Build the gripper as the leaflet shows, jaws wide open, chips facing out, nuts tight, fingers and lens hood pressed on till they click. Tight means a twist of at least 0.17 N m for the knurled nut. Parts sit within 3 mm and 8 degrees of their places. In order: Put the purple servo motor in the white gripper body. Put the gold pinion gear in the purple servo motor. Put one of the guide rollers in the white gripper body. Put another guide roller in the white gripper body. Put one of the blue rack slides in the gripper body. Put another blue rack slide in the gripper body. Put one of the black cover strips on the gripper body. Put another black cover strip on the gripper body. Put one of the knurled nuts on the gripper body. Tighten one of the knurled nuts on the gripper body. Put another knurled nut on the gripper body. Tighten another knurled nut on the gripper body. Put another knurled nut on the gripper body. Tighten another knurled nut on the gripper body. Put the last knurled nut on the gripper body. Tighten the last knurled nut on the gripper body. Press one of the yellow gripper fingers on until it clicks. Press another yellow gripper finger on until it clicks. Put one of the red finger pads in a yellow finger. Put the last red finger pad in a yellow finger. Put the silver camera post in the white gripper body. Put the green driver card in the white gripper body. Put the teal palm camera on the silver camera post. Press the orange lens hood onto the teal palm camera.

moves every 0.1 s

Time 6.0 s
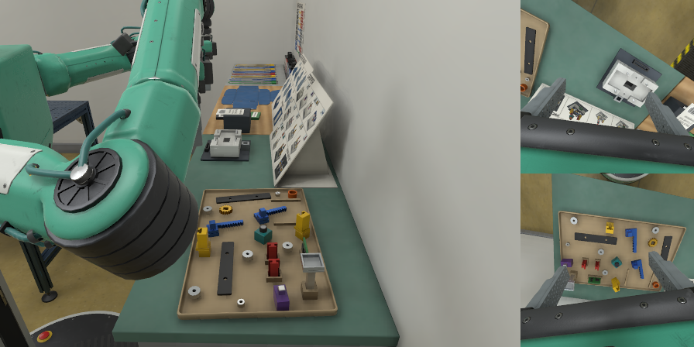C527 R468553396500600500467500594110e470539312 L459559511500600499468501595110e392544564

R499499500 L499499500
B501499495
B503495482
B506491465
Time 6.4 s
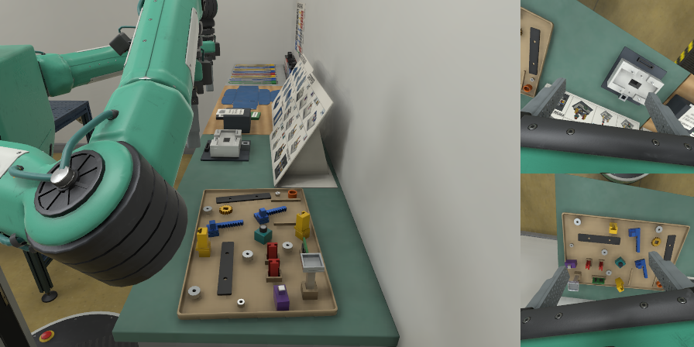C527 R468552392501600499471501596110e468539309 L463559507500600499472501596110e396544562

B508487450
B510485440
R499500497 B510484436
B510484437
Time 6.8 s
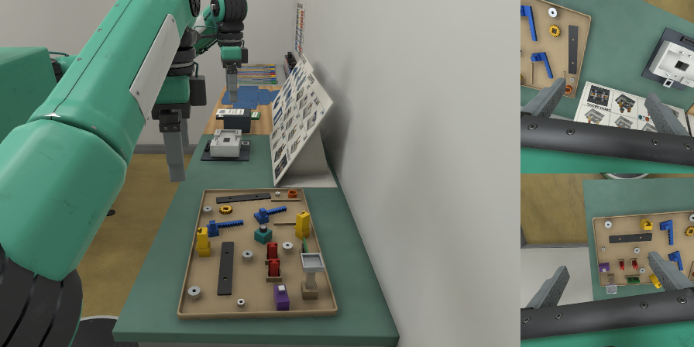C527 R469553364500600500488500599110e454539285 L485559478500600499489501599110e426544546

B509485443
B507489455
B504493470
hold
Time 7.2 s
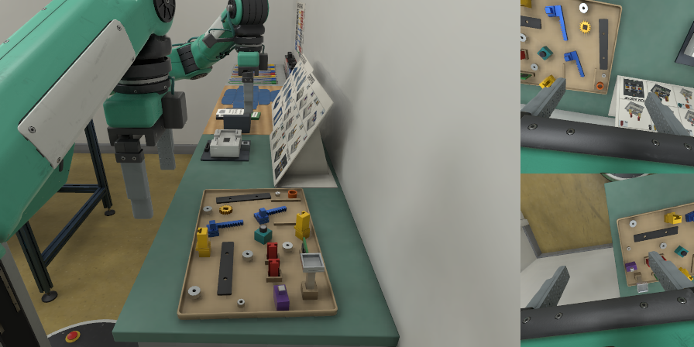C527 R466553346500600500500500600110e440539267 L495559458500600500501500600110e448544530

hold
hold
L499500500
hold
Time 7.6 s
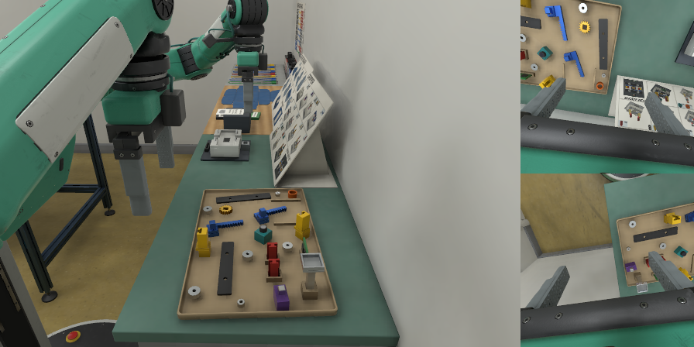C527 R466553347500600500500500600110e440539267 L494559459500600499501501600110e448544530

hold
hold
hold
R497499491e490496492 L500503491e505494495
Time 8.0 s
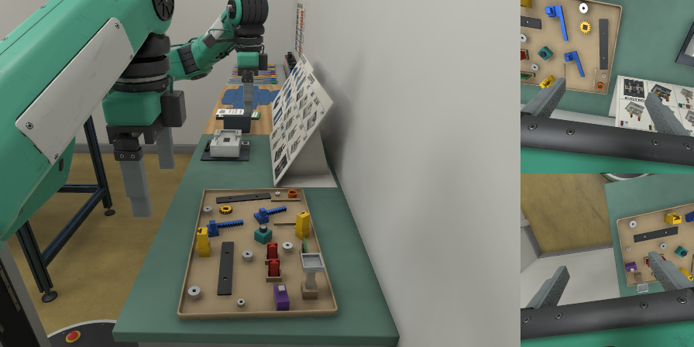C527 R466553346500600500500500600110e440539267 L494559458500600499501501600110e448544530

R495499479e478491481 L503508479e507489490
R491499465e463487472 L505513463500499500500e513482483
R489499455e452486467 L507517453500498500460e516475476
R488499450e447490468 L508521447500498499460e519474469
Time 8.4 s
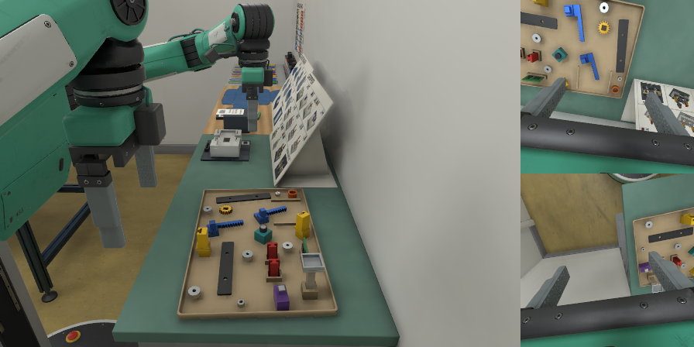C527 R463553331500600500500500600110e425534256 L497566442499600500499500600100e453536523

R488499449e451501473 L508522446500498499460e523487462
R488499450e456510477 L509523446500498500460e525500457
R489499450 L510524445499498500460
R489499452 L509525445499498499468
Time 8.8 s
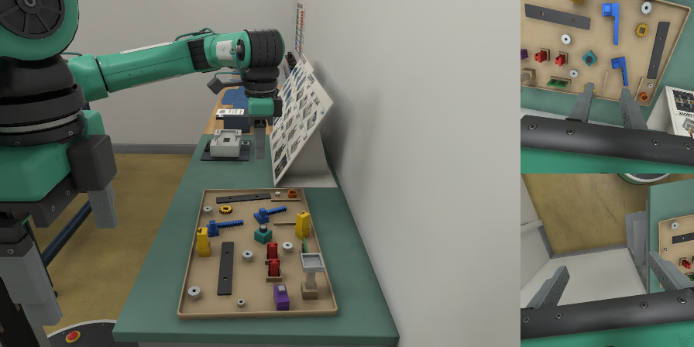C527 R458553308500600500500500600110e404536246 L501576418499600500496500600027e463533505

R489499455 L508525446499498499500
R490499465e471506492 L509524446499498499500
R493499477e478499495 L509525446500498500500
R497499490 L509526447500498500500
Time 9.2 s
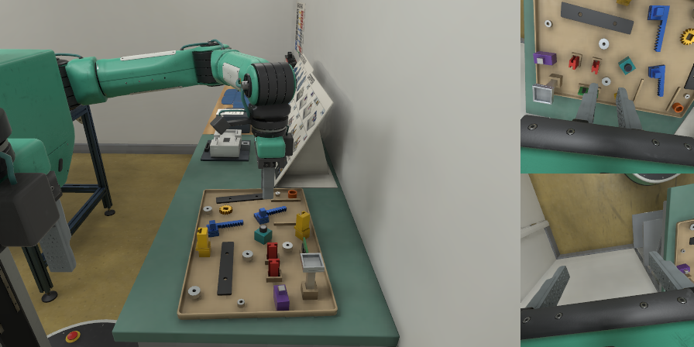C527 R454553295500600500500500600110e390539242 L505587394499600501493499600026e470538484

R499499498 L509527447499498499500
R499499501 L509528448499498499500
L508528449
L507529452499498499500
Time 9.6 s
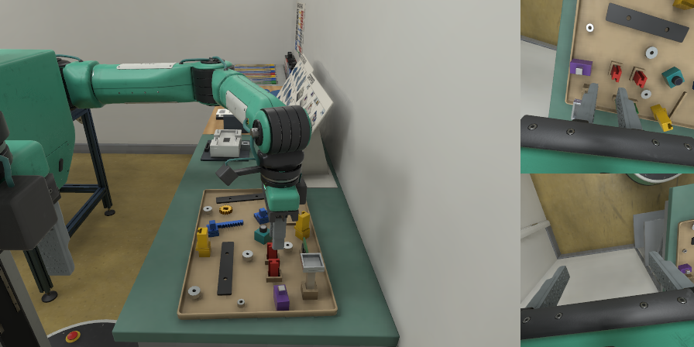C527 R455553294500600500500500600110e389539242 L509600371499600500490499599026e472544460

L506530458
L504526472500499499500
L502520487
L500511496
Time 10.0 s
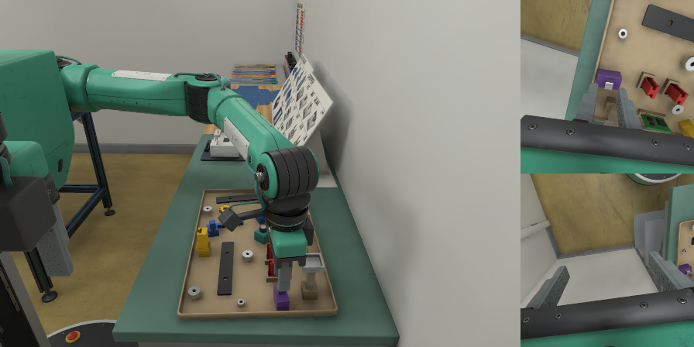C527 R454553294500600500500500600110e389539242 L510610361500600501488499599026e471550445

hold
hold
L499499501
hold
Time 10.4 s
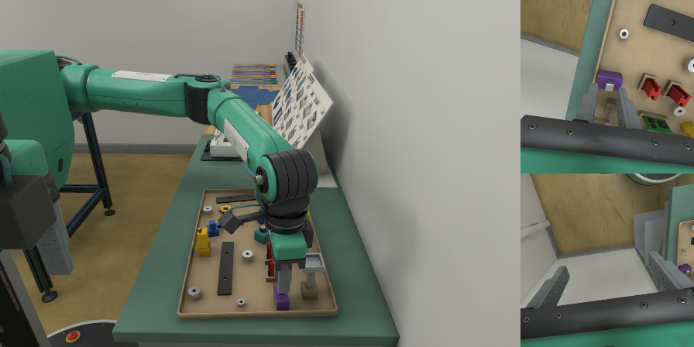C527 R454553294500600500500500600110e389539242 L510611360500600501488500599026e470551445

hold
R498498502
R498497502 L498498502
hold
hold
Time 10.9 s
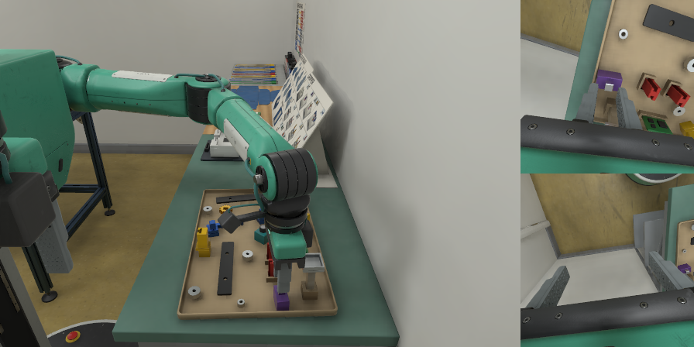C527 R454553295500600500500500600110e390539242 L510610361500600500488500599026e471551446

hold
L500506503
L501513504499499500500
L501515504
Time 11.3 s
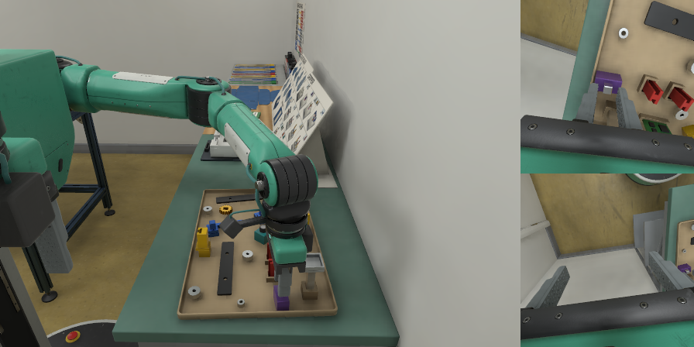C527 R454553295500600500500500600110e390539242 L511614361500600500488500599026e471553446

L500512502
L498507501
R498499501
hold
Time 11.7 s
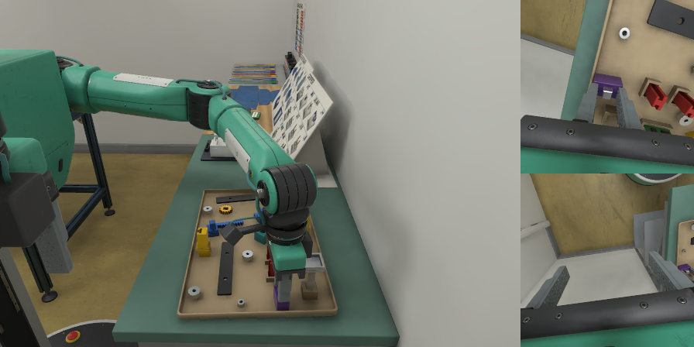C527 R454553295500600500500500600110e389539242 L511617362500600500488500599026e471555446

L499498501500500500474
hold
L499499501
hold
L499497501
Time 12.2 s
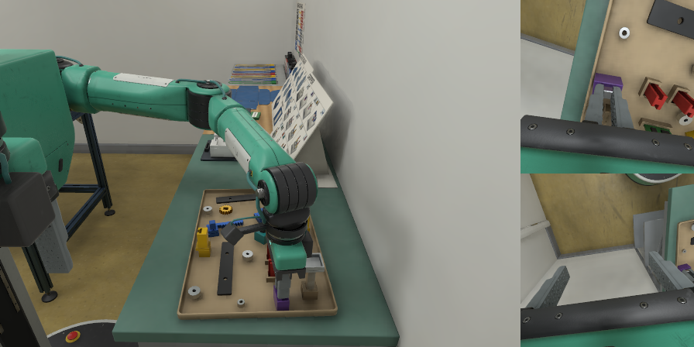C527 R454553295500600500500500600110e389539242 L511617362500600500488500599011e471554446

L499489503
L498479505
L496475511
L495477516
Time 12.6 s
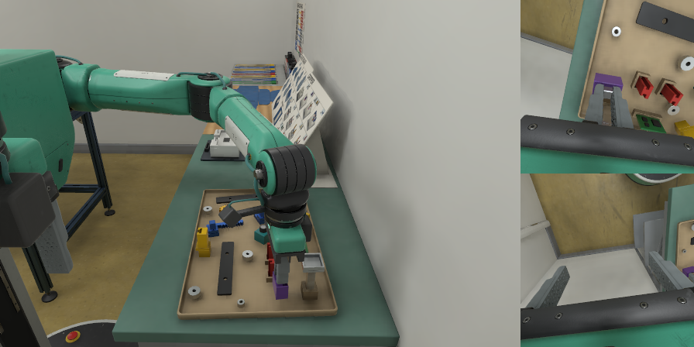C527 R454553295500600500500500600110e390539242 L510609365500600500488500599011e471551449

L497486512
hold
L499499501
hold
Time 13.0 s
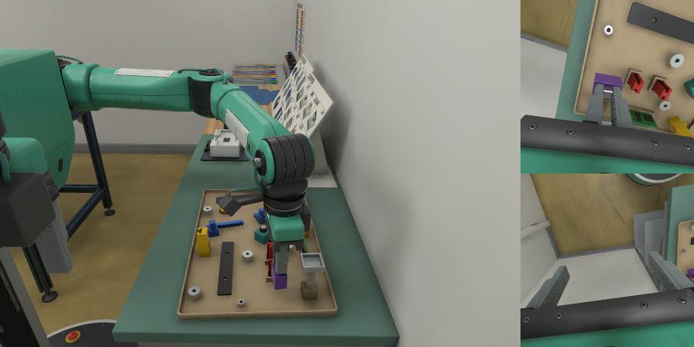C527 R454553294500600500500500600110e389539242 L510607366500600500488500599011e472549452

L498497503
L497491510
L495484519
L492479533
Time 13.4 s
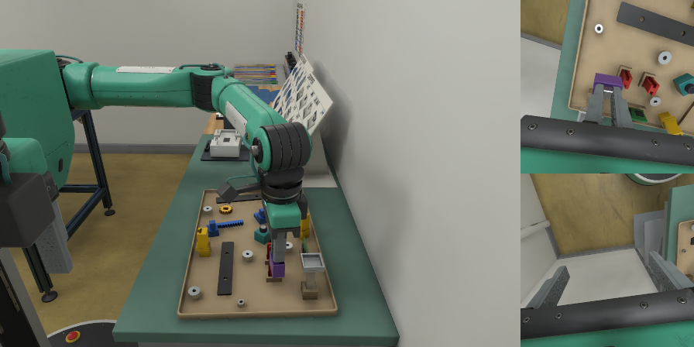C527 R454553295500600500500500600110e390539242 L508603372500600500488500599011e472547457

L489477546500501500500
L487481556500502500500
L485488561
L484494563500502501500
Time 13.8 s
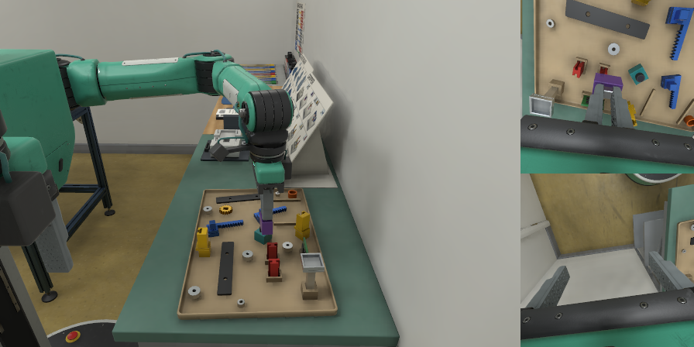C527 R454553295500600500500500600110e389539242 L503596396501600499490501599011e471543481

L485497563
L485499563501502501500
L484500563
L484499563501502500500e474500554
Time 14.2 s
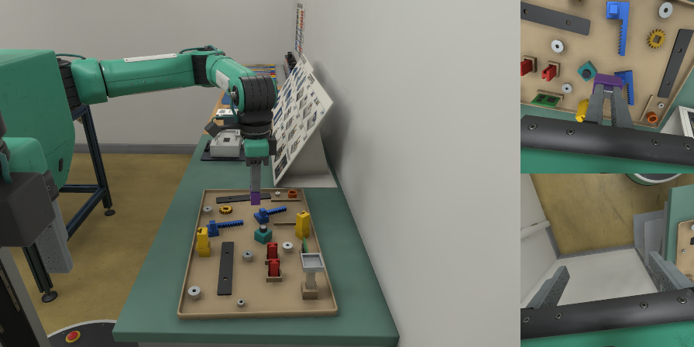C527 R454553295500600500500500600110e389539242 L498596423500600500492500600011e463544506

L485499563500502500500e470498552
L485500563500502501500
L485500563
L485499563501501500500
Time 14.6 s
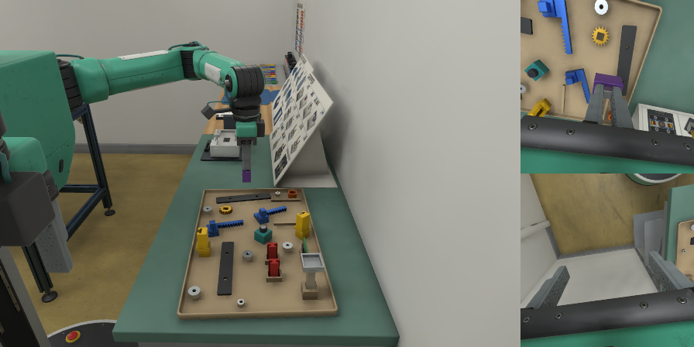C527 R454553295500600500500500600110e389540242 L492596449500600500495500600011e449544529

L484499563501502500500
L485499562e455501540
L485499562500502501500e454499535
Re501499500 L485499562
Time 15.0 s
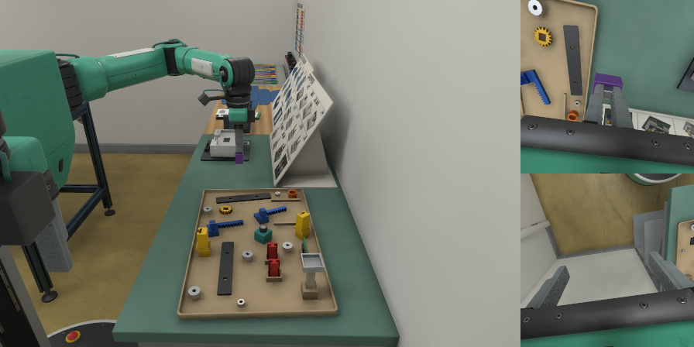C527 R454553295500600500500500600110e389539242 L486596476500600500498500600011e430544547

L485500562500502500500
L485499562
L484500562501501500500
L485499561501502501500
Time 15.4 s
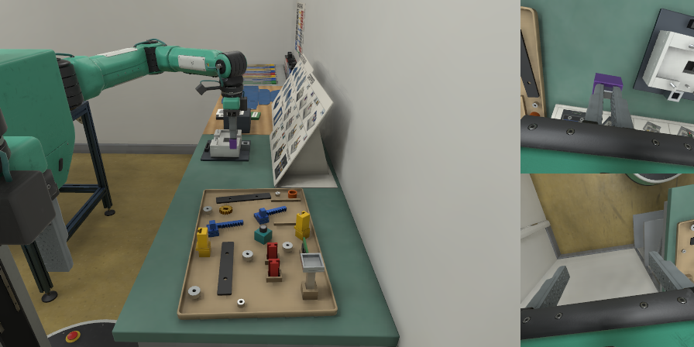C527 R454553295500600500500500600110e389539242 L481596503500600500500500600011e408546558

L485499561
L485499561500501500500
L485500560501501500500
L486504553501501500500
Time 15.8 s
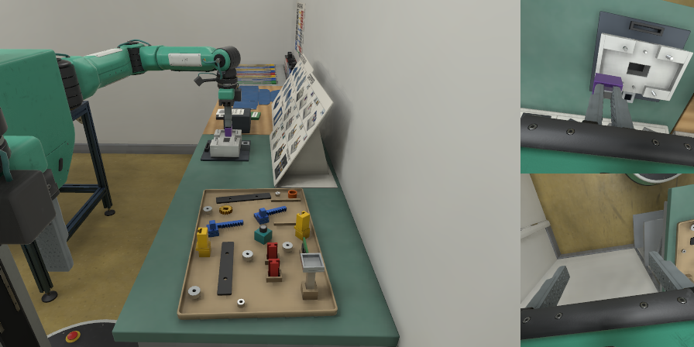C527 R454552295500600500500500600110e389539242 L475597530500600500502500600011e390547563

L489510542
L494516526500501500500
L497518512
L499511503
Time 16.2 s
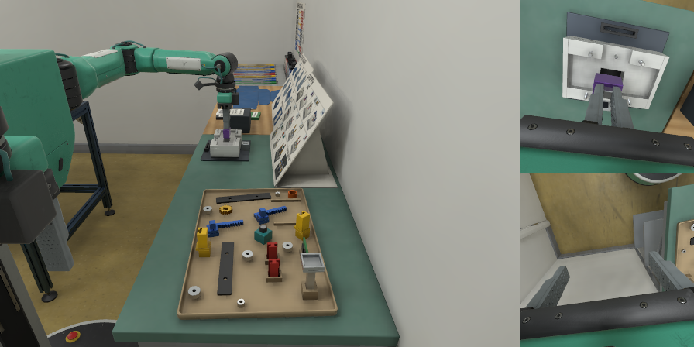C527 R454552295500600500500500600110e389539242 L473604540500600500503500600011e383548564

L499503500
hold
hold
hold
hold
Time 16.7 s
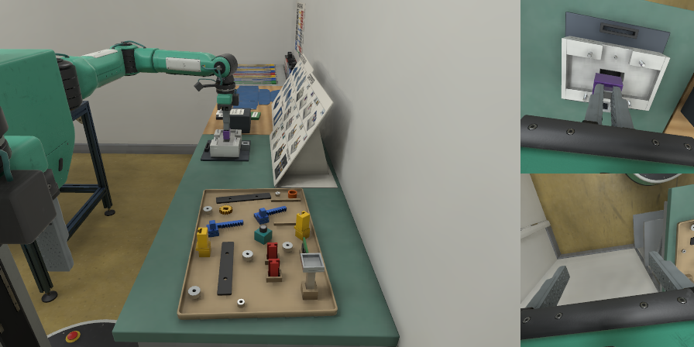C527 R454552295500600500500500600110e389539242 L473604540500600500503500600011e383548564

L499499498
hold
L500499498
hold
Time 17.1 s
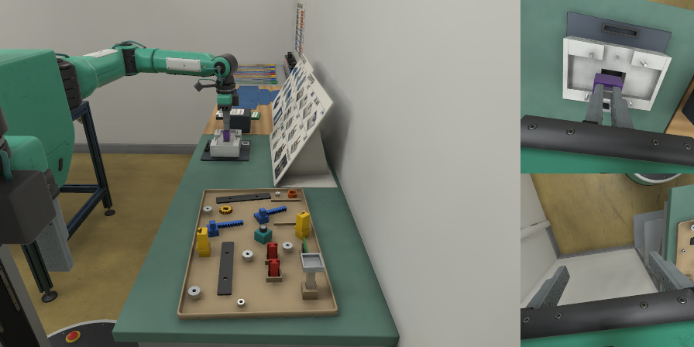C527 R454552295500600500500500600110e389539242 L473604539500600500503500600011e383548564

hold
hold
L498500502
L497501504
L496502505500499499500
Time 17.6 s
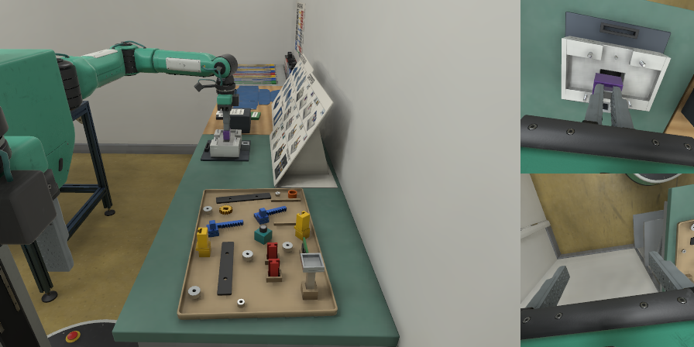C527 R454553295500600500500500600110e389539242 L473604540500600500503500600011e383548565

L497502505
L498501503
hold
hold
hold
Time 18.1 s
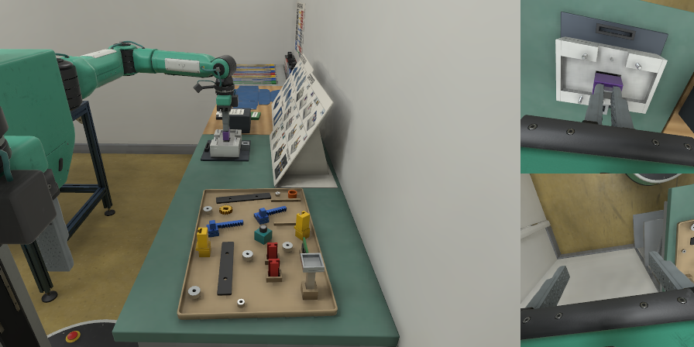C527 R454553295500600500500500600110e389539242 L472605541501600500503500600011e381548565

L499500500
L499502500
L499504500
L499505499
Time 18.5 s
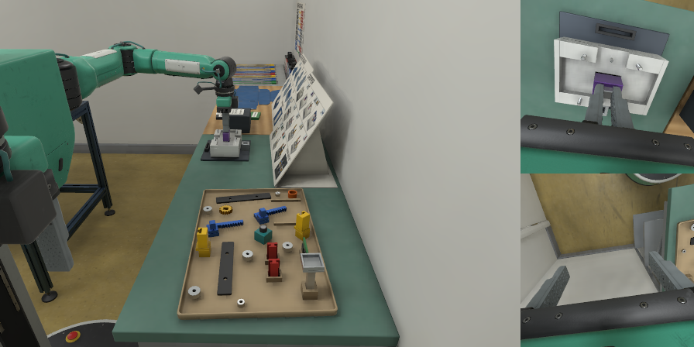C527 R454552295500600500500500600110e389539242 L473607541501600500503500600011e381548565

L499507499
L499509500
L499511500499500500500
L499511499
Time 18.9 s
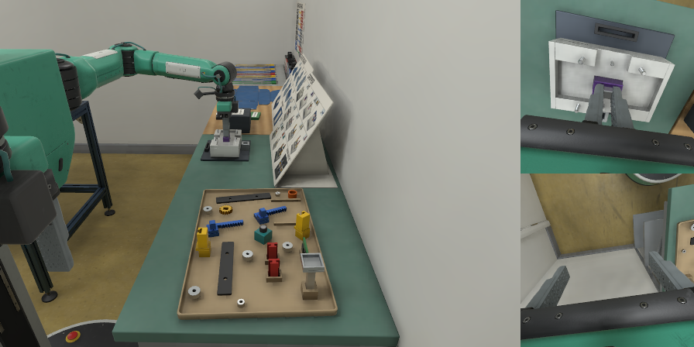C527 R454553295500600500500500600110e389539242 L472611541500600499503501600011e382549565

L499510499
L499509499
L499506499
hold
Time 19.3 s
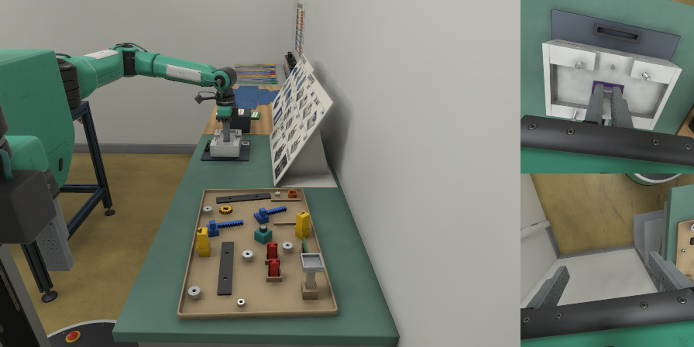C527 R454552295500600500500500600110e389539242 L472615541500600499502501600011e382549565

hold
L499499500500500500515
L499499500500500500509
hold
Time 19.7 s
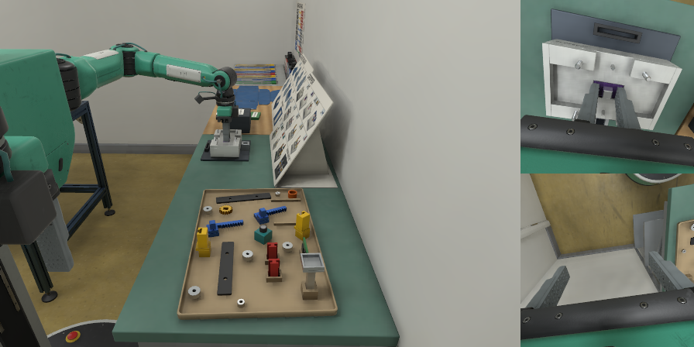C527 R454553295500600500500500600110e389539242 L473615541500600499502501600020e382549565

hold
L499498500
L499490499
L500482497
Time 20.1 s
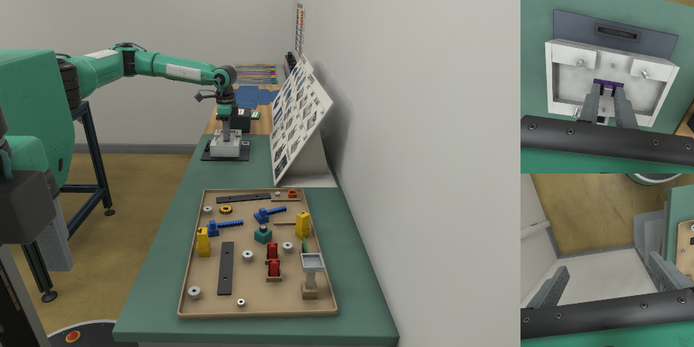C527 R454552295500600500500500600110e389539242 L473612541500600499502501600020e382549565

L500482486
L501487472500499500500
L503493456500497500500
Re500500500 L505498444500497500500e528498496
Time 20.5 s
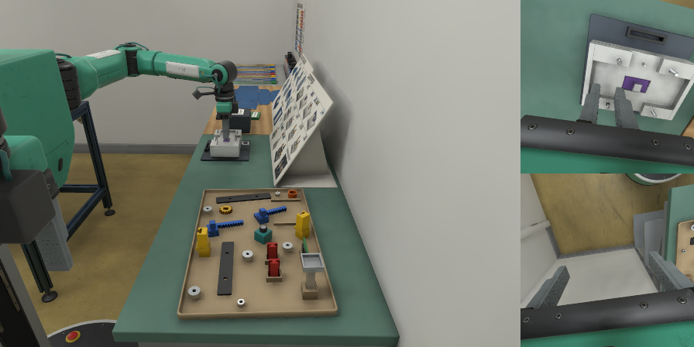C527 R454552295500600500500500600110e389539242 L473608527500600499500501600020e386549564

L505499438500497500500e535498494
L505498436500496500529e539499492
L504500435500496500500e543500490
L504500436500497500500
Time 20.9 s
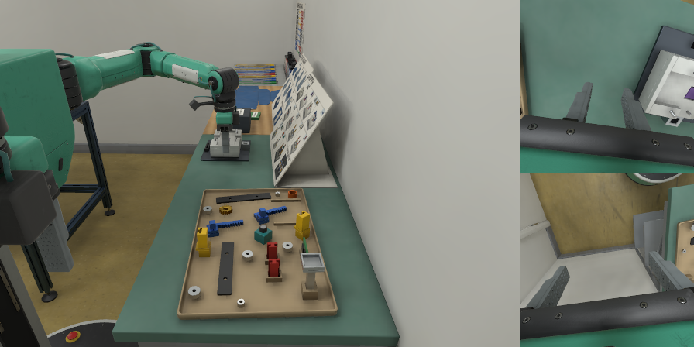C527 R454553295500600500500500600110e389539242 L475608499500600500494500600049e402548561

L505499436500497500500
L505499436499497500500
L505499436499497500500e552500474
L504500437500497500500e552498470
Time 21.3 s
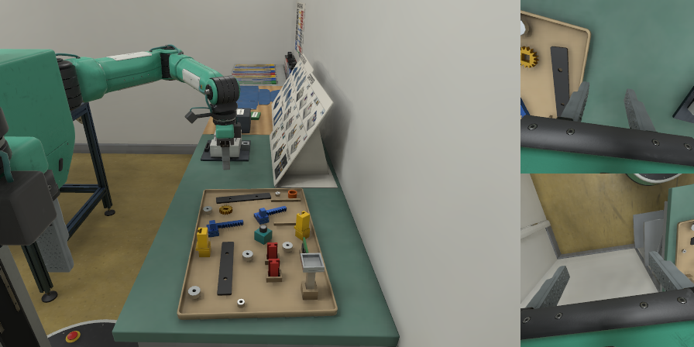C527 R454553295500600500500500600110e389539242 L477608471500600500490500599049e424549551

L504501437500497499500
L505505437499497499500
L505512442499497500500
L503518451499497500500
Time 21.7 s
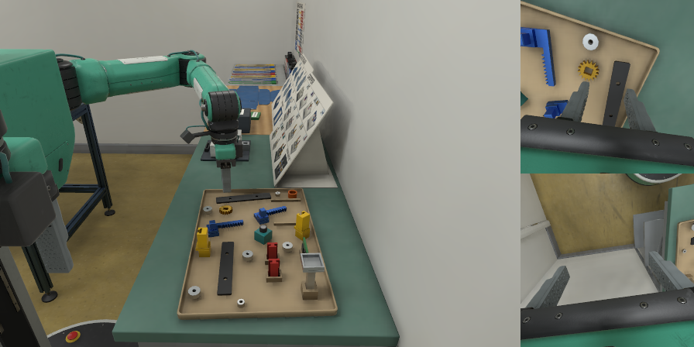C527 R454553295500600500500500600110e389539242 L479612445500600501485499599049e445551534

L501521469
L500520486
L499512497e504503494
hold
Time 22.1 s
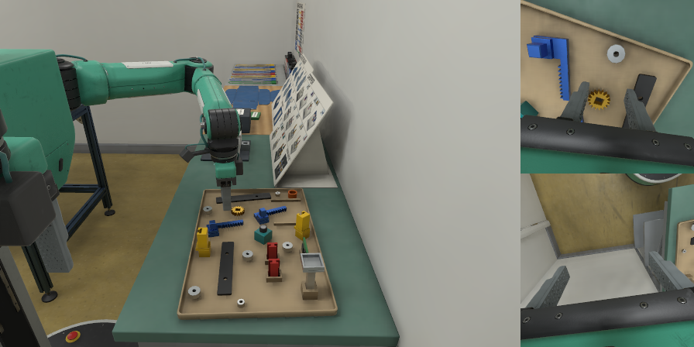C527 R454553295500600500500500600110e389539242 L479619439500600500484500599049e451554527

L499499501500500500500
hold
L501498501
L505493500
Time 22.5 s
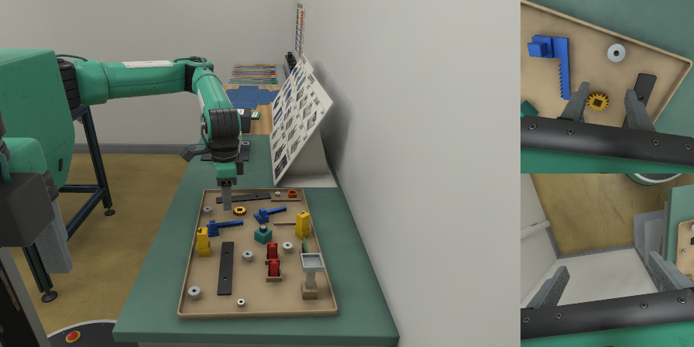C527 R454553295500600500500500600110e389539242 L480618439500600500484500599049e451554527

L509488500
L516491499
L520498498500501500500
L515506498
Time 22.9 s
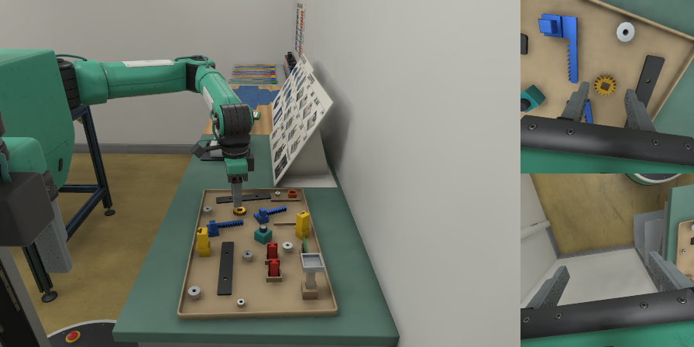C527 R454553295500600500500500600110e389539242 L487616437500600500485500599049e453553524

L507511499
L502508501
hold
hold
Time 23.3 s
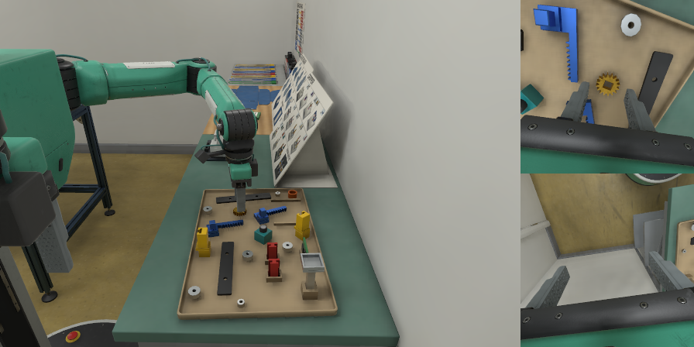C527 R454553295500600500500500600110e389539242 L488619437500600500485500599049e454554523

hold
hold
hold
L499499502
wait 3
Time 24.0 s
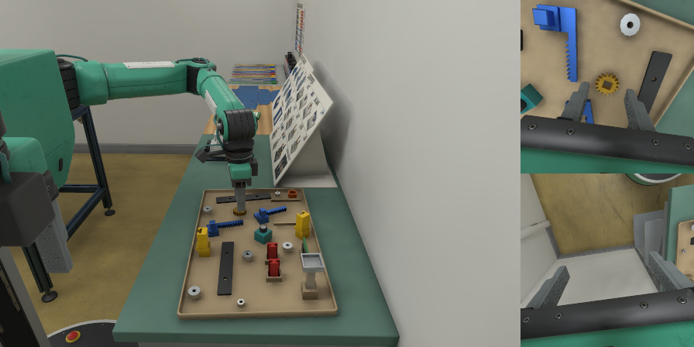C527 R454553295500600500500500600110e389539242 L488619438500600500485500599049e453554524

L498506501
L498513501
L499514501
L499511501
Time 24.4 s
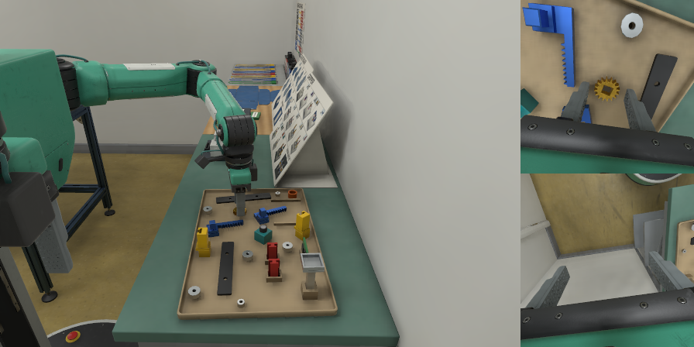C527 R454553295500600500500500600110e389539242 L488623438500600500485499599049e453556523

L499507501
hold
hold
L499499501500500499460
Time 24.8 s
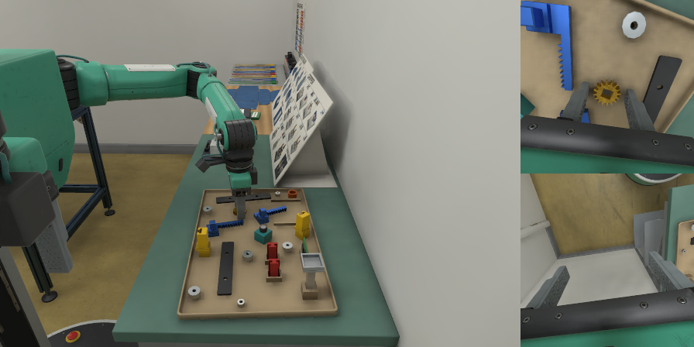C527 R454553295500600500500500600110e389539242 L488625438500600500485500599049e453557523

L499499501500500499460
L499499501499500500460
L499499501499500500490
L499497501500500500490
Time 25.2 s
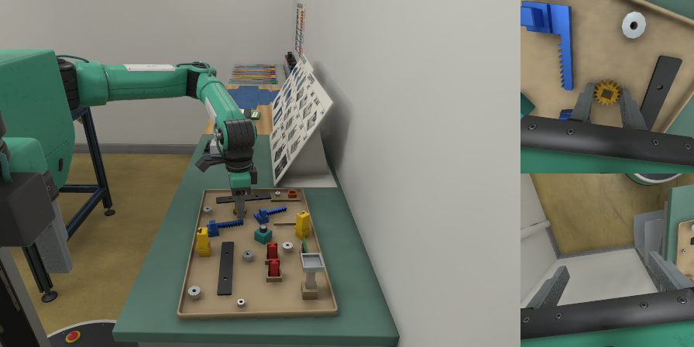C527 R454553295500600500500500600110e389539242 L488625438500600500485500599035e453557524

L499489502500500500490
L499480505
L497476511
L496478515
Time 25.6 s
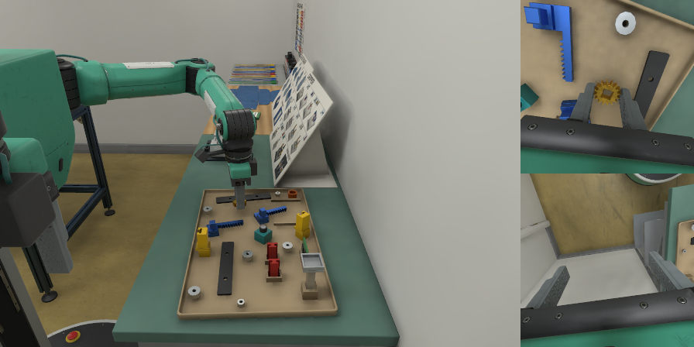C527 R454553295500600500500500600110e389539242 L488618440500600500485500599035e451554526

L497487511
L498495504
L499499501
hold
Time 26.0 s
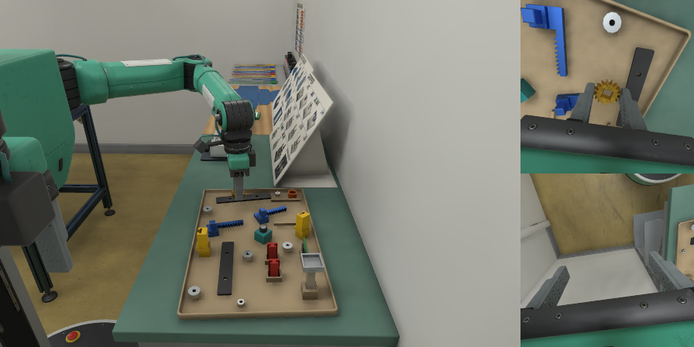C527 R454553295500600500500500600110e389539242 L487615442500600500485500599035e450553528

L499499503
L497496512
L495493524
L492490540
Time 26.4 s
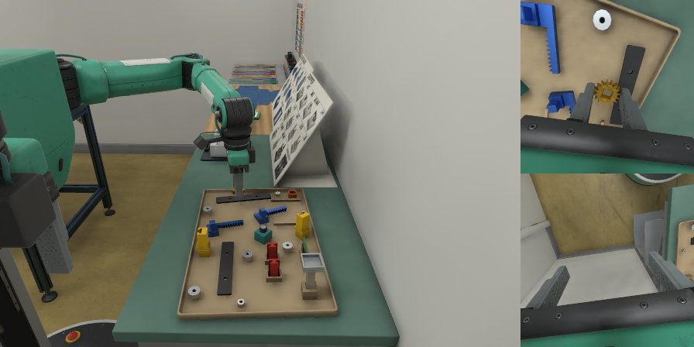C527 R454553295500600500500500600110e389539242 L487614447500600500485500599035e446552532

L490488553e464491534
L489487560
L488486562
L488487562501499500500
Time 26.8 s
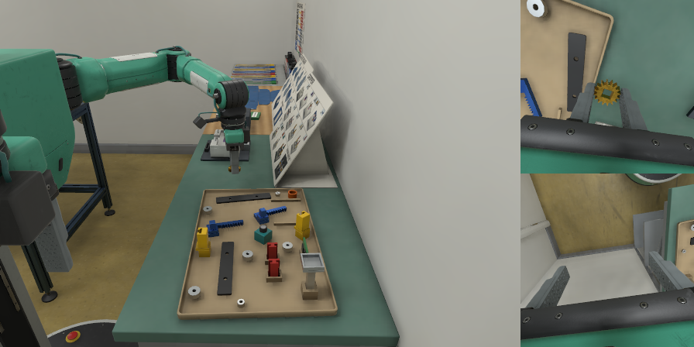C527 R454553295500600500500500600110e389539242 L483608472501600499485501599035e428549548

L489488562
L488489562
L488489563500499501500
L488490563
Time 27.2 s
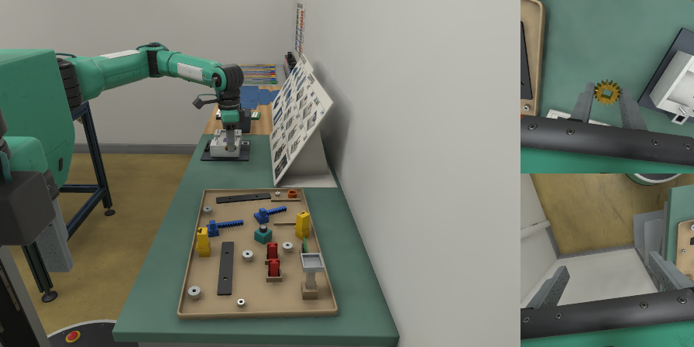C527 R454553295500600500500500600110e389539242 L479604499500600499484501599035e406548559

L488492563
L488495562
L489499561
L490506557
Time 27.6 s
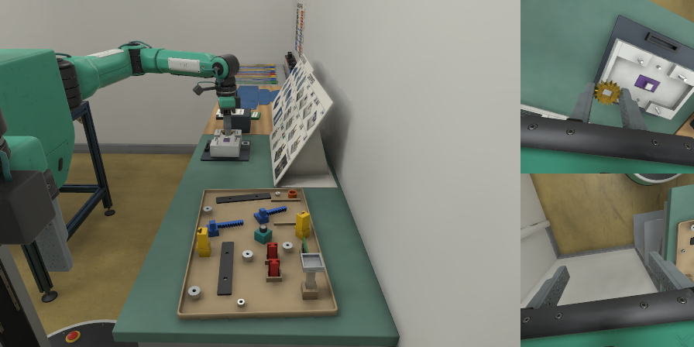C527 R454552295500600500500500600110e389539242 L475602526500600499484501599035e389548564

L491512550500499500500
L493517532
L496519515
L498512504
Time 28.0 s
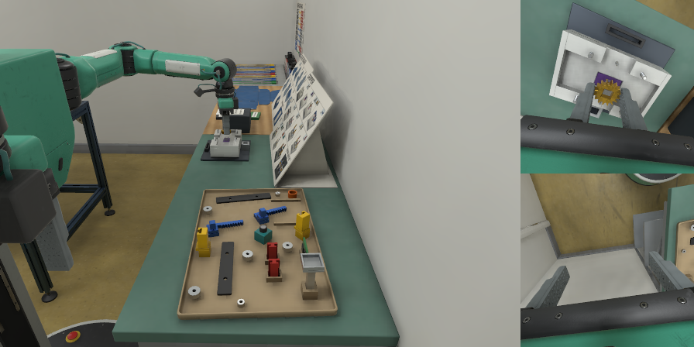C527 R454552295500600500500500600110e389539242 L472609541500600499483501598035e382549565

L499503500
hold
hold
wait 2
L500499499
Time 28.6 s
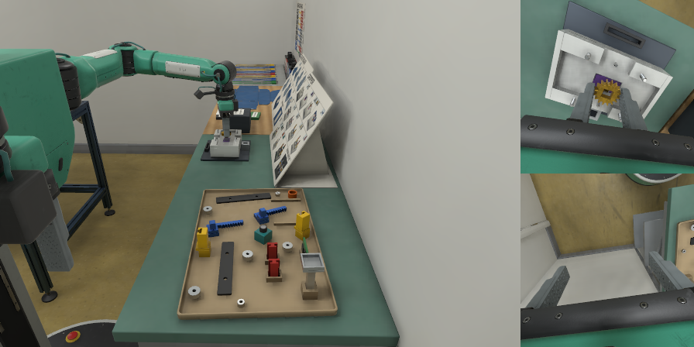C527 R454553295500600500500500600110e389539242 L472610541500600499483501598035e381549565

L500499498
hold
hold
hold
L499501500
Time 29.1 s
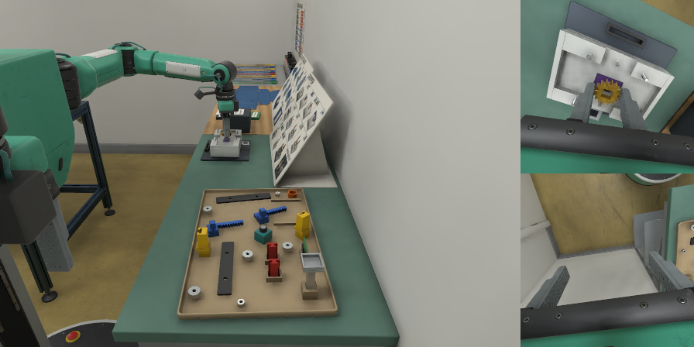C527 R454552295500600500500500600110e389539242 L472610541500600499483501598035e382549565

L499503500501500499500
L499504500
L498505500
L499507500
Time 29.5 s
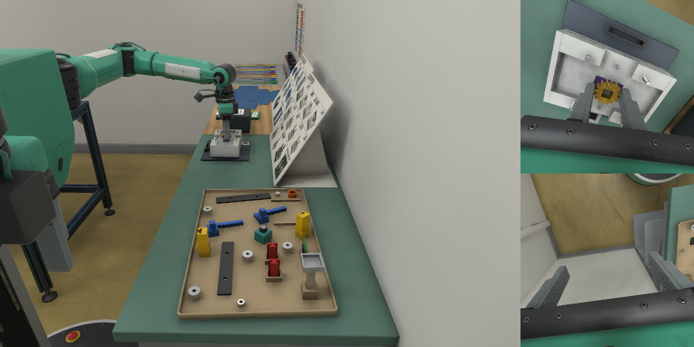C527 R454552295500600500500500600110e389539242 L472613541501600500483500598035e381549565

L499509500
L499506500
hold
hold
L499500499500500500514
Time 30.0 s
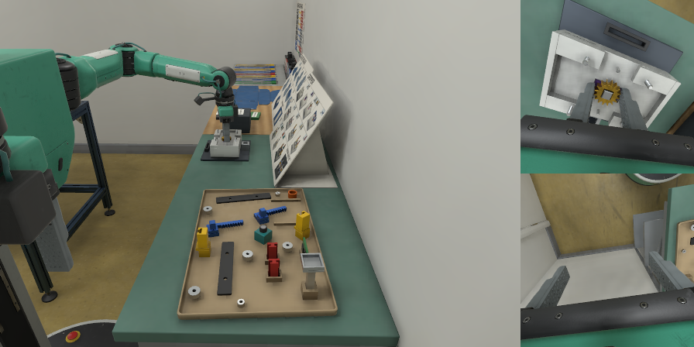C527 R454553295500600500500500600110e389539242 L472615541501600500483500598035e382549565

L499500499500500500509
hold
L500499500
hold
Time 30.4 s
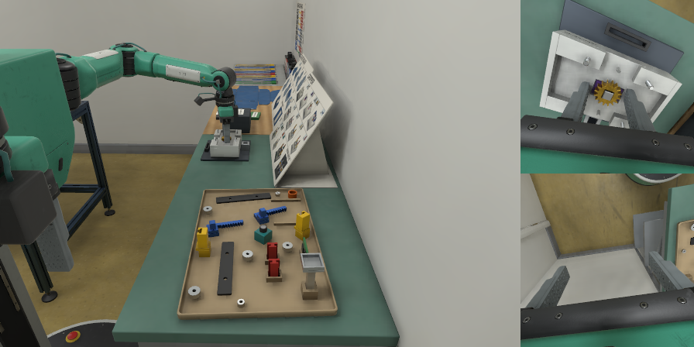C527 R454553295500600500500500600110e389539242 L472615541501600500483500598043e382549565

hold
L499493500
L499484499
L503476492500498500500
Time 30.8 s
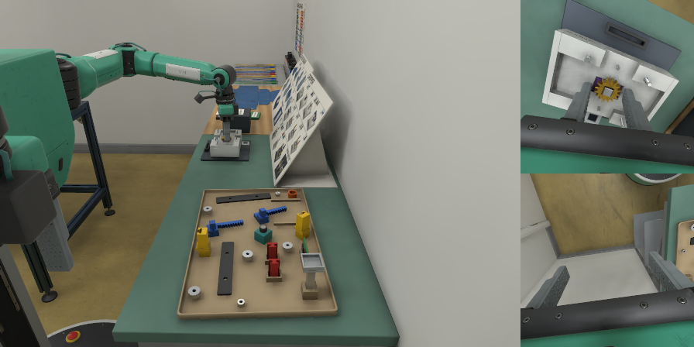C527 R454552295500600500500500600110e389539242 L472612541501600500483500599044e382549565

L509473481500495500500
Re501500501 L517476468500492500500e527496497
L523482456500490500500
L527488449500488500500
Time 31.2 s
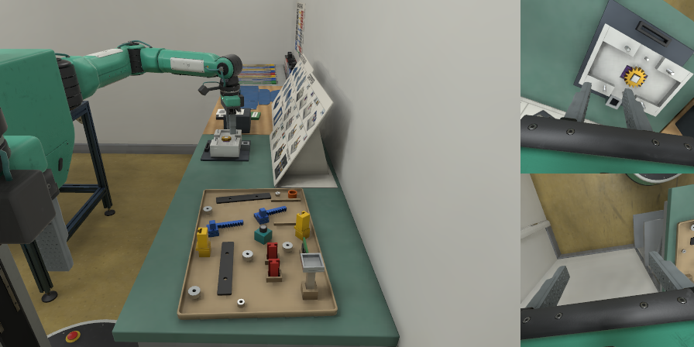C527 R454552295500600500500500600110e389539242 L479602528501600500472500596044e392547563

L527495446500487500500
L528498446500487500475
L528499446500488500500e551496480
L528499446500488500500
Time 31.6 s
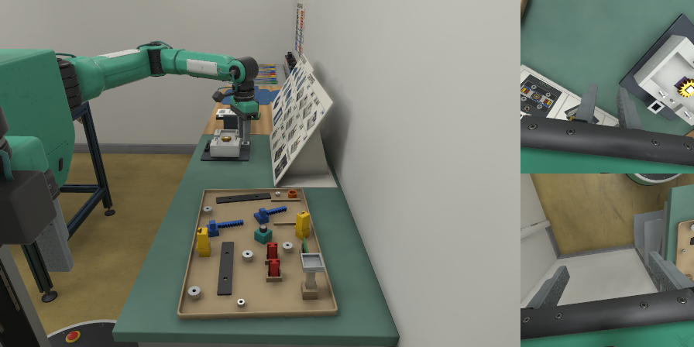C527 R454553295500600500500500600110e389539242 L491601505500600501454500589018e413547556

L528499446500487499500
L528500446499487499500
L528501447499488500500
L527505448500488500500
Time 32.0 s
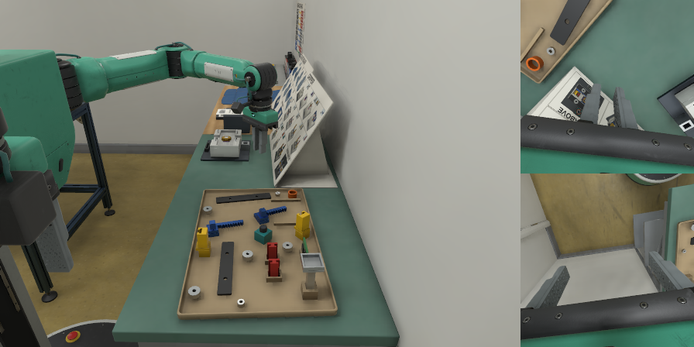C527 R454553295500600500500500600110e389539242 L503601481500600500438500579019e434547544

L526512448500488499500e543504463
L523520455500488499500e536506465
L518530465500489499500
L511534478499491499500
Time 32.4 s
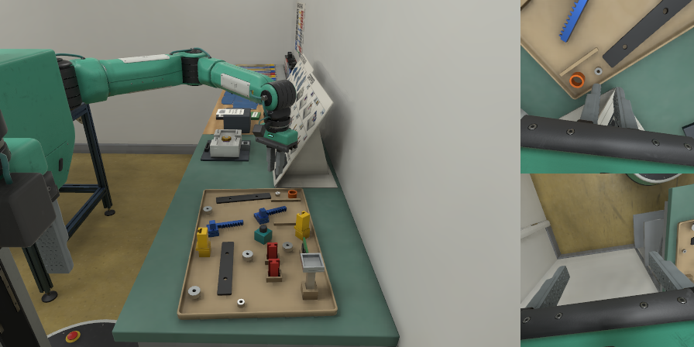C527 R454553295500600500500500600110e389539242 L513610461499600501425499566019e449550529

L505528491499495499500
L500518499
L499508501
L498501501500500500500
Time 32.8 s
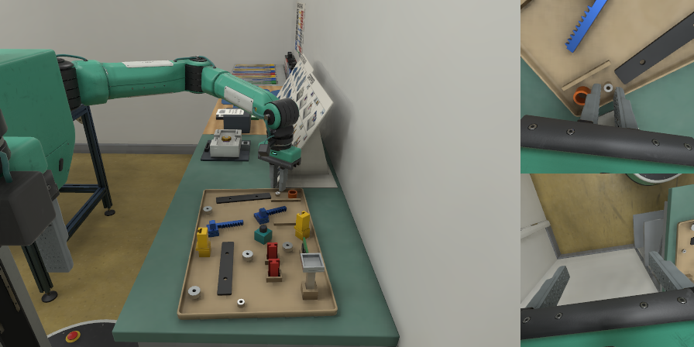C527 R454553295500600500500500600110e389539242 L515619458500600500422500563019e451554526

L499499501
hold
L499499501500492500500
L499499501500479500500
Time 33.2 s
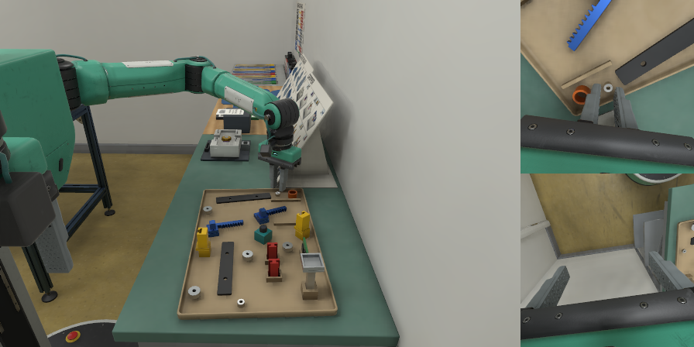C527 R454553295500600500500500600110e389539242 L515619458500600500417499556019e451554526

L499499501500470499500
L499499501500467499500
L499499501500467500500
L499499501500467500500e501498499
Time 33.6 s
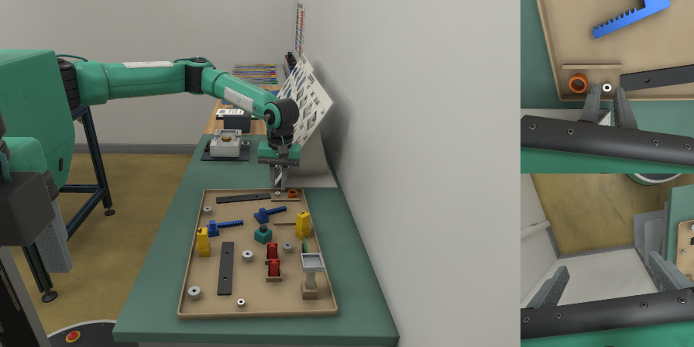C527 R454553295500600500500500600110e389539242 L515619459500600500401500510019e451555527

L499500501500467500500
L499499501500467499500
L499499501500466499500
L499499501500466500500
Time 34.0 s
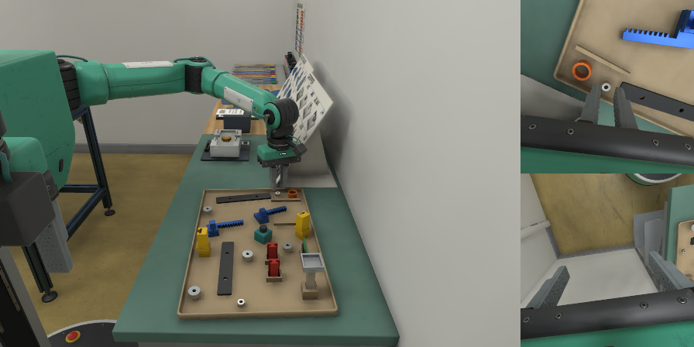C527 R454553295500600500500500600110e389539242 L515619459500600500408500461019e451554527

L499499501500467500500
L499499501500467500500
L499499501500467500500
L499500501500467499500
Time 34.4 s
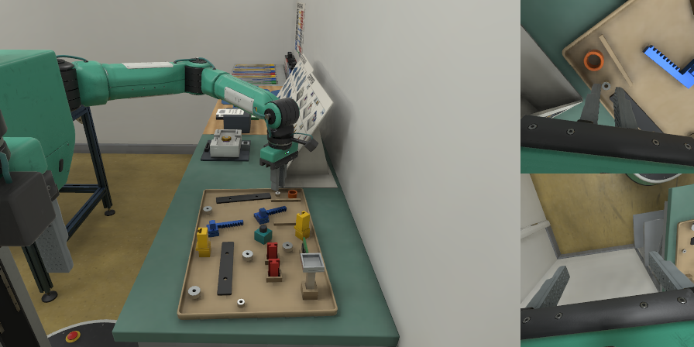C527 R454553295500600500500500600110e389539242 L515619459500600500438500421019e451555527

L499500500500467499500
L499500501500467500500e502498498
L499499501500466500500
L499499501500466500500
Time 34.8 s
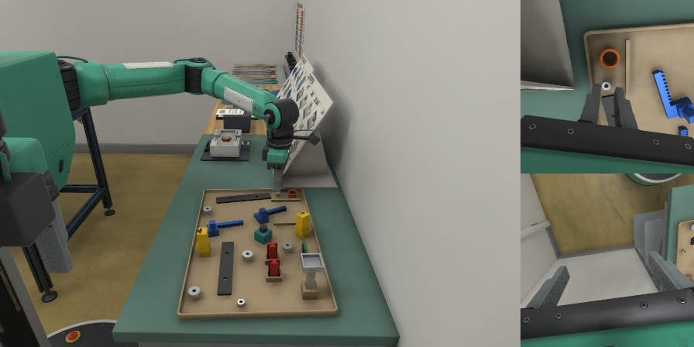C527 R454553295500600500500500600110e390540242 L515619459500600500484500401019e451555527

L499499501500467500500
L499499501500467500500
L499499500501467500500
L499499500501467500500
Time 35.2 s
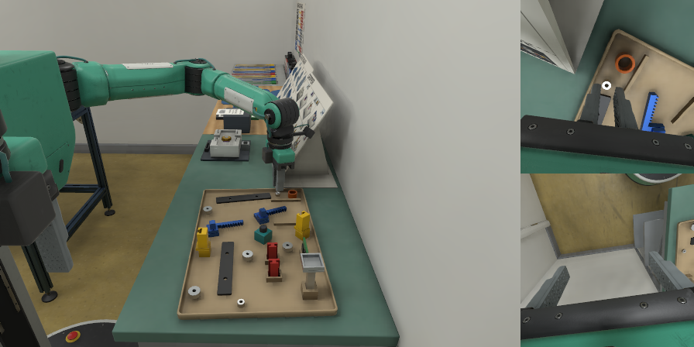C527 R454553295500600500500500600110e390540242 L515619459499600500533500406019e451555527

L499499501500467499500
L499500502500467499500
L499500501500466500500
L500499500500466500500
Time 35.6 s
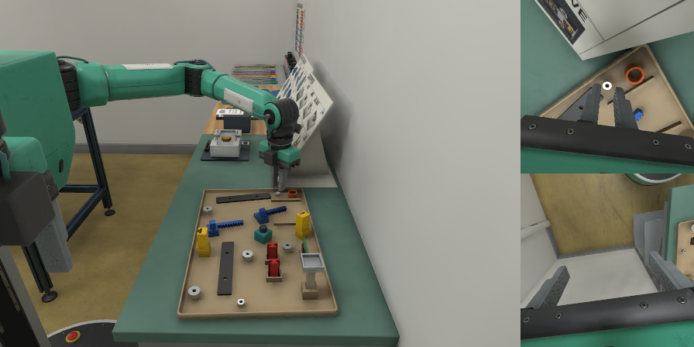C527 R454553295500600500500500600110e390540242 L515619459500600500575500434019e450556527

L500499501500467500500
L499499501500467500500e501497499
L499499501500467499500
L499498501500467499500
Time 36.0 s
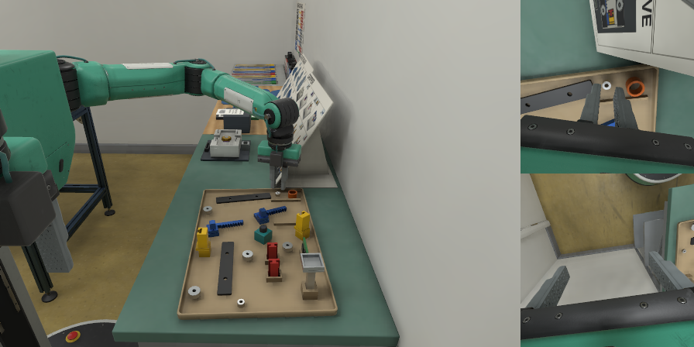C527 R454553295500600500500500600110e389540242 L515619459500600500597500477019e450556527

L499499501500467500500
L499499501500467500500
L499500501500474500500
L499500501500487500500
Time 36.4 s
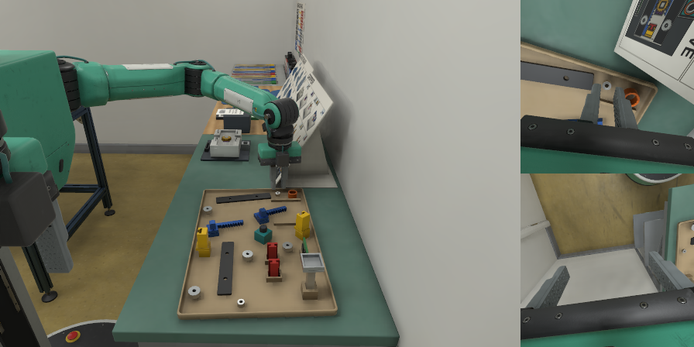C527 R454553295500600500500500600110e389540242 L515619459500600500598500519019e450557527

hold
L499499500
hold
L499502500
L498509500
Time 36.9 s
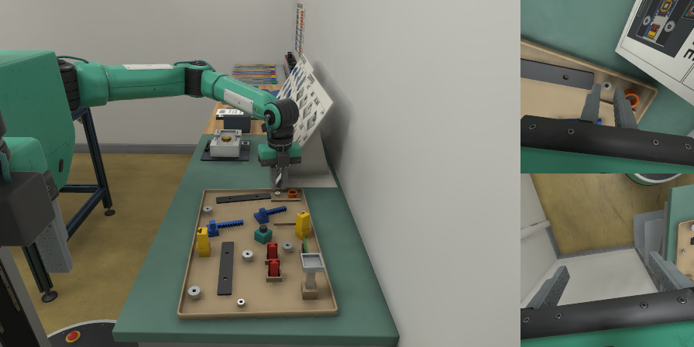C527 R454553295500600500500500600110e389540242 L515620459500600500598500519019e450557527

L498513500
L499513500
L499509501
hold
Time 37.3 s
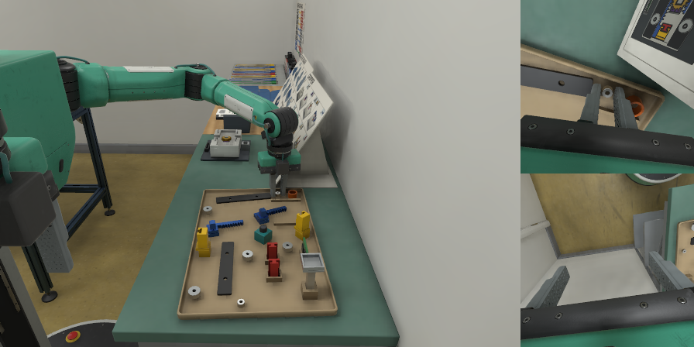C527 R454553295500600500500500600110e389540242 L515625459500600500598500519019e450560527

hold
L499499500501500500482
hold
hold
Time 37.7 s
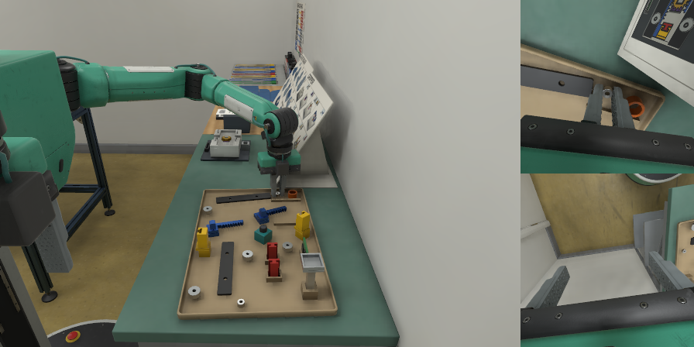C527 R454553295500600500500500600110e389540242 L515625459500600501598500519013e451559526

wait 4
L499499501
L499499502
hold
hold
hold
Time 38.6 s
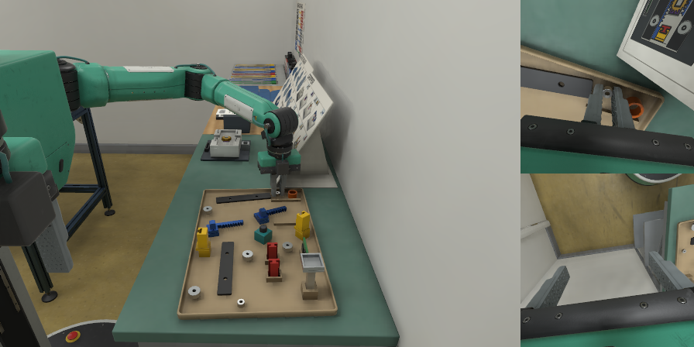C527 R454553295500600500500500600110e389540242 L515625459500600501598500519013e450559527

L499490501
L499481501
L499476500
L499478500
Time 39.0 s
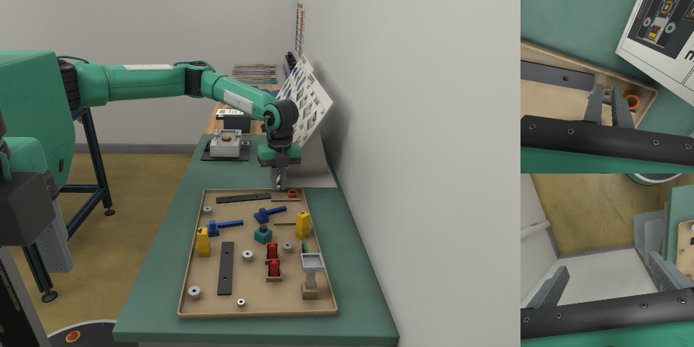C527 R454553295500600500500500600110e389540242 L515618459500600501598500519013e450557527

L499485500
hold
L499499501
hold
L499498502
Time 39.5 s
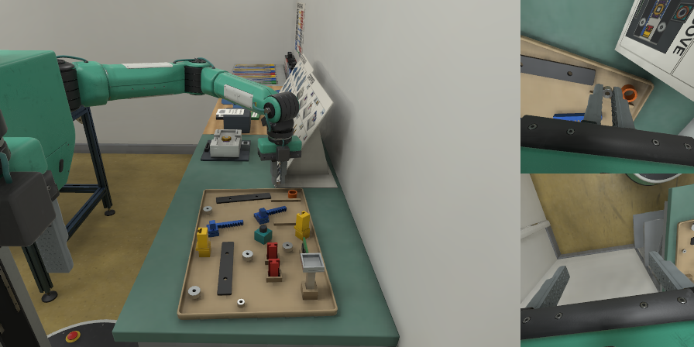C527 R454553295500600500500500600110e389540242 L515615459500600501598500519013e450555527

L497489504499498500500
L495478508499496500500
L492472517500493500500
L488472527500490500500
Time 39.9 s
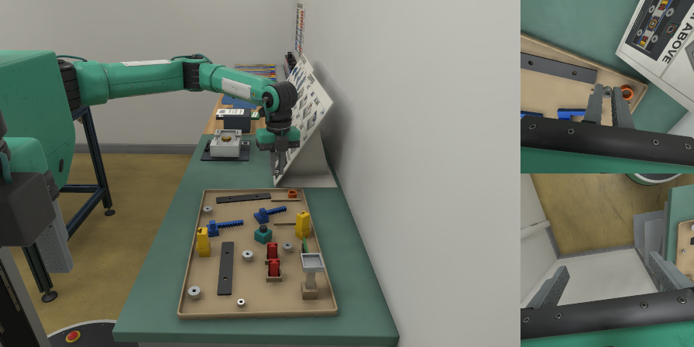C527 R454553295500600500500500600110e389540242 L513607463500600500597500525013e448552531

L484481537500488500500
L480492545500488500500e469495529
Re499495500 L477499552500489500500e463496531
L475500557500489500500
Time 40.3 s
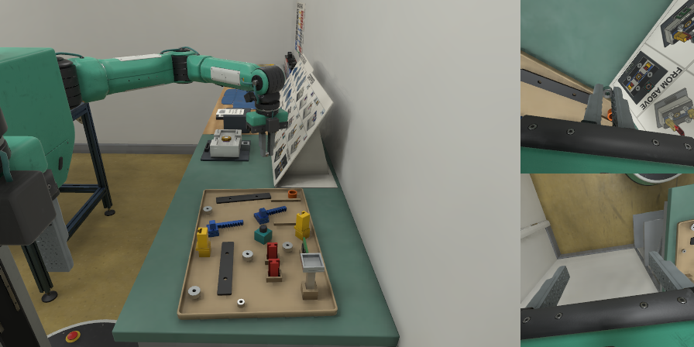C527 R454552295500600500500500600110e389538242 L506602482501600500591500541013e435549543

L473500559500488500500
L474498558500488500500
L474499558500488501500
L474500559500488501500
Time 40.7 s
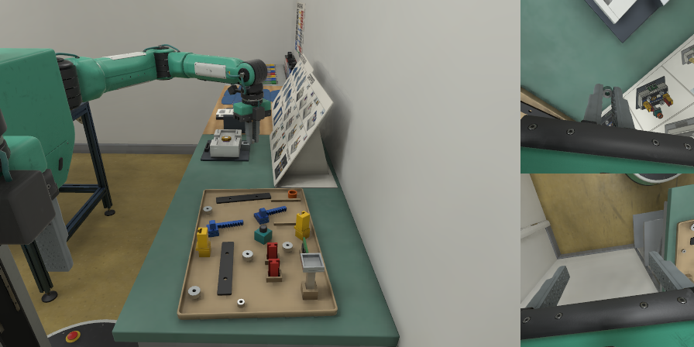C527 R454552295500600500500500600110e389538242 L495603507500600500582500557013e415550556

L474501559500488500500
L474502557500489500500
L476506554500489500500
L479511547500490500500
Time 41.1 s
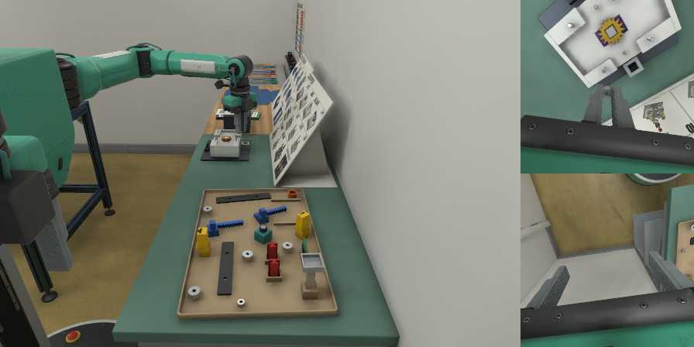C527 R454552295500600500500500600110e389538242 L485604532500600499571501570013e396549562

L486515532501493500500
L492516516
L497510505
hold
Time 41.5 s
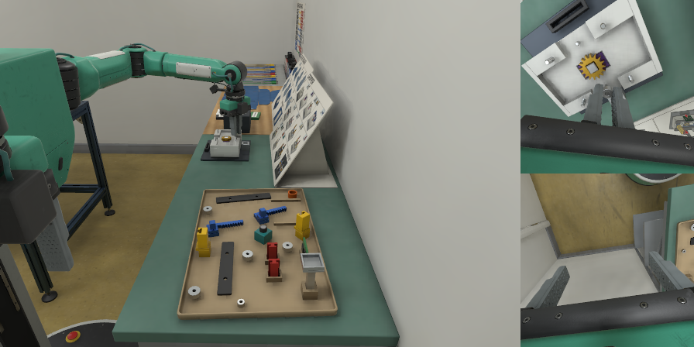C527 R454553295500600500500500600110e389538242 L481610542500600500567500575013e390550563

L499499499
hold
hold
hold
hold
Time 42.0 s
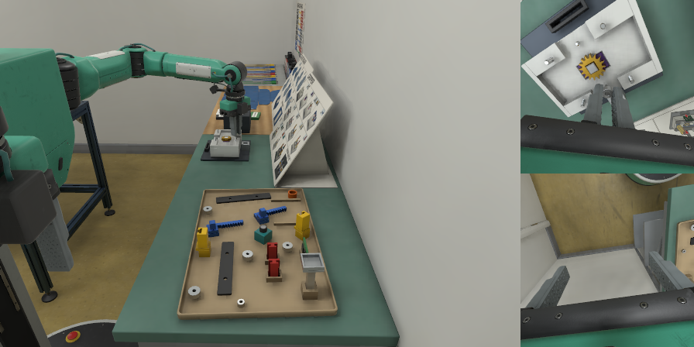C527 R454552295500600500500500600110e389538242 L481610541500600500567500575013e390550563

L500499498
hold
hold
hold
L498501500
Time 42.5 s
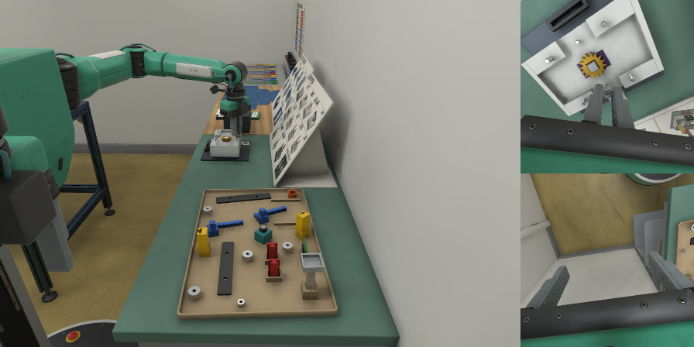C527 R454552295500600500500500600110e389538242 L482610541500600500567500575013e390550563

L498503500500499499500
L498504500
L499505500
L500507499
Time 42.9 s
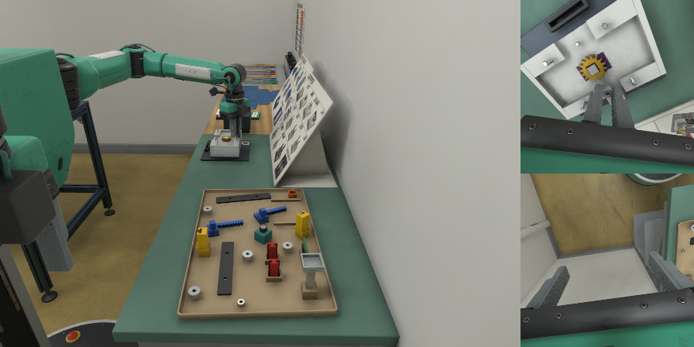C527 R454552295500600500500500600110e389538242 L481612541501600500566500575013e390550563

L500508499
hold
L499501500
hold
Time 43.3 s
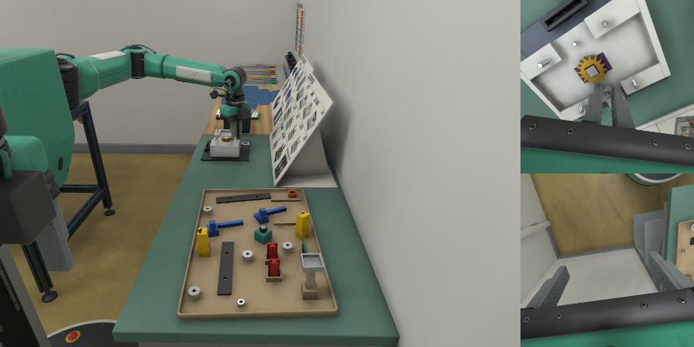C527 R454552295500600500500500600110e389538242 L481615541501600500566500575013e390550563

hold
L499500500500500500514
L499500500500500500505
hold
L499499500
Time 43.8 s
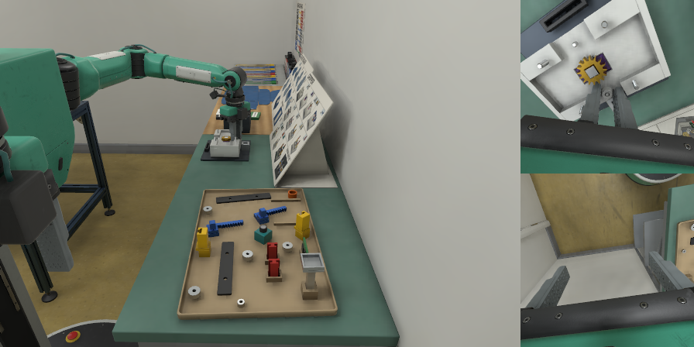C527 R454553295500600500500500600110e389538242 L481615541501600500566500575018e390550563

L499493499
L499483499
L500475490500501500500
L502472475500503500500
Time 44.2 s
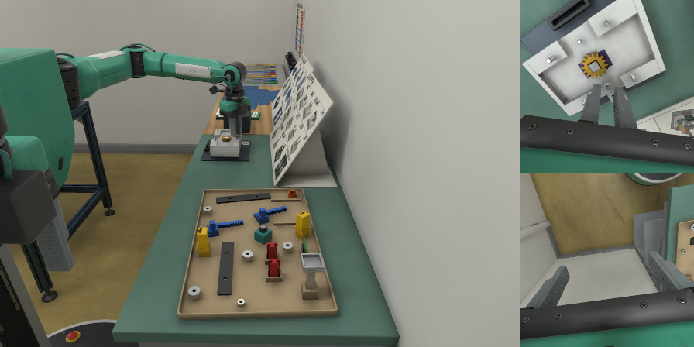C527 R454552295500600500500500600110e389538242 L481609539501600500566500575018e390550563

L503476459500505500500
L503483447500507500500e524497496
L504490439500509500510e530496494
L504495437500510500500
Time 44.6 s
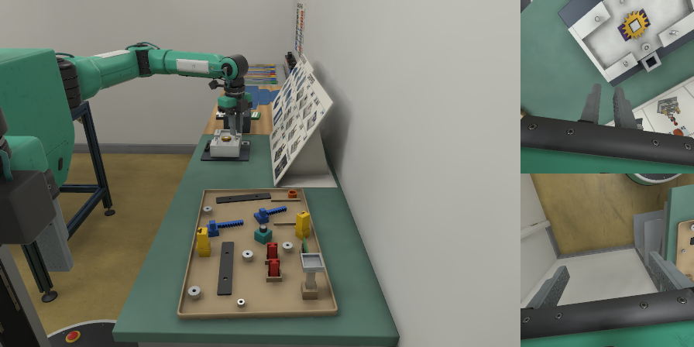C527 R454553295500600500500500600110e389538242 L483602518501600500574499568023e399549561

L504498438499510500500
L504499438499510500500
L503500449500508500500
L501499470500505500500
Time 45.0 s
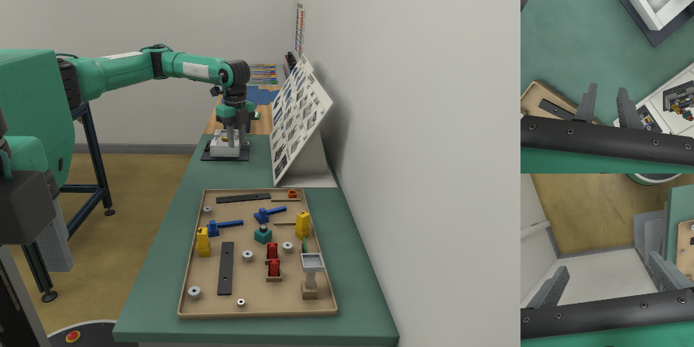C527 R454553295500600500500500600110e389539242 L484601492501600500582499557028e415550556

L500499486499503500500
L499499491499502500500
L499500491
L500500490500502500500e509496496
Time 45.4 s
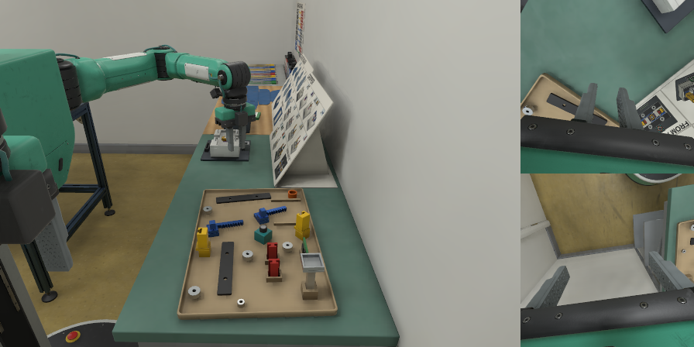C527 R454552295500600500500500600110e389539242 L484601487501600499584500554028e418550554

L500500490e509496495
L500498490500502500500e508500496
L500499490
L500500491500502500500
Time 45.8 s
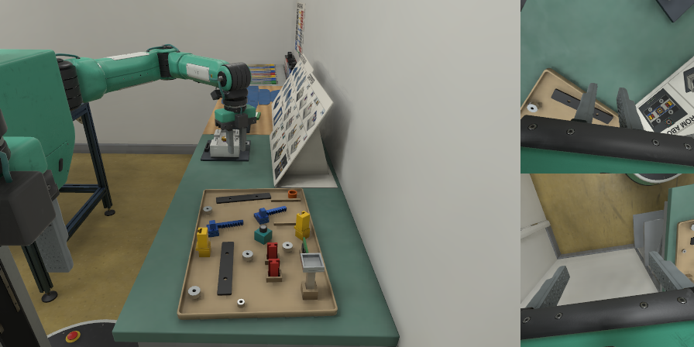C527 R454553295500600500500500600110e389539242 L485601482501600500586500551028e422549552

Re501500500 L500500487499503500500e510485494
L500500486499503500500e510463493
L500498488e510447489
L500498484500502500500e513440482
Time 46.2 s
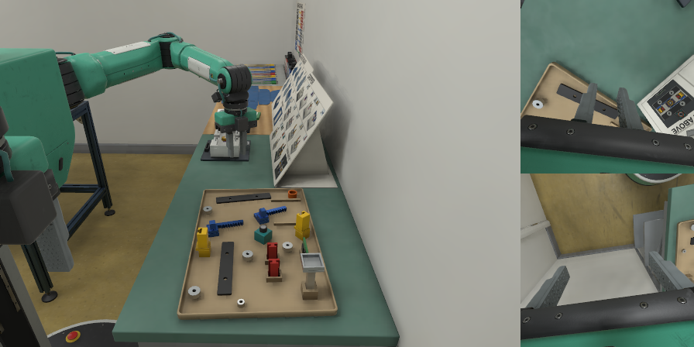C527 R454553295500600500500500600110e389538242 L485602477500600499588500548028e425536549

L500498478500504500500e517445476
L501499475500504500500e520457473
L501499474500504500500e520468473
L502499466500506500500e524470467
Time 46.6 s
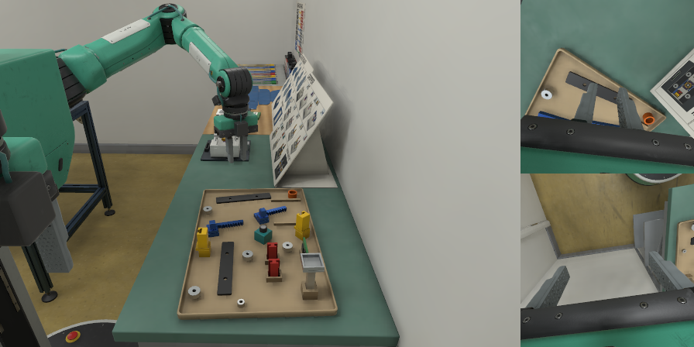C527 R454553295500600500500500600110e389539242 L486601467500600499590500543028e433516538

L502499452500509500500e532470455
L503499441500510500500e536475447
L504499437500510500500e536485447
L504500437500511500500e534495449
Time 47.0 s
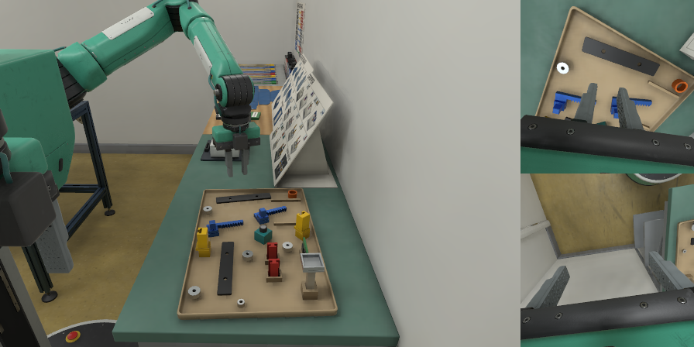C527 R454553295500600500500500600110e389539242 L487601443500600500595500531028e447506517

L503500438499511500500e531500449
L503499439499510500500
L504498439499510500500
L504499439500511500500e520502444
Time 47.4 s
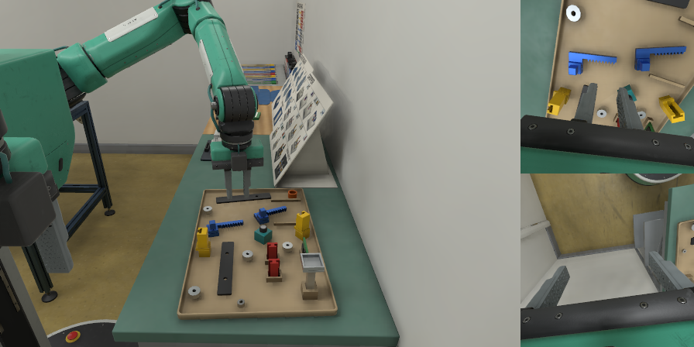C527 R454553295500600500500500600110e389539242 L489601416500600500599500515028e458506494

L504499438500511499500e516502442
L503500438499511499500e515508444
L503501439499510500500
L504504440499510500500
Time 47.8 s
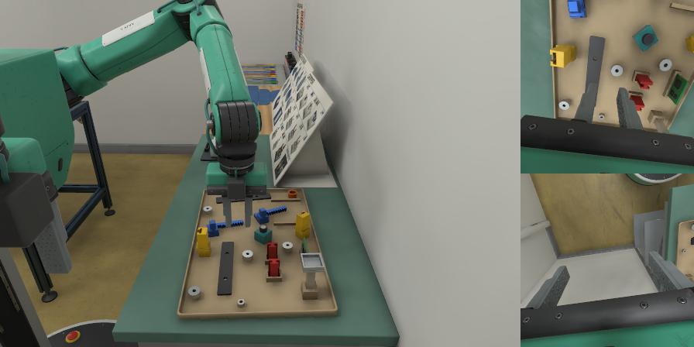C527 R454553294500600500500500600110e389538242 L490602388500600500600500499028e464508470

L504510441499510500500
L503519447499509499500
L502530458500507499500
L502533473500504499500e505534471
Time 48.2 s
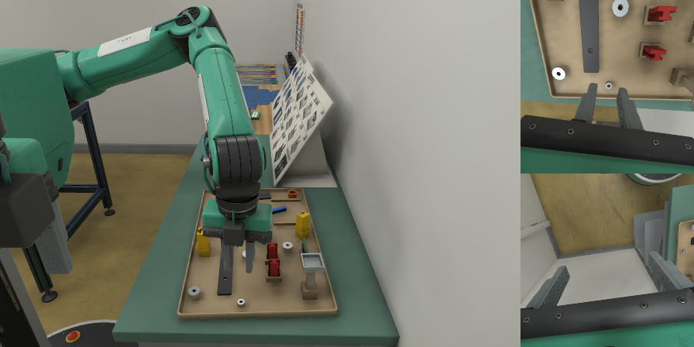C527 R454553294500600500500500600110e389538242 L491610365499600501599501486028e467519448

L501529489499502499500e506531486
L501519499499501499500e504519495
L500508502e501507497
L499501501
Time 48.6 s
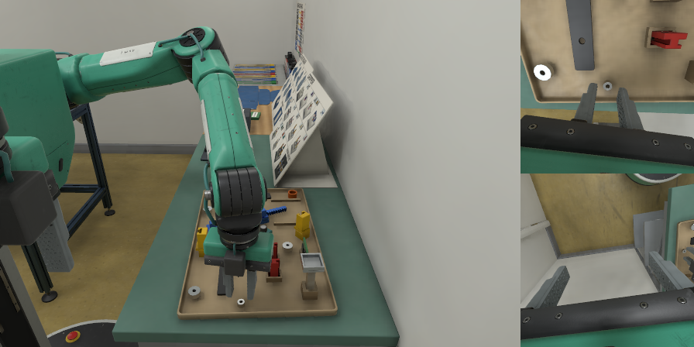C527 R454553295500600500500500600110e389539242 L492619362500600500599500484028e468527445

hold
hold
hold
hold
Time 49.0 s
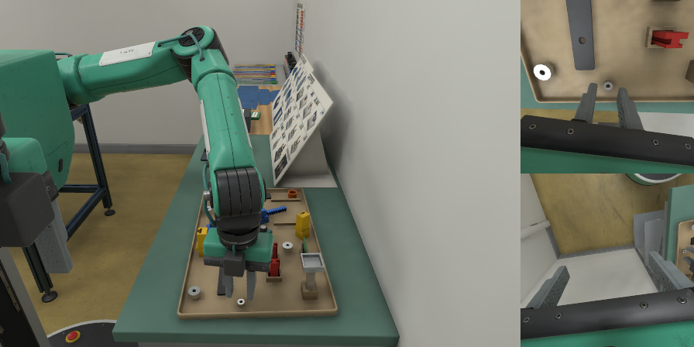C527 R454553295500600500500500600110e389539242 L492619362500600500599500484028e468527444

L499499503
hold
hold
hold
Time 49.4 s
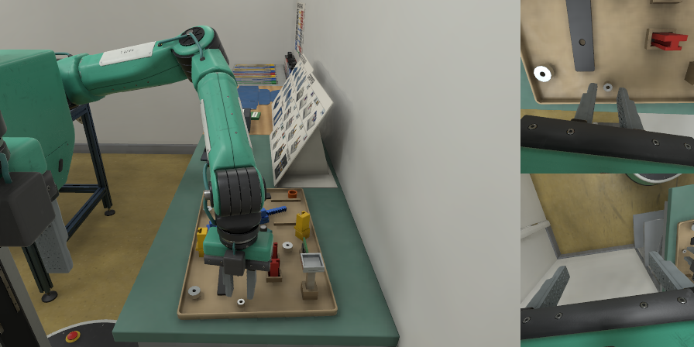C527 R454553295500600500500500600110e389539242 L492619362500600500599500484028e468526445

L499505500
L500511499
L500513500
L499511501
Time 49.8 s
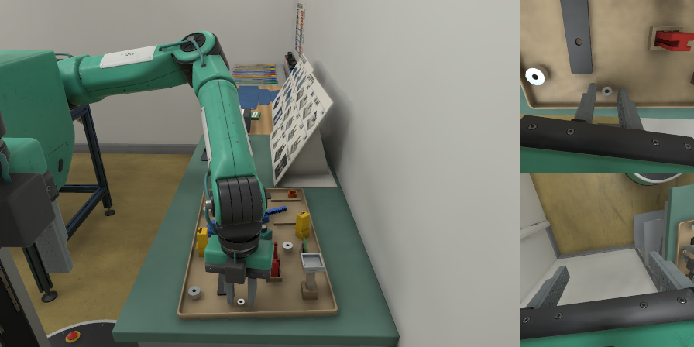C527 R454553295500600500500500600110e389539242 L492624362500600500599500484028e468529444

L498507501
L499502501500500500500
hold
L499499501500500500472
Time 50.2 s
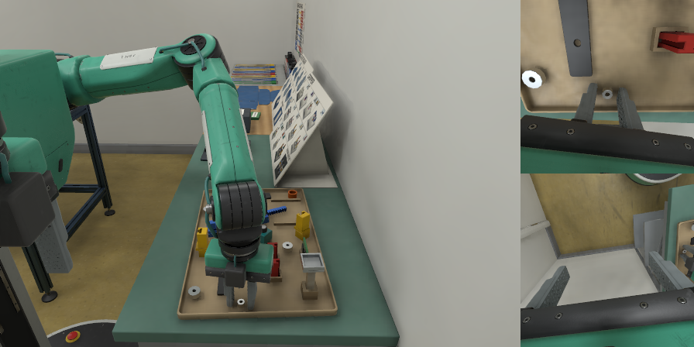C527 R454553295500600500500500600110e389539242 L492625362500600500599500484028e468530443

hold
hold
hold
L499497501
L499488503
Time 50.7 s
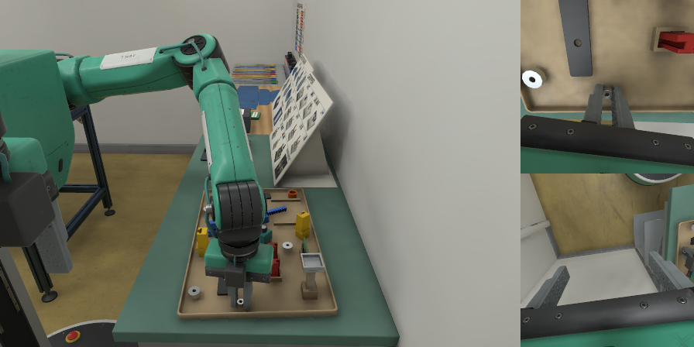C527 R454553295500600500500500600110e389539242 L492625362500600500599500484013e468530443

L499479506
L497475511
L496478515
L497486512
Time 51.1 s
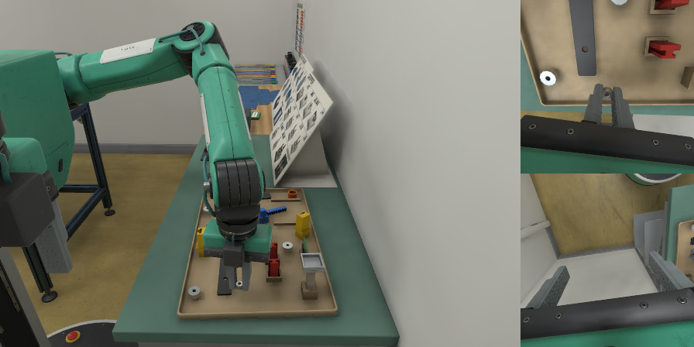C527 R454553295500600500500500600110e389539242 L491616366500600500599500484013e468524449

hold
hold
hold
hold
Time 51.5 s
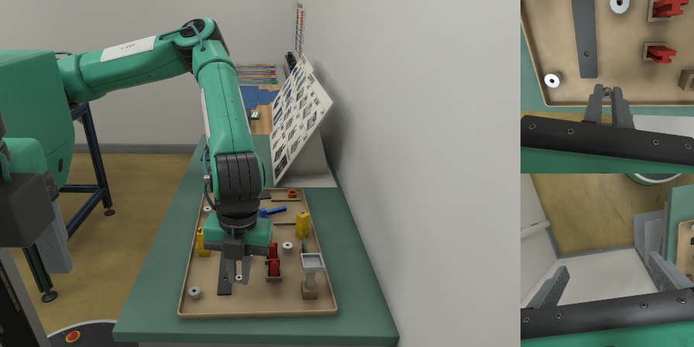C527 R454553294500600500500500600110e389539242 L491615367500600500599500484013e468523450

hold
L497498512500499500500
L495496524500497500500
L493494539499495500500
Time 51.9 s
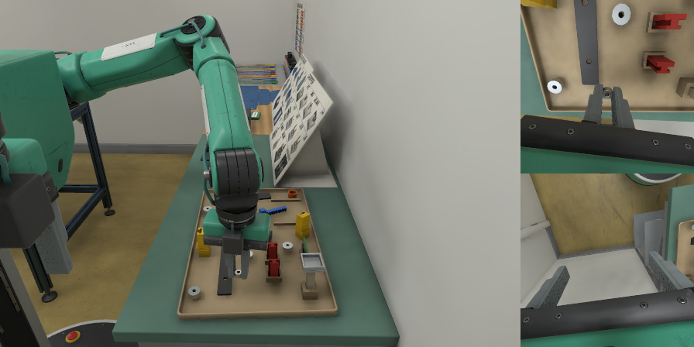C527 R454553294500600500500500600110e389539242 L490614371500600500599500486013e468521454

L490492551500494500500
L489491558500492500500
L488492560500490500500
L488492560500489501500
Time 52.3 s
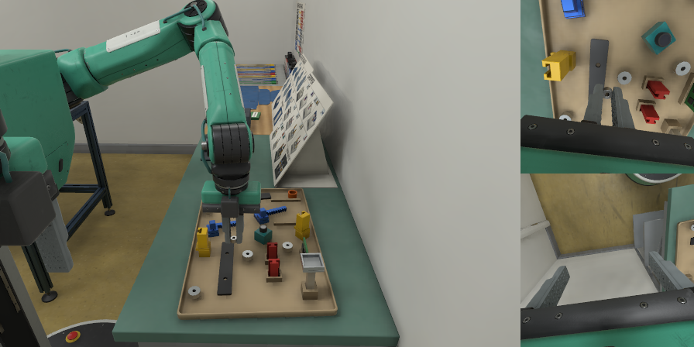C527 R454553295500600500500500600110e389539242 L487611395501600499600499497013e466513476

L488492561501489501500
L488492561501489500500e480482547
L488493561500489500500e474473539
L488493562500489501500e470469534
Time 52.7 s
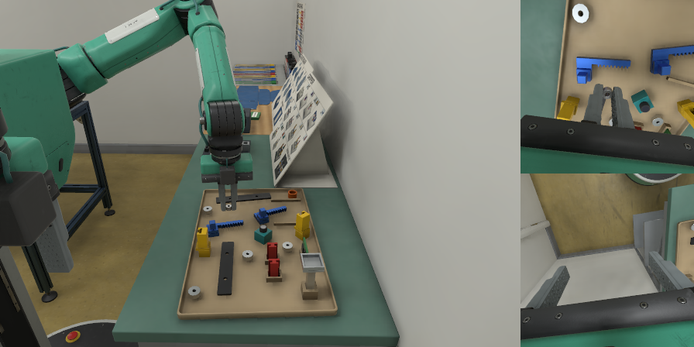C527 R454553295500600500500500600110e389539242 L483608421501600499599500514013e457504496

L488492561501490501500e469475535
L489493561501490500500e468483539
L489494562500489500500e466491544
L489494562500489500500
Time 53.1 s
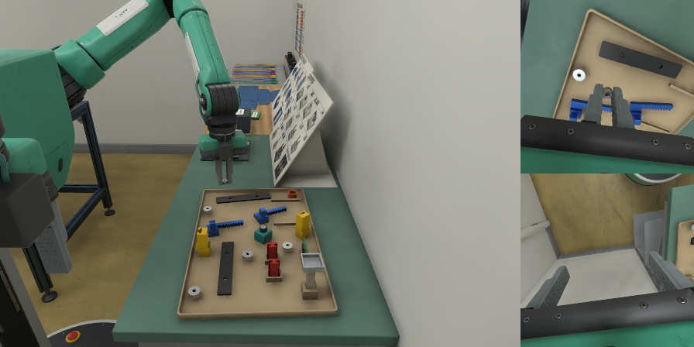C527 R454553295500600500500500600110e389539242 L478606447500600499596500530013e442496514

L489494562501489500500e462508550
L489494561501489500500e459522556
L489495562501489501500e454539562
L489496562501489500500e450554562
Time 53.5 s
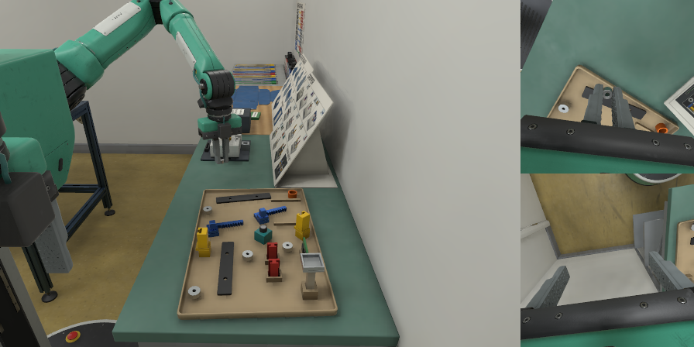C527 R454553295500600500500500600110e389539242 L474603473500600499589500545013e423505539

L489497563501489500500e446562555
L489497563501489500500e445563544
L489497563501489500500e446561533
L489498563501489500500e450553522
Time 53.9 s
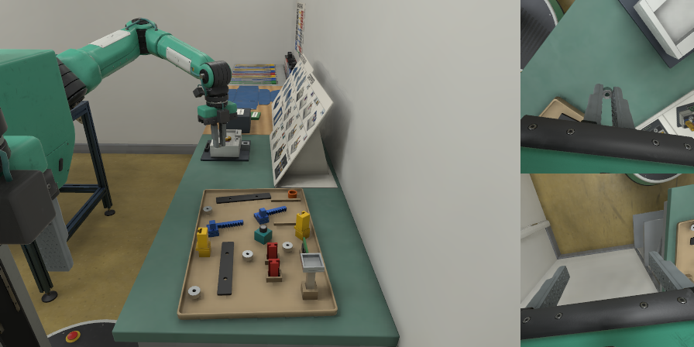C527 R454552295500600500500500600110e389539242 L470602499501600498581500558013e399532560

L488499564501489501500
L488501563501489501500
L489503562501490500500
L489508558502492500500
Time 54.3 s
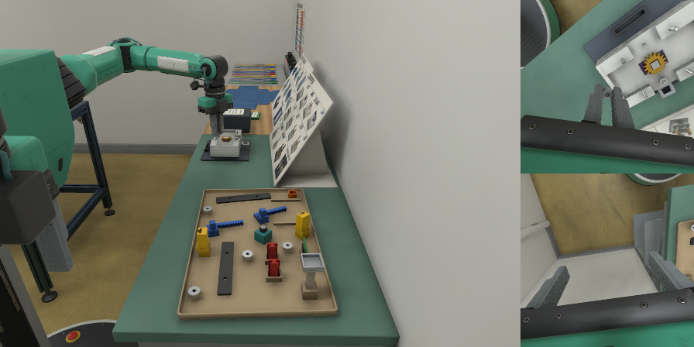C527 R454552295500600500500500600110e389539242 L466603526501600498571501570013e380547565

L490513552502494500500
L493516536501496500500
L497516519
L499510507501499500500
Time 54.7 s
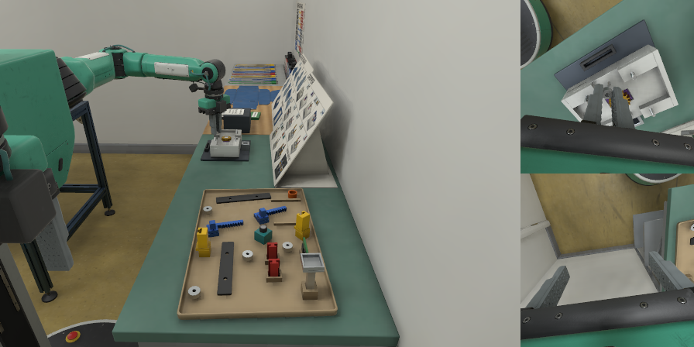C527 R454552295500600500500500600110e389539242 L463610541501600499567500574013e372551565

L499503502
hold
hold
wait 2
L499499499
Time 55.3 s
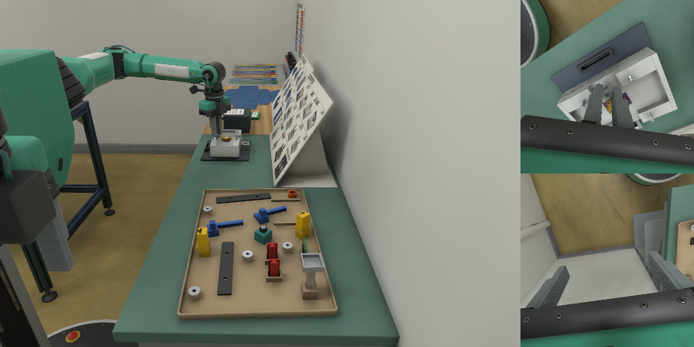C527 R454552295500600500500500600110e389539242 L463611542501600500566500575013e372552565

L499499498
hold
hold
hold
L499501500
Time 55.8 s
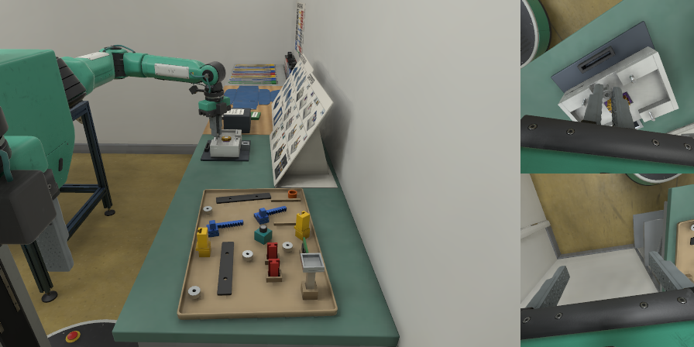C527 R454552295500600500500500600110e389539242 L463611542501600500566500575013e372551565

L499503500
L499504500
L499504500
L499506500
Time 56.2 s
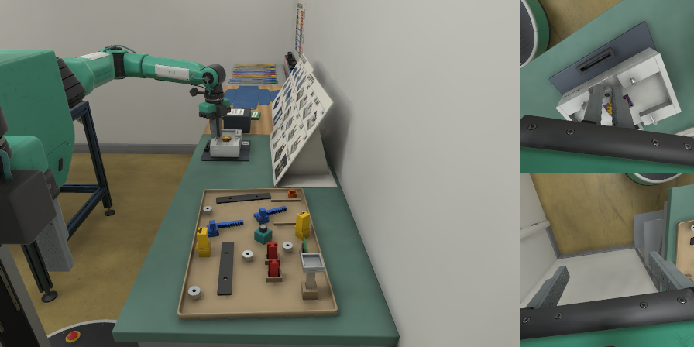C527 R454552295500600500500500600110e389539242 L463613542501600500566500575013e372551565

L499508500
L498505500
L498501500
hold
hold
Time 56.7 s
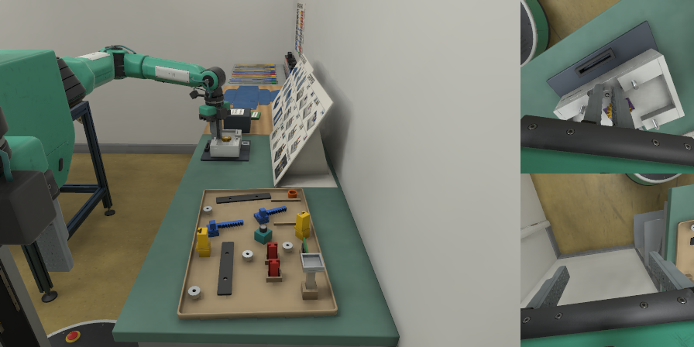C527 R454553295500600500500500600110e389539242 L463615542501600500566500575013e372551565

L498500500500500501515
L498500500500500501506
L499500500500500500500
hold
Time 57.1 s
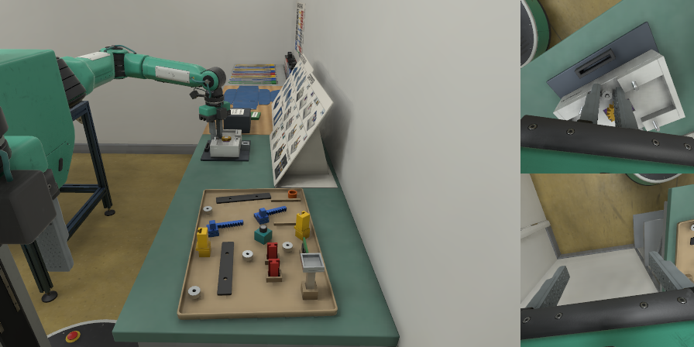C527 R454552295500600500500500600110e389539242 L463615542501600500566500575019e373551565

L499492499
L499482498
L503474489500505500500
L509472474500512500500
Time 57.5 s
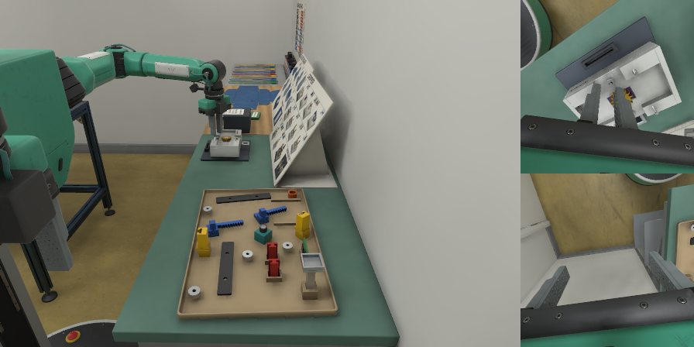C527 R454552295500600500500500600110e389539242 L464607538501600499570500571019e373551565

L515476459500519500500
L520484447500526500500
L521491441500530500509e548472493
L521495439500532500500
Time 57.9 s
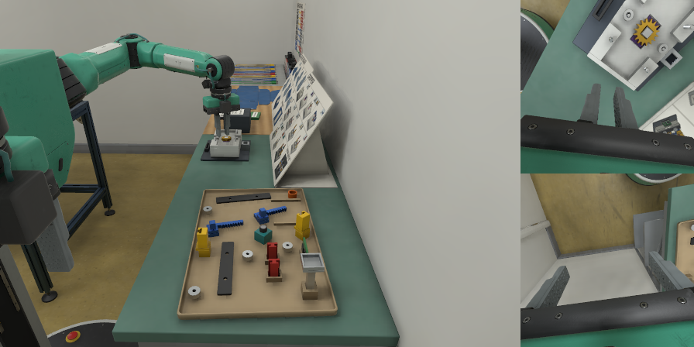C527 R454553295500600500500500600110e389539242 L472601515500600500592500539028e389542563

L522497439500532500500
L522500438499531500500
L522499439499531500500
L521499439499532500500e556479471
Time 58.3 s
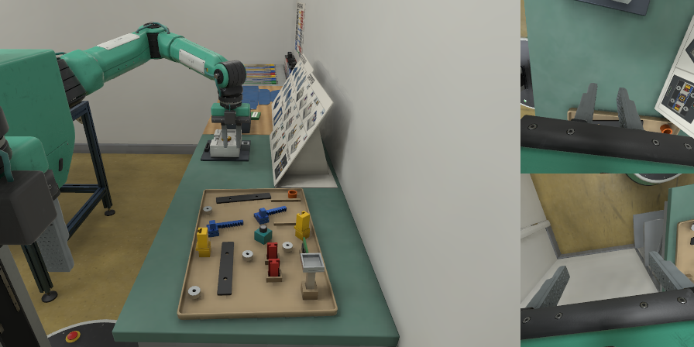C527 R454553295500600500500500600110e389539242 L482601489500600500600500492028e413532555

L522499439499532500500
L522499439499532499500
L522500439499531499500
L522500439499531500500
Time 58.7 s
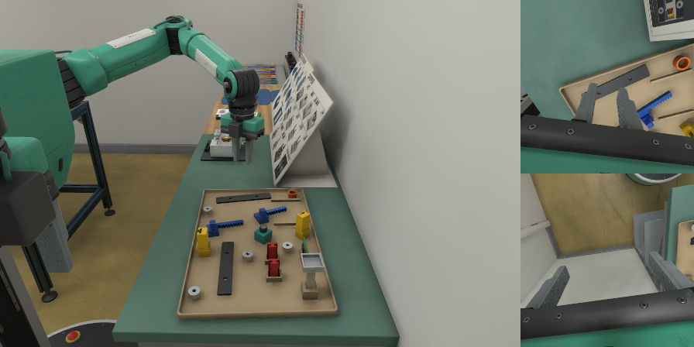C527 R454553295500600500500500600110e389539242 L491601462499600500585500447028e436526539

L522501439500532500500e547495452
L523503440500532499500e543498450
L522508443499530499500e539505450
L519516448499527500500
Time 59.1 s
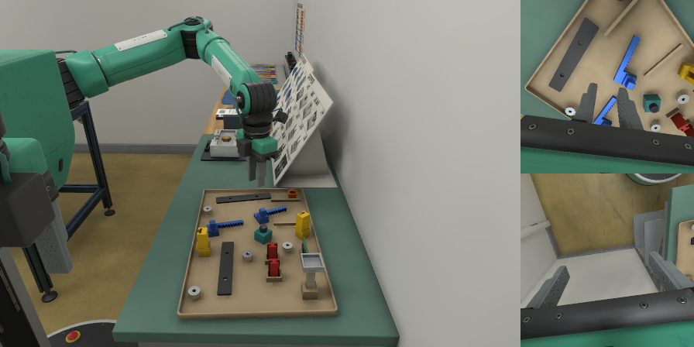C527 R454553294500600500500500600110e389539242 L500604436499600500553501415028e454525518

L514521461499520499500
L508523480499512499500
L503518494499505499500
hold
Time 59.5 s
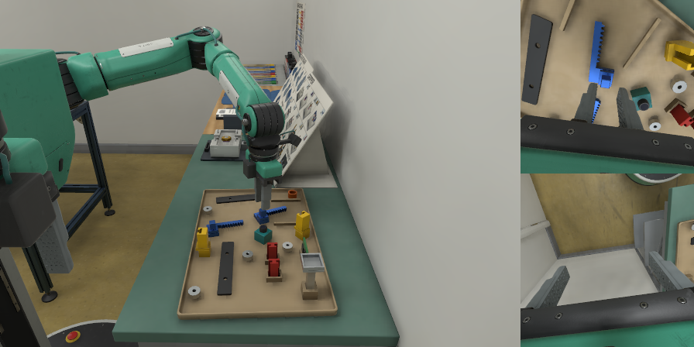C527 R454553295500600500500500600110e389539242 L503613427499600500538500408028e462531507

hold
hold
hold
hold
hold
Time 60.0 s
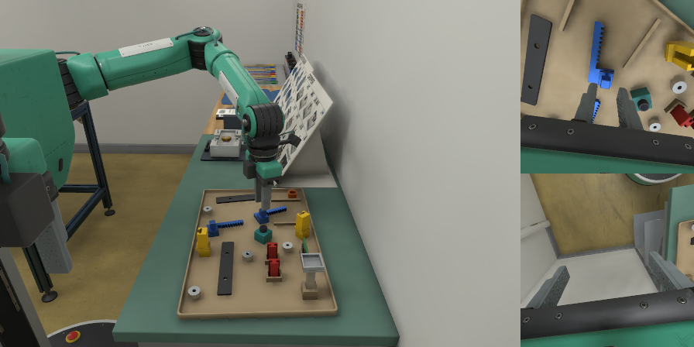C527 R454553295500600500500500600110e389539242 L503613427500600500539500408028e462531507

L499500503
hold
hold
hold
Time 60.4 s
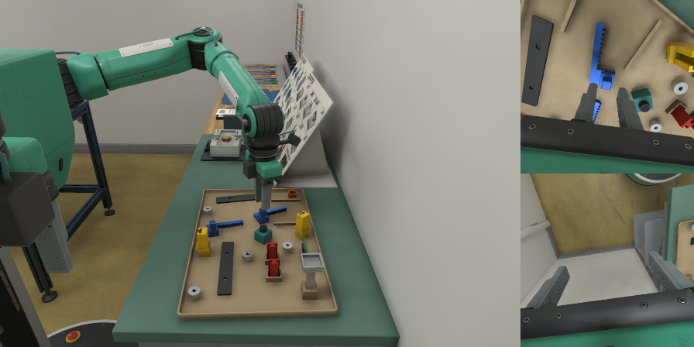C527 R454553295500600500500500600110e389539242 L503613428500600500539500408028e461531508

L499507502
L499514503
L499517503
L499515501
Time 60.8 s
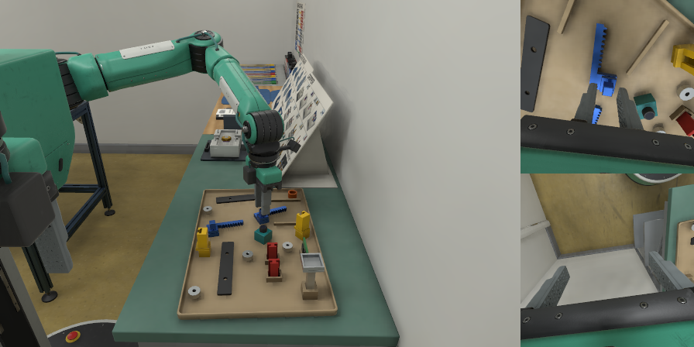C527 R454553295500600500500500600110e389539242 L503618429500600500539500408028e462534508

L499508500
hold
L499499501
L499499501500500500472
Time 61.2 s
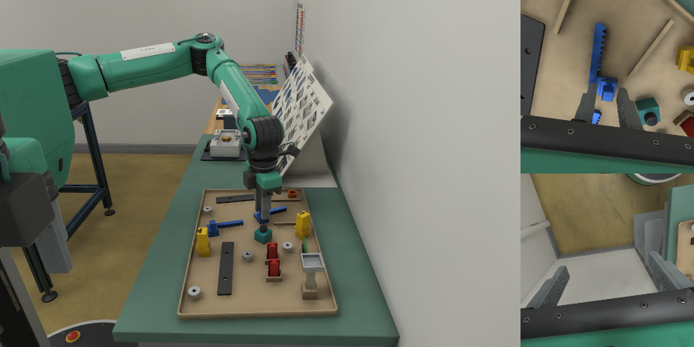C527 R454553295500600500500500600110e389539242 L503620428500600500539500408027e462535507

hold
hold
hold
L499494502
L498484503
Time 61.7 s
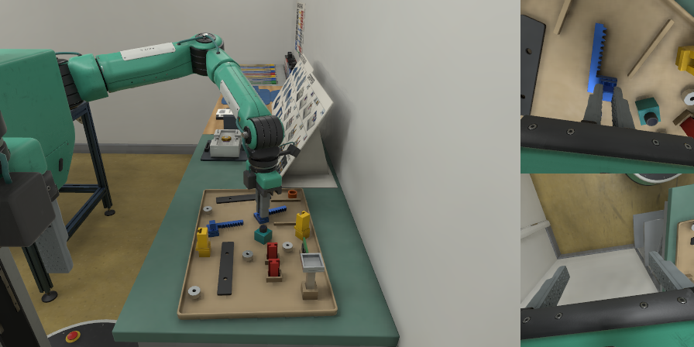C527 R454553295500600500500500600110e389539242 L503619429500600500539500408013e462535507

L497476508
L495475514
L494482514
hold
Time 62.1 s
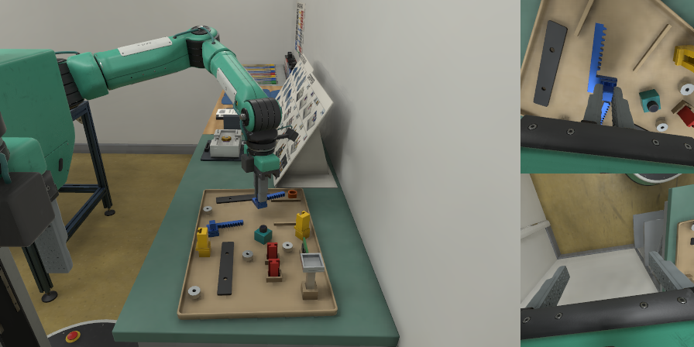C527 R454553295500600500500500600110e389539242 L502610433500600500539500408013e459531512

hold
hold
hold
hold
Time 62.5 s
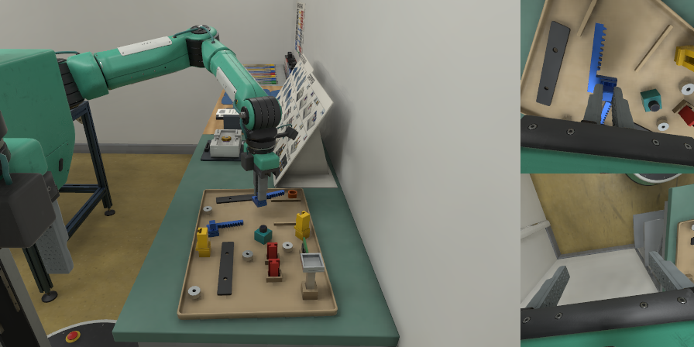C527 R454553295500600500500500600110e389539242 L502610433500600500539500408013e459530512

hold
L498498501
hold
hold
hold
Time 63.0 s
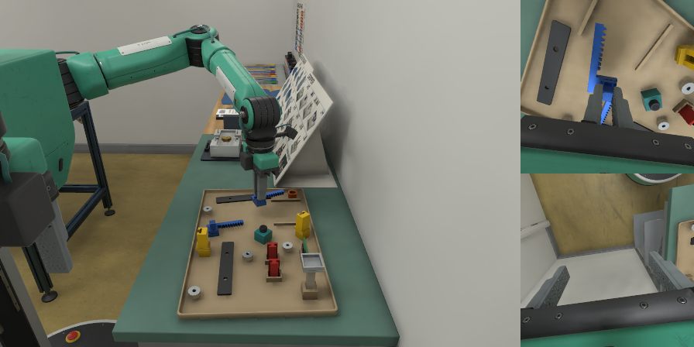C527 R454553295500600500500500600110e389539242 L501610433500600500539500408013e459530513

L496497511500496500500e495496507
L491494524500492500500e487494519
L486489539499487500500e477495533
L482486551499483500500e469495540
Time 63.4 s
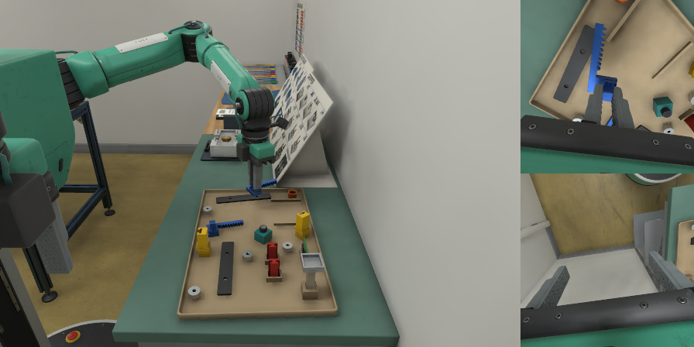C527 R454553295500600500500500600110e389539242 L498607445500600499552499414013e453528521

L480486557500480501500e463496543
L479486559500479501500e459499542
L479486559499480501500e455501541
L479487560499480501500e452505539
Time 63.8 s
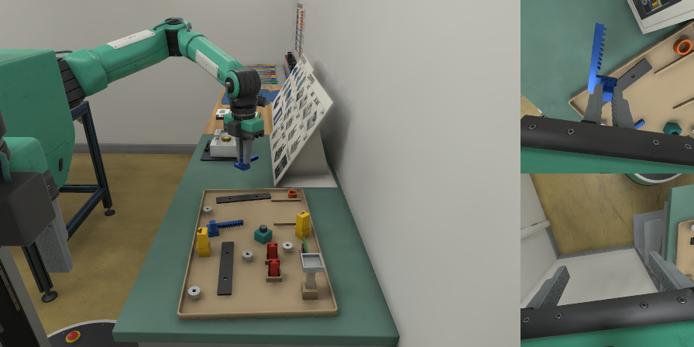C527 R454553295500600500500500600110e389539242 L489601470499600497575499434013e434527541

L479488560500479501500e451507535
L479489560500479501500e450510531
L479490560499479501500e448514528
L479492561499479501500e448516524
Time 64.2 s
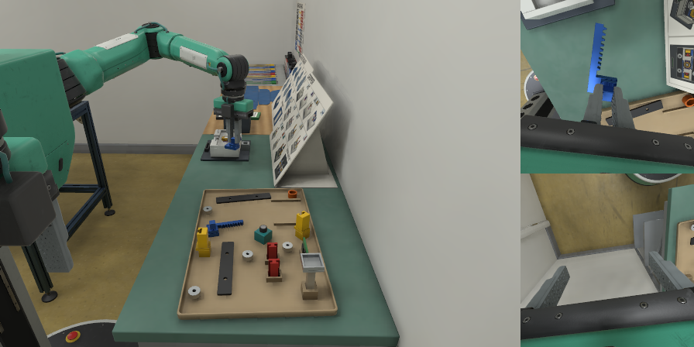C527 R454553295500600500500500600110e389539242 L481597496500600495592499461013e412532556

L479495561500479501500
L480499560500480501500
L481506556500481501500
L484512548500483500500
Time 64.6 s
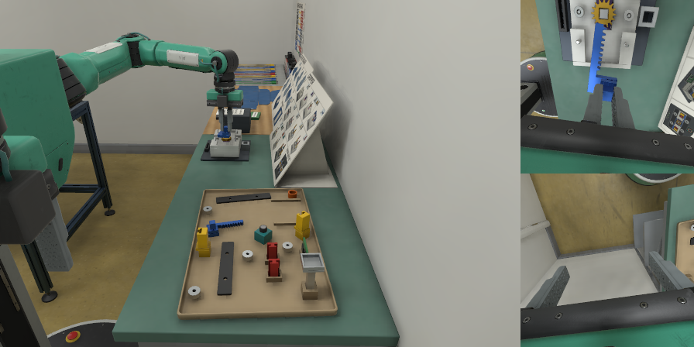C527 R454552295500600500500500600110e389539242 L474598521500600494599499489013e391541563

L489517531500488500500
L494518515500494500500
L498511505501498500500
L499503501
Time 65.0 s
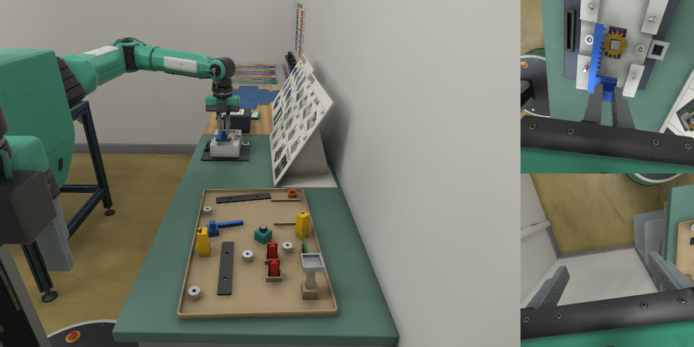C527 R454553295500600500500500600110e389539242 L472605527501600494600499497013e384545564

hold
hold
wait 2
L500499499
L500499498
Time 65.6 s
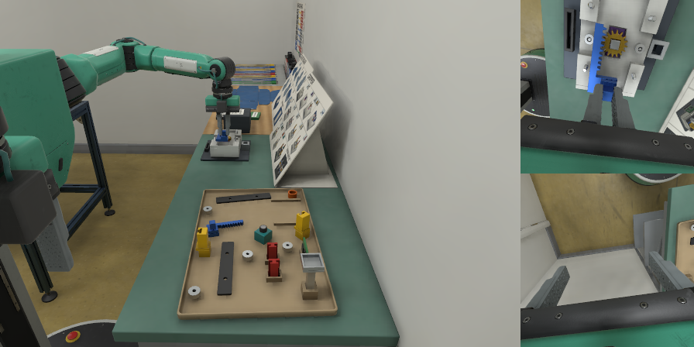C527 R454552295500600500500500600110e389539242 L472605527501600494600499497013e384545564

hold
hold
hold
L499501500
L500504500
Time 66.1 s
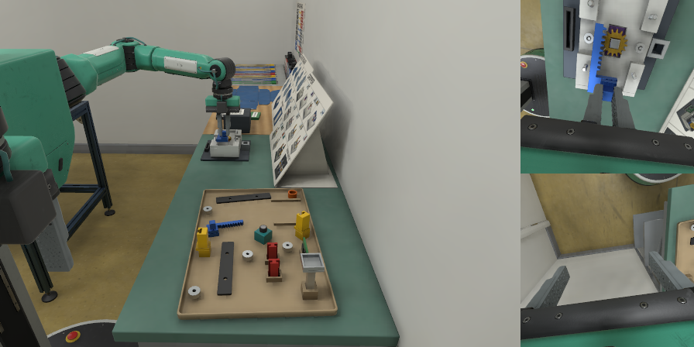C527 R454552295500600500500500600110e389539242 L472605527501600494600499497013e385545564

L500505500
L499504499
L499503500
L499503500
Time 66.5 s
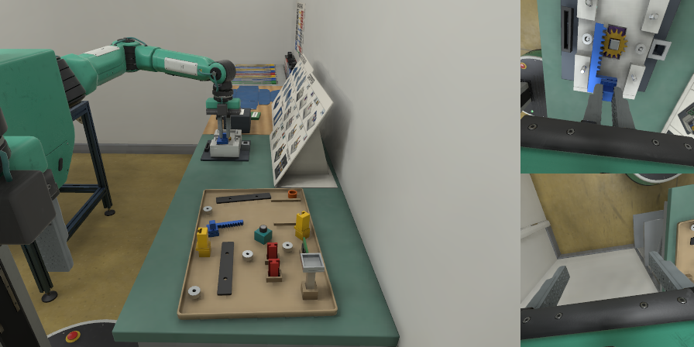C527 R454552295500600500500500600110e389539242 L472607527501600495600499497013e385545564

L499504500501499500500
L498506500503500500500
L498507499503500500500
L499507499502500500500
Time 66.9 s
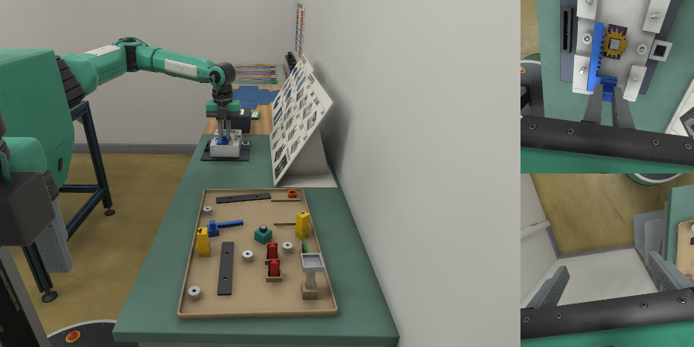C527 R454553295500600500500500600110e389539242 L472609526501600499600499498013e386545564

L499506500
hold
hold
hold
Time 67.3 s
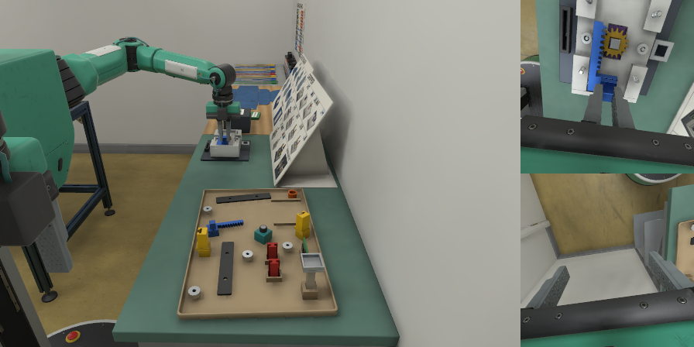C527 R454553295500600500500500600110e389539242 L472610526501600500600499497013e387545564

L498498501
L498494501
L499491500
L499490499
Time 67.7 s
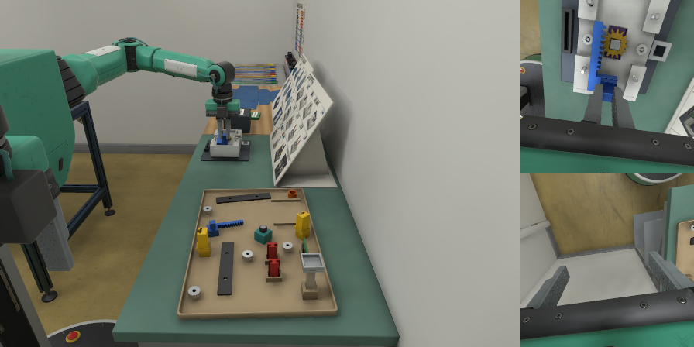C527 R454552295500600500500500600110e389539242 L472607526501600499600499497013e386545564

hold
hold
hold
L500497501495500500500
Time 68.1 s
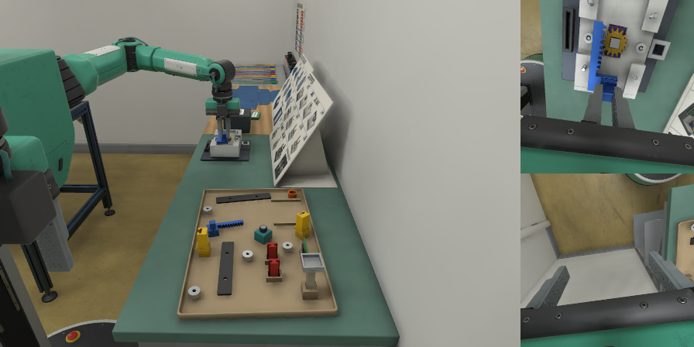C527 R454552295500600500500500600110e389539242 L472606526501600498600499497013e386545564

L499495501489500500500
L499495501486500500500
L499496501487501500500
hold
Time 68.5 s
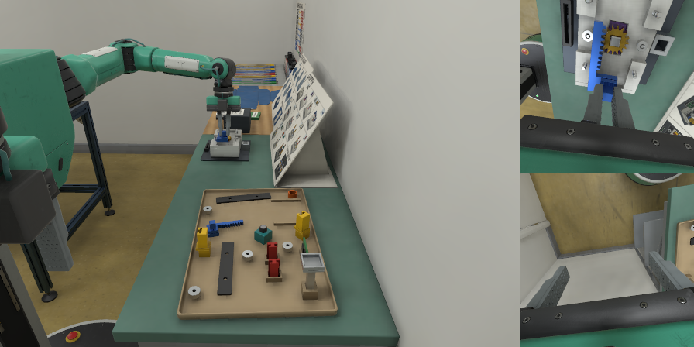C527 R454552295500600500500500600110e389539242 L472605527500598480600499497013e383546564

L499498500498500500500
L499498499
hold
hold
L499501500
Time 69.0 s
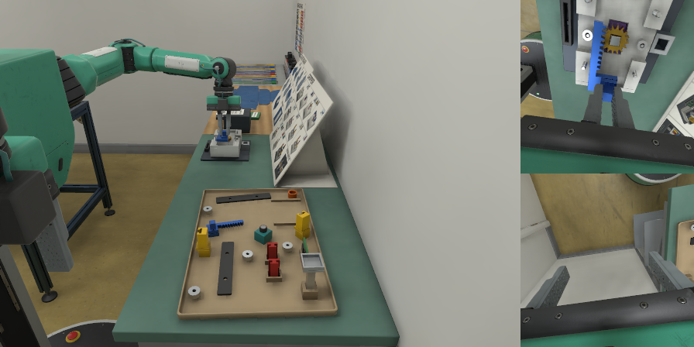C527 R454552295500600500500500600110e389539242 L472605527500598480600499497013e383546565

L499504499500500499500
L499505499
L499504500
L499503500
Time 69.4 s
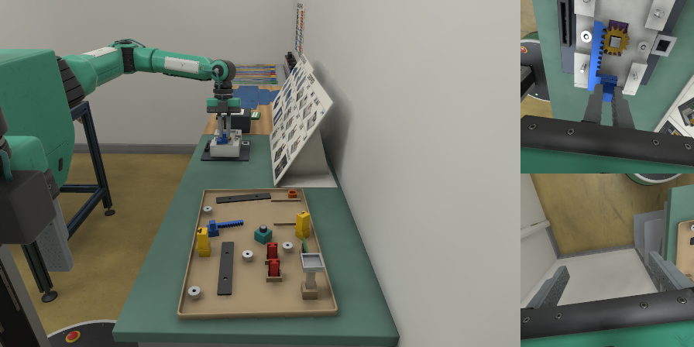C527 R454552295500600500500500600110e389539242 L472607527501598480600499497013e382546565

L499503500501500500500
L499505500502500500500
L499506500502500500500
L499507500502500500500
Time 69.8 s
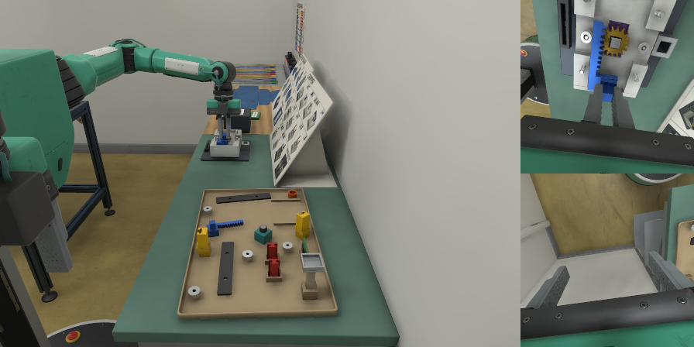C527 R454553295500600500500500600110e389539242 L472608526500599483600499497013e383546564

L499507499502500500500
hold
L499501500
hold
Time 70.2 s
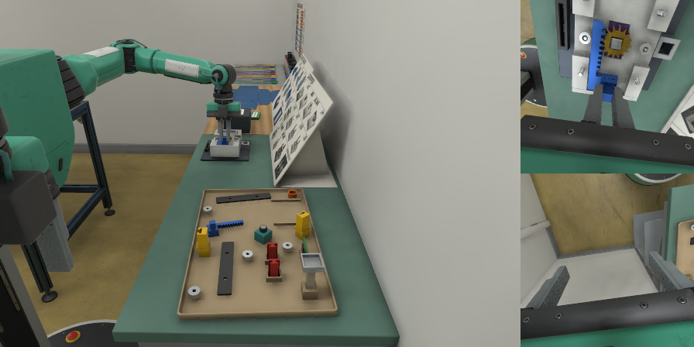C527 R454553295500600500500500600110e389539242 L472610526500599484600499497013e384546564

hold
L499497500
L499493500
L499490500
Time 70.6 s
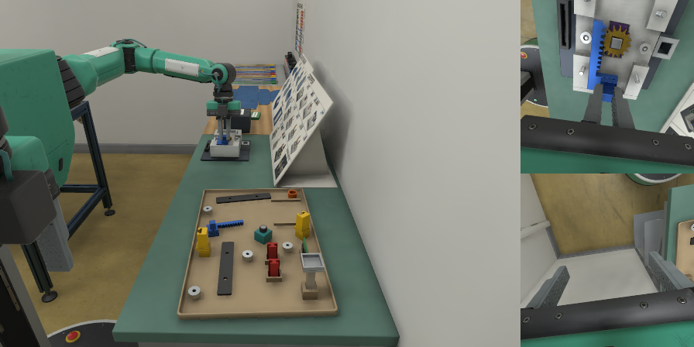C527 R454553295500600500500500600110e389539242 L472608526500599485600499497013e384546564

L499490500
hold
hold
L499499500
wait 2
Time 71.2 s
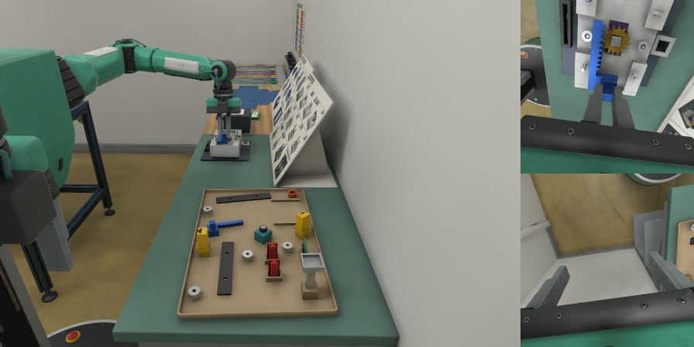C527 R454552295500600500500500600110e389539242 L472606526500599485600499497013e383546564

L499497500497500500500
L499496500493500500500
L499495501491500500500
L499495501491500500500
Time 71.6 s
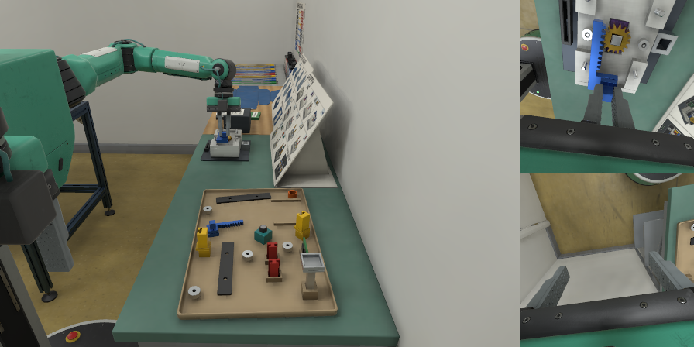C527 R454552295500600500500500600110e389539242 L472605526500597476600499497013e382547565

L499497501494500500500
L499498500
hold
hold
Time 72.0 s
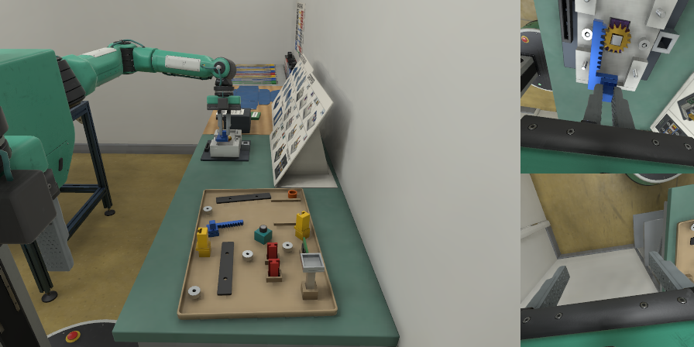C527 R454552295500600500500500600110e389539242 L472605527500596471600499497013e381547565

L499501500
L499504500501500499500
L499505500
L499504500
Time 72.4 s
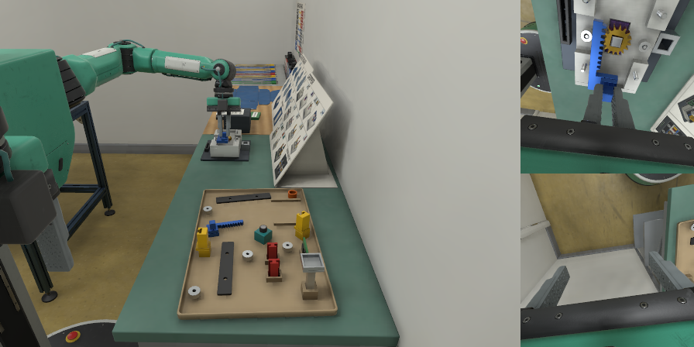C527 R454552295500600500500500600110e389539242 L472606527501596472600499497013e381547565

L499503500
L499502500
L499503499502500500500
L499504499503500500500
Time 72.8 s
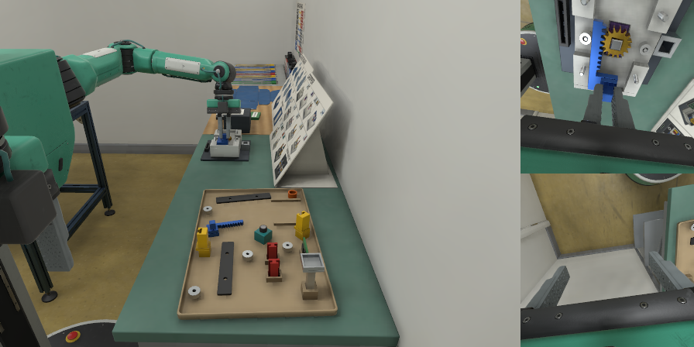C527 R454552295500600500500500600110e389539242 L472608527501596473600499497013e381547565

L499504498503500500500
L499504498503500500500
hold
L499500499
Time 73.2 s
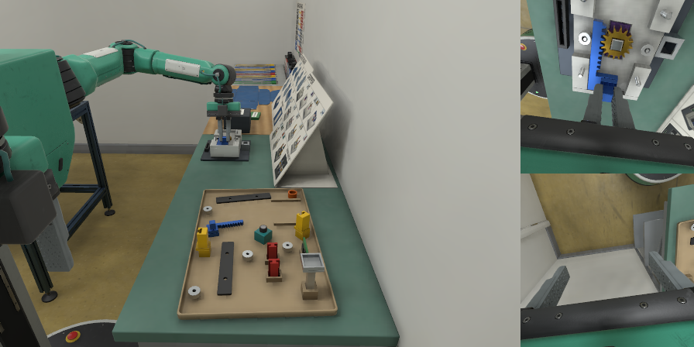C527 R454552295500600500500500600110e389539242 L472610526500597477600499497013e382547565

hold
hold
L499500500500500500514
L499500500500500500509
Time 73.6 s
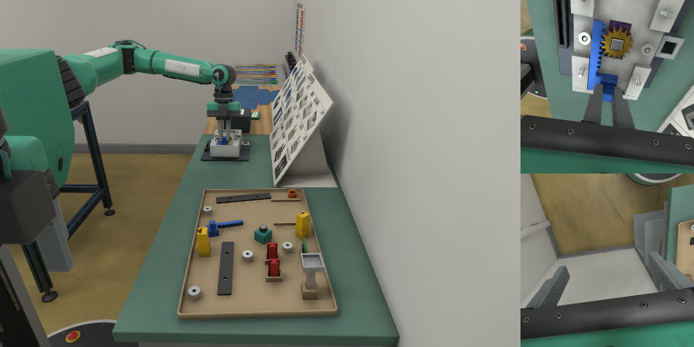C527 R454552295500600500500500600110e389539242 L472610526500597477600499497014e382547565

hold
hold
L499493500
L499483500
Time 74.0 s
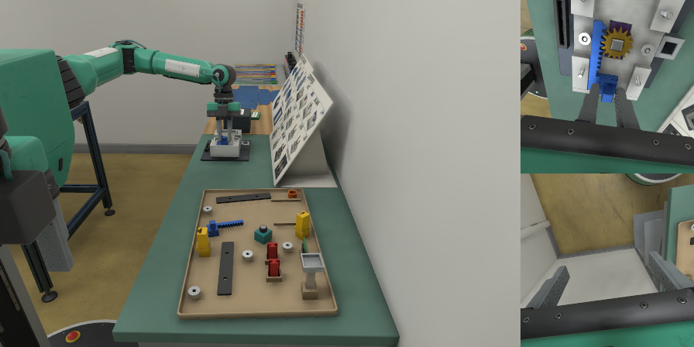C527 R454553295500600500500500600110e389539242 L472609526500597477600499497022e382547565

L499478495500502499500
L499480487501504500500
Re501500501 L500487473502509500500e516489498
L501494456503515500500
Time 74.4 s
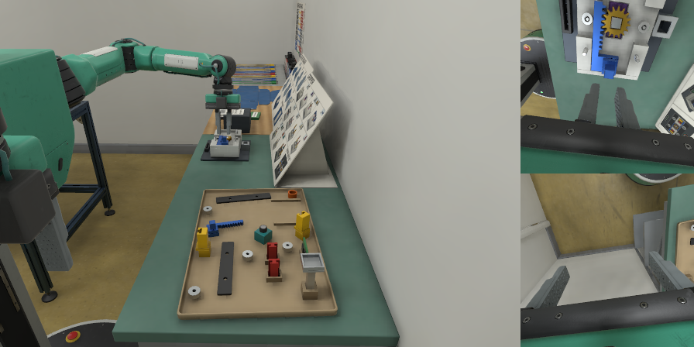C527 R454552295500600500500500600110e389539242 L472602520499598478599499490022e385545564

L501497444503519500500
L500500438503520500500
L500499437503521499506e547479486
L500499437503521498500e551477481
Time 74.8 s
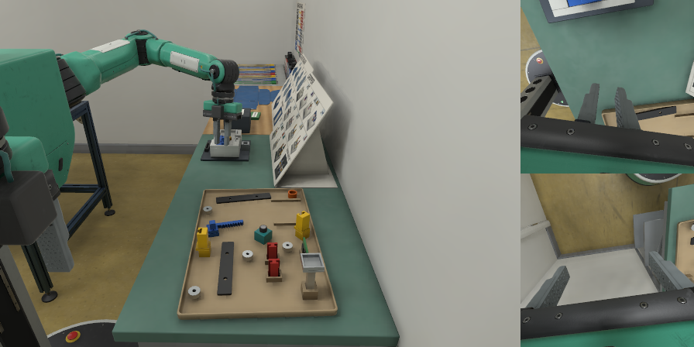C527 R454553295500600500500500600110e389539242 L472602495494599485592499461029e402537560

L500498437503521498500e553479477
L501499437502521498500e555479471
L502499437502521498500
L501499437502521498500
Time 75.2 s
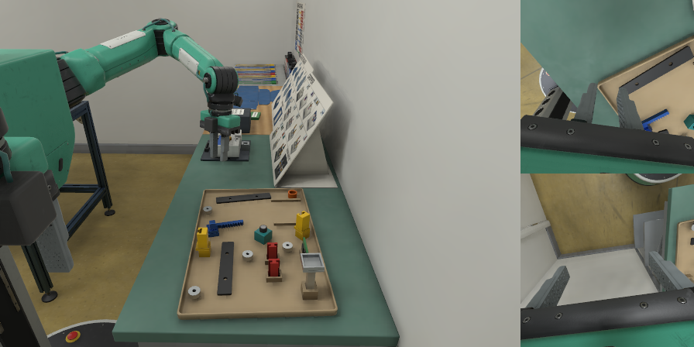C527 R454553295500600500500500600110e389539242 L472601467493599492576500434028e425528548

L501500437502521497500
L502499438502521497500e551487451
L502500438502521497500e548488447
L502502437501521496500e544493445
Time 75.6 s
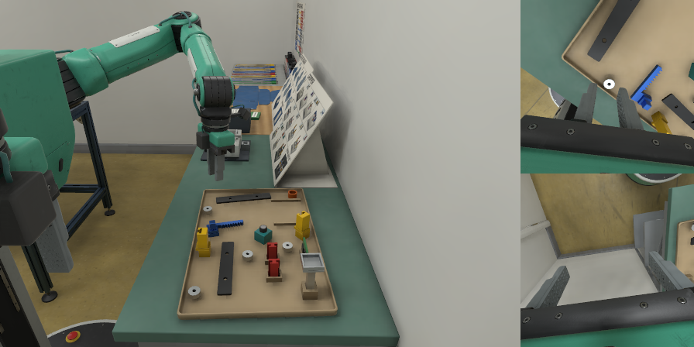C527 R454553295500600500500500600110e389539242 L473602440495600498551501414028e447522527

L502509440501520496500e540500444
L502516446501519497500e534505448
L501520460500514498500
L500522479499508498500
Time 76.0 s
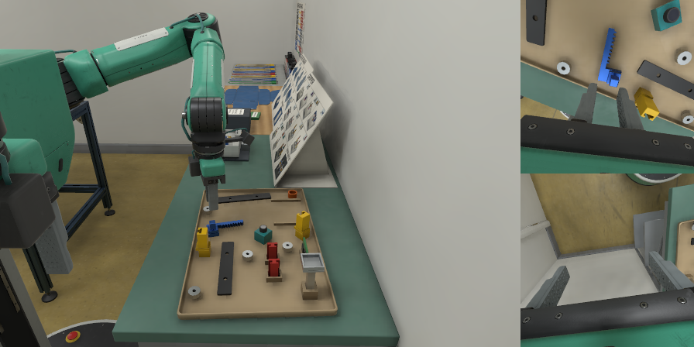C527 R454553294500600500500500600110e389539242 L473608417499600501526501404028e461523504

L500517494499503499500
L500508500
L500501501
hold
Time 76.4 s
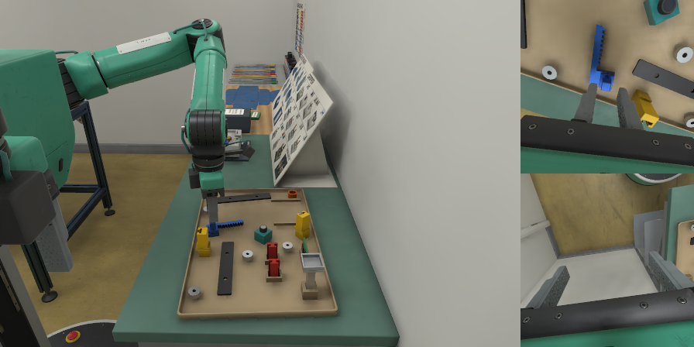C527 R454553295500600500500500600110e389539242 L473613415500600500524500403028e463526502

hold
hold
hold
L499500503
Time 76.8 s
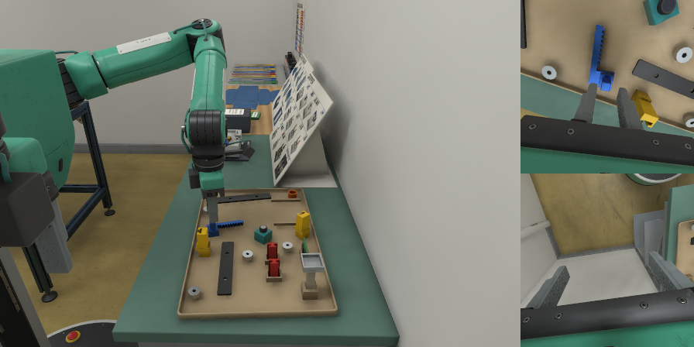C527 R454553295500600500500500600110e389539242 L473613415500600500524500403028e463526502

hold
hold
hold
L498507500500501499500
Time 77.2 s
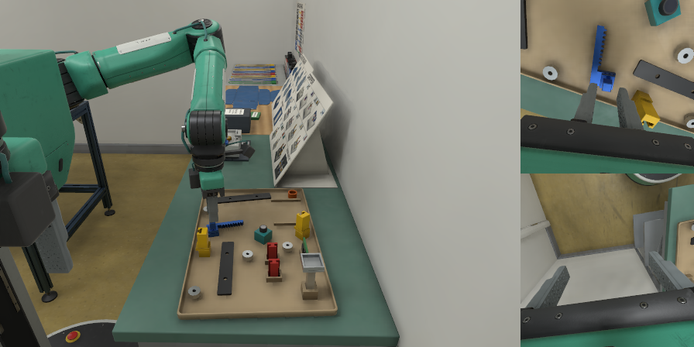C527 R454553295500600500500500600110e389539242 L473613415500600500524500403028e462526503

L497514500
L497517501
L498515502
L499509501
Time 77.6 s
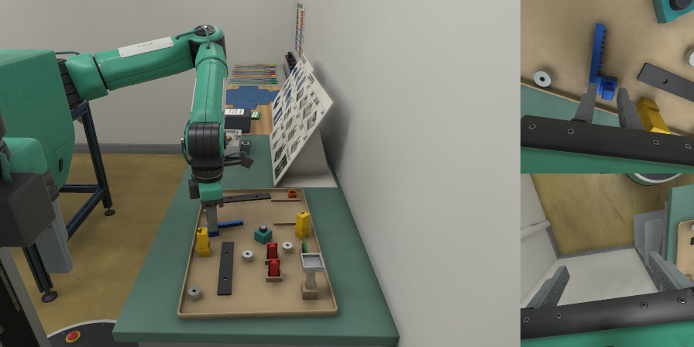C527 R454553295500600500500500600110e389539242 L473620415500600500523500403028e464530502

hold
hold
L499498501500500500472
hold
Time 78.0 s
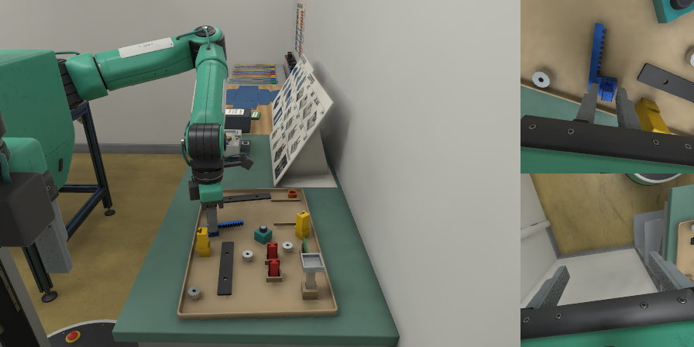C527 R454553295500600500500500600110e389539242 L473620415500600500523500403015e464530501

hold
hold
L499498501
L499489503
L499479505
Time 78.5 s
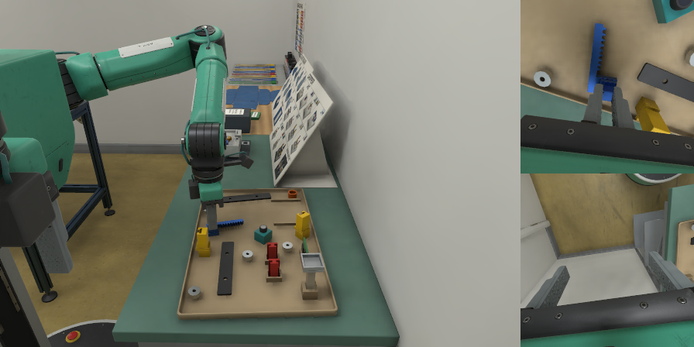C527 R454553295500600500500500600110e389539242 L473618416500600500523500403013e463529502

L499476511e492485511
L498479516
L498487512
L499495505
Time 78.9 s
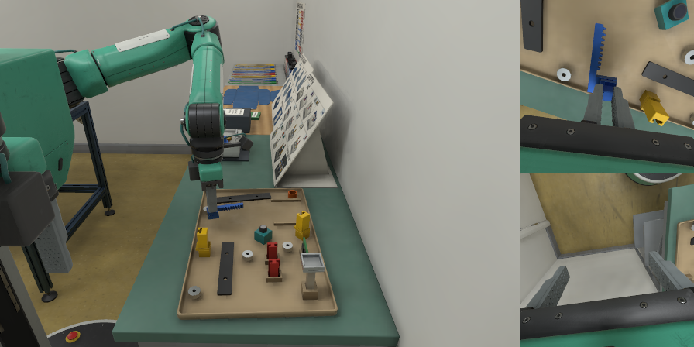C527 R454553295500600500500500600110e389539242 L473610420500600500523500403013e460524507

hold
hold
hold
hold
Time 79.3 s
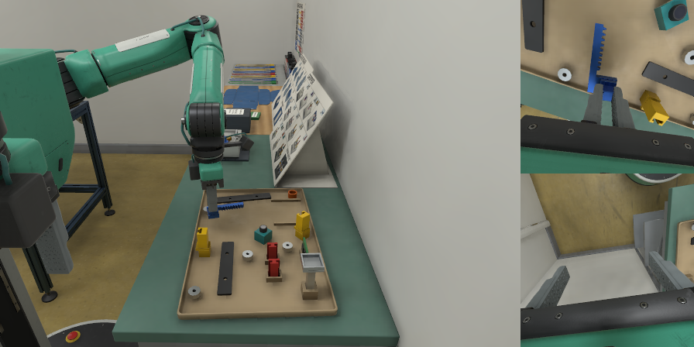C527 R454553295500600500500500600110e389539242 L473610420500600500523500403013e460524507

L498497511500503500500
L498495524500507500500
L498493539499513500500
L498491551500518501500
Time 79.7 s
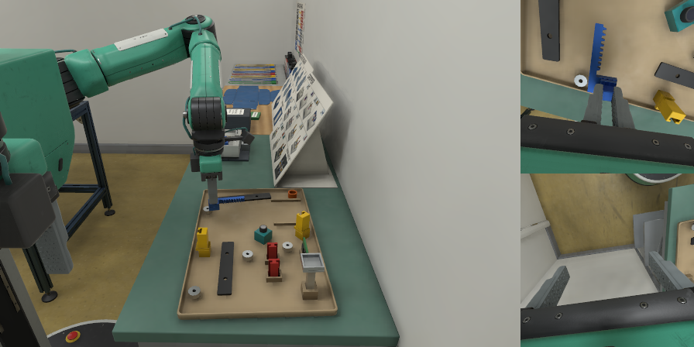C527 R454553294500600500500500600110e389539242 L473609429500600500512500401013e455524517

L498490558500522501500e464501546
L498489560500524501500e459502546
L498489560501524501500e457507545
L497490561501524501500e455508541
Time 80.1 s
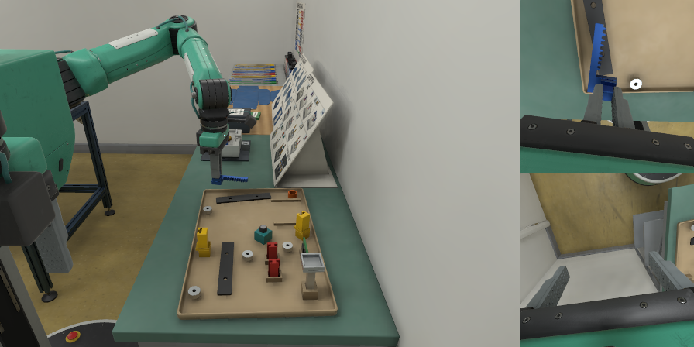C527 R454553295500600500500500600110e389539242 L473604455499600500478499402013e437526538

L498491561501524501500e453508538
L498491561501525500500e453512533
L498491561501525500500e453514529
L498491561501525501500e455513524
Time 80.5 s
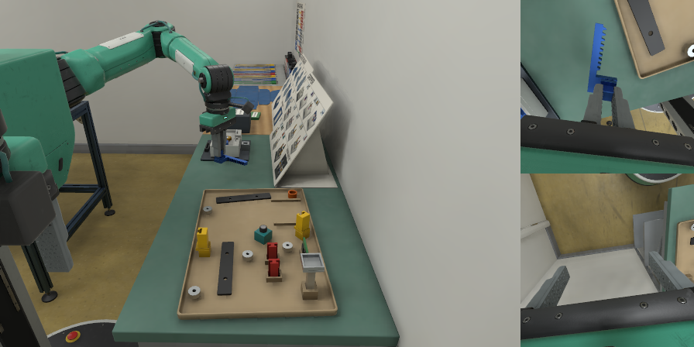C527 R454553295500600500500500600110e389539242 L472601481499600501444500417013e416531553

L498492562501524501500e456513520
L499492562501524501500
L499493561501525501500
L499493561502525500500
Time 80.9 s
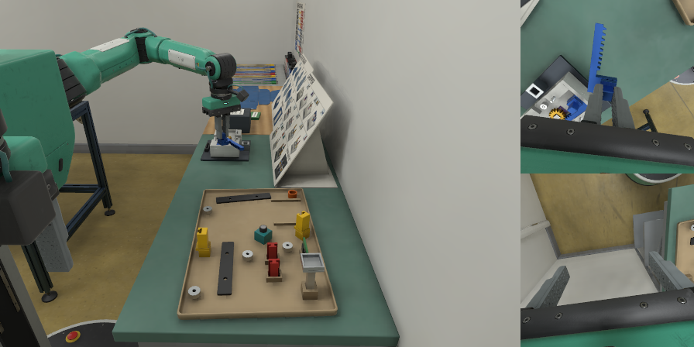C527 R454552295500600500500500600110e389539242 L472598507498600502418499443013e398538561

L498495562502524500500
L498496562501524500500
L499498562501525500500
L499501561502524500500
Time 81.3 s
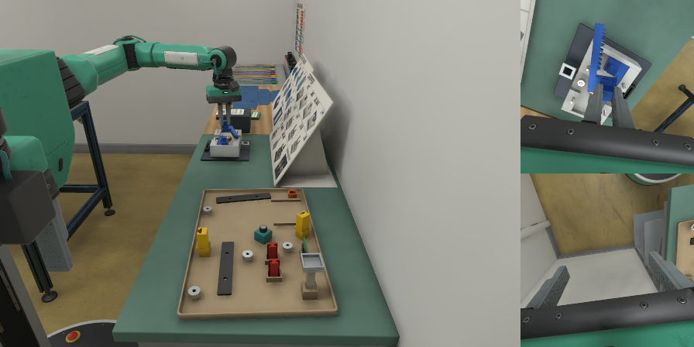C527 R454552295500600500500500600110e389539242 L472597534499600503403500476013e385544564

L499507557502521500500
L499512550501517500500
L500516534501511500500
L500516516501505500500
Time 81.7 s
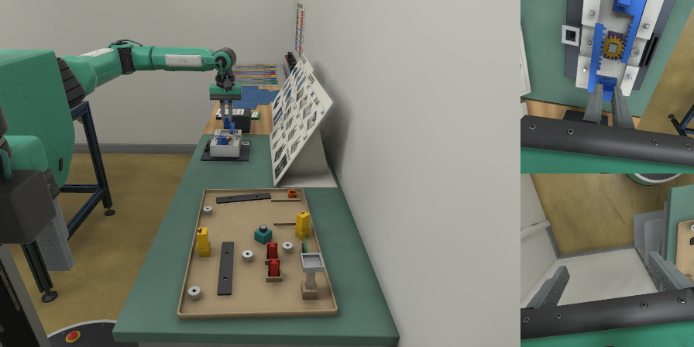C527 R454552295500600500500500600110e389539242 L472602555500600504400500501013e379547565

L500510505
L500503501
hold
hold
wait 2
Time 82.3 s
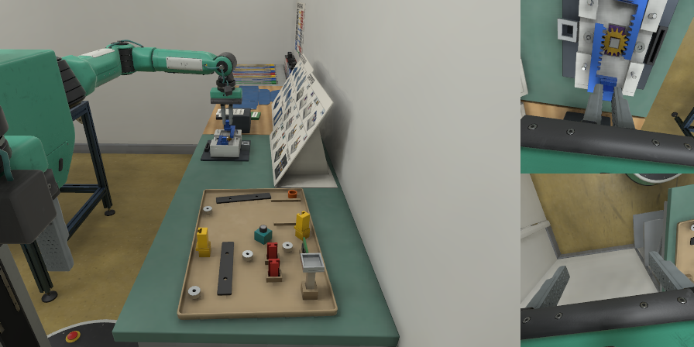C527 R454552295500600500500500600110e389539242 L473605556500600505400500502013e379548565

L499498498
hold
L499498498
hold
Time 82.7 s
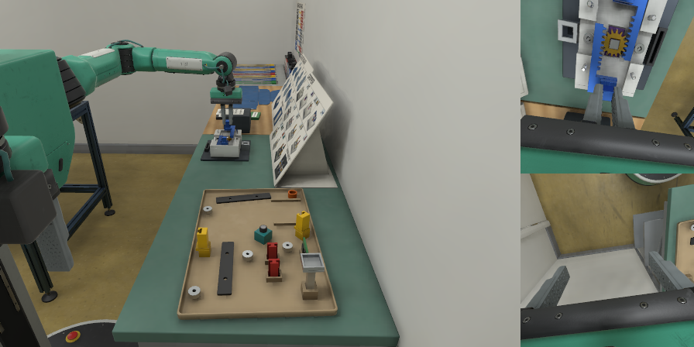C527 R454552295500600500500500600110e389539242 L473605556500600505400500502013e380548565

hold
hold
L500501501500501499500
L500503501
L499503501
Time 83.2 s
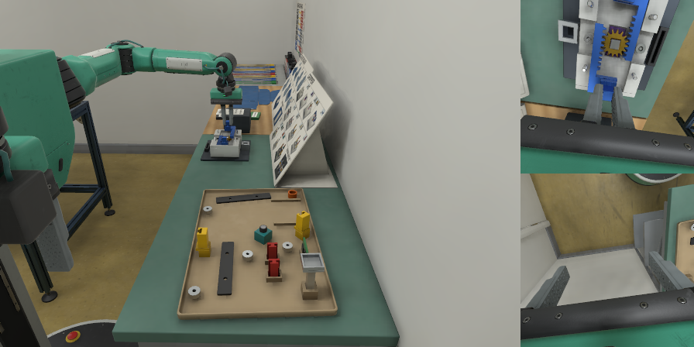C527 R454552295500600500500500600110e389539242 L473605556501600505400501503013e379548565

hold
L499501500
L499502499
L499503499
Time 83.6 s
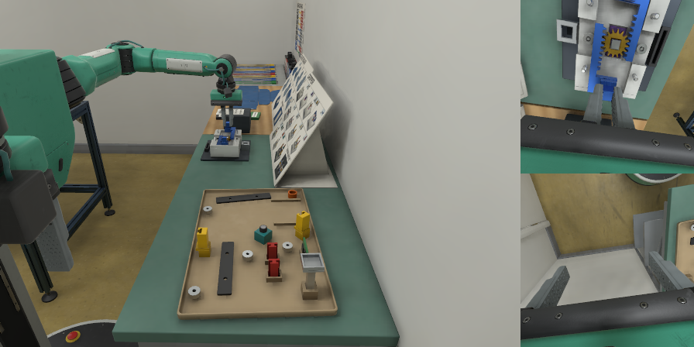C527 R454552295500600500500500600110e389539242 L473607556501600505400501503013e379548565

L499502499499500500500
L499502500498500500500
L499503500497500500500
L499505501497500499500
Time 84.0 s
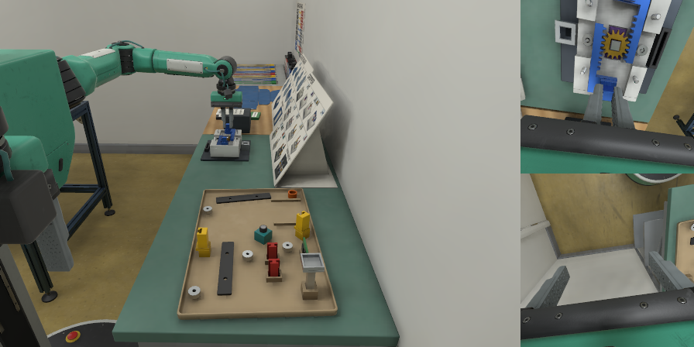C527 R454552295500600500500500600110e389539242 L473608556501600502400501503013e379548565

L499505501497500499500
hold
hold
hold
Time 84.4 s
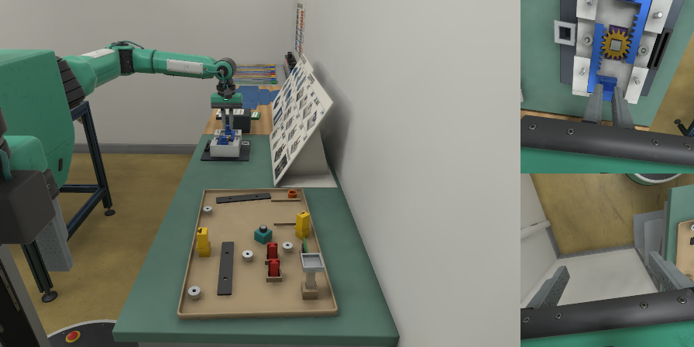C527 R454552295500600500500500600110e389539242 L473610556501600500400501503013e379548565

L499500500500500500514
L499500500500500500509
hold
hold
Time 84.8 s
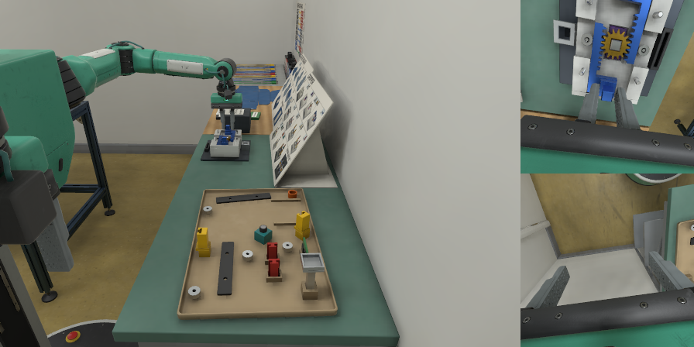C527 R454553295500600500500500600110e389539242 L473610556501600500400501503022e379548565

L499494499
L499485499
L500480495500502500500
L501481487500505500500
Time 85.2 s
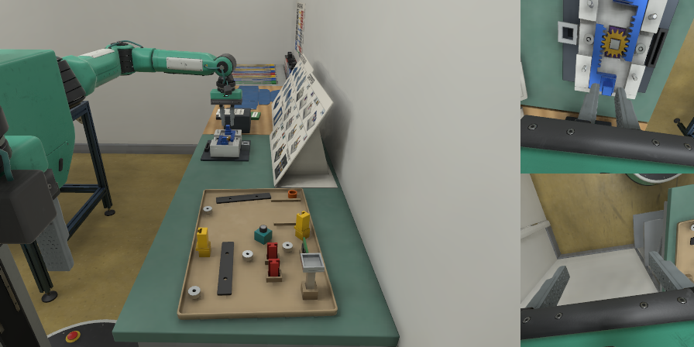C527 R454552295500600500500500600110e389539242 L473605556501600500400501504022e379548565

L505487474500510500500
L508494458500516500500e517490497
L509497447500520501500e524487496
L510498442500521500500e527486496
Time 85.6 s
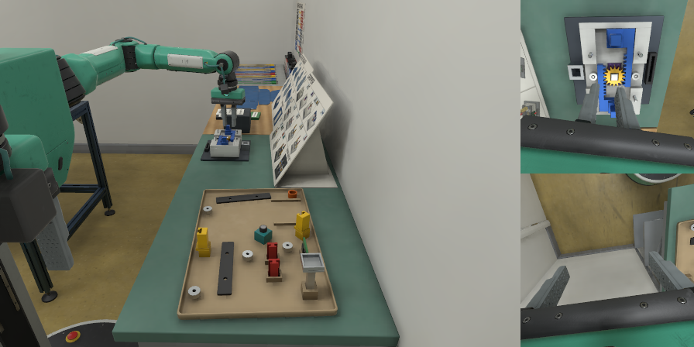C527 R454552295500600500500500600110e389538242 L476602539501600500403501526022e385544564

L510499440500522500514e532485494
L510499439500522500500e536483492
L510499440499522500500e539482489
L511499440499522500500e541484487
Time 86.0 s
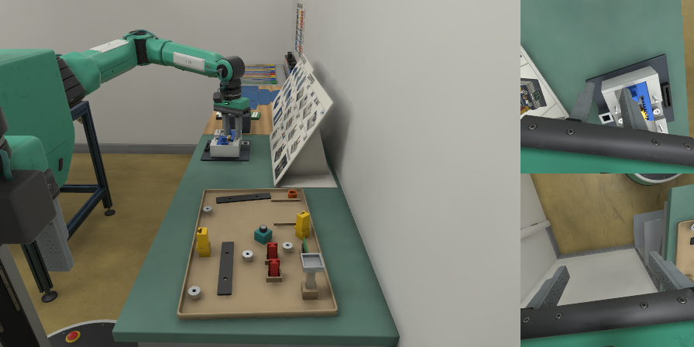C527 R454552295500600500500500600110e389539242 L480602513500600500417500556036e400537561

L511499440500522500500e545485483
L510499440500522500500e547486479
L510500440499522500500e546485476
L510501440499523500500
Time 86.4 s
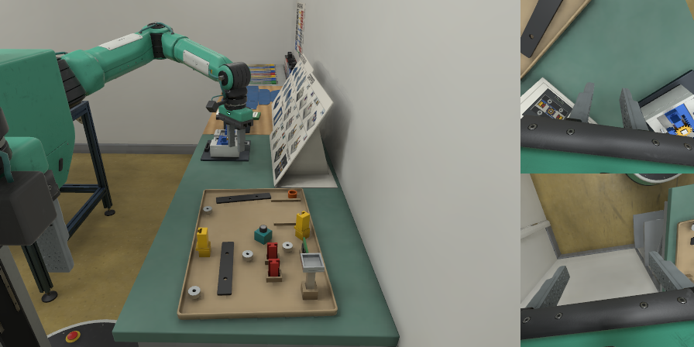C527 R454553295500600500500500600110e389539242 L485602487500600500440500580036e419531552

L510504441499523500500
L510510442500522500500
L509519448500521500500
L507529459499519500500e536508470
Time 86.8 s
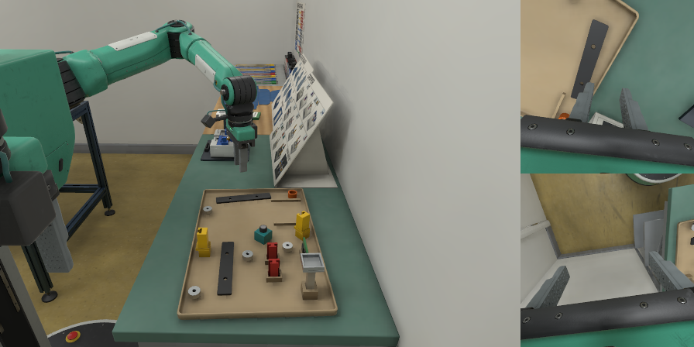C527 R454553295500600500500500600110e389539242 L489607462499600501469499595036e439529537

L504531474499514499500e525510478
L501527489499508499500e514511488
L500518498
L499508501500501500500
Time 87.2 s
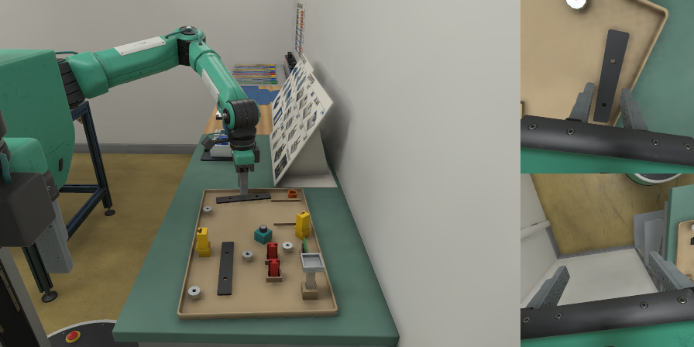C527 R454553295500600500500500600110e389539242 L490618455500600500483500599036e446533531

hold
hold
hold
hold
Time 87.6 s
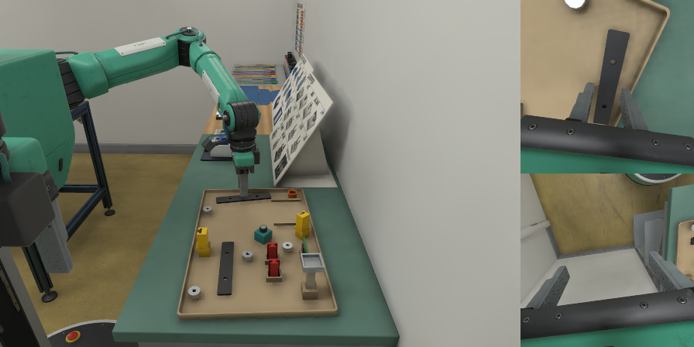C527 R454553295500600500500500600110e389539242 L490619455500600501484499599036e446533531

L499499502
L499499503
hold
L499500501
hold
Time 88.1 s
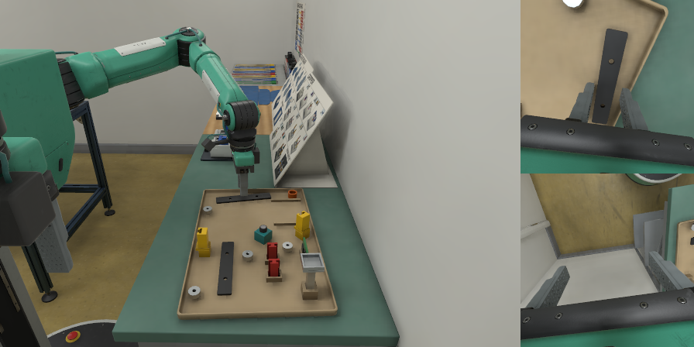C527 R454553295500600500500500600110e389539242 L490619455500600501483499599036e446533531

hold
L500506501
L501512501499500499500
L500514501
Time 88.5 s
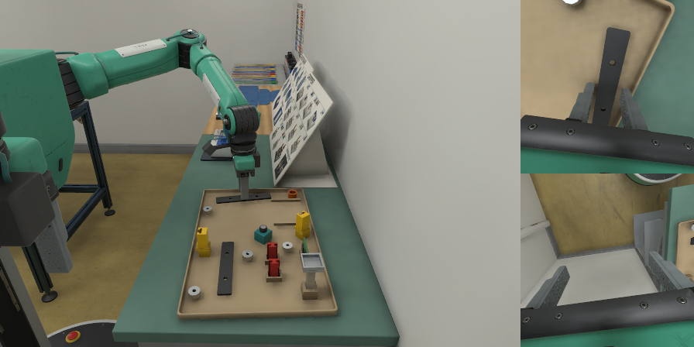C527 R454553295500600500500500600110e389539242 L490623455500600500483500599036e446535531

L499511501
L499506500
hold
hold
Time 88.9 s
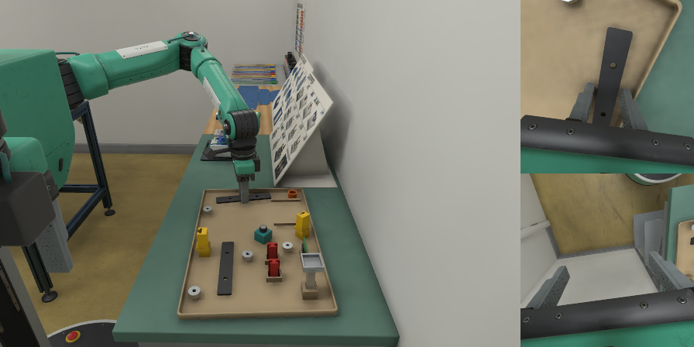C527 R454553295500600500500500600110e389539242 L490625455500600500483500599036e447537531

L499499501500499500464
hold
L499499501500500500500
hold
L499498501
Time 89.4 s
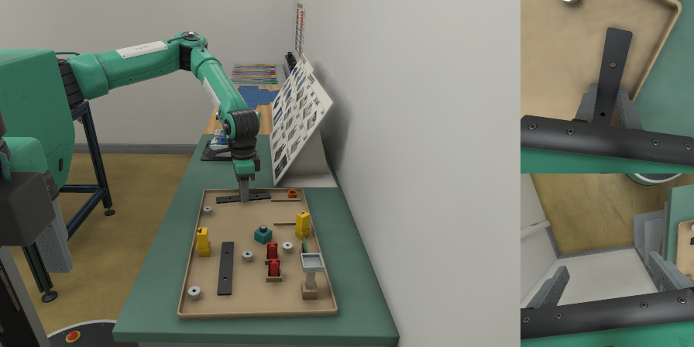C527 R454553295500600500500500600110e389539242 L490625455500600500483500599027e447536531

L499489502
L499480505
L498476511
L497478515
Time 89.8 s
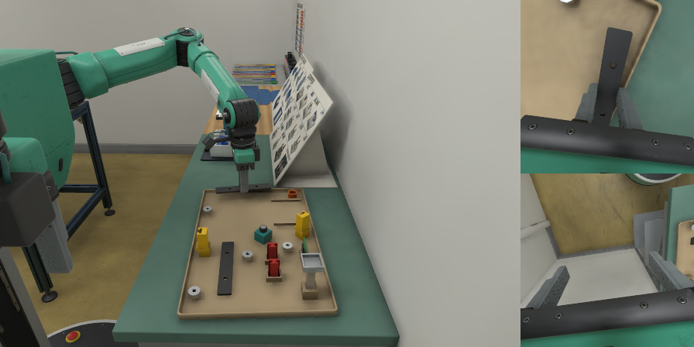C527 R454553295500600500500500600110e389539242 L490617458501600500483500599027e444534534

L497486511
hold
hold
hold
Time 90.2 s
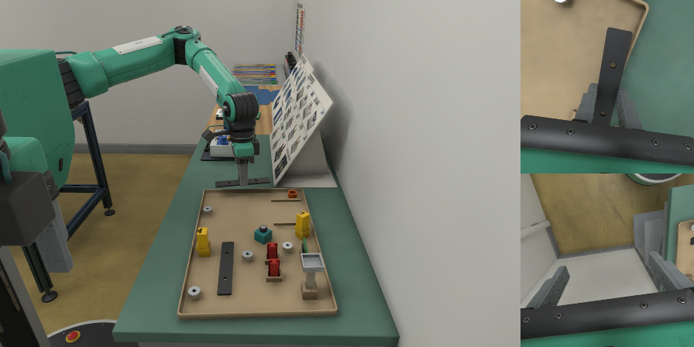C527 R454553295500600500500500600110e389539242 L490615460500600500483500599027e441533536

hold
hold
L498496511500495500500e494496505
L497492524500489500500
L494487538500481500500
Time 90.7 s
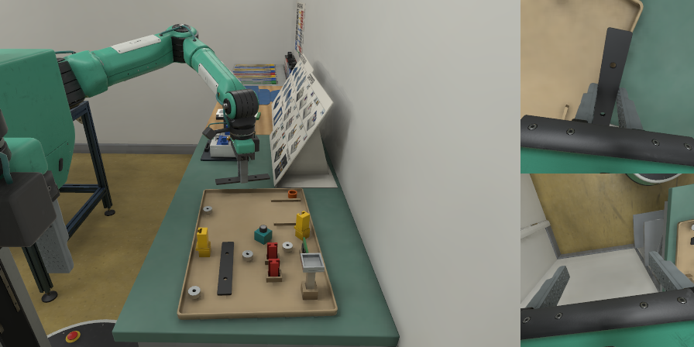C527 R454553295500600500500500600110e389539242 L490613465500600500475500597027e438532539

L492484550500475500500
L492482557500473500500e458500529
L492482560500472500500e457502526
L492483560500472500500e456505524
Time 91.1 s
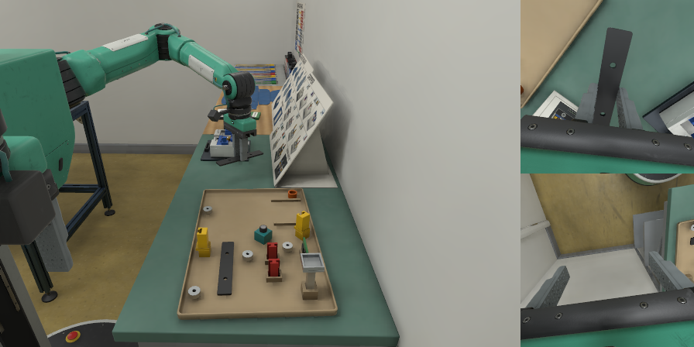C527 R454553295500600500500500600110e389539242 L487606488501600499440501580027e420532552

L491484560501472500500e459507520
L491485561501472500500e461510517
L492487562500472500500e463510514
L492491561500472500500
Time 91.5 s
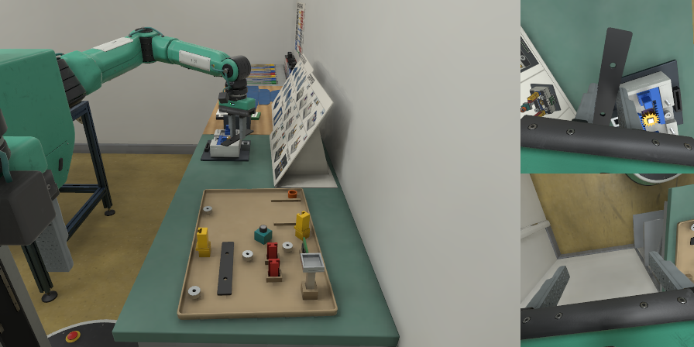C527 R454553295500600500500500600110e389539242 L484600515501600499412501548027e402537560

L492494560501472500500
L492502555501474500500
L494510546501476500500
L496517529501483500500
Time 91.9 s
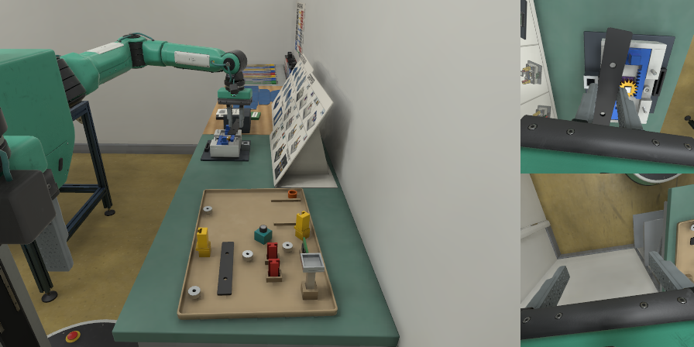C527 R454552295500600500500500600110e389539242 L482601538501600499401501511027e391542563

L498518513501491500500
L499511503
L499503499
hold
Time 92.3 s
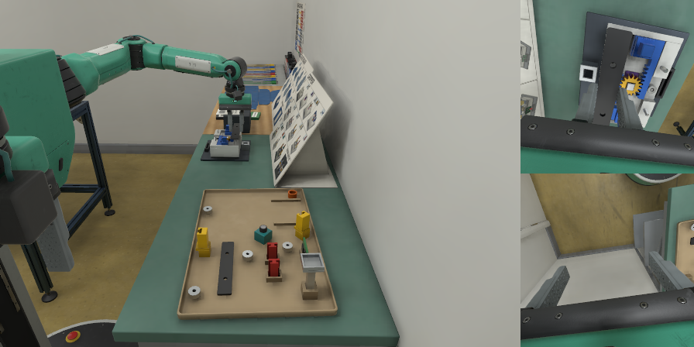C527 R454553295500600500500500600110e389539242 L481607542501600500400501503027e390543563

hold
L499499500
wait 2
L500499499
hold
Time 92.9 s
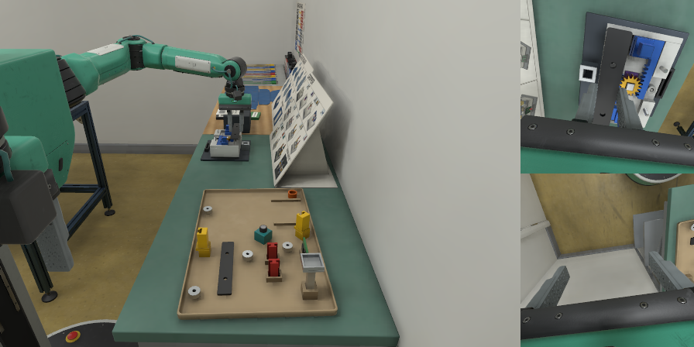C527 R454552295500600500500500600110e389539242 L481607541501600500400501503027e390543563

L499499499
hold
hold
L499500499499500500500
L499502499
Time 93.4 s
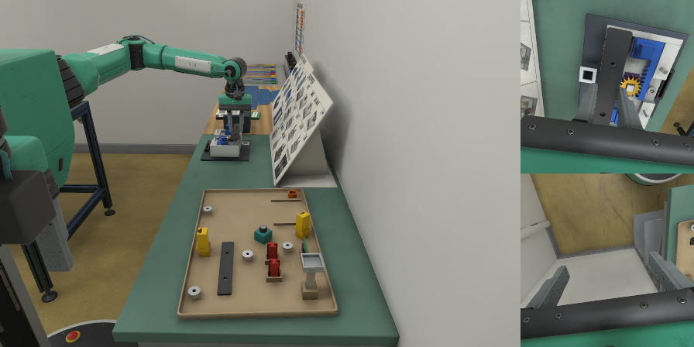C527 R454552295500600500500500600110e389539242 L481607541501600499400501503027e390543563

L499504500
L499505500
L499506500
L499507499
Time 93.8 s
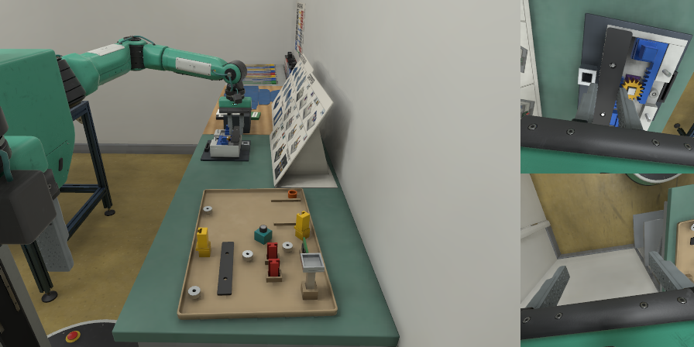C527 R454552295500600500500500600110e389539242 L481610541501600499400501503027e391543563

L499507499
L499506500
L499503500
hold
hold
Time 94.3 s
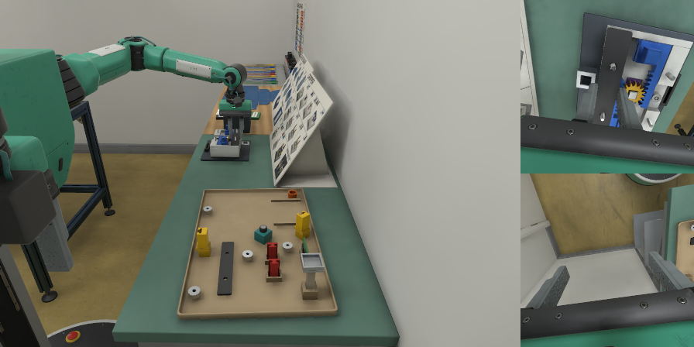C527 R454552295500600500500500600110e389539242 L481612541501600499400501503027e391544563

L499500500
L499500500500499500514
L499500500500499500509
hold
hold
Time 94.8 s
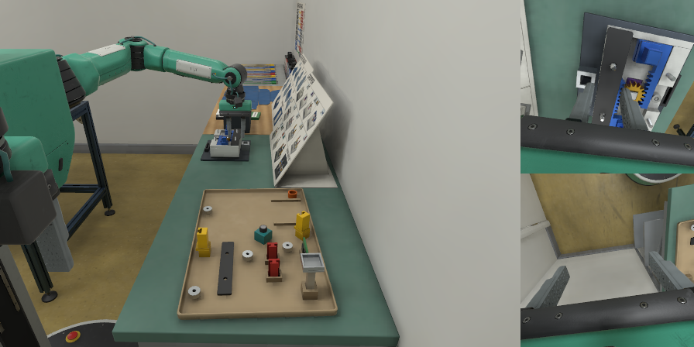C527 R454553295500600500500500600110e389539242 L481612541500600499400500502036e391544563

L499497499
L499488498
L499479494
L500474479e506491498
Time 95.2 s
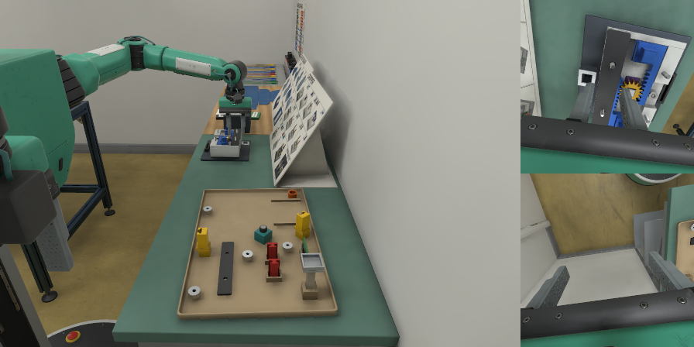C527 R454552295500600500500500600110e389539242 L481608540501600499400501502036e391543563

L501475462
L501481448
L501489440500500500506
L501494437e532486490
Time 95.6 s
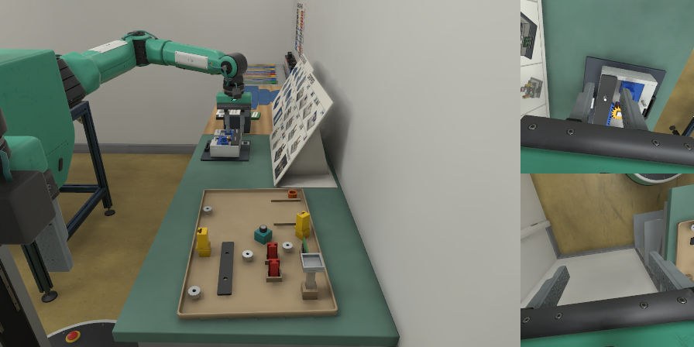C527 R454553295500600500500500600110e389539242 L482600519501600500400501502039e398539561

L502497437500499500500e536482487
L501499437e539483484
L501499436e541484481
L501499436e543486478
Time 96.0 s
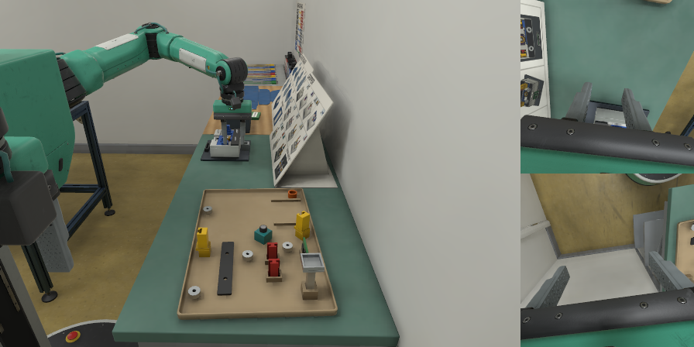C527 R454553295500600500500500600110e389539242 L482600492500600500400500501042e414531555

L502499437e545485473
L501499437499499500500e545486470
L501499437e545488466
L501500437e545488461
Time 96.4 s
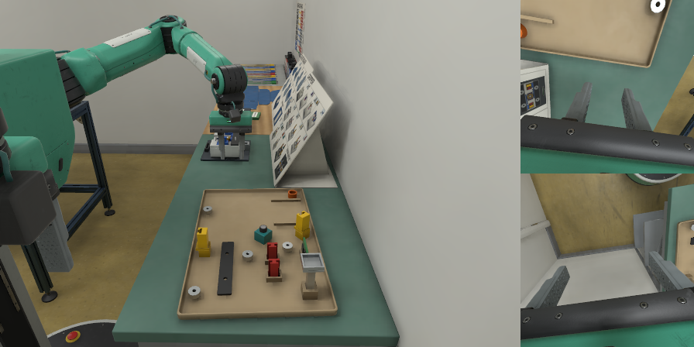C527 R454553295500600500500500600110e389539242 L482600465500600500400500500042e433525541

L502499437e543489458
L501499437500499500500e542492454
L501499437e540495450
L501499437e536495448
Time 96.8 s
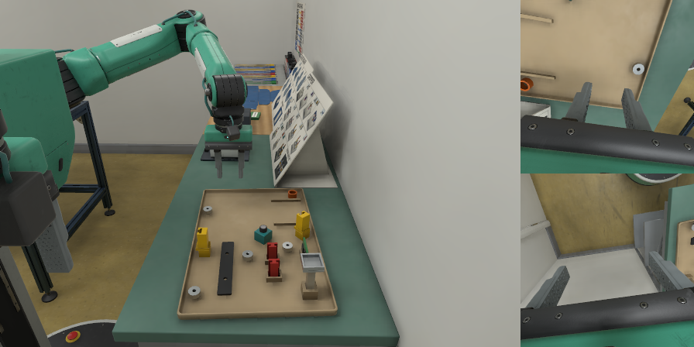C527 R454553295500600500500500600110e389539242 L483600437500600501400500499042e451521521

L502499437e532496447
L501501438499499499500e528498446
L501503438e525502444
L501508439e522506444
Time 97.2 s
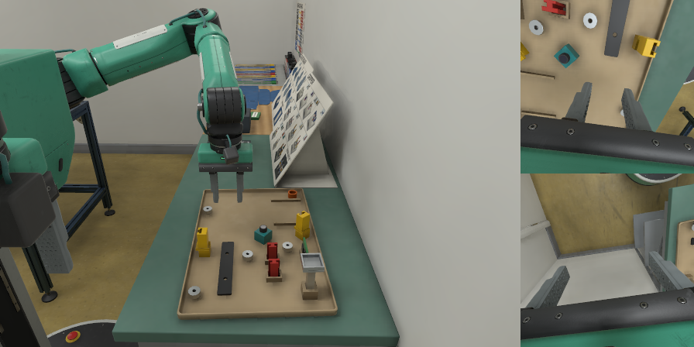C527 R454553295500600500500500600110e389539242 L483600409500600501400500498042e463520497

L501516443e519511444
L501528454499500500500
L501537467499499500500
L500535483
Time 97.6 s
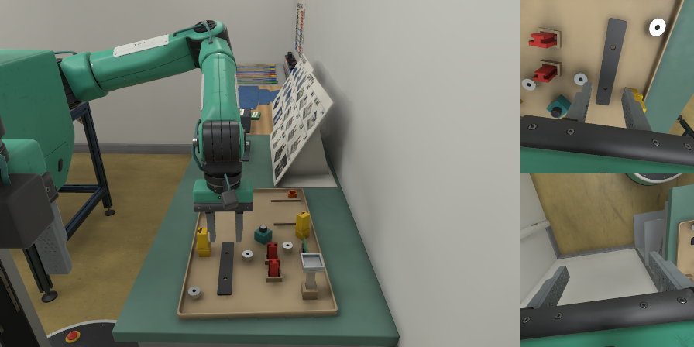C527 R454553294500600500500500600110e389539242 L483612388499600501400499497042e470527476

L500526495
L500513501
hold
L499500501
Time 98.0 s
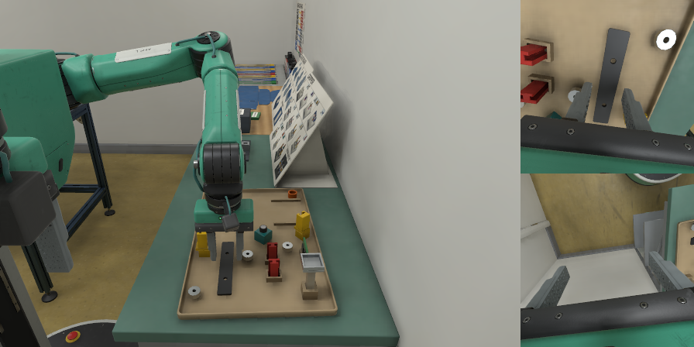C527 R454553295500600500500500600110e389539242 L484619387500600500400500497042e471531473

hold
hold
hold
L499499502
hold
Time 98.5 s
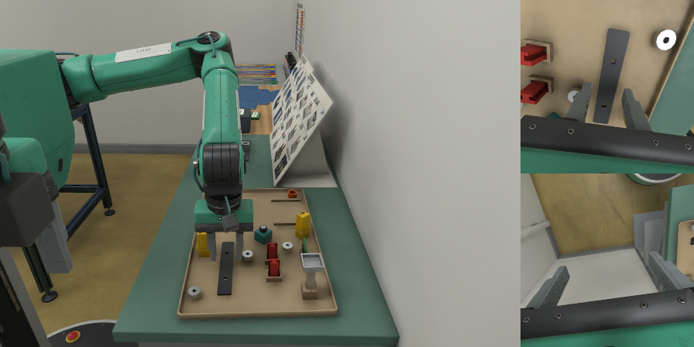C527 R454553295500600500500500600110e389539242 L483619387500600500400500497042e471531473

L499499502
hold
hold
hold
L499505501
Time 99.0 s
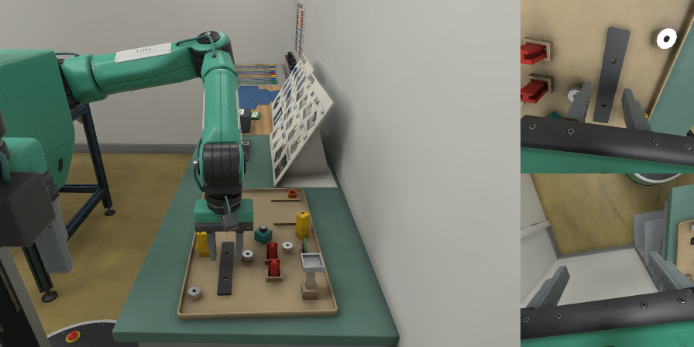C527 R454553295500600500500500600110e389539242 L483619387500600500400500497042e471531474

L498512501
L498514501
L499511501
hold
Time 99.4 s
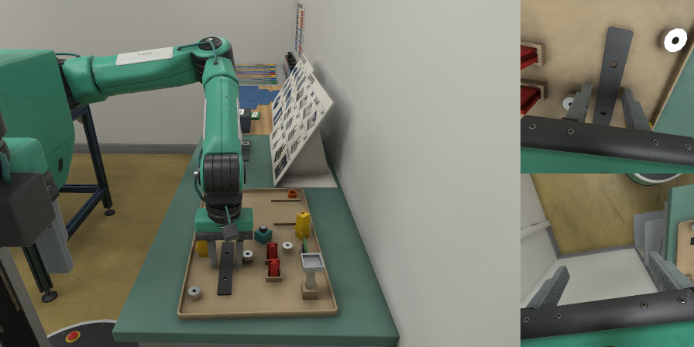C527 R454553295500600500500500600110e389539242 L483625387500600500400500497042e471534473

L498501501
L498499500500500500460
L499499501500500500460
L499499501500500500472
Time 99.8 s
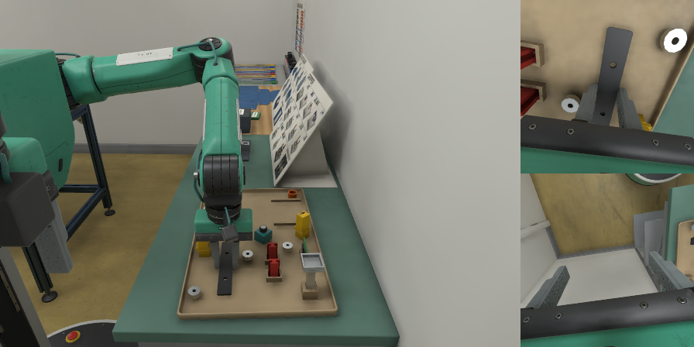C527 R454553295500600500500500600110e389539242 L483625387500600500400500497027e471535473

hold
L499498501
L499489502
L499479505
L498475511
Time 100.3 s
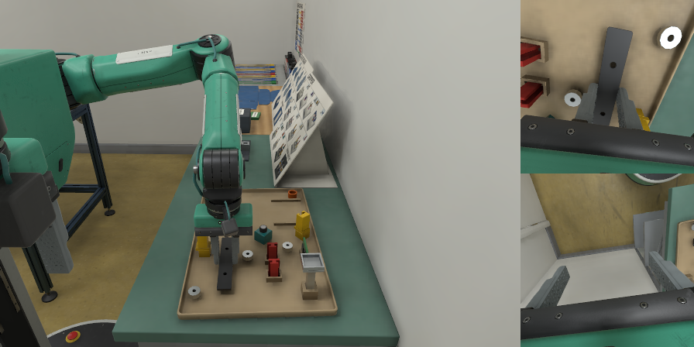C527 R454553295500600500500500600110e389539242 L483621388500600500400500497027e471532474

L497478516
L497487512
hold
hold
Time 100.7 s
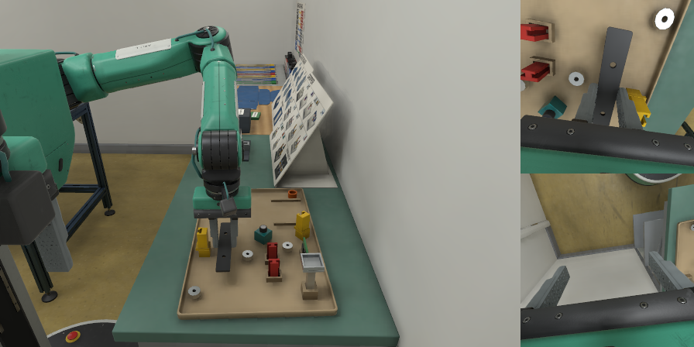C527 R454553295500600500500500600110e389539242 L482615392500600500400500497027e470529479

hold
L499499501
hold
L499493505e499495501
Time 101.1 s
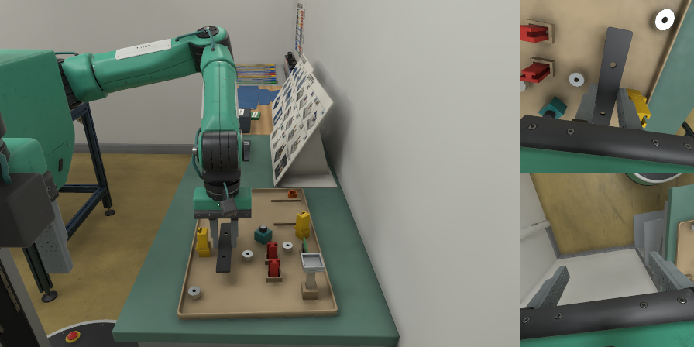C527 R454553295500600500500500600110e389539242 L482615392500600500400500497027e470529479

L498484510e496488508
L496473520
L494463533
L493462545500501500500
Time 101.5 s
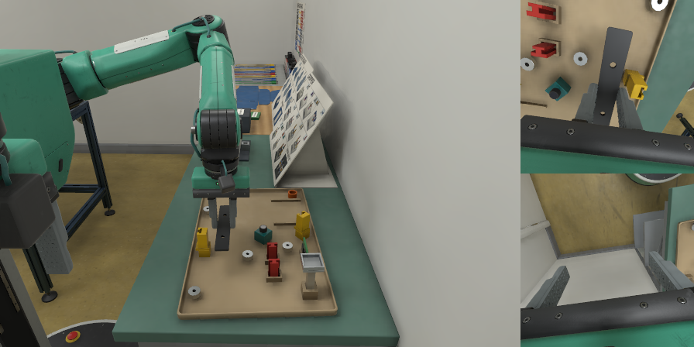C527 R454553294500600500500500600110e389539242 L481604400500600500400500497027e466521488

L491469555
L490480561e473491556
L490490564e470497557
L490497565500501500500e466503557
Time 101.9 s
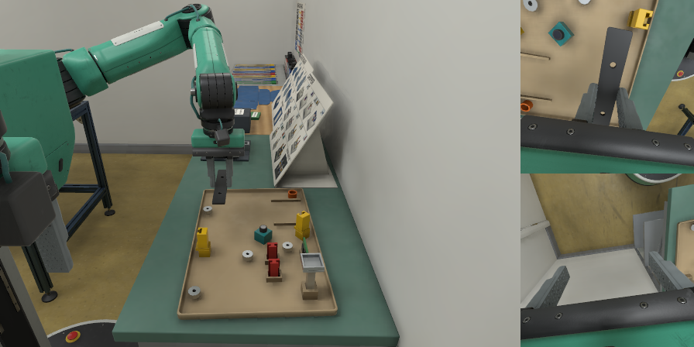C527 R454553295500600500500500600110e389539242 L478595425500600500400500498027e455517513

L490499566e462507556
L489500567e458510553
L489500567501501500500e455512550
L489500566e452515546
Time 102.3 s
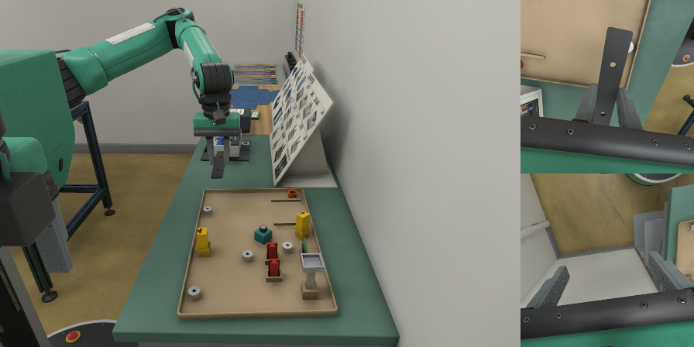C527 R454553295500600500500500600110e389539242 L475595453501600499400501500027e436521537

L490500566e449517542
L490500566e447518537
L490500566
L489500566501501500500
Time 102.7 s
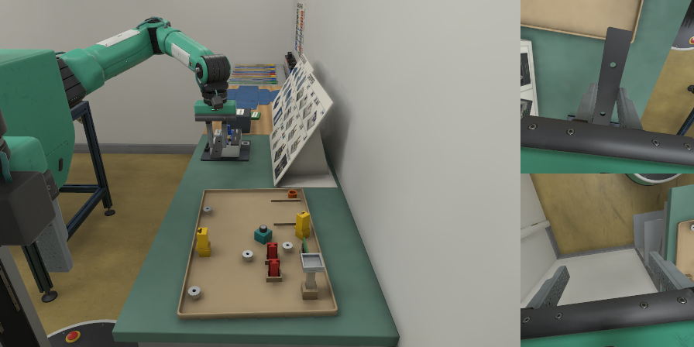C527 R454553295500600500500500600110e389539242 L471595481501600499400501500027e413529554

L489500566
L490500566
L490500566
L490501566501501501500
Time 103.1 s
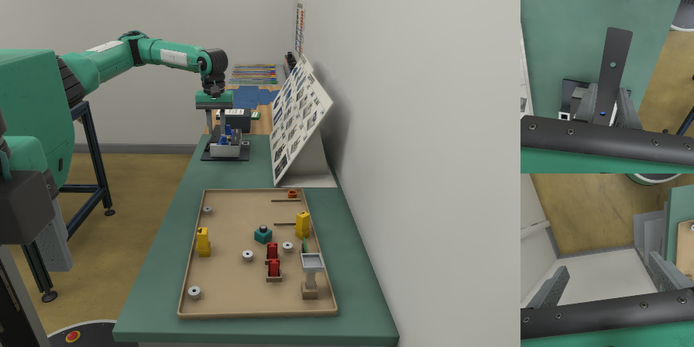C527 R454553295500600500500500600110e389539242 L467595509501600499400501501027e390541563

L490503566
L490509562
L491516557
L493522543
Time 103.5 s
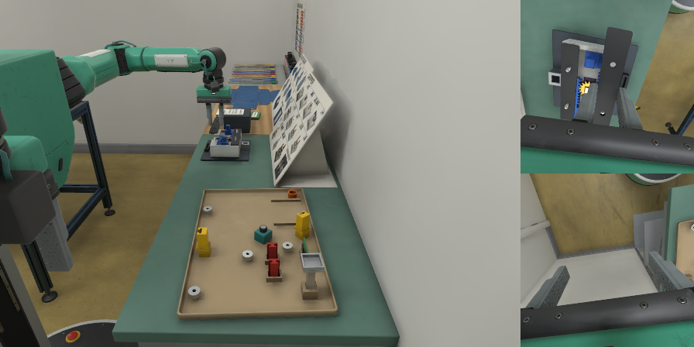C527 R454552295500600500500500600110e389539242 L464599535501600499400501502027e375549565

L496524524
L498518510
L499508503
hold
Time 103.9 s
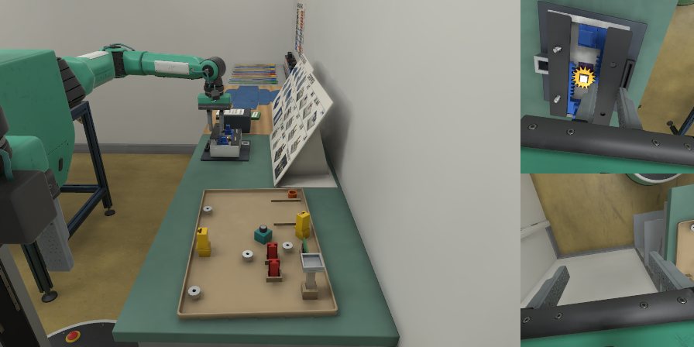C527 R454553295500600500500500600110e389539242 L463607542500600500400500502027e372550565

hold
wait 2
L500499499
hold
hold
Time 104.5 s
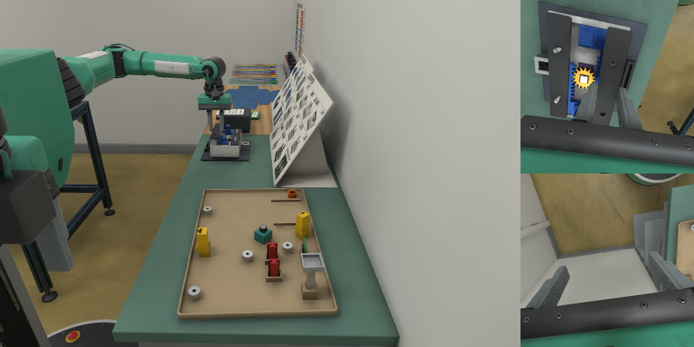C527 R454553295500600500500500600110e389539242 L463607542500600500400500502027e372550565

hold
L499500499499501500500
L499502499
L499504499
L499505499
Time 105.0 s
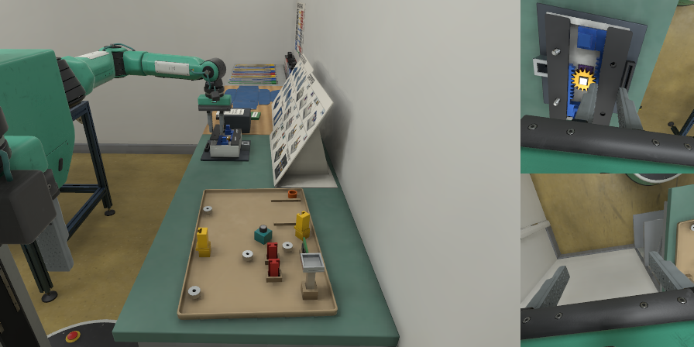C527 R454552295500600500500500600110e389539242 L463608542500600499400500503027e373550565

L499506499
L499506500
L499507500
L499507500
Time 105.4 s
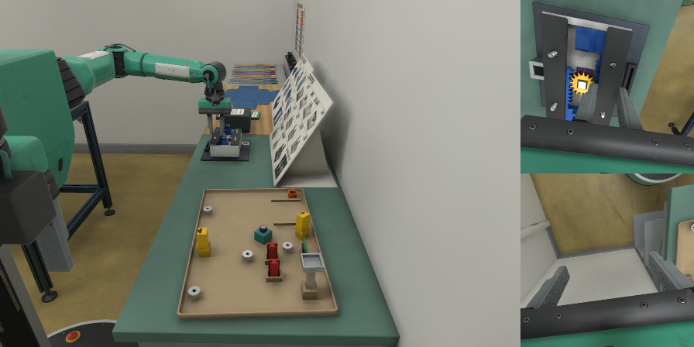C527 R454552295500600500500500600110e389539242 L463611542500600499400500503027e373550565

hold
L499500500
hold
hold
L499500500500500500514
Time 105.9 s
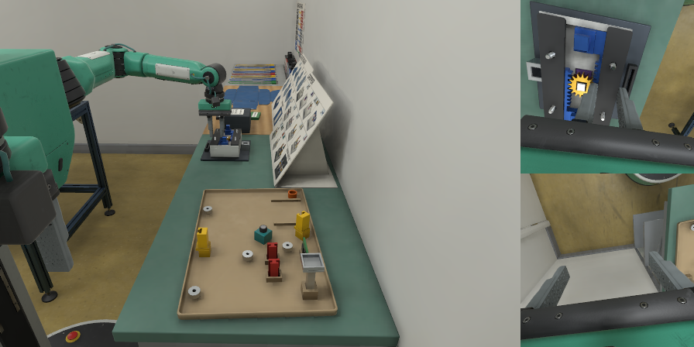C527 R454553295500600500500500600110e389539242 L463612542500600499400500503030e373550565

L499500500500500500509
hold
hold
L499493499
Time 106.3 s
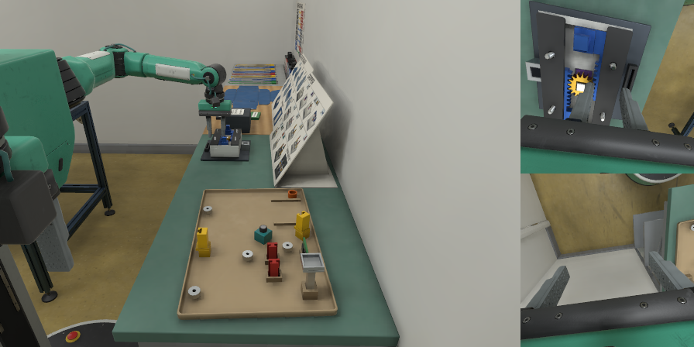C527 R454553295500600500500500600110e389539242 L463612542500600499400500503036e373550565

L499483497500499499500
L500475486500494499500
L501473468500488500500
L503478452500482500500
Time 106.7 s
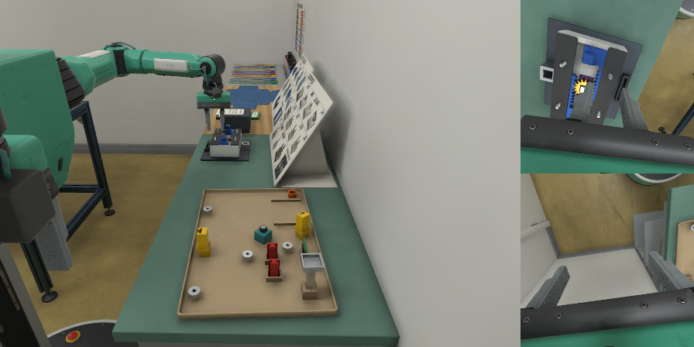C527 R454552295500600500500500600110e389539242 L464602532501600499400501490036e374549565

L503486441500478500500
L503493436500475500505
L503497435500475500500e542482494
L503498435500475500497e546479492
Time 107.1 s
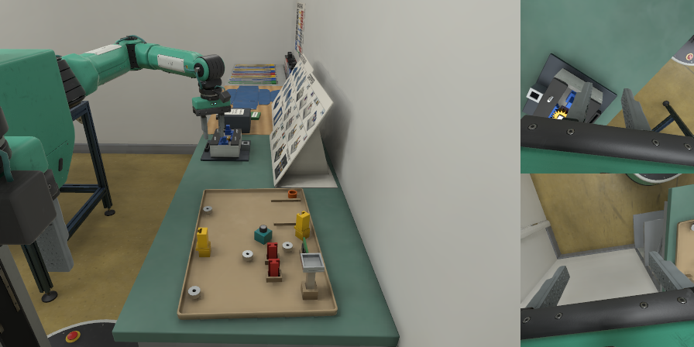C527 R454553295500600500500500600110e389539242 L465600505501600500410501456041e389543564

L503498434499475500500
L503499434499474500500
L503500435499474500500
L503500434499475500500e560480471
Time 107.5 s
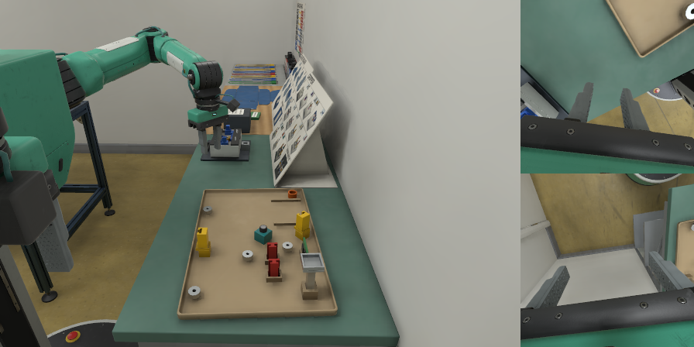C527 R454553295500600500500500600110e389539242 L466600477500600500434500425038e412535556

L503500434500475500500e561478465
L503504435500475499500e560483459
L503510436499475499500e557489454
L502520442499476500500
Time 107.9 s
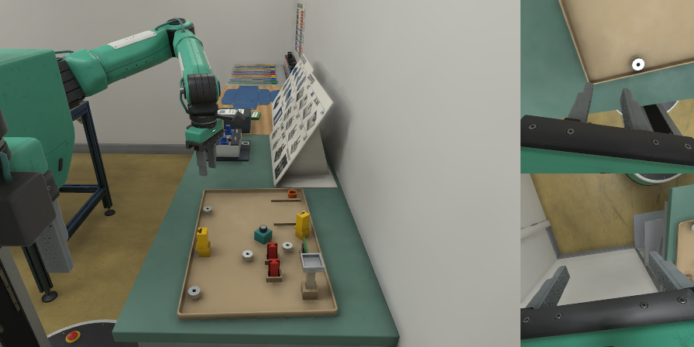C527 R454553295500600500500500600110e389539242 L467603449500600501465501406038e437527538

L502531453499477500500
L501535469499482500500
L500532486499490499500
L500522497499495499500
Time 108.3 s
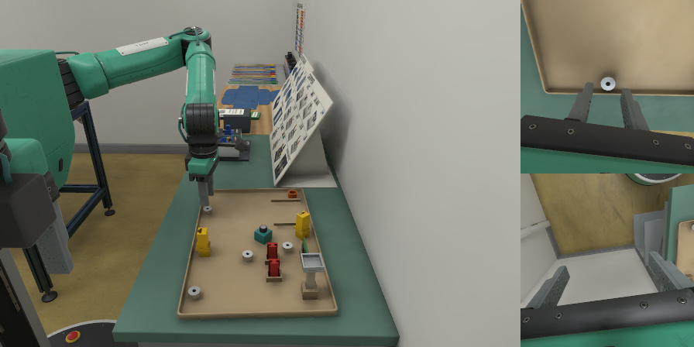C527 R454553295500600500500500600110e389539242 L467617438500600501486501401038e451533525

L499509500
hold
hold
hold
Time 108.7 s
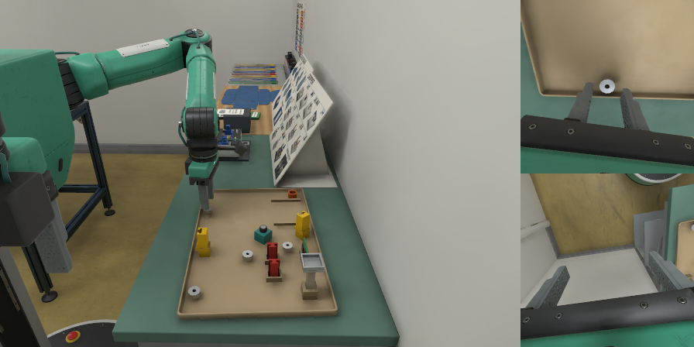C527 R454553295500600500500500600110e389539242 L467618437500600500487500401038e451534525

hold
hold
L499500502
hold
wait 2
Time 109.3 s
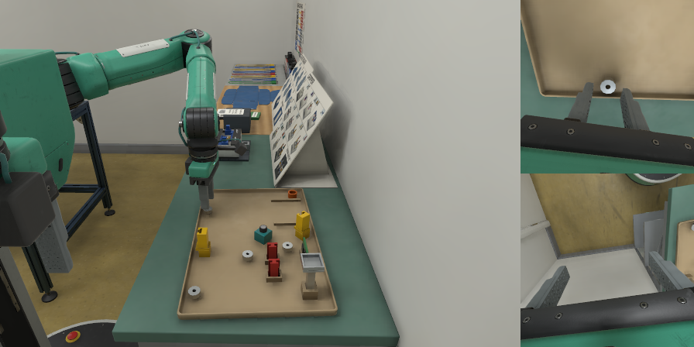C527 R454553295500600500500500600110e389539242 L467618438500600500487500401038e451534525

L498506501
L498512500
L499514500
L499512501e503504497
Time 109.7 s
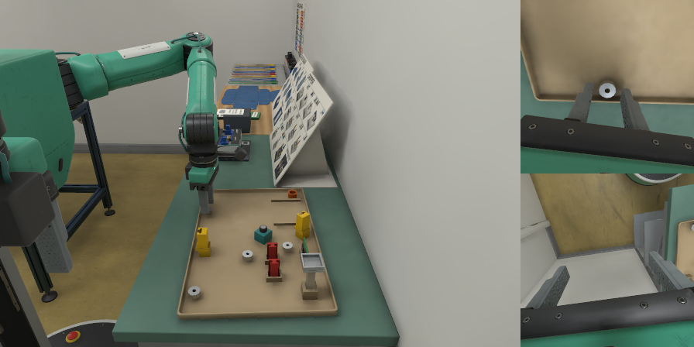C527 R454553295500600500500500600110e389539242 L467622437500600500487500401038e452537524

L499507501499500500500
hold
hold
L499499501500500500462
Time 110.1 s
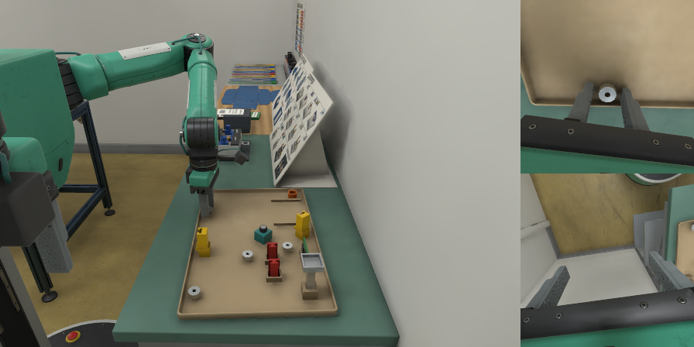C527 R454553295500600500500500600110e389539242 L467624437500600499487499401038e452537524

hold
hold
hold
L499497501
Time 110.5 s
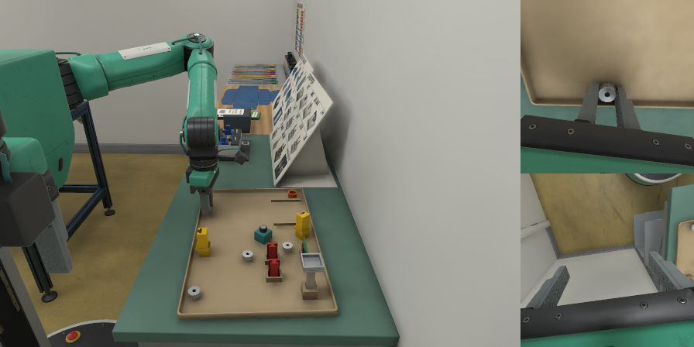C527 R454553295500600500500500600110e389539242 L467624438500600500487500401023e452537524

L499489503
L500480505
L500476511
L500478515
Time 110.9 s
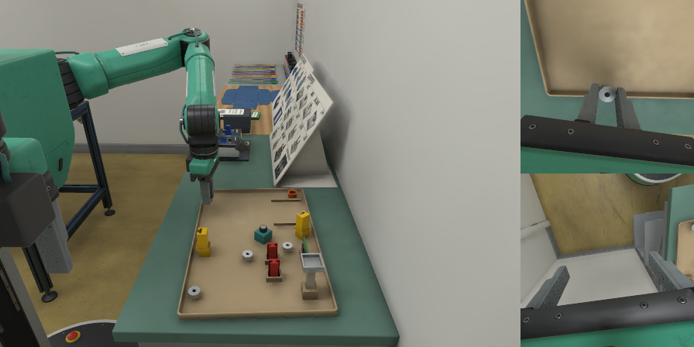C527 R454553295500600500500500600110e389539242 L467616441500600499487499401023e449534527

L500487512
hold
hold
hold
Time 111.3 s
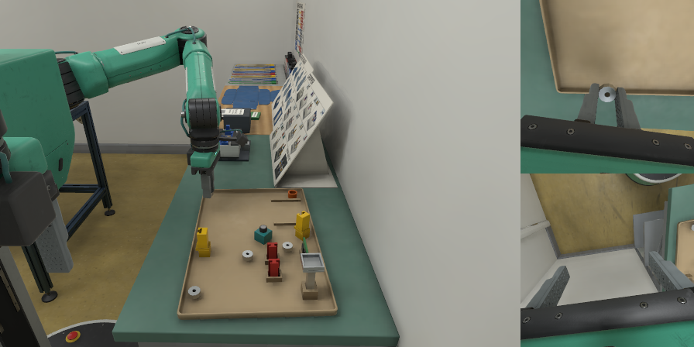C527 R454553295500600500500500600110e389539242 L468614442500600500487499401023e447532530

hold
hold
L500491507500493500500
L501481516500485500500
L503471529500473500500e475488521
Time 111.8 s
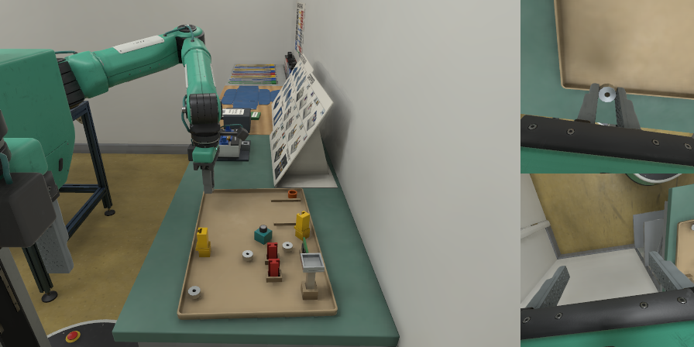C527 R454553295500600500500500600110e389539242 L468610445500600500498500400023e444531533

L504468540500463500500e466487527
L505472551500459500500e458493532
L506480558501458500500
L507489561501457500500
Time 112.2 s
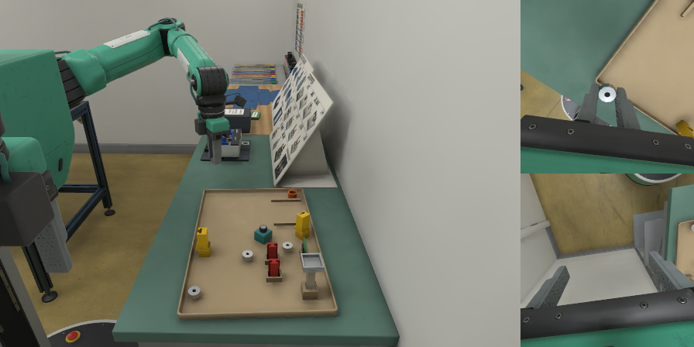C527 R454553295500600500500500600110e389539242 L471599466500600499554499416023e426528547

L507496562501457500500
L507499563501457500500
L507500563500457500500e461511518
L507500563500457500500
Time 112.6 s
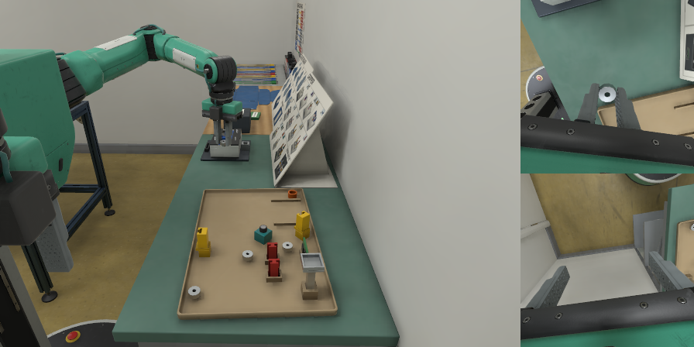C527 R454553295500600500500500600110e389539242 L475598492500600499594499465023e408534558

L508500562501458500500
L508500562501458500500
L508501561501458500500
L506505554501460500500
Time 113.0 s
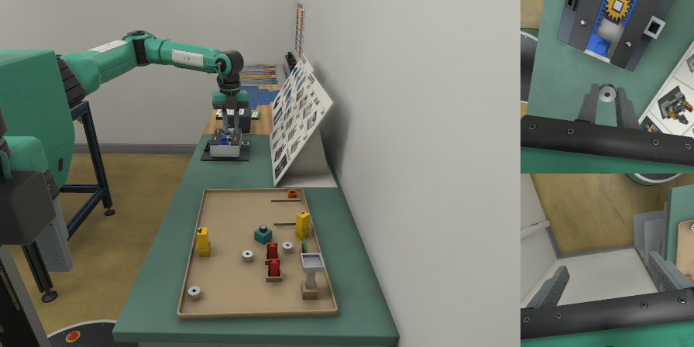C527 R454553295500600500500500600110e389539242 L479598519500600499596500528023e395540562

L505511543501465500500
L503517527501476500500
L501519512501487500500
L499512503
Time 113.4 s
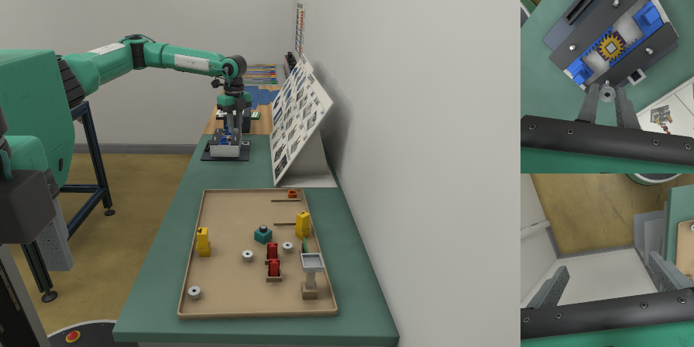C527 R454552295500600500500500600110e389539242 L481605532500600499579500562023e393542563

L499503500
hold
hold
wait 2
L500498498
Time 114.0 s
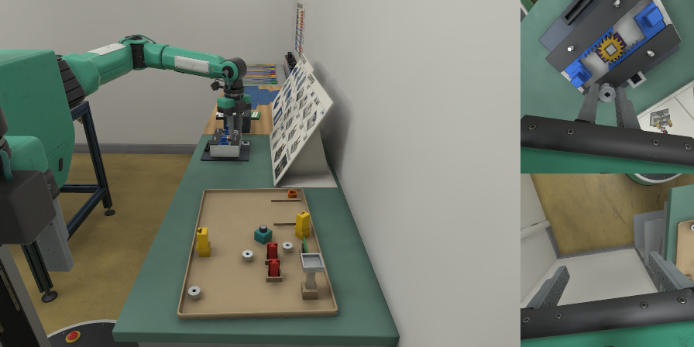C527 R454553295500600500500500600110e389539242 L481606532500600500579500562023e393542563

Le503495499
L499499499
hold
hold
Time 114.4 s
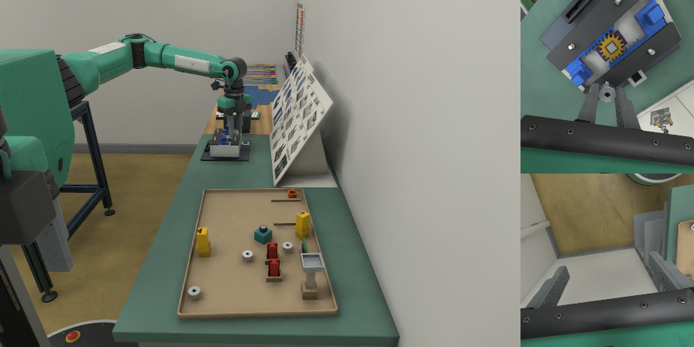C527 R454553295500600500500500600110e389539242 L481605531500600500579500562023e393541563

L499501500
L499504500
L499505500
L499505500
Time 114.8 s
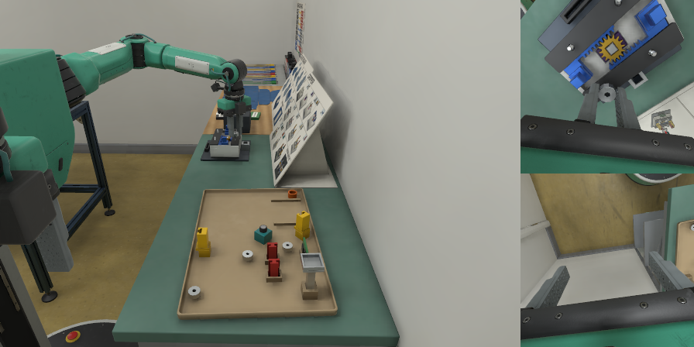C527 R454553295500600500500500600110e389539242 L481607532500600500579500562023e393542563

L499505500
L499504499
L499502499
hold
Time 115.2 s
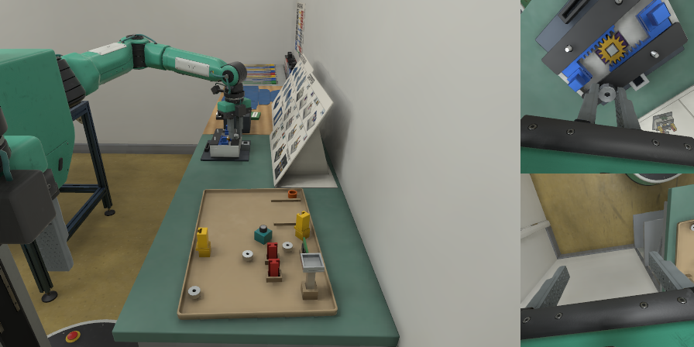C527 R454552295500600500500500600110e389539242 L481609532501600500579500562023e393542563

hold
L499500500500524500500
L499500500500549500500
L499500500500559500500
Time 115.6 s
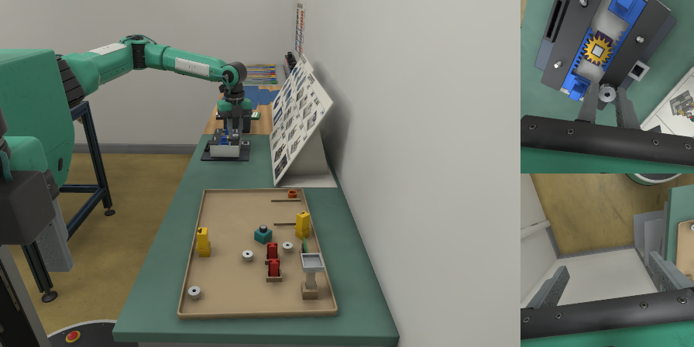C527 R454553295500600500500500600110e389539242 L481609531500600500598500520023e393542563

L499500500500559500500e502498499
L499500500499559500500
L499500500499560500500
L500500500500560499500
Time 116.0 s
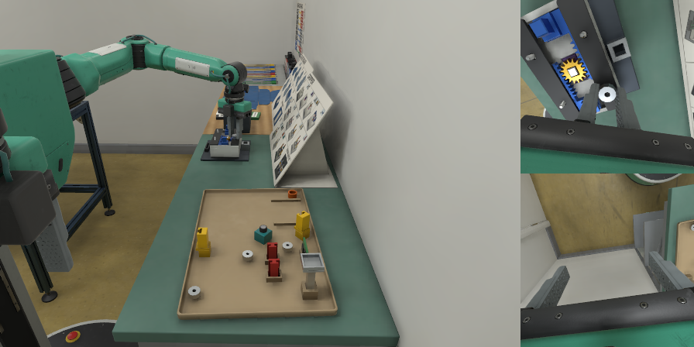C527 R454553295500600500500500600110e389539242 L481609532500600499577499437023e393542563

L500500500500559499500
L500500499500559499500e502496499
L500500499499559499500
L500500499499560500500
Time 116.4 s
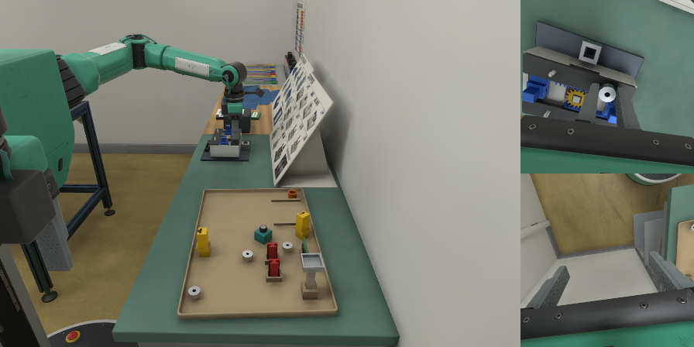C527 R454552295500600500500500600110e389539242 L481609532500600499500499400023e393542563

L500500499499560499500
L500500499499559499500
L500500499500559499500
L499500499500560500500e502496499
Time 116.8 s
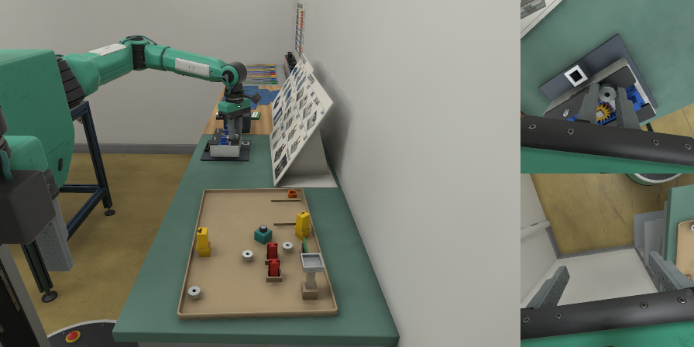C527 R454552295500600500500500600110e389539242 L481609532500600500423500437023e393543563

L499500499499560500500
L499500499499559500500
L499500499499559500500
L499500499500560500500
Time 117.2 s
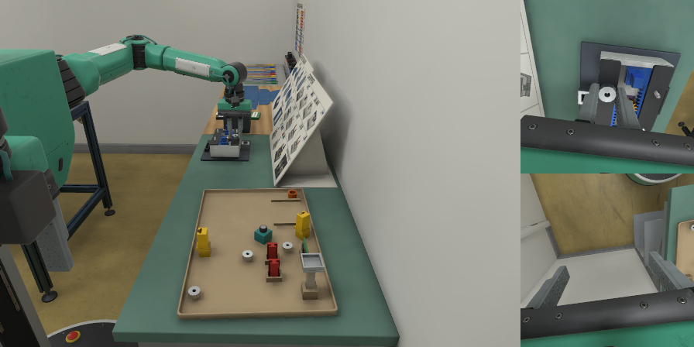C527 R454552295500600500500500600110e389539242 L481609532500600499402500520023e393542563

L499500499500560500500
L499500499499559500500e503499499
L499500499499559500500
L499500499500559500500
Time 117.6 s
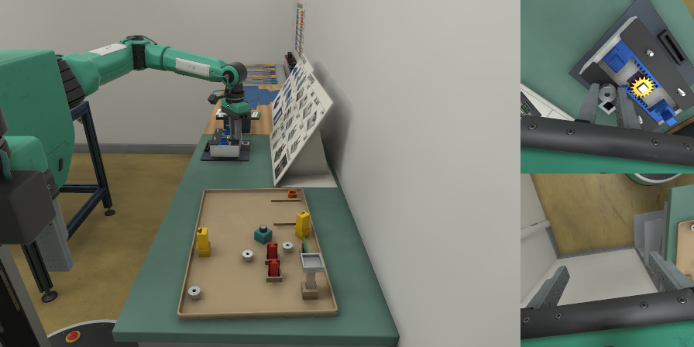C527 R454553295500600500500500600110e389539242 L481609532500600500454500589023e393543563

L499500499500555500500e503498499
L499500499499535500500
L499500499500513500500
hold
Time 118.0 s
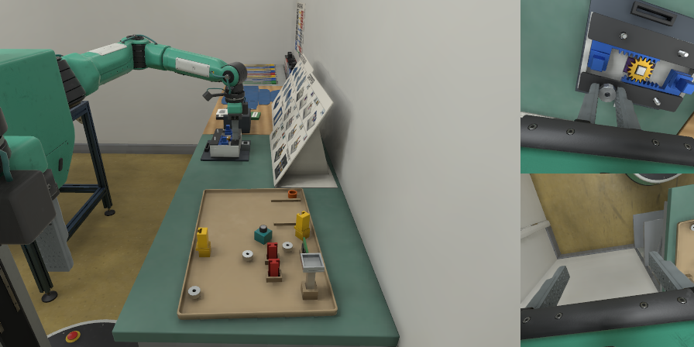C527 R454552295500600500500500600110e389539242 L481609532500600500494500600023e394542563

hold
L499500499499500500515
L499500499499500500508
hold
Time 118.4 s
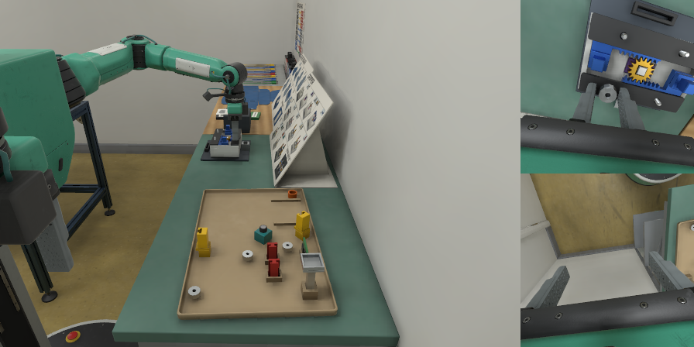C527 R454553295500600500500500600110e389539242 L481609531500600499495501600031e394542563

hold
L499498500500487500500
L499498500500465499500
L499498500500449499500
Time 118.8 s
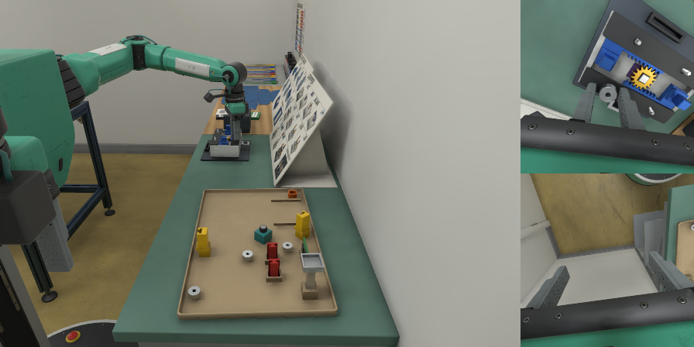C527 R454553295500600500500500600110e389539242 L481609531501600499462501592031e393543563

L499499500500444500500
L500499500500444500500e503498499
L500499500500444500500
L499498500500443500500
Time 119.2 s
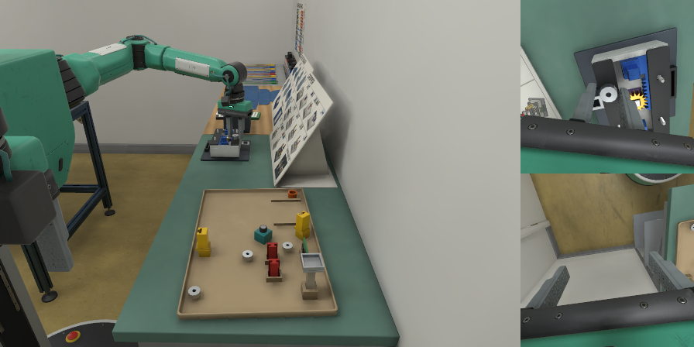C527 R454553295500600500500500600110e389539242 L481609531501600499406501533031e393543563

L498499500500443500500e502498499
L499499500500444500500
L499499500500444500500
L499500500500444500500
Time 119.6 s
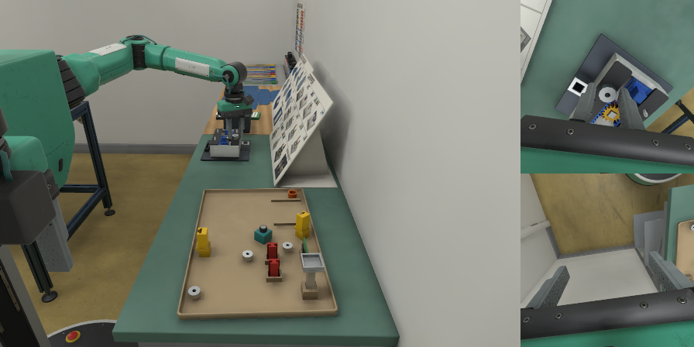C527 R454553295500600500500500600110e389539242 L481609531501600500413500451031e393542563

L499499500501443500500
L499499500501443500500e503496499
L499499500500444500500
L499499500500444500500
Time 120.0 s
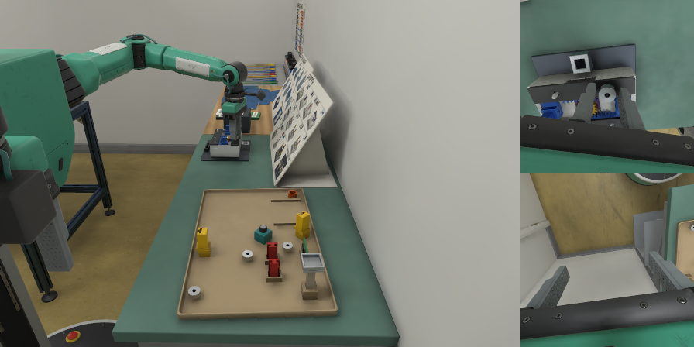C527 R454552295500600500500500600110e389539242 L481609532500600500478500402031e394542563

L498500500500444500500
L499499500500443500500
L499499500500443500500e502497499
L499499499501444500500
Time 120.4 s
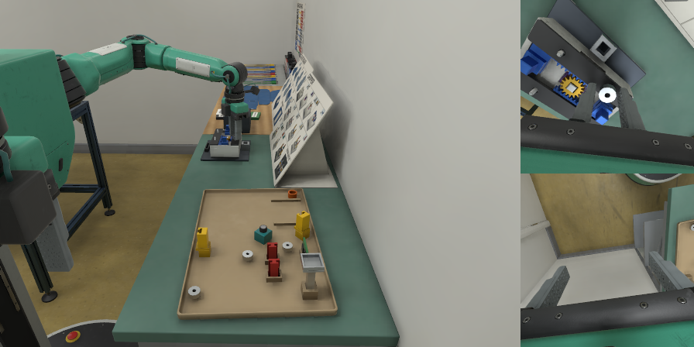C527 R454553295500600500500500600110e389539242 L481609532500600499559500419031e394542563

L499498499501444500500
L499499500500444500500
L499500500500444500500
L499500500500443500500e503498499
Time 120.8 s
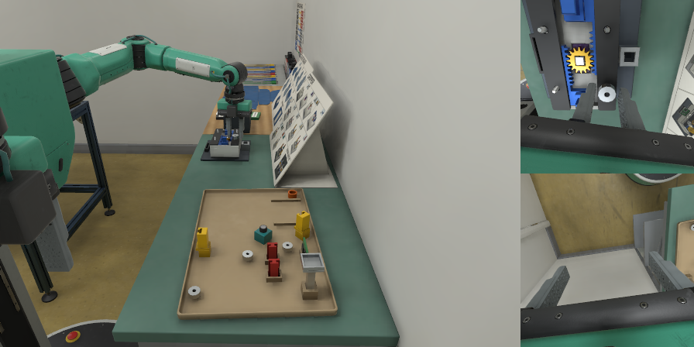C527 R454552295500600500500500600110e389539242 L481609531500600499599500490031e393543563

L499499500500444500500
L500498500500456500500
L499499500500478500500
hold
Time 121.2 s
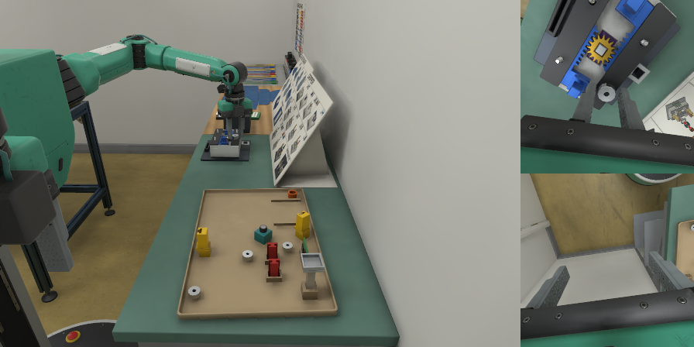C527 R454553295500600500500500600110e389539242 L481609532500600499592500540031e393542563

hold
L499499499500501500469
hold
hold
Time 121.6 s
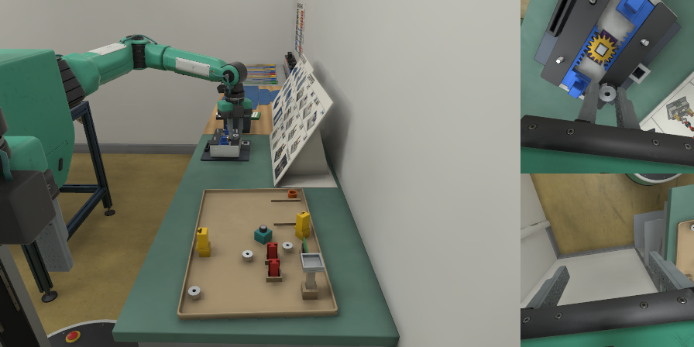C527 R454552295500600500500500600110e389539242 L481609531500600499592500539023e393542563

hold
L499499500500504500500
L499499500500524500500
L499499500500546500500
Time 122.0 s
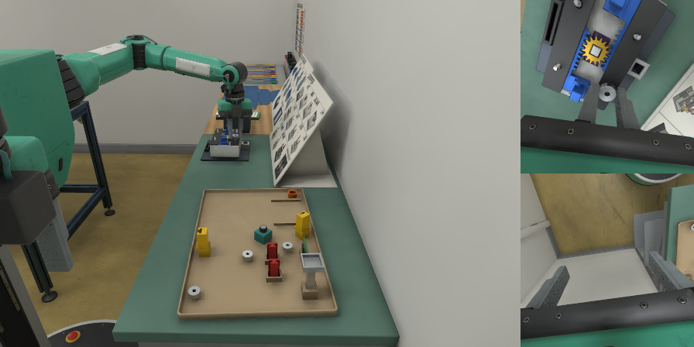C527 R454553295500600500500500600110e389539242 L481609531500600499599501516023e394542563

L499499500500557499500e502497499
L499499500500559499500
L500499500500559500500
L500499500500559500500
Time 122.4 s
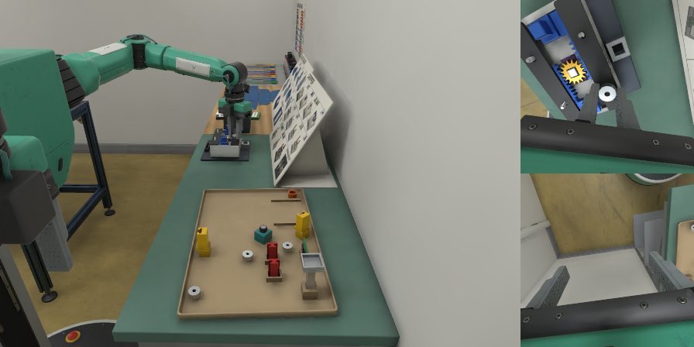C527 R454552295500600500500500600110e389539242 L481609531499600500575500434023e394542563

L500499500500559499500
L500499500500559499500e502498499
L500499500500559499500
L500499500499560500500
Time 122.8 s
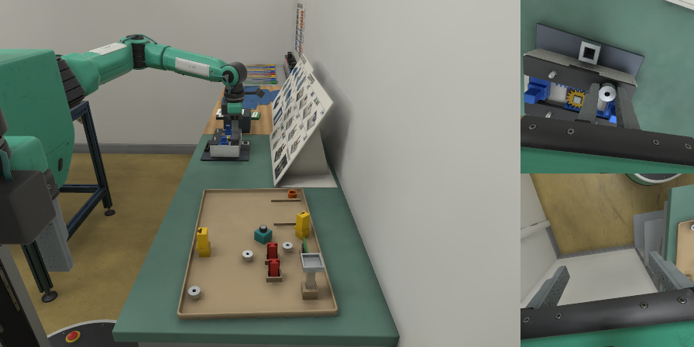C527 R454553295500600500500500600110e389539242 L481609532500600500497500400023e394542563

L500499500499560500500
L500499500499559499500
L500499499499559499500e502498499
L500499499500559499500
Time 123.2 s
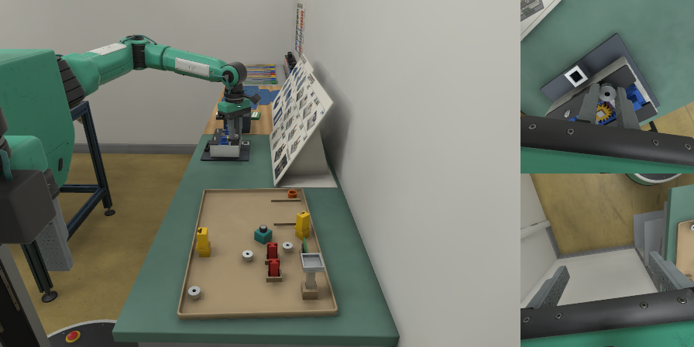C527 R454552295500600500500500600110e389539242 L481609532500600500421500439023e393542563

L500499499500559500500
L500499499499559500500
L500499499499559500500
L500499499499559500500e502497499
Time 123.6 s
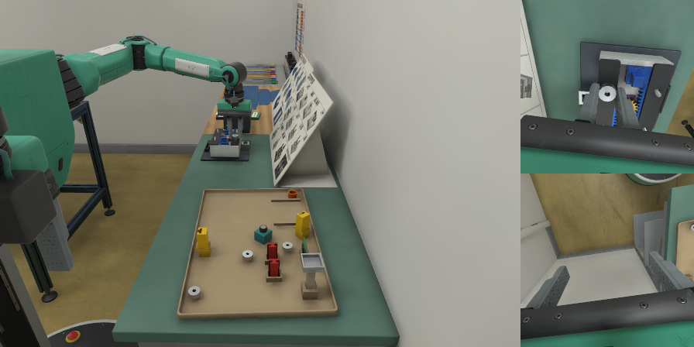C527 R454552295500600500500500600110e389539242 L481609532501600500403501523023e393543563

L500499499500560500500
L500499499500560500500
L499499499499559500500
L499499499499559500500
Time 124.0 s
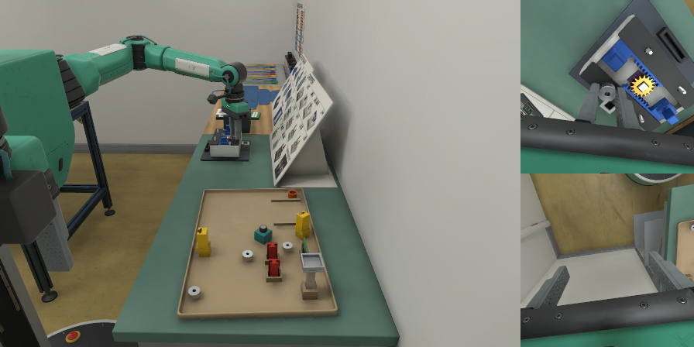C527 R454552295500600500500500600110e389539242 L481609532501600499456501590023e393543563

L499499499500559500500e502497499
L499499499500555500500
L499499499500535500500
hold
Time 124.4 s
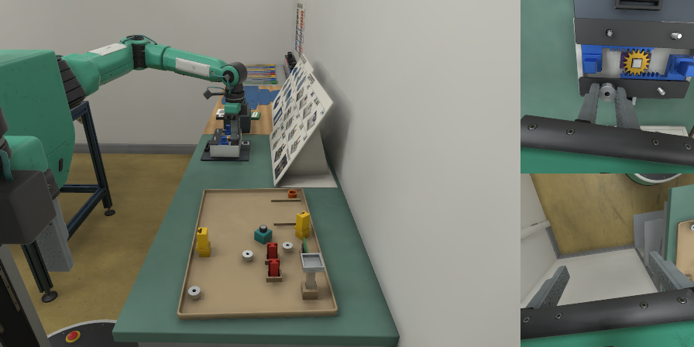C527 R454552295500600500500500600110e389539242 L481609532500600500518500598023e393542563

hold
hold
L499499499500500500514
L499499500500500500508
hold
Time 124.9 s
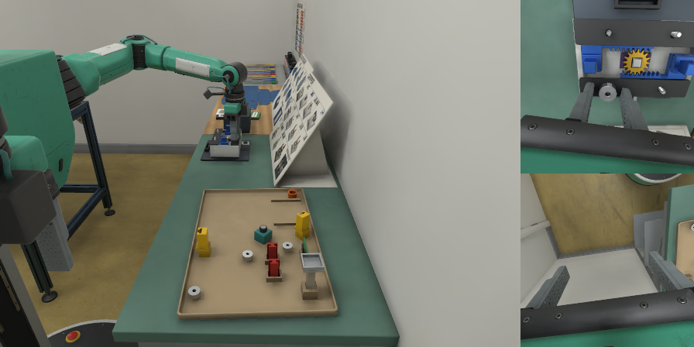C527 R454552295500600500500500600110e389539242 L481609531500600500519500598031e394542563

hold
L499500500500487500500
L499500499500464499500
L499499499500448499500
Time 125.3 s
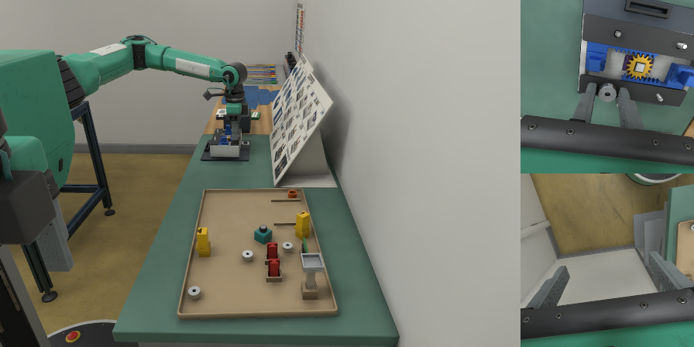C527 R454553295500600500500500600110e389539242 L481609531501600500494500600031e393543563

L499499500500442500500e500498500
L499499500500441500500
L499499500500441500500
L499499500500442500500
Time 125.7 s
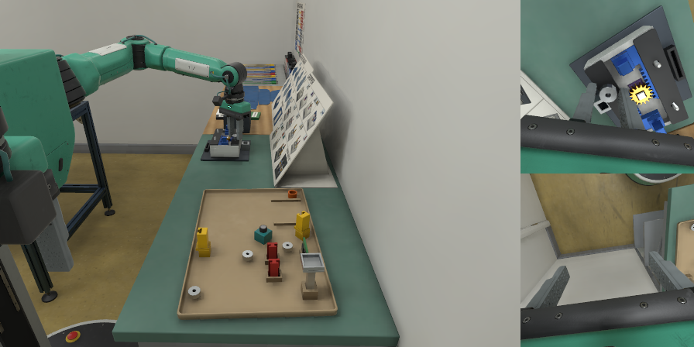C527 R454553295500600500500500600110e389539242 L481609531501600500420501560031e393543563

L499499500500442500500e502496499
L499499500500442500500
L499498500500442500500
L499499500500442500500
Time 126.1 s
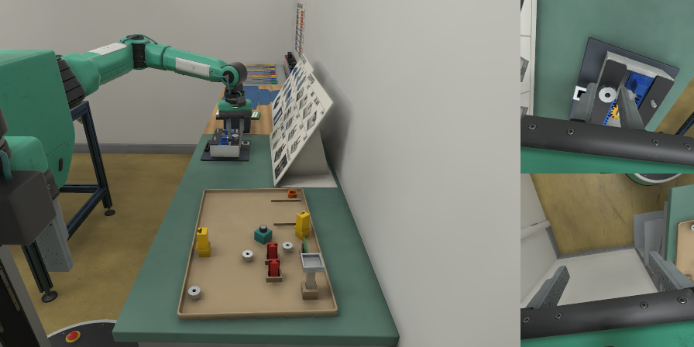C527 R454553295500600500500500600110e389539242 L481609531500600500403500478031e394542563

L499500500500441500500
L499500500500441500500
L499499500500442500500e502497499
L499499500501442500500
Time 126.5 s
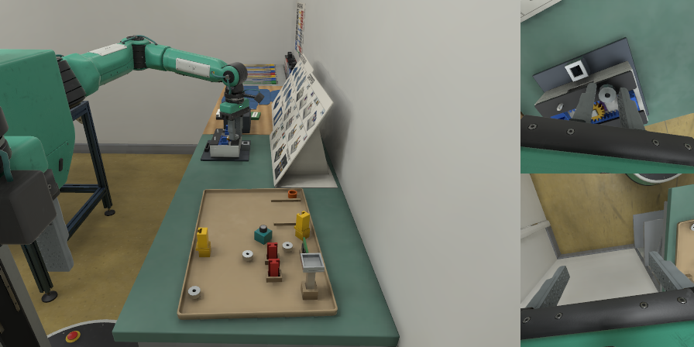C527 R454553295500600500500500600110e389539242 L481609532500600499455499411031e394542563

L499498499501442500500
L499499499500442500500
L499499500500441500500
L499499500500441500500e500498500
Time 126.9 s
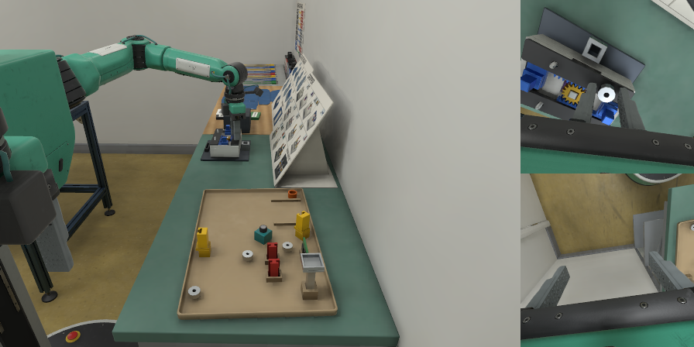C527 R454552295500600500500500600110e389539242 L481609531500600499539499408031e394543563

L499499500500442500500
L499499500501442500500
L499500500501442500500
L499499499500442500500e502497499
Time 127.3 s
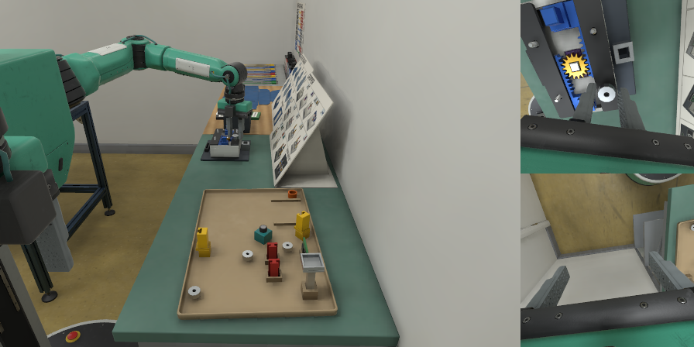C527 R454553295500600500500500600110e389539242 L481609531500600500596500471031e393543563

L499499500500442500500
L499498500500454500500
L499499500500477500500
hold
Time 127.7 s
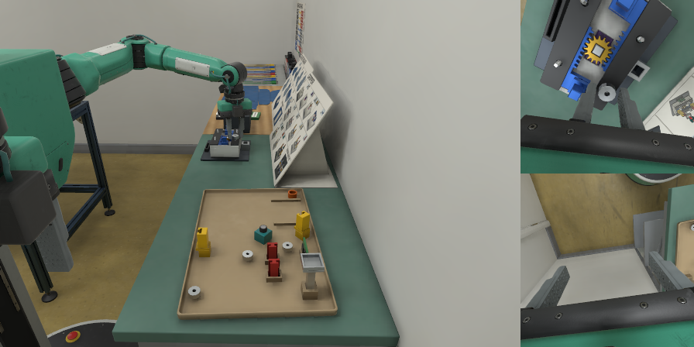C527 R454553295500600500500500600110e389539242 L481609531500600499594500533031e393542563

hold
L499500500500501500470
hold
hold
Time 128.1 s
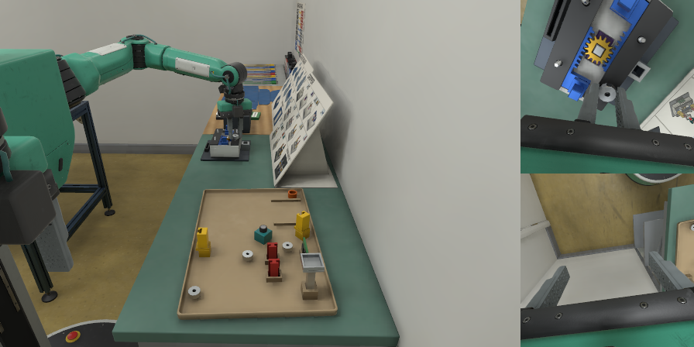C527 R454552295500600500500500600110e389539242 L481609531500600499594500533023e393542563

hold
L499499500500504500500
L499499500500524500500
L499499500500546500500
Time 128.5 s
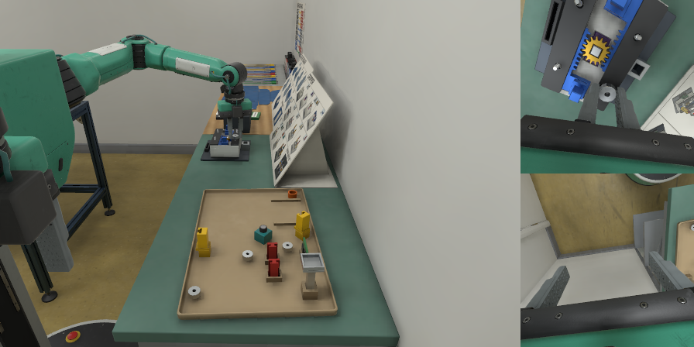C527 R454553295500600500500500600110e389539242 L481609531500600499598500519023e393542563

L499499500500556499500e502498499
L500499500500558500500
L500499500500558500500
L500499500500558499500
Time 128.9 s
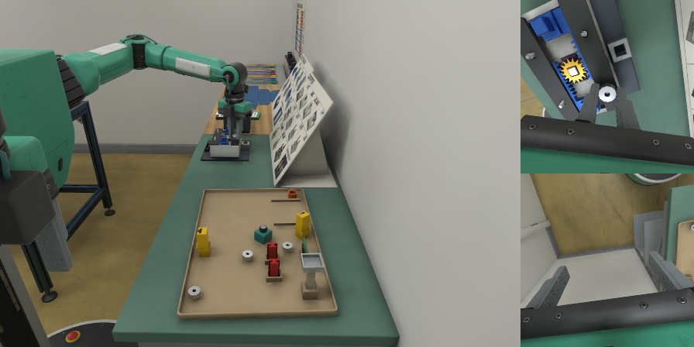C527 R454552295500600500500500600110e389539242 L481609531500600500579500438023e394542563

L500499500500559499500
L500499500499559500500e503498499
L500499500499558500500
L500499500500558499500
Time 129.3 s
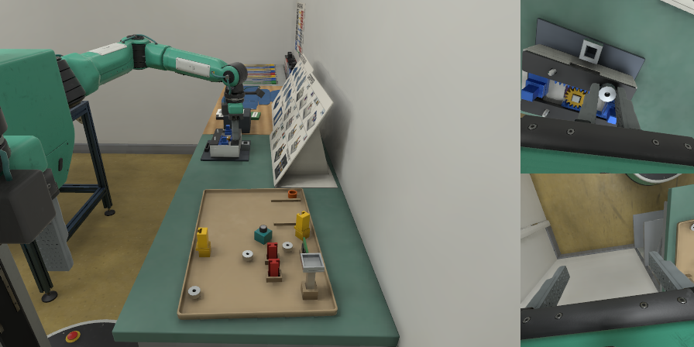C527 R454552295500600500500500600110e389539242 L481609532499600500503500400023e394542563

L500499499500559499500
L500499499499559499500e502498499
L500499499499559499500
L500499499499558500500
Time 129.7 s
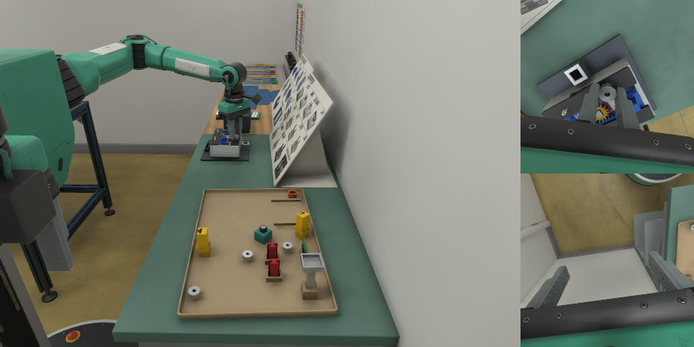C527 R454552295500600500500500600110e389539242 L481609532500600500425500434023e393542563

L500499499500558500500
L500499499500559500500
L500499499499559500500e500499500
L500499499499558500500
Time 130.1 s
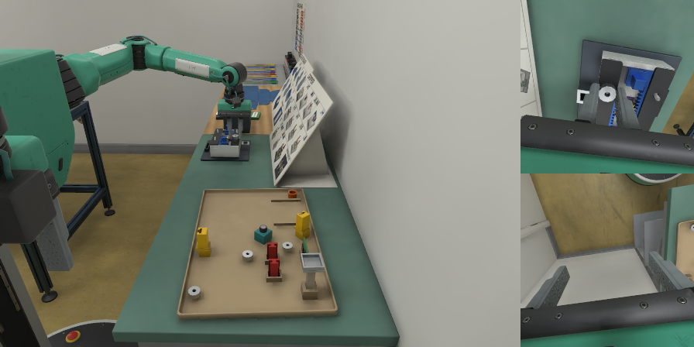C527 R454552295500600500500500600110e389539242 L481609532500600500401500515023e393543563

L500499499500558500500
L500499499500559499500e502498499
L499499499500559499500
L499499499500558500500
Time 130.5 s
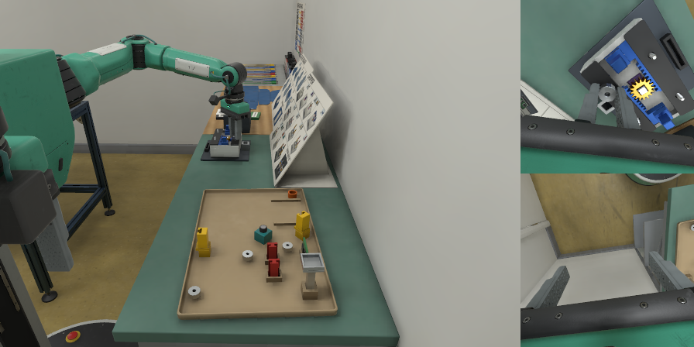C527 R454553295500600500500500600110e389539242 L481609532501600500448501585023e393542563

L499499499499558500500
L499499499499555500500
L499499499500534500500
L499499499500512500500
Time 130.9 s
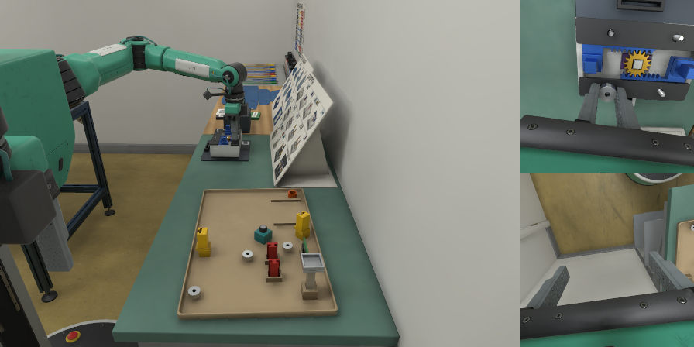C527 R454552295500600500500500600110e389539242 L481609532501600499517501599023e393543563

hold
hold
L499499499500500500514
L499499499500500500508
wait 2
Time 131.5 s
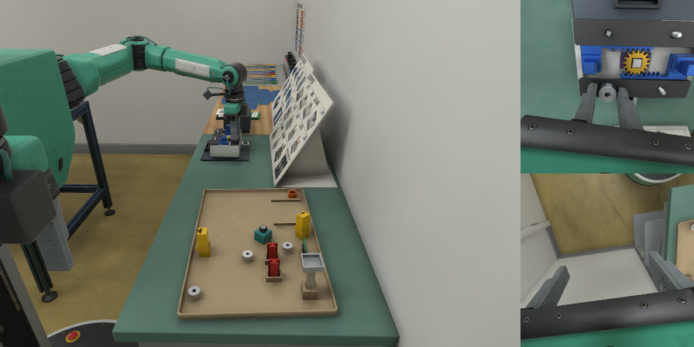C527 R454552295500600500500500600110e389539242 L481609531501600499519501598031e393543563

hold
hold
L499499500500496500500
L499499500500476500500e502496499
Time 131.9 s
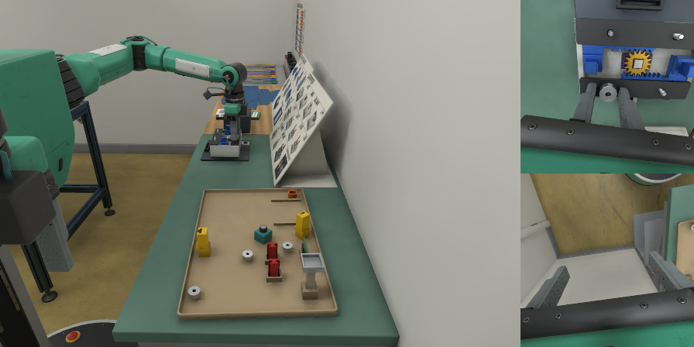C527 R454553295500600500500500600110e389539242 L481609531500600499512501599031e393543563

L499499500500454500500
L499499500500444500500
L499500500500442500500
L499499500500442500500
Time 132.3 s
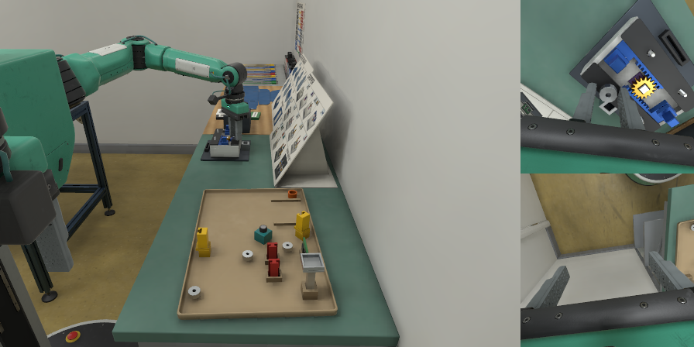C527 R454553295500600500500500600110e389539242 L481610531501600499435501576031e393543563

L499499500500441500500e502497499
L499499500500441500500
L499498500500442500500
L498499500500442500500
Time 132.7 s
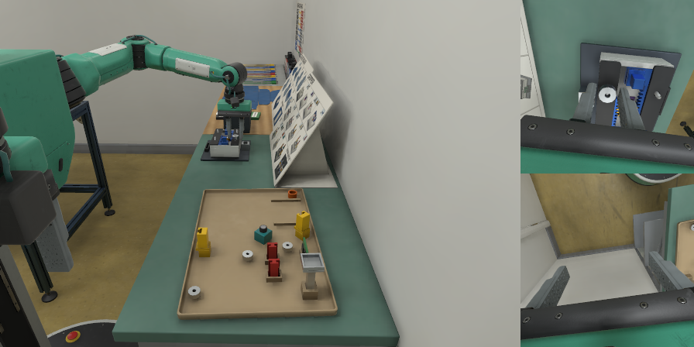C527 R454553295500600500500500600110e389539242 L481609531500600499400500500031e393543563

L499499500500441500500
L499500500500442500500e503498499
L499499500500442500500
L499499499500442500500
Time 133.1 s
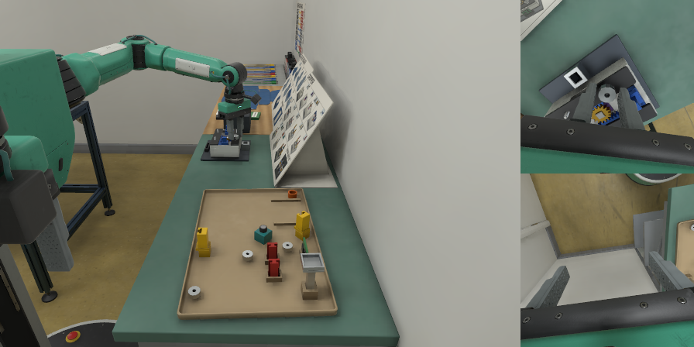C527 R454553295500600500500500600110e389539242 L481609531500600499436500423031e393542563

L499499500500442500500
L499499500500442500500e502497499
L499499500500441500500
L499499499500441500500
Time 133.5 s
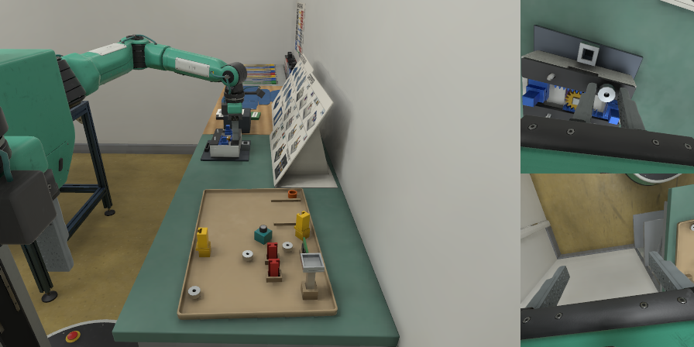C527 R454553295500600500500500600110e389539242 L481609531501600499518499402031e393542563

L499500500500442501500
L499499500500442500500
L499499500500442500500e502497499
L499499500500442500500
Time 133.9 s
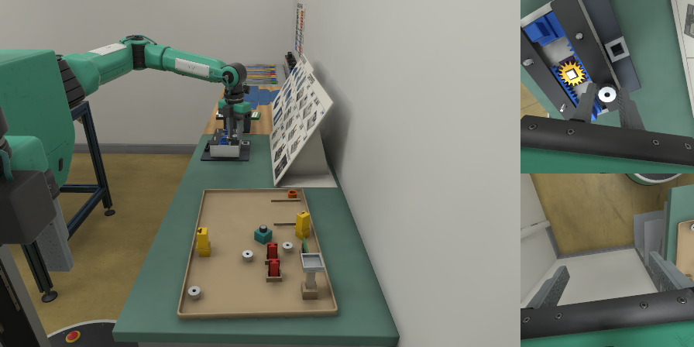C527 R454552295500600500500500600110e389539242 L481609531501600499587499450031e393542563

L500498500500441500500
L499500500500441501500
L499500500500446501500
L499499499500466500500
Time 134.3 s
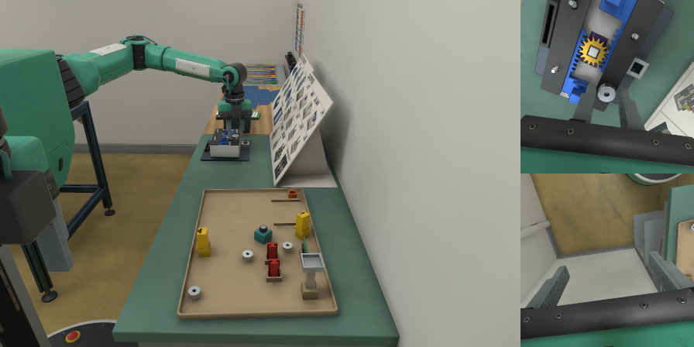C527 R454553295500600500500500600110e389539242 L481610531501600499596500528031e393543563

hold
L499499500500498500500
hold
hold
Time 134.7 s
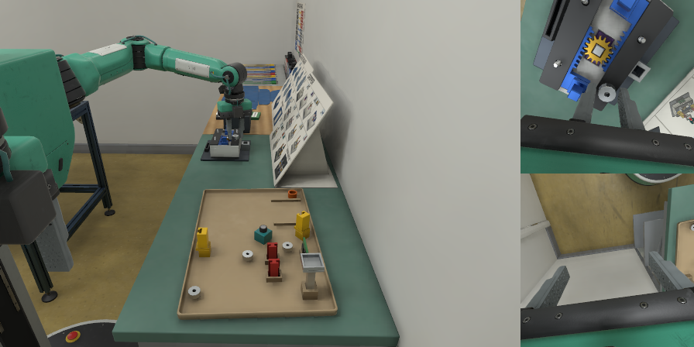C527 R454553295500600500500500600110e389539242 L481610531501600499594500533031e393543563

L499499500500501500470
hold
hold
hold
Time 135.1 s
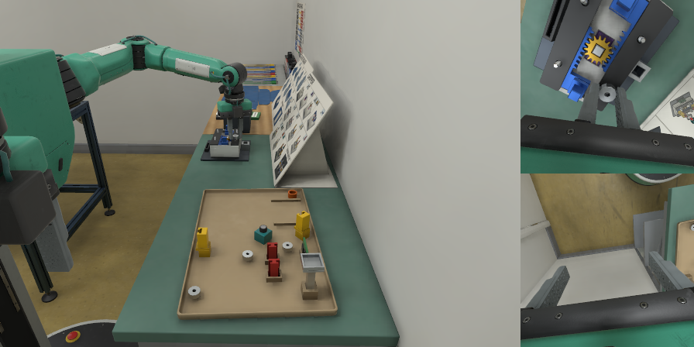C527 R454553295500600500500500600110e389539242 L481610531500600499595500532023e393543563

L499499500500504500500
L499499500500524500500e502496499
L499499500500545499500
L499499500500556499500
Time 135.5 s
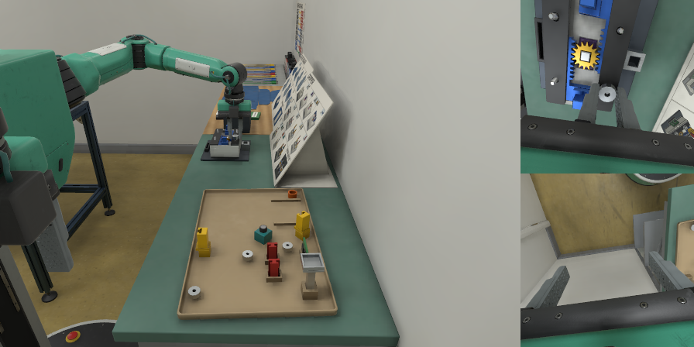C527 R454553295500600500500500600110e389539242 L481610531500600499599500488023e393542563

L500499500500558499500
L500499500500558499500e503498499
L500499500500558499500
L500499500500559499500
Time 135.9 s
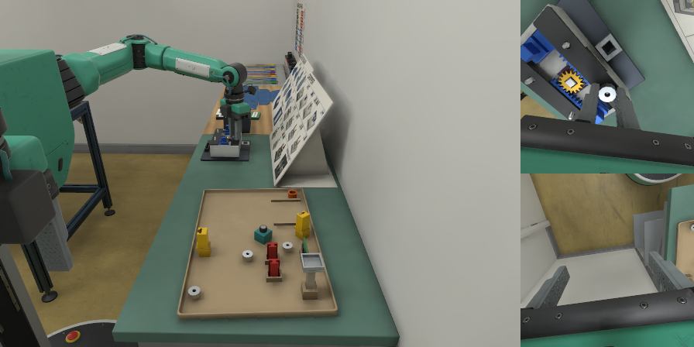C527 R454552295500600500500500600110e389539242 L481610531500600499555499416023e394542563

L500499500500559499500
L500499500500558499500
L500499499500558499500e502497499
L500499499499559499500
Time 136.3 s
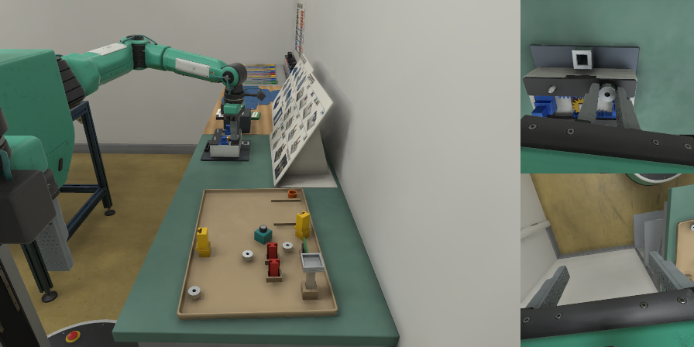C527 R454552295500600500500500600110e389539242 L481610532500600500471500404023e394542563

L500499499499559500500
L500499499499558500500
L500499499499558500500
L500499499499559499500e502498499
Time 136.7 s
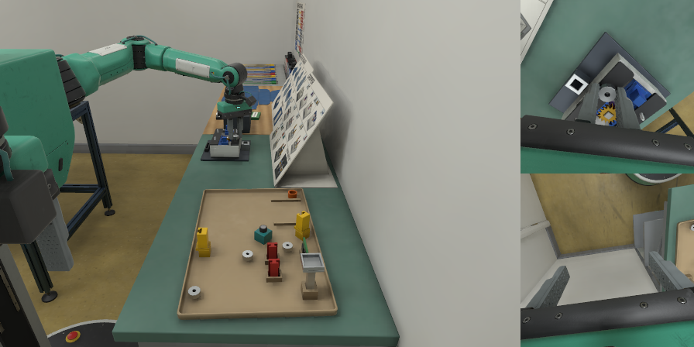C527 R454552295500600500500500600110e389539242 L481610532500600500408500461023e394543563

L500499499499559499500
L500499499500558500500
L500499499500558500500
L500499499500558500500
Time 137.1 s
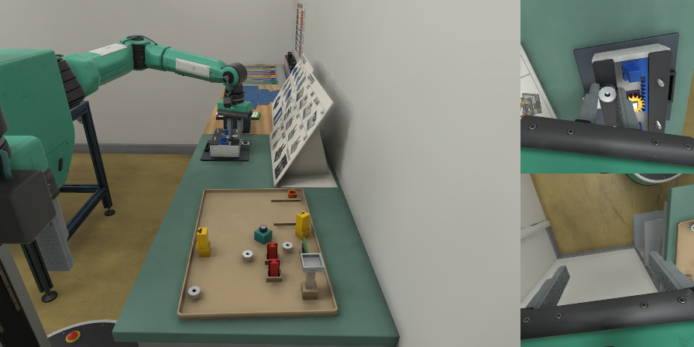C527 R454552295500600500500500600110e389539242 L481610532500600500411500545023e394543563

L499499499500559500500e502498499
L499499499499559500500
L499499499499558500500
L499499499500558499500
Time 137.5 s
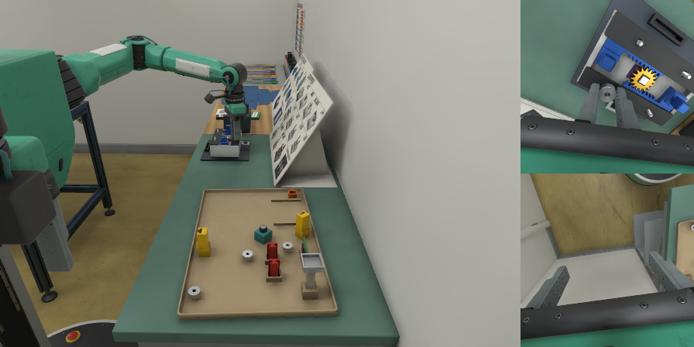C527 R454552295500600500500500600110e389539242 L481610532500600500477500597023e393543563

L499499499500555499500
L499499499500534500500e503497499
L499499499500512500500
hold
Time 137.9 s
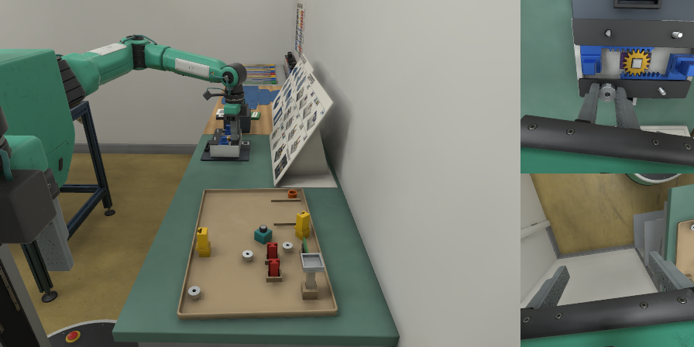C527 R454552295500600500500500600110e389539242 L481610532501600500519500598023e393542563

hold
L499499499500500500514
L499499499500500500508
hold
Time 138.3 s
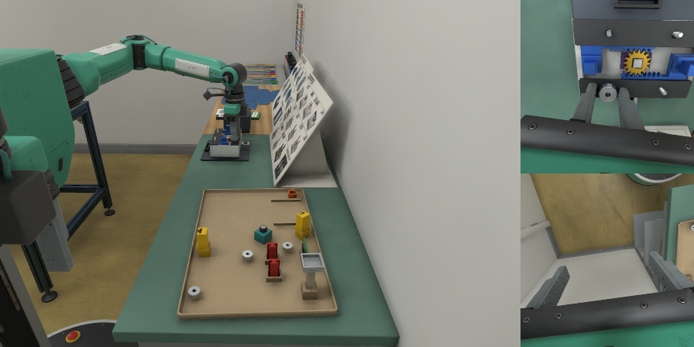C527 R454553295500600500500500600110e389539242 L481610531501600500519500598031e393542563

hold
L499499500500496500500
L499499500500476500500
L499499500499454500500
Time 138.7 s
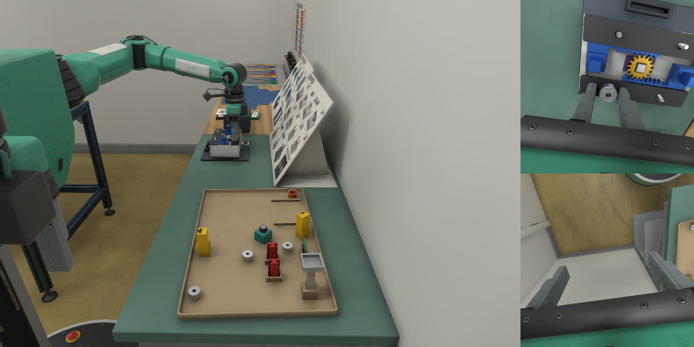C527 R454553295500600500500500600110e389539242 L481610531501600500495500600031e393543563

L499499501499443500500
L499499501500442500500e502498499
L499499500500442500500
L499499499500441500500
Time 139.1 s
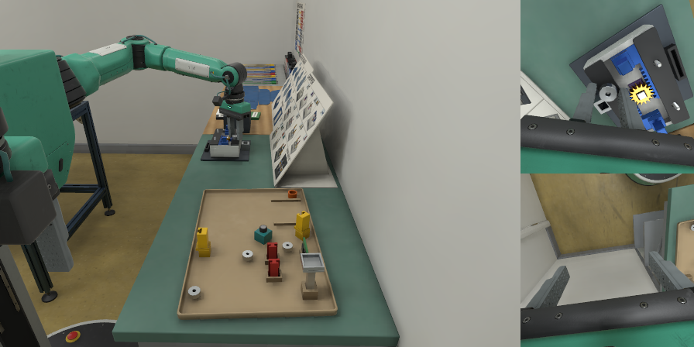C527 R454553295500600500500500600110e389539242 L481610531501600499420501560031e393543563

L498500499500441500500
L499499500500442500500e503497499
L499499500500442500500
L500498500500442500500
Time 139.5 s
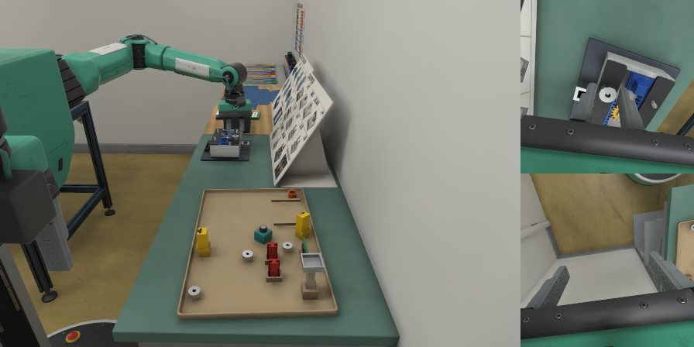C527 R454552295500600500500500600110e389539242 L481610531501600500403500478031e393542563

L499500500500442500500
L499499500500441500500
L498499500500441500500e502498499
L499499500500442500500
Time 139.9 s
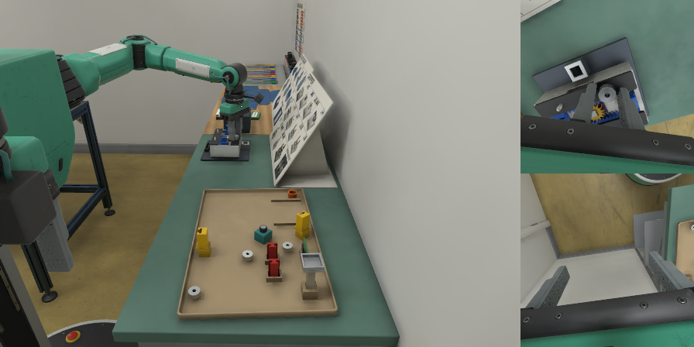C527 R454553295500600500500500600110e389539242 L481610532500600499455500411031e393542563

L499499499500442500500
L499499500500442500500
L499499500500442500500e502497499
L499499500500441500500
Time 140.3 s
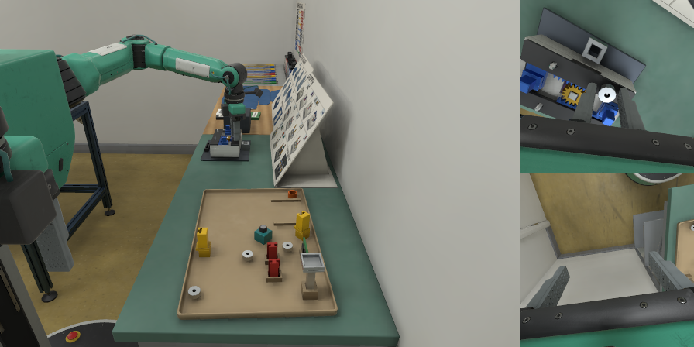C527 R454553295500600500500500600110e389539242 L481610532500600499539499408031e393542563

L499498500501441500500
L499499500500442500500
L499499499500442500500
L499500500500442500500e503497499
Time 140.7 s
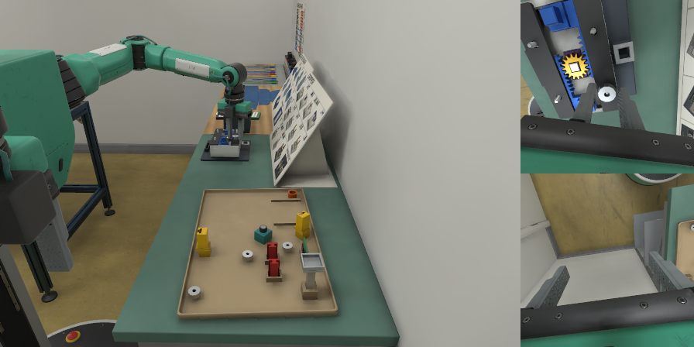C527 R454552295500600500500500600110e389539242 L481610531500600499596499471031e393543563

L499499500500442500500
L499499500500445500500
L499500500500466500500
L499499500500488500500
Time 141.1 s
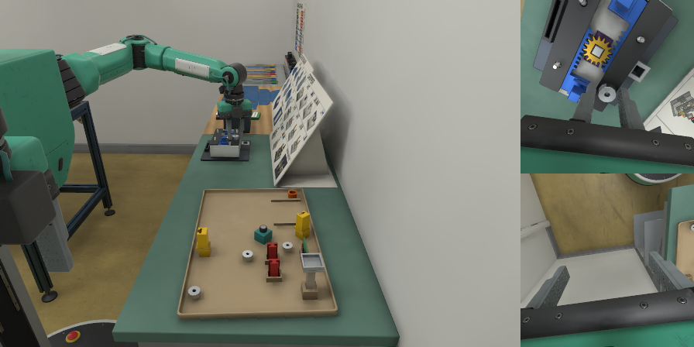C527 R454553295500600500500500600110e389539242 L481610532501600499595499532031e393542563

hold
hold
L499499499500500500470
hold
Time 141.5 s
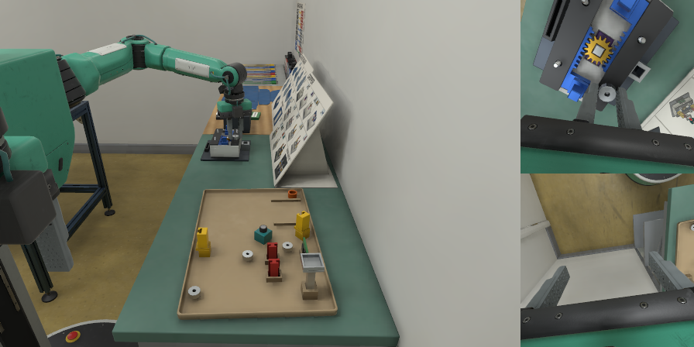C527 R454553295500600500500500600110e389539242 L481610531501600499594500533023e393542563

hold
hold
L499499500500504500500
L499499500500523500500
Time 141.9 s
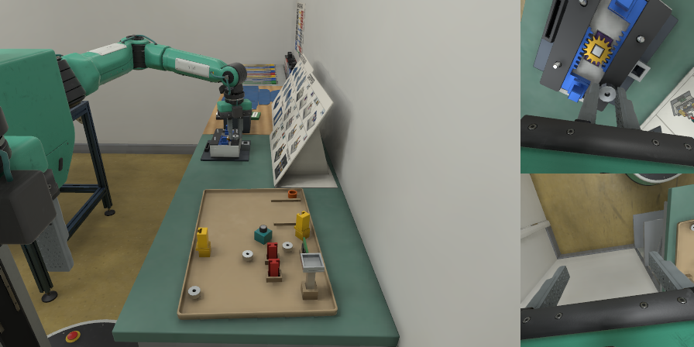C527 R454553295500600500500500600110e389539242 L481610531501600499596500527023e393542563

L499499500500544500500
L499499500500554500500e502496499
L500499500500556500500
L500499500500556500500
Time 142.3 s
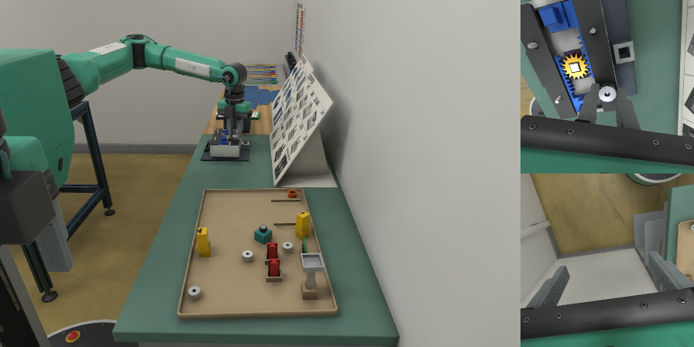C527 R454553295500600500500500600110e389539242 L481610531500600499587500450023e393542563

L500499500500556500500
L500499500500556500500
L500499500500556499500
L500499500500556499500
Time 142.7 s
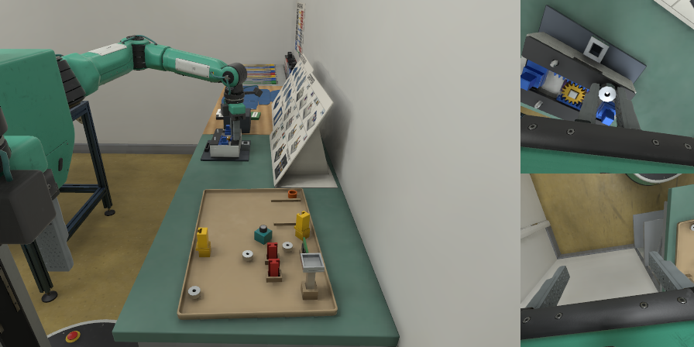C527 R454552295500600500500500600110e389539242 L481610532500600500521500402023e393543563

L500499500500556499500e501496499
L500499500500556499500
L500499499500556500500
L500499499500556500500
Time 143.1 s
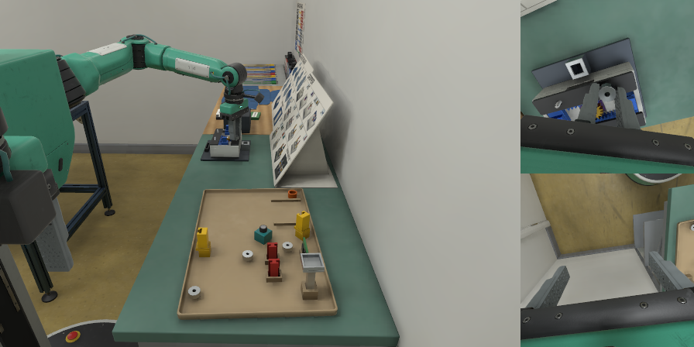C527 R454552295500600500500500600110e389539242 L481610532500600500441500419023e393542563

L500499499499556500500
L500499499499556500500
L500499499499556499500
L500499499499556500500e500498500
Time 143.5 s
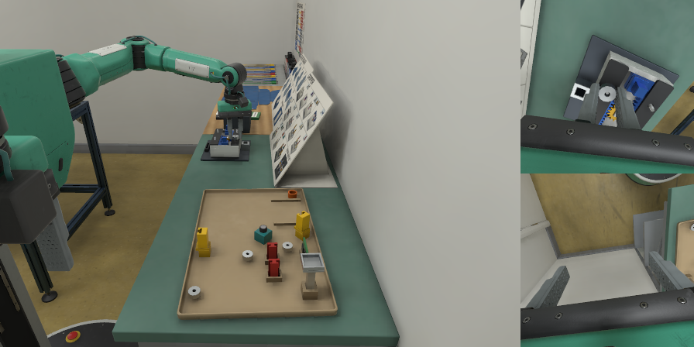C527 R454552295500600500500500600110e389539242 L481610532501600500401501489023e393543563

L500499499500556500500
L500499499500556500500
L500499499500556500500
L499499499500556500500e502498499
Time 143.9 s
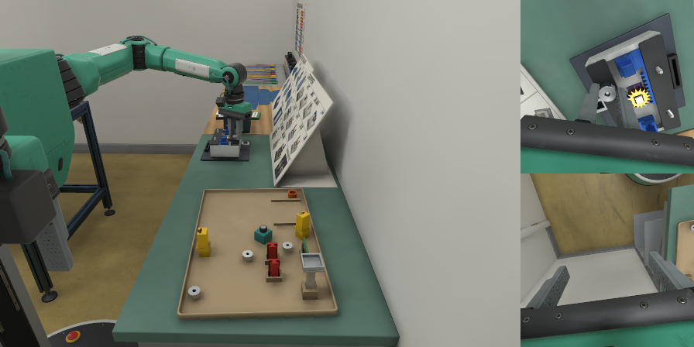C527 R454553295500600500500500600110e389539242 L481610532501600500425501566023e393543563

L499499499500552500500
L499499499500533500500
L499499499500513500500
hold
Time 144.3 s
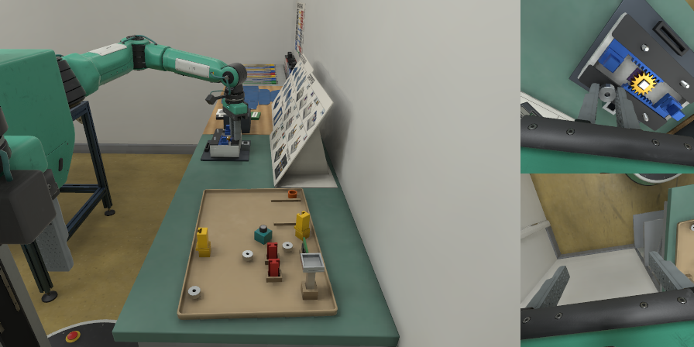C527 R454552295500600500500500600110e389539242 L481610532500600500456500590023e393543563

hold
L500499499500501500514
L500499499500501500509
hold
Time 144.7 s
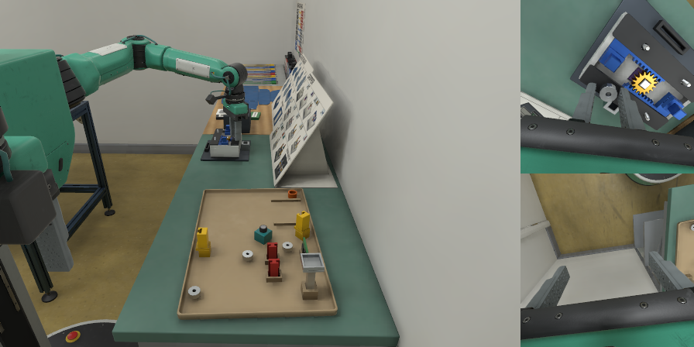C527 R454553295500600500500500600110e389539242 L481610531500600500457500590032e394542563

hold
L498498500
L499490500
L500482497500499499500
L503480484500496499500
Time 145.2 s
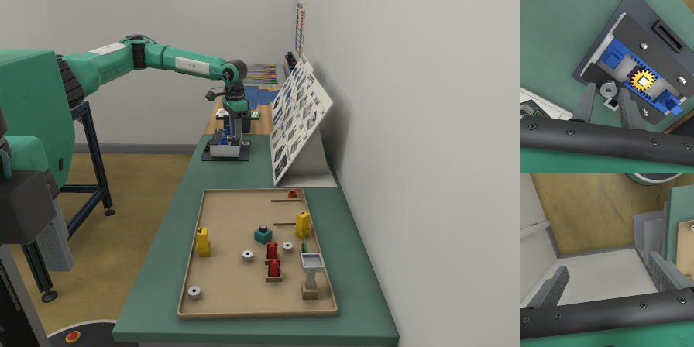C527 R454552295500600500500500600110e389539242 L481606531501600500457501590032e393542563

L507482470500493500500
L513486455500490500500e531484491
L516491445500486500500e539482487
L516494441500484500500e545482482
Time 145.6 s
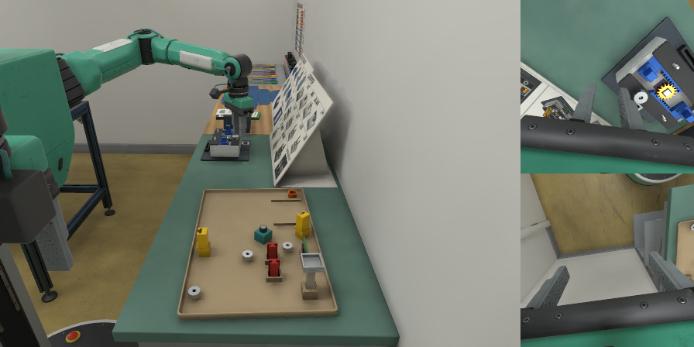C527 R454552295500600500500500600110e389539242 L486600513501600500443501582032e405536559

L516497440500483500506e546483479
L516498440499482500500
L516499440499482500500
L517499440500483499500
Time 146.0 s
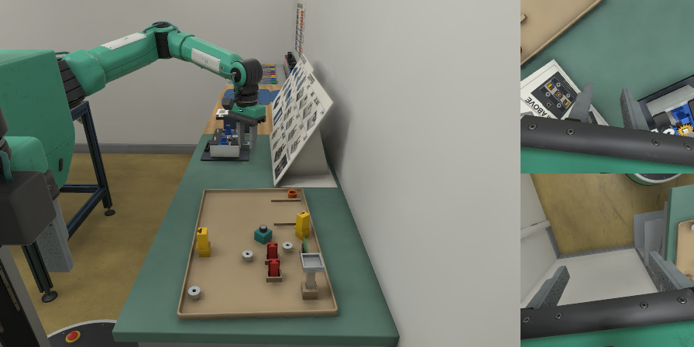C527 R454553295500600500500500600110e389539242 L493600487500600500424500565038e424530549

L516500441500483499500e546489465
L516499441499483500500e544487461
L516499441499483500500
L517499441500483499500
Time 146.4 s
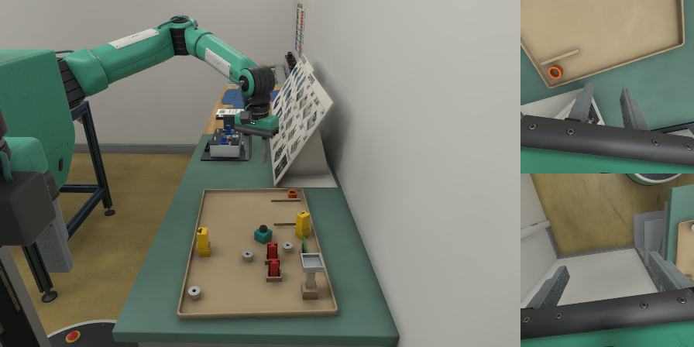C527 R454553295500600500500500600110e389539242 L500600461500600500410500543038e443525532

L516499441500482499500
L516499441499482500500e535496451
L516500441499483500500e532497448
L516500441500483499500e529499446
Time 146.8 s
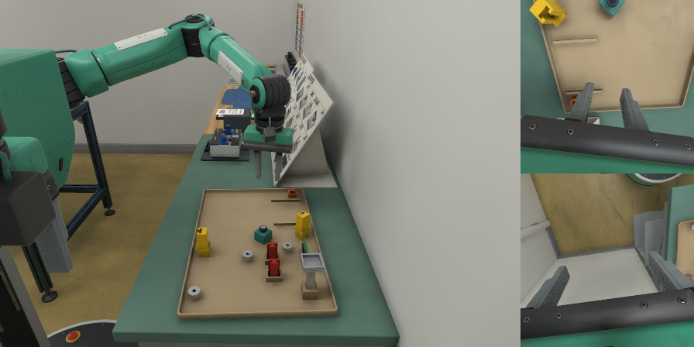C527 R454553295500600500500500600110e389539242 L507600435499600500402499518038e458523511

L516502441500483499500e526503445
L516508443499483499500e523507445
L515516446499484499500
L512526456500486499500
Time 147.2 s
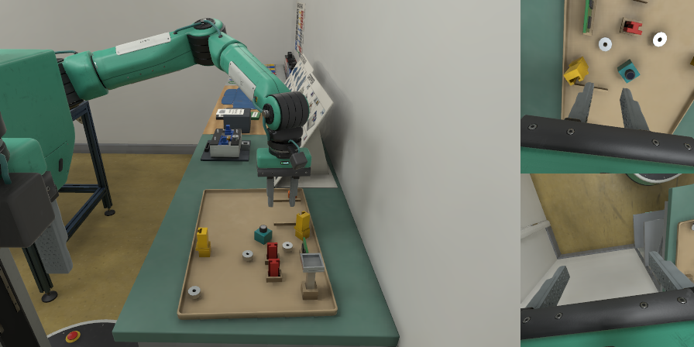C527 R454553295500600500500500600110e389539242 L514604409500600500400500493038e467526487

L508534468500488500500
L505533484499492499500
L502525496
L500513501500499499500
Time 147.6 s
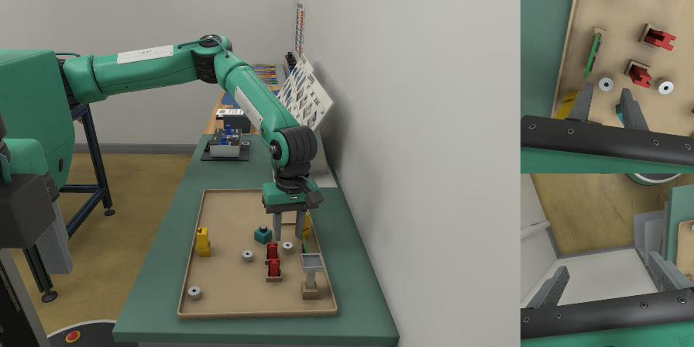C527 R454553295500600500500500600110e389539242 L517617400500600500402500481038e471534477

hold
hold
hold
hold
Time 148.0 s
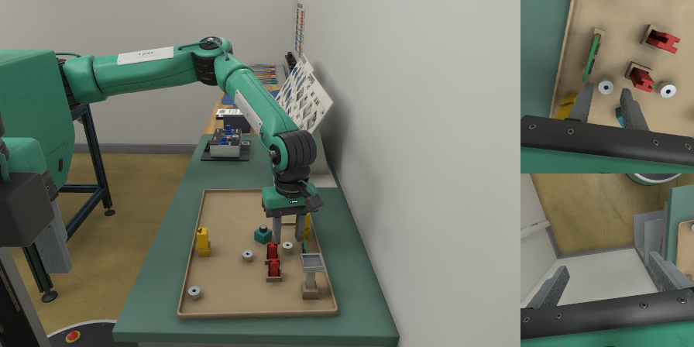C527 R454553295500600500500500600110e389539242 L517618399500600501402500480038e471534476

hold
L499499503
L498499503
hold
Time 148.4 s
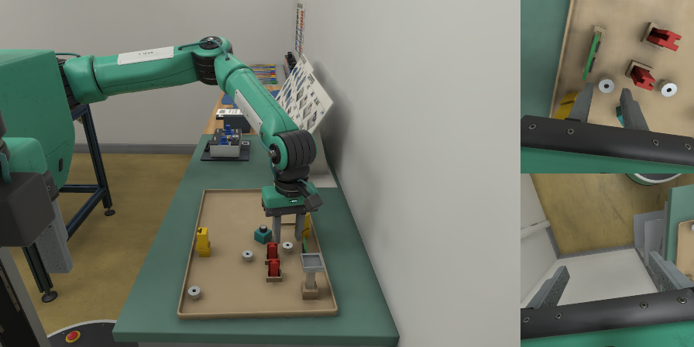C527 R454553295500600500500500600110e389539242 L516618400500600500402500480038e471534477

hold
hold
L500505502499500500500
L500512502
L500514502
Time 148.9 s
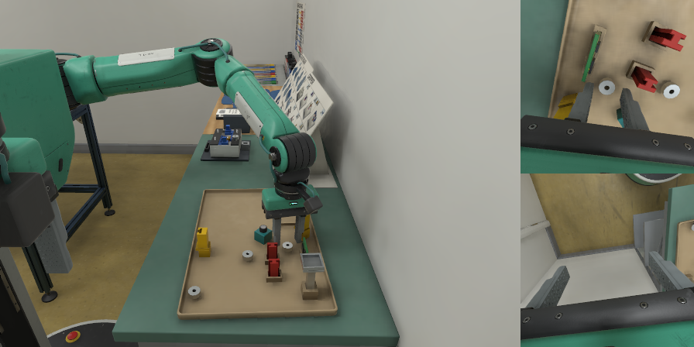C527 R454553295500600500500500600110e389539242 L517621400500600500402500480038e471536477

L500511501
L499506500
hold
L499499501
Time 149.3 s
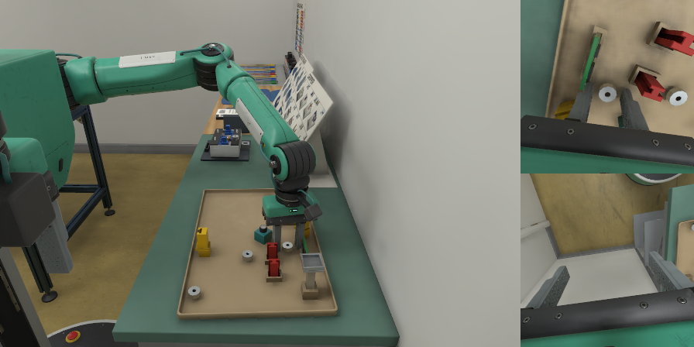C527 R454553295500600500500500600110e389539242 L517624400500600500402500480038e471538476

L499499501500500500462
hold
hold
hold
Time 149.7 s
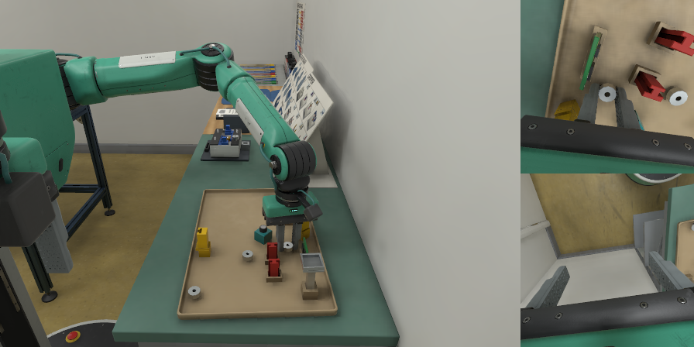C527 R454553295500600500500500600110e389539242 L517624400500600500402500480023e471538476

L499497501
L498488503
L497479505
L495476511
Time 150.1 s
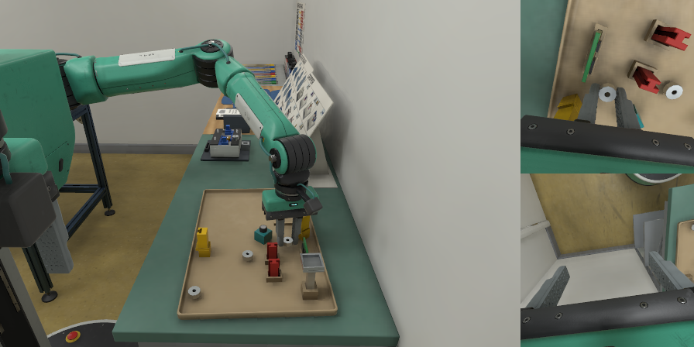C527 R454553295500600500500500600110e389539242 L517620401500600500402500480023e471535478

L493478515e496486513
L495486511e497490508
hold
hold
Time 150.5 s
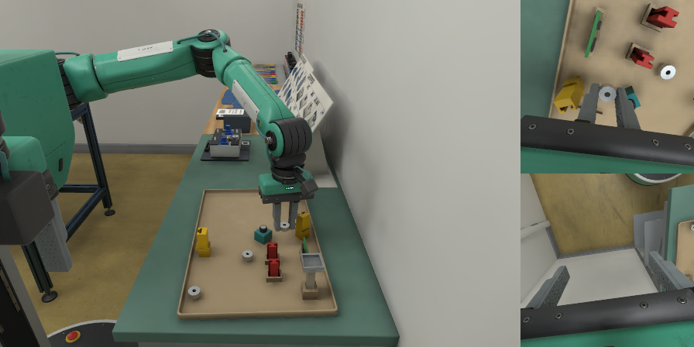C527 R454553295500600500500500600110e389539242 L515614405500600500402500480023e469531482

L499500500
hold
hold
L497488506500495500500
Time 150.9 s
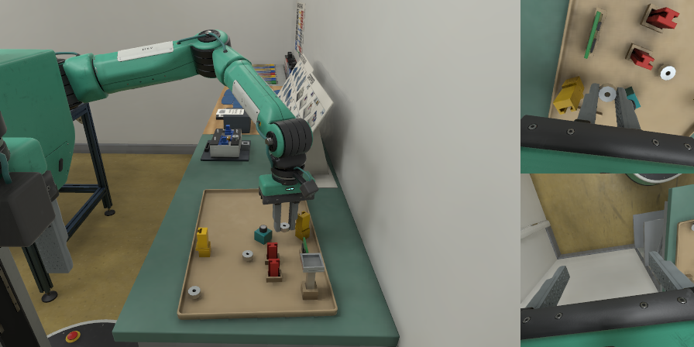C527 R454553295500600500500500600110e389539242 L515614405500600500402500480023e470531482

L494476512500489500500
L491462521500478500500
L486455531500469500500
L482456541500462500500e478467538
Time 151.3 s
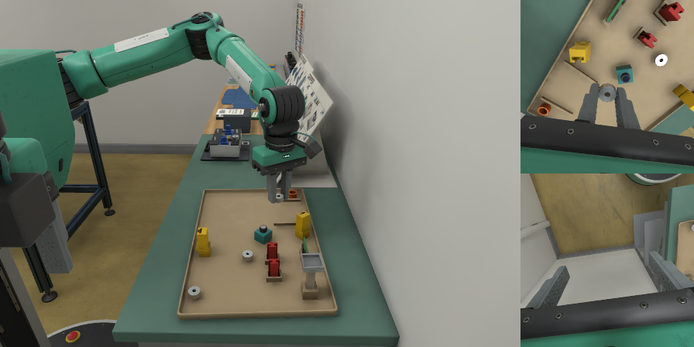C527 R454553295500600500500500600110e389539242 L511597416500600500416500446023e465521492

L478464549500457500500e474469541
L476477555500455500500e471477545
L474489559500455501500e468485548
L473496562500455501500
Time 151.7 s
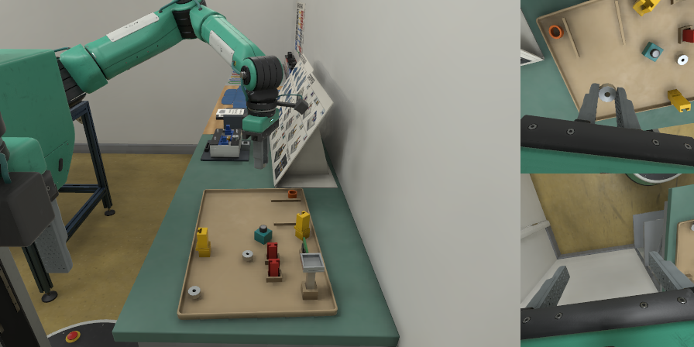C527 R454553295500600500500500600110e389539242 L501589439500600499468499405023e452510512

L473498562501455501500
L473500562501455501500
L473500562501455501500e458509548
L473500562501455500500e456517547
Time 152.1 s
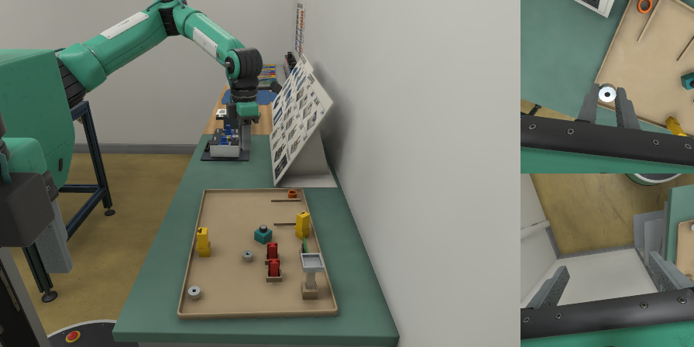C527 R454553295500600500500500600110e389539242 L490589466500600499533499406023e435511534

L473500562501455500500e454527546
L473500562500455501500e451529542
L473501562500455501500e449534538
L473500562501455501500e447535533
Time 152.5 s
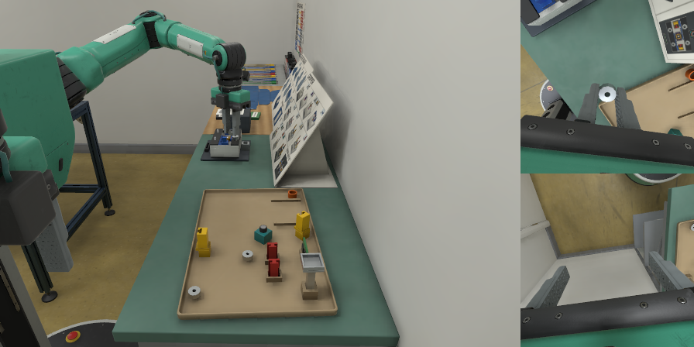C527 R454553295500600500500500600110e389539242 L480589492500600499585499447023e413523553

L472500562501455501500e445531527
L473500562501455500500
L474501560501455500500
L475503556501455501500
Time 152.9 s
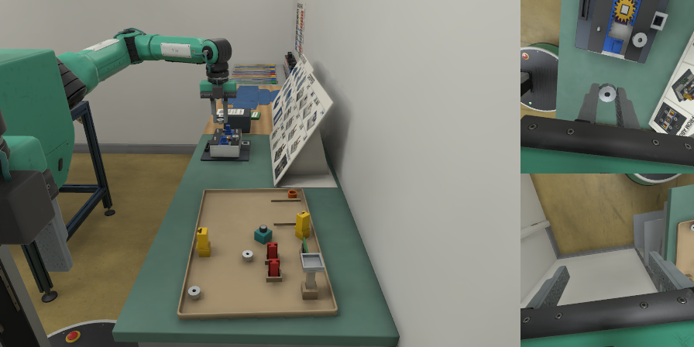C527 R454552295500600500500500600110e389539242 L469589518501600499599499511023e389538563

L478508549501456501500
L484522537501463501500
L489535525501471500500
L494535513501481500500
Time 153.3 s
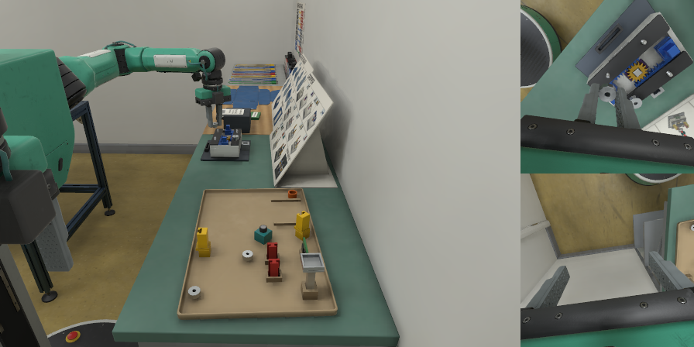C527 R454552295500600500500500600110e389539242 L463600532500600500582500558023e376549565

L497527505500490500500
L498514501
hold
hold
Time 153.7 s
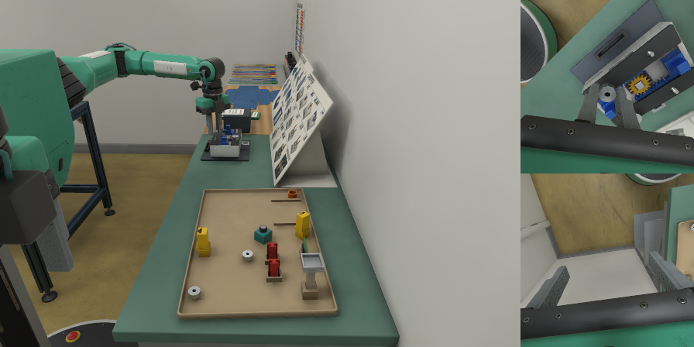C527 R454553295500600500500500600110e389539242 L463606532500600499578500562023e375550565

hold
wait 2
L500499499
L500499498
hold
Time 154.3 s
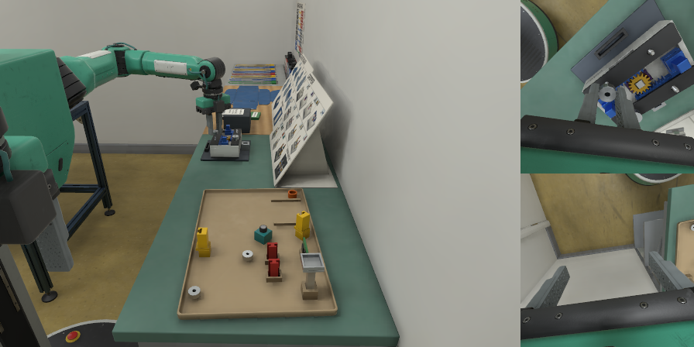C527 R454553295500600500500500600110e389539242 L463606532500600499579500562023e375550565

hold
hold
L499501500
L499503499
L499504499
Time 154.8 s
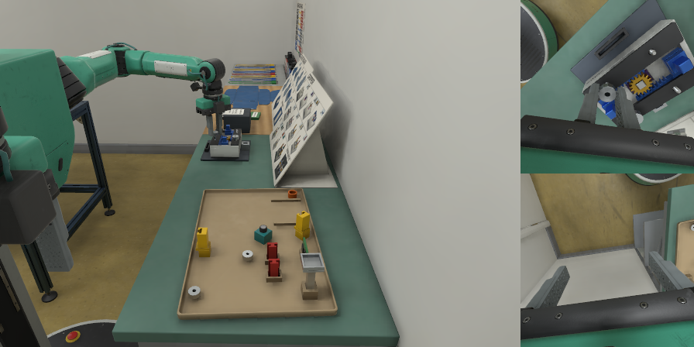C527 R454552295500600500500500600110e389539242 L463607532500600499579500562023e375550565

L499505500
L499505500
L498505500
hold
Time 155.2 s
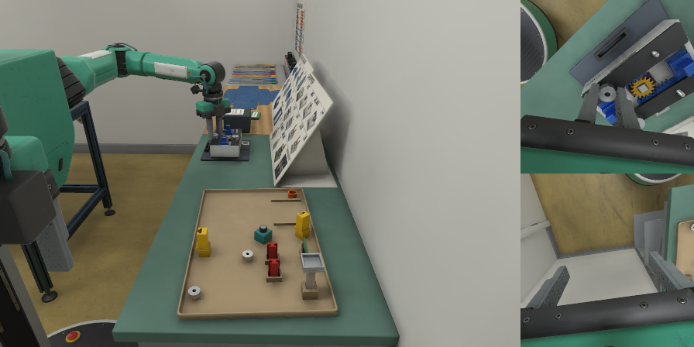C527 R454553295500600500500500600110e389539242 L463609532501600499579500562023e375550565

L499500500
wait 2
L499499500500524500500
L499499500500549500500
L499499500500559499500
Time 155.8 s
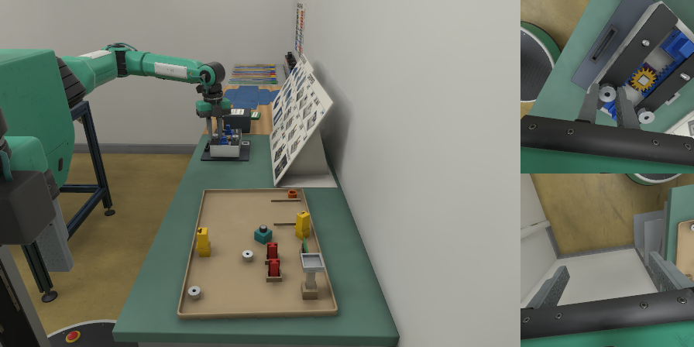C527 R454553295500600500500500600110e389539242 L463609532500600499595500531023e375550565

L499499500500559499500
L499499500500559500500
L499499500500559499500
L499499500500559499500
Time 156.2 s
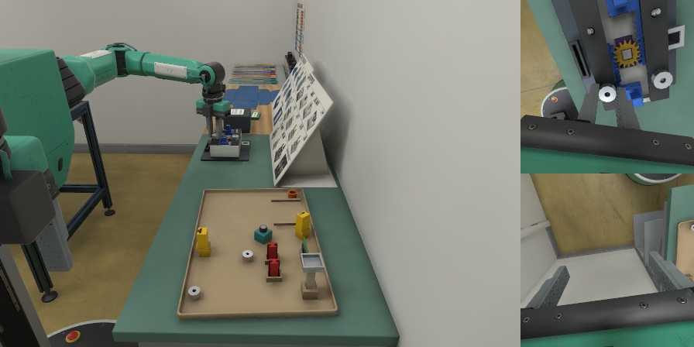C527 R454552295500600500500500600110e389539242 L463609532501600499584499446023e375550565

L499499500500559499500
L499499500500560499500
L500499500500560499500
L500499500500559499500
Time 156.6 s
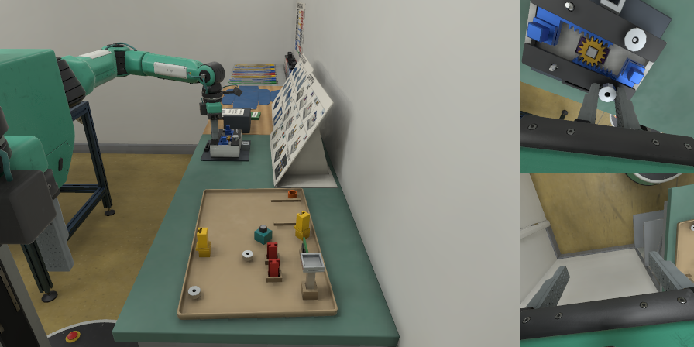C527 R454552295500600500500500600110e389539242 L463609532500600499511499401023e375549565

L500499499500559499500
L500499499500560500500
L500499499500560500500
L499499499499559500500
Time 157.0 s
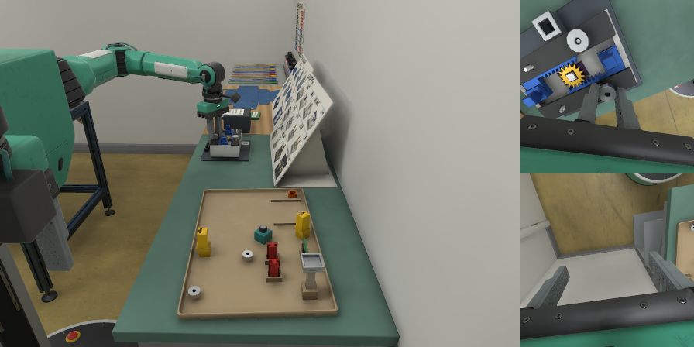C527 R454552295500600500500500600110e389539242 L463609532500600499430500429023e375549565

L499499499499559500500
L499499499500559500500
L499499499500560500500
L499499499499560500500
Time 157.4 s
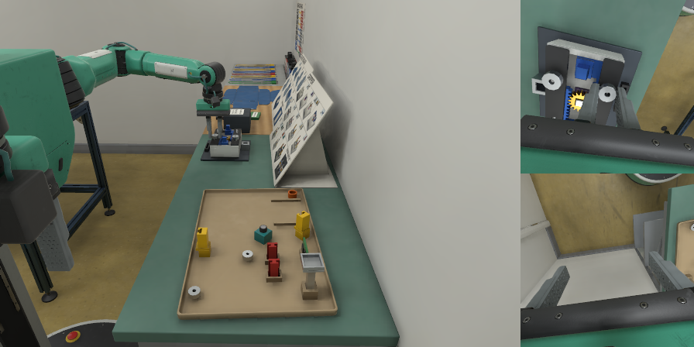C527 R454552295500600500500500600110e389539242 L463609532500600500400500509023e376549565

L499499499499559500500
L499499499500559500500
L499499499500560500500
L499499499500560500500
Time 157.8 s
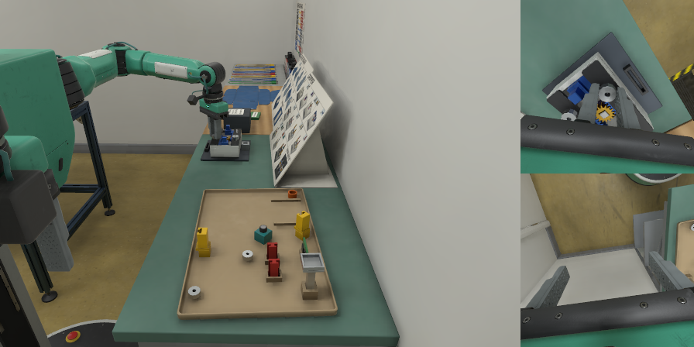C527 R454552295500600500500500600110e389539242 L463609532500600500444500583023e376549565

L499499499500555500500
L499499499500534500500
L498499499500513500500
hold
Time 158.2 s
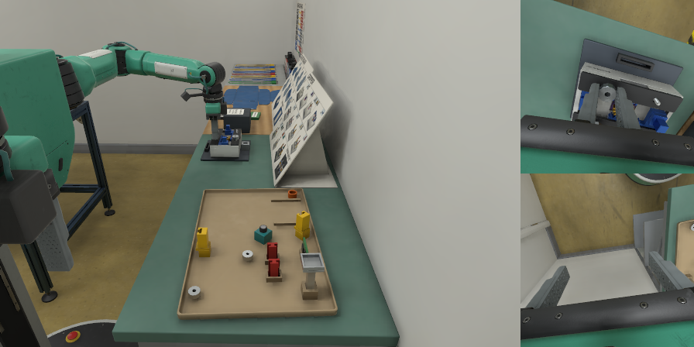C527 R454552295500600500500500600110e389539242 L463609532501600500494500600023e376549565

hold
L498499499500500500514
L498499499500500500508
L499499500
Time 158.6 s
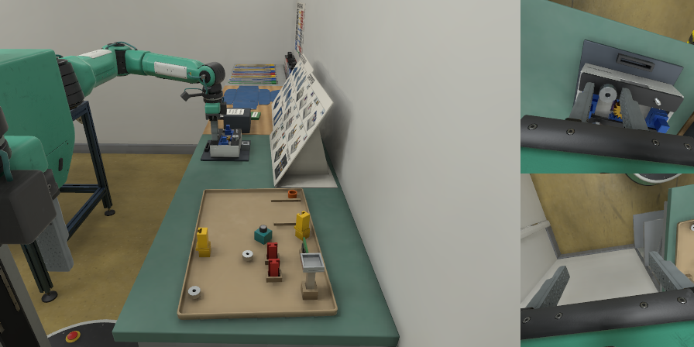C527 R454552295500600500500500600110e389539242 L463609532501600500495500600031e375549565

hold
L499500500500496500500
L499499500499476500500
L499498500499454500500
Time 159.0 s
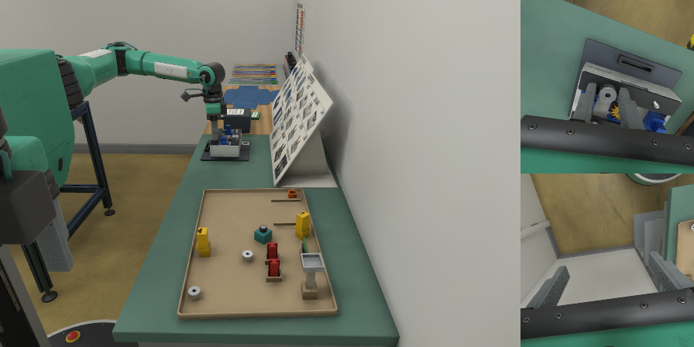C527 R454553295500600500500500600110e389539242 L463609532500600500480501598031e375549565

L499499500500444500500
L499499500500443500500
L499499499500443500500
L500499500500443500500
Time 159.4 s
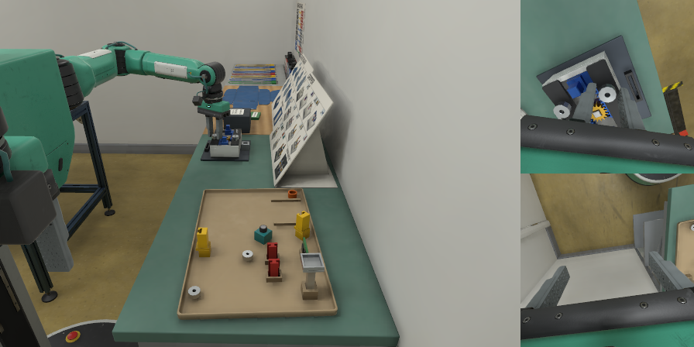C527 R454553295500600500500500600110e389539242 L463609532500600499413501550031e375548565

L499499500500443500500
L499499500500443499500
L499499500500443499500
L499499500500442500500
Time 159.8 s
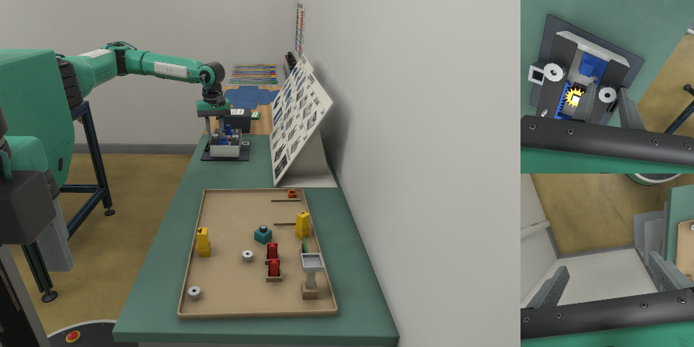C527 R454553295500600500500500600110e389539242 L463609532501600499405501468031e375548565

L499499499500442500500
L499500499500443500500
L499499500500443500500
L499499500500443500500
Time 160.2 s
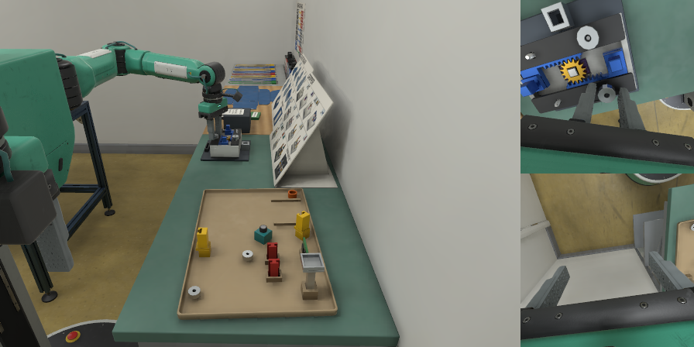C527 R454553295500600500500500600110e389539242 L463609532501600499463500407031e375548565

L499499500500443500500
L499499500500443500500
L499499500500443500500
L499499500500442500500
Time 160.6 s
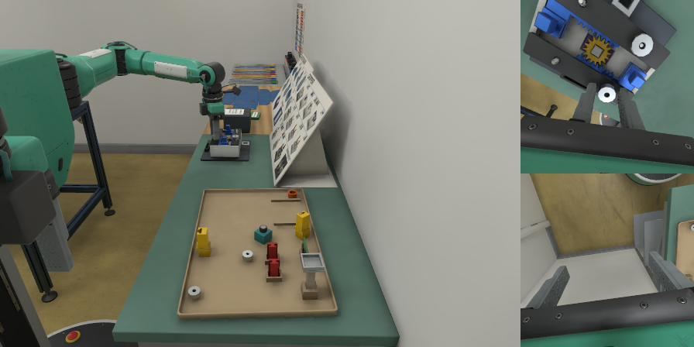C527 R454553295500600500500500600110e389539242 L463609532501600499545499411031e375548565

L499499500500442500500
L499500500500443500500
L499499500500443500500
L499499500500443500500
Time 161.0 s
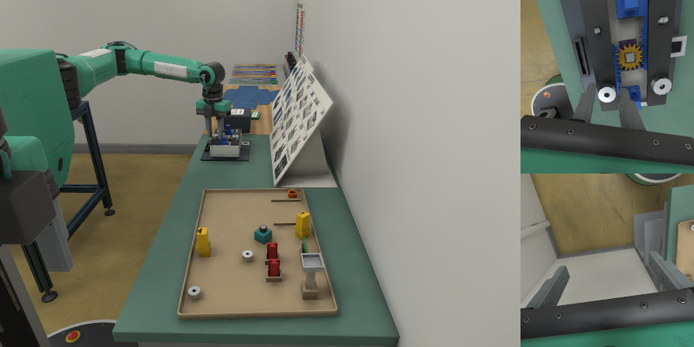C527 R454553295500600500500500600110e389539242 L463609532501600499597499476031e375548565

L499499499500443500500
L499499499500447500500
L499499500500467500500
L499500500500488500500
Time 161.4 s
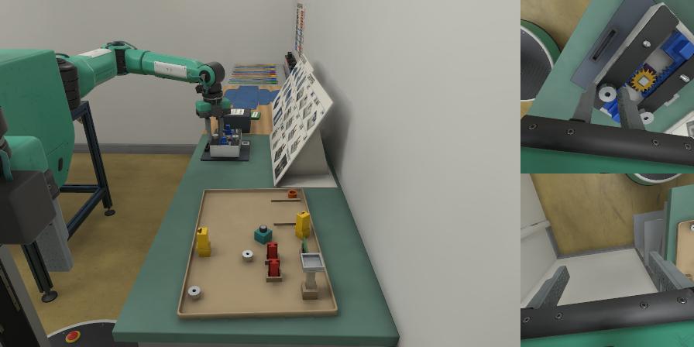C527 R454553295500600500500500600110e389539242 L463609532501600499589500545031e375548565

hold
hold
L499499500500500500469
hold
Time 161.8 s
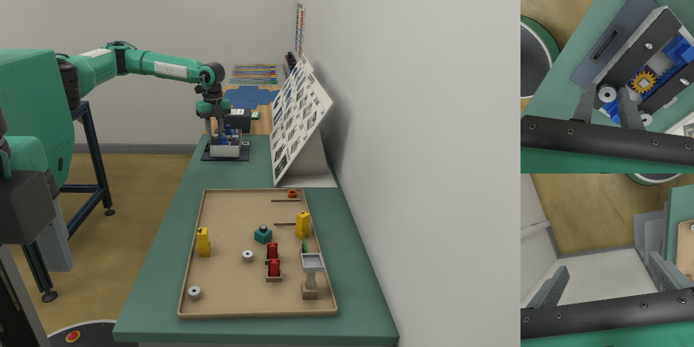C527 R454553295500600500500500600110e389539242 L463609532501600499588500547028e375548565

hold
hold
L499499500500504500500
L499499500500525500500
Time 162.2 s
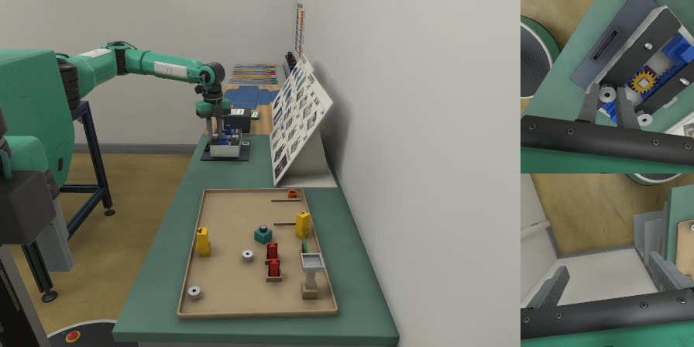C527 R454553295500600500500500600110e389539242 L463609532501600499589500545023e375548565

L499499500500547500500
L500499500500557500500
L500499500500559500500
L500499500500559500500
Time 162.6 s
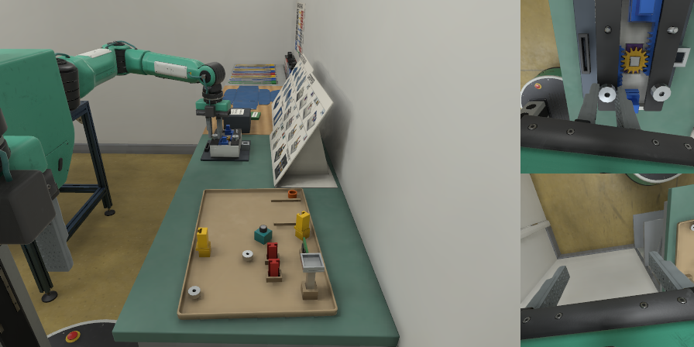C527 R454552295500600500500500600110e389539242 L463609532500600499595499469023e376548565

L500499500500559500500
L500499500500559499500
L500499500500560499500
L500499500500560499500
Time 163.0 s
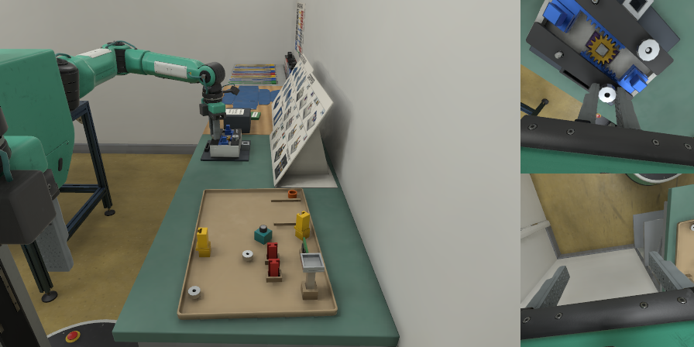C527 R454552295500600500500500600110e389539242 L463610532500600499536499407023e376548565

L500499500500559499500
L500499499500559499500
L500499499500559500500
L500499499500560500500
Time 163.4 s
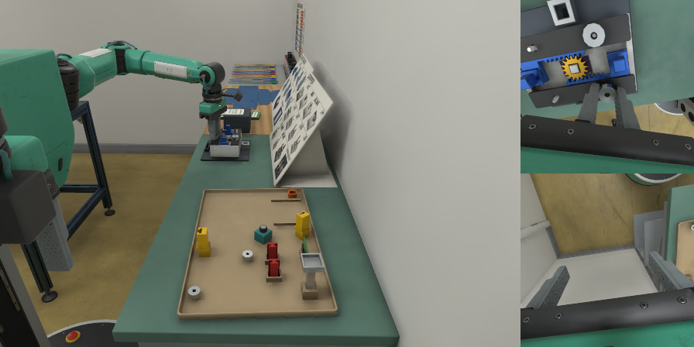C527 R454552295500600500500500600110e389539242 L463610532500600500451500413023e376548565

L500499499500560499500
L500499499500559499500
L500499499500559500500
L500499499500560500500
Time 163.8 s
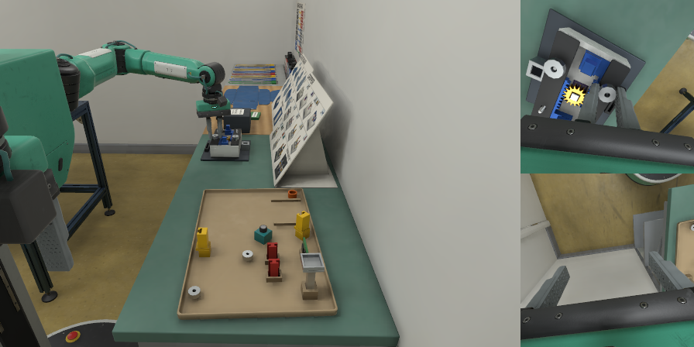C527 R454552295500600500500500600110e389539242 L463610532501600500401500483023e376548565

L500499499500559500500
L500499499500559500500
L499499499500560500500
L499499499500560500500
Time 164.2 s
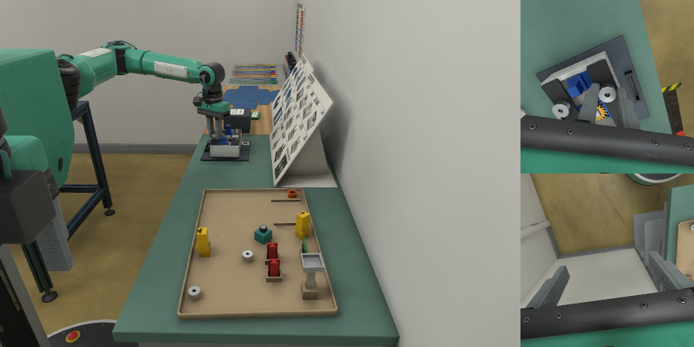C527 R454552295500600500500500600110e389539242 L463610532501600500425501566023e375548565

L499499499500559500500
L499499499500559500500
L499499499500555501500
L499499499500535500500
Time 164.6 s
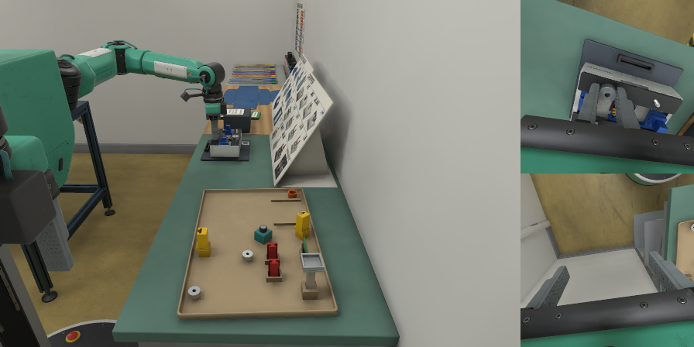C527 R454552295500600500500500600110e389539242 L463610532500600499501501600023e376547565

L499499499500513500500
hold
hold
L499499499500500500514
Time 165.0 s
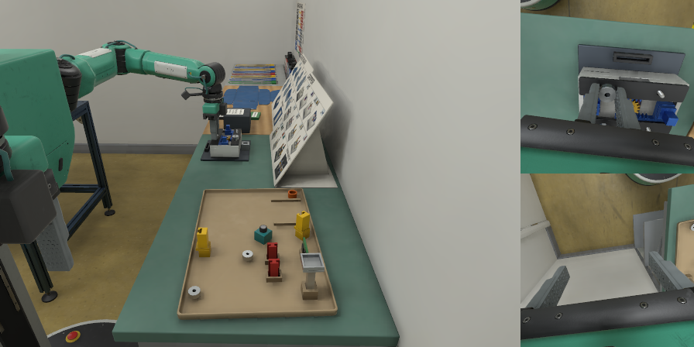C527 R454552295500600500500500600110e389539242 L463610532500600499513501599023e376547565

L499499499500500500508
hold
hold
hold
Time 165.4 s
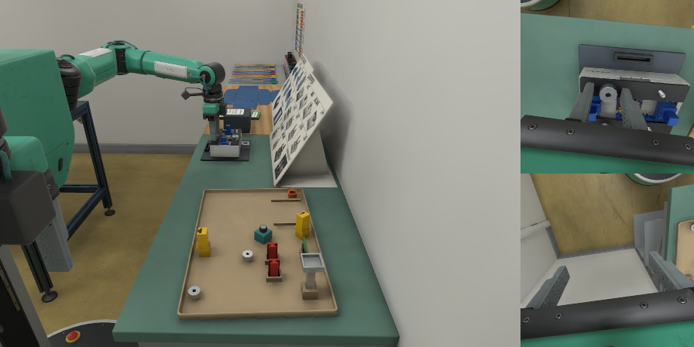C527 R454553295500600500500500600110e389539242 L463610532500600499513501599037e376547565

hold
L499499500500496500500
L499499500500476500500
L499499500500454500500
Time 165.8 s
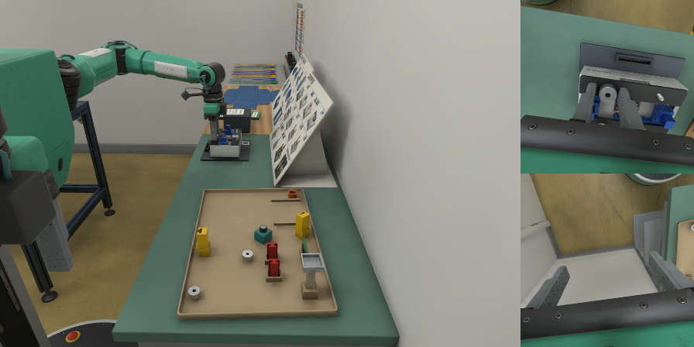C527 R454553295500600500500500600110e389539242 L463610532500600499498501600031e376547565

L499500500500443500500
L499500500500441500500
L499499500500442500500
L499499500500442500500
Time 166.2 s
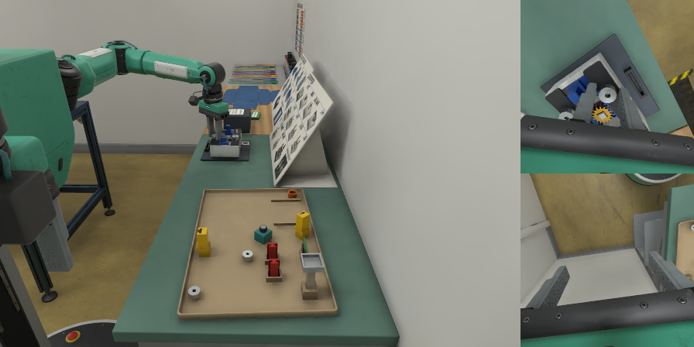C527 R454553295500600500500500600110e389539242 L463610532500600499423501564031e376547565

L499499500500442500500
L499499499500442500500
L499499499500441500500
L499499500500441500500
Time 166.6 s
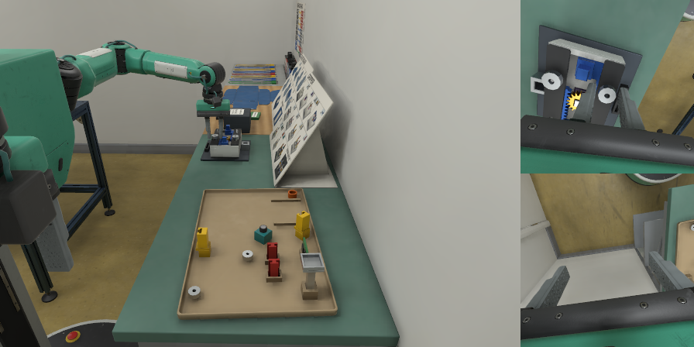C527 R454553295500600500500500600110e389539242 L463610532500600499402500482031e376547565

L499499500501442500500
L499499500501442500500
L500499500500442500500
L499499500500441500500
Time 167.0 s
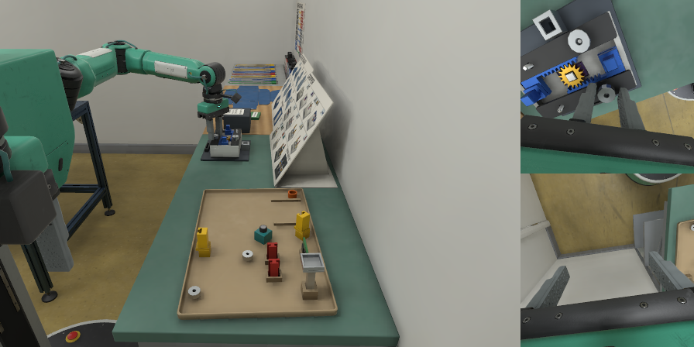C527 R454553295500600500500500600110e389539242 L463610532500600499450499413031e376547565

L499500499500442500500
L499499500500442499500
L499499500500442500500
L499499500500441500500
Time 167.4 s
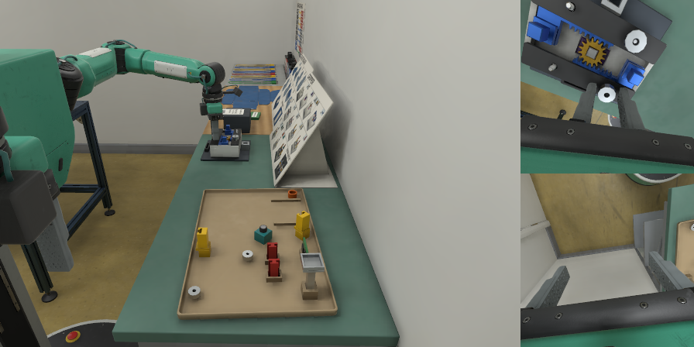C527 R454552295500600500500500600110e389539242 L463610532500600499535499406031e375547565

L499500500500441500500
L499499500500442500500
L499499499500442500500
L499499499500442500500
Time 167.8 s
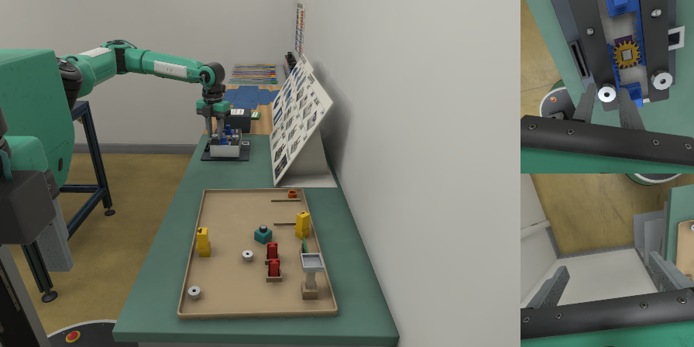C527 R454552295500600500500500600110e389539242 L463610532501600499594499466031e375547565

L499499500500442500500
L499499500500445500500
L499499500500465500500
hold
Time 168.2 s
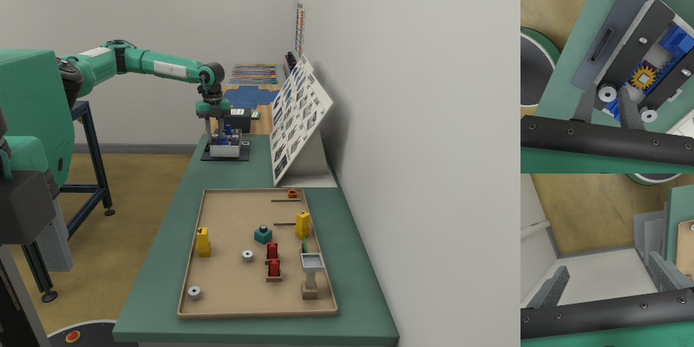C527 R454553295500600500500500600110e389539242 L463610532501600499593499538031e375547565

hold
hold
L499499500500500500470
hold
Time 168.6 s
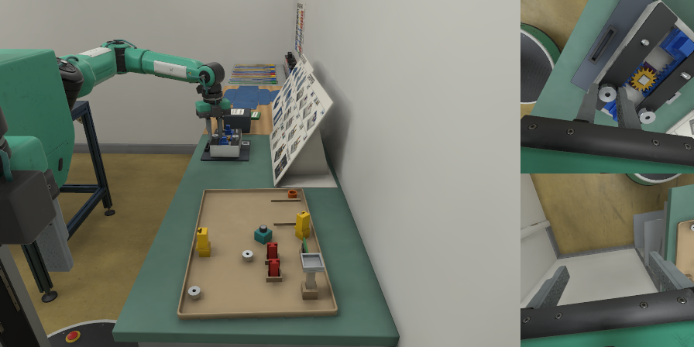C527 R454553295500600500500500600110e389539242 L463610532501600499592499539023e375547565

hold
hold
L499500499500514500500
L499500499500537500500
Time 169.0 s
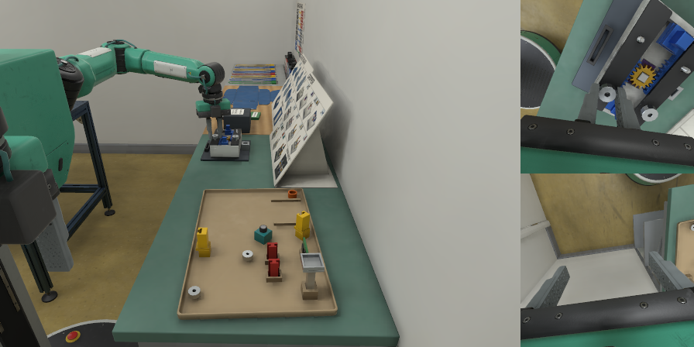C527 R454552295500600500500500600110e389539242 L463610532501600499597499525023e375547565

L499500499500553500500
L499500499500559500500
L499500499500559500500
L500500499500559500500
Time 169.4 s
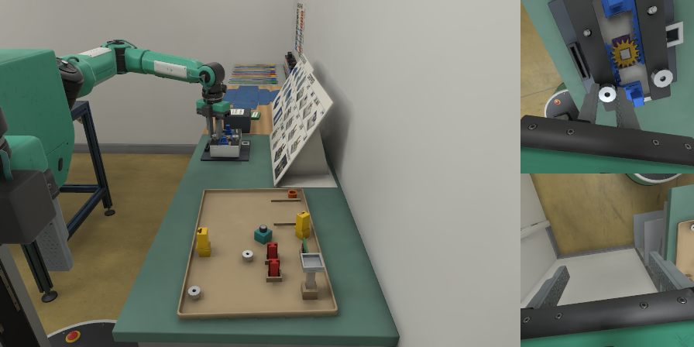C527 R454552295500600500500500600110e389539242 L463610532501600499582499442023e375547565

L500500499500560500500
L500500499500560500500
L500500499500559500500
L500500499500559500500
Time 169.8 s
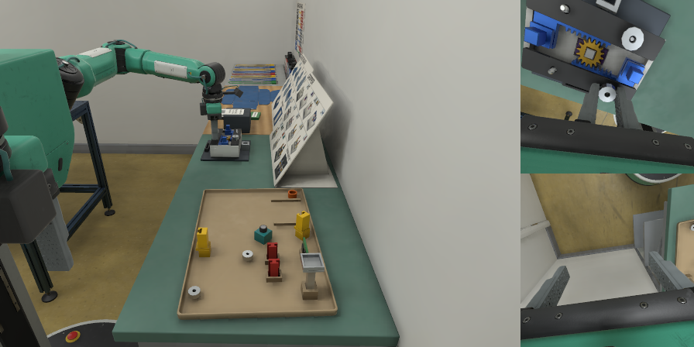C527 R454552295500600500500500600110e389539242 L463610532500600499507499400023e376547565

L500500499500559500500
L500500499500559500500
L500499499499560500500
L500500499499560500500
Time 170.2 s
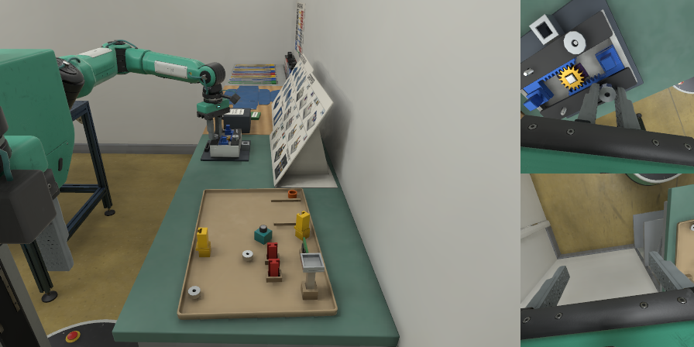C527 R454552295500600500500500600110e389539242 L463610532500600500427500432023e376547565

L500500499499560500500
L500499499499559499500
L500499498499559500500
L500499498500559500500
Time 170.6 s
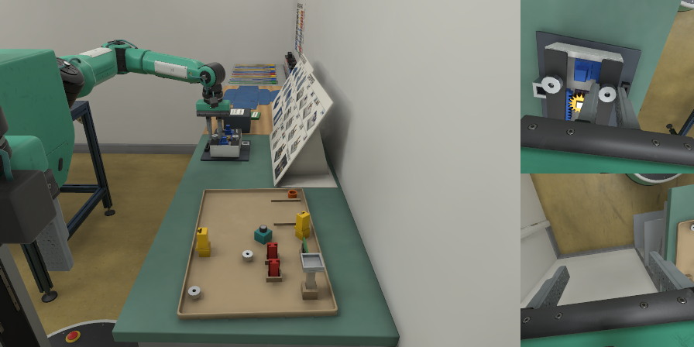C527 R454552295500600500500500600110e389539242 L463610532500600500401500514023e376547565

L500499498500560500500
L499499498499560500500
L499499498499559500500
L499499499500559500500
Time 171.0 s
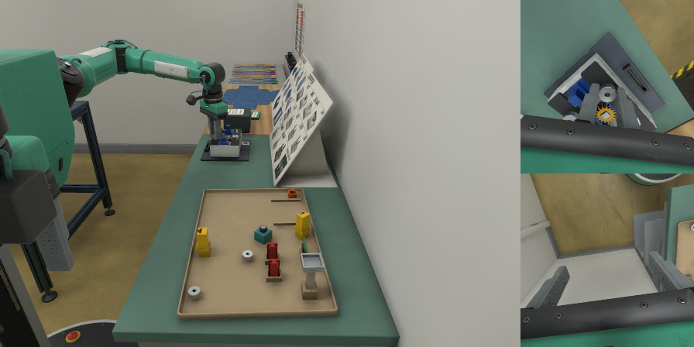C527 R454552295500600500500500600110e389539242 L463610532501600500448501585023e376547565

L499499499500559500500
L499499499500560500500
L499499499500547500500
L499499499500523500500
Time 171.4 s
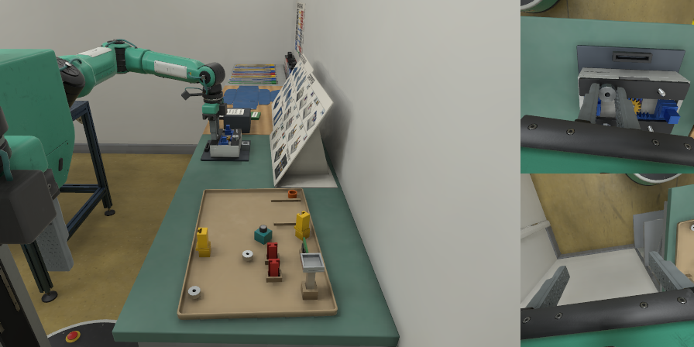C527 R454552295500600500500500600110e389539242 L463610532501600499520500598023e376546565

hold
hold
L499499499500500500515
L499499499500500500508
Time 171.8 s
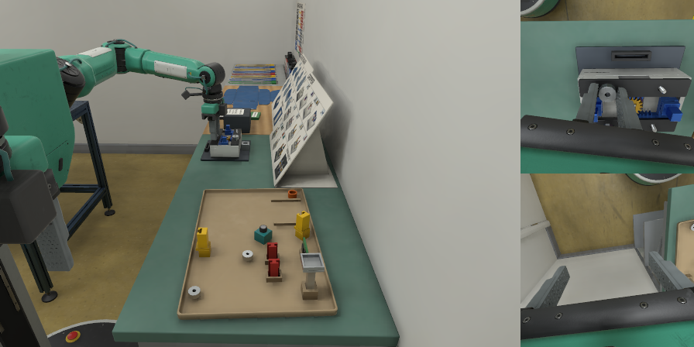C527 R454552295500600500500500600110e389539242 L463610532501600499521500598035e376546565

hold
hold
L499499500500495500500
L499500500500475500500
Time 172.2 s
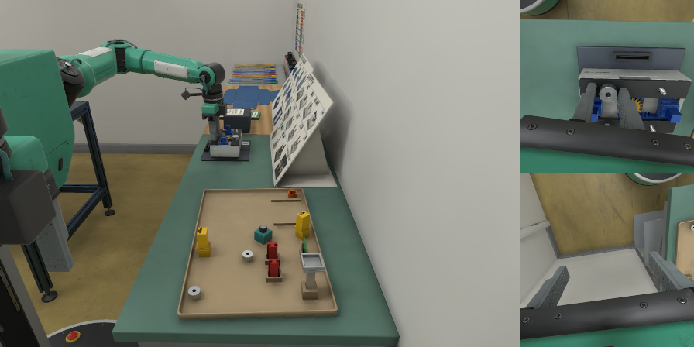C527 R454552295500600500500500600110e389539242 L463610532501600499514501599031e376547565

L499500500500454500500
L499499500500444500500
L499499500500442500500
L499499500500442499500
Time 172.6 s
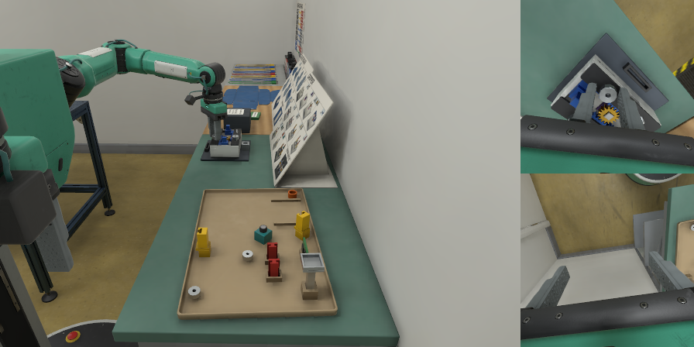C527 R454553295500600500500500600110e389539242 L463610532500600499437501577031e376547565

L499500500500442499500
L499499500500442500500
L499499499499441500500
L499499499500441500500
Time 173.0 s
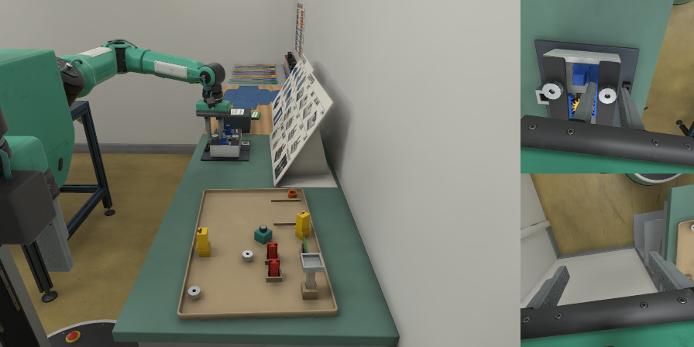C527 R454553295500600500500500600110e389539242 L463610531500600499400500501031e376547565

L499499500500442500500
L499499500500442500500
L499499500500442500500
L499500500500442500500
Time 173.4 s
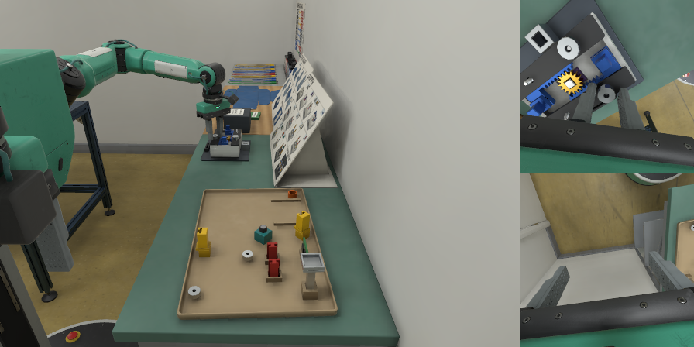C527 R454552295500600500500500600110e389539242 L463610531500600499434499424031e376547565

L499500500500442499500
L499499500500441499500
L499498500500442500500
L499499500500442501500
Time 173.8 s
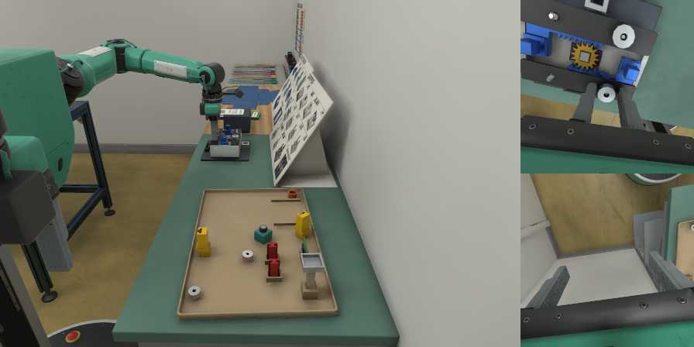C527 R454552295500600500500500600110e389539242 L463610532501600499516499401031e375546565

L499500500500442500500
L499500500500441500500
L499499500500441500500
L499499499500442500500
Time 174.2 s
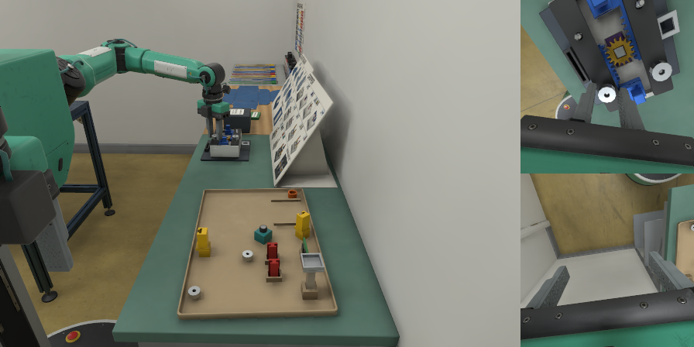C527 R454552295500600500500500600110e389539242 L463610532501600499586499449031e375546565

L499499499500442500500
L499499500500442500500
L499499500500446500500
L499499500500466500500
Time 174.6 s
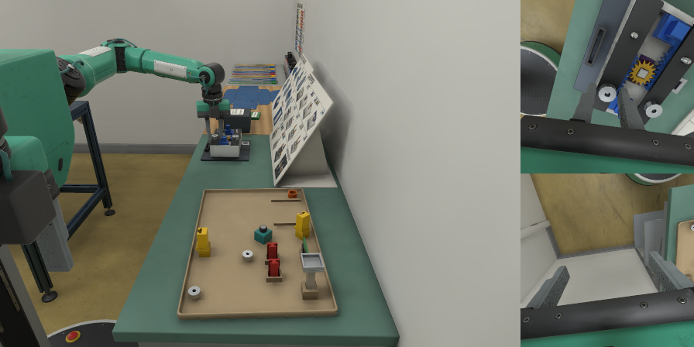C527 R454553295500600500500500600110e389539242 L463610532501600499596499526031e375546565

L499499500500487500500
hold
hold
L499500500500501500470
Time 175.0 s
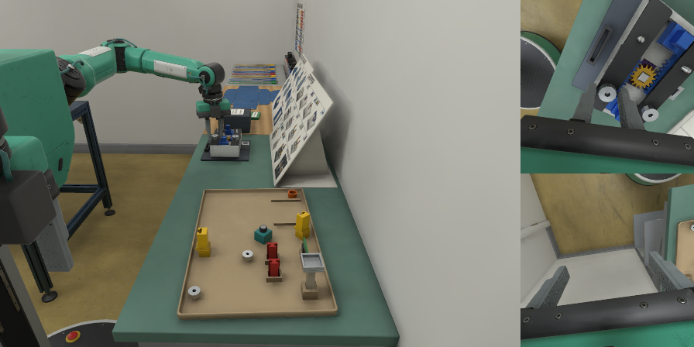C527 R454553295500600500500500600110e389539242 L463610532501600499595499531029e375546565

hold
hold
hold
L499499499500504500500
L499499499500524500500
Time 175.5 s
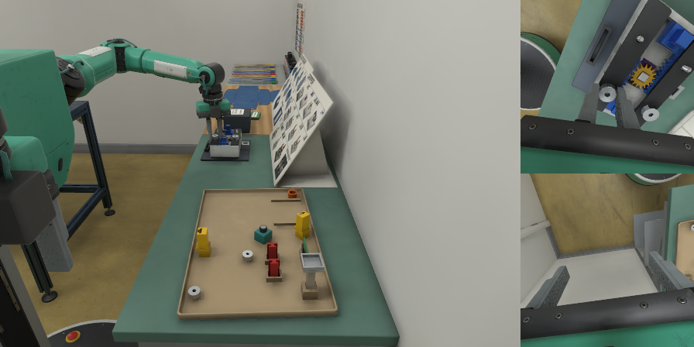C527 R454553295500600500500500600110e389539242 L463610532501600499596499529023e375546565

L499499499500546500500
L499499500500556500500
L499499500500558500500
L499499500500558500500
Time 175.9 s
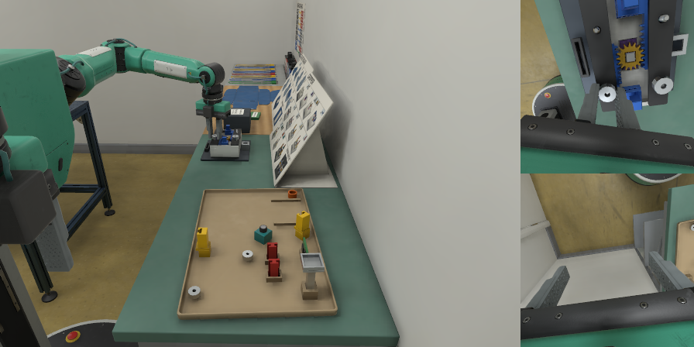C527 R454552295500600500500500600110e389539242 L463610532501600499589499455023e375546565

L500499500500558500500
L500499499500559500500
L500499499500559500500
L500499499500558499500
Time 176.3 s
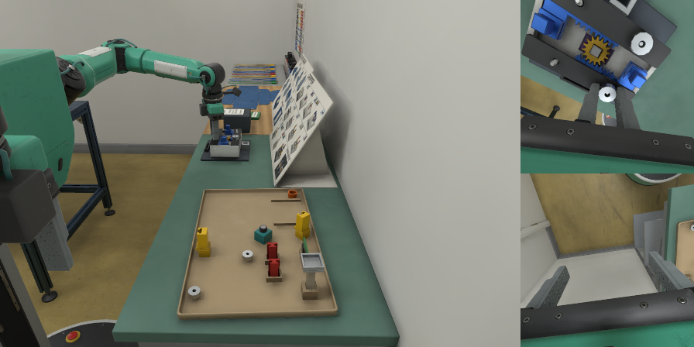C527 R454552295500600500500500600110e389539242 L463610532500600499522499403023e376546565

L500499499500558499500
L500499499500559499500
L500499499500559500500
L500499499500559500500
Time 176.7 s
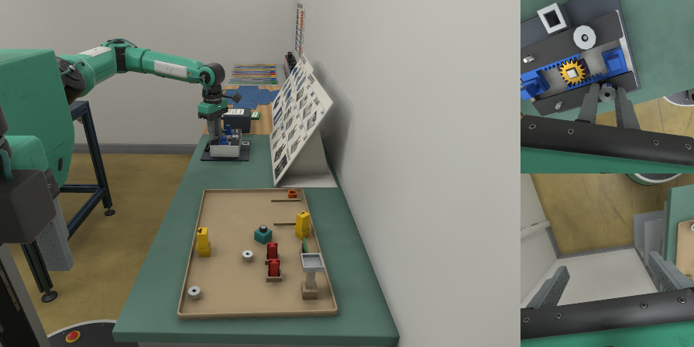C527 R454552295500600500500500600110e389539242 L463610532500600499440500420023e376546565

L500499498500558499500
L500499498499558499500
L500499498499559500500
L500499498500559500500
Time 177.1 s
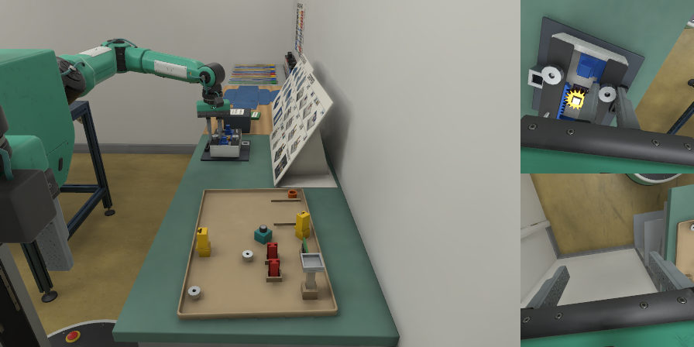C527 R454552295500600500500500600110e389539242 L463610532501600499400501495023e376546565

L500499498500558500500
L499499498500558500500
L499499498500559500500
L499499498500559500500
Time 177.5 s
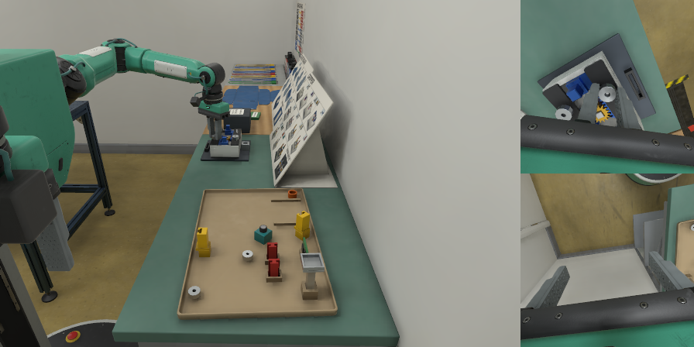C527 R454552295500600500500500600110e389539242 L463610532501600500432501573023e376546565

L499499498500558500500
L499499498500558500500
L499499498500555500500
L499499499500535500500
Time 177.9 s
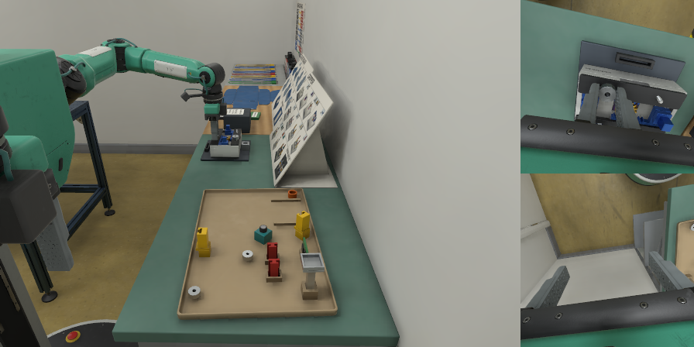C527 R454552295500600500500500600110e389539242 L463610532501600499511501599023e376546565

hold
hold
L499499499500500500500
L499499499500500500514
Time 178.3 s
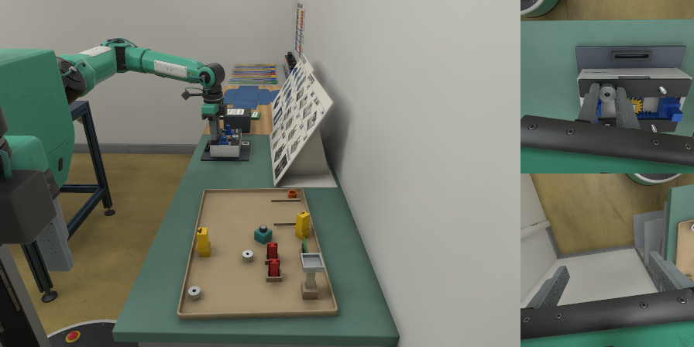C527 R454552295500600500500500600110e389539242 L463610532501600499521501598023e376545565

L499499499500500500508
hold
hold
L499500500500496500500
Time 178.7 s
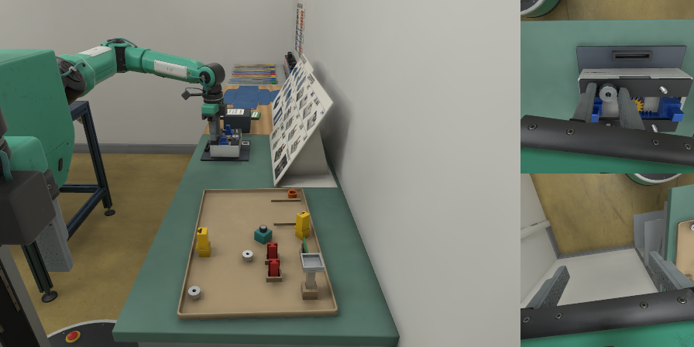C527 R454553295500600500500500600110e389539242 L463610532501600499521501598031e376546565

L498500500500476500500
L498500500500454500500
L499499500500444500500
L499499500500442500500
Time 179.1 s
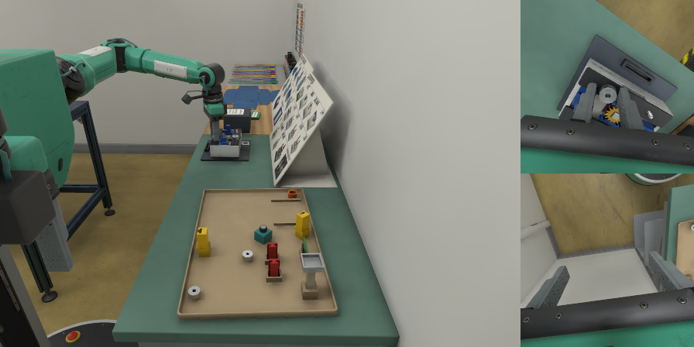C527 R454553295500600500500500600110e389539242 L463610532501600499456501590031e376546565

L499499500500441500500
L499499500499441500500
L499499499499442500500
L499499500500442500500
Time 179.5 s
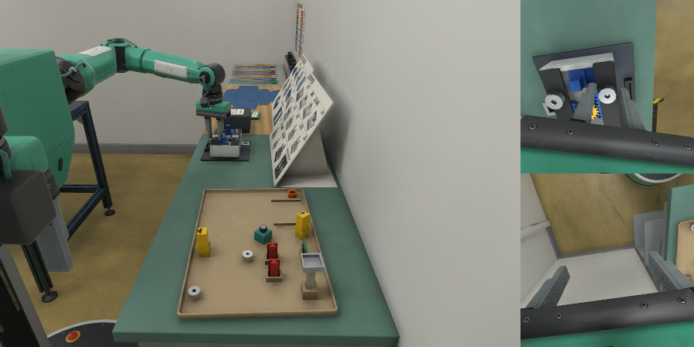C527 R454552295500600500500500600110e389539242 L463610532500600499403501523031e376546565

L499499500500442500500
L499499500500442500500
L499499500500442500500
L499499500500441500500
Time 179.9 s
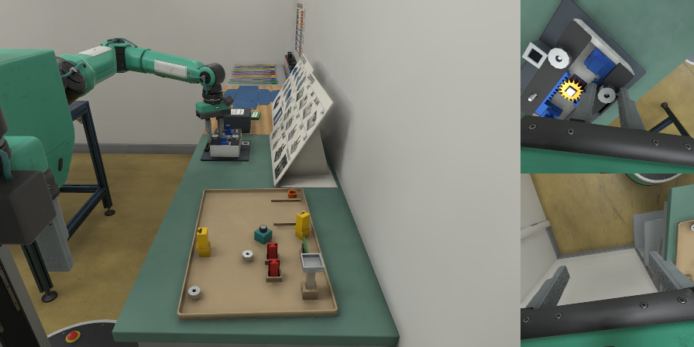C527 R454553295500600500500500600110e389539242 L463610532500600499419500441031e376545565

L499499500500441500500
L499499500500442500500
L499500500500442500500
L499499499500442500500
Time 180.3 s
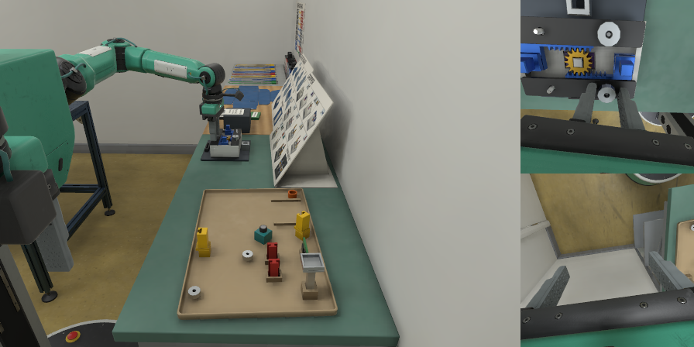C527 R454553295500600500500500600110e389539242 L463611532501600498494499400031e376545565

L499499499500442500500
L499499500500442500500
L499499500500441500500
L499499500500441500500
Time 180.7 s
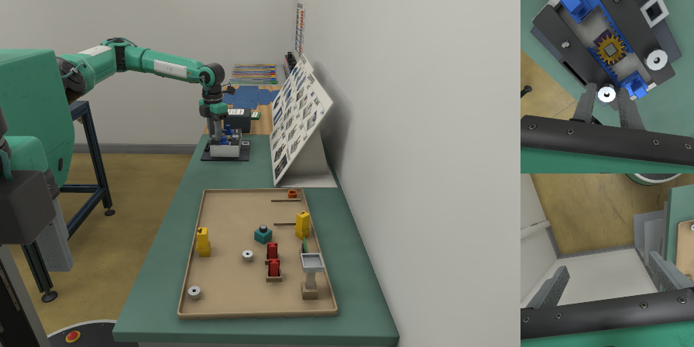C527 R454553295500600500500500600110e389539242 L463610532501600498573498431031e375545565

L499499500500442500500
L499499500500442500500
L499500500500442500500
L499500500500446501500
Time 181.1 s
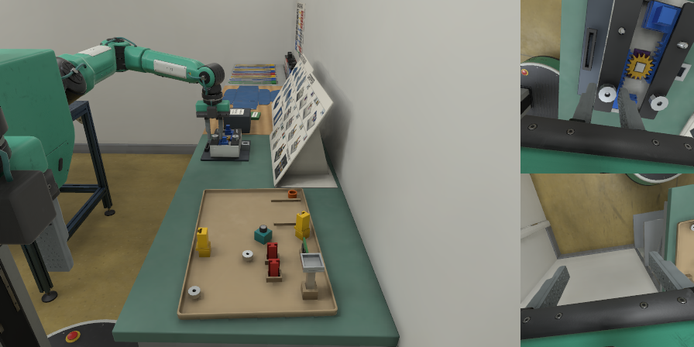C527 R454553295500600500500500600110e389539242 L463611532501600499599499510031e375545565

L499499500500466501500
L499499500500487500500
hold
hold
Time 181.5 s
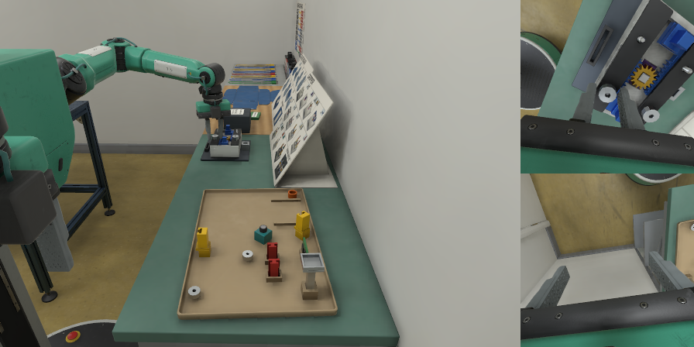C527 R454553295500600500500500600110e389539242 L463610532501600499595500531031e376545565

L499499499500501500470
hold
L499499500500500500500
hold
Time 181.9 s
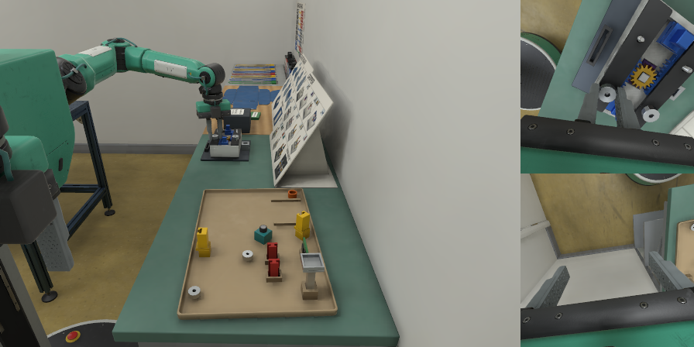C527 R454552295500600500500500600110e389539242 L463610532501600499595500530023e376545565

L499499500500504500500
L499499500500523500500
L499499500500543500500
L499499500500552500500
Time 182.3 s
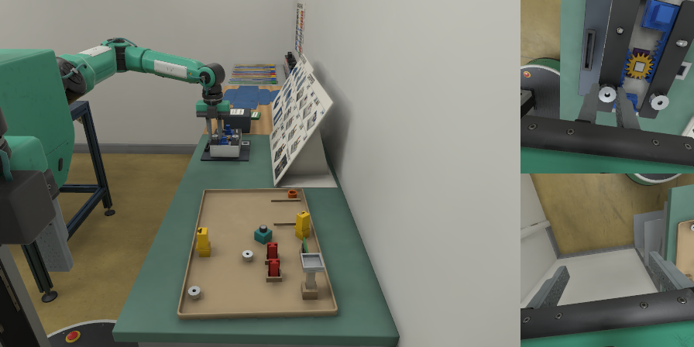C527 R454552295500600500500500600110e389539242 L463610532501600499599499488023e376545565

L499499500500554500500
L499499500500555500500
L500499500500555499500
L500499499500554499500
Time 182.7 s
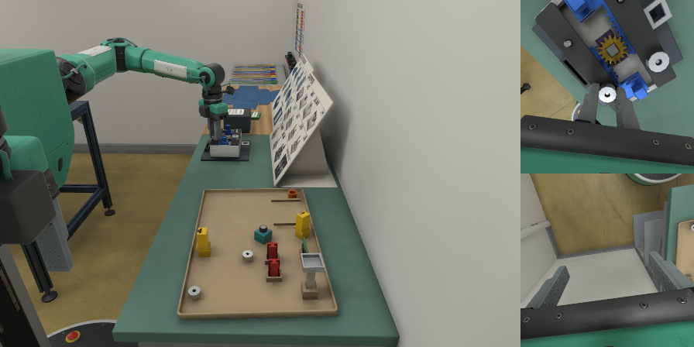C527 R454552295500600500500500600110e389539242 L463610532500600499559499419023e376545565

L500499499500554499500
L500499499500555500500
L500499499500555500500
L500499499500555499500
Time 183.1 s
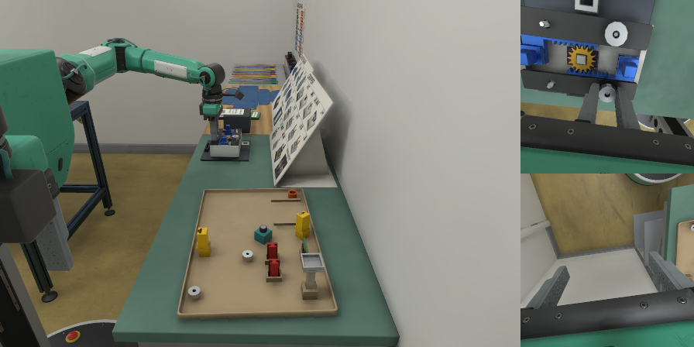C527 R454552295500600500500500600110e389539242 L463611532500600499482499402023e376545565

L500499499499555499500
L500499499499555500500
L500499498500555500500
L500499498500554500500
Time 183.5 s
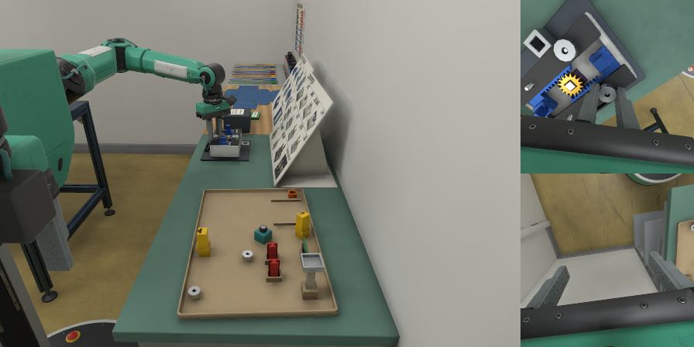C527 R454552295500600500500500600110e389539242 L463611532500600499416500446023e376545565

L500499498499554500500
L500499498499555500500
L499499498499555500500
L499499498499555500500
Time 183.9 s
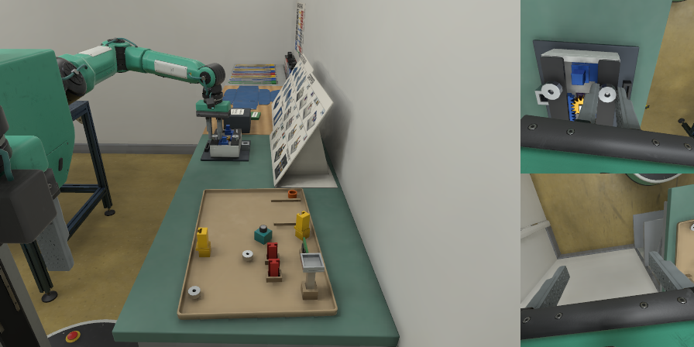C527 R454552295500600500500500600110e389539242 L463611532500600499403500524023e376545565

L499499498499555500500
L499499498500555500500
L499499498500551500500
L499499498500532500500
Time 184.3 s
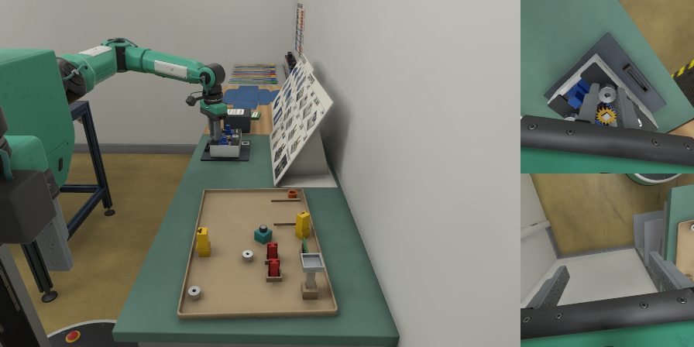C527 R454552295500600500500500600110e389539242 L463611532500600499445501584023e376545565

L499499499499512500500
hold
L499499499500501500500
hold
L499499499500501500515
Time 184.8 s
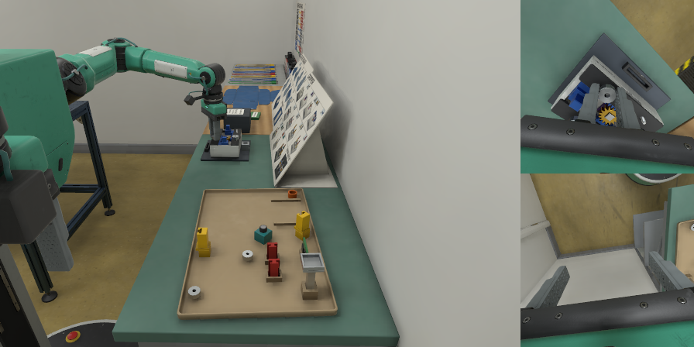C527 R454552295500600500500500600110e389539242 L463611532500600499449501586023e376545565

L499499499500501500509
hold
hold
L499498500
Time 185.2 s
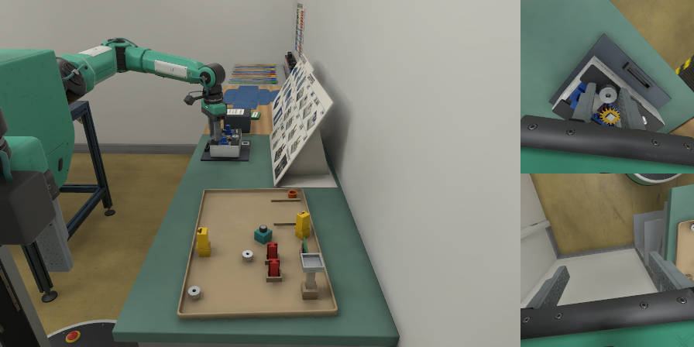C527 R454553295500600500500500600110e389539242 L463611532500600499450501587032e376545565

L499490499
L500482496500499500500
L503479483500496500500
L507481467500494499500
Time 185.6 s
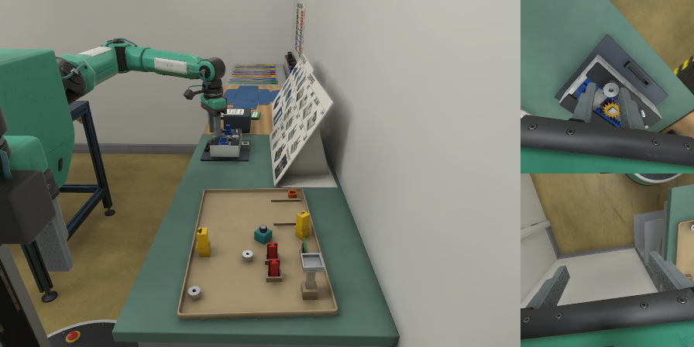C527 R454552295500600500500500600110e389539242 L464604528500600499448501585032e377547565

L511487452500490500500
L514492443500486500500
L515496438500484500500e557552481
L514499437500484500506e558530479
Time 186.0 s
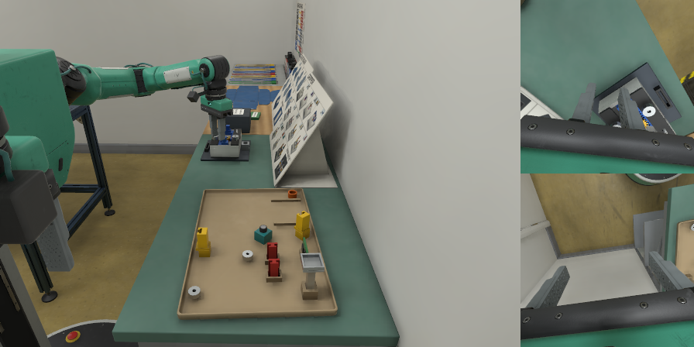C527 R454552295500600500500500600110e389539242 L469601505500600499433501574032e396569560

L514499437500484499500e557510479
L514499437500484499500e556498478
L515499437500484500500e557491475
L515500438499484500500e556487471
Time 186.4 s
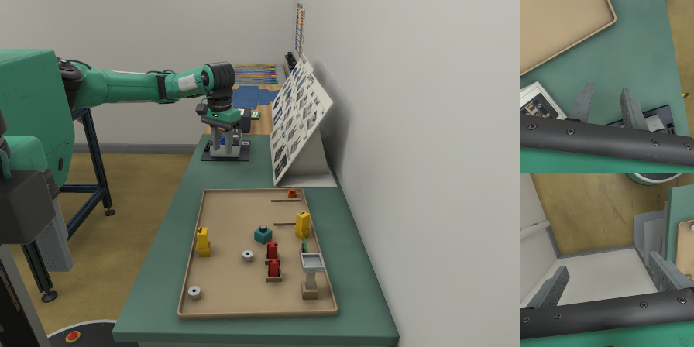C527 R454552295500600500500500600110e389539242 L475600478501600500417500556038e421570550

L515500438499484500500e554485468
L514500438499484499500e552482464
L514499438499484499500e549486460
L514499438499484500500e546497454
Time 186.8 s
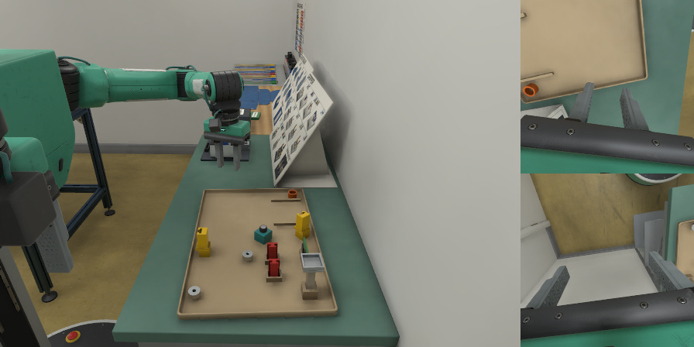C527 R454553295500600500500500600110e389539242 L481600451501600501406500535038e443563534

L514500437499484500500e543493451
L515500438499484499500e539489449
L515500438499484499500e535492446
L514502438499484500500
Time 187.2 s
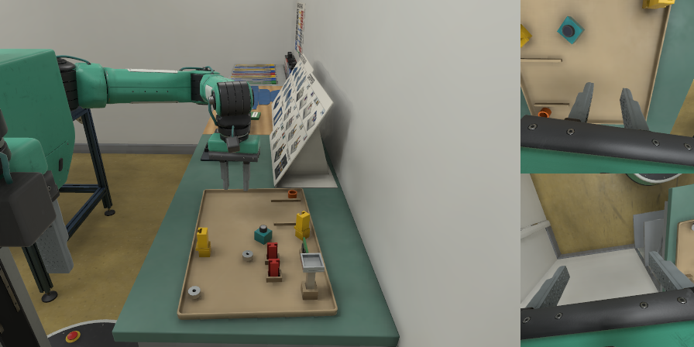C527 R454553295500600500500500600110e389539242 L488601423500600501401500512038e460560511

L514507439499484500500
L514514442499484499500
L511525452499486499500
L508534464499489500500
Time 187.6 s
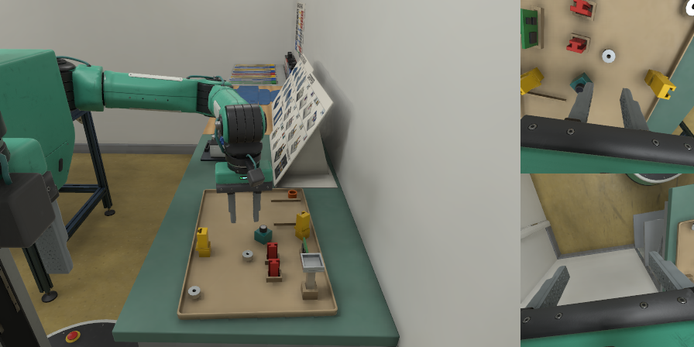C527 R454553294500600500500500600110e389539242 L493607398500600501401500489038e469563488

L505533480499493500500
L502527493499497499500
L500515500
L499505502
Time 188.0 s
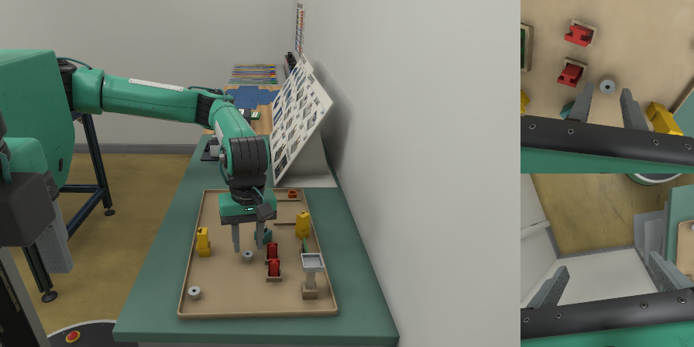C527 R454553295500600500500500600110e389539242 L495618393500600501402500482038e469569482

hold
hold
hold
hold
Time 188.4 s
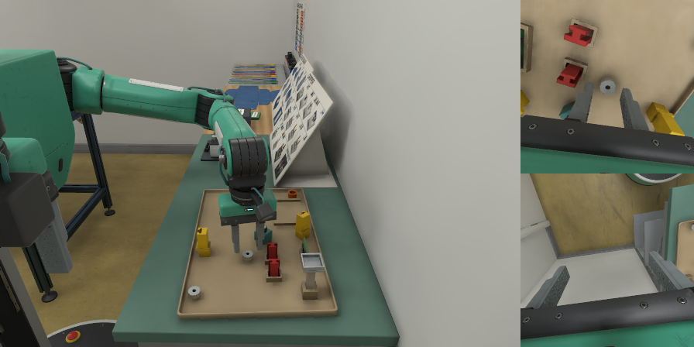C527 R454553295500600500500500600110e389539242 L494618393500600500402500482038e469569482

L499499502
hold
L498499502
hold
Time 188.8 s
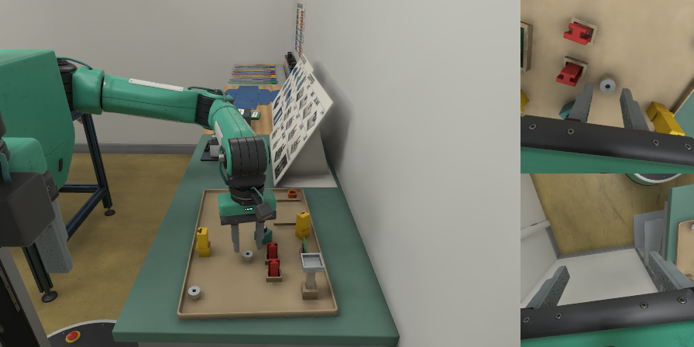C527 R454553295500600500500500600110e389539242 L494618393500600500402500482038e469569483

hold
hold
L499506501
L499512500
L499513500
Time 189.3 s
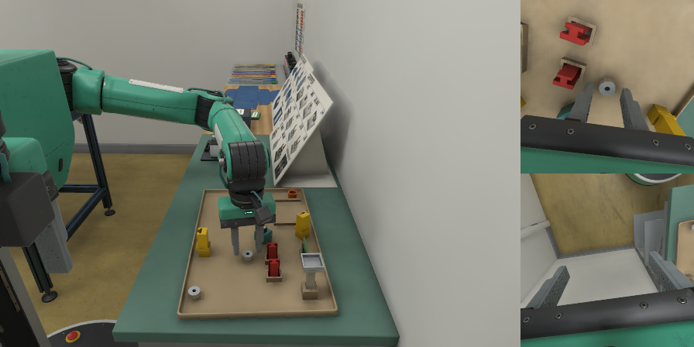C527 R454553295500600500500500600110e389539242 L494621393500600500402500482038e468570483

L499510501
L499506501
hold
hold
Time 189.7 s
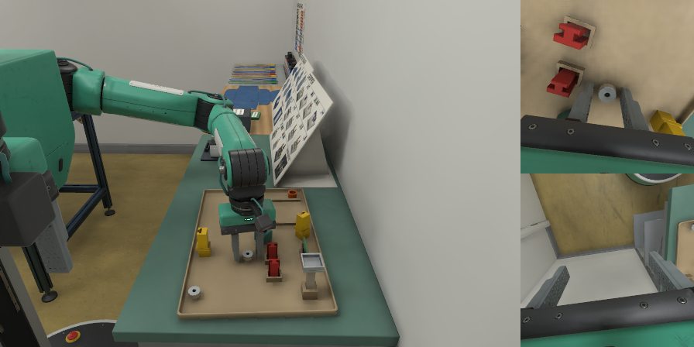C527 R454553295500600500500500600110e389539242 L494624393500600500402500482038e468572483

L499499501500500501463
hold
hold
hold
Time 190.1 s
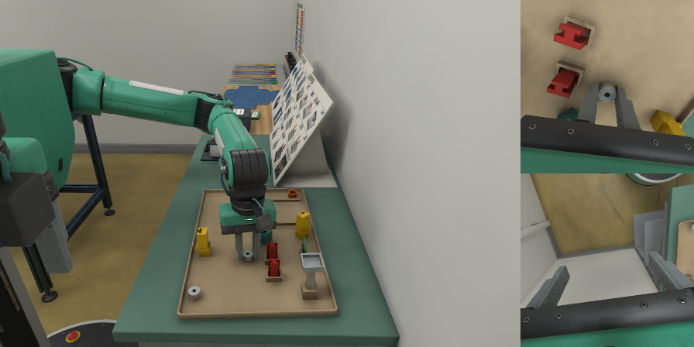C527 R454553295500600500500500600110e389539242 L494624393499600500402499482023e468572483

L499497501
L499489502
L499479505
L498476512
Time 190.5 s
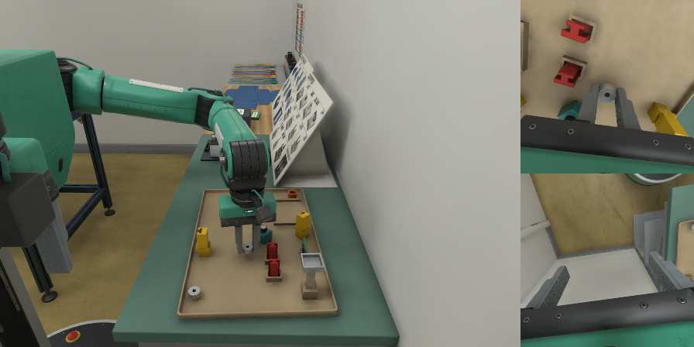C527 R454553295500600500500500600110e389539242 L494619394500600500402500482023e468570483

L497478516
L498487512
L499495505
hold
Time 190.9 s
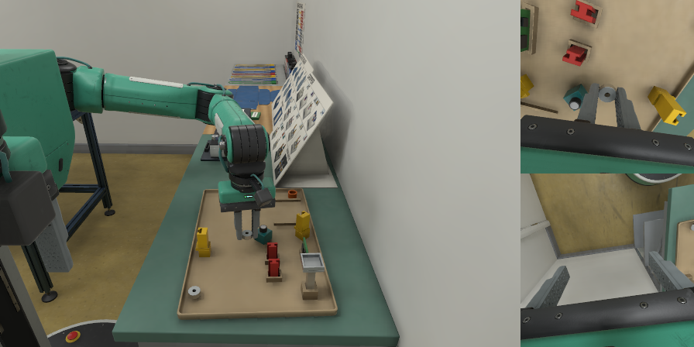C527 R454553295500600500500500600110e389539242 L494614398499600500402499482023e468567488

hold
hold
hold
L499488504500495499500
L498476507500489499500
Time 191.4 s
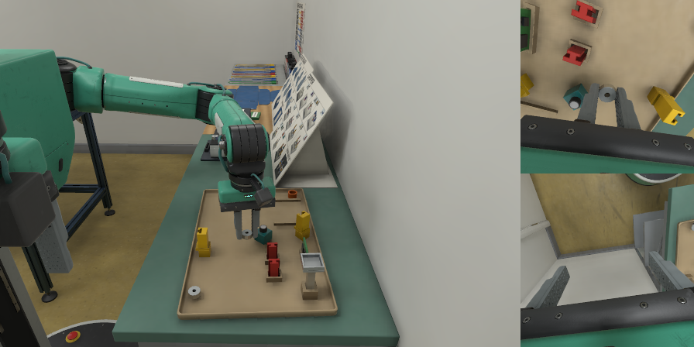C527 R454553295500600500500500600110e389539242 L494613398500600501402500479023e468566488

L498471513500481500500
L497474520500472500500
L496483530500464500500
L495493540500459500500e489495533
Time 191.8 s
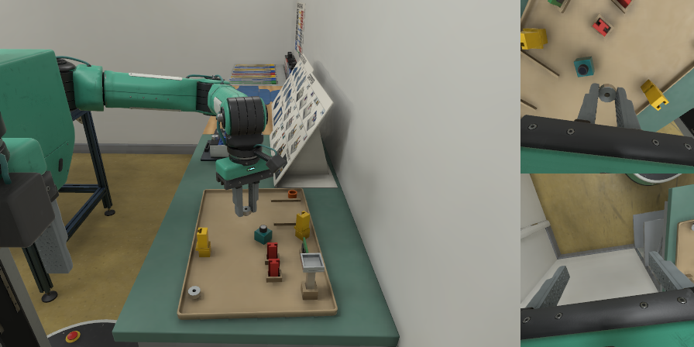C527 R454553295500600500500500600110e389539242 L493602406500600500418500443023e467562495

L494499551500457500500e483490545
L493499560500456500500e476492553
L492499565500456500500
L492499565500456501500
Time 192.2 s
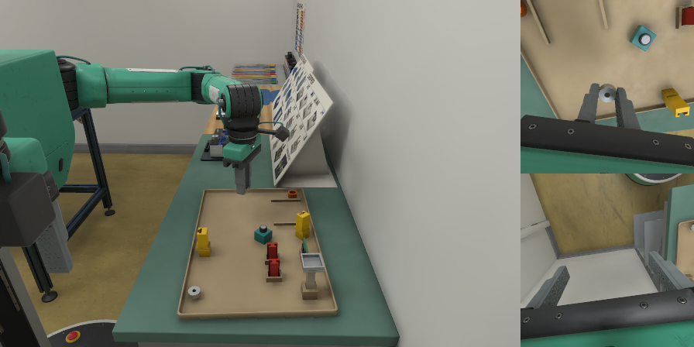C527 R454553295500600500500500600110e389539242 L491602431500600500469500405023e457560517

L492500564501457501500
L493500564501457501500
L493499564501456500500
L492499565500456500500
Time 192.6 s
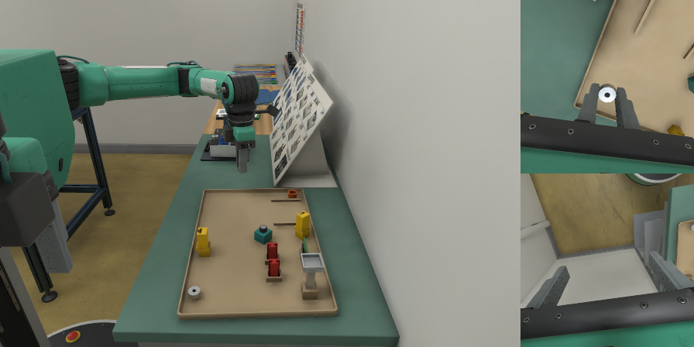C527 R454553295500600500500500600110e389539242 L489602458499600500534500406023e440560538

L492500564500457500500
L493499564500457500500
L493499564501457500500e458491526
L492499564501457500500
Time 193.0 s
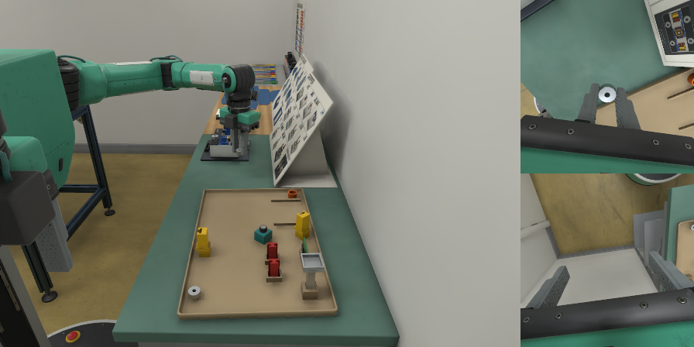C527 R454553295500600500500500600110e389539242 L487602486499600499584500446023e421557552

L492499564500456500500
L493500563500456500500
L493499564500457500500
L493499563501457500500
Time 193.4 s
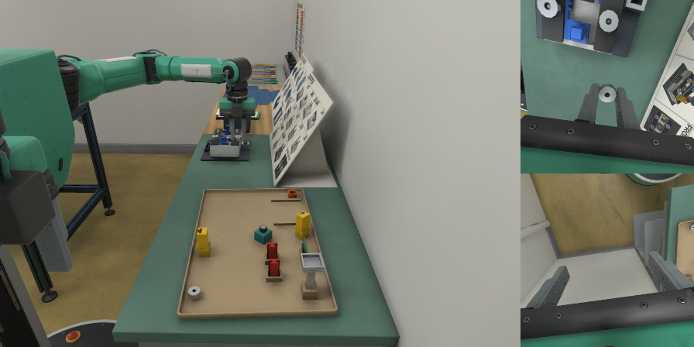C527 R454553295500600500500500600110e389539242 L484602514500600498600500509023e402554560

L493499563501458500500
L493499562500460500500
L493500558500465500500
L493503551501473500500
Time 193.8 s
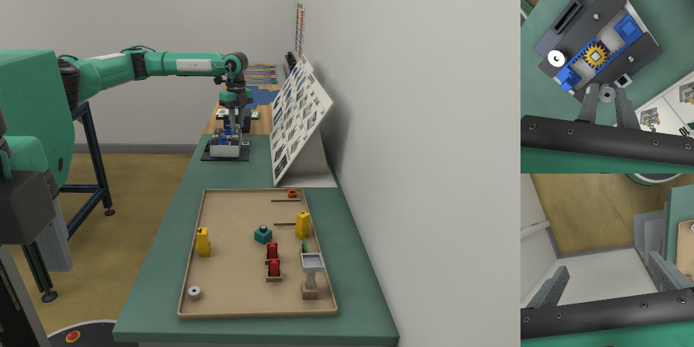C527 R454552295500600500500500600110e389539242 L482602541500600498577501563023e391552563

L495508534501484500500
L498511517501492500500
L499507506
hold
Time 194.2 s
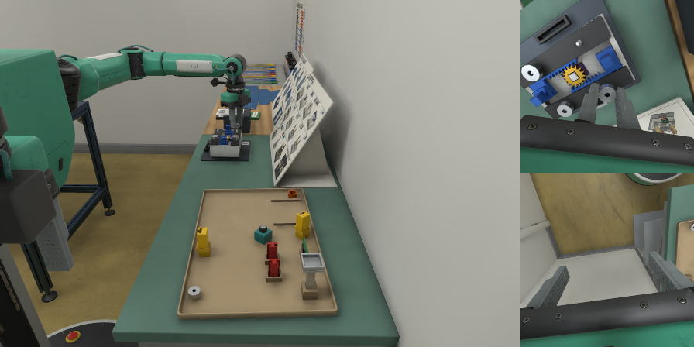C527 R454552295500600500500500600110e389539242 L481606551500600499566501575023e388552564

hold
hold
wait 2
L499499498
hold
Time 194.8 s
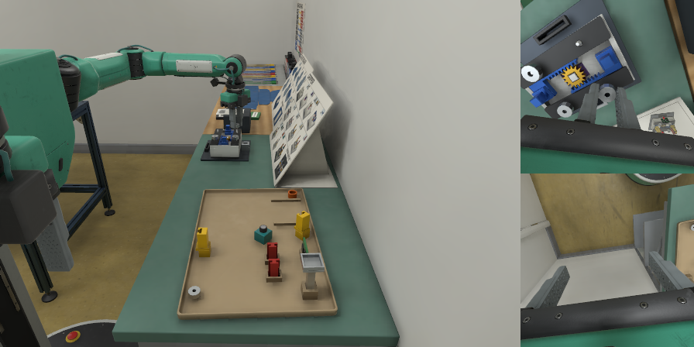C527 R454552295500600500500500600110e389539242 L481606551501600499566500575023e388552564

hold
L500499499
hold
hold
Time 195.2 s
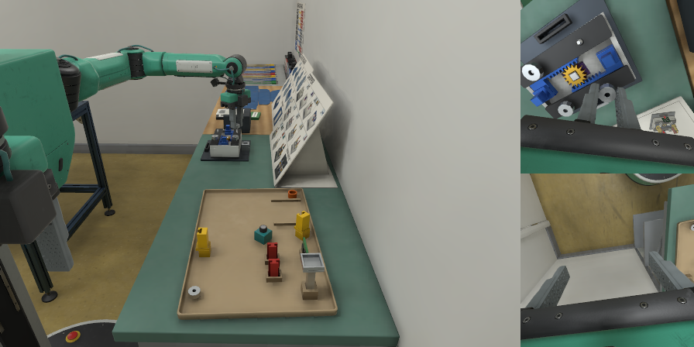C527 R454552295500600500500500600110e389539242 L481606550501600499566500575023e388552564

L499500500
L500501500
hold
L499500499501500499500
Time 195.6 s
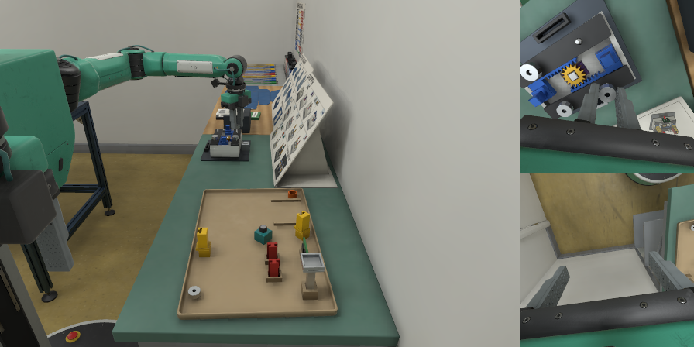C527 R454552295500600500500500600110e389539242 L482607550501600499566500575023e389552564

L499502499
L499504500500500500500
L499504500
L499504500
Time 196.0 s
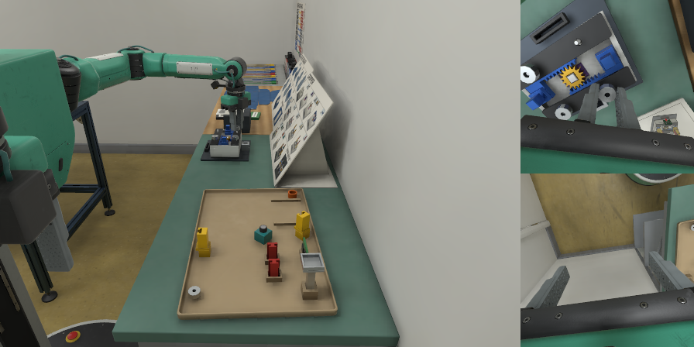C527 R454552295500600500500500600110e389539242 L482609550501600499566500575023e388552564

hold
L499500500
hold
hold
L499499499500524500500
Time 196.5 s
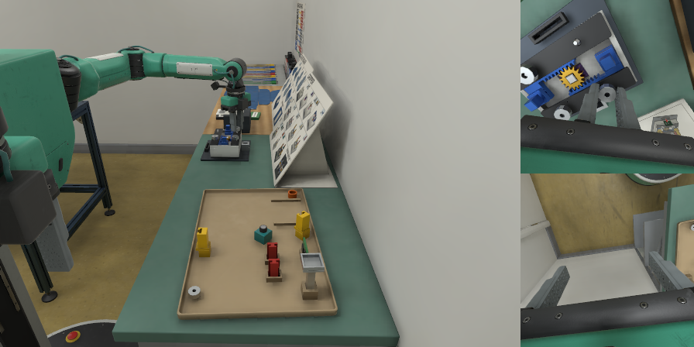C527 R454553295500600500500500600110e389539242 L482609550501600499569500572023e388552564

L499499499500549500500
L499499500500559500500
L499499500500559500500
L499499500500559500500
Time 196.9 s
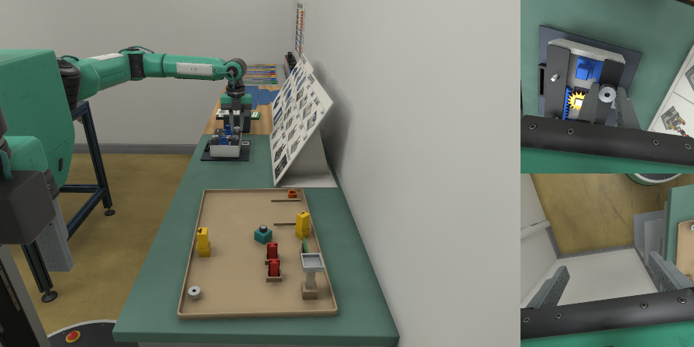C527 R454553295500600500500500600110e389539242 L482609550501600499600499494023e388552564

L499499500500559500500
L500499500500560500500
L500499500500559500500
L500499500500559500500e504499500
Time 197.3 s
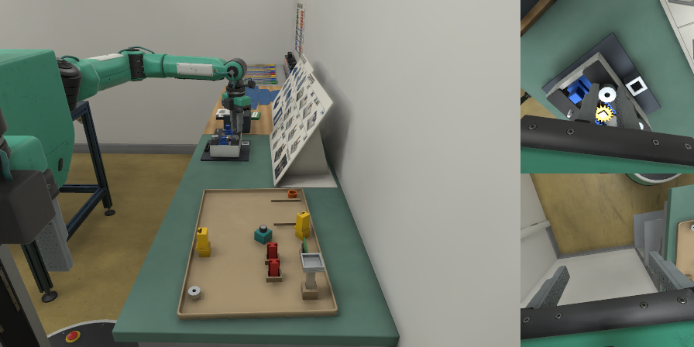C527 R454552295500600500500500600110e389539242 L481609550500600499559499419023e389553564

L500499499500559500500
L500499499500560500500
L500499499500560500500
L500499499500559500500
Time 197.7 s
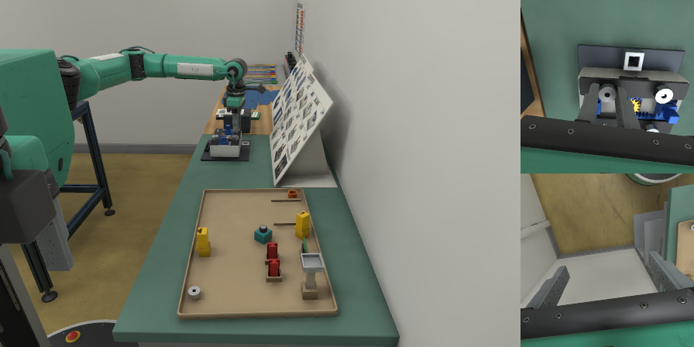C527 R454552295500600500500500600110e389539242 L481609550500600500474499403023e389552564

L500499499499559500500
L500499499499560500500
L500499499499560500500
L500499498499560500500e501497501
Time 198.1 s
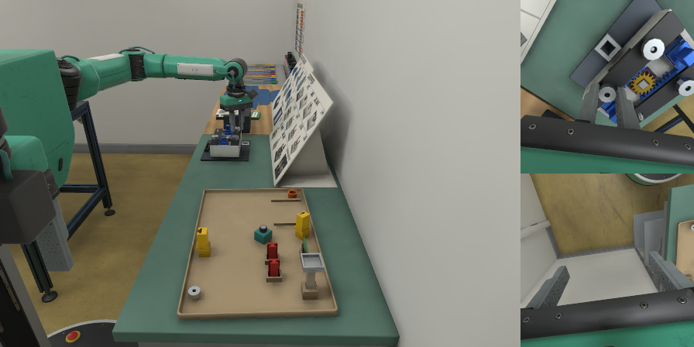C527 R454552295500600500500500600110e389539242 L482609550500600500409500459023e389553564

L500499498500559500500
L500499498500559500500
L499499498499560500500
L499499498499560500500
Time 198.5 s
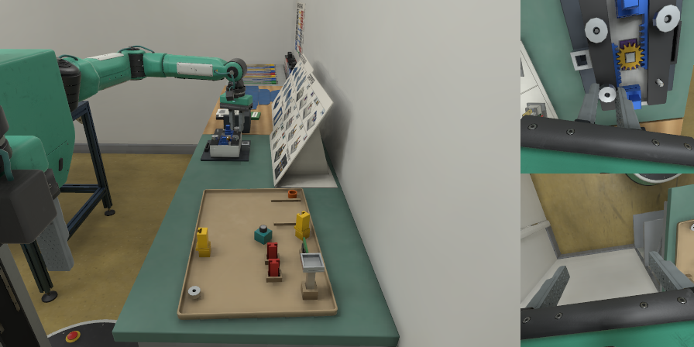C527 R454552295500600500500500600110e389539242 L482609550501600500411500545023e389552564

L499499498500559501500
L499499498500559501500
L499499499499555500500
L499499499499535500500
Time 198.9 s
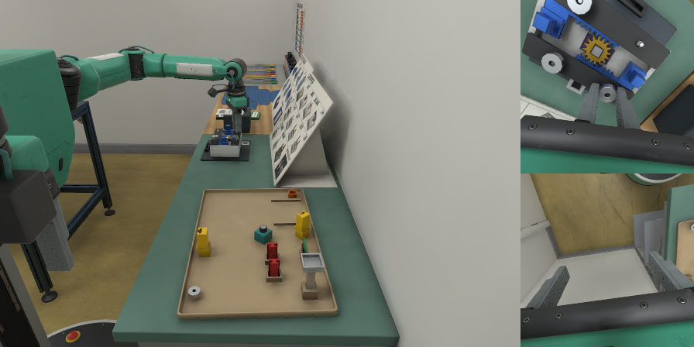C527 R454552295500600500500500600110e389539242 L482610550501600500472500596023e388552564

L499499499500513500500
hold
hold
L499499499500500500515
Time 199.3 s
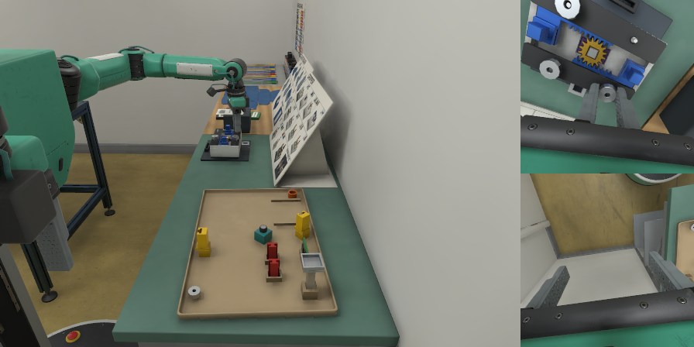C527 R454552295500600500500500600110e389539242 L482610550501600500476500597024e388552564

L499499499500500500508
hold
hold
L499499500500496500500
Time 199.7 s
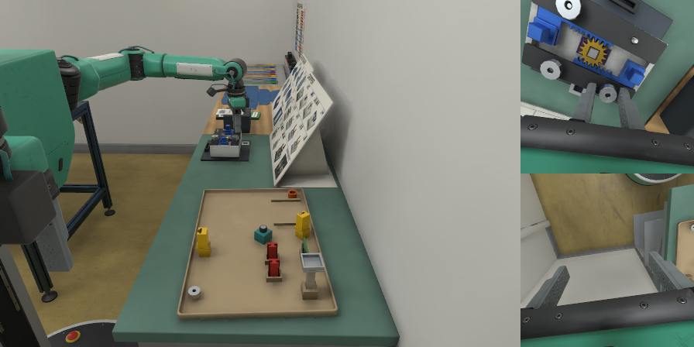C527 R454552295500600500500500600110e389539242 L482610550501600500476500597031e388552564

L499499500499477500500
L499499500499456500500
L499499500500446500500
L499499499500444500500
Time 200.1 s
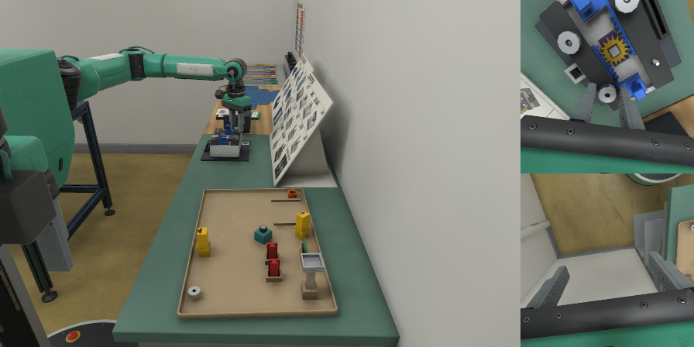C527 R454552295500600500500500600110e389539242 L482610550500600499423501563031e389552564

L499499499500444500500
L499499500500444500500e502497501
L499499500500444500500
L499498500500444499500
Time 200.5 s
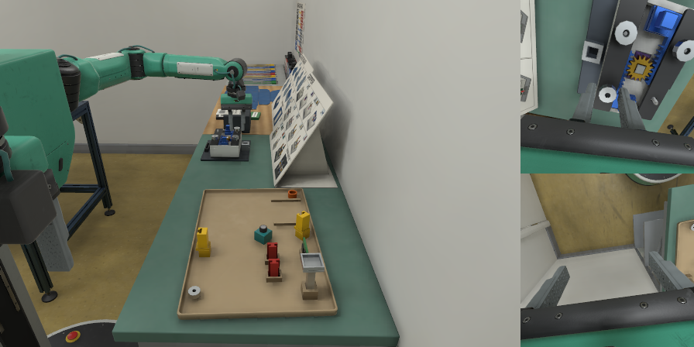C527 R454552295500600500500500600110e389539242 L482609550500600499401500485031e389552564

L499500499500444500500
L499499500500443500500
L499499500500444500500
L499499500500444500500
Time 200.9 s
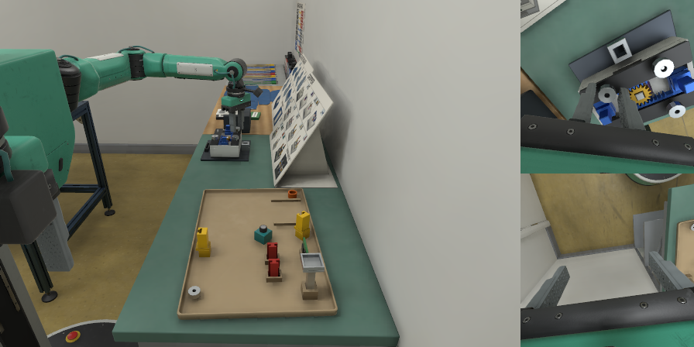C527 R454552295500600500500500600110e389539242 L482610550500600499445499416031e389552564

L499499499500444500500
L499499500500444500500
L499499500500444500500
L499499500501444500500
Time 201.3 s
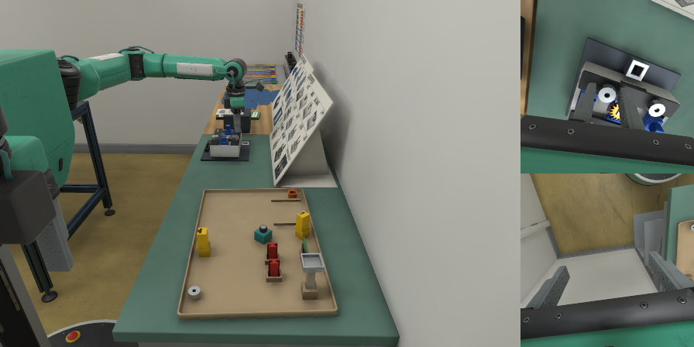C527 R454552295500600500500500600110e389539242 L482610550501600499526499403031e388552564

L499499499501444500500
L499499499500444500500
L499499500500444500500
L499499500500444500500e502497501
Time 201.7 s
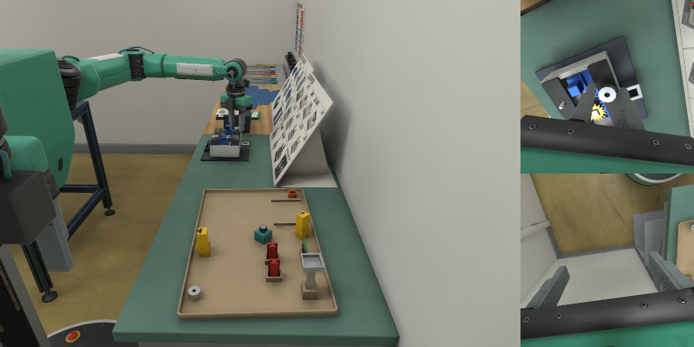C527 R454552295500600500500500600110e389539242 L482610550501600499589499455031e388553564

L499499500500444500500
L500498500500444500500
L499499500500444500500
L499499500500447500500
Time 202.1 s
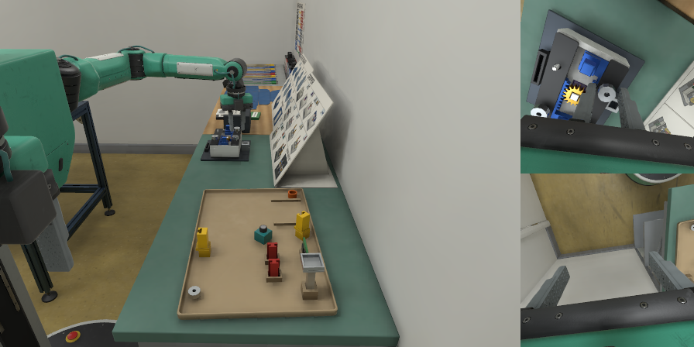C527 R454553295500600500500500600110e389539242 L482609550501600499593499536031e389552564

L499500499500467500500
L499499499500488500500
hold
hold
L499499500500501500469
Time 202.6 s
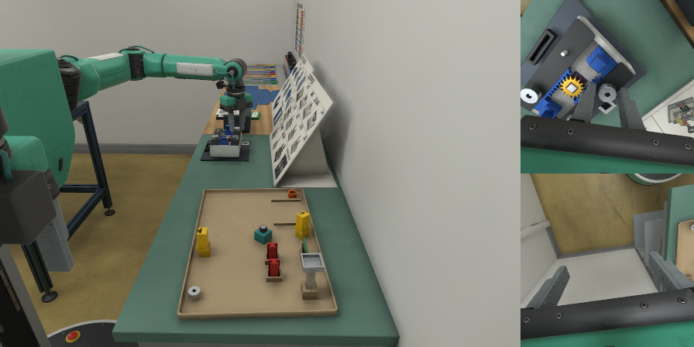C527 R454552295500600500500500600110e389539242 L482609550501600499585500553031e389552564

hold
hold
hold
L499499500500504500500
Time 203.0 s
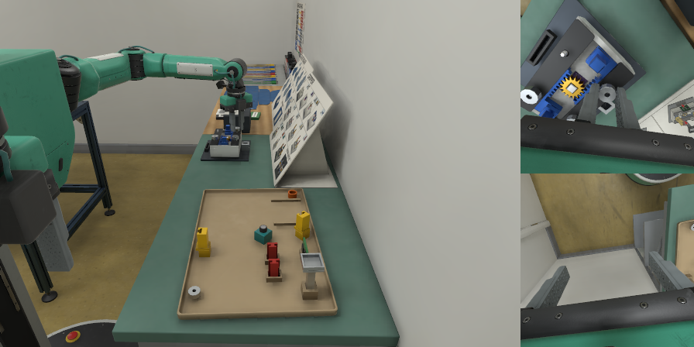C527 R454552295500600500500500600110e389539242 L482609550501600499585500553023e389552564

L499499500500524500500
L499499500500546500500
L499499500500556500500
L499499500500558499500
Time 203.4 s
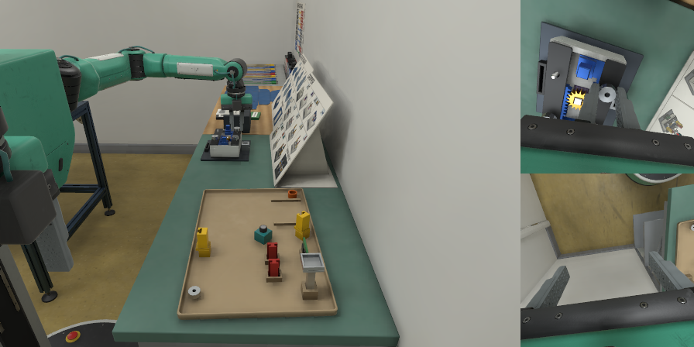C527 R454553295500600500500500600110e389539242 L482610550500600499600500499023e389552564

L499499500500559499500
L499499500500559500500
L500499499500559500500
L500499499500559499500
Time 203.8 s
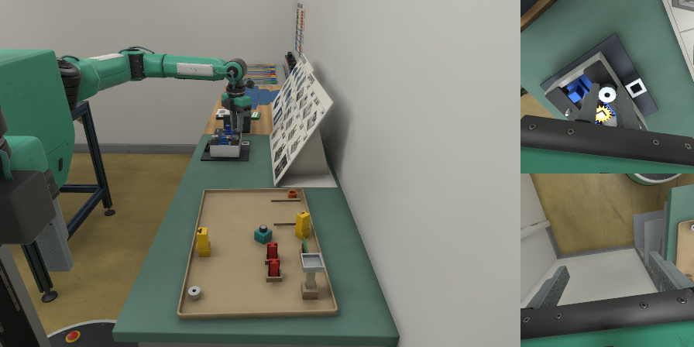C527 R454552295500600500500500600110e389539242 L482610550500600499563499422023e389553564

L500499499500559499500e501497501
L499499499500559500500
L499499499500558500500
L500499499500558500500
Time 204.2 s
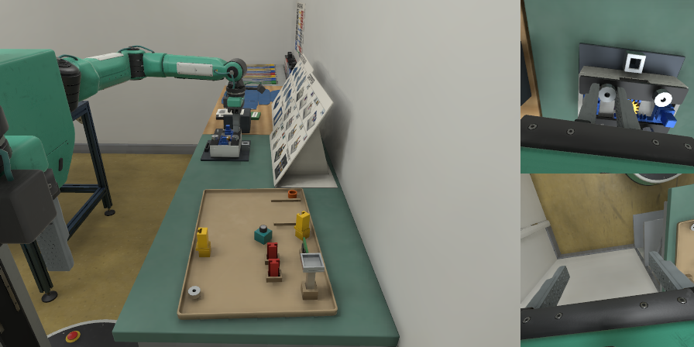C527 R454552295500600500500500600110e389539242 L482610550500600500481500402023e388552564

L500499499499559500500
L500499499499559500500
L499499499500559500500
L499499499500559500500
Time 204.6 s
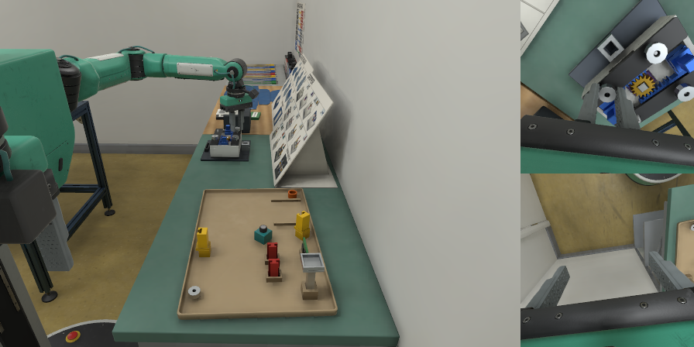C527 R454552295500600500500500600110e389539242 L482610550500600500412500452023e389552564

L499499499499559500500
L499499499499558500500
L499499499499558500500
L499499499500559500500
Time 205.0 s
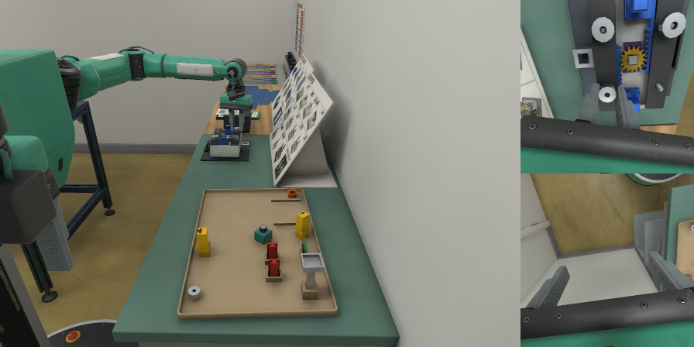C527 R454552295500600500500500600110e389539242 L482610550500600499407501537023e389553564

L499499499500559500500e502497501
L499499499500559500500
L499499499500559500500
L499499499500555500500
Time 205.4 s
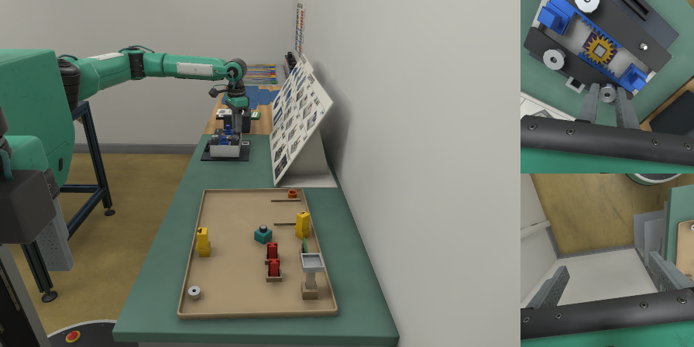C527 R454552295500600500500500600110e389539242 L482610550501600499469501595023e389552564

L499499499500534500500
L499499499500512500500
hold
hold
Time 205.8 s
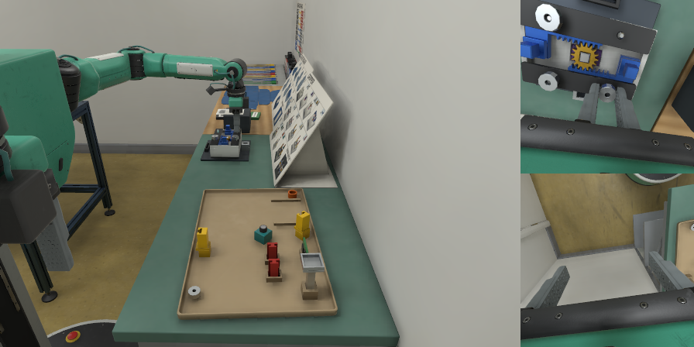C527 R454552295500600500500500600110e389539242 L482610550501600500499500600023e389552564

L499499499500500500515
L499499499500500500508
hold
hold
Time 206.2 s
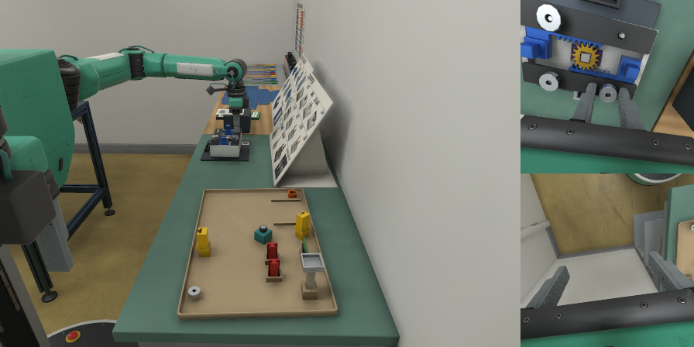C527 R454553295500600500500500600110e389539242 L482610550501600500499500600031e389552564

L499499500500496500500
L499499500500476500500
L499499500500454500500
L499499500500444500500
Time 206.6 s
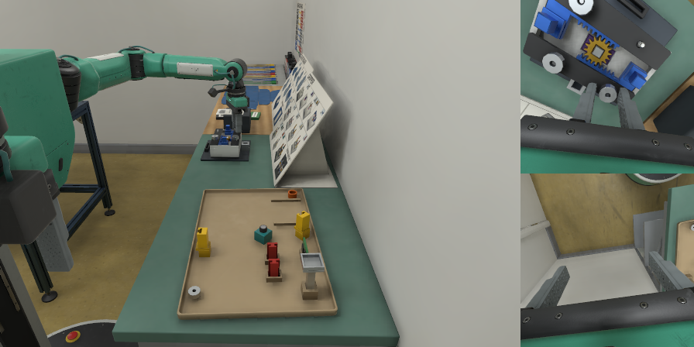C527 R454552295500600500500500600110e389539242 L482610550500600499455501589031e389552564

L499499500500442500500
L499499500500442499500
L499499499500442499500
L499499499500441500500
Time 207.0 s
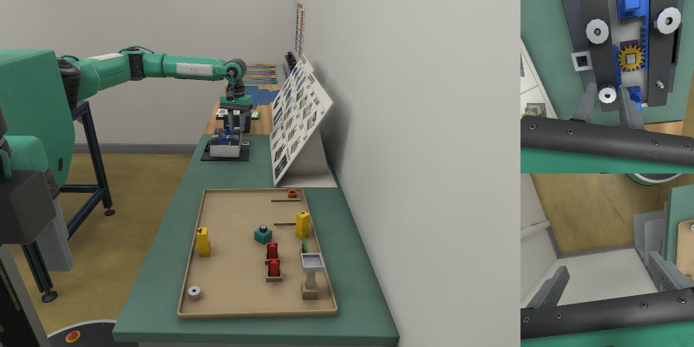C527 R454552295500600500500500600110e389539242 L482610550501600499403501523031e388552564

L499499500500441500500
L499499500500442500500
L499499500500442500500
L499499500500442500500e502497501
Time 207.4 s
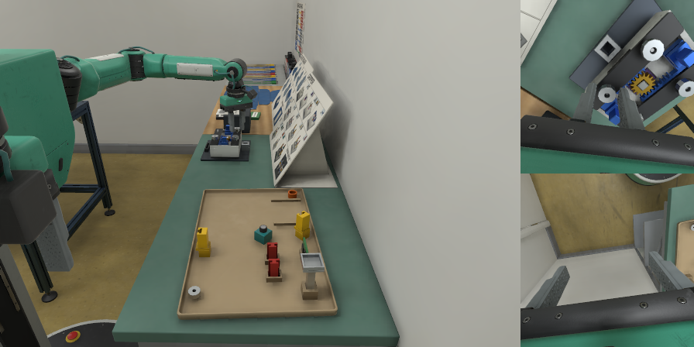C527 R454552295500600500500500600110e389539242 L482610550500600499420500440031e389553564

L499499500500442500500
L499498499500441499500
L499500499500441500500
L499499500500442500500
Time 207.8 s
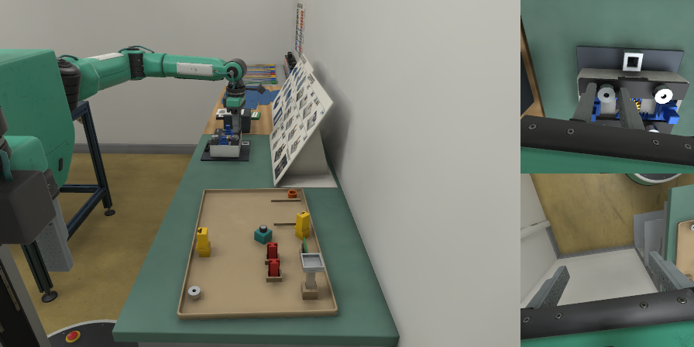C527 R454552295500600500500500600110e389539242 L482610550501600499495499400031e388552564

L499499500500442500500
L499499500500442500500
L499499500500442500500
L499499499500442500500
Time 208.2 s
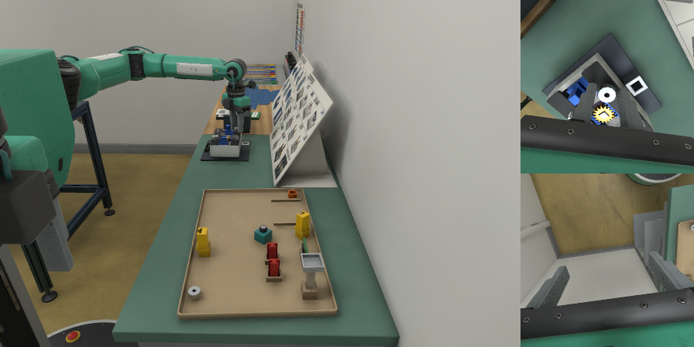C527 R454552295500600500500500600110e389539242 L482610550501600499573499431031e388552564

L499499499500441500500
L499499500500441500500
L499499500500442500500
L499499500500442500500
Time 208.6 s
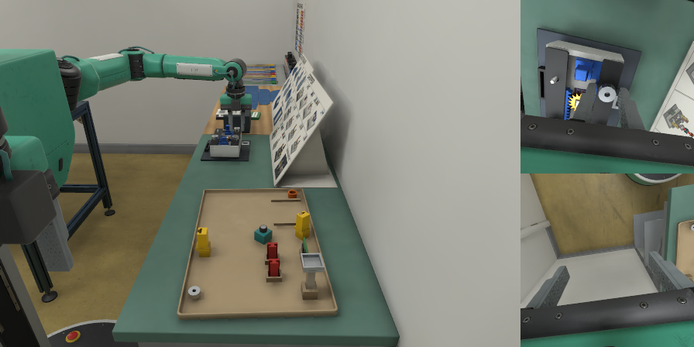C527 R454552295500600500500500600110e389539242 L482610550501600499599499512031e388553564

L499499500500446500500e504499500
L499499500500466500500
L499499500500487500500
hold
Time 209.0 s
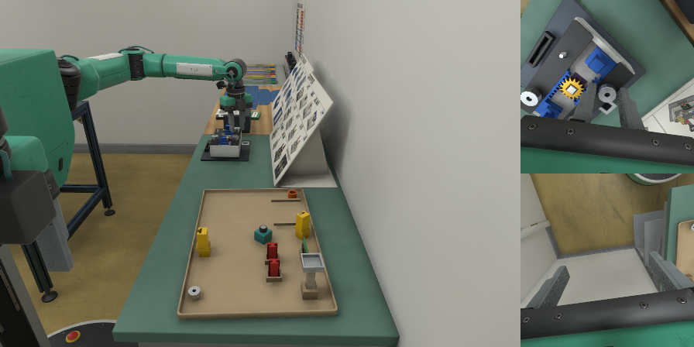C527 R454553295500600500500500600110e389539242 L482610550501600499586499551031e388552564

hold
L499499499500501500470
hold
hold
L499499499500500500500
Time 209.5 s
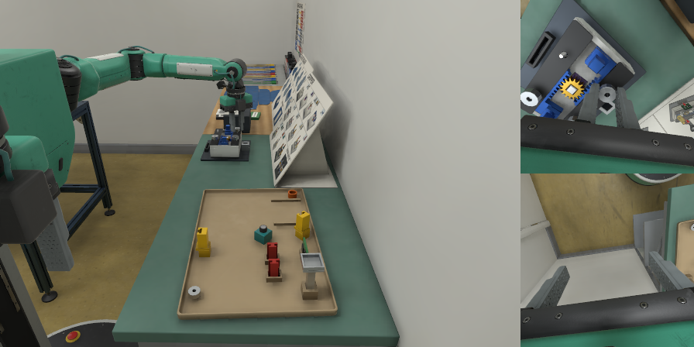C527 R454552295500600500500500600110e389539242 L482610550501600499586500551023e388552564

L499499499500504500500
L499499499500524500500
L499499499500546500500
L499499499500556500500
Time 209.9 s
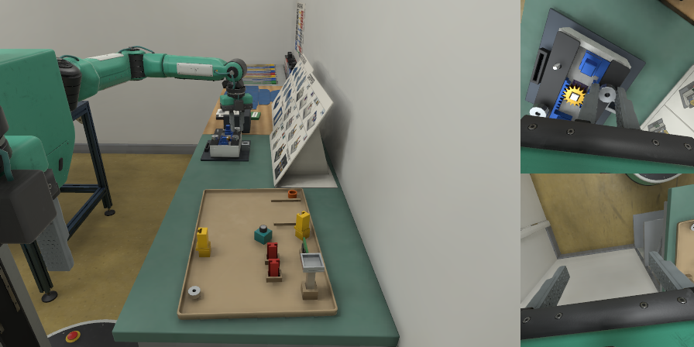C527 R454552295500600500500500600110e389539242 L482610550501600499598500518023e389552564

L499499499500558500500
L499499499500558500500
L499499499500558500500
L499499499500559500500
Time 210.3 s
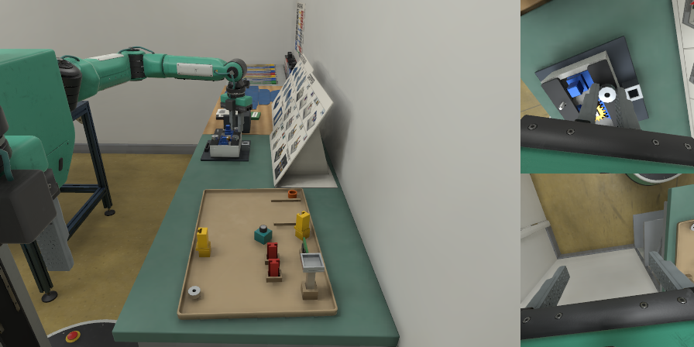C527 R454552295500600500500500600110e389539242 L482610550500600499577499437023e389553564

L499499499500559500500e502497501
L500499499500558500500
L500499499500558500500
L500499499500559500500
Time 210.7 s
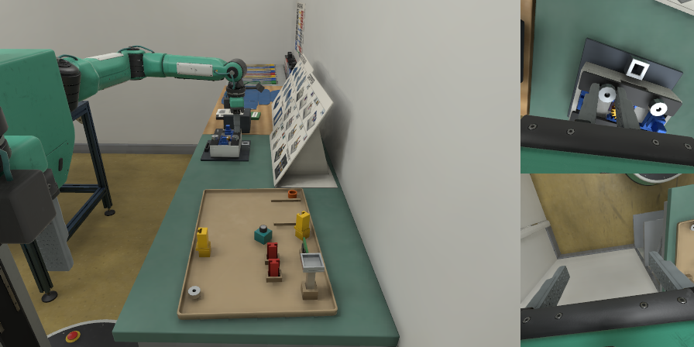C527 R454552295500600500500500600110e389539242 L482610550501600500501500400023e389552564

L500499499500559500500
L499499499499558500500
L499499499499558500500
L499499499500558500500
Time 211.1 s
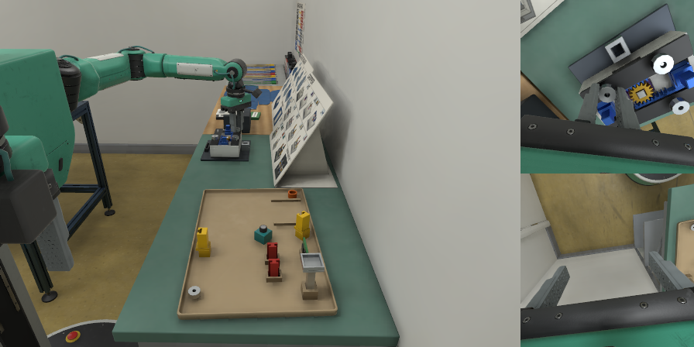C527 R454552295500600500500500600110e389539242 L482610550501600500424500435023e388552564

L500499499500559500500
L500499499500559500500
L499499499500558500500
L499499499500558500500
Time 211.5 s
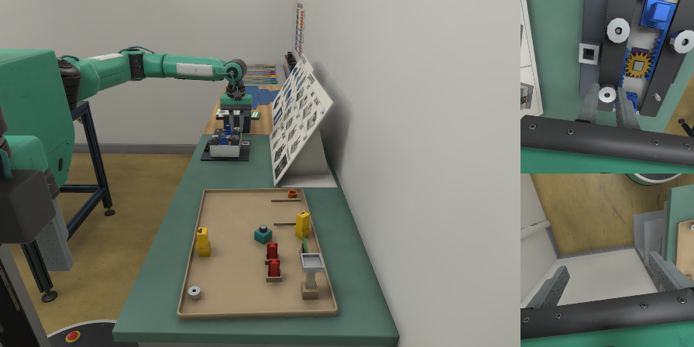C527 R454552295500600500500500600110e389539242 L482610550501600500401501516023e388552564

L499499499500558500500
L499499499500559500500e502497501
L499499499500559500500
L499499499500558500500
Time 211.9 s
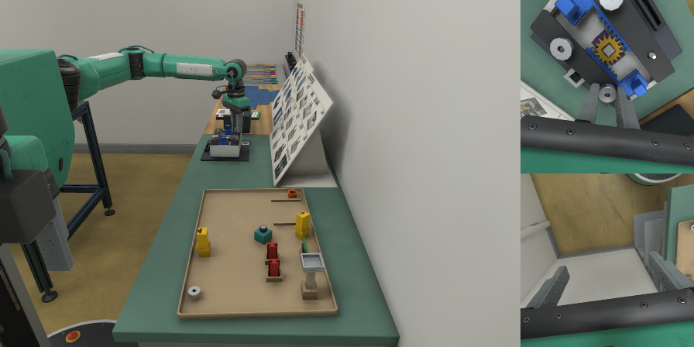C527 R454552295500600500500500600110e389539242 L482610550501600500450501586023e388552564

L499499499500554500500
L499499499500534500500
L499499499500513500500
hold
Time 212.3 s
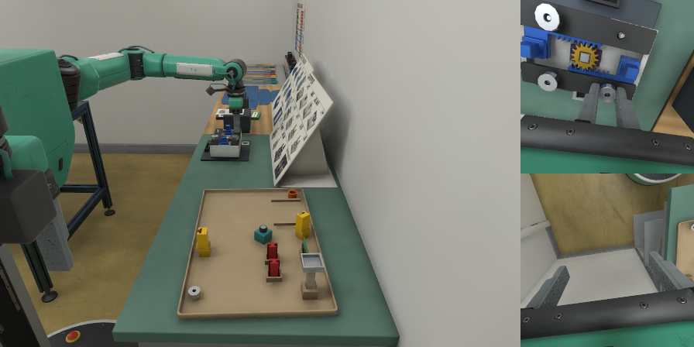C527 R454552295500600500500500600110e389539242 L482610550501600499499501600023e388552564

hold
L499499499500500500515
L499499499500500500508
hold
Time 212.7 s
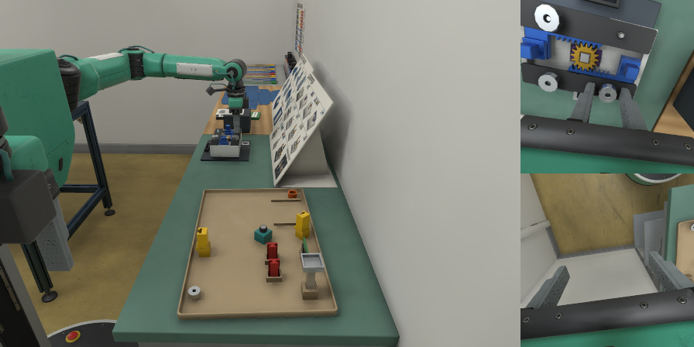C527 R454552295500600500500500600110e389539242 L482610550501600499500501600032e388552564

hold
L499499500500495500500
L499499500500475501500
L499499500500454501500
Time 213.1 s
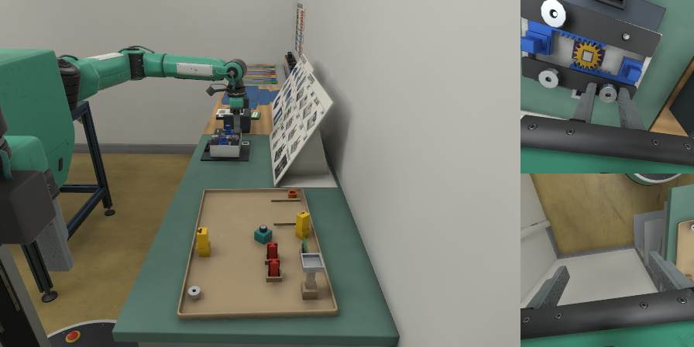C527 R454552295500600500500500600110e389539242 L482610550500600499484501599031e389552564

L499499500500444500500
L499499500500442499500
L499498499500442500500
L499499499500442500500
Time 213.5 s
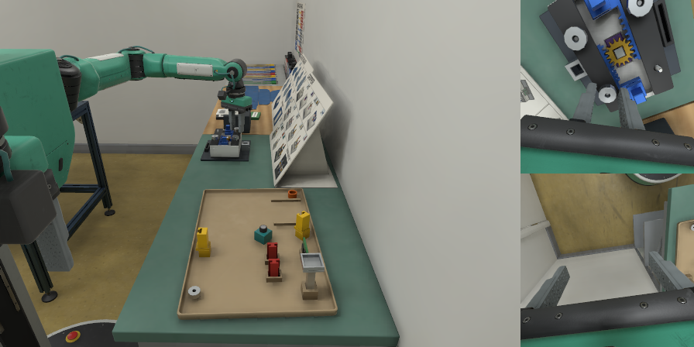C527 R454552295500600500500500600110e389539242 L482610550500600499415501553031e389552564

L499500500500441500500
L499499500500441500500
L499498500500442500500
L499499499500442500500e501497501
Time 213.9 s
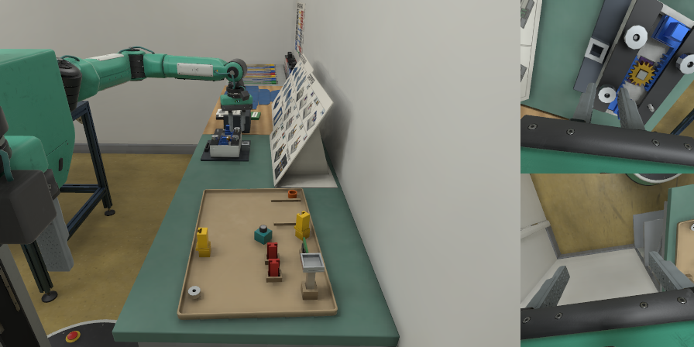C527 R454552295500600500500500600110e389539242 L482610550500600499405500469031e389553564

L499499499500442500500
L500498500500441499500
L499500500500441500500
L499500500500442500500
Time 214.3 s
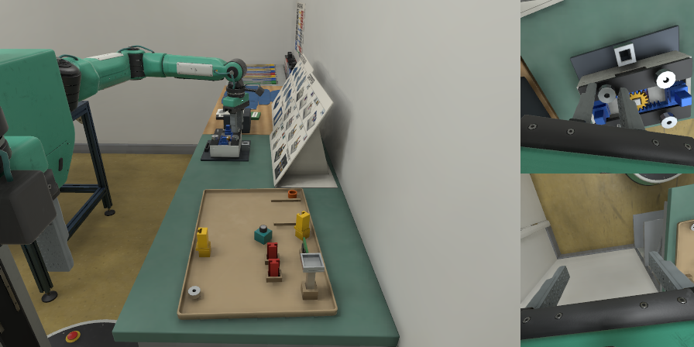C527 R454552295500600500500500600110e389539242 L482610550501600499463499407031e388552564

L499499500500442500500
L499498500500442500500
L499499500500442500500
L499499499500441500500
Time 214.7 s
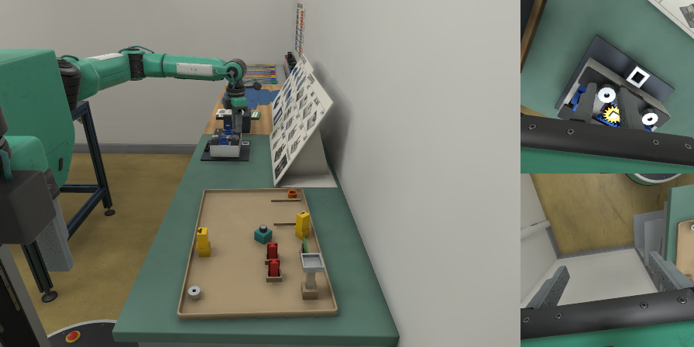C527 R454552295500600500500500600110e389539242 L482610550501600499547498412031e388552564

L499499499500441500500
L499499500500442500500
L499499500500442501500
L499499500500442501500
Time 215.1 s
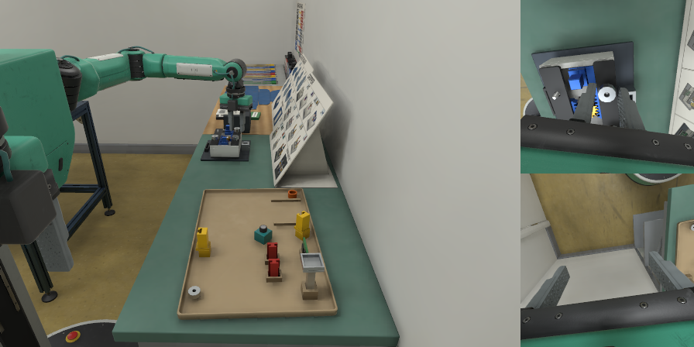C527 R454552295500600500500500600110e389539242 L482610550501600499598499479031e388553564

L499499500500442500500e502497501
L499499500500446500500
L499498500500466500500
L499500499500487500500
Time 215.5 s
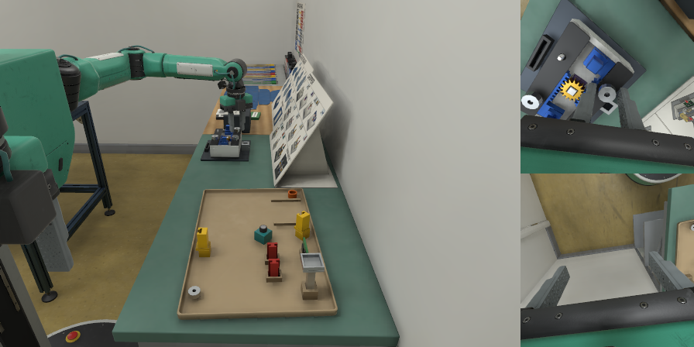C527 R454552295500600500500500600110e389539242 L482610550501600499587500549031e389552564

hold
hold
L499499500500501500470
hold
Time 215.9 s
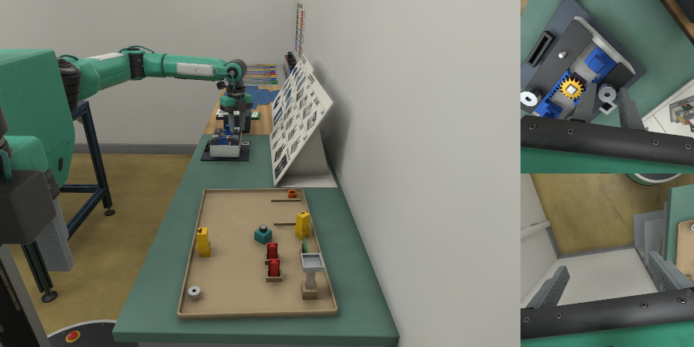C527 R454552295500600500500500600110e389539242 L482610550501600499586500551027e389552564

hold
hold
L499499500500504500500
L499499500500524500500
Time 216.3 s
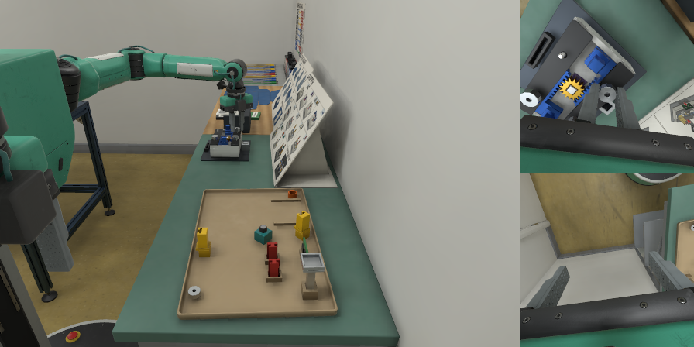C527 R454552295500600500500500600110e389539242 L482610550501600499587500549023e389552564

L499499500500546500500
L499499500500556500500
L499499500500558499500
L499499500500558499500
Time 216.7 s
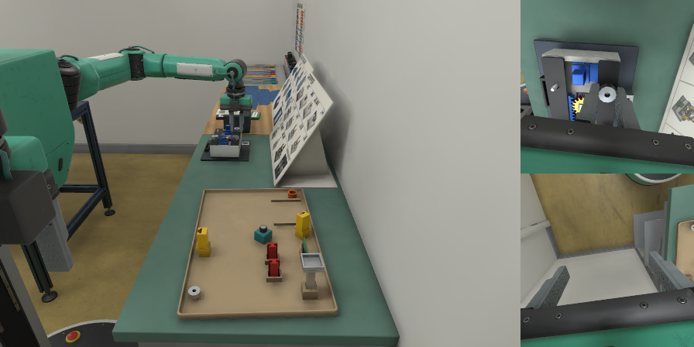C527 R454552295500600500500500600110e389539242 L482610550501600499597499475023e388552564

L500499500500558499500
L500499500500558499500
L500499500500559499500
L500499500500559499500
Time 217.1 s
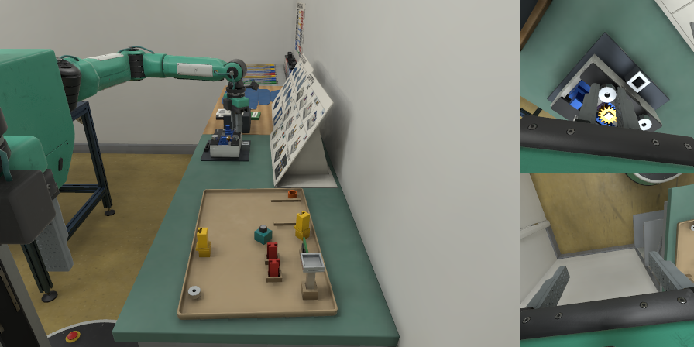C527 R454552295500600500500500600110e389539242 L481610550500600499543499410023e388552564

L500499499500558499500
L500499499500558499500
L500499499500559499500
L500499499500559500500e502497501
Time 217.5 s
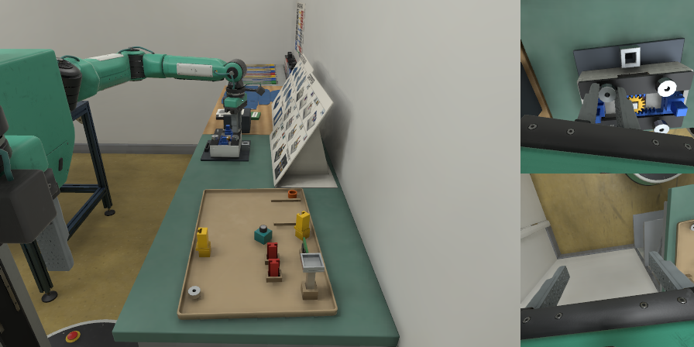C527 R454552295500600500500500600110e389539242 L481610550501600499459500409023e388553564

L500499499500558500500
L500499499500558500500
L500499499499559500500
L500499498499559500500
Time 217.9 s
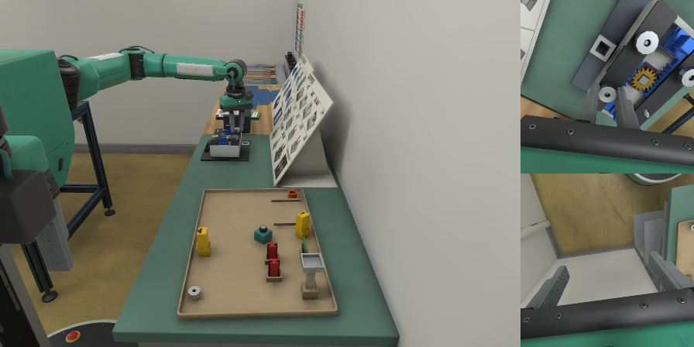C527 R454552295500600500500500600110e389539242 L482610551500600499404500473023e389552564

L499499498500558500500
L499499498500558500500
L499499498500559500500
L499499498499559500500
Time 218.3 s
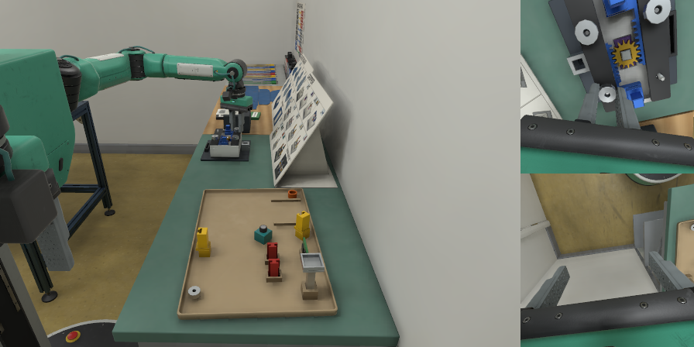C527 R454552295500600500500500600110e389539242 L482610551500600500418501557023e389552564

L499499498499559500500
L499499498500558500500
L499499499500554500500
L499499499500534500500
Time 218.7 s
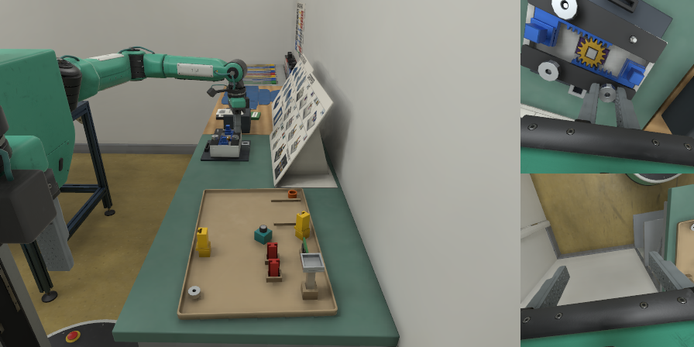C527 R454552295500600500500500600110e389539242 L482610550500600500488501599023e389553564

L499499499500513500500
hold
hold
L499499499500500500514
L499499499500500500508
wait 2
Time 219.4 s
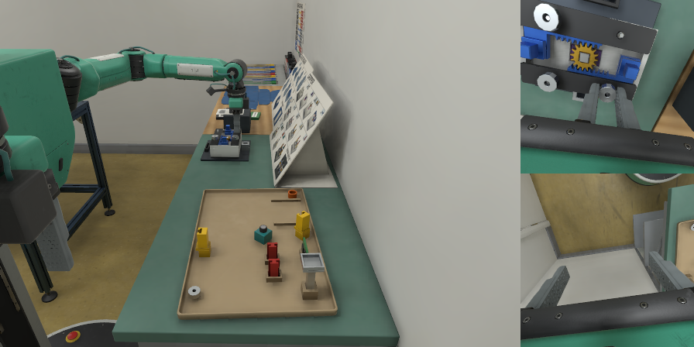C527 R454552295500600500500500600110e389539242 L482610550500600500500500600023e389553564

hold
hold
hold
hold
L499499500500496500500
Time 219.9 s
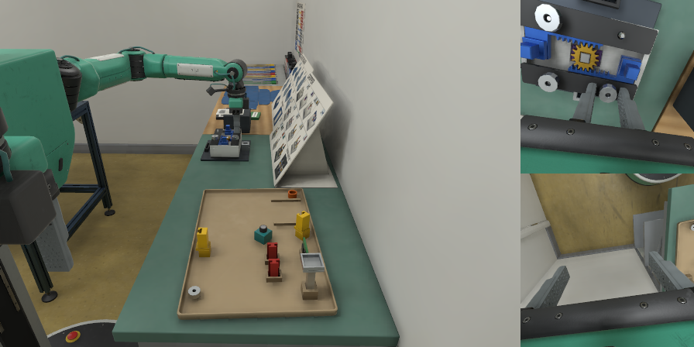C527 R454552295500600500500500600110e389539242 L482610550500600500500500600031e389553564

L499499500500475500500
L499499500500454499500e500497501
L499499500500444499500
L499498500500442500500
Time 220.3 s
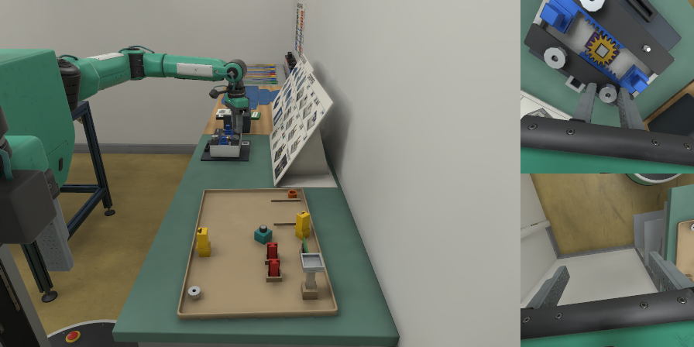C527 R454552295500600500500500600110e389539242 L482610550501600500446501584031e388552564

L498499500500441500500
L499499500500441500500
L499499499500442500500
L499499499500442500500
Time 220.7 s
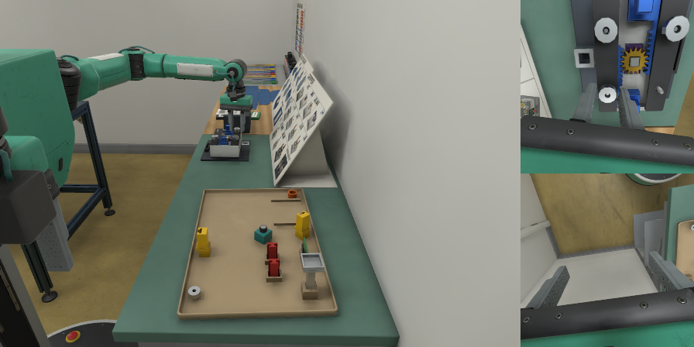C527 R454552295500600500500500600110e389539242 L482610550500600500401500512031e389552564

L499499500500442500500
L499499500500442499500
L499499499500442499500
L499499500500441500500
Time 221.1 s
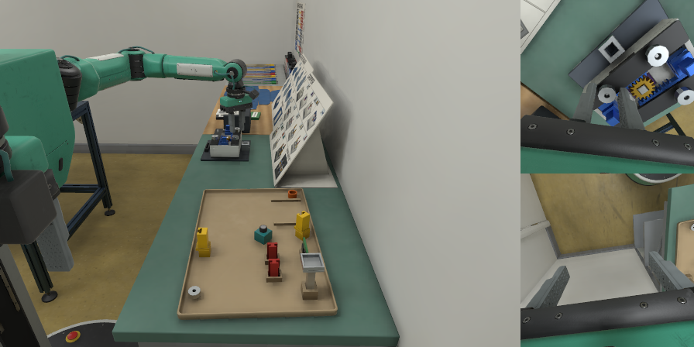C527 R454552295500600500500500600110e389539242 L482610550501600499427500432031e388553564

L499499500500441500500e502497501
L499499500500442500500
L499498500500442500500
L499499499500442500500
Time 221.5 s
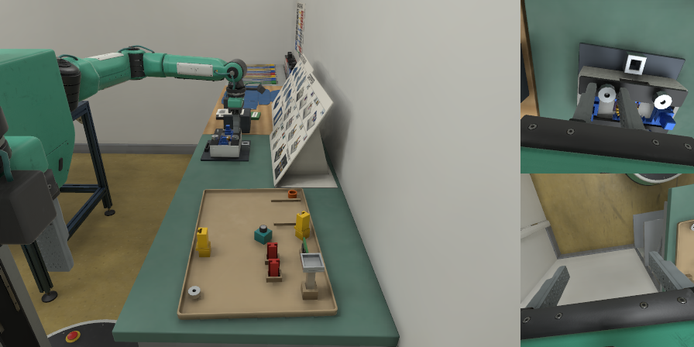C527 R454553295500600500500500600110e389539242 L482610550500600499505499400031e389552564

L499499499500442500500
L499500500500441500500
L499499500500441500500
L499499500500442500500
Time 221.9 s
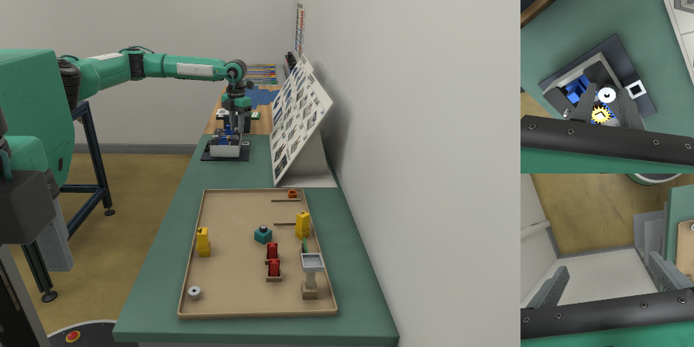C527 R454552295500600500500500600110e389539242 L482610550501600499580499440031e388552564

L499499500500442500500
L499499500500442500500
L499499499500442500500
L499499499500445500500
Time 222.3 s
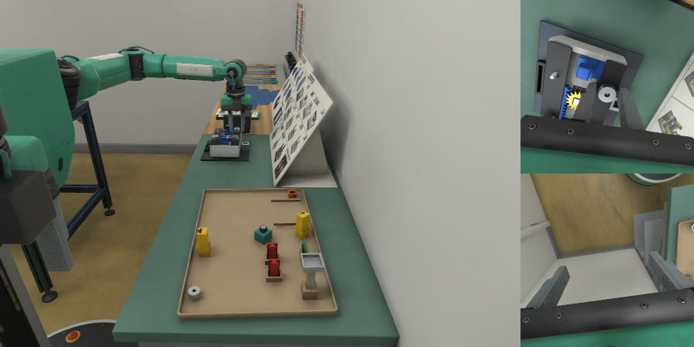C527 R454552295500600500500500600110e389539242 L482610550501600499598499522031e388552564

L499499500500465500500
hold
hold
hold
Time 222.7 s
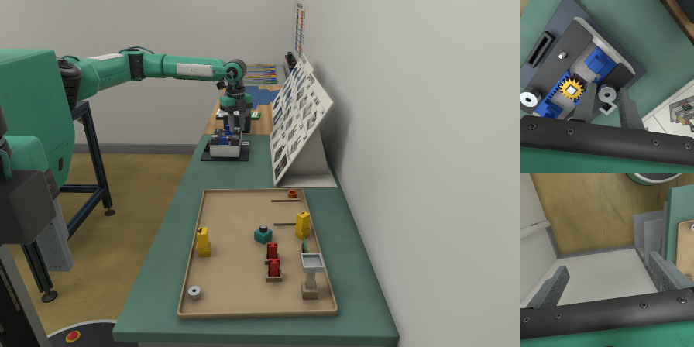C527 R454552295500600500500500600110e389539242 L482610550501600499586500551031e388553564

L499499499500500500470
hold
hold
hold
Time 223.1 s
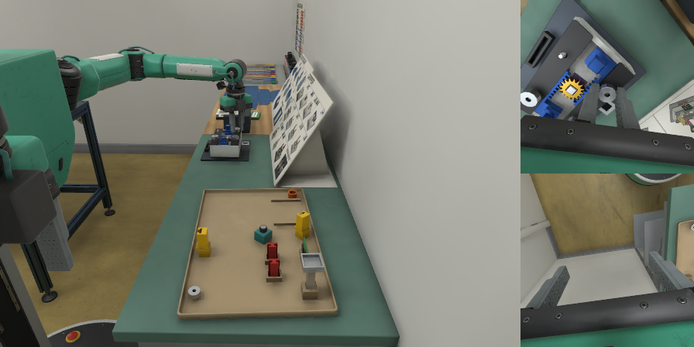C527 R454552295500600500500500600110e389539242 L482610550501600499586500551023e388553564

L499499499500513500500
L499499499500535500500
L499499499500551500500
L499499499500556500500e502497501
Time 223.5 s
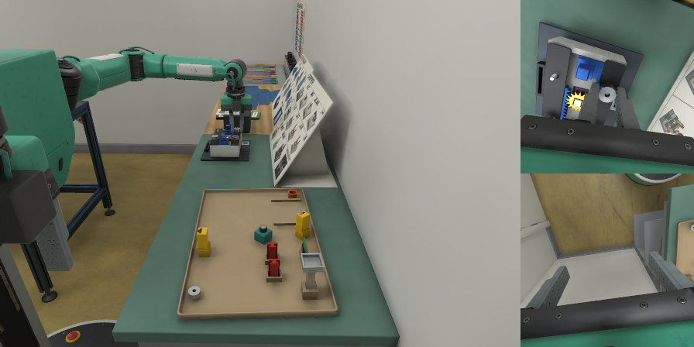C527 R454552295500600500500500600110e389539242 L482610550501600499600499498023e388553564

L499499500500556500500
L499499500500556500500
L499499500500557500500
L499499499500557500500
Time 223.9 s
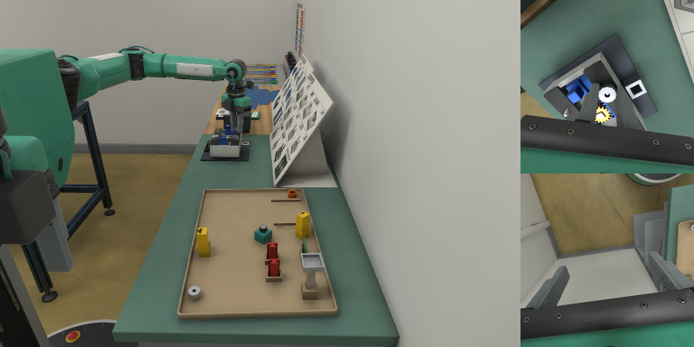C527 R454552295500600500500500600110e389539242 L482610550500600499565499424023e388552564

L499499499500556500500
L499499499500556500500
L500499499500557500500
L500499499500557500500
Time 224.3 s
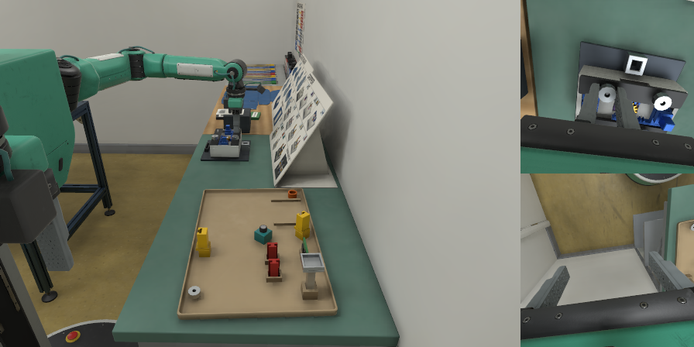C527 R454552295500600500500500600110e389539242 L481610550500600499486499401023e389552564

L500499499500557500500
L500499499500556499500
L499499499500556499500
L499499499500557500500
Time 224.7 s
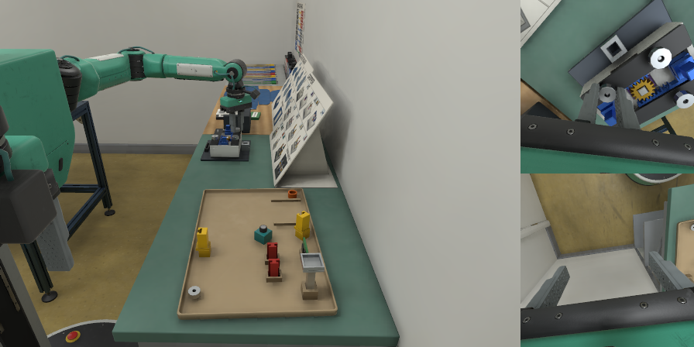C527 R454552295500600500500500600110e389539242 L482610550501600500417500444023e388553564

L499499499500557500500
L499499499500556500500e502497501
L499499499500556500500
L499499499500557500500
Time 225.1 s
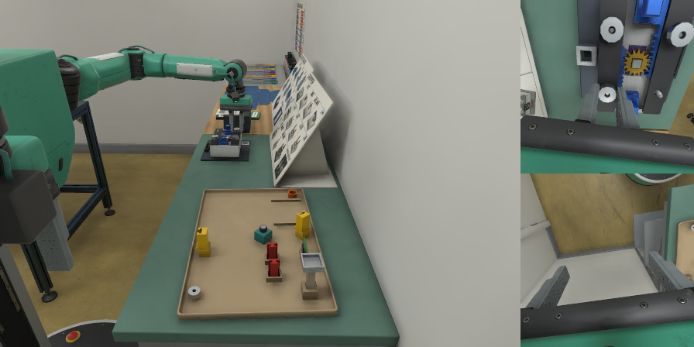C527 R454552295500600500500500600110e389539242 L482610550501600500403501525023e388552564

L499499499500557500500
L499499499500556500500
L499499499500544500500
L499499499500522500500
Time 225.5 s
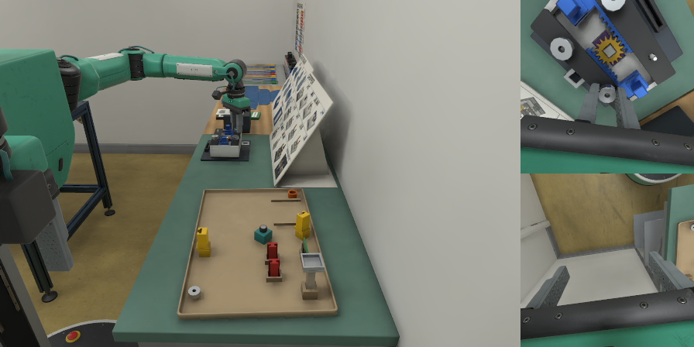C527 R454552295500600500500500600110e389539242 L482610550501600500442501581023e388552564

hold
L500499499500502500500
hold
hold
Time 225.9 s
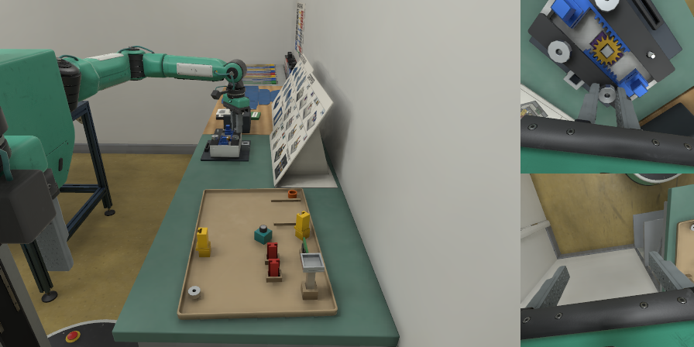C527 R454552295500600500500500600110e389539242 L481610550501600500443501582023e388552564

L499499499500507500500
L499499499500513500500
L500499500500510500500
hold
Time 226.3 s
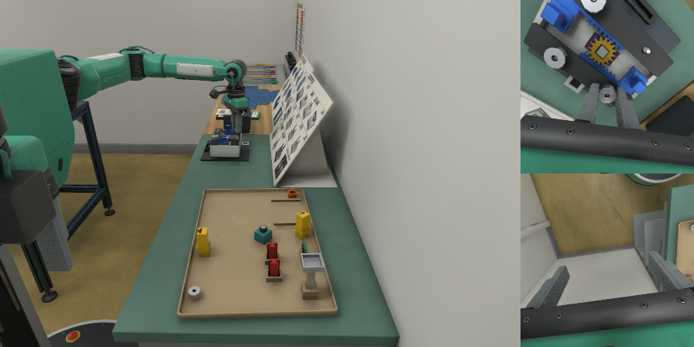C527 R454552295500600500500500600110e389539242 L481610550500600500454500589023e389552564

hold
L500499499500501499515
L500499499500501499509
hold
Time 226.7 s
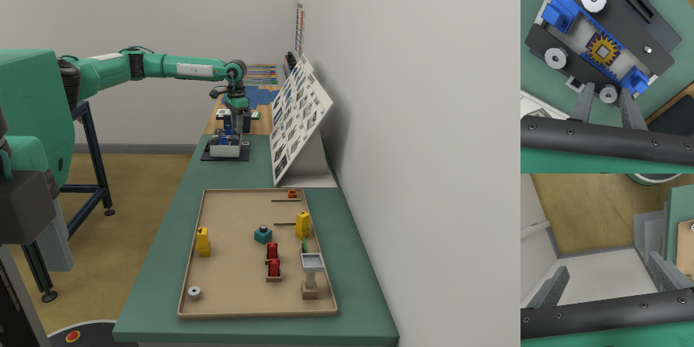C527 R454553295500600500500500600110e389539242 L482610550501600500454501589032e389552564

hold
L499497500
L499489499
L499482496
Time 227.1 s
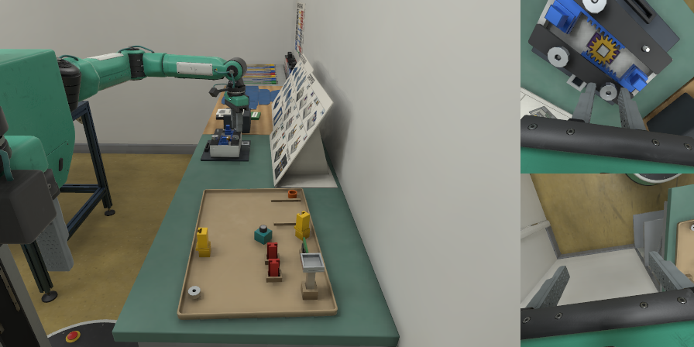C527 R454552295500600500500500600110e389539242 L482608550501600500454501589032e388552564

L498479482
L497481466
L497486450500502500500
L497491440
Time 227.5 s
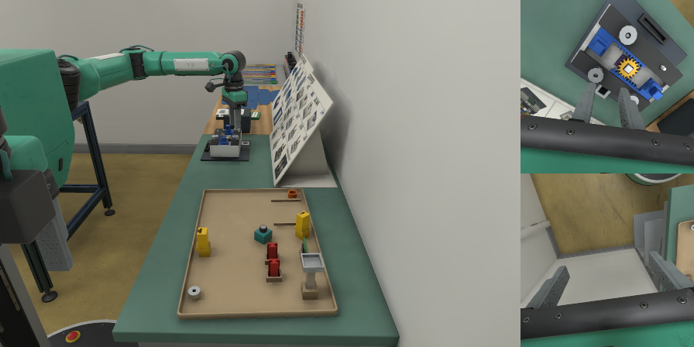C527 R454552295500600500500500600110e389539242 L481601533501600500456501590032e391552563

L496496436500503500500e522501496
L496498436500503500506e526502494
L496499436499503500500
L495500435499503501500
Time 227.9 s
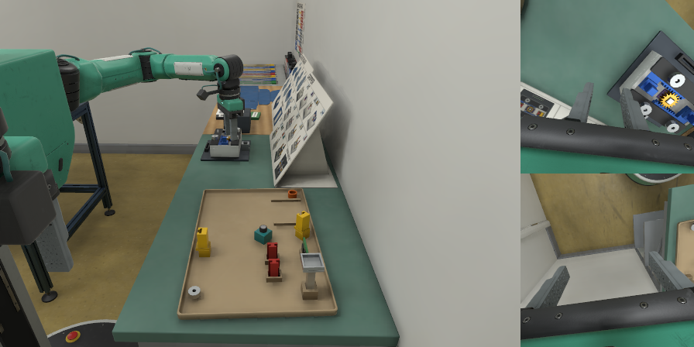C527 R454553295500600500500500600110e389539242 L479600506501600500460501591038e401553561

L496500436500503500500
L496500436500503500500
L496499436499503500500
L496499436499503500500
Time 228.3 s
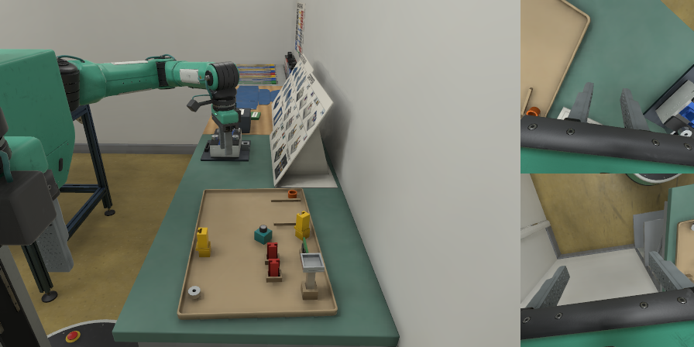C527 R454553295500600500500500600110e389539242 L477600478501600500464500593038e418558553

L496499436499503500500e549508469
L496500436500503500500e550505465
L496500437500503500500
L496499436499503500500
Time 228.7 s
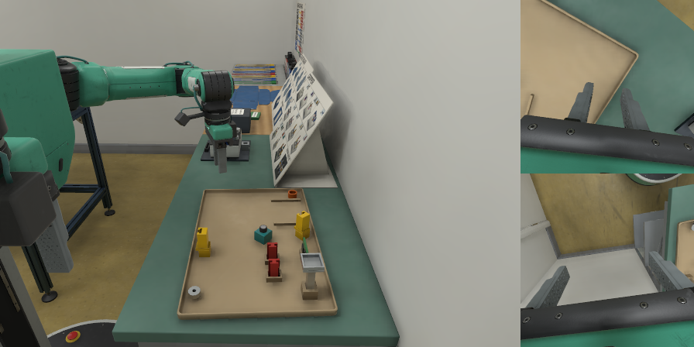C527 R454553295500600500500500600110e389539242 L475600450500600500468500595038e439561538

L496499436499503500500
L496499437499503500500
L496499437499503500500e538490449
L496499437499503499500e535484445
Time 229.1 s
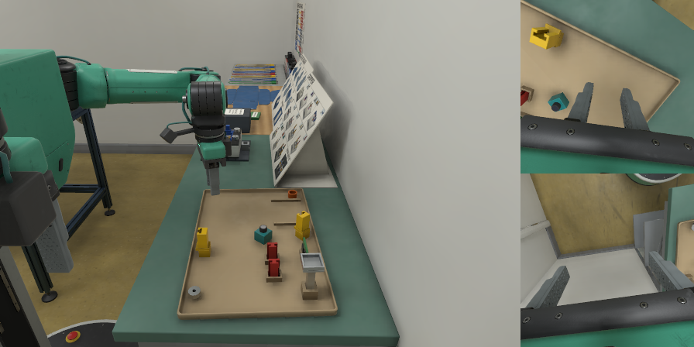C527 R454553295500600500500500600110e389539242 L473600422500600500472500596038e457561516

L496499437500503499500e531491442
L496500437499503500500
L496500437499503500500
L496502438499503500500
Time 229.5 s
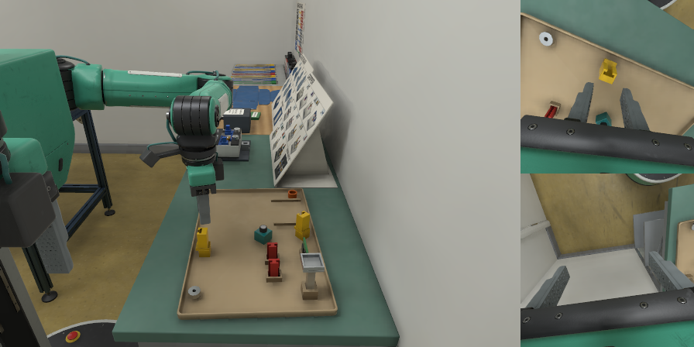C527 R454553295500600500500500600110e389539242 L471601394500600500476500597038e469558490

L496507438499503500500
L496513441
L497525450499502499500
L498534463499502499500
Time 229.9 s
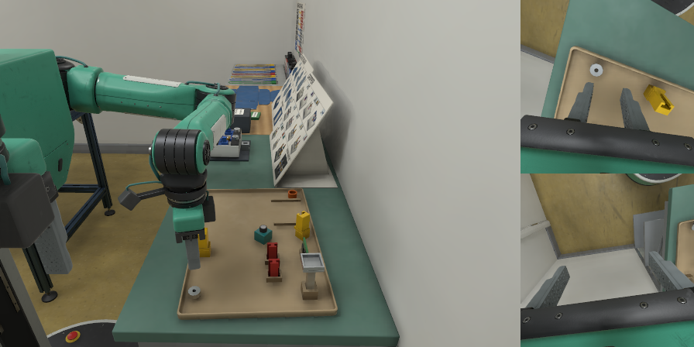C527 R454553294500600500500500600110e389539242 L469609370500600500480500598038e472561465

L498533480
L499526494
L500514501
hold
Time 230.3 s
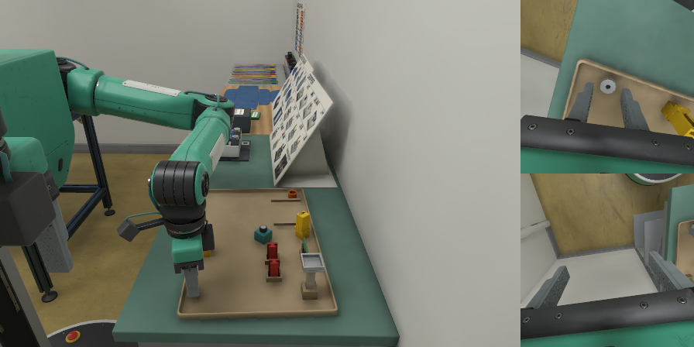C527 R454553295500600500500500600110e389539242 L469618367500600500480500598038e471566460

L499500501500500500500
hold
L499500501
L500505501
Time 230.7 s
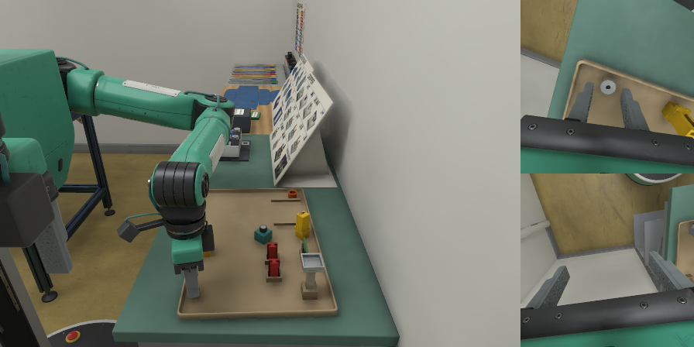C527 R454553295500600500500500600110e389539242 L469619367500600500480500598038e471567460

L500511502500501500500
L500514502
L499512501500500500500
L499506501
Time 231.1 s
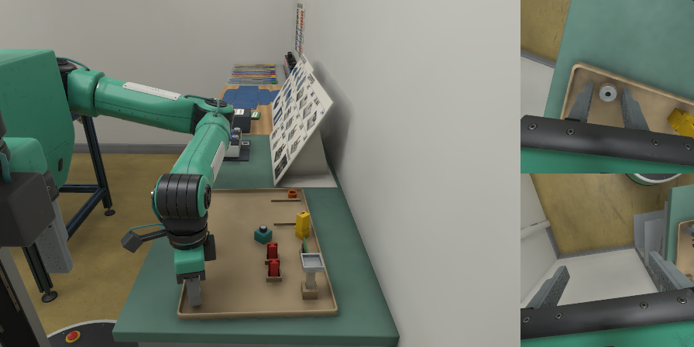C527 R454553295500600500500500600110e389539242 L469624367500600500481500598038e470569460

hold
L499499501
L499499501500500500462
hold
hold
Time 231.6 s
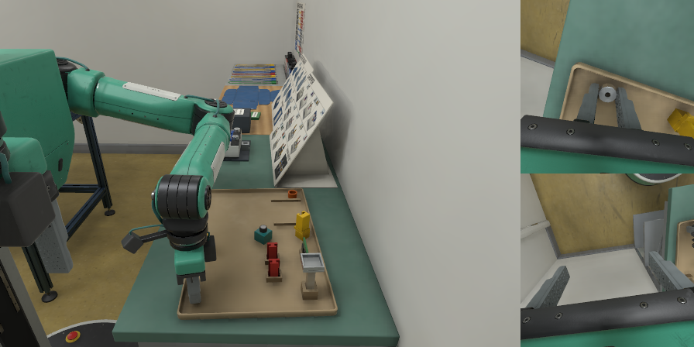C527 R454553295500600500500500600110e389539242 L469624367500600500481500598023e470569460

hold
L499497501
L499489502
L499479505
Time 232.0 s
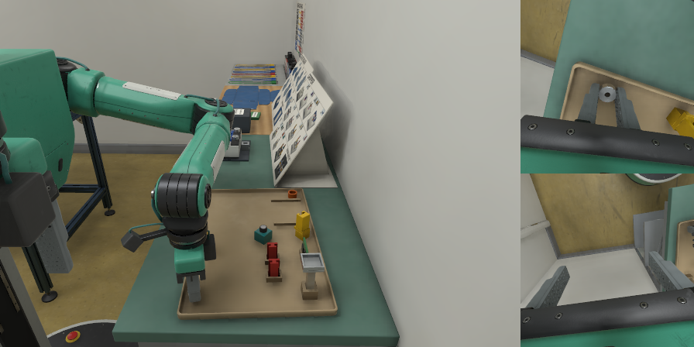C527 R454553295500600500500500600110e389539242 L469623367500600500481500598023e470568461

L498476511
L498478516
L499487512
L499495505
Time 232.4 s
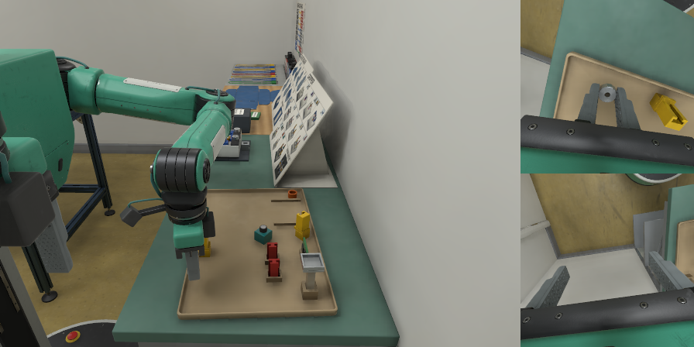C527 R454553295500600500500500600110e389539242 L469614372500600500481500598023e471564465

L499499501
hold
hold
hold
L499499502
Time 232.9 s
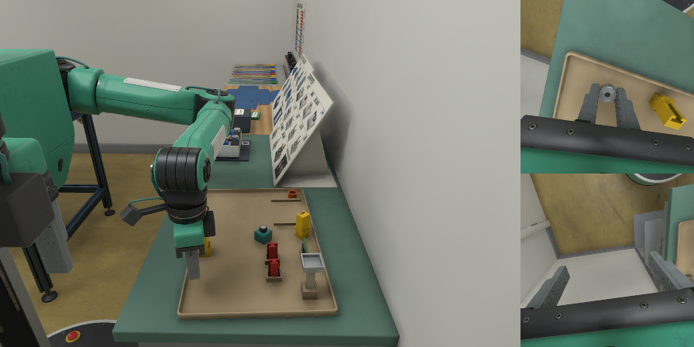C527 R454553295500600500500500600110e389539242 L469614372500600500481500598023e471564465

L499499503
L499499502
hold
hold
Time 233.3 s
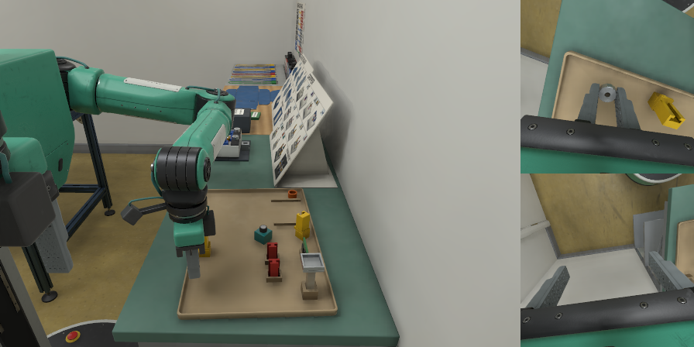C527 R454553295500600500500500600110e389539242 L469614372500600500481500598023e471564466

L499488502500497500500
L499475504500493500500
L499461507500487500500
L499451510500480500500
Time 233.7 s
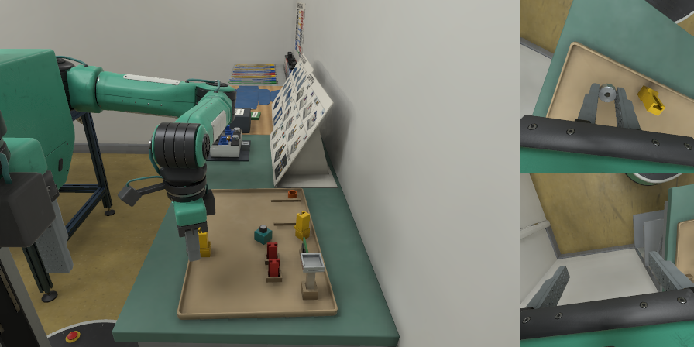C527 R454553295500600500500500600110e389539242 L469602374500600500466500594023e472559467

L498447514500473500500e502463509
Re499498500 L498451517500467500500e501460513
L498465521500462500500e498459521
L497481527500459500500e496470525
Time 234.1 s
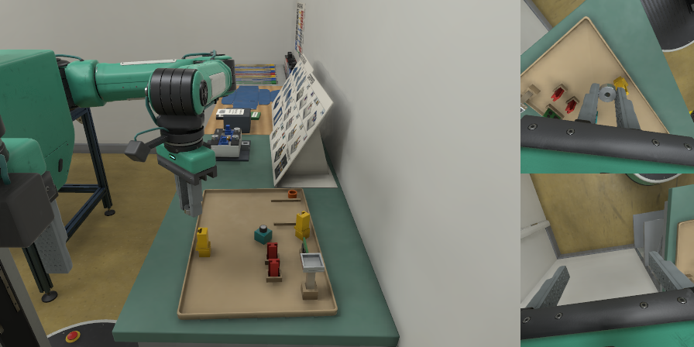C527 R454553295500600500500500600110e389538242 L469585382500600500424500565023e472543473

L498491537500457500500e494484534
L497497547500457500500e491494545
L497499554500457500500
L496499557500457500500
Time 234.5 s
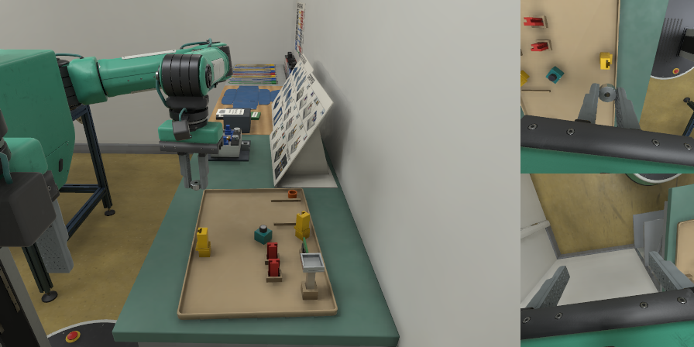C527 R454553295500600500500500600110e389538242 L468583402500600500400500506023e468538492

L495500558501457500500
L496500557501457500500
L496499557501457500500
L496499558500458500500
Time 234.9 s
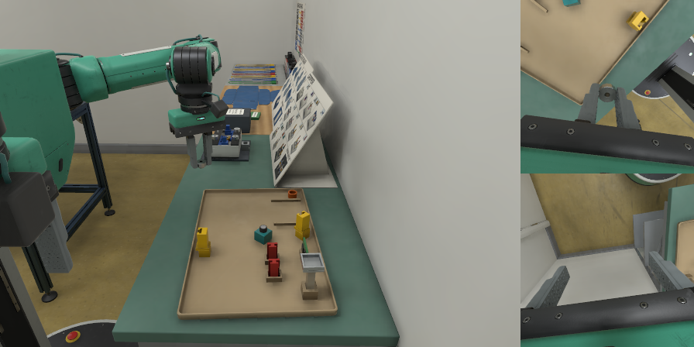C527 R454553295500600500500500600110e389538242 L467583427500600500416500445023e458538516

L496500558500458500500
L496500558500457500500e460498546
L496499558501457501500
L496499557501458500500
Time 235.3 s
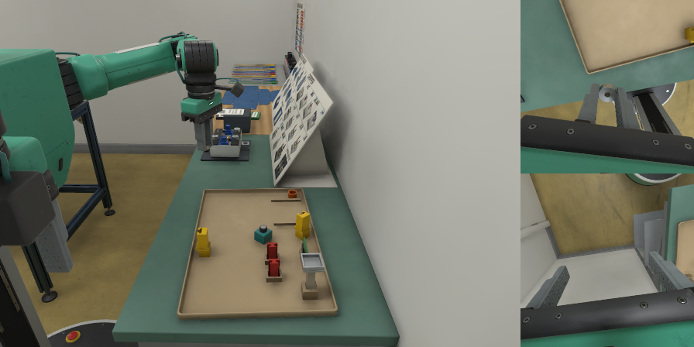C527 R454553295500600500500500600110e389538242 L467583452499600500466500406023e441538538

L496500557501458500500
L496499557500458500500
L496499558500457500500
L496499558501457500500
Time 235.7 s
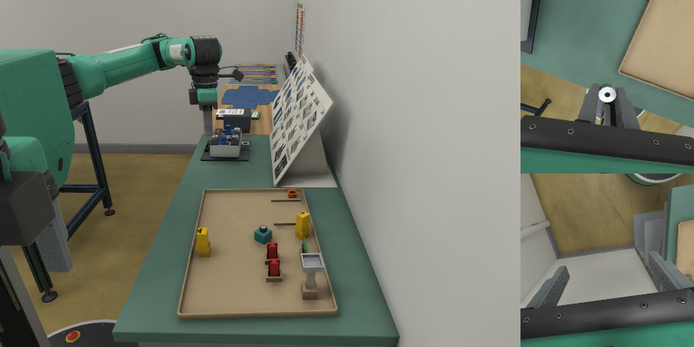C527 R454553295500600500500500600110e389538242 L466583476499600499529499404023e419541553

L496499557501458500500
L496500556501458500500
L496500557501458500500
L496499557501458500500
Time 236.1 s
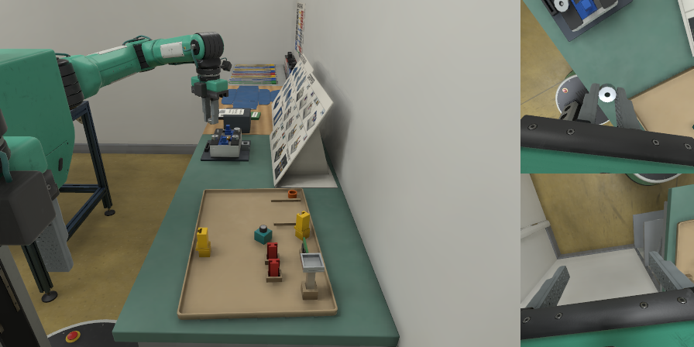C527 R454553295500600500500500600110e389538242 L465583501499600499580500440023e398544562

L497499556500457500500
L497499556500457500500
L496499557501458500500
L496499556501458500500
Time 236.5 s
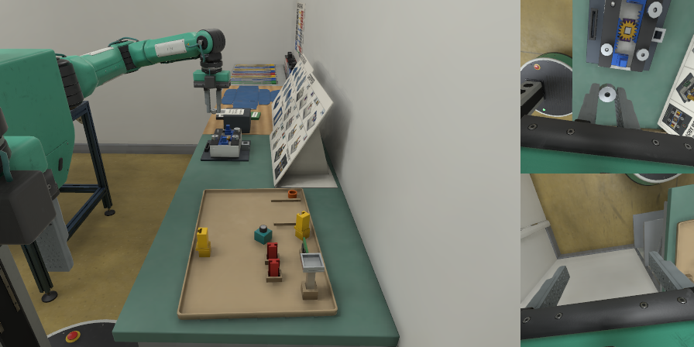C527 R454552295500600500500500600110e389538242 L464583526500600499600500501023e382546565

L496499554501458500500
L497501551501459500500
L497511543501463500500
L498523533500468500500
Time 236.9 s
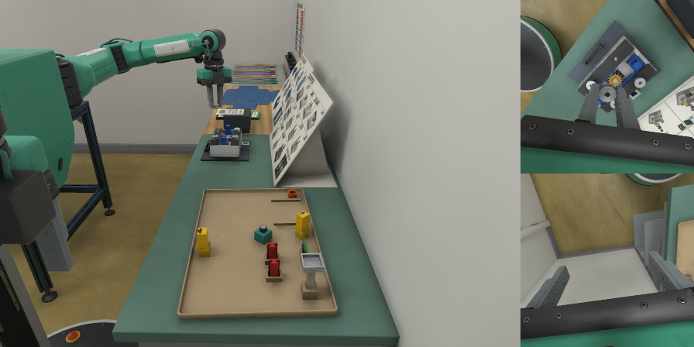C527 R454552295500600500500500600110e389538242 L464587546500600499583501556023e374547565

L498537521500475499500
L498545513501482499500
L498539506501490500500
L499527501500495500500
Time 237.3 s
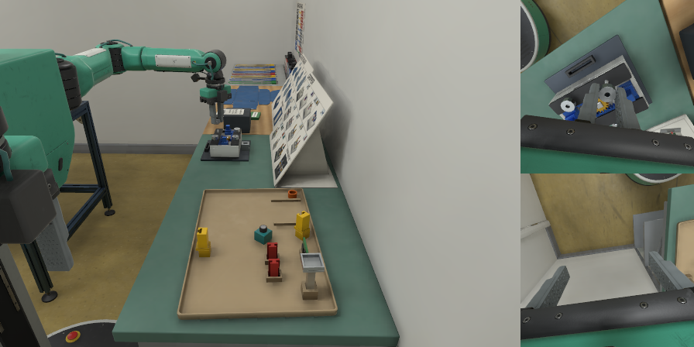C527 R454552295500600500500500600110e389538242 L463604552500600499567501574023e371547565

L500513499
L499504499
hold
hold
hold
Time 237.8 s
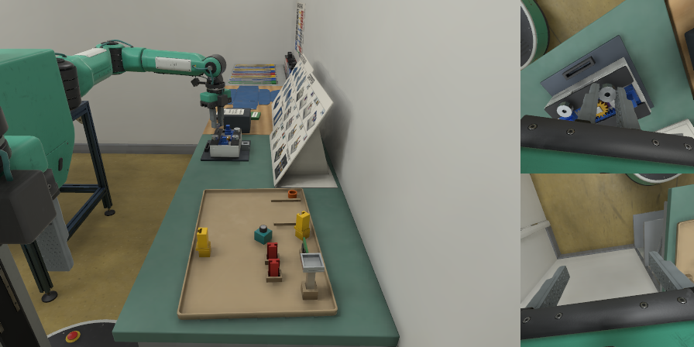C527 R454552295500600500500500600110e389538242 L463606551500600499567501575023e371547565

hold
L500498498
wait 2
L499499499
hold
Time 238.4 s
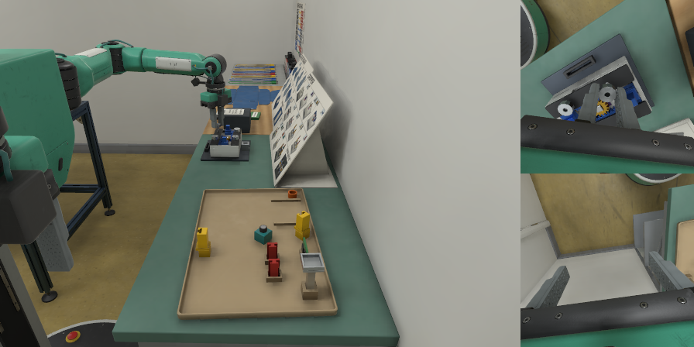C527 R454552295500600500500500600110e389538242 L464606551500600499567501575023e371547565

hold
L499500500501500500500
L499502499
L499504499
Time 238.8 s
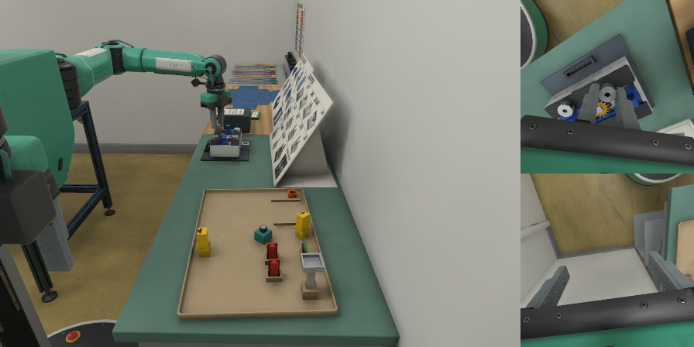C527 R454552295500600500500500600110e389538242 L464607551500600499567500575023e371547565

L499505500
L499504500
L499504500
hold
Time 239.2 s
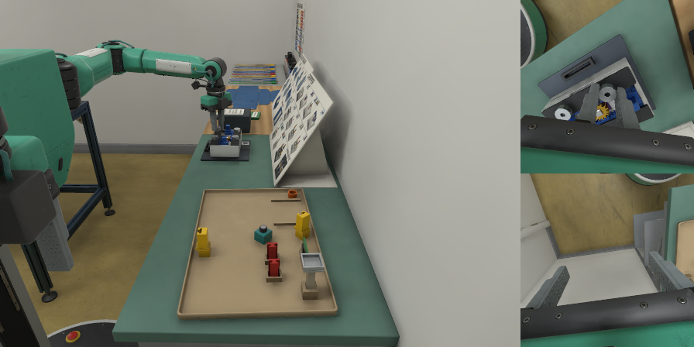C527 R454552295500600500500500600110e389538242 L464609551500600499567500575023e371547565

hold
L499499499
hold
L499499499500504500500
L499499499500524500500
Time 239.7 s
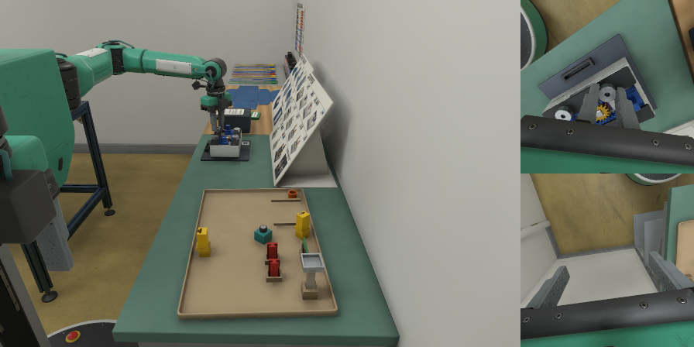C527 R454552295500600500500500600110e389538242 L464609551501600500571500570023e371547565

L499499499500546499500e500502500
L499499499500557499500
L499499500500559500500
L499499500500560499500
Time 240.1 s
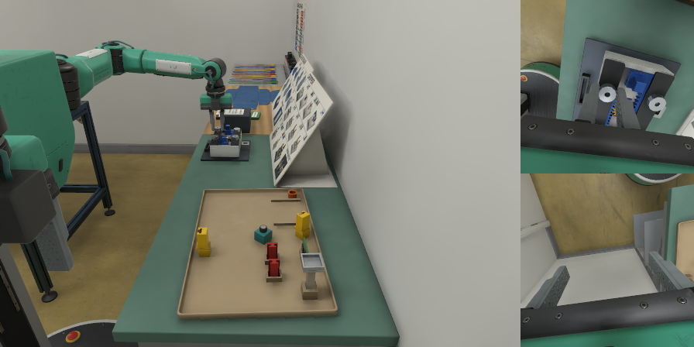C527 R454552295500600500500500600110e389539242 L464609551501600499600499494023e371548565

L499499500500560499500
L499499499500559499500
L500499499500559499500
L500499499500559499500
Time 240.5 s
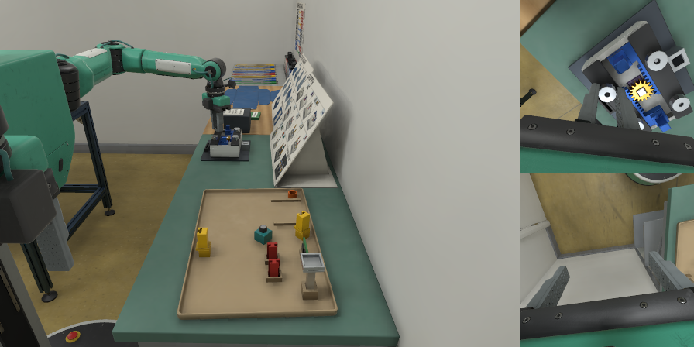C527 R454552295500600500500500600110e389538242 L463609551501600499558499419023e371547565

L500499499500559499500
Re501500499 L500499499500559499500e501504500
L500499499500560499500
L500499499499560499500
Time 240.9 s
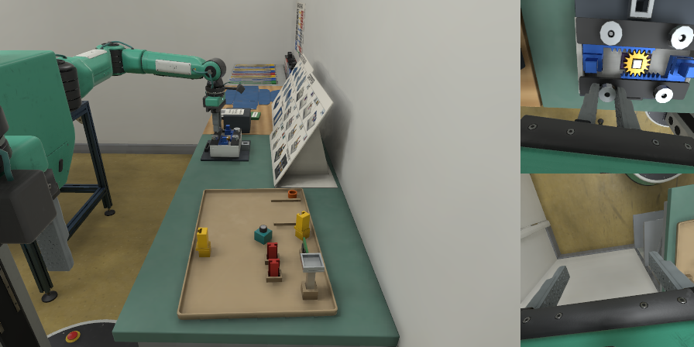C527 R454552295500600500500500600110e389539242 L463609551501600499474499404023e371548565

L500499499499560500500
L500499499500559500500
L500499498500559499500
L500499498500560499500
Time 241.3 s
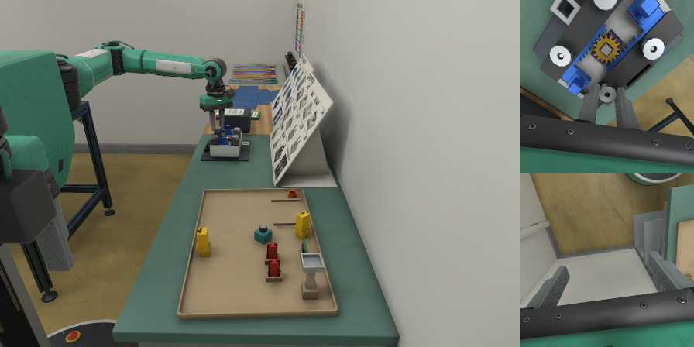C527 R454552295500600500500500600110e389539242 L463609551500600499409500459023e371548565

L499499498500560500500
L499499498500559500500
L499499498500559500500
L499499498500560500500
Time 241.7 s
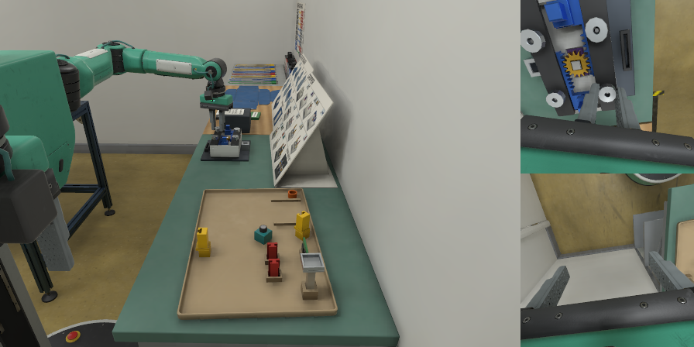C527 R454552295500600500500500600110e389539242 L464609551500600500411500545023e371548565

L499499498500560500500
L499499498500559500500
L499499498500555500500
L499499499500535500500
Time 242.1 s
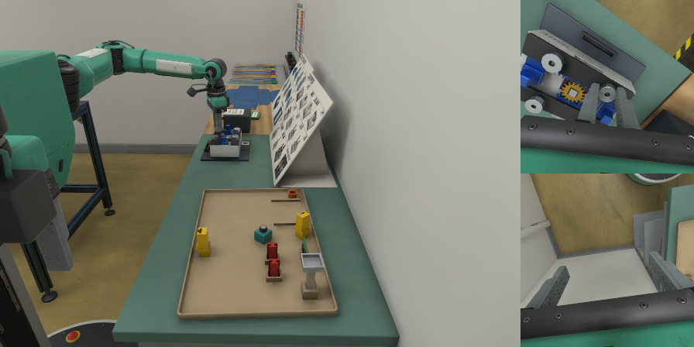C527 R454552295500600500500500600110e389539242 L464610551500600500472500596023e371547565

L499499499500513500500
hold
hold
L499499499500500500514
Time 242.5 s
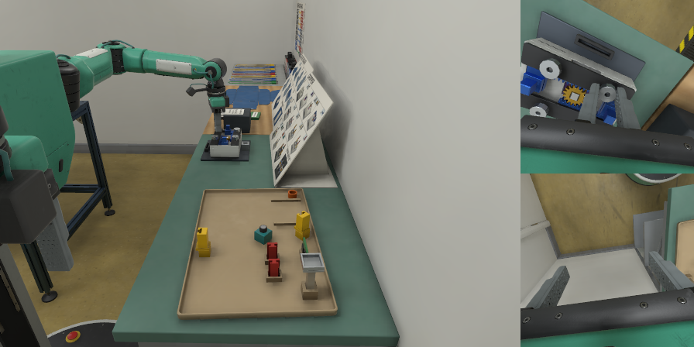C527 R454552295500600500500500600110e389539242 L464610551501600500477500597023e371547565

L499499499500500500508
hold
hold
L499499500500496500500
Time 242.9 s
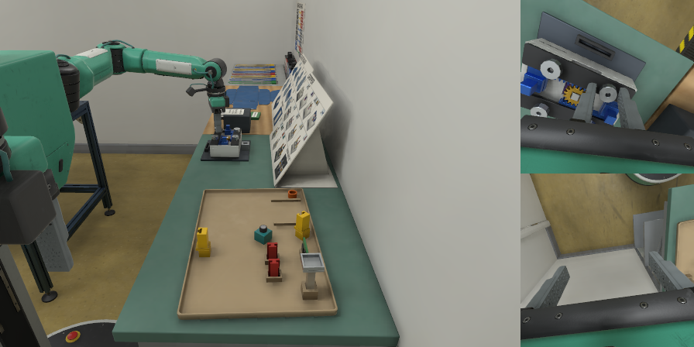C527 R454552295500600500500500600110e389539242 L464610551500600500476500597031e371547565

L499499500500476500500
L499499500499454500500
L499499499499444499500
L499499499500442499500
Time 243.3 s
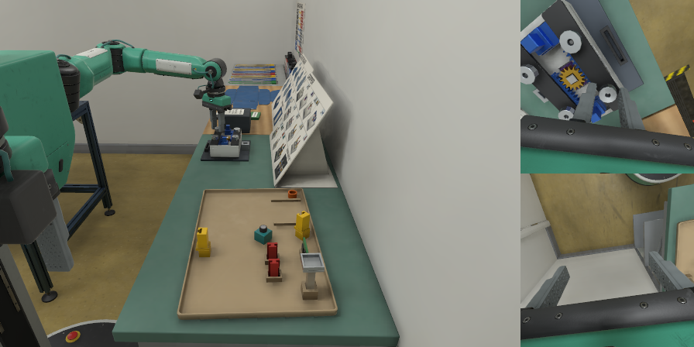C527 R454552295500600500500500600110e389539242 L464610551501600499421501561031e371547565

L499499500500442500500
L499499500500442500500
L499499500500441500500
L499499499500441500500
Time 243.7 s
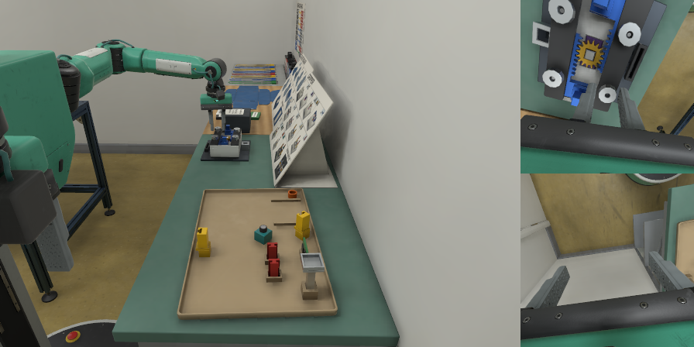C527 R454552295500600500500500600110e389539242 L464610551501600499402500479031e371547565

L499499500500442500500
L499499500500442499500
L499499500500442499500
L499499499500442500500
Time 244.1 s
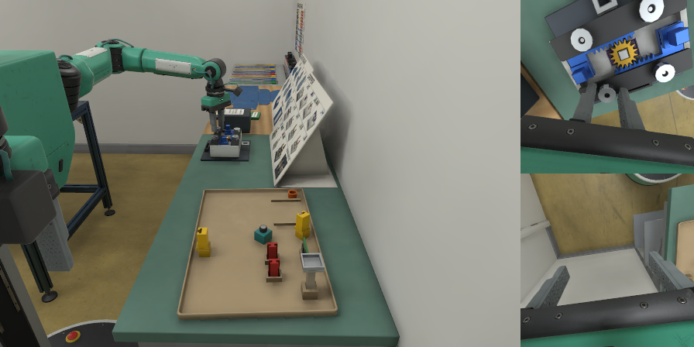C527 R454552295500600500500500600110e389539242 L464609551501600499453500412031e371546565

L499499499500442500500
L499499500500441500500
L499499500500441500500e501503501
L499499500500442500500
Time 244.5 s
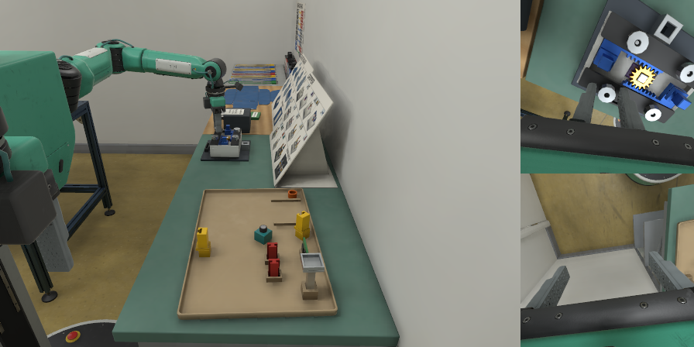C527 R454553295500600500500500600110e389539242 L464610551501600500538499407031e371547565

L499499500500442500500
L499499500500442500500
L499499499500442499500
L499499499500442499500
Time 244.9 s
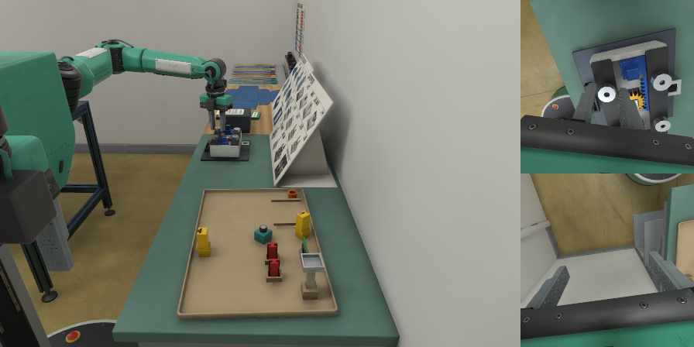C527 R454552295500600500500500600110e389539242 L464609551501600500595498469031e371547565

L499499500500441500500
L499499500500441501500
L499499500500442500500
L499499500500446500500
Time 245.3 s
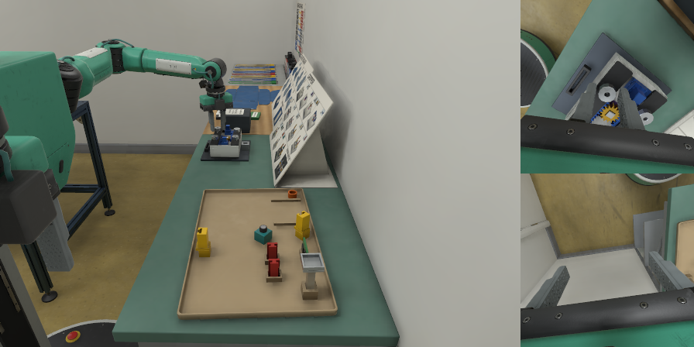C527 R454553295500600500500500600110e389539242 L464609551501600500585499553031e371547565

L499499500500466500500
L499499499500487500500
hold
hold
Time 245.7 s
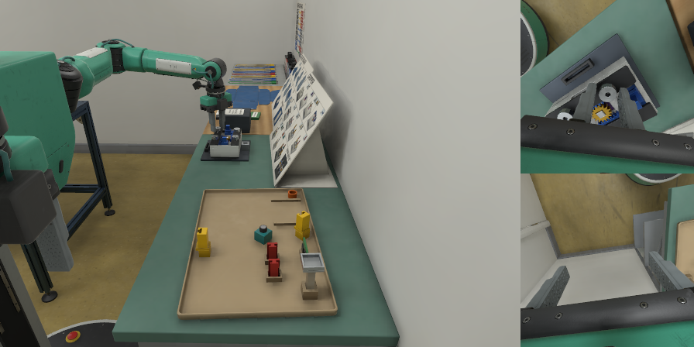C527 R454552295500600500500500600110e389539242 L464609551500600500572500569031e371546565

L499499500500501500470
hold
hold
hold
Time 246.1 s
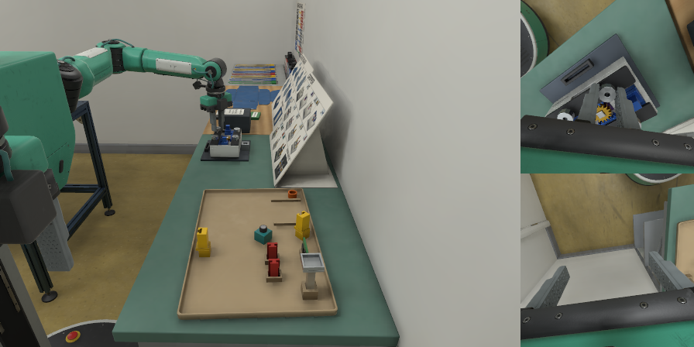C527 R454552295500600500500500600110e389539242 L464609551500600500573500569023e371546565

L499499499500504500500
L499499499500524500500
L499499499500547500500
L499499499500558500500
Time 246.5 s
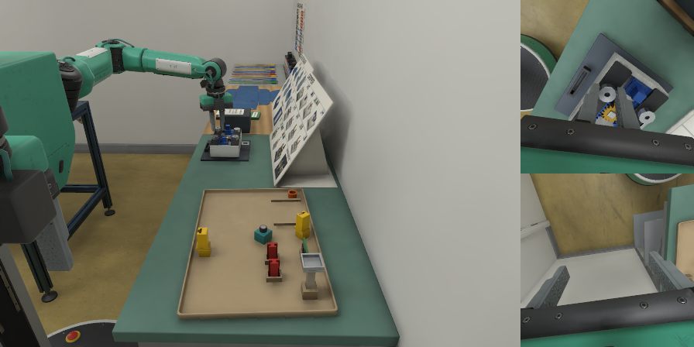C527 R454552295500600500500500600110e389539242 L464609551501600500596499529023e371546565

L499499500500559500500
L499499500500559500500
L499499500500559500500
L500499499500559500500
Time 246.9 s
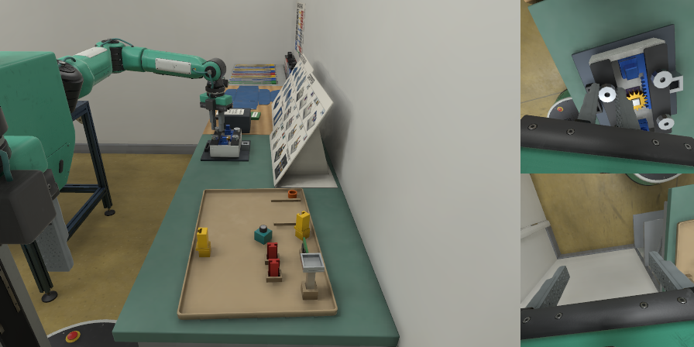C527 R454552295500600500500500600110e389539242 L463610551501600500583499444023e371546565

L500499499500559500500
L500499499500560500500
L500499499500560500500
L500499499500559500500
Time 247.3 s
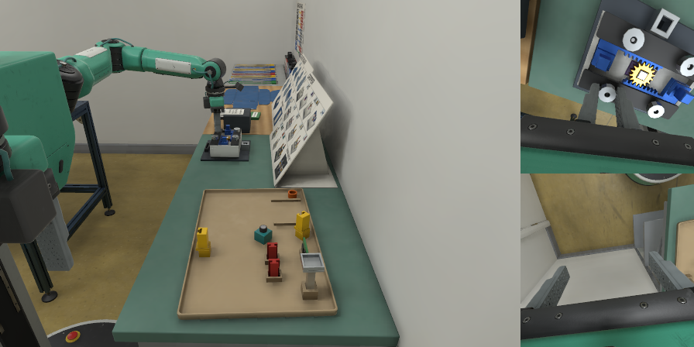C527 R454552295500600500500500600110e389539242 L463610551501600499509499400023e371546565

L500499499500559500500
L500499499500560500500
L500499499500560500500
L500499499500559500500
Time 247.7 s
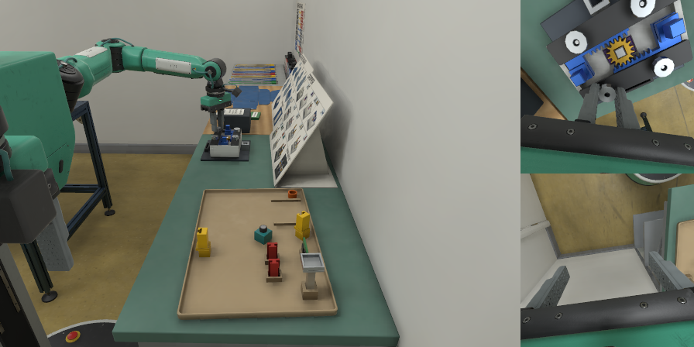C527 R454552295500600500500500600110e389539242 L463610551501600499428500430023e371546565

L500499499500559500500e501503501
L500499499500560500500
L500499499500560500500
L500499499500559500500
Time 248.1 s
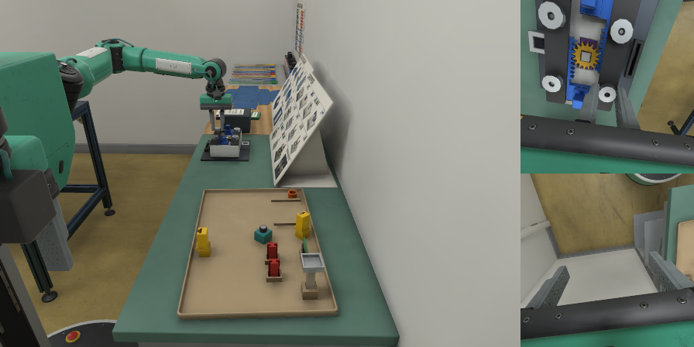C527 R454552295500600500500500600110e389539242 L464610551501600499401501512023e371546565

L500499499500559500500
L499499499500560500500
L499499499500560500500
L499499499500559500500
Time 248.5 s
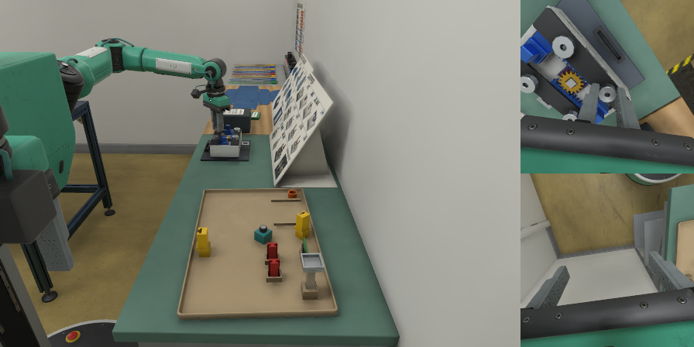C527 R454552295500600500500500600110e389539242 L464610551501600499446501584023e371546565

L499499499500555500500
L499499499500535500500
hold
L499499499500502500500
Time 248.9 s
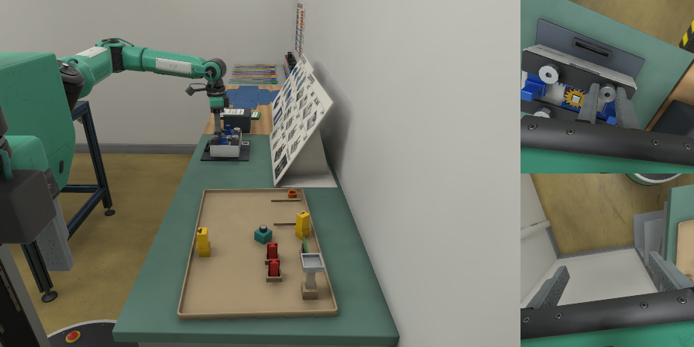C527 R454552295500600500500500600110e389539242 L464610551501600499485501599023e371545565

hold
hold
L499499499500500500515
L499499499500500500508
hold
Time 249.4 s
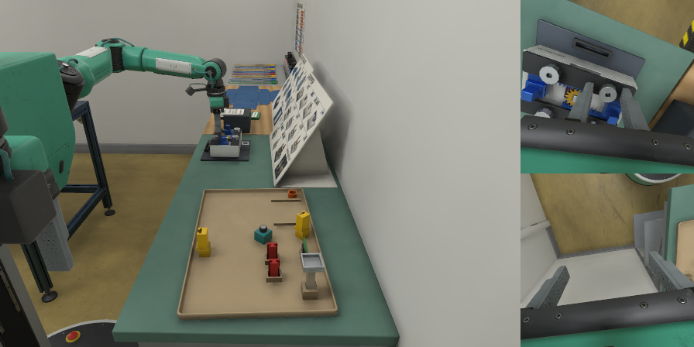C527 R454552295500600500500500600110e389539242 L464610551501600499486501599031e371546565

hold
L499499500500496500500
L499499500500476500500
L499500500500454500500
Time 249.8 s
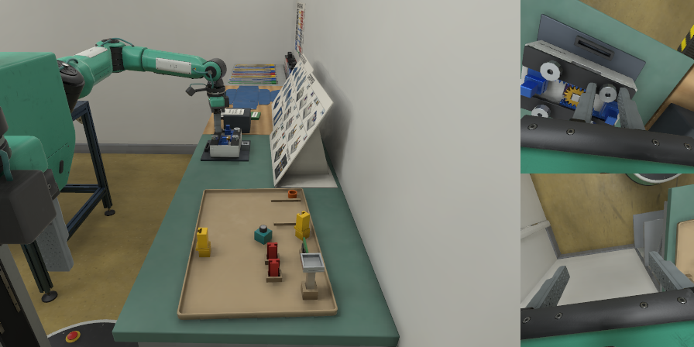C527 R454552295500600500500500600110e389539242 L464610551501600499471501596031e371546565

L499500500500443500500
L499499500500442500500
L499498500500442500500
L499499500500441500500
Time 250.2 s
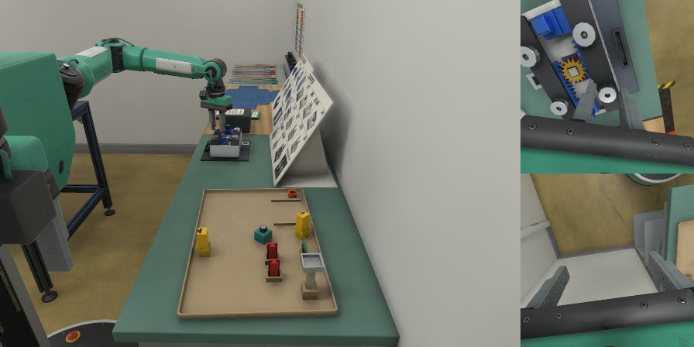C527 R454552295500600500500500600110e389539242 L464610551500600499409501541031e371545565

L499499499500441500500
L499499499500442499500
L499499500500442499500
L499499500500442500500
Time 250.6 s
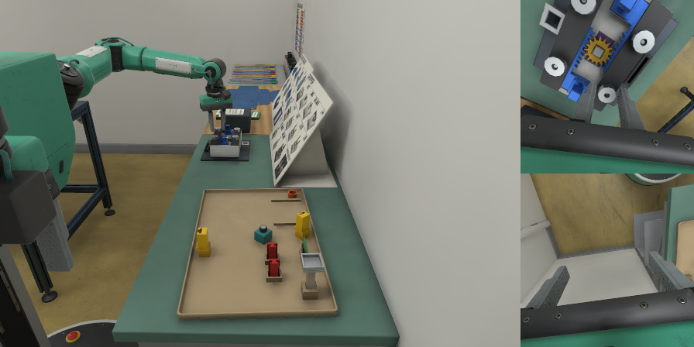C527 R454552295500600500500500600110e389539242 L463610551501600499410500456031e371545565

L499499500500442500500
L500499499500441500500
L500499499500441500500
L499499500500442500500
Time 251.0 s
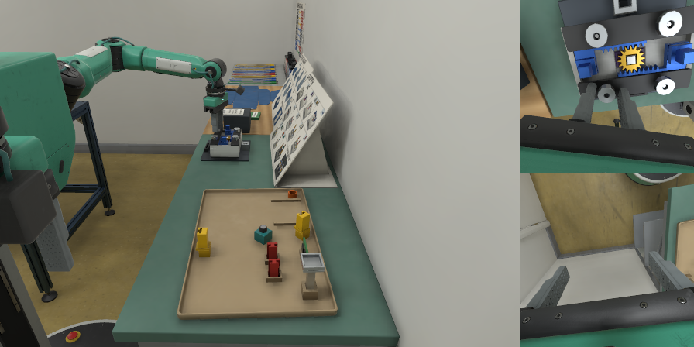C527 R454552295500600500500500600110e389539242 L464610551501600499476499403031e371545565

L499499500500442500500
L499499500500442500500
L499499499500442500500e501503501
L499499500500442500500
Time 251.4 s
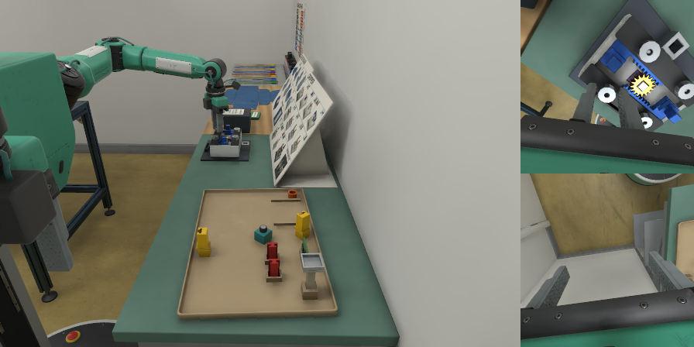C527 R454553295500600500500500600110e389539242 L464610551501600499559499419031e371545565

L499499500500442500500
L499500500500441500500
L499499499500441500500
L499499499500442500500
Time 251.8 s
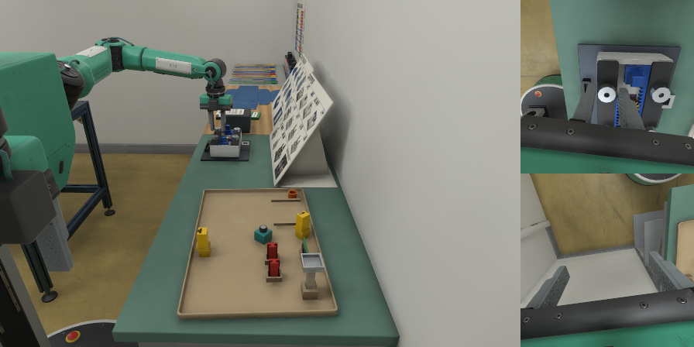C527 R454552295500600500500500600110e389539242 L464610551501600499600499493031e371545565

L499499500500442500500
L499499500500446500500
L499499500500466500500
L499499500500487500500
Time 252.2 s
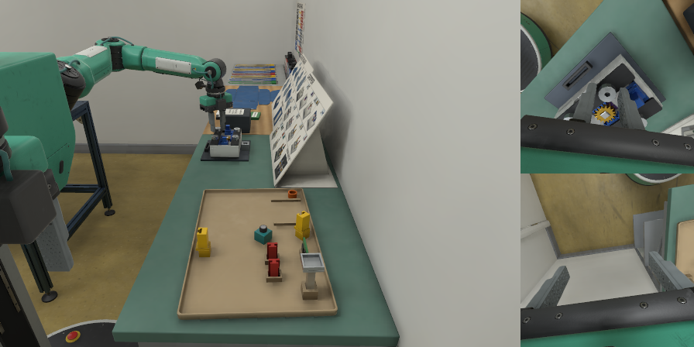C527 R454552295500600500500500600110e389539242 L464610551501600499580500561031e371544565

hold
hold
L499499499500501500470
hold
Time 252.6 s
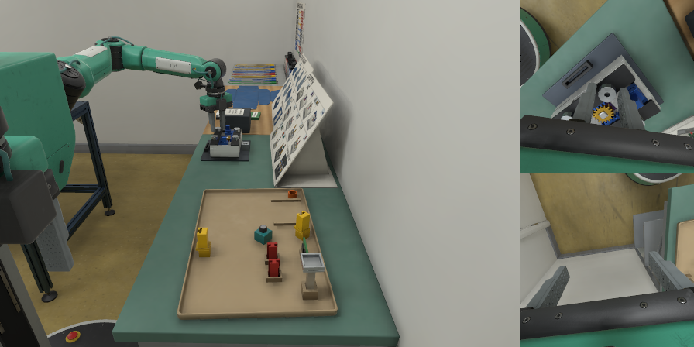C527 R454552295500600500500500600110e389539242 L464610551501600499578500562030e371545565

hold
hold
L499499500500504500500
L499499500500524500500
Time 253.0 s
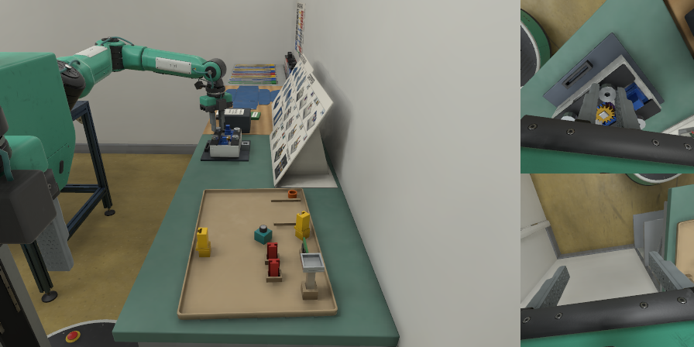C527 R454552295500600500500500600110e389539242 L464610551501600499580500560023e371545565

L499499500500547500500
L499499500500557500500e501503501
L499499500500559500500
L499499500500559500500
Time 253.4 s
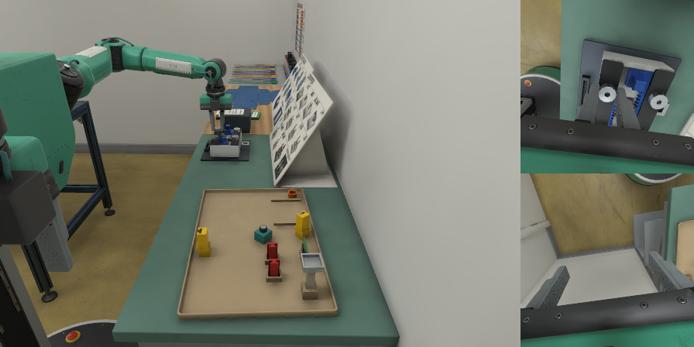C527 R454553295500600500500500600110e389539242 L463610551501600499599499487023e371545565

L499499500500559500500
L500499500500560499500
L500499500500560499500
L500499500500559499500
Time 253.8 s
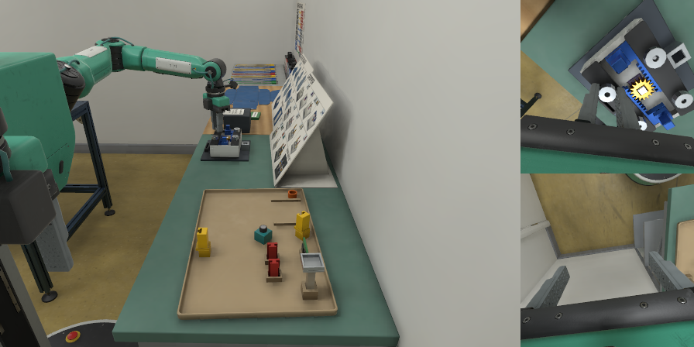C527 R454552295500600500500500600110e390539242 L463610551501600499553499415023e371545565

L500499499500559499500
L500499499500559499500
L500499499500560499500
L500499499500560500500
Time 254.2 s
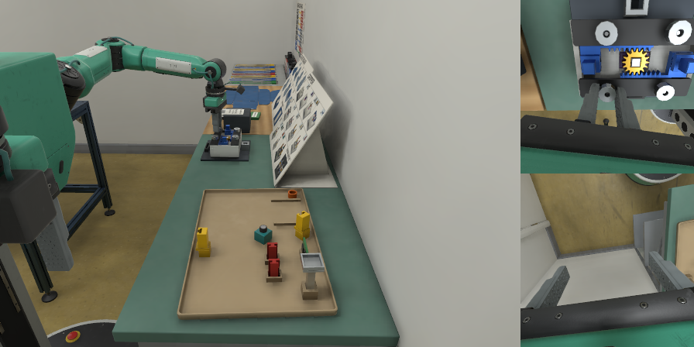C527 R454552295500600500500500600110e390539242 L463610551501600499468499405023e371545565

L500499499500559500500e501504501
L500499499500559499500
L500499499500560499500
L500499499500560500500
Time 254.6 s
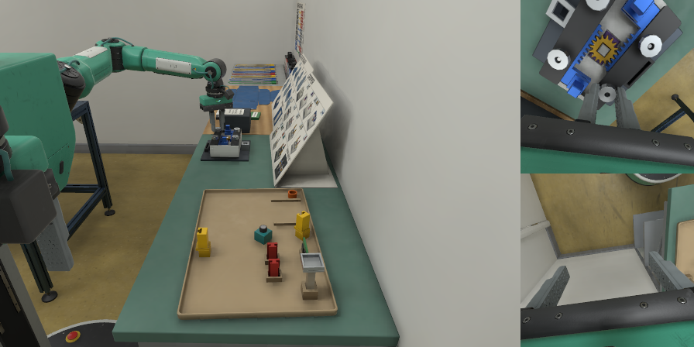C527 R454552295500600500500500600110e390539242 L463610551501600499406500465023e371545565

L500499499500559500500
L499499499500559500500
L499499499500560500500
L499499499500560500500
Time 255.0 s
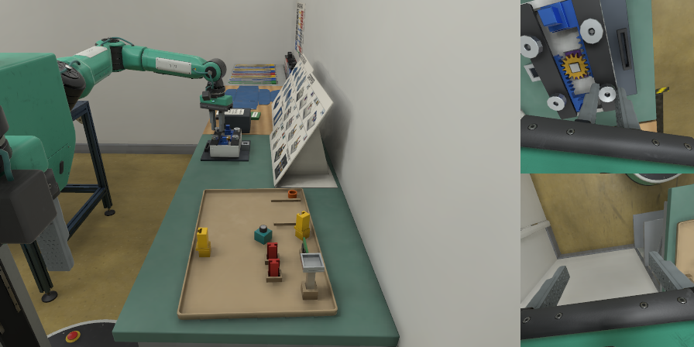C527 R454552295500600500500500600110e390539242 L464610551501600499414501551023e371545565

L499499499500559500500
L499499499500559500500
L499499499500555500500
L499499499500535500500
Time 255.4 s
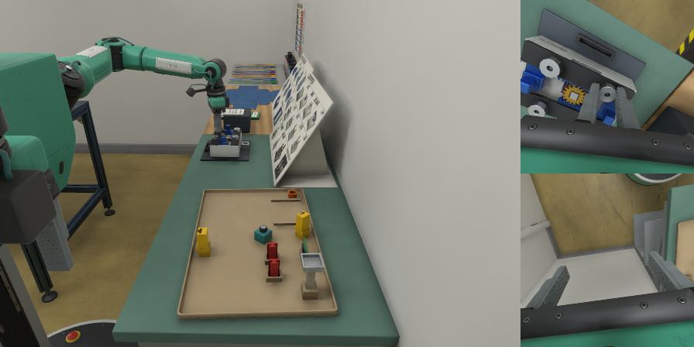C527 R454552295500600500500500600110e390539242 L464610551501600499483501598023e371545565

L499499499500513500500
hold
hold
L499499499500500500514
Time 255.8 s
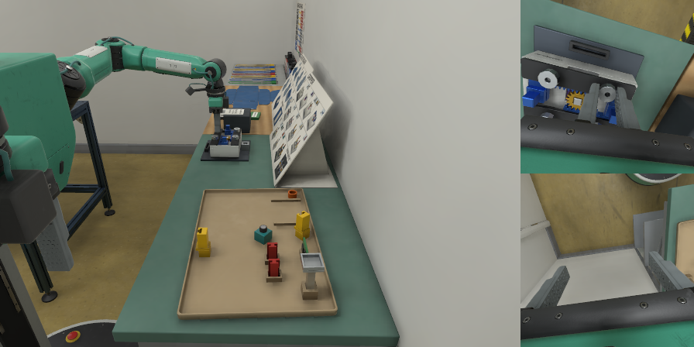C527 R454552295500600500500500600110e390539242 L464610551501600499494501600023e371545565

L499499499500500500508
hold
hold
L499499500500496500500
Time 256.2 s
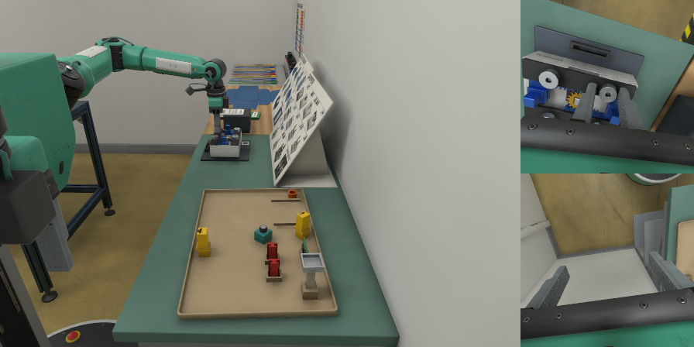C527 R454552295500600500500500600110e390539242 L464610551501600499494501600031e371545565

L499499500500476500500
L499499500500454500500
L499499500500443500500
L499499500500442500500
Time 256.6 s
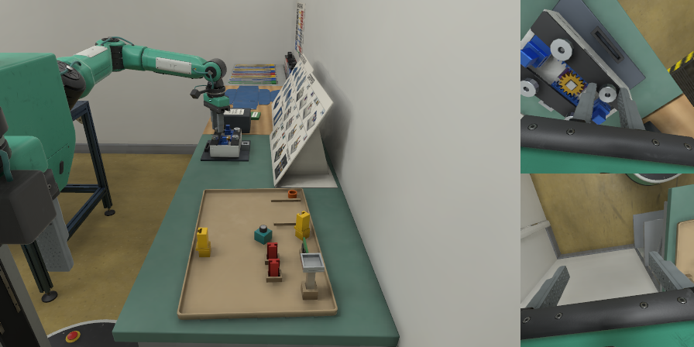C527 R454552295500600500500500600110e390539242 L464610551501600499433501574031e371544565

L499500499500442500500
L499500499500441500500
L499499500500442500500
L499499500500442500500
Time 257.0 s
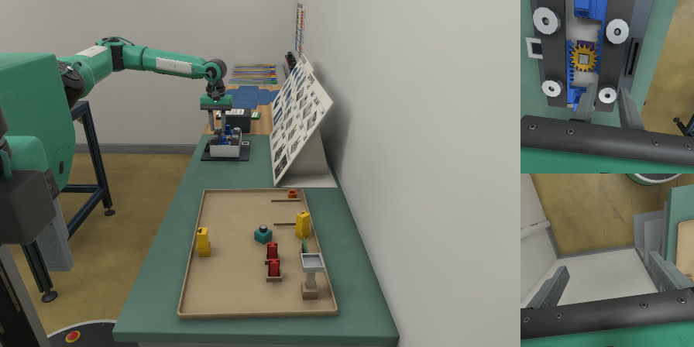C527 R454552295500600500500500600110e390539242 L464610551500600499400500496031e372544565

L499499500500441500500
L499499499500441500500
L499499499500442500500
L499499500500442499500
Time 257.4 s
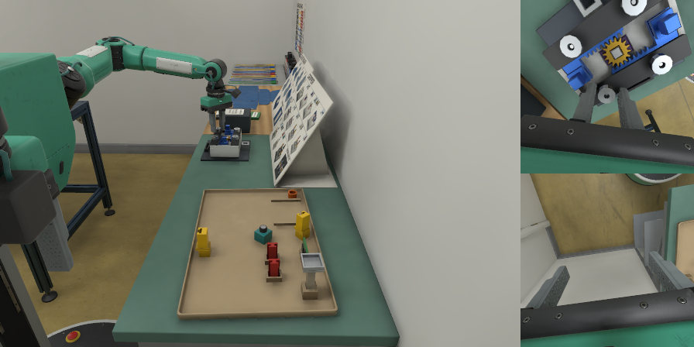C527 R454552295500600500500500600110e390539242 L464610551500600499439499421031e372544565

L499499500500442499500
L499499500500442500500
L499499499500442500500
L499499499500441500500
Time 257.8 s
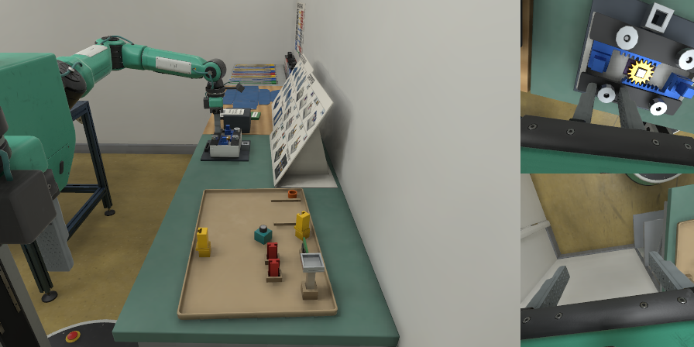C527 R454552295500600500500500600110e390539242 L464610551501600499521499402031e371544565

L499499500500441500500e500504501
L499499500500442500500
L499499500500442500500
L499499500500442500500
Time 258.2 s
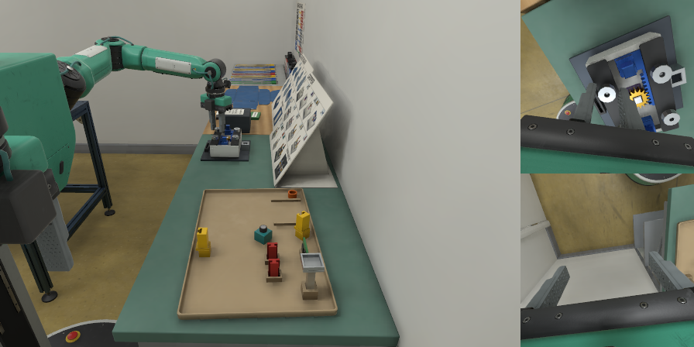C527 R454552295500600500500500600110e390539242 L463610551501600499589498454031e371544565

L499499500500442500500
L499499499500442500500
L499499499500441500500
L499499500500445500500
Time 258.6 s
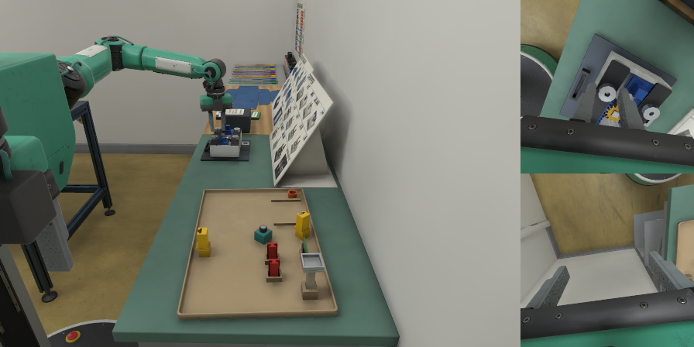C527 R454552295500600500500500600110e390539242 L464610551501600500593499538031e371544565

L499499500500466500500
L499499500500488500500
hold
hold
L499499500500500500470
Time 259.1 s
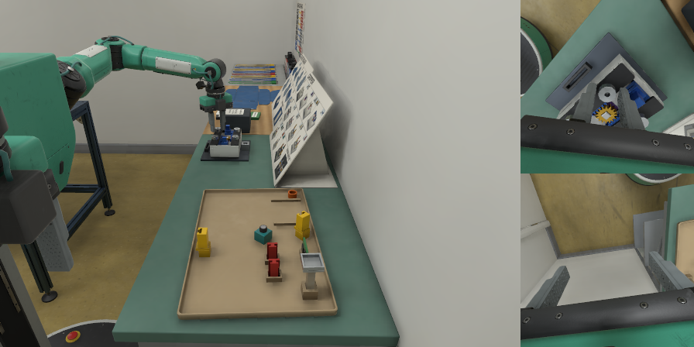C527 R454552295500600500500500600110e390539242 L464610551501600500583499555031e371544565

hold
hold
hold
L499499499500504500500
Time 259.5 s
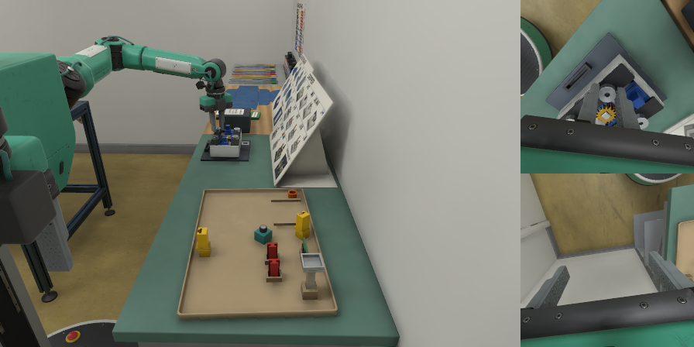C527 R454552295500600500500500600110e390539242 L463610551501600500583499556023e371544565

L499499499500525500500
L499499499500547500500
L499499499500557500500
L499499499500559500500
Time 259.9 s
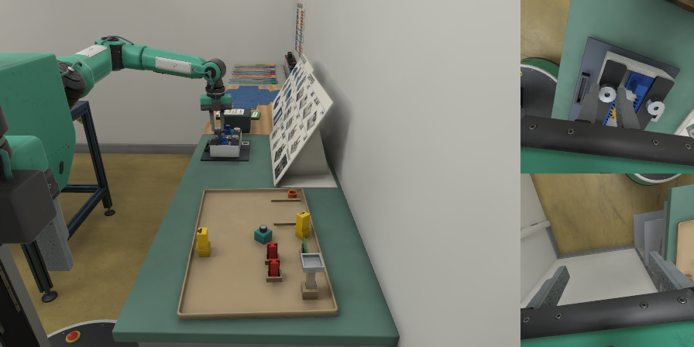C527 R454552295500600500500500600110e390539242 L463610551501600499600499501023e371544565

L499499499500559500500
L499499499500559500500
L499499499500559500500
L499499499500559500500
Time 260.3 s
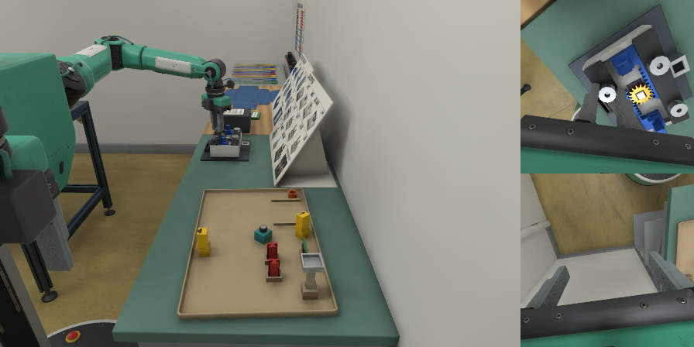C527 R454552295500600500500500600110e390539242 L463610551501600499564499423023e371543565

L499499499500559500500e501505501
L499499499500559500500
L500499499500559500500
L500499499500560500500
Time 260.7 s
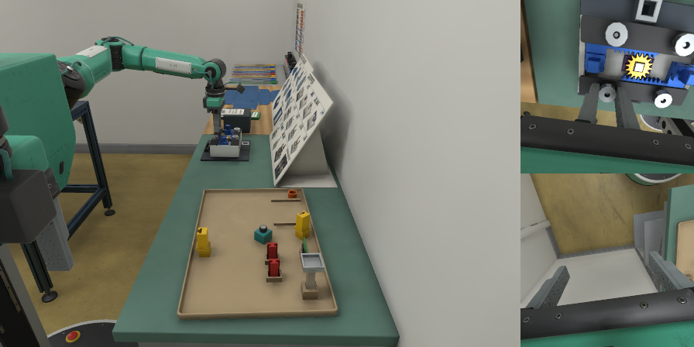C527 R454552295500600500500500600110e390539242 L463610551501600499482499402023e371544565

L499499499500560500500
L499499499500559500500
L499499499500559500500
L499499499500559500500
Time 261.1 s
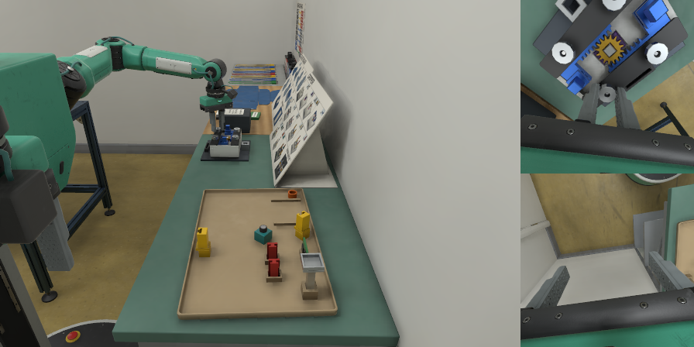C527 R454552295500600500500500600110e390539242 L463610551500600499412500452023e371544565

L499499499500559500500
L499499499500559500500
L499499499500559500500
L499499499500559500500
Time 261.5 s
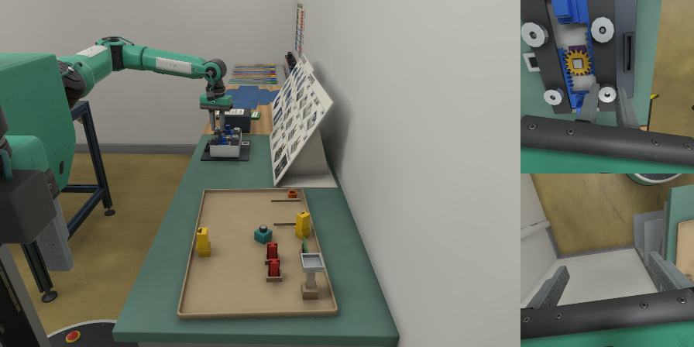C527 R454552295500600500500500600110e390539242 L463610551500600499407501537023e371544565

L499499499500559500500
L499499499500559500500
L499499499500559500500
L499499499500555500500
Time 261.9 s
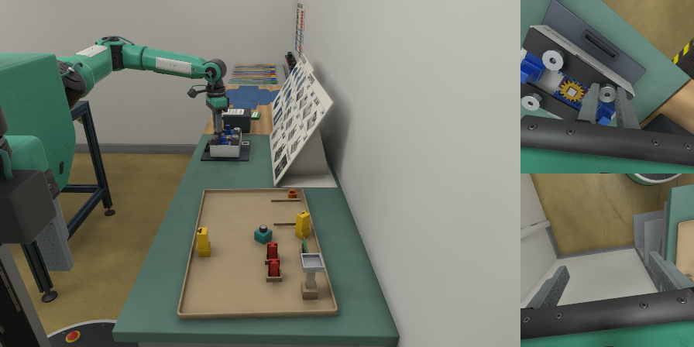C527 R454552295500600500500500600110e390539242 L464610551501600500469501595023e371544565

L499499499500535500500
L499499499500513500500
hold
hold
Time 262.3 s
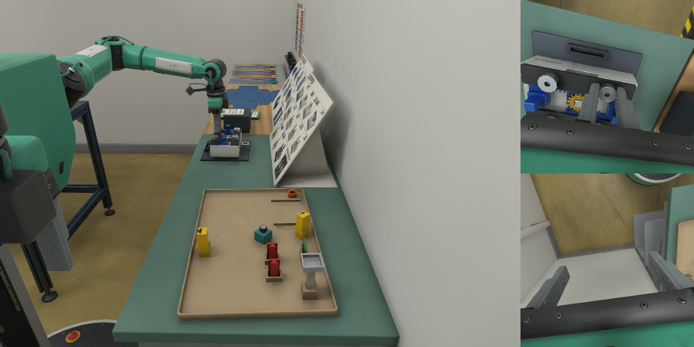C527 R454552295500600500500500600110e390539242 L464610551501600500500500600023e371544565

L499499499500500500515
L499499499500500500508
hold
hold
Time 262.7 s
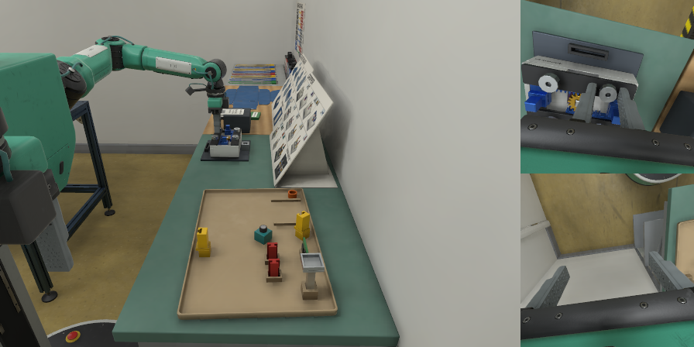C527 R454552295500600500500500600110e390539242 L464610551501600500500500600031e371544565

L499499500500496500500
L499499500500476500500
L499500500500454500500e501504501
L499500500500444500500
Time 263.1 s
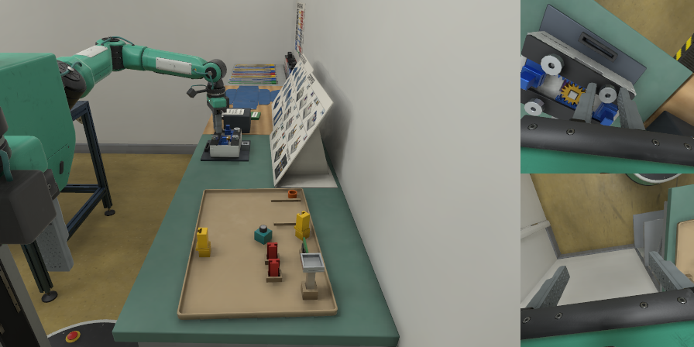C527 R454552295500600500500500600110e390539242 L464610551500600499456501590031e371544565

L499499500500442499500
L499499500500441499500
L499499500500441500500
L499499500500442500500
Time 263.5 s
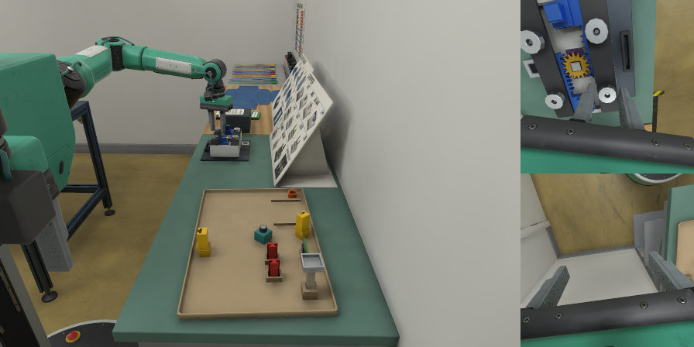C527 R454552295500600500500500600110e390539242 L463610551500600499403501524031e371544565

L499499499500442500500
L499499499500442500500
L499499500500441500500
L499499500500441499500
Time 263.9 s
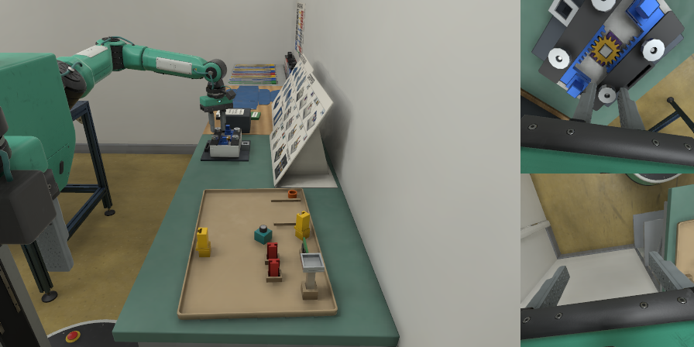C527 R454552295500600500500500600110e390539242 L464610551500600499419500441031e372544565

L499499500500442499500
L499499499500442500500
L499499499500442500500e502505501
L499499500500442500500
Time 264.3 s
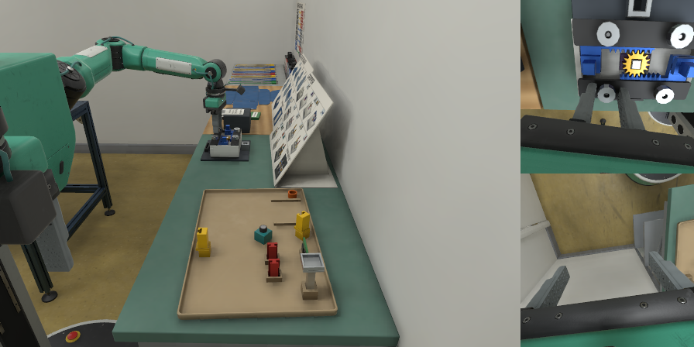C527 R454553295500600500500500600110e390539242 L464610551501600499493499400031e371544565

L499499500500442500500
L499499500500441500500
L499499500500441500500
L499499500500442500500
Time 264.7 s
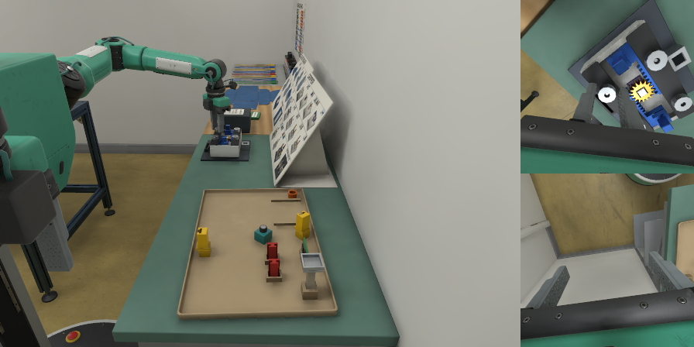C527 R454552295500600500500500600110e390539242 L463610551501600499572499431031e371544565

L499499499500442500500
L499499499500442500500
L499499500500442500500
L499499500500441500500
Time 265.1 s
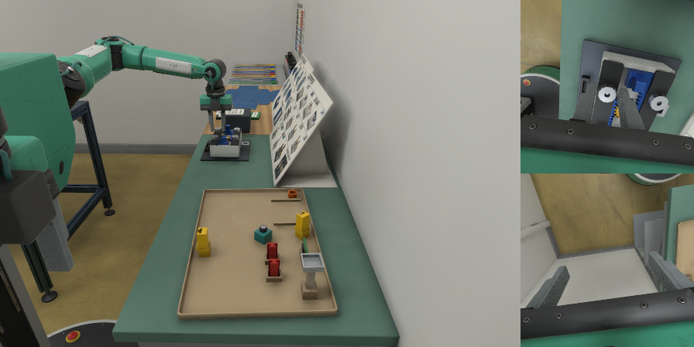C527 R454552295500600500500500600110e390539242 L463610551501600499599499510031e371544565

L499499500500445500500
L499499499500466500500
L499499499500488500500
hold
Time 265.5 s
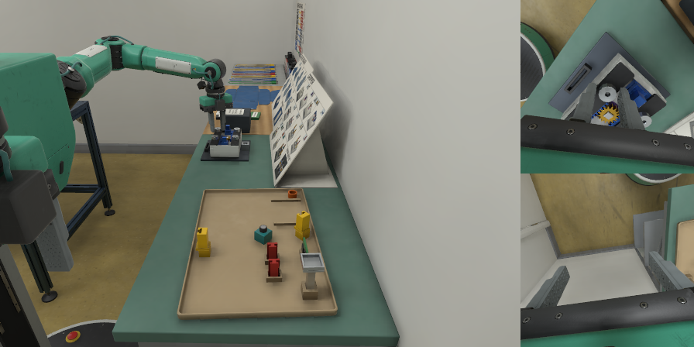C527 R454552295500600500500500600110e390539242 L463610551501600499587499550031e371544565

hold
L499500500500500500470
hold
L499499500
hold
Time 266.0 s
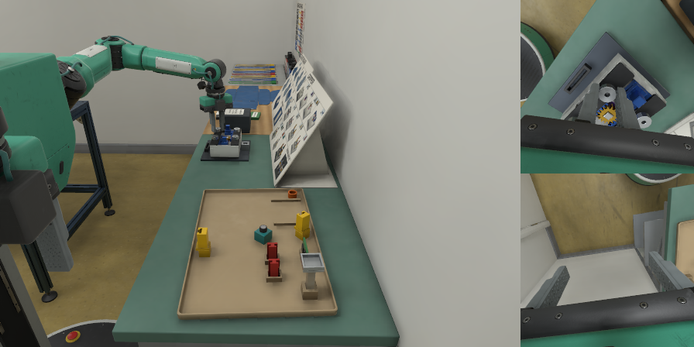C527 R454552295500600500500500600110e390539242 L464610551501600499587499550023e371544565

L499499500500504500500
L499499500500523500500
L499499500500543500500
L499499500500553500500
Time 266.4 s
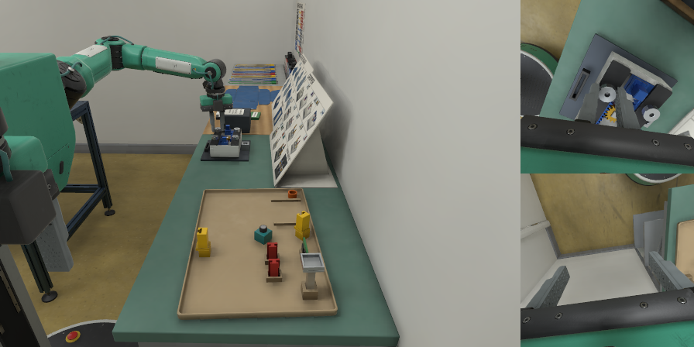C527 R454552295500600500500500600110e390539242 L463610551501600499598499519023e371544565

L499499500500554500500
L499499500500555500500
L499499500500555500500
L499499500500555500500e502505501
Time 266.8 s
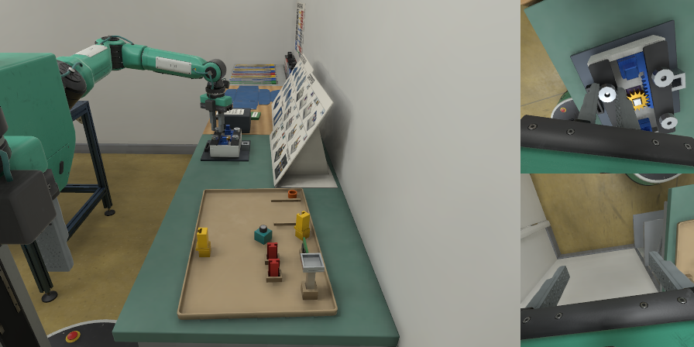C527 R454552295500600500500500600110e390539242 L463610551501600499581499441023e371543565

L499499500500555500500
L500499500500555499500
L500499500500554499500
L500499499500554499500
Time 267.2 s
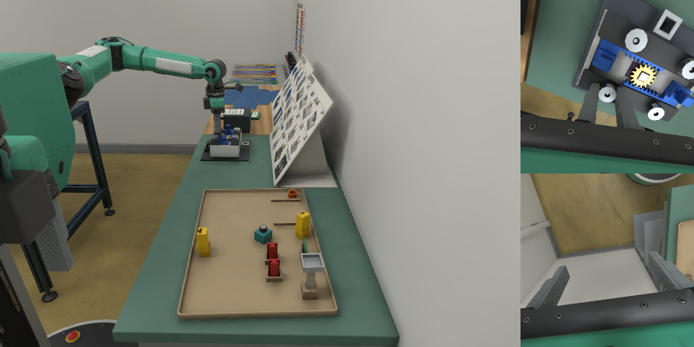C527 R454552295500600500500500600110e390539242 L463610551500600499513499401023e371544565

L500499499500555499500
L500499499500555499500
L500499499500555499500
L500499499500555500500
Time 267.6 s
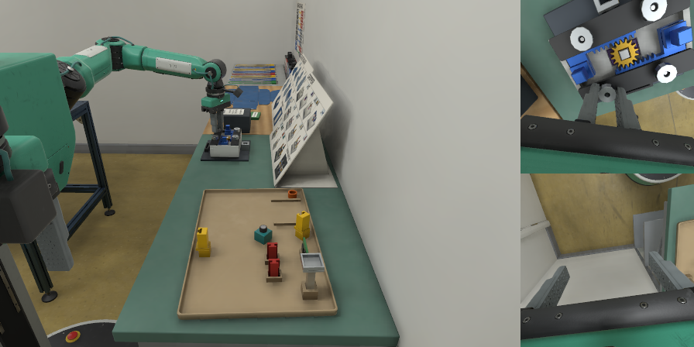C527 R454552295500600500500500600110e390539242 L463610551501600499436500423023e371544565

L499499499500555500500
L499499499500555500500
L499499499500555500500
L499499499499555500500
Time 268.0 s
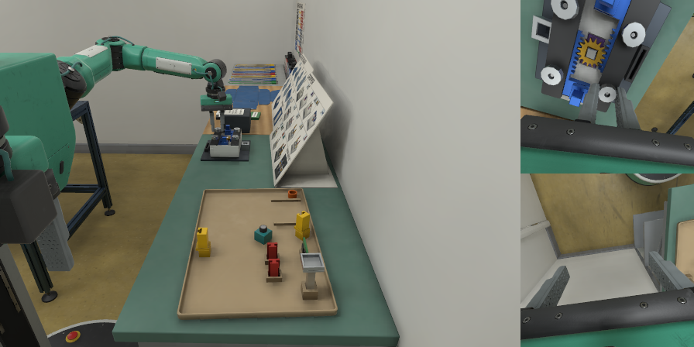C527 R454552295500600500500500600110e390539242 L463611551500600500400500494023e371544565

L499499499499555500500
L499499499500555500500
L499499499500551500500
L499499499500532500500
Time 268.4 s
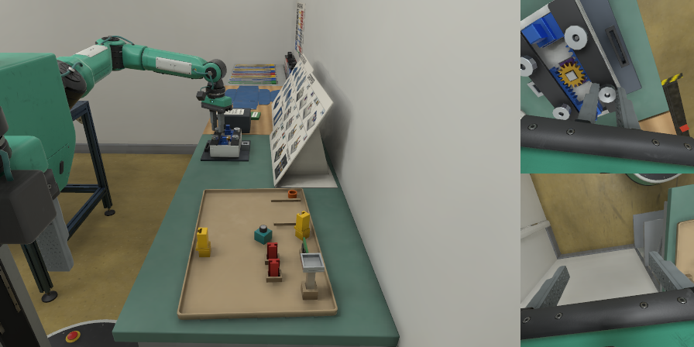C527 R454552295500600500500500600110e390539242 L463611551501600499426501567023e371544565

L499499499500512500500
hold
hold
L499499499500508500500
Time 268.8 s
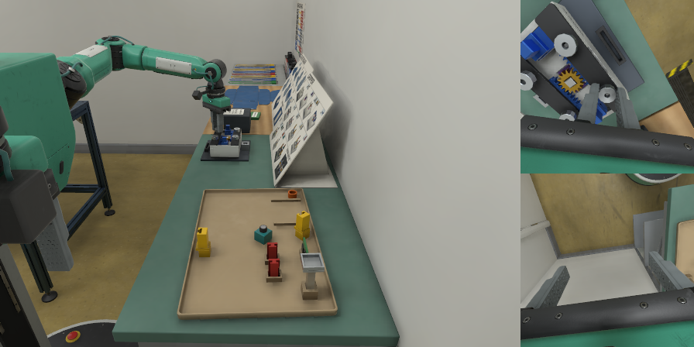C527 R454552295500600500500500600110e390539242 L463611551500600499433501574023e371544565

L499499499500513500500e500504501
L499499500500510499500
L500499500
L500499500500501500500
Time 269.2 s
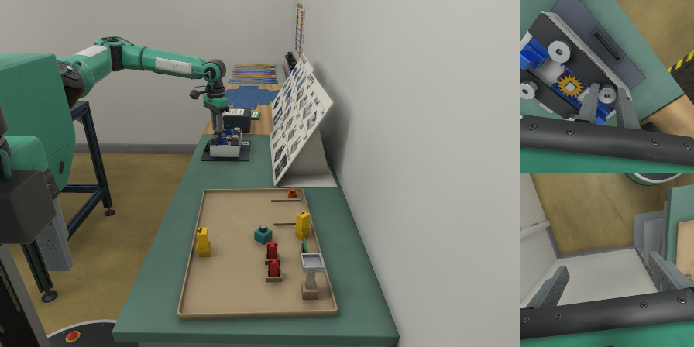C527 R454552295500600500500500600110e390539242 L463611551501600499442501582023e371544565

hold
hold
L500499500500500500515
L500499500500500500508
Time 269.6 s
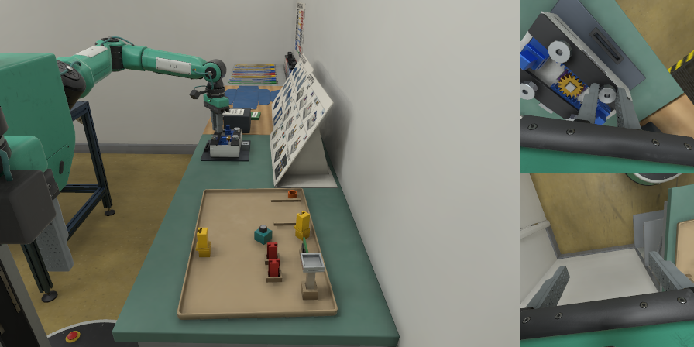C527 R454552295500600500500500600110e390539242 L463611551500600499443501582033e371544565

hold
hold
L498499500500498499500
L498499500500485499500
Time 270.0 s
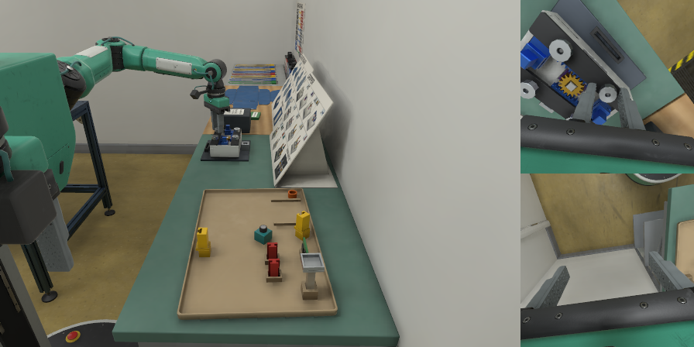C527 R454552295500600500500500600110e390539242 L464611551501600499442501581031e371544565

L499499500500473500500
L500499499500479500500
hold
hold
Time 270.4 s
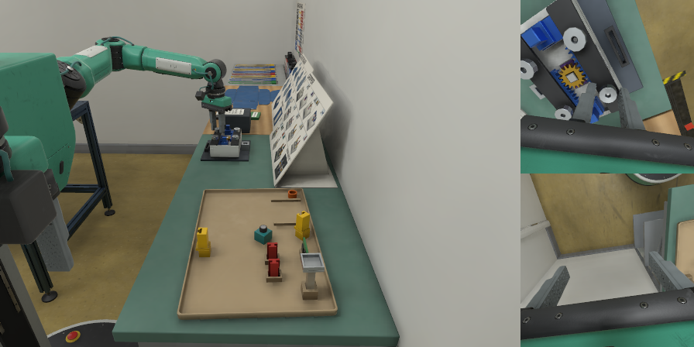C527 R454552295500600500500500600110e390539242 L464611551501600499423501563031e371544565

L498499500
L498499500500500500469
L499499500
hold
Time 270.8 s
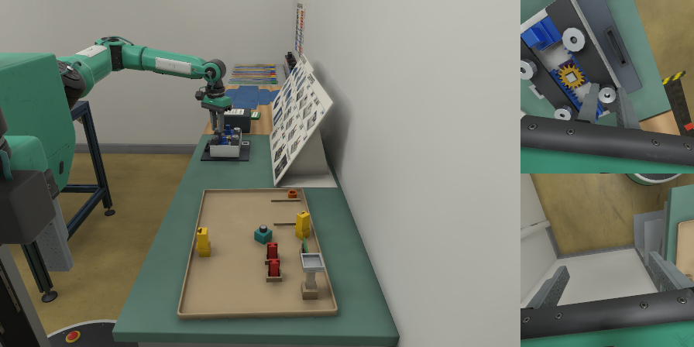C527 R454552295500600500500500600110e390539242 L463610551501600499423501563023e371544565

hold
L499499500501501500500
L499499500501509500500
L499499500500515500500
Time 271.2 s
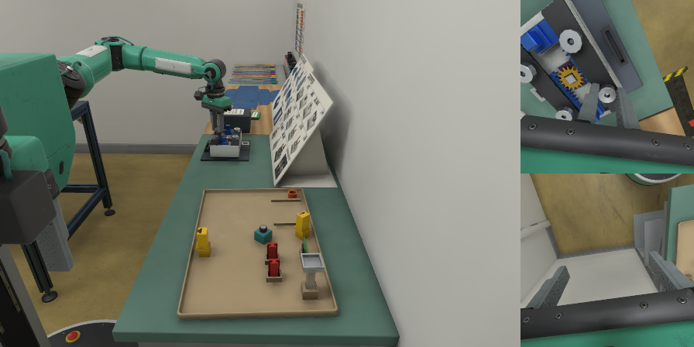C527 R454552295500600500500500600110e390539242 L463610551501600500428501569023e371544565

L499499500500512500500
L499499500500506500500
hold
L499499499
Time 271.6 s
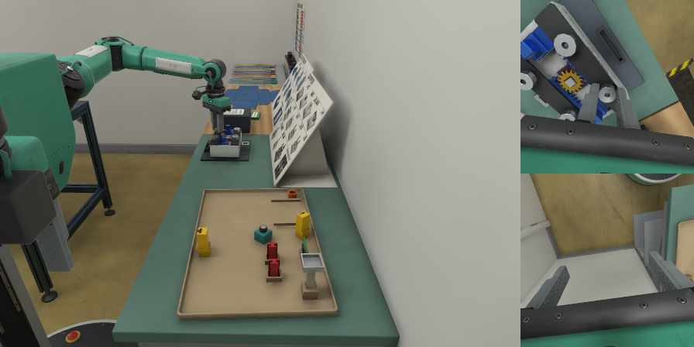C527 R454552295500600500500500600110e390539242 L463610551501600499433501574023e371544565

L499499499500501500514
L499499499500500500509
L499499500500500500500
hold
L499498500
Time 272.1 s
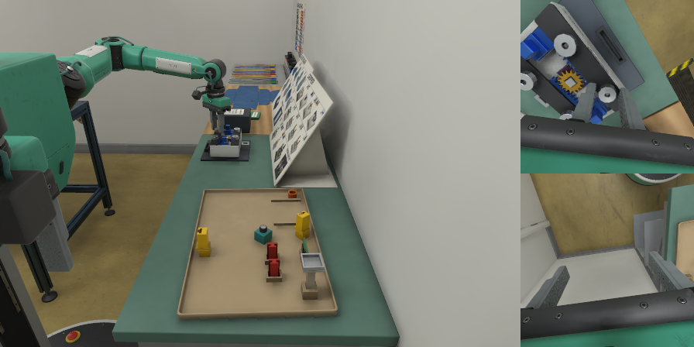C527 R454552295500600500500500600110e390539242 L463610551501600499433501574032e371544565

L499489498
L501479495
L508475482
L515477466
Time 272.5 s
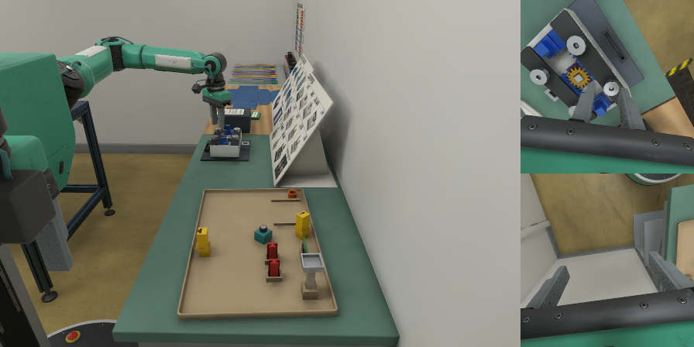C527 R454552295500600500500500600110e390539242 L465603547501600499433501574032e373545565

L522483453500501500500
L526490445500501500505
L528496442e552534492
L528498441500501500500
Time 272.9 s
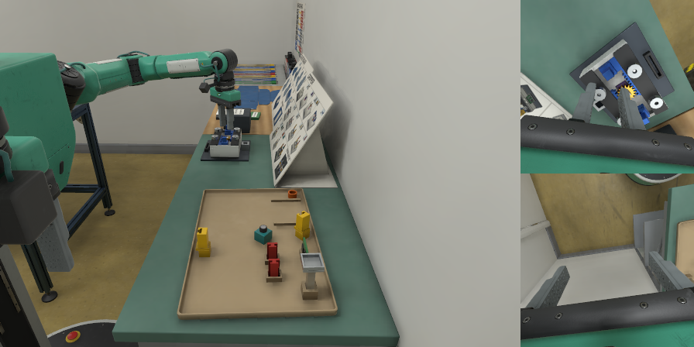C527 R454553295500600500500500600110e390539242 L475599525501600499434501575032e391559563

L527498440
L526500440500501500505
L527500441500501499505e556514475
L528500441500501499497e553500475
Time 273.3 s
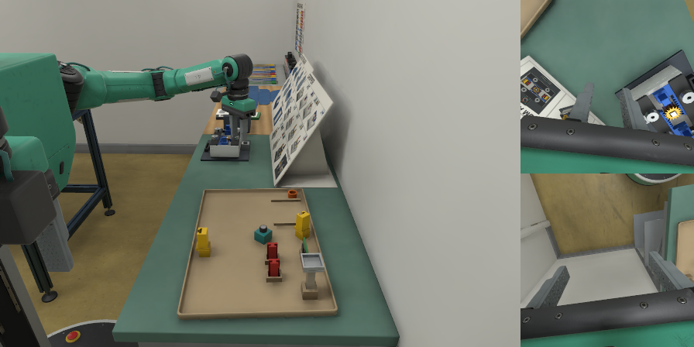C527 R454553295500600500500500600110e390539242 L487599499501600500435501576037e415569554

L527499441e552489473
L527499441500501500500e551491469
L527499441e549489466
L527500441499501499500e547491462
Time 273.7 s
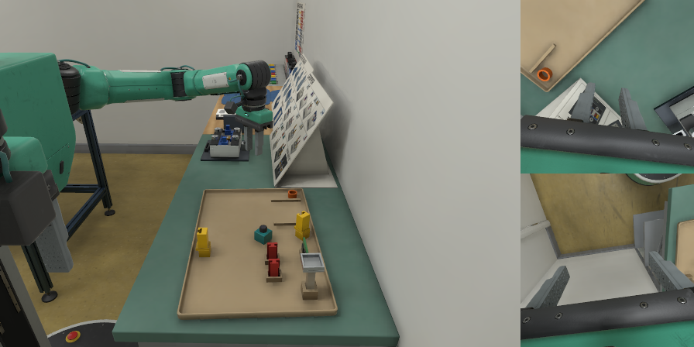C527 R454553295500600500500500600110e389539242 L499599473500600500436500577034e437564540

L527499442499501499500
L527499441e541492456
L527499441499501500500e539489452
L527499442e536494448
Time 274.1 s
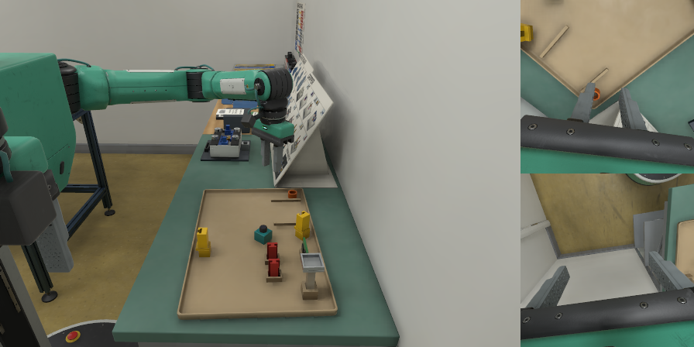C527 R454553295500600500500500600110e389539242 L511598447500600500437500578034e455561520

L527501442500501499500e533498444
L527503443500502499500e529498442
L526507446
L523511453
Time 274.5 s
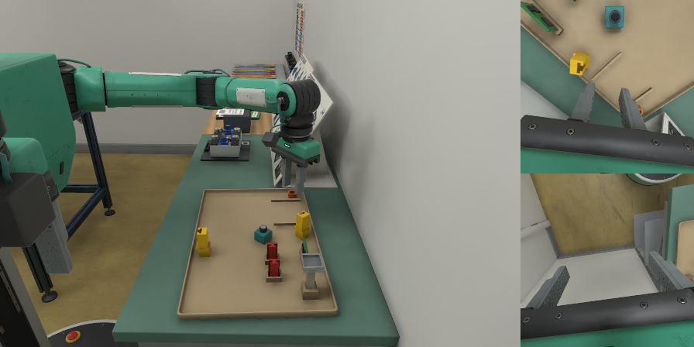C527 R454553294500600500500500600110e389539242 L522600422500600501439499579034e467559496

L515515468
L507517485
L502512497
hold
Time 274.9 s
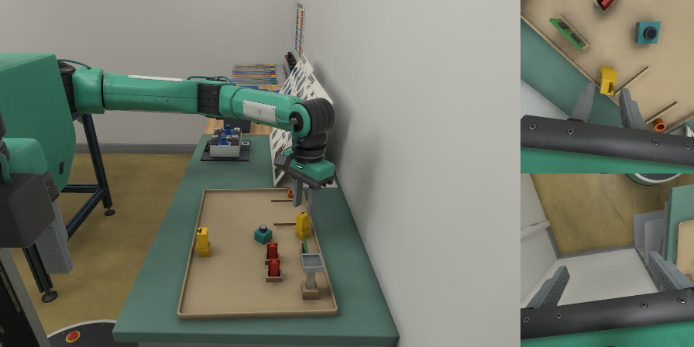C527 R454553295500600500500500600110e389539242 L526606412500600500439500579034e470561486

L499499501
hold
hold
hold
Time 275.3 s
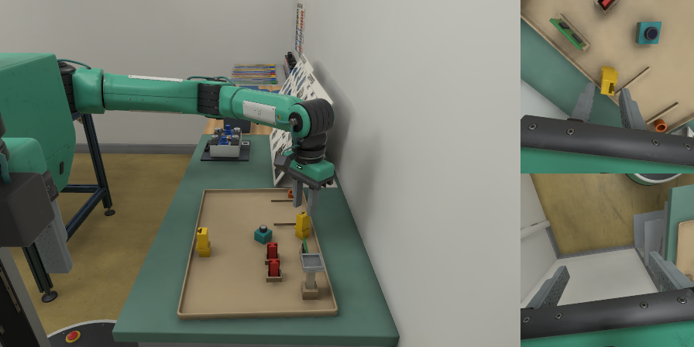C527 R454553295500600500500500600110e389539242 L526606412501600500439500579034e470562486

L499499502
L498499503
hold
hold
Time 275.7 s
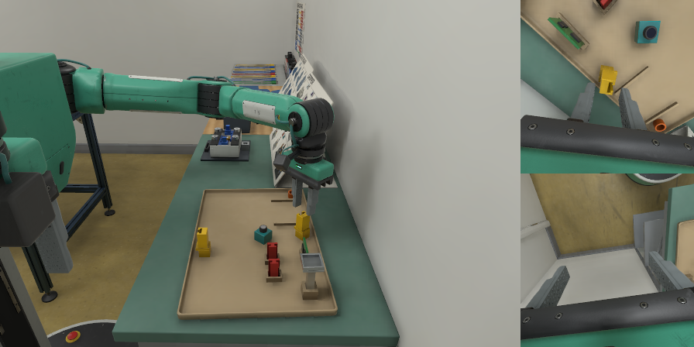C527 R454553295500600500500500600110e389539242 L526606413501600500439500579034e469562487

hold
Re500495500 L500509501
L500518501500499501500
L499520501
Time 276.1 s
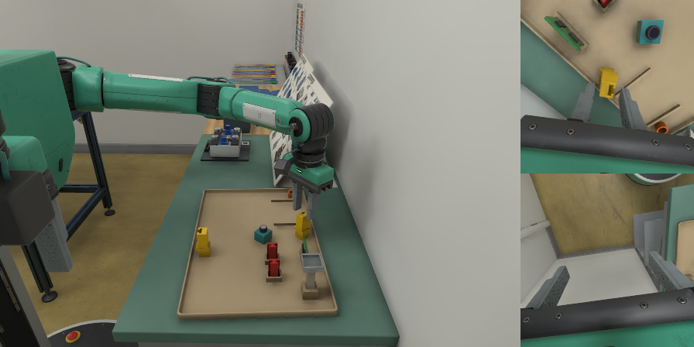C527 R454552295500600500500500600110e389538242 L527610413500600500438500579034e469562486

L499518501
L499509501
L499503501
hold
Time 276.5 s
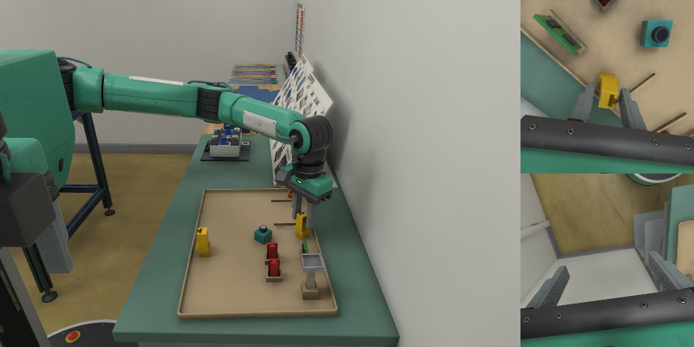C527 R454553295500600500500500600110e389538242 L527615413500600500438500578034e469565486

L499499501500500500466
hold
hold
hold
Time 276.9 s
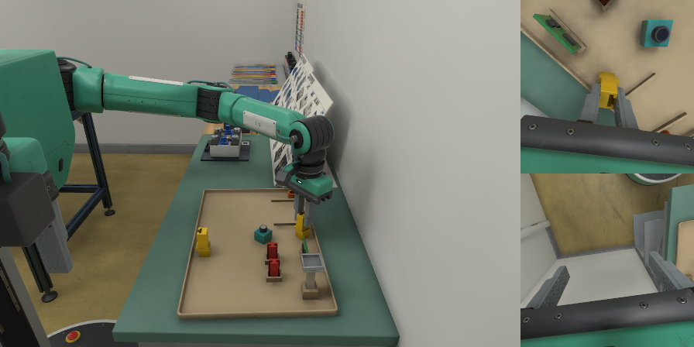C527 R454553295500600500500500600110e389538242 L527615413500600500438499578019e469565486

L498497501
L498489503
L497479505
L495475510
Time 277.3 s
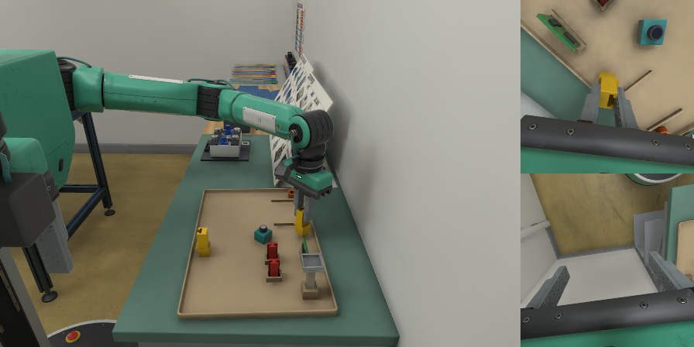C527 R454553295500600500500500600110e389538242 L526611413500600500438500578019e469563487

L492478514
L494487511
L497495505
hold
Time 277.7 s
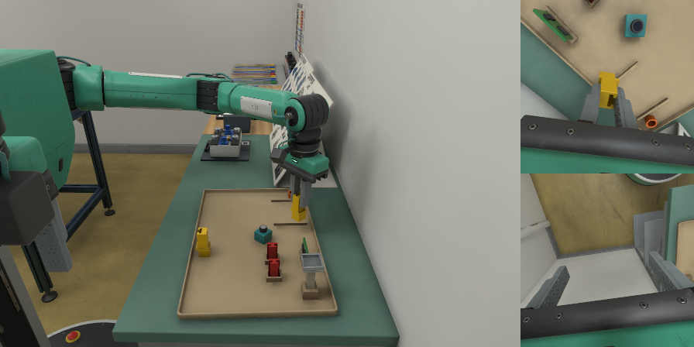C527 R454553295500600500500500600110e389538242 L524605417500600500438500578019e468560492

hold
hold
hold
L494497510500501499500
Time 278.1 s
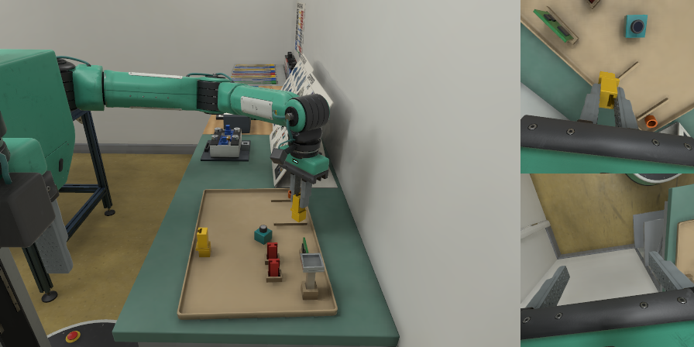C527 R454553295500600500500500600110e389538242 L524605417500600500438499578019e468560491

L489495521500503499500
L483492535499505500500
L477490545499508501500
L474489551500509500500
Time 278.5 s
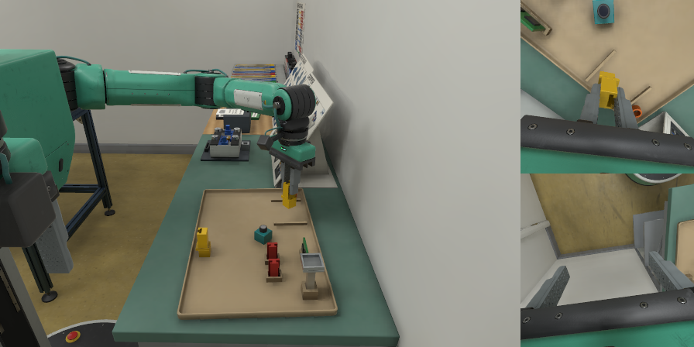C527 R454553295500600500500500600110e389538242 L518602431501600500444501583019e463560506

L472489553500510500500
L472489554500510501500
L472490554500510501500
L472490555500510501500
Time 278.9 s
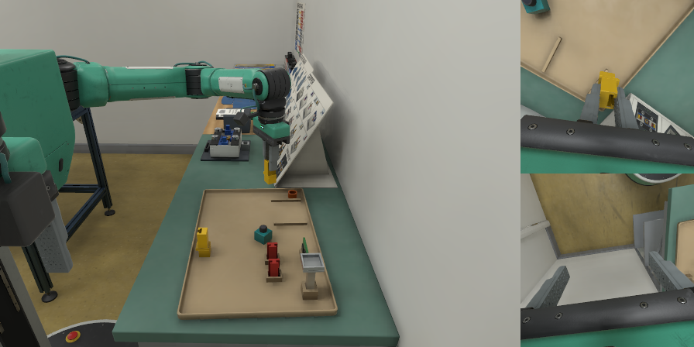C527 R454553295500600500500500600110e389538242 L507598453501600499457501590019e450558527

L472490555500510500500
L472490555500510500500
L472491554500511501500
L472492554500511501500
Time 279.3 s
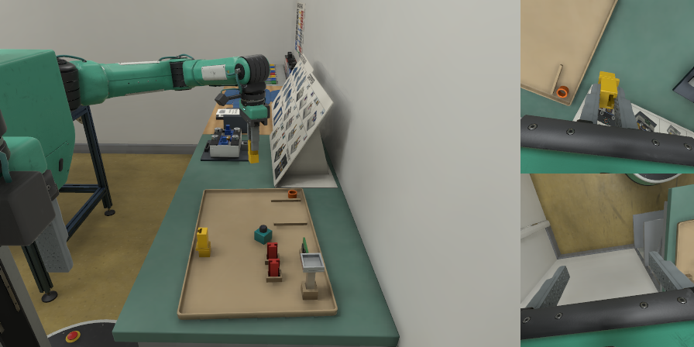C527 R454553295500600500500500600110e389538242 L496594477501600499472501596019e432556545

L472492554500510500500
L472492554500510500500
L472492554500510500500
L472494554500510501500
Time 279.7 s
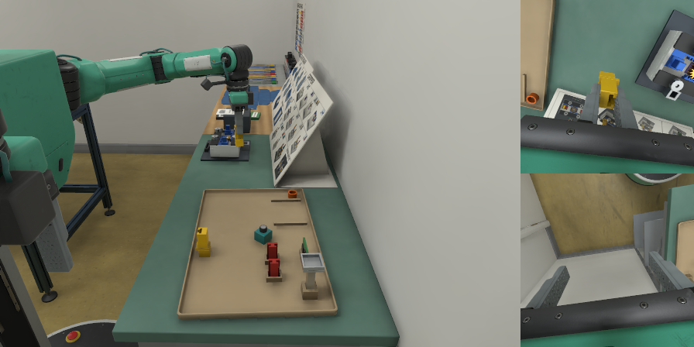C527 R454553295500600500500500600110e389538242 L485591500502600498487502599019e411553557

L472496553500510501500
L474498551501509500500
L476502546501507500500
L482508532500504500500
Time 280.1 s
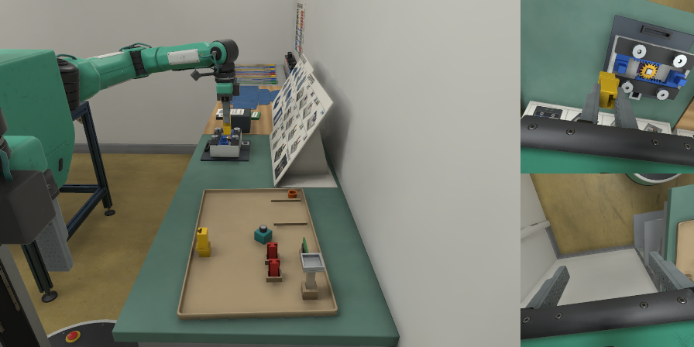C527 R454552295500600500500500600110e389538242 L474591522501600499500501600019e390550563

L490511517500502500500
L496508507
hold
hold
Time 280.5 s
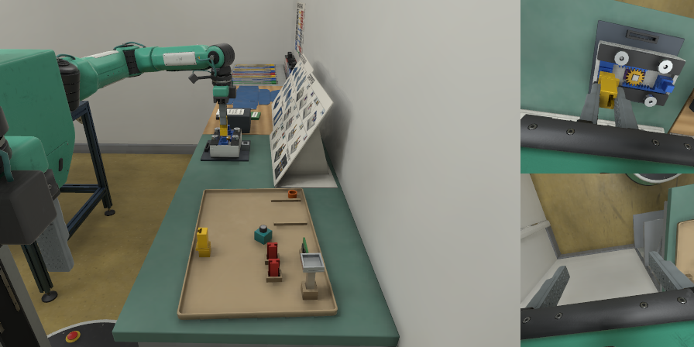C527 R454553295500600500500500600110e389538242 L472594527501600498502502600019e385550564

hold
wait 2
L499499499
L500499498
hold
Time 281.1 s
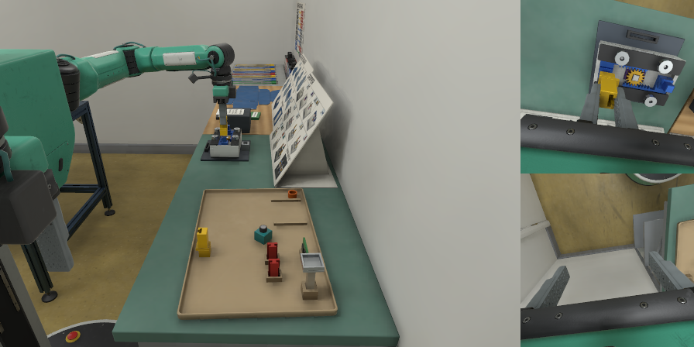C527 R454552295500600500500500600110e389538242 L472594527501600499502501600019e386550564

hold
hold
L499501500
L499503499501500501500
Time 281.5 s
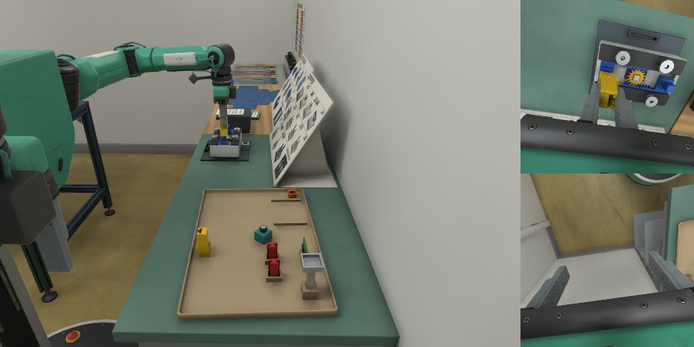C527 R454552295500600500500500600110e389538242 L472595527501600499502501600019e386550564

L499504499
L499505499
L499507500
L499509500
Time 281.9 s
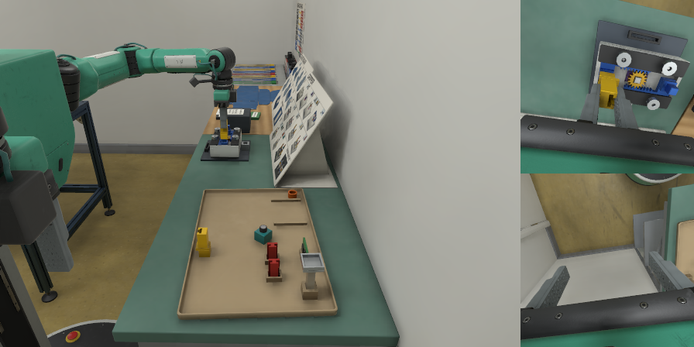C527 R454553295500600500500500600110e389538242 L472598527500600499502501600019e386550564

L498511500500501500500
L498511500
L499506500
L499503500500500500500
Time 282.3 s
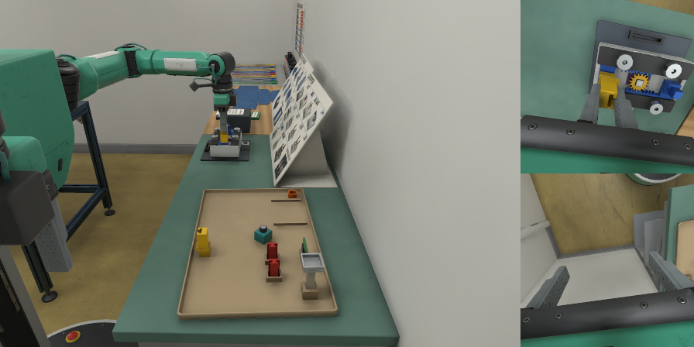C527 R454553295500600500500500600110e389538242 L472601527501600500502500600019e386550564

hold
hold
L499502500
L499501500
L499499500
L499498500
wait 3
L499498500500500500514
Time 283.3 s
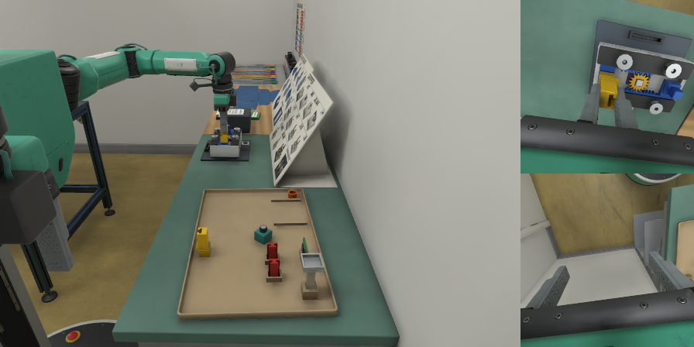C527 R454552295500600500500500600110e389538242 L472601527500600499503501600019e386550564

L499498500500500500509
hold
hold
L499498500
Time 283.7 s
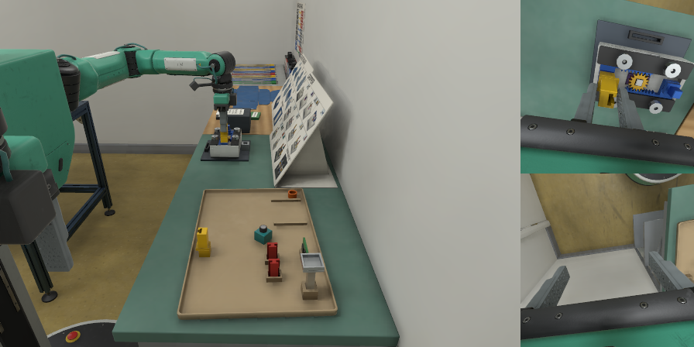C527 R454552295500600500500500600110e389538242 L472600527500600499503501600028e386550564

L499490500
L499481499
L499478493
L499482485
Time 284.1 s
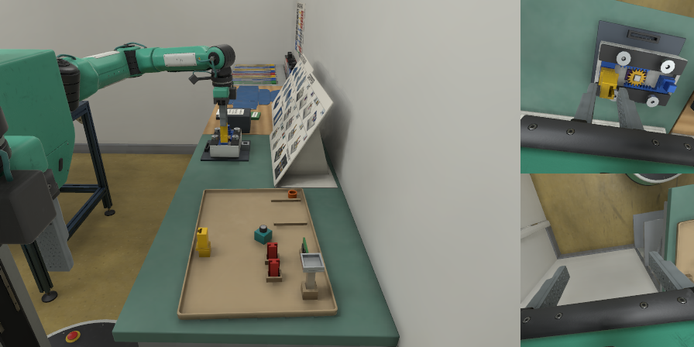C527 R454552295500600500500500600110e389538242 L472594526500600499503501600028e387550564

L499489469
L500495454e526502496
L500498444500499500500e532502494
L500499440500499500510
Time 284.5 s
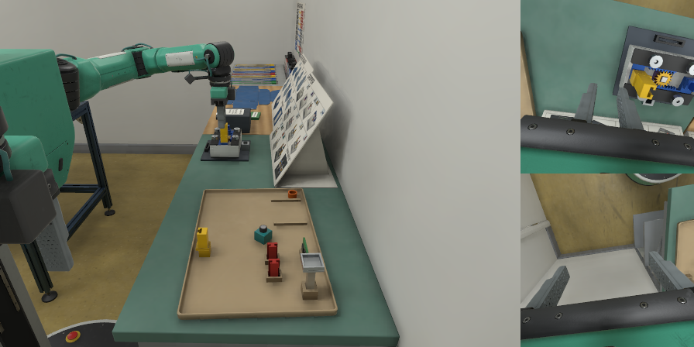C527 R454552295500600500500500600110e389538242 L472591508500600500502500600028e397551562

L499500438
L499500438
L499499439
L499499439499499499500
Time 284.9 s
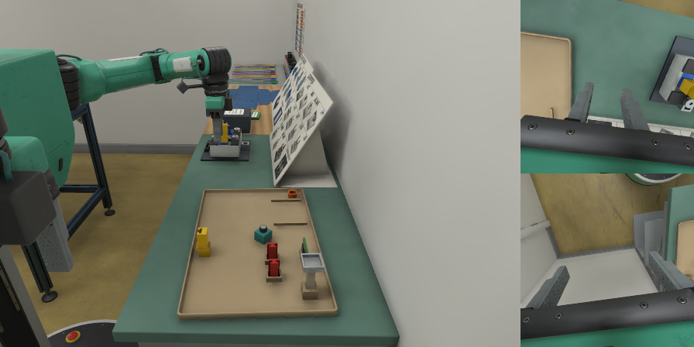C527 R454553295500600500500500600110e389538242 L471591481500600500502500600038e416554555

L500500439e551503470
L500500439e552502465
L499499439e550503462
L499499439e549503456
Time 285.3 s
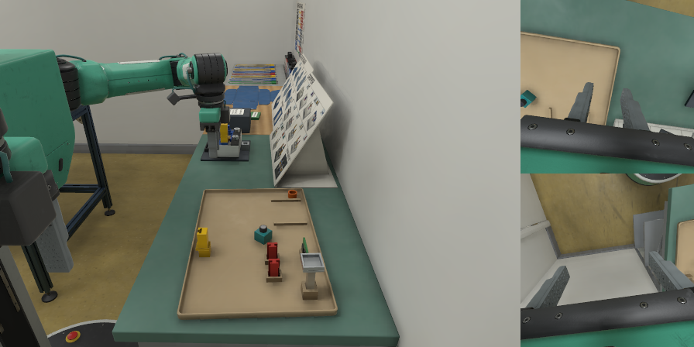C527 R454553295500600500500500600110e389538242 L471591454501600500501500600038e438556540

L499499439499499500500e546496454
L499499440e542486452
L500499440e538489451
L500501440e535497446
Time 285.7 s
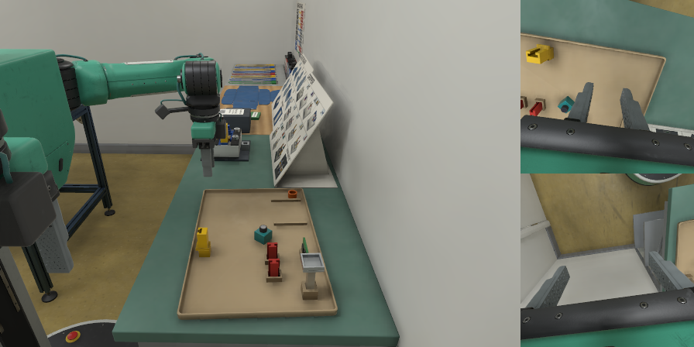C527 R454553295500600500500500600110e389538242 L471591428500600500500500600038e457552519

L499506440e530502446
Re501499500 L499510442
L499519451
L499528462500499500500
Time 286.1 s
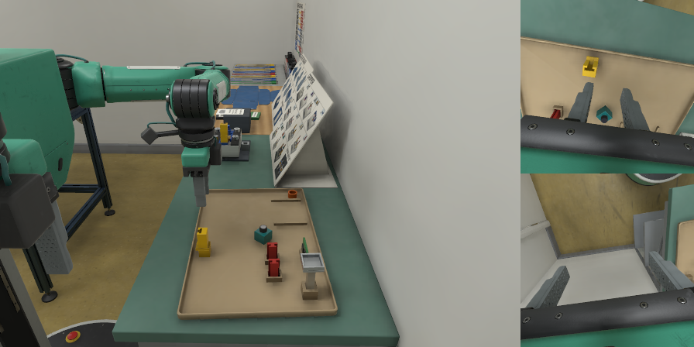C527 R454553294500600500500500600110e389538242 L470596403500600500500500600038e467554496

L500527478
L499523492
L499513500
hold
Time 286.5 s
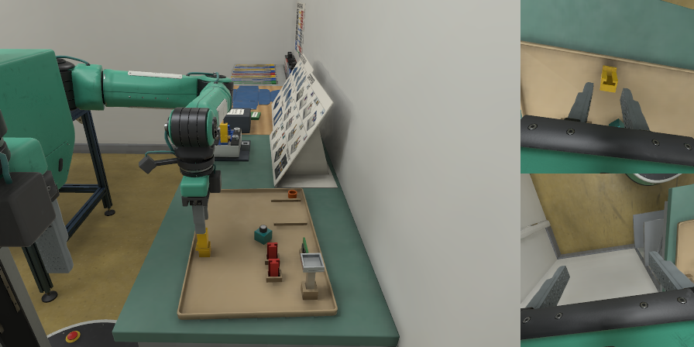C527 R454553295500600500500500600110e389538242 L470606397500600500499500600038e469559490

hold
hold
hold
L499499502
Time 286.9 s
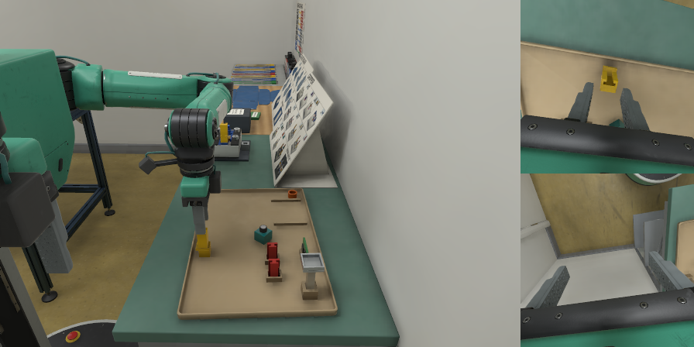C527 R454553295500600500500500600110e389538242 L470606397500600500499500600038e469560490

L499499503
hold
hold
hold
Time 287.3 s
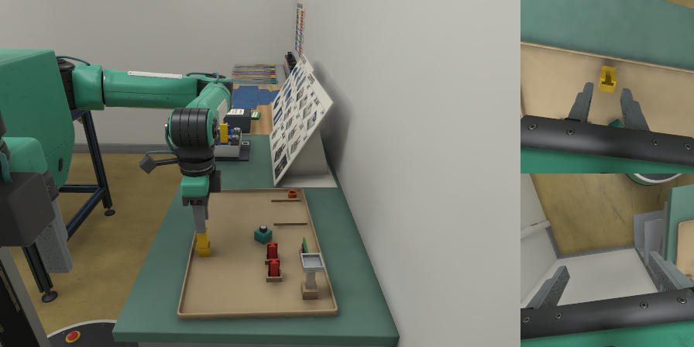C527 R454553295500600500500500600110e389538242 L470606397500600500499500600038e469560490

L498509501500499500500
L498518501
L499520501
L499517501
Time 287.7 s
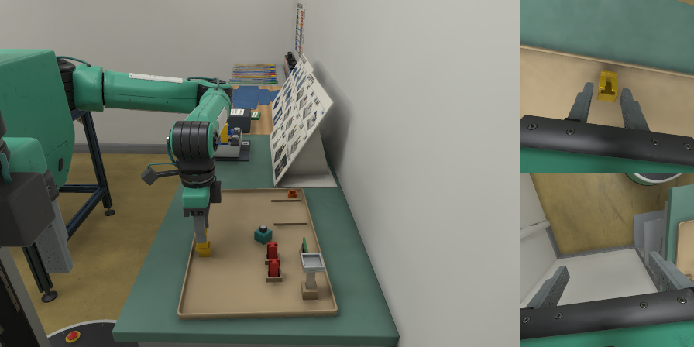C527 R454553295500600500500500600110e389538242 L470613397500600500498500600038e468563490

L499510501
L499503501
hold
L498499501500499500462
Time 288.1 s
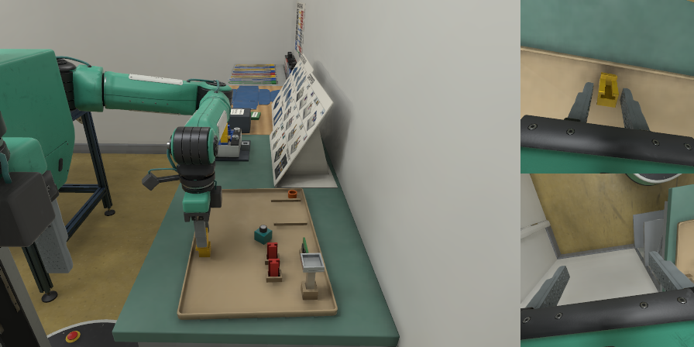C527 R454553295500600500500500600110e389538242 L470615397500600500498500600038e468564491

hold
hold
hold
L499498501
L499489503
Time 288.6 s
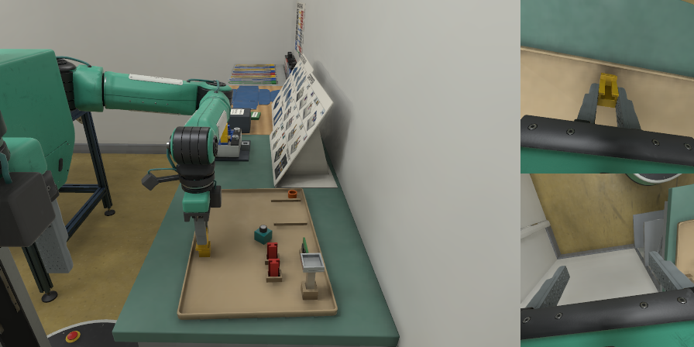C527 R454553295500600500500500600110e389538242 L470615397500600500497500600023e468564491

L499479505
L499476511
L499478515
L499487512
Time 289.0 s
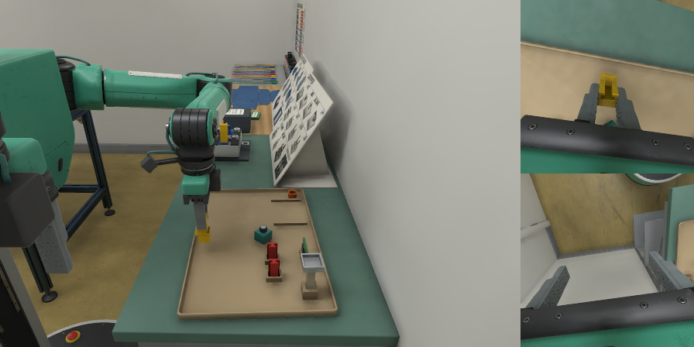C527 R454553295500600500500500600110e389538242 L470606401500600500497500600023e467560494

L500495505
hold
hold
hold
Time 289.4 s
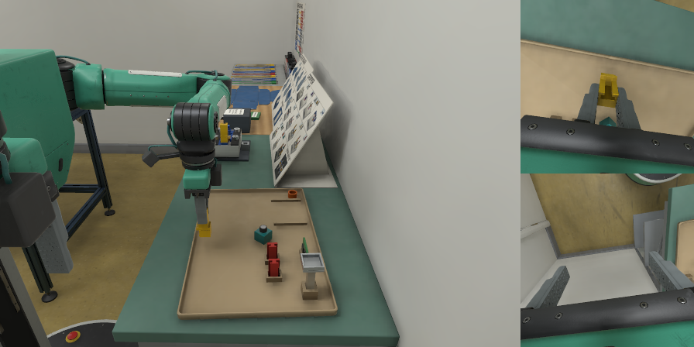C527 R454553294500600500500500600110e389538242 L470605402500600500497500600023e467559495

hold
L499489506500499499500
L499476512500496500500
L499463521499492500500
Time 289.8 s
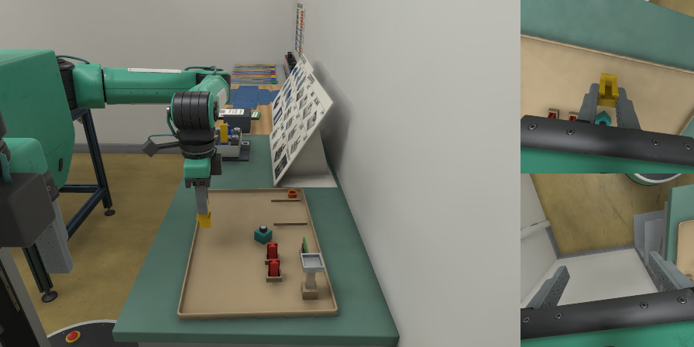C527 R454553295500600500500500600110e389538242 L470598405500600500493500600023e467556497

L498455529500489500500
Re501500500 L499454540500486500500e485461535
L499460548500484500500e478461543
L499472556500482500500e471477548
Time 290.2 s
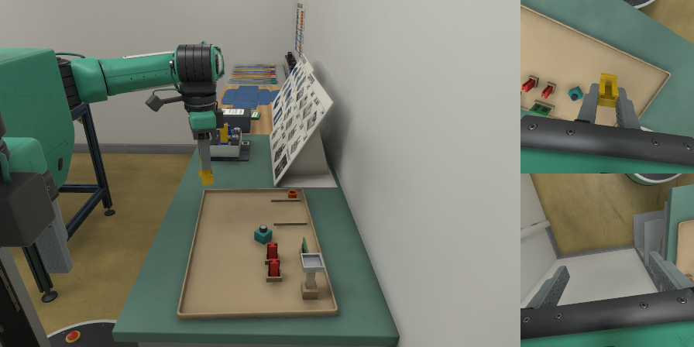C527 R454553295500600500500500600110e389538242 L470580423501600499472501596023e460542512

L498485562500482501500e465493551
L499493565500482501500
L499497565500483500500
L499500565501483500500
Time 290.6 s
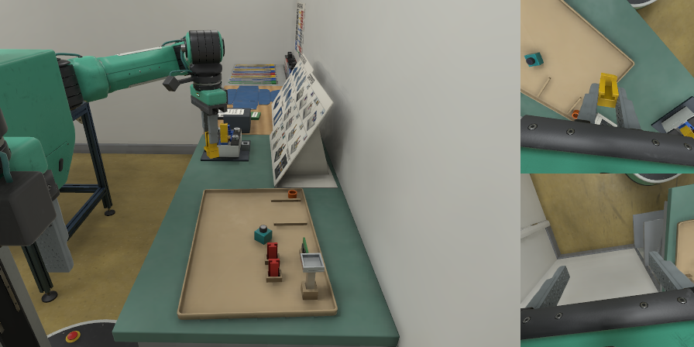C527 R454553295500600500500500600110e389538242 L471578451501600499447501585023e443542535

L499500564501483500500
L499499564501483500500e450503537
L499499565500483500500e449503532
L499499565500482500500e449504528
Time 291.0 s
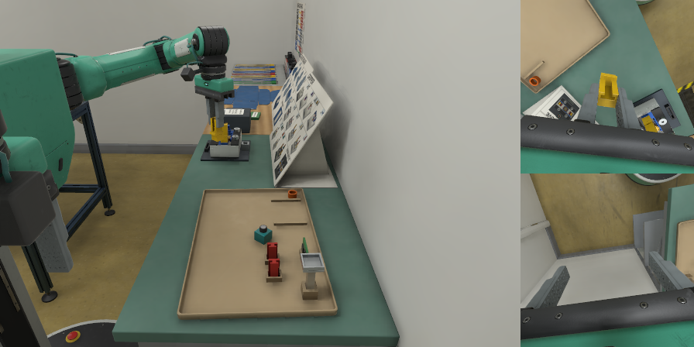C527 R454552295500600500500500600110e389538242 L471578478500600499427501569023e422544552

L498500565501482500500e452502522
L499499564501483500500
L499499563500483500500
L499500564500483500500
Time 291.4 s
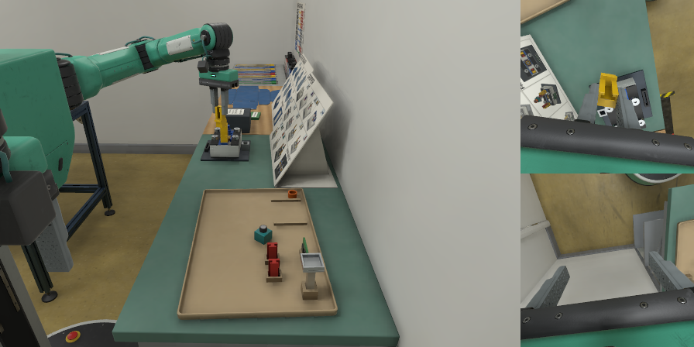C527 R454553295500600500500500600110e389538242 L472578506500600499412501547023e401545561

L499499564501483500500
L499499563501482500500
L499501563501482500500
L499506563501483500500
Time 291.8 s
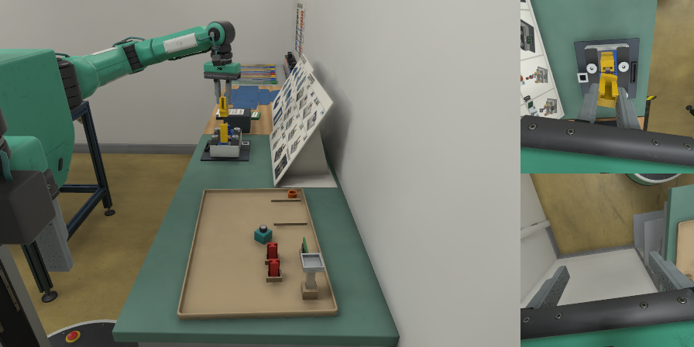C527 R454552295500600500500500600110e389538242 L472579534500600499403501523023e387546564

L499512561501484499500
L500522552501487499500
L500530540500490500500
L500531523500493500500
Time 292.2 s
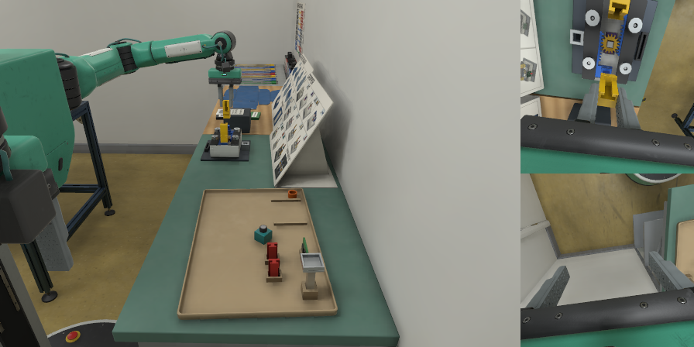C527 R454552295500600500500500600110e389538242 L472589555500600499400500504023e380547565

L500525509
L499513501
L499503499
hold
hold
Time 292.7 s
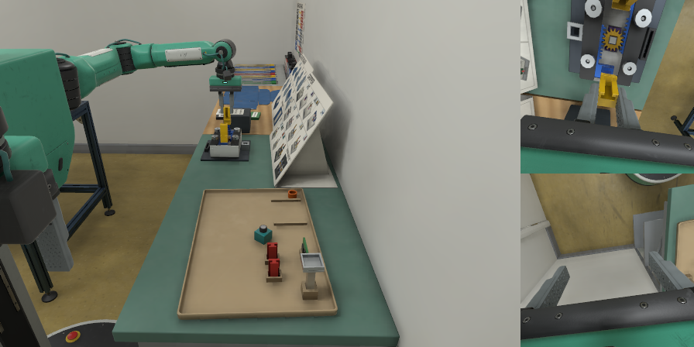C527 R454552295500600500500500600110e389538242 L472594556501600499400501503023e379548565

hold
hold
L500499498
L500499497
hold
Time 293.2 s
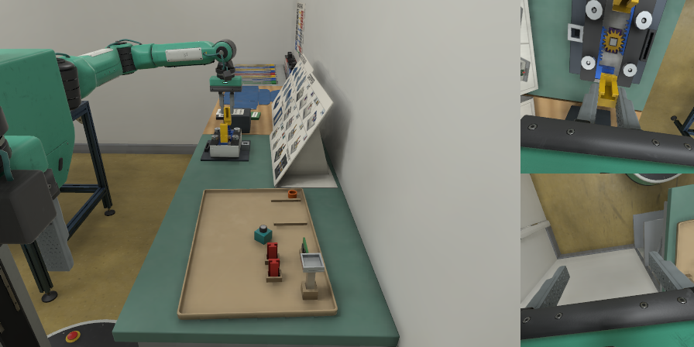C527 R454552295500600500500500600110e389538242 L473595555501600499400501503023e379548565

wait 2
L499500500
L499501500
L499503500
L499505500
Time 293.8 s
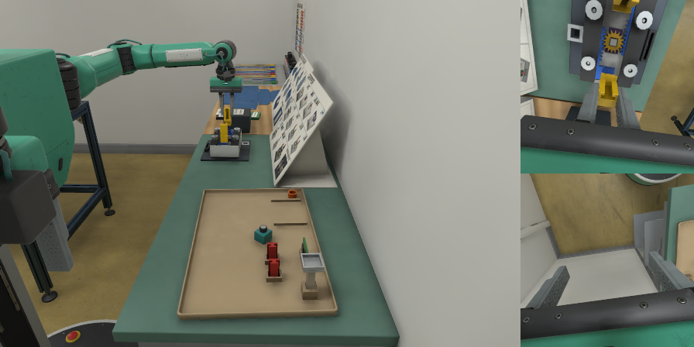C527 R454552295500600500500500600110e389538242 L473595555501600499400501503023e379548565

L499507500
L499509499
L498511499
L499511500
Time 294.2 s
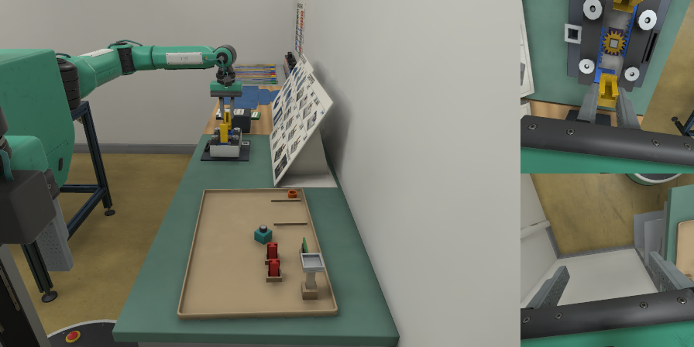C527 R454552295500600500500500600110e389538242 L473600555501600499400501503023e379548565

L499506500
hold
hold
hold
L499502500
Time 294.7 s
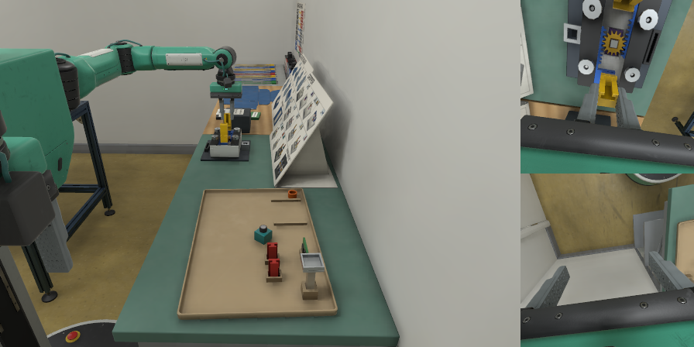C527 R454553295500600500500500600110e389538242 L473600555501600499400501503023e379548565

L499501500
L499499500
L499498500
hold
hold
L499498499
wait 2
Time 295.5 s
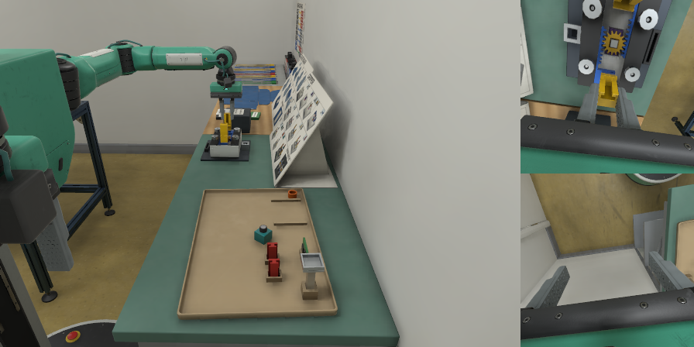C527 R454552295500600500500500600110e389538242 L473600555501600499400501503023e379548565

hold
L499498499500499500514
L499498499500499500509
hold
hold
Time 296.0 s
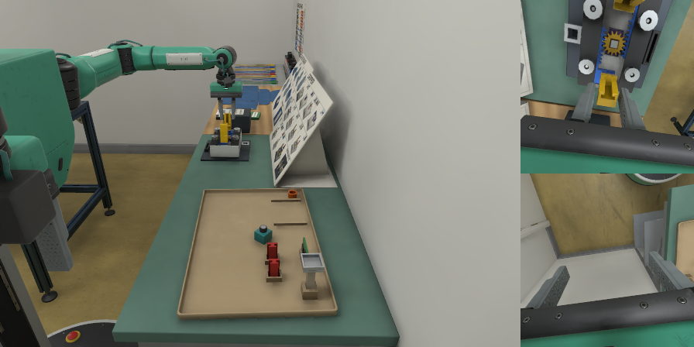C527 R454552295500600500500500600110e389538242 L473600555501600499400501502032e379548565

L499494500
L499484500
L500478495500501500500
L502480485500503500500
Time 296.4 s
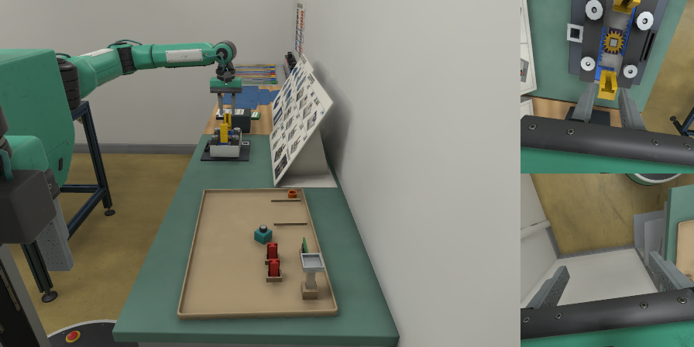C527 R454552295500600500500500600110e389538242 L473594555501600499400501503032e380548565

L506487470501506500500
L511494454501509500500
L513498443500513500500
L514499438499516500500e533501496
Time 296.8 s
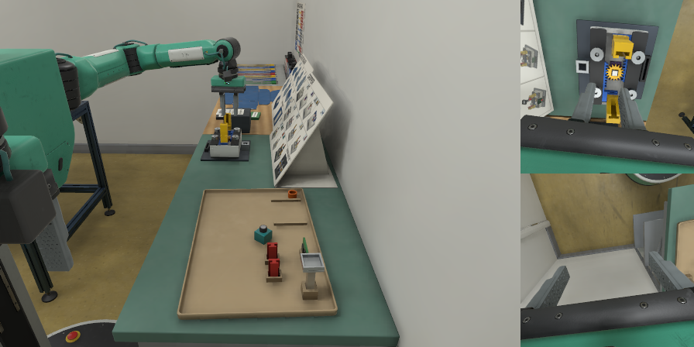C527 R454552295500600500500500600110e389538242 L477591536501600500401501516032e388548564

L514499436499517500496e537499494
L513499436500517500500e542500491
L513499436500517500500e544502488
L514499436500517500500e546502485
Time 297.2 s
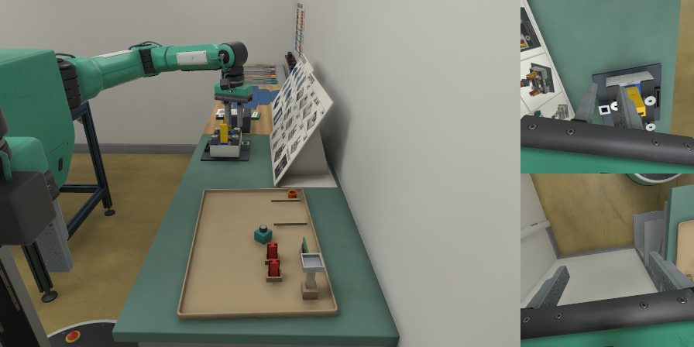C527 R454553295500600500500500600110e389538242 L483591509500600500409500541028e405549560

L514499436499518500500e548502481
L514499437499518499500e549501477
L514500437499517499500e550500473
L514499436500517500500
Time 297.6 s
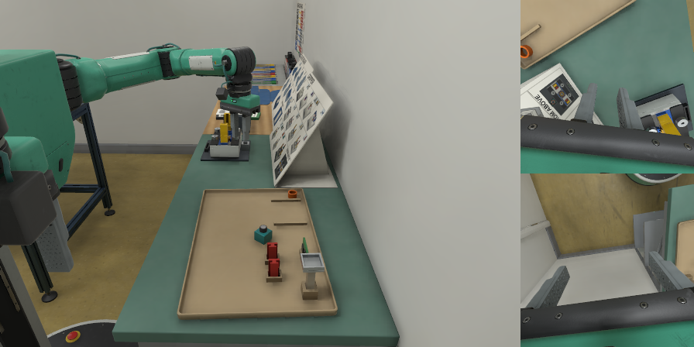C527 R454553295500600500500500600110e389539242 L489591481501600500422501563028e426549550

L514499436500517500500
L514499437499517500500
L514500437499518500500
L514500437500518499500
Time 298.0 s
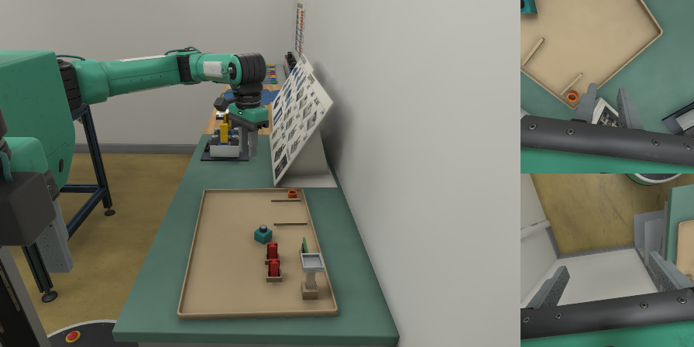C527 R454553295500600500500500600110e389539242 L495591453500600500442500581028e446549532

L514499437500517499500
L514499437499517500500
L513500437499517500500e532495447
L513501438500517499500e528496444
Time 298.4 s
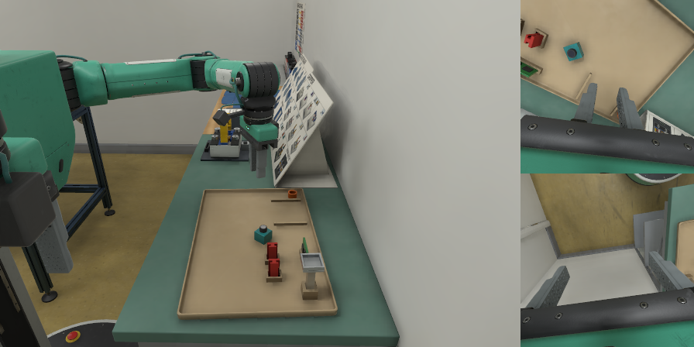C527 R454553295500600500500500600110e389539242 L500591425500600500464500593028e462549510

L514503438500517499500
L514510439499517500500
L512520446499515499500
L510531457499512499500
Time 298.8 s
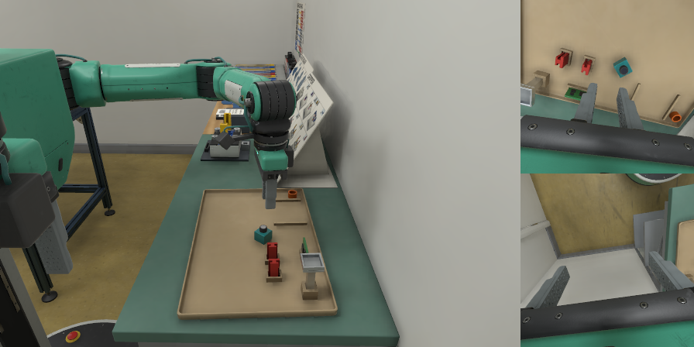C527 R454553294500600500500500600110e389538242 L506596399500600500488500599028e470550485

L506535472499509499500
L503531488500505499500
L500521498
hold
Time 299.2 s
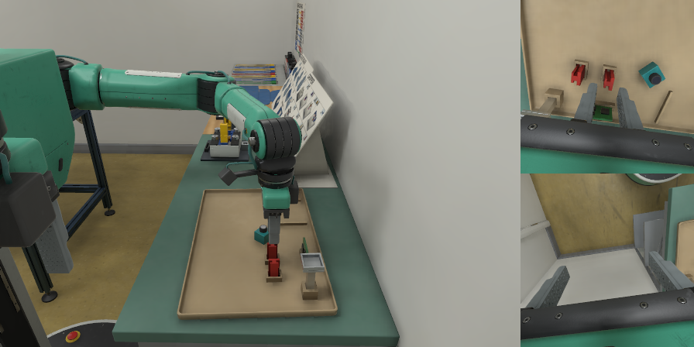C527 R454553295500600500500500600110e389538242 L508609390500600500497500600028e471556477

L499501502499500500500
hold
hold
hold
hold
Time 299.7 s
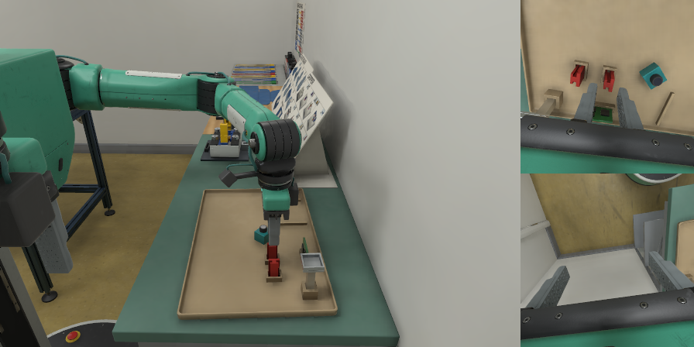C527 R454553295500600500500500600110e389538242 L508609391500600499497501600028e471556477

L499499503
hold
hold
hold
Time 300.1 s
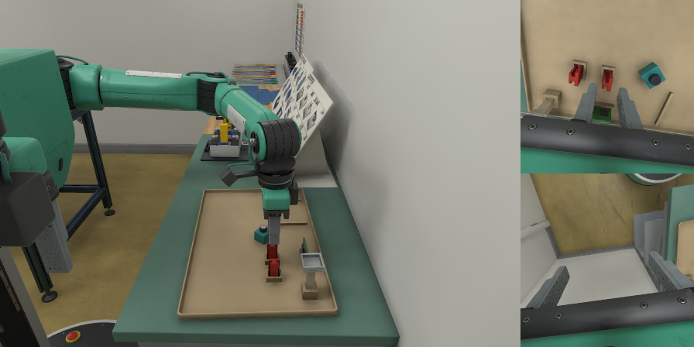C527 R454553295500600500500500600110e389538242 L508609391500600499497501600028e471556478

L498506501
L498512501501501500500
L499514501
L499511500
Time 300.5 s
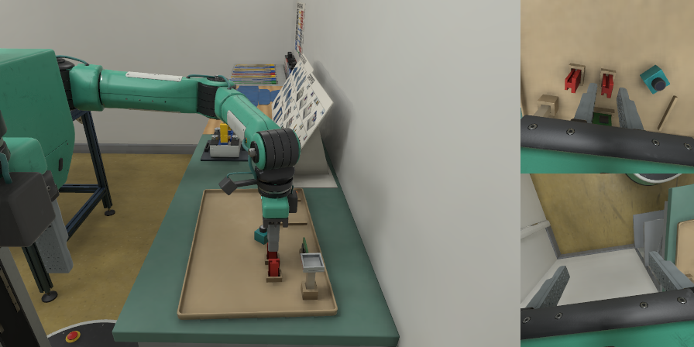C527 R454553295500600500500500600110e389538242 L508614391500600500498500600028e471558477

L499506501
hold
hold
L499499501500500500472
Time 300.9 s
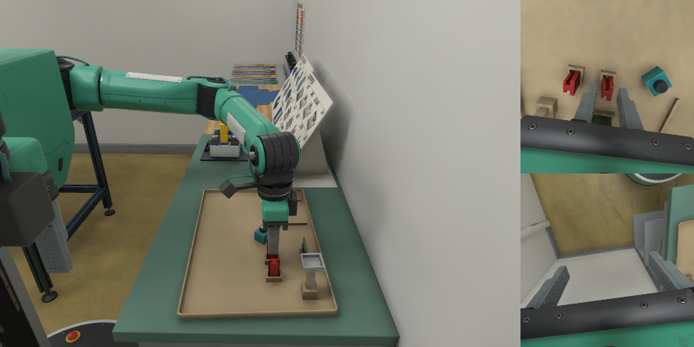C527 R454553295500600500500500600110e389538242 L508615391500600500498500600027e471559477

hold
hold
hold
L499493501
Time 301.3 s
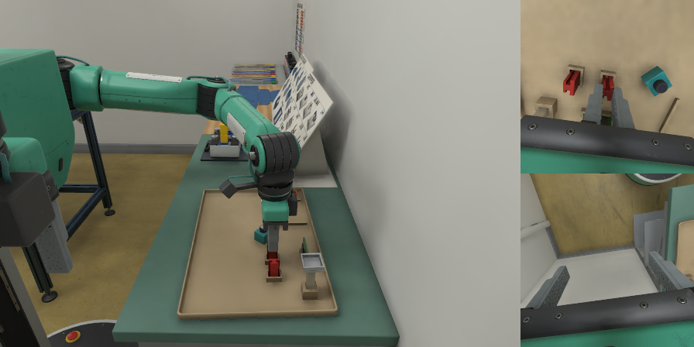C527 R454553295500600500500500600110e389538242 L508615391500600501498499600013e471559477

L499483501
L498476506
L495476515
L494483516
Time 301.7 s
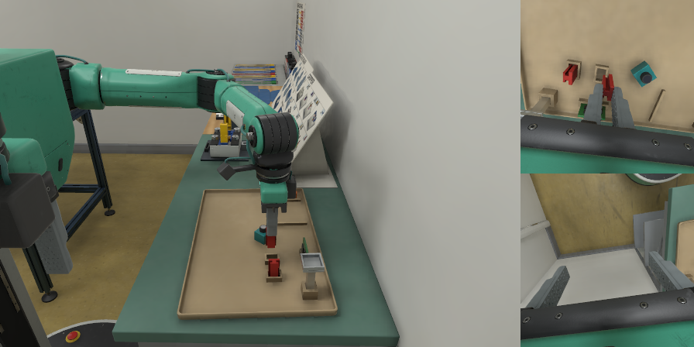C527 R454553294500600500500500600110e389538242 L507606395500600500498500600013e471555480

L497492509
L499497502
hold
hold
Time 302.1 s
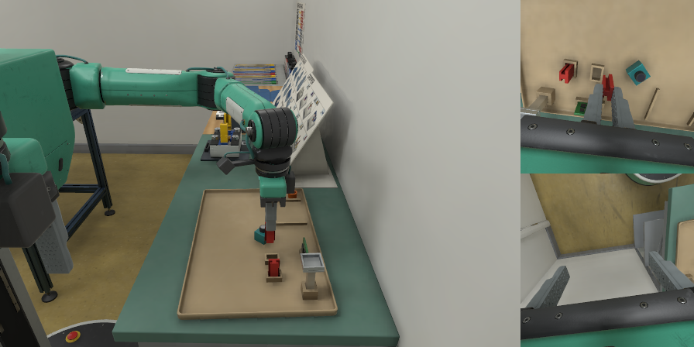C527 R454553294500600500500500600110e389538242 L506606396500600500498500600013e471554482

hold
L496496512
L493492524
L489488539
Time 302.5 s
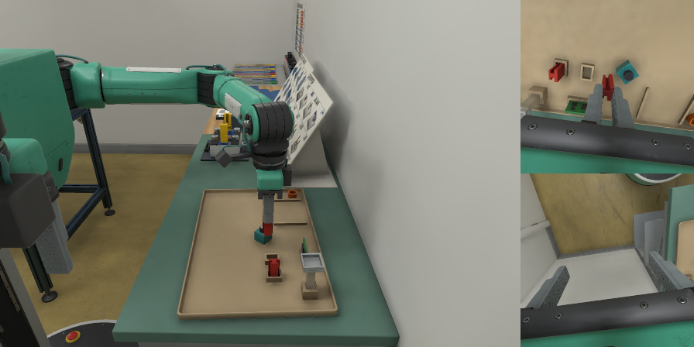C527 R454553295500600500500500600110e389538242 L505603402500600500498500600013e470554487

L485485550
L483483556
L482482558500501501500
L483482559
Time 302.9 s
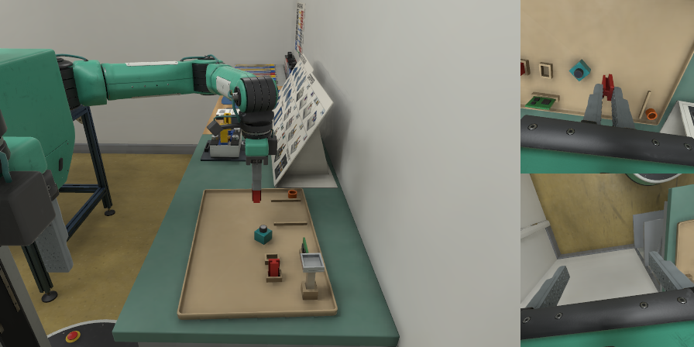C527 R454553295500600500500500600110e389538242 L498596426501600500499500600013e462551509

L483482560
L482483560
L482483560500501500500
L482483560
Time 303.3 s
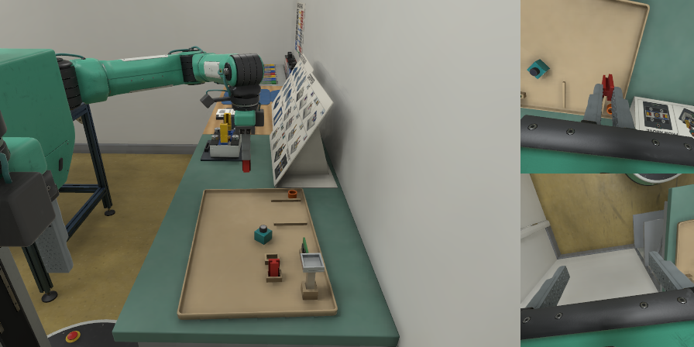C527 R454553295500600500500500600110e389538242 L492589452501600500500500600013e448548530

L482484560
L482485560501501501500
L483485560e456494533
L483485560e455494530
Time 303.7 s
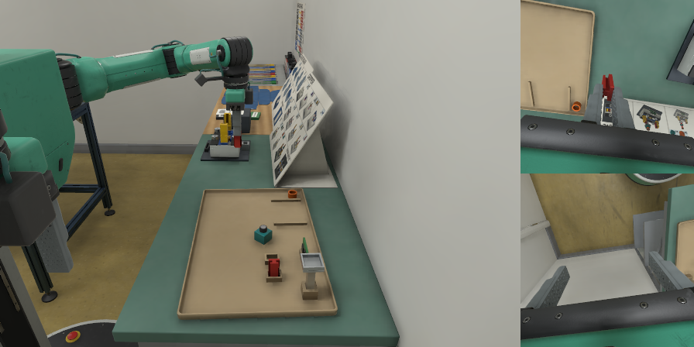C527 R454553295500600500500500600110e389538242 L485583478501600500501500600013e429546547

L482486560e453497527
L482488560e454499523
L482490560e455500519
L483490560500501500500e456500516
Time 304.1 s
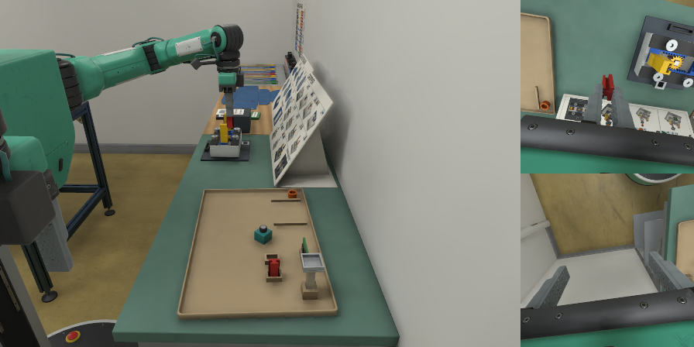C527 R454552295500600500500500600110e389539242 L478578504500600500501500600013e409546558

L482494559e457501513
L483499557e460501510
L484506551
L489513535
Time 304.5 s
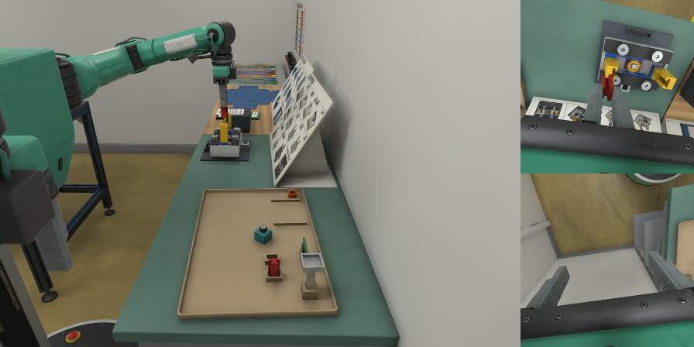C527 R454552295500600500500500600110e389538242 L472579527501600499502501600013e390546563

L494516517501501500500
L498510505
hold
L499499499
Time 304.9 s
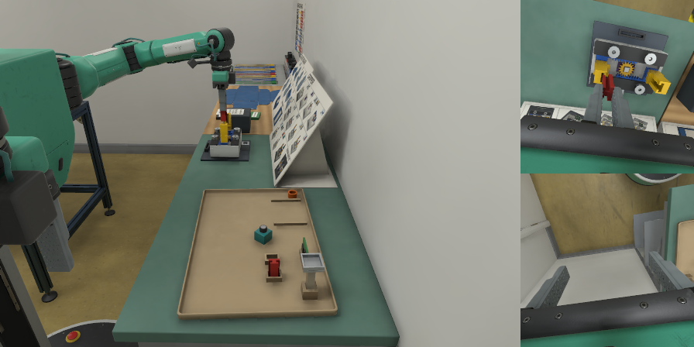C527 R454553295500600500500500600110e389538242 L472583530501600500503500600013e386547564

hold
L499499500
hold
L500499499
L500499498
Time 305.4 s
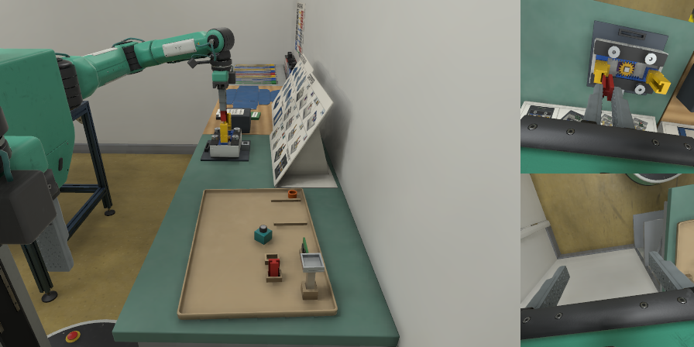C527 R454553295500600500500500600110e389538242 L472583529501600500503500600013e386547564

hold
hold
hold
L499501499500500501500
L499503499501500501500
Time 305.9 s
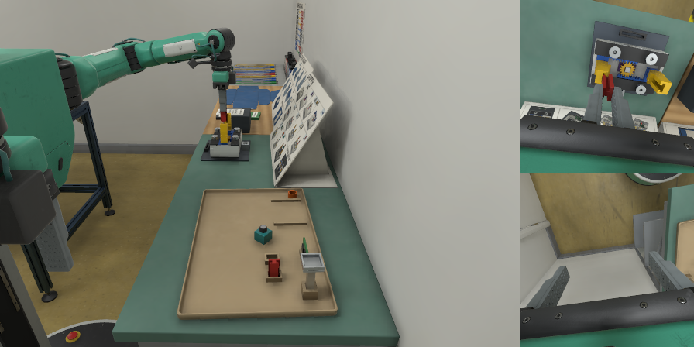C527 R454552295500600500500500600110e389538242 L472584529500600500503500600013e387547564

hold
hold
L499502500
L499505500
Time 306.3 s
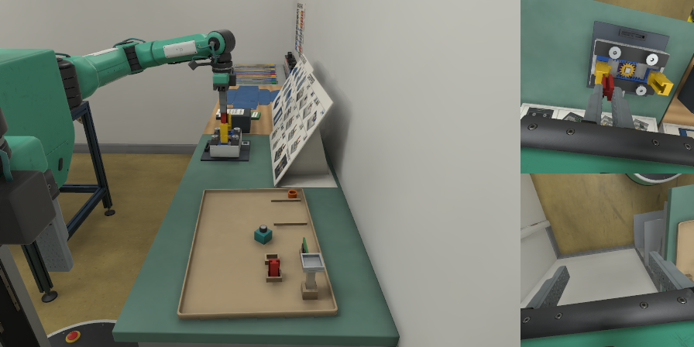C527 R454552295500600500500500600110e389538242 L472585529500600501503499600013e387547564

L499508500
L499511499
L499513499
L499513500
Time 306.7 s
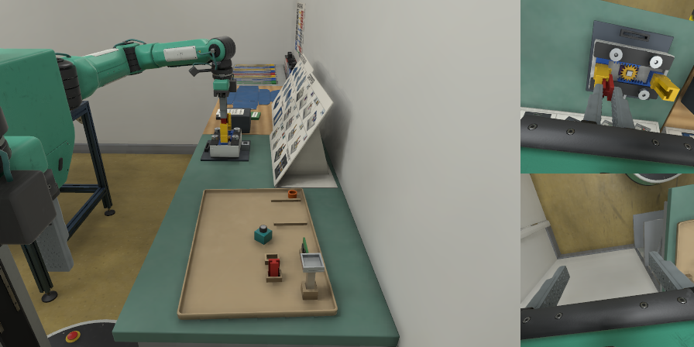C527 R454552295500600500500500600110e389538242 L472590529500600501503499600013e387548564

L499513500
L499512500
L499507500
hold
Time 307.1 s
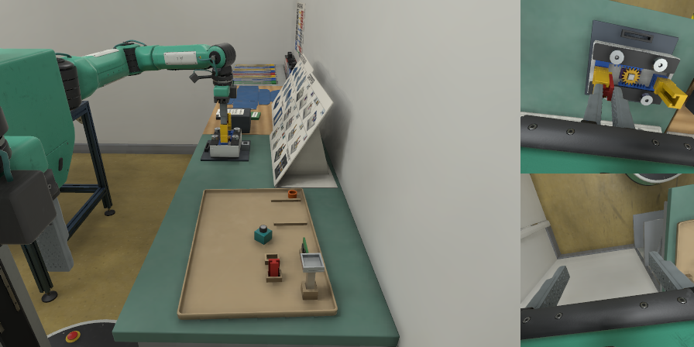C527 R454552295500600500500500600110e389538242 L472594529500600501503499600013e386548564

hold
L499499500500500500514
L499499500500500500509
hold
hold
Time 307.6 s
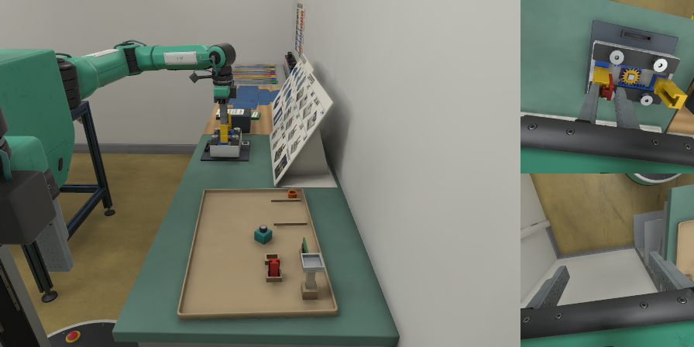C527 R454553295500600500500500600110e389538242 L472594529500600501503499600022e386548564

L499498500
L500492498
L501486493
L504486479
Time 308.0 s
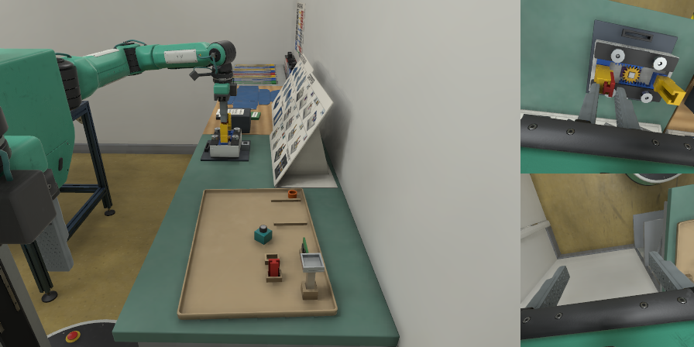C527 R454552295500600500500500600110e389538242 L472592528500600501503499600022e387548564

L509491464
L513495450500499500500
Re501501500 L514498441e545499489
L515499438e548498485
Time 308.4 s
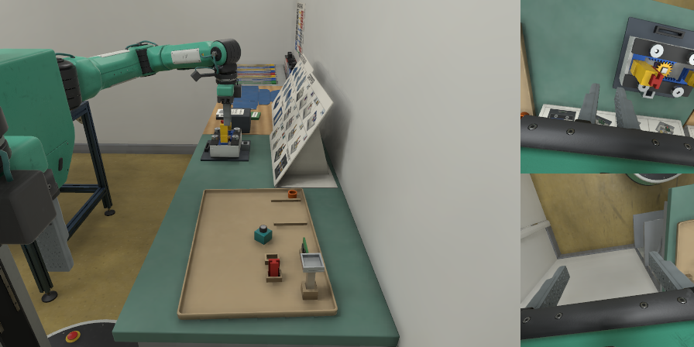C527 R454553295500600500500500600110e389538242 L477589508499600501502499600022e402548561

L515499438500499499506e550499482
L515500439e552501478
L515500439499500500500e553501473
L515499438499500500500e552501469
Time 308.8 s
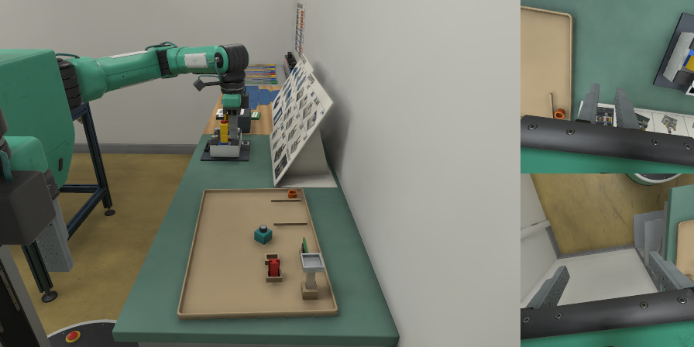C527 R454553295500600500500500600110e389539242 L484589481499600501501499600022e424548551

L515499438e551500466
L515499438499499499500e548497461
L515499439
L515499440
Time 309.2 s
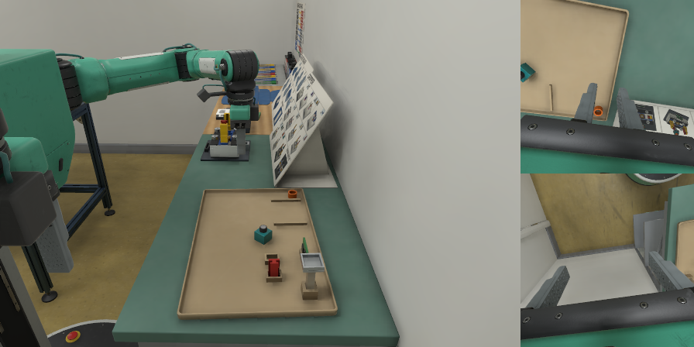C527 R454553295500600500500500600110e389539242 L490589454500600501500499600028e445547534

L515500439
L515500439499499499500
L515499439
L515499439
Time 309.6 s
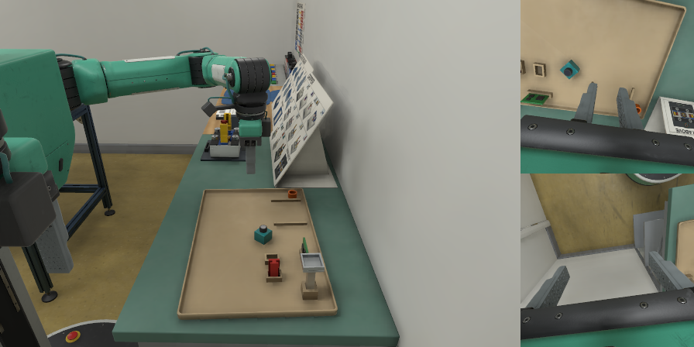C527 R454553295500600500500500600110e389539242 L497589427500600501499499600028e461547512

L515499440
L515500440499499500500
L515503440
L515510441
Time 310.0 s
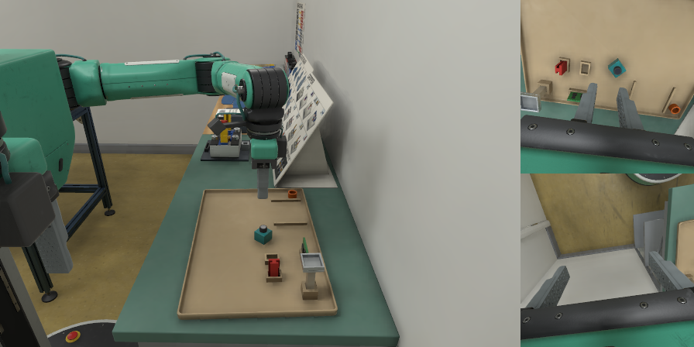C527 R454553295500600500500500600110e389539242 L503590400499600500498500600028e470546487

L514519445499500499500
L511530456
L508538469
L504535485
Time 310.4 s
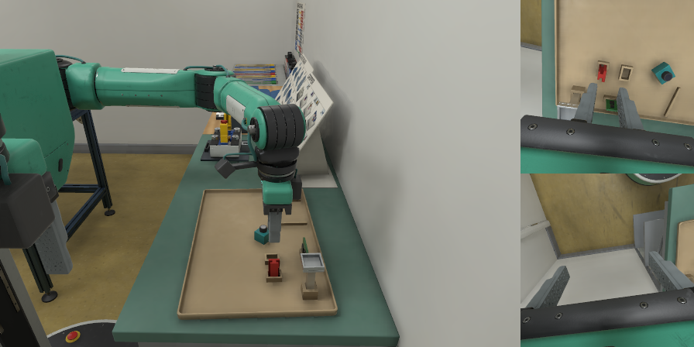C527 R454553294500600500500500600110e389538242 L508602379499600500498500600028e472552466

L502527496
L500515502
hold
hold
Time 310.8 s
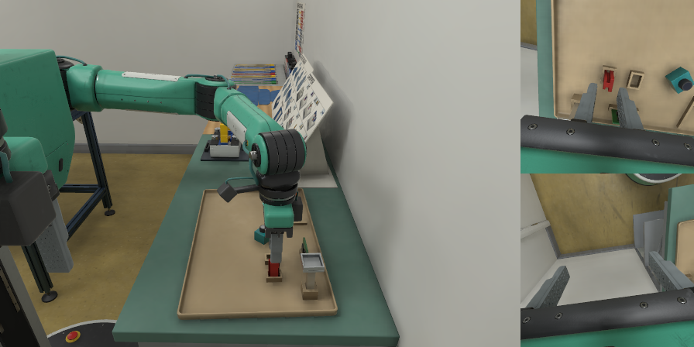C527 R454553295500600500500500600110e389538242 L508610378500600500498500600028e472556465

hold
hold
hold
hold
L498499502
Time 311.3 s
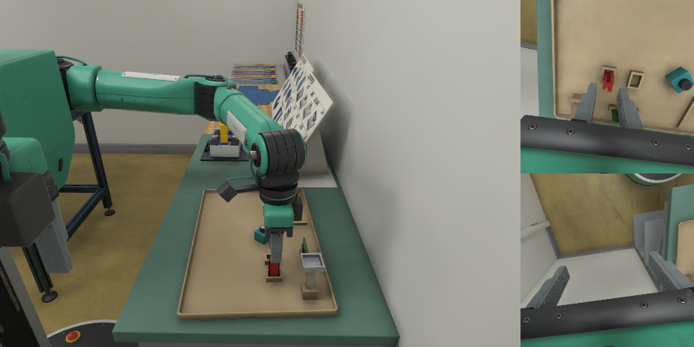C527 R454553295500600500500500600110e389538242 L508610378500600500498500600028e472556465

hold
hold
hold
L499505501
L499511501500499500500
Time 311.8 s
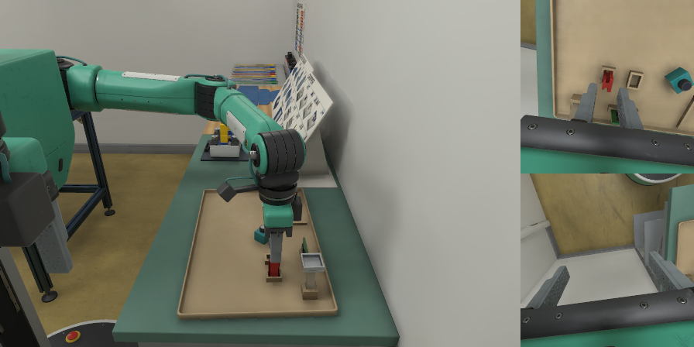C527 R454553295500600500500500600110e389538242 L508610379500600500498500600028e472556466

L499513501
L499511501
L499506501
hold
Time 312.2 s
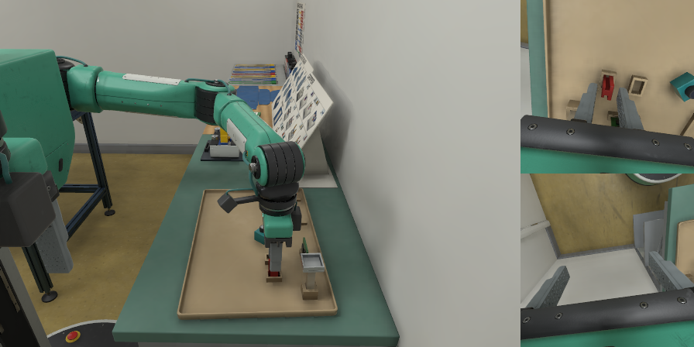C527 R454553295500600500500500600110e389538242 L508615379500600500497500600028e472559465

hold
L499499501500500499472
hold
L499499501500500500500
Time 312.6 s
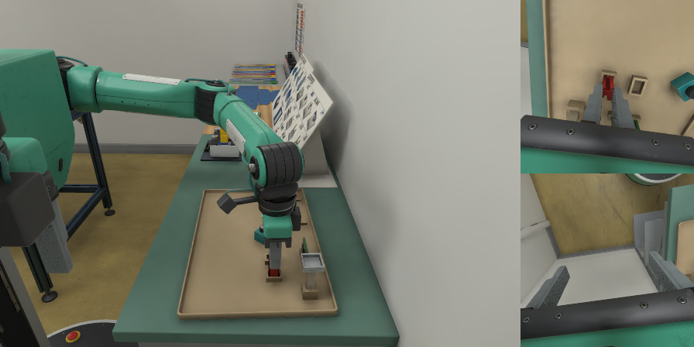C527 R454553295500600500500500600110e389538242 L508615379501600500497500600014e472559465

hold
L499493501
L499483502
L498476507
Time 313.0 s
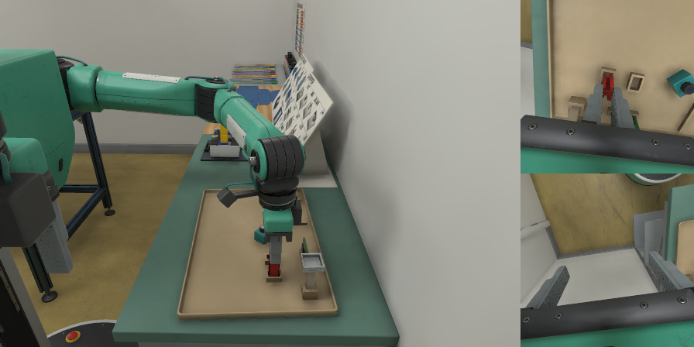C527 R454553295500600500500500600110e389538242 L508611379500600500497500600013e472557466

L496476515
L495483516
L497491510
hold
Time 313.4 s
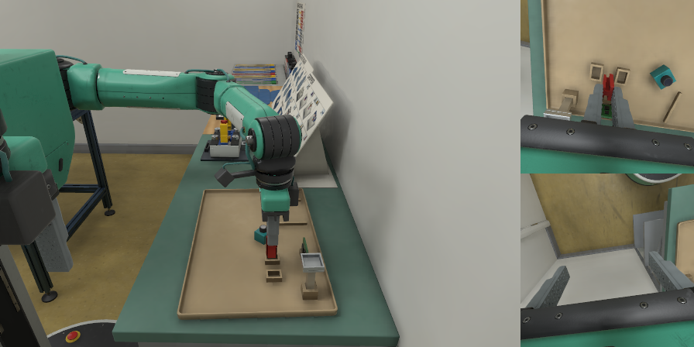C527 R454553295500600500500500600110e389538242 L507605384500600500497500600013e472553471

hold
hold
hold
L496497512500497500500
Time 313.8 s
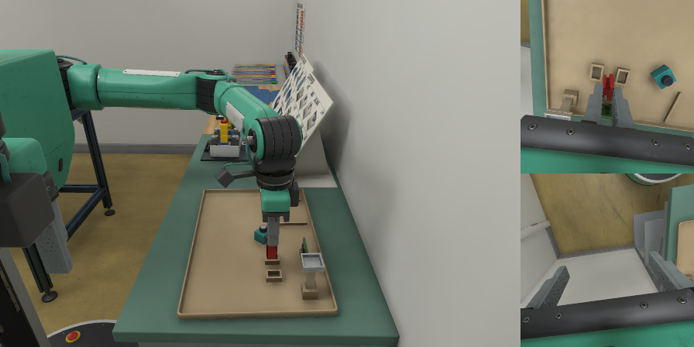C527 R454553295500600500500500600110e389538242 L507605384500600500497500600013e472553471

L493494526500492500500
L491489542500484500500
L488486553500477500500
L486485560500471500500
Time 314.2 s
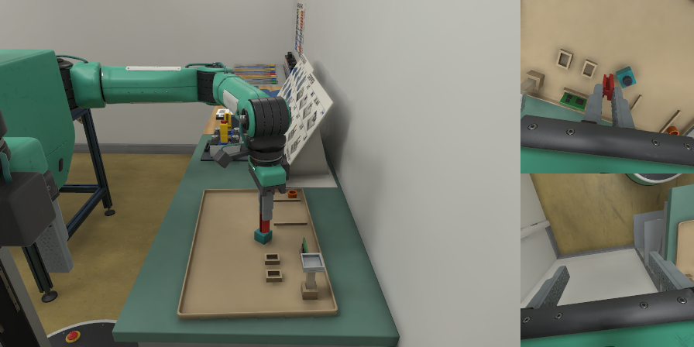C527 R454553295500600500500500600110e389538242 L503601403501600500470500595013e470552487

L485485563500466500500
L485484563500464501500
L485484563500464501500
L485485564500465501500
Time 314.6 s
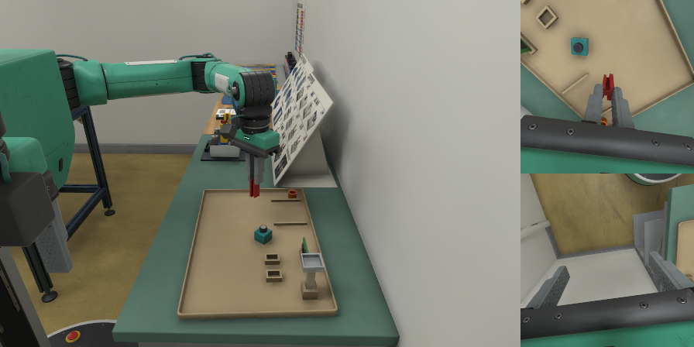C527 R454553295500600500500500600110e389539242 L498595430500600500426501567013e461550512

L485486564501464500500e468491551
L485485564501464500500
L485485563500464500500
L485486563500465501500
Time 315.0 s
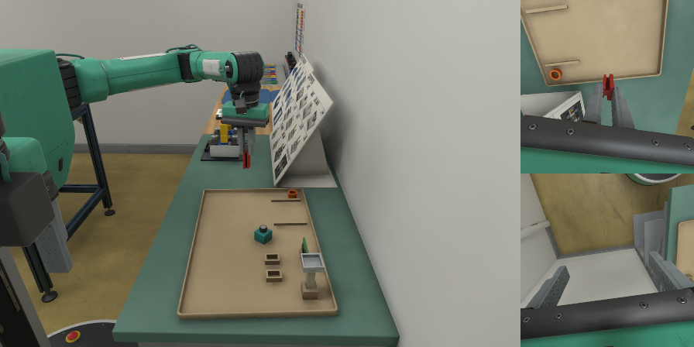C527 R454553295500600500500500600110e389539242 L492589457501600500402501520013e445547533

L485487564500465501500
L485487564501464500500
L485487563501464500500
L485487563500465500500e453495528
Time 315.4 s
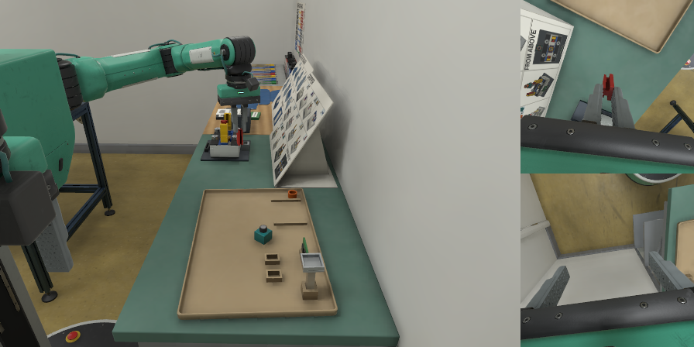C527 R454553295500600500500500600110e389539242 L487584484500600500406500467013e426546549

L485488563500465500500e454495524
L485489563501465500500
L485490563501465500500
L485491563500465500500
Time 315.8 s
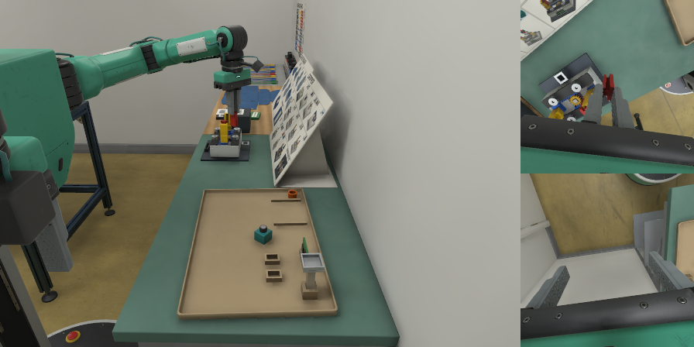C527 R454553295500600500500500600110e389538242 L481579512500600500435500424013e406545559

L485492563500465500500
L485493563501465500500
L485496562501467500500
L485501560501472500500
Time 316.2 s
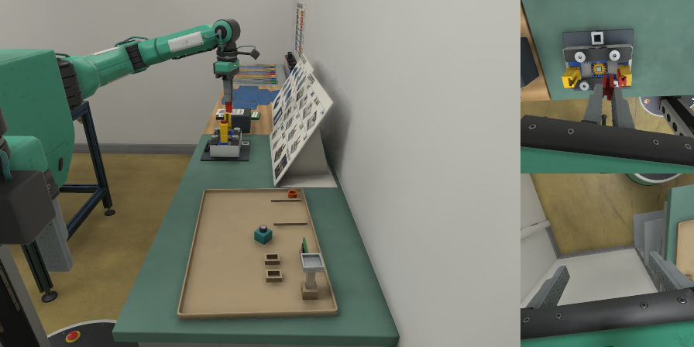C527 R454552295500600500500500600110e389538242 L475577539500600499480499402013e390546563

L487506555501479500500
L491512538501487500500
L495516520501494500500
L498511506501498500500
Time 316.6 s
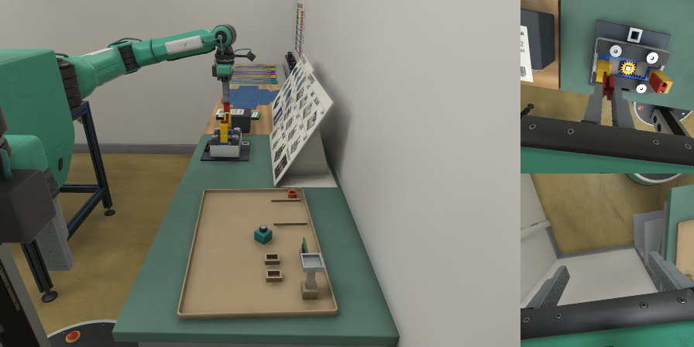C527 R454552295500600500500500600110e389538242 L473583554500600500498500400013e382547565

L499503501
hold
hold
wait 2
L499499498
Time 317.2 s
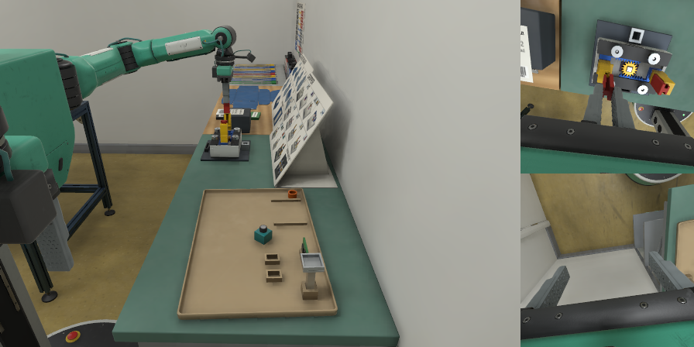C527 R454552295500600500500500600110e389538242 L472583554500600500498500400013e381547565

L499499497
hold
hold
hold
L499500500499501499500
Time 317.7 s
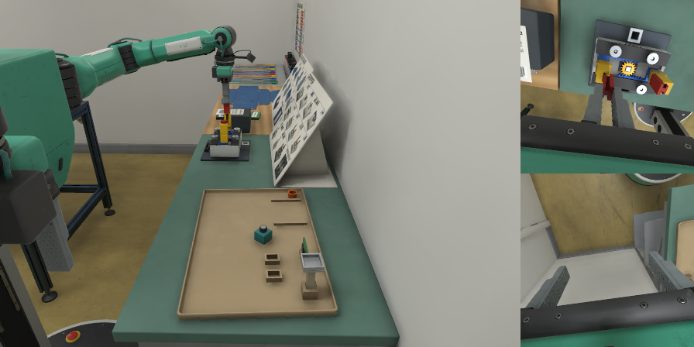C527 R454552295500600500500500600110e389538242 L473583553500600500497500400013e382547565

L499501501
L499501501
hold
L499502499
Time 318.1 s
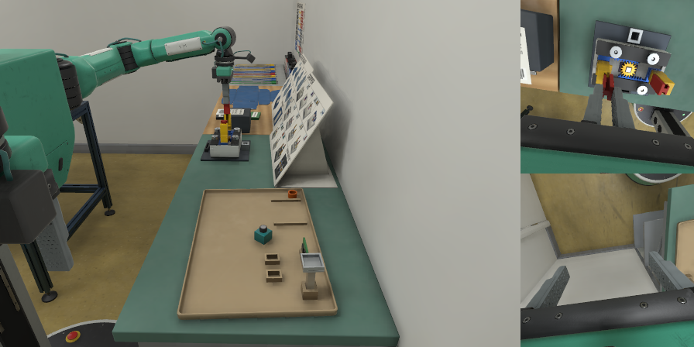C527 R454552295500600500500500600110e389538242 L473584553501600499497499400013e381547565

L499505499
L499508500
L499511500
L499513499
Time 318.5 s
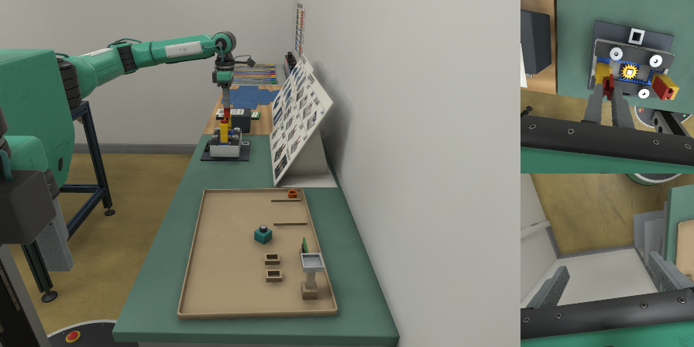C527 R454552295500600500500500600110e389538242 L473589553500600499497499400013e380547565

L499513499
L499512500
L499511500
L499507500500499499500
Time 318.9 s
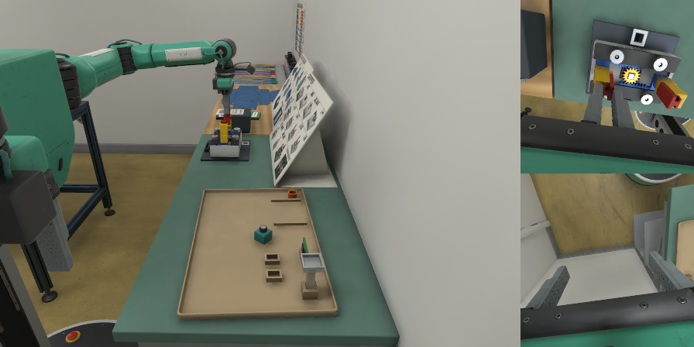C527 R454552295500600500500500600110e389538242 L473594553501600499497499400013e380548565

hold
hold
hold
L499499500500500501514
L499499500500500500509
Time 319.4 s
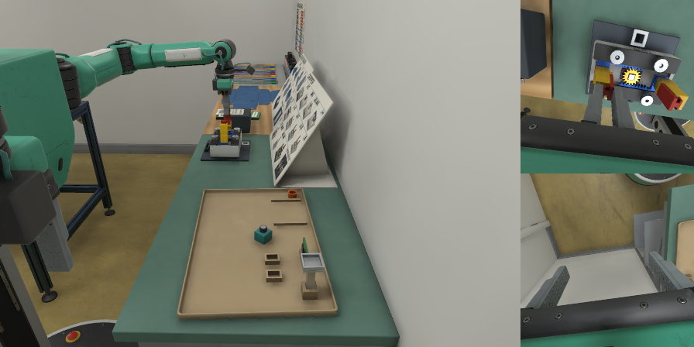C527 R454552295500600500500500600110e389538242 L473594553501600499498499400016e380548565

hold
L498499499500500500500
L499495498
L500488496
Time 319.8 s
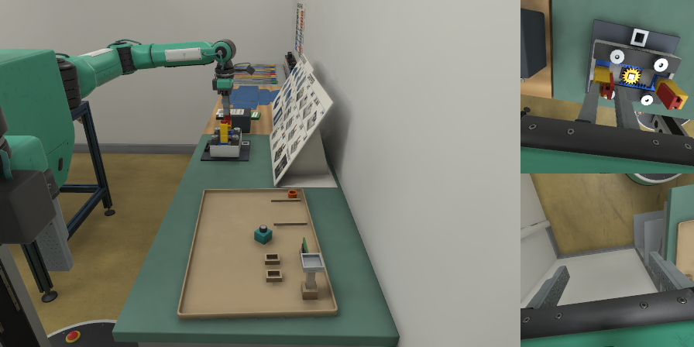C527 R454552295500600500500500600110e389538242 L473594553501600499498499400022e380548565

L503486486500498500500
L508489470500495500500
L513493455500492500500
Re501500501 L517497444500488500500e532498496
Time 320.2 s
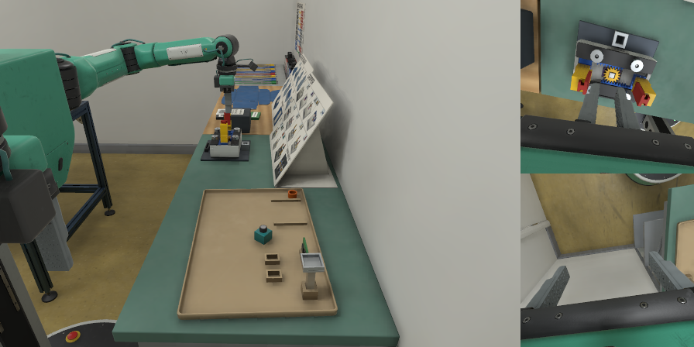C527 R454552295500600500500500600110e389538242 L476589541501600499505499400022e386548564

L518499439500486500500
L518498438500485500500
L517499437500484500530
L517499438500483500500
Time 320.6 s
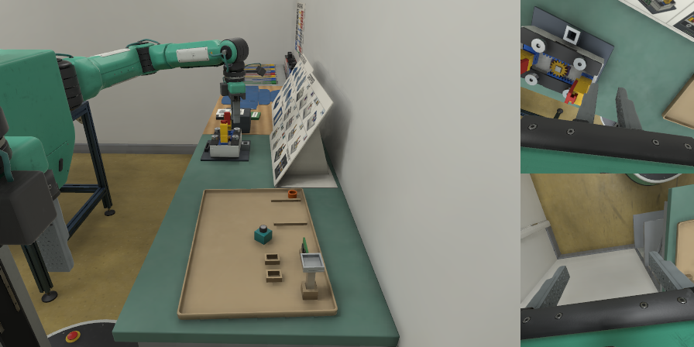C527 R454553295500600500500500600110e389539242 L483589514500600500527500404036e403547560

L518499438500483500500
L518499438500483499500e548497479
L518500438500483499500e549496475
L517499438500483500500e550498471
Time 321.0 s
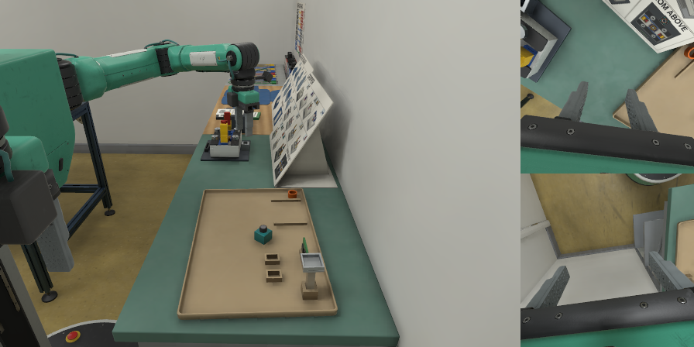C527 R454552295500600500500500600110e389538242 L491589487501600500550500414052e423546551

Re500499500 L517499438499483500500e549498467
L518499438499484500500e547498464
L518500439500484500500e546497459
L518499438500483499500
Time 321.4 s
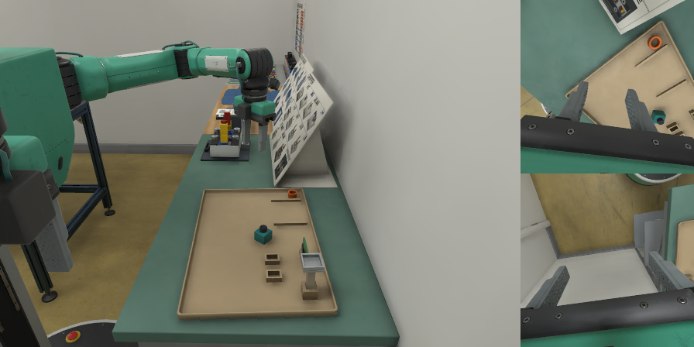C527 R454552295500600500500500600110e389538242 L499589460499600500570501429052e444545535

L517499438500483499500
L517498438500483499500
L517500439499484500500
L517500439499484500500
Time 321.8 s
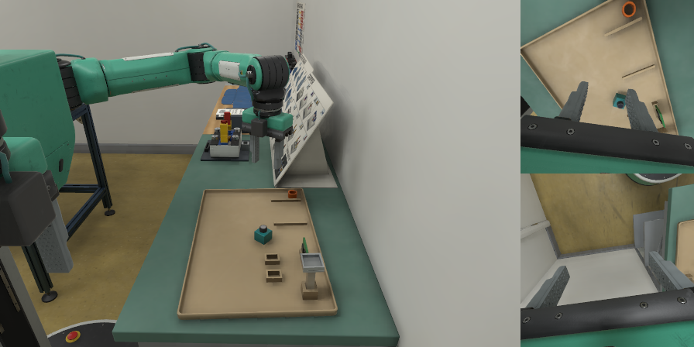C527 R454553295500600500500500600110e389538242 L506589433499600500586501448052e460544513

L517499439500483500500
L518499439500483499500
L518499439499484499500
L518499440499484499500
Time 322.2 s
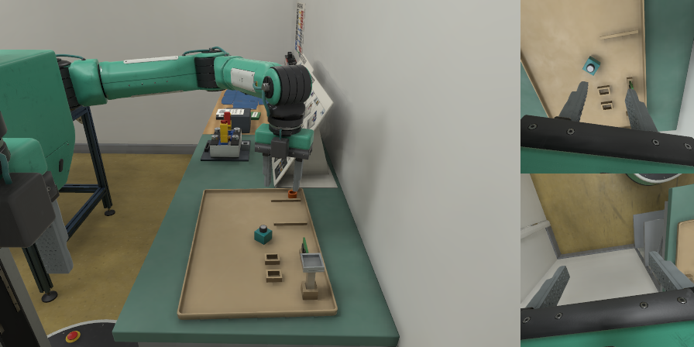C527 R454553294500600500500500600110e389538242 L514589406499600500596501471052e470543488

L518500440499484499500
L517503439499484499500
L516508442500486499500
L515515448500489499500
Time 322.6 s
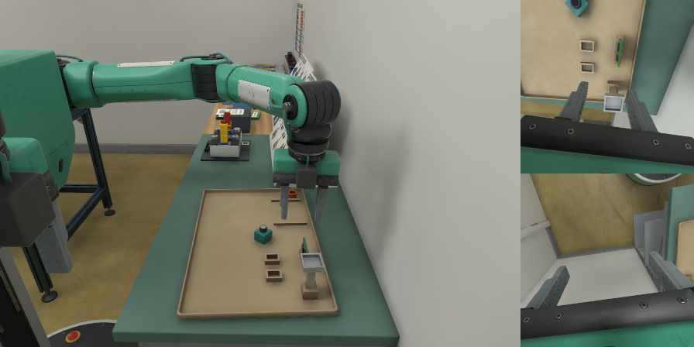C527 R454553295500600500500500600110e389538242 L521591379499600500600501494052e472543459

L512520461499492499500
L507522480499496499500
L503517495
L501508501
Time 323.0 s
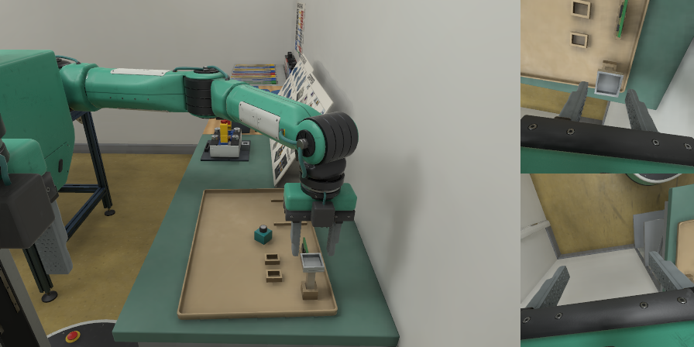C527 R454553294500600500500500600110e389538242 L524600367499600500600501502052e470547444

hold
hold
hold
hold
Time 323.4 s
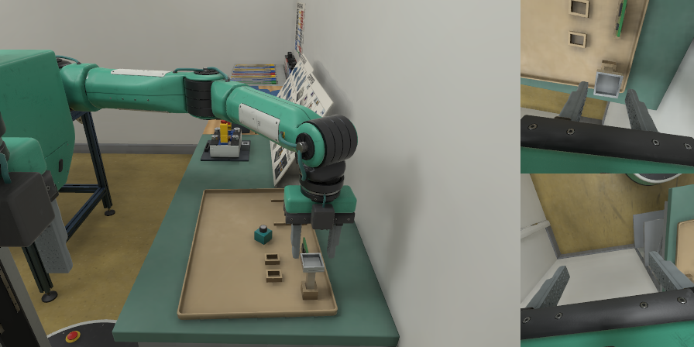C527 R454553295500600500500500600110e389538242 L524600367500600500600501501052e470548444

hold
L498499503
L498499503
hold
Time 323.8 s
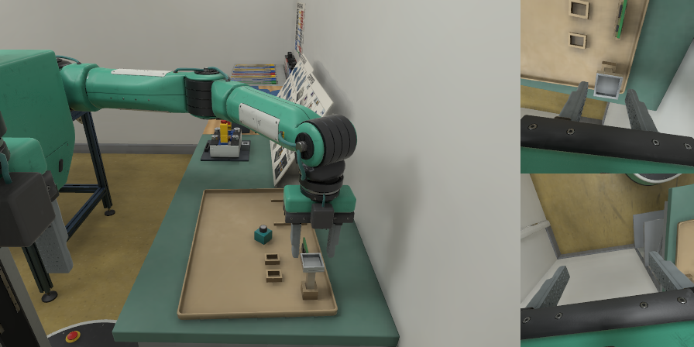C527 R454553295500600500500500600110e389538242 L524600368500600500600500501052e470548445

L499499502500499500500
hold
hold
L499504501
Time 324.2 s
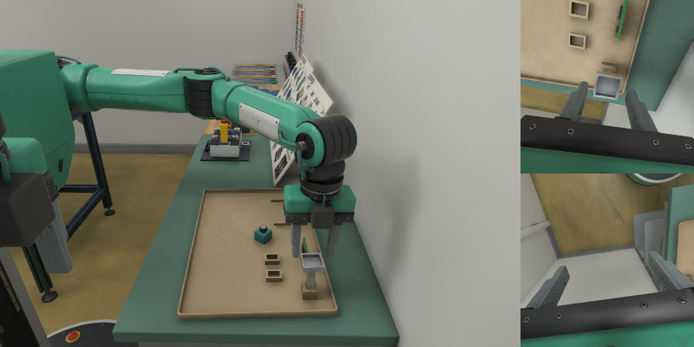C527 R454553295500600500500500600110e389538242 L524600368499600500600501502052e471548445

L499511501500499499500
L499514500
L499513501
L499508501500500500500
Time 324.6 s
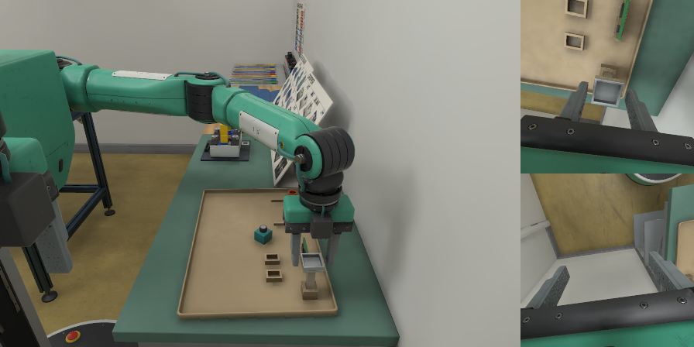C527 R454553295500600500500500600110e389538242 L525606368500600500600500503052e470550445

hold
hold
L498499501500500500460
L498499501500500500460
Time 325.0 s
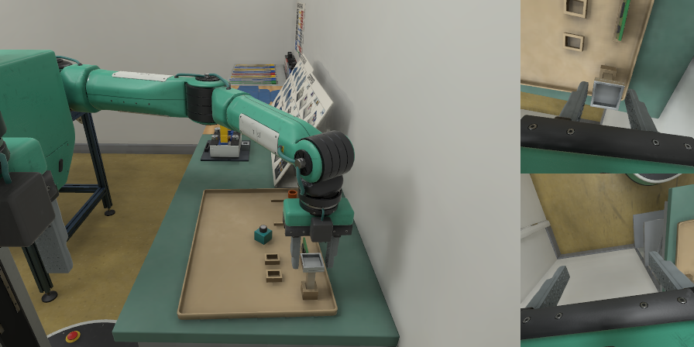C527 R454553295500600500500500600110e389538242 L525607368500600500600500503042e470551445

L498499501500500500460
L499499501500500500490
L499498501500500500490
L499492501500500500490
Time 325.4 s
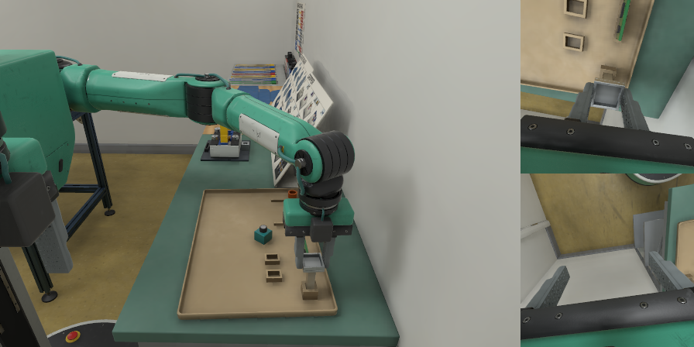C527 R454553295500600500500500600110e389538242 L524606368500600500600500503038e470551445

L498485501
L498479503
L498476505
L497478510
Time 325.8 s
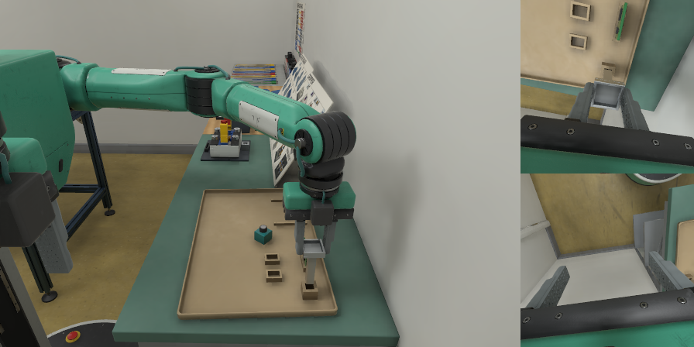C527 R454553295500600500500500600110e389538242 L524598369500600500600500503038e471547446

L496484516
L497490513
hold
hold
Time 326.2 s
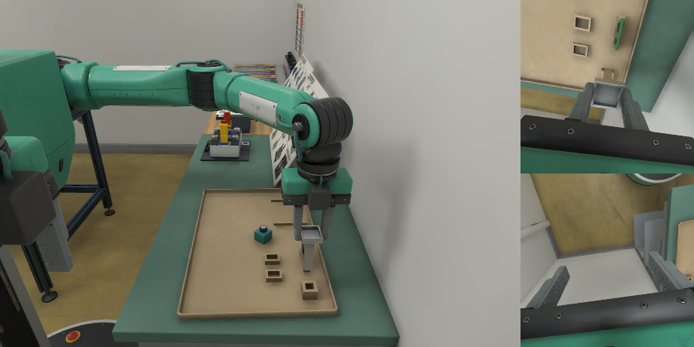C527 R454553295500600500500500600110e389538242 L524595373500600500600500503038e471545451

L498499500
L498499502
L497493509
L495486518
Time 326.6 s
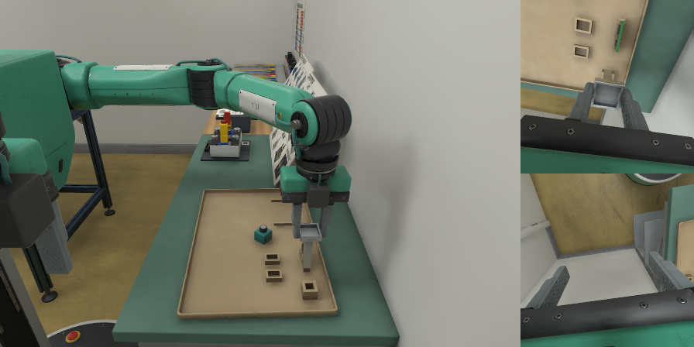C527 R454553294500600500500500600110e389538242 L523593375500600500600500503038e472544452

L492486534
L488491550
L486495561500501500500
L485497564
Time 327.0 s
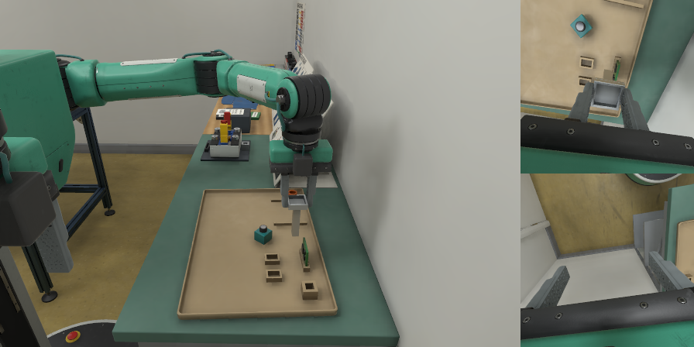C527 R454553295500600500500500600110e389538242 L519590396501600500600499502038e472543474

L485499564500501501500
L485499564
L485499565
L485499565
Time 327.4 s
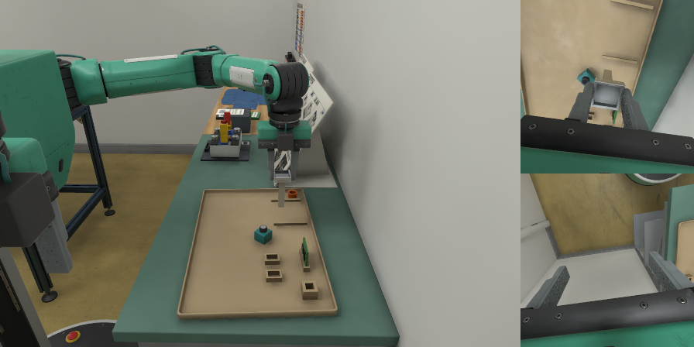C527 R454553295500600500500500600110e389538242 L513590424500600500600500502038e466544501

L485499565500501501500
L485499565
L485500565
L484500564
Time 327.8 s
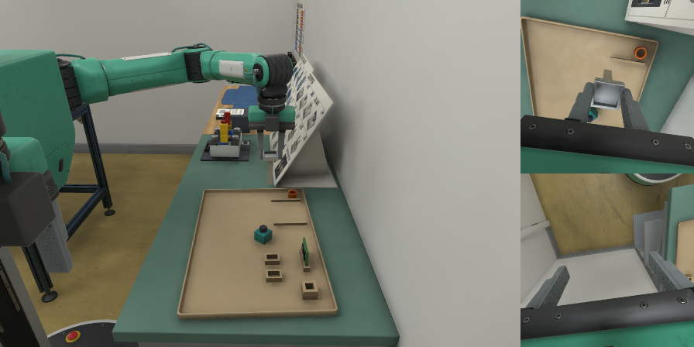C527 R454553295500600500500500600110e389538242 L508590451500600500600500501038e453545524

L484499564501501500500e463499543
L485499564
L485499564500501500500
L485500564
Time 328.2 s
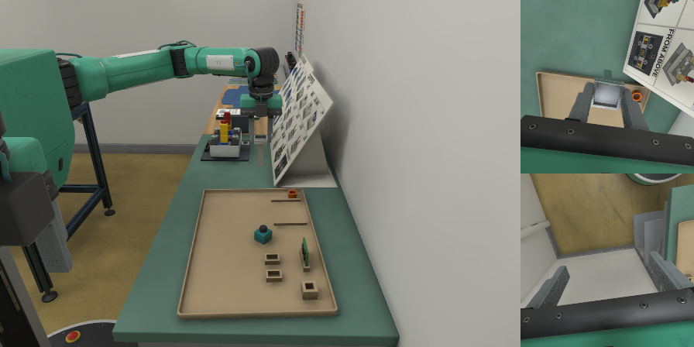C527 R454553295500600500500500600110e389538242 L502590479500600500600500499038e437545542

L485499564
L485499563
L485498563501501501500
L485499563
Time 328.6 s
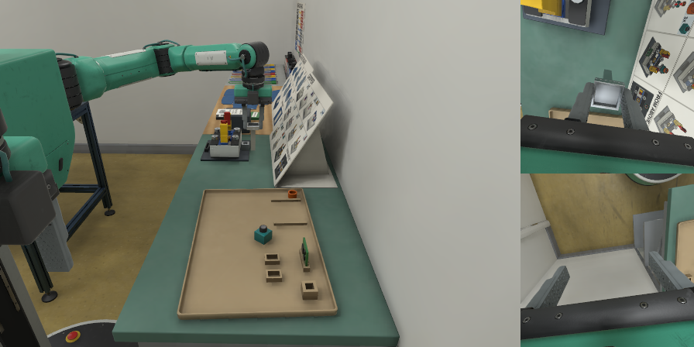C527 R454553295500600500500500600110e389538242 L496590506499600500600501498038e419547554

L485500563e464497515
L485502563500500500500
L486505559
L487510554
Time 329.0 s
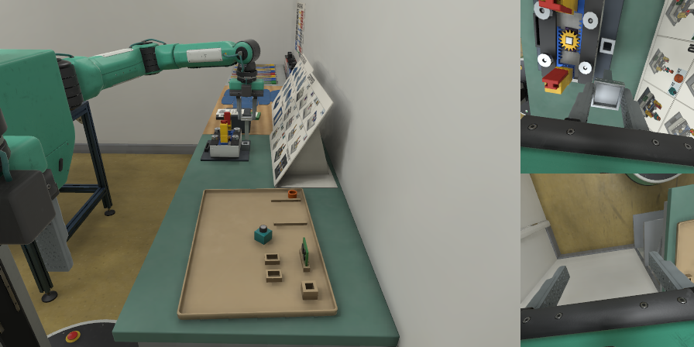C527 R454552295500600500500500600110e389538242 L491592533499600499600501498038e404547560

L491514539501501500500
L495516520
L497511507
hold
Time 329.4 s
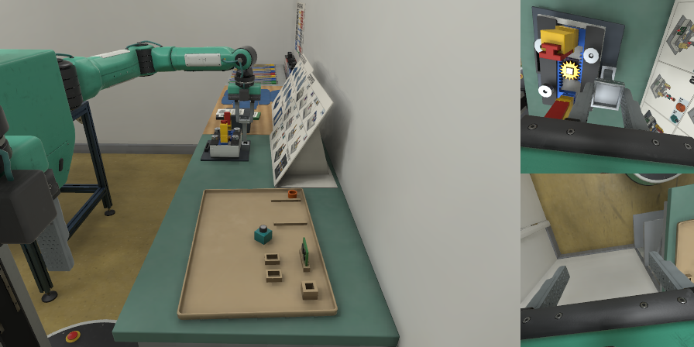C527 R454552295500600500500500600110e389538242 L489598542499600500600501497038e398548562

L499499499
hold
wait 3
L500498498
hold
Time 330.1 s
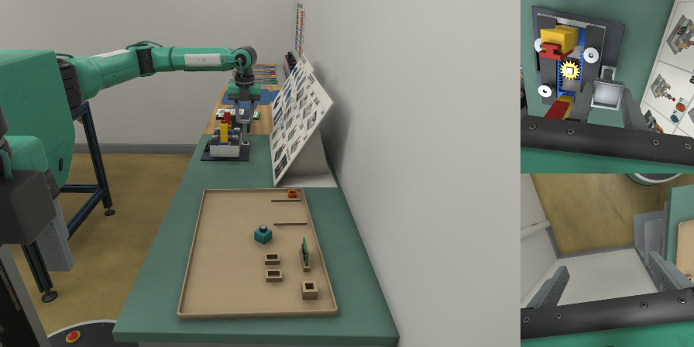C527 R454552295500600500500500600110e389538242 L489598541499600500600501497038e398548562

L499499498
hold
hold
L499501500500500499500
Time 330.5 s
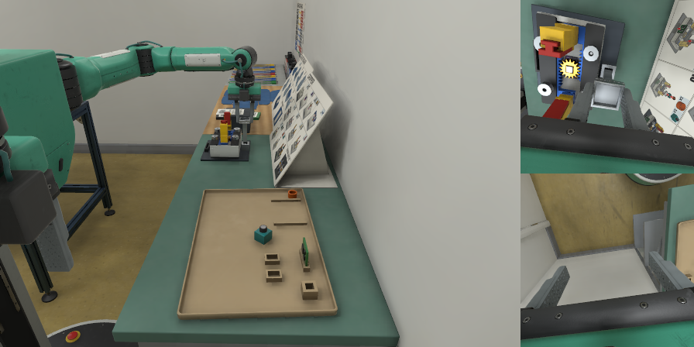C527 R454552295500600500500500600110e389538242 L489598541499600500600501497038e398548562

L500503500
L499504500500499499500
L499505499
L499508499
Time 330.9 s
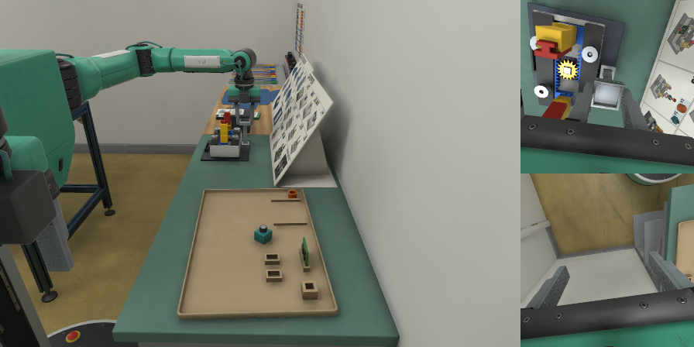C527 R454552295500600500500500600110e389538242 L489600541501600500600499498038e398549562

L499511500
L499513500
L499512500
L499507499
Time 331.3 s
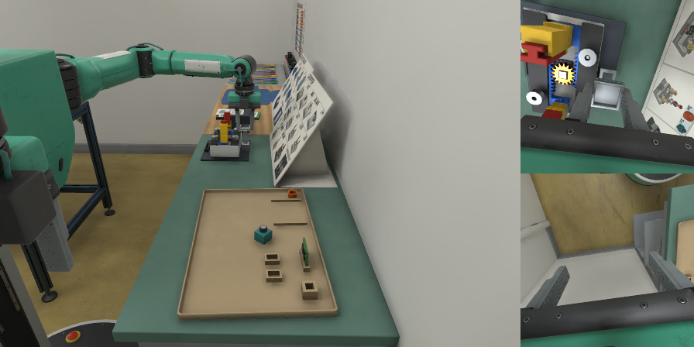C527 R454552295500600500500500600110e389538242 L490606541501600500600499498038e398550562

hold
hold
hold
L499500500499500500514
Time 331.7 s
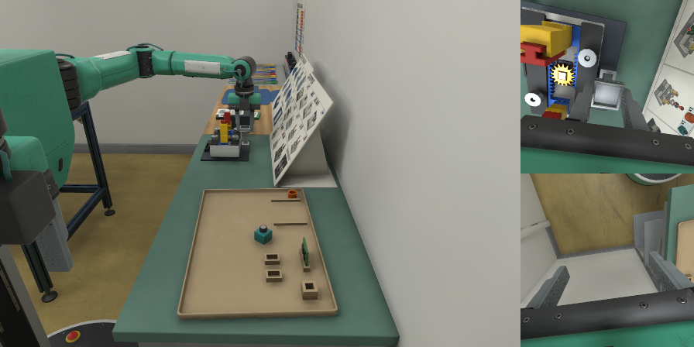C527 R454553295500600500500500600110e389538242 L489606541501600501600499498038e398550562

L499500500499500500509
hold
hold
L499494499
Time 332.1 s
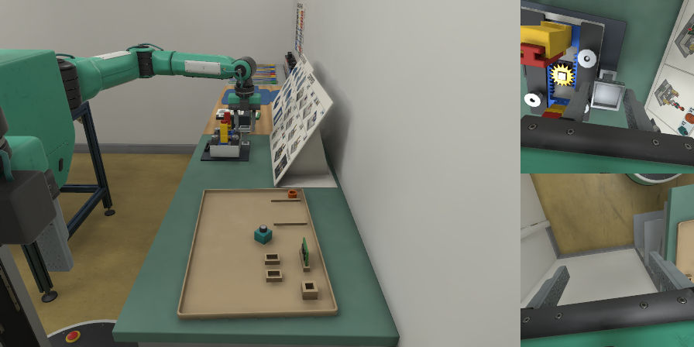C527 R454552295500600500500500600110e389538242 L489606541500600500600500498047e398550562

L499485499
L501481493500502500500
L504484482500504500500
L508490467500508500500
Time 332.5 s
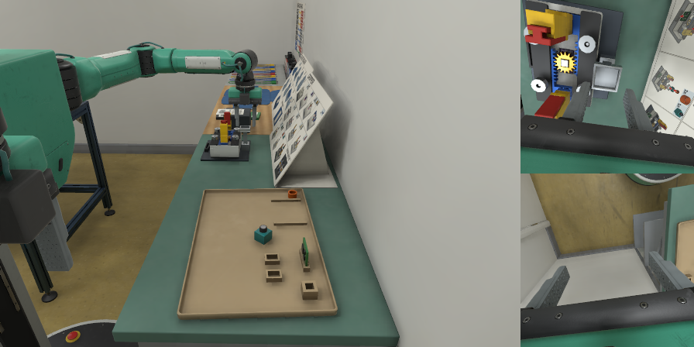C527 R454552295500600500500500600110e389538242 L491600535501600500600499494047e400549561

L512495452500512500500e528497493
L514498442500515500500
L515499439500518500500
L514500439500519500518
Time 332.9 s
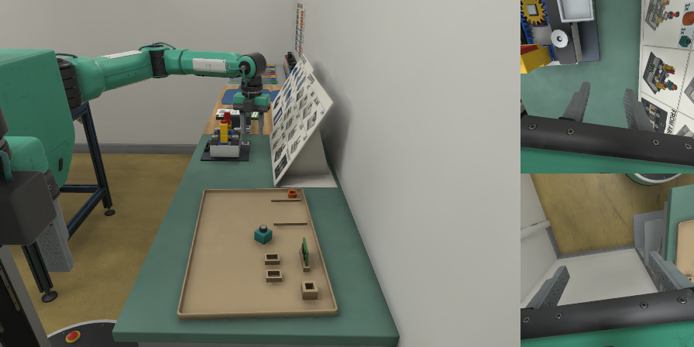C527 R454553295500600500500500600110e389538242 L497599511500600500595500470047e412548557

L514499439500518500500
L515499439500518500500e543498477
L515499439499519500500
L515499439499519500500
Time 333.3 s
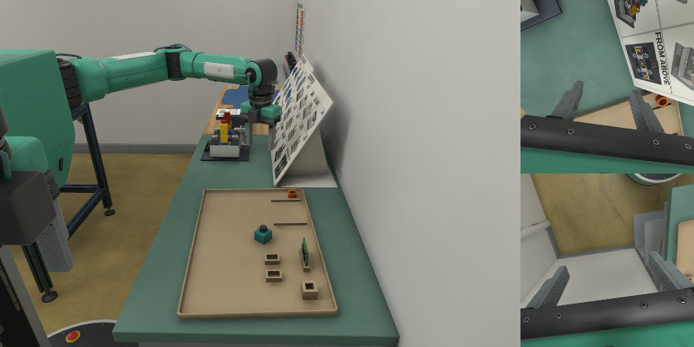C527 R454553295500600500500500600110e389538242 L503599484500600500583500445065e430548547

L515499440499518500500
L515499440500518500500
L514499439500518500500
L514500439500518500500
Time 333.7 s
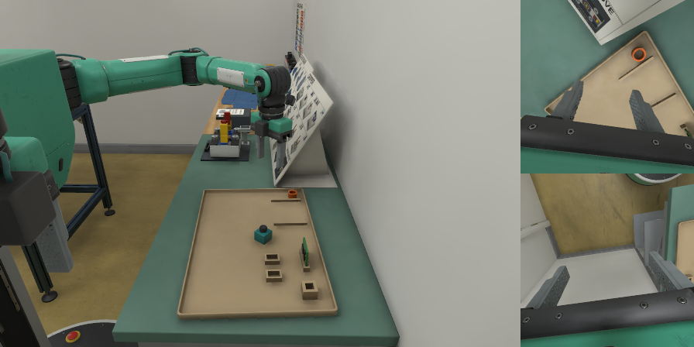C527 R454553295500600500500500600110e389538242 L509599457499600500565501424065e448549531

L515500440499519500500e535497456
L515499440499519500500e533497452
L514498440500518499500
L514499440500518499500
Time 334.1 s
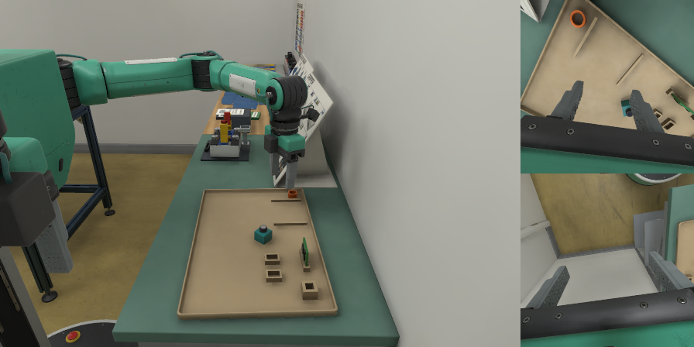C527 R454553295500600500500500600110e389538242 L516599430499600501542501409065e462548510

L515499440500518500500
L515500440499518500500
L515503440499518499500
L514508444500517499500
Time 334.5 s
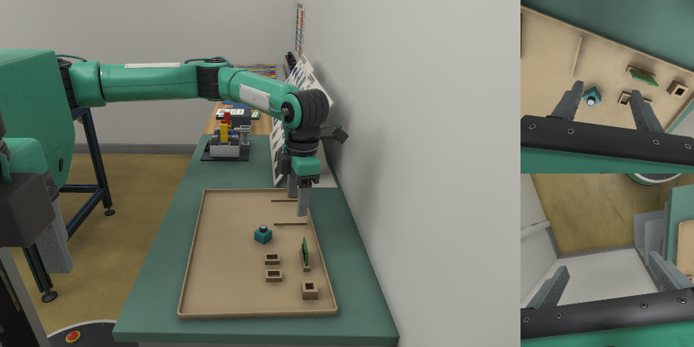C527 R454553295500600500500500600110e389538242 L522600404499600501516501401065e470548485

L512514449500514499500
L509519462499509499500
L505521480499505499500
L502517495
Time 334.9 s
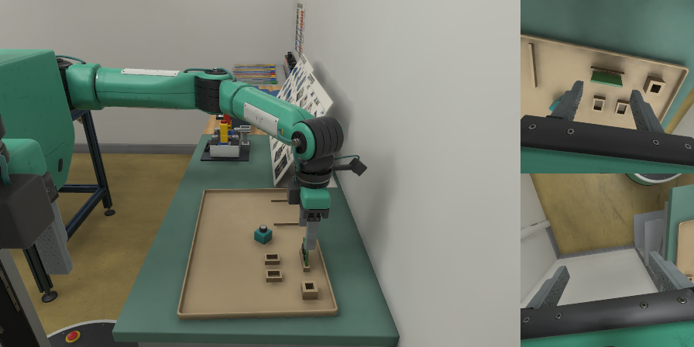C527 R454553294500600500500500600110e389538242 L525609390499600501503501400065e472552467

hold
L499500501500500500500
hold
hold
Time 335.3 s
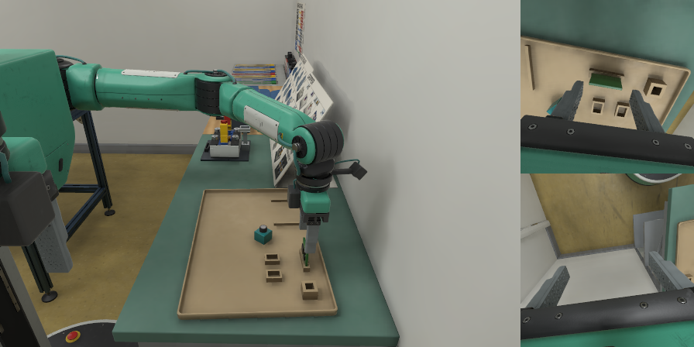C527 R454553295500600500500500600110e389538242 L525610390499600501503501400065e472553466

L498508502499500499500
L498516503
L498518502499501499500
L499515501
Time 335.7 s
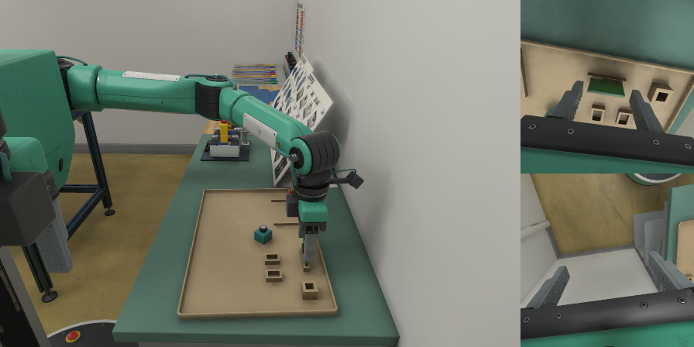C527 R454553295500600500500500600110e389538242 L525616390500600500502500400065e472556468

L498509501500500500500
hold
L499499501
L499499501500500500460
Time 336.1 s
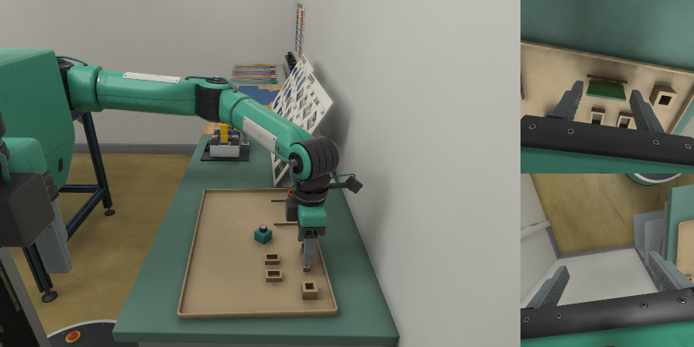C527 R454553295500600500500500600110e389538242 L525618390500600500502500400065e472557468

L499499501500500500460
L499499501500500500460
L499499501500500500490
L499498501500500500490
L499492501499500500490
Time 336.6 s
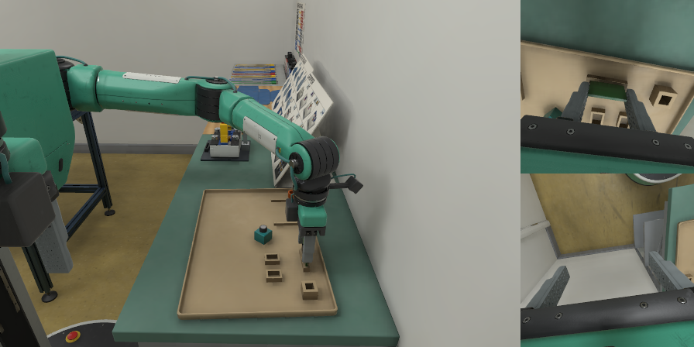C527 R454553295500600500500500600110e389538242 L525618390500600500502500400049e472557467

L499486501
L497481504
L496480507
L494482511
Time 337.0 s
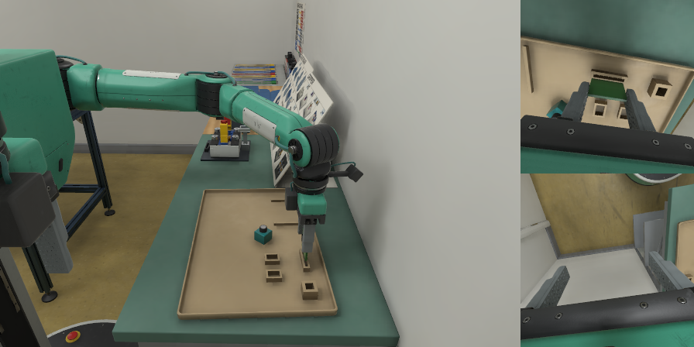C527 R454553295500600500500500600110e389538242 L524611391500600499502499400049e472554470

L493487512500500500500
L495493509
hold
hold
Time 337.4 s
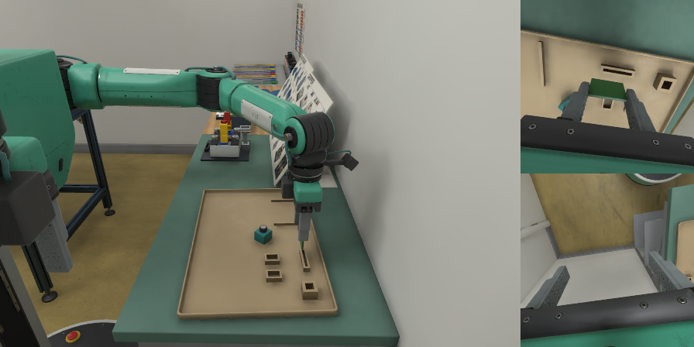C527 R454553295500600500500500600110e389538242 L523608394500600499502499400049e472552474

hold
hold
L499499502
L499499503
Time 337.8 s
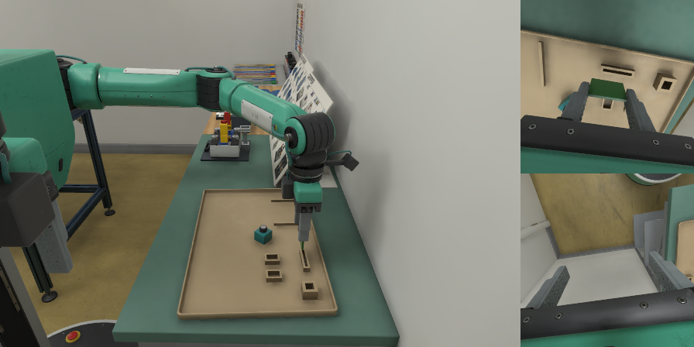C527 R454553295500600500500500600110e389538242 L523608395500600500502500400049e472552474

L499499503
L498499503
hold
L499499501
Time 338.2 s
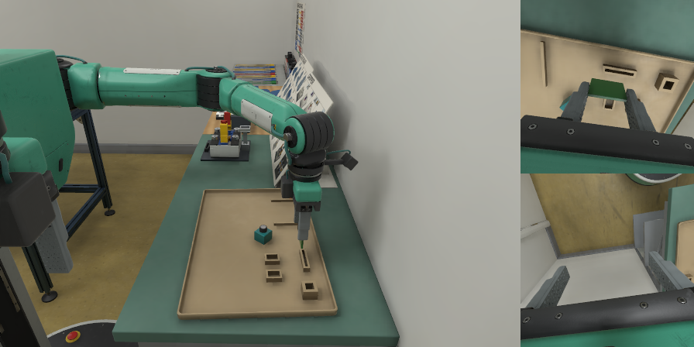C527 R454553295500600500500500600110e389538242 L523608395500600500502500400049e472552475

hold
L498496502
L496486506
L493474513
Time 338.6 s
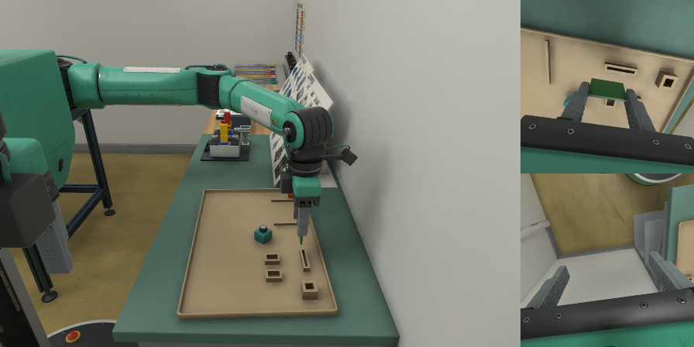C527 R454553295500600500500500600110e389538242 L522604397500600500502500400049e472551476

L489461522
L484455531
L480456540500501500500
L476465548
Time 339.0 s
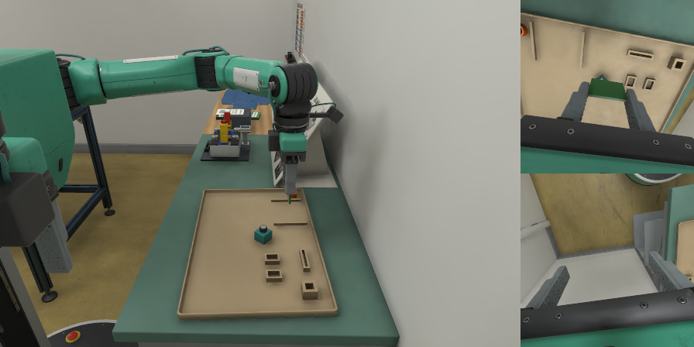C527 R454553295500600500500500600110e389538242 L515587411501600499502499400049e469543490

L473479555
L471490558
L470496560
L470498560500501501500
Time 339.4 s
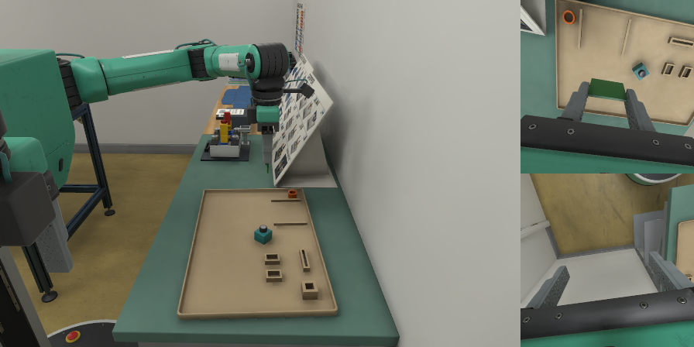C527 R454553295500600500500500600110e389538242 L504582436501600499501499400049e460541514

L470500560
L470500559e461501549
L470500560
L470500560501501501500
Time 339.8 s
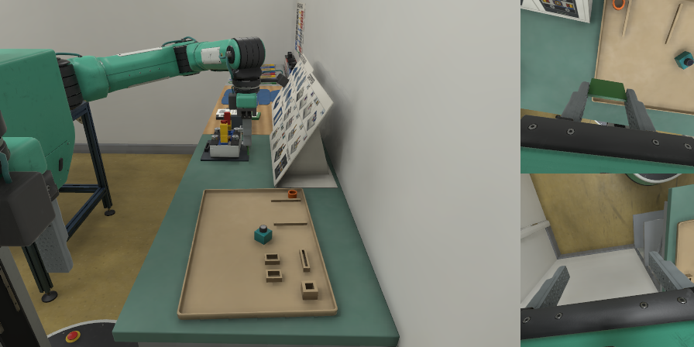C527 R454553295500600500500500600110e389538242 L492582461501600499501499400049e443542536

L469500560
L470500559
L470500559
L470500559
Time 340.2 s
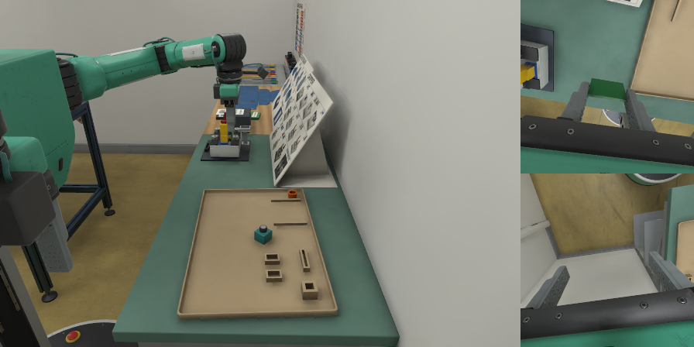C527 R454553295500600500500500600110e389538242 L480583487500600500500500400049e420545553

L470499559500501500500
L470499559
L470499558
L471501558501500501500
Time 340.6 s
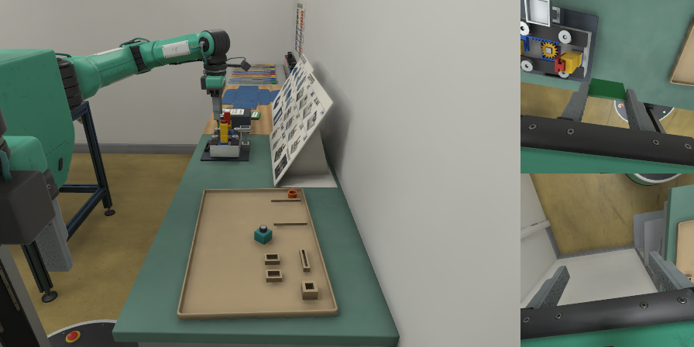C527 R454552295500600500500500600110e389538242 L468583512500600499499499400049e394546563

L471505557501501501500
L472513555
L474526550
L478538542e461502500
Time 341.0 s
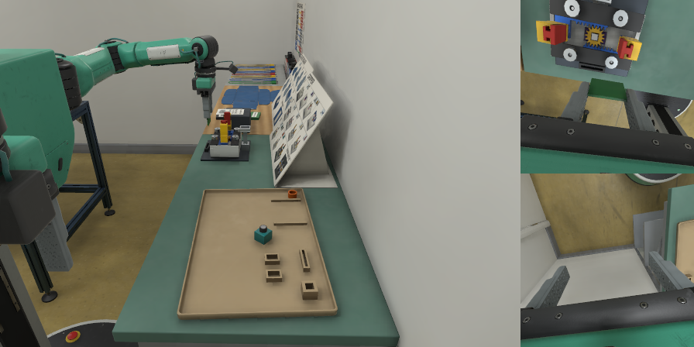C527 R454552295500600500500500600110e389538242 L457591535500600500498500400049e371547565

L485547529e474502499
L491549517e486501500
L496539507e495499501
L498526502
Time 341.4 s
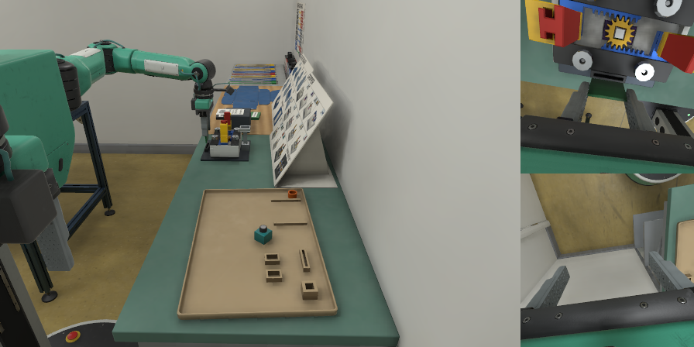C527 R454552295500600500500500600110e389538242 L454610542500600500498500400049e364547565

L499511500
hold
hold
L499499499500501500500
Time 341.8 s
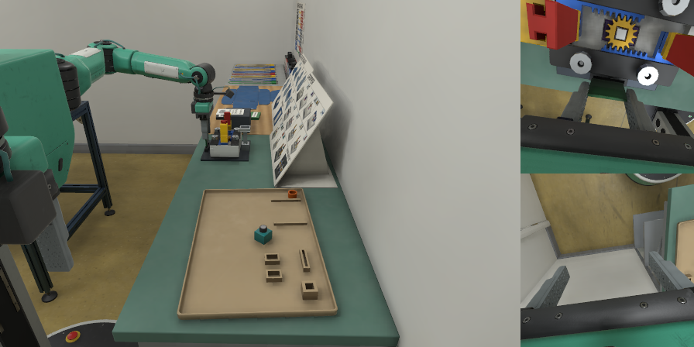C527 R454553295500600500500500600110e389538242 L454612542500600500498500400049e364547565

hold
L499500500
L499502499499500499500
L499504499
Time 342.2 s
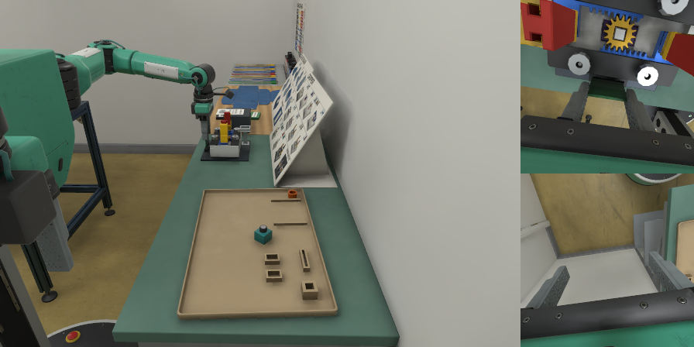C527 R454552295500600500500500600110e389538242 L454613542500600499497499400049e364547565

L499505499
L499507500
L499511500
L499509500
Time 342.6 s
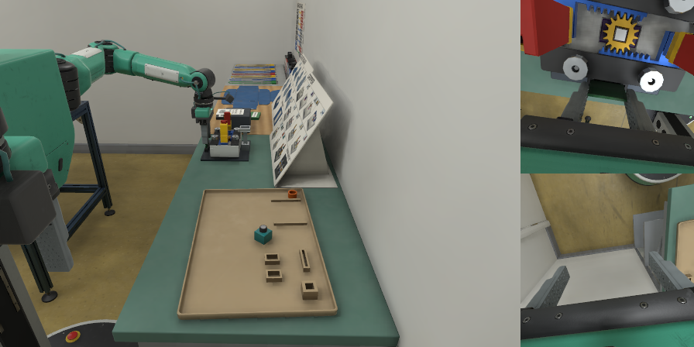C527 R454552295500600500500500600110e389538242 L454617542500600499497499400049e364547565

hold
hold
hold
L499500500500501500514
L499500500500501500509
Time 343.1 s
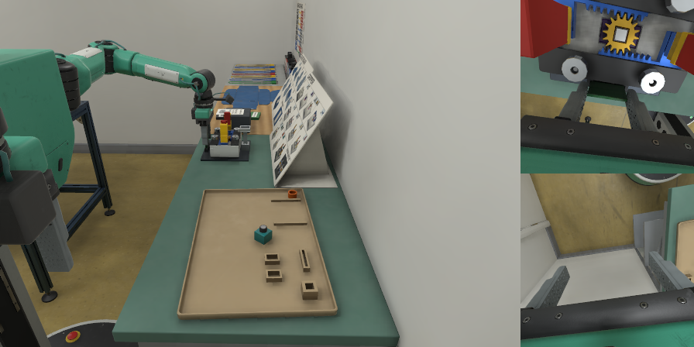C527 R454553295500600500500500600110e389538242 L454617542501600499496499400063e364547565

L499499500
L499491500
L499481500
L500467498500502500505
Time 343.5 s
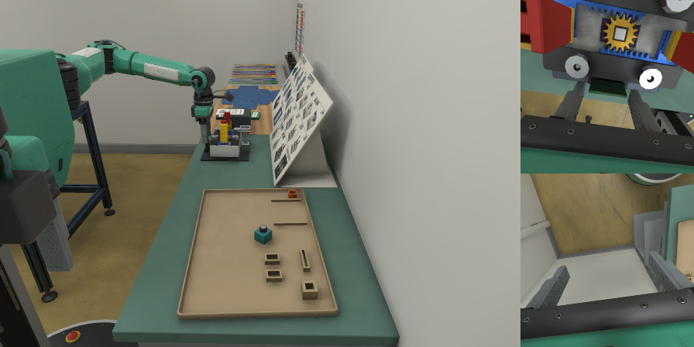C527 R454552295500600500500500600110e389538242 L454614542501600499496499400058e363547565

L501455494500504500500
L505449485500509500500
L509448475500516500500
L514456464500521501500
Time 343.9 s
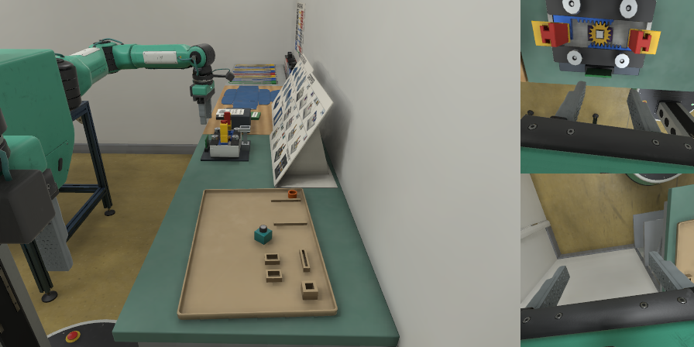C527 R454552295500600500500500600110e389538242 L456593536501600499482499402058e367547565

L518468454500524501486
L521481446500525500500
Re501500501 L522490443500526500500e553497495
L521496442500526500500
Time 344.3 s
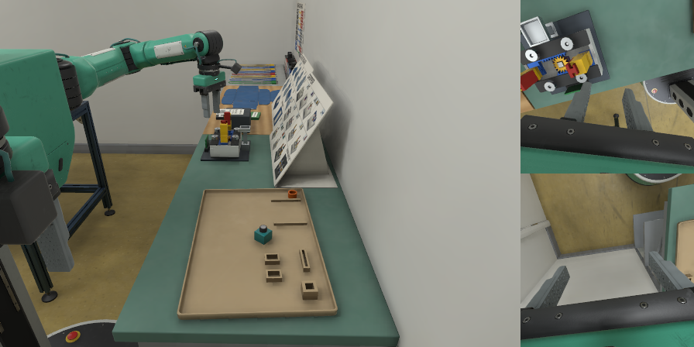C527 R454553295500600500500500600110e389538242 L464584514500600499448499415044e387547564

L521497442500526500500
L521500442500526500500
L522500443500525500500
L522500443499525500500
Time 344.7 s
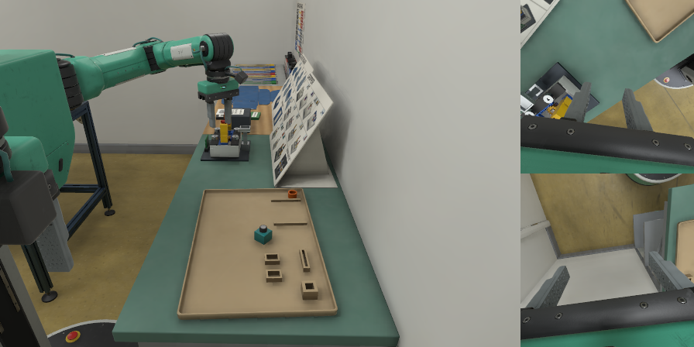C527 R454553295500600500500500600110e389538242 L474583489500600500419500441044e412545557

L522499442499526500500e556494471
L521499442500526500500e555495467
L521499443500525499500e553496462
L521500443499525499500
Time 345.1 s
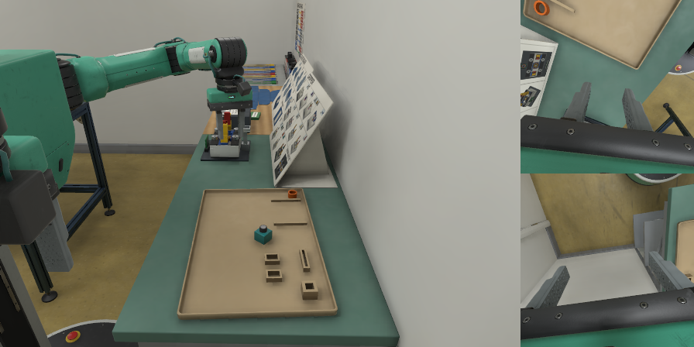C527 R454552295500600500500500600110e389538242 L483583463500600501403500476044e436543542

L522500443499526499500
L522499443499526500500
L521500443500525500500
L521504444500525499500
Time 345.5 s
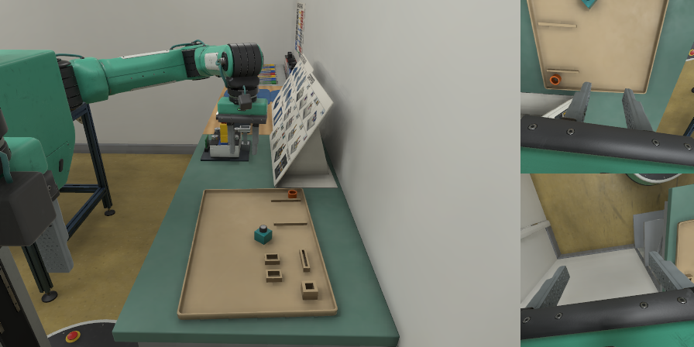C527 R454553295500600500500500600110e389538242 L492584438499600501401499514044e454543522

L521510445499526499500
L519521450499525499500
L517534457500524499500
L513544469500521499500
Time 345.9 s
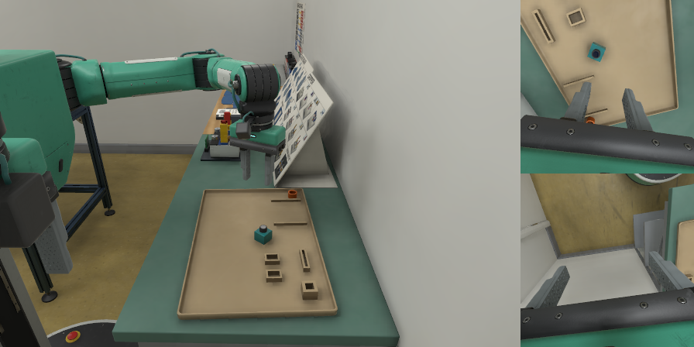C527 R454553294500600500500500600110e389538242 L500593416500600501413500550044e465547502

L508549481499517500500
L503544492499511500500
L501532498499506499500
L499517501
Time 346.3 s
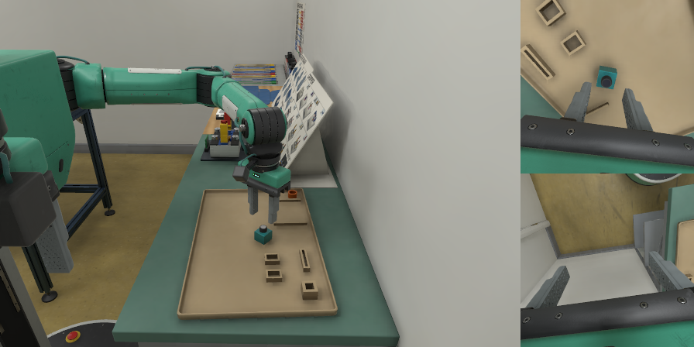C527 R454553295500600500500500600110e389538242 L503611410500600500424500565044e467557496

L499506501
hold
hold
L500506502500500500500e501500497
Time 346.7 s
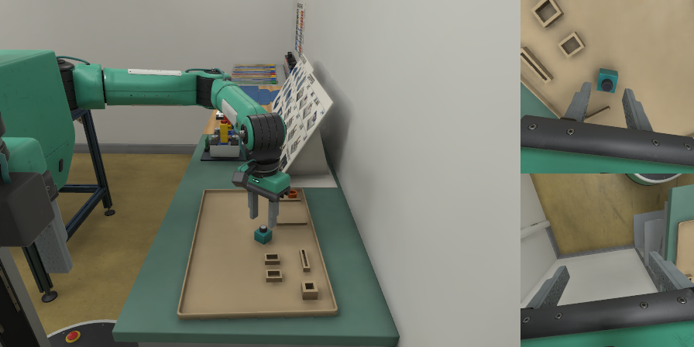C527 R454553295500600500500500600110e389538242 L503612409501600500424501565044e467558496

L500513502
L499516502
L499516501500500500500
L499514501
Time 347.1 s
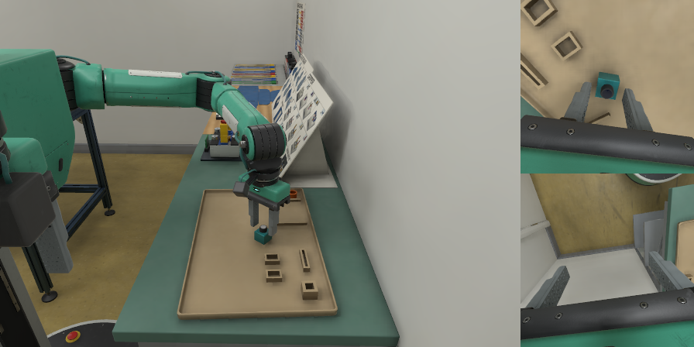C527 R454553295500600500500500600110e389538242 L503619410500600500424500565044e467560496

L499512501
L499507501500500500500
hold
L499499501
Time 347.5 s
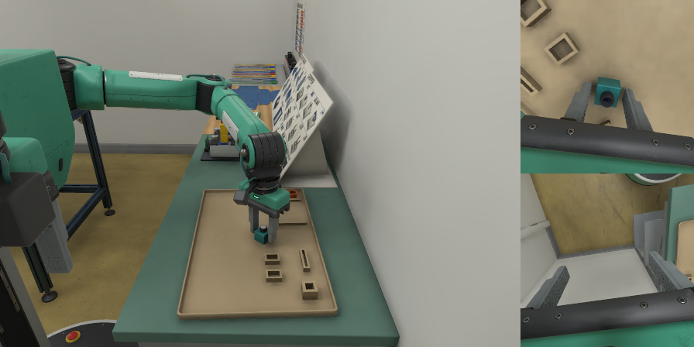C527 R454553295500600500500500600110e389538242 L503623410500600500424500565044e467562496

L499499501500500500460
L499499501500500500460
L499499501500500500464
hold
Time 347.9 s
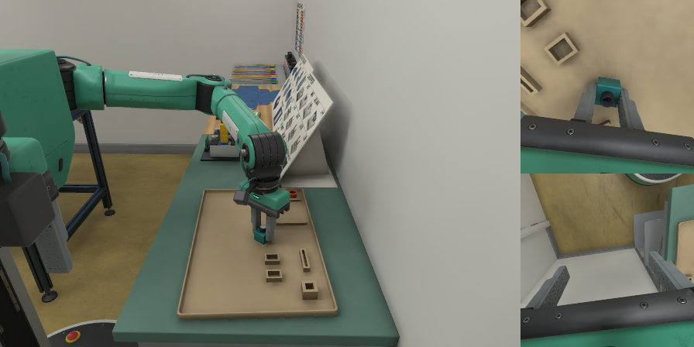C527 R454553295500600500500500600110e389538242 L503623410500600500424500565029e467562496

L499497501
L499488503
L499479505
L498476511
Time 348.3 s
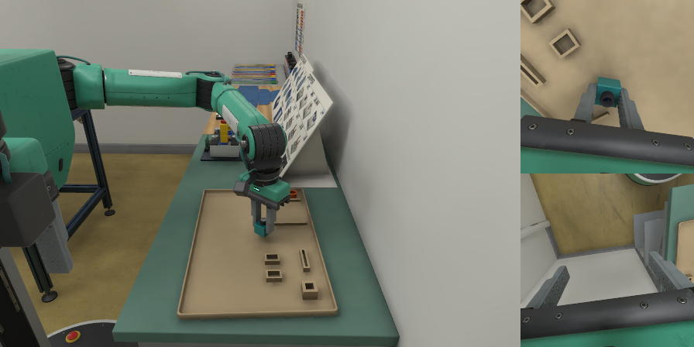C527 R454553295500600500500500600110e389538242 L503617411500600500424500565029e467559497

L497478515
L497486512
hold
hold
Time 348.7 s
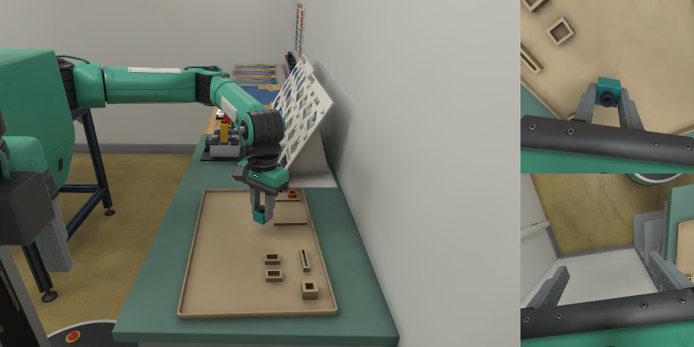C527 R454553295500600500500500600110e389538242 L503612415500600500424500565029e465556501

hold
hold
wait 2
L499500500
hold
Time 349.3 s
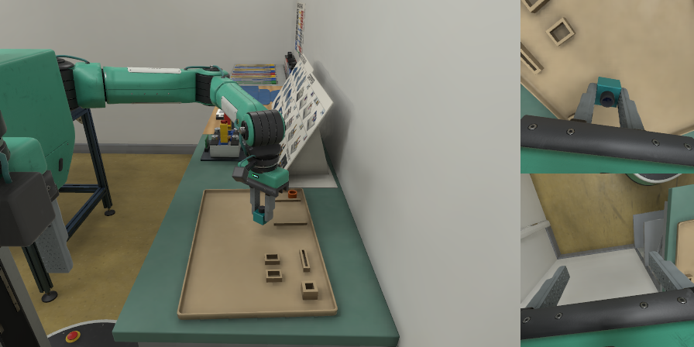C527 R454553295500600500500500600110e389538242 L503613415500600500424500565029e466556501

hold
hold
L498496512500499500500
L496494525500497500500
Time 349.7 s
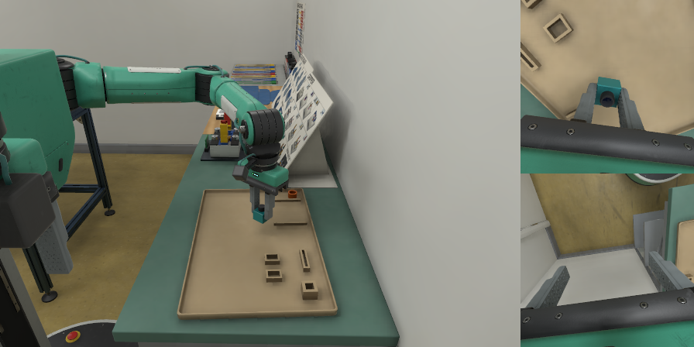C527 R454553294500600500500500600110e389538242 L502612418500600501424500565029e465556502

L494491540499494500500
L493489551500492500500
L492488559500491500500
L492488561500490500500
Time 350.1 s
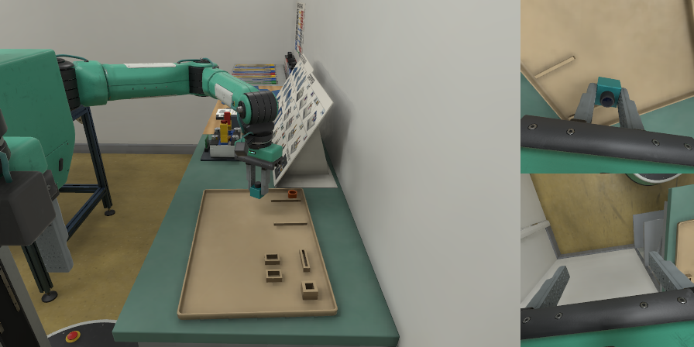C527 R454553295500600500500500600110e389538242 L500608440500600500416500555029e456554519

L491488562500490500500
L491488562500490500500
L492488562500490500500
L492488561501490500500e463491534
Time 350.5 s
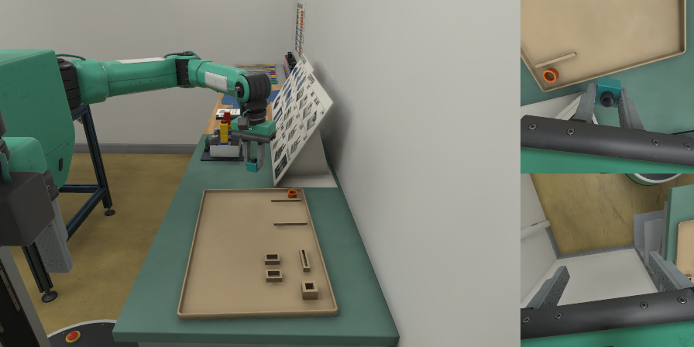C527 R454553295500600500500500600110e389538242 L497603466501600499409501542029e441552538

L491488561501490500500
L491489561500490500500
L491489562500490500500
L491490562500490500500
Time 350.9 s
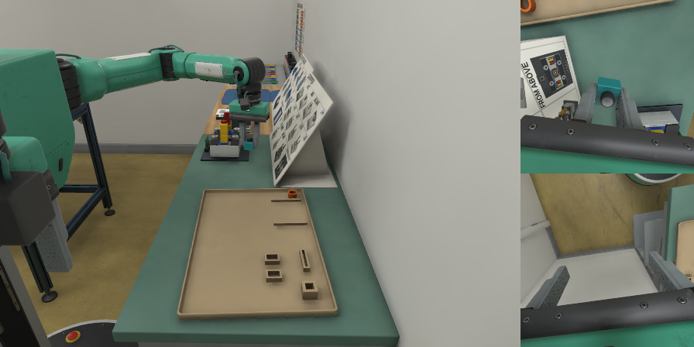C527 R454553295500600500500500600110e389538242 L494598493501600500404501527029e423550551

L492490562500490500500
L492491561501490500500
L491493561501490500500
L491494561501490500500e471496512
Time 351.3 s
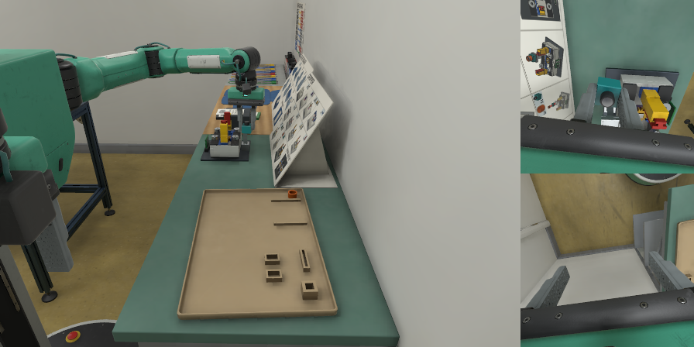C527 R454553295500600500500500600110e389538242 L491595520501600500401501513029e408549559

L492497559500491500500e474497508
L493500554500493500500e479499507
L494507538501495500500e486500504
L496510521
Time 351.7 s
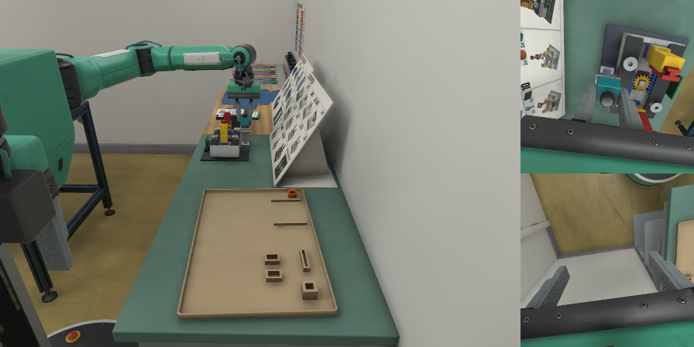C527 R454552295500600500500500600110e389538242 L489597540501600500400501503029e398548562

L498508508
hold
hold
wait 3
L500498499
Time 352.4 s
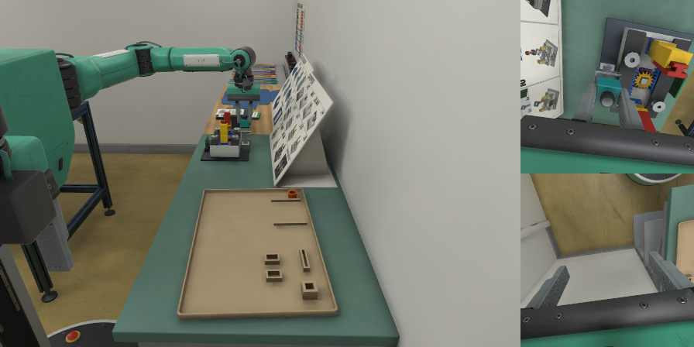C527 R454552295500600500500500600110e389538242 L489598541501600500400501503029e397548562

hold
hold
L499499499
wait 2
L499501500499499500500
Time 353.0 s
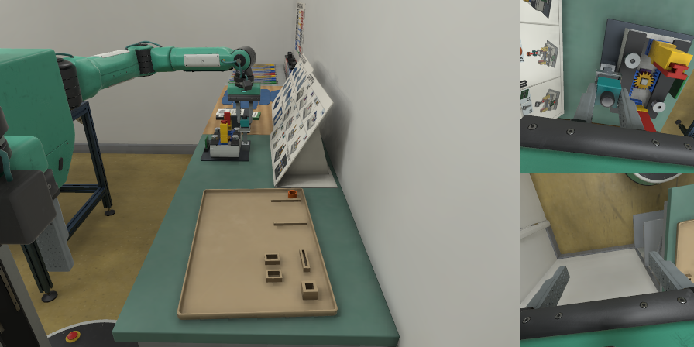C527 R454552295500600500500500600110e389538242 L489598541501600500400501503029e398548562

L500503499
L500505499
L499505499
L499505500
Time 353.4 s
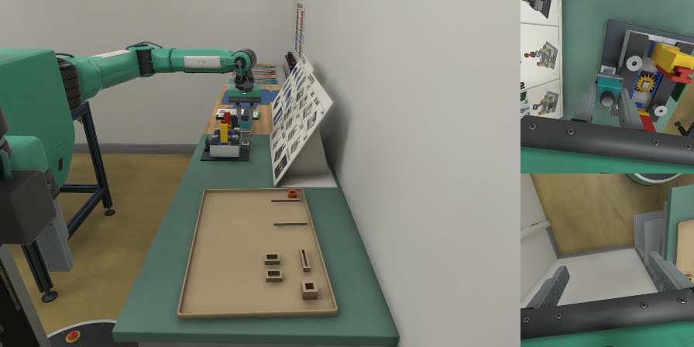C527 R454552295500600500500500600110e389538242 L490600540501600500400501502029e398549562

L499505500
L499503500
hold
hold
L499500500500500500514
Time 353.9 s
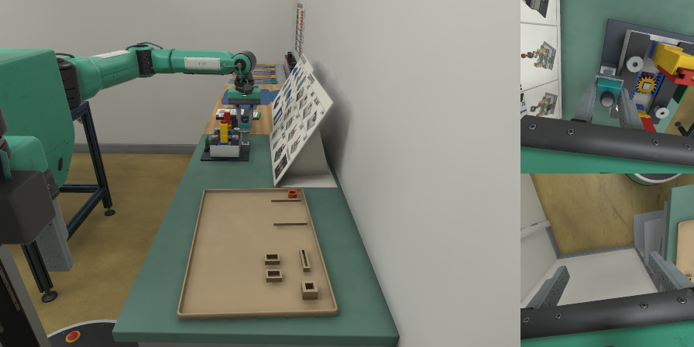C527 R454552295500600500500500600110e389538242 L490602540501600500400501502029e398549562

L499500500500500500509
hold
hold
L499493499
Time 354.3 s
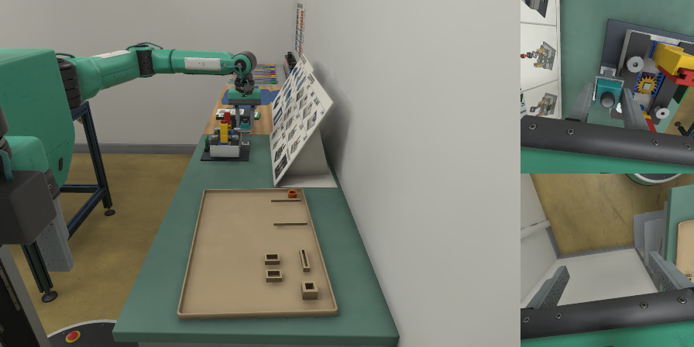C527 R454553295500600500500500600110e389538242 L490602541501600500400501502038e398549562

L499482499
L500470497
L502462492
L508461480
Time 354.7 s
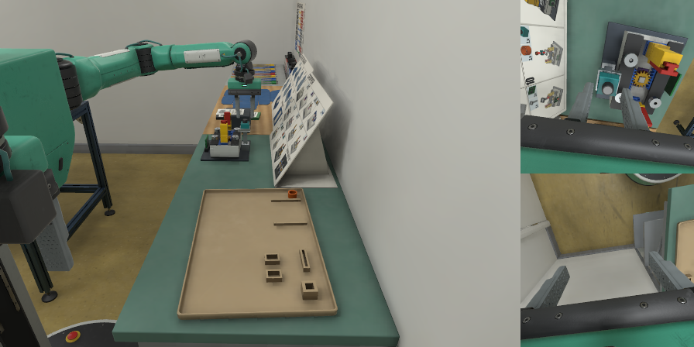C527 R454552295500600500500500600110e389538242 L490591539501600500400501502038e399547561

L516465464
L522475451500499500500
L525485444e542492483
L525493441500500500496
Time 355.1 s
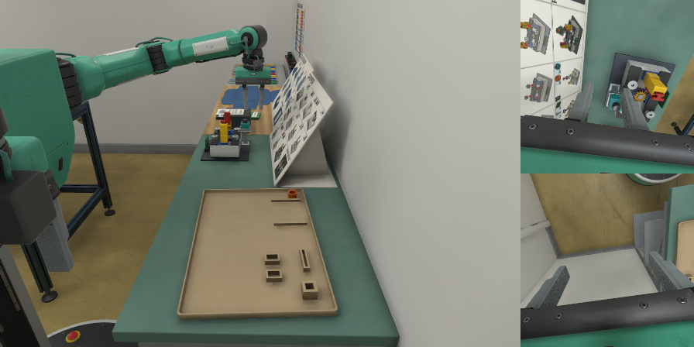C527 R454553295500600500500500600110e389538242 L499580520501600500400501501038e414545556

L525496440
L525499440500500500500
L526500441
L526500441
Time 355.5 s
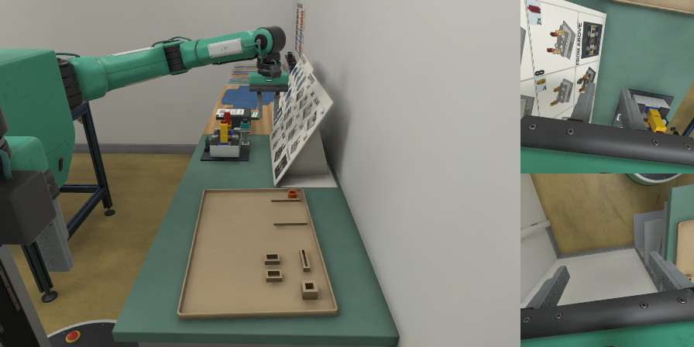C527 R454553295500600500500500600110e389538242 L510579494500600500400500502034e433543544

L525499440e543495463
L524499443e539494462
L522499448500499499500
L518503458
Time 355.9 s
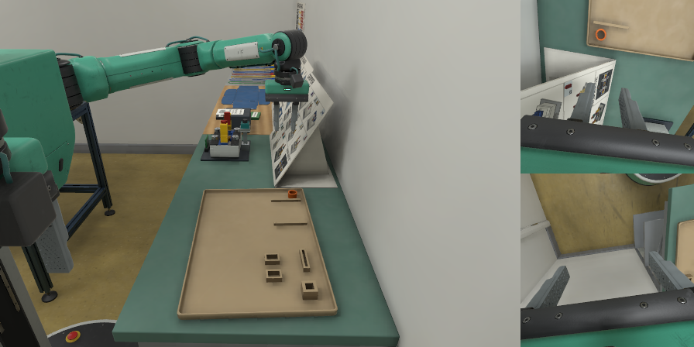C527 R454553295500600500500500600110e389538242 L520579469500600500400500501034e450542528

L513508470
L508523480
L505541487
L503553493
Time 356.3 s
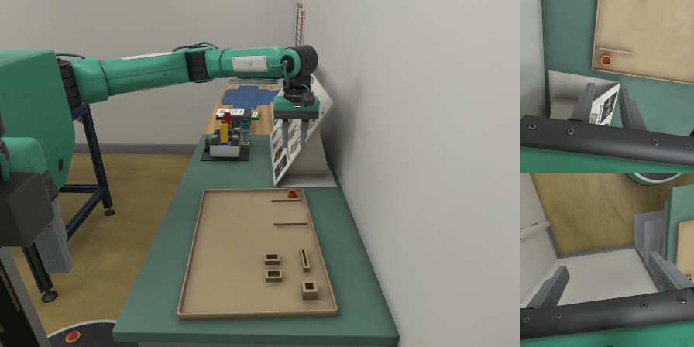C527 R454553295500600500500500600110e389538242 L525590458500600501400500501034e456546521

L501554497
L499547499
L499536500
L499528501
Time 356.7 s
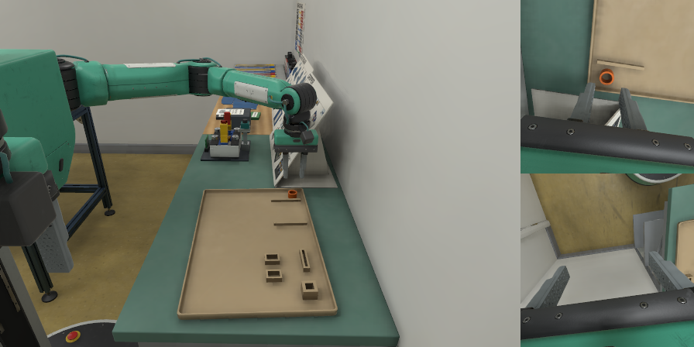C527 R454553295500600500500500600110e389538242 L525610457500600500400500501034e456555520

L499524501
L498517501
hold
L499500501
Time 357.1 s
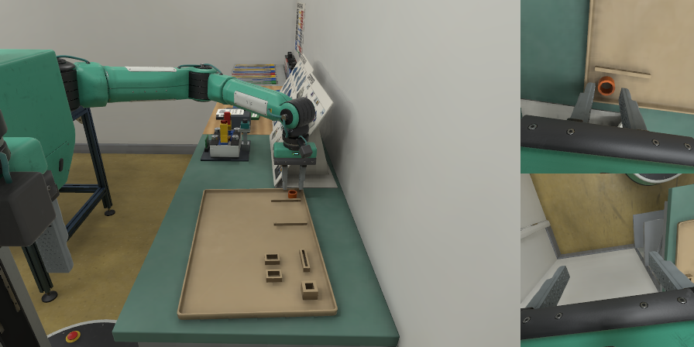C527 R454553295500600500500500600110e389538242 L525618457501600500400501501034e455559520

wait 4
L499499501
hold
hold
L499507502500500501500
L499514503
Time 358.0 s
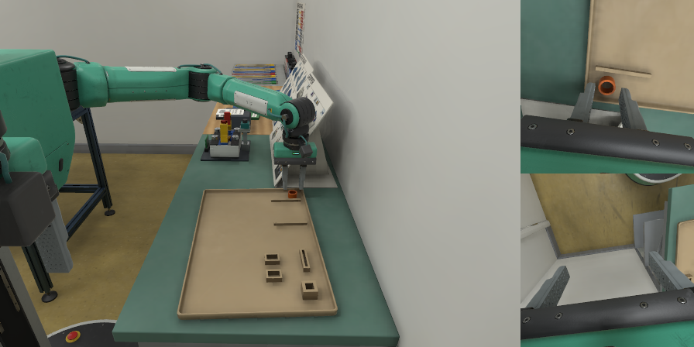C527 R454553295500600500500500600110e389538242 L525619457500600500400500501034e455559520

L499516502
L499513501
L499507501
hold
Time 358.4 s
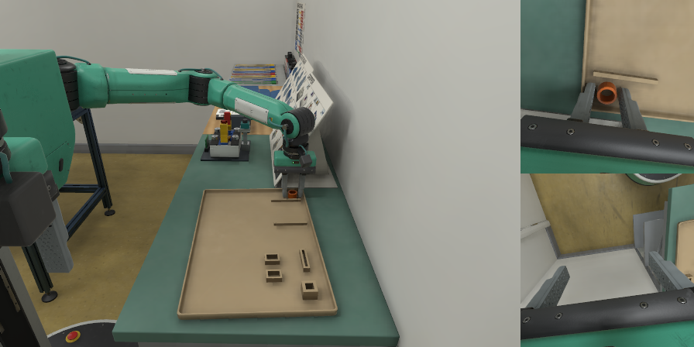C527 R454553295500600500500500600110e389538242 L525625458500600500400500501034e455562519

hold
L499499500500500500466
hold
hold
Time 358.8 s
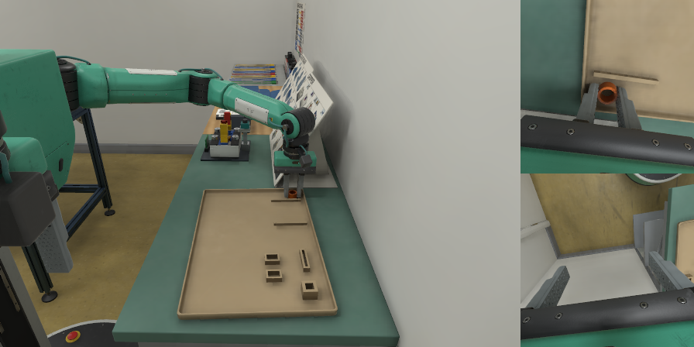C527 R454553295500600500500500600110e389538242 L525624458500600501400500501025e455562519

L499499501
L499498501
L499490501
L499481501
L499476501
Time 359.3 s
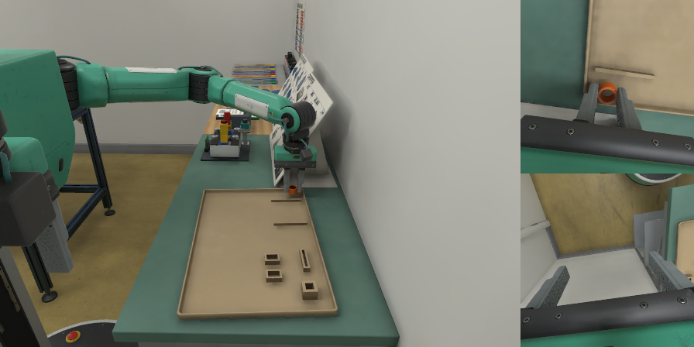C527 R454553295500600500500500600110e389538242 L525619458500600500400500501025e455560520

L499477501
L499485501
hold
hold
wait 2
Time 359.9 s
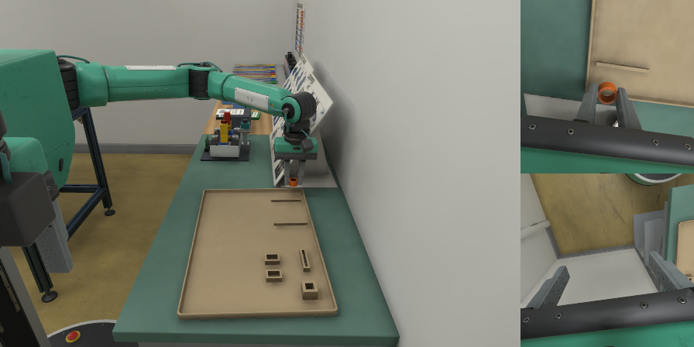C527 R454553295500600500500500600110e389538242 L525614458500600501400500501025e455557520

L498488502500503500500
L498474504500506500500
L496457509500512500500
L494448513500516500500e495474509
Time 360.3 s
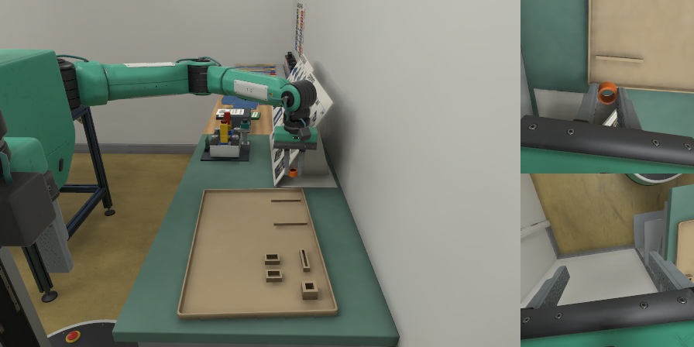C527 R454553295500600500500500600110e389538242 L525604459500600501401500511025e455553522

L491452518499519500500
L489465523500520500500
L486481532500520500500
L482494539500520500500
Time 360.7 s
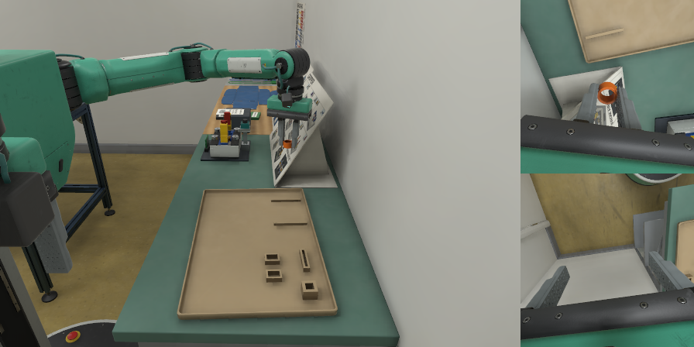C527 R454553295500600500500500600110e389538242 L520589469501600500408500539025e449546529

L477499549500520500500
L473499556500520500500
L472499560500520500500
L472500560500520501500
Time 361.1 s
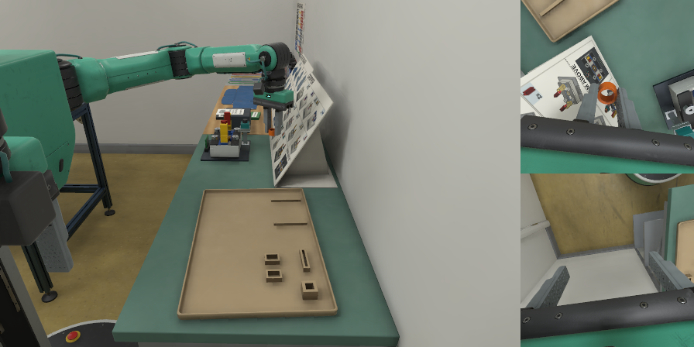C527 R454553295500600500500500600110e389538242 L510589492502600500424501565025e433547545

L472500560500520501500
L472499559500520500500e457499524
L472499559500520500500e458499521
L473500558500519500500e460500517
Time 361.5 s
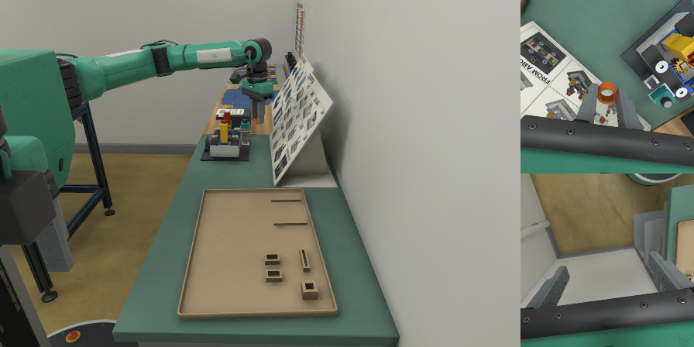C527 R454552295500600500500500600110e389538242 L499589518502600499447501584025e413547556

L474503555500518500500e463501514
L477504549500516500500
L484507534501510500500
L491509518501505500500
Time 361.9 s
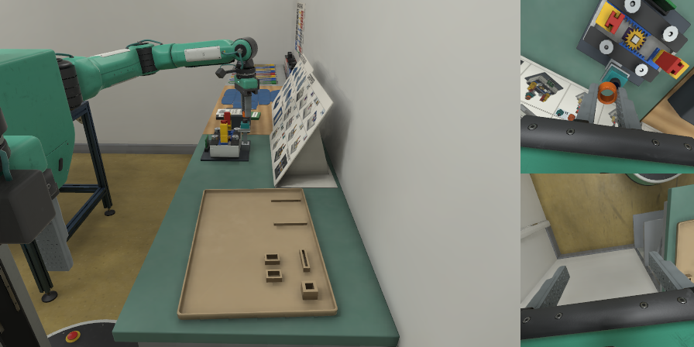C527 R454552295500600500500500600110e389538242 L490591539502600499466502594025e399548561

L496506506
hold
hold
hold
L499499500
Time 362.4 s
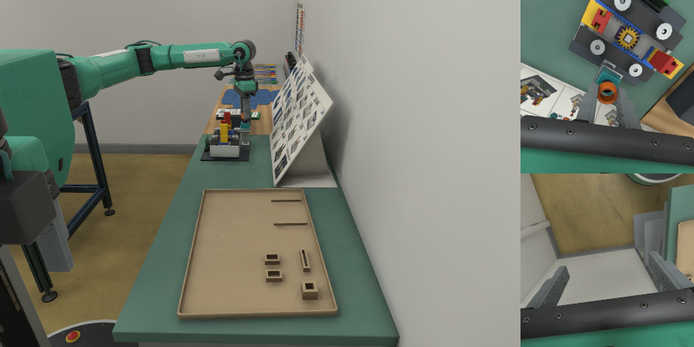C527 R454552295500600500500500600110e389538242 L490593541502600499468501595025e398548562

hold
L499500500
L499502499500500501500
L499503499
L499504499
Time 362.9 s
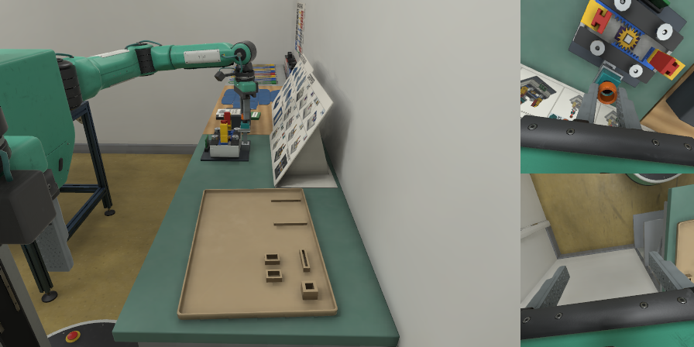C527 R454552295500600500500500600110e389538242 L490594541501600499468501595025e398548562

L499505500
L499506500
L499507500
L499507500
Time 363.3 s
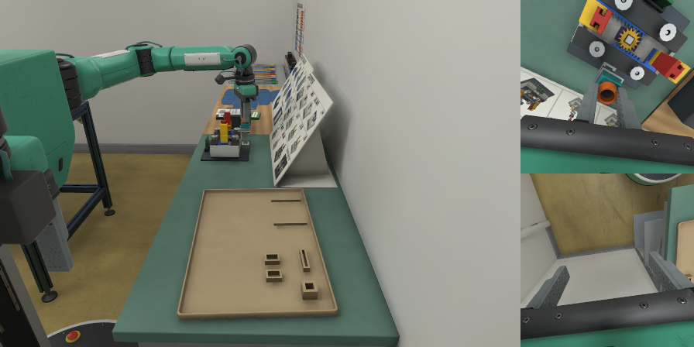C527 R454552295500600500500500600110e389538242 L490597541501600499468501595025e398549562

L499505500
hold
L499504500
hold
hold
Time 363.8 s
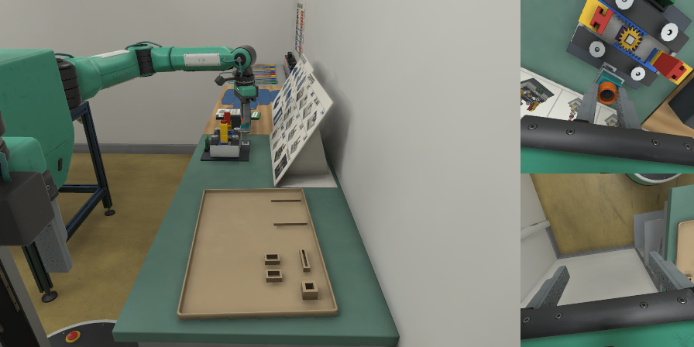C527 R454553295500600500500500600110e389538242 L490597540501600500468501595025e398549562

L499502500
L499500500
L499498500
L499496500
hold
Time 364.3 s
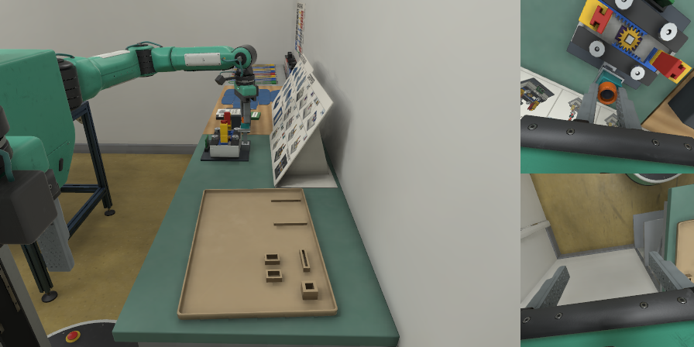C527 R454552295500600500500500600110e389538242 L490597541501600499468501595025e398549562

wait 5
L499499499
hold
hold
hold
L499501499
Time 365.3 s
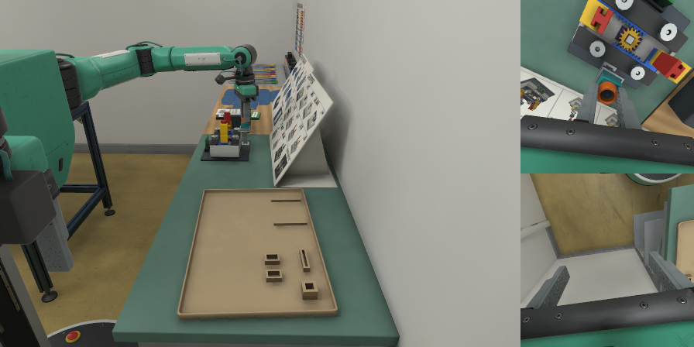C527 R454552295500600500500500600110e389538242 L490597540501600499468501595025e398549562

L499503499
hold
L499501500500500500515
L499501500500500500509
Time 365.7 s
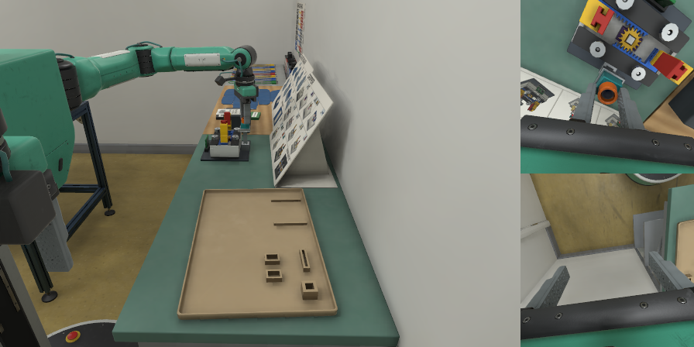C527 R454553295500600500500500600110e389538242 L490598540501600500468501595040e398549562

hold
hold
L498496500
L499486500
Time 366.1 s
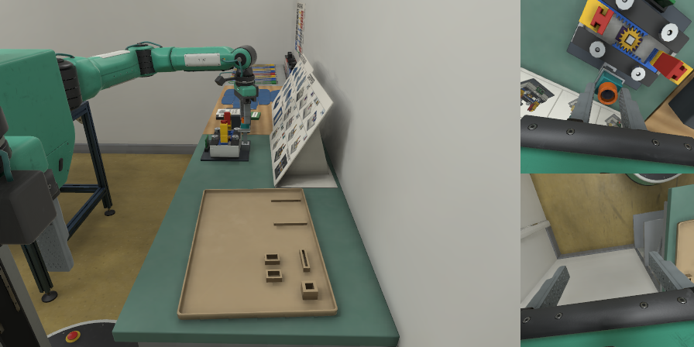C527 R454552295500600500500500600110e389538242 L490597540501600500468501595034e398549562

L498474500
L494464499
L487458499
L474464500
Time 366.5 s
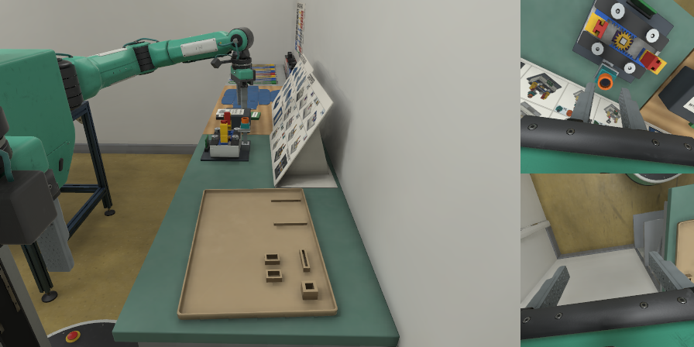C527 R454553295500600500500500600110e389538242 L486581540501600500468501595034e397547562

L464474501500500500526
L464485501
L471493500
L484498500
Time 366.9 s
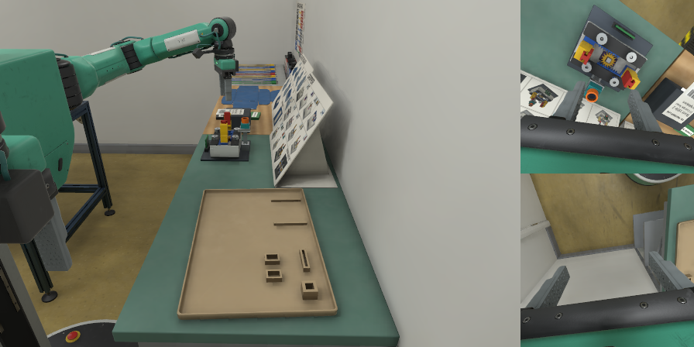C527 R454552295500600500500500600110e389538242 L473576541501600500468501595060e386546564

hold
L499500499
hold
hold
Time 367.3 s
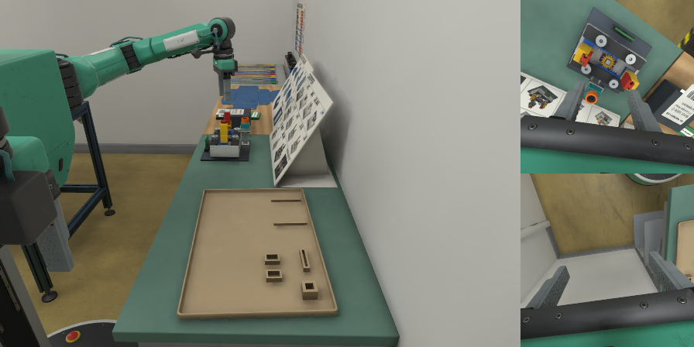C527 R454553295500600500500500600110e389538242 L472576541501600500468501595060e385546564

hold
hold
hold
hold
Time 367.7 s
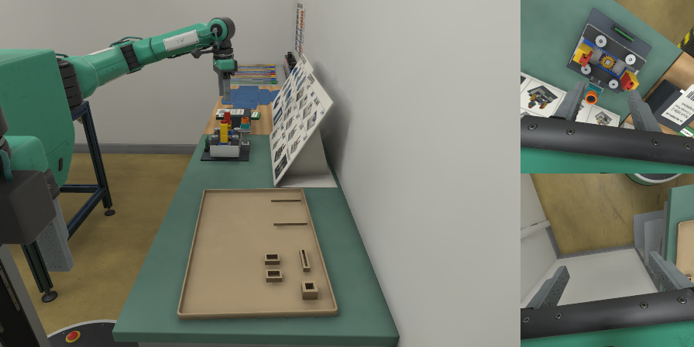C527 R454552295500600500500500600110e389538242 L472576541501600500468501595060e385546564

hold
hold
hold
hold
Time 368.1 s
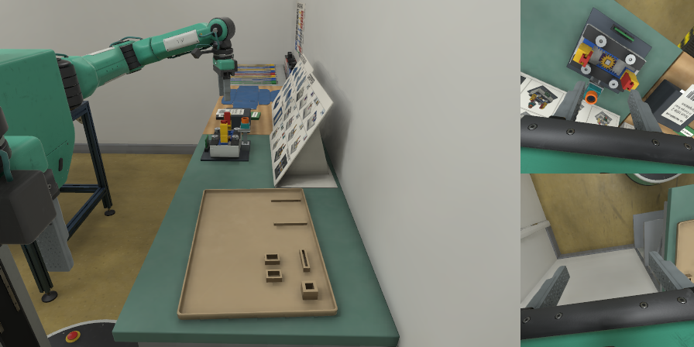C527 R454552295500600500500500600110e389538242 L472576541501600500468501595060e385546564

done
